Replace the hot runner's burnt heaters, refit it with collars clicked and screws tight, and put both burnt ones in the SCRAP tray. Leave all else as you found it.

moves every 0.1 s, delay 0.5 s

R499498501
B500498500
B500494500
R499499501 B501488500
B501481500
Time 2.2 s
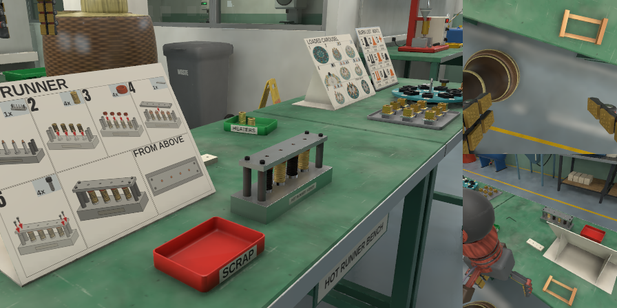C518 R375514525500600500467500405132e382366594

B502475500
B502469500
B503464500
B503458501
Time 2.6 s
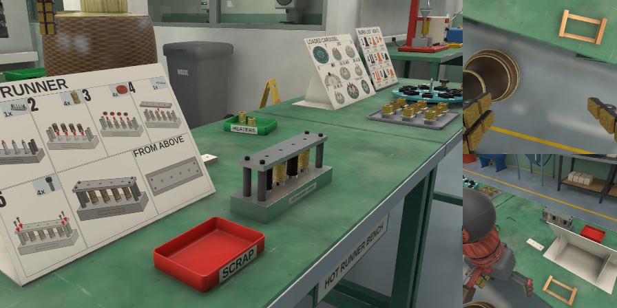C518 R374514524500600500468500405132e381366593

B503454501
B503450500
B503447500
B504443500
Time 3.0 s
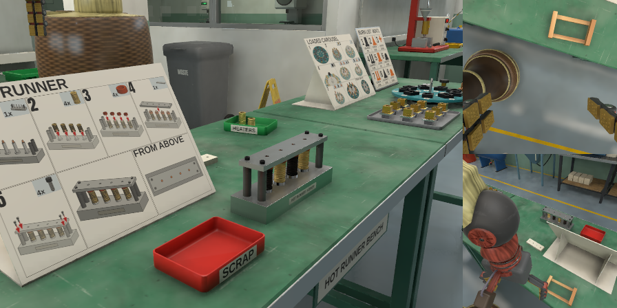C518 R371514513500600500467500405132e379367583

B504441500
B504441500
B504441501
B504440501
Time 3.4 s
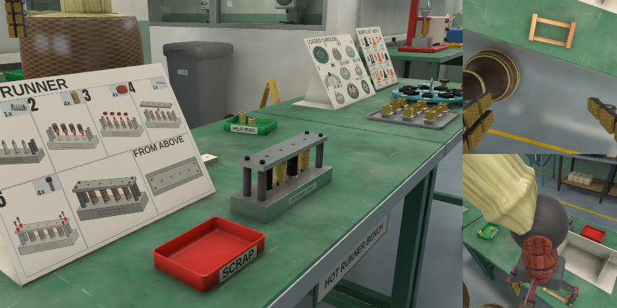C518 R367514495500600500468500405132e374367566

B504441500
B503443500
B503446500
B503449501
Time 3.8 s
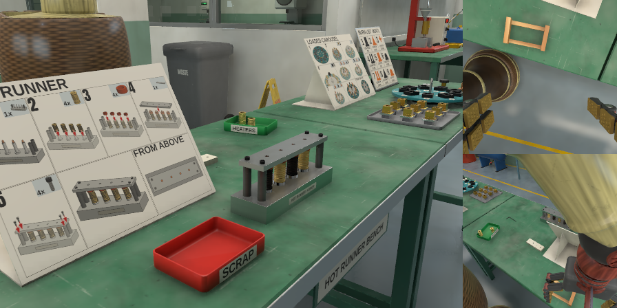C518 R361514472500600500468500405132e369366544

B504452500
B503457500
B503462500
B502467501
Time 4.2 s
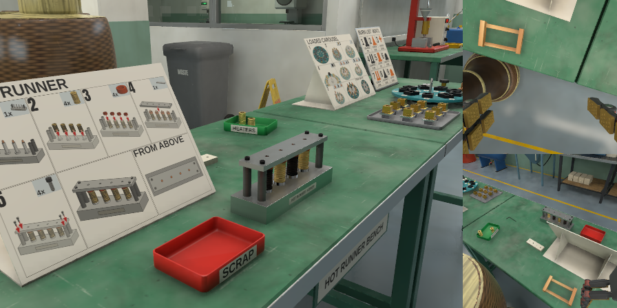C518 R355514449500600500468500405132e363366521

B502472500
B501479500
B501486500
B500492500
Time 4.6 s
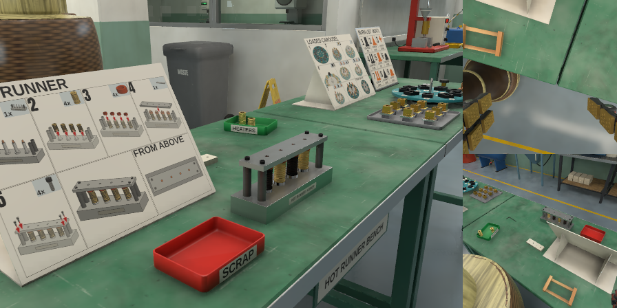C518 R350514431500600500468500405132e358366502

hold
hold
hold
hold
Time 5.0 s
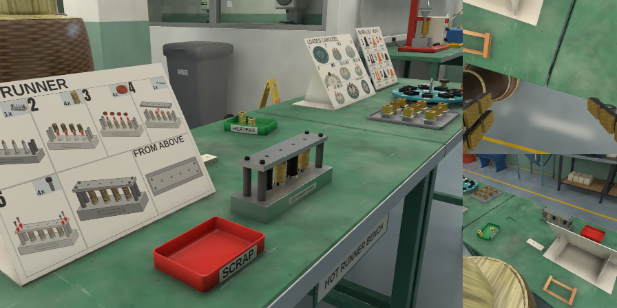C518 R348514422500600500468500405132e355366491

hold
R507498501500500500460
R517497503500500500460
R530497506500500500460
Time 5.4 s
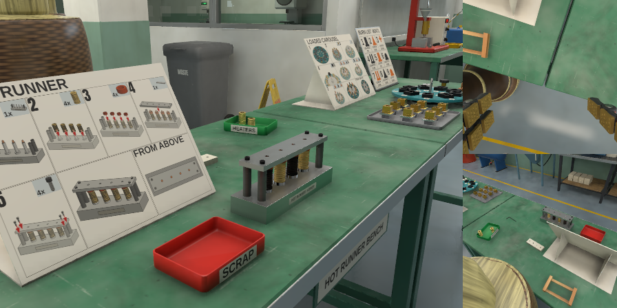C518 R347514420500600500468500405132e354366489

R540497507500501500500
R549496507
R555496506500502499460
R557496507500503499460
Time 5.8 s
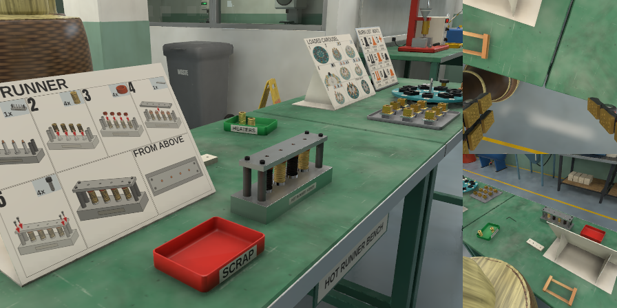C518 R349514420500600500468500405132e355366489

R558497507500504499460
R558497508500504499460
R559497508500504498460
R559497508500503498460
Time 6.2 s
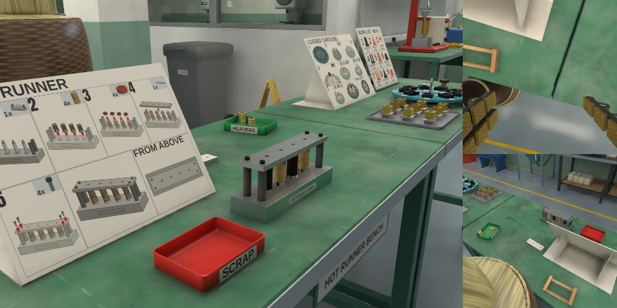C518 R366513422499600500467500406119e362365491

R559498507500503499460
R559498507500504499460
R559498507500504499460
R559498508500504498463
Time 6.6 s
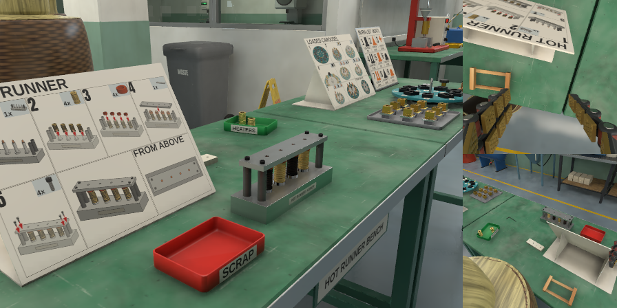C518 R390513425499600500461500408083e372365492

R558499508500504498500
R558500507500504499500
R559501507500503499500
R559505507500503499500
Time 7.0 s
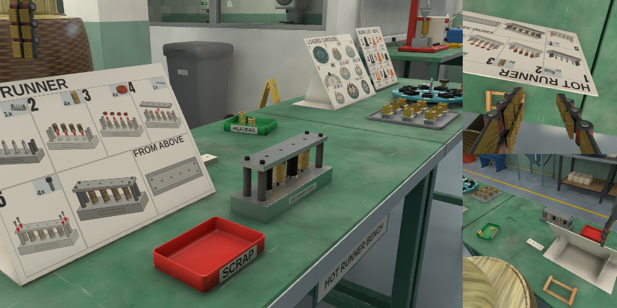C518 R414512427499600500457500410046e383367493

R557510507500504499500
R555516508500504499500
R555519507500504498500
R554522507499504498500
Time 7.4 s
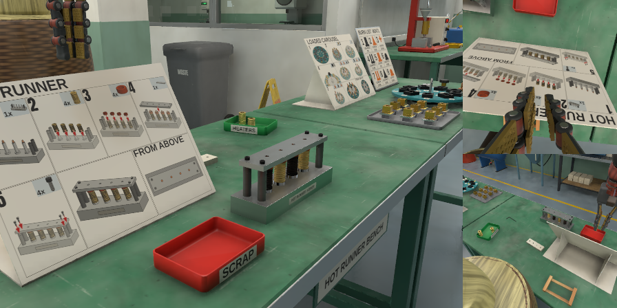C518 R438513430499600500452500412014e395370493

R553523507499504499500
R553524507500504499500
R553523507500504499500
R552523506500503498500
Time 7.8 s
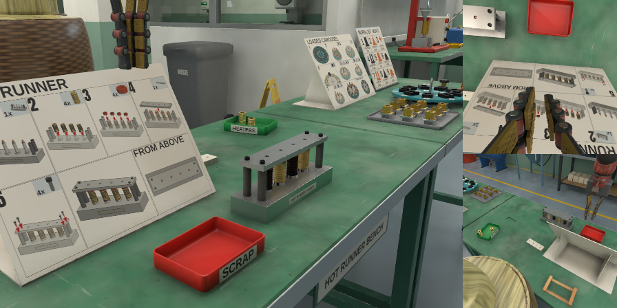C518 R461518432499600500448500415014e408377491

R550523506499503498500
R544524506
R536524505499502499500
R525523504
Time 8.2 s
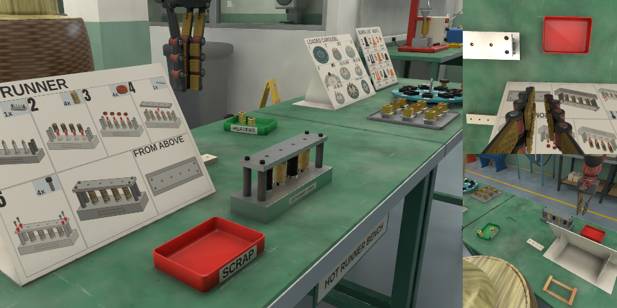C518 R483528434499600501443500418014e422389489

R516521502
R508516501
R503510501
R500505501500500499500
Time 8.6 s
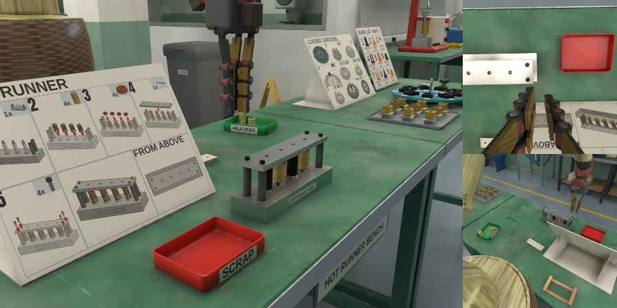C518 R503538437499600500440500420014e435403488

R499500501
hold
hold
hold
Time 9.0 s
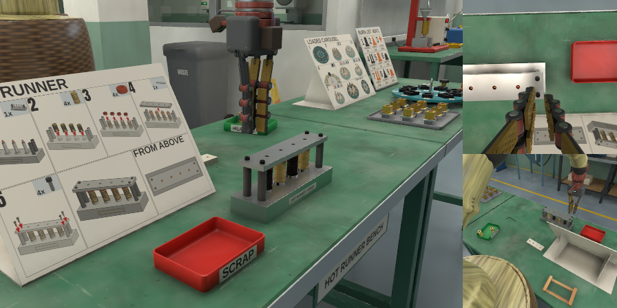C518 R509546437499600500439499421014e441413488

hold
hold
R499497502
R498496502
hold
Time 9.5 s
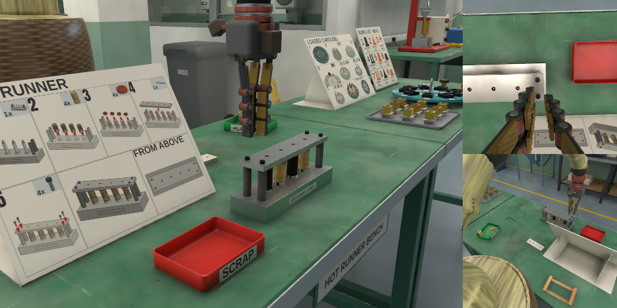C518 R509547437500600500439500421014e441414487

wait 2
R499501503500519500500
R498503504500538500500
R497504504500550500500
R497503503500553500500
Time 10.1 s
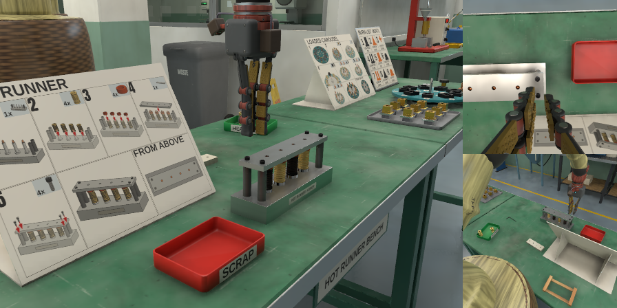C518 R509547437500600500439500421014e441414487

R497502503500554500500
R497503503500555500500
R498503503499555500500
R498503504499555500500
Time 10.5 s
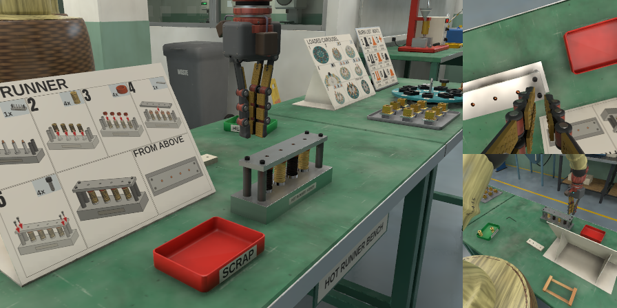C518 R509548438500600500417500445014e441414487

R498502504500554500500
R497502503500554499500
R497502503500555500500
R497502503500555500500
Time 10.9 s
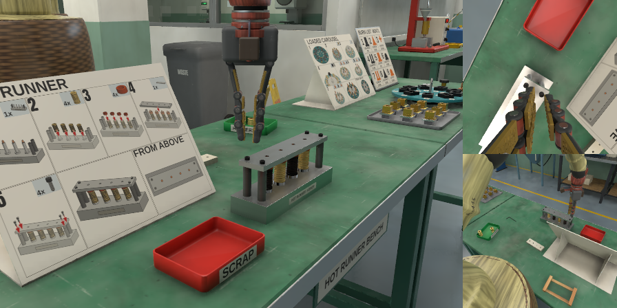C518 R508550438500600500402500518014e441415487

R498502503500555500500
R498502503499554500500
R498503504499548500500
R498503504499539500500
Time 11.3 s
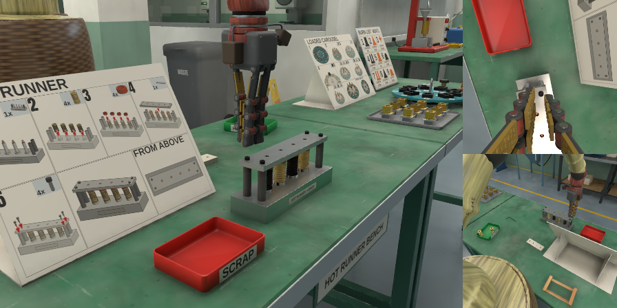C518 R507552439500600500441500581014e441415487

R497502503500523500500
R498499502500509500500
R499498501
hold
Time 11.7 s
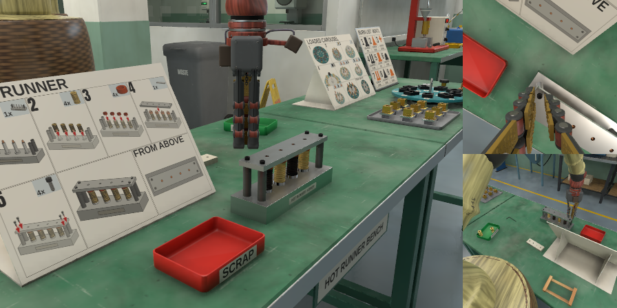C518 R507553440500600500504500600014e441416487

hold
R501498500
R503498499
hold
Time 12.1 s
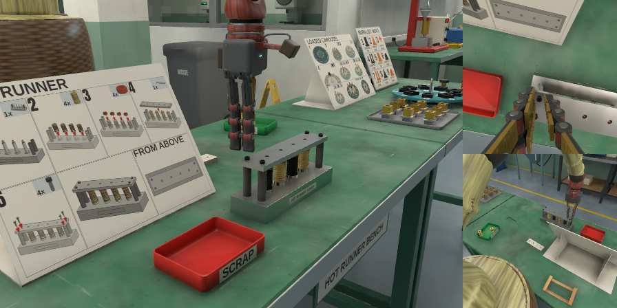C518 R506555441500600500540500592014e441416488

hold
hold
hold
R500499502
R500501502
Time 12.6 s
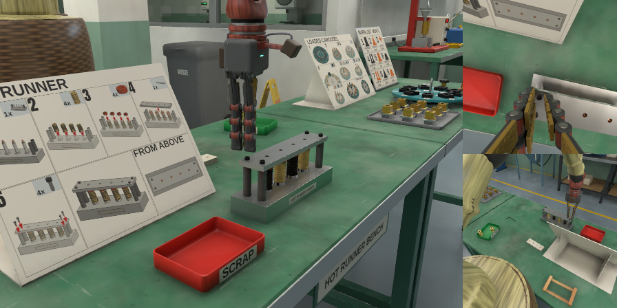C518 R507555440500600500539500592014e442417488

R500503501
R499504501
R499503501
R499503501
R499503501
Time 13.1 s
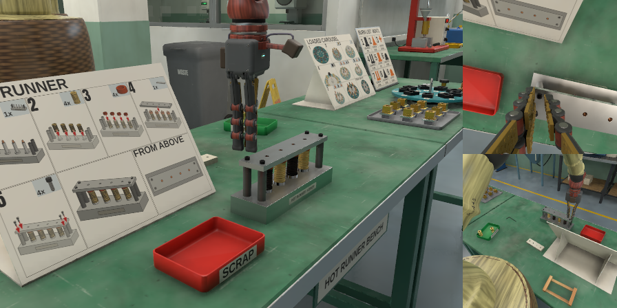C518 R507555440500600500539500592014e442417488

R499503501
R499503501
R499504502
R499504502
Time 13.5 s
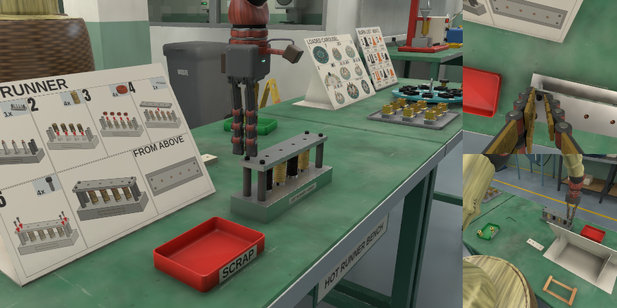C518 R507557440500600500539500592014e443419487

R499503502
R499498501
hold
hold
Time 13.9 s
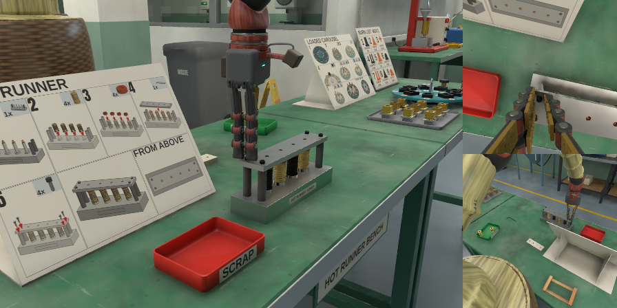C518 R507559440500600500539500592014e443420487

hold
hold
hold
R498498502
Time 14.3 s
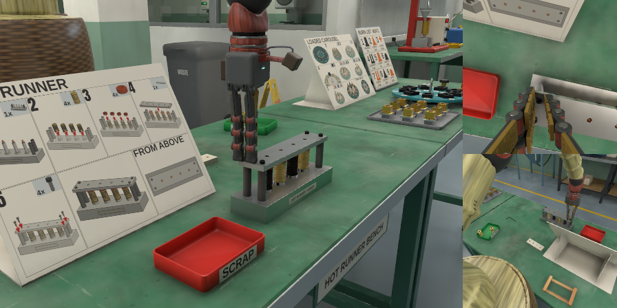C518 R507560440500600500539500592014e443421487

R497497502500500500494
hold
R498498501
hold
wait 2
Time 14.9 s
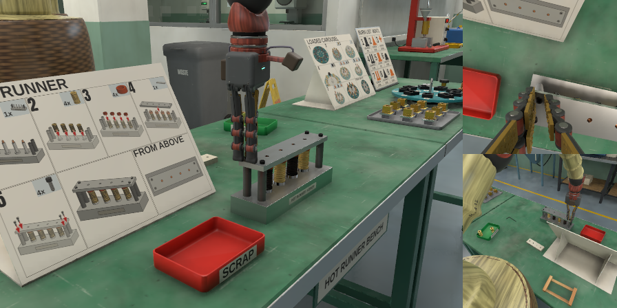C518 R507560440500600500539500592014e443421487

hold
hold
R498498501500477500500
R498498501500454500500
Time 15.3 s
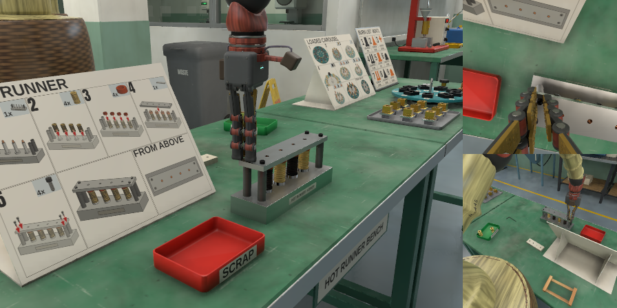C518 R507560440500600500539500592009e443420487

R497498501500441500500
R497498500500440500500
R498498500500439500500
R499498500500439500500
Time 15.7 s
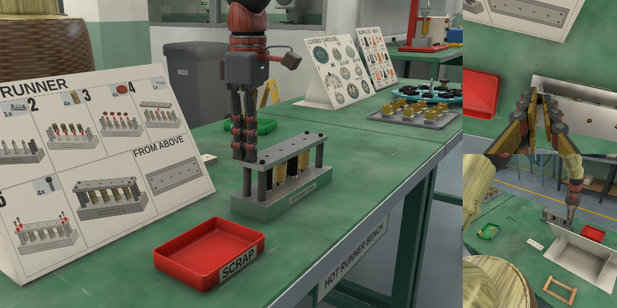C518 R507560440500600500538500593007e443420487

R499498500500440500500
R499498499499440500500
R500498499499440500500
R500498499499440500500
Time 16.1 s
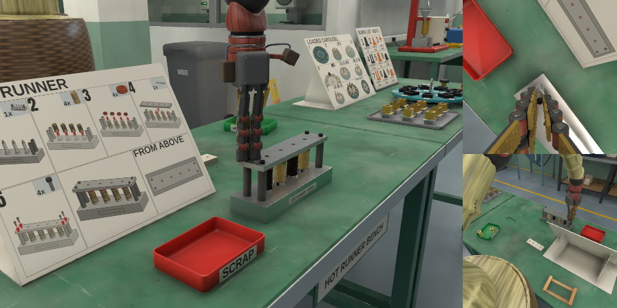C518 R507560440501600500461500592007e442420487

R501498499500440500500
R501498500500440500500
R501498500499440500500
R502498501499439500500
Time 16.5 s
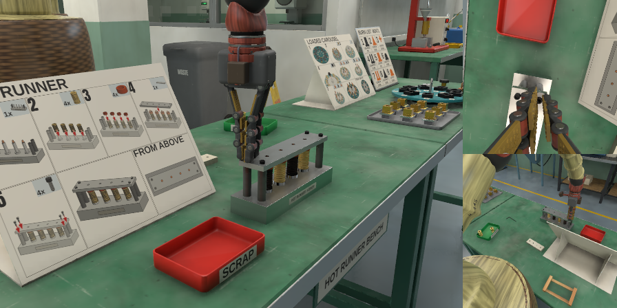C518 R507559440501600500405501532007e442420487

R502498501499439500500
R502498502500440500500
R502498502500440499500
R501498503500440499500
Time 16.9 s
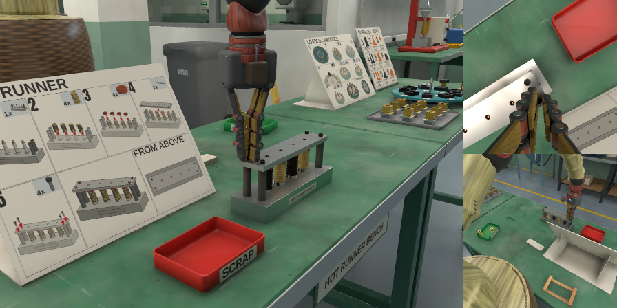C518 R507559439500600501412500452007e443421486

R501498503500440499500
R501498504500440500500
R500498504500440500500
R500498504500440500500
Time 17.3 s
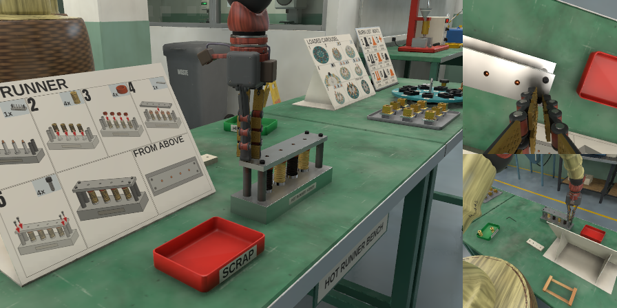C518 R507559439499600500477500403007e443421487

R499497504500440500500
R498497504500440500500
R498497504500440500500
R498497504501440500500
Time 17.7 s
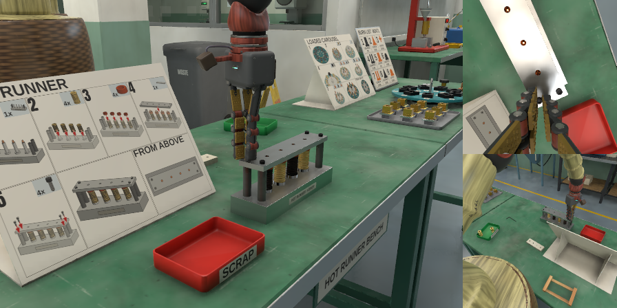C518 R507559439500600500548500412007e443421487

R497497503501440500500
R497498503501444500507
R497498503500463500500
R497498503500484500500
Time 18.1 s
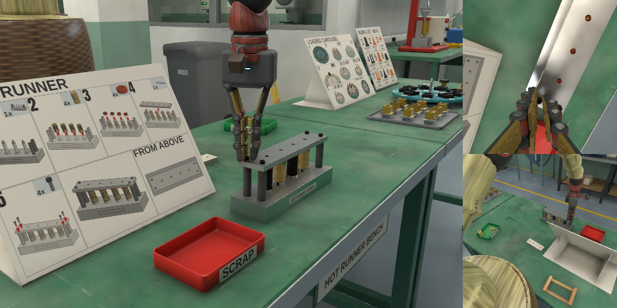C518 R507559440500600499599500487007e443421487

hold
hold
R500497501
hold
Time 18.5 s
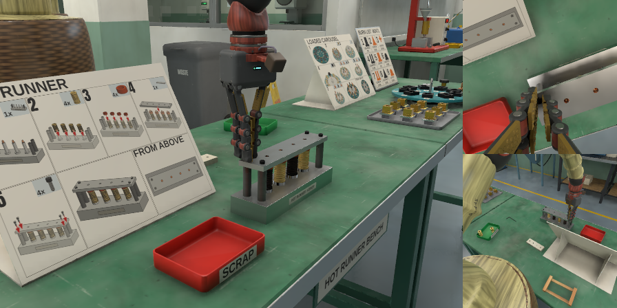C518 R507559440500600500579500561007e443420487

hold
hold
hold
hold
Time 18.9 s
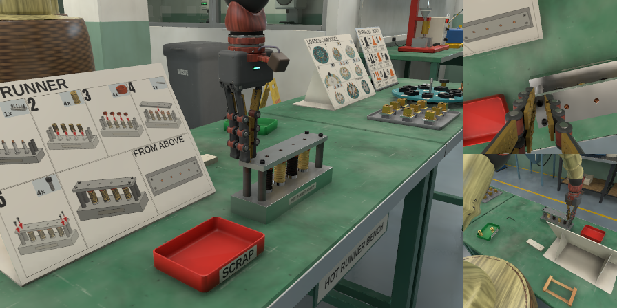C518 R506559441500600500575500566014e442420487

R500498501500523500500
R500498500500546500500
R501498500500559500500
R500498500500560500500
R500498500500560500500
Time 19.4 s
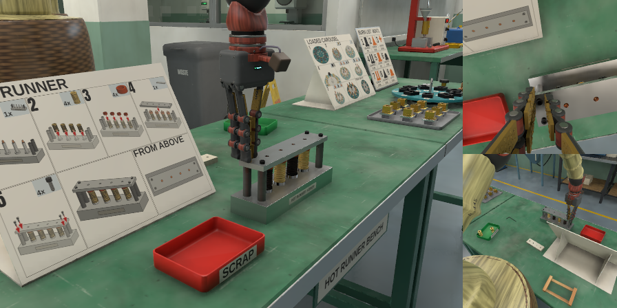C518 R507559440500600500575500566014e443420487

R499498500500560500500
R499498501500560500500
R498499501499559500500
R498499501499559500500
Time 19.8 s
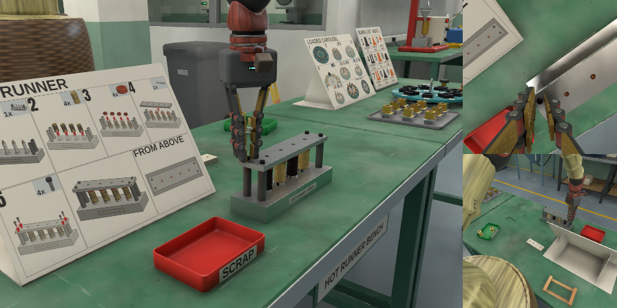C518 R507559440500600500598500521014e443421487

R499498502500560500500
R499497501500560500500
R499498501500560500500
R499498501500559500500
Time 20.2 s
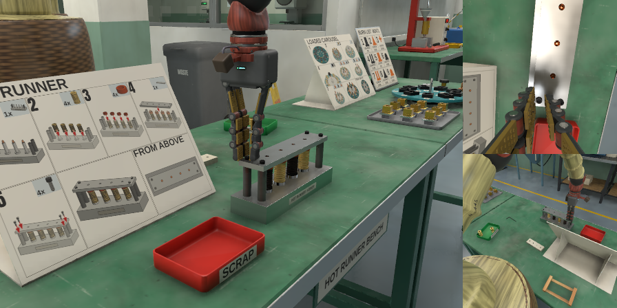C518 R507559440500600500581500441014e443421487

R499498502500559500500
R499498502500560500500
R498498502500560500500
R499498501500560500500
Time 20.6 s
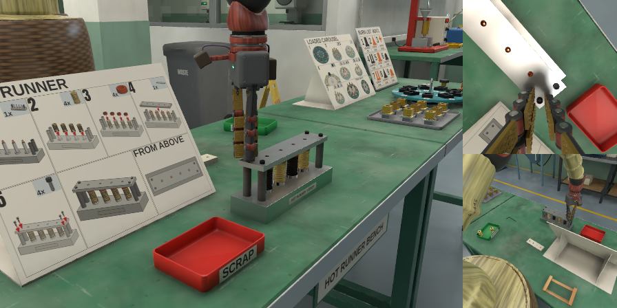C518 R507559440500600500511500401014e443421487

R499498501500560500500
R499498502500560500500
R499498502499559500500
R499498502499559500500
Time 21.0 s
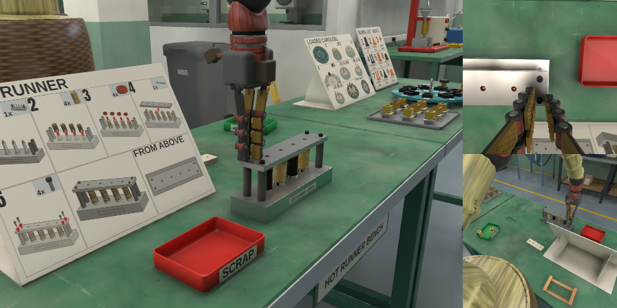C518 R507559440500600500434500425014e443421487

R499498502500560499500
R499498501500560499500
R499498501500560500500
R498498501500559500500
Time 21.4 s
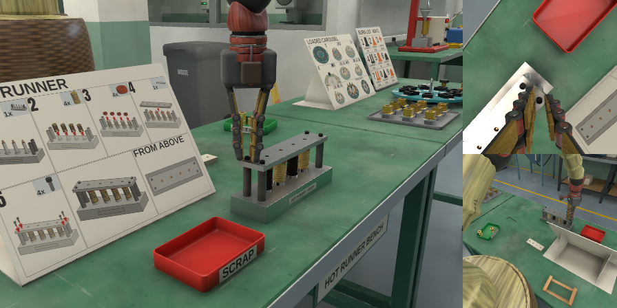C518 R507559440500600500400500499014e443421487

R498498502500559500493
R498498502500560500500
R499498502500556500500
R500498502499536500500
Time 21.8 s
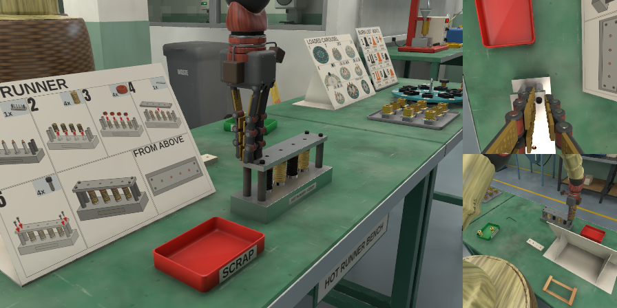C518 R507559440500600500432500573014e442421487

R500498502499515500500
hold
hold
hold
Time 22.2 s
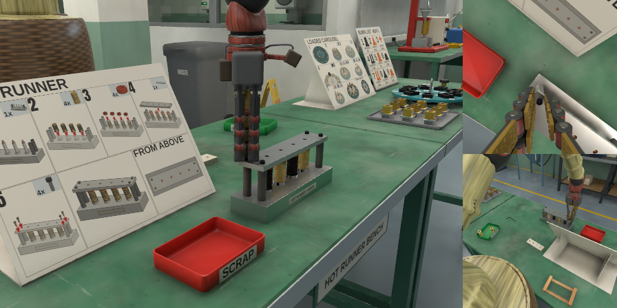C518 R507559440500600500508500600014e442421487

hold
hold
R499498501500477500500
R498498501500454500500
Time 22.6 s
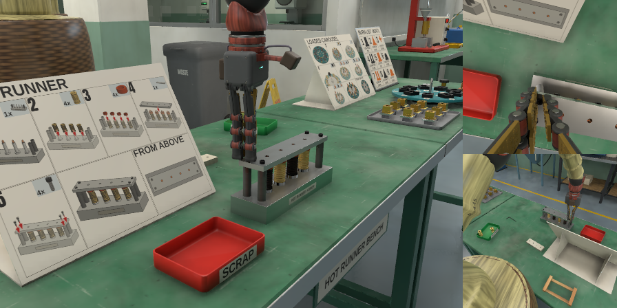C518 R507559440500600500540500592008e442420487

R499498500500441500500
R499498500500440500500
R499498500500440500500
R499498500500440500500
R500498500500440500500
R500498500500440500500
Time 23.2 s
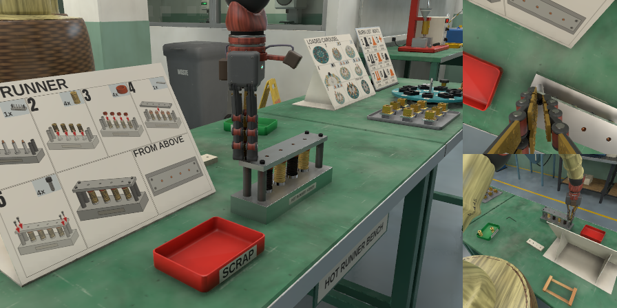C518 R507559440500600500511500599008e442420487

R500498501500440500500
R500498501500440500500
R500498501500441500500
R500498501500441500500
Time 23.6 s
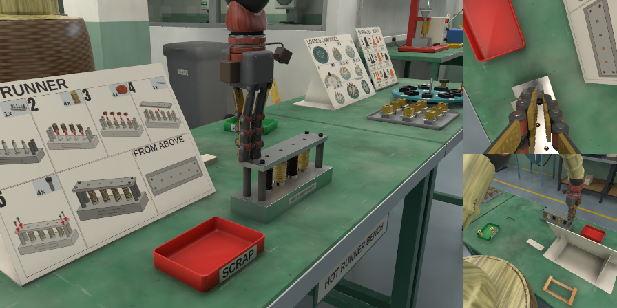C518 R507559439500600500434500575008e442421487

R500498502500440500500
R500498502500440500500
R500498502500440500500
R500498502500440500500
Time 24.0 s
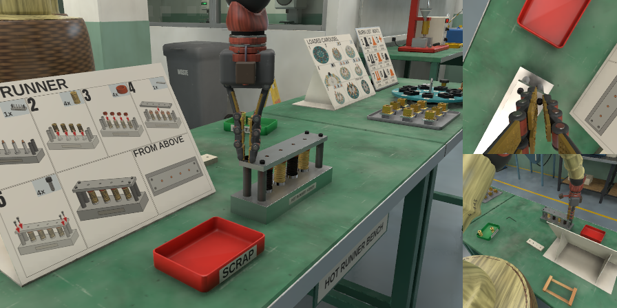C518 R507559439500600500400500501008e442421487

R500498502500440500500
R500498502500440500500
R499498502500441499500
R499498502500441499500
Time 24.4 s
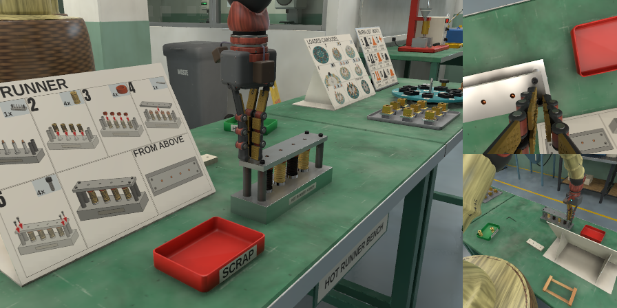C518 R507559439500600500432500427008e443421487

R499498502500440500500
R499498503499440500500
R498498502499440500500
R498498502500440500500
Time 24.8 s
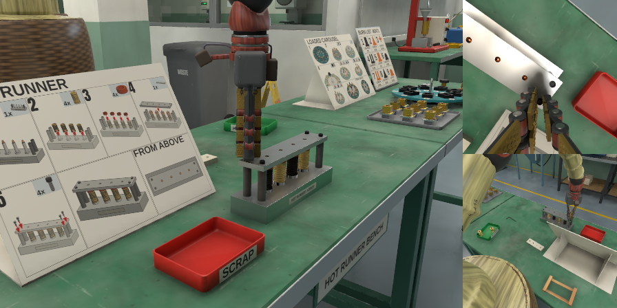C518 R508559440500600500509500400008e443422487

R498498502500440500500
R498498502500441500500
R498498502500441500500
R498499501500444500506
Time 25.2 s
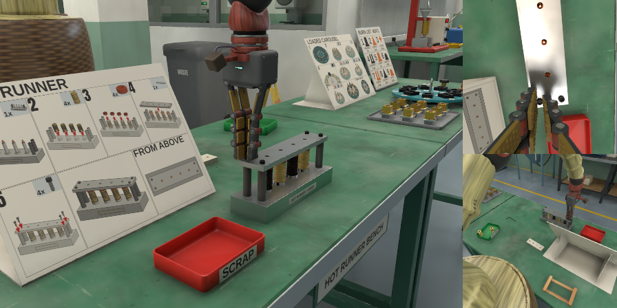C518 R508559440500600500580500440008e443421487

R498499501500463500500
hold
R499499502500497500500
hold
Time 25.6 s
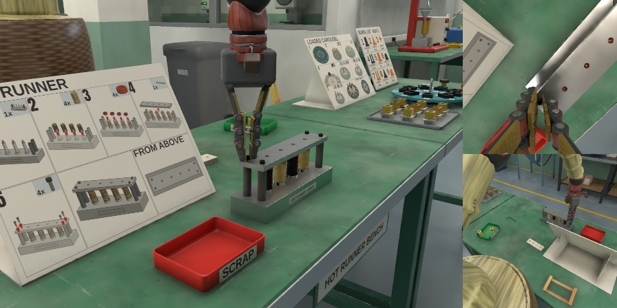C518 R507559440500600500598500519008e442421487

hold
hold
R499497501
hold
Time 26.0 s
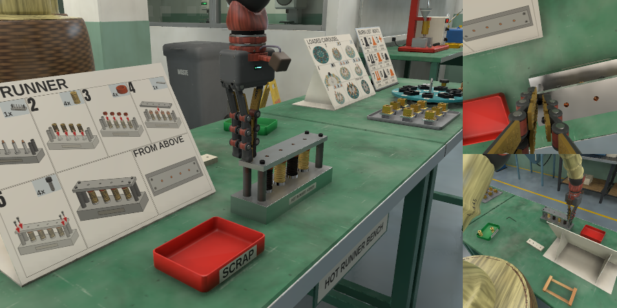C518 R507559440500600500575500566008e442421487

hold
hold
R500498500500524500500
R501498500500547500500
R501498500500559500500
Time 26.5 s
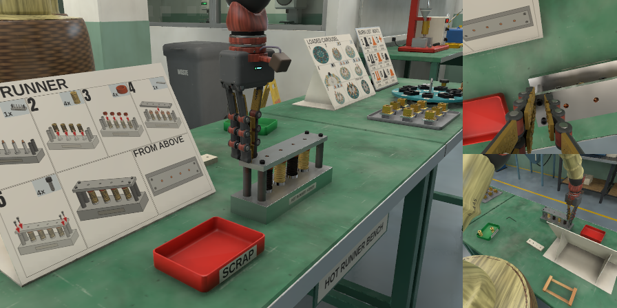C518 R507559440500600500575500567014e442421487

R500498500499559500500
R499498500499560500500
R499498501500560500500
R499498501500560500500
R499498501500560500500
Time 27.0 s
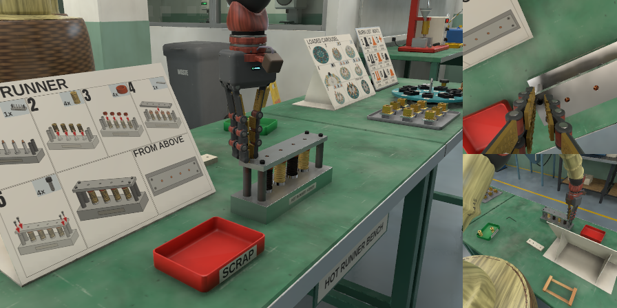C518 R507559440500600500591500541014e442421487

R499498501500560500500
R499498501500560500500
R499498501500559500500
R498498502500559500500
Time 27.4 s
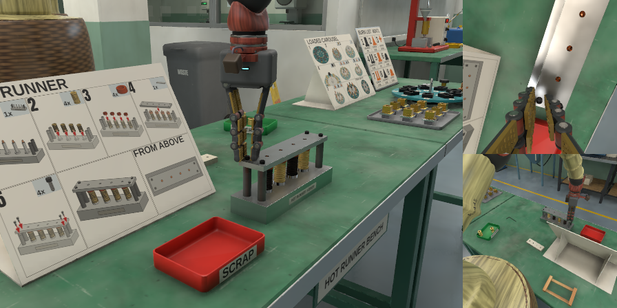C518 R507559440500600500595500470014e442421487

R498498502500560500500
R499498501500560500500
R499498501500560500500
R499498501500560500500
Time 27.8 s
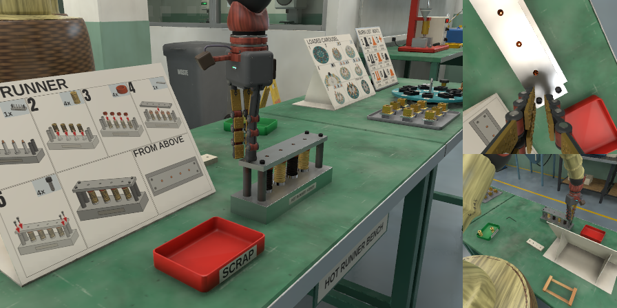C518 R507559439500600500531500405014e442421487

R499498502500560500500
R499498502500560500500
R499498502500559500500
R499498502500559500500
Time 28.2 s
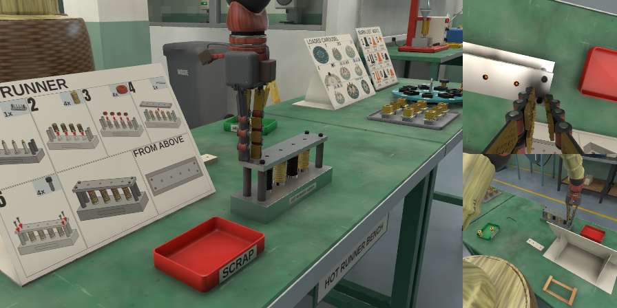C518 R507559440500600500451500413014e442421487

R499499502500560500500
R499498501500560500500
R499498501500560500500
R499498501499560500500
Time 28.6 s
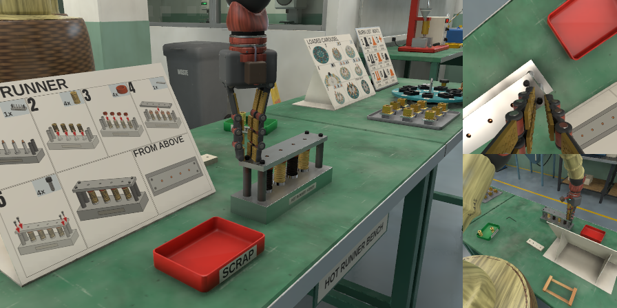C518 R507559440500600500402500478014e442421487

R498498501499560500500
R498498502500560500494
R499498502500560500500
R500498502500556500500
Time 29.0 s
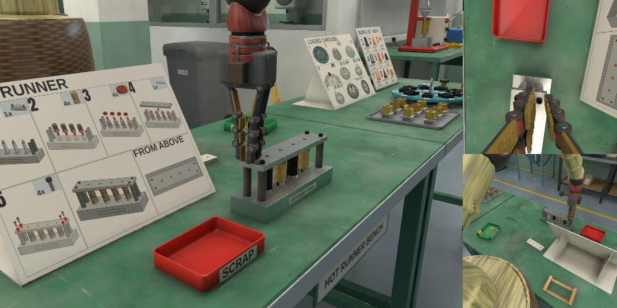C518 R507560440500600500418500558014e442421487

R500498502500536500500
R499498502500515500500
hold
hold
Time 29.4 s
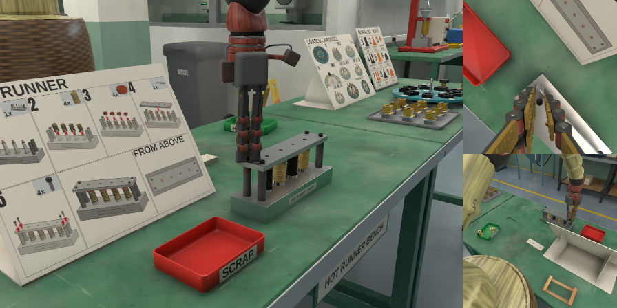C518 R507560440500600500488500599014e442421487

hold
R499498501500500500497
hold
hold
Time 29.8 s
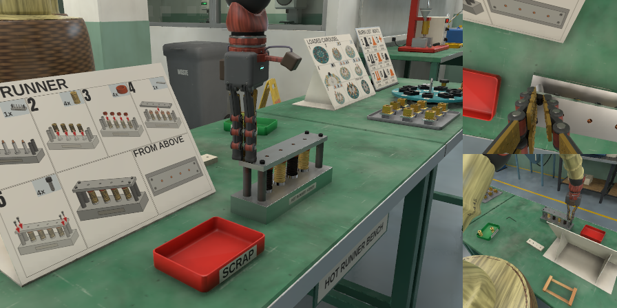C518 R507560440500600500540500591009e442421487

R499498501500476500500
R498497501500453500500
R498497500500441500500
R499497500500441500500
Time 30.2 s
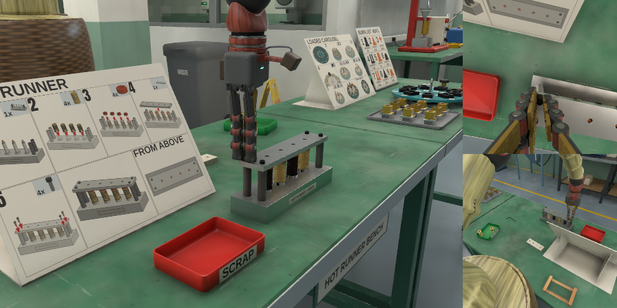C518 R507560440500600500541500591008e442421487

R499497500500440500500
R499497500500440499500
R499497500500440500500
R500497500500440500500
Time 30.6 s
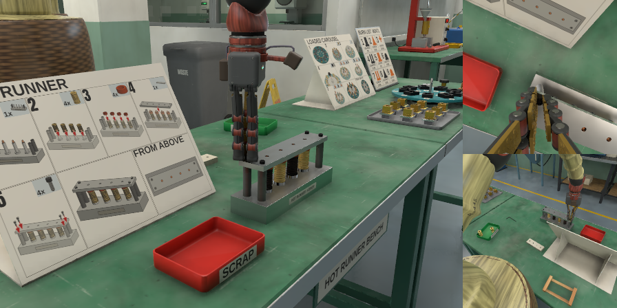C518 R507560440500600500511500599008e442421487

R500497500500440500500
R500497500500440500500
R500497500500440500500
R501497501499440500500
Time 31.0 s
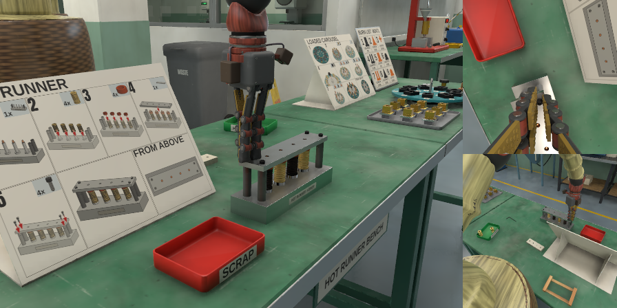C518 R507560440500600500434500575008e442421487

R501497501499441500500
R501497501500441500500
R501497501500440500500
R501497502500440500500
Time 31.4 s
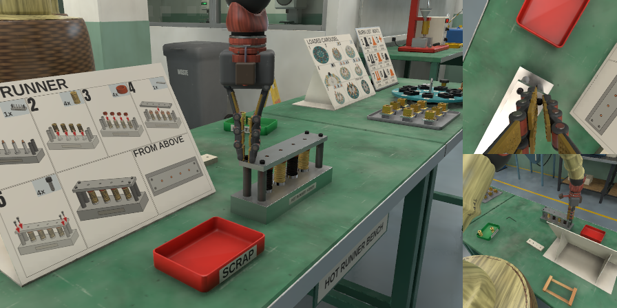C518 R507560439500600500400500501008e442421487

R501497502499440499500
R500497502500440499500
R500497503500440500500
R500497503500440500500
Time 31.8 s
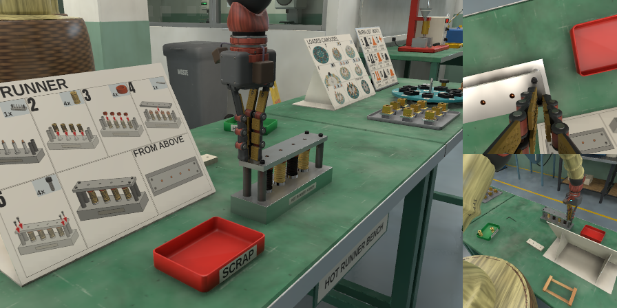C518 R507560439500600500432500427008e442422487

R500497503499440500500
R499497503500441499500
R499497503500441499500
R499497503500440500500
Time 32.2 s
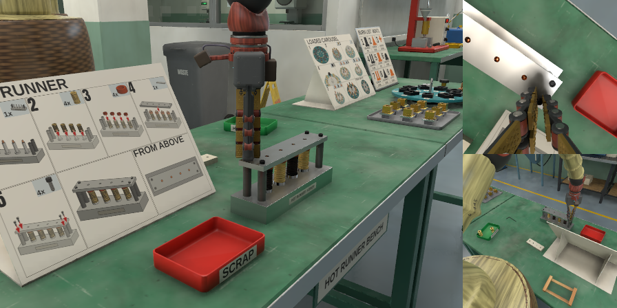C518 R507560440500600500498500400007e442422487

R498497503500440500500
R498497503500440500500
R498497503500440500500
R497497503500444500507
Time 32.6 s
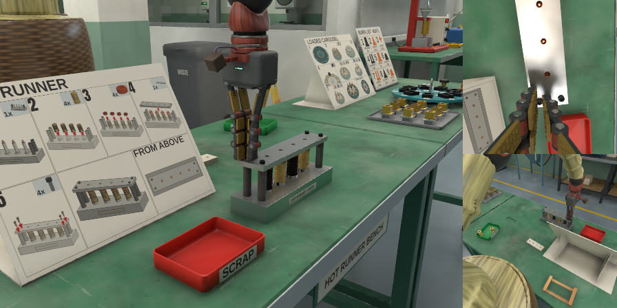C518 R507560440500600500580500439007e443421487

R497497503500463500500
hold
hold
hold
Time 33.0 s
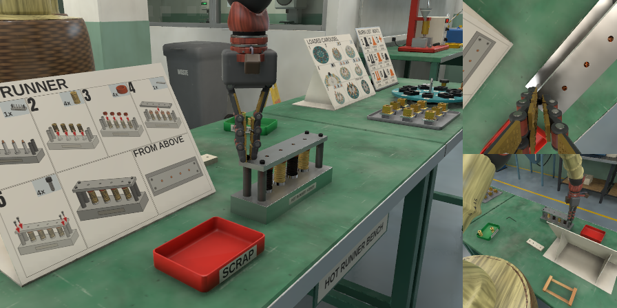C518 R507559440500600500598500518007e442421487

hold
hold
hold
hold
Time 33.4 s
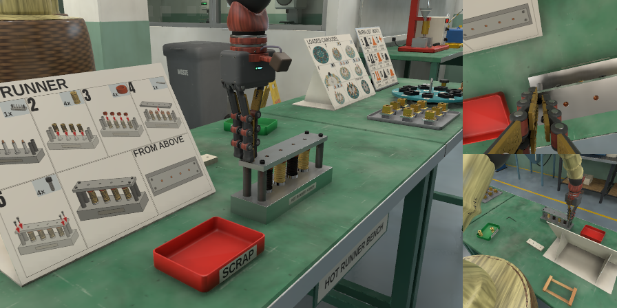C518 R507559440500600499575500566006e442420488

hold
hold
hold
hold
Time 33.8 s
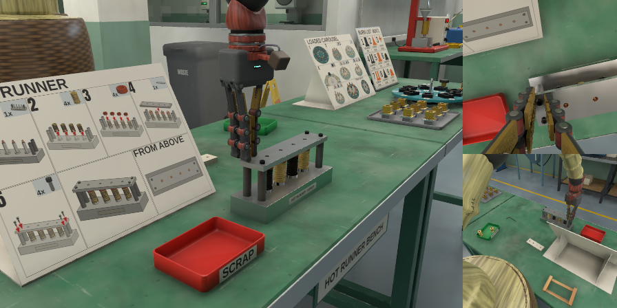C518 R507559440500600500575500566014e442420487

R500498500500523500500
R501498500500546500500
R501498500500559500500
R500498500500559500500
R499498500500559500500
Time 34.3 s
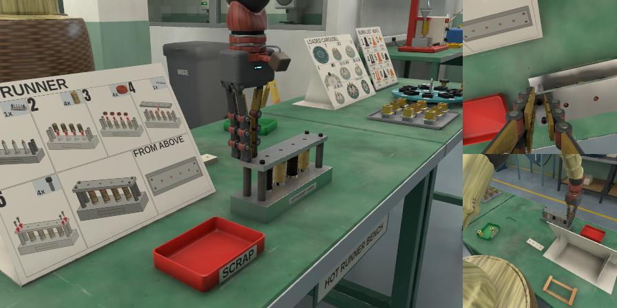C518 R507559440500600500575500566014e442421487

R499498501500560500500
R499498501500560500500
R499498501499560500500
R499498501499559500500
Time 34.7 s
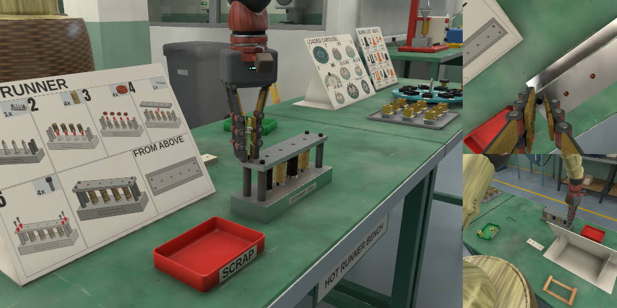C518 R507559440500600500595500531014e442421487

R499498501500559500500
R498498501500560500500
R498498501500560500500
R499498502500560500500
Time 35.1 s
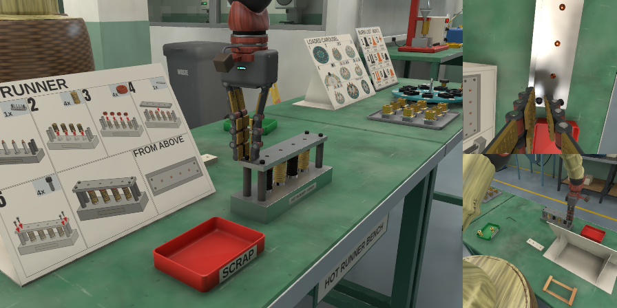C518 R507559440500600500581500442014e442422487

R499498502500559500500
R499498501500559500500
R499498501499560500500
R499498501499560500500
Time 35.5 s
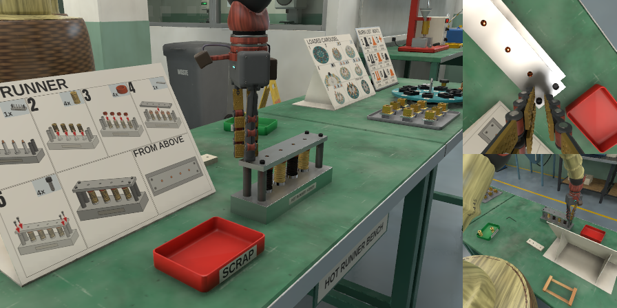C518 R507559439500600500512500401014e442422487

R499498502500560500500
R499498502500559499500
R499498502500559499500
R498499502500560500500
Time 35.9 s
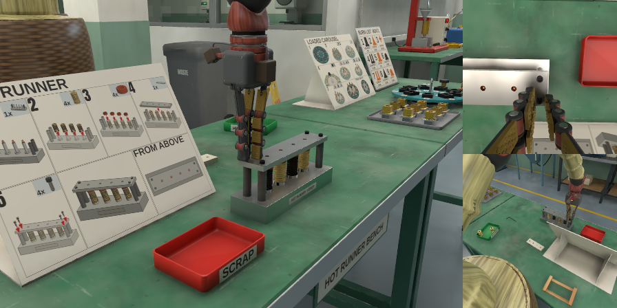C518 R507559440500600500435500424014e442421487

R499498502500560500500
R499498501500560500500
R499498501500559500500
R498498501500560500500
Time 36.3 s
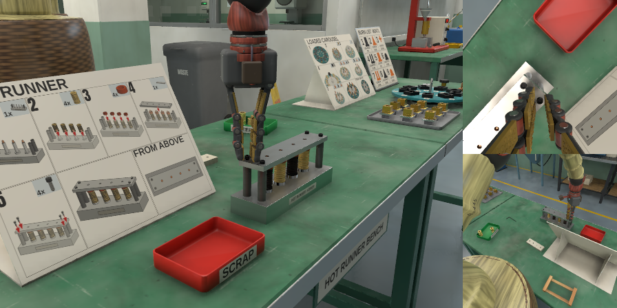C518 R507559440500600500400500498014e442421487

R498498502500560500494
R499498502500560500500
R499498502500555500500
R500498502499536500500
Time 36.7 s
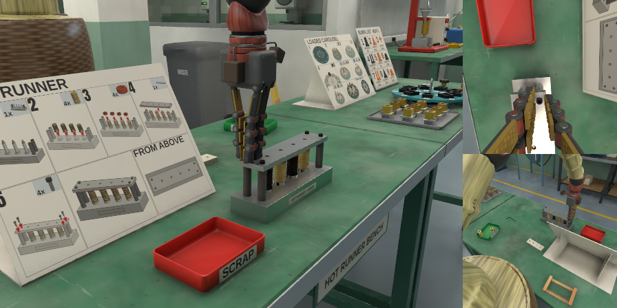C518 R507559440500600500431500573014e442421487

R499498502499515500500
R499498502
hold
hold
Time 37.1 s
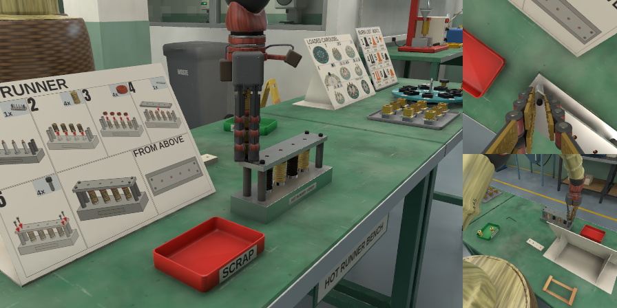C518 R507560440500600501508499600014e442421487

R498498501500500500497
hold
hold
R498498501500477500500
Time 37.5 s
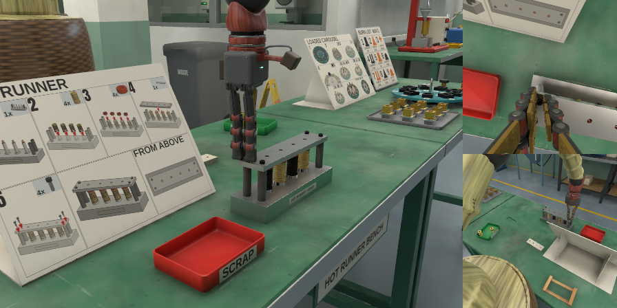C518 R507559440500600500539500592009e442421487

R498498501500454500500
R498498501500441500500
R498498500500439501500
R498498500500439501500
R499498500500439500500
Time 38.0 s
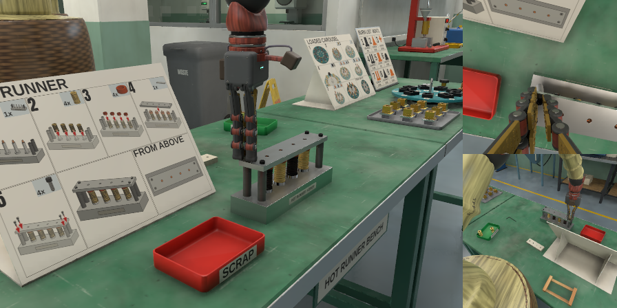C518 R507559440500600500538500593008e442421487

R499498500500440500500
R499497499500440500500
R500497499500440500500
R500497499500440500500
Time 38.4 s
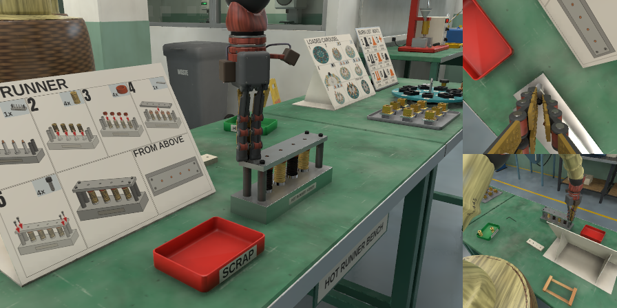C518 R507559440500600500460500592007e442421487

R501497499499440500500
R501497500499439500500
R502497500499439500500
R502497501500440500500
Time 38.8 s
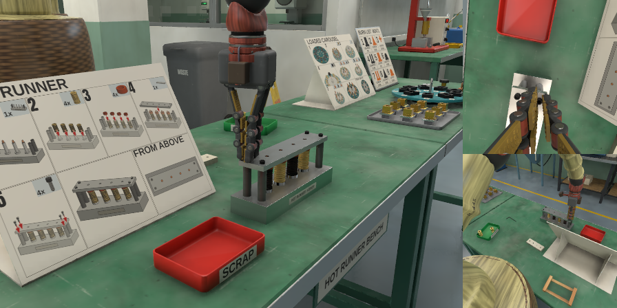C518 R507560440500600500405500532006e442421487

R502497501500440500500
R502497502500440499500
R502497502500440499500
R502497503500440499500
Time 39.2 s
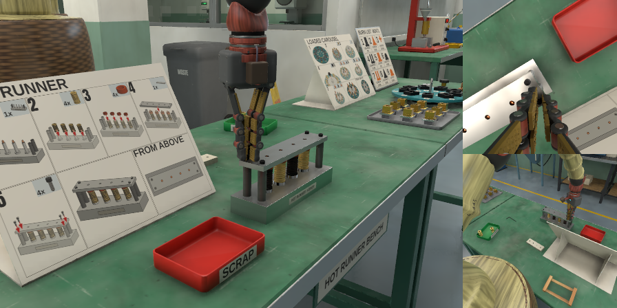C518 R507560440500600500413500451006e442422487

R501497503500440499500
R501497504500440499500
R501497504500440500500
R500497504500440500500
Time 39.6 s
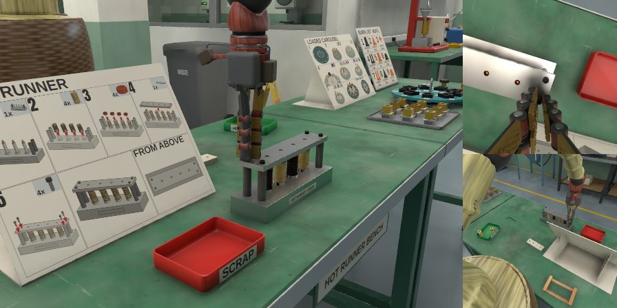C518 R507559439500600500478500403006e442422487

R499497504500440499500
R499497504500440499500
R498497504500440500500
R498497504500440500500
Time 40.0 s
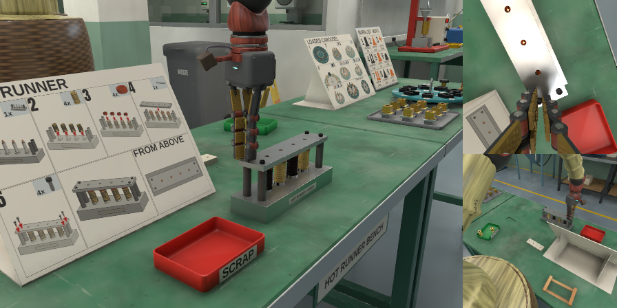C518 R507559439500600500557500418006e442422487

R497497504501440500500
R497497503501444500508
R497497503500463500500
R497497503500485500500
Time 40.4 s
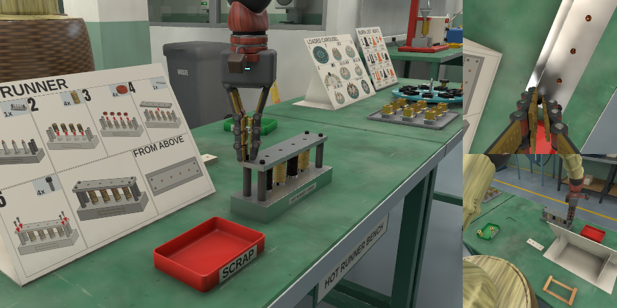C518 R508559440500600499599500487006e442421487

hold
hold
hold
hold
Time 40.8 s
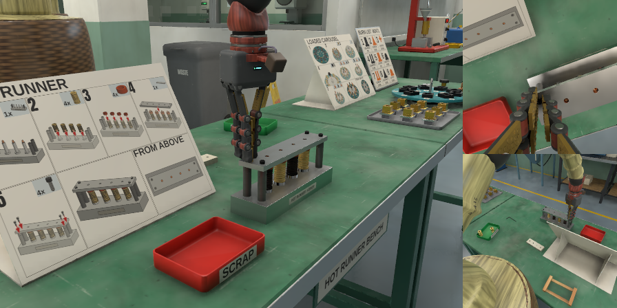C518 R507559440500600500579500562006e442421487

hold
hold
hold
R500498501500523500500
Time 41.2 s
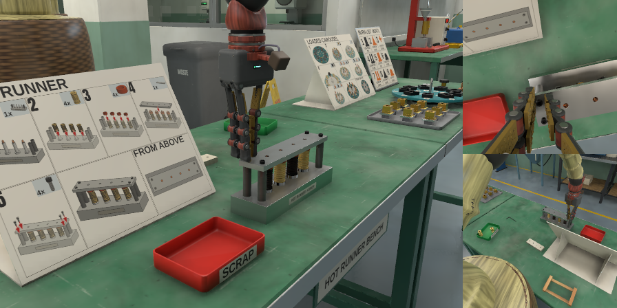C518 R507559440500600500575500566014e442420488

R501498500500546500500
R501499500500559500500
R500498500500559500500
R499498500500560500500
R499497500500560500500
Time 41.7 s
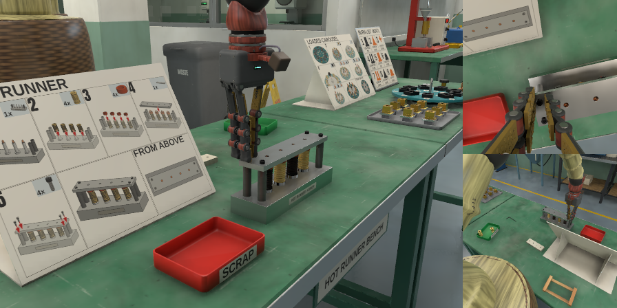C518 R507559440500600500575500566014e442421487

R499498501500560500500
R499498501500559500500
R499498501500559500500
R499498501500560500500
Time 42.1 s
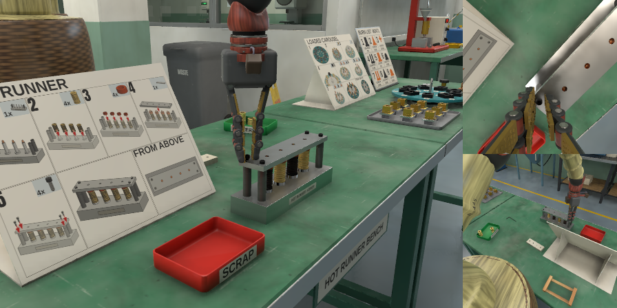C518 R507559440500600500600500500014e442421487

R499498501500560500500
R498498502500560500500
R498498502500559500500
R499498502500559500500
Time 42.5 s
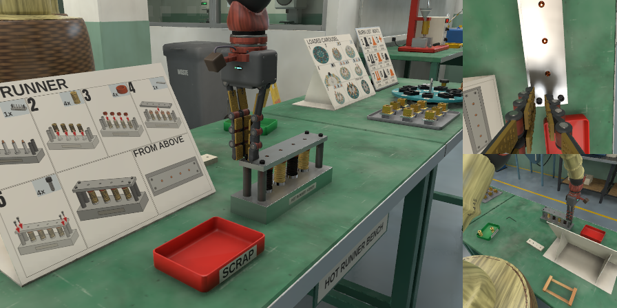C518 R507559440500600500567500426014e442421487

R499498501500560500500
R499498501500560500500
R499498502500560500500
R499498502500560500500
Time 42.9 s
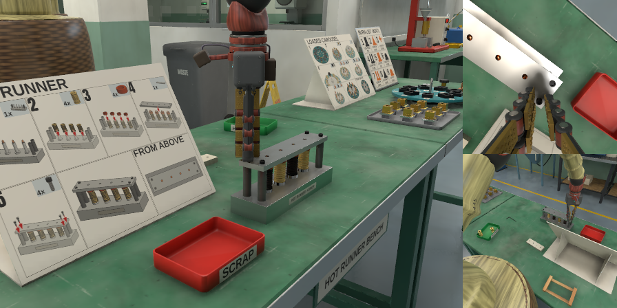C518 R507559439500600500490500400014e442421487

R499498502500560500500
R499498502500559500500
R499499502500559500500
R499499502500560500500
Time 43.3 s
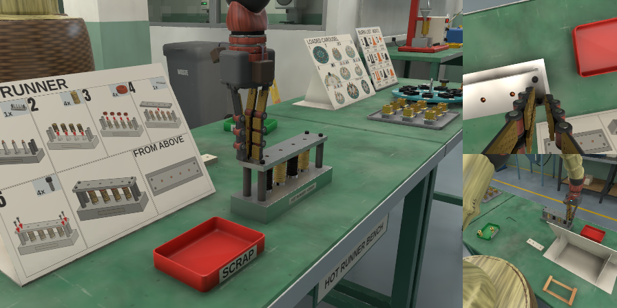C518 R507559440500600500420500440014e442421487

R499498501500560500500
R499497501500560500500
R498498501500559500500
R498498501499559500493
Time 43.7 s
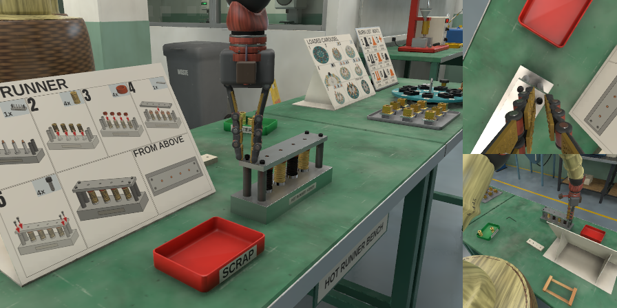C518 R507559440500600500402500519014e442421487

R498498502499560500500
R500498502500556500500
R499499502500537500500
hold
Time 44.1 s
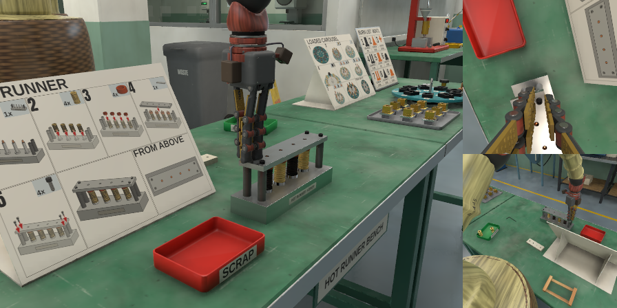C518 R507559440500600500448500586014e442421487

R499498502
hold
hold
R499498501500479500500
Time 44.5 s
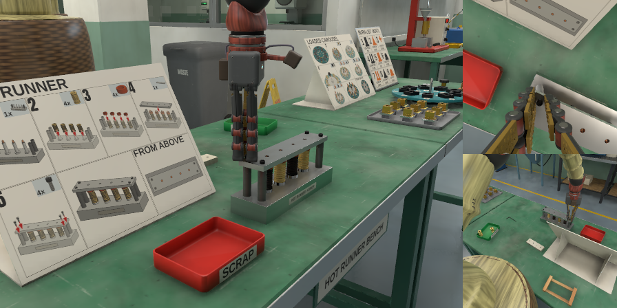C518 R507559440500600500527500596012e442421487

R498498501500458500500
R498498501500446500500
R499498501500445500500
R499498501500445500500
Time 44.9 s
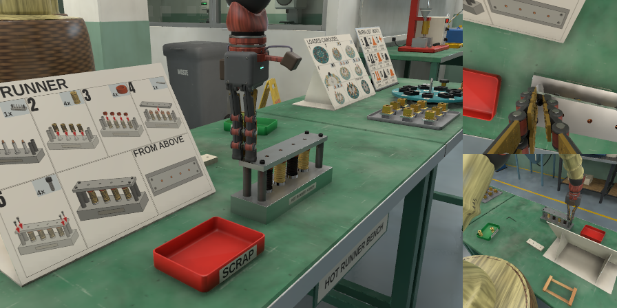C518 R507560440500600500540500592008e442421487

R499498501500445500500
R499498500500446500500
R499498500500446500500
R500498501500445500500
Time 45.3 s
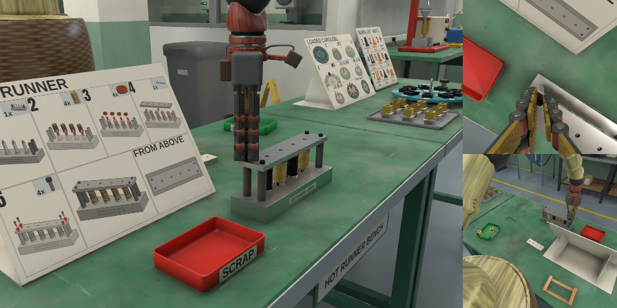C518 R507560440500600500494500600008e442421487

R500498501500445500500
R500498501500445500500
R500498501500446500500
R500498501500446500500
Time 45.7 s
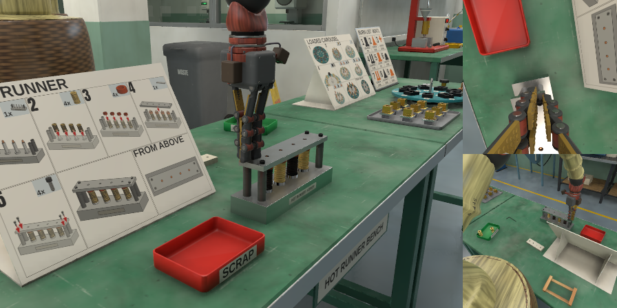C518 R507560439500600500427500568008e442421487

R500498501500445500500
R500498502500445500500
R500498502500445500500
R500498502500446500500
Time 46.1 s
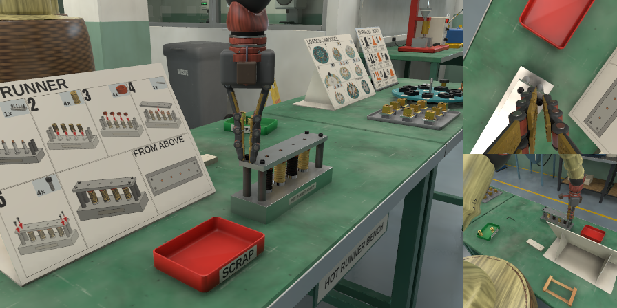C518 R507559439500600500400500498008e442421487

R500498502500446500500
R500498502500445500500
R500497502499449500500
R500497502499467500500
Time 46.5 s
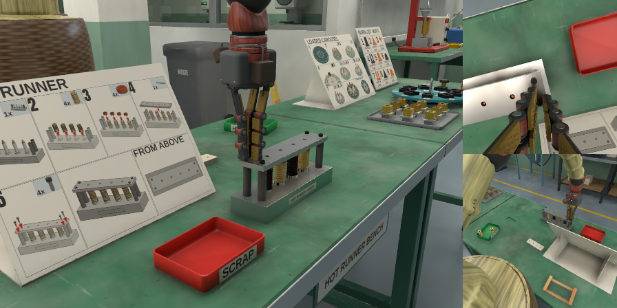C518 R507559439500600500429500430008e442422487

R500497502500486500500
hold
R500497502
hold
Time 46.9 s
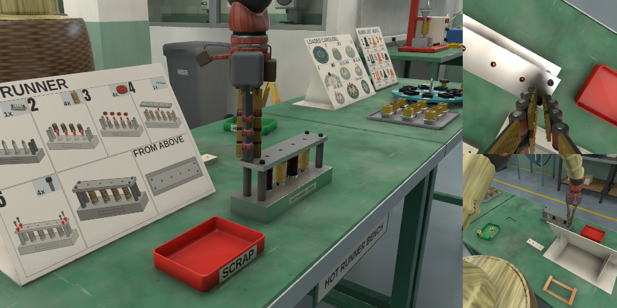C518 R508559440500600501497501400008e442422487

hold
R500497502
hold
hold
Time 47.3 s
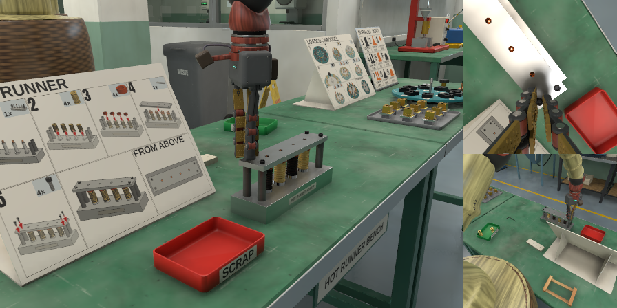C518 R508559440500600500527500404008e443422487

R500497502500500499517
hold
hold
R499498501500501500500
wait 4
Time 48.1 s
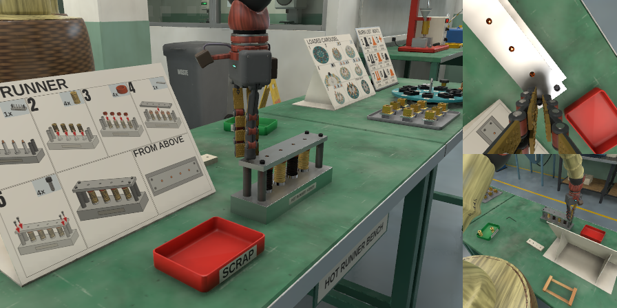C518 R508559440500600500527500404008e442421487

hold
hold
hold
hold
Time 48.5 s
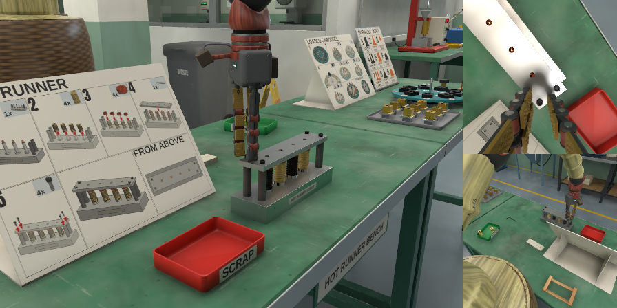C518 R508559440500600500527500404025e442421487

R499492501500501500500
R500486501500506500500
R501486500500523500500
R501492500500542500489
R502496499500553500500
R503496498500556500500
R502497499500556500500
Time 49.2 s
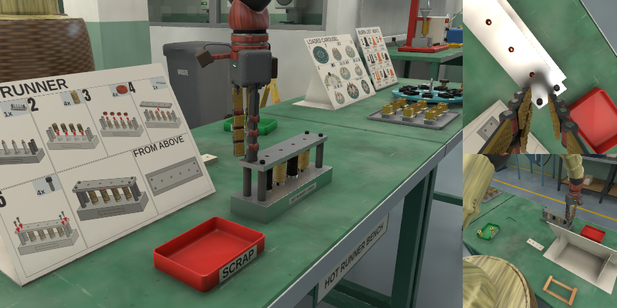C518 R508558440500600500526500403025e442421487

R502498499500556500500
R502498499500556500500
R502498499500556500500
R502498499500556500500
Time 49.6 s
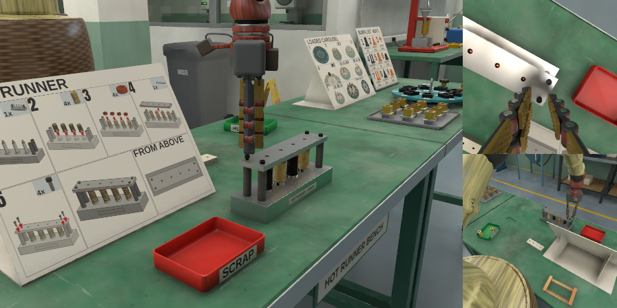C518 R509555439500600500478500403025e442419487

R502498499500556500500
R502498499499556500500
R502498499499556500500
R502498499500556500500
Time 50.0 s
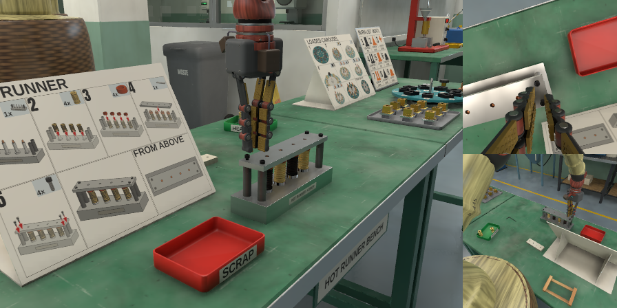C518 R510555438500600500421500439014e442420487

R502498499500556500500
R502498499500555500500
R502498499499555500500
R502499499499556499500
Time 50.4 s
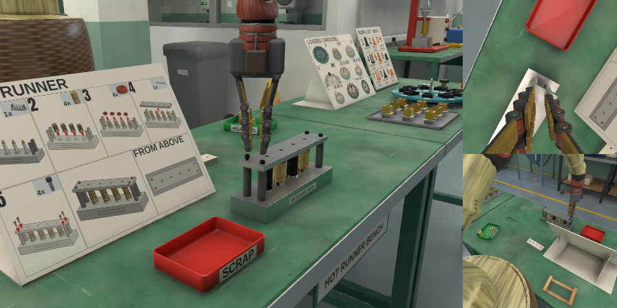C518 R511555437500600500402500522014e443422487

R502499499499555499500
R502500499500550500500
R502501499500542500500
R501501500500525500500
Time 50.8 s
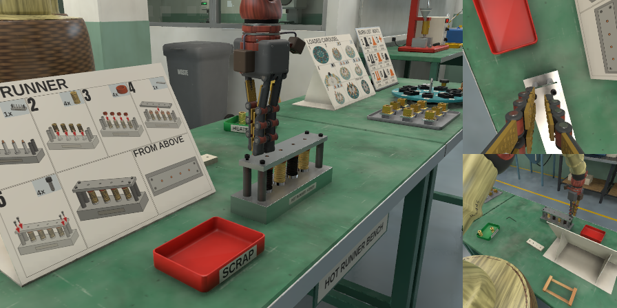C518 R512555436500600500438499579014e443423486

hold
hold
R499498502500500500500
hold
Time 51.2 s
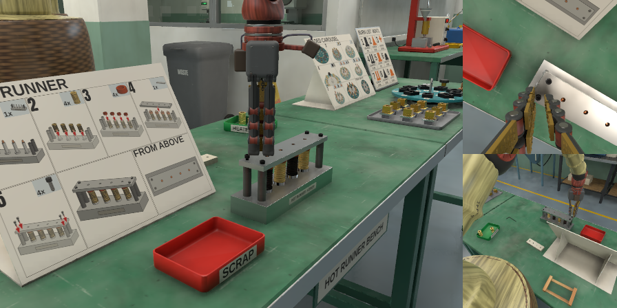C518 R514555435500600500518500598014e444424486

hold
R498503501
R497507502
R496508502
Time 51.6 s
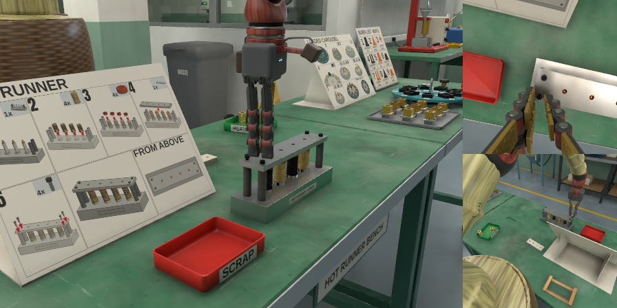C518 R514556435500600500539500592014e444425486

R498505502
hold
hold
R500498501
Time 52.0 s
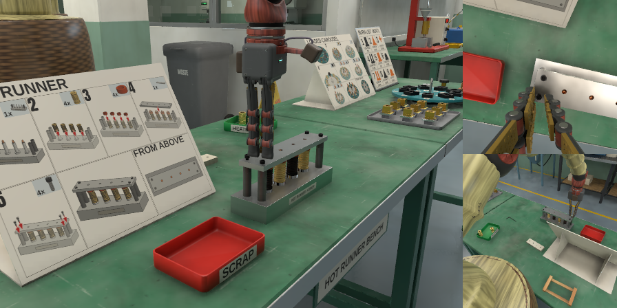C518 R514556435500600500539500592014e444426486

R499498501499500500494
hold
R499497502500500499500
R499498502
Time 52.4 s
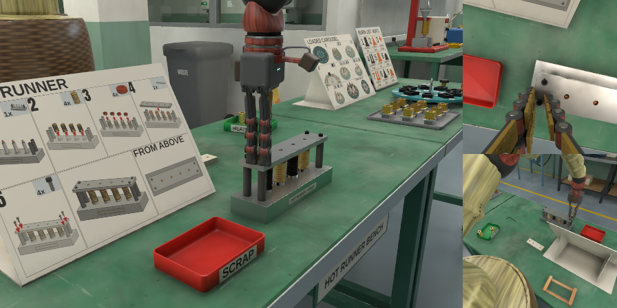C518 R513560435500600500539500592014e445428485

R499498501
hold
hold
hold
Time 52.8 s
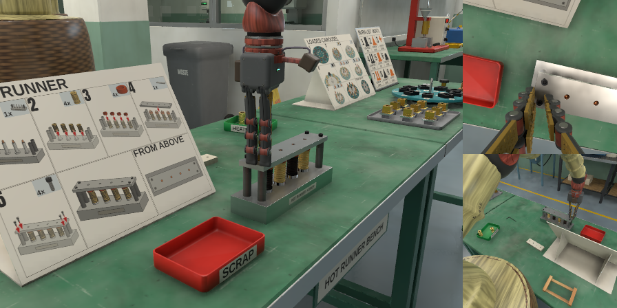C518 R513560435500600500539500592014e445428485

R497498502500477501497
R497498501500454501500
R497499501500441500500
R497499500500440500507
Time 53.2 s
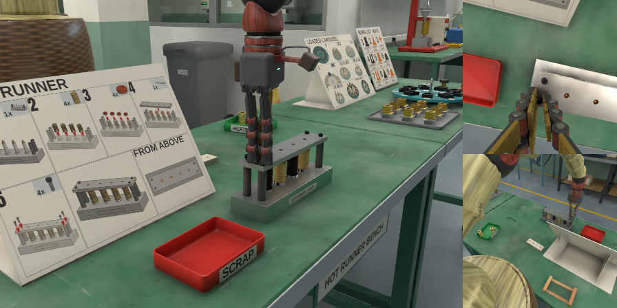C518 R514559435501600500539500592008e444427485

R497499500500440500500
R497499500500440501500
R498499500500440501500
R498499500499439500500
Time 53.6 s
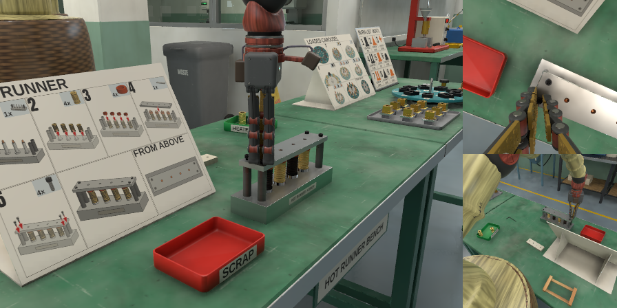C518 R514559435500600500521500598008e445427485

R499499500500439500500
R499499500500440500500
R500499500500440501500
R500499500499440500500
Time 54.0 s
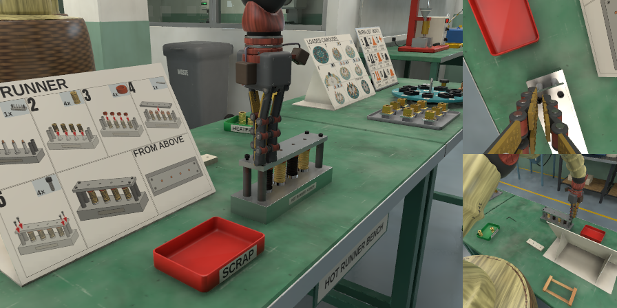C518 R514559435501600500434500575007e444428485

R500499501499440500500
R501499501500440499500
R501499502500440500500
R501499502500440500500
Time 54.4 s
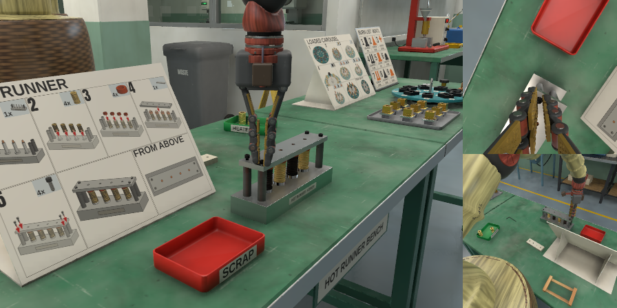C518 R514559434500600501400500502007e445428485

R501498502500440500500
R500498503500441499500
R500498503500441499500
R500498504500440499500
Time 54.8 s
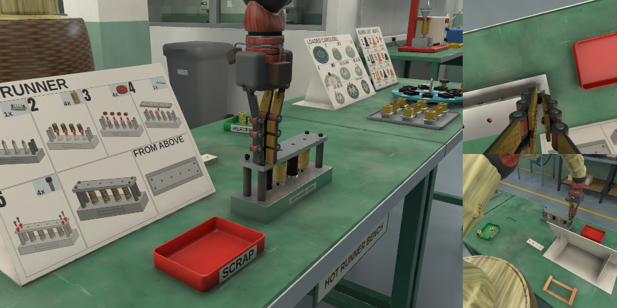C518 R514559434500600500432500427007e445428485

R499498504500440500500
R499498504500440500500
R498498504500441500500
R498498504500441500500
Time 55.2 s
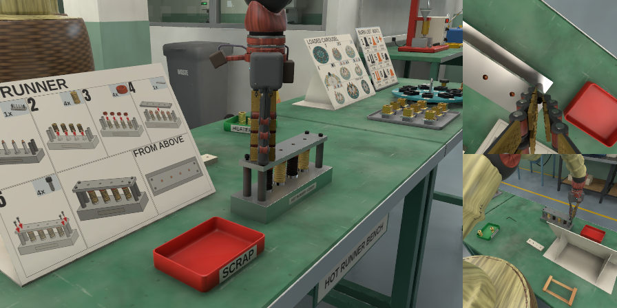C518 R514559434500600500508500400007e445429485

R497498504500440500500
R497498504500440501500
R497498504500440501500
R496498503501444501515
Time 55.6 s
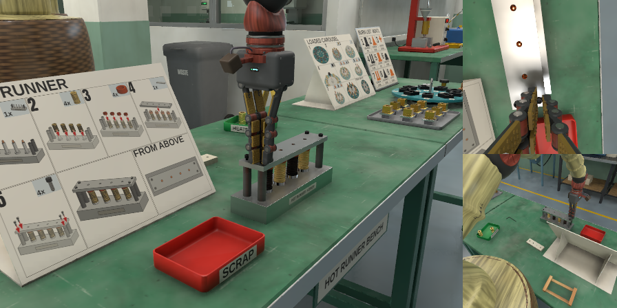C518 R514559434500600500579500439007e445428485

R496498503501464500507
R497499503501485500500
hold
hold
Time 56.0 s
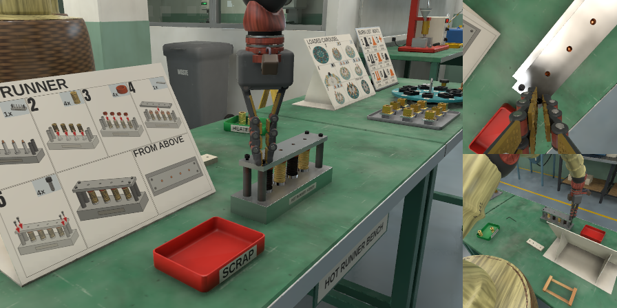C518 R514559435500600499598500518007e445427486

hold
R499498501
hold
hold
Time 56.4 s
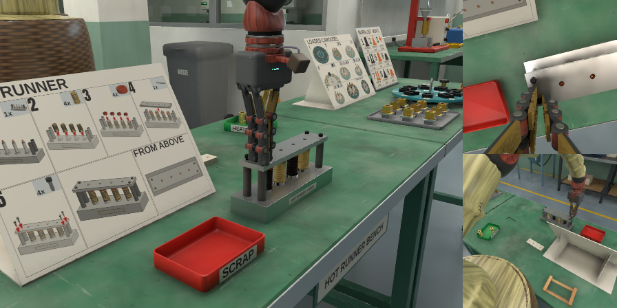C518 R514559435501600500576500565007e444427485

hold
R500498501500523500500
R501498500500546500500
R501498500499559500500
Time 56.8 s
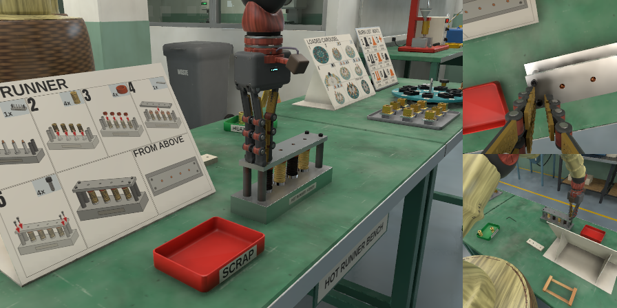C518 R513559435500600500576500565014e445427485

R501498500499560500500
R500498501500560500500
R499498501500560500500
R498497501500560500500
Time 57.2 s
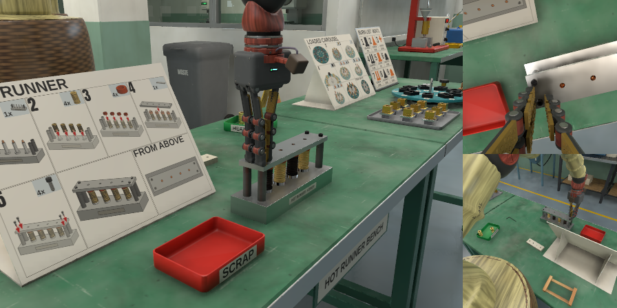C518 R513559435500600500582500558014e444427485

R498498501500560500500
R499498501500559500500
R499498501500559500500
R499498501500560500500
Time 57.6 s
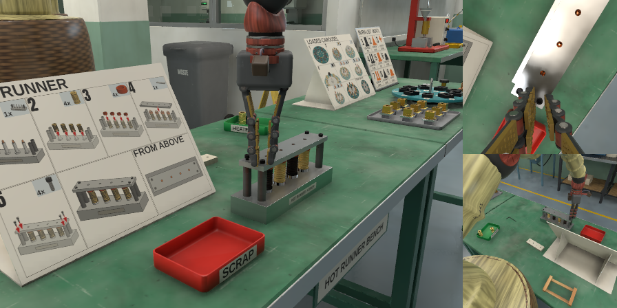C518 R514560435500600500598500479014e445428485

R499498501500560500500
R498498502500560500500
R498498502500559500500
R498498502500559500500
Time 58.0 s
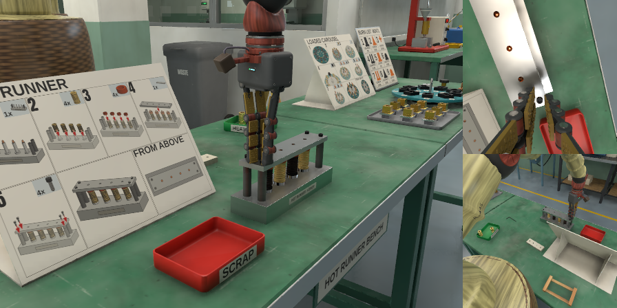C518 R514559434500600500550500413014e445428485

R499498501500560500500
R499498502500560500500
R499498502500560500500
R499498502500559500500
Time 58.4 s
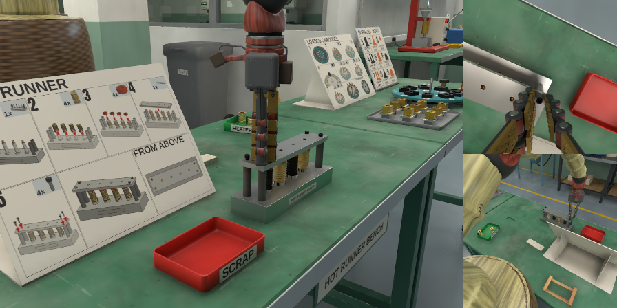C518 R514559434500600500469500405014e445428485

R500498502499559500500
R500498502499560500500
R499498502500560500500
R498498501500560500500
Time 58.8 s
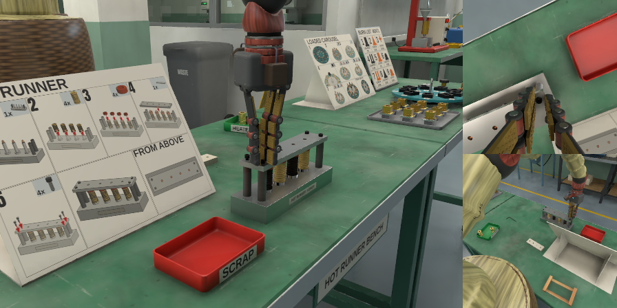C518 R514560434500600500409500459014e445428485

R498498500500560500500
R499498501500560500500
R498498502500559500493
R498498503499559500500
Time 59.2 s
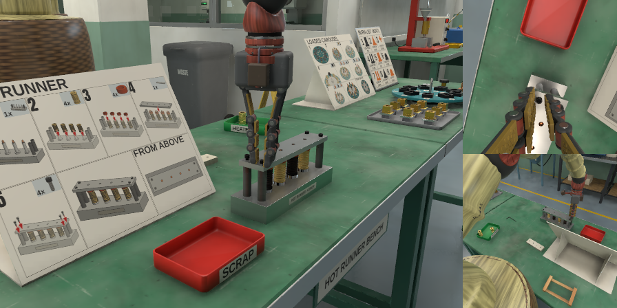C518 R514560435500600500408500540014e445428485

R499498503499556500500
R500498502500537500500
R500498501500515500500
hold
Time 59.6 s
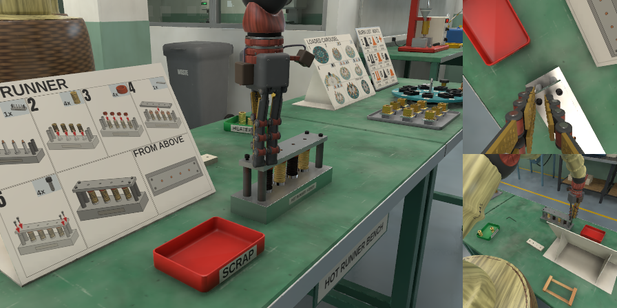C518 R513560434500600500468500595014e445428485

hold
R499497502
hold
hold
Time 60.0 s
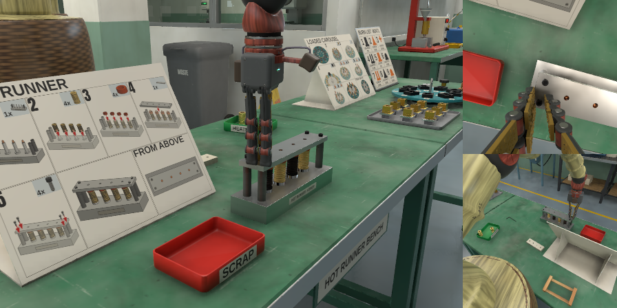C518 R513560435500600500538500592013e445428485

R499497501500477499500
R499497501500454499500
R499497500500441500500
R499497501500440500500
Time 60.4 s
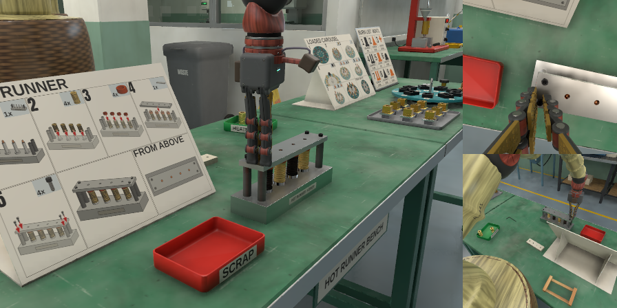C518 R513560435500600500540500591008e445428485

R500497501500440500500
R500497501500440500500
R500497501500440500500
R500497501500440500500
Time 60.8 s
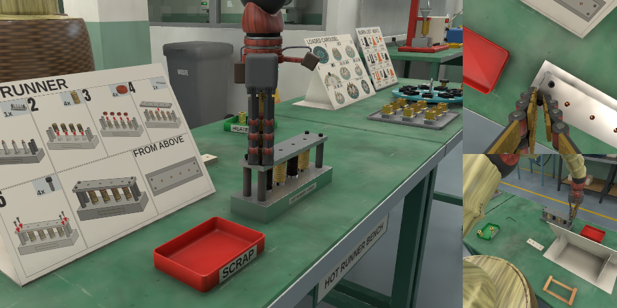C518 R513560434500600500501500600008e444427485

R500497501500441500500
R500497501500440500500
R500497502500440500500
R500497502500440500500
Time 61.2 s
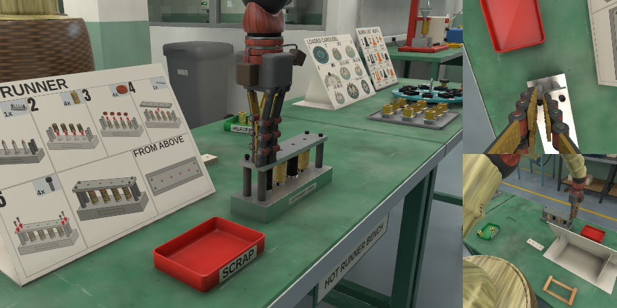C518 R513560434500600500426500568008e445428485

R500497502501441500500
R500497502501440500500
R500497502500440500500
R500497502500440500500
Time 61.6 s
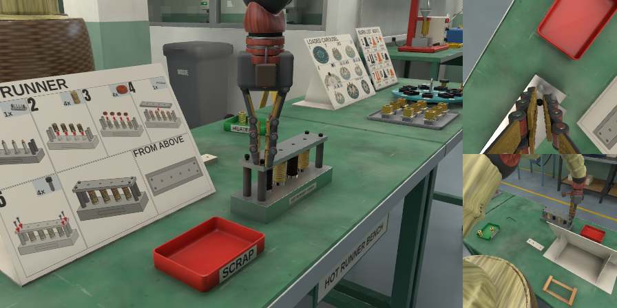C518 R514560434500600500400500491008e445428485

R499497503500440500500
R499497503500440500500
R499497503500441500500
R499497503500441500500
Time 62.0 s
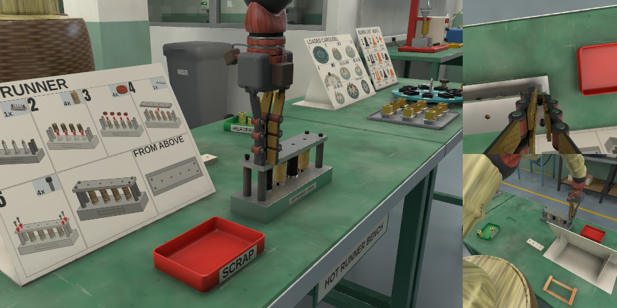C518 R514560434500600500440500420008e445428485

R499497502500440500500
R498497502500440500500
R498497502500440500500
R498497502500440500500
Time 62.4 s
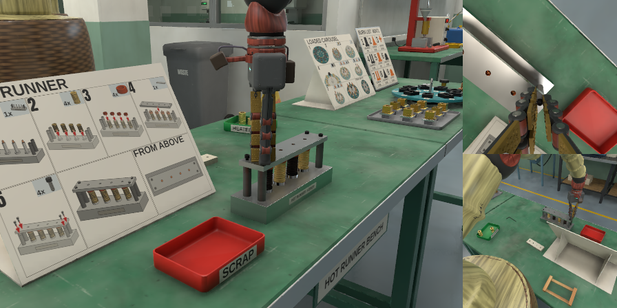C518 R514560434500600500519500402008e445428485

R498497502500440500500
R498497502500440500500
R498497501500441500500
R498497501500444500506
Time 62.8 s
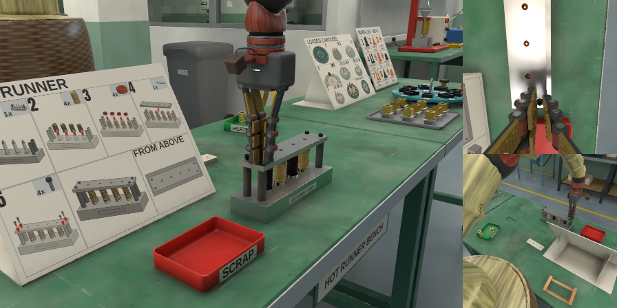C518 R514559435500600500580500439008e445428485

R499497501500463499500
hold
R499497502
hold
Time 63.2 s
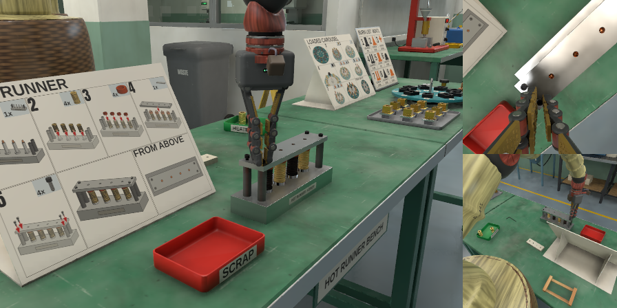C518 R514559435500600500596500529008e445428485

hold
hold
hold
hold
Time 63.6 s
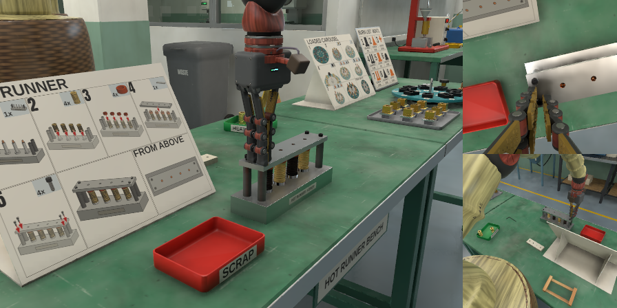C518 R514559435500600500575499566010e444427485

R500498500500523500500
R500498500500546500500
R500498500500559500500
R500498500499559500500
R500498501500560500500
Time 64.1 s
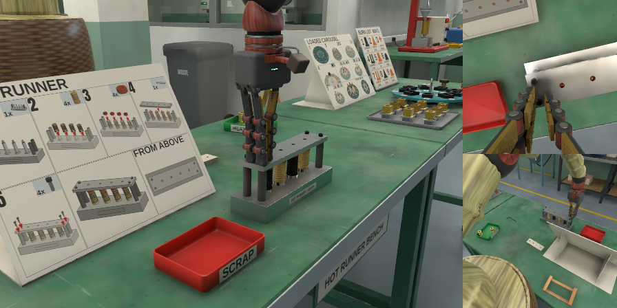C518 R514559435500600500575499566014e444427485

R500498501500560500500
R499498501500560500500
R499498501500559500500
R498498501500560500500
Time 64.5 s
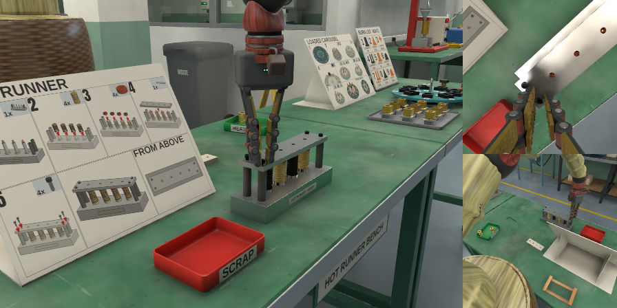C518 R514559434500600500598499521014e445428485

R499498501500560500500
R499498501500560500500
R499498502500559500500
R498498502500560500500
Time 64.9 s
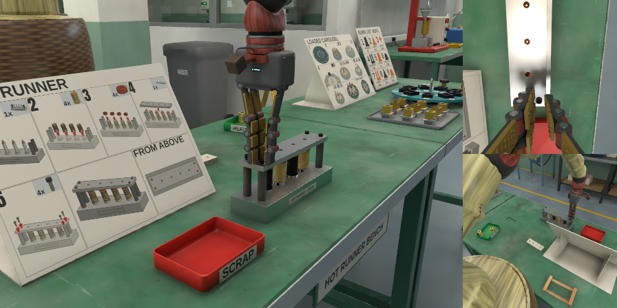C518 R514559434500600500575500433014e445428485

R498498502500560500500
R499498501500560500500
R499498501500559500500
R499498502500560500500
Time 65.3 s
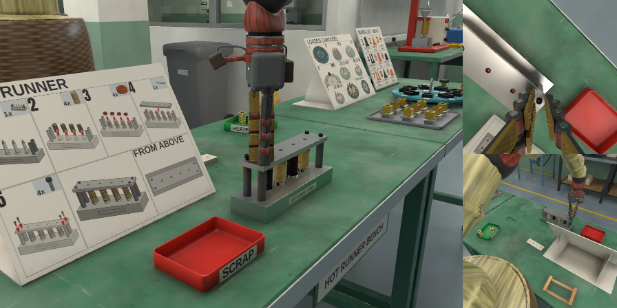C518 R514559434500600500501500400014e445428485

R498498502500560500500
R499498502500560500500
R499498502500559500500
R499498502500559500500
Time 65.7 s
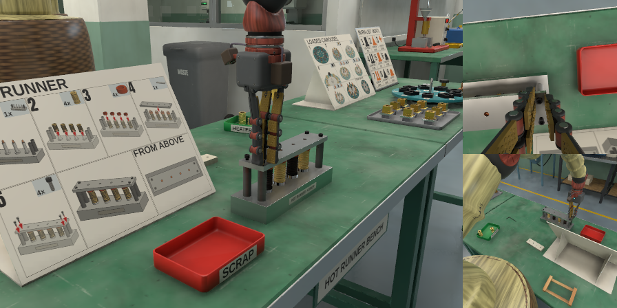C518 R514559434500600500426500432014e445428485

R499498502500560500500
R499498501499560500500
R499498501499560500500
R498498502500560500500
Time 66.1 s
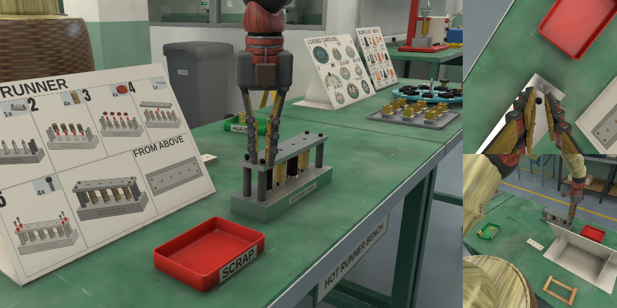C518 R514560434500600500400500509014e445428485

R498498502500560499493
R498498502500559500500
R499498502499556500500
R500498502499537500500
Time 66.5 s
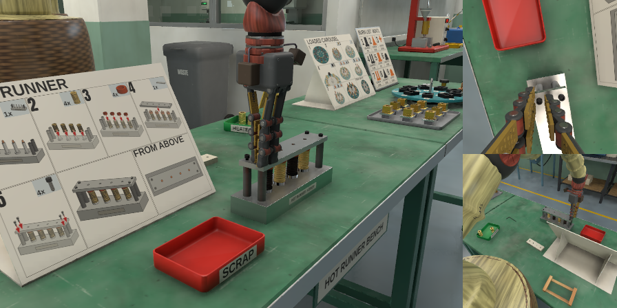C518 R514560434500600500440500580014e445428485

hold
hold
hold
hold
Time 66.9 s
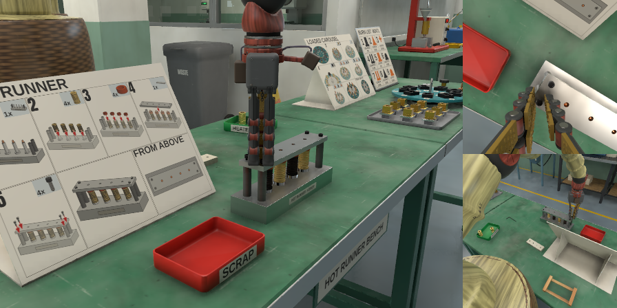C518 R513560435500600501519499598014e444428485

R499497501500477500500
R499497500500454500500
R499497500500441500500
R499497500500440500500
R499497500500440500500
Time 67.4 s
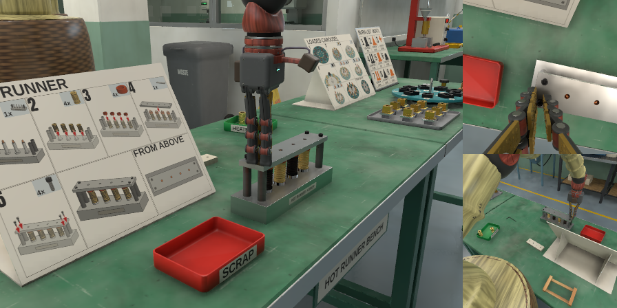C518 R513560435500600500540500592009e445428485

R499497500501440500500
R499497500501440500500
R500497501500440500500
R500497501500441500500
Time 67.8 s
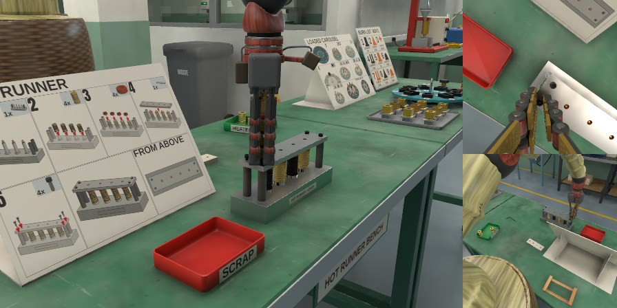C518 R513560434500600500491500600009e445428485

R500497501500441500500
R500497501500440500500
R500497501500440500500
R500497502500440500500
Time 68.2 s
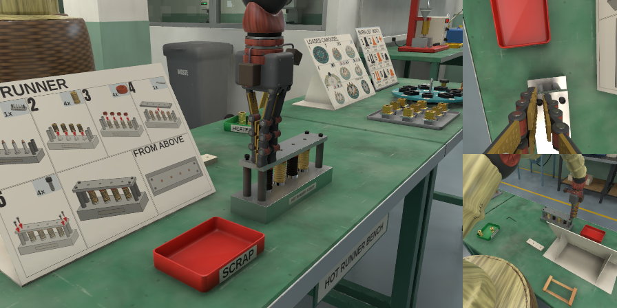C518 R514560434500600500420500560009e445428485

R500497502500440500500
R499497502500440500500
R499497502500440500500
R499497502500440500500
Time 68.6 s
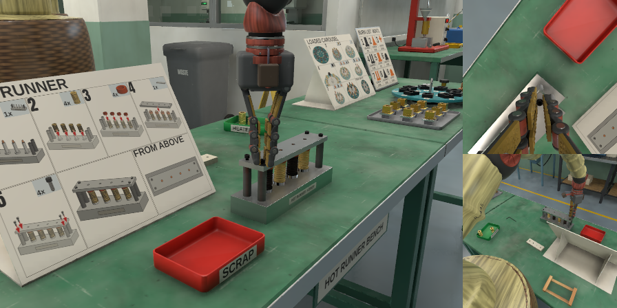C518 R514560434500600500402500481008e445428485

R499497502500441500500
R499497503500441500500
R499497503500440500500
R498497502499440500500
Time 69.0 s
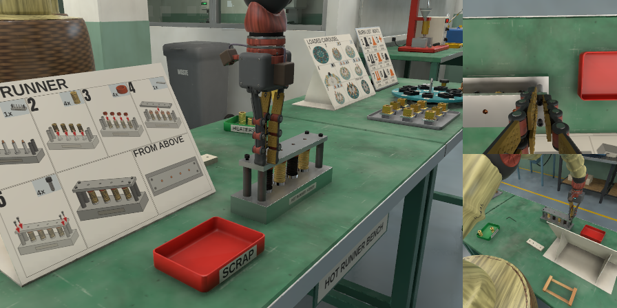C518 R514560434500600500440500420008e445428485

R498497502499440500500
R498497502500440500500
R498497502500440500500
R498497502500440500500
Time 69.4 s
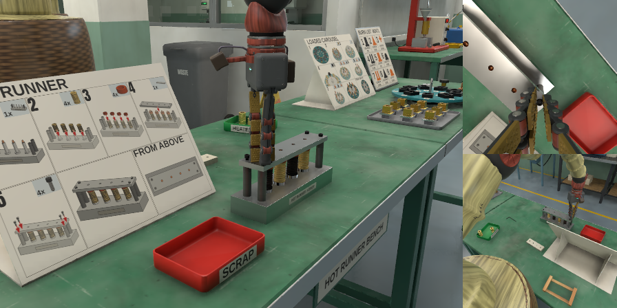C518 R514560434500600500529500404008e445428485

R498496502500440500500
R497496502500441500500
R497496501500444500505
R498496501500463500500
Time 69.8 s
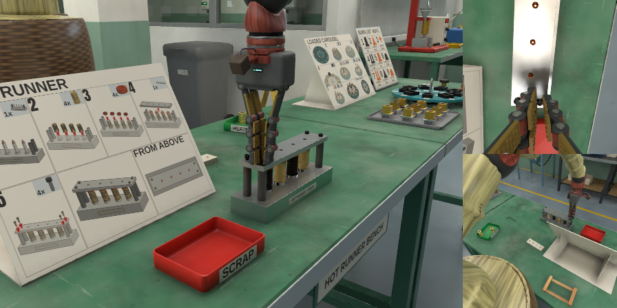C518 R514560435500600500591500457008e445428485

hold
hold
hold
hold
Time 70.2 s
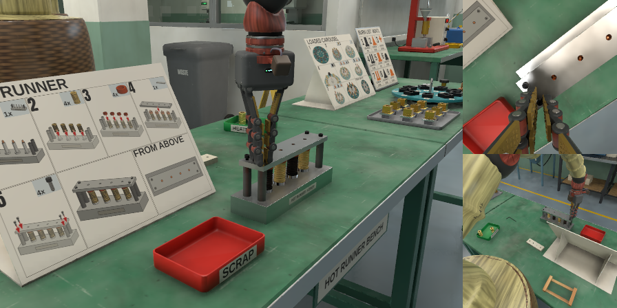C518 R514559435500600500596500529008e445427485

R499499502
hold
hold
hold
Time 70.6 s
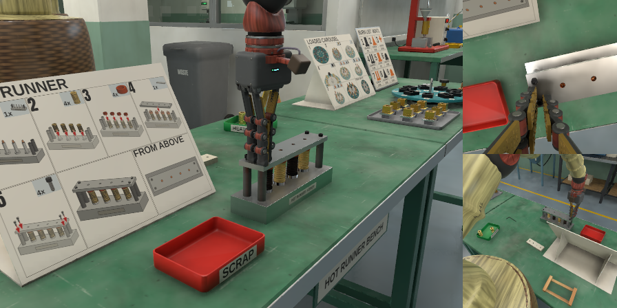C518 R514559435500600500575500566010e445427485

hold
hold
R499498501500523500500
R500498500499546500500
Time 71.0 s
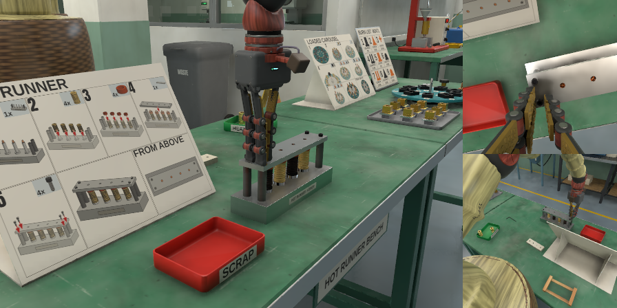C518 R513559435500600500575500566014e445427485

R501498500499559500500
R501498500500559500500
R500498501500560500500
R499499501500560500500
R498498501499560500500
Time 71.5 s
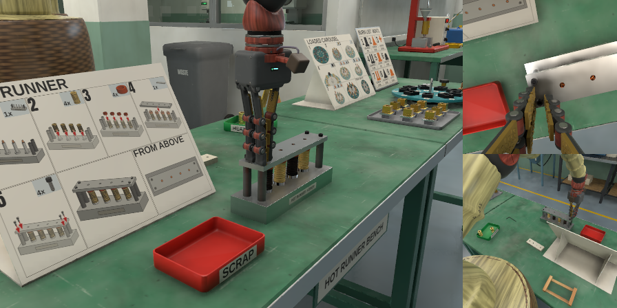C518 R513559435500600500581500558014e445427485

R498498501500559500500
R498498501500559500500
R499498501500560500500
R499498501499560500500
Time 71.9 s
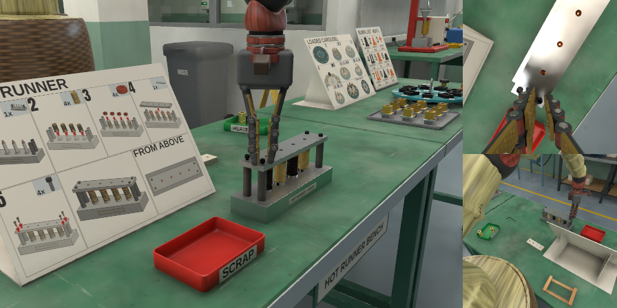C518 R514559434500600500600500490014e445428485

R499498502499560500500
R499498502500560500500
R499498501500560500500
R498498501500559500500
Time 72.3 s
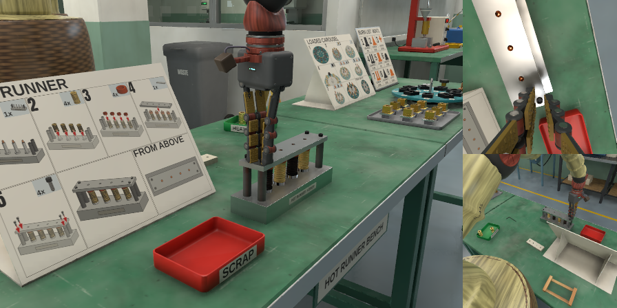C518 R514559434500600500560500420014e445428485

R498498502500559500500
R498498502500560499500
R499498502499560499500
R499498502500560500500
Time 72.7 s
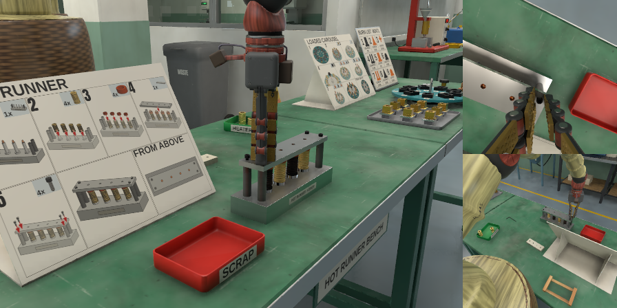C518 R514559434500600500470500405014e445428485

R500498502500559500500
R500498501500560500500
R500498501500560500500
R499498501500560500500
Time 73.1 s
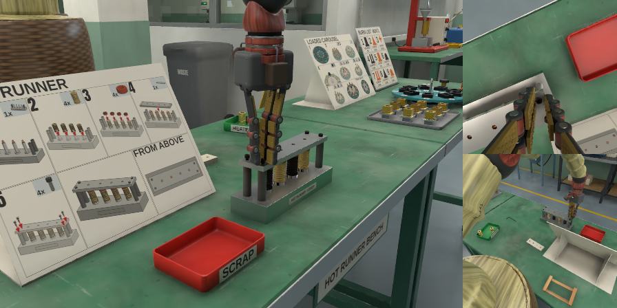C518 R514559434500600500409500458014e445428485

R498498501500559500500
R497498502500559500500
R498498502499560500494
R499498502499560500500
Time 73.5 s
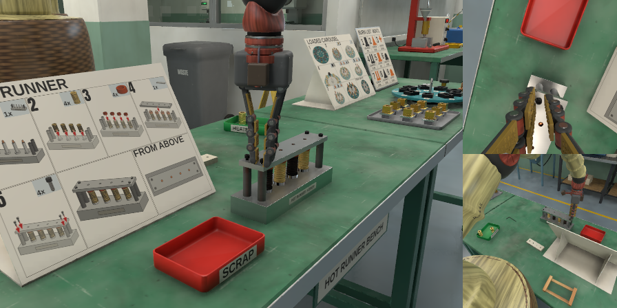C518 R514559435500600500404500529014e445428485

R500498502500556500500
R499498502500536500500
R499498502500515500500
hold
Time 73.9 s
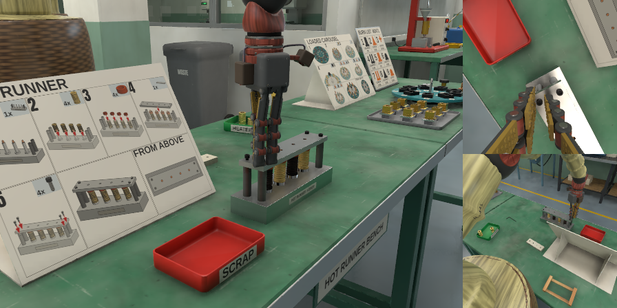C518 R513560434500600501467499594014e444428485

hold
hold
hold
hold
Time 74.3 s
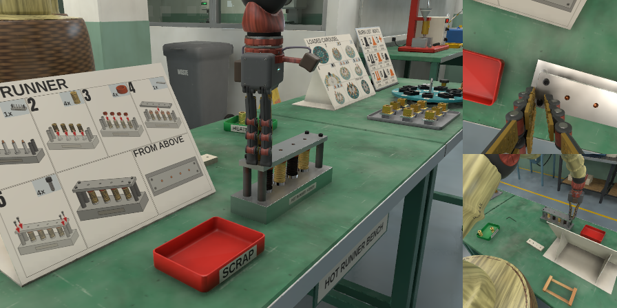C518 R513560435500600500535500594014e445428485

hold
hold
R499497501500477500500
R499497500500454500500
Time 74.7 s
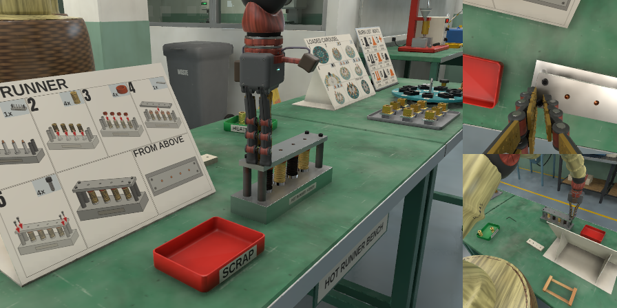C518 R513560435500600500540500592009e445428485

R499497500500441499500
R499497500500441499500
R499497500500440500500
R500497500500440500500
R500497501500440500500
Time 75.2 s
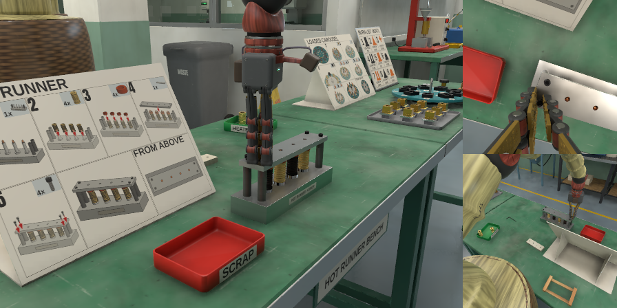C518 R513560435500600500521500598009e445428485

R500497501500441500500
R500497501500441500500
R500497501500440500500
R500497501500440499500
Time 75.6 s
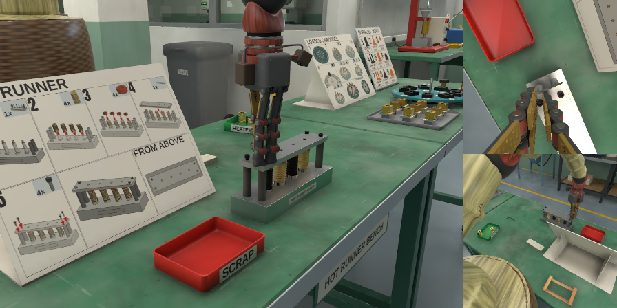C518 R513560434500600500442500581008e444428485

R500497501500440500500
R500497502500441500500
R500497502500440500500
R499497502500440500500
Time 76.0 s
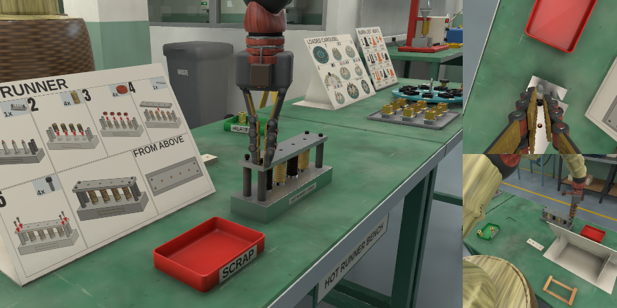C518 R514560434500600500401500512008e445428485

R499497502500440500500
R499497502500441500500
R499497502500441500500
R499497502500440500500
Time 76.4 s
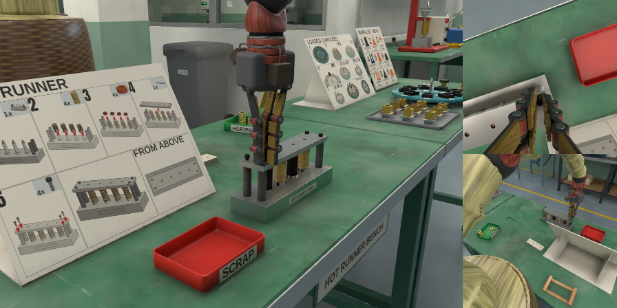C518 R514560434500600500418500443008e445428485

R499497502500440500500
R498497502500440500500
R498497502499440500500
R498497502499440500500
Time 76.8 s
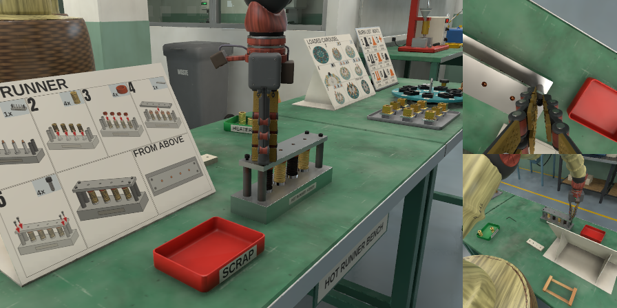C518 R514559434500600500498500400008e445428485

R498497502500441500500
R498497501500441500500
R498497501500440500500
R498497501500440500500
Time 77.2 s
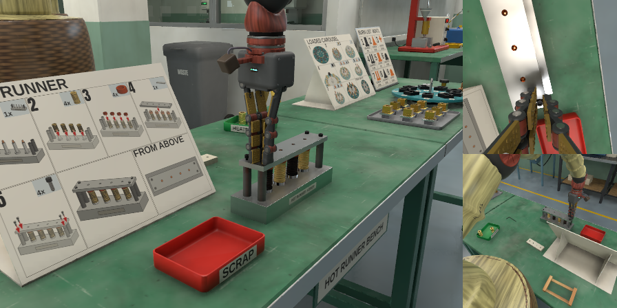C518 R514559435500600500573500431008e445428485

R498497501500444500505
R498497501499464500500
R499497501499485500500
hold
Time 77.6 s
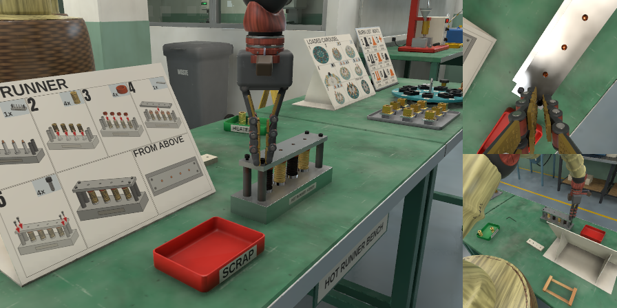C518 R514559435500600500600500507008e445428485

hold
hold
hold
hold
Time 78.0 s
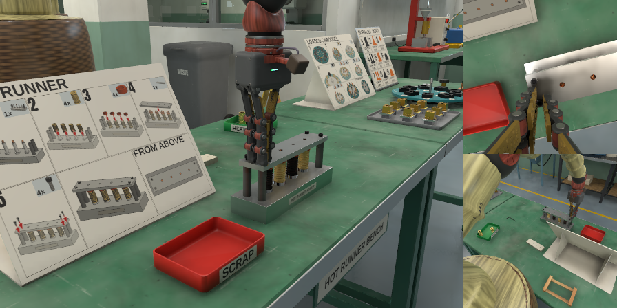C518 R514559435500600500576500565008e445427485

hold
R499498501500523500500
R500498501500546500500
R500498500500559499500
R500498500500560499500
R499498501500560500500
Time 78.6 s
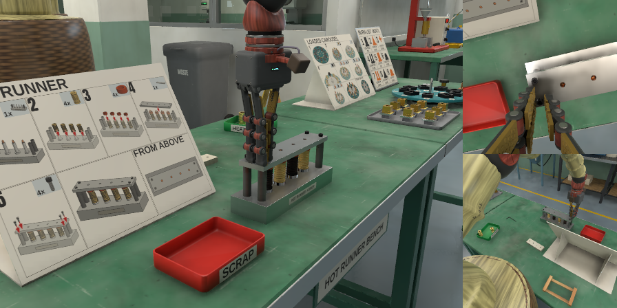C518 R514559435500600500576500565014e445427485

R499498501500559500500
R499498501500559500500
R499498501500560500500
R499498501500560500500
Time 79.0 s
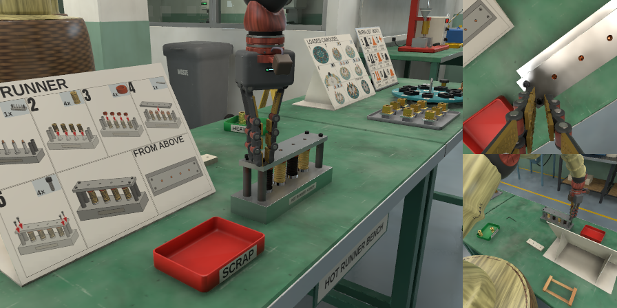C518 R514559435500600500598500521014e445428485

R499498501500560500500
R499498501500559500500
R499498501500559500500
R498498502500560500500
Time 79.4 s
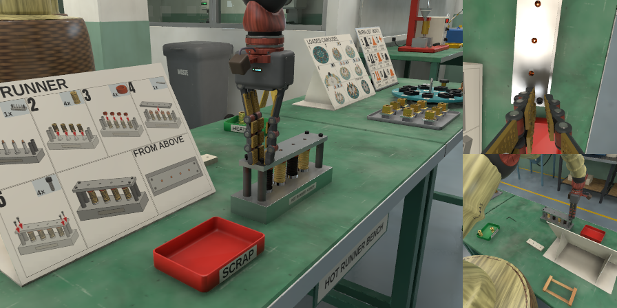C518 R514559434500600500581500442014e445428485

R498498502500560500500
R499498502500560500500
R499498502500559500500
R499498502500559500500
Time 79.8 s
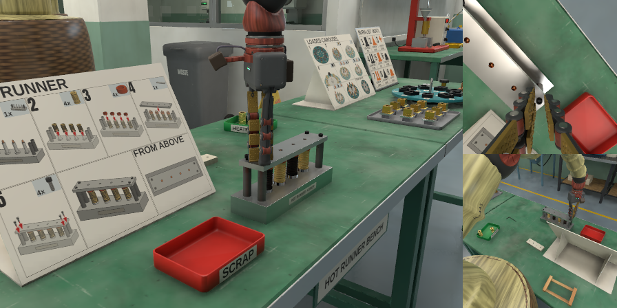C518 R514559434500600500511500401014e445428485

R499498502500560500500
R499498501500560500500
R499498502500560500500
R499498502500559500500
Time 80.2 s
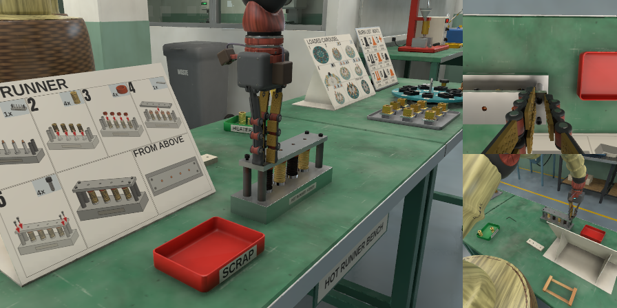C518 R514559434500600500434500425014e445428485

R499498502500559500500
R499498501500560500500
R498498501499560500500
R498498501499560500500
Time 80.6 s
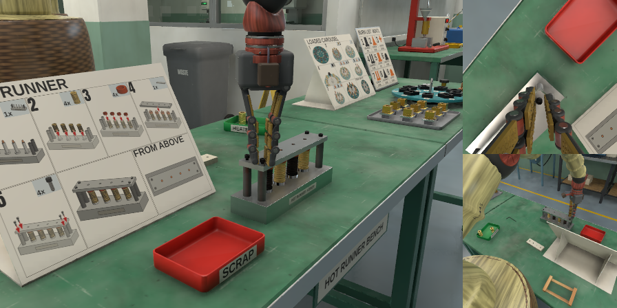C518 R514559434500600500400500499014e445428485

R498498502500559500494
R499497502500559499500
R499498502500556500500
R499498502499537500500
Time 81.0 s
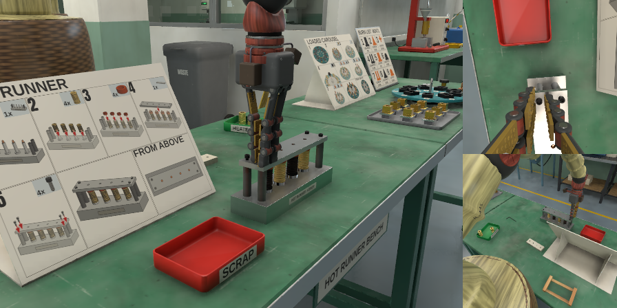C518 R514559434500600501432500573014e445428485

hold
R499498501500502500500
hold
R499498501500500500500
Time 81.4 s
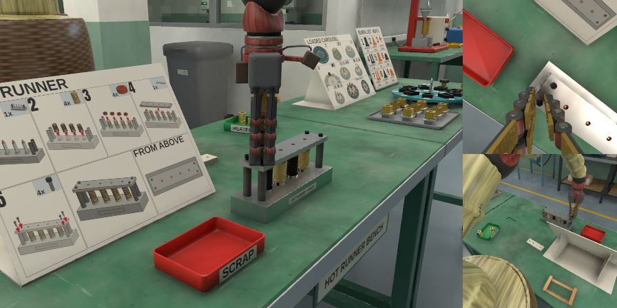C518 R513559435500600500508500600014e444428485

hold
hold
R499498501500478500500
R499498501500455500500
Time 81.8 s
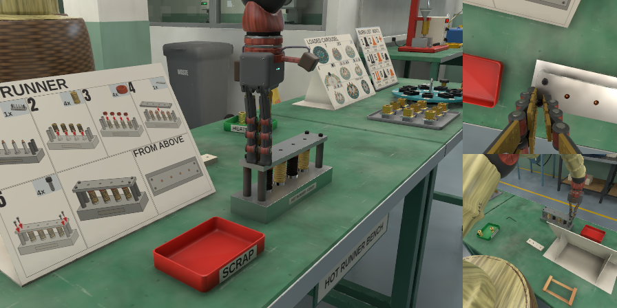C518 R513559435500600500539500592009e445427485

R499498501500443500500
R499498501500443500500
R499498501500443500500
R499498501500442500500
R500498501500442500500
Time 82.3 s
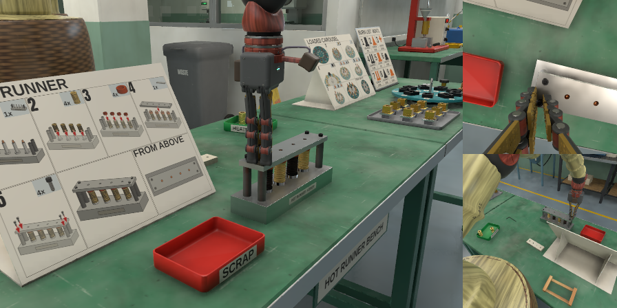C518 R513559435500600500531500595009e445428485

R500498501500443500500
R500498501500443500500
R500498501500443500500
R500498501500442500500
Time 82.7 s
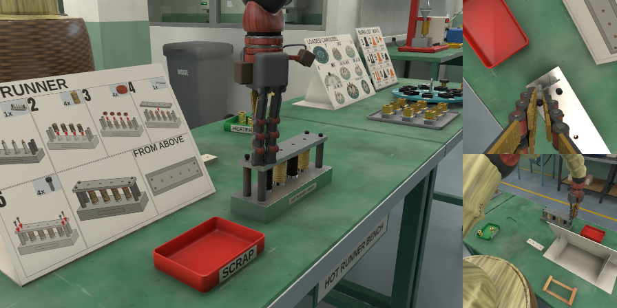C518 R513559434500600500454500589009e445428485

R500498502501442500500
R500498502500443500500
R500498502500443500500
R500498502500443500500
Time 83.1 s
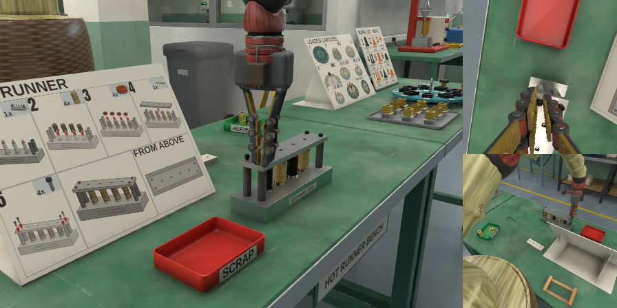C518 R514559434500600500404500528009e445428485

R500498502500442500500
R499498502500442500500
R499498503500443500500
R499498503500443500500
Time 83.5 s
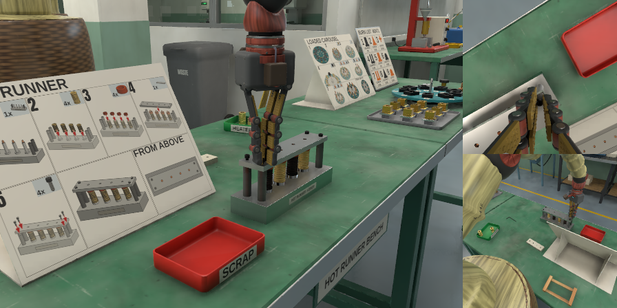C518 R514559434500600500413500451009e445428485

R499498503499446500500
R499498502499465500500
R499497502500486500500
R499497501
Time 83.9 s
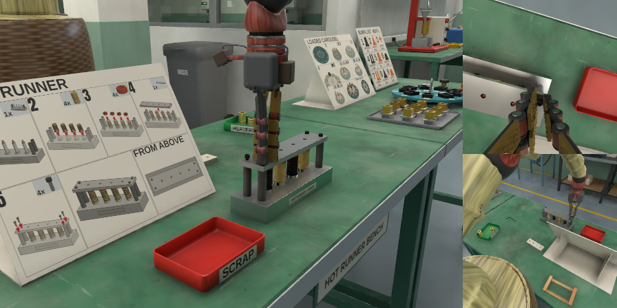C518 R514559434500600500476500403009e445428485

R499497501500500500500
R499497501
hold
hold
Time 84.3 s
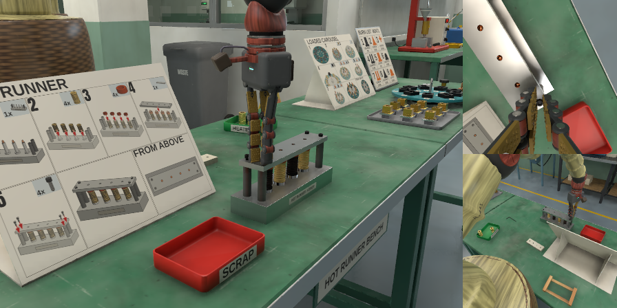C518 R514559435500600500540500408009e445428485

hold
R499498501500500500516
hold
hold
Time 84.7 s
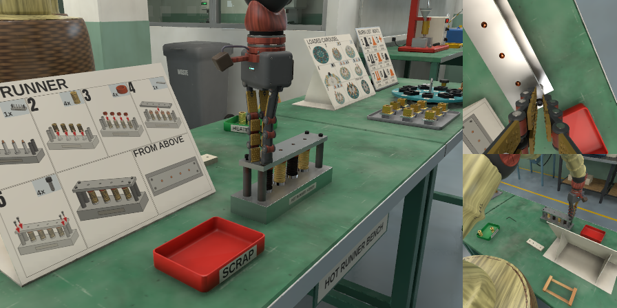C518 R514559435500600500545500411009e445428485

R499498502
hold
hold
hold
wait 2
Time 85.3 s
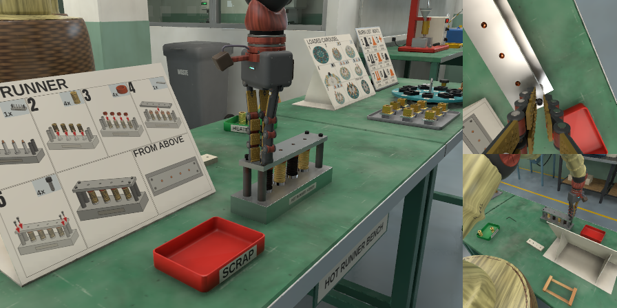C518 R514559434500600500545500411014e445428485

hold
R499489501
R500481503500503500489
R505480509499512500500
R510488517500523500500
R515494522500538500500
R517496523500549500500
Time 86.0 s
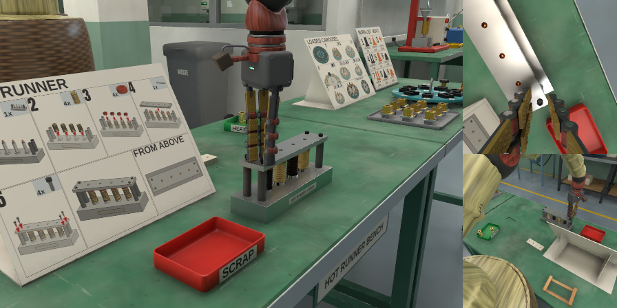C518 R514559435500600500545500411025e445428485

R516498523500556500500
R516499523500557499500
R516498522500558499500
R515498522500558500500
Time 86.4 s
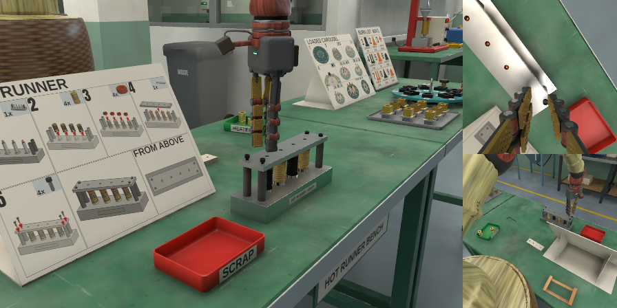C518 R517553439500600500524500403025e445424488

R515498522500558500500
R515498523500558500500
R516498523500558499500
R516497522500558499500
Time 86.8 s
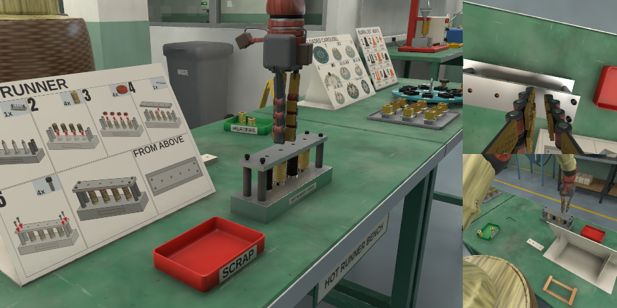C518 R524553447500600500450500414014e449424493

R516498522500557499500
R515498521500557499500
R514499522500558500500
R515498522500558500500
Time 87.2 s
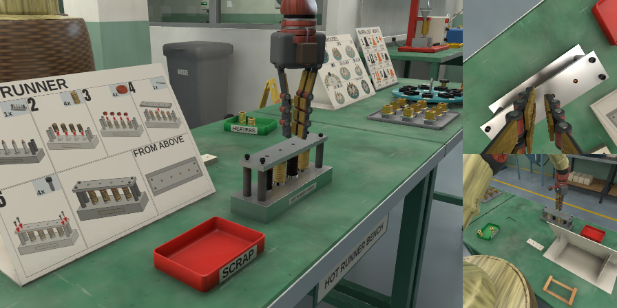C518 R531553456499600500403499477014e452426497

R516497522500558499500
R515498522500557499500
R515499522500551499500
R515501522500541500500
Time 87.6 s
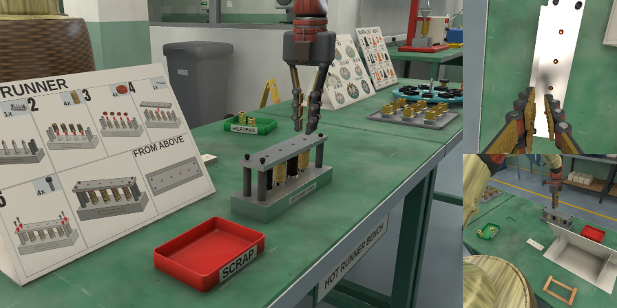C518 R537553464500600500411500545014e456428502

R510505515500526500500
R505507508500512499500
R500505502500504499500
R498500500
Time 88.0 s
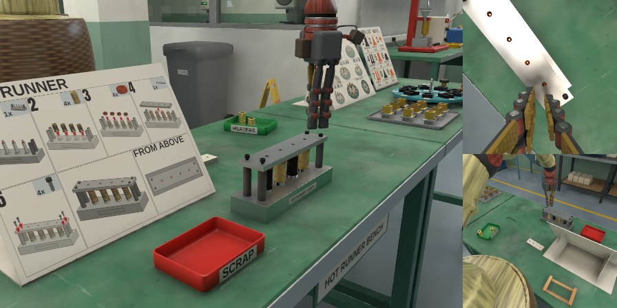C518 R545553474500600500480500598014e459430507

hold
hold
hold
hold
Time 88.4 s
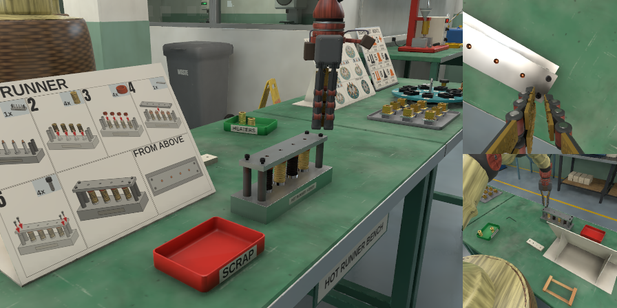C518 R549556479500600500512500599014e462435511

hold
R498498499
R498498498
hold
hold
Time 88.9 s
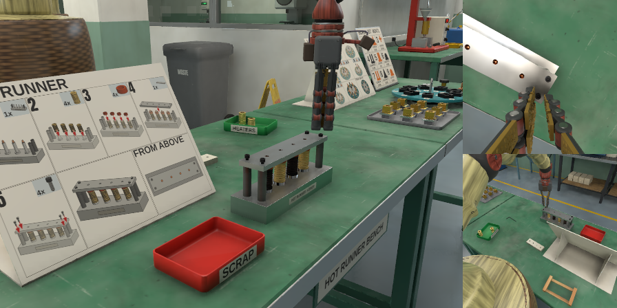C518 R549556479500600500512500599014e462435511

R498498500
hold
R498499500
R497501500
R497503501
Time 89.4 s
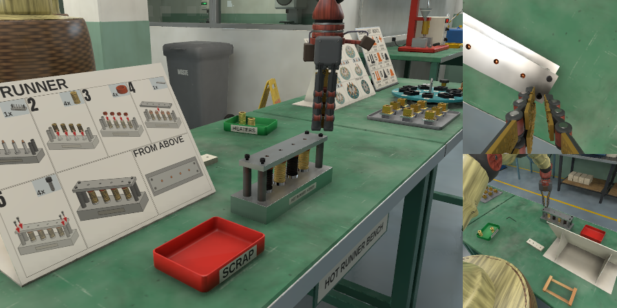C518 R549556479500600500512500599014e461435510

R498503500
R499503500
R498503500
R498503500
R498503500
R498503500
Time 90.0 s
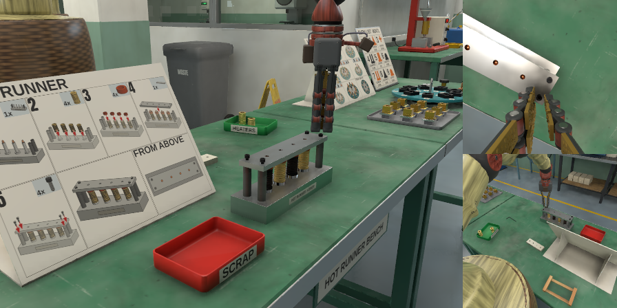C518 R549557479500600500512500599014e462436511

R498504500
R498498500
hold
hold
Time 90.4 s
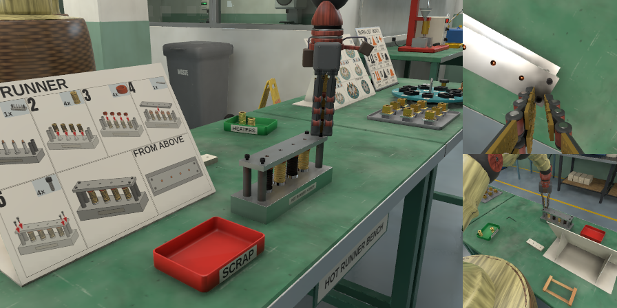C518 R549559479500600500512500599014e462437510

hold
hold
hold
hold
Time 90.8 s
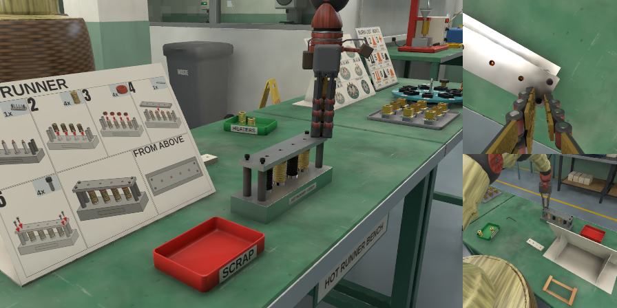C518 R549560479500600500512500599014e462438510

R497498500
R496498500500500500494
hold
R497498499
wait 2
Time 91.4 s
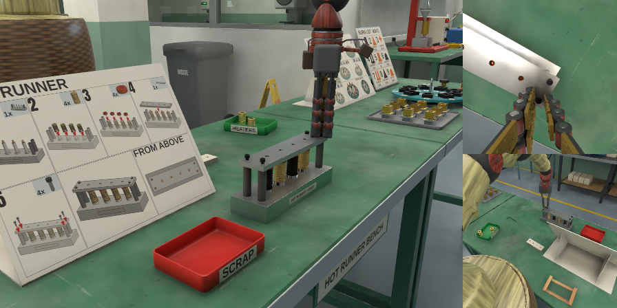C518 R549560479500600500512500599014e462438510

hold
hold
hold
hold
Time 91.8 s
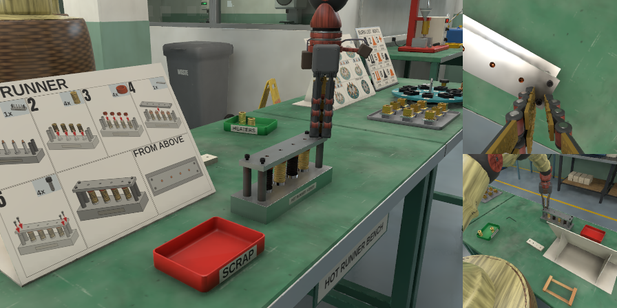C518 R548560479500600500512500599014e462437510

hold
R498498500500477500500
R498498499500454500500
R498498499501441500500
R497498499501440500500
R498498499500440500500
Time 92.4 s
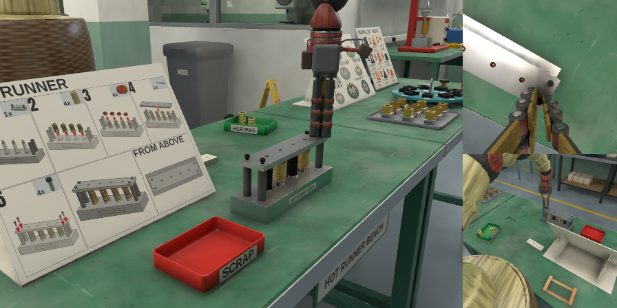C518 R548560479500600500512500599008e462437510

R498498499500440500500
R498498499500440500500
R499498498500440500500
R499498498500440500500
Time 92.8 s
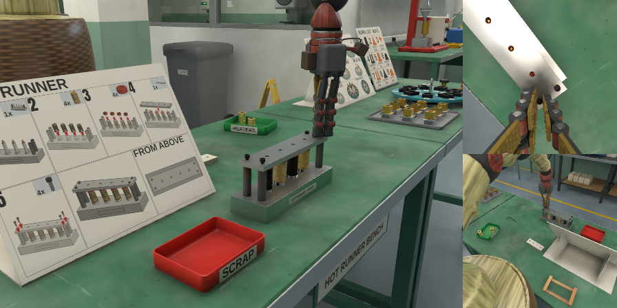C518 R548560478500600500463500593008e462437510

R500498499500440500500
R500498499500441500500
R500498499499441499500
R501498500500440499500
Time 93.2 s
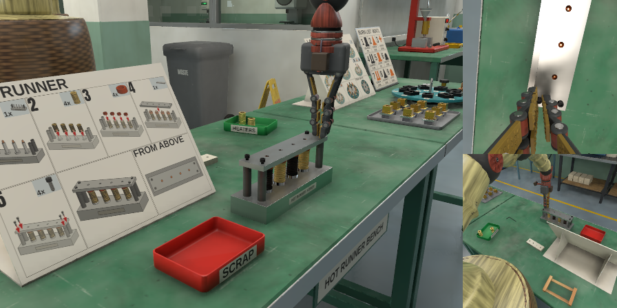C518 R548559478500600500406500534006e462437510

R501498500500440500500
R501498501500440500500
R501498501500440499500
R500498502500440499500
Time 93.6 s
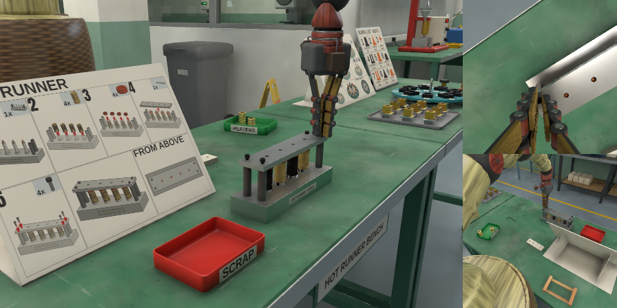C518 R548559478500600501411500454006e462438510

R500498502500441499500
R499498503500441499500
R499498503500440500500
R498498503500440500500
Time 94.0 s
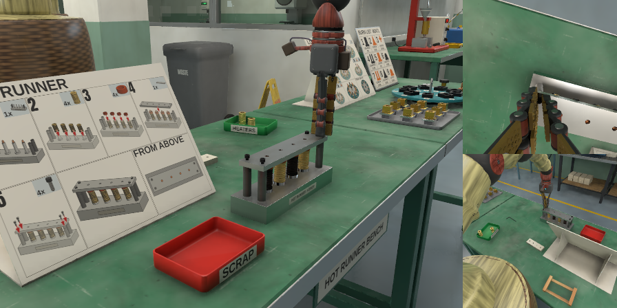C518 R549559478499600500475500403006e462439510

R498498503500440500500
R497498503500440500500
R497498503500440500500
R496498503501440500500
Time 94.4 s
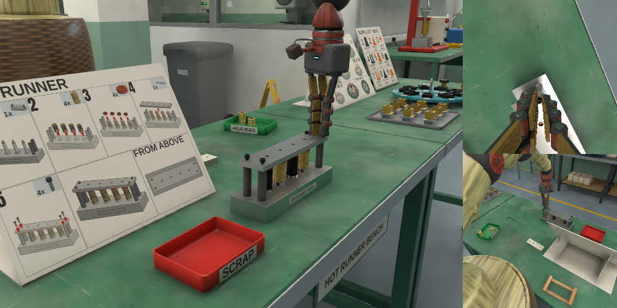C518 R549559478500600500555500416006e462438510

R496498502501441500500
R496498502501441500500
R496498501500444500508
R496498501500463501500
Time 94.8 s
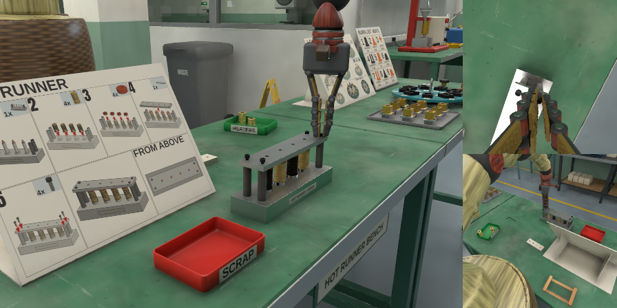C518 R549559478500600499599500485006e462438510

R496498501500485501500
hold
hold
hold
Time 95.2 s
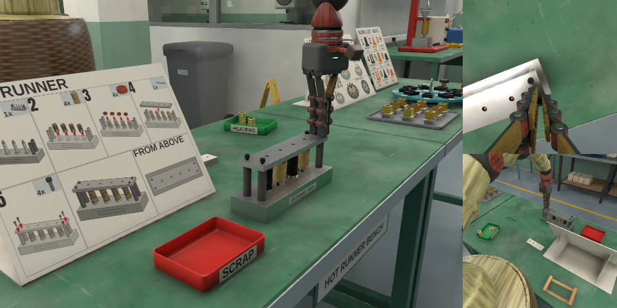C518 R549559479501600500578500563006e462437510

hold
hold
R499498499500523499500
R500498499500546499500
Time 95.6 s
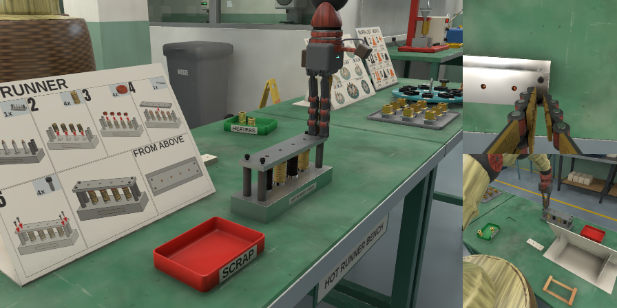C518 R548559479500600500553500585014e462437510

R500498499500559500500
R500498499500559500500
R499498499500560500500
R499497499500560499500
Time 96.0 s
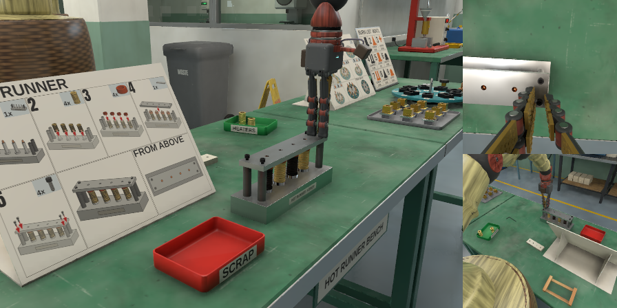C518 R548559479500600500554500584014e462437510

R498498500500560500500
R498498500500559500500
R498498500500559500500
R498498499500560499500
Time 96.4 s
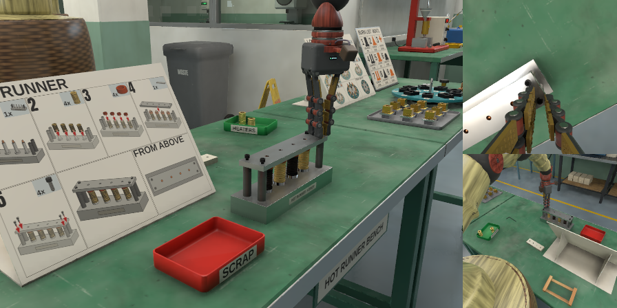C518 R549559479500600500596500529014e462438510

R498498499500560500500
R498498499500560500500
R498499500500560500500
R498498500500559500500
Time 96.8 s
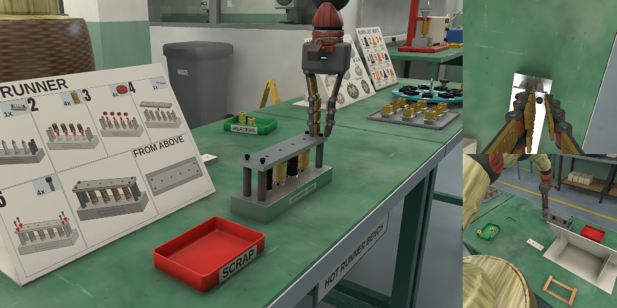C518 R549559478500600500586500448014e462438510

R497498501500559500500
R498498500500560500500
R498498500500560499500
R498498500500560499500
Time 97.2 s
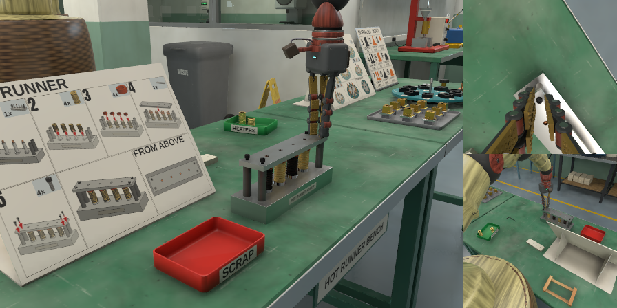C518 R549559478500600500519500402014e462438510

R498498500500559500500
R497498501500559500500
R498499501500560500500
R499497500500560499500
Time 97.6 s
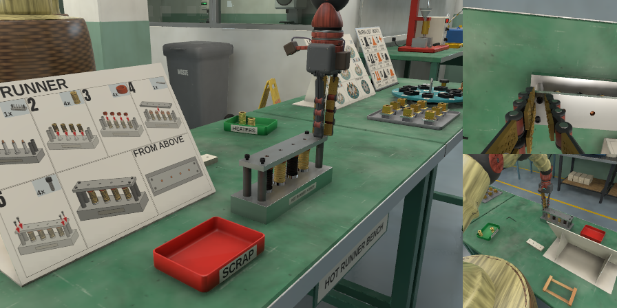C518 R549559478500600500440500420014e462438510

R498499500500560500500
R497498499500560500500
R497498500500560500500
R497498499500559499493
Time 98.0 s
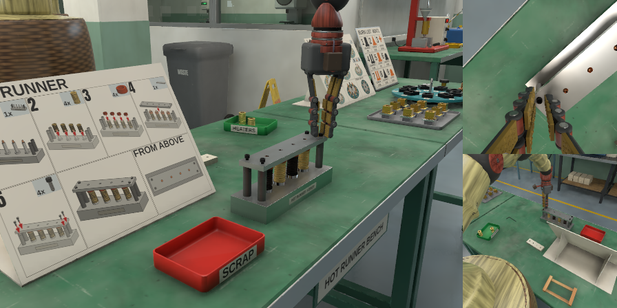C518 R548560478500600500400500490014e462438510

R498498500500559499500
R498499501500556500500
R498498501500537500500
R498498501500515500500
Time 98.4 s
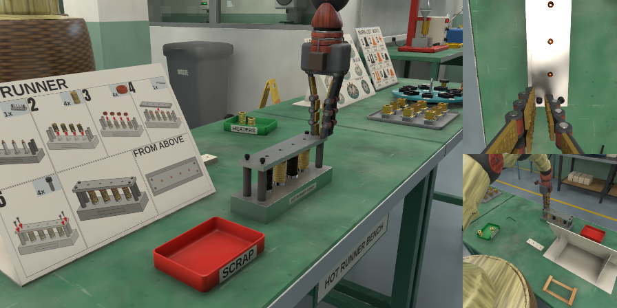C518 R548560479500600500426500568014e462438510

hold
hold
hold
hold
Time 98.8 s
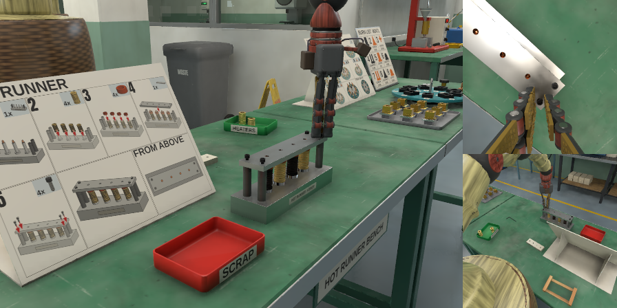C518 R548559478500600500499500600011e462437510

hold
R497498501
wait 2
R497498500500477500500
R497498499500454500500
R497498499500441500500
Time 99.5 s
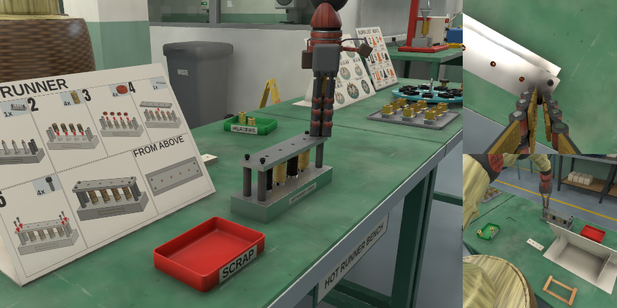C518 R548559479500600500512500599008e462437510

R497498499500440501500
R498498499500439501500
R498498499500439501500
R498498499500440500500
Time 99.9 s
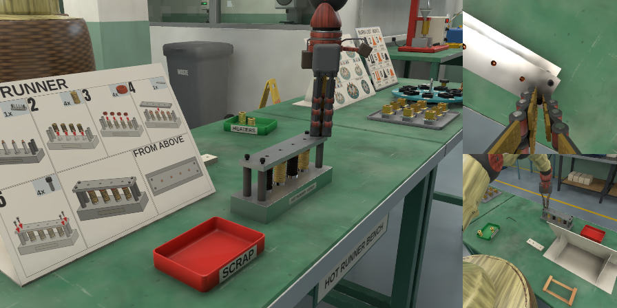C518 R548559479500600500502500600008e462436510

R499498499500441500500
R499498499500440500500
R499498499500440500500
R499498499500440500500
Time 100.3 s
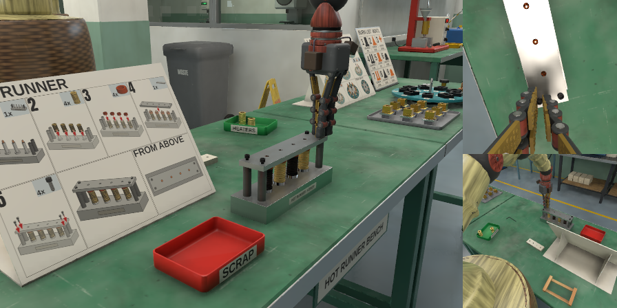C518 R548559478500600500428500570008e462437510

R500498500500441500500
R500498500500441500500
R500498500500440500500
R500499501500440500500
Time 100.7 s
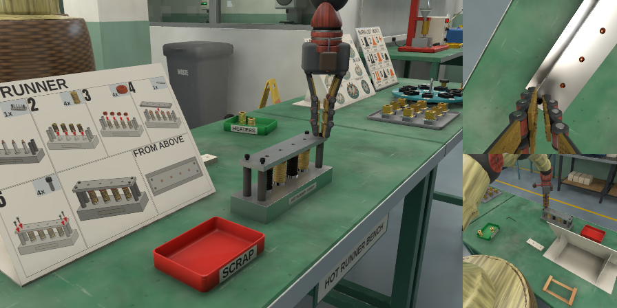C518 R548559478500600500400500493007e462437510

R500499501500440500500
R499499502500440500500
R499498502500440500500
R498498502500441499500
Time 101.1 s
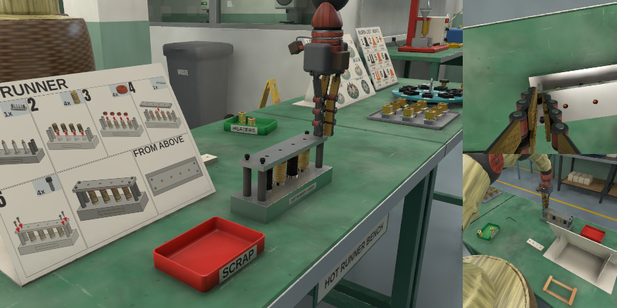C518 R549559478500600500437500422007e462438510

R498498502500441499500
R498498502500440500500
R497499503500440500500
R497499502500441500500
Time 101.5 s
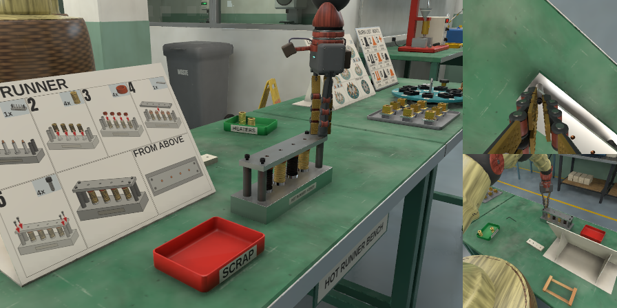C518 R549559478500600500516500401007e462439510

R496499502500441500500
R496499502500440501500
R496498502500440501500
R495499501501440501500
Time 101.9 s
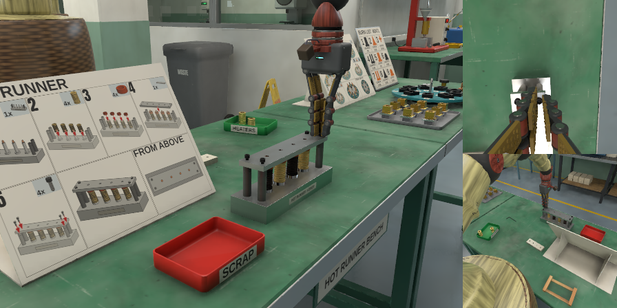C518 R549559478500600500584500446007e462438510

R495499501501444500507
R495499501501464500500
R496499501500485500500
hold
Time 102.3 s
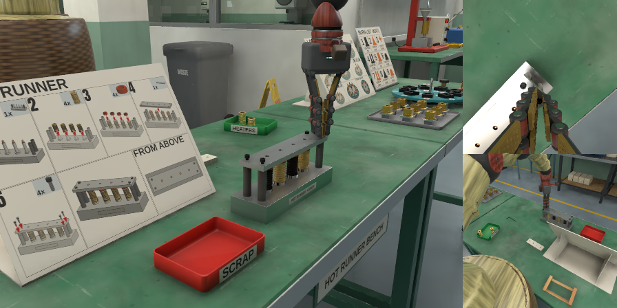C518 R549559479501600499599500515007e462437510

R496499501
hold
hold
hold
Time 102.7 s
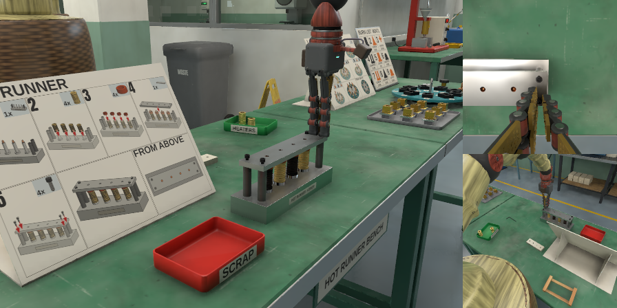C518 R549559479501600500556500583007e462436510

hold
hold
R499498499500523500500
R500498499500546500500
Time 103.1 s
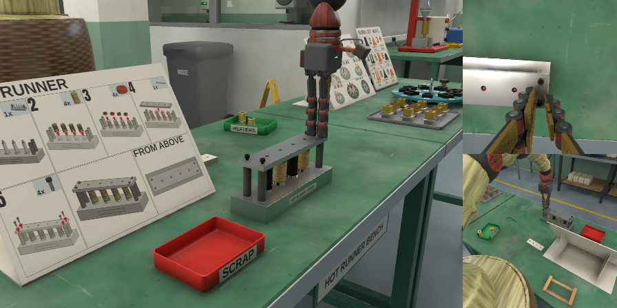C518 R548559479500600500554500584014e462436510

R500498499500559500500
R499498499500560500500
R499498499500560500500
R499498499500560499500
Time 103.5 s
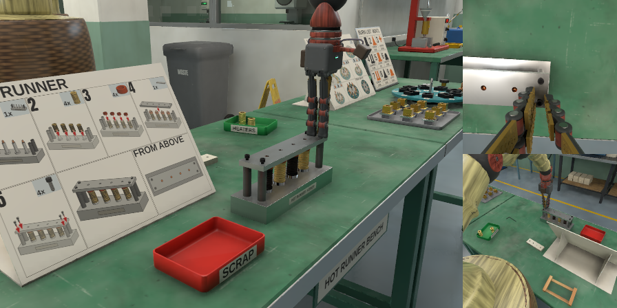C518 R548559479500600500555500583014e462436510

R499499501500560499500
R499497500500560500500
R498497500500559500500
R498498499500559500500
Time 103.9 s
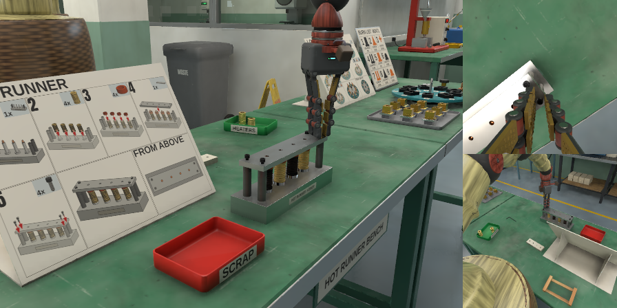C518 R549559478500600500598500518014e462438510

R498498499500560500500
R497498500500560500500
R498498500500560500500
R498498500500560500500
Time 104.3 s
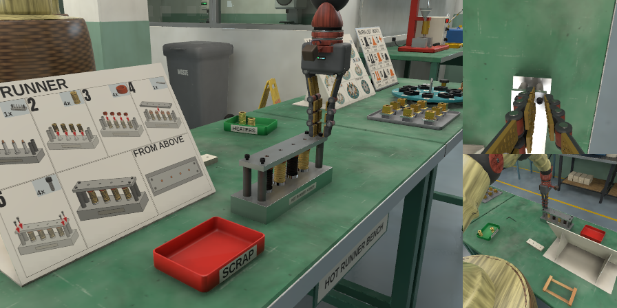C518 R549559478500600500585500447014e462438510

R498499500500560500500
R498498500500559499500
R498498500500559499500
R497498500500560500500
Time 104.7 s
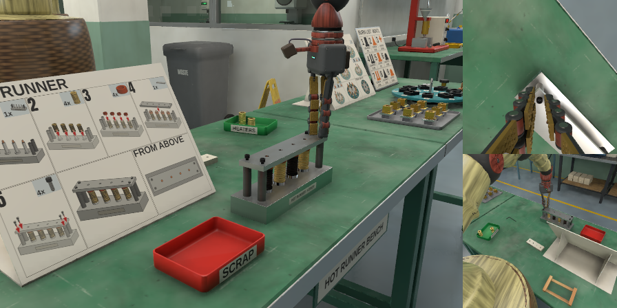C518 R548559478500600500508500400014e462438510

R497499501500560500500
R498498501500560500500
R499498501500559500500
R498498500500560500500
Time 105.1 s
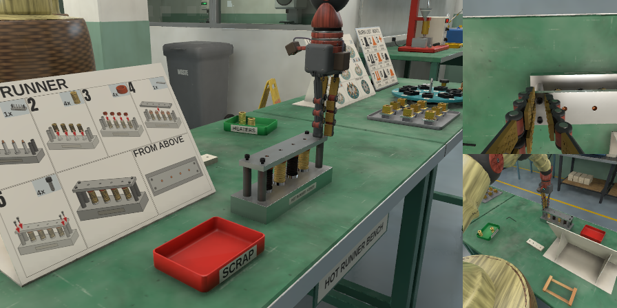C518 R549559478500600500432500427014e462438510

R498498500500560499500
R498497499500560499500
R497498499500559500500
R497499500500559500494
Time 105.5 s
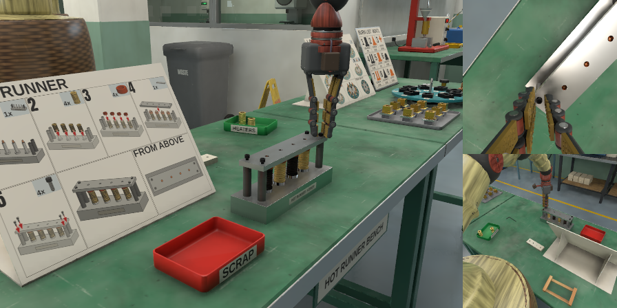C518 R548559479500600500400500502014e462437510

R497499501500560500500
R498498501500556500500
R498498501500537500500
hold
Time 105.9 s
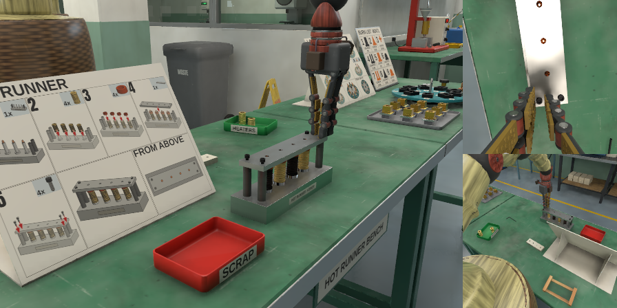C518 R548559478500600500434500575014e462437510

hold
R498498500500500500497
hold
hold
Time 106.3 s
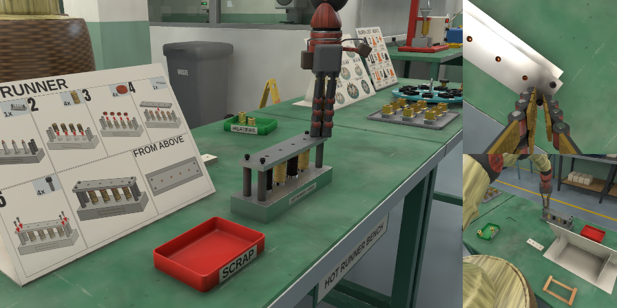C518 R548560478500600500507500600009e462437510

R498498500500476500500
R498498499500453500500
R498498499500441500500
R498498499500440500500
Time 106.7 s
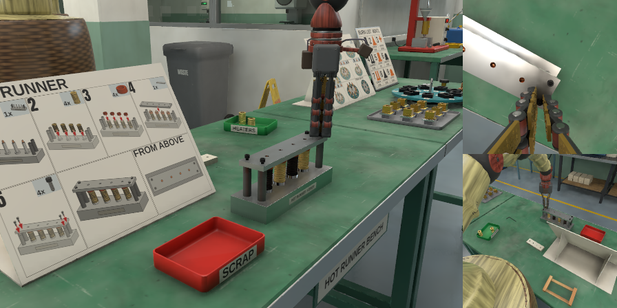C518 R548560478500600500513500599008e462437510

R498498499500440500500
R499498499501440500500
R499498500501440500500
R499497500500440500500
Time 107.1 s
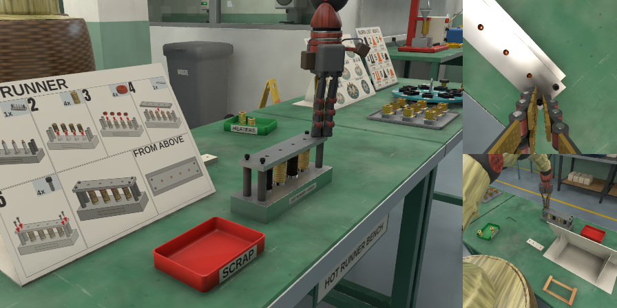C518 R548560478500600500483500598008e462437510

R499497500500440500500
R499498500500440500500
R499497500500441500500
R499497500500441500500
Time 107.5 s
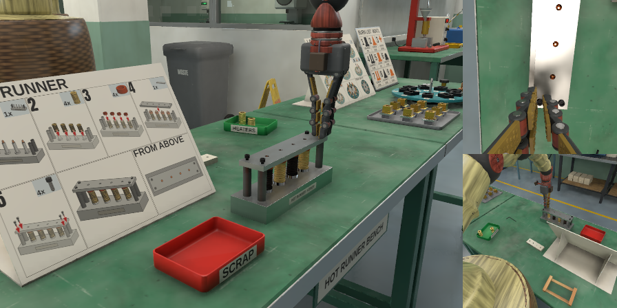C518 R548560478500600500415500553008e462437510

R499497501500440500500
R499497501500440500500
R499497501500440500500
R499497501500440500500
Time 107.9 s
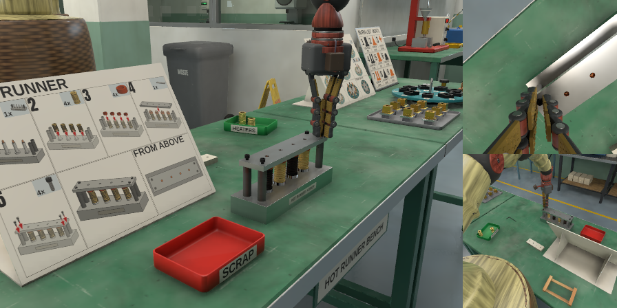C518 R549560478500600500407500463008e462438510

R498497501500440500500
R498497501500440500500
R498497501500440500500
R498497501500441500500
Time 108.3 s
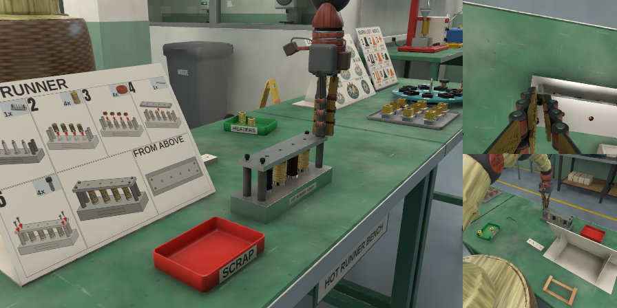C518 R549559478500600500465500406008e462438510

R497497501500441500500
R497497501500440500500
R497497501500440500500
R497497501500440500500
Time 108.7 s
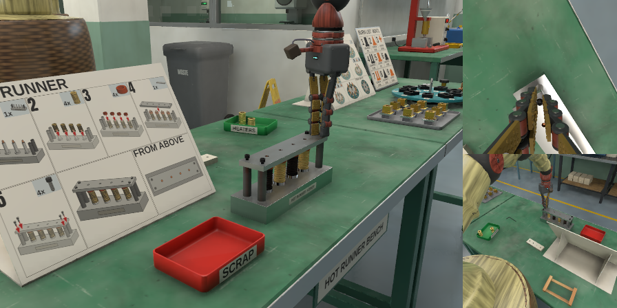C518 R549559479500600500546500411008e462438510

R497497501500440500500
R497497500500440500500
R497497500500440500500
R497497500500444500506
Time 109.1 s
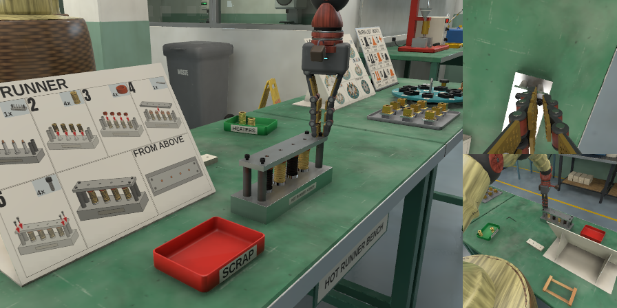C518 R549559479500600500597500475008e462437510

R497497500500464500500
R497497500500485500500
hold
hold
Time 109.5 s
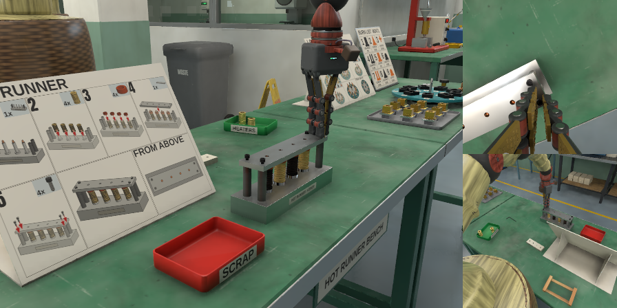C518 R548559479500600500584500555008e462437510

hold
R499499500
hold
hold
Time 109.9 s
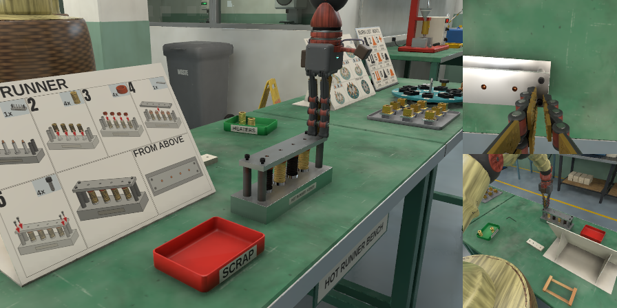C518 R548559479500600500553500585011e462436510

hold
R499498499500523500500
R499498499500546500500
R500499499500559500500
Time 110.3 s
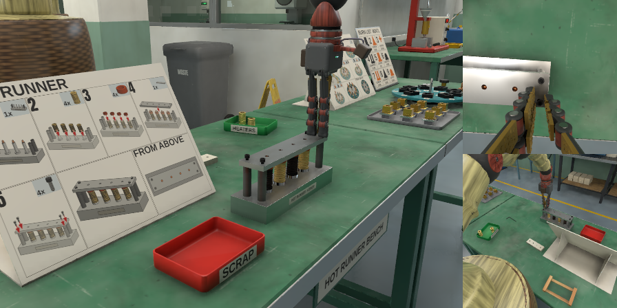C518 R548559479500600500553500585014e462437510

R500498499500560499500
R500498499500560499500
R499497499500560500500
R498498500500560500500
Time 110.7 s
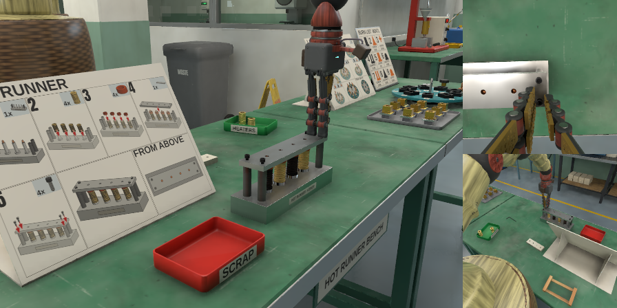C518 R548559479500600500569500573014e462437510

R498498500500560500500
R498497500500560500500
R498498500500560500500
R498498499500559500500
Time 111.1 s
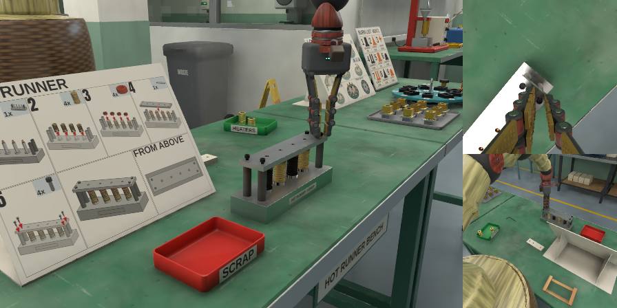C518 R549559478500600500600500498014e462437510

R498498499500559500500
R498498499500560500500
R498498500500560500500
R498498501500560500500
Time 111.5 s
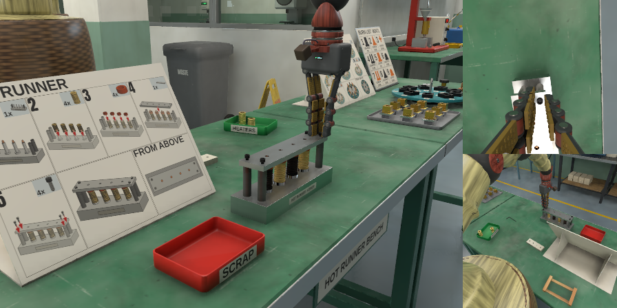C518 R549559478500600500565500424014e462437510

R498498500500560500500
R497498500500560500500
R497498500500560499500
R498498500500560499500
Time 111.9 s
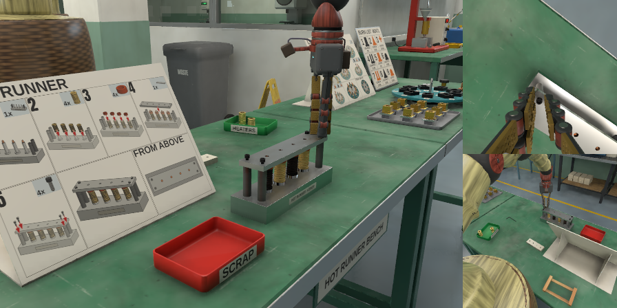C518 R549559478500600500488500401014e462438510

R498498500500559500500
R498499501500559500500
R498499501500560500500
R498498500500560500500
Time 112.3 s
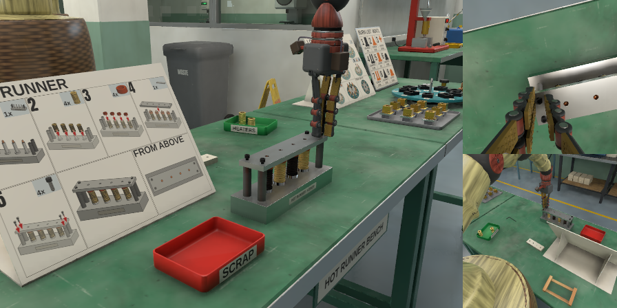C518 R548559478500600500425500434014e462438510

R497498499500560500500
R497498499500560499500
R497498500500560499494
R497498501500560500500
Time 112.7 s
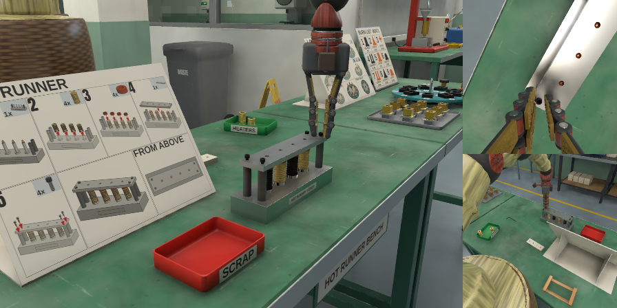C518 R548560478500600500402500522014e462437510

R498498501500556500500
R499498501500536500500
R499499500500515500500
hold
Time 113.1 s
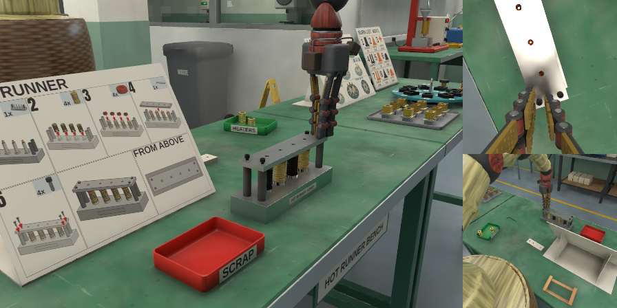C518 R548559478500600500451500587014e462437510

hold
R498498500500499500497
hold
R498498500500487500500
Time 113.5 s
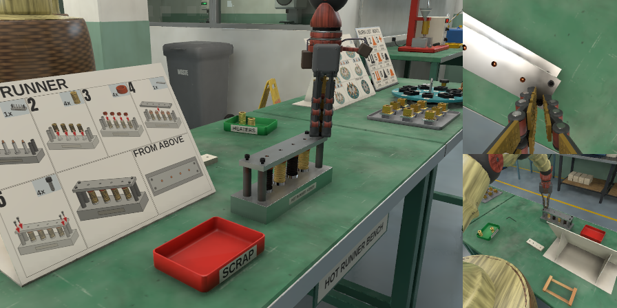C518 R548559478500600500512500599009e462437510

R497498499500466500500
R497498499500448500500
R497498499500441500500
R498498499500440500500
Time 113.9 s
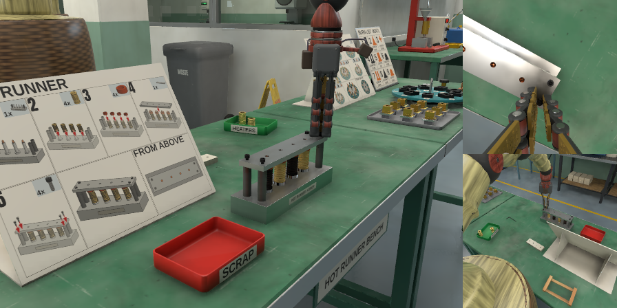C518 R548559479500600500513500599008e462437510

R498498499500440500500
R498498499500440500500
R499498499500440500500
R499498499500440501500
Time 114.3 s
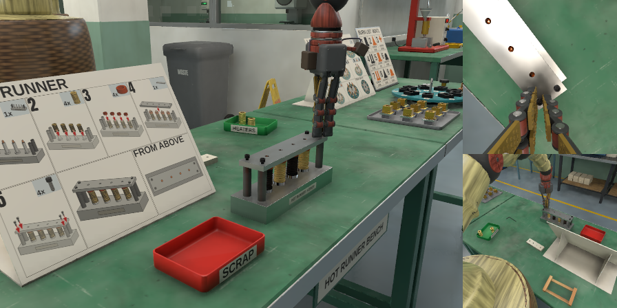C518 R548559478500600500463500593008e462437510

R499498499500441501500
R499498499500441500500
R500498498500440500500
R500498499500440500500
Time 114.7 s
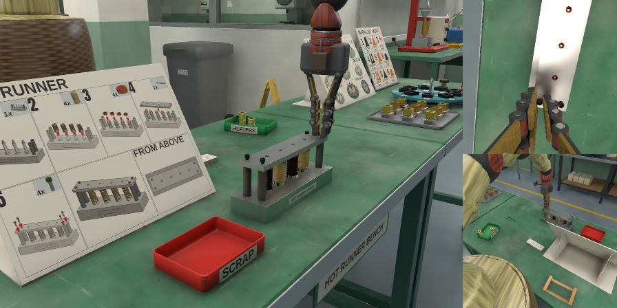C518 R548559478501600500406501535008e462437510

R501498500500440500500
R501498500500440500500
R501498501500440500500
R500498501500440499500
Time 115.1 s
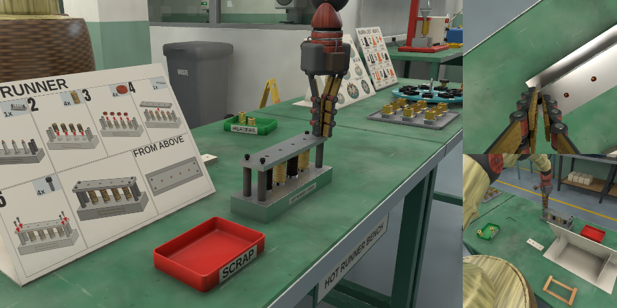C518 R548560478500600500411500454006e462438510

R500498501500440499500
R500498502500441500500
R499498502500441500500
R499498503500440500500
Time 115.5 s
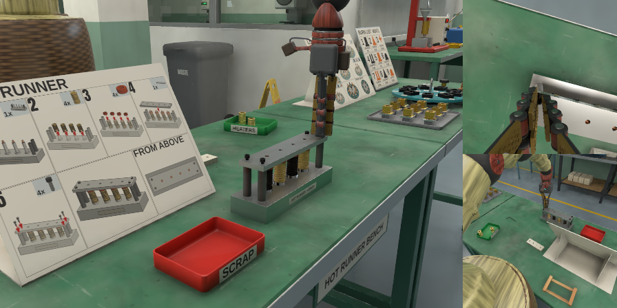C518 R549559478499600500475500403006e462438510

R498498503500440500500
R497498503500440500500
R497498503501440500500
R496498502501440500500
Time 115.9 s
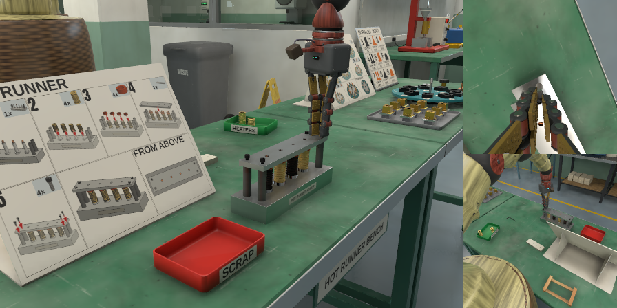C518 R549559478500600500546500411006e462438510

R496498502501440500500
R495498502500440500500
R495498501500441500500
R495498501500453501508
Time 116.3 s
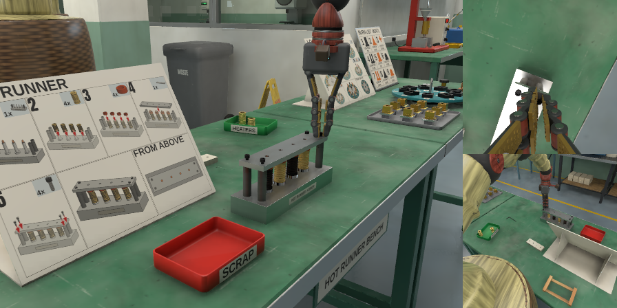C518 R549559478500600499599500484006e462438510

R495498501500475501500
hold
hold
hold
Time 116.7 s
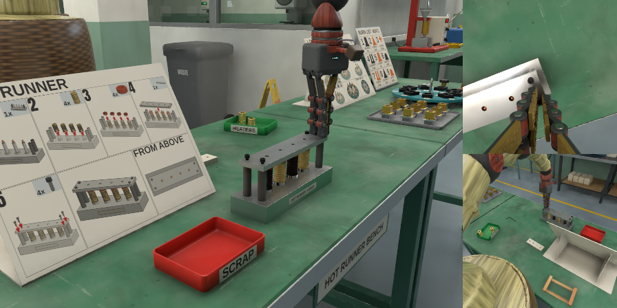C518 R549559479501600500578500563006e462437510

hold
hold
hold
hold
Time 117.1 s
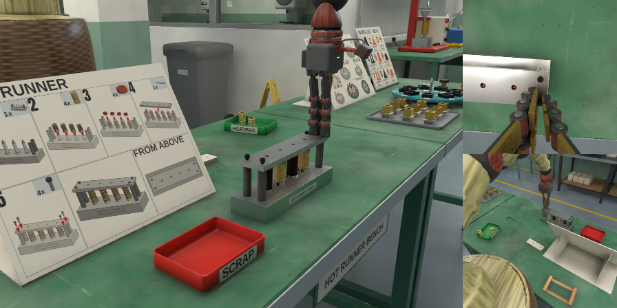C518 R549559479501600499553500585007e462436510

hold
R498497500
hold
hold
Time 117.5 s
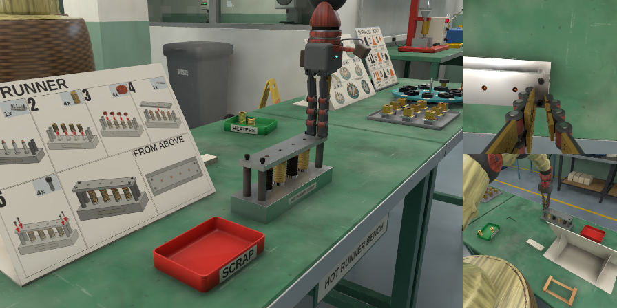C518 R548559479500600500554500584014e462436510

R499499499500523500500
R500499499500546500500
R500498499500559499500
R500497499500559499500
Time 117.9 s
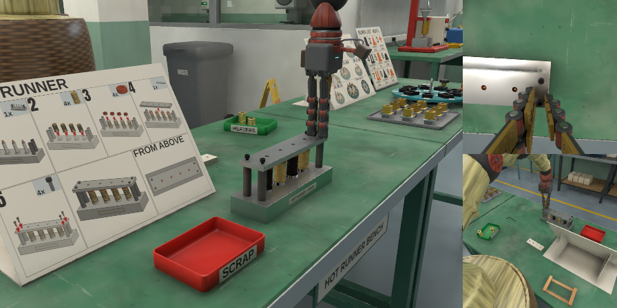C518 R548559479500600500554500584014e462437510

R499497499500560499500
R498498499500560500500
R499498499500560500500
R499498499500559500500
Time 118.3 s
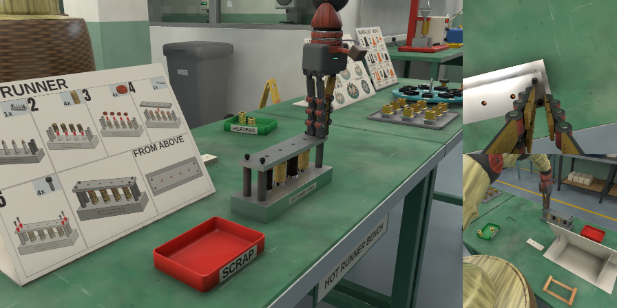C518 R548560479499600500582501557014e462437510

R498498500500559500500
R498498500500560499500
R498498500500560499500
R498498499500560500500
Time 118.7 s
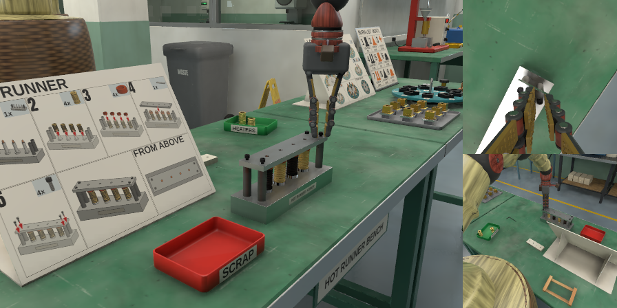C518 R549559478500600500597500477014e462437510

R497498499500559500500
R497498500500559500500
R498498500500560500500
R498498500500560500500
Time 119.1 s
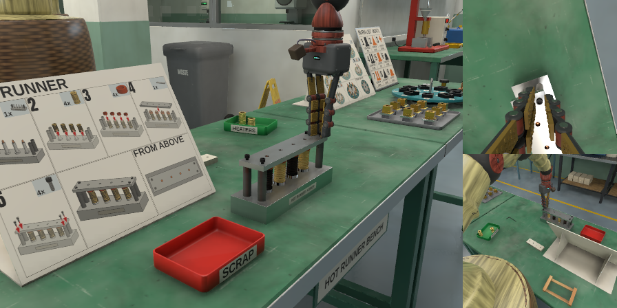C518 R549559478500600500548500412014e462438510

R498499500500560499500
R498497500500559499500
R498497501500559500500
R498498501500560500500
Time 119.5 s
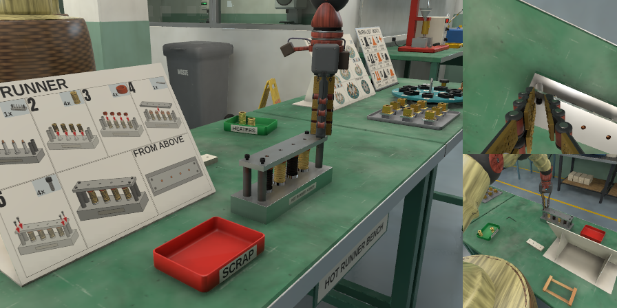C518 R549559478500600500478500402014e462437510

R498499501500560500500
R498498500500560499500
R498498500500559499500
R498498499500559499500
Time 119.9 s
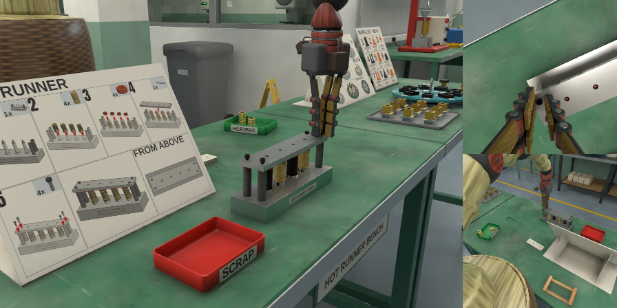C518 R548559478500600500408500460014e462437510

R497499499500560500500
R497499500500560500493
R497498501500560500500
R498498501500556500500
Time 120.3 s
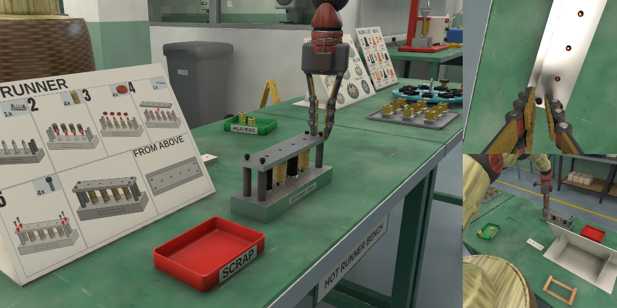C518 R548559478500600500409500541014e462437510

R498498501500536500500
R498499500500515500500
hold
hold
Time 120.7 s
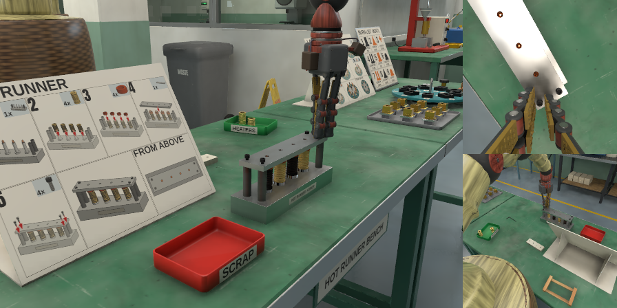C518 R548560478500600500469500595014e462437510

hold
hold
R498498500500479500500
R498498499500457500500
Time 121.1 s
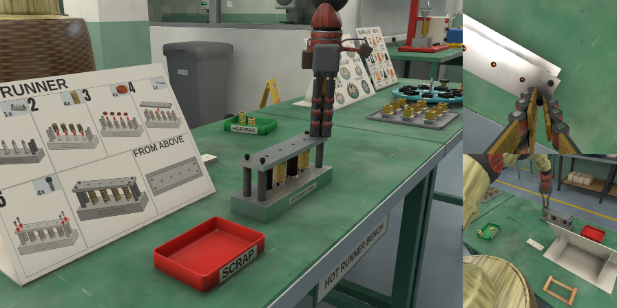C518 R548559479500600500512500599008e462437510

R498498499500446500500
R498498499500446500500
R498498499500446500500
R498498499501445500500
R498498499501445500500
R499498499500445500500
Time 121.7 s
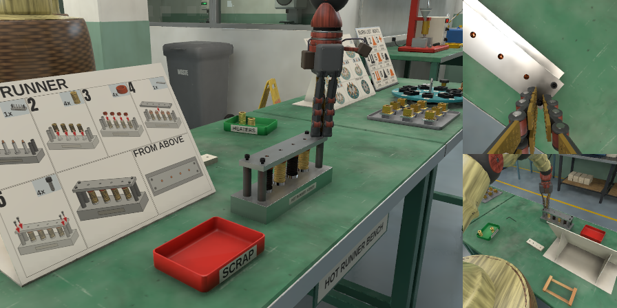C518 R548559478500600500484500599008e462437510

R499498499500445500500
R499498499500445500500
R499498500500446500500
R499498500500446500500
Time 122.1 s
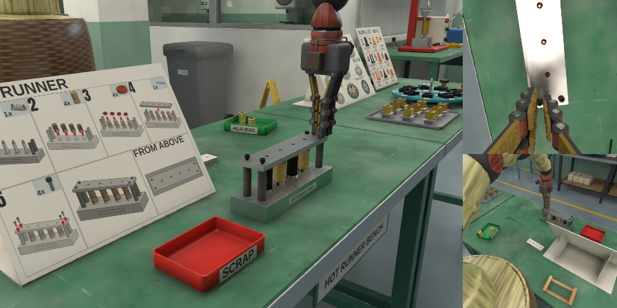C518 R548559478500600500421500561008e462437510

R499498500500446500500
R499498500500445500500
R499498500500445500500
R499498501500445500500
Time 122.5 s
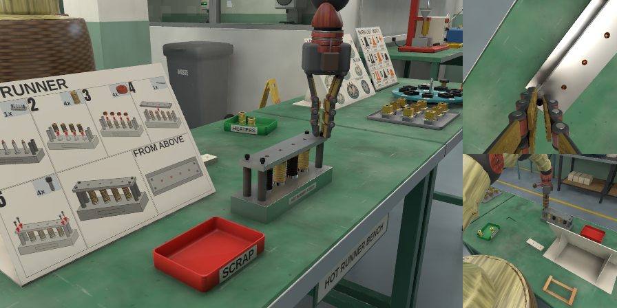C518 R549559478500600500401500488008e462438510

R499498501500446500500
R499498501500446500500
R499498501500445500500
R499498501500449500500
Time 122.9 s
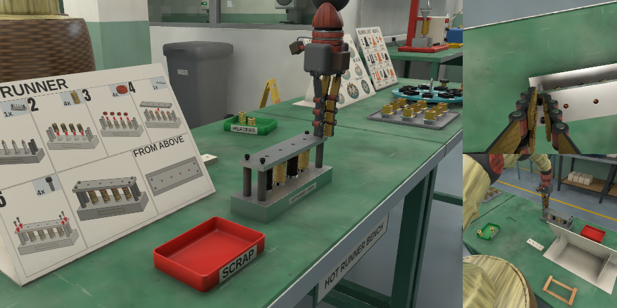C518 R549559478500600500436500423008e462438510

R498498501500467500500
R498497501500486500500
hold
R499497500
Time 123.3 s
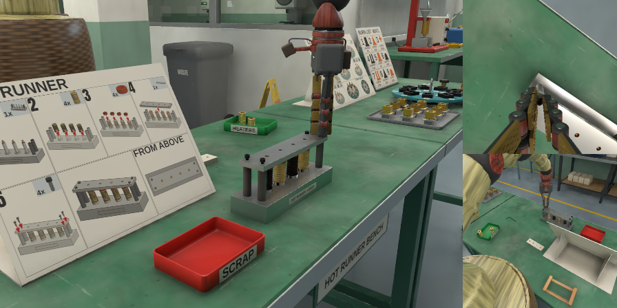C518 R549559478500600500506500400008e462438510

R499497500
hold
hold
hold
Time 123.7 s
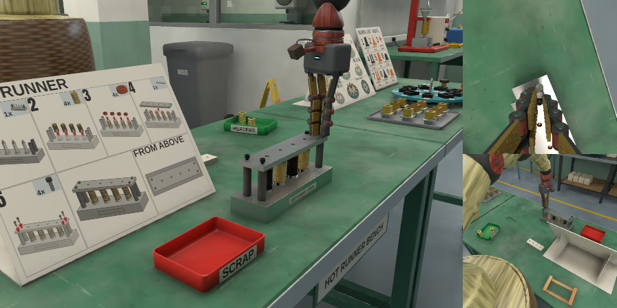C518 R549559478500600500553500415008e462438510

R498498501500500499517
hold
hold
hold
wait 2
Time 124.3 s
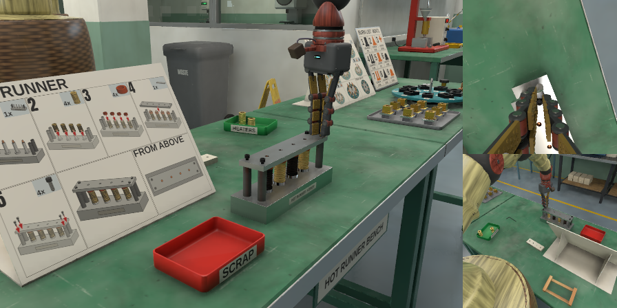C518 R549559478500600500553500415008e462438510

R498498499
hold
hold
hold
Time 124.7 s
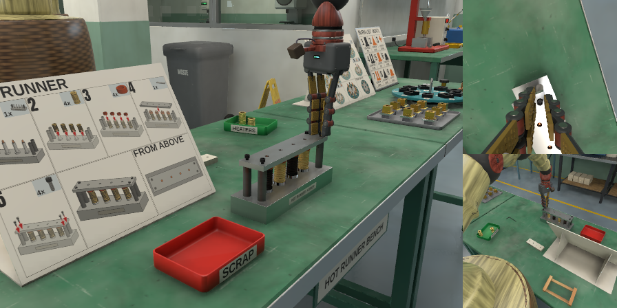C518 R549559479500600500553500415017e462437510

hold
hold
R498491500500502500500
R498485500500506500500
R497485501500524500500
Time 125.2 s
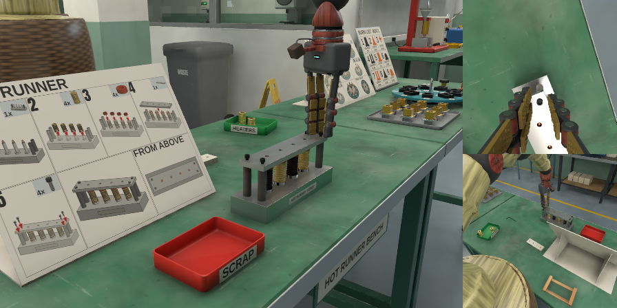C518 R549559479500600500553500415025e462437510

R494492503500542500489
R494496503500553500500
R496496502500556500500
R495498502501556500500
R495498503500556500500
R494498503500556500500
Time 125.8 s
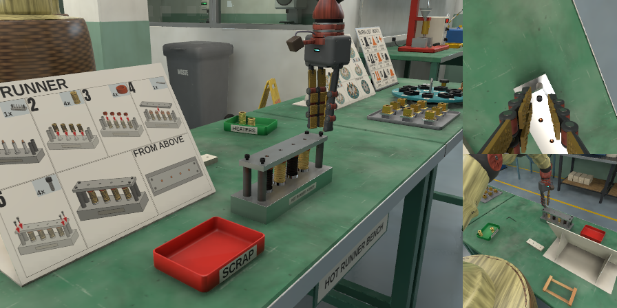C518 R549555479500600500541500409025e461434511

R495497503500556499500
R495497502500556499500
R495498502500556500500
R495499502500555500500
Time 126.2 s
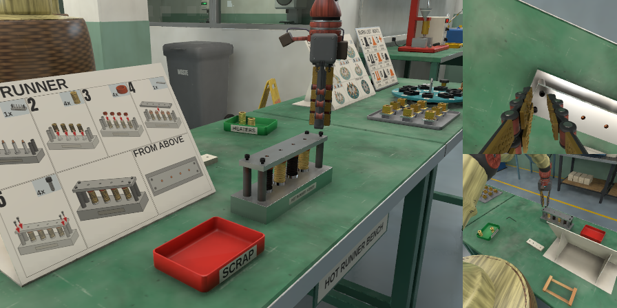C518 R548555480500600500467500406019e461432511

R495498502500555500500
R495498503500556499500
R495498503500556499500
R494499503500556500500
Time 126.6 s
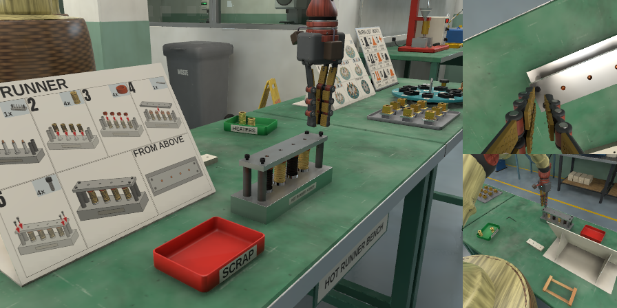C518 R546554481500600500410500456014e460430512

R495498502500556500500
R496498502500556500500
R495499502500555499500
R495501503500549499500
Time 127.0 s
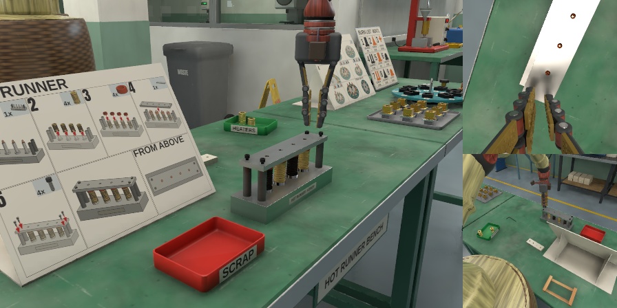C518 R545554482500600500405500532014e460429512

R494502503500540500500
R496501502500524500500
R498499500
hold
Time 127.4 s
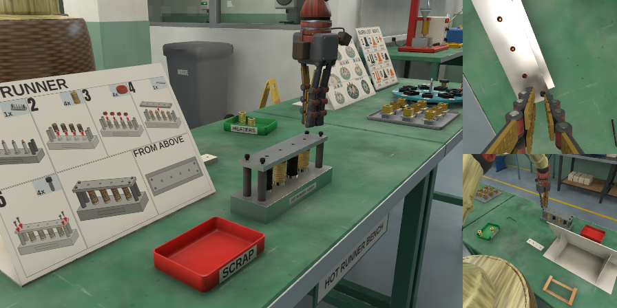C518 R543555483500600500455500590014e460427513

R499498499500500500500
hold
hold
R497502500
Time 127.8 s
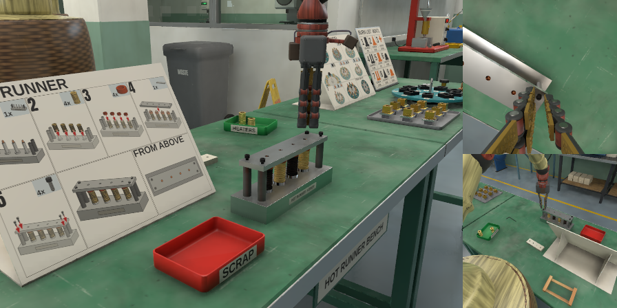C518 R542556484500600500508500600014e459427513

R496507500
R496509499
R498506499
R498502499
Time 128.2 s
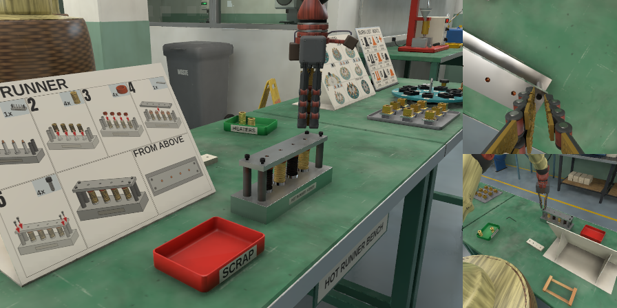C518 R542556484500600500511500599014e459427513

hold
R498498500
R498498500500500500494
R499498500
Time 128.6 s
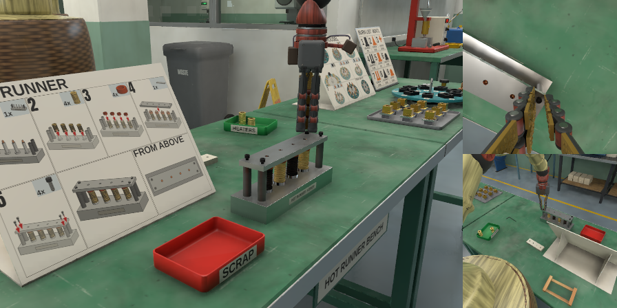C518 R541559484500600500511500599014e460428513

hold
hold
R498498500
hold
hold
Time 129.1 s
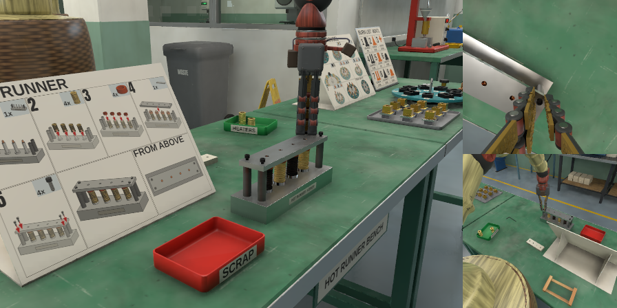C518 R541560484500600500511500599014e460429513

hold
R498498499501477500500
R498498499501454500500
R497498498500441500500
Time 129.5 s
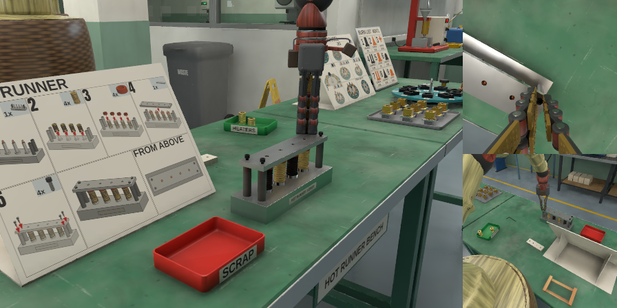C518 R542560484500600500511500599008e460429513

R497498499500440500497
R498498499500440500507
R499498499500440500500
R499498499500440500500
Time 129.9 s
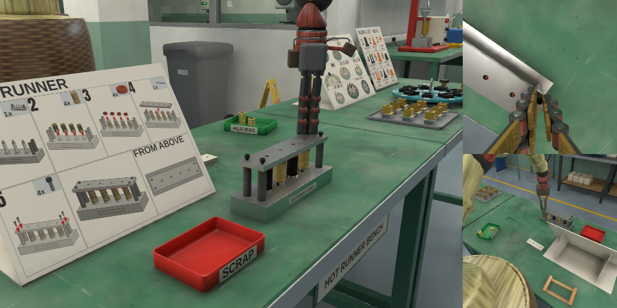C518 R542559484500600500492500600008e460429513

R499498499500440500500
R499498499500440500500
R499498499500440500500
R499498500500441501500
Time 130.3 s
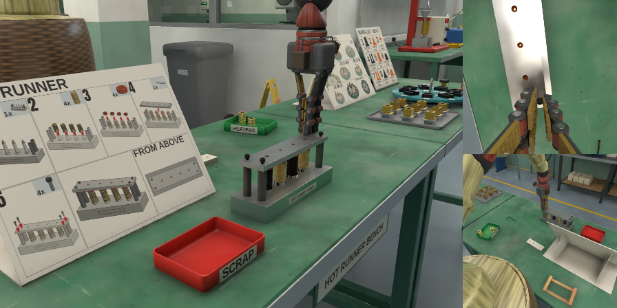C518 R542559483500600500421500561008e460429512

R499498500500441501500
R499498500500440500500
R499498500500440500500
R499498500500440500500
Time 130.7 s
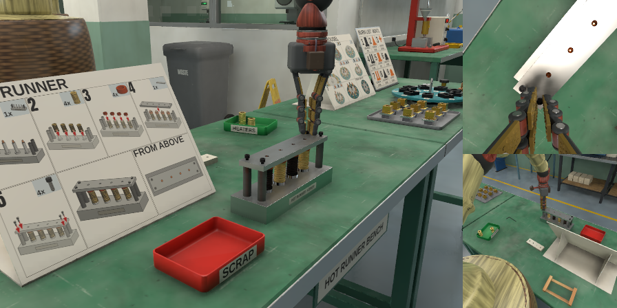C518 R542559483501600500400501492008e460429512

R499498501500440500500
R499498501500440500500
R499498501500440500500
R498498501500440500500
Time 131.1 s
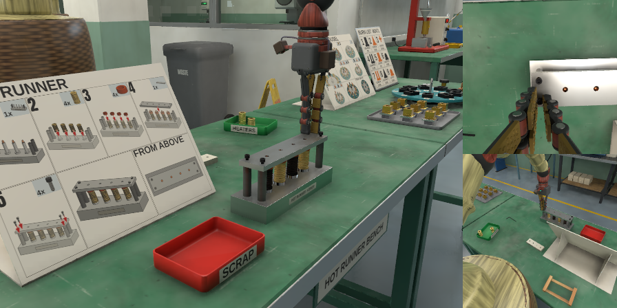C518 R542559483500600500439500421008e460430512

R498498501500441500500
R498498501500441500500
R498498501500440500500
R498498500500440500500
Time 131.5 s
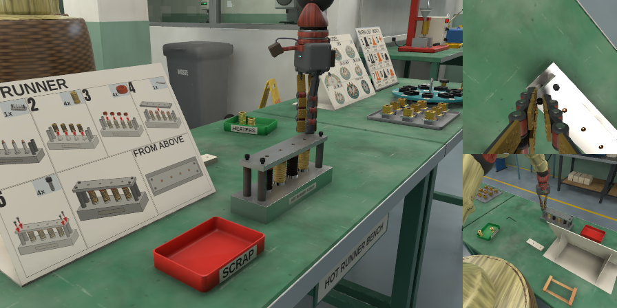C518 R542559484500600500528500404008e460430512

R498498500500440500500
R497498500500440500500
R497498500500440500500
R497498500500441500500
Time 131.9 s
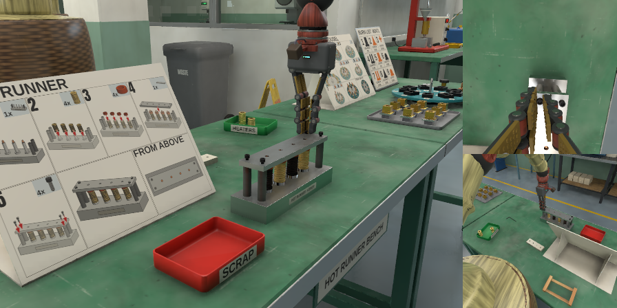C518 R542559484500600500585500447008e460430513

R497498500500444500515
R498498500500463500506
hold
hold
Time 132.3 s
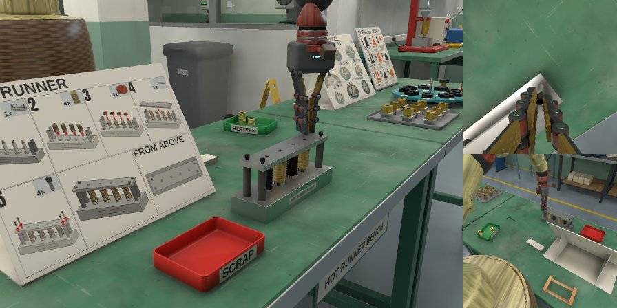C518 R542559484500600500596500528008e460429513

R498498500501500500500
R498498500
hold
hold
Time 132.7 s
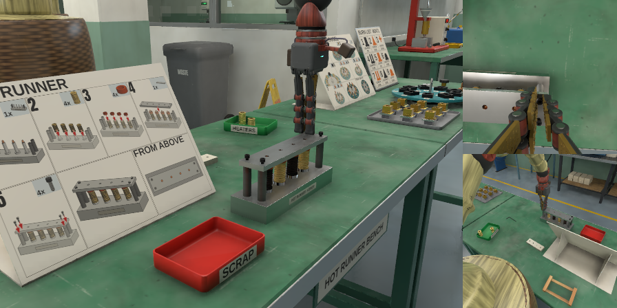C518 R542559484500600499552500585008e460429513

hold
hold
R499498499
hold
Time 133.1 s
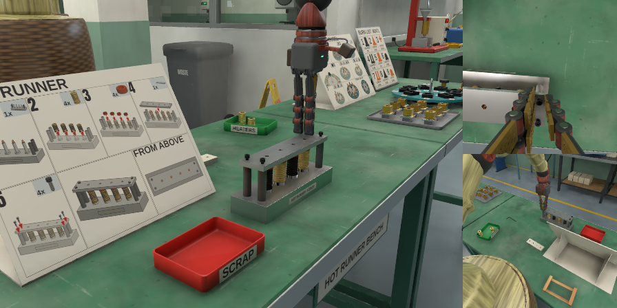C518 R541559484500600500552500585014e460429512

R499498499
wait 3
R499498500500523500500
R500498499500546500500
R500498499500559500500
R500498499500560500500
R499498499500560500500
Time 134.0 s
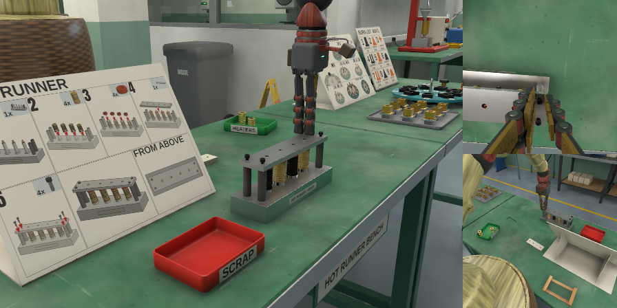C518 R542559484500600500552500585014e460429512

R499498499499560500500
R498498499499560500500
R498499500500560500500
R498499500500560499500
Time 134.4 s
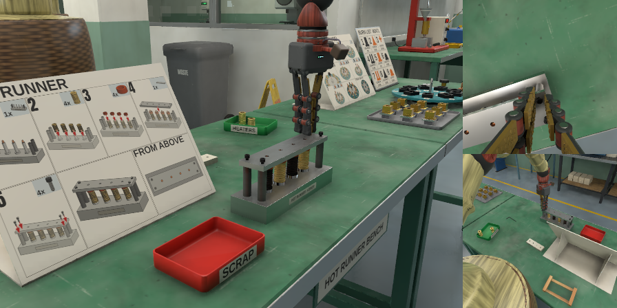C518 R542559484500600500587500549014e460430512

R498498499500560500500
R499497499500559500500
R499498499500559500500
R498499500500560500500
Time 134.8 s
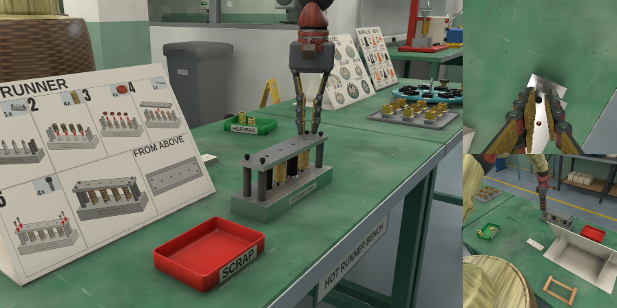C518 R542559483500600500595500468014e460430512

R497499500500560500500
R498498500500560499500
R498498500500560499500
R498497500500560500500
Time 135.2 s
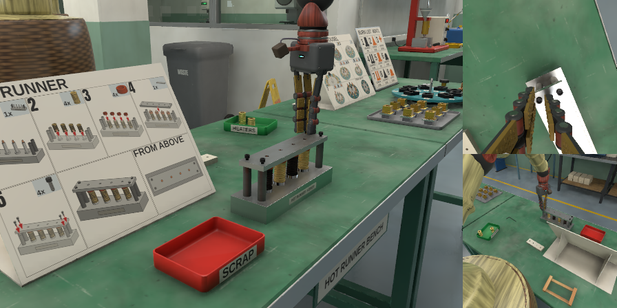C518 R542559483500600500540500408014e460430512

R498498500500560500500
R499498500500560500500
R498499500500559500500
R498498500500559499500
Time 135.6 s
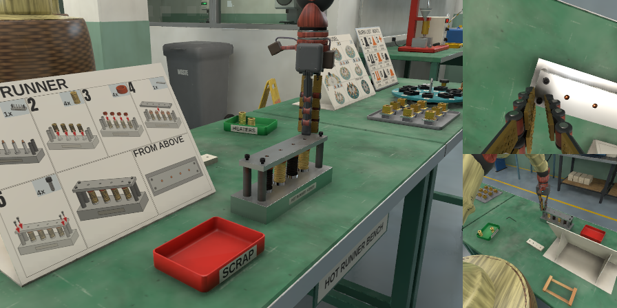C518 R542560483500600500459500409014e460430512

R498498500500560499500
R498498500500560500500
R498498500500560500500
R498498499500560500500
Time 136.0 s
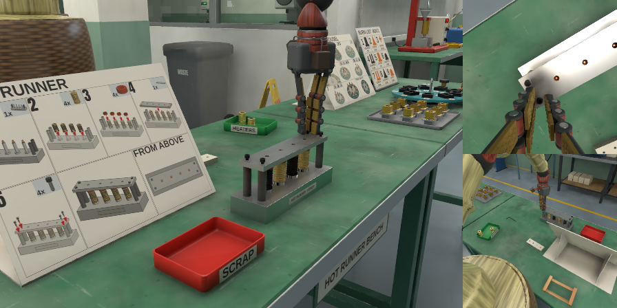C518 R542559483500600500408500460014e460430512

R498498499500560499493
R498498500500560499500
R498498501500556500500
R498498501500536500500
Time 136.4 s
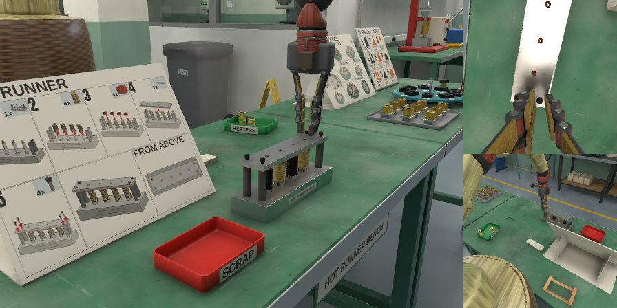C518 R542559484500600500413500550014e460429512

R498499500500515500500
hold
hold
hold
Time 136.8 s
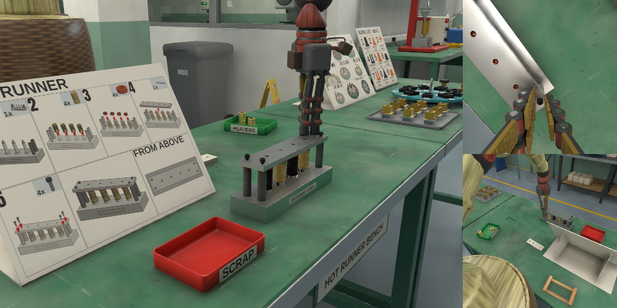C518 R542560483500600500479500598014e460429512

hold
hold
R497498499500477500500
R496498499500453500500
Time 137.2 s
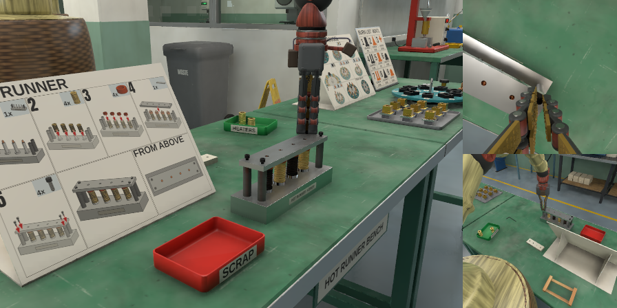C518 R542559484500600500512500599008e460429512

R496498498500440500500
R497498498500439500500
R497498498499440501500
R498498497499440500500
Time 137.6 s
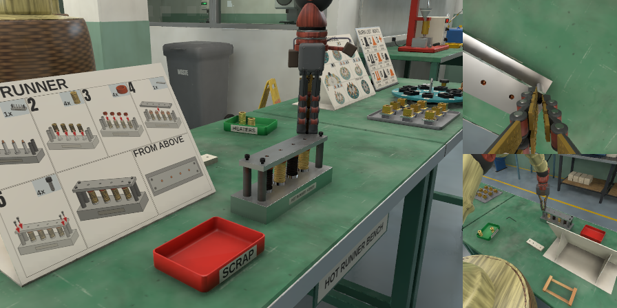C518 R542559484500600500512500599006e460429512

R498498497500439500500
R499499497500439500500
R500499498500439500500
R500499498499439500500
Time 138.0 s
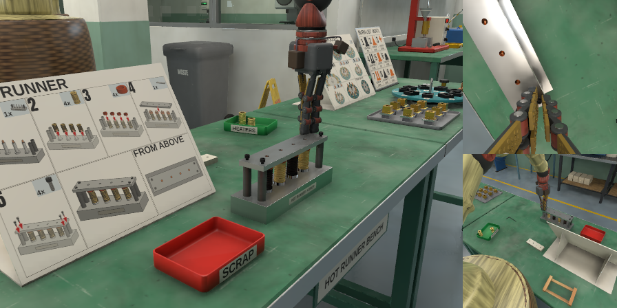C518 R542559484501600500444500583006e459429512

R500499498499440500500
R501499499499440500500
R501499499500439500500
R501499500500439500500
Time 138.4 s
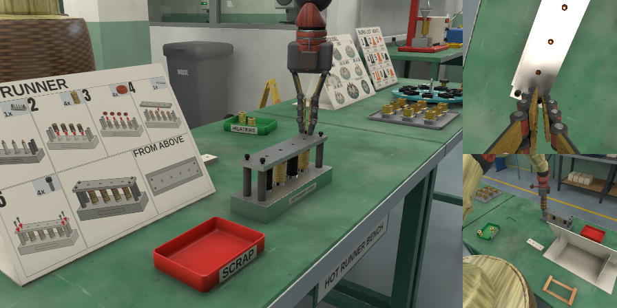C518 R542559484500600500403500524006e460429512

R501499500500439500500
R501499501500440499500
R500499502500439499500
R500499502500439499500
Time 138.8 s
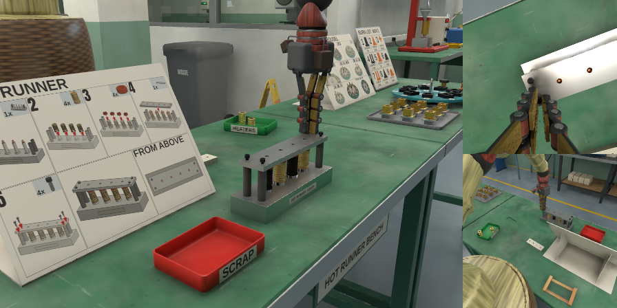C518 R542559483500600500417500445006e460430512

R500499502500439500500
R499499503500440500500
R498499503500440500500
R498499503500439500500
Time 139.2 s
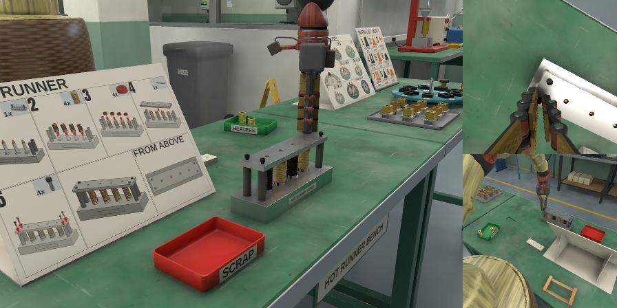C518 R542559483499600500485500401006e460430512

R497499503500439500500
R497499503501439500500
R496499502501439500500
R496499502500439500500
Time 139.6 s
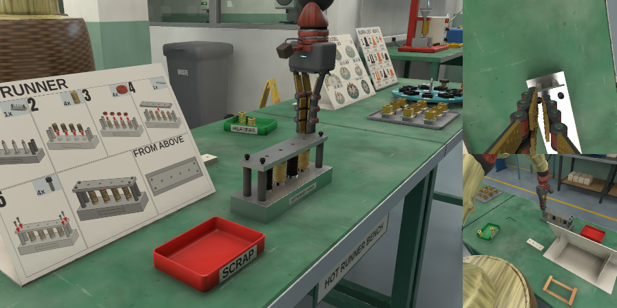C518 R542559483500600500571500430006e460430512

R496499502500440500500
R495499501500443501508
R496499501501462501500
hold
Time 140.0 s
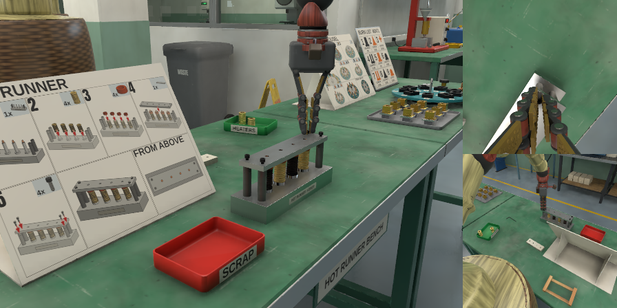C518 R542559484500600499600500505006e460429513

hold
R497499500
hold
hold
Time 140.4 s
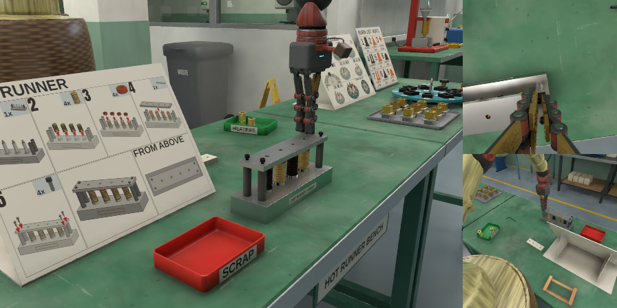C518 R542559484501600499564500577006e460429513

hold
R499498500500523500500
R500498499500546500500
R500498499500558500500
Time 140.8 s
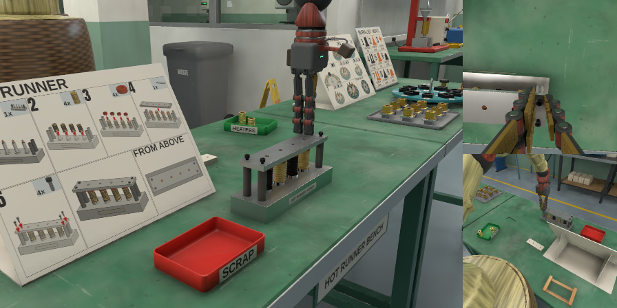C518 R541559484500600500553500585014e460429513

R501498499499559500500
R500498499499560500500
R499498499500560499500
R498498499500560499500
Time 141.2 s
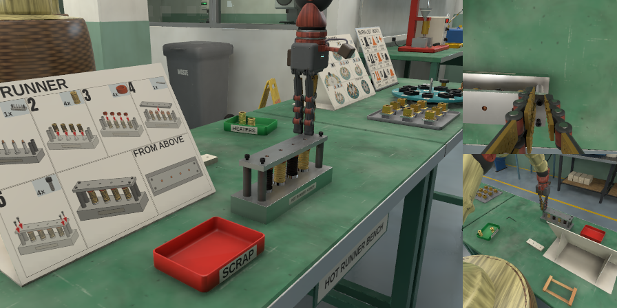C518 R541559484500600500561500579014e460429513

R498498499500560500500
R498498499500560500500
R498498499500559500500
R498498500500559500500
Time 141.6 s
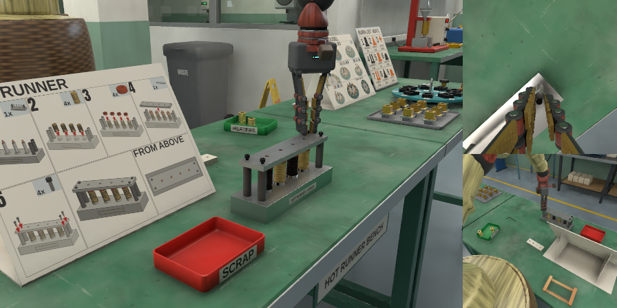C518 R542559484500600500598500520014e460430513

R498498500500560500500
R498498500500560500500
R498498500500560500500
R498498500500559499500
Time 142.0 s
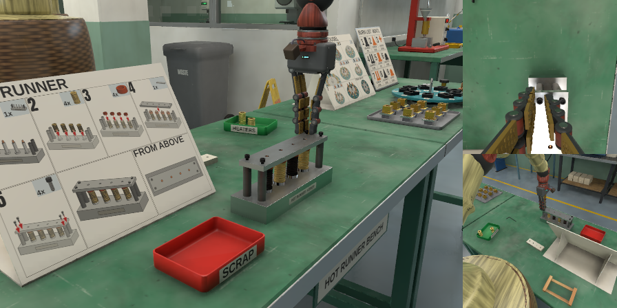C518 R542559484500600500580500440014e460430512

R498498500500559499500
R498498500500560500500
R498498500500560500500
R498499500500560500500
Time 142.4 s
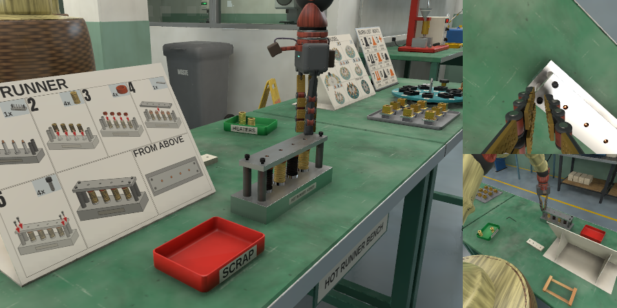C518 R542559484500600500499500400014e460430512

R499498500500560499500
R498498500500560500500
R498498500500559500500
R498498500500559500500
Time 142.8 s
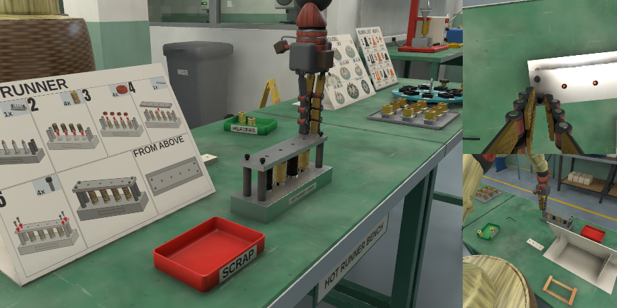C518 R542559484500600500425500433014e460429512

R499498499500560499500
R498498499500560499500
R497498499500560499494
R497498500500559500500
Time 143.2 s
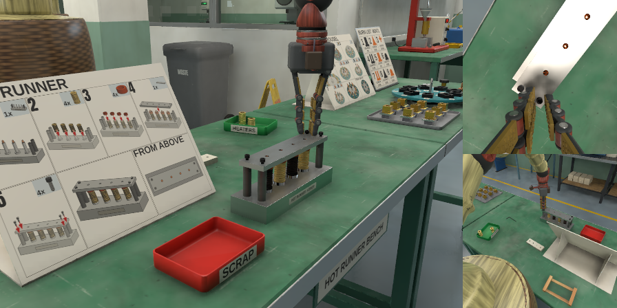C518 R542559484500600500401500511014e460429513

R498498501500556500500
R498499501500536500500
R499499501500515500500
hold
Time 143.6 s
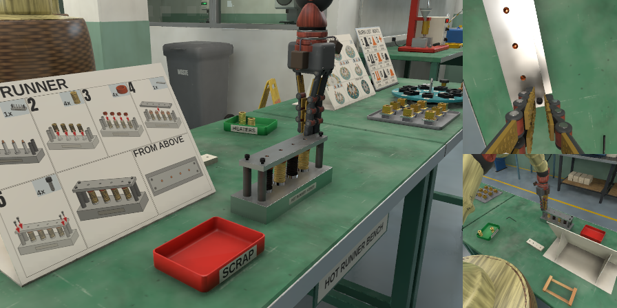C518 R542559484500600500441500581014e460429512

hold
hold
R498498500500500500497
hold
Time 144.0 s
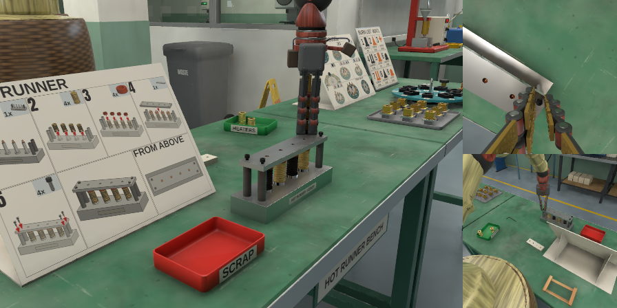C518 R541560484500600500509500600012e460429513

hold
R498498500500476499500
R499498499501453500500
R499498499501441500500
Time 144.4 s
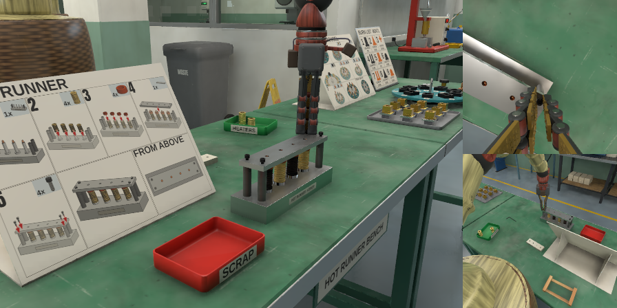C518 R541560484500600500511500599009e460429513

R499498499500441500500
R499498499500440499500
R499498499500440500500
R500498499500440500500
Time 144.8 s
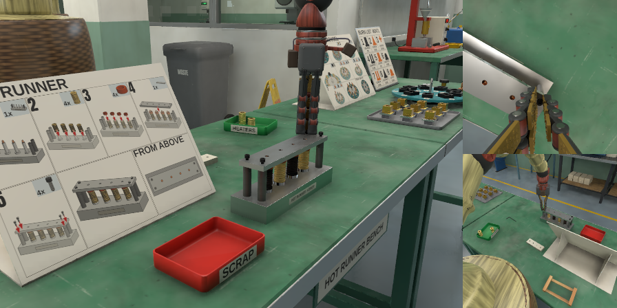C518 R541560484500600499501501600008e460429513

R500498500500440500500
R500498500500440500500
R500498500500440501500
R500498500500441500500
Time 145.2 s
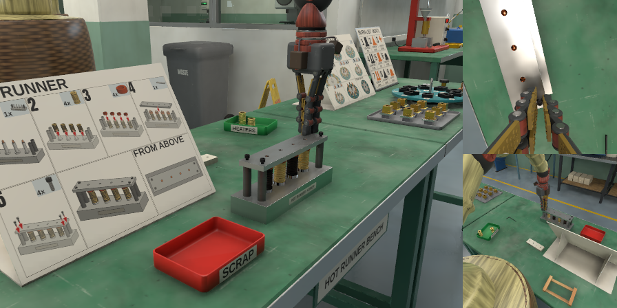C518 R542560483500600500427501569008e460429512

R500498500500441500500
R500498501500440500500
R500498501500440500500
R499498501500440500500
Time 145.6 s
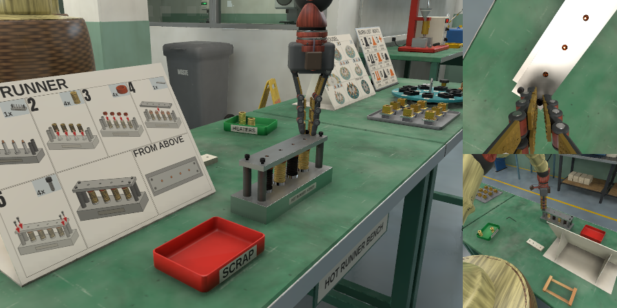C518 R542560483500600500400500492008e460430512

R499498501500440500500
R499498501500440500500
R499498501500440500500
R499498501500440500500
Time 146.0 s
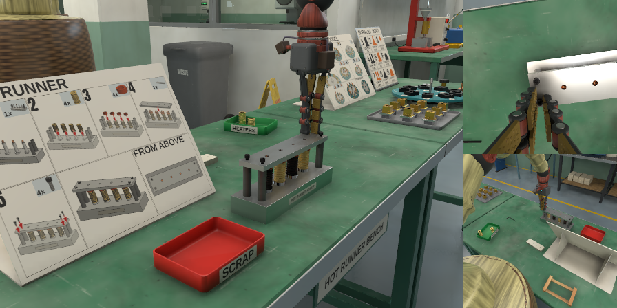C518 R542560483500600500439500421008e460430512

R498498501500441500500
R498498501500441500500
R498498501500440500500
R498498501500440500500
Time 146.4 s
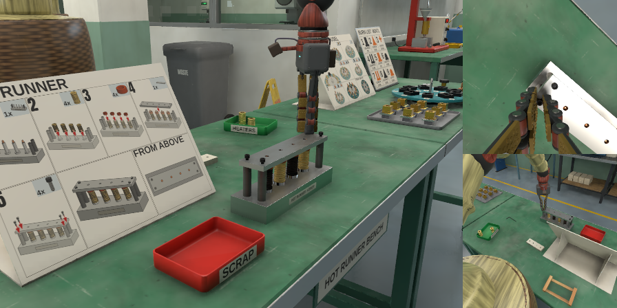C518 R542559484500600500518500402008e460430512

R498498501500440500500
R498497500500440500500
R498497500500440499500
R498497500500440499500
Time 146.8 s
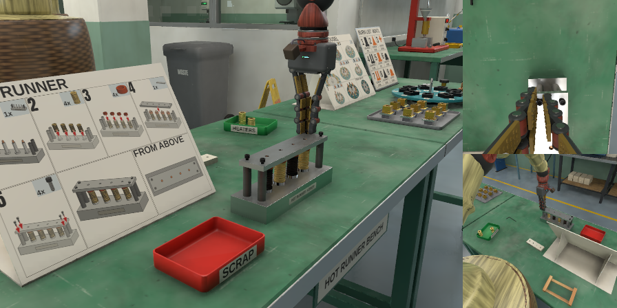C518 R542559484500600500585500447008e460430513

R498497500500444500506
R498497500500464500500
R498497500501485500500
hold
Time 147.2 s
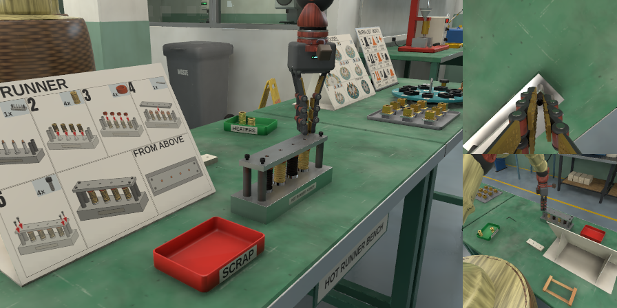C518 R542559484499600500596501528008e460430513

hold
hold
hold
R499499499500523500500
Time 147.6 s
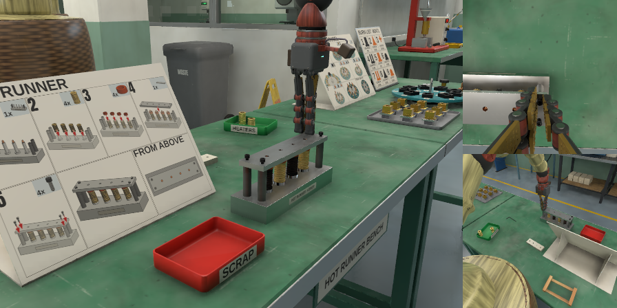C518 R542559484500600499554501584008e460429513

R500499499500547500500
R500498499500559500500
R500498499499560500500
R500498499499560500500
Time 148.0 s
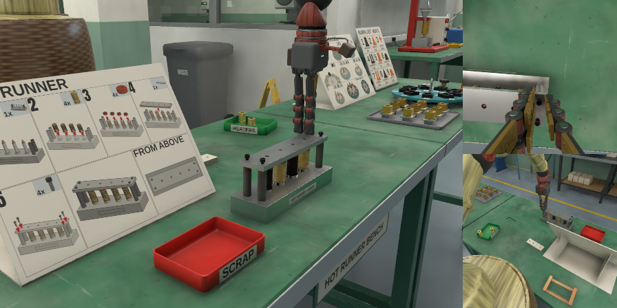C518 R542559484500600500552500586014e460429513

R499498499500560499500
R499498499500560499500
R498498499500560500500
R498498499500560500500
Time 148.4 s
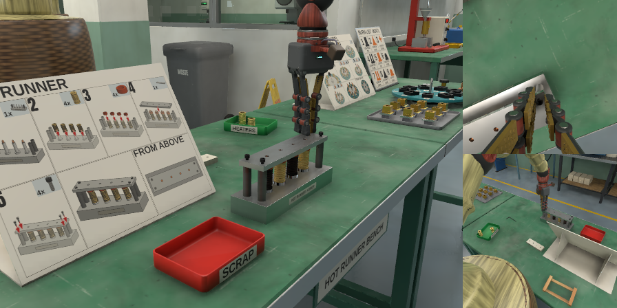C518 R542559484500600500592500540014e460430512

R498498499500560500500
R498498499500559500500
R498498500500559500500
R498498500500560499500
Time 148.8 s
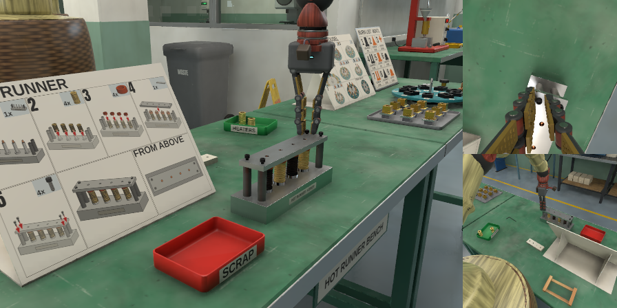C518 R542559484500600500591500458014e460430512

R498498500500560499500
R498498500500560500500
R498498500500560500500
R498499500500560500500
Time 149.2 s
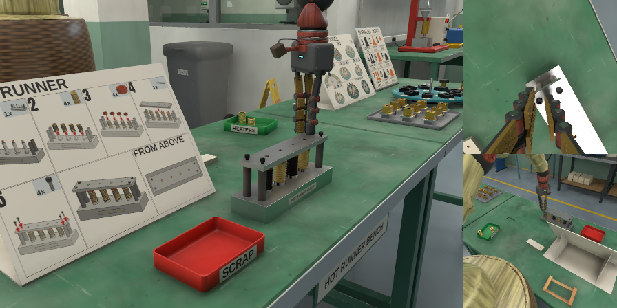C518 R542559483500600500531500405014e460430512

R498498500500560500500
R498498500500560500500
R498498500500560499500
R499498500500559499500
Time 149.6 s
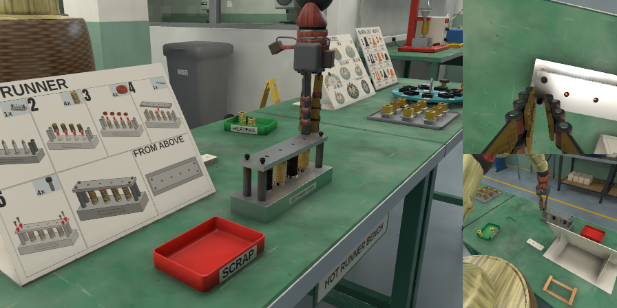C518 R542559484500600500450500414014e460429512

R498498500500559499500
R498498500500560500500
R498499500500560500500
R498499499500560500500
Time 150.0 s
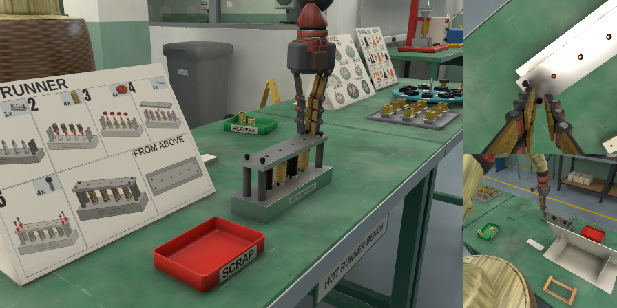C518 R542559484500600500402499480014e460430513

R498498499500560499493
R497498500500560499500
R498498501500556500500
R498499501500536500500
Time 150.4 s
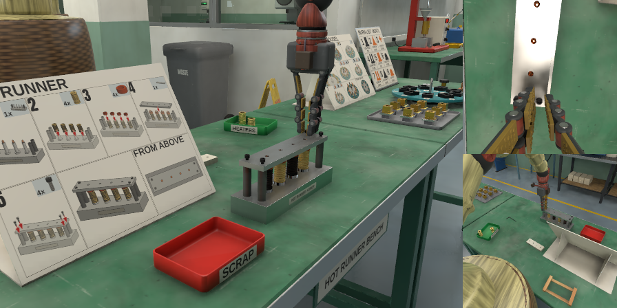C518 R542559484500600500413500550014e460429513

R499499500500515500500
R498498500
hold
hold
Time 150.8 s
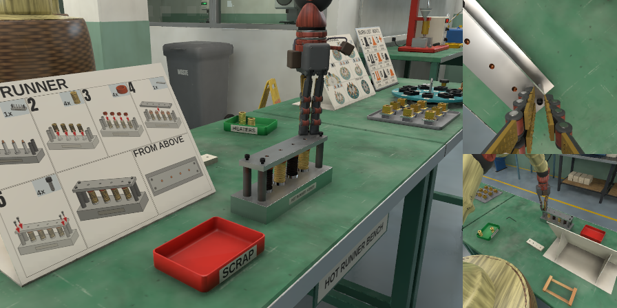C518 R542559484500600500489500599013e460429512

R498498500500477500500
R498498499500454500500
R498498499500441500500
R498498499500440500500
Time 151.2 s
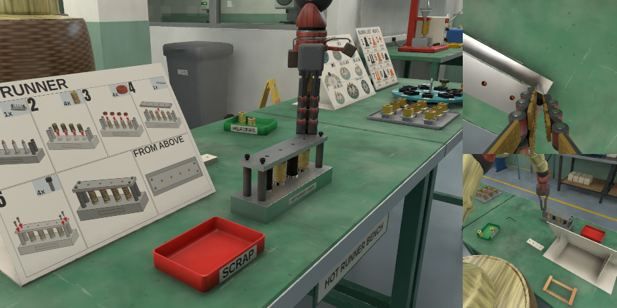C518 R542560484500600500512500599008e460429512

R499498499500440500500
R499498499500440500500
R499498499500440500500
R499498499500440500500
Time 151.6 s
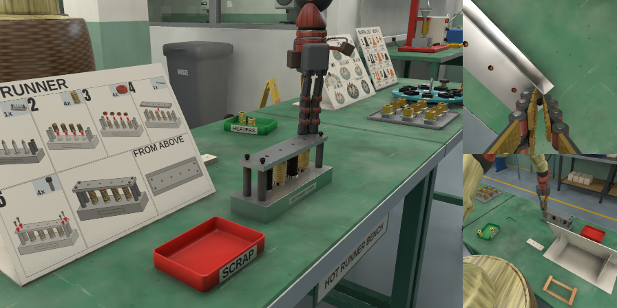C518 R542560484500600500472500596008e460429512

R499498499500440500500
R500498499500440500500
R500498499500440500500
R500498500500440500500
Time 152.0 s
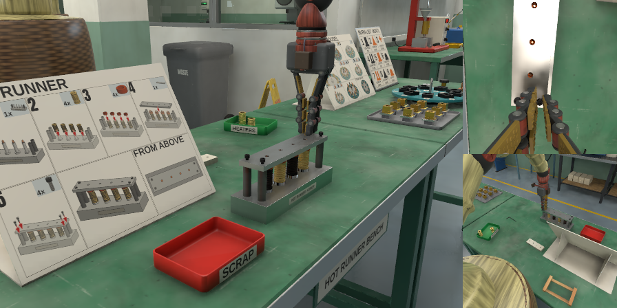C518 R542560483500600500410500543008e460429512

R500498500500440500500
R500498500500441500500
R500498500500441500500
R500498501500440500500
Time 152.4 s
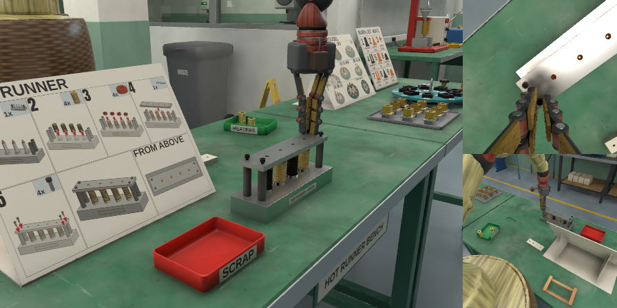C518 R542559483500600500407500462008e460430512

R499498501500440500500
R499498501500440500500
R499498501500440500500
R499498501500440499500
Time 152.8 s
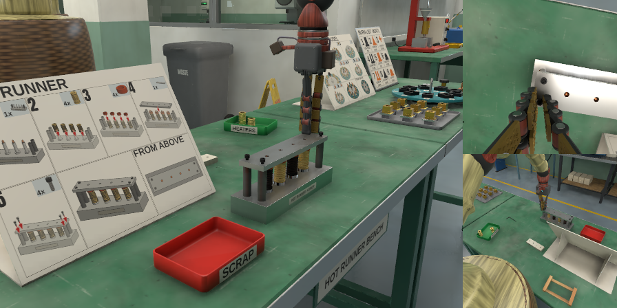C518 R542559483500600500466500406008e460430512

R498498501500440499500
R498498501500440500500
R498498501500440500500
R498498501500441500500
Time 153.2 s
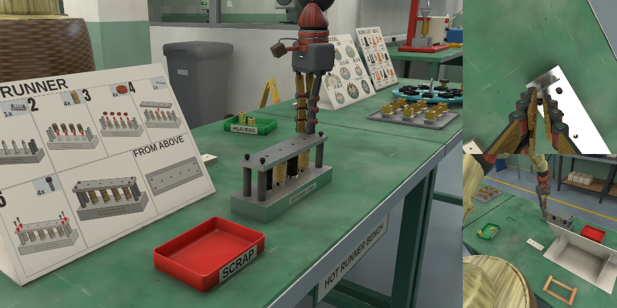C518 R542559484500600500547500412008e460430512

R497498501500441500500
R497498500500440500500
R497498500500440500500
R497498500500444500506
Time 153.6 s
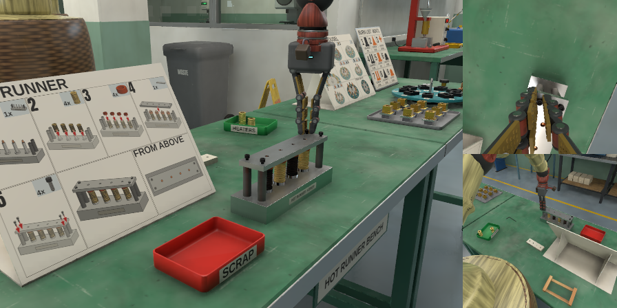C518 R542559484500600500594500466008e460430513

R498498500500463500500
hold
hold
hold
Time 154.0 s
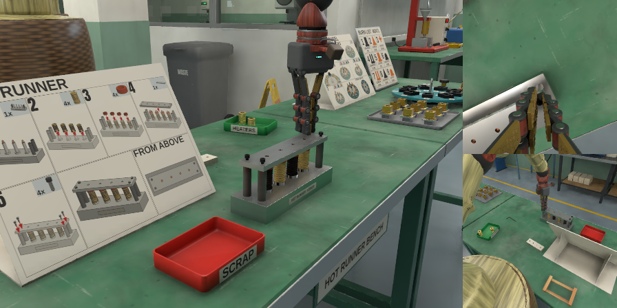C518 R542559484500600500583500555008e460429513

R498498500
hold
hold
R499498499500523500500
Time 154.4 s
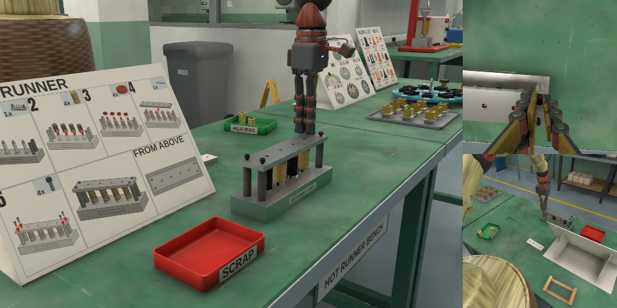C518 R542559484500600499552500585010e460429513

R500498499500546500500
R500498499500558500500
R500498498500559499500
R499498498500560499500
R499498499500560499500
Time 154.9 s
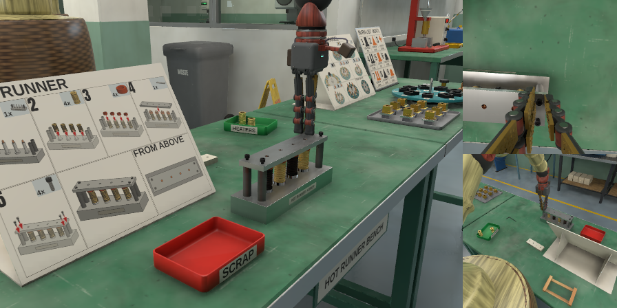C518 R542559484500600500554500584014e460429513

R498498500500560500500
R499498500500560500500
R498498499500560500500
R498498499500559500500
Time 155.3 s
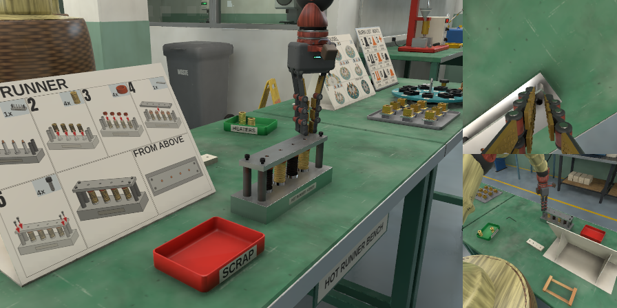C518 R542559484500600500595500530014e460430513

R498498499500559500500
R498498499500560499500
R498498500500560499500
R498498500500560500500
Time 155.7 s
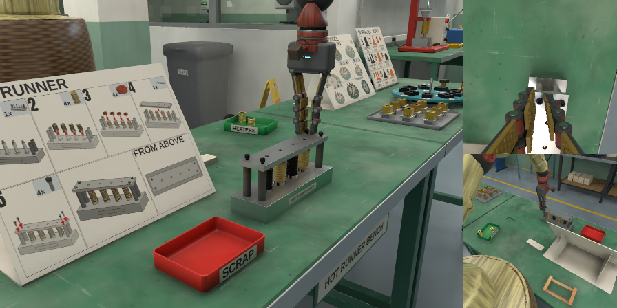C518 R542559484500600500580500440014e460430513

R498498500500559500500
R498499500500559500500
R498498500500560499500
R498498500500560499500
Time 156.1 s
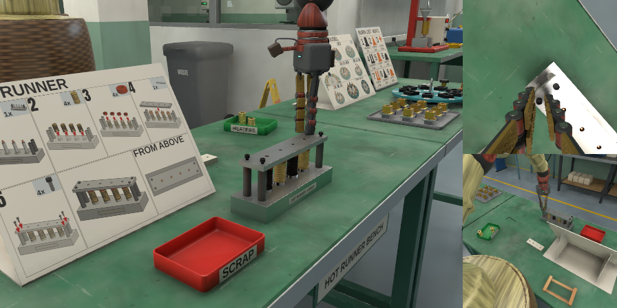C518 R542559483500600500510500400014e460430512

R498498500500560500500
R498499500501559500500
R498499500500559500500
R499498500500560499500
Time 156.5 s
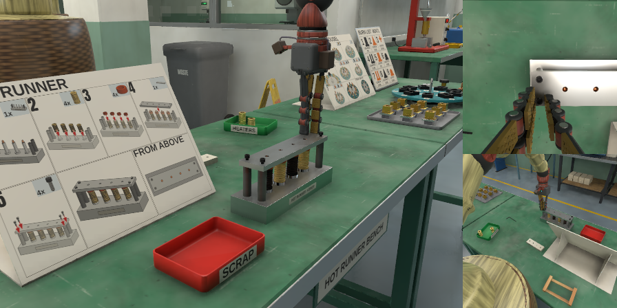C518 R542560484500600500433500425014e460430512

R499498500500560499500
R498498499500560500500
R497498499500559500500
R497498500500559500493
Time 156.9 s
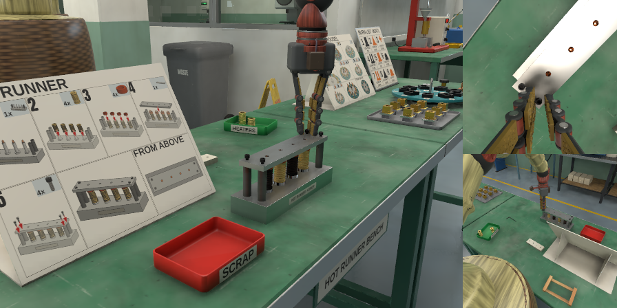C518 R542560484500600500400500499014e460430512

R498498500500560499500
R498498501500556500500
R498498501500537500500
hold
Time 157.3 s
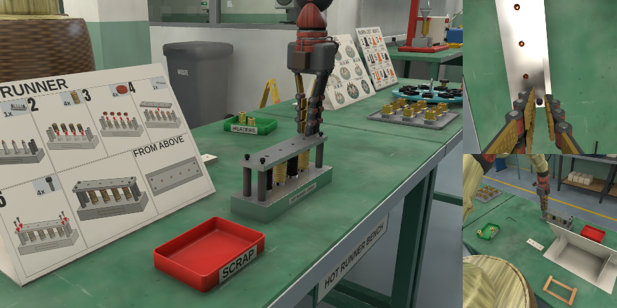C518 R542560484500600500433500574014e460430512

hold
hold
hold
R498498500
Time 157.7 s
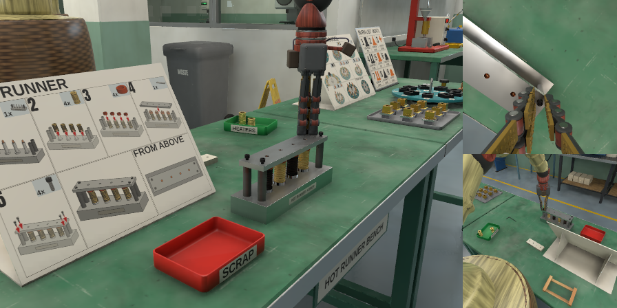C518 R541559484500600500505500600014e459429512

hold
hold
R498498499500479500500
R498498499500458500500
R498498499500446500500
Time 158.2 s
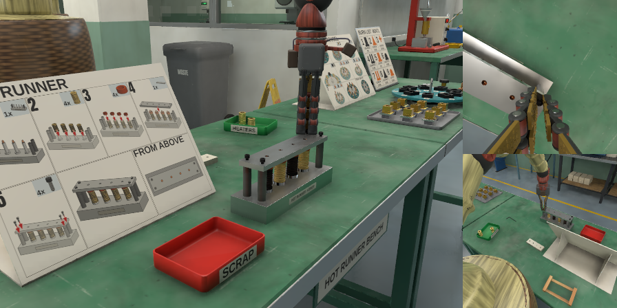C518 R541560484500600500510500599008e460429512

R498498499500446500500
R499498498500446500500
R499498498500446500500
R499498499500445500500
R499498499500445500500
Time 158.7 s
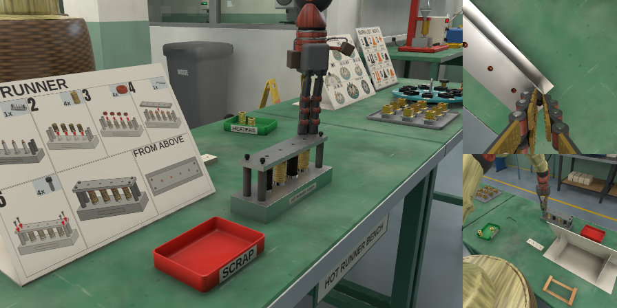C518 R541560484500600500474500597008e460429512

R499498499500445500500
R500498499500446500500
R500498499500446500500
R500498499500446500500
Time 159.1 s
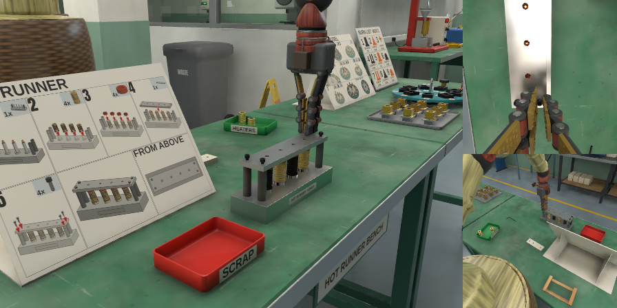C518 R542560483500600500415500552008e460429512

R500498500500445500500
R500498500500445500500
R500497500500445500500
R500497500500446500500
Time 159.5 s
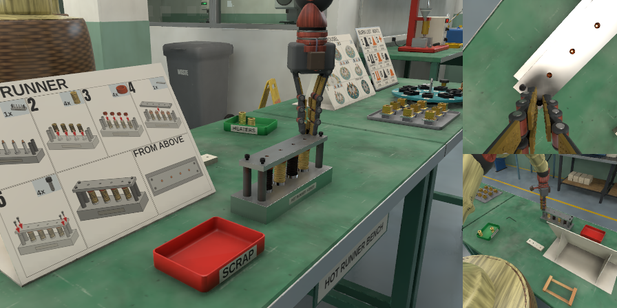C518 R542560483500600500402500479008e460430512

R500498500500446500500
R499498501500446500500
R499498501500445499500
R499498501500449499500
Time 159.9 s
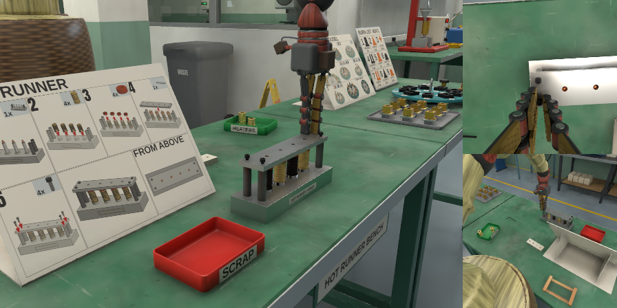C518 R542560483500600500444500417008e460430512

R499498501500467500500
R499497500500486500500
R499497500
R499496500
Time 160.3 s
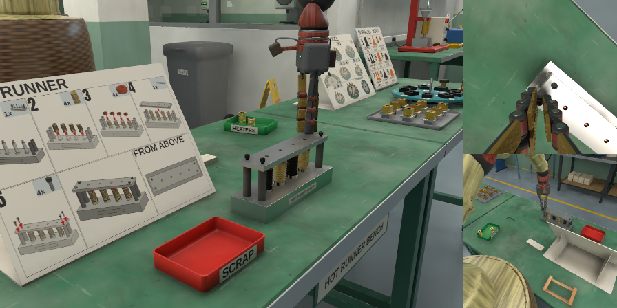C518 R542559484500600500517500401008e460431512

hold
hold
hold
R498498500500500500518
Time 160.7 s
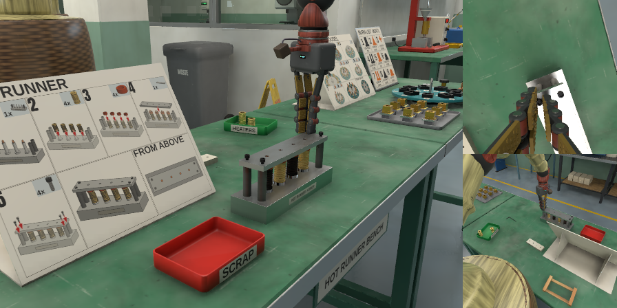C518 R542559484500600500554500416008e460430513

hold
hold
hold
hold
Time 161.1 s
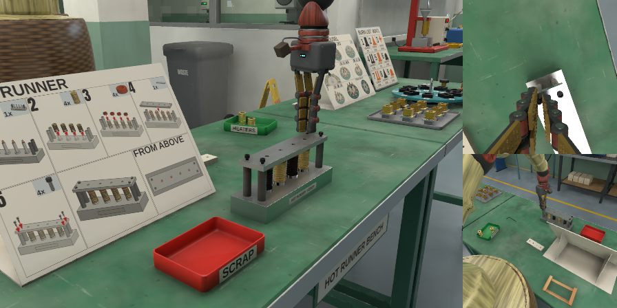C518 R543559484500600500554500416007e460430513

hold
hold
hold
hold
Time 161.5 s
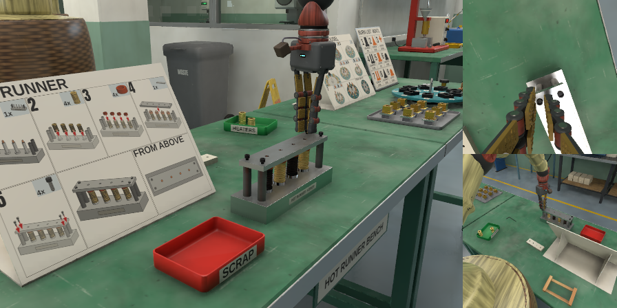C518 R542559484500600500554500416013e460430513

hold
R498491500
R498484499500500500540
R495481493500498500540
R489487486500495500540
R483493474500490500540
R478496465500486500540
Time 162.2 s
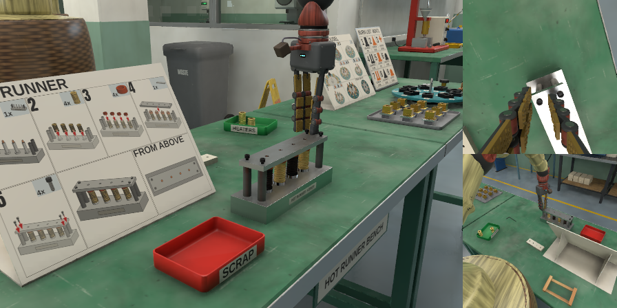C518 R542559484500600500554500416025e460430513

R476498461500484500535
R476499462500484500500
R479499468500487500500
R483501475500491500500
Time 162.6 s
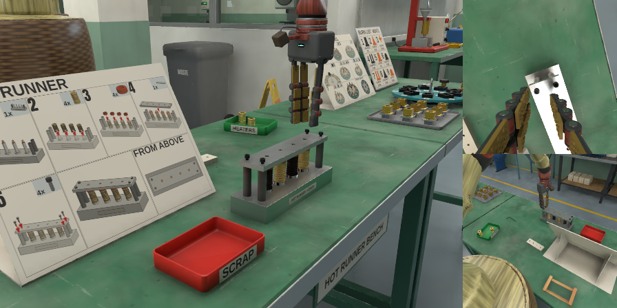C518 R541554482500600500556500417031e458425512

R490502484500495500500
R494504492
R497503497
hold
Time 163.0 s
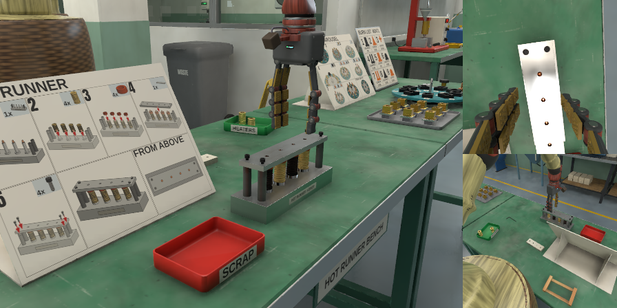C518 R531553465500600500574500433069e454423504

R499498501
hold
hold
hold
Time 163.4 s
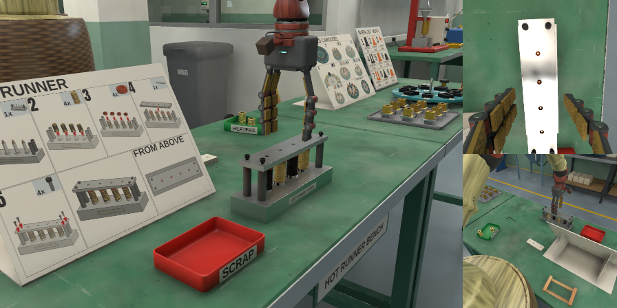C518 R528555459500600501578500438074e452423499

hold
R500498501
hold
R499498502
hold
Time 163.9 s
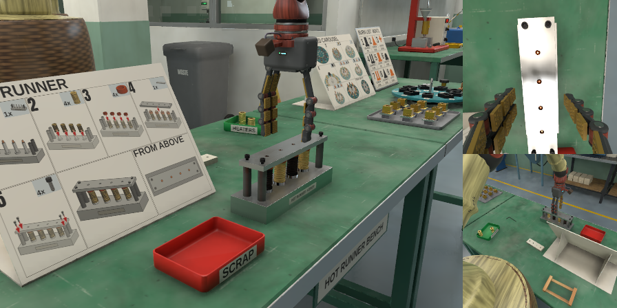C518 R528555459500600500578500437074e452424499

hold
hold
R499506500
R499514500500499500460
R499517500500499500460
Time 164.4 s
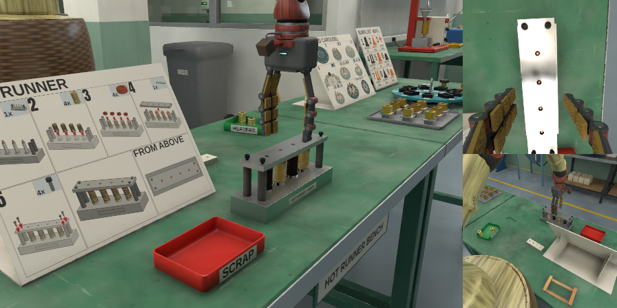C518 R528555459500600500578500437074e452424499

R499511500500500500460
R499504501
hold
R498498501499500500460
R498498501500500500460
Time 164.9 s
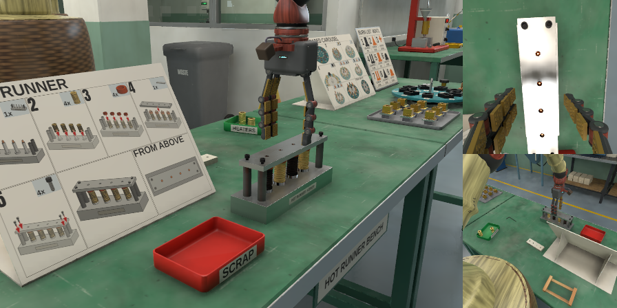C518 R528558459500600500578500438074e452426499

R499499501500500500460
R499499501500500500490
R499499501500500500490
R499499501500500500490
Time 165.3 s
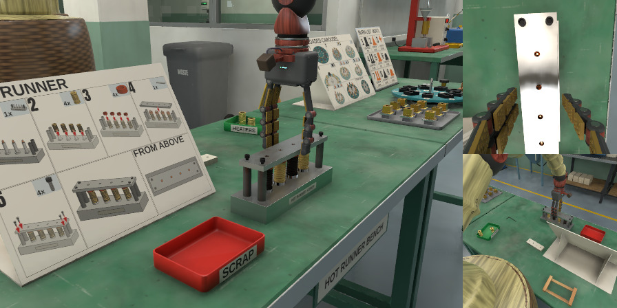C518 R528562459500600500578500438065e453429498

hold
hold
hold
hold
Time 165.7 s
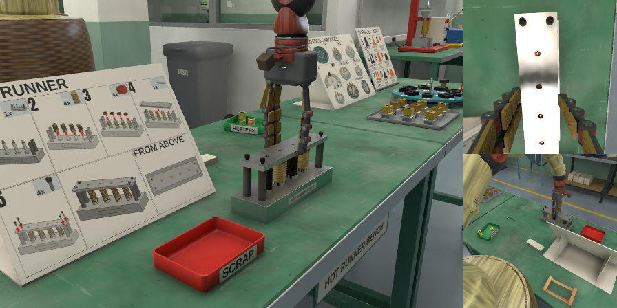C518 R528561459500600500578500438056e453429499

R499497501
R499494501
R499492501
R499489500
R499486500
R499484500
hold
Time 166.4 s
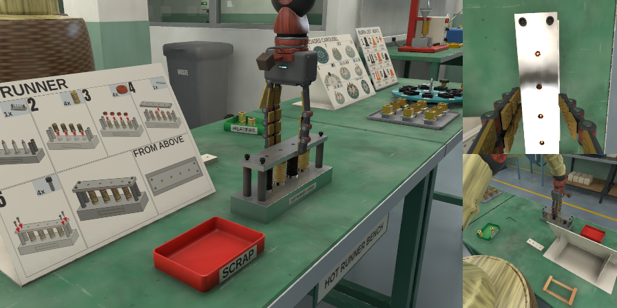C518 R528561459500600500578500438055e453429499

R499489501
hold
hold
hold
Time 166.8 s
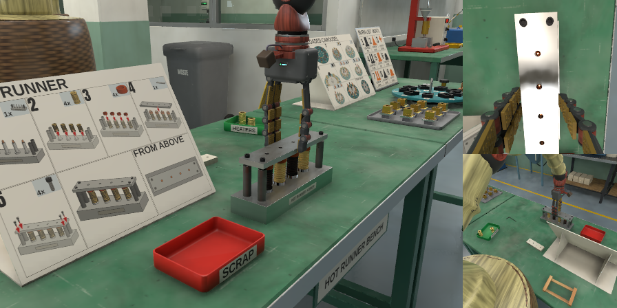C518 R528560459500600500578500438055e453427499

hold
R499493501
R498489503
R497484508
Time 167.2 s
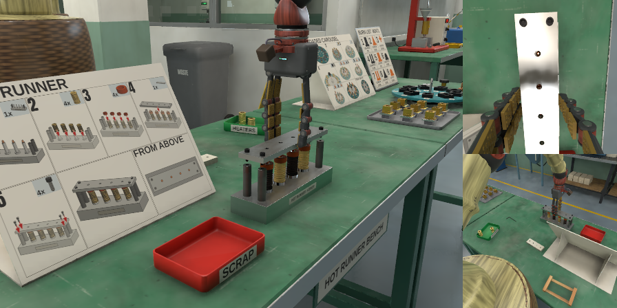C518 R528558459500600500578500438055e452425499

R494484520
R490489534
R486494544
R487495548
R487496546
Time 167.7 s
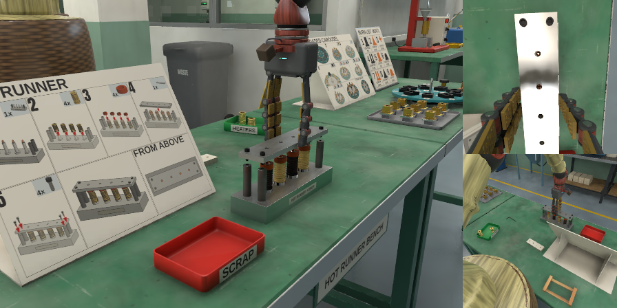C518 R528557460500600500578500438055e452424499

R487501543
R489513534
R491528525
R494539514
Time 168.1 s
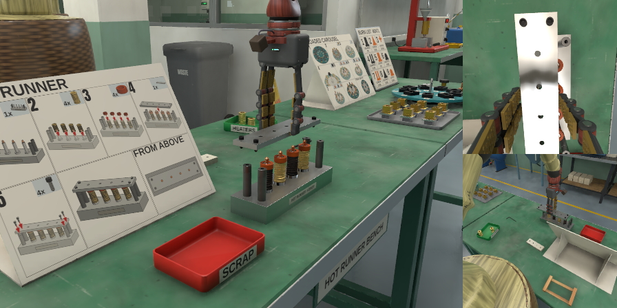C518 R525554471500600500578500438055e451416505

R496543506
R498540501
R499534500
R498524499
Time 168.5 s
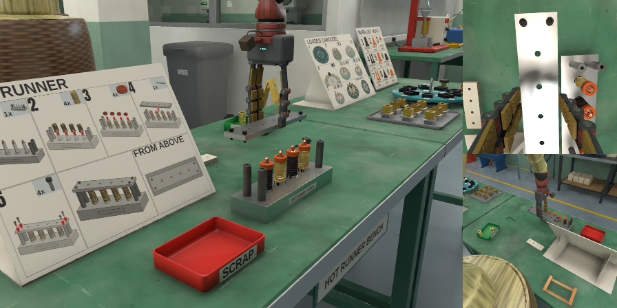C518 R520557488500600499578499438055e451412514

R498515499
R499508499
R499507500500500499519
R499503500
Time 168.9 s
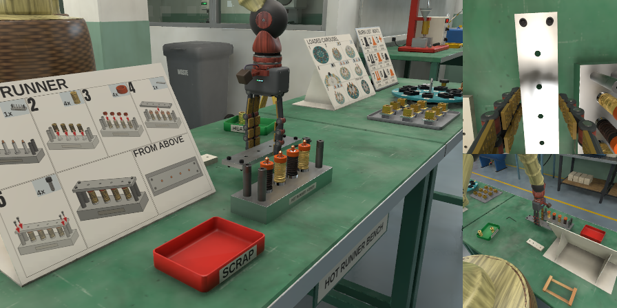C518 R519575492499600500578501438055e455424514

hold
hold
hold
hold
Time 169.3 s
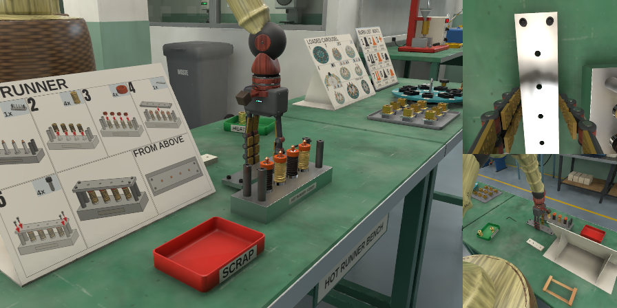C518 R519585492500600500578500438055e457432514

hold
hold
hold
hold
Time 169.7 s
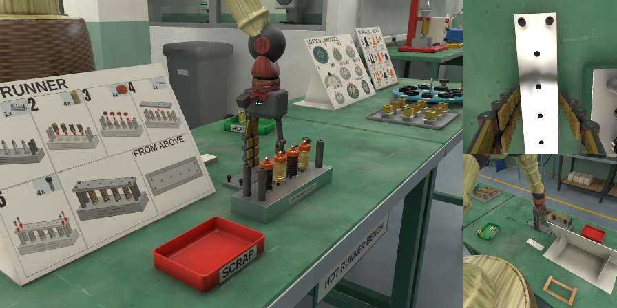C518 R519586492500600500578500438064e458433514

hold
hold
R498498499
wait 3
R499489499
R499477499500500500465
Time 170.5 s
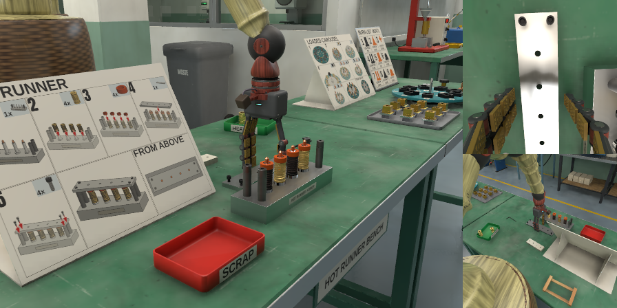C518 R519586492500600500578500438075e458433513

R500461499
R498451500
R501444495
R504446488
R510459476
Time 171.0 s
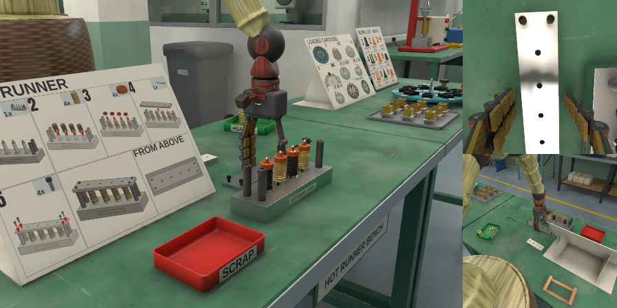C518 R519585492500600500578500438075e457433513

R515474465
R518489456
R520496453
R517500458
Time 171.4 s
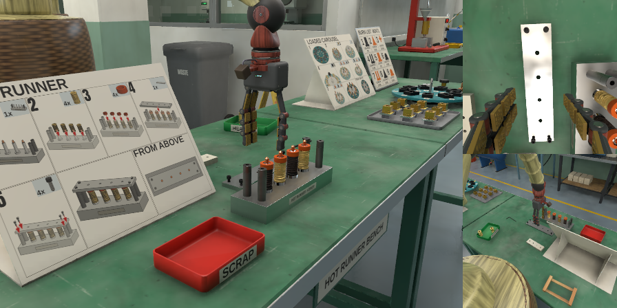C518 R519570492501600500578499438073e453418515

R513500467
R508502479
R504503488
R501502496
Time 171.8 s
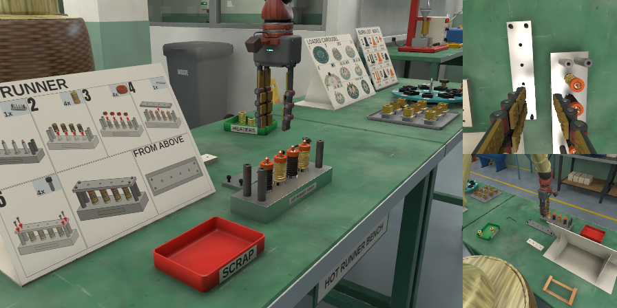C518 R525556479500600500578500438039e452416509

hold
hold
R499498500
hold
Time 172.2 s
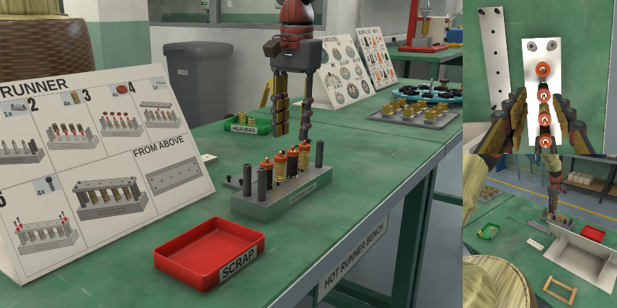C518 R531557465500600501578500438040e454425502

R499501500
R499507501
R499512501
R499514501
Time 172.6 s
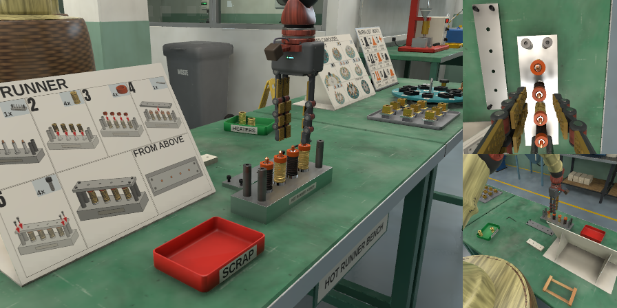C518 R532558464500600500578500438040e454427501

R498512501500500500460
R498509501
R499504500
hold
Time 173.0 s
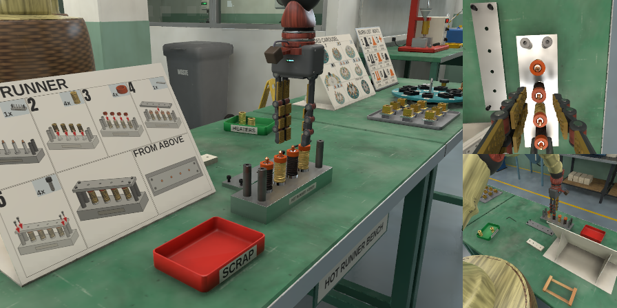C518 R532560464500600500578500438040e454428501

hold
hold
hold
hold
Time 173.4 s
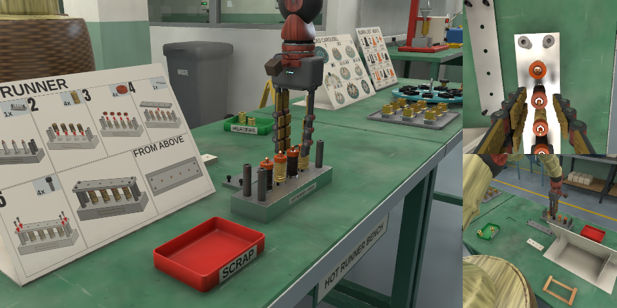C518 R532565464500600500578500438040e455432501

hold
hold
R499495500
R499493500
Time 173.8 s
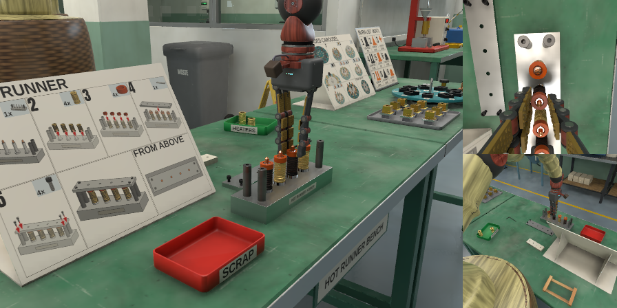C518 R532565464500600500578500438024e455433501

R499490500
R499486500
R499481501
R498480503
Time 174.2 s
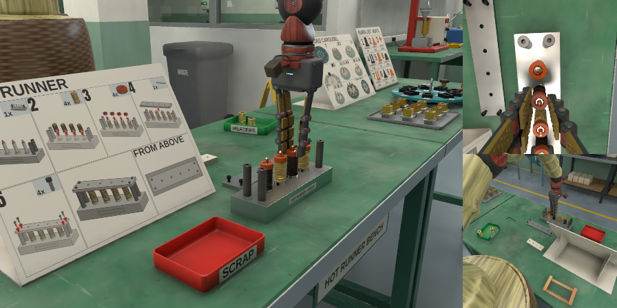C518 R532565464500600500578500438023e455433501

R494484512
R488488523
R482493537
R478496546
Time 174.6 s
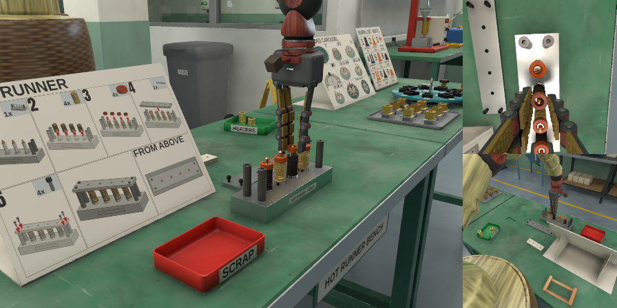C518 R532562464500600500578500438023e455431501

R477500547
R480506541
R485521531
R489536521
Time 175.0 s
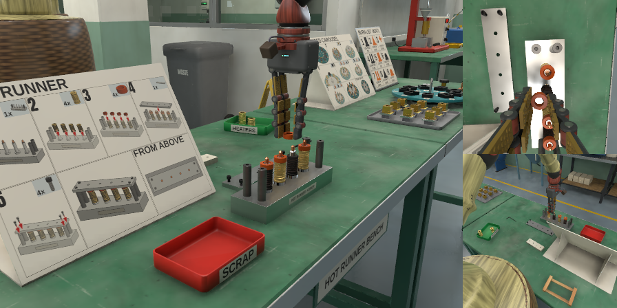C518 R529557470500600500578500438023e454423504

R492545511
R496544504
R498536501
R498526501
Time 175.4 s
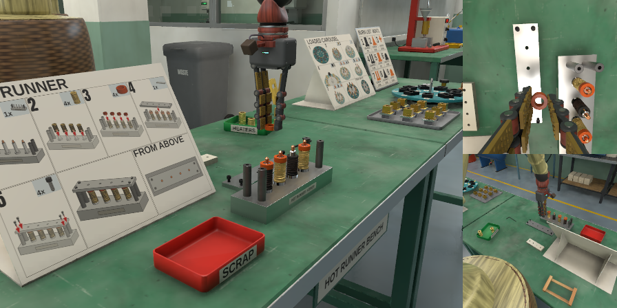C518 R521558487501600499578499438023e451414513

R498516500
R498510500500500499517
R499504500
hold
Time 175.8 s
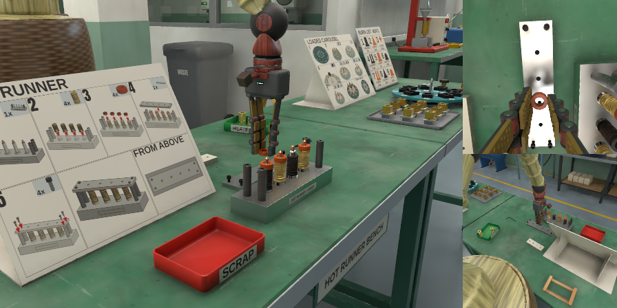C518 R519576492499600500578501438023e455424514

hold
hold
hold
hold
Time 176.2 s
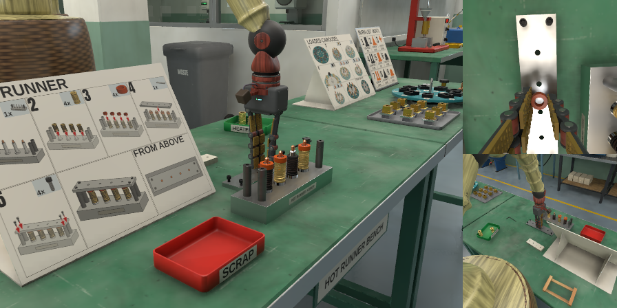C518 R519584492500600500578500438023e457431513

hold
R499489499
R499478499
R499463499
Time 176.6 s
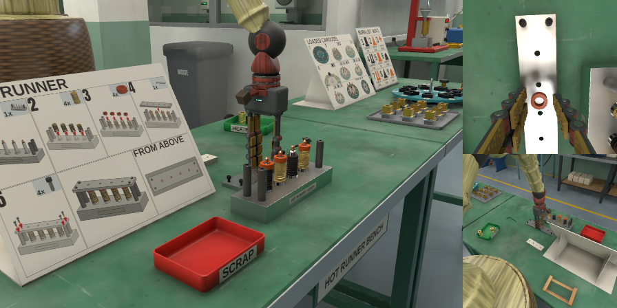C518 R519584492500600500578500438040e457432513

R498454499
R502448493
R505451486
R510464474
R516478464
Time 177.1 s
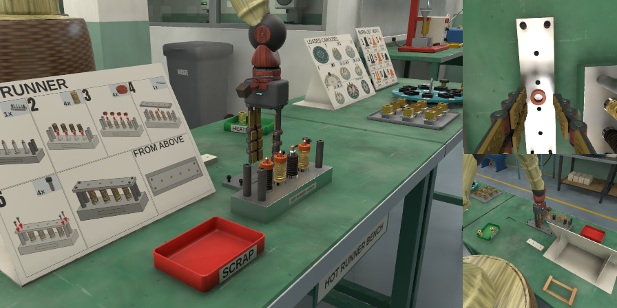C518 R519578492501600500578500438040e456429514

R519491457
R519496455
R516499460
R512500468
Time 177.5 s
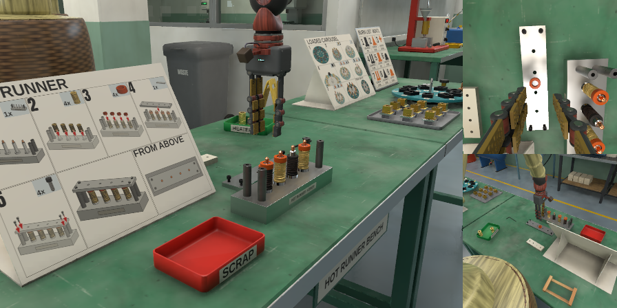C518 R520559489501600500578499438040e452415514

R507502480
R504503489
R501502496
hold
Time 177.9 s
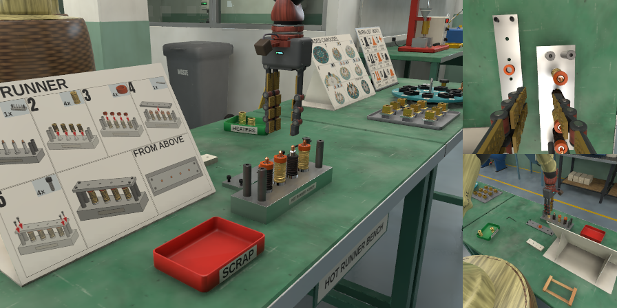C518 R529556471500600501578501438040e453420506

hold
hold
hold
hold
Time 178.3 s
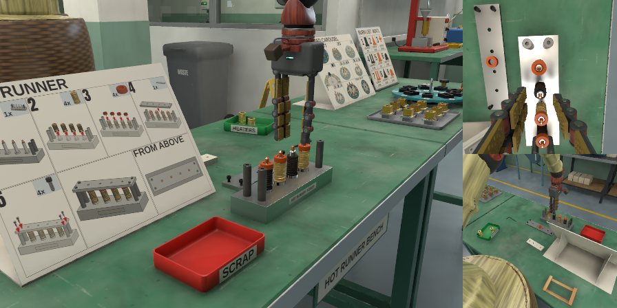C518 R532558464500600501578500438040e454427501

R499498501
hold
R499498501
R499498501
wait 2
R499507500
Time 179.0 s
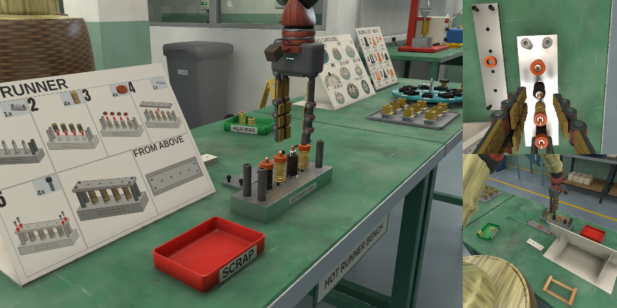C518 R532558464500600500578500438040e454427501

R499516500
R498524501
R499523501500500500460
R499517501
R498510500
R498503500
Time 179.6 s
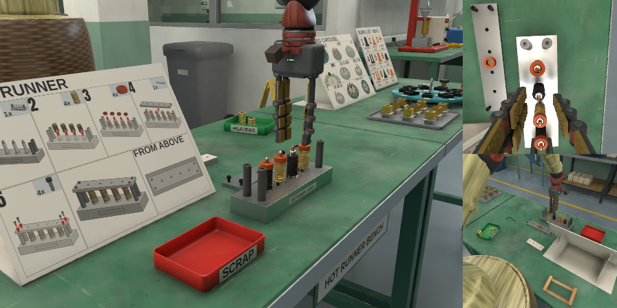C518 R532560464500600500578500438040e454428501

hold
hold
hold
R499491501
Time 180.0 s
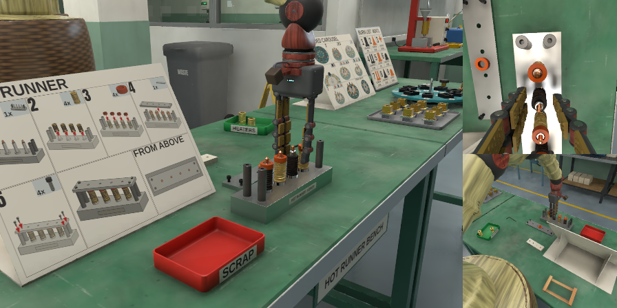C518 R532569464500600500578501438038e456436501

R499483501
R500474500
R499471500
R499470500
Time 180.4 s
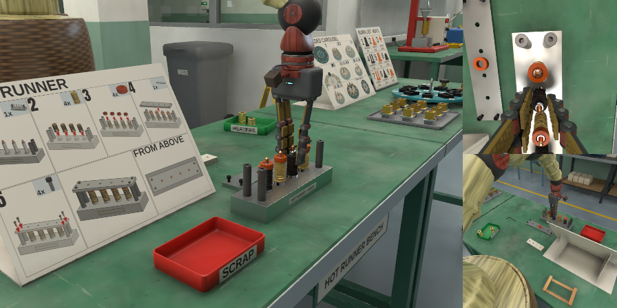C518 R532570464500600500578500438022e456436501

R499471500
R499475500
R497478498
R492485490
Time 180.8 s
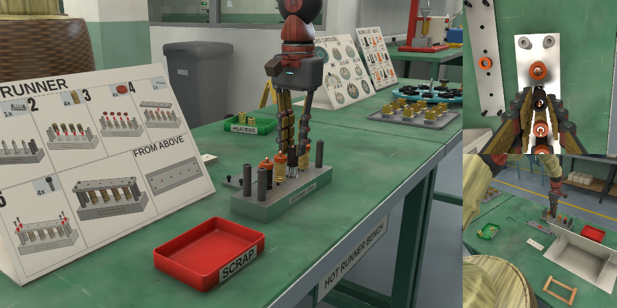C518 R532563464500600500578500438021e455432501

R486490481
R478495470
R473497462
R469497455
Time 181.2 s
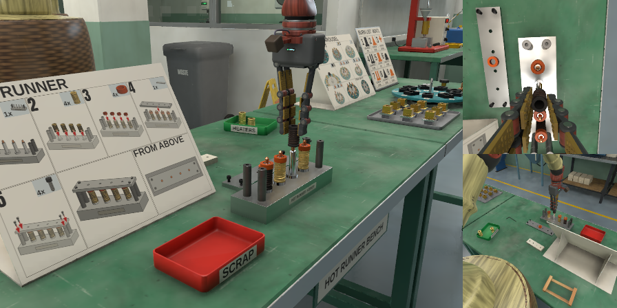C518 R532553464500600500578500438021e453424502

R467498453
R466498452
R466498453
R467498453
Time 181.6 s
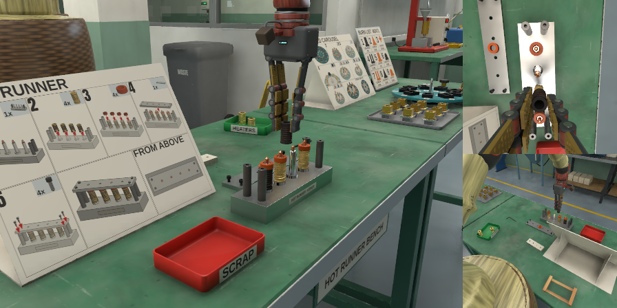C518 R526550455500600500578500438021e450421498

R467498453
R467498453
R467497453
R468498456
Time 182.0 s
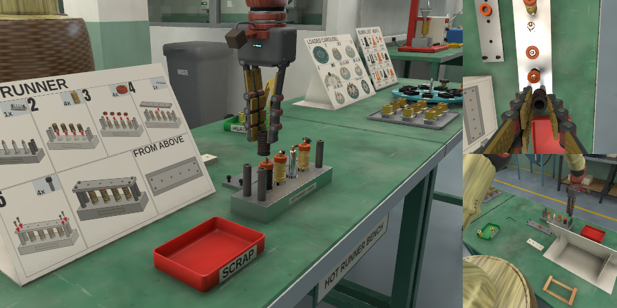C518 R513550436500600501578500438021e444420488

R471499460
R476505467
R481513474
R486525483
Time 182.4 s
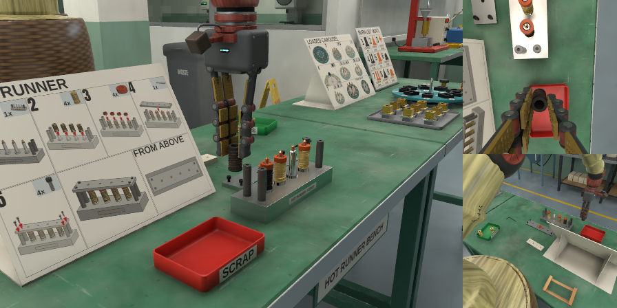C518 R500550416500600501578500438021e436422477

R491531488
R495531495
R497525499
R498517501
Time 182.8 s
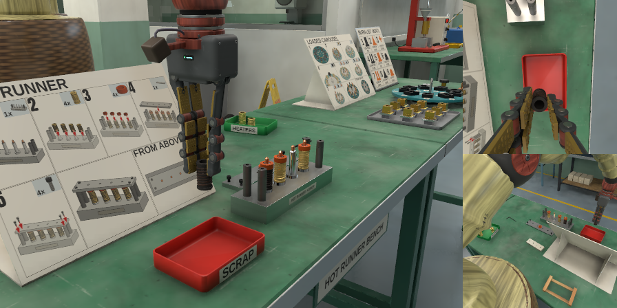C518 R489552400500600501578500438021e430427468

R498511502
hold
hold
R499498502
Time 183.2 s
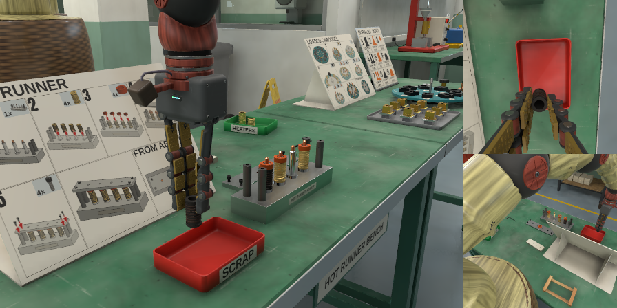C518 R486564395500600501578501438021e429438464

hold
hold
hold
hold
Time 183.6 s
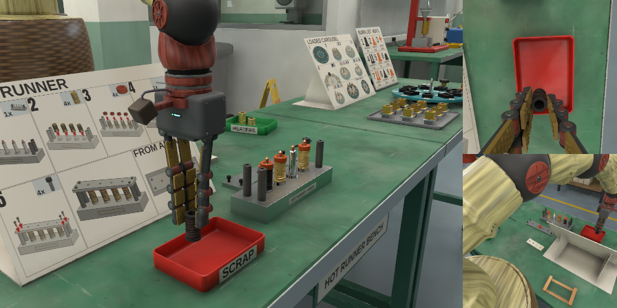C518 R486569395500600500578500438021e429442463

R499497502
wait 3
R499506502
R499515502
R499521502
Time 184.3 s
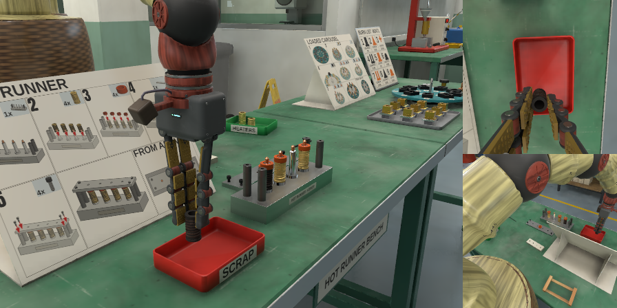C518 R486569395500600500578500438021e429442463

R500519501
R499513501
R499508502499500500518
R499502501
R499499502
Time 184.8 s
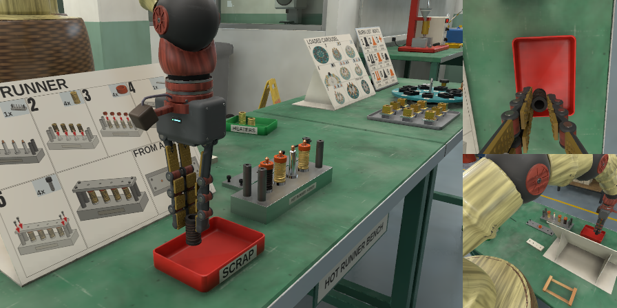C518 R486572395500600501578501438021e430445463

hold
hold
hold
hold
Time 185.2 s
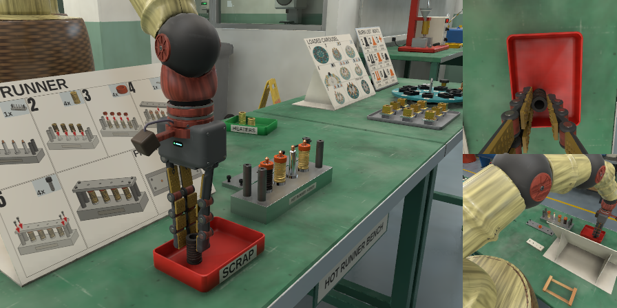C518 R486579395500600500578500438021e430451463

hold
hold
hold
R499490502
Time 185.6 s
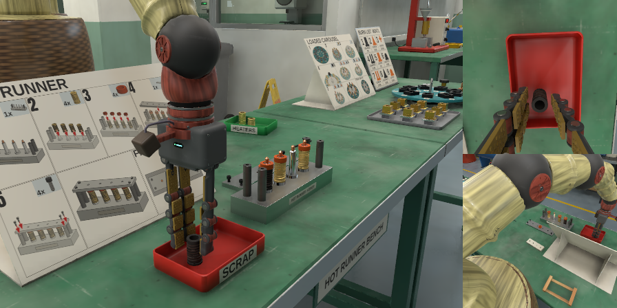C518 R486579395500600500578500438039e430451463

R499481502500500499504
R499467501
R498461502500500500500
R500457503
R501461507
R505469517
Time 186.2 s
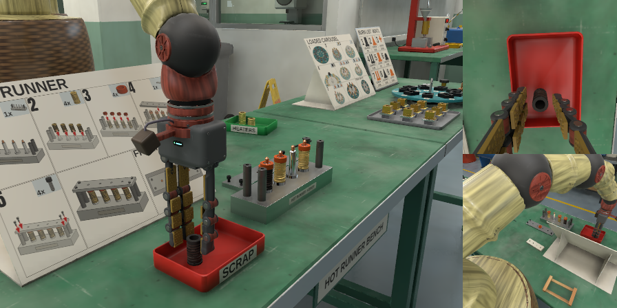C518 R486579395500600500578500438040e430450463

R508477529
R513486543
R515492551
R517497557
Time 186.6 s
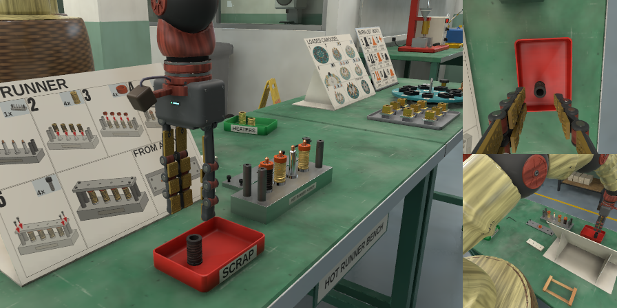C518 R486563396501600499578499438044e429438464

R517498557
R517498557
R517498557
R517497557
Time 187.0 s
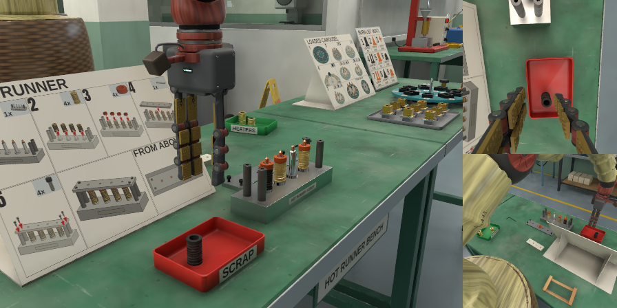C518 R490556408500600499578499438044e431426470

R517498557
R515498558
R514498558
R512497558
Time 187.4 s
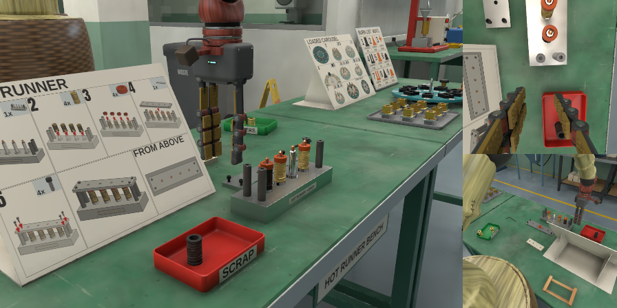C518 R498556431500600499578499438044e436418481

R511498559
R509499559
R507498559
R505498559
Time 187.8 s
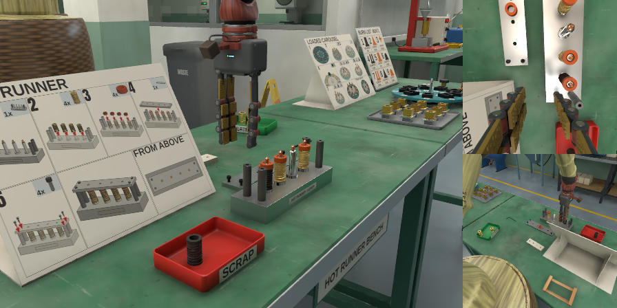C518 R504556454500600499578500438044e441412493

R504498559
R503498559
R503499558
R503499558
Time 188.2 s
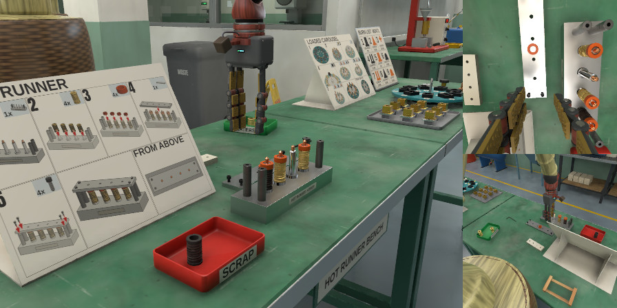C518 R509555474500600499578499438044e445408506

R503498558
R502498558
R502498558
R503498558
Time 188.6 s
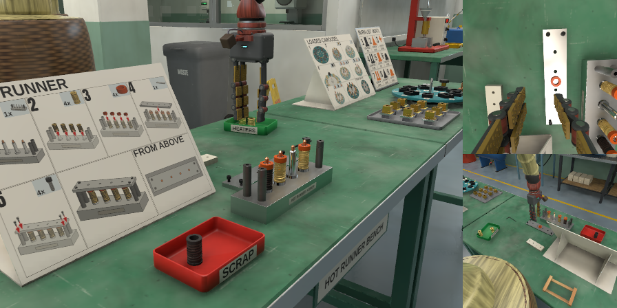C518 R511555501500600499578499438044e447405519

R503498558
R503499558
R503499558
R503498558
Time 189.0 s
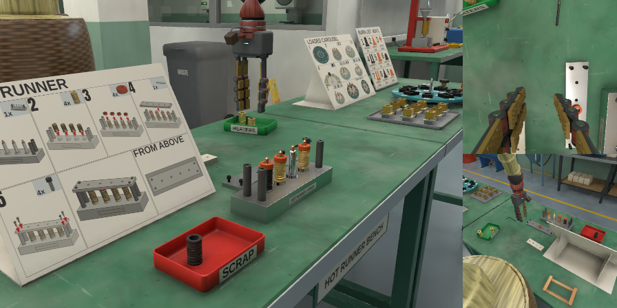C518 R513555525500600499578499438044e449403533

R503498557
R502500555
R502503551
R502512541
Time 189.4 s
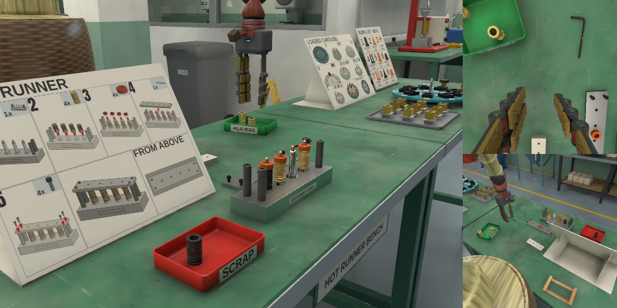C518 R514556549500600499578499438044e450403547

R501520530
R500525517
R499523508
R499517502
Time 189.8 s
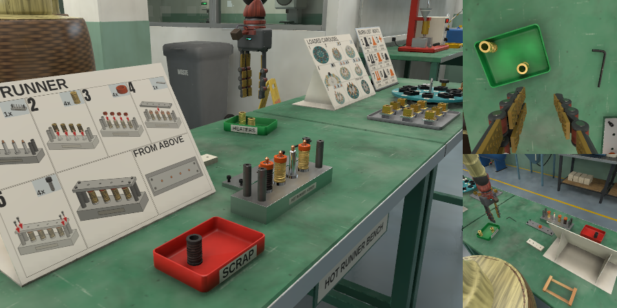C518 R516556570500600499578499438044e450405561

R498511501
R499504500
hold
hold
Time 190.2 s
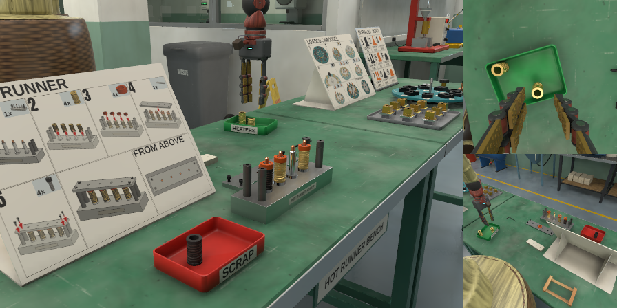C518 R517565584500600499578500438044e452412569

hold
hold
hold
R498498498
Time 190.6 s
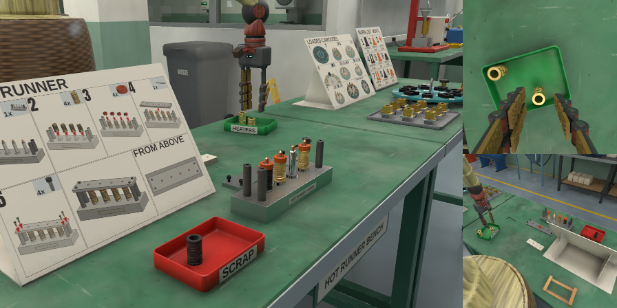C518 R517569584500600500578500438044e454416570

R498498497
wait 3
R496505498
R493512497
R493517497
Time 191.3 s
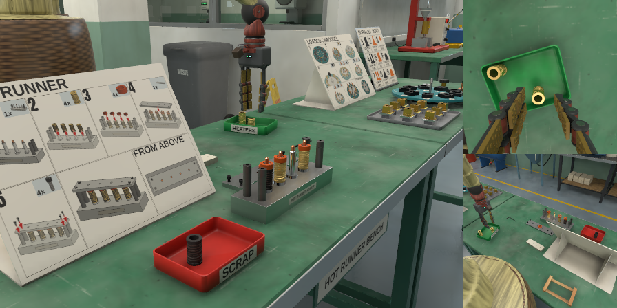C518 R517569584500600500578500438044e454416569

R497516498500500500460
R498513499500500500460
R498509499500500500460
R500502500
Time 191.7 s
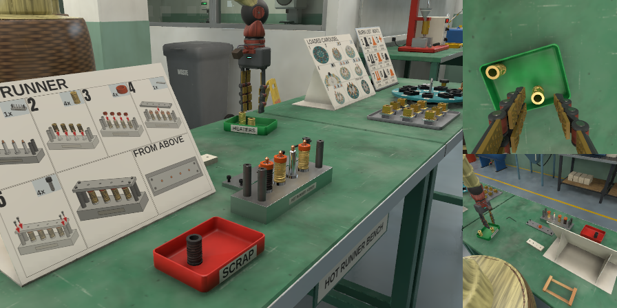C518 R516571583500600500578500438044e454417569

hold
R498498499500500499460
R498498499500500499464
hold
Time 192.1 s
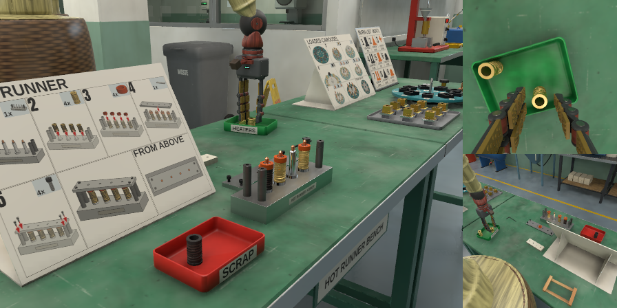C518 R515578583499600500578500438044e456422569

hold
hold
hold
R499493500
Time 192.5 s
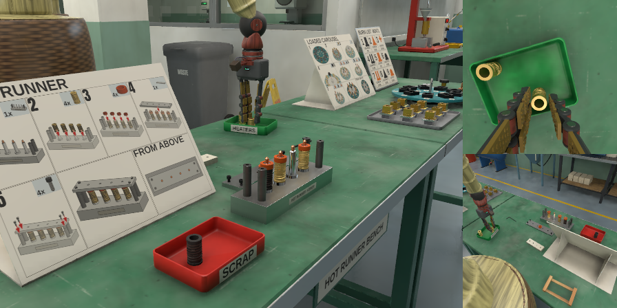C518 R515578583500600500578500438023e456423570

R499486500
R499475500
R498467499
R498457498
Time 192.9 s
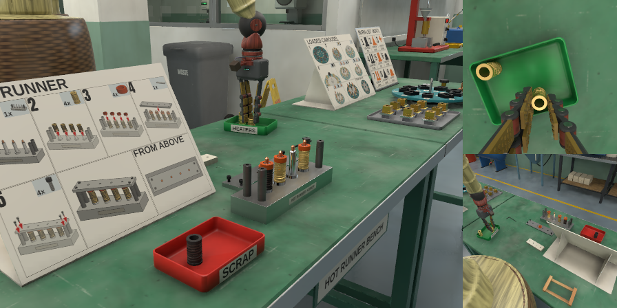C518 R515578583500600500578500438021e456423570

R500451495
R501452489
R501459482
R503472473
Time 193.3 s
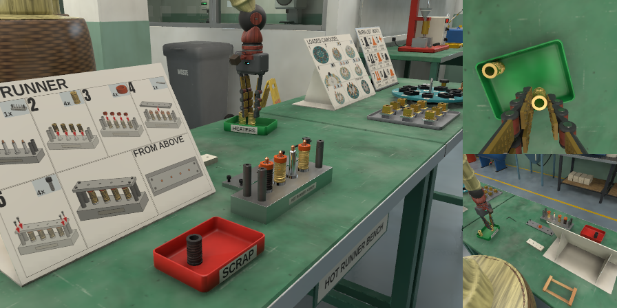C518 R515572583501600500578499438021e455419569

R505483464
R506493454
R507497447
R506498444
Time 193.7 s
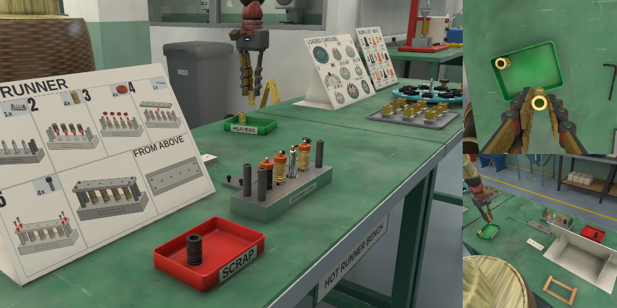C518 R515555580501600500578499438021e449406567

R506498443
R506497442
R507498442
R507498442
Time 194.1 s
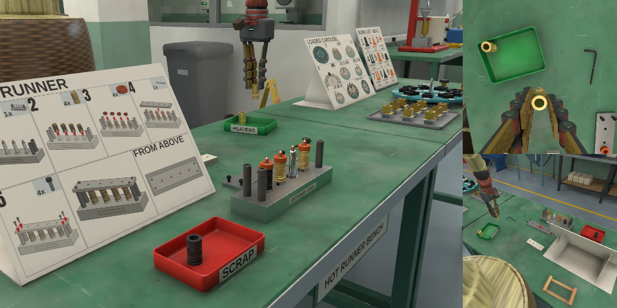C518 R518549565500600500578500438021e448401559

R507498442
R507497442
R506498443
R507498443
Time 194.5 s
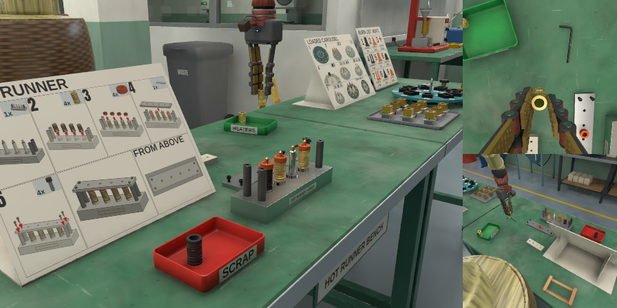C518 R521549542500600500578500438021e450401546

R507498443
R507498442
R507498442
R507498443
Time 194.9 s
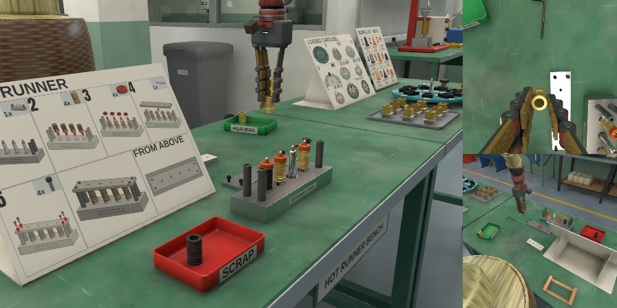C518 R524549521500600500578500438021e451404533

R506498446
R505498451
R504499457
R504500465
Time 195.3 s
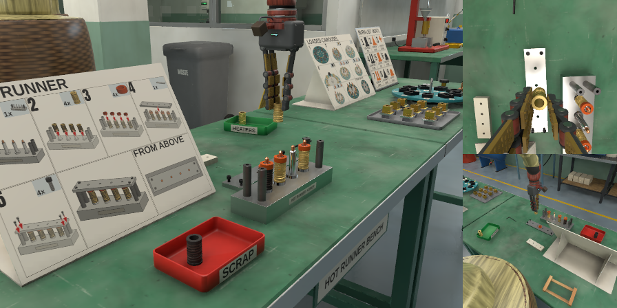C518 R528549495500600500578500438021e452409520

R503502473
R502503484
R500504491
hold
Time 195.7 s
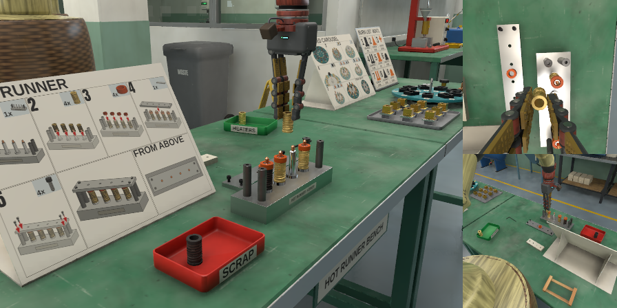C518 R531549474500600500578500438021e452416509

R499499500
hold
hold
hold
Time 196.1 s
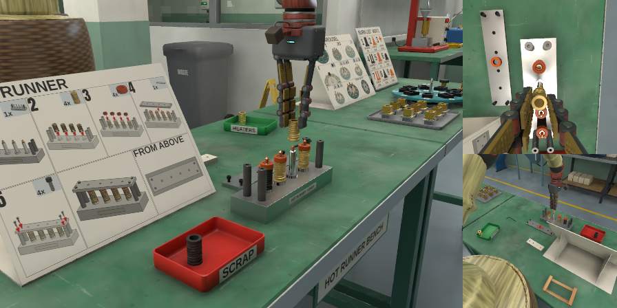C518 R532551464500600500578500438021e453422503

hold
hold
R499498501
hold
hold
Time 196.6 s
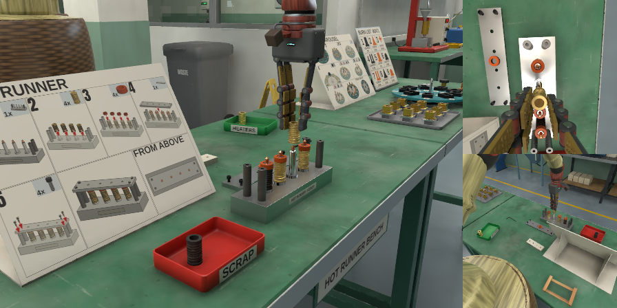C518 R532551464500600500578499438021e453423502

hold
R498499501
R497501501
R497503500
R498504500
R499504500
R499504501
R499503500
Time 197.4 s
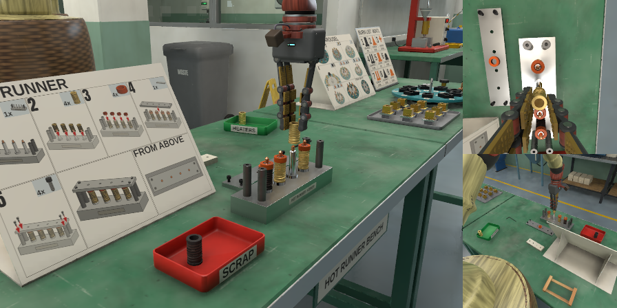C518 R532552464500600500578499438021e453423502

R499503500
R499503500
R498503501
R498502501
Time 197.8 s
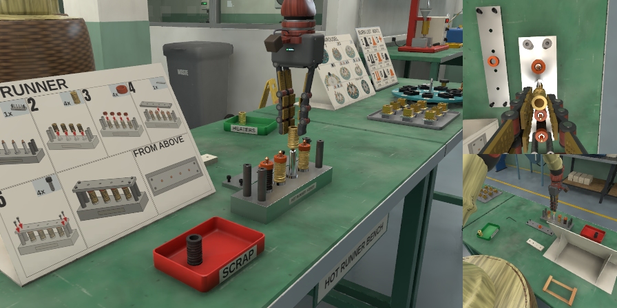C518 R532554464500600500578500438021e453424502

hold
R499499501
hold
hold
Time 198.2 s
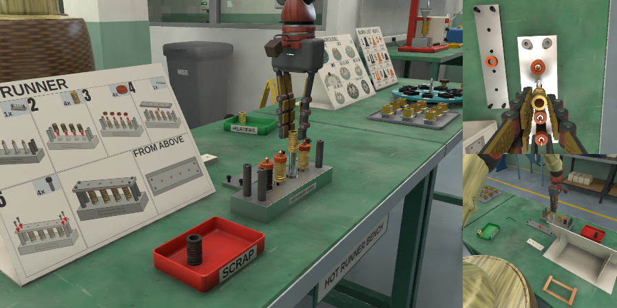C518 R532556464500600500578500438021e454426502

R499507501
R499516501
R499523501
R499522501
R499517501
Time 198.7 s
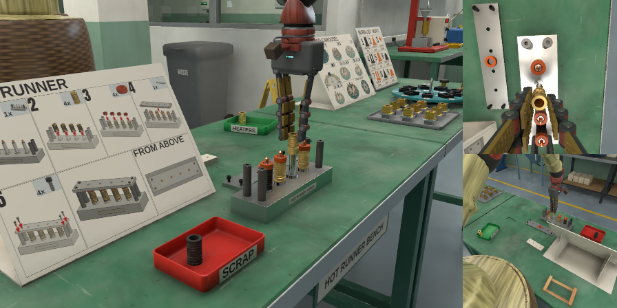C518 R532557464500600499578499438021e454426502

R499511501500500500517
R499504501
hold
hold
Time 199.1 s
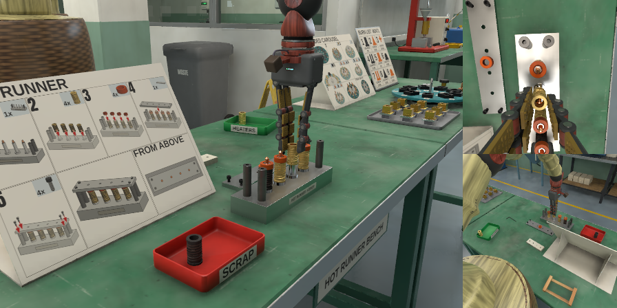C518 R532564464500600500578500438021e455431501

hold
hold
hold
hold
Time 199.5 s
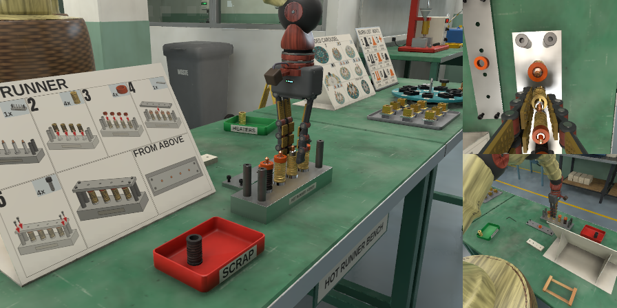C518 R532569464500600500578500438021e456436501

hold
hold
R498489500
R498479500
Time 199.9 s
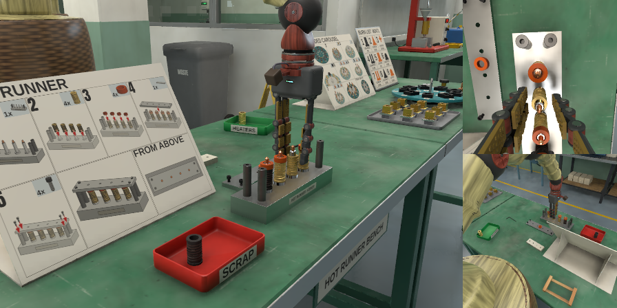C518 R532569464500600500578500438039e456436501

R499469500
R498470503500500500504
R495476510
R489486521
R483493535
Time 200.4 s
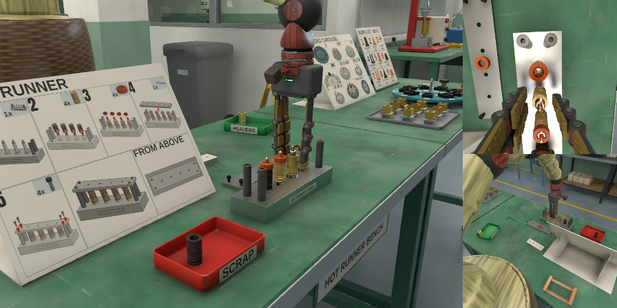C518 R532567464500600500578500438038e456435501

R479496545
R478500548
R479506543
R484520533
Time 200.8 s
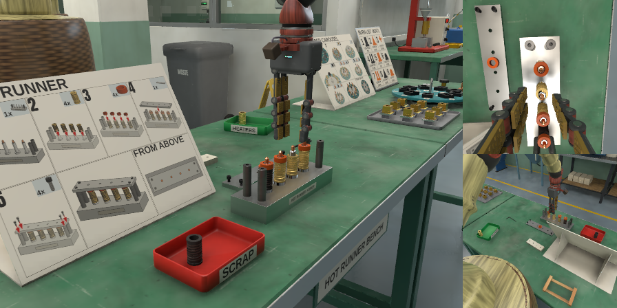C518 R531557466500600499578499438038e454426502

R488533522
R492538512
R496533505
R498523502
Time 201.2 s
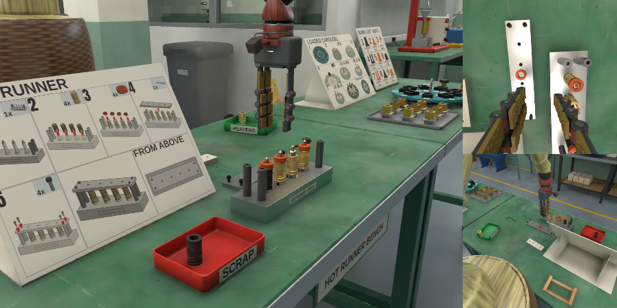C518 R523557483500600499578499438042e452415511

R497514501
R498505500
hold
hold
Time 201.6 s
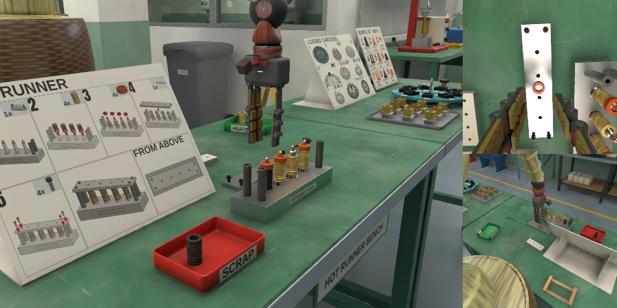C518 R519570492500600499578500438042e454420515

hold
hold
hold
R498499499
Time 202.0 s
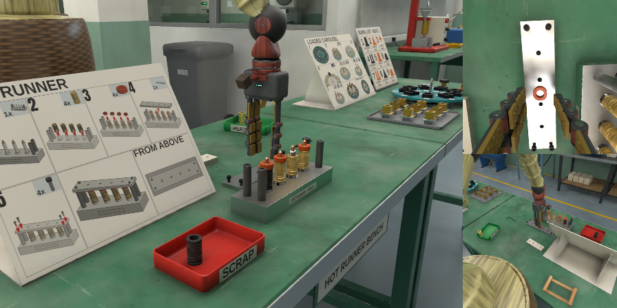C518 R519576492500600500578500438042e455425514

hold
hold
R499498499
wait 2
R499504500
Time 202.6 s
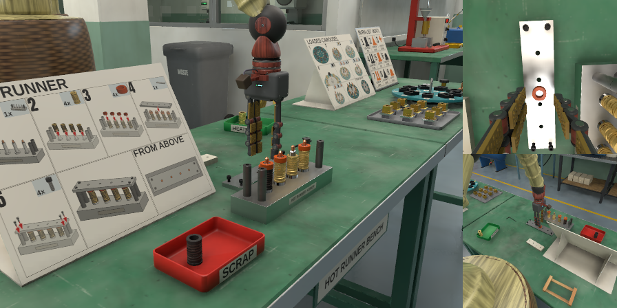C518 R519576492500600500578500438042e455425514

R499510501
R499515501
R500515500500500500460
R499511500500500499460
R498507500500500499460
hold
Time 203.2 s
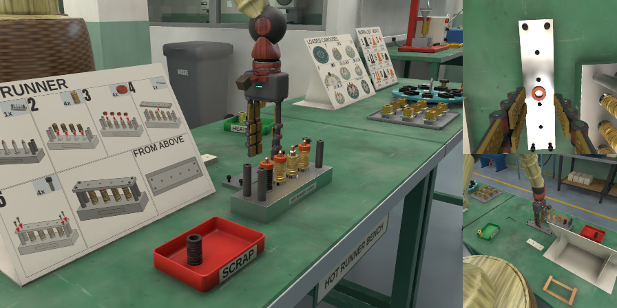C518 R519577492500600500578500438042e455426514

R499499499500500500463
hold
hold
hold
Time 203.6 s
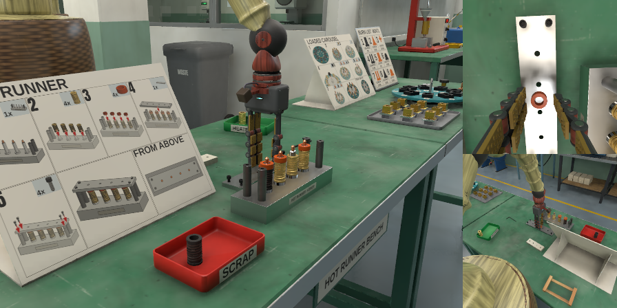C518 R519583492500600500578500438040e457431514

hold
hold
R498491500
R498481500
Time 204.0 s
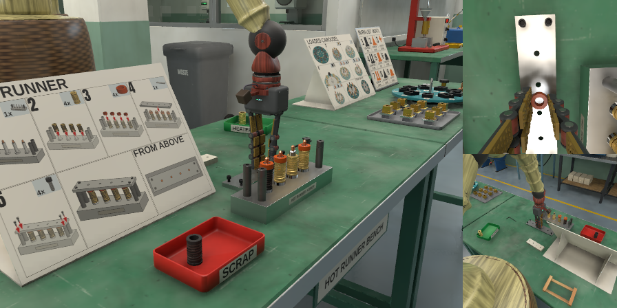C518 R519583492500600499578500438024e457432514

R499465500
R499455499
R502447495
R504449488
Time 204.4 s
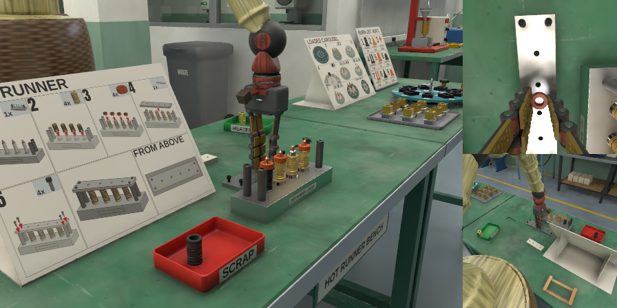C518 R519583492500600499578500438023e457432514

R509461478
R513477467
R518489457
R520496453
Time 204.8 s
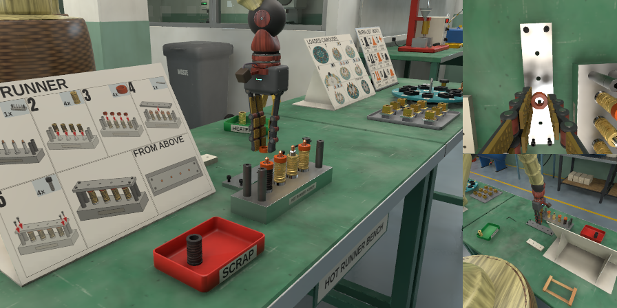C518 R519570492501600499578499438023e454422515

R518499456
R514501465
R508502478
R504504488
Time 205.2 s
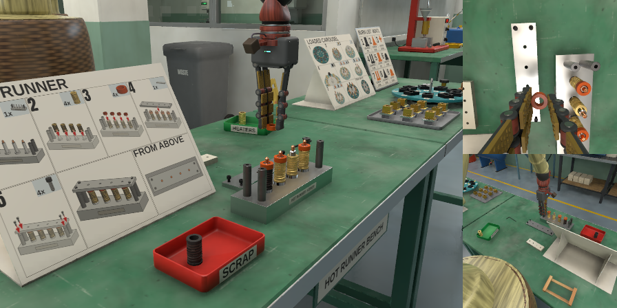C518 R523557484500600500578500438023e452415512

hold
R500500499
hold
hold
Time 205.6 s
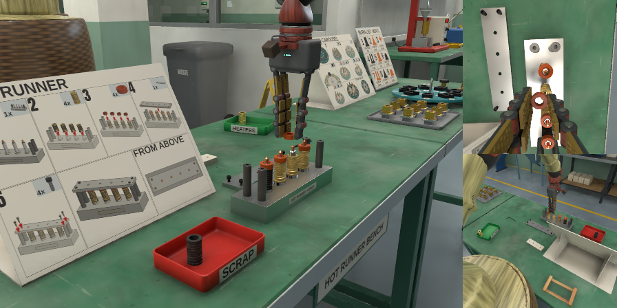C518 R531557466500600500578501438023e454424503

hold
hold
hold
R498498501
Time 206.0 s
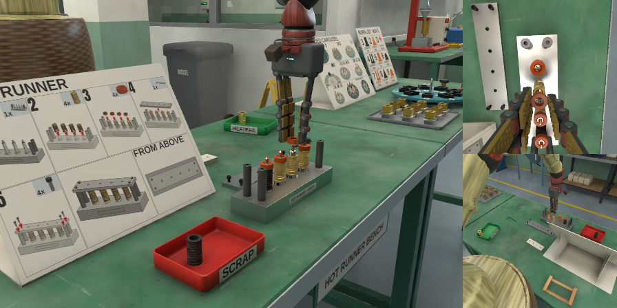C518 R532558464500600500578500438023e454427502

hold
hold
R499498501
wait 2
R499499500
R499501500
R498503500
R498504501
R499504501
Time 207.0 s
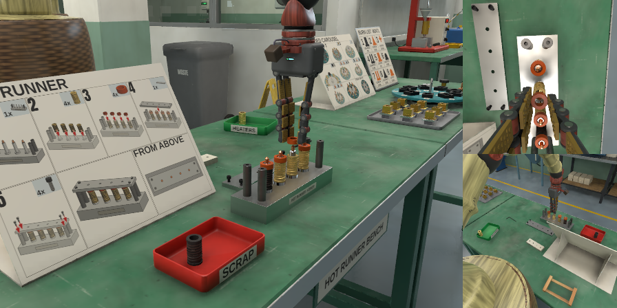C518 R532558464500600500578500438023e454427502

R499504501
R499504500
R499504500
R499504500
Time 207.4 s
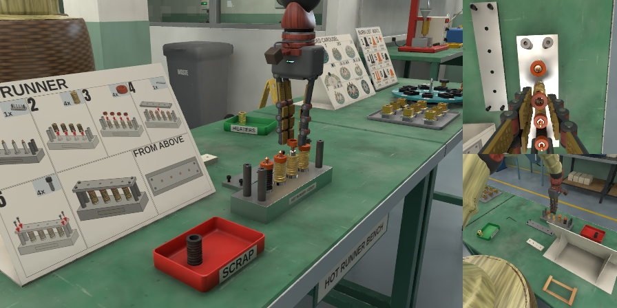C518 R532559464500600500578500438023e454428502

R499504500
R499505501
R499504501
R499504501
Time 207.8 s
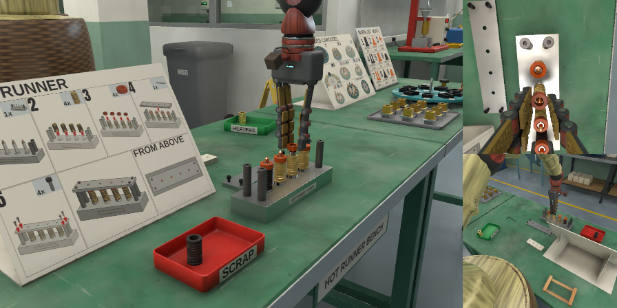C518 R532562464500600500578500438023e455430501

R499505501
R499505501
R499506501
R499499501
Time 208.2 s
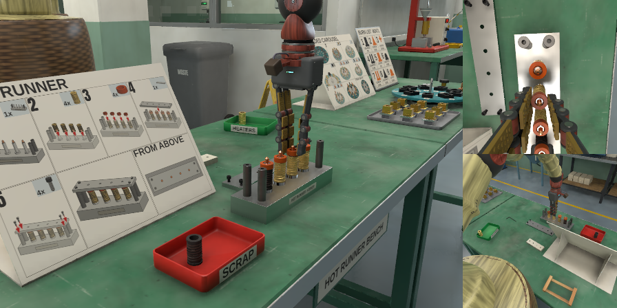C518 R532565464500600500578500438023e455432501

hold
hold
hold
hold
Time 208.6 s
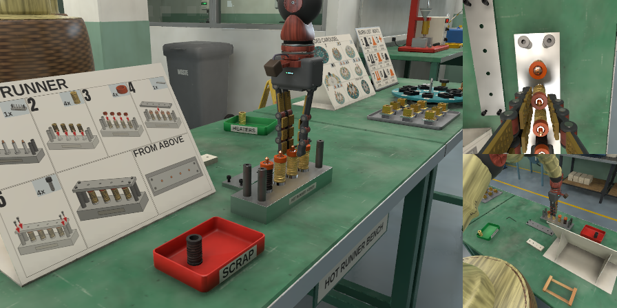C518 R532565464500600499578500438023e456433501

hold
R499497501
R499496501
hold
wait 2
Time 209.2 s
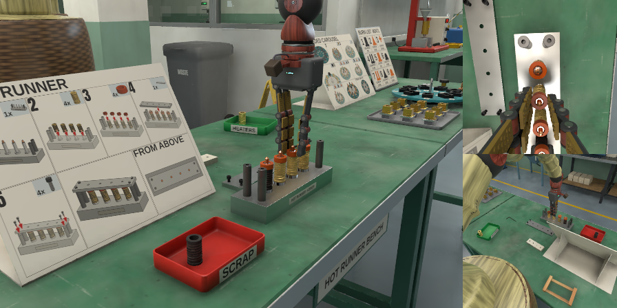C518 R532565464500600500578500438023e455433501

R499496501500500500517
hold
hold
hold
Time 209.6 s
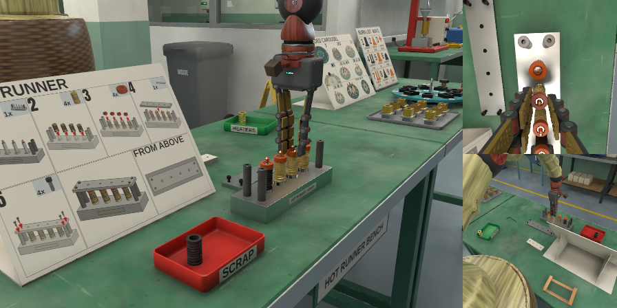C518 R532565464500600500578500438023e455432501

hold
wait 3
R499494500
R498486500
R498479500
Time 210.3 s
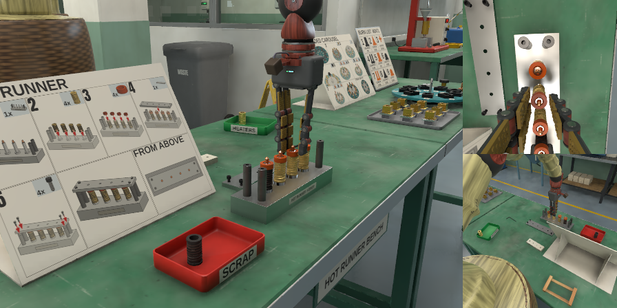C518 R532564464500600499578500438032e455432501

R497477499
R492482493
R485488483
R478494474
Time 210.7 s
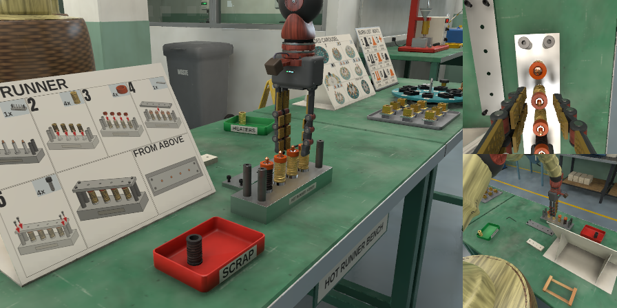C518 R532564464500600500578500438040e455432501

R474497468
R473499468
R476500473
R483501481
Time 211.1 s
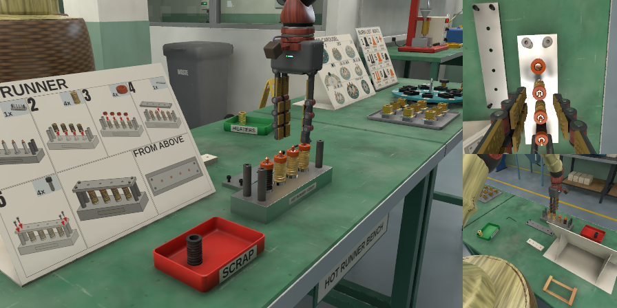C518 R531556463500600499578499438040e453426501

R490503489500500500500
R494503495
hold
hold
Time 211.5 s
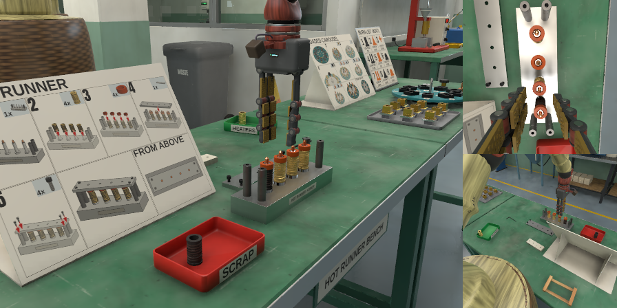C518 R522556451500600500578500438040e449423495

hold
hold
hold
hold
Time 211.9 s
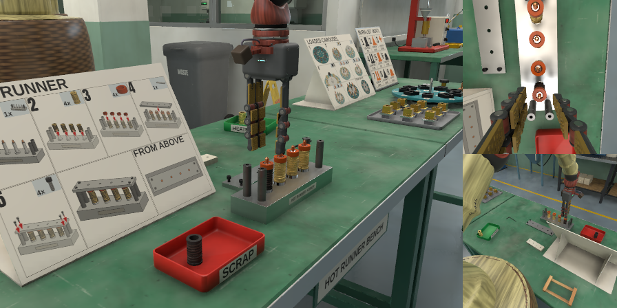C518 R517557445500600500578500438040e446424491

hold
R500504502
R500511502
R499515501
R499514500500500500460
R499510500
R499507501
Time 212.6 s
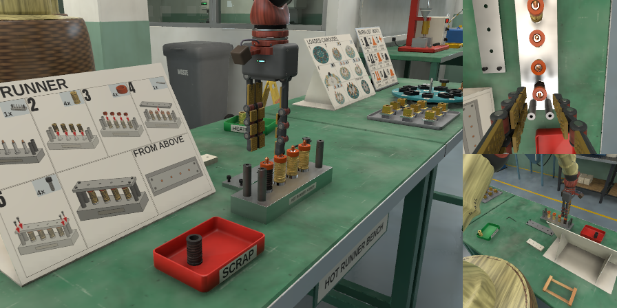C518 R517557445500600500578500438040e446423491

hold
R499499502
hold
hold
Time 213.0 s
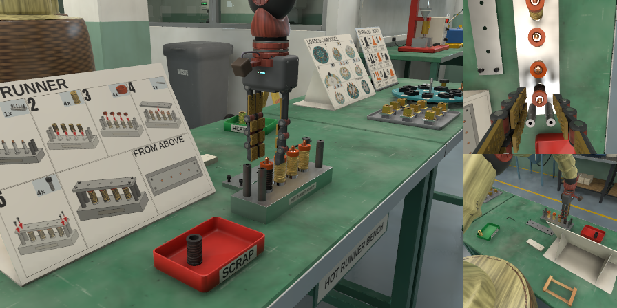C518 R517563445500600500578500438040e447428490

R499495501
R499493501
R499491501
R499487501
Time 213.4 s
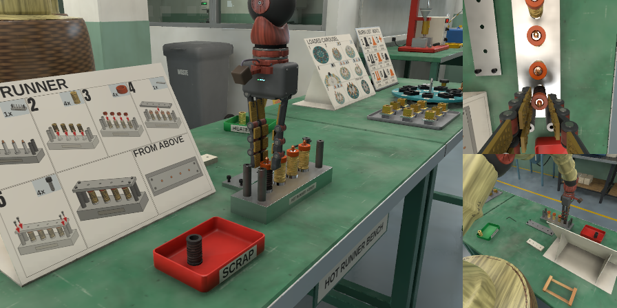C518 R517565445500600500578500438024e448430490

R499483502
R499482503
R499483510
R497487520
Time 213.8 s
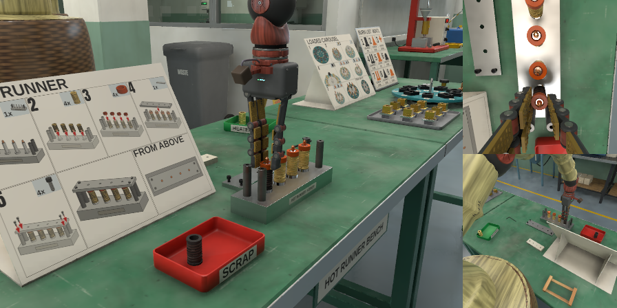C518 R517565445500600500578500438023e448429490

R493493536
R492495548
R491497556
R491498556
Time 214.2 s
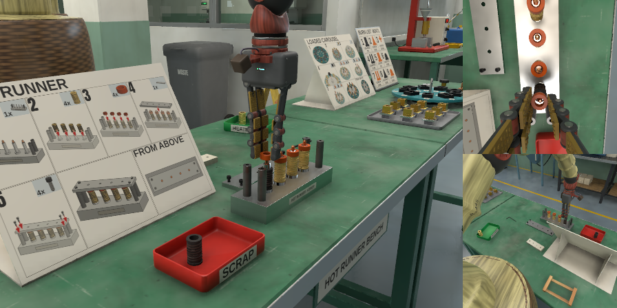C518 R517560445500600500578500438023e447425491

R492503549
R494509539
R494525528
R496538519
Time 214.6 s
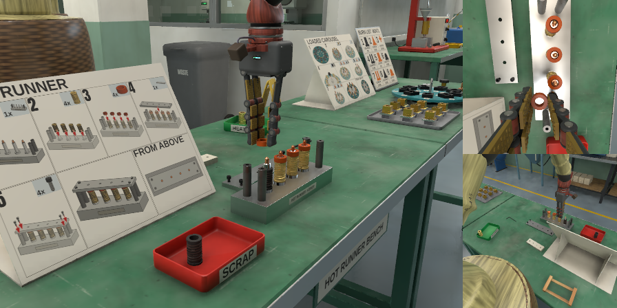C518 R515557458500600500578500438023e446417497

R496545510
R498541504
R498533501
R498524500
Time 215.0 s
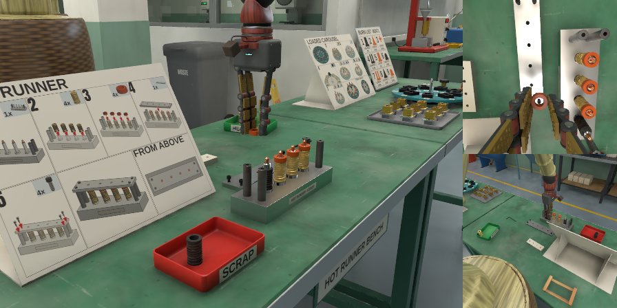C518 R512558478500600499578500438023e447412507

R499515500
R499509500500500499517
R499504500
R499500499
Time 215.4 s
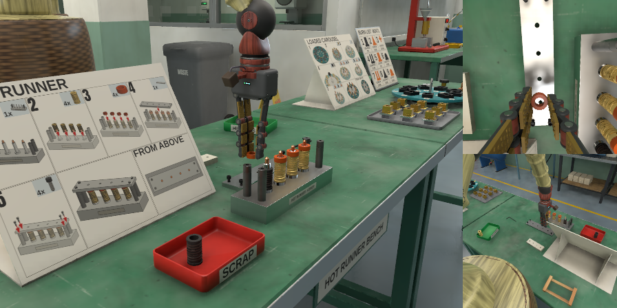C518 R512575483499600500578501438023e452423508

hold
hold
hold
hold
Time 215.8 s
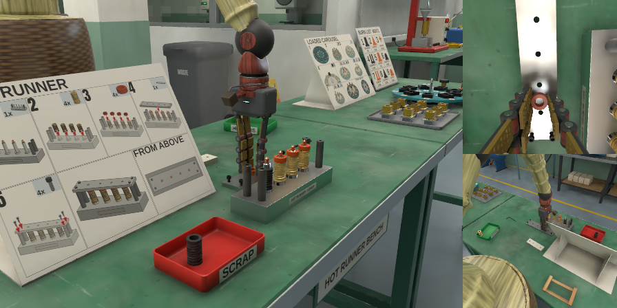C518 R512583483500600500578500438023e453430508

hold
hold
hold
hold
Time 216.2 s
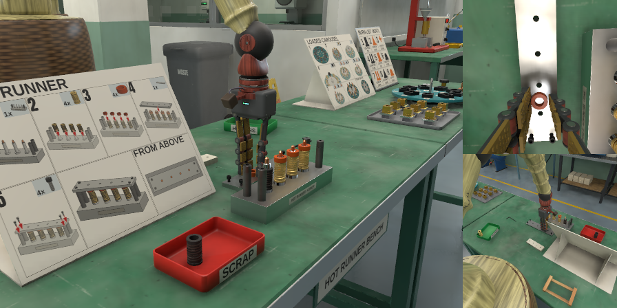C518 R512584483500600500578500438031e454430507

hold
R499499499
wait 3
R498487500
R498475500
R500458499
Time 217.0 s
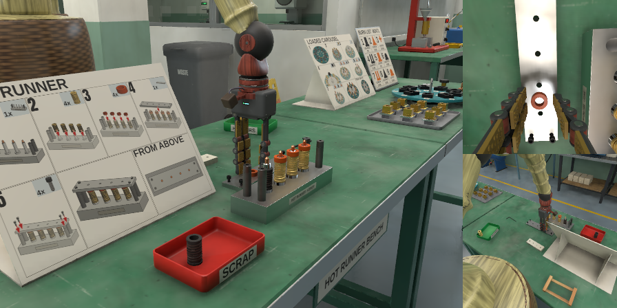C518 R512584483500600500578500438040e454430507

R498449498
R501446489
R502452479
R505468463
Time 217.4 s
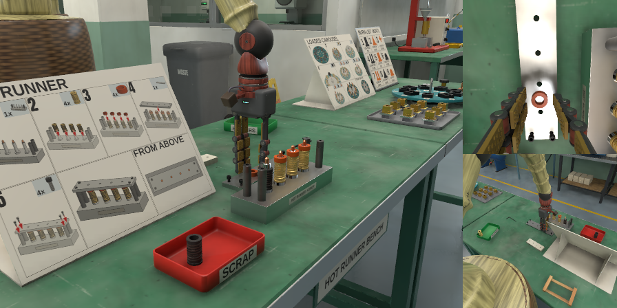C518 R512581482500600500578500438040e453429507

R507482450
R507495443
R508498442
R506499451
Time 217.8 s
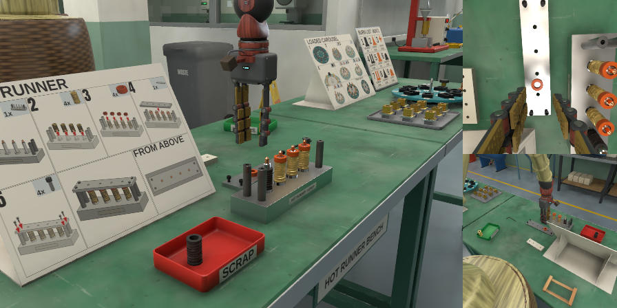C518 R512562480501600500578499438040e449415508

R503500461
R501502475
R501503486
R500502495
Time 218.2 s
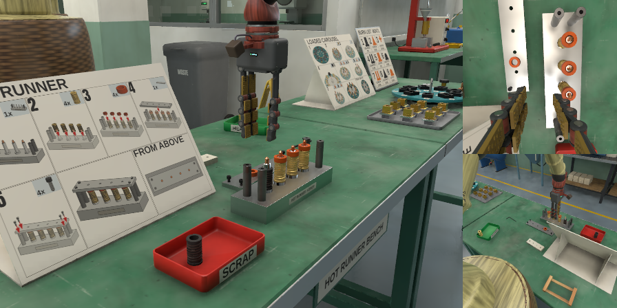C518 R515556460500600501578500438040e446415500

hold
hold
hold
hold
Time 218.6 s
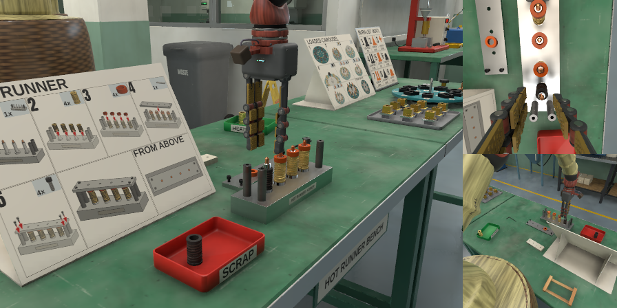C518 R517557445500600501578501438040e446423491

hold
R500499502
R500498503
hold
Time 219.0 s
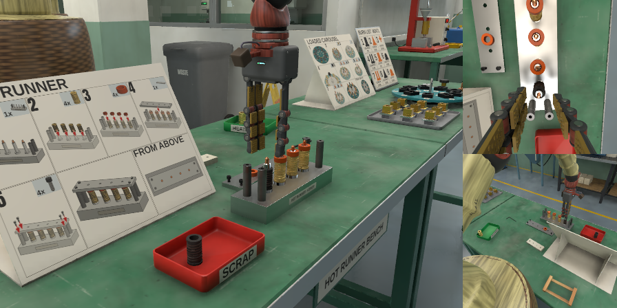C518 R517558444500600500578500438040e446424490

hold
hold
hold
R499507501
R498516501
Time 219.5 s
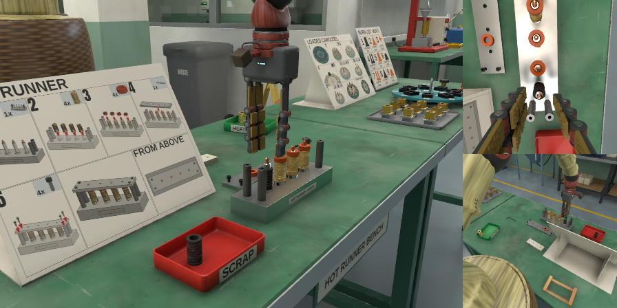C518 R517558445500600500578500438040e447425491

R498524501
R499523500499500500460
R499518501
R499510501
R499503501
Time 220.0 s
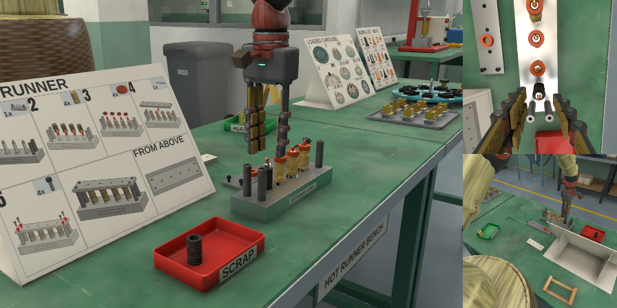C518 R517560445500600500578500438040e447425491

hold
hold
hold
hold
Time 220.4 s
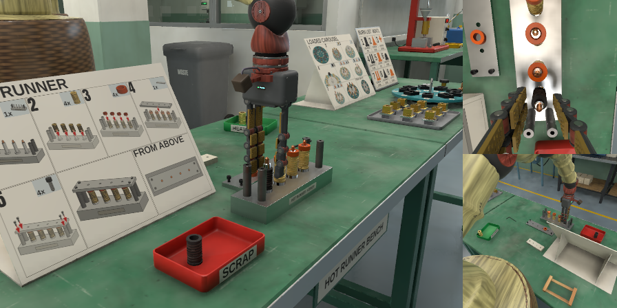C518 R517569445500600500578500438040e448432490

hold
hold
R499490501
R499481501
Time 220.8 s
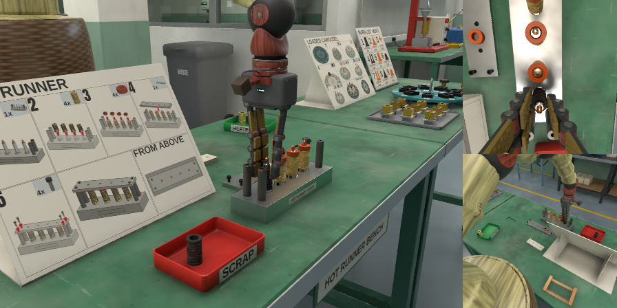C518 R517570445500600500578500438022e449433490

R499472501
R499469501
R499468501
R499469501
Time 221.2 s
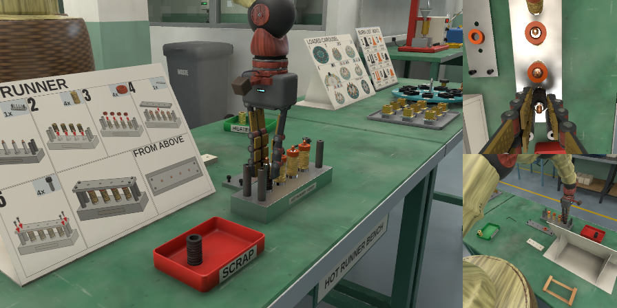C518 R517570445500600500578500438021e449433490

R498475499
R496481494
R489488484
R483492472
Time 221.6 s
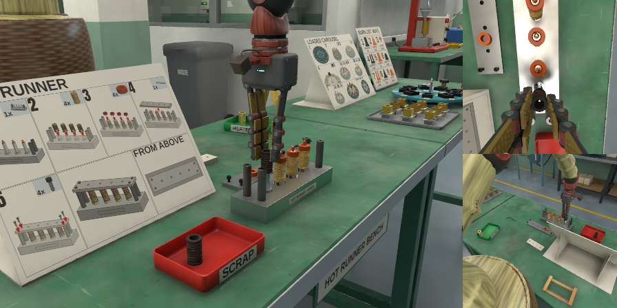C518 R517561445500600499578499438021e447426491

R476496460
R471497452
R469498449
R470499451
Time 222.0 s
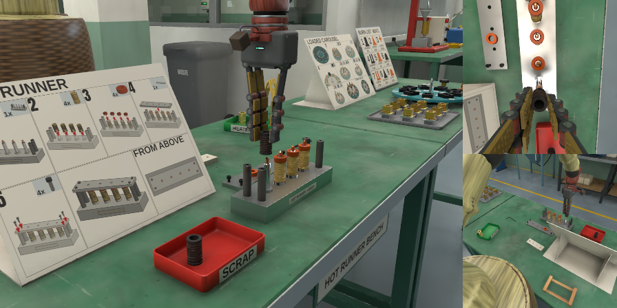C518 R516551443500600500578500438021e445420491

R474503458
R478508466
R484521476
R489531484
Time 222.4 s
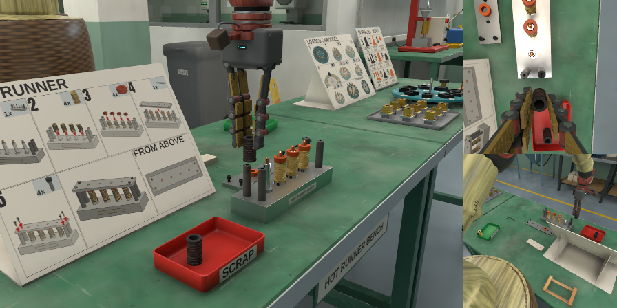C518 R506550426500600500578500438021e440420483

R493534492
R497529497
R499520500
R499512502
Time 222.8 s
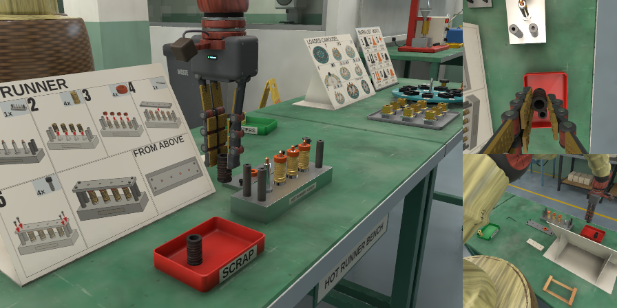C518 R497553410500600500578500438021e434425473

R499504502
hold
hold
hold
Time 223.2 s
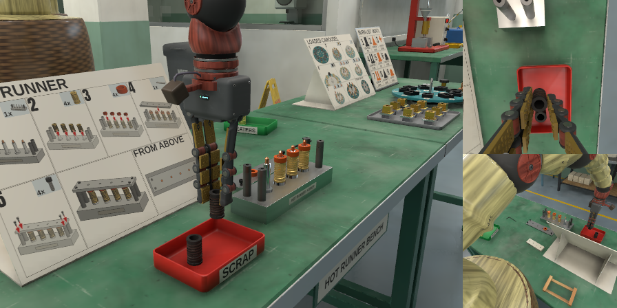C518 R495566406500600500578500438021e434437469

hold
R499507502
R499515502
R498522502
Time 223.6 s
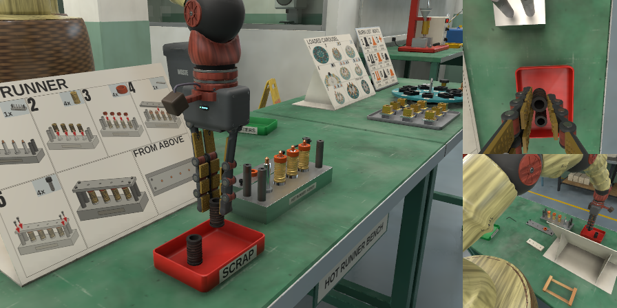C518 R494569406500600500578500438021e434439469

R499519501
R499514502
R499508502500500499519
hold
hold
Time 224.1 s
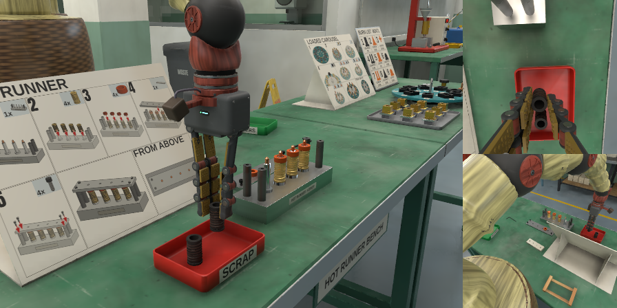C518 R494572406500600500578500438021e435442469

R499499501
hold
hold
hold
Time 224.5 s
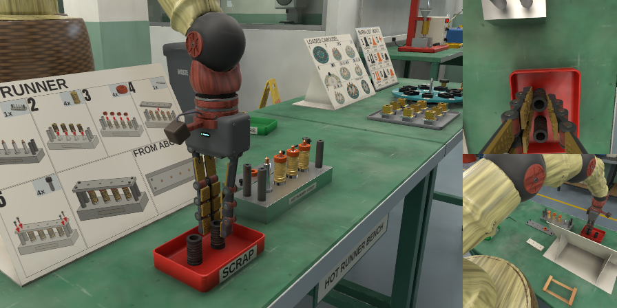C518 R495579406500600500578500438021e435448468

hold
hold
hold
R499489502
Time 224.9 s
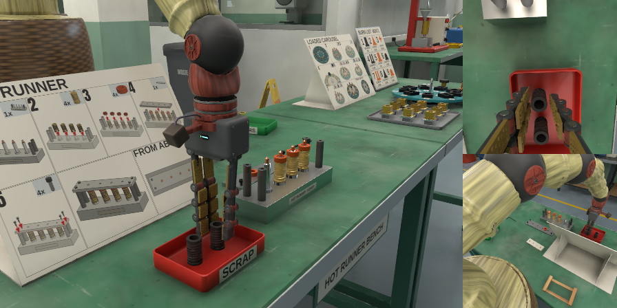C518 R494580406500600500578500438034e435449468

R499480502500500500504
R500466501
R498460502
R500456503
R501461508
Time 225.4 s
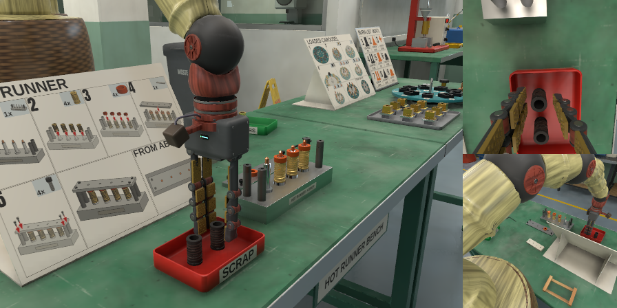C518 R495580406500600500578500438040e435449468

R504470519
R507478532
R510487547
R512493555
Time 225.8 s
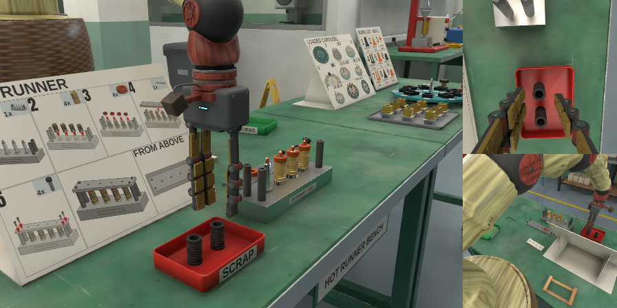C518 R494567406501600500578499438044e434439469

R513497560
R513498560
R512498560
R511498560
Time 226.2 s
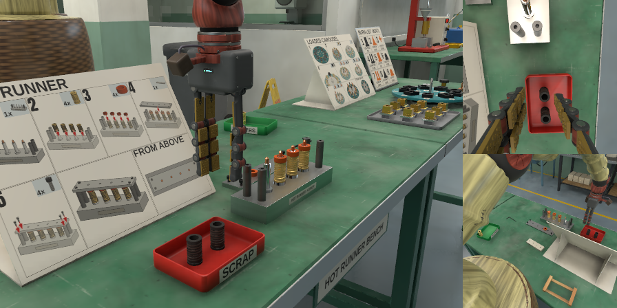C518 R497556414501600500578499438044e434427474

R511497560
R510498561
R508498561
R506499561
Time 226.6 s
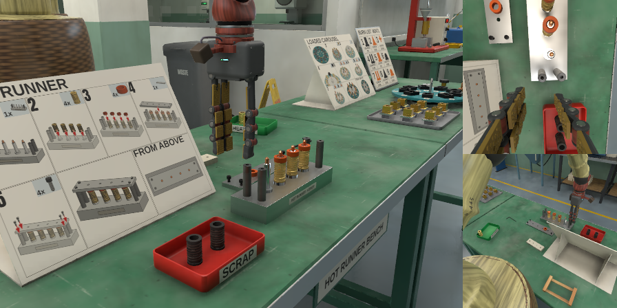C518 R502555438500600500578499438044e438417485

R504498561
R501498561
R500498561
R499499561
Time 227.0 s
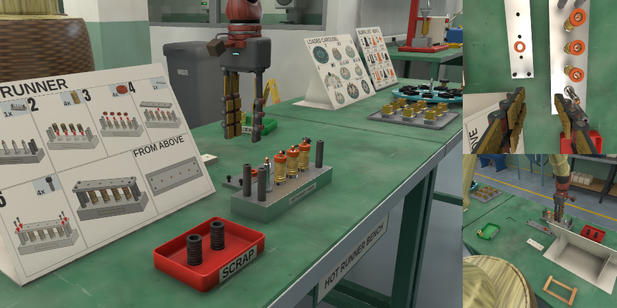C518 R507555462500600500578499438044e442411498

R499498560
R499498560
R499498560
R499499560
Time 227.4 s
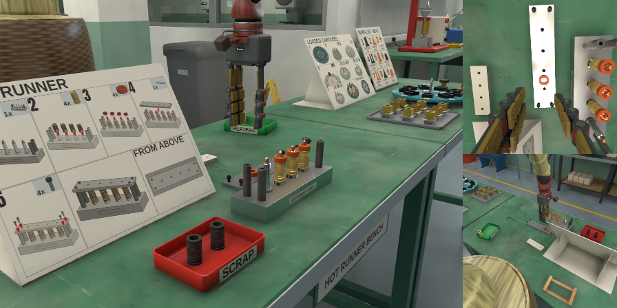C518 R508555487500600499578499438044e445406511

R498498559
R498498559
R499498559
R499498560
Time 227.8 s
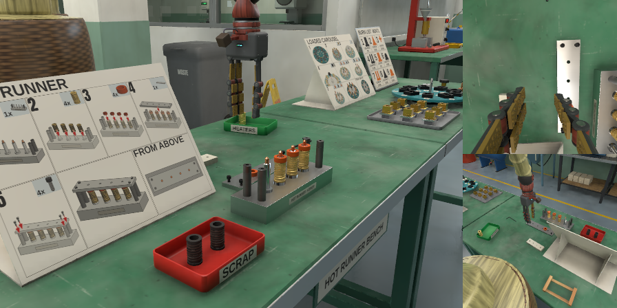C518 R508556512500600499578499438044e446402525

R498499560
R498498560
R499498559
R499498559
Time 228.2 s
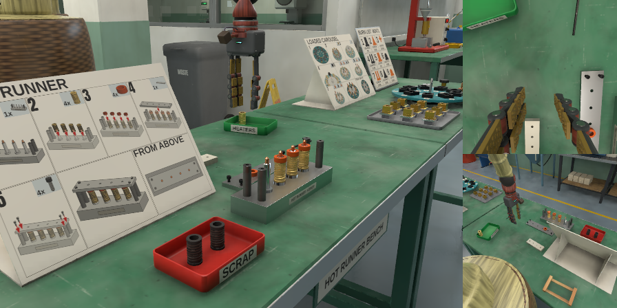C518 R508555536500600499578499438044e447401539

R499498560
R499499560
R499499557
R498502553
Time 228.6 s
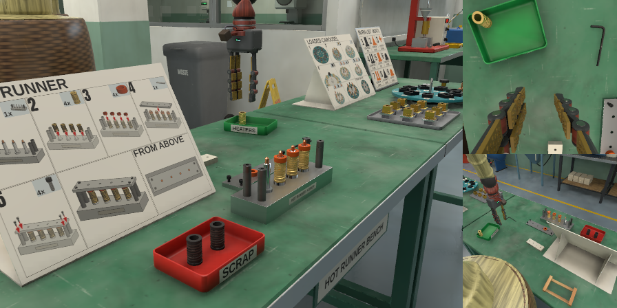C518 R508556561500600499578499438044e447401554

R499510544
R498520533
R499526519
R500525509
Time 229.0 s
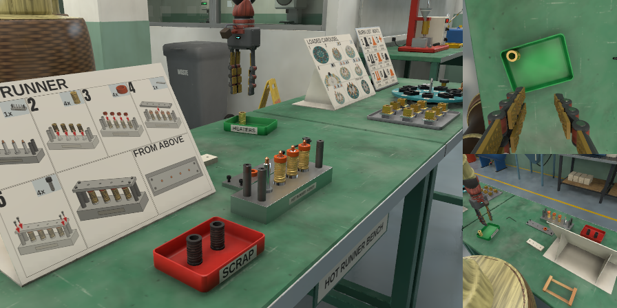C518 R508556585500600499578500438044e446402568

R499519502
R498511500
R498504500
hold
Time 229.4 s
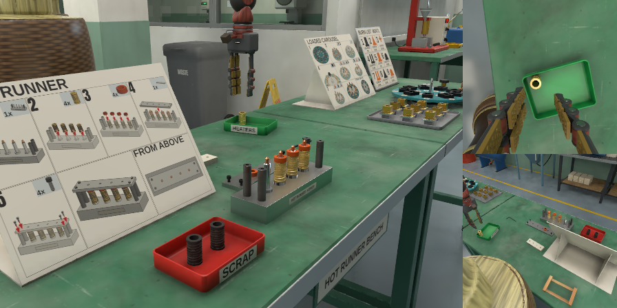C518 R508562602500600499578500438044e447408579

hold
R499498499
hold
hold
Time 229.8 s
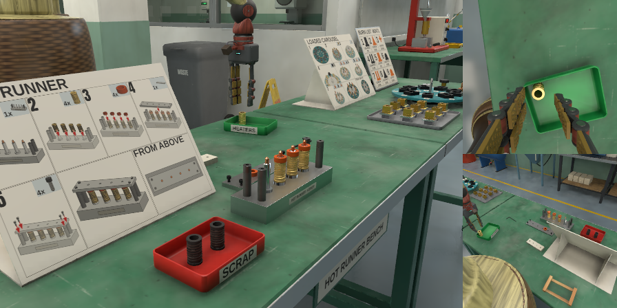C518 R508569603500600500578500438044e449415581

hold
R498498498
R498498497
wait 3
R498505501
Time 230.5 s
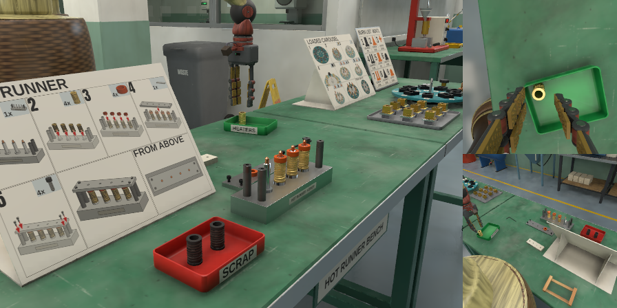C518 R508569604500600500578500438044e449415581

R498512503
R498517502
R500516501500500500460
R499512499500500500460
R498508499500500499460
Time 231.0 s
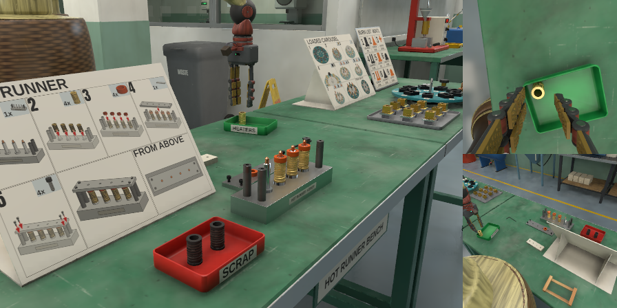C518 R508569603500600500578500438044e449415581

R499502500500500499500
R498499500
R499497500500500500460
R499498499
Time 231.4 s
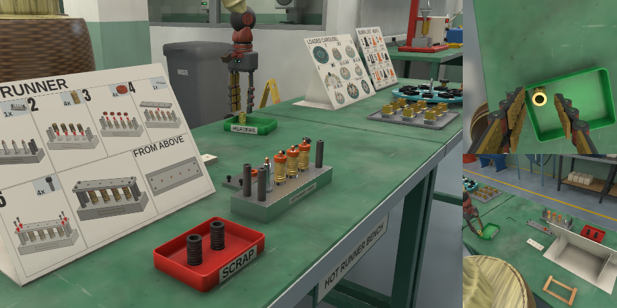C518 R508576604500600500578500438044e451421582

hold
hold
hold
hold
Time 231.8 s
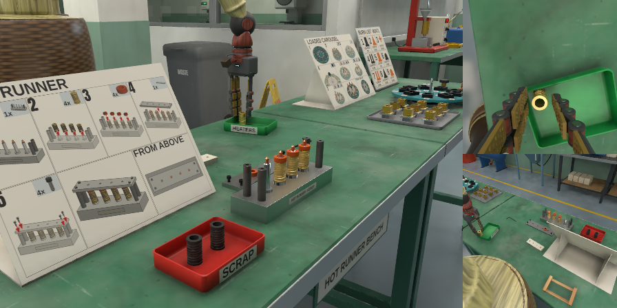C518 R508578604500600500578500438033e452423583

hold
R498493499
R498486499
R499475500
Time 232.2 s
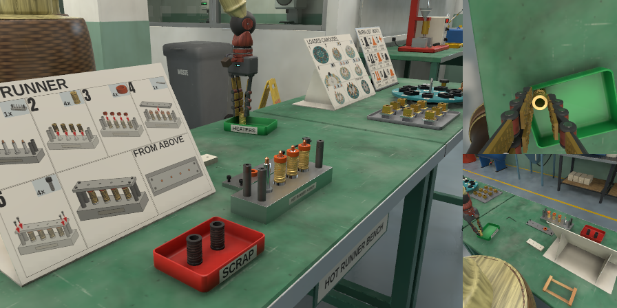C518 R508578604500600500578500438022e452423583

R499466499
R499455498
R499450495
R500452489
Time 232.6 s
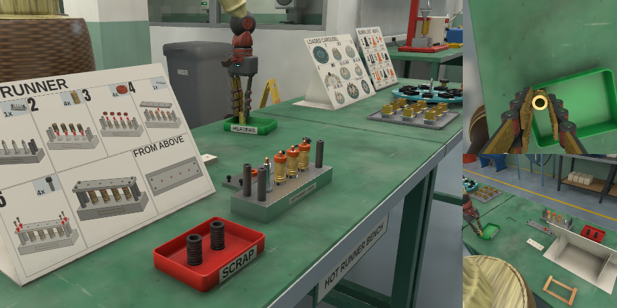C518 R508578604500600500578500438021e452422583

R500460481
R501473470
R502485461
R501494452
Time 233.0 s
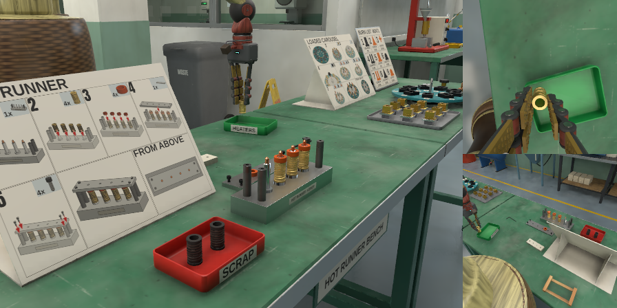C518 R508568604500600500578500438021e448412581

R502497446
R502498442
R502498441
R502498440
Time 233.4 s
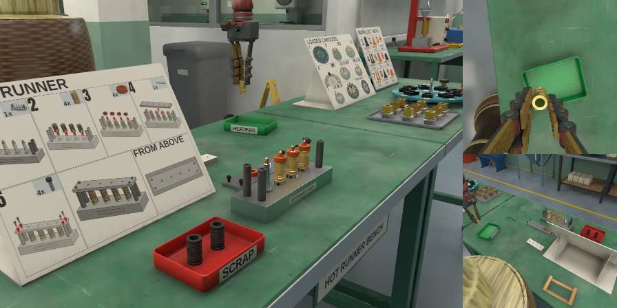C518 R509550597501600500578500438021e444400575

R502498440
R502498441
R502498441
R502497441
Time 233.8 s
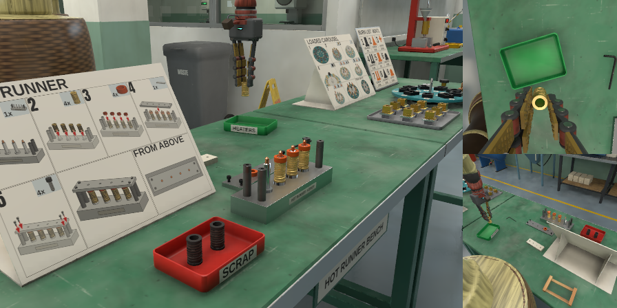C518 R510549576500600501578500438021e445398563

R502497441
R502498441
R502499441
R502498440
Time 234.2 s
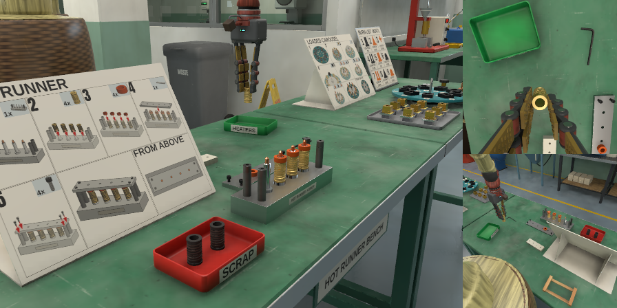C518 R511549552500600501578500438021e446397550

R502498440
R502498441
R502498441
R502497441
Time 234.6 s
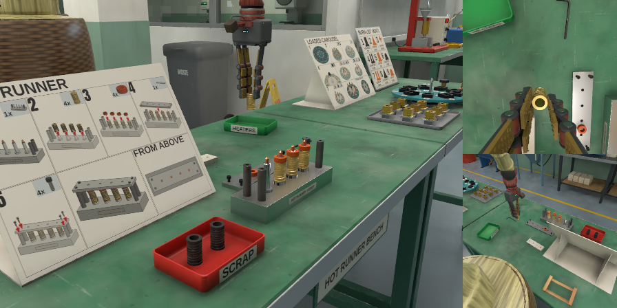C518 R512549528500600501578500438021e446398536

R502498441
R502498441
R502498441
R502498442
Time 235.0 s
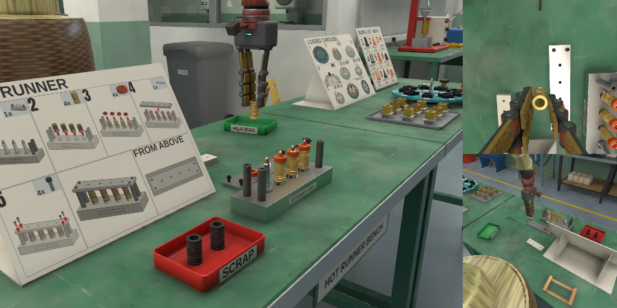C518 R514549504500600501578500438021e446401523

R502498444
R502499450
R501499456
R501500465
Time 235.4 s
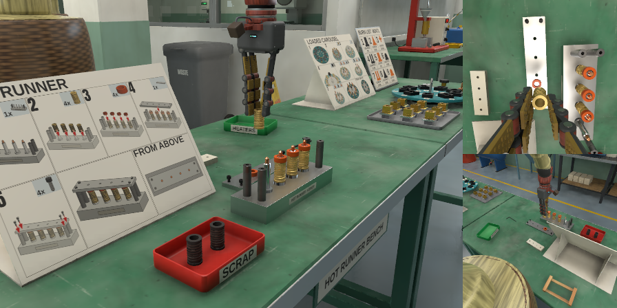C518 R515549480500600500578500438021e446406510

R500501473
R500503484
R500504491
R500503498
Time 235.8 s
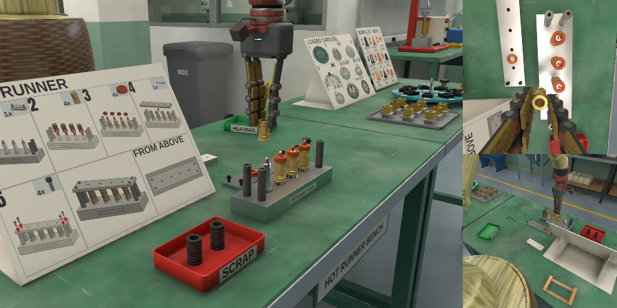C518 R516549458500600501578501438021e445413498

hold
hold
hold
hold
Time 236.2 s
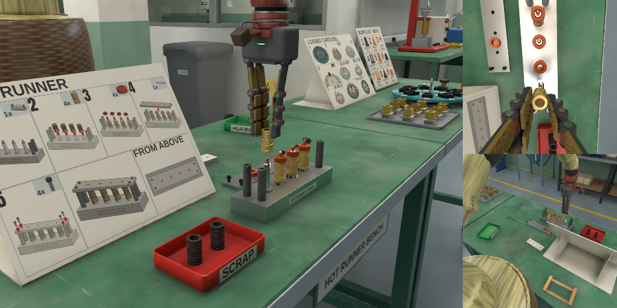C518 R517550445500600500578500438021e445419492

hold
hold
R500498502
R500498503
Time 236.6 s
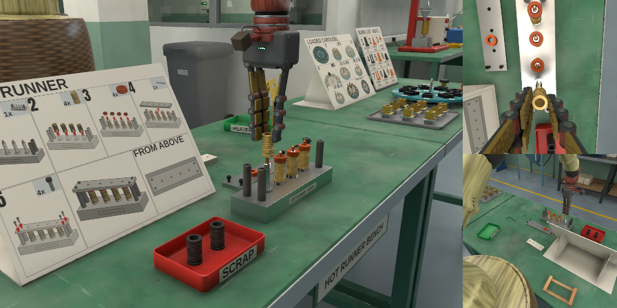C518 R517552444500600500578500438021e445420491

hold
hold
hold
R498498501
R497500501
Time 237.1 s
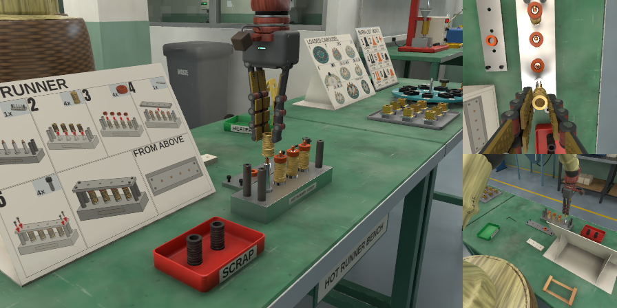C518 R517552445500600500578500438021e445420491

R497503501
R498504501
R499504501
R499503501
R499503502
R499503502
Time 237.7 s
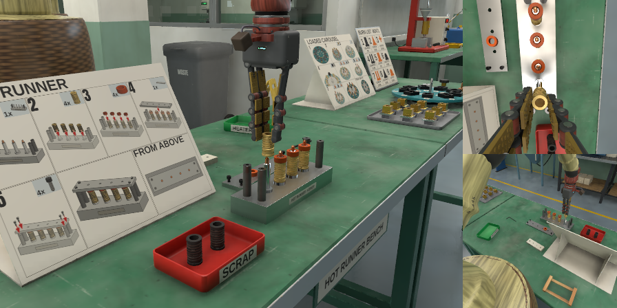C518 R517552445500600500578500438021e445420492

R499504502
R498504501
R499503501
R499501501
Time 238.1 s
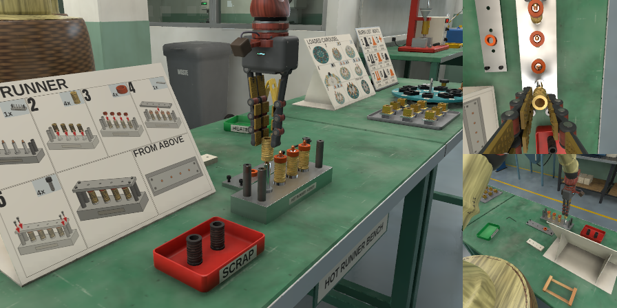C518 R517554445500600500578500438021e446422491

hold
hold
hold
hold
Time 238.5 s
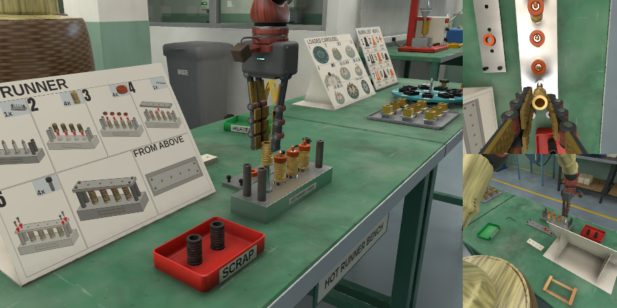C518 R517556445500600500578500438021e446423491

R499507501
R499516501
R499523502
R499522501
R499516501
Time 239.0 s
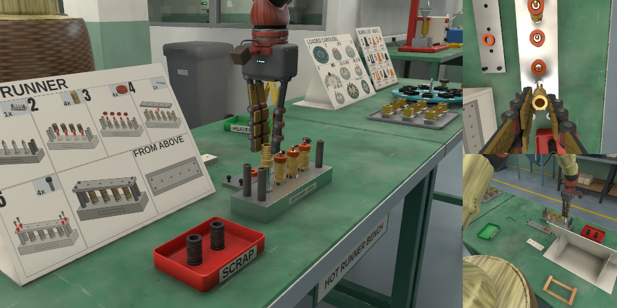C518 R517557445500600500578500438021e446424491

R499511501500500499516
hold
R499500502500500500500
hold
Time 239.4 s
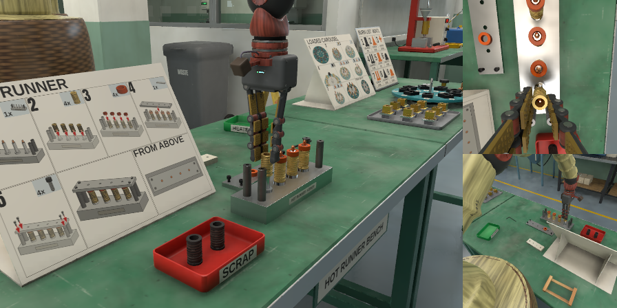C518 R517563445500600500578500438021e447428490

hold
hold
hold
hold
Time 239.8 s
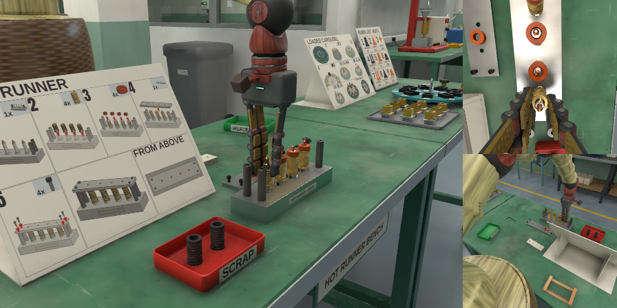C518 R517569445500600500578500438021e448432490

hold
hold
R499489501
R499480501
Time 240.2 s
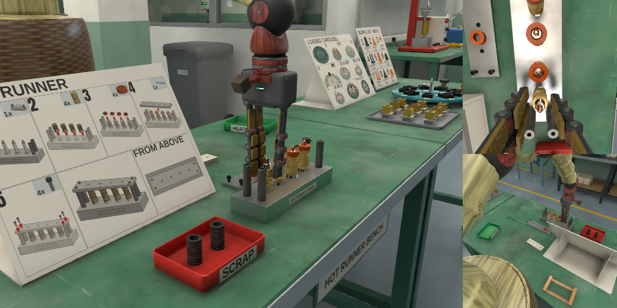C518 R517569445500600500578500438037e448433490

R499471500
R498471502500500500504
R498476509
R498484519
R495492533
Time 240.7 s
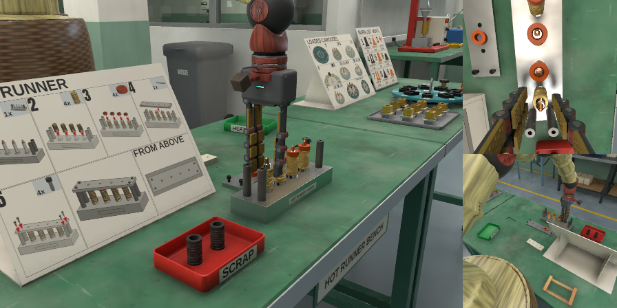C518 R517568445500600500578500438038e448432490

R493495544
R492497554
R491498557
R492503552
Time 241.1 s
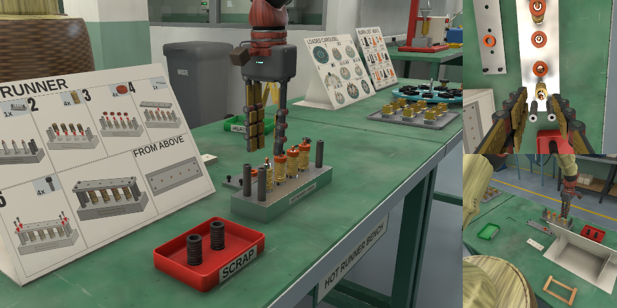C518 R516557447501600500578500438039e446423491

R493510542
R495523530
R496533520
R497536511
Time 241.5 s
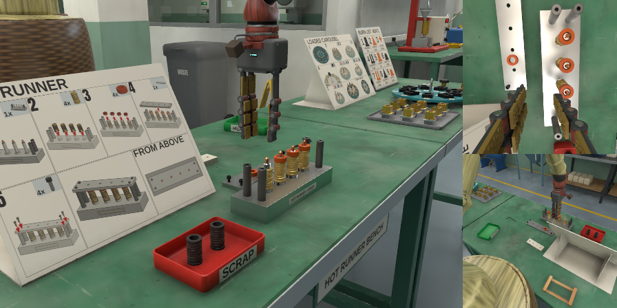C518 R514556465500600500578499438042e446415500

R498530504
R498521501
R498512500
R498505500
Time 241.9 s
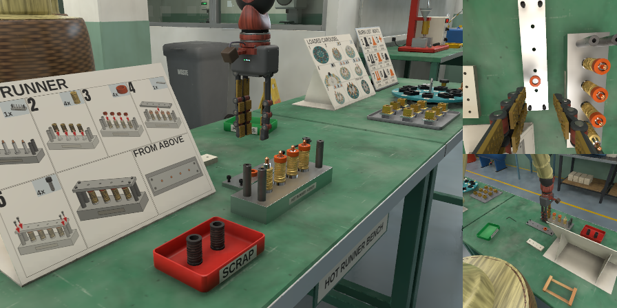C518 R512563481500600499578500438042e448413508

hold
hold
hold
hold
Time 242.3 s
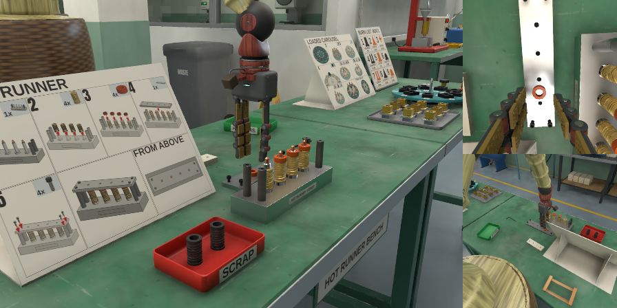C518 R512574483500600500578500438042e451422508

hold
R499498499
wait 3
R499504500
R499511501
R499516501
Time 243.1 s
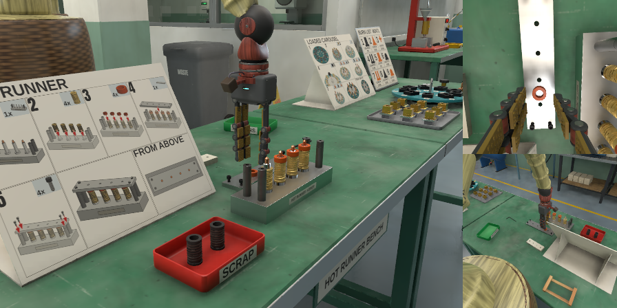C518 R512576483500600500578500438042e452423508

R499515501500500500460
R499511500500500500460
R499507500500500500460
R499502500
hold
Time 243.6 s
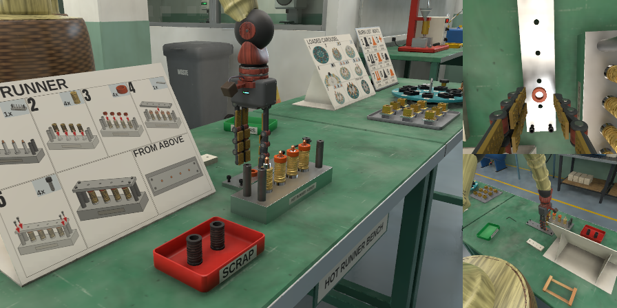C518 R512579483500600500578500438042e452425508

R499498500500500499461
R499498500
hold
hold
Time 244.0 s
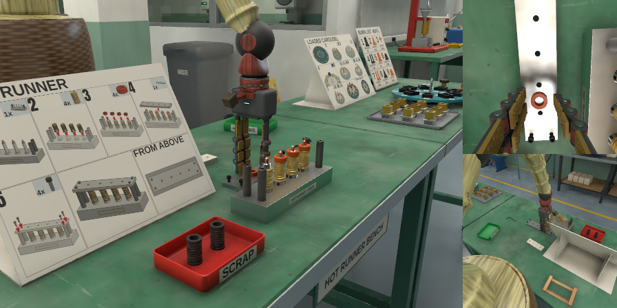C518 R512584483499600500578500438041e454430508

hold
hold
hold
R499491500
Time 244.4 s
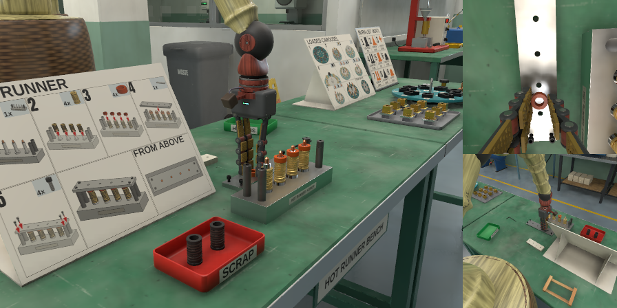C518 R512584483500600500578500438024e453430507

R499482500
R499469500
R498460500
R500451496
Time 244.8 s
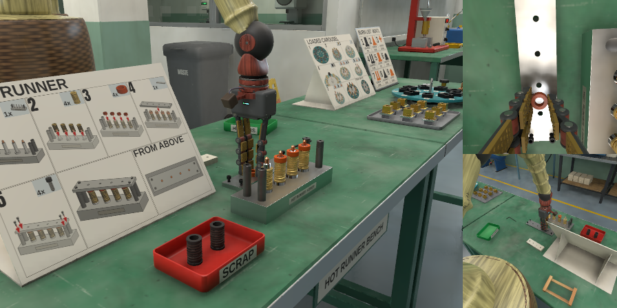C518 R512584483500600500578500438023e453430507

R500449491
R501458481
R503471471
R505486458
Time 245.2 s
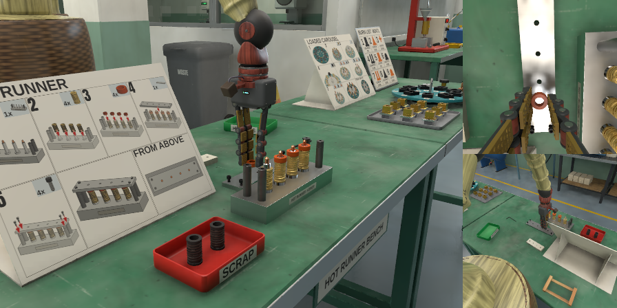C518 R512576483501600500578499438023e452425508

R507494449
R506499445
R506498448
R504499457
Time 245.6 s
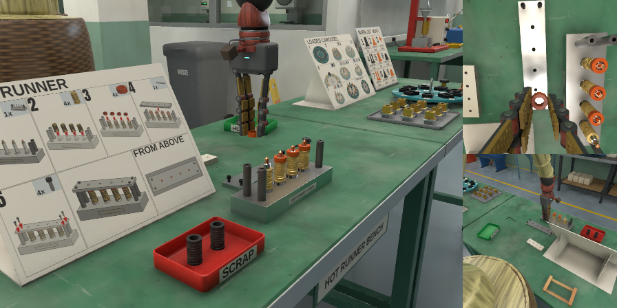C518 R512558478501600500578499438023e447412508

R503500467
R502503480
R501504489
R500503497
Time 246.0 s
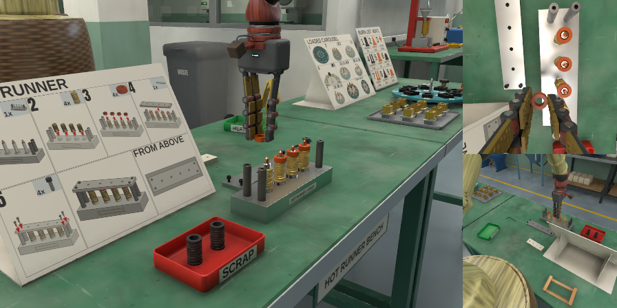C518 R515556458500600501578501438023e446416498

hold
hold
hold
hold
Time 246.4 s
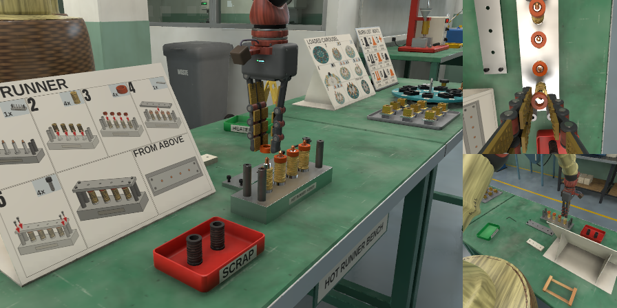C518 R517557445500600501578500438023e446423491

hold
hold
R499498502
hold
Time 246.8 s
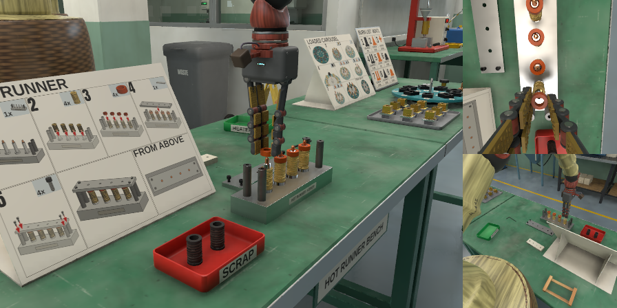C518 R517558445500600500578500438023e446425491

R499498502
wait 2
R499499501
R499501501
R499503501
R499504501
R499504501
R499504501
R499504501
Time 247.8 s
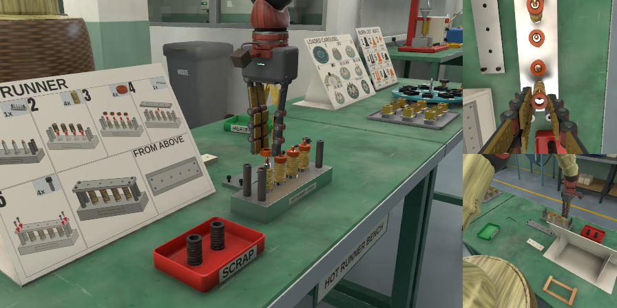C518 R517558445500600500578500438023e446425491

R499504501
R499504501
R499504501
R499504501
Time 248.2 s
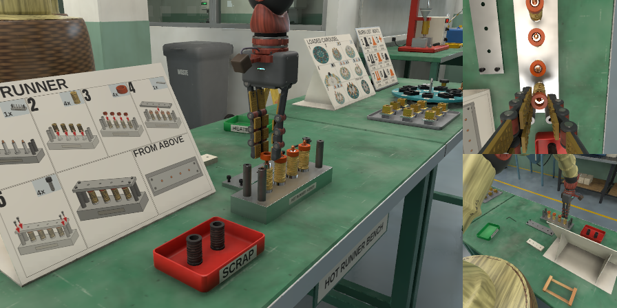C518 R517561445500600500578500438023e447426490

R499505501
R499504501
R499504501
R499505501
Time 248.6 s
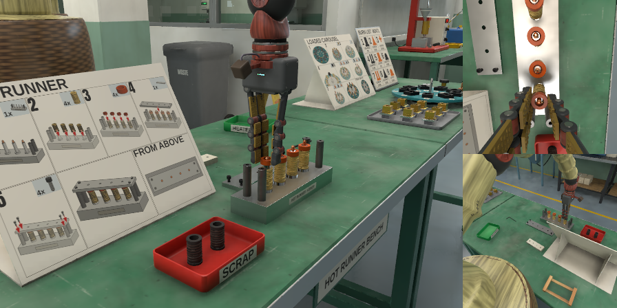C518 R517563445500600500578500438023e447428490

hold
R499499501
hold
hold
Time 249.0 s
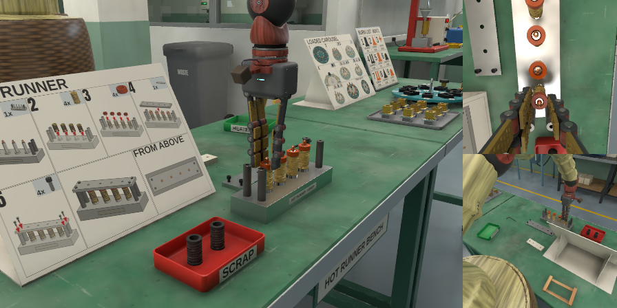C518 R517565445500600500578500438023e448430490

hold
hold
hold
R499497501
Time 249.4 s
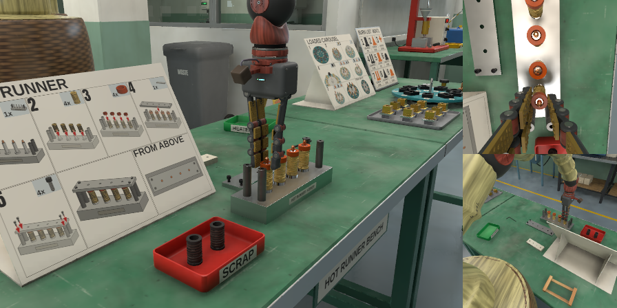C518 R517565445500600500578500438023e448430490

R499496501
R499495501
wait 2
R498497502
hold
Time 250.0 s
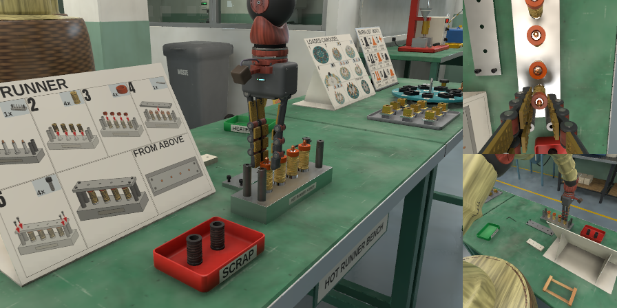C518 R517565445500600500578500438023e448430490

hold
hold
R498497501500500500517
hold
hold
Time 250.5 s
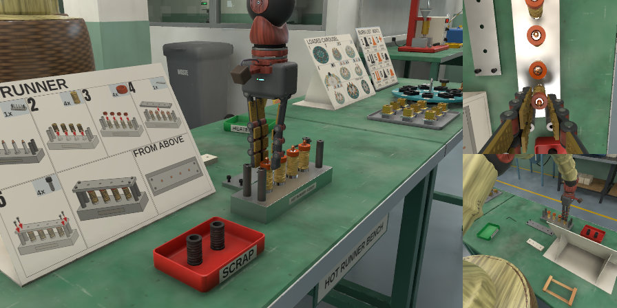C518 R517565445500600500578500438023e447429490

hold
R499498502
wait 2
R499499501
R499495501
R499487501
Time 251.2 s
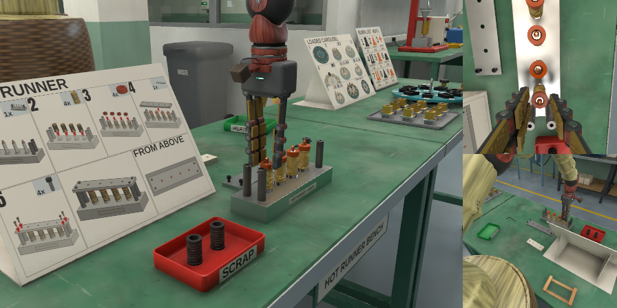C518 R517564445501600500578500438035e447429490

R499479501500500500534
R499478504
R500482511
R500489523
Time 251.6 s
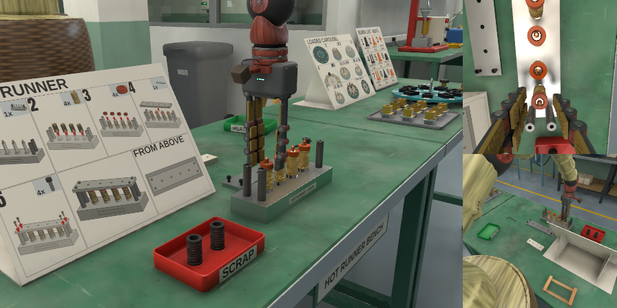C518 R517565445500600500578500438040e448429490

R501493536
R501496548
R502497555
R501498558
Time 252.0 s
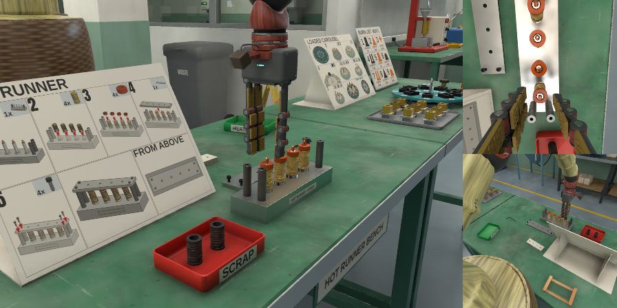C518 R517558446500600500578500438040e446425491

R501498556
R501499550
R500503542
R500512533
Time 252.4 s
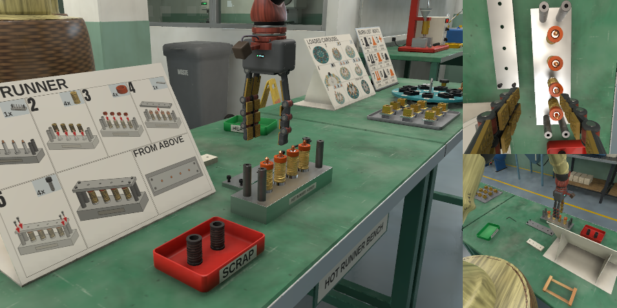C518 R518556461500600500578500438066e447418498

R500523525
R500533516
R499537509
R498533503
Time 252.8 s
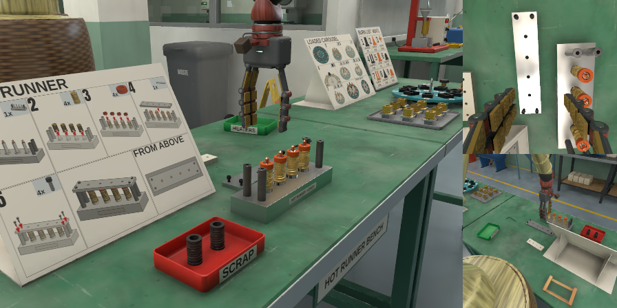C518 R518556482500600500578499438074e449413510

R498524501
R498515500
R498509500
hold
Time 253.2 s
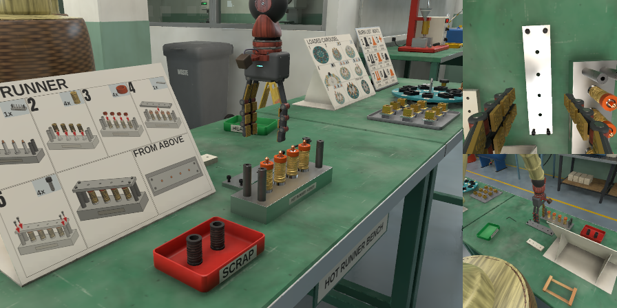C518 R519567492500600500578500438074e453417515

hold
hold
hold
hold
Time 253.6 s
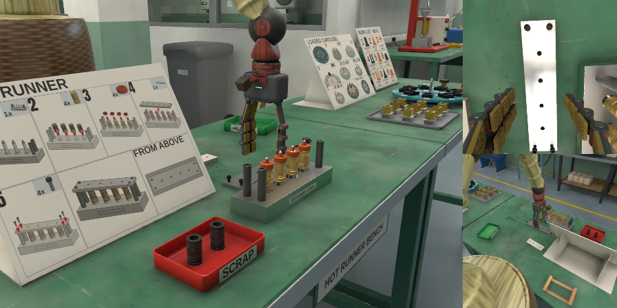C518 R519577492500600500578500438074e455426514

R498499499
R498499498
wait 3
R499504500
R499511501
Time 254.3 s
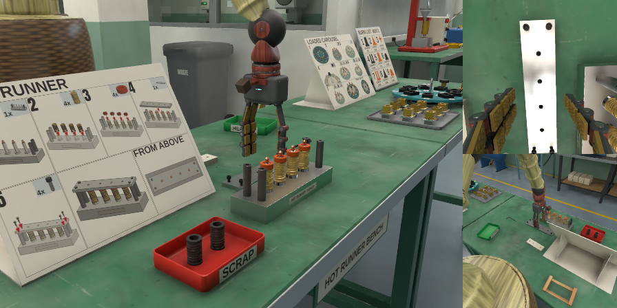C518 R519578492500600500578500438074e456427514

R499516501
R500514500500500500460
R499511499500500500460
R498507500500500500460
hold
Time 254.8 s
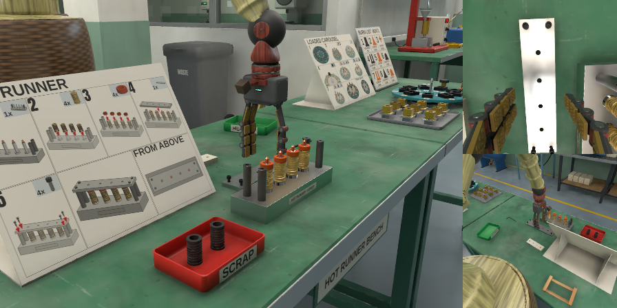C518 R519578492500600500578500438074e456427514

hold
R499498499500500499460
R499498499500500499460
R498499500500500500460
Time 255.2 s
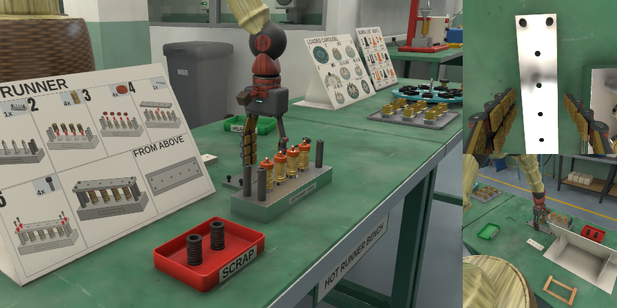C518 R519585492500600500578501438074e457433514

R499499500500500500490
R499499500500500500490
R499499500500500500490
hold
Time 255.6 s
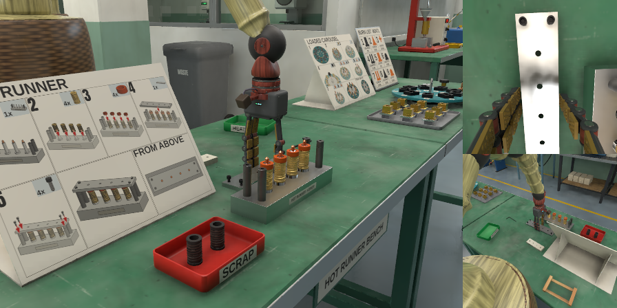C518 R519586492500600500578500438058e457434513

hold
hold
R499494500
R499487500
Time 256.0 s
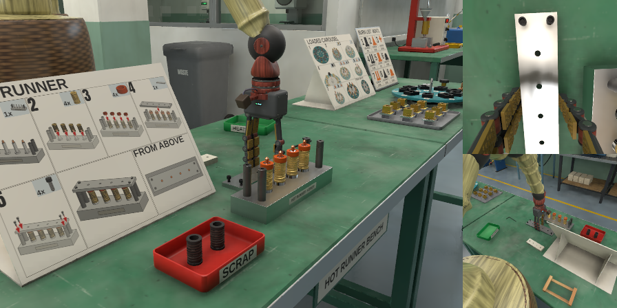C518 R519586492500600500578500438055e457434513

R499475499
R500461499
R500449499
R500441499
R502440495
R503446490
R505461481
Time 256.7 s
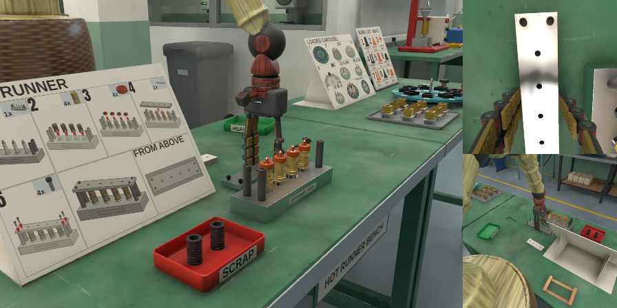C518 R519583492500600500578500438055e456431514

R507476471
R510488460
R513493452
R513494450
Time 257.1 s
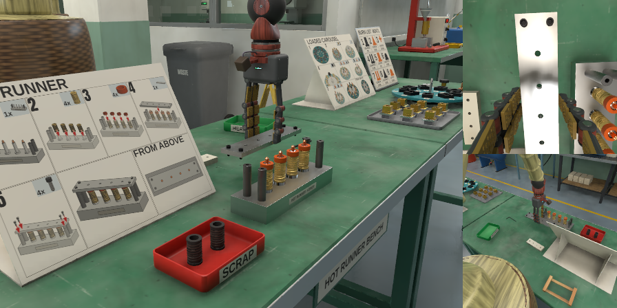C518 R519563492500600500578500438055e452415515

R511495453
R508499463
R505503473
R503506486
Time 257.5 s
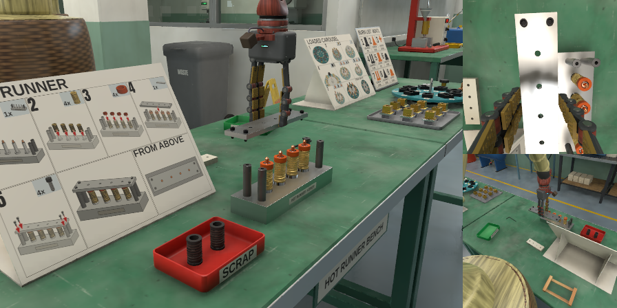C518 R522554482500600501579501438055e450413510

R501505495
R500501501
R499497502
hold
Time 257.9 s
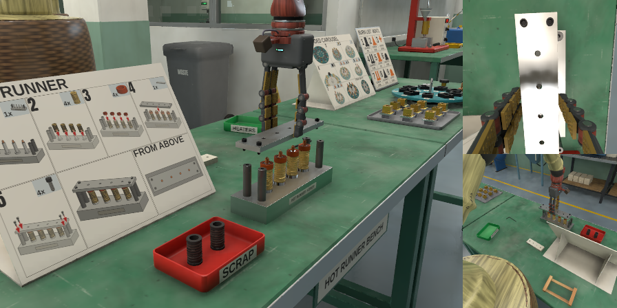C518 R527554463500600501578501438055e451421501

hold
hold
hold
hold
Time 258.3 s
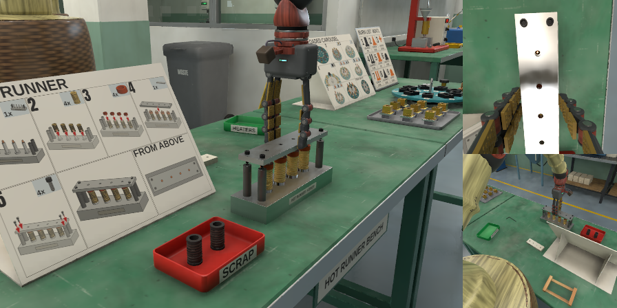C518 R528558459500600501578500438055e452426499

R500494502
hold
hold
hold
hold
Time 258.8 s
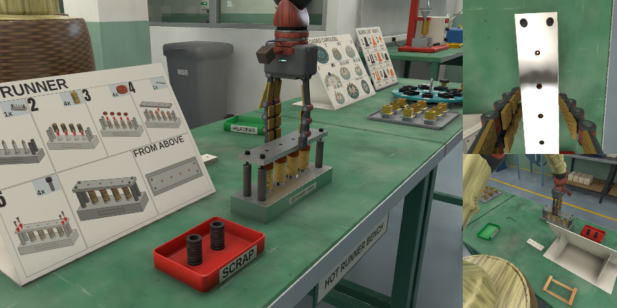C518 R528558459500600500578500438055e452426499

R498497500
R498498501
R498499501
R499498501
R498498501
R498498501
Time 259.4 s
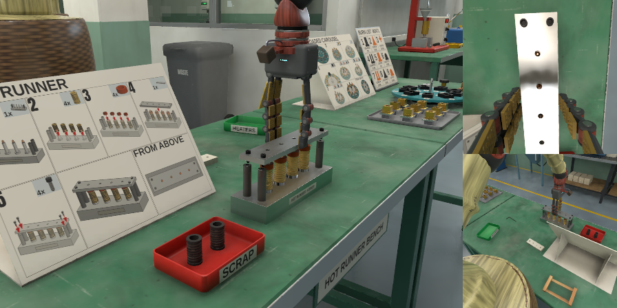C518 R528558459500600500578500438055e452426499

R498498501
R499498501
R499499501
R499499501
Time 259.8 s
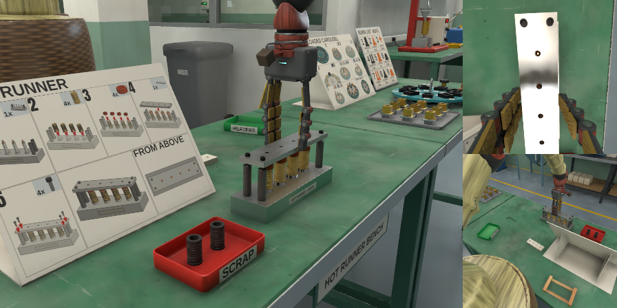C518 R528560459500600500578500438055e452427499

hold
hold
R498501501500500500519
hold
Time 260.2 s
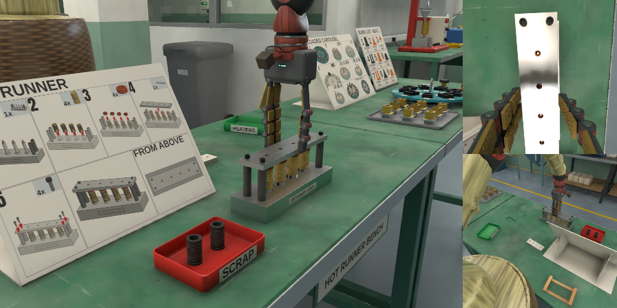C518 R528561459500600500578500438055e452428499

hold
hold
hold
hold
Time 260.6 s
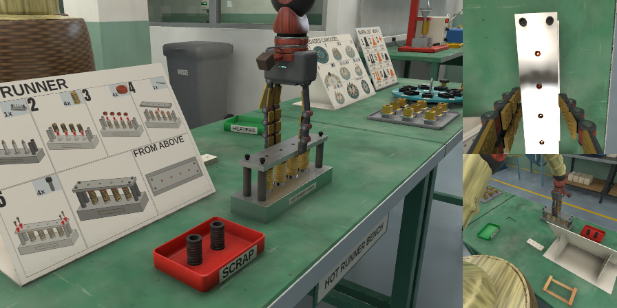C518 R528561459500600500578500438055e453429499

hold
hold
R499494500
R499486500
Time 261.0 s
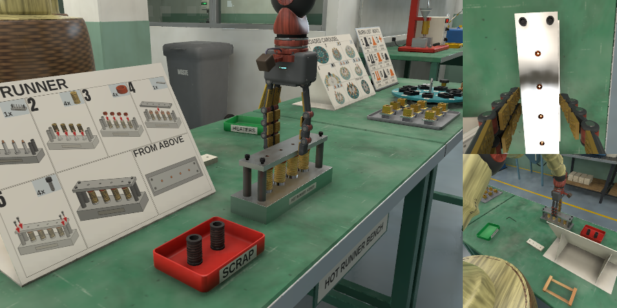C518 R528562459500600500578500438064e453429498

R499478500500495500460
R497476499500487500460
R492481494500477500460
R484488487500467500500
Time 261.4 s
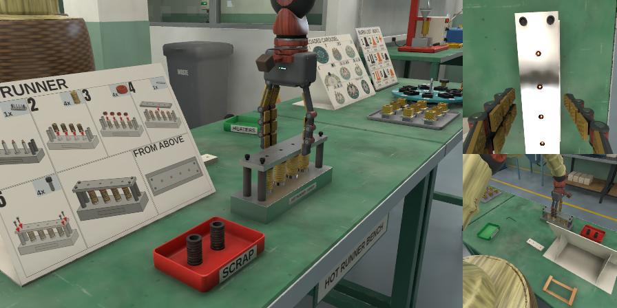C518 R528562459500600500578500438075e453429499

R477495480500459500500
R473497475500453500460
R471499474500450500460
R471498475500449500460
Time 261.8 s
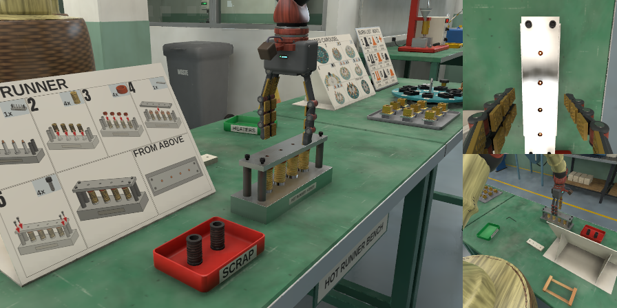C518 R528556459500600500583500444075e452424499

R473499478500453500467
R477500480500461500500
R483503486500474500500
R490506494499486501500
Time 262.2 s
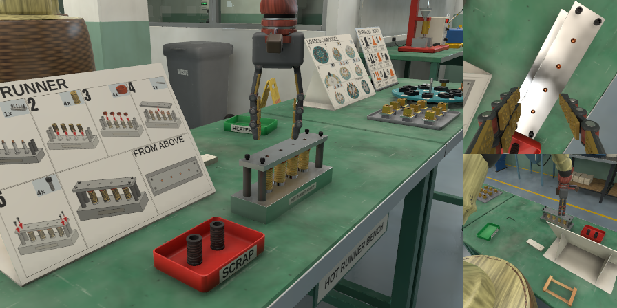C518 R520553452500600500600500495056e447420495

R496505499
R499502501
R500499501500500500500
hold
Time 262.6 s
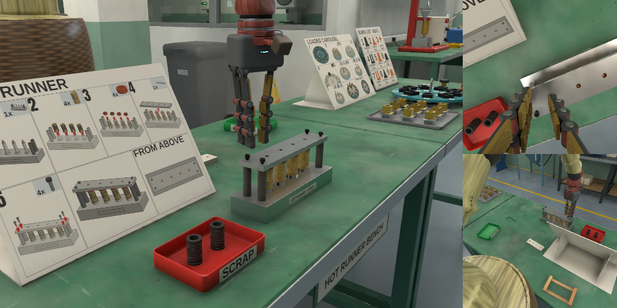C518 R510553442501600500583499556020e442418489

hold
R499502500
R500506500
R500508500
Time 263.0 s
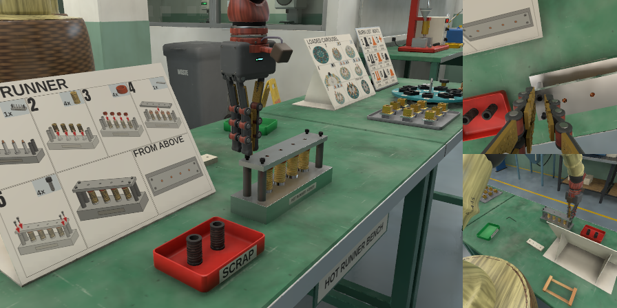C518 R507556440500600500575500566014e442419488

R500505500
R499502501
hold
hold
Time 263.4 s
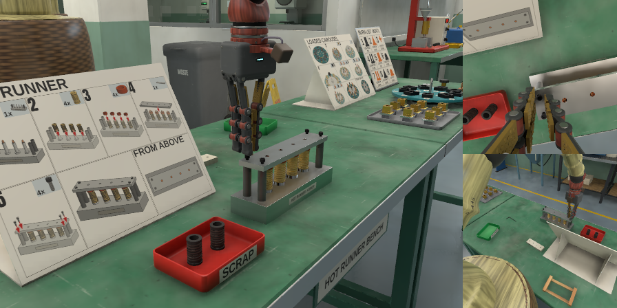C518 R507556440500600500575500566014e442420488

R499498501500500499493
hold
R499498501
hold
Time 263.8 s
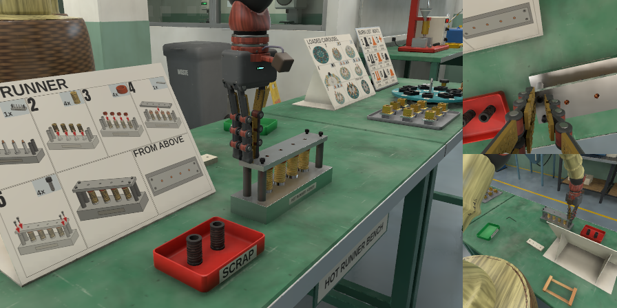C518 R508559439500600500575500566014e442422487

hold
hold
hold
hold
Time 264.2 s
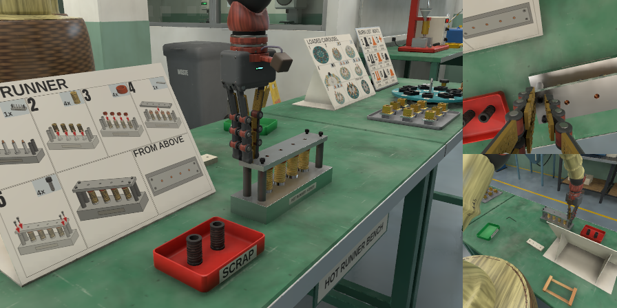C518 R508559439500600500575499566014e442422487

hold
hold
R499497502
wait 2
R498497501500523500500
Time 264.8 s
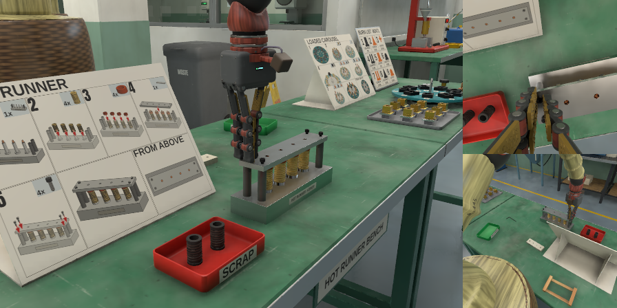C518 R508559439501600500575499566009e442422487

R498497501500547500500
R498497501500559500500
R498497501500560501500
R498497502500560501500
R498497502500560500500
R498497502500560500500
R498497502500560500500
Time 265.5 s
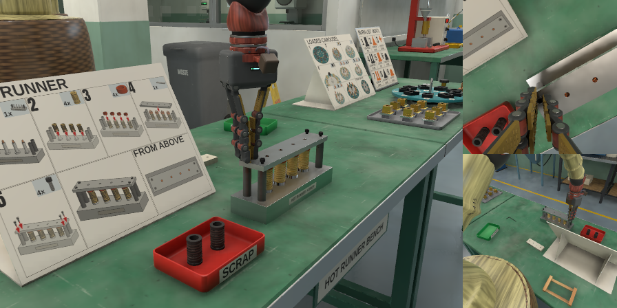C518 R507559439501600500595499531009e442422487

R498497502500560500500
R498497502500559500500
R498497503500560500500
R498497503500560500500
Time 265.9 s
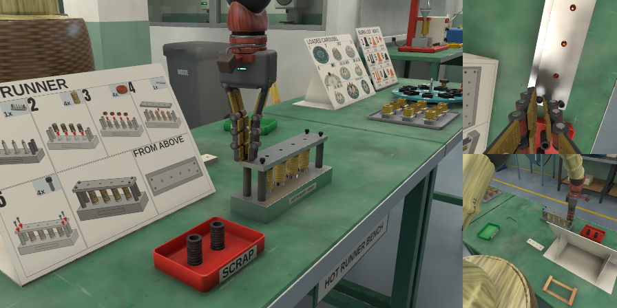C518 R507559439500600500587500450009e442421487

R499497503500560500500
R499497503500560500500
R499497503500560500500
R499497503500559500500
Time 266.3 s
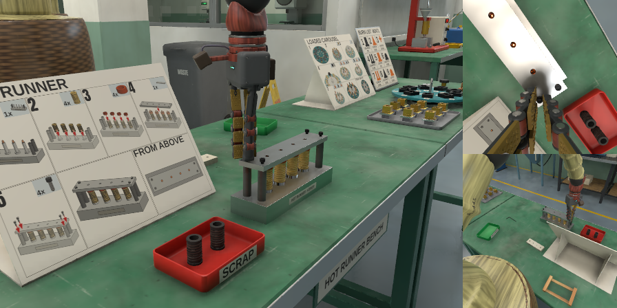C518 R507559440500600500522500402009e442421487

R500497502500559500500
R500497502500560500500
R500497502500560500500
R500497502500560500500
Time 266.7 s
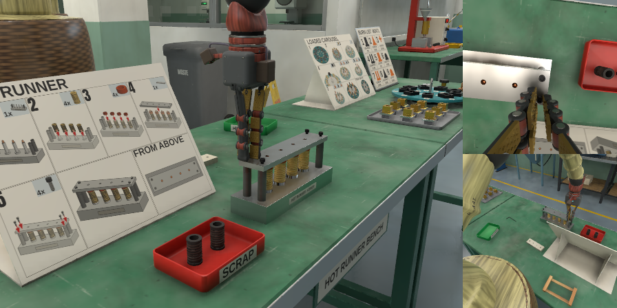C518 R507559440500600500442500419009e442421487

R500497502500560500500
R500497501499560500500
R500497501499560500500
R500497501500560500500
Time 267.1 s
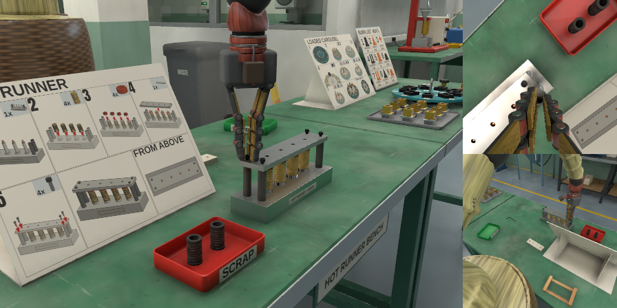C518 R507560440500600500401500489009e442421487

R499497501500560499500
R499497501500560499500
R499497501500560500500
R499497501500556500505
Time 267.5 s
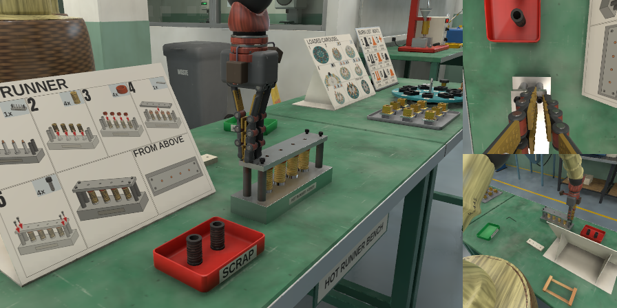C518 R508560440500600500425500566009e442421488

R499497501500536500500
R499497501500515500500
hold
hold
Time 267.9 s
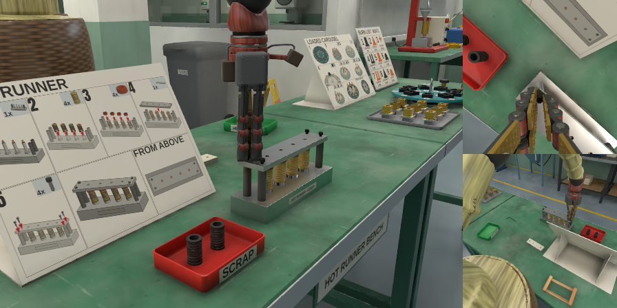C518 R508560440501600500499500600009e442421487

hold
hold
hold
hold
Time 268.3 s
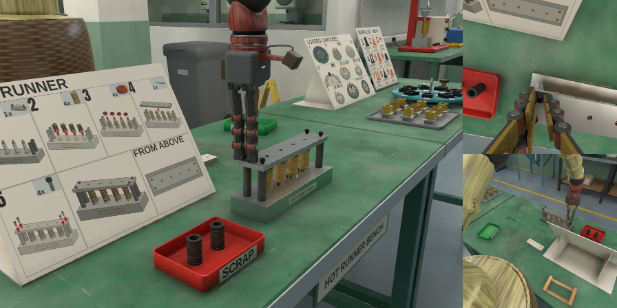C518 R508559440500600500541500591014e442421487

R498497502500477500500
R498498503500454500500
R498498503500441500500
R498498502500440500500
R498498501500440500500
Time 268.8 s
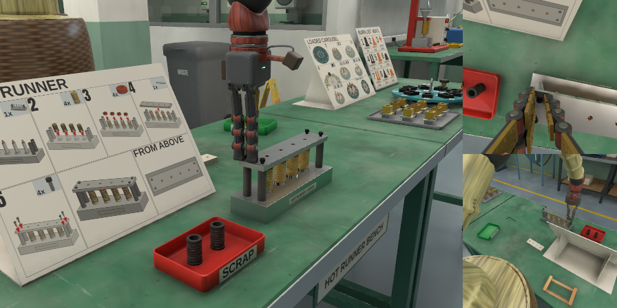C518 R508559440500600500541500591014e442422487

R498498501500440500500
R498498501500440500500
R499498501500440500500
R499498501500440500500
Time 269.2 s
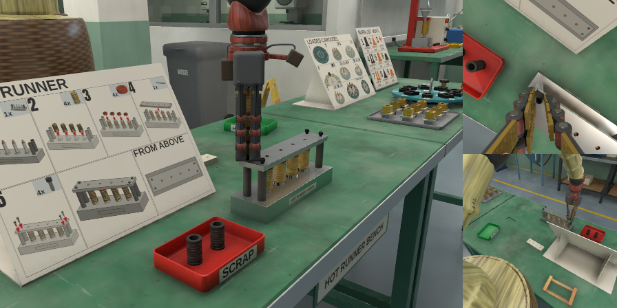C518 R507559440500600500491500600014e442422487

R499498501500440500500
R499498501500441500500
R499498501500441500500
R499498501500440500500
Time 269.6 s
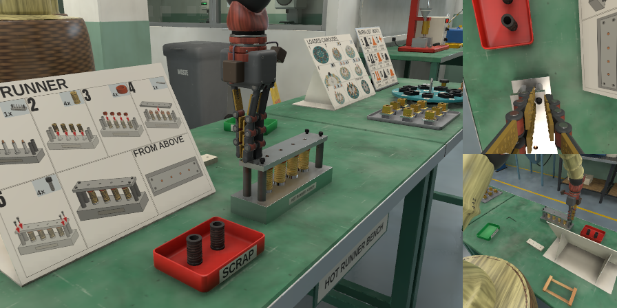C518 R507559440500600500427500568014e442421487

R499498501500440500500
R500498501500440500500
R500498501500440500500
R500498501500440500500
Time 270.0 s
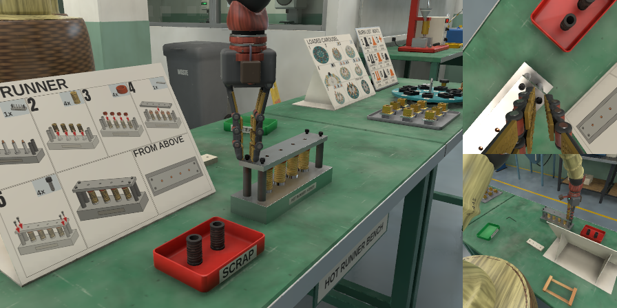C518 R507559440500600500402500481014e442421487

R499498501500441500500
R499498501500441500500
R500498501500440500500
R500498502500440500500
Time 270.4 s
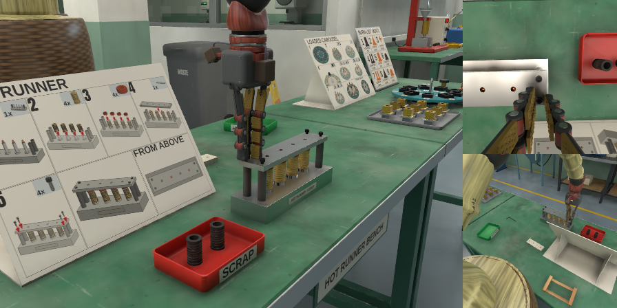C518 R507559440500600500448500414014e442421487

R500498502500440500500
R499497501500440499500
R499497500500440499500
R499498500500441500500
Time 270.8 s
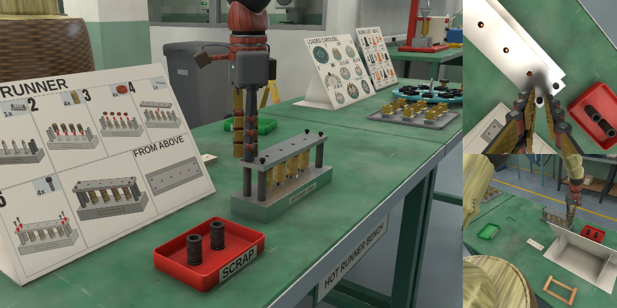C518 R507559440500600500528500404014e442422487

R499499501500441500494
R500498501500440500500
R501497501499444499500
R500497502499463500500
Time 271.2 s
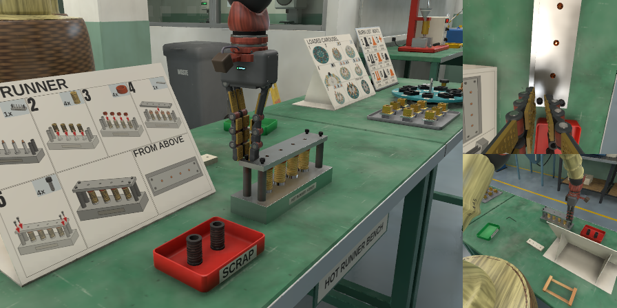C518 R507559440500600500590500457014e442422487

R499498502500485500500
hold
hold
hold
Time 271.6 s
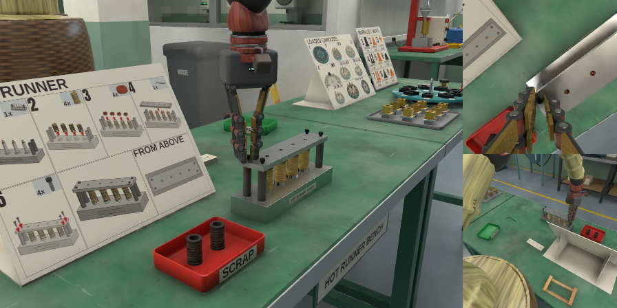C518 R507559439500600501593500538014e442422487

hold
hold
hold
R500499502
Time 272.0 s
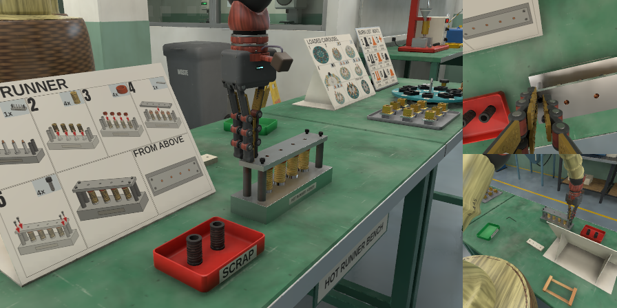C518 R508559439500600500575500566009e442422487

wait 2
R499499502500523500500
R498499501500546500500
R498499501500559500500
R498499501500560500500
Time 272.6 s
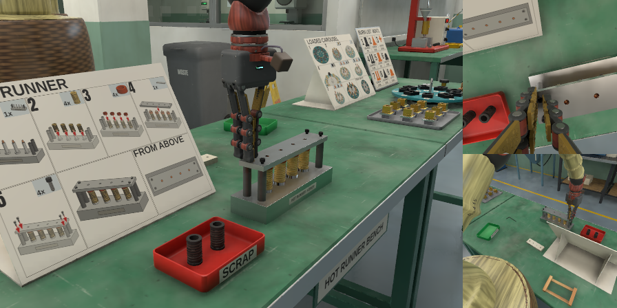C518 R508559439500600500576500565008e442422487

R498499501500560500500
R498499502500560500500
R498499502500560500500
R498499502500560500500
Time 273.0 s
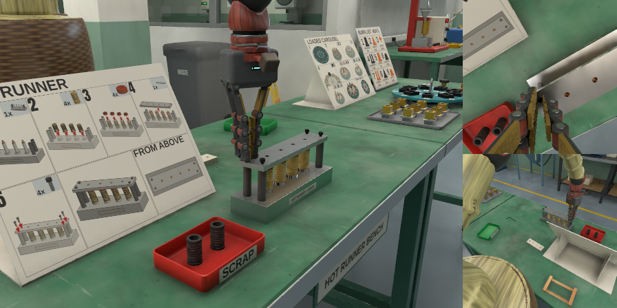C518 R507559439500600500595500531008e442422487

R498499502500560500500
R498499502500560500500
R498499503500560500500
R499499503500559500500
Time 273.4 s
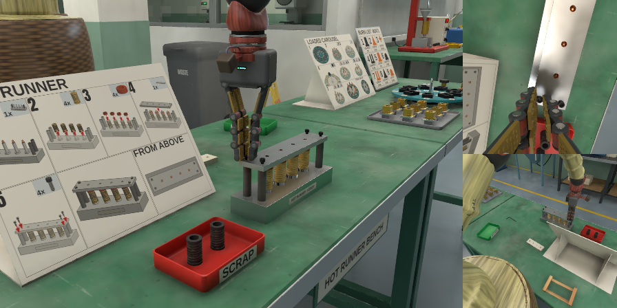C518 R507559439500600500587500450008e442422487

R499499503500559500500
R499499503500560500500
R499499503500560500500
R499499502501560500500
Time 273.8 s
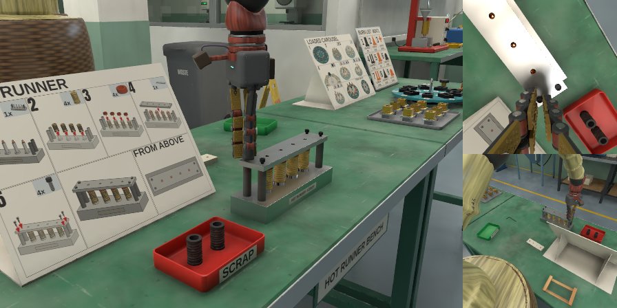C518 R507559440500600500521500402008e442421487

R499499502501560500500
R499499502500560500500
R500499502500559500500
R500499502500559500500
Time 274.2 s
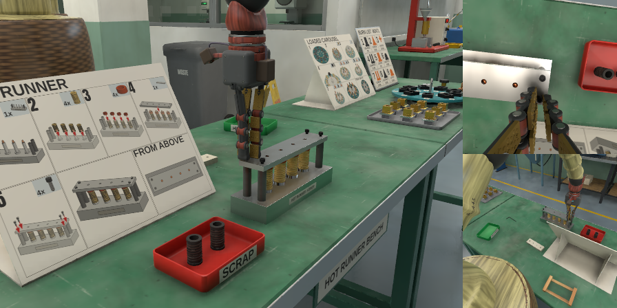C518 R507559440500600499442500419008e442421487

R500499502500560500500
R500499502500560500500
R500499501500560500500
R500499501500560500500
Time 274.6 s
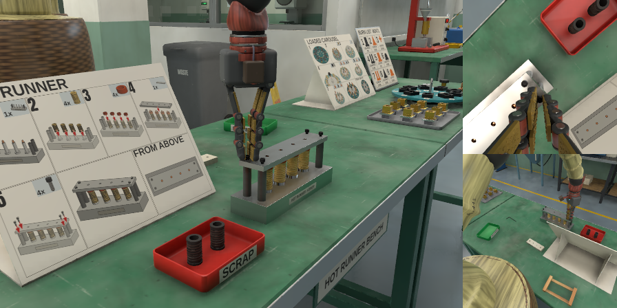C518 R507559440500600500401500488008e442421487

R499499501499560500500
R499499501499559500500
R499499501500559499500
R499499501500556499506
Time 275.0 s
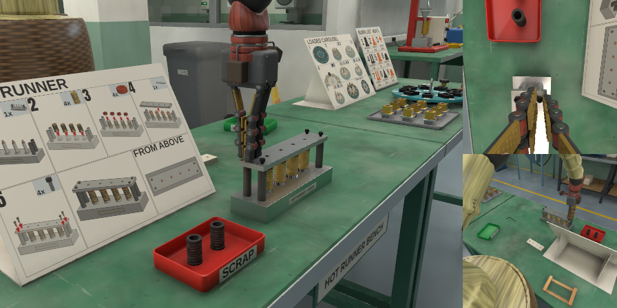C518 R508559440500600500424500565008e442422487

R499499501500537500500
hold
hold
R499499502500500500500
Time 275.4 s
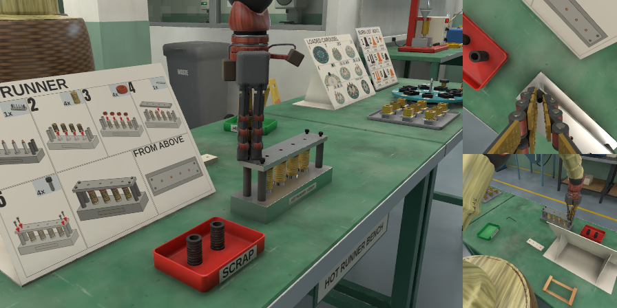C518 R508559440500600500497500600008e443422487

R499499501
hold
hold
hold
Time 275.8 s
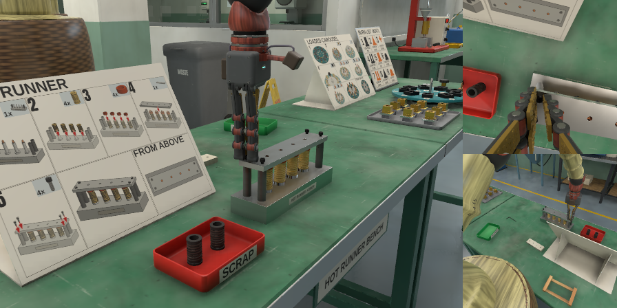C518 R508559440500600500540500592013e442422487

hold
R500497500
hold
hold
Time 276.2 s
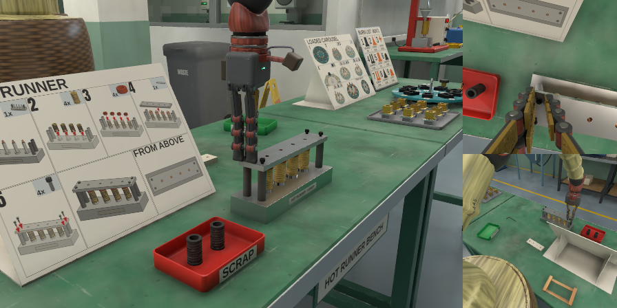C518 R508560440500600500540500592014e442422487

hold
R499498502500477500500
R498498502500454500500
R498498502500441500500
R498497502500440499500
R500497503500440499500
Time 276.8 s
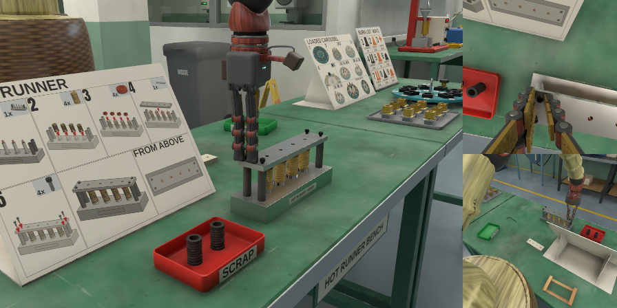C518 R508560439500600500540500592014e442422487

R499498502500440500500
R498499502500440501500
R498498501500440500500
R498498500500441500500
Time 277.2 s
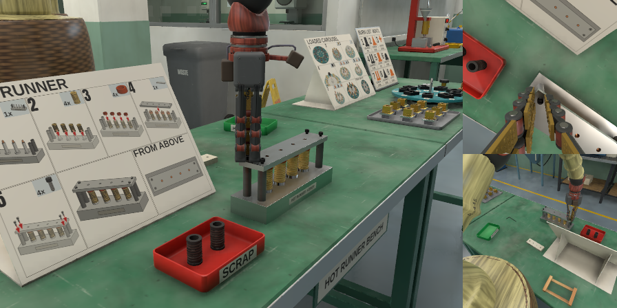C518 R507560439500600500490500600015e442422487

R498498500500441500500
R499498501500440500500
R500498501500440500500
R500498501500440500500
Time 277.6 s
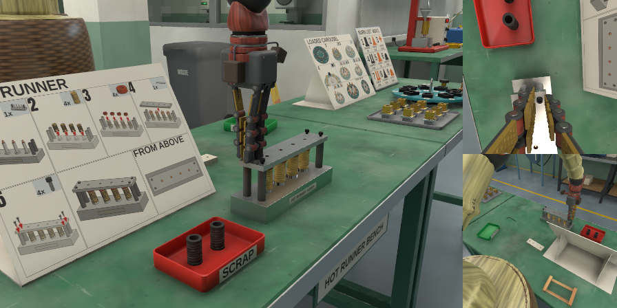C518 R507559440500600500419500559014e442422487

R499498501500440500500
R500498501500441500500
R499498501500441500500
R500498501500440500500
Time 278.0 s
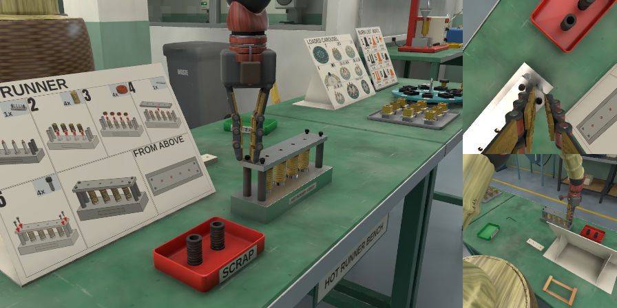C518 R507559440500600500402500480014e442422487

R500497501500440499500
R500497501500440500500
R499498502500441500500
R500498502500440500500
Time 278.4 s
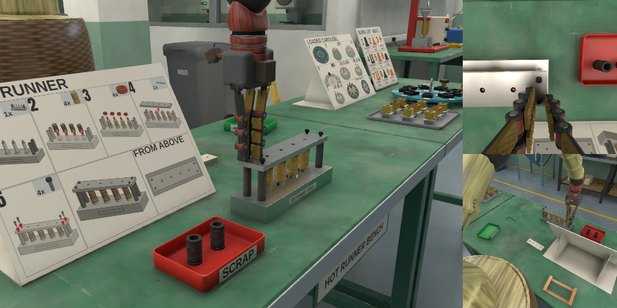C518 R507559439500600500449500414014e442422487

R500498501500440499500
R499498501500440500500
R498498501499441500500
R499498501499441500500
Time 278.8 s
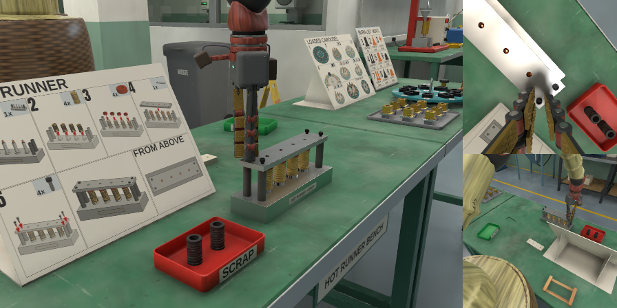C518 R507559439500600500529500404014e442422487

R500498500500440499493
R500498501500440500500
R500498501500444500500
R500497502500464500500
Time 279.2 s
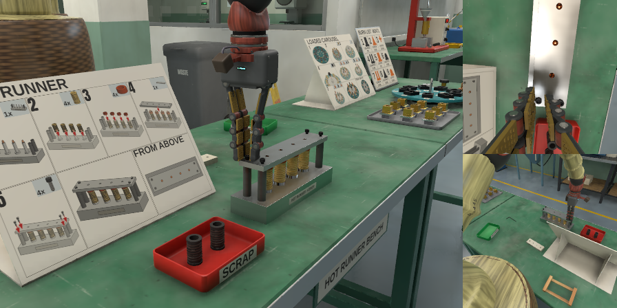C518 R507559439500600500591500457014e442422487

R499498502500485500500
hold
hold
hold
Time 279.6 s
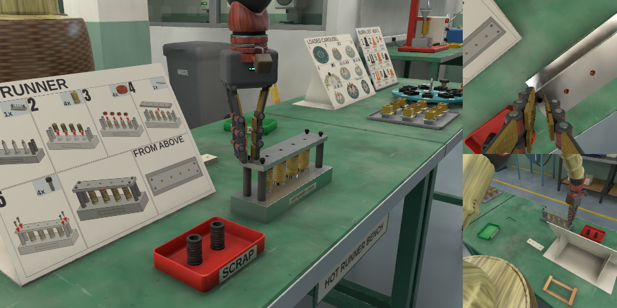C518 R508559439500600500592500538014e442422487

hold
hold
hold
hold
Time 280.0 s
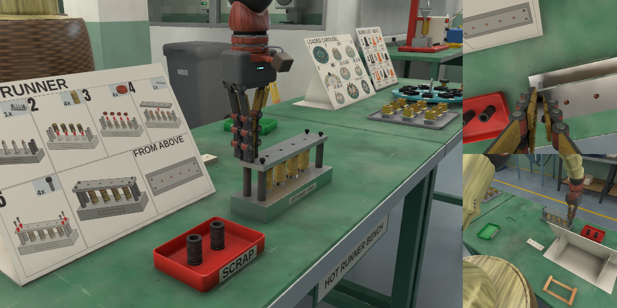C518 R508559439500600500575500566008e442422487

R498498501500523500500
R498499501500546500500
R498499501500559500500
R498498501500560500500
R498499501500560500500
R498499502500560500500
R498498502500560500500
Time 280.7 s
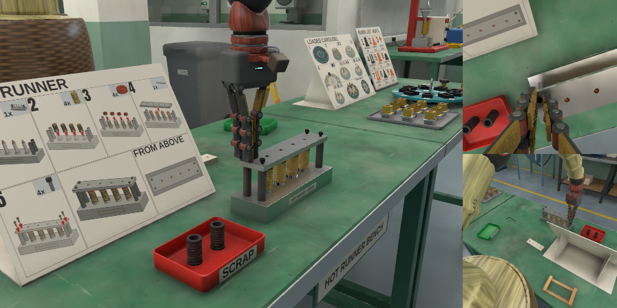C518 R508559439500600500587500550008e442422487

R498498502500559500500
R498498502500559500500
R498498503500560500500
R498498503500560500500
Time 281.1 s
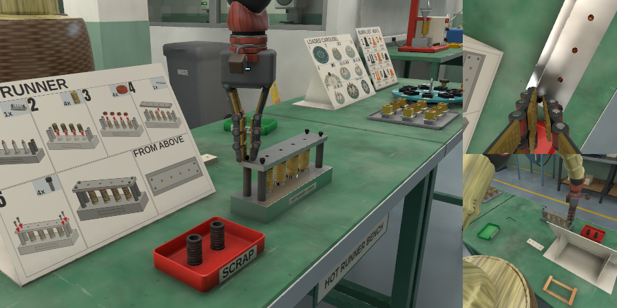C518 R507559439500600500595500469008e442422487

R498498503500560500500
R499498503500559500500
R499498503500559500500
R499498503500560500500
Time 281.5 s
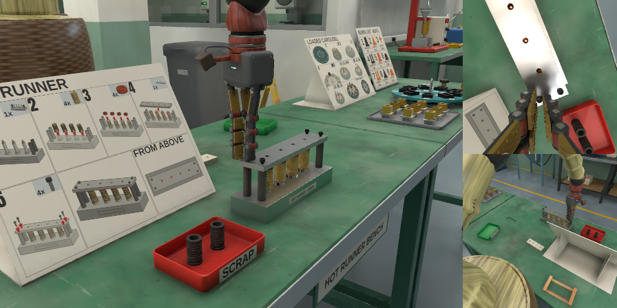C518 R507559439500600500541500409008e442421487

R499498503500560500500
R500498503500560500500
R500498502500560500500
R500498502500560499500
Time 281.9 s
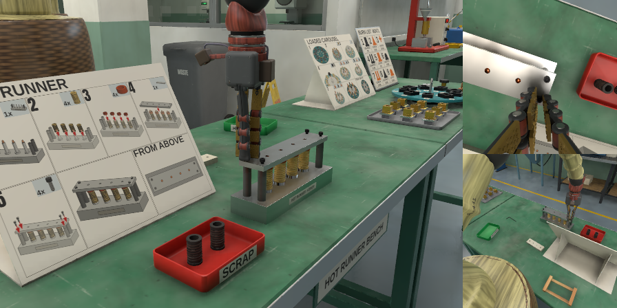C518 R507559440500600500461500408008e442421487

R500498502500559499500
R500498502500559499500
R500498502500560500500
R500498501500560500500
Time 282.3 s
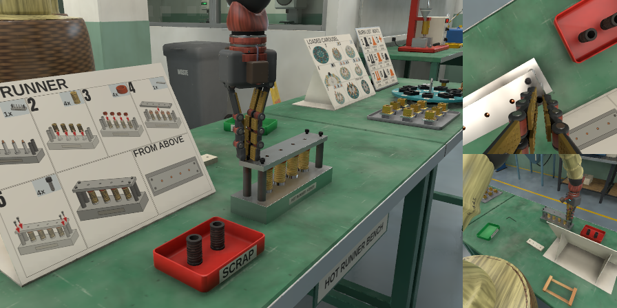C518 R507559440500600500405500468008e442421488

R500498501500560500500
R500498501500559499500
R500499501500559499500
R500498500500560500500
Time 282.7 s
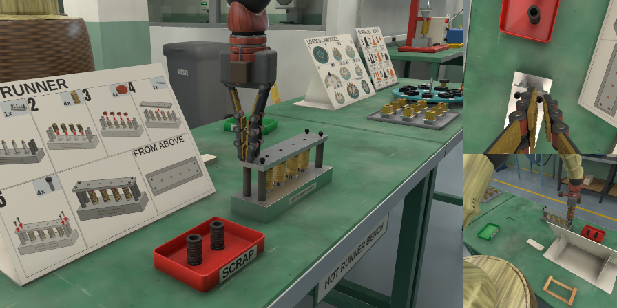C518 R507559440500600500412500548008e442421488

R500498500500556500506
R500499500500537500500
hold
hold
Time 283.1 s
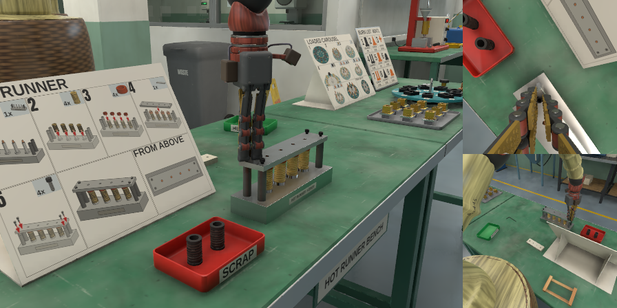C518 R508560440500600500477500597008e442422487

hold
hold
hold
R499498501
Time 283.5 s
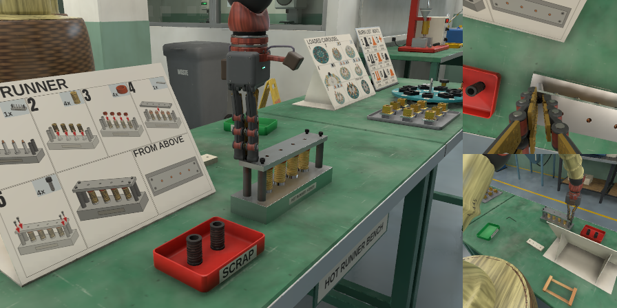C518 R508560440500600500539500592008e442422487

hold
hold
R499498501500477500500
R498498502500454500500
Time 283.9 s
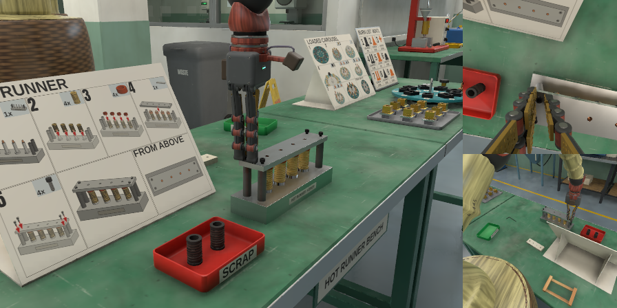C518 R508560440500600500540500592013e443422487

R498498502500441500500
R498498502500440499500
R498498501500440499500
R498498501500441500500
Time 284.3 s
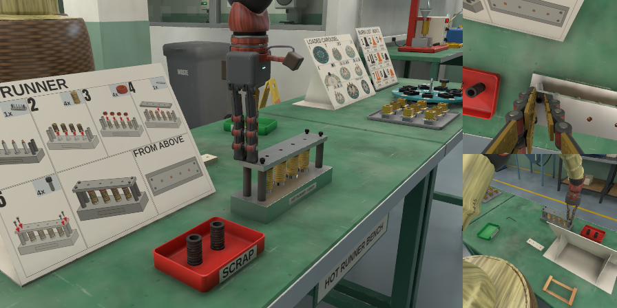C518 R508560440500600500538500593013e442422487

R498498501500441500500
R499498501500440500500
R499498501500440500500
R499498501500440500500
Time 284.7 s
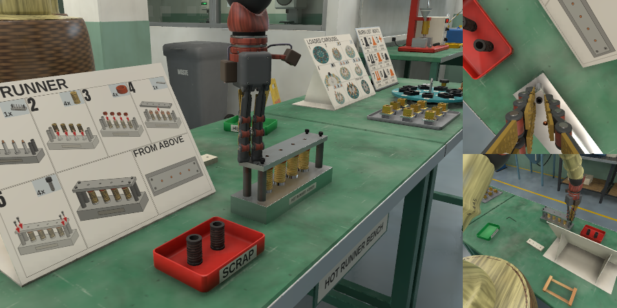C518 R507560440500600500460500591014e442422487

R499498501500440500500
R499498501500440500500
R499498501500441500500
R499498501500441500500
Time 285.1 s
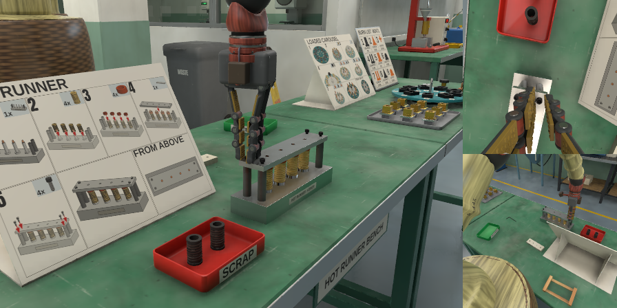C518 R507560440500600500405500532014e442422487

R500498501500440500500
R500498501500440500500
R500498501500440499500
R500497501500441499500
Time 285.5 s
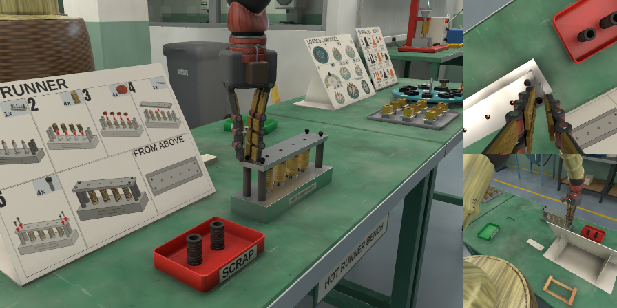C518 R507560440500600500408500460014e442422487

R499497501499441500500
R499498502499440500500
R500498502500440500500
R499498502500440500500
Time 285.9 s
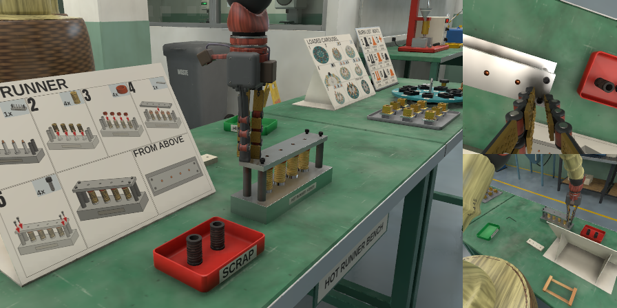C518 R507560440500600500478500403014e442422487

R499498501500440500500
R499498500500440500500
R499498500500441500500
R500498500500441500494
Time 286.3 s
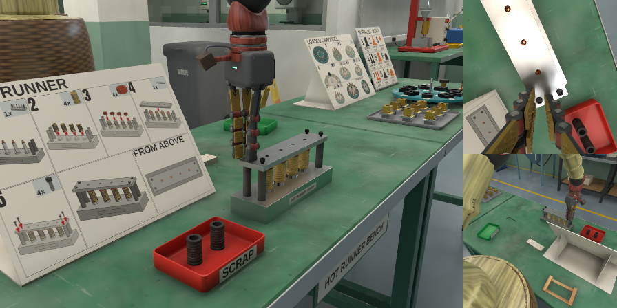C518 R507559440500600500557500418014e442421487

R500498501500440500500
R500498502500444500500
R500498502500464499500
R500497501500485499500
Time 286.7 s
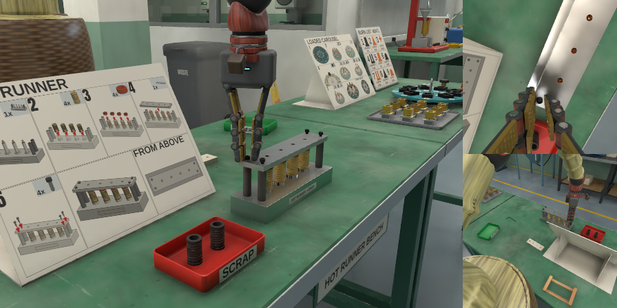C518 R507560439500600500599500488014e442422487

hold
R500497500
hold
hold
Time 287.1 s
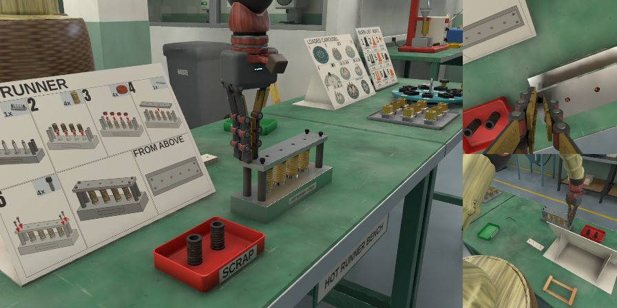C518 R507560439500600500583500555010e442422487

R500497499499524500500
R499497499499547500500
R499497498499560500500
R498497498500561500500
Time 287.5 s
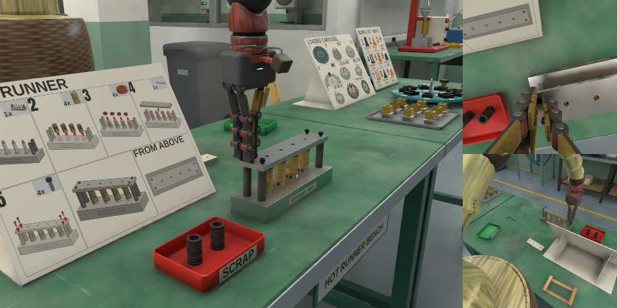C518 R507560440500600501575500566007e442422487

R498497499500561500500
R498497499499561500500
R497498500499561500500
R497498500499561500500
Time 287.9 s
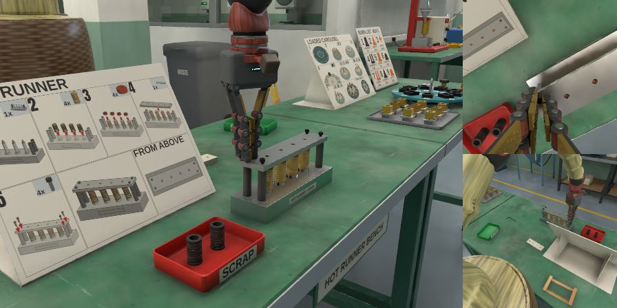C518 R508560440500600500595500532006e442422487

R497498501500561500500
R497498501500561500500
R497498502500561500500
R497498502500561501500
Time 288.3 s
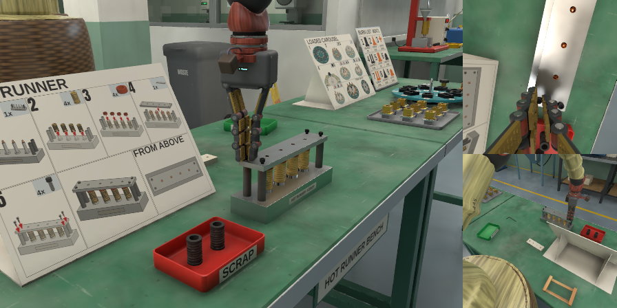C518 R507560439500600500592500460006e442422487

R497498502500561501500
R498498503500560500500
R498498503500560500500
R499498503500560500500
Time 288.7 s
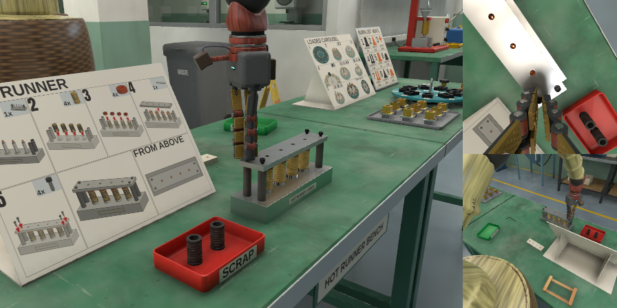C518 R507559439501600500522500402006e442421487

R499499503501560500500
R500499504500560500500
R500499503500560500500
R501499503500560500500
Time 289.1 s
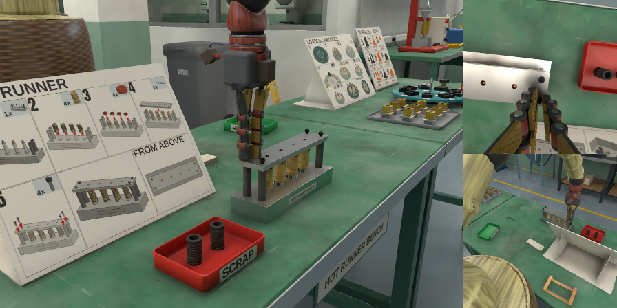C518 R507559439500600499442500418006e442421487

R501499502500560499500
R501498502500560499500
R502498501500560499500
R502498501500560500500
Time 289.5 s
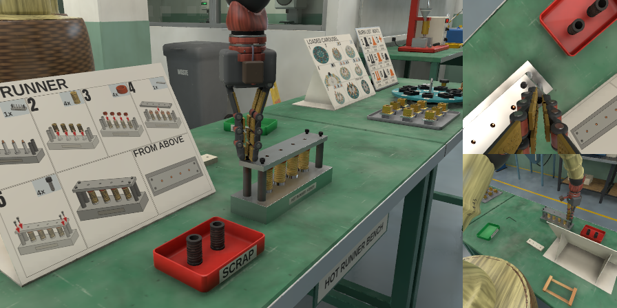C518 R507559440500600500401500489006e442421487

R502498500500560500500
R502498500500560499500
R502498500499560499500
R501498499499556499508
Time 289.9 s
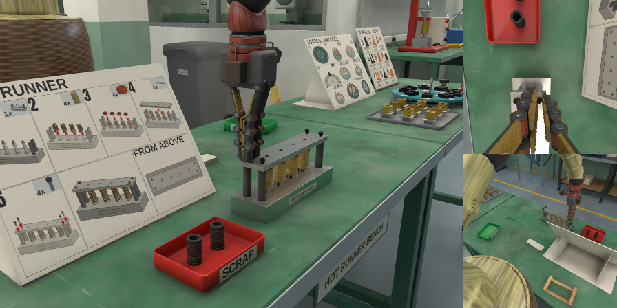C518 R507559440500600500419500558006e442421487

R501498499499536499500
R501498499500515499500
hold
hold
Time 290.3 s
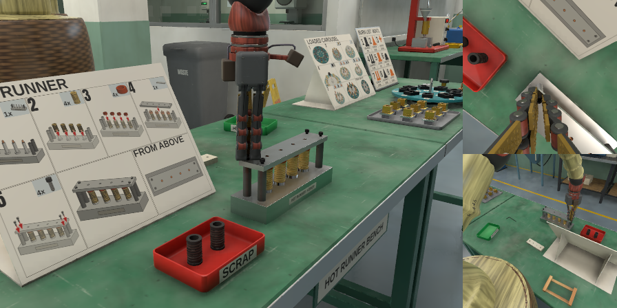C518 R507559440499600501499499600006e443422487

hold
hold
hold
hold
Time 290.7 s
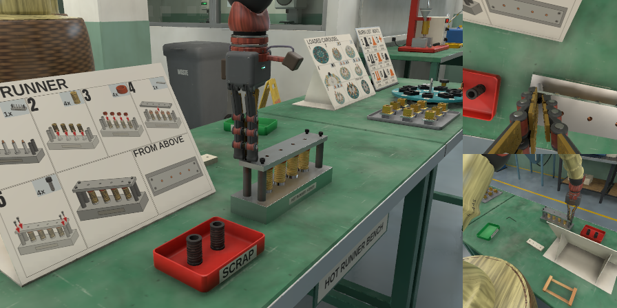C518 R507559440500600501541499591007e443422487

hold
R499498502499477500500
R498498502499455500500
R498498503500443500500
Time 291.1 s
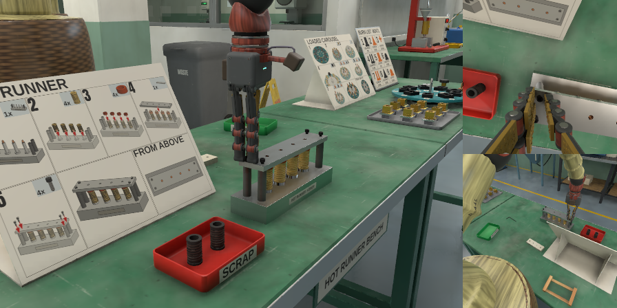C518 R508560439500600501541499591014e442422487

R497497502500442500500
R500497502500442500500
R499498502500442500500
R498499502500442500500
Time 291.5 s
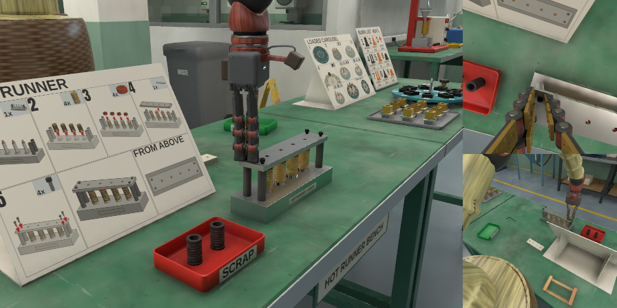C518 R508560439500600500522500597014e442422487

R498498501500442500500
R498498501500442500500
R498498501500442500500
R499499501500442500500
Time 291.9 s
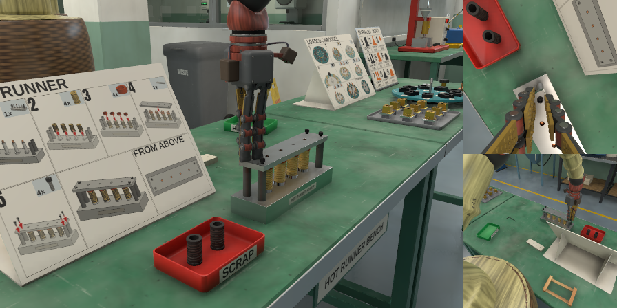C518 R507559440500600500445500584014e442421487

R499498501500442500500
R499498501500441500500
R499498501500441500500
R499498501500442500500
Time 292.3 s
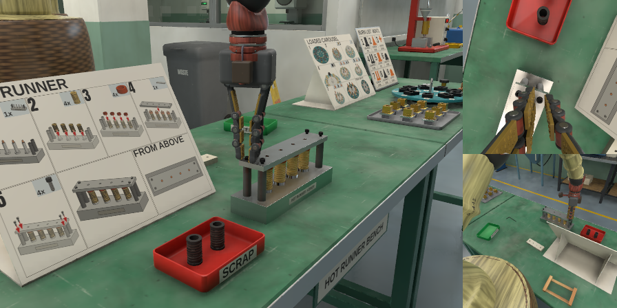C518 R507559440500600500402500518014e442421487

R500498501499442500500
R500498501499442500500
R500498501500442500500
R500498501500442500500
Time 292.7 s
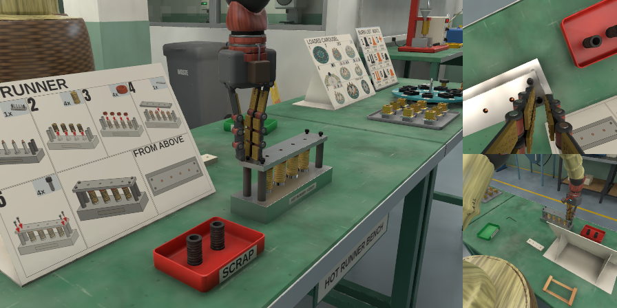C518 R507559440500600500414501449014e442421487

R500498501500442500500
R500498502500442500500
R500498502500442500500
R500497501499442500500
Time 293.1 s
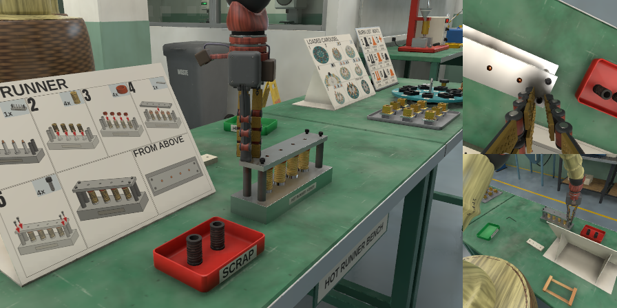C518 R507559440500600500488500401014e442421487

R499497501499442500500
R499497502500442500500
R499498502500442500500
R499499502500442500500
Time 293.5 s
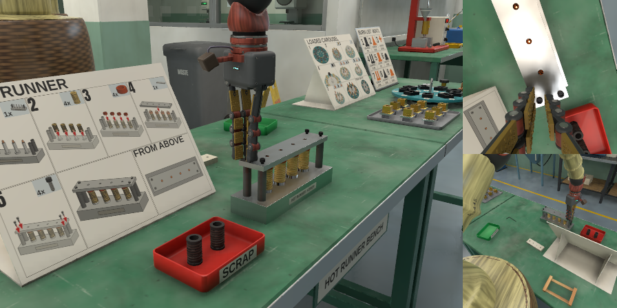C518 R507560440500600501564501423014e442422487

R499498501500445500500
R500498499500464500500
R501498496
R501498497
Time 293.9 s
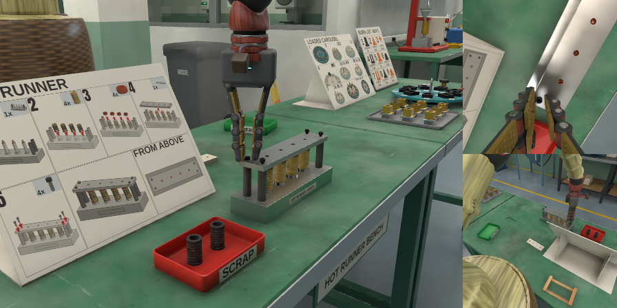C518 R507559440500600500600500493014e442422487

hold
R500498501500500500500
hold
hold
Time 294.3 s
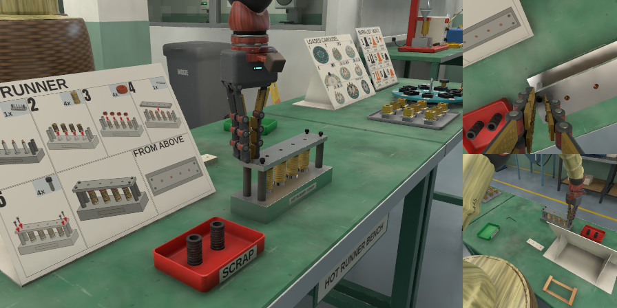C518 R508559439500600500585500552014e442422487

R499498501500500499486
hold
R498498501500500500500
hold
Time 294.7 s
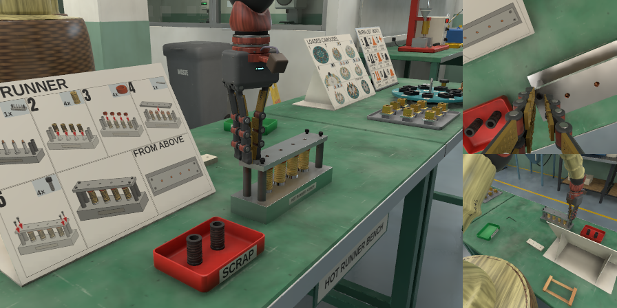C518 R508559438500600500585500553014e443423487

hold
hold
hold
hold
hold
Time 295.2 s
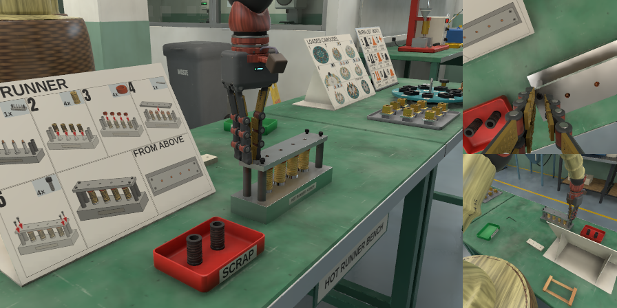C518 R508559438500600500585500553014e442423486

hold
R499498501500508500500
R498498501500522500500
R497498501500533500500
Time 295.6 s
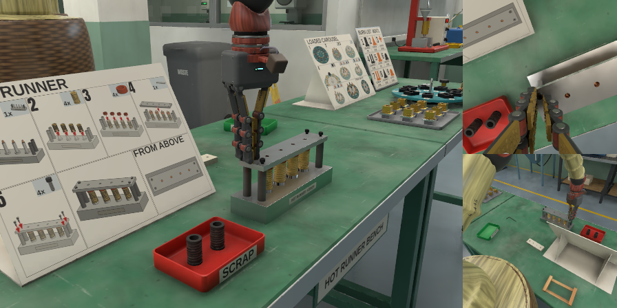C518 R508559438500600500585500553009e442423486

R497498501500537500500
R497498501500537500500
R497498501500537500500
R497498502500537500500
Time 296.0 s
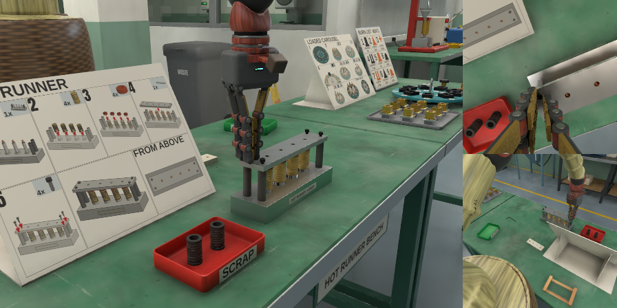C518 R508559438500600500587500550008e442423486

R497498502500537500500
R497498502500537500500
R497498503500538500500
R498498503500538500500
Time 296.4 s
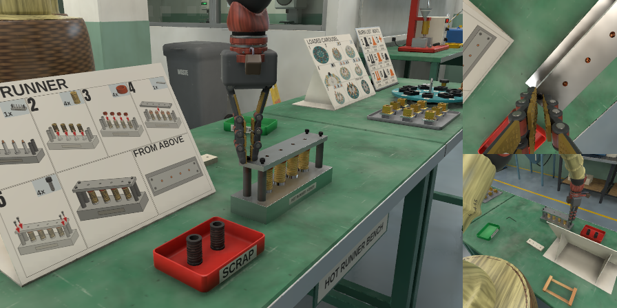C518 R507559438500600500600500503008e442422486

R498498503500537500500
R498498503500537500500
R498498503500537500500
R499498503500538500500
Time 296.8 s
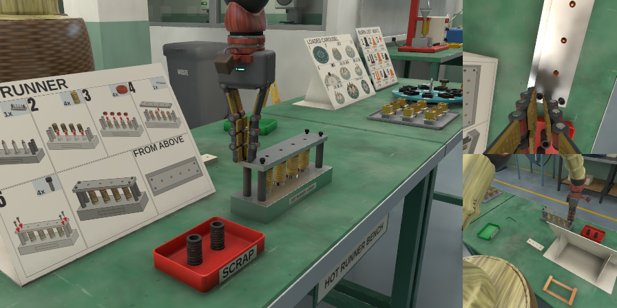C518 R506559438501600500588500453008e442422486

R499498503500538500500
R499498503500537500500
R499498503500537500500
R500498503500537500500
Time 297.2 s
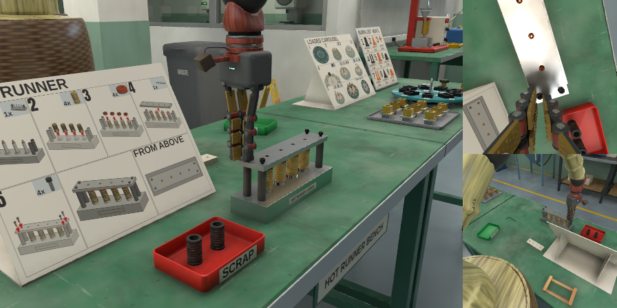C518 R506560439500600500553500415008e441421487

R500498503500538500500
R500498503500538500500
R500498503500538499500
R500498503500532499500
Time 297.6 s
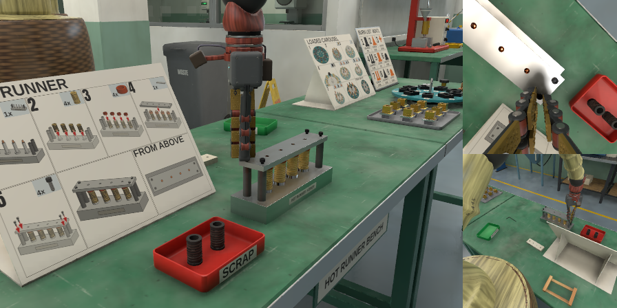C518 R506560440500600500503500400008e442421487

R499498501500499500500
hold
hold
hold
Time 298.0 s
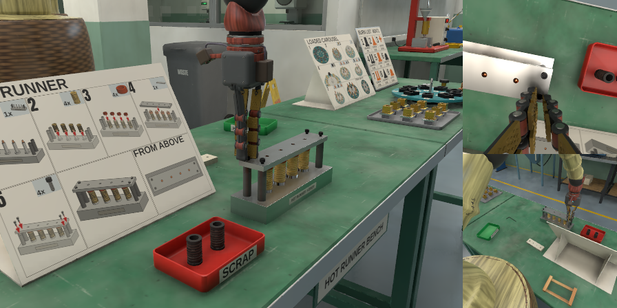C518 R506560440500600500452500412008e442421487

hold
R499498502500509500500
R500498502500519500500
R500498503500525500500
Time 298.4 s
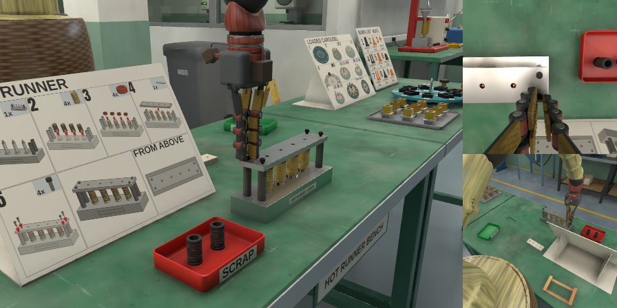C518 R506559441500600500442500419008e442420487

R500498502500524499500
R500498502500516499500
hold
hold
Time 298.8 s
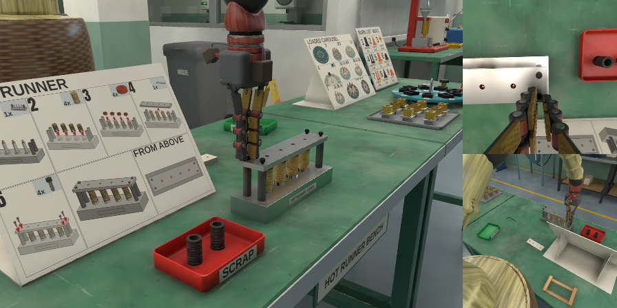C518 R506559441500600500436500423008e442421488

hold
R499498502499500500515
R499498502499500500506
hold
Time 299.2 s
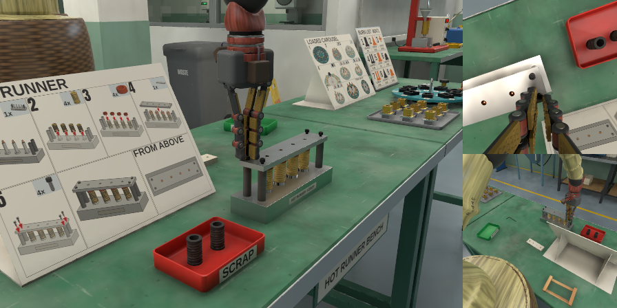C518 R506559441500600500418500443008e442420488

hold
hold
hold
R499494501
R499488500500498500500
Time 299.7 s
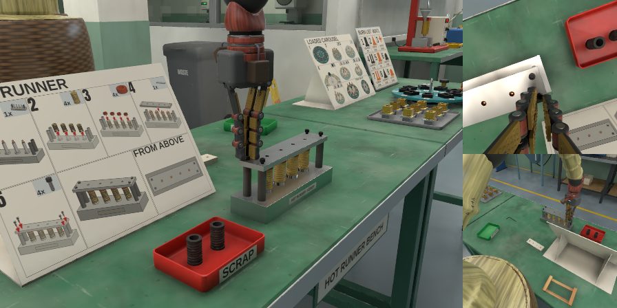C518 R506559441500600499418500443008e442420488

R500485500500487500500
R502487499500468500500
R502492499500453501500
R503495498500447501500
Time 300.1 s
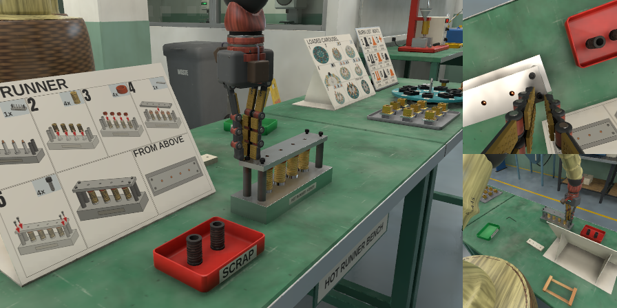C518 R506560441500600499418500443014e442420488

R503498498500446500500
R504498498500446500500
R504497497500446500500
R504497498500446500500
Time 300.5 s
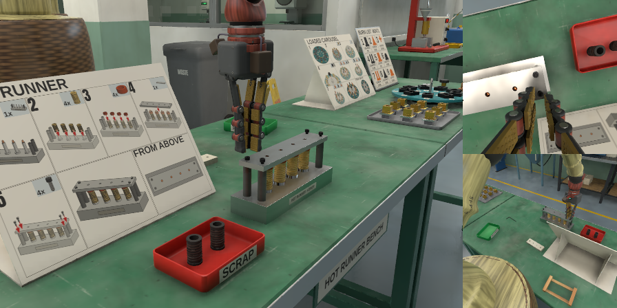C518 R507555441501600499431500428014e441417488

R503498498500446500500
R503499498500446500500
R503498497500446500500
R503498498500446500500
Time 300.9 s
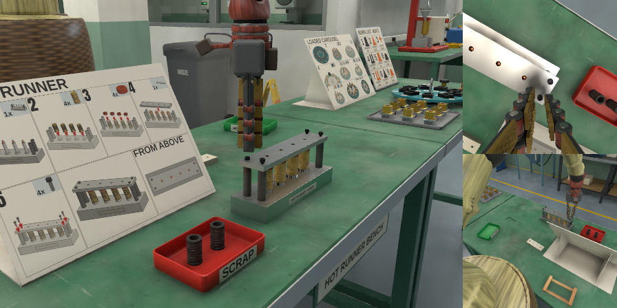C518 R508555439500600500498500400014e442419488

R504498498499446500500
R504498498499447499500
R504498498500447500500
R503499498500446500500
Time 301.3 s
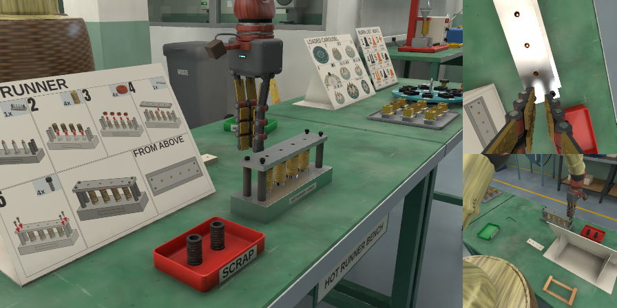C518 R510555438500600500567500426014e442421487

R503500498500450500500
R503501498500458500500
R502501498500472500500
R501500500500486500500
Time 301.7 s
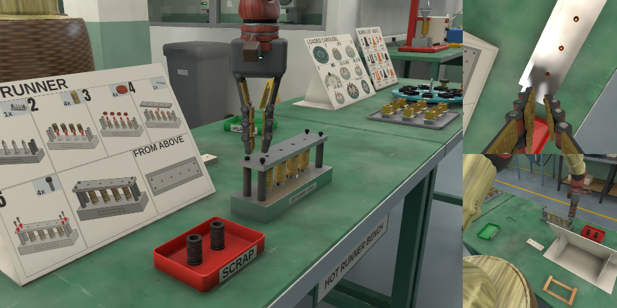C518 R512555437500600500600500492014e443422487

hold
hold
hold
R499503500
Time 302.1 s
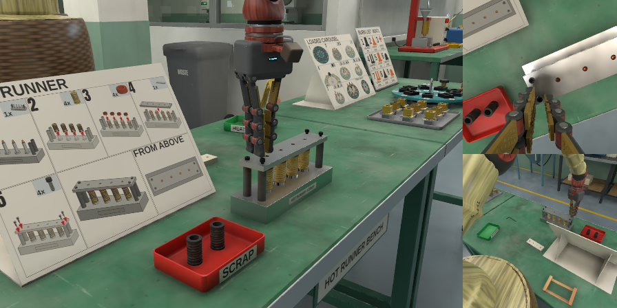C518 R514555435500600500582500557014e444425486

R500507499
R500508500
R500505501
hold
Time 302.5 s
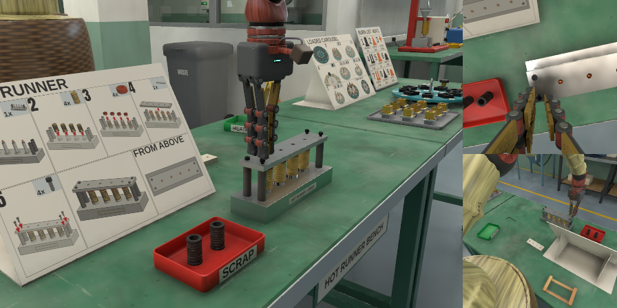C518 R514556435500600500574500567014e444425486

hold
hold
R499498501500500499493
R499499501
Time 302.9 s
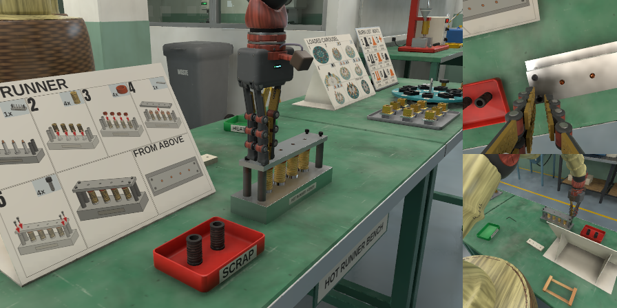C518 R514558434500600500575500567014e445428485

hold
hold
hold
hold
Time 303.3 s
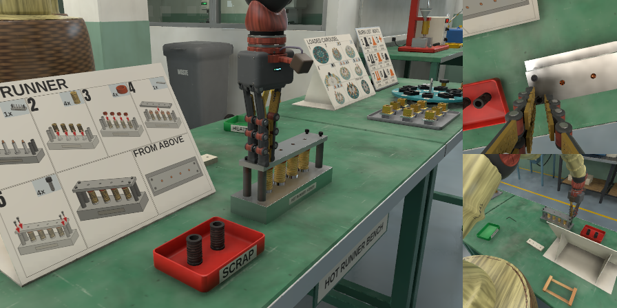C518 R514559434500600500575500567014e445428485

hold
hold
hold
hold
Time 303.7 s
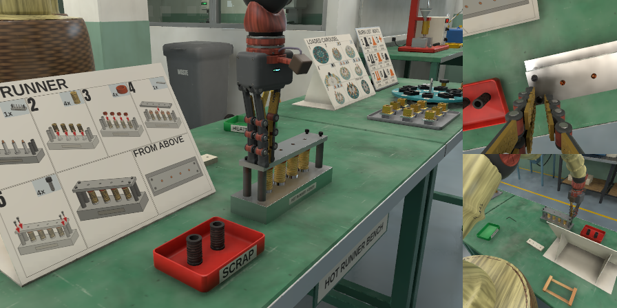C518 R514559434501600500575499567013e445428485

R500497501499523500500
R499497500500547500500
R499497500500559500500
R499497500500560500500
R499497500499560500500
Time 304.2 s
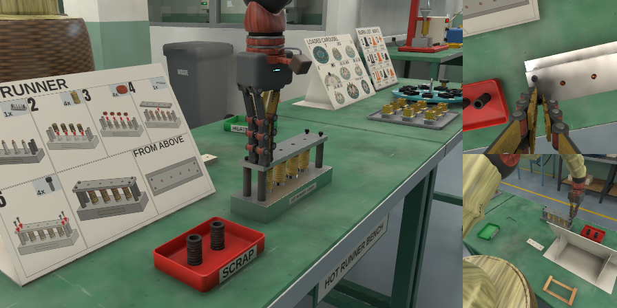C518 R514560434500600500575500567008e445428485

R498497501499561499500
R498497501500561499500
R498497501500560500500
R498497501500559500500
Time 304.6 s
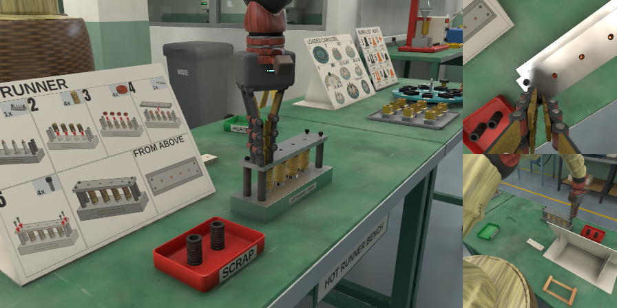C518 R514560434500600500598500522008e445429485

R498497502500560500500
R498497502500560500500
R498497502500560500500
R499497503500560500500
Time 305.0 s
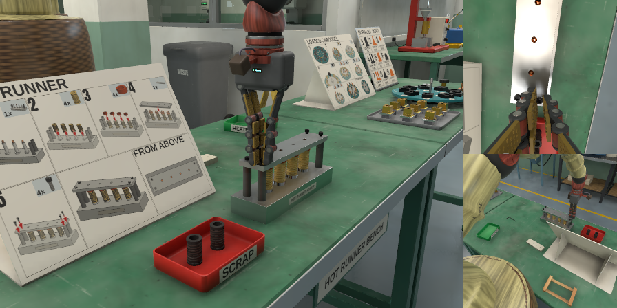C518 R514560434500600500581499442008e444428485

R499497503500560500500
R499497503500560500500
R499497503500560500500
R500497503500560500500
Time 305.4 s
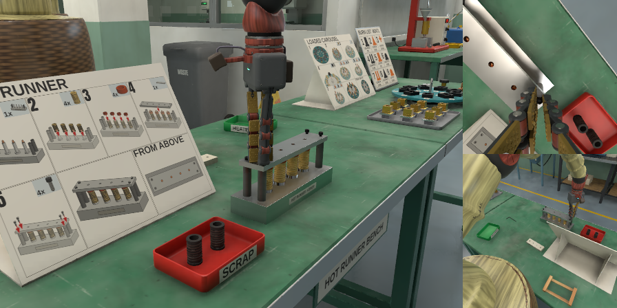C518 R514560434500600500511500401008e444428485

R500497503500560500500
R500497503500560499500
R501497503500559499500
R501497502500559500500
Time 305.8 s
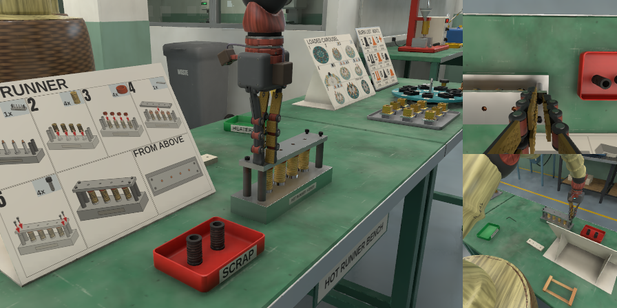C518 R514560434500600500434500425008e445428485

R501497502500560500500
R501497502500560500500
R501497502500560499500
R501497501500560499500
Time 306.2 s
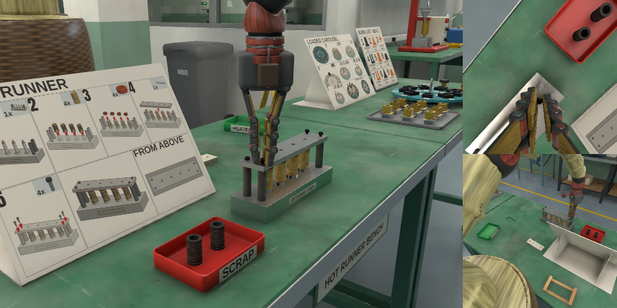C518 R514560435500600500400500499008e445428485

R501497501499560499500
R501497501500560500500
R501497500500556499506
R501497500500537499500
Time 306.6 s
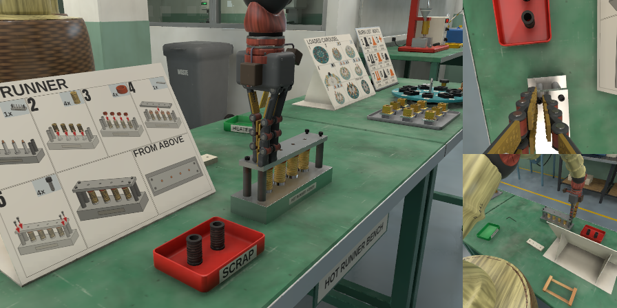C518 R514560435500600500432500573008e445428485

hold
hold
hold
R498498502
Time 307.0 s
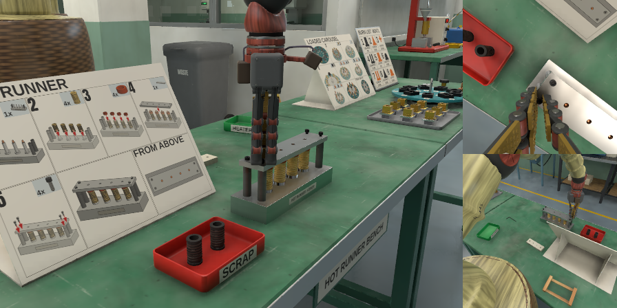C518 R514560435500600500509500600008e445429485

hold
hold
hold
hold
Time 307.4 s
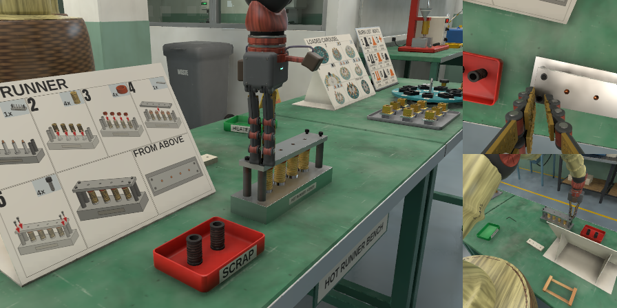C518 R515559434500600500541500591014e445429485

R499498502500477500500
R498498502500454500500
R497498502499441500500
R497498502499441500500
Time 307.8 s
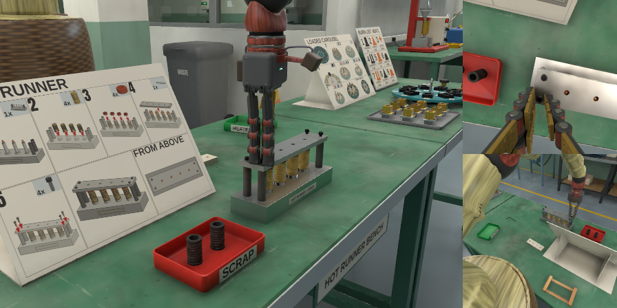C518 R515559434500600500540500592014e445428485

R498497502500440500500
R499497501500440501500
R499498501500440500500
R499498501500441500500
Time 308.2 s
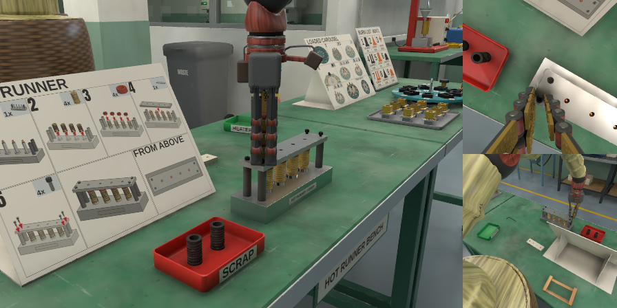C518 R514559434500600500501500600014e445428485

R498498501500441500500
R499498501500440500500
R499498501500440500500
R499498501500440500500
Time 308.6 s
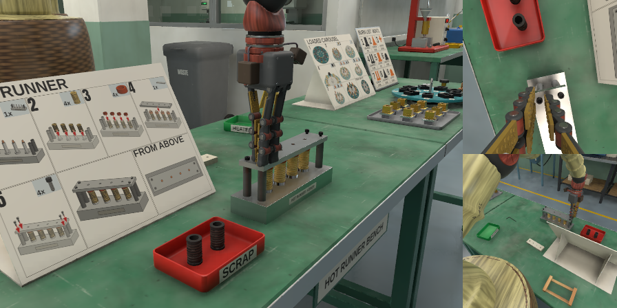C518 R514559435500600500427500568014e445428485

R499497501499440500500
R500498501499440500500
R500498501500441500500
R499498501500441501500
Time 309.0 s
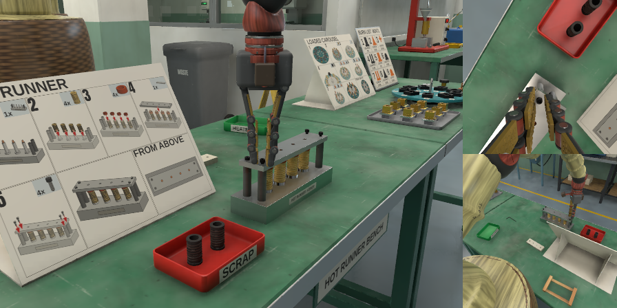C518 R514559435500600500400500491014e445428485

R499498501500440500500
R500498501500440500500
R500498501500440500500
R500497502499440500500
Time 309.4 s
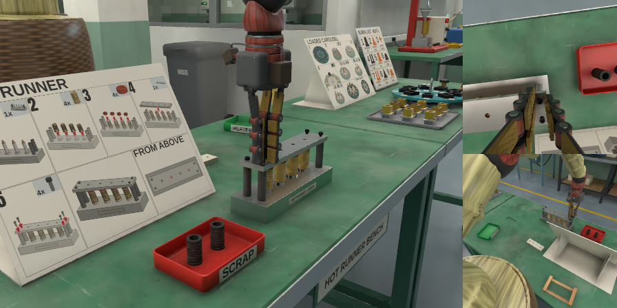C518 R514559434501600500440500420014e445427485

R499498502499440500500
R499498502500441500500
R499498501500441500500
R499498501500440500500
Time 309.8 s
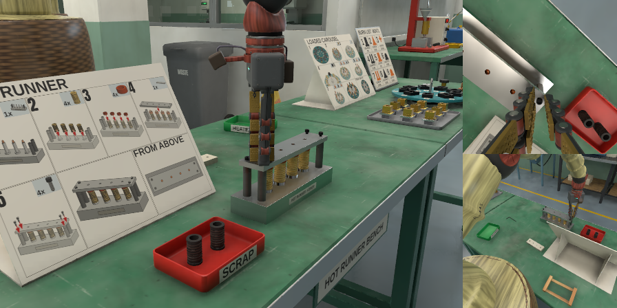C518 R514559434500600500508500400014e445428485

R499498501500440500500
R500497500500440500494
R500498501500441500500
R499499502499444500500
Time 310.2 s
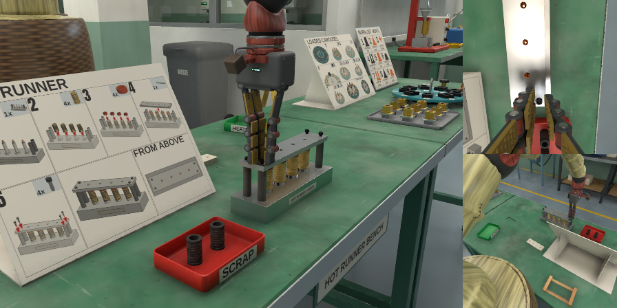C518 R514559434500600500579500439014e445428485

R499499502499463500500
hold
hold
hold
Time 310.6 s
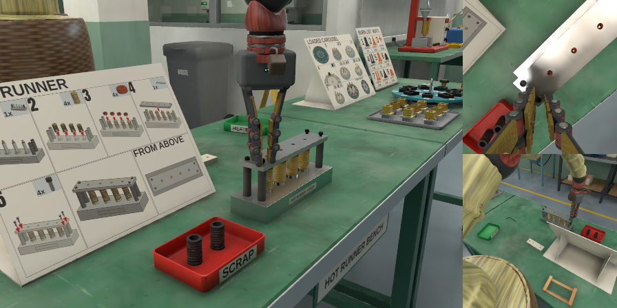C518 R515559434500600500596500528014e445428485

R499497501500523500497
R499497501500546499500
R498497501500559499500
R498497501500560499500
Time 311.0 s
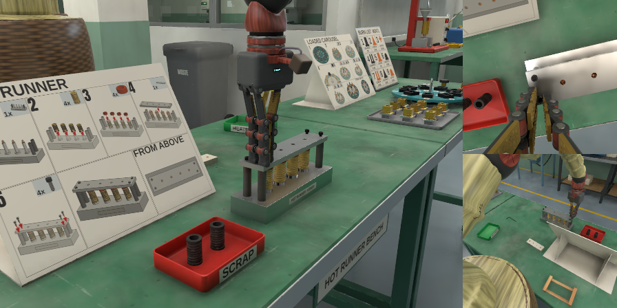C518 R514559434500600499576500566009e445428485

R498497501500560500500
R498497501500560500500
R498497501500559500500
R498497501500559500500
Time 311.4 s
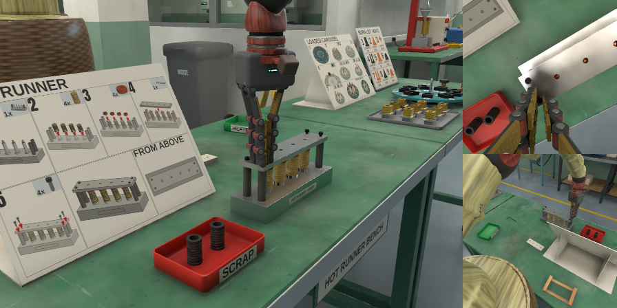C518 R514560434500600500595500531008e445428485

R498497502500560500500
R498497502500560500500
R498497502500560500500
R498497503500559500500
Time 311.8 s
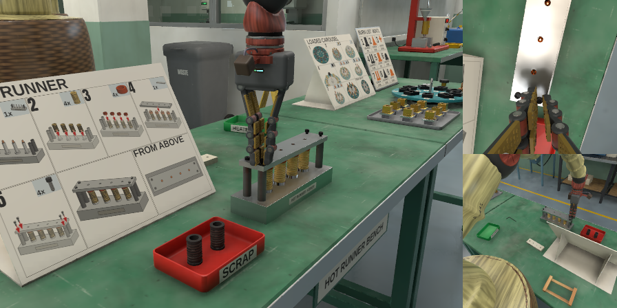C518 R514560434500600500587500450007e445428485

R498497503500559500500
R498497503500560500500
R499497503500560500500
R499497503500560500500
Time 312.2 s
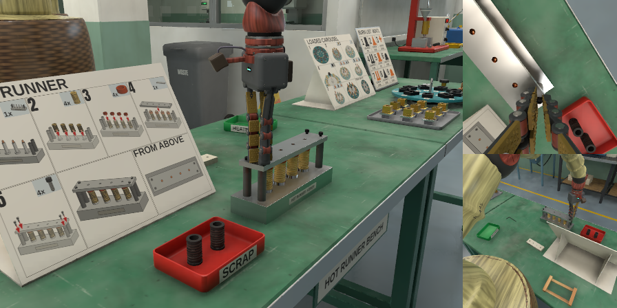C518 R514560434500600500521500402007e444428485

R500497503500559500500
R500497503500559500500
R500497504500560500500
R501497504500560499500
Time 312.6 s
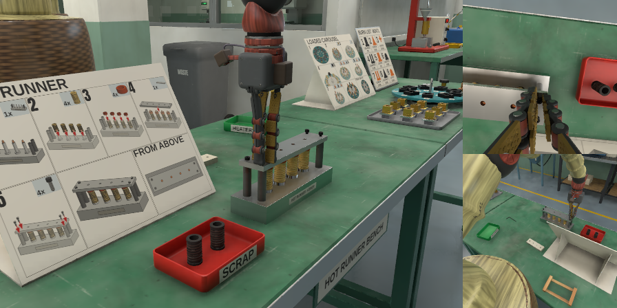C518 R514560434500600500442500419007e444427485

R501497503500560499500
R501497503500559499500
R502497502500559500500
R502497502500559499500
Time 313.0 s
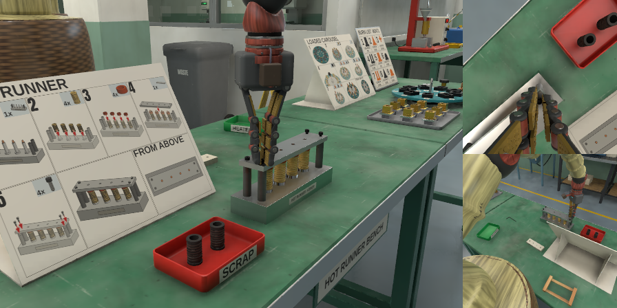C518 R514560434500600500403500478006e445428485

R502497501500560499500
R502497501500560499500
R502497500500560499500
R502497500500556499508
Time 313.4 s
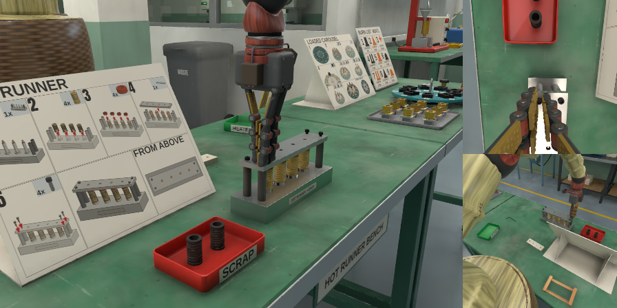C518 R514560435500600499424500565006e445428486

R501497500500536499500
R501497500499515499500
hold
hold
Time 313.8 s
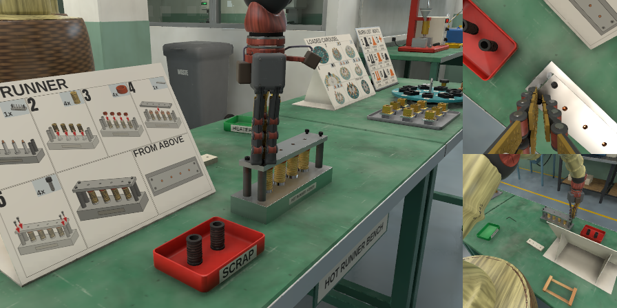C518 R514560435499600500498500600006e445429485

hold
hold
hold
hold
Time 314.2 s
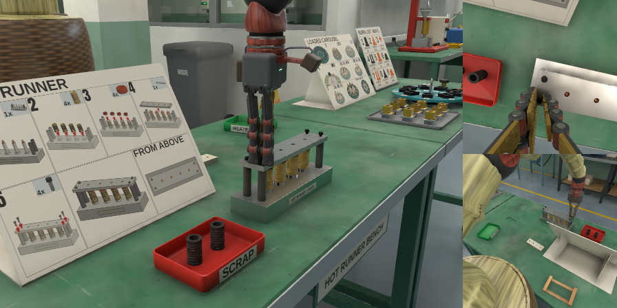C518 R515559434500600500540500592012e445429485

R498497502500477500500
R498498502500453500500
R498498502500441500500
R498498502500440500500
R498497502500440500500
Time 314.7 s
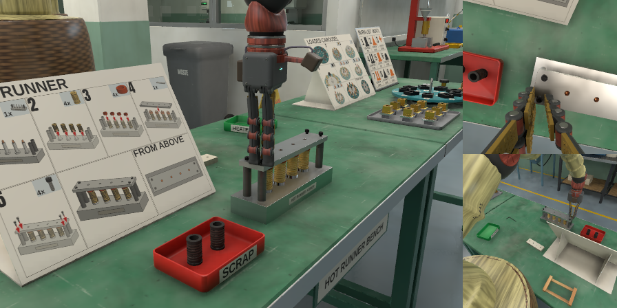C518 R515559434500600499540500592014e445428485

R498497501500440500500
R499498501500441500500
R499498501500441500500
R499498501500440500500
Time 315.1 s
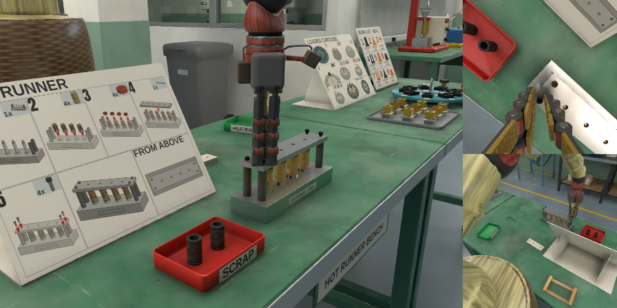C518 R514560435500600500480500598014e445428485

R499498501500440500500
R499498501499440500500
R499498501499440500500
R499497501500440500500
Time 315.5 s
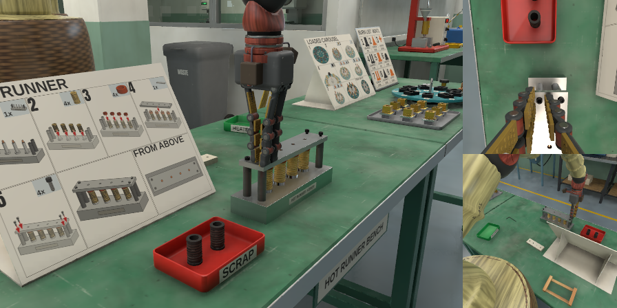C518 R514559435500600500414500551014e444428485

R499498501500441501500
R500498501500441501500
R500498501500440500500
R500498501500440500500
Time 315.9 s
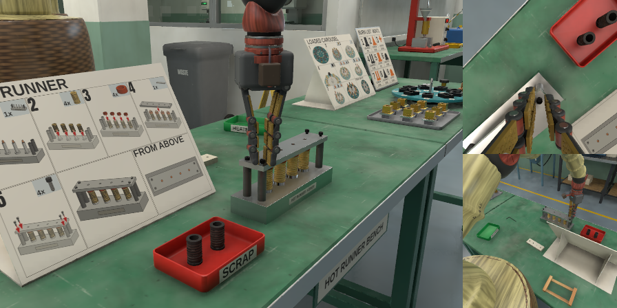C518 R514559434501600500405500470014e444428485

R499498501500440500500
R499498502500440500500
R499498502500440500500
R499498502499441500500
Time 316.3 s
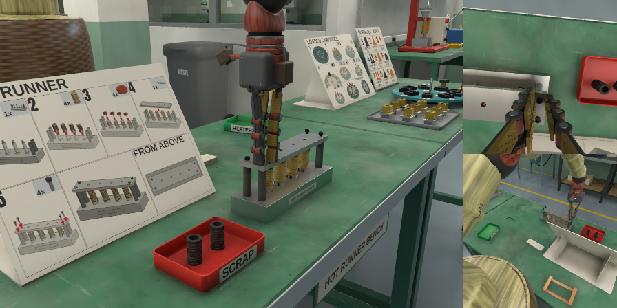C518 R514559434500600500458500409014e445428485

R500498502499441500500
R499497501500440500500
R499498500500440500500
R499498500500440500500
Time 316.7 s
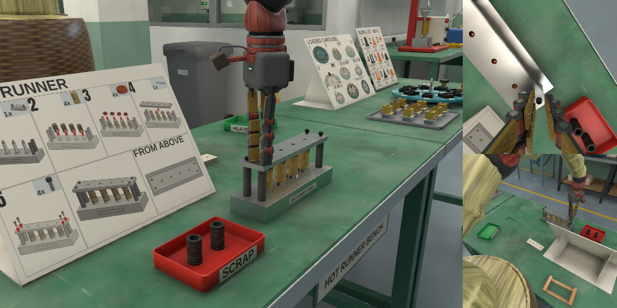C518 R514559434500600500540500408014e445428485

R499498501500440500493
R500497501500440500500
R500497502500445500500
R499498502500464500500
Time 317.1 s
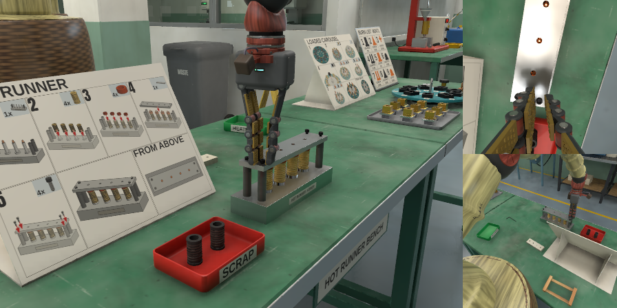C518 R514559434500600500595500468014e445428485

R499499502500485500500
hold
hold
hold
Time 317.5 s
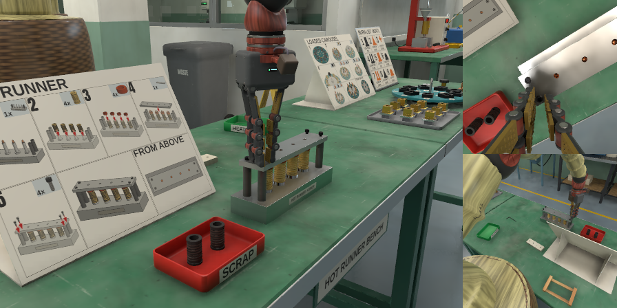C518 R514559434500600500588500548014e445428485

hold
R499499501500523500500
R498499501500546500500
R498499501500559499500
R498499501499560499500
R498499501500560500500
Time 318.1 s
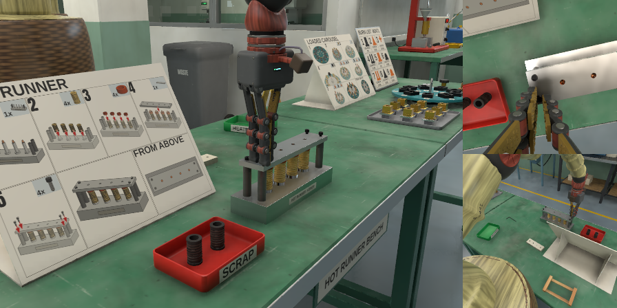C518 R514559434500600500575500566008e445428485

R498499502500560500500
R498499502500560500500
R498499502500560500500
R498499502500560500500
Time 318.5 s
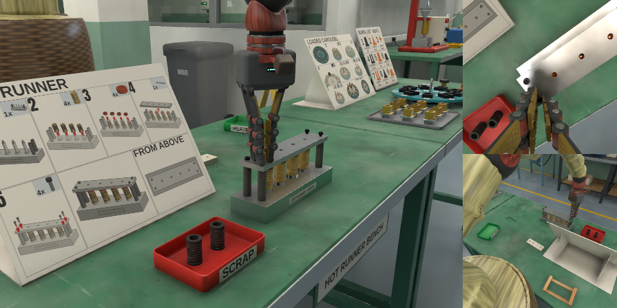C518 R514559434500600500595500532008e445428485

R498499502500560500500
R498499503500560500500
R498499503500560500500
R499499503500560500500
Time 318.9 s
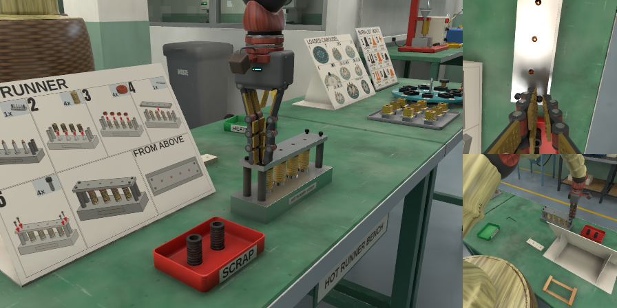C518 R514559434500600500582500442008e445428485

R499499503500559500500
R499499503500559499500
R499499503500560499500
R500499502500560500500
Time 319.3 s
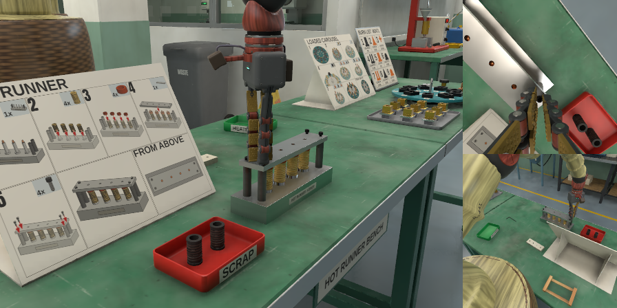C518 R513559434500600500512500401008e444428485

R500499502500560500500
R500499502500560500500
R500499502500560499500
R500499502500560499500
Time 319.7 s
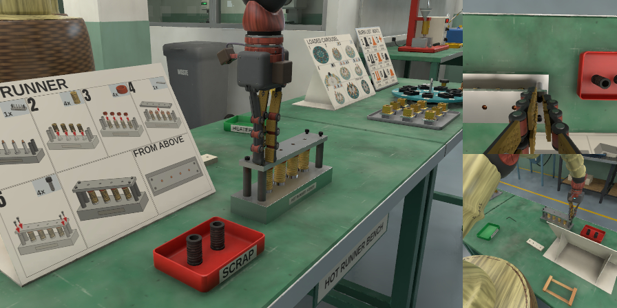C518 R513559435500600500434500424008e445427485

R500499501500560499500
R500499501500559500500
R500499501500559500500
R500499501500560500500
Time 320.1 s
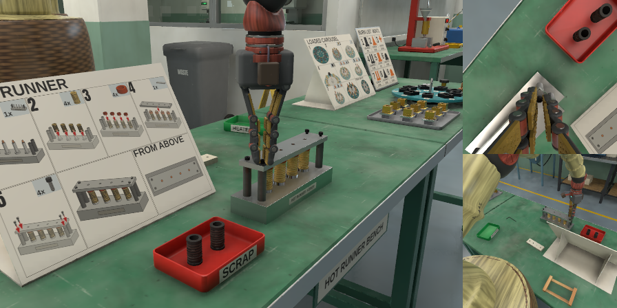C518 R514559435500600499400500499008e445427486

R500499501500560499500
R499499500500560499500
R499499500500556499506
R499499501500537500500
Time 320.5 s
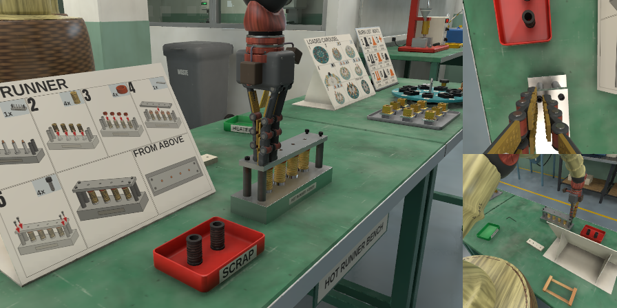C518 R514559435500600500432500573008e445428486

hold
hold
hold
hold
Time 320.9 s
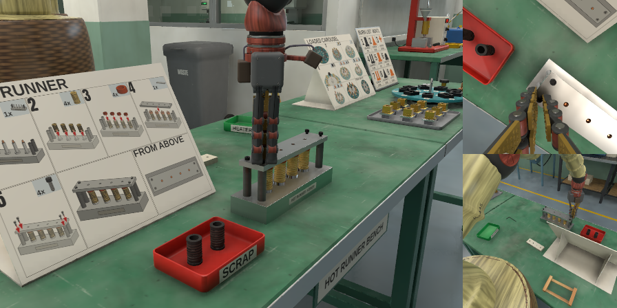C518 R514559435500600500508500600008e445428485

hold
R499498501
hold
hold
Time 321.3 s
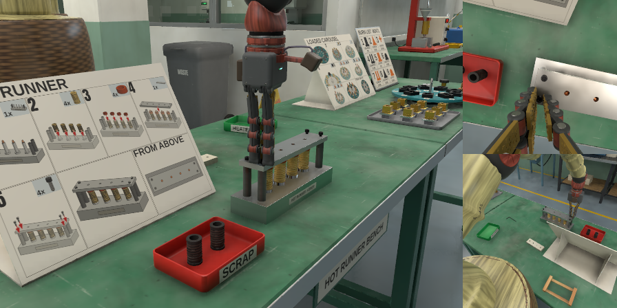C518 R514559434500600500540500592013e445428485

R498498501500477500500
R498498502500454500500
R498498502500441500500
R498497502500440500500
R498497501500440500500
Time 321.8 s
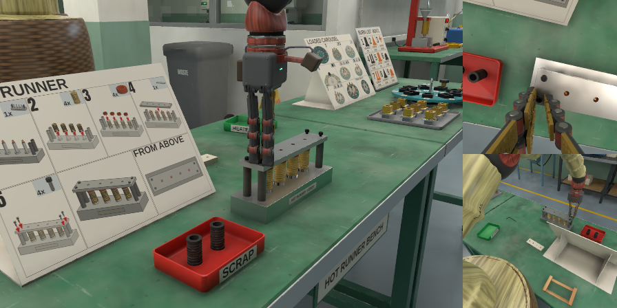C518 R514559434500600500540500592014e445428485

R498497501500440500500
R499498501500441500500
R499498501500441500500
R499498501500440500500
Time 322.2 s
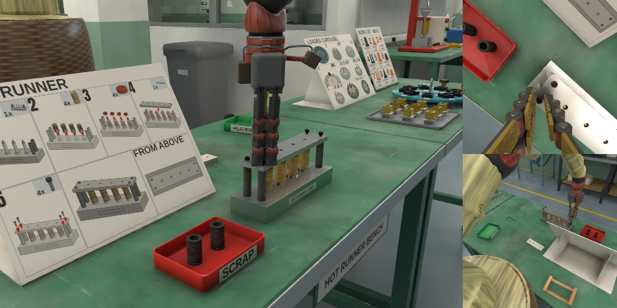C518 R514560435500600500480500598014e445428485

R499498501500440500500
R499498501500440500500
R500498500500440500500
R500497500500440500500
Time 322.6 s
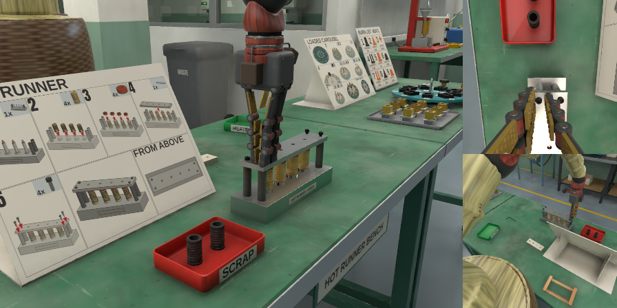C518 R514559435500600500414500551014e445428485

R499498501500441500500
R499498502500441500500
R499498502500440500500
R500497501500440500500
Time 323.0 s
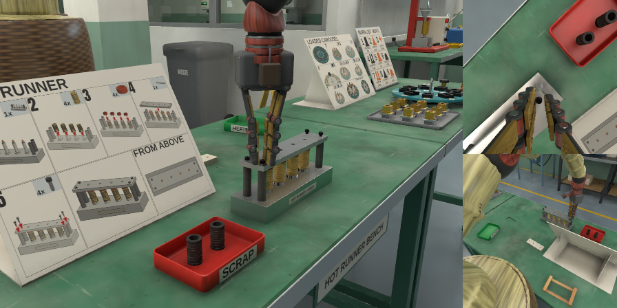C518 R514560434500600500405500470014e445428485

R500498501500440500500
R500498501500440500500
R499498502500440500500
R499498502499441500500
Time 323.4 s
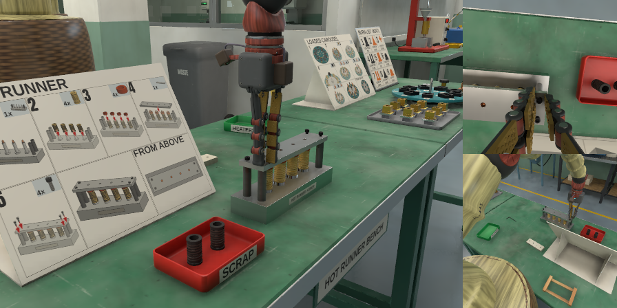C518 R514559434500600500458500409014e445428485

R499498502499441500500
R499498501500440500500
R499498500500440500500
R499498500500440500500
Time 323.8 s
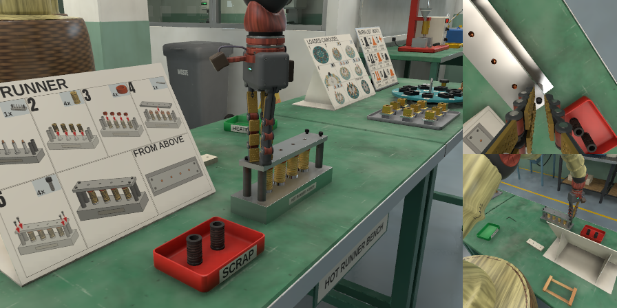C518 R514559434500600500539500408014e445428485

R499498501500441500494
R500498501500441500500
R500498502500444500500
R500498502500463500500
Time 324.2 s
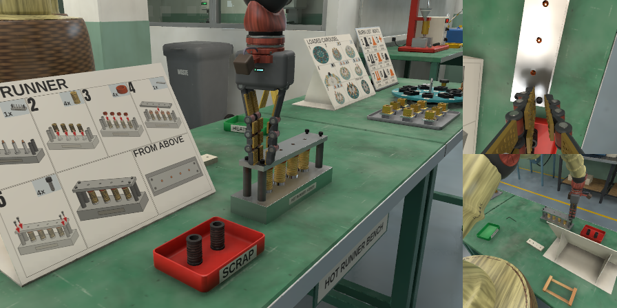C518 R514559434500600500594500467014e445428485

R499498502500485500500
hold
hold
hold
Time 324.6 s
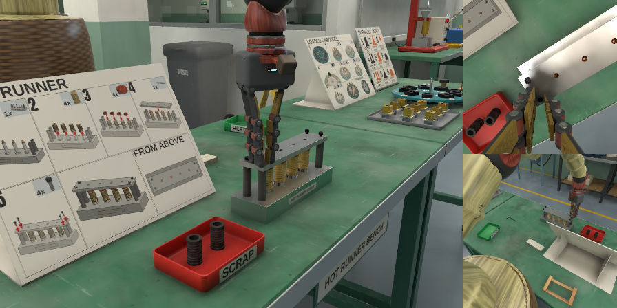C518 R514559434500600500593500538014e445428485

hold
R498498502500523500500
R498498502500546500500
R498498502500559500500
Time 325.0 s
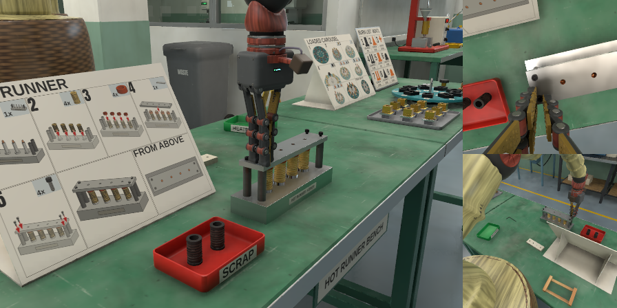C518 R514559434500600500575500566009e445428485

R498498502500560500500
R498498502500560500500
R498498502500560500500
R498498502500560500500
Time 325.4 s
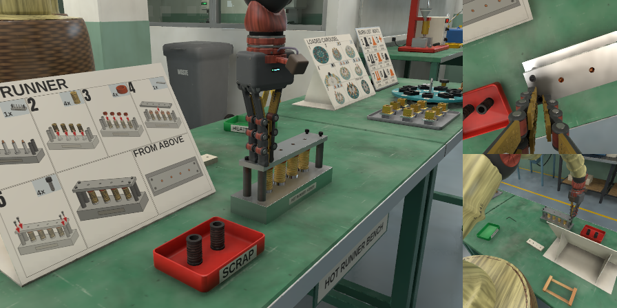C518 R514559434500600500587500550008e445428485

R498498502500560500500
R498498503500560500500
R499498503500559500500
R499498503500559500500
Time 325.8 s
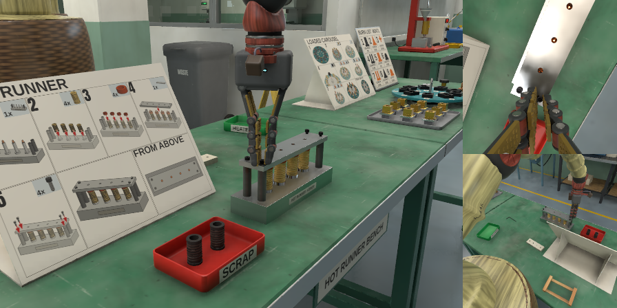C518 R514559434500600500595500470008e445428485

R499498503500560500500
R499498502500560500500
R499498502500560499500
R500498502500560499500
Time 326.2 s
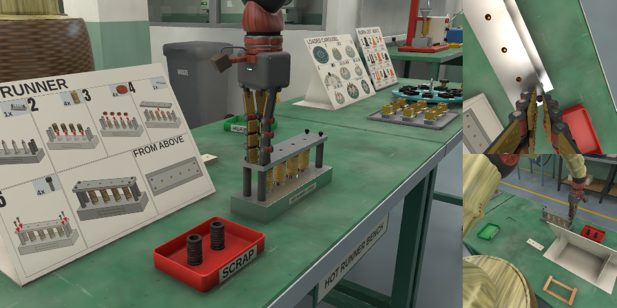C518 R513559434500600500541500409008e444427485

R500498502500560499500
R500498502500559500500
R500498502500559500500
R500498502500560499500
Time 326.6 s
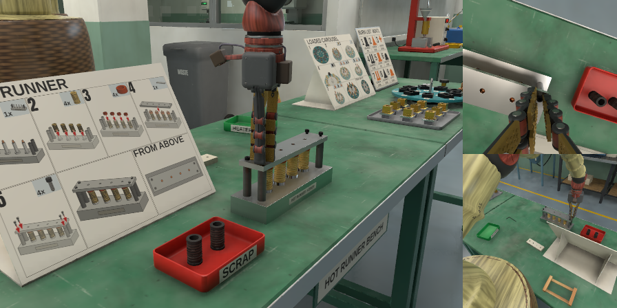C518 R513559435500600500460499408008e445427485

R500498501500560499500
R500498501500560499500
R500498501500560500500
R499498501500560500500
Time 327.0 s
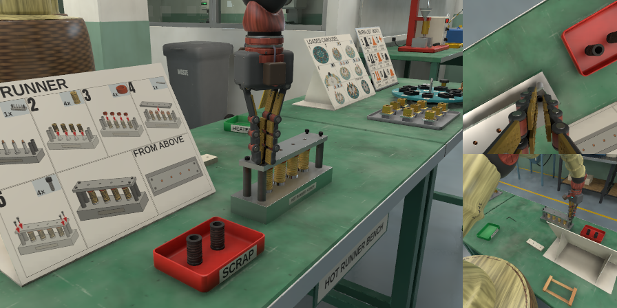C518 R514559435500600500405500467008e445427486

R499498501500559500500
R499498501500559500500
R499498501500560500500
R499498501499560500500
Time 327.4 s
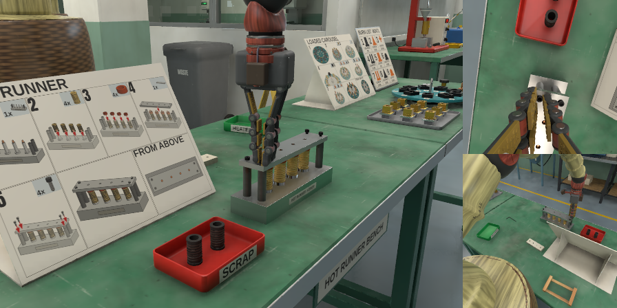C518 R514559435500600500413500549008e445428486

R498498501499556500506
R498498501500537500500
hold
hold
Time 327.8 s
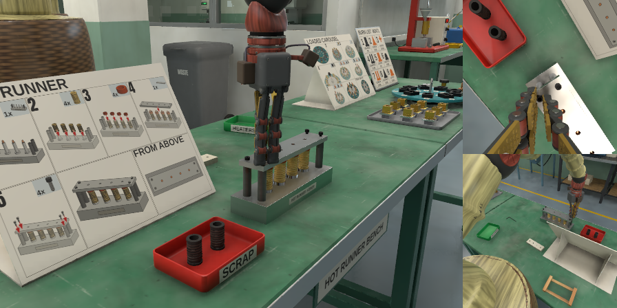C518 R515559435500600500477500597008e445428485

R499498502
hold
hold
hold
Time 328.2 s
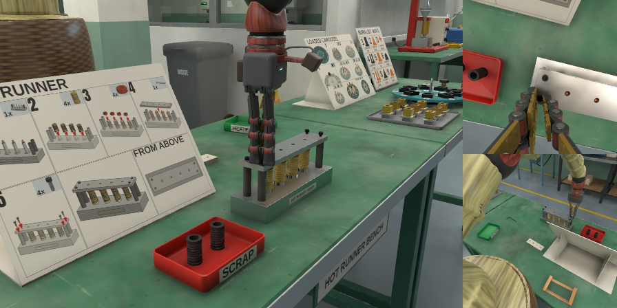C518 R515559434500600500538500593008e445428485

R498498502499477500500
R498498502499454500500
R498498502500441500500
R498497501500441500500
R498498501500441500500
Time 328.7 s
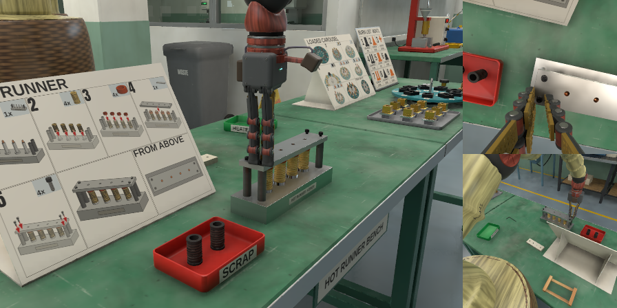C518 R514559434500600500540500592014e445428485

R499498501500440500500
R499498501500440500500
R499497501500440500500
R499497501500441500500
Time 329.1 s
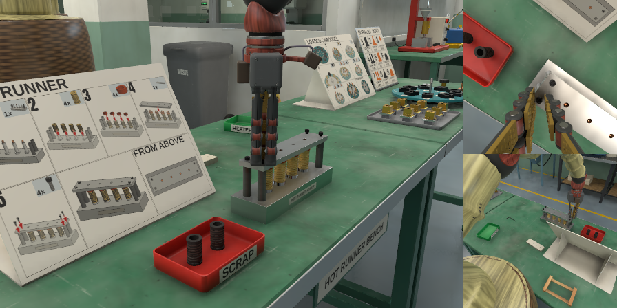C518 R514560435500600500490500600014e445428485

R499498501500441500500
R499498501500440500500
R499498501500440500500
R499498501500440500500
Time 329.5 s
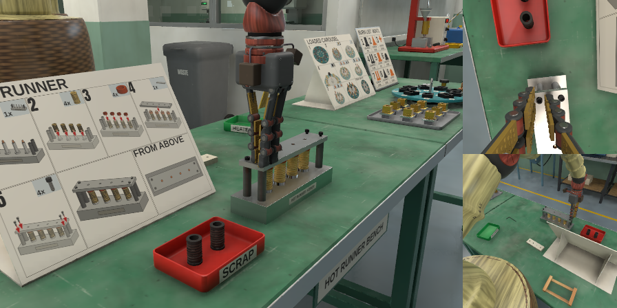C518 R514560435500600500420500560014e445428485

R499498501499441500500
R499498501499441500500
R500497501500440500500
R500498501500440501500
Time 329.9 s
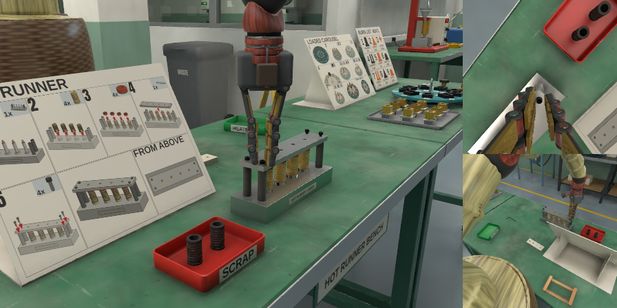C518 R514560434500600500402500481014e445428485

R500498501500440500500
R500498502500441500500
R499498502500441500500
R499498502499440500500
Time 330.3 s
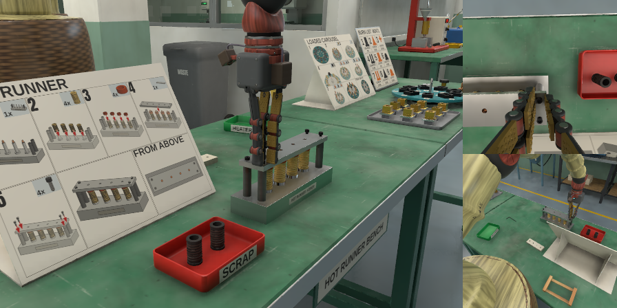C518 R514560434501600500448500415014e444428485

R499498502499440500500
R499498502500440500500
R499498502500444500500
R499498504500464500500
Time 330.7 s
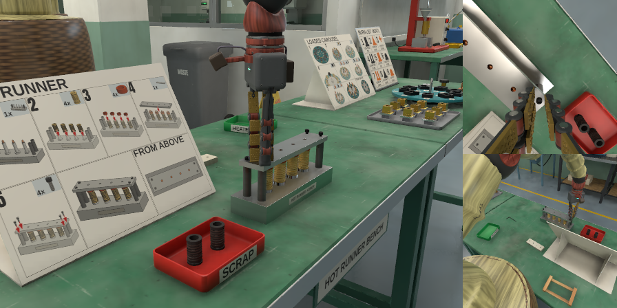C518 R514559434500600500528500404014e445428485

R499498507500485500500
hold
R499497504
R499498502
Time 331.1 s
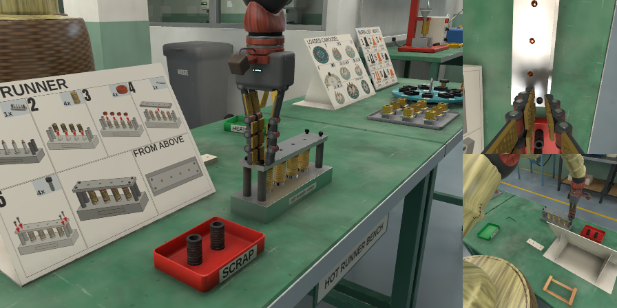C518 R514560434500600500585500448014e445428485

hold
hold
R499498501499500500486
hold
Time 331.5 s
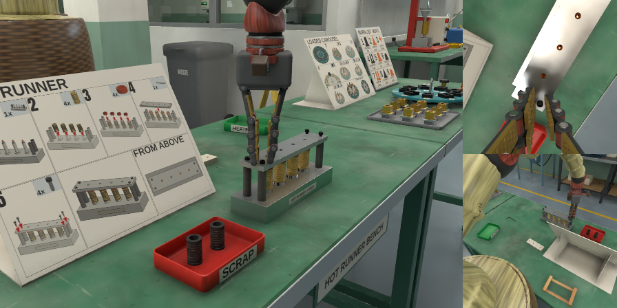C518 R514560436500600500599500488014e445427486

R499497502500500500500
hold
R499498501
hold
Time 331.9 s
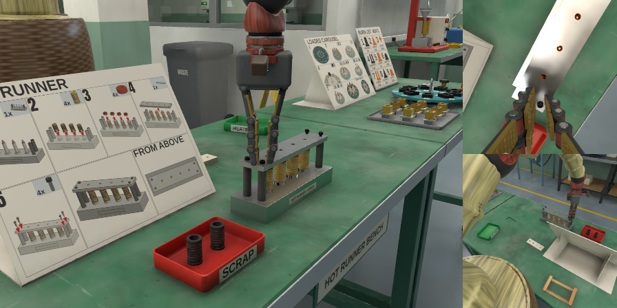C518 R514560436500600500599500488014e445427486

hold
hold
hold
hold
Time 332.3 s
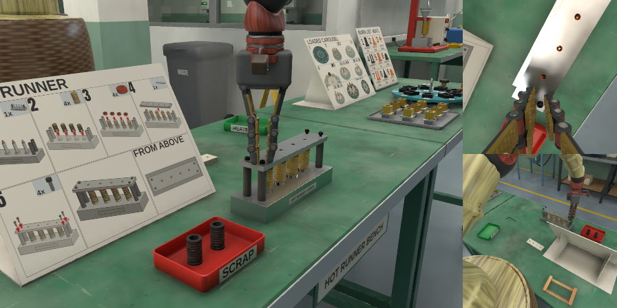C518 R514559436500600500599500488011e445427486

R499498501500508500500
R500498501500522500500
R501498501500533500500
R501498500500537500500
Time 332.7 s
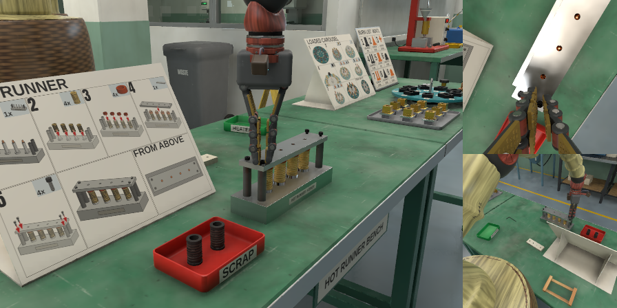C518 R514559436500600500599500488008e445427486

R501499500500538500500
R501499500499538500500
R500499500499537499500
R500499499500537499500
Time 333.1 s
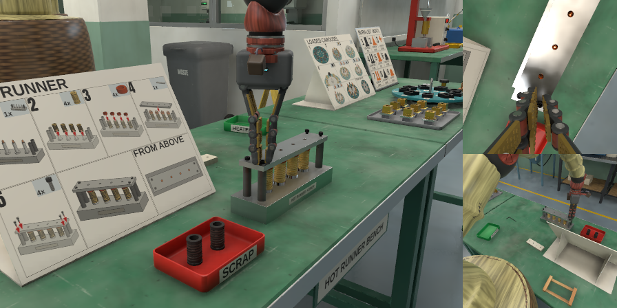C518 R514559436500600500597500475008e445427486

R500498499500533499500
R499498502500490500500
R498498502499477500500
hold
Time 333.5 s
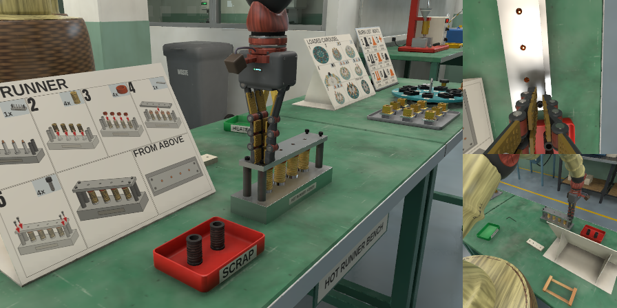C518 R515559436500600500571500430008e445428486

R498498501
hold
R498498501500503501500
R498498500500512501500
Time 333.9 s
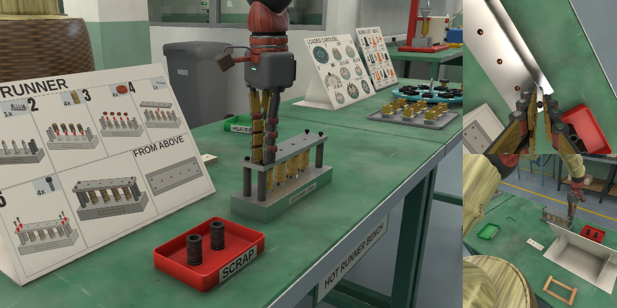C518 R516559435500600500548500412008e445428486

R498498500500521501500
R498498499500525500500
R498498499500522500500
R497498500500514500500
R497498500
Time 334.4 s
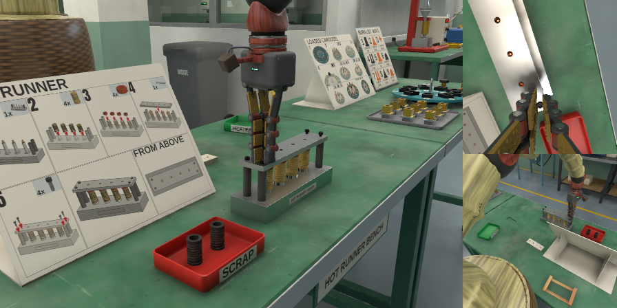C518 R515559436500600499558499419008e445428486

hold
hold
R499498501500500500500
hold
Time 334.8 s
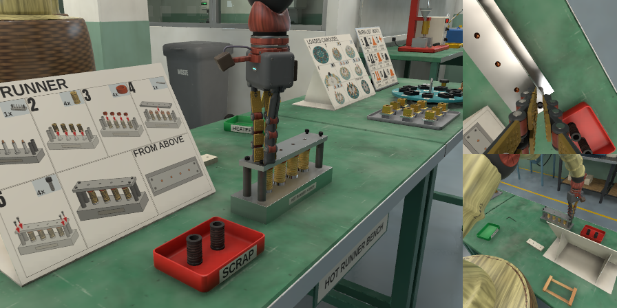C518 R516559435500600500533500405008e445429486

hold
R498498501
R499498501
hold
hold
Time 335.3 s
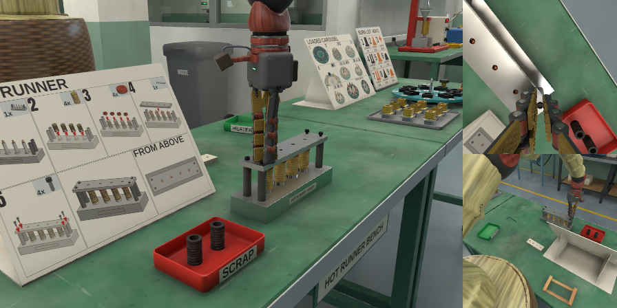C518 R516559435500600500528500404008e445429486

hold
R499498501500500500514
R499498501500500500506
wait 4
R499497502
R498490502
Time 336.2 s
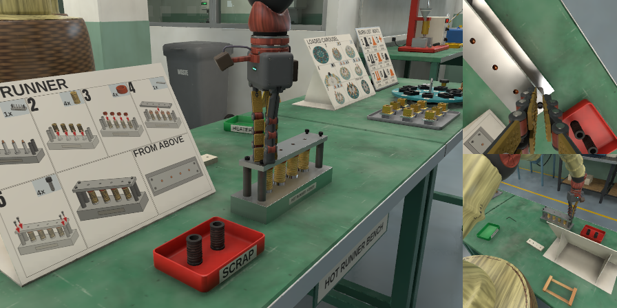C518 R516559435500600500529500404008e446429485

R498482502500499501500
R502480506500494501500
R508485513500487500500
R516492524500472500500
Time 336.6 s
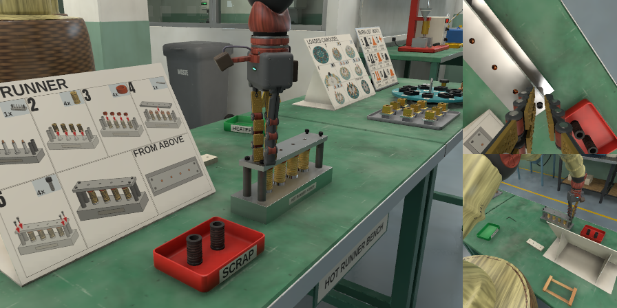C518 R516559435500600500528500404014e446429485

R522496532500456500500
R525498536500446500500
R525498536500444500500
R525498535500443500500
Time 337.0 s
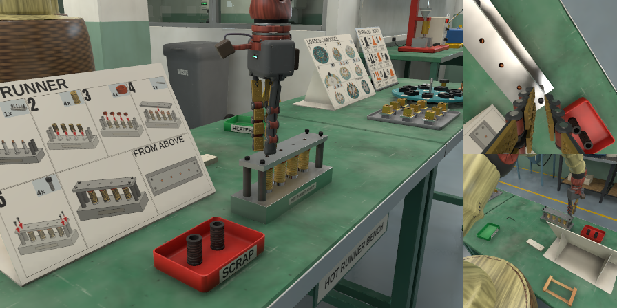C518 R516554436500600500533500406014e445426486

R525498535500443500500
R525498535501443500500
R524498536501443500500
R524499535501443499500
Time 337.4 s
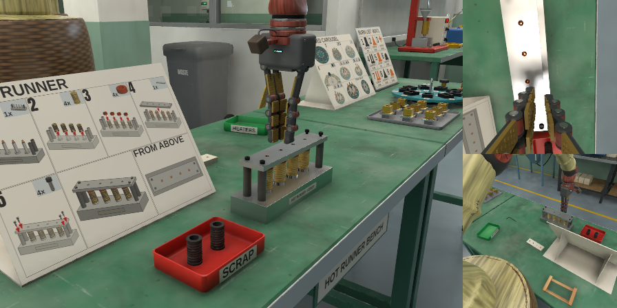C518 R526553448499600500582501442014e449425493

R525498534501445499500
R522500531501454500500
R519501527500466500500
R511504517500481499500
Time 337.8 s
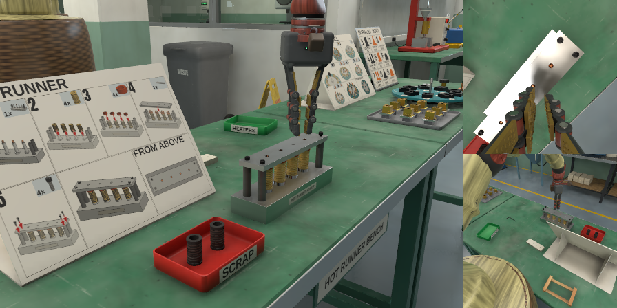C518 R536553462499600500598501518014e455428501

R504506509500492499500
R499505501501498499500
hold
hold
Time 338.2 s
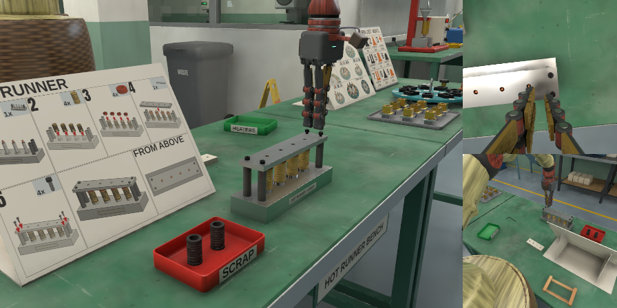C518 R546554475499600500563501577014e460432508

hold
hold
hold
R498498500
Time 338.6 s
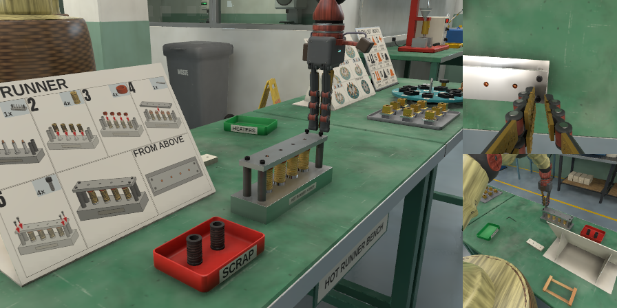C518 R549556479499600500553501585014e462436511

R497498499
hold
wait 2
R499502499
R500506498
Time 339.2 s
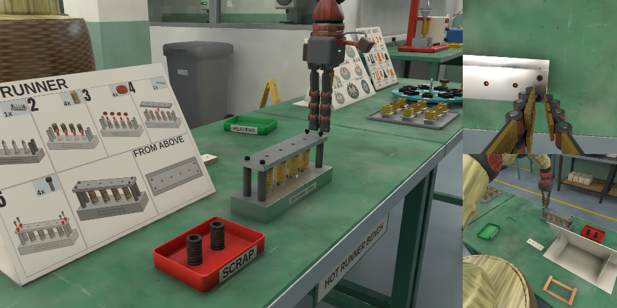C518 R549556479500600500553500584014e462436510

R499508498
R499506499
hold
hold
R498497500500500500493
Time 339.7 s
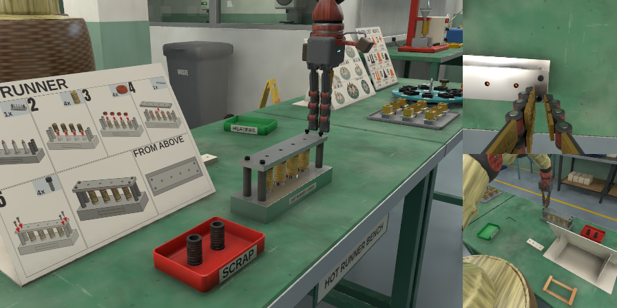C518 R549556479500600500554500584014e462436510

hold
hold
hold
hold
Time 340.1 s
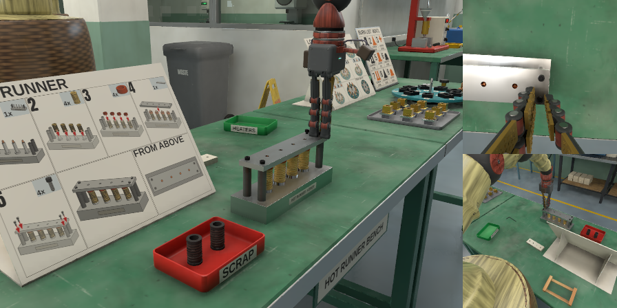C518 R549560478500600500554500584014e462439510

hold
hold
hold
R498498499500523500500
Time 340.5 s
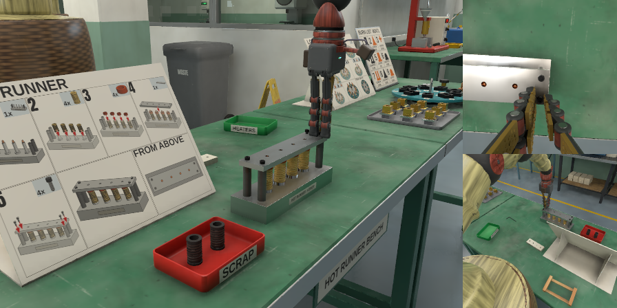C518 R549559478499600500554500584010e462439510

R497498499499546500500
R497498499499559500500
R497498499499560499500
R497498499500560499500
R497498499500560500500
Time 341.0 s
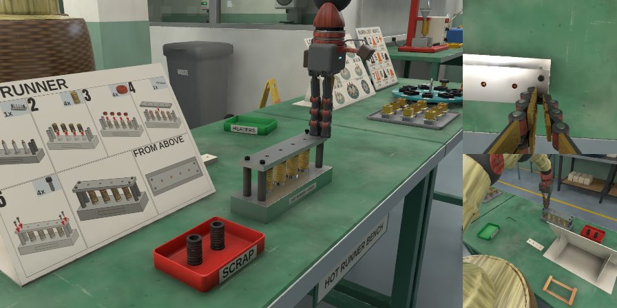C518 R549559478499600500554500584009e462439510

R497498499500560500500
R496498499500560500500
R496498500500559500500
R496498500500559500500
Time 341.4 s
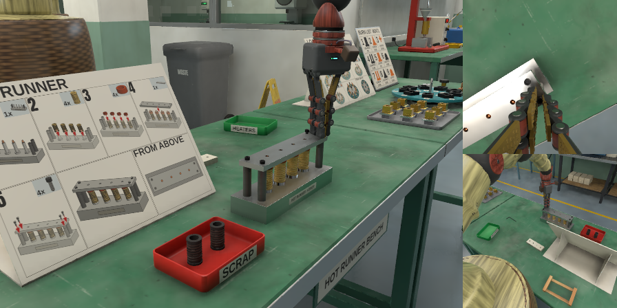C518 R549559478499600500592501538008e462439510

R496498500499560500500
R496498501499560501500
R497498501500560501500
R497498501500560500500
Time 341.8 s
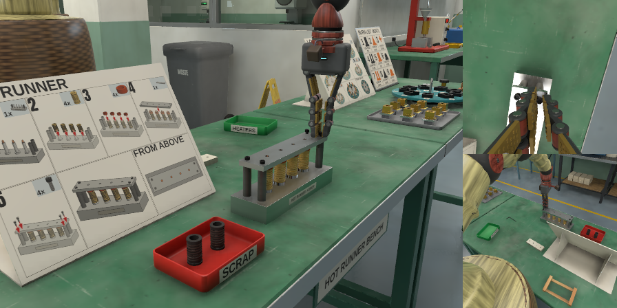C518 R549559478500600500585500448008e462438510

R497498501500560500500
R497498501500559500500
R497498501500559500500
R498498501500560500500
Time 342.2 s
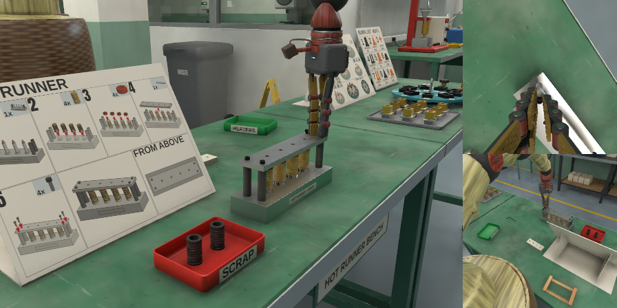C518 R548559478500600500529499404008e462437510

R498498501500560500500
R498498501500560500500
R499498501500560500500
R499498501500560500500
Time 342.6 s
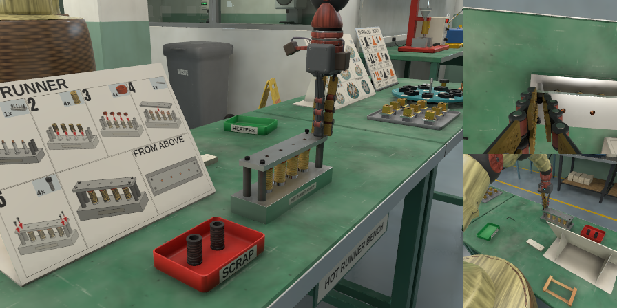C518 R548560478499600500440500420008e462437510

R499498500499559500500
R499498500499559500500
R499498500500560500500
R499498500500560499500
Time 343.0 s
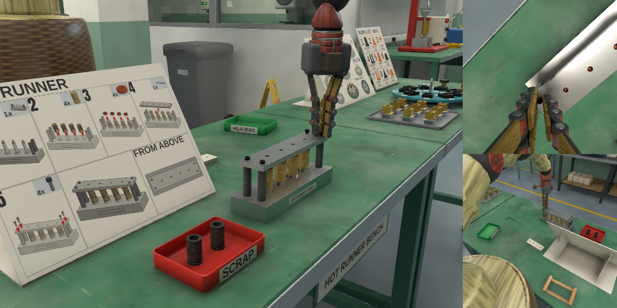C518 R548560479500600500400500491008e462438510

R499498499499560499500
R499498499499556500506
R499498499500537500500
hold
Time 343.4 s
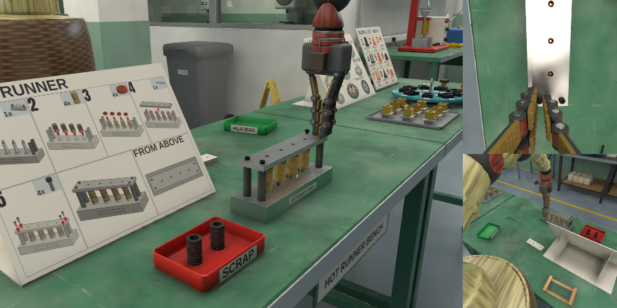C518 R549560479499600500420500559008e462438510

hold
R498498500
hold
hold
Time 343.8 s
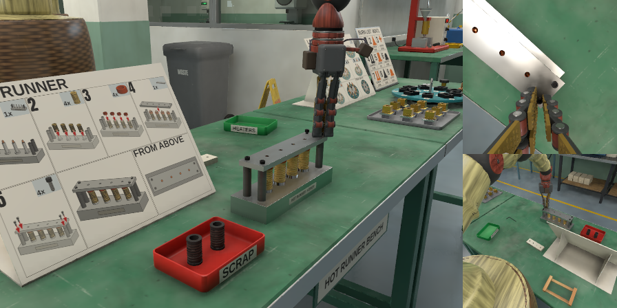C518 R549560479499600500499500600008e462439510

hold
R497498500500477500500
R496498500500454500500
R496498501500441500500
R497498501501440500500
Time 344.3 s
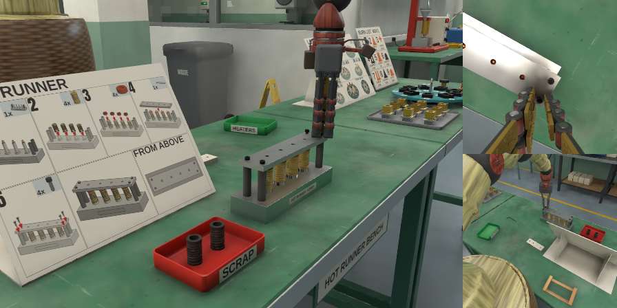C518 R549560478499600500512500599014e462439510

R498498500501440500500
R498498499501441500500
R498498499500441500500
R498497499500440500500
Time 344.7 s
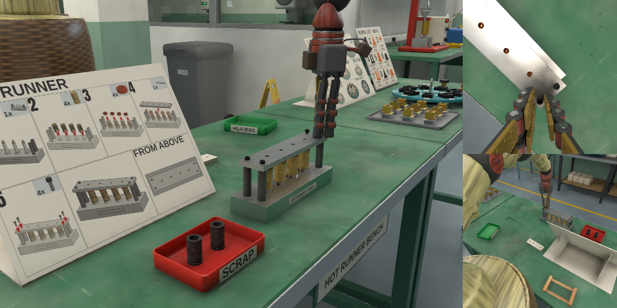C518 R549560478499600500473500596014e462438510

R498497499501440500500
R498498499501440500500
R498499499501441500500
R499498500500441500500
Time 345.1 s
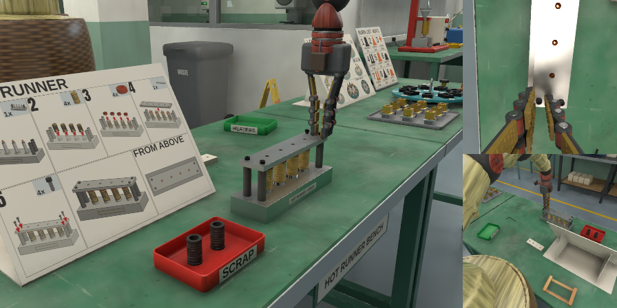C518 R548560479499600500410499544014e462438510

R499497500500440500500
R499497500500440500500
R498498500501440500500
R498498500501440500500
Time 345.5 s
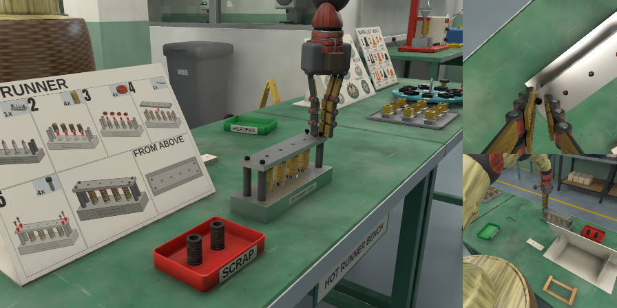C518 R548560478499600500407499463014e462438510

R498498500500440500500
R499498500500441500500
R498498500500441500500
R499498500501440500500
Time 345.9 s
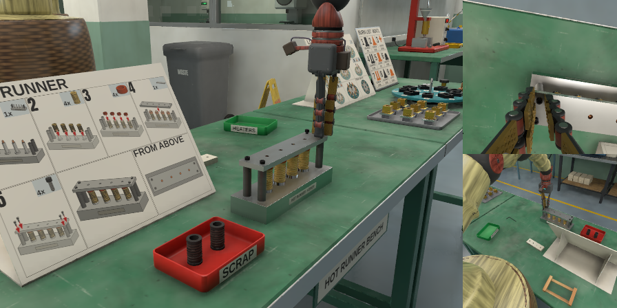C518 R549559478499600500465499406014e462438510

R499498500501440500500
R499498500500440500500
R498498500500440500500
R498498500500440500500
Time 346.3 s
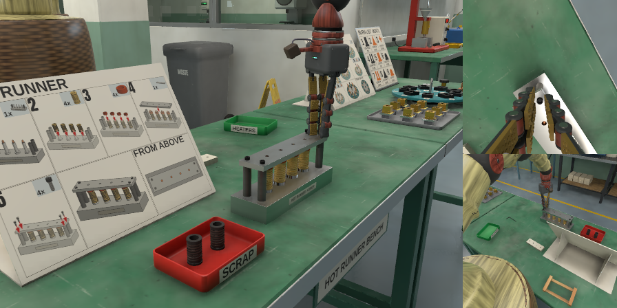C518 R549559478499600500545500411014e462438510

R498498499501441500500
R499498498501441500494
R499498499501440500500
R499498500500444500500
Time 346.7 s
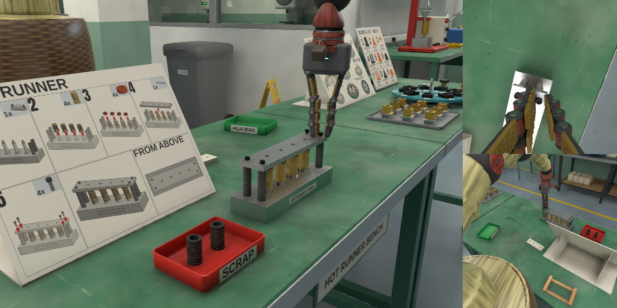C518 R549559478499600500593501464014e462438510

R498498501500464499500
R498498501500485500500
hold
hold
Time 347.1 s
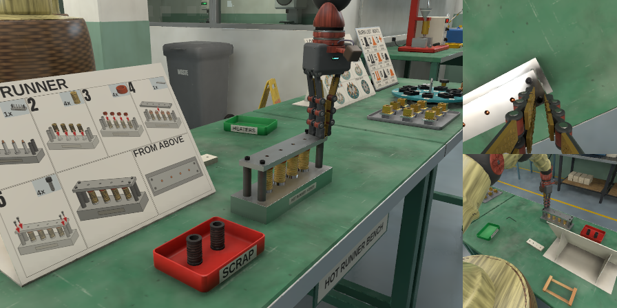C518 R549559478499600500584501554014e462439510

R497498500500523499497
R497498499500547499500
R496498499500559500500
R496498500500560500500
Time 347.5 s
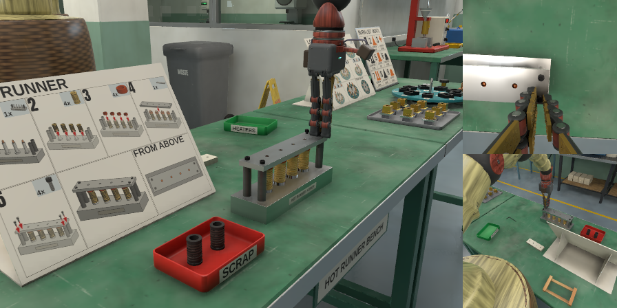C518 R549559478499600500554501584009e462438510

R496498500500560500500
R497498500500560500500
R497498500500560500500
R497498500500560500500
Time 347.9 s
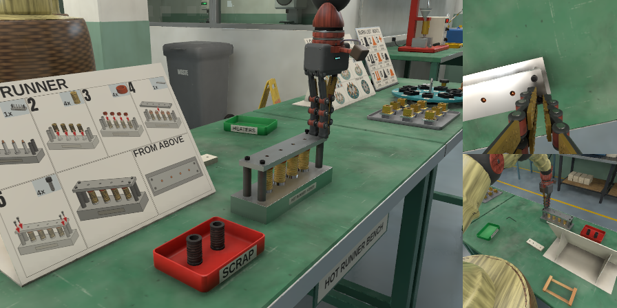C518 R549559478500600500583500556009e462438510

R497498501500560500500
R497498501500560500500
R497498501500559500500
R497498501500559500500
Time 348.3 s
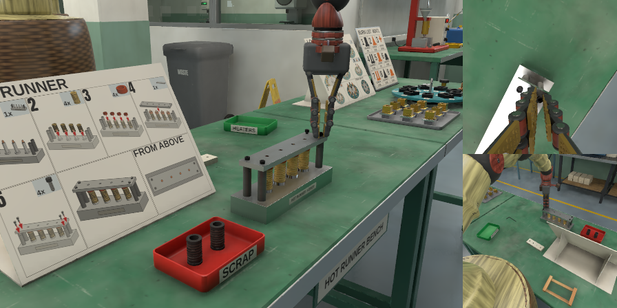C518 R549559478500600500597500477009e462438510

R498498501500560500500
R498498501500560500500
R498498501500560500500
R498498501500560500500
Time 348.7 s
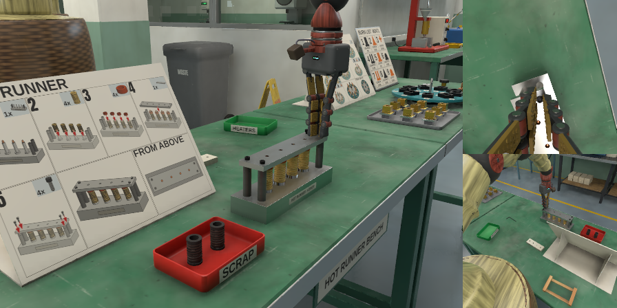C518 R548559478500600500548500412009e462437510

R498498501499560500500
R498498501499559500500
R498498501500559500500
R498498500500560499500
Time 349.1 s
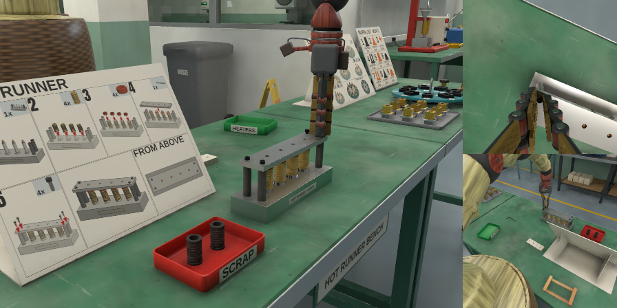C518 R548560478500600500467500406008e462437510

R498498500500560500500
R499498500500560500500
R499498500500559500500
R499498500499559500500
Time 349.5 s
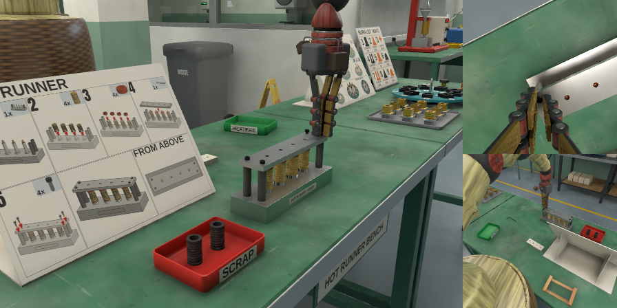C518 R548560479499600499408499461008e462437510

R499497500499560500500
R500497500500560499500
R500497499500560499500
R500497499500556499508
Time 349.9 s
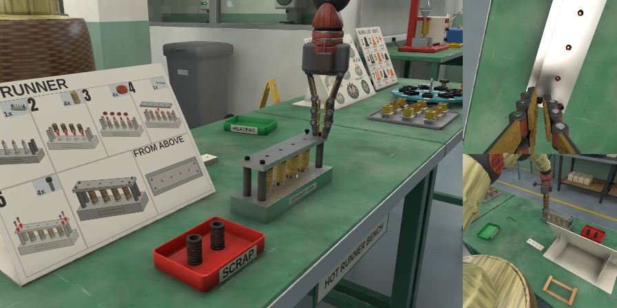C518 R549560479499600500409499542008e462438510

R500497499499537500500
hold
hold
hold
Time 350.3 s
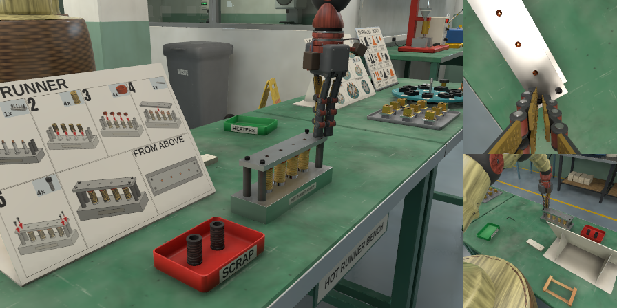C518 R549560479499600500470500595006e462438510

hold
hold
hold
R497498500501477499500
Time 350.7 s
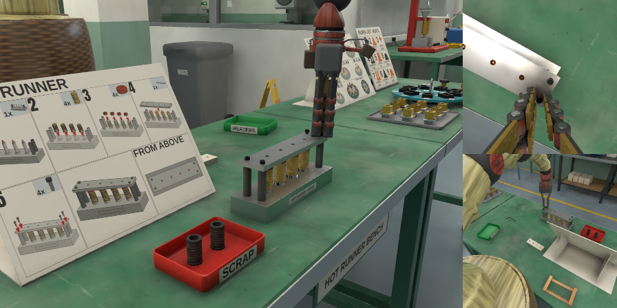C518 R549559479499600500513500599012e462439510

R496498500501454500500
R496498500500441500500
R497498500500440500500
R498498500501440500500
R498498499501441500500
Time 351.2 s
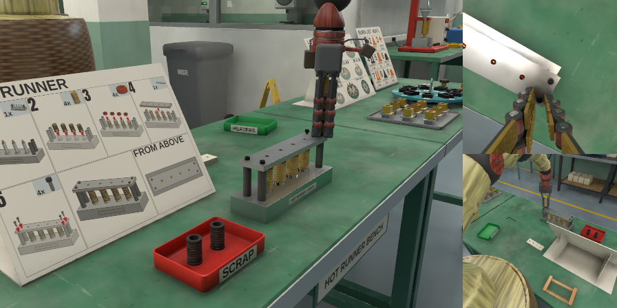C518 R549559478499600500512500599015e462439510

R498498499501441500500
R498497499500440500500
R498497500500440500500
R498498500501440500500
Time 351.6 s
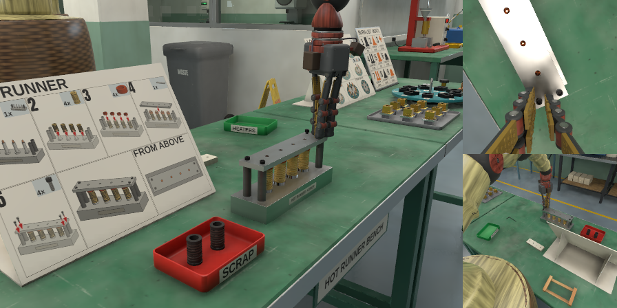C518 R548560479499600500444500583014e462438510

R498498500501440500500
R499498499501440500500
R499497499500440500500
R498498499500441500500
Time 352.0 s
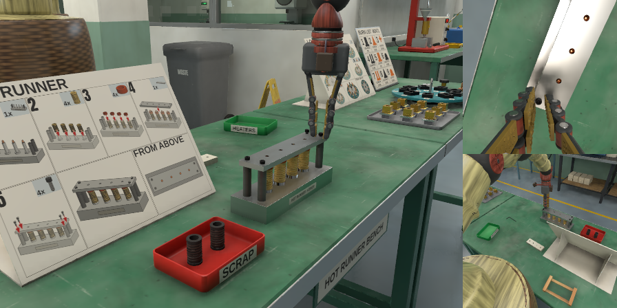C518 R548560478499600500401499514014e462438510

R498498500500441500500
R499498500501440500500
R499498500501440500500
R499498499500440500500
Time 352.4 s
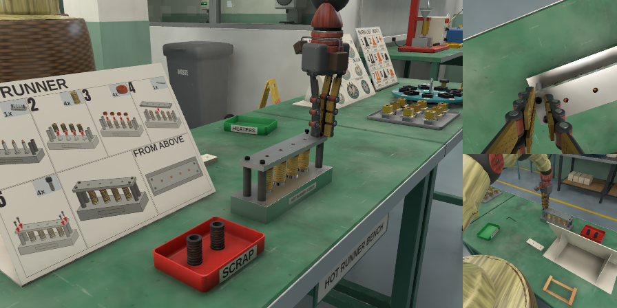C518 R548559478499600500423500436014e462438510

R498499500500440500500
R499498501500440500500
R498498501501441500500
R498498500501441500500
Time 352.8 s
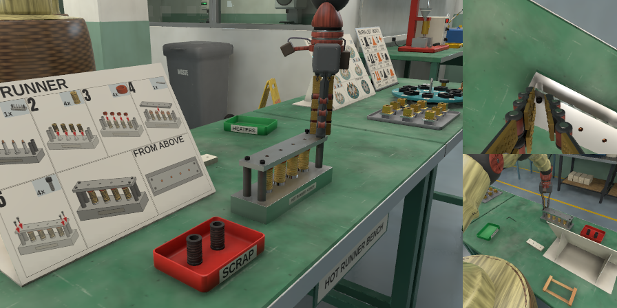C518 R548559478499600500496500400015e462438510

R498498499501440500500
R499498499500440500500
R499498499500440500500
R498498500500440500493
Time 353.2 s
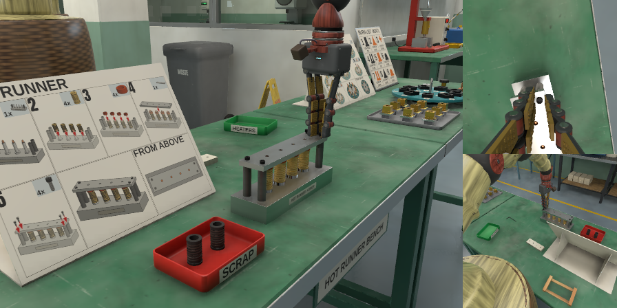C518 R549560478499600500571500430014e462438510

R498498500501440500500
R499498500501444500500
R499498500501464500500
R498498500500485499500
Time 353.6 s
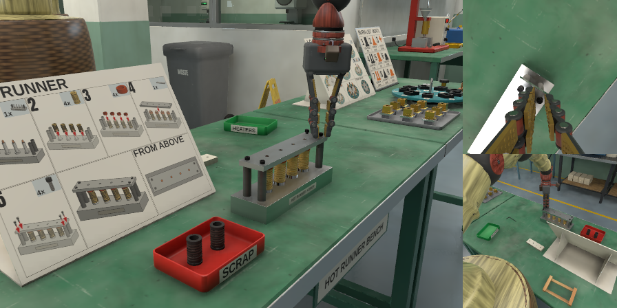C518 R549559478499600500600501506014e462438510

hold
hold
hold
R498498499500524500500
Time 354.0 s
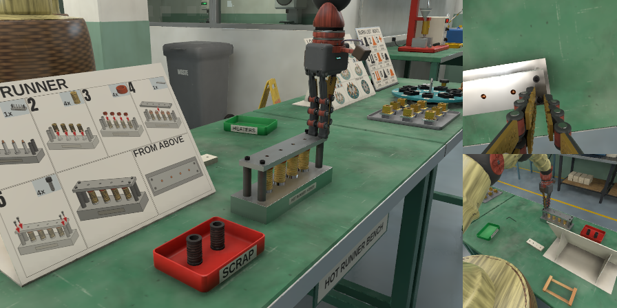C518 R549559478499600500564501577010e462439510

R498498499500547500500
R498498498500559500500
R497498498500559500500
R497498499500560500500
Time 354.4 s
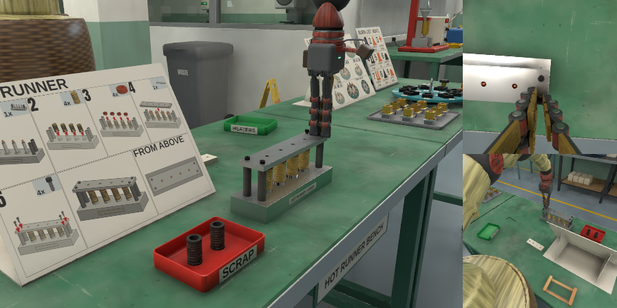C518 R549559478500600500553500585008e462438510

R497498499499560500500
R497498499499560500500
R497498500499560500500
R497498500500560500500
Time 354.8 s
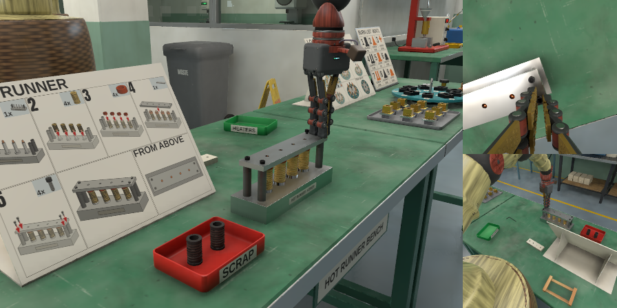C518 R549559478500600500588500548008e462438510

R497498500500560500500
R497498500500560500500
R497498500499560500500
R497498501499559500500
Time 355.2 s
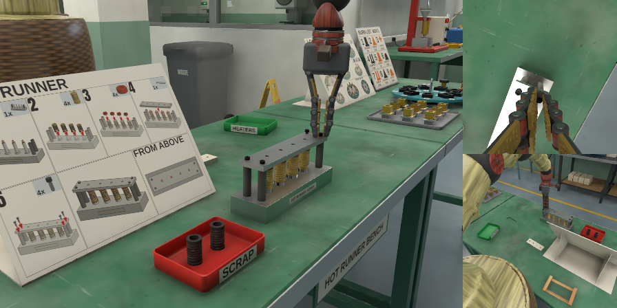C518 R549559478499600500594500467008e462438510

R498498501499559500500
R498498501500560499500
R498498501500560499500
R498498501500560500500
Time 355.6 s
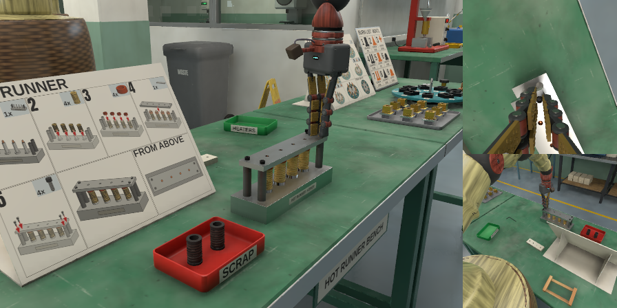C518 R548559478499600500548500412008e462438510

R499498501500560500500
R499498501500560500500
R499498501500560499500
R499498500500560500500
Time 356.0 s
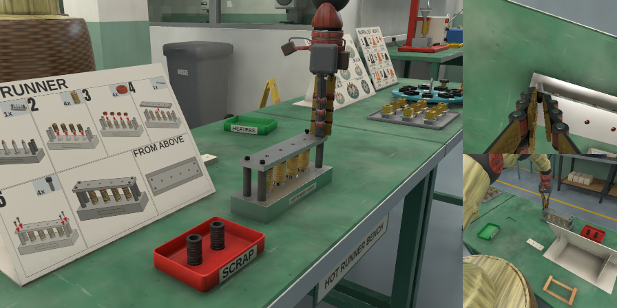C518 R548559478499600500458499409008e462437510

R499498500499560500500
R499498500499559500500
R499498500499559499500
R499498499500560499500
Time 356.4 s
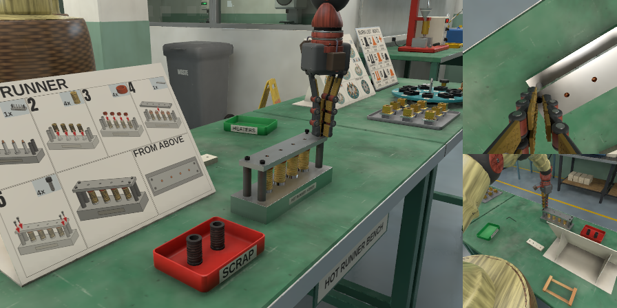C518 R548559479499600500404499471008e462438510

R499498499500560499500
R499498499500560500500
R499498499500556500506
R499498499500537500500
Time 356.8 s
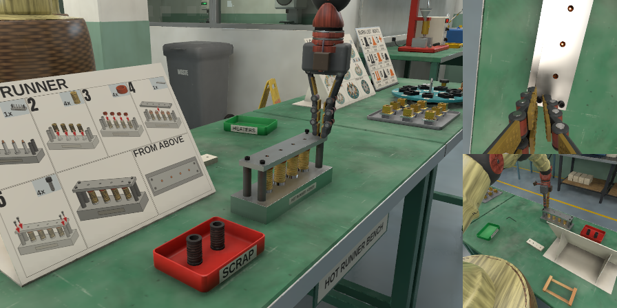C518 R549559479499600500414499551008e462438510

hold
hold
hold
hold
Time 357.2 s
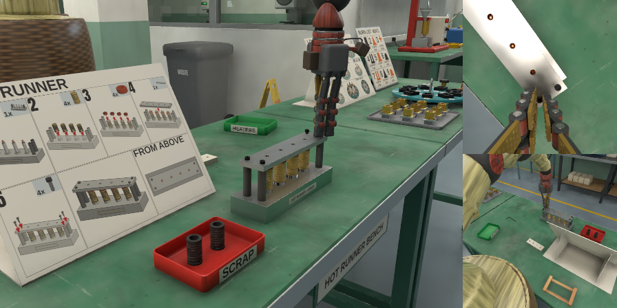C518 R549560479500600500470500595008e462438510

hold
hold
hold
R497498500500477500500
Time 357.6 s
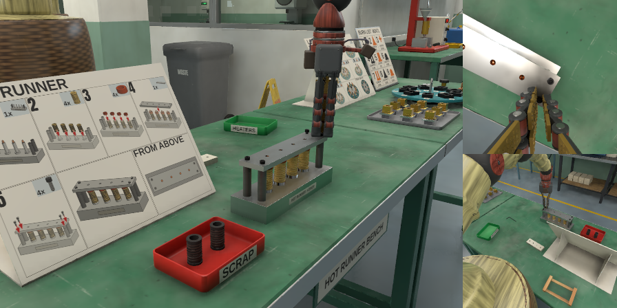C518 R549559478499600500513500599009e462439510

R496498500500454500500
R496498501500442500500
R497498501500441500500
R498498500501440500500
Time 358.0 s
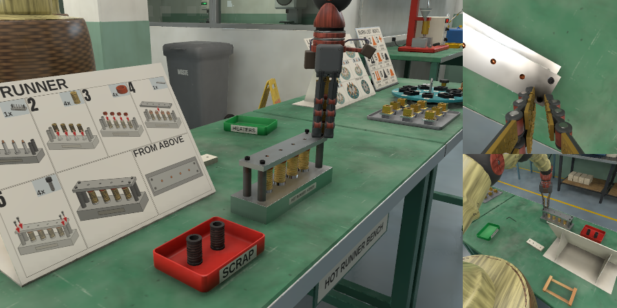C518 R549559478499600500513500599014e462439510

R498497499501440500500
R498498499501440500500
R498497499500440500500
R498498499500440500500
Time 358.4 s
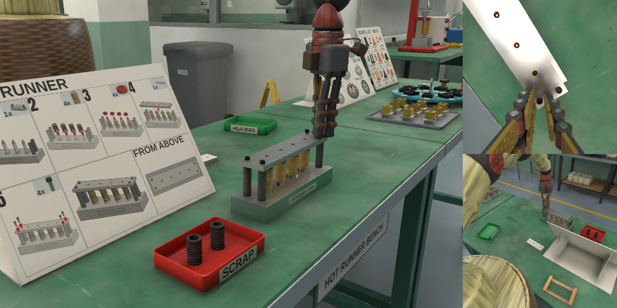C518 R549560478499600500463500593014e462438510

R498498500501441500500
R498498500501441500500
R499498499501440500500
R499497499500440500500
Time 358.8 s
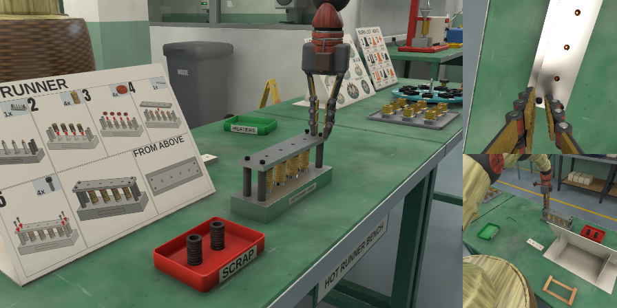C518 R548560478499600500403499525014e462438510

R498498499500440500500
R498498500501441500500
R499498500501441500500
R499498500500440500500
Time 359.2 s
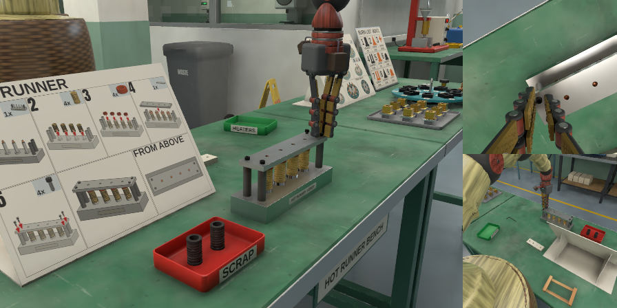C518 R548560478499600500416499445014e462438510

R499498500500440500500
R498498500500440500500
R499498500501440500500
R498498500501440500500
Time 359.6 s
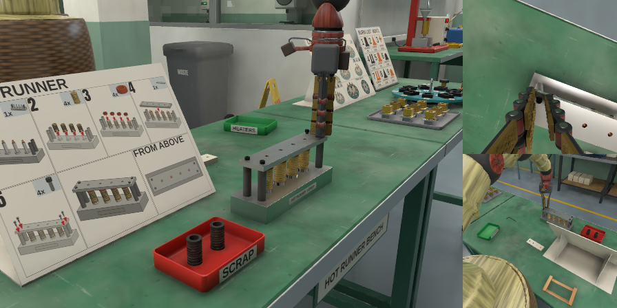C518 R548560478499600500484500401014e462438510

R498498500501441500500
R498498500500441500500
R498498500500440500500
R498498500500440500500
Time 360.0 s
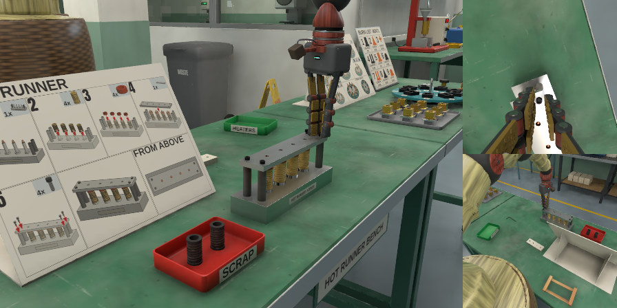C518 R549559478499600500563500422014e462438510

R499498499501440500494
R499498499501441500500
R499498500501444500500
R498499501500463500500
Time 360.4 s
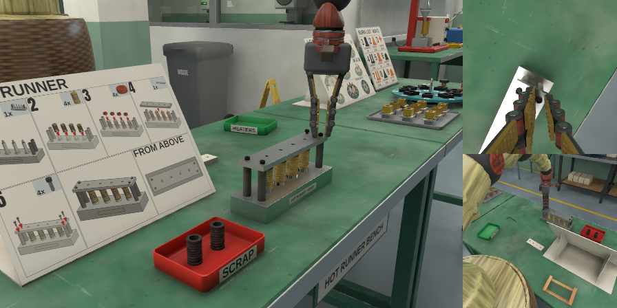C518 R549559478499600500600501494014e462438510

hold
R498498500500498499500
hold
hold
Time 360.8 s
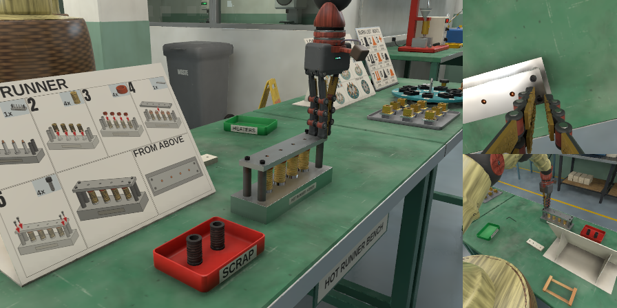C518 R549559478499600500572501570014e462439510

R499499498500523500500
R499499498500546500500
R498499498499559500500
R498499498499561499500
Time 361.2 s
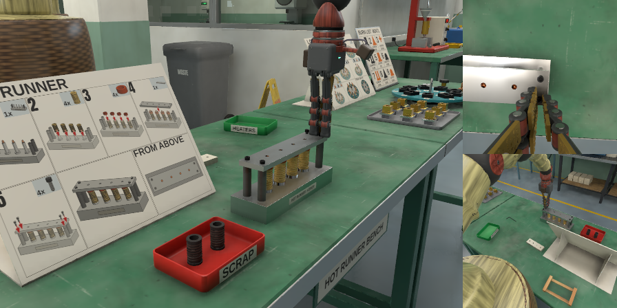C518 R549559478499600500554500584007e462439510

R497499498499561499500
R497499498500561500500
R497499498500561500500
R497499499499561500500
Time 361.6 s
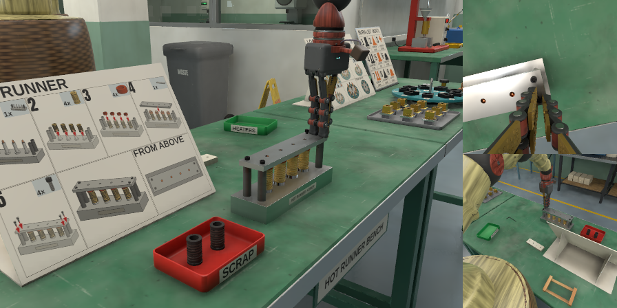C518 R549559478499600500582501557007e462439510

R496499499499560500500
R496499500499560500500
R496499500500560500500
R497499500500560500500
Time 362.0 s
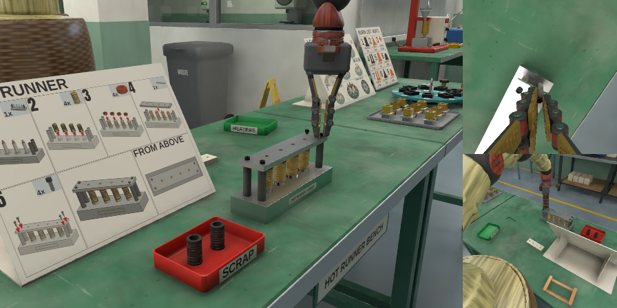C518 R549559478500600500599500487007e462439510

R497499501500561500500
R497499501499561500500
R497499501500560500500
R498499501500559500500
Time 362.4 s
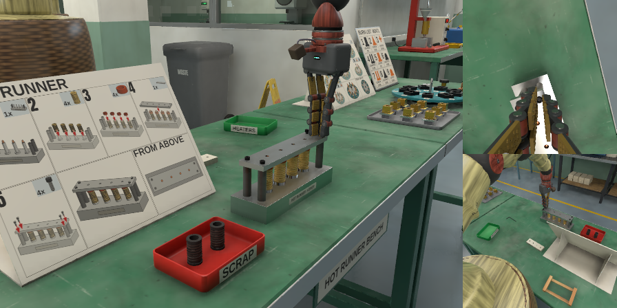C518 R549559478500600500548500412007e462438510

R498499502500560500497
R498499502500560500500
R499499502500560500500
R499499501500559500500
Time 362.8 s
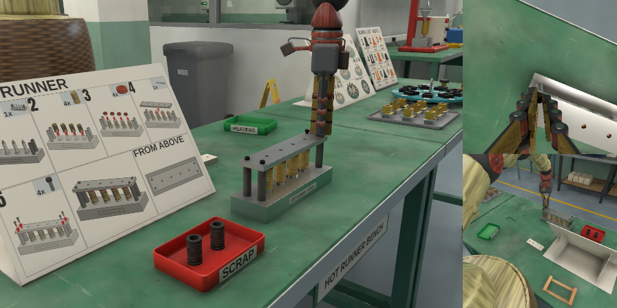C518 R548559478500600499467499406007e462437510

R500499501500559500500
R500499501500560499500
R501499501500560499500
R501499501500560499500
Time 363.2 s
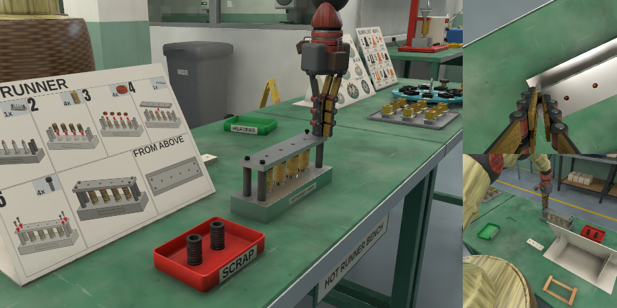C518 R548559478500600500412499452007e462437510

R501499500500559499500
R501499500499559499500
R501499499499560500500
R501499499500556499508
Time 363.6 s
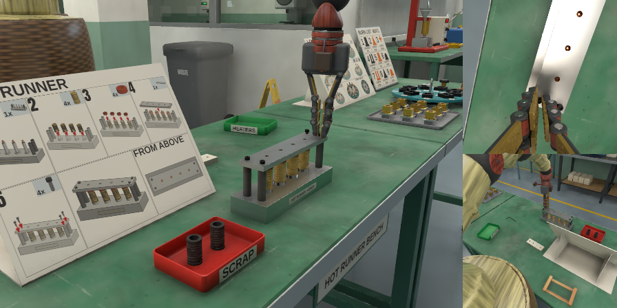C518 R548559479499600500409499542005e462438510

R501499498500537499500
hold
hold
hold
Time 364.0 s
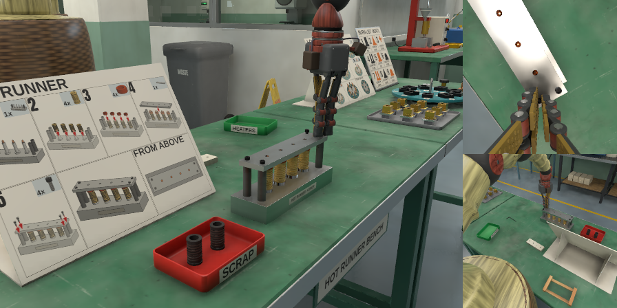C518 R549559479499600500470500595004e462439510

hold
hold
hold
R497498500500478500500
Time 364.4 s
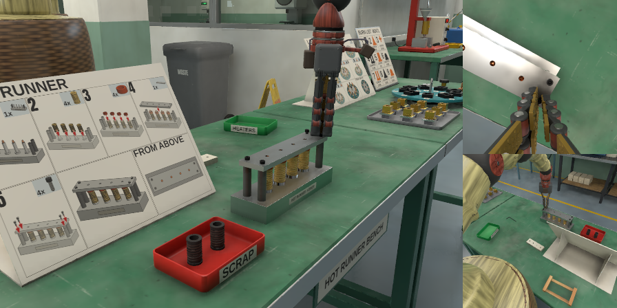C518 R549559479499600500513500599007e463439510

R496498501500456500500
R496498501500443500500
R496498501501442500500
R497498500501443500500
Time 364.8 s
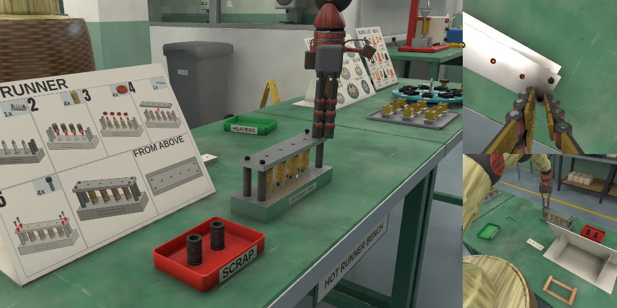C518 R549560478499600500513500599014e462439510

R498498499501443500500
R498498499500443500500
R498497499500443500500
R498498500501443500500
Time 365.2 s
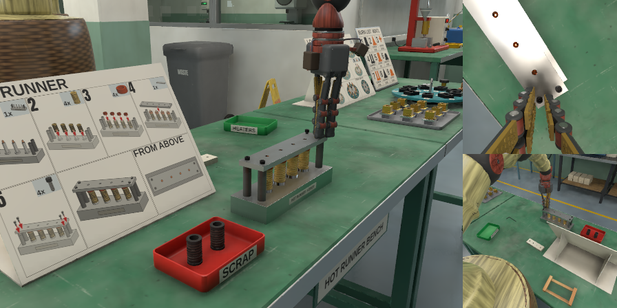C518 R549560479499600500455500589014e462438510

R499498500501442500500
R499498499501442500500
R499497499500443500500
R498497499500443500500
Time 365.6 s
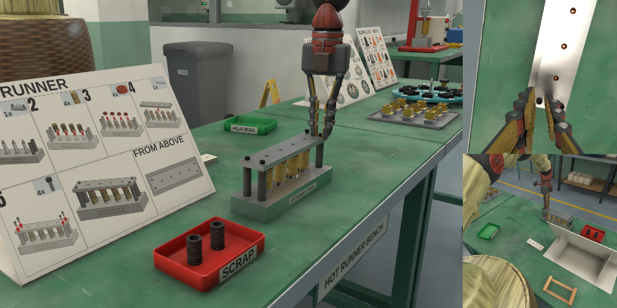C518 R548560478499600500405499531014e462438510

R498498500500443500500
R498498500501443500500
R499498500501443500500
R499498499500443500500
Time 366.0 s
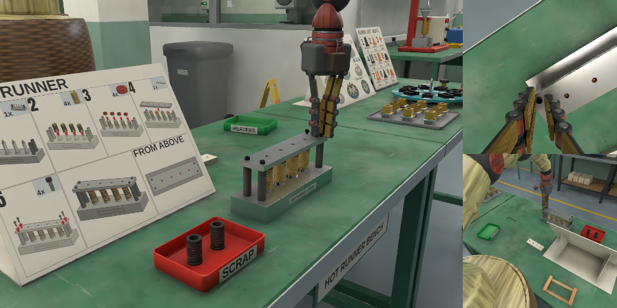C518 R549560478499600500412499452014e462438510

R499498500500443500500
R499498500500442500500
R499498500501442500500
R498498500501443500500
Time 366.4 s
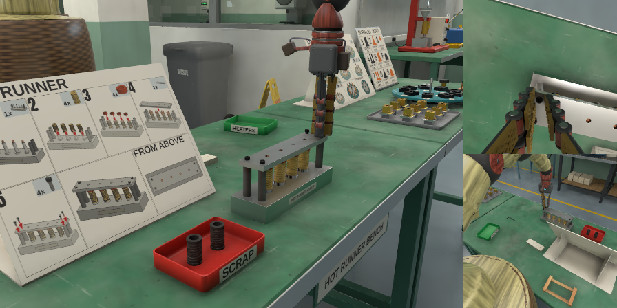C518 R548559478499600500472500404014e462438510

R498498500500443500500
R498498501500443500500
R498498502500446500500
R498498503501465500500
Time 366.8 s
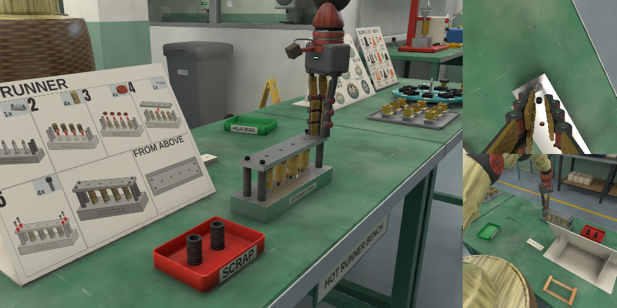C518 R549559478499600500550500413014e462438510

R497498505
R498498504500498500500
hold
hold
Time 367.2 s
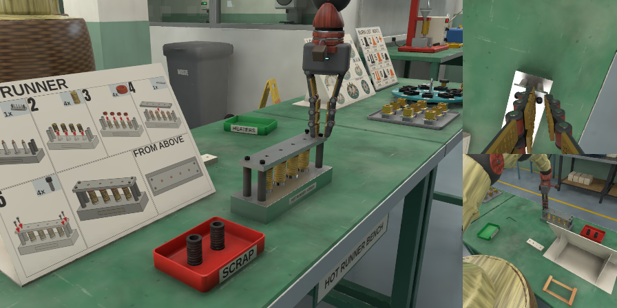C518 R549559478499600500597501475014e462438510

R498498500
hold
R498498500500500499486
hold
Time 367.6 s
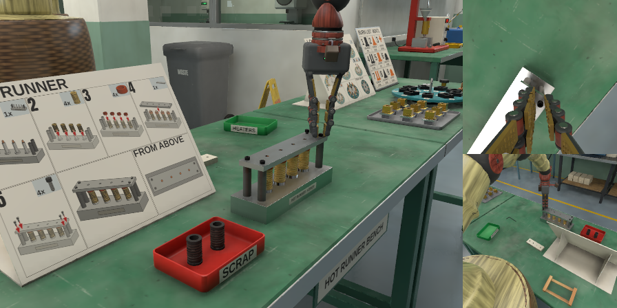C518 R549559480499600500600501497014e462438511

hold
hold
hold
hold
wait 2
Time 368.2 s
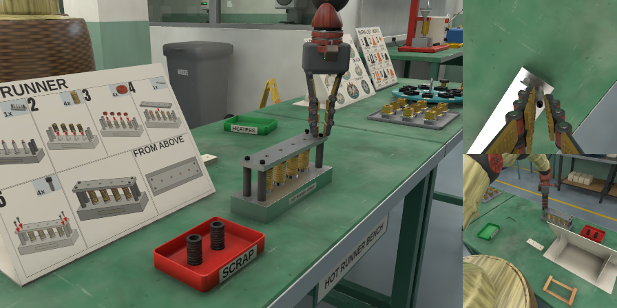C518 R549559480500600500600500496014e462437511

hold
hold
R499498500500508500500
R499498500500522500500
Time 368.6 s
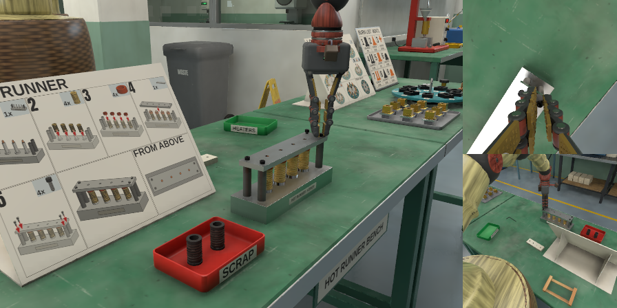C518 R549559480500600500600500496009e462437511

R500498500500533500500
R500498499500537500500
R500498499500538500500
R500498499500538500500
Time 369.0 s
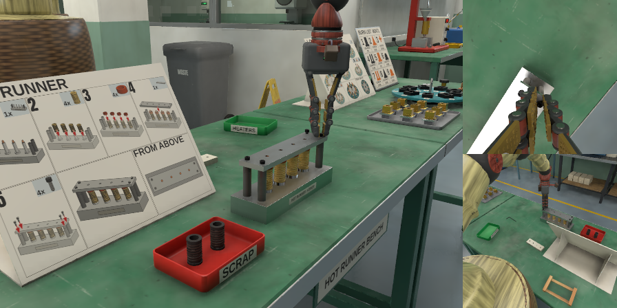C518 R549559480500600500600500496008e462437511

R500498499500538500500
R499498498500538500500
R499498498499538499500
R499498498499538499500
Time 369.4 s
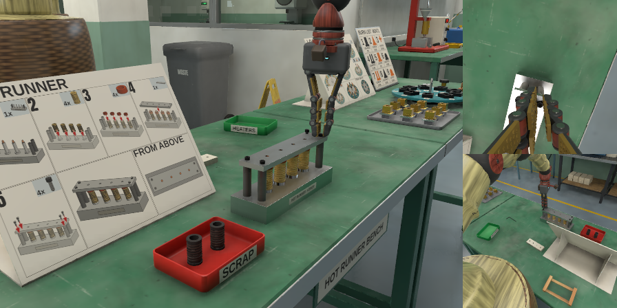C518 R549559480499600500591501459008e462438511

R499498498500538500500
R498498498500538500500
R498498498500538500500
R498498498500538499500
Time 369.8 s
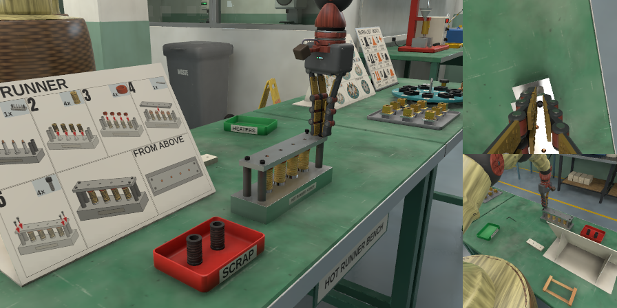C518 R550559479499600500557501418008e463439511

R498498498500538500500
R497498498499538500500
R497498498499538500500
R497498498499538500500
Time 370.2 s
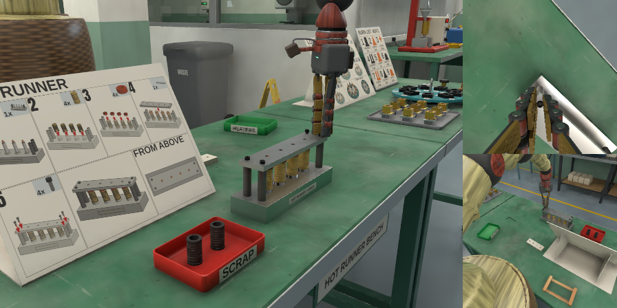C518 R550559478499600500508500400008e463440510

R497498499500532500500
R497498499500523500500
R498498499500516499500
R498498499500513499500
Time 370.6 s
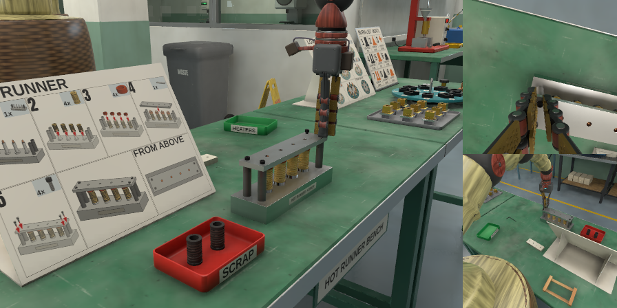C518 R550560478499600500462500408008e463440510

R498498500500512500500
R498498500500512500500
R497498500500517500500
R497498500500527500500
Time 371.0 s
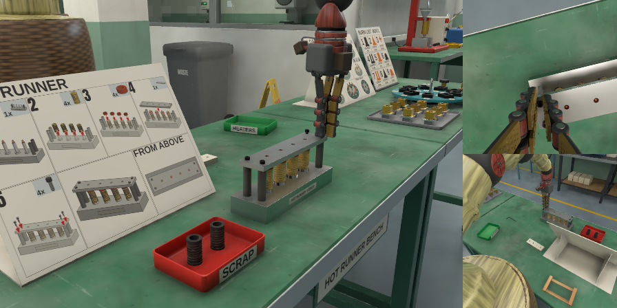C518 R550559477499600500422499438008e463440510

R496498500500530500500
R498498500500490500500
hold
hold
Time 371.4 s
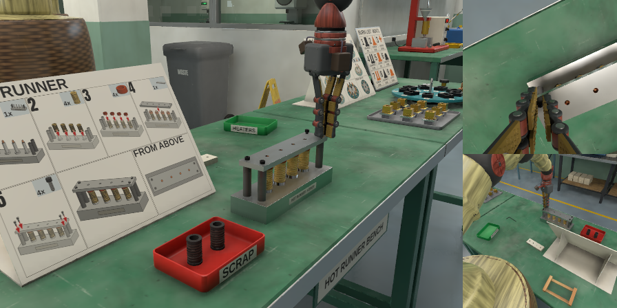C518 R549559477499600500412499453008e462440509

R498498500
hold
R498498500500504499500
R497498500500513499500
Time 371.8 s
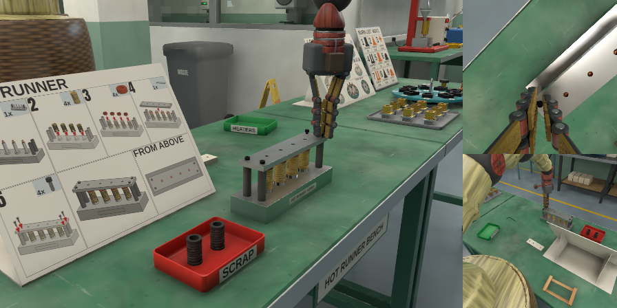C518 R549559477499600500404500472008e462439509

R497498500500521499500
R497498500500525500500
R497498500500521500500
R497498500500512500500
hold
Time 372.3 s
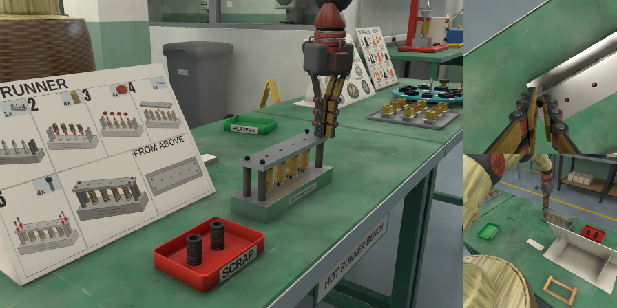C518 R549559477500600500408500462008e462439509

hold
R498498500500501500514
R498498500500501500506
hold
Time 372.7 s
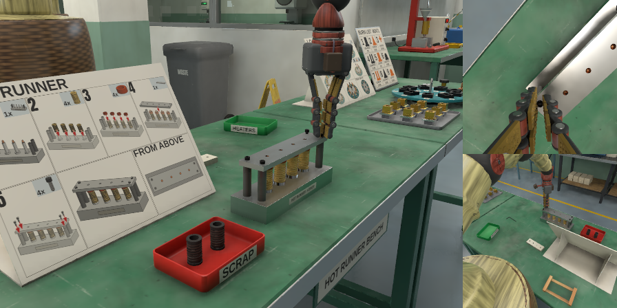C518 R549559477500600500400500490008e462438509

hold
hold
hold
R499497500
R498492500500499500500
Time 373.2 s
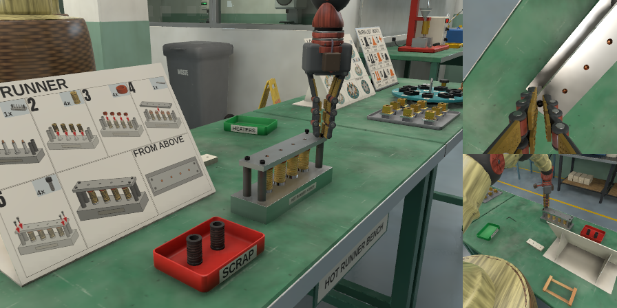C518 R549559477500600500400500494008e462438509

R498486500500495500500
R498485501500479499500
R496489502500460500500
R495494503500448500500
R496496502500446500500
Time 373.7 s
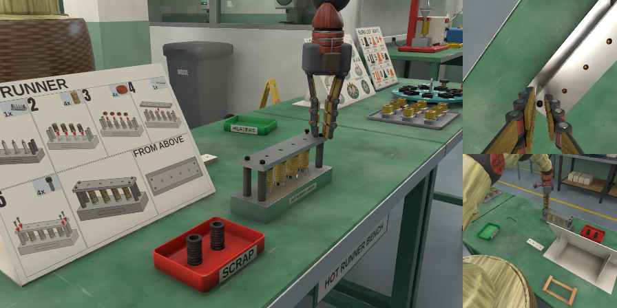C518 R549559477500600500400500494014e462438509

R496497502500446500500
R494498503500445500500
R495497504500445500500
R495498503500445500500
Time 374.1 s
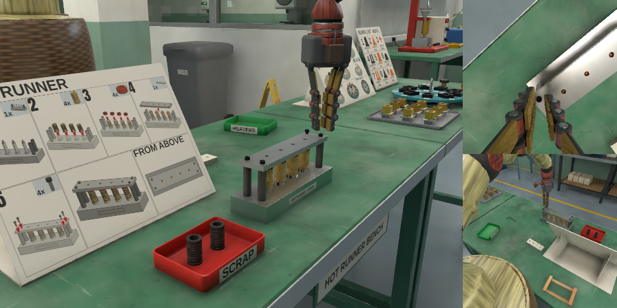C518 R548555477500600500406500467014e461434510

R496498503500445500500
R495499503500445500500
R495498503500446500500
R495498503499446500500
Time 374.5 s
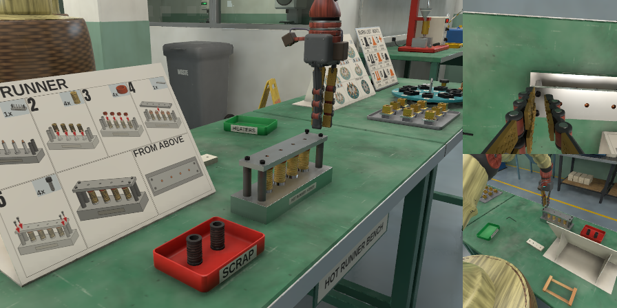C518 R547555478501600500455500411014e461432510

R496497503499445500500
R495498503500445500500
R495499503500445500500
R495499503500445500500
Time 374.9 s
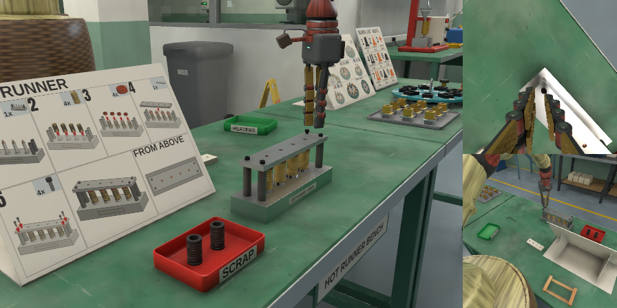C518 R546555480500600500529500404014e460430511

R496498503500445500500
R496497502500446500500
R495498503500446500500
R495499503500446500500
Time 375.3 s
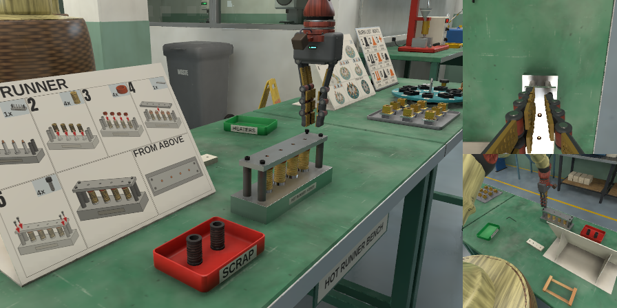C518 R545554481500600500587500451014e460429512

R495501504500451500500
R495502503500460500500
R496501502500476500500
R498499501500490500500
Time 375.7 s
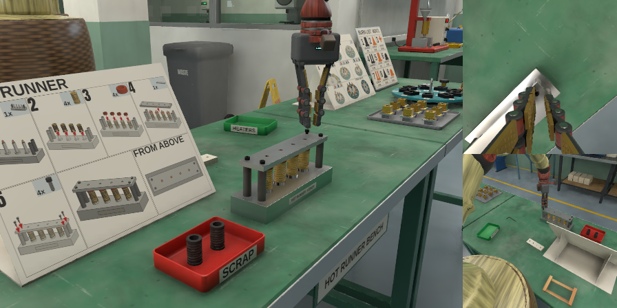C518 R543555482500600500597500525014e459427512

R499498500
hold
hold
R499502499
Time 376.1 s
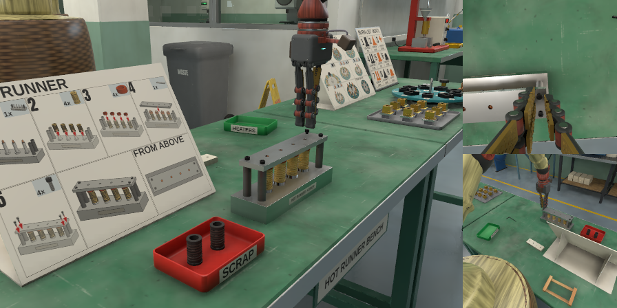C518 R542555484500600500560500580014e459426513

R500506498
R500508498
R499506499
hold
R498499500
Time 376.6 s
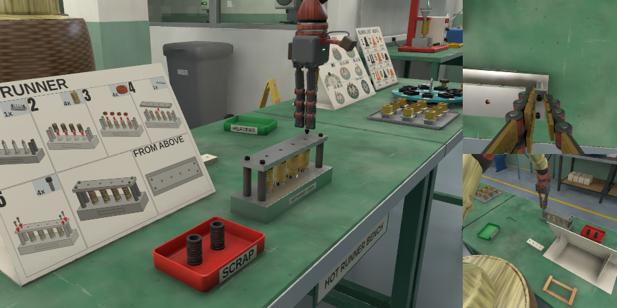C518 R542556484500600500552500585014e459427513

hold
R498498500500500500494
hold
hold
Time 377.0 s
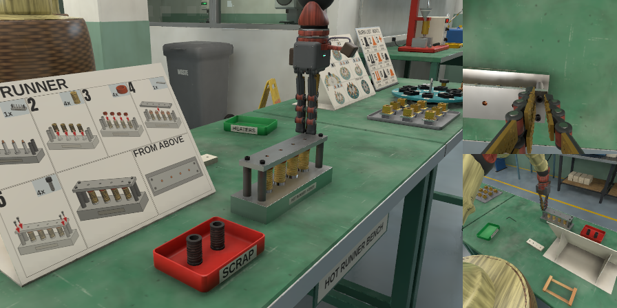C518 R543559483500600500552500585014e460430512

hold
hold
hold
hold
R499498500500500499497
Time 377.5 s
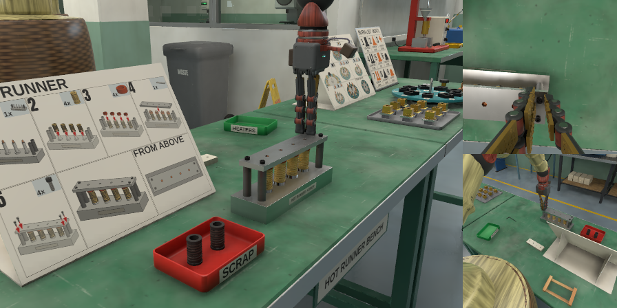C518 R542559484500600500552500585014e460430512

hold
hold
R499498499
hold
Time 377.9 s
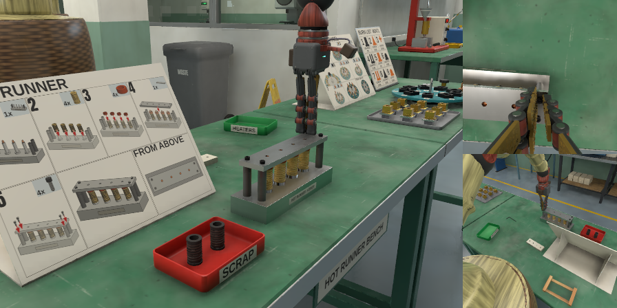C518 R542559484500600500552500585008e460430512

R499498498500513500500
R500498498500535500500
R499498497500552500500
R499498497500559499500
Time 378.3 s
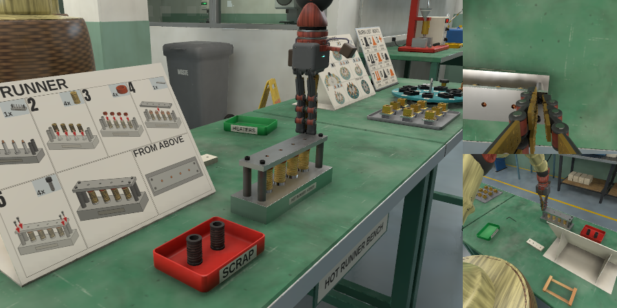C518 R542559484500600500552500585007e460429512

R498498497500560499500
R498498497500561499500
R497498498500561500500
R497498498500561500500
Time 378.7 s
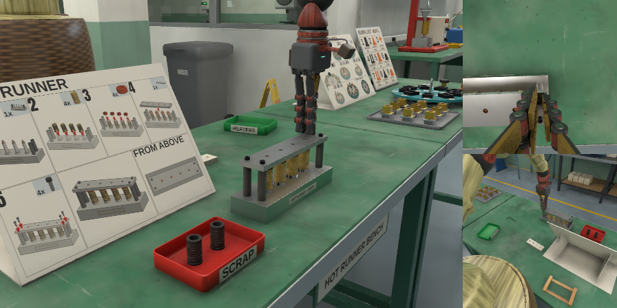C518 R542559484500600500568500573006e460430512

R497498498500560500500
R496498499500560500500
R496498499500560501500
R496498500500561501500
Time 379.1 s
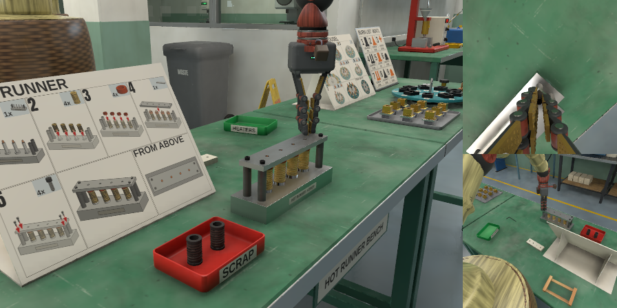C518 R542559484501600501600499500006e460430512

R496498500500561500500
R496498501500560500500
R497498501501560500500
R497498502501560500500
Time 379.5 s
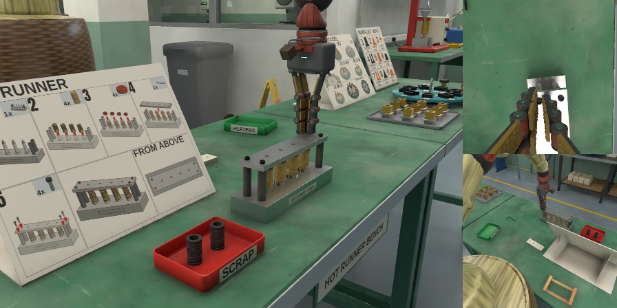C518 R542559483501600500567499426006e460429512

R497498502501561500500
R498498502501561500500
R499498502501560500500
R499498502500560500500
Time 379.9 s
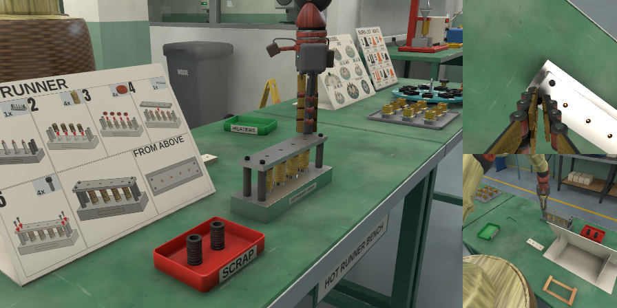C518 R542560483501600500490500401006e459429512

R500498502500560500500
R500498502501560500500
R501498501501560500500
R501498501501561499500
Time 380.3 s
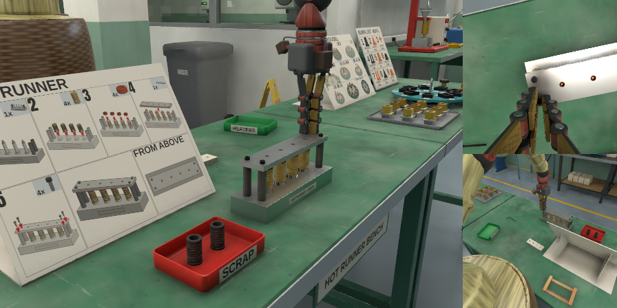C518 R542560483501600500419500441006e459429512

R501498501500561499500
R502498500500560499500
R502498500500560499500
R502498499500560499500
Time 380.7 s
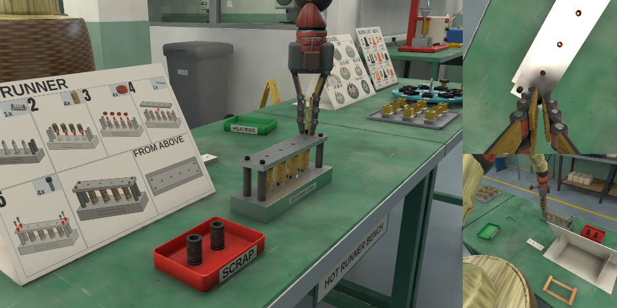C518 R542560484500600500402500520006e460429513

R501498499500548499508
R501498499500526499500
hold
hold
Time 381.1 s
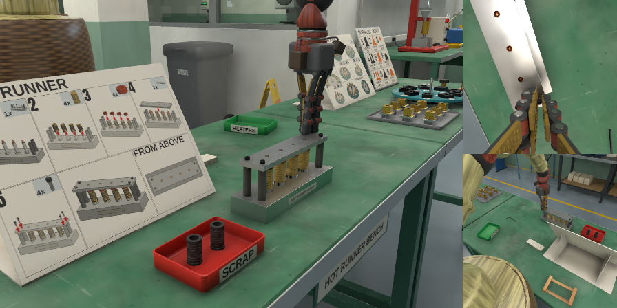C518 R542560484500600500449500586006e460430513

hold
hold
hold
R499498499
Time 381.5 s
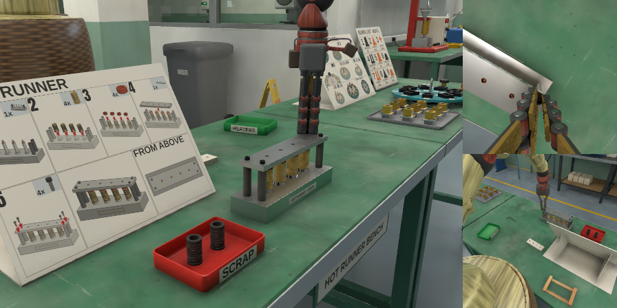C518 R542560484500600500510500599006e460430512

hold
hold
R498498500500477500500
R497498500500454500500
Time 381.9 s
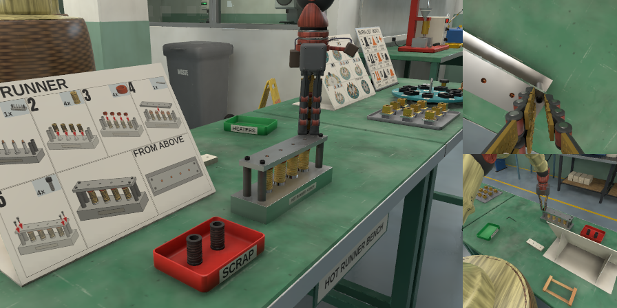C518 R543560484500600500511500599014e460430512

R498498501500441500500
R498498501500440500500
R497498500500440500500
R497497499500440500500
R498497499500440500500
R498498499500440500500
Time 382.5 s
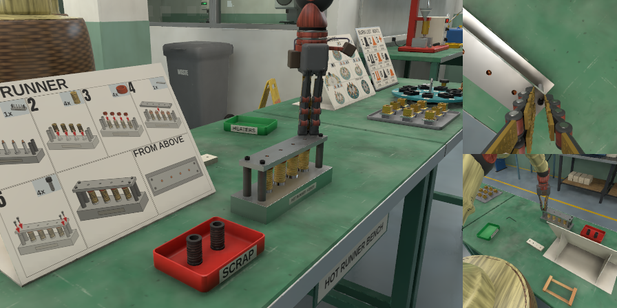C518 R542559483500600500482500598014e460430512

R499499499500440500500
R498499499500440500500
R499498500500441500500
R498497500500441500500
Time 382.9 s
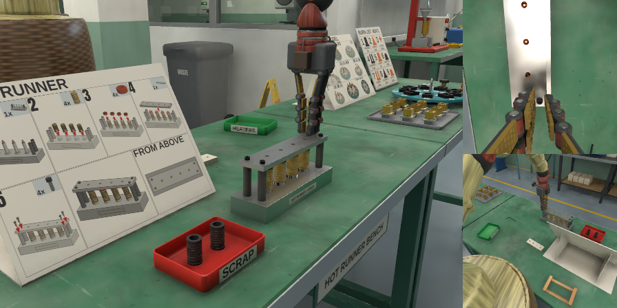C518 R542560484500600500421500561014e460429512

R499498500500440500500
R498498499500440500500
R499498499500441500500
R499498499500441500500
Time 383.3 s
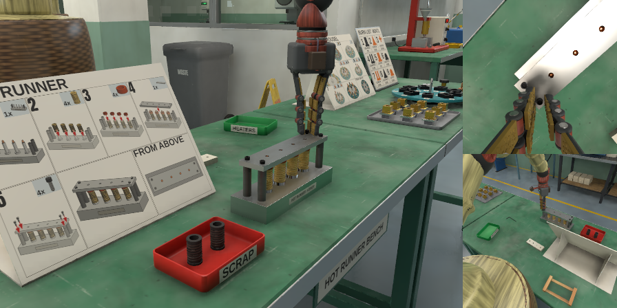C518 R542560484500600500404500472014e460429512

R499498500500440500500
R499498500500440500500
R499498500500440500500
R499498500500440500500
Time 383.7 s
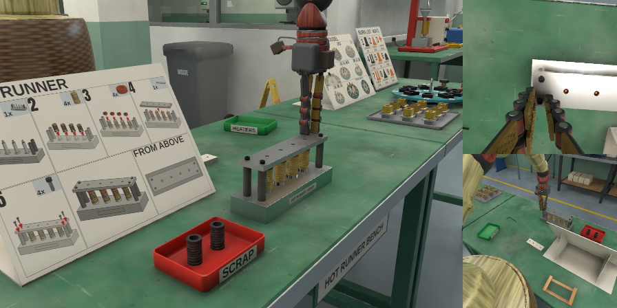C518 R542560484500600500456500410014e460429512

R499498500500440500500
R499498500500441500500
R498498500500441499500
R498498499500440499500
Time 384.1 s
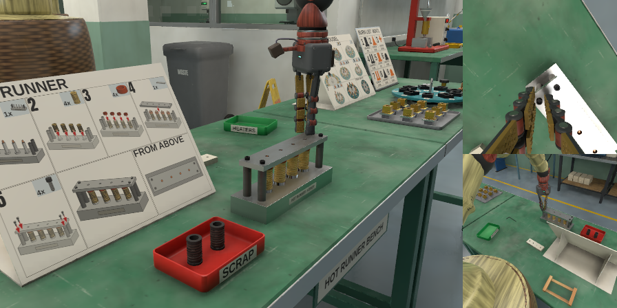C518 R542559483500600500537500407014e460429512

R499498498500440500500
R499498499499441500494
R500498500500441500500
R499498501500444500500
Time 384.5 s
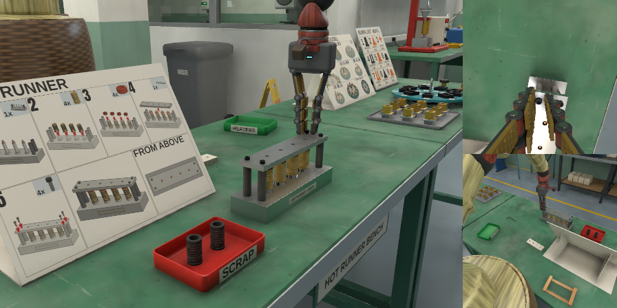C518 R542559484500600500594500465014e460430512

R499498500500463500500
hold
hold
R498498500500500499500
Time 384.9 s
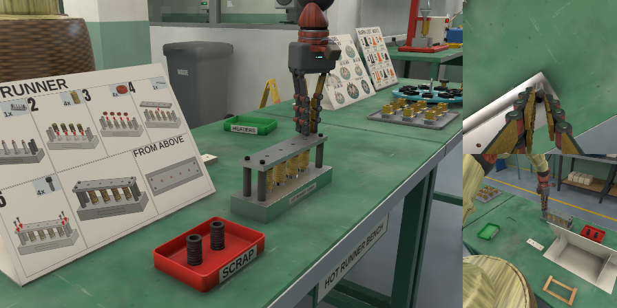C518 R542559483500600500589500546014e460430512

R498498500500500499497
hold
hold
R498498500501523500500
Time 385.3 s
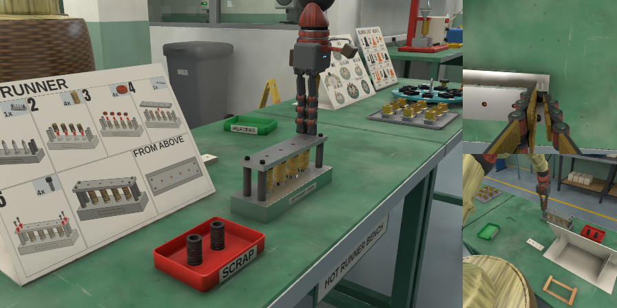C518 R543559483500600500553500585009e460430512

R498498499501546500500
R498498499500559500500
R498498499500560500500
R498498500500560500500
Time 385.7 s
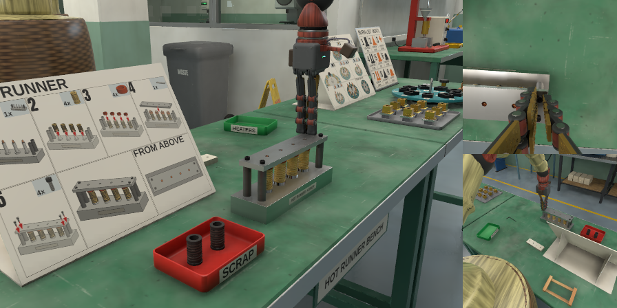C518 R543559483501600500553500585008e460430512

R498498500500560500500
R498498500500559500500
R498498500500559499500
R498498500500560499500
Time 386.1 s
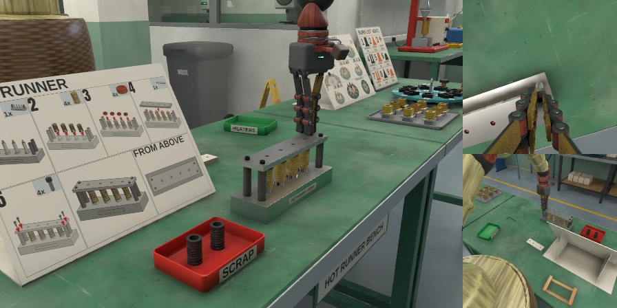C518 R542559483500600500587500548008e460430512

R498498500500560499500
R498498501501560500500
R499498501501560500500
R499498501500560500500
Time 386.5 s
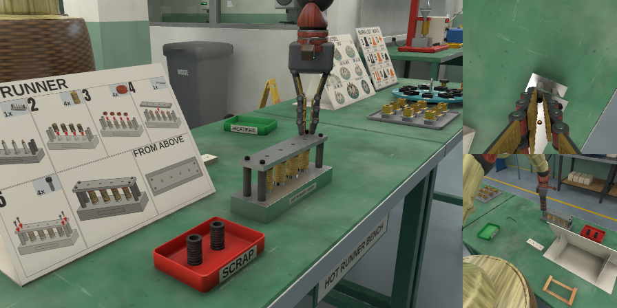C518 R542559483500600500595500468008e460430512

R499498501500559499500
R499498501500559499500
R499498501500560499500
R500498501500560500500
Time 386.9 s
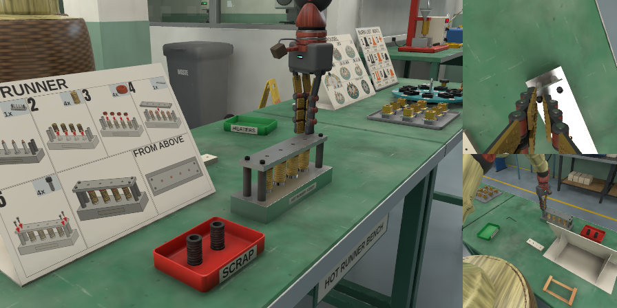C518 R541559483500600500540500408008e460429512

R500498501500560500500
R500498500500559500500
R500498500500559499500
R500498500500560499500
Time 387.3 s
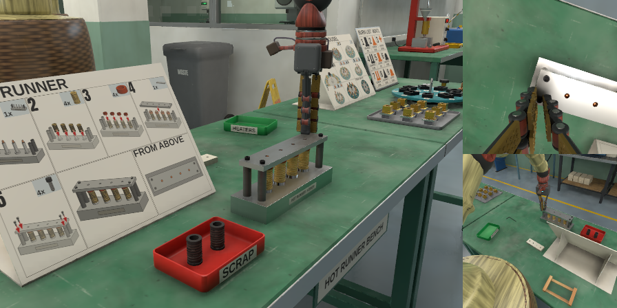C518 R541560484500600500459500409008e460429512

R500498500500560499500
R500498499500560500500
R500498499500559500500
R500498499500559499500
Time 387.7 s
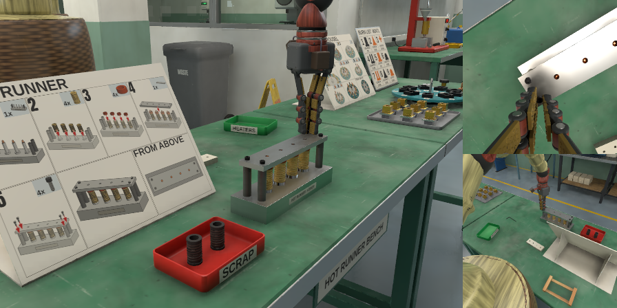C518 R542560484500600500405500469008e460430513

R500498499500560499500
R500498499500560499500
R499498499500556500506
R499498499500536499500
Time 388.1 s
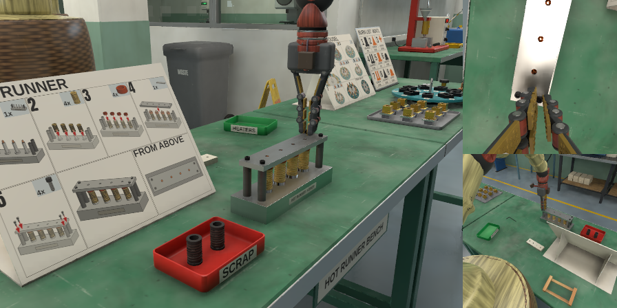C518 R542560484500600500413500550008e460430513

R499498499500515499500
hold
R499498500500500500500
hold
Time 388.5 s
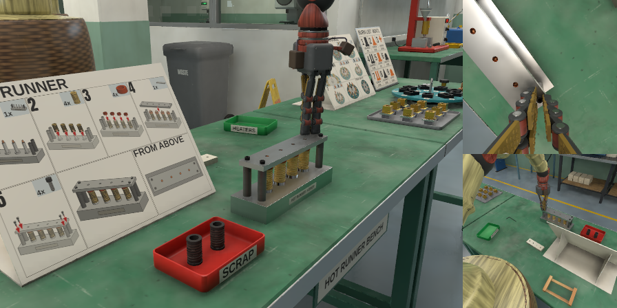C518 R542560484500600500479500598008e460430513

hold
hold
R498498499500477500500
R497498500500453500500
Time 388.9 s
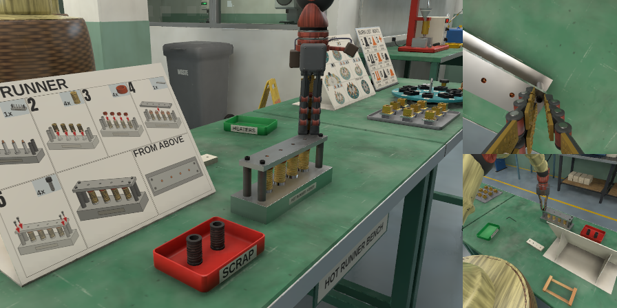C518 R543560484501600500511500599014e460430512

R497498500500441500500
R496498500500440500500
R496498500500440500500
R497498499500440500500
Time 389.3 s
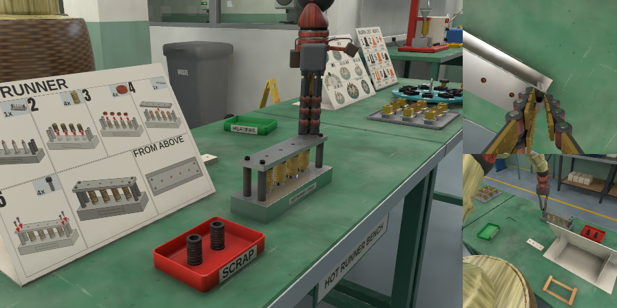C518 R543560484500600500510500600014e460430512

R498498499500440500500
R498498499500440500500
R499498499500441500500
R498498500500441500500
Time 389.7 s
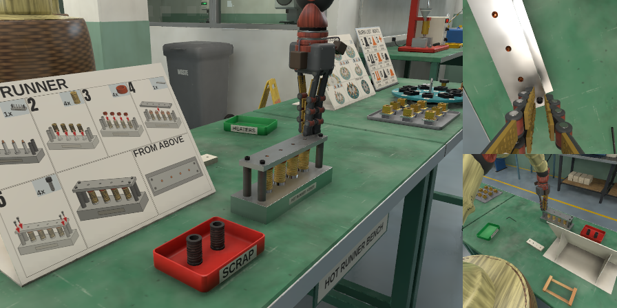C518 R542560484500600500435500576014e460430513

R498498500500440500500
R498498500500440500500
R499498499500440500500
R499499499500441500500
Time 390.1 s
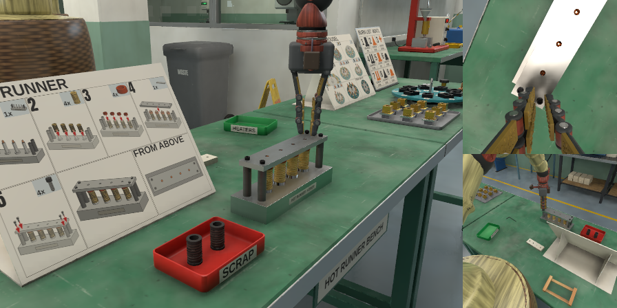C518 R542559484500600500400500502014e460429512

R499499499500441500500
R499498499500440500500
R499497499500440500500
R499498500500440500500
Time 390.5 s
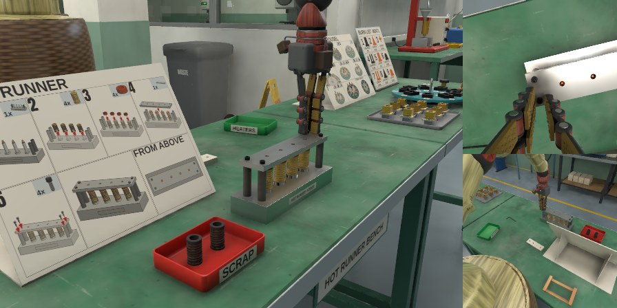C518 R542559484501600500431500428014e460429512

R499498500500440500500
R499498500500440500500
R499498500500441499500
R499498501500441499500
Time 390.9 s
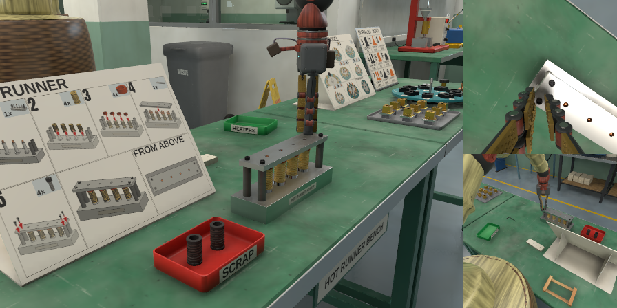C518 R542560483500600500507500400014e460430512

R498498500499440500500
R499498499499440500500
R499498499500440500500
R499498499500441500493
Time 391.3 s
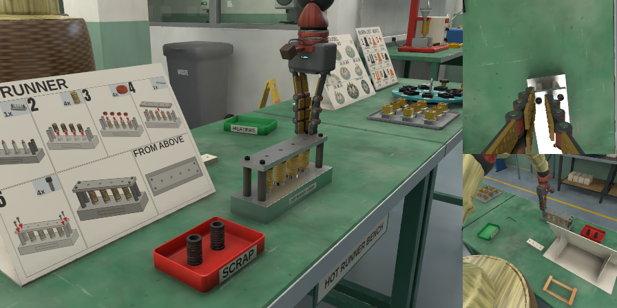C518 R542559483500600500579500439014e460430512

R499498499500441500500
R499498500500444500500
R499498500500463500500
hold
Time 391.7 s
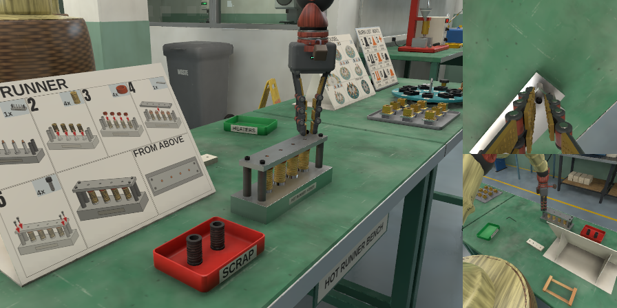C518 R542560483500600500599500517014e460430512

hold
hold
R498498500501523499500
R497498500501546499500
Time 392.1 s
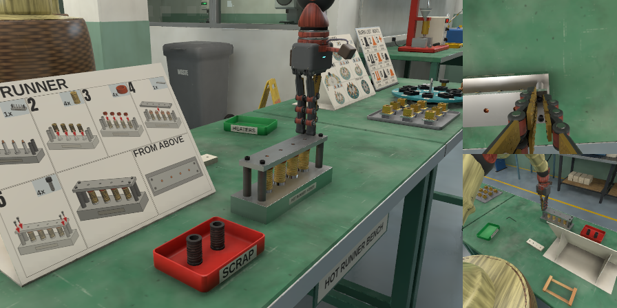C518 R543560483500600500557500582009e460430512

R497498500500559500500
R497498500500559501500
R497498500500559500500
R497498500500560500500
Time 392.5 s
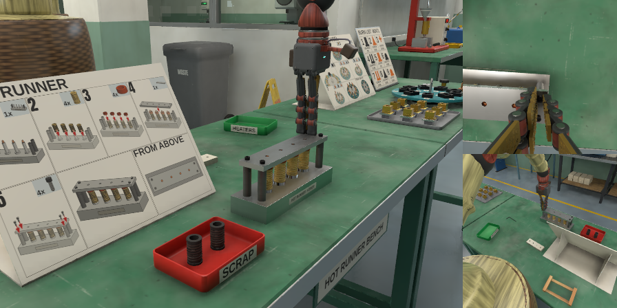C518 R543560483500600500554500584009e460430512

R497498501500560500500
R497498501501560500500
R498498501501560500500
R498497501501560500500
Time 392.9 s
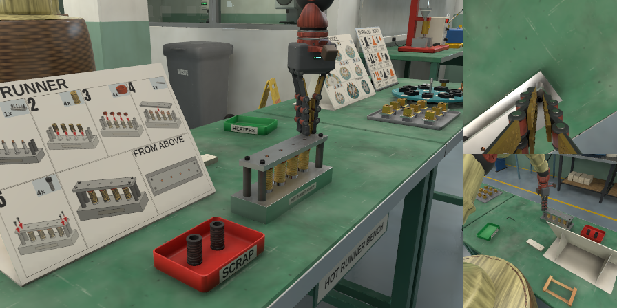C518 R542560483500600500598500520009e460430512

R498497501500559500500
R498497501500559500500
R498497501500560500500
R499497501500560499500
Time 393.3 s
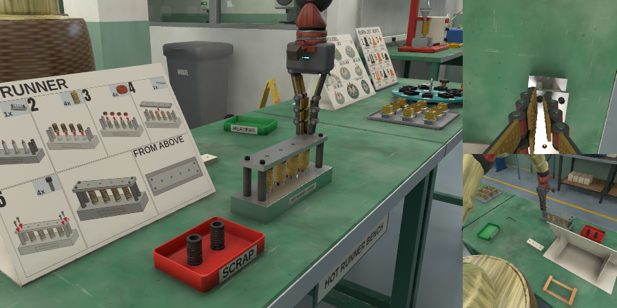C518 R542560483500600500580500440009e460429512

R499497501500560499500
R499497501501560499500
R499497501501560500500
R499497501500559500500
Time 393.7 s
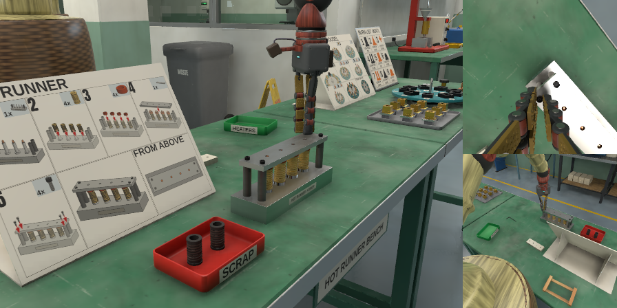C518 R541560484500600500510500401009e460429512

R499497500500559500500
R499497500500560499500
R499497500500560499500
R499497500500560499500
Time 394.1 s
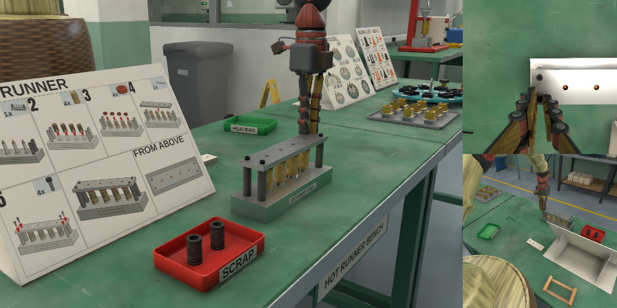C518 R541560484500600500433500426009e460429513

R499497499500559500500
R499497499500559500500
R499497499500560500500
R498497499500560499500
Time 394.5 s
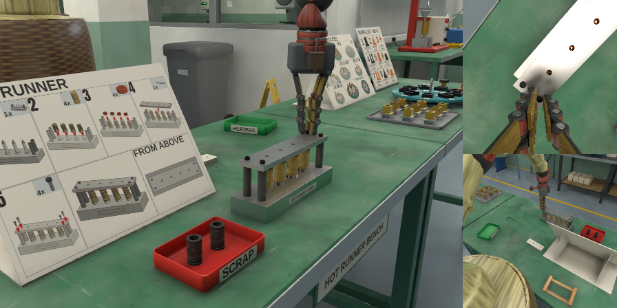C518 R542560484500600500400500500009e460429513

R498497499500560499500
R498497499500556500505
R498497500500536500500
R498497500500515500500
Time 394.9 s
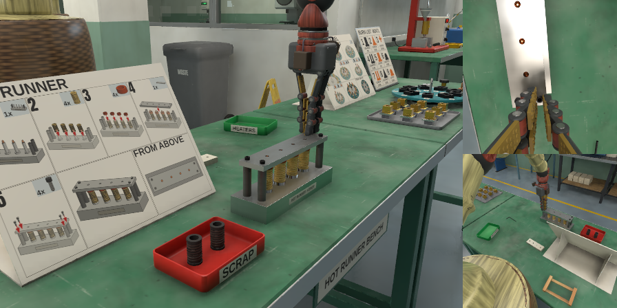C518 R542560484500600500432500574009e460430513

hold
hold
hold
hold
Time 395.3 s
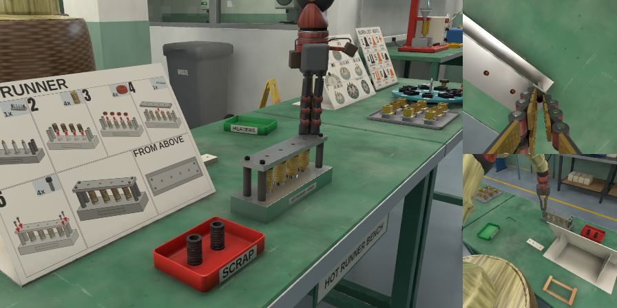C518 R543560484500600500505500600009e460430512

hold
hold
hold
R498498500500477500500
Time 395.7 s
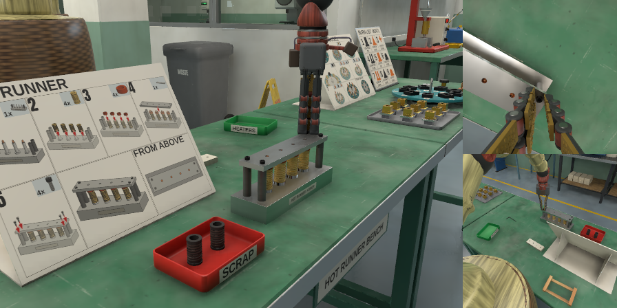C518 R542559484500600500511500599014e460429513

R497498500500454500500
R498498500500441500500
R497498500500440500500
R497498500500440500500
R498497500500440500500
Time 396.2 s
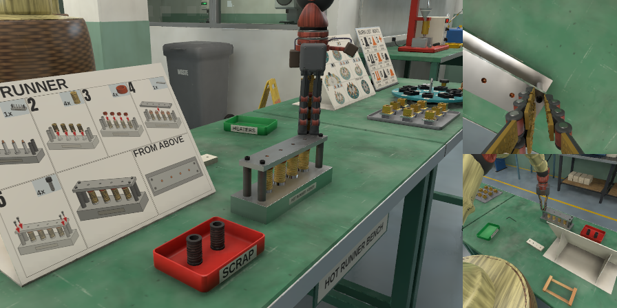C518 R542559484500600500511500599014e460430513

R497498500500440500500
R498499499500440500500
R498499499500441500500
R498499499500441500500
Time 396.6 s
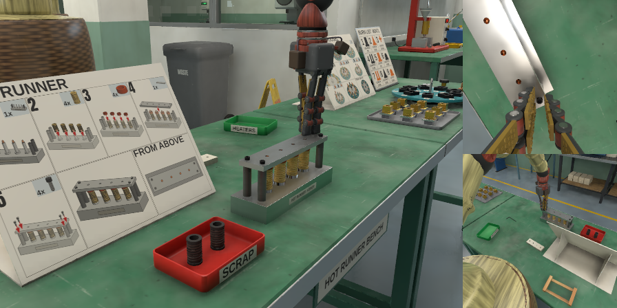C518 R542560484500600500452500588014e460430513

R498498499500440500500
R498498499500440500500
R499498499500440500500
R499498500500441500500
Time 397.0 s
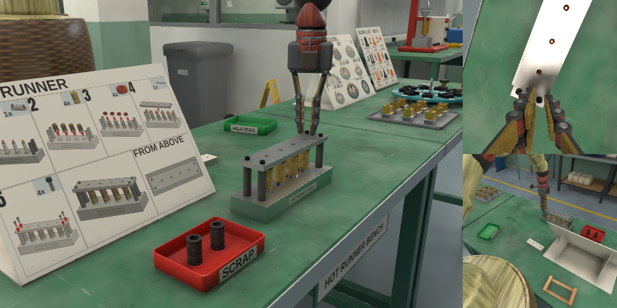C518 R542559484501600500401501513014e460429513

R499498500500441500500
R499498500500440500500
R499498499499440500500
R499497499499440500500
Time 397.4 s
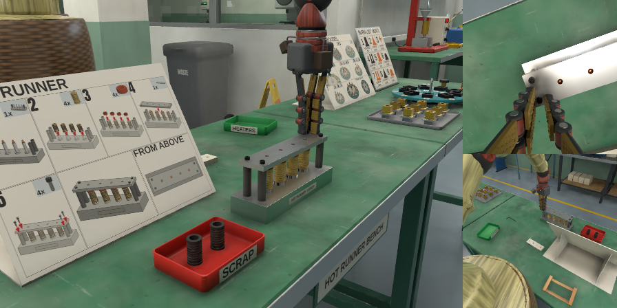C518 R542559484501600500424500435014e459429512

R499497500500440500500
R499498500500440500500
R499499500500441500500
R499498500500441500500
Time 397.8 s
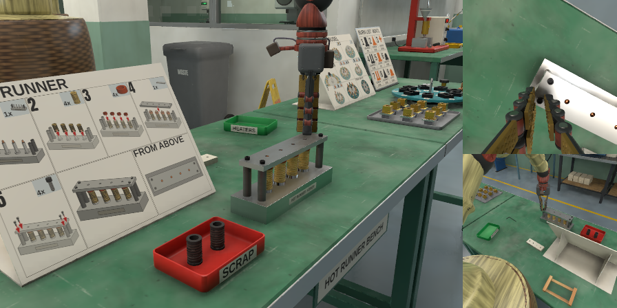C518 R542560484500600500497500400014e460429512

R499497500500440500500
R499497499500440500500
R499498499500440499500
R499498499500441499494
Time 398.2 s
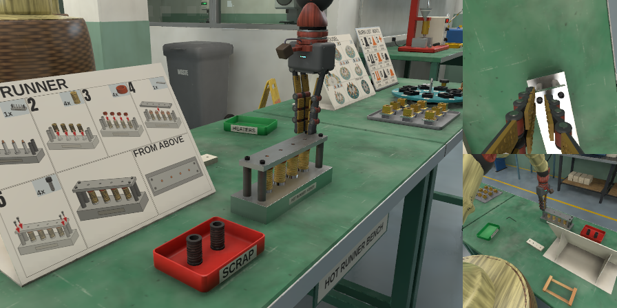C518 R542559484500600500572500431014e460430512

R499498500500441500500
R499498500500444500500
R499499500500463500500
hold
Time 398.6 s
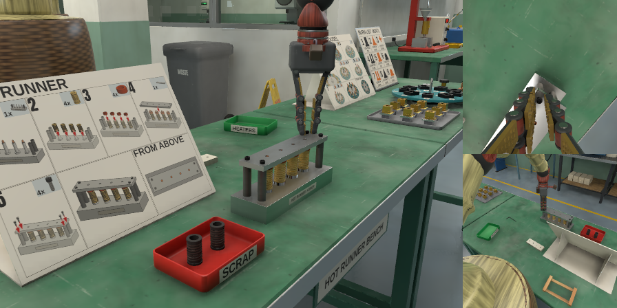C518 R542559484500600500600500507014e460430512

R498498500
R498498500500500500500
hold
hold
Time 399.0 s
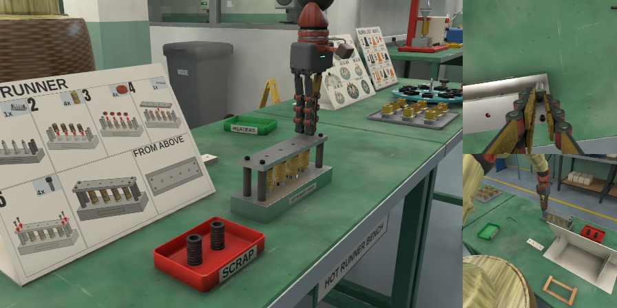C518 R542559483500600500563500577012e460430512

R499498499500523499500
R499498498500547499500
R498498498500559500500
R498498498500560500500
R498498498500560500500
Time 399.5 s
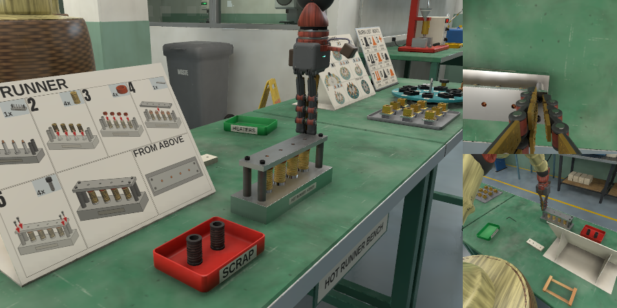C518 R542559484500600500552500585008e460430512

R497498498500560499500
R497498499500559500500
R497498499500559500500
R497498499500560500500
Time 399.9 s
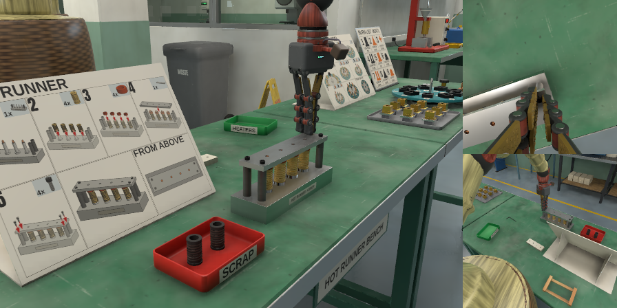C518 R542559483500600500587500549008e460430512

R497498500500560500500
R497499500500560500500
R497499500500560500500
R497499501500560500500
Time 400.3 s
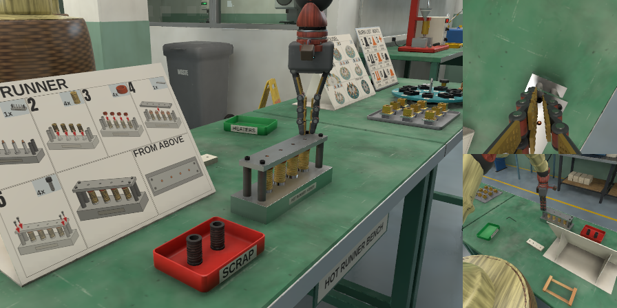C518 R542559483500600500595500468008e460429512

R498498501500559500500
R498498501501559500500
R498499501501560500500
R498499501500560500500
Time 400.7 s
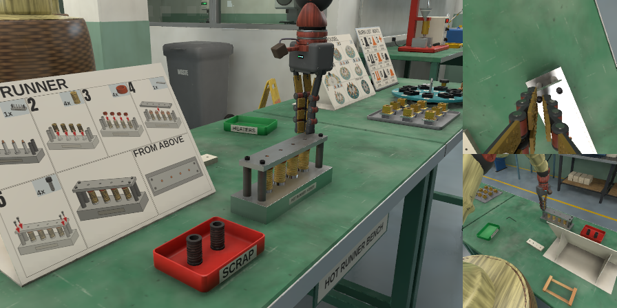C518 R542559483500600500540500408008e460429512

R499499501500560500500
R499499501500560499500
R500499501500560499500
R500499501500559500500
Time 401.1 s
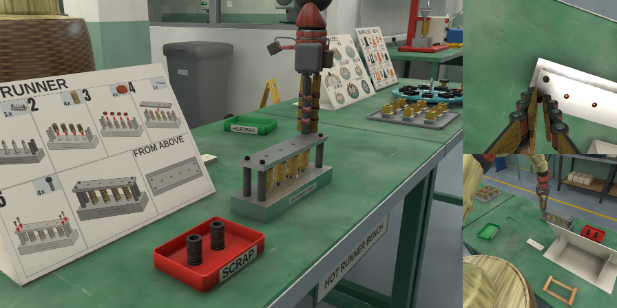C518 R542559484500600500469500405008e460429512

R500499501501559500500
R501498500501560499500
R501498500500560499500
R501498500500560499500
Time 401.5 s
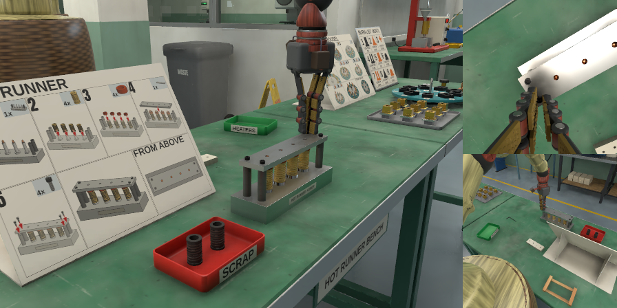C518 R542559484500600500405500470008e460429513

R501498499500560499500
R501498499500560499500
R501498499500556500506
R500498499500536500500
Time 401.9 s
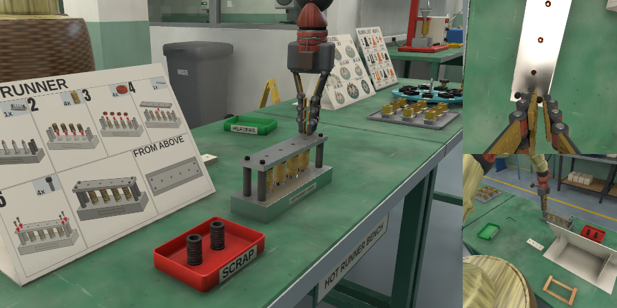C518 R542559484500600500413500550007e460430513

R500498499500515499500
hold
hold
hold
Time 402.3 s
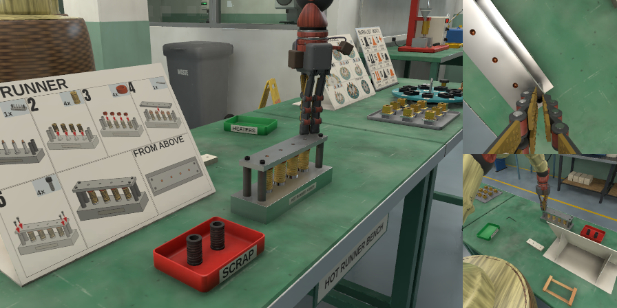C518 R542559484500600500479500598007e460430513

hold
hold
hold
hold
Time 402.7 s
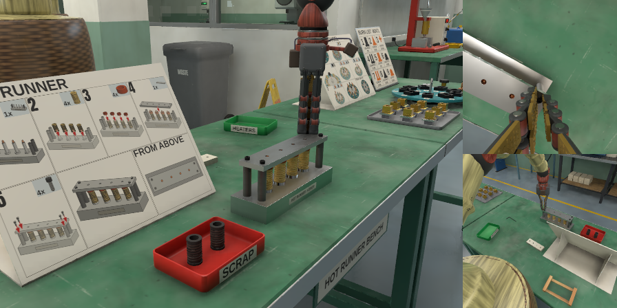C518 R542559484500600500512500599008e460430512

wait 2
R499497499500477500500
R498497500500454500500
R499497501500441499500
R501497503500439499500
R498499501500440500500
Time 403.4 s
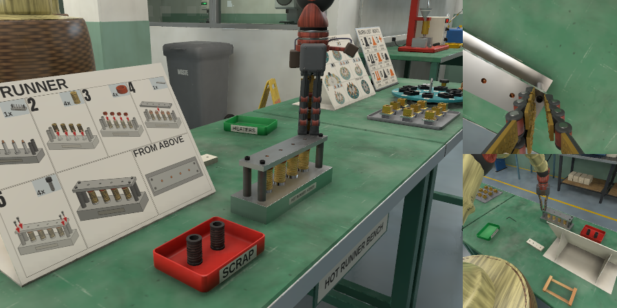C518 R542560484500600500511500599014e460430512

R497499500500440500500
R497498499500441500500
R497498499500441500500
R498498499500441500500
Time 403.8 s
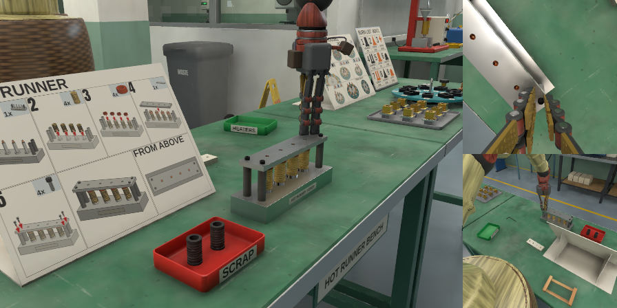C518 R542559483500600500473500596014e460430512

R499498499500440500500
R499498499500440500500
R499498499500440500500
R499498499500441500500
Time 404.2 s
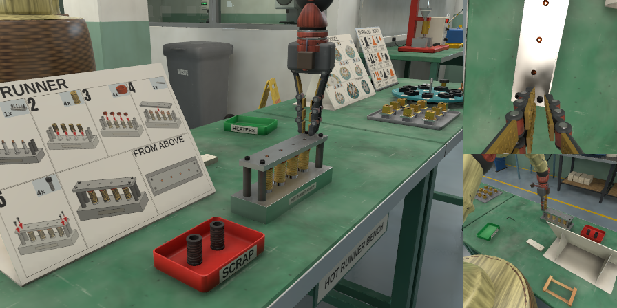C518 R542559484500600500406500534014e460429512

R499498499500441500500
R499498500500441500500
R499498500500440500500
R499498500500440500500
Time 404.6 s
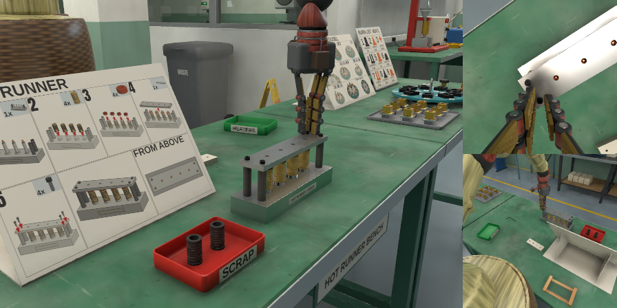C518 R542559484500600500412500453014e460430512

R499498500500441500500
R498498500500441500500
R498498500500441499500
R498498500500440499500
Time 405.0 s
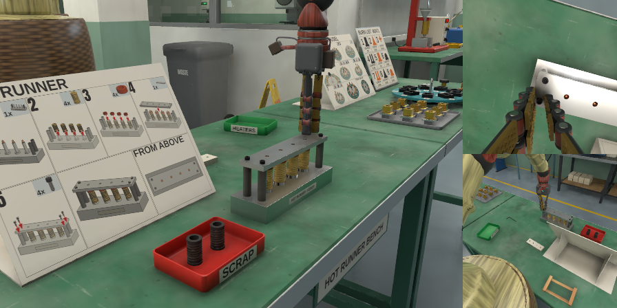C518 R542559483500600500474500403014e460430512

R499498500500440500500
R499498500500441500500
R499498500500441500500
R498498500500441500500
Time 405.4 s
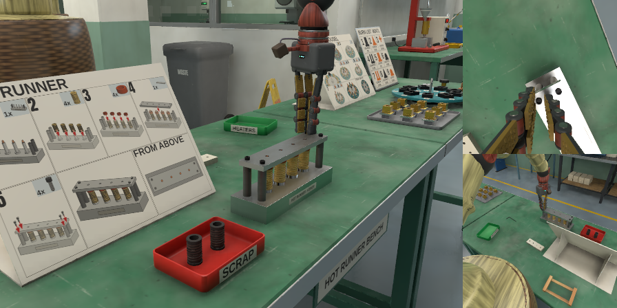C518 R542559483500600500554500416014e460430512

R498498500500444500500
R500498497500463499500
R501498495
R500498495
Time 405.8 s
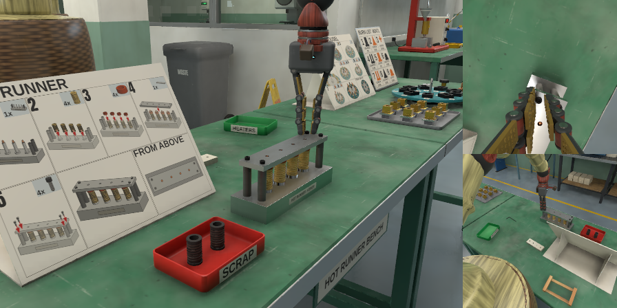C518 R542559484500600500599500483014e460430512

hold
hold
hold
hold
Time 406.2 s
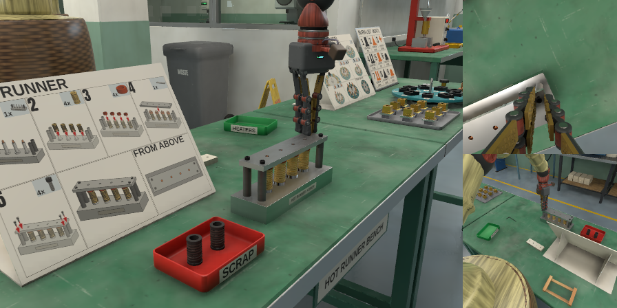C518 R543559483500600500585500553014e460430512

hold
hold
R498499500
hold
hold
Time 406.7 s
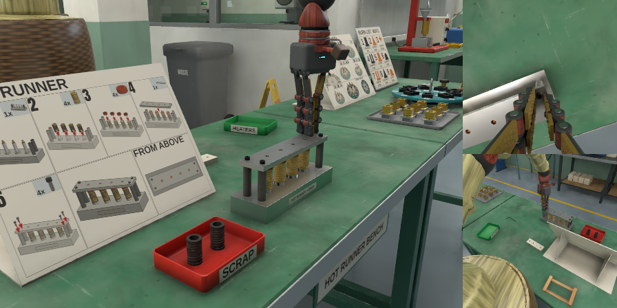C518 R543559482501600500584499554014e460430512

hold
R499498500500500500486
hold
hold
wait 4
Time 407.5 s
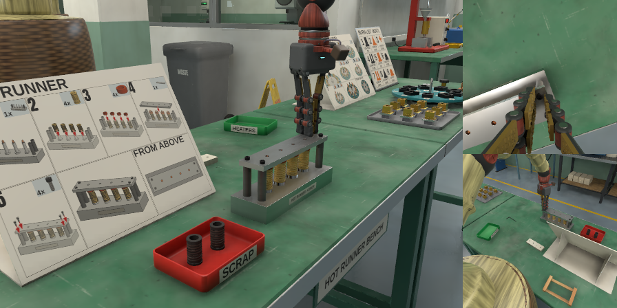C518 R543559482501600500584499554014e460431512

hold
R499498500500502500500
R498498500500514500500
R497498499500528500500
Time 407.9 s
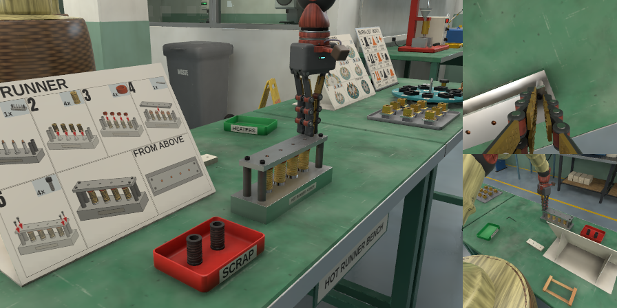C518 R543560482500600500584500554010e460431512

R497498499500536500500
R497498499500538500500
R497498500500538500500
R497498500500538500500
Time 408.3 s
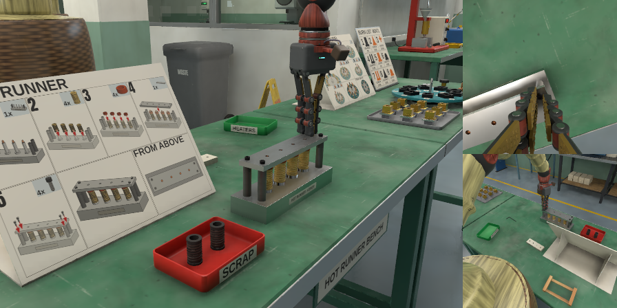C518 R543560482500600500585500553008e460431512

R497498501500537500500
R497498501500537500500
R497497501500537500500
R497497501500538499500
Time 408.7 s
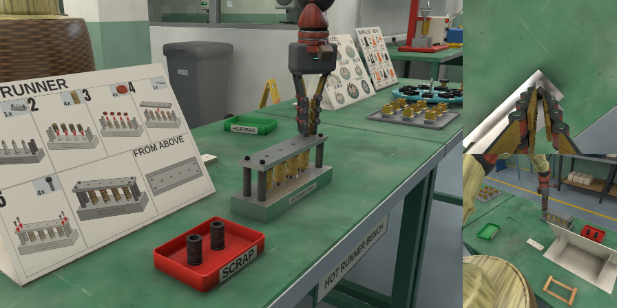C518 R542560482500600500599500512008e460431511

R497497501500538499500
R498497502500538500500
R498497502501537500500
R498498502501537500500
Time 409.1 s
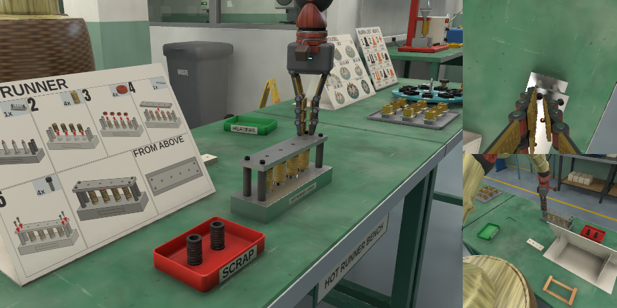C518 R541560482500600500592500460008e460430512

R498498502500538499500
R499498502500536500500
R499498501500528500500
R499498501501519500500
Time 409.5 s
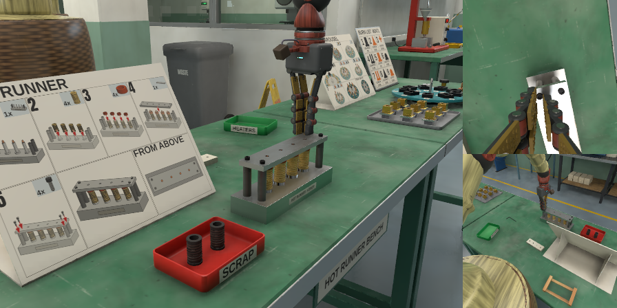C518 R541560483500600500559500419008e459429512

R498498501500514499500
R498498501500512499500
R498498501500512500500
R498498501500514500500
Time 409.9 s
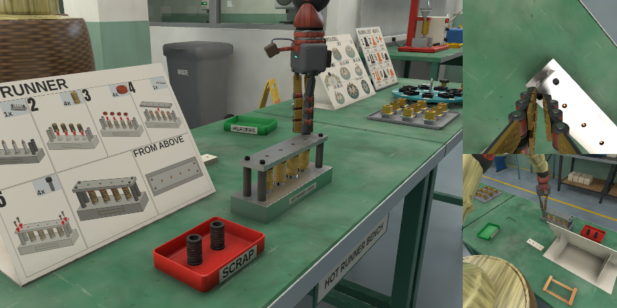C518 R540560483500600500512500401008e459428512

R498498501500522500500
R499498502500530500500
R498498500500499500500
hold
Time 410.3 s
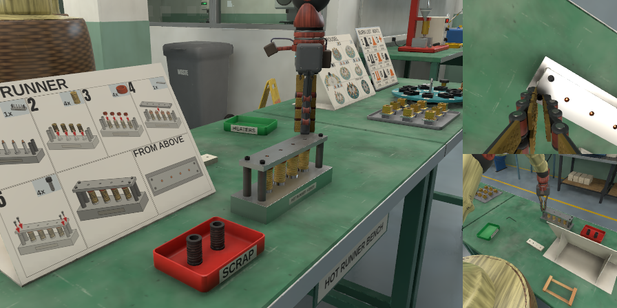C518 R541560484501600500488500401008e459428512

hold
hold
hold
R498498500500509500500
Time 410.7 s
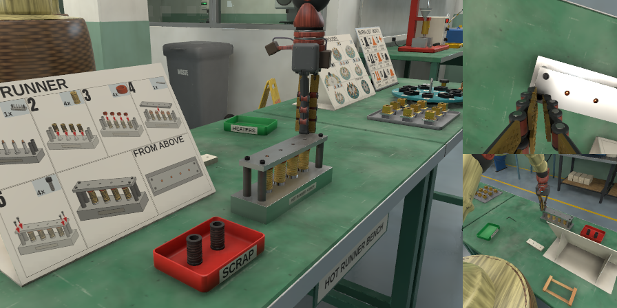C518 R541560484500600499460500408008e459428513

R498498501501519500500
R499498501501525500500
R499498501501524500500
R499498501500516500500
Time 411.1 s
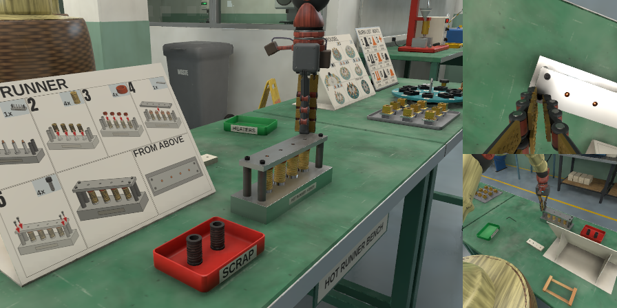C518 R541560484501600499472500404008e459428513

hold
hold
hold
R499498500500510500500
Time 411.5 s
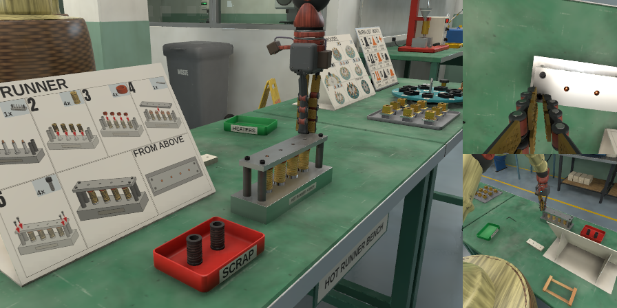C518 R541559484500600500449500414008e459428513

R499498501500520500500
R499498501500525500500
R499498501500524500500
R499498501500516499500
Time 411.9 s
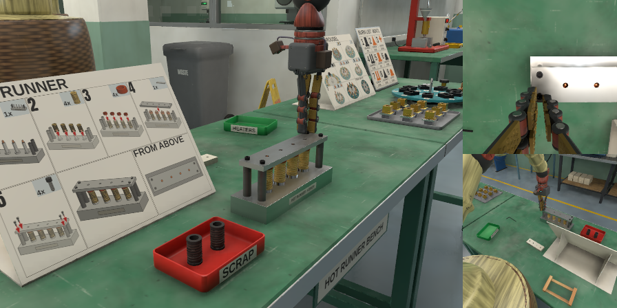C518 R541559485500600500441500419008e459428513

hold
hold
hold
R499498500501509500500
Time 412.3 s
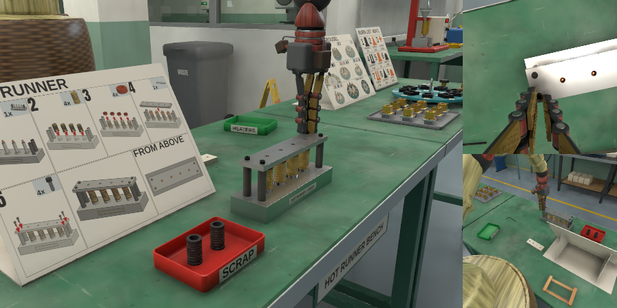C518 R541559485500600500422500437009e459428513

R499498500501519500500
R500498500500525500500
R500498500500524500500
R499498500500515500500
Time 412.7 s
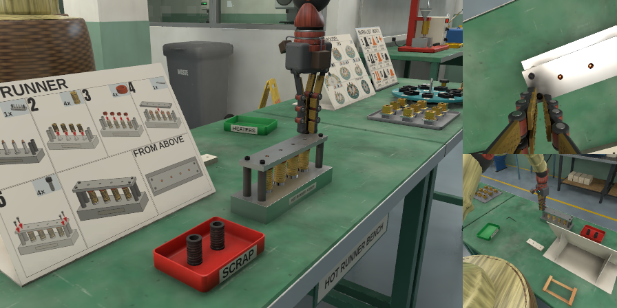C518 R541559485500600499417500445008e459428513

hold
hold
hold
R498498500500500500514
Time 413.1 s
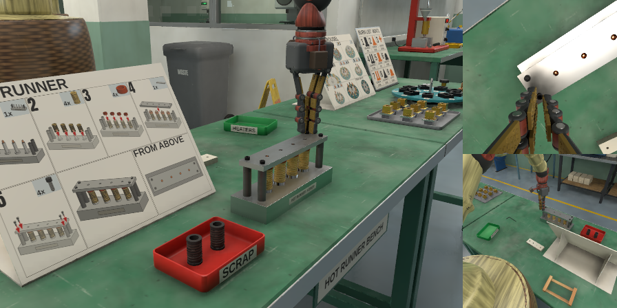C518 R541559485500600500405500468008e460429513

R498498500500500500506
hold
hold
hold
hold
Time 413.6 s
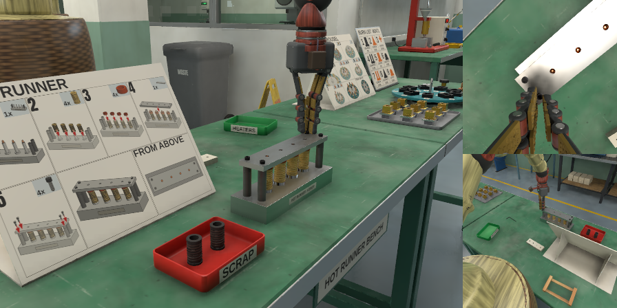C518 R542559485500600500403500477008e460429513

R499493500
R499483500
R496469500500500499540
R491457501500500500540
R482452505500500500540
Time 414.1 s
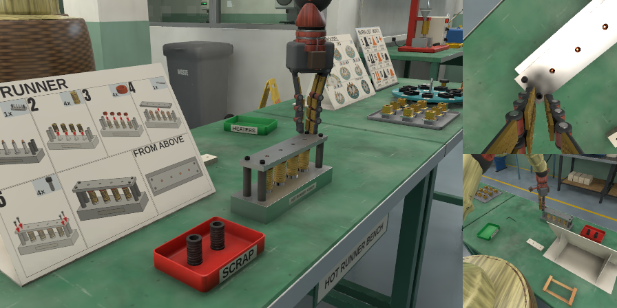C518 R541559485500600500403500477014e460429513

R470457509500500500540
R463467512501500500540
R464476511501500501540
R472483508500500501534
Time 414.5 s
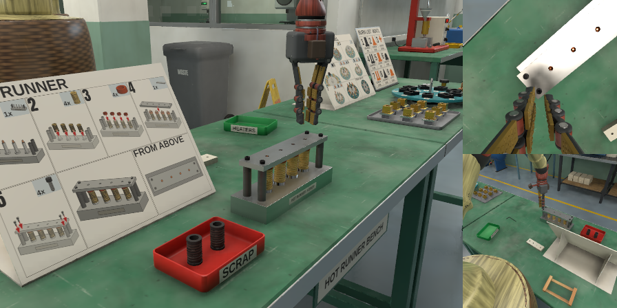C518 R541552486501600500403500477014e458424514

R481489505500500501500
R488494503
hold
hold
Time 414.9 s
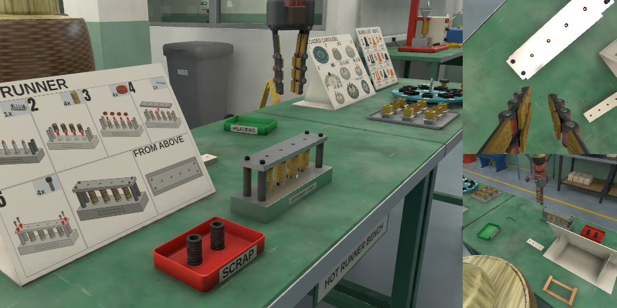C518 R529537490501600500403501476031e450405516

hold
hold
R498498500
hold
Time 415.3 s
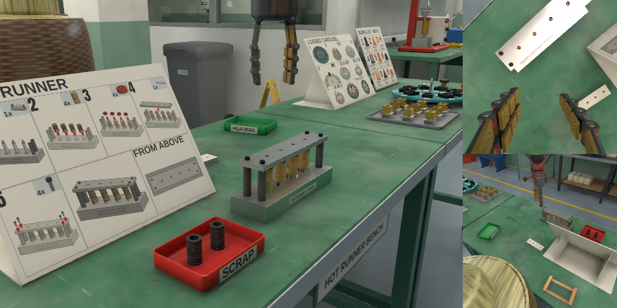C518 R523533492501600500403501476061e445397518

hold
hold
hold
hold
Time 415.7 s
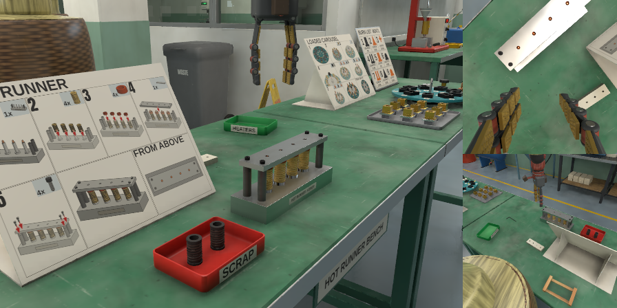C518 R523533492500600500403500476060e445397518

hold
hold
hold
hold
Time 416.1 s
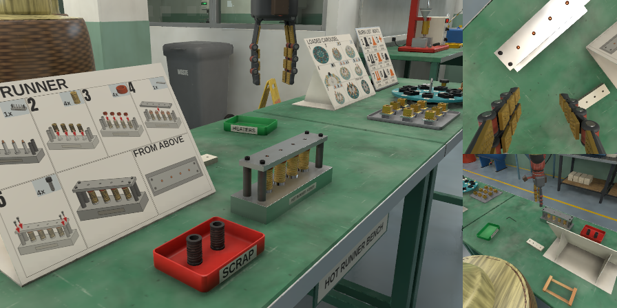C518 R522533492500600500403500476060e445397518

hold
hold
hold
hold
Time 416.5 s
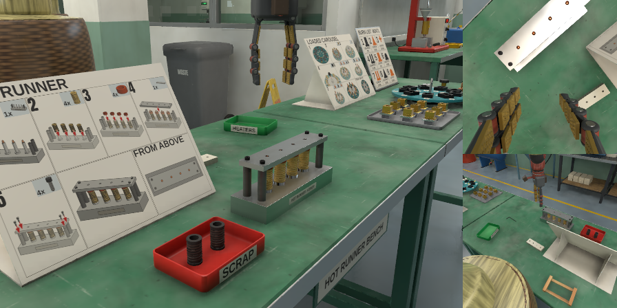C518 R522533492500600500403500476060e445397518

done
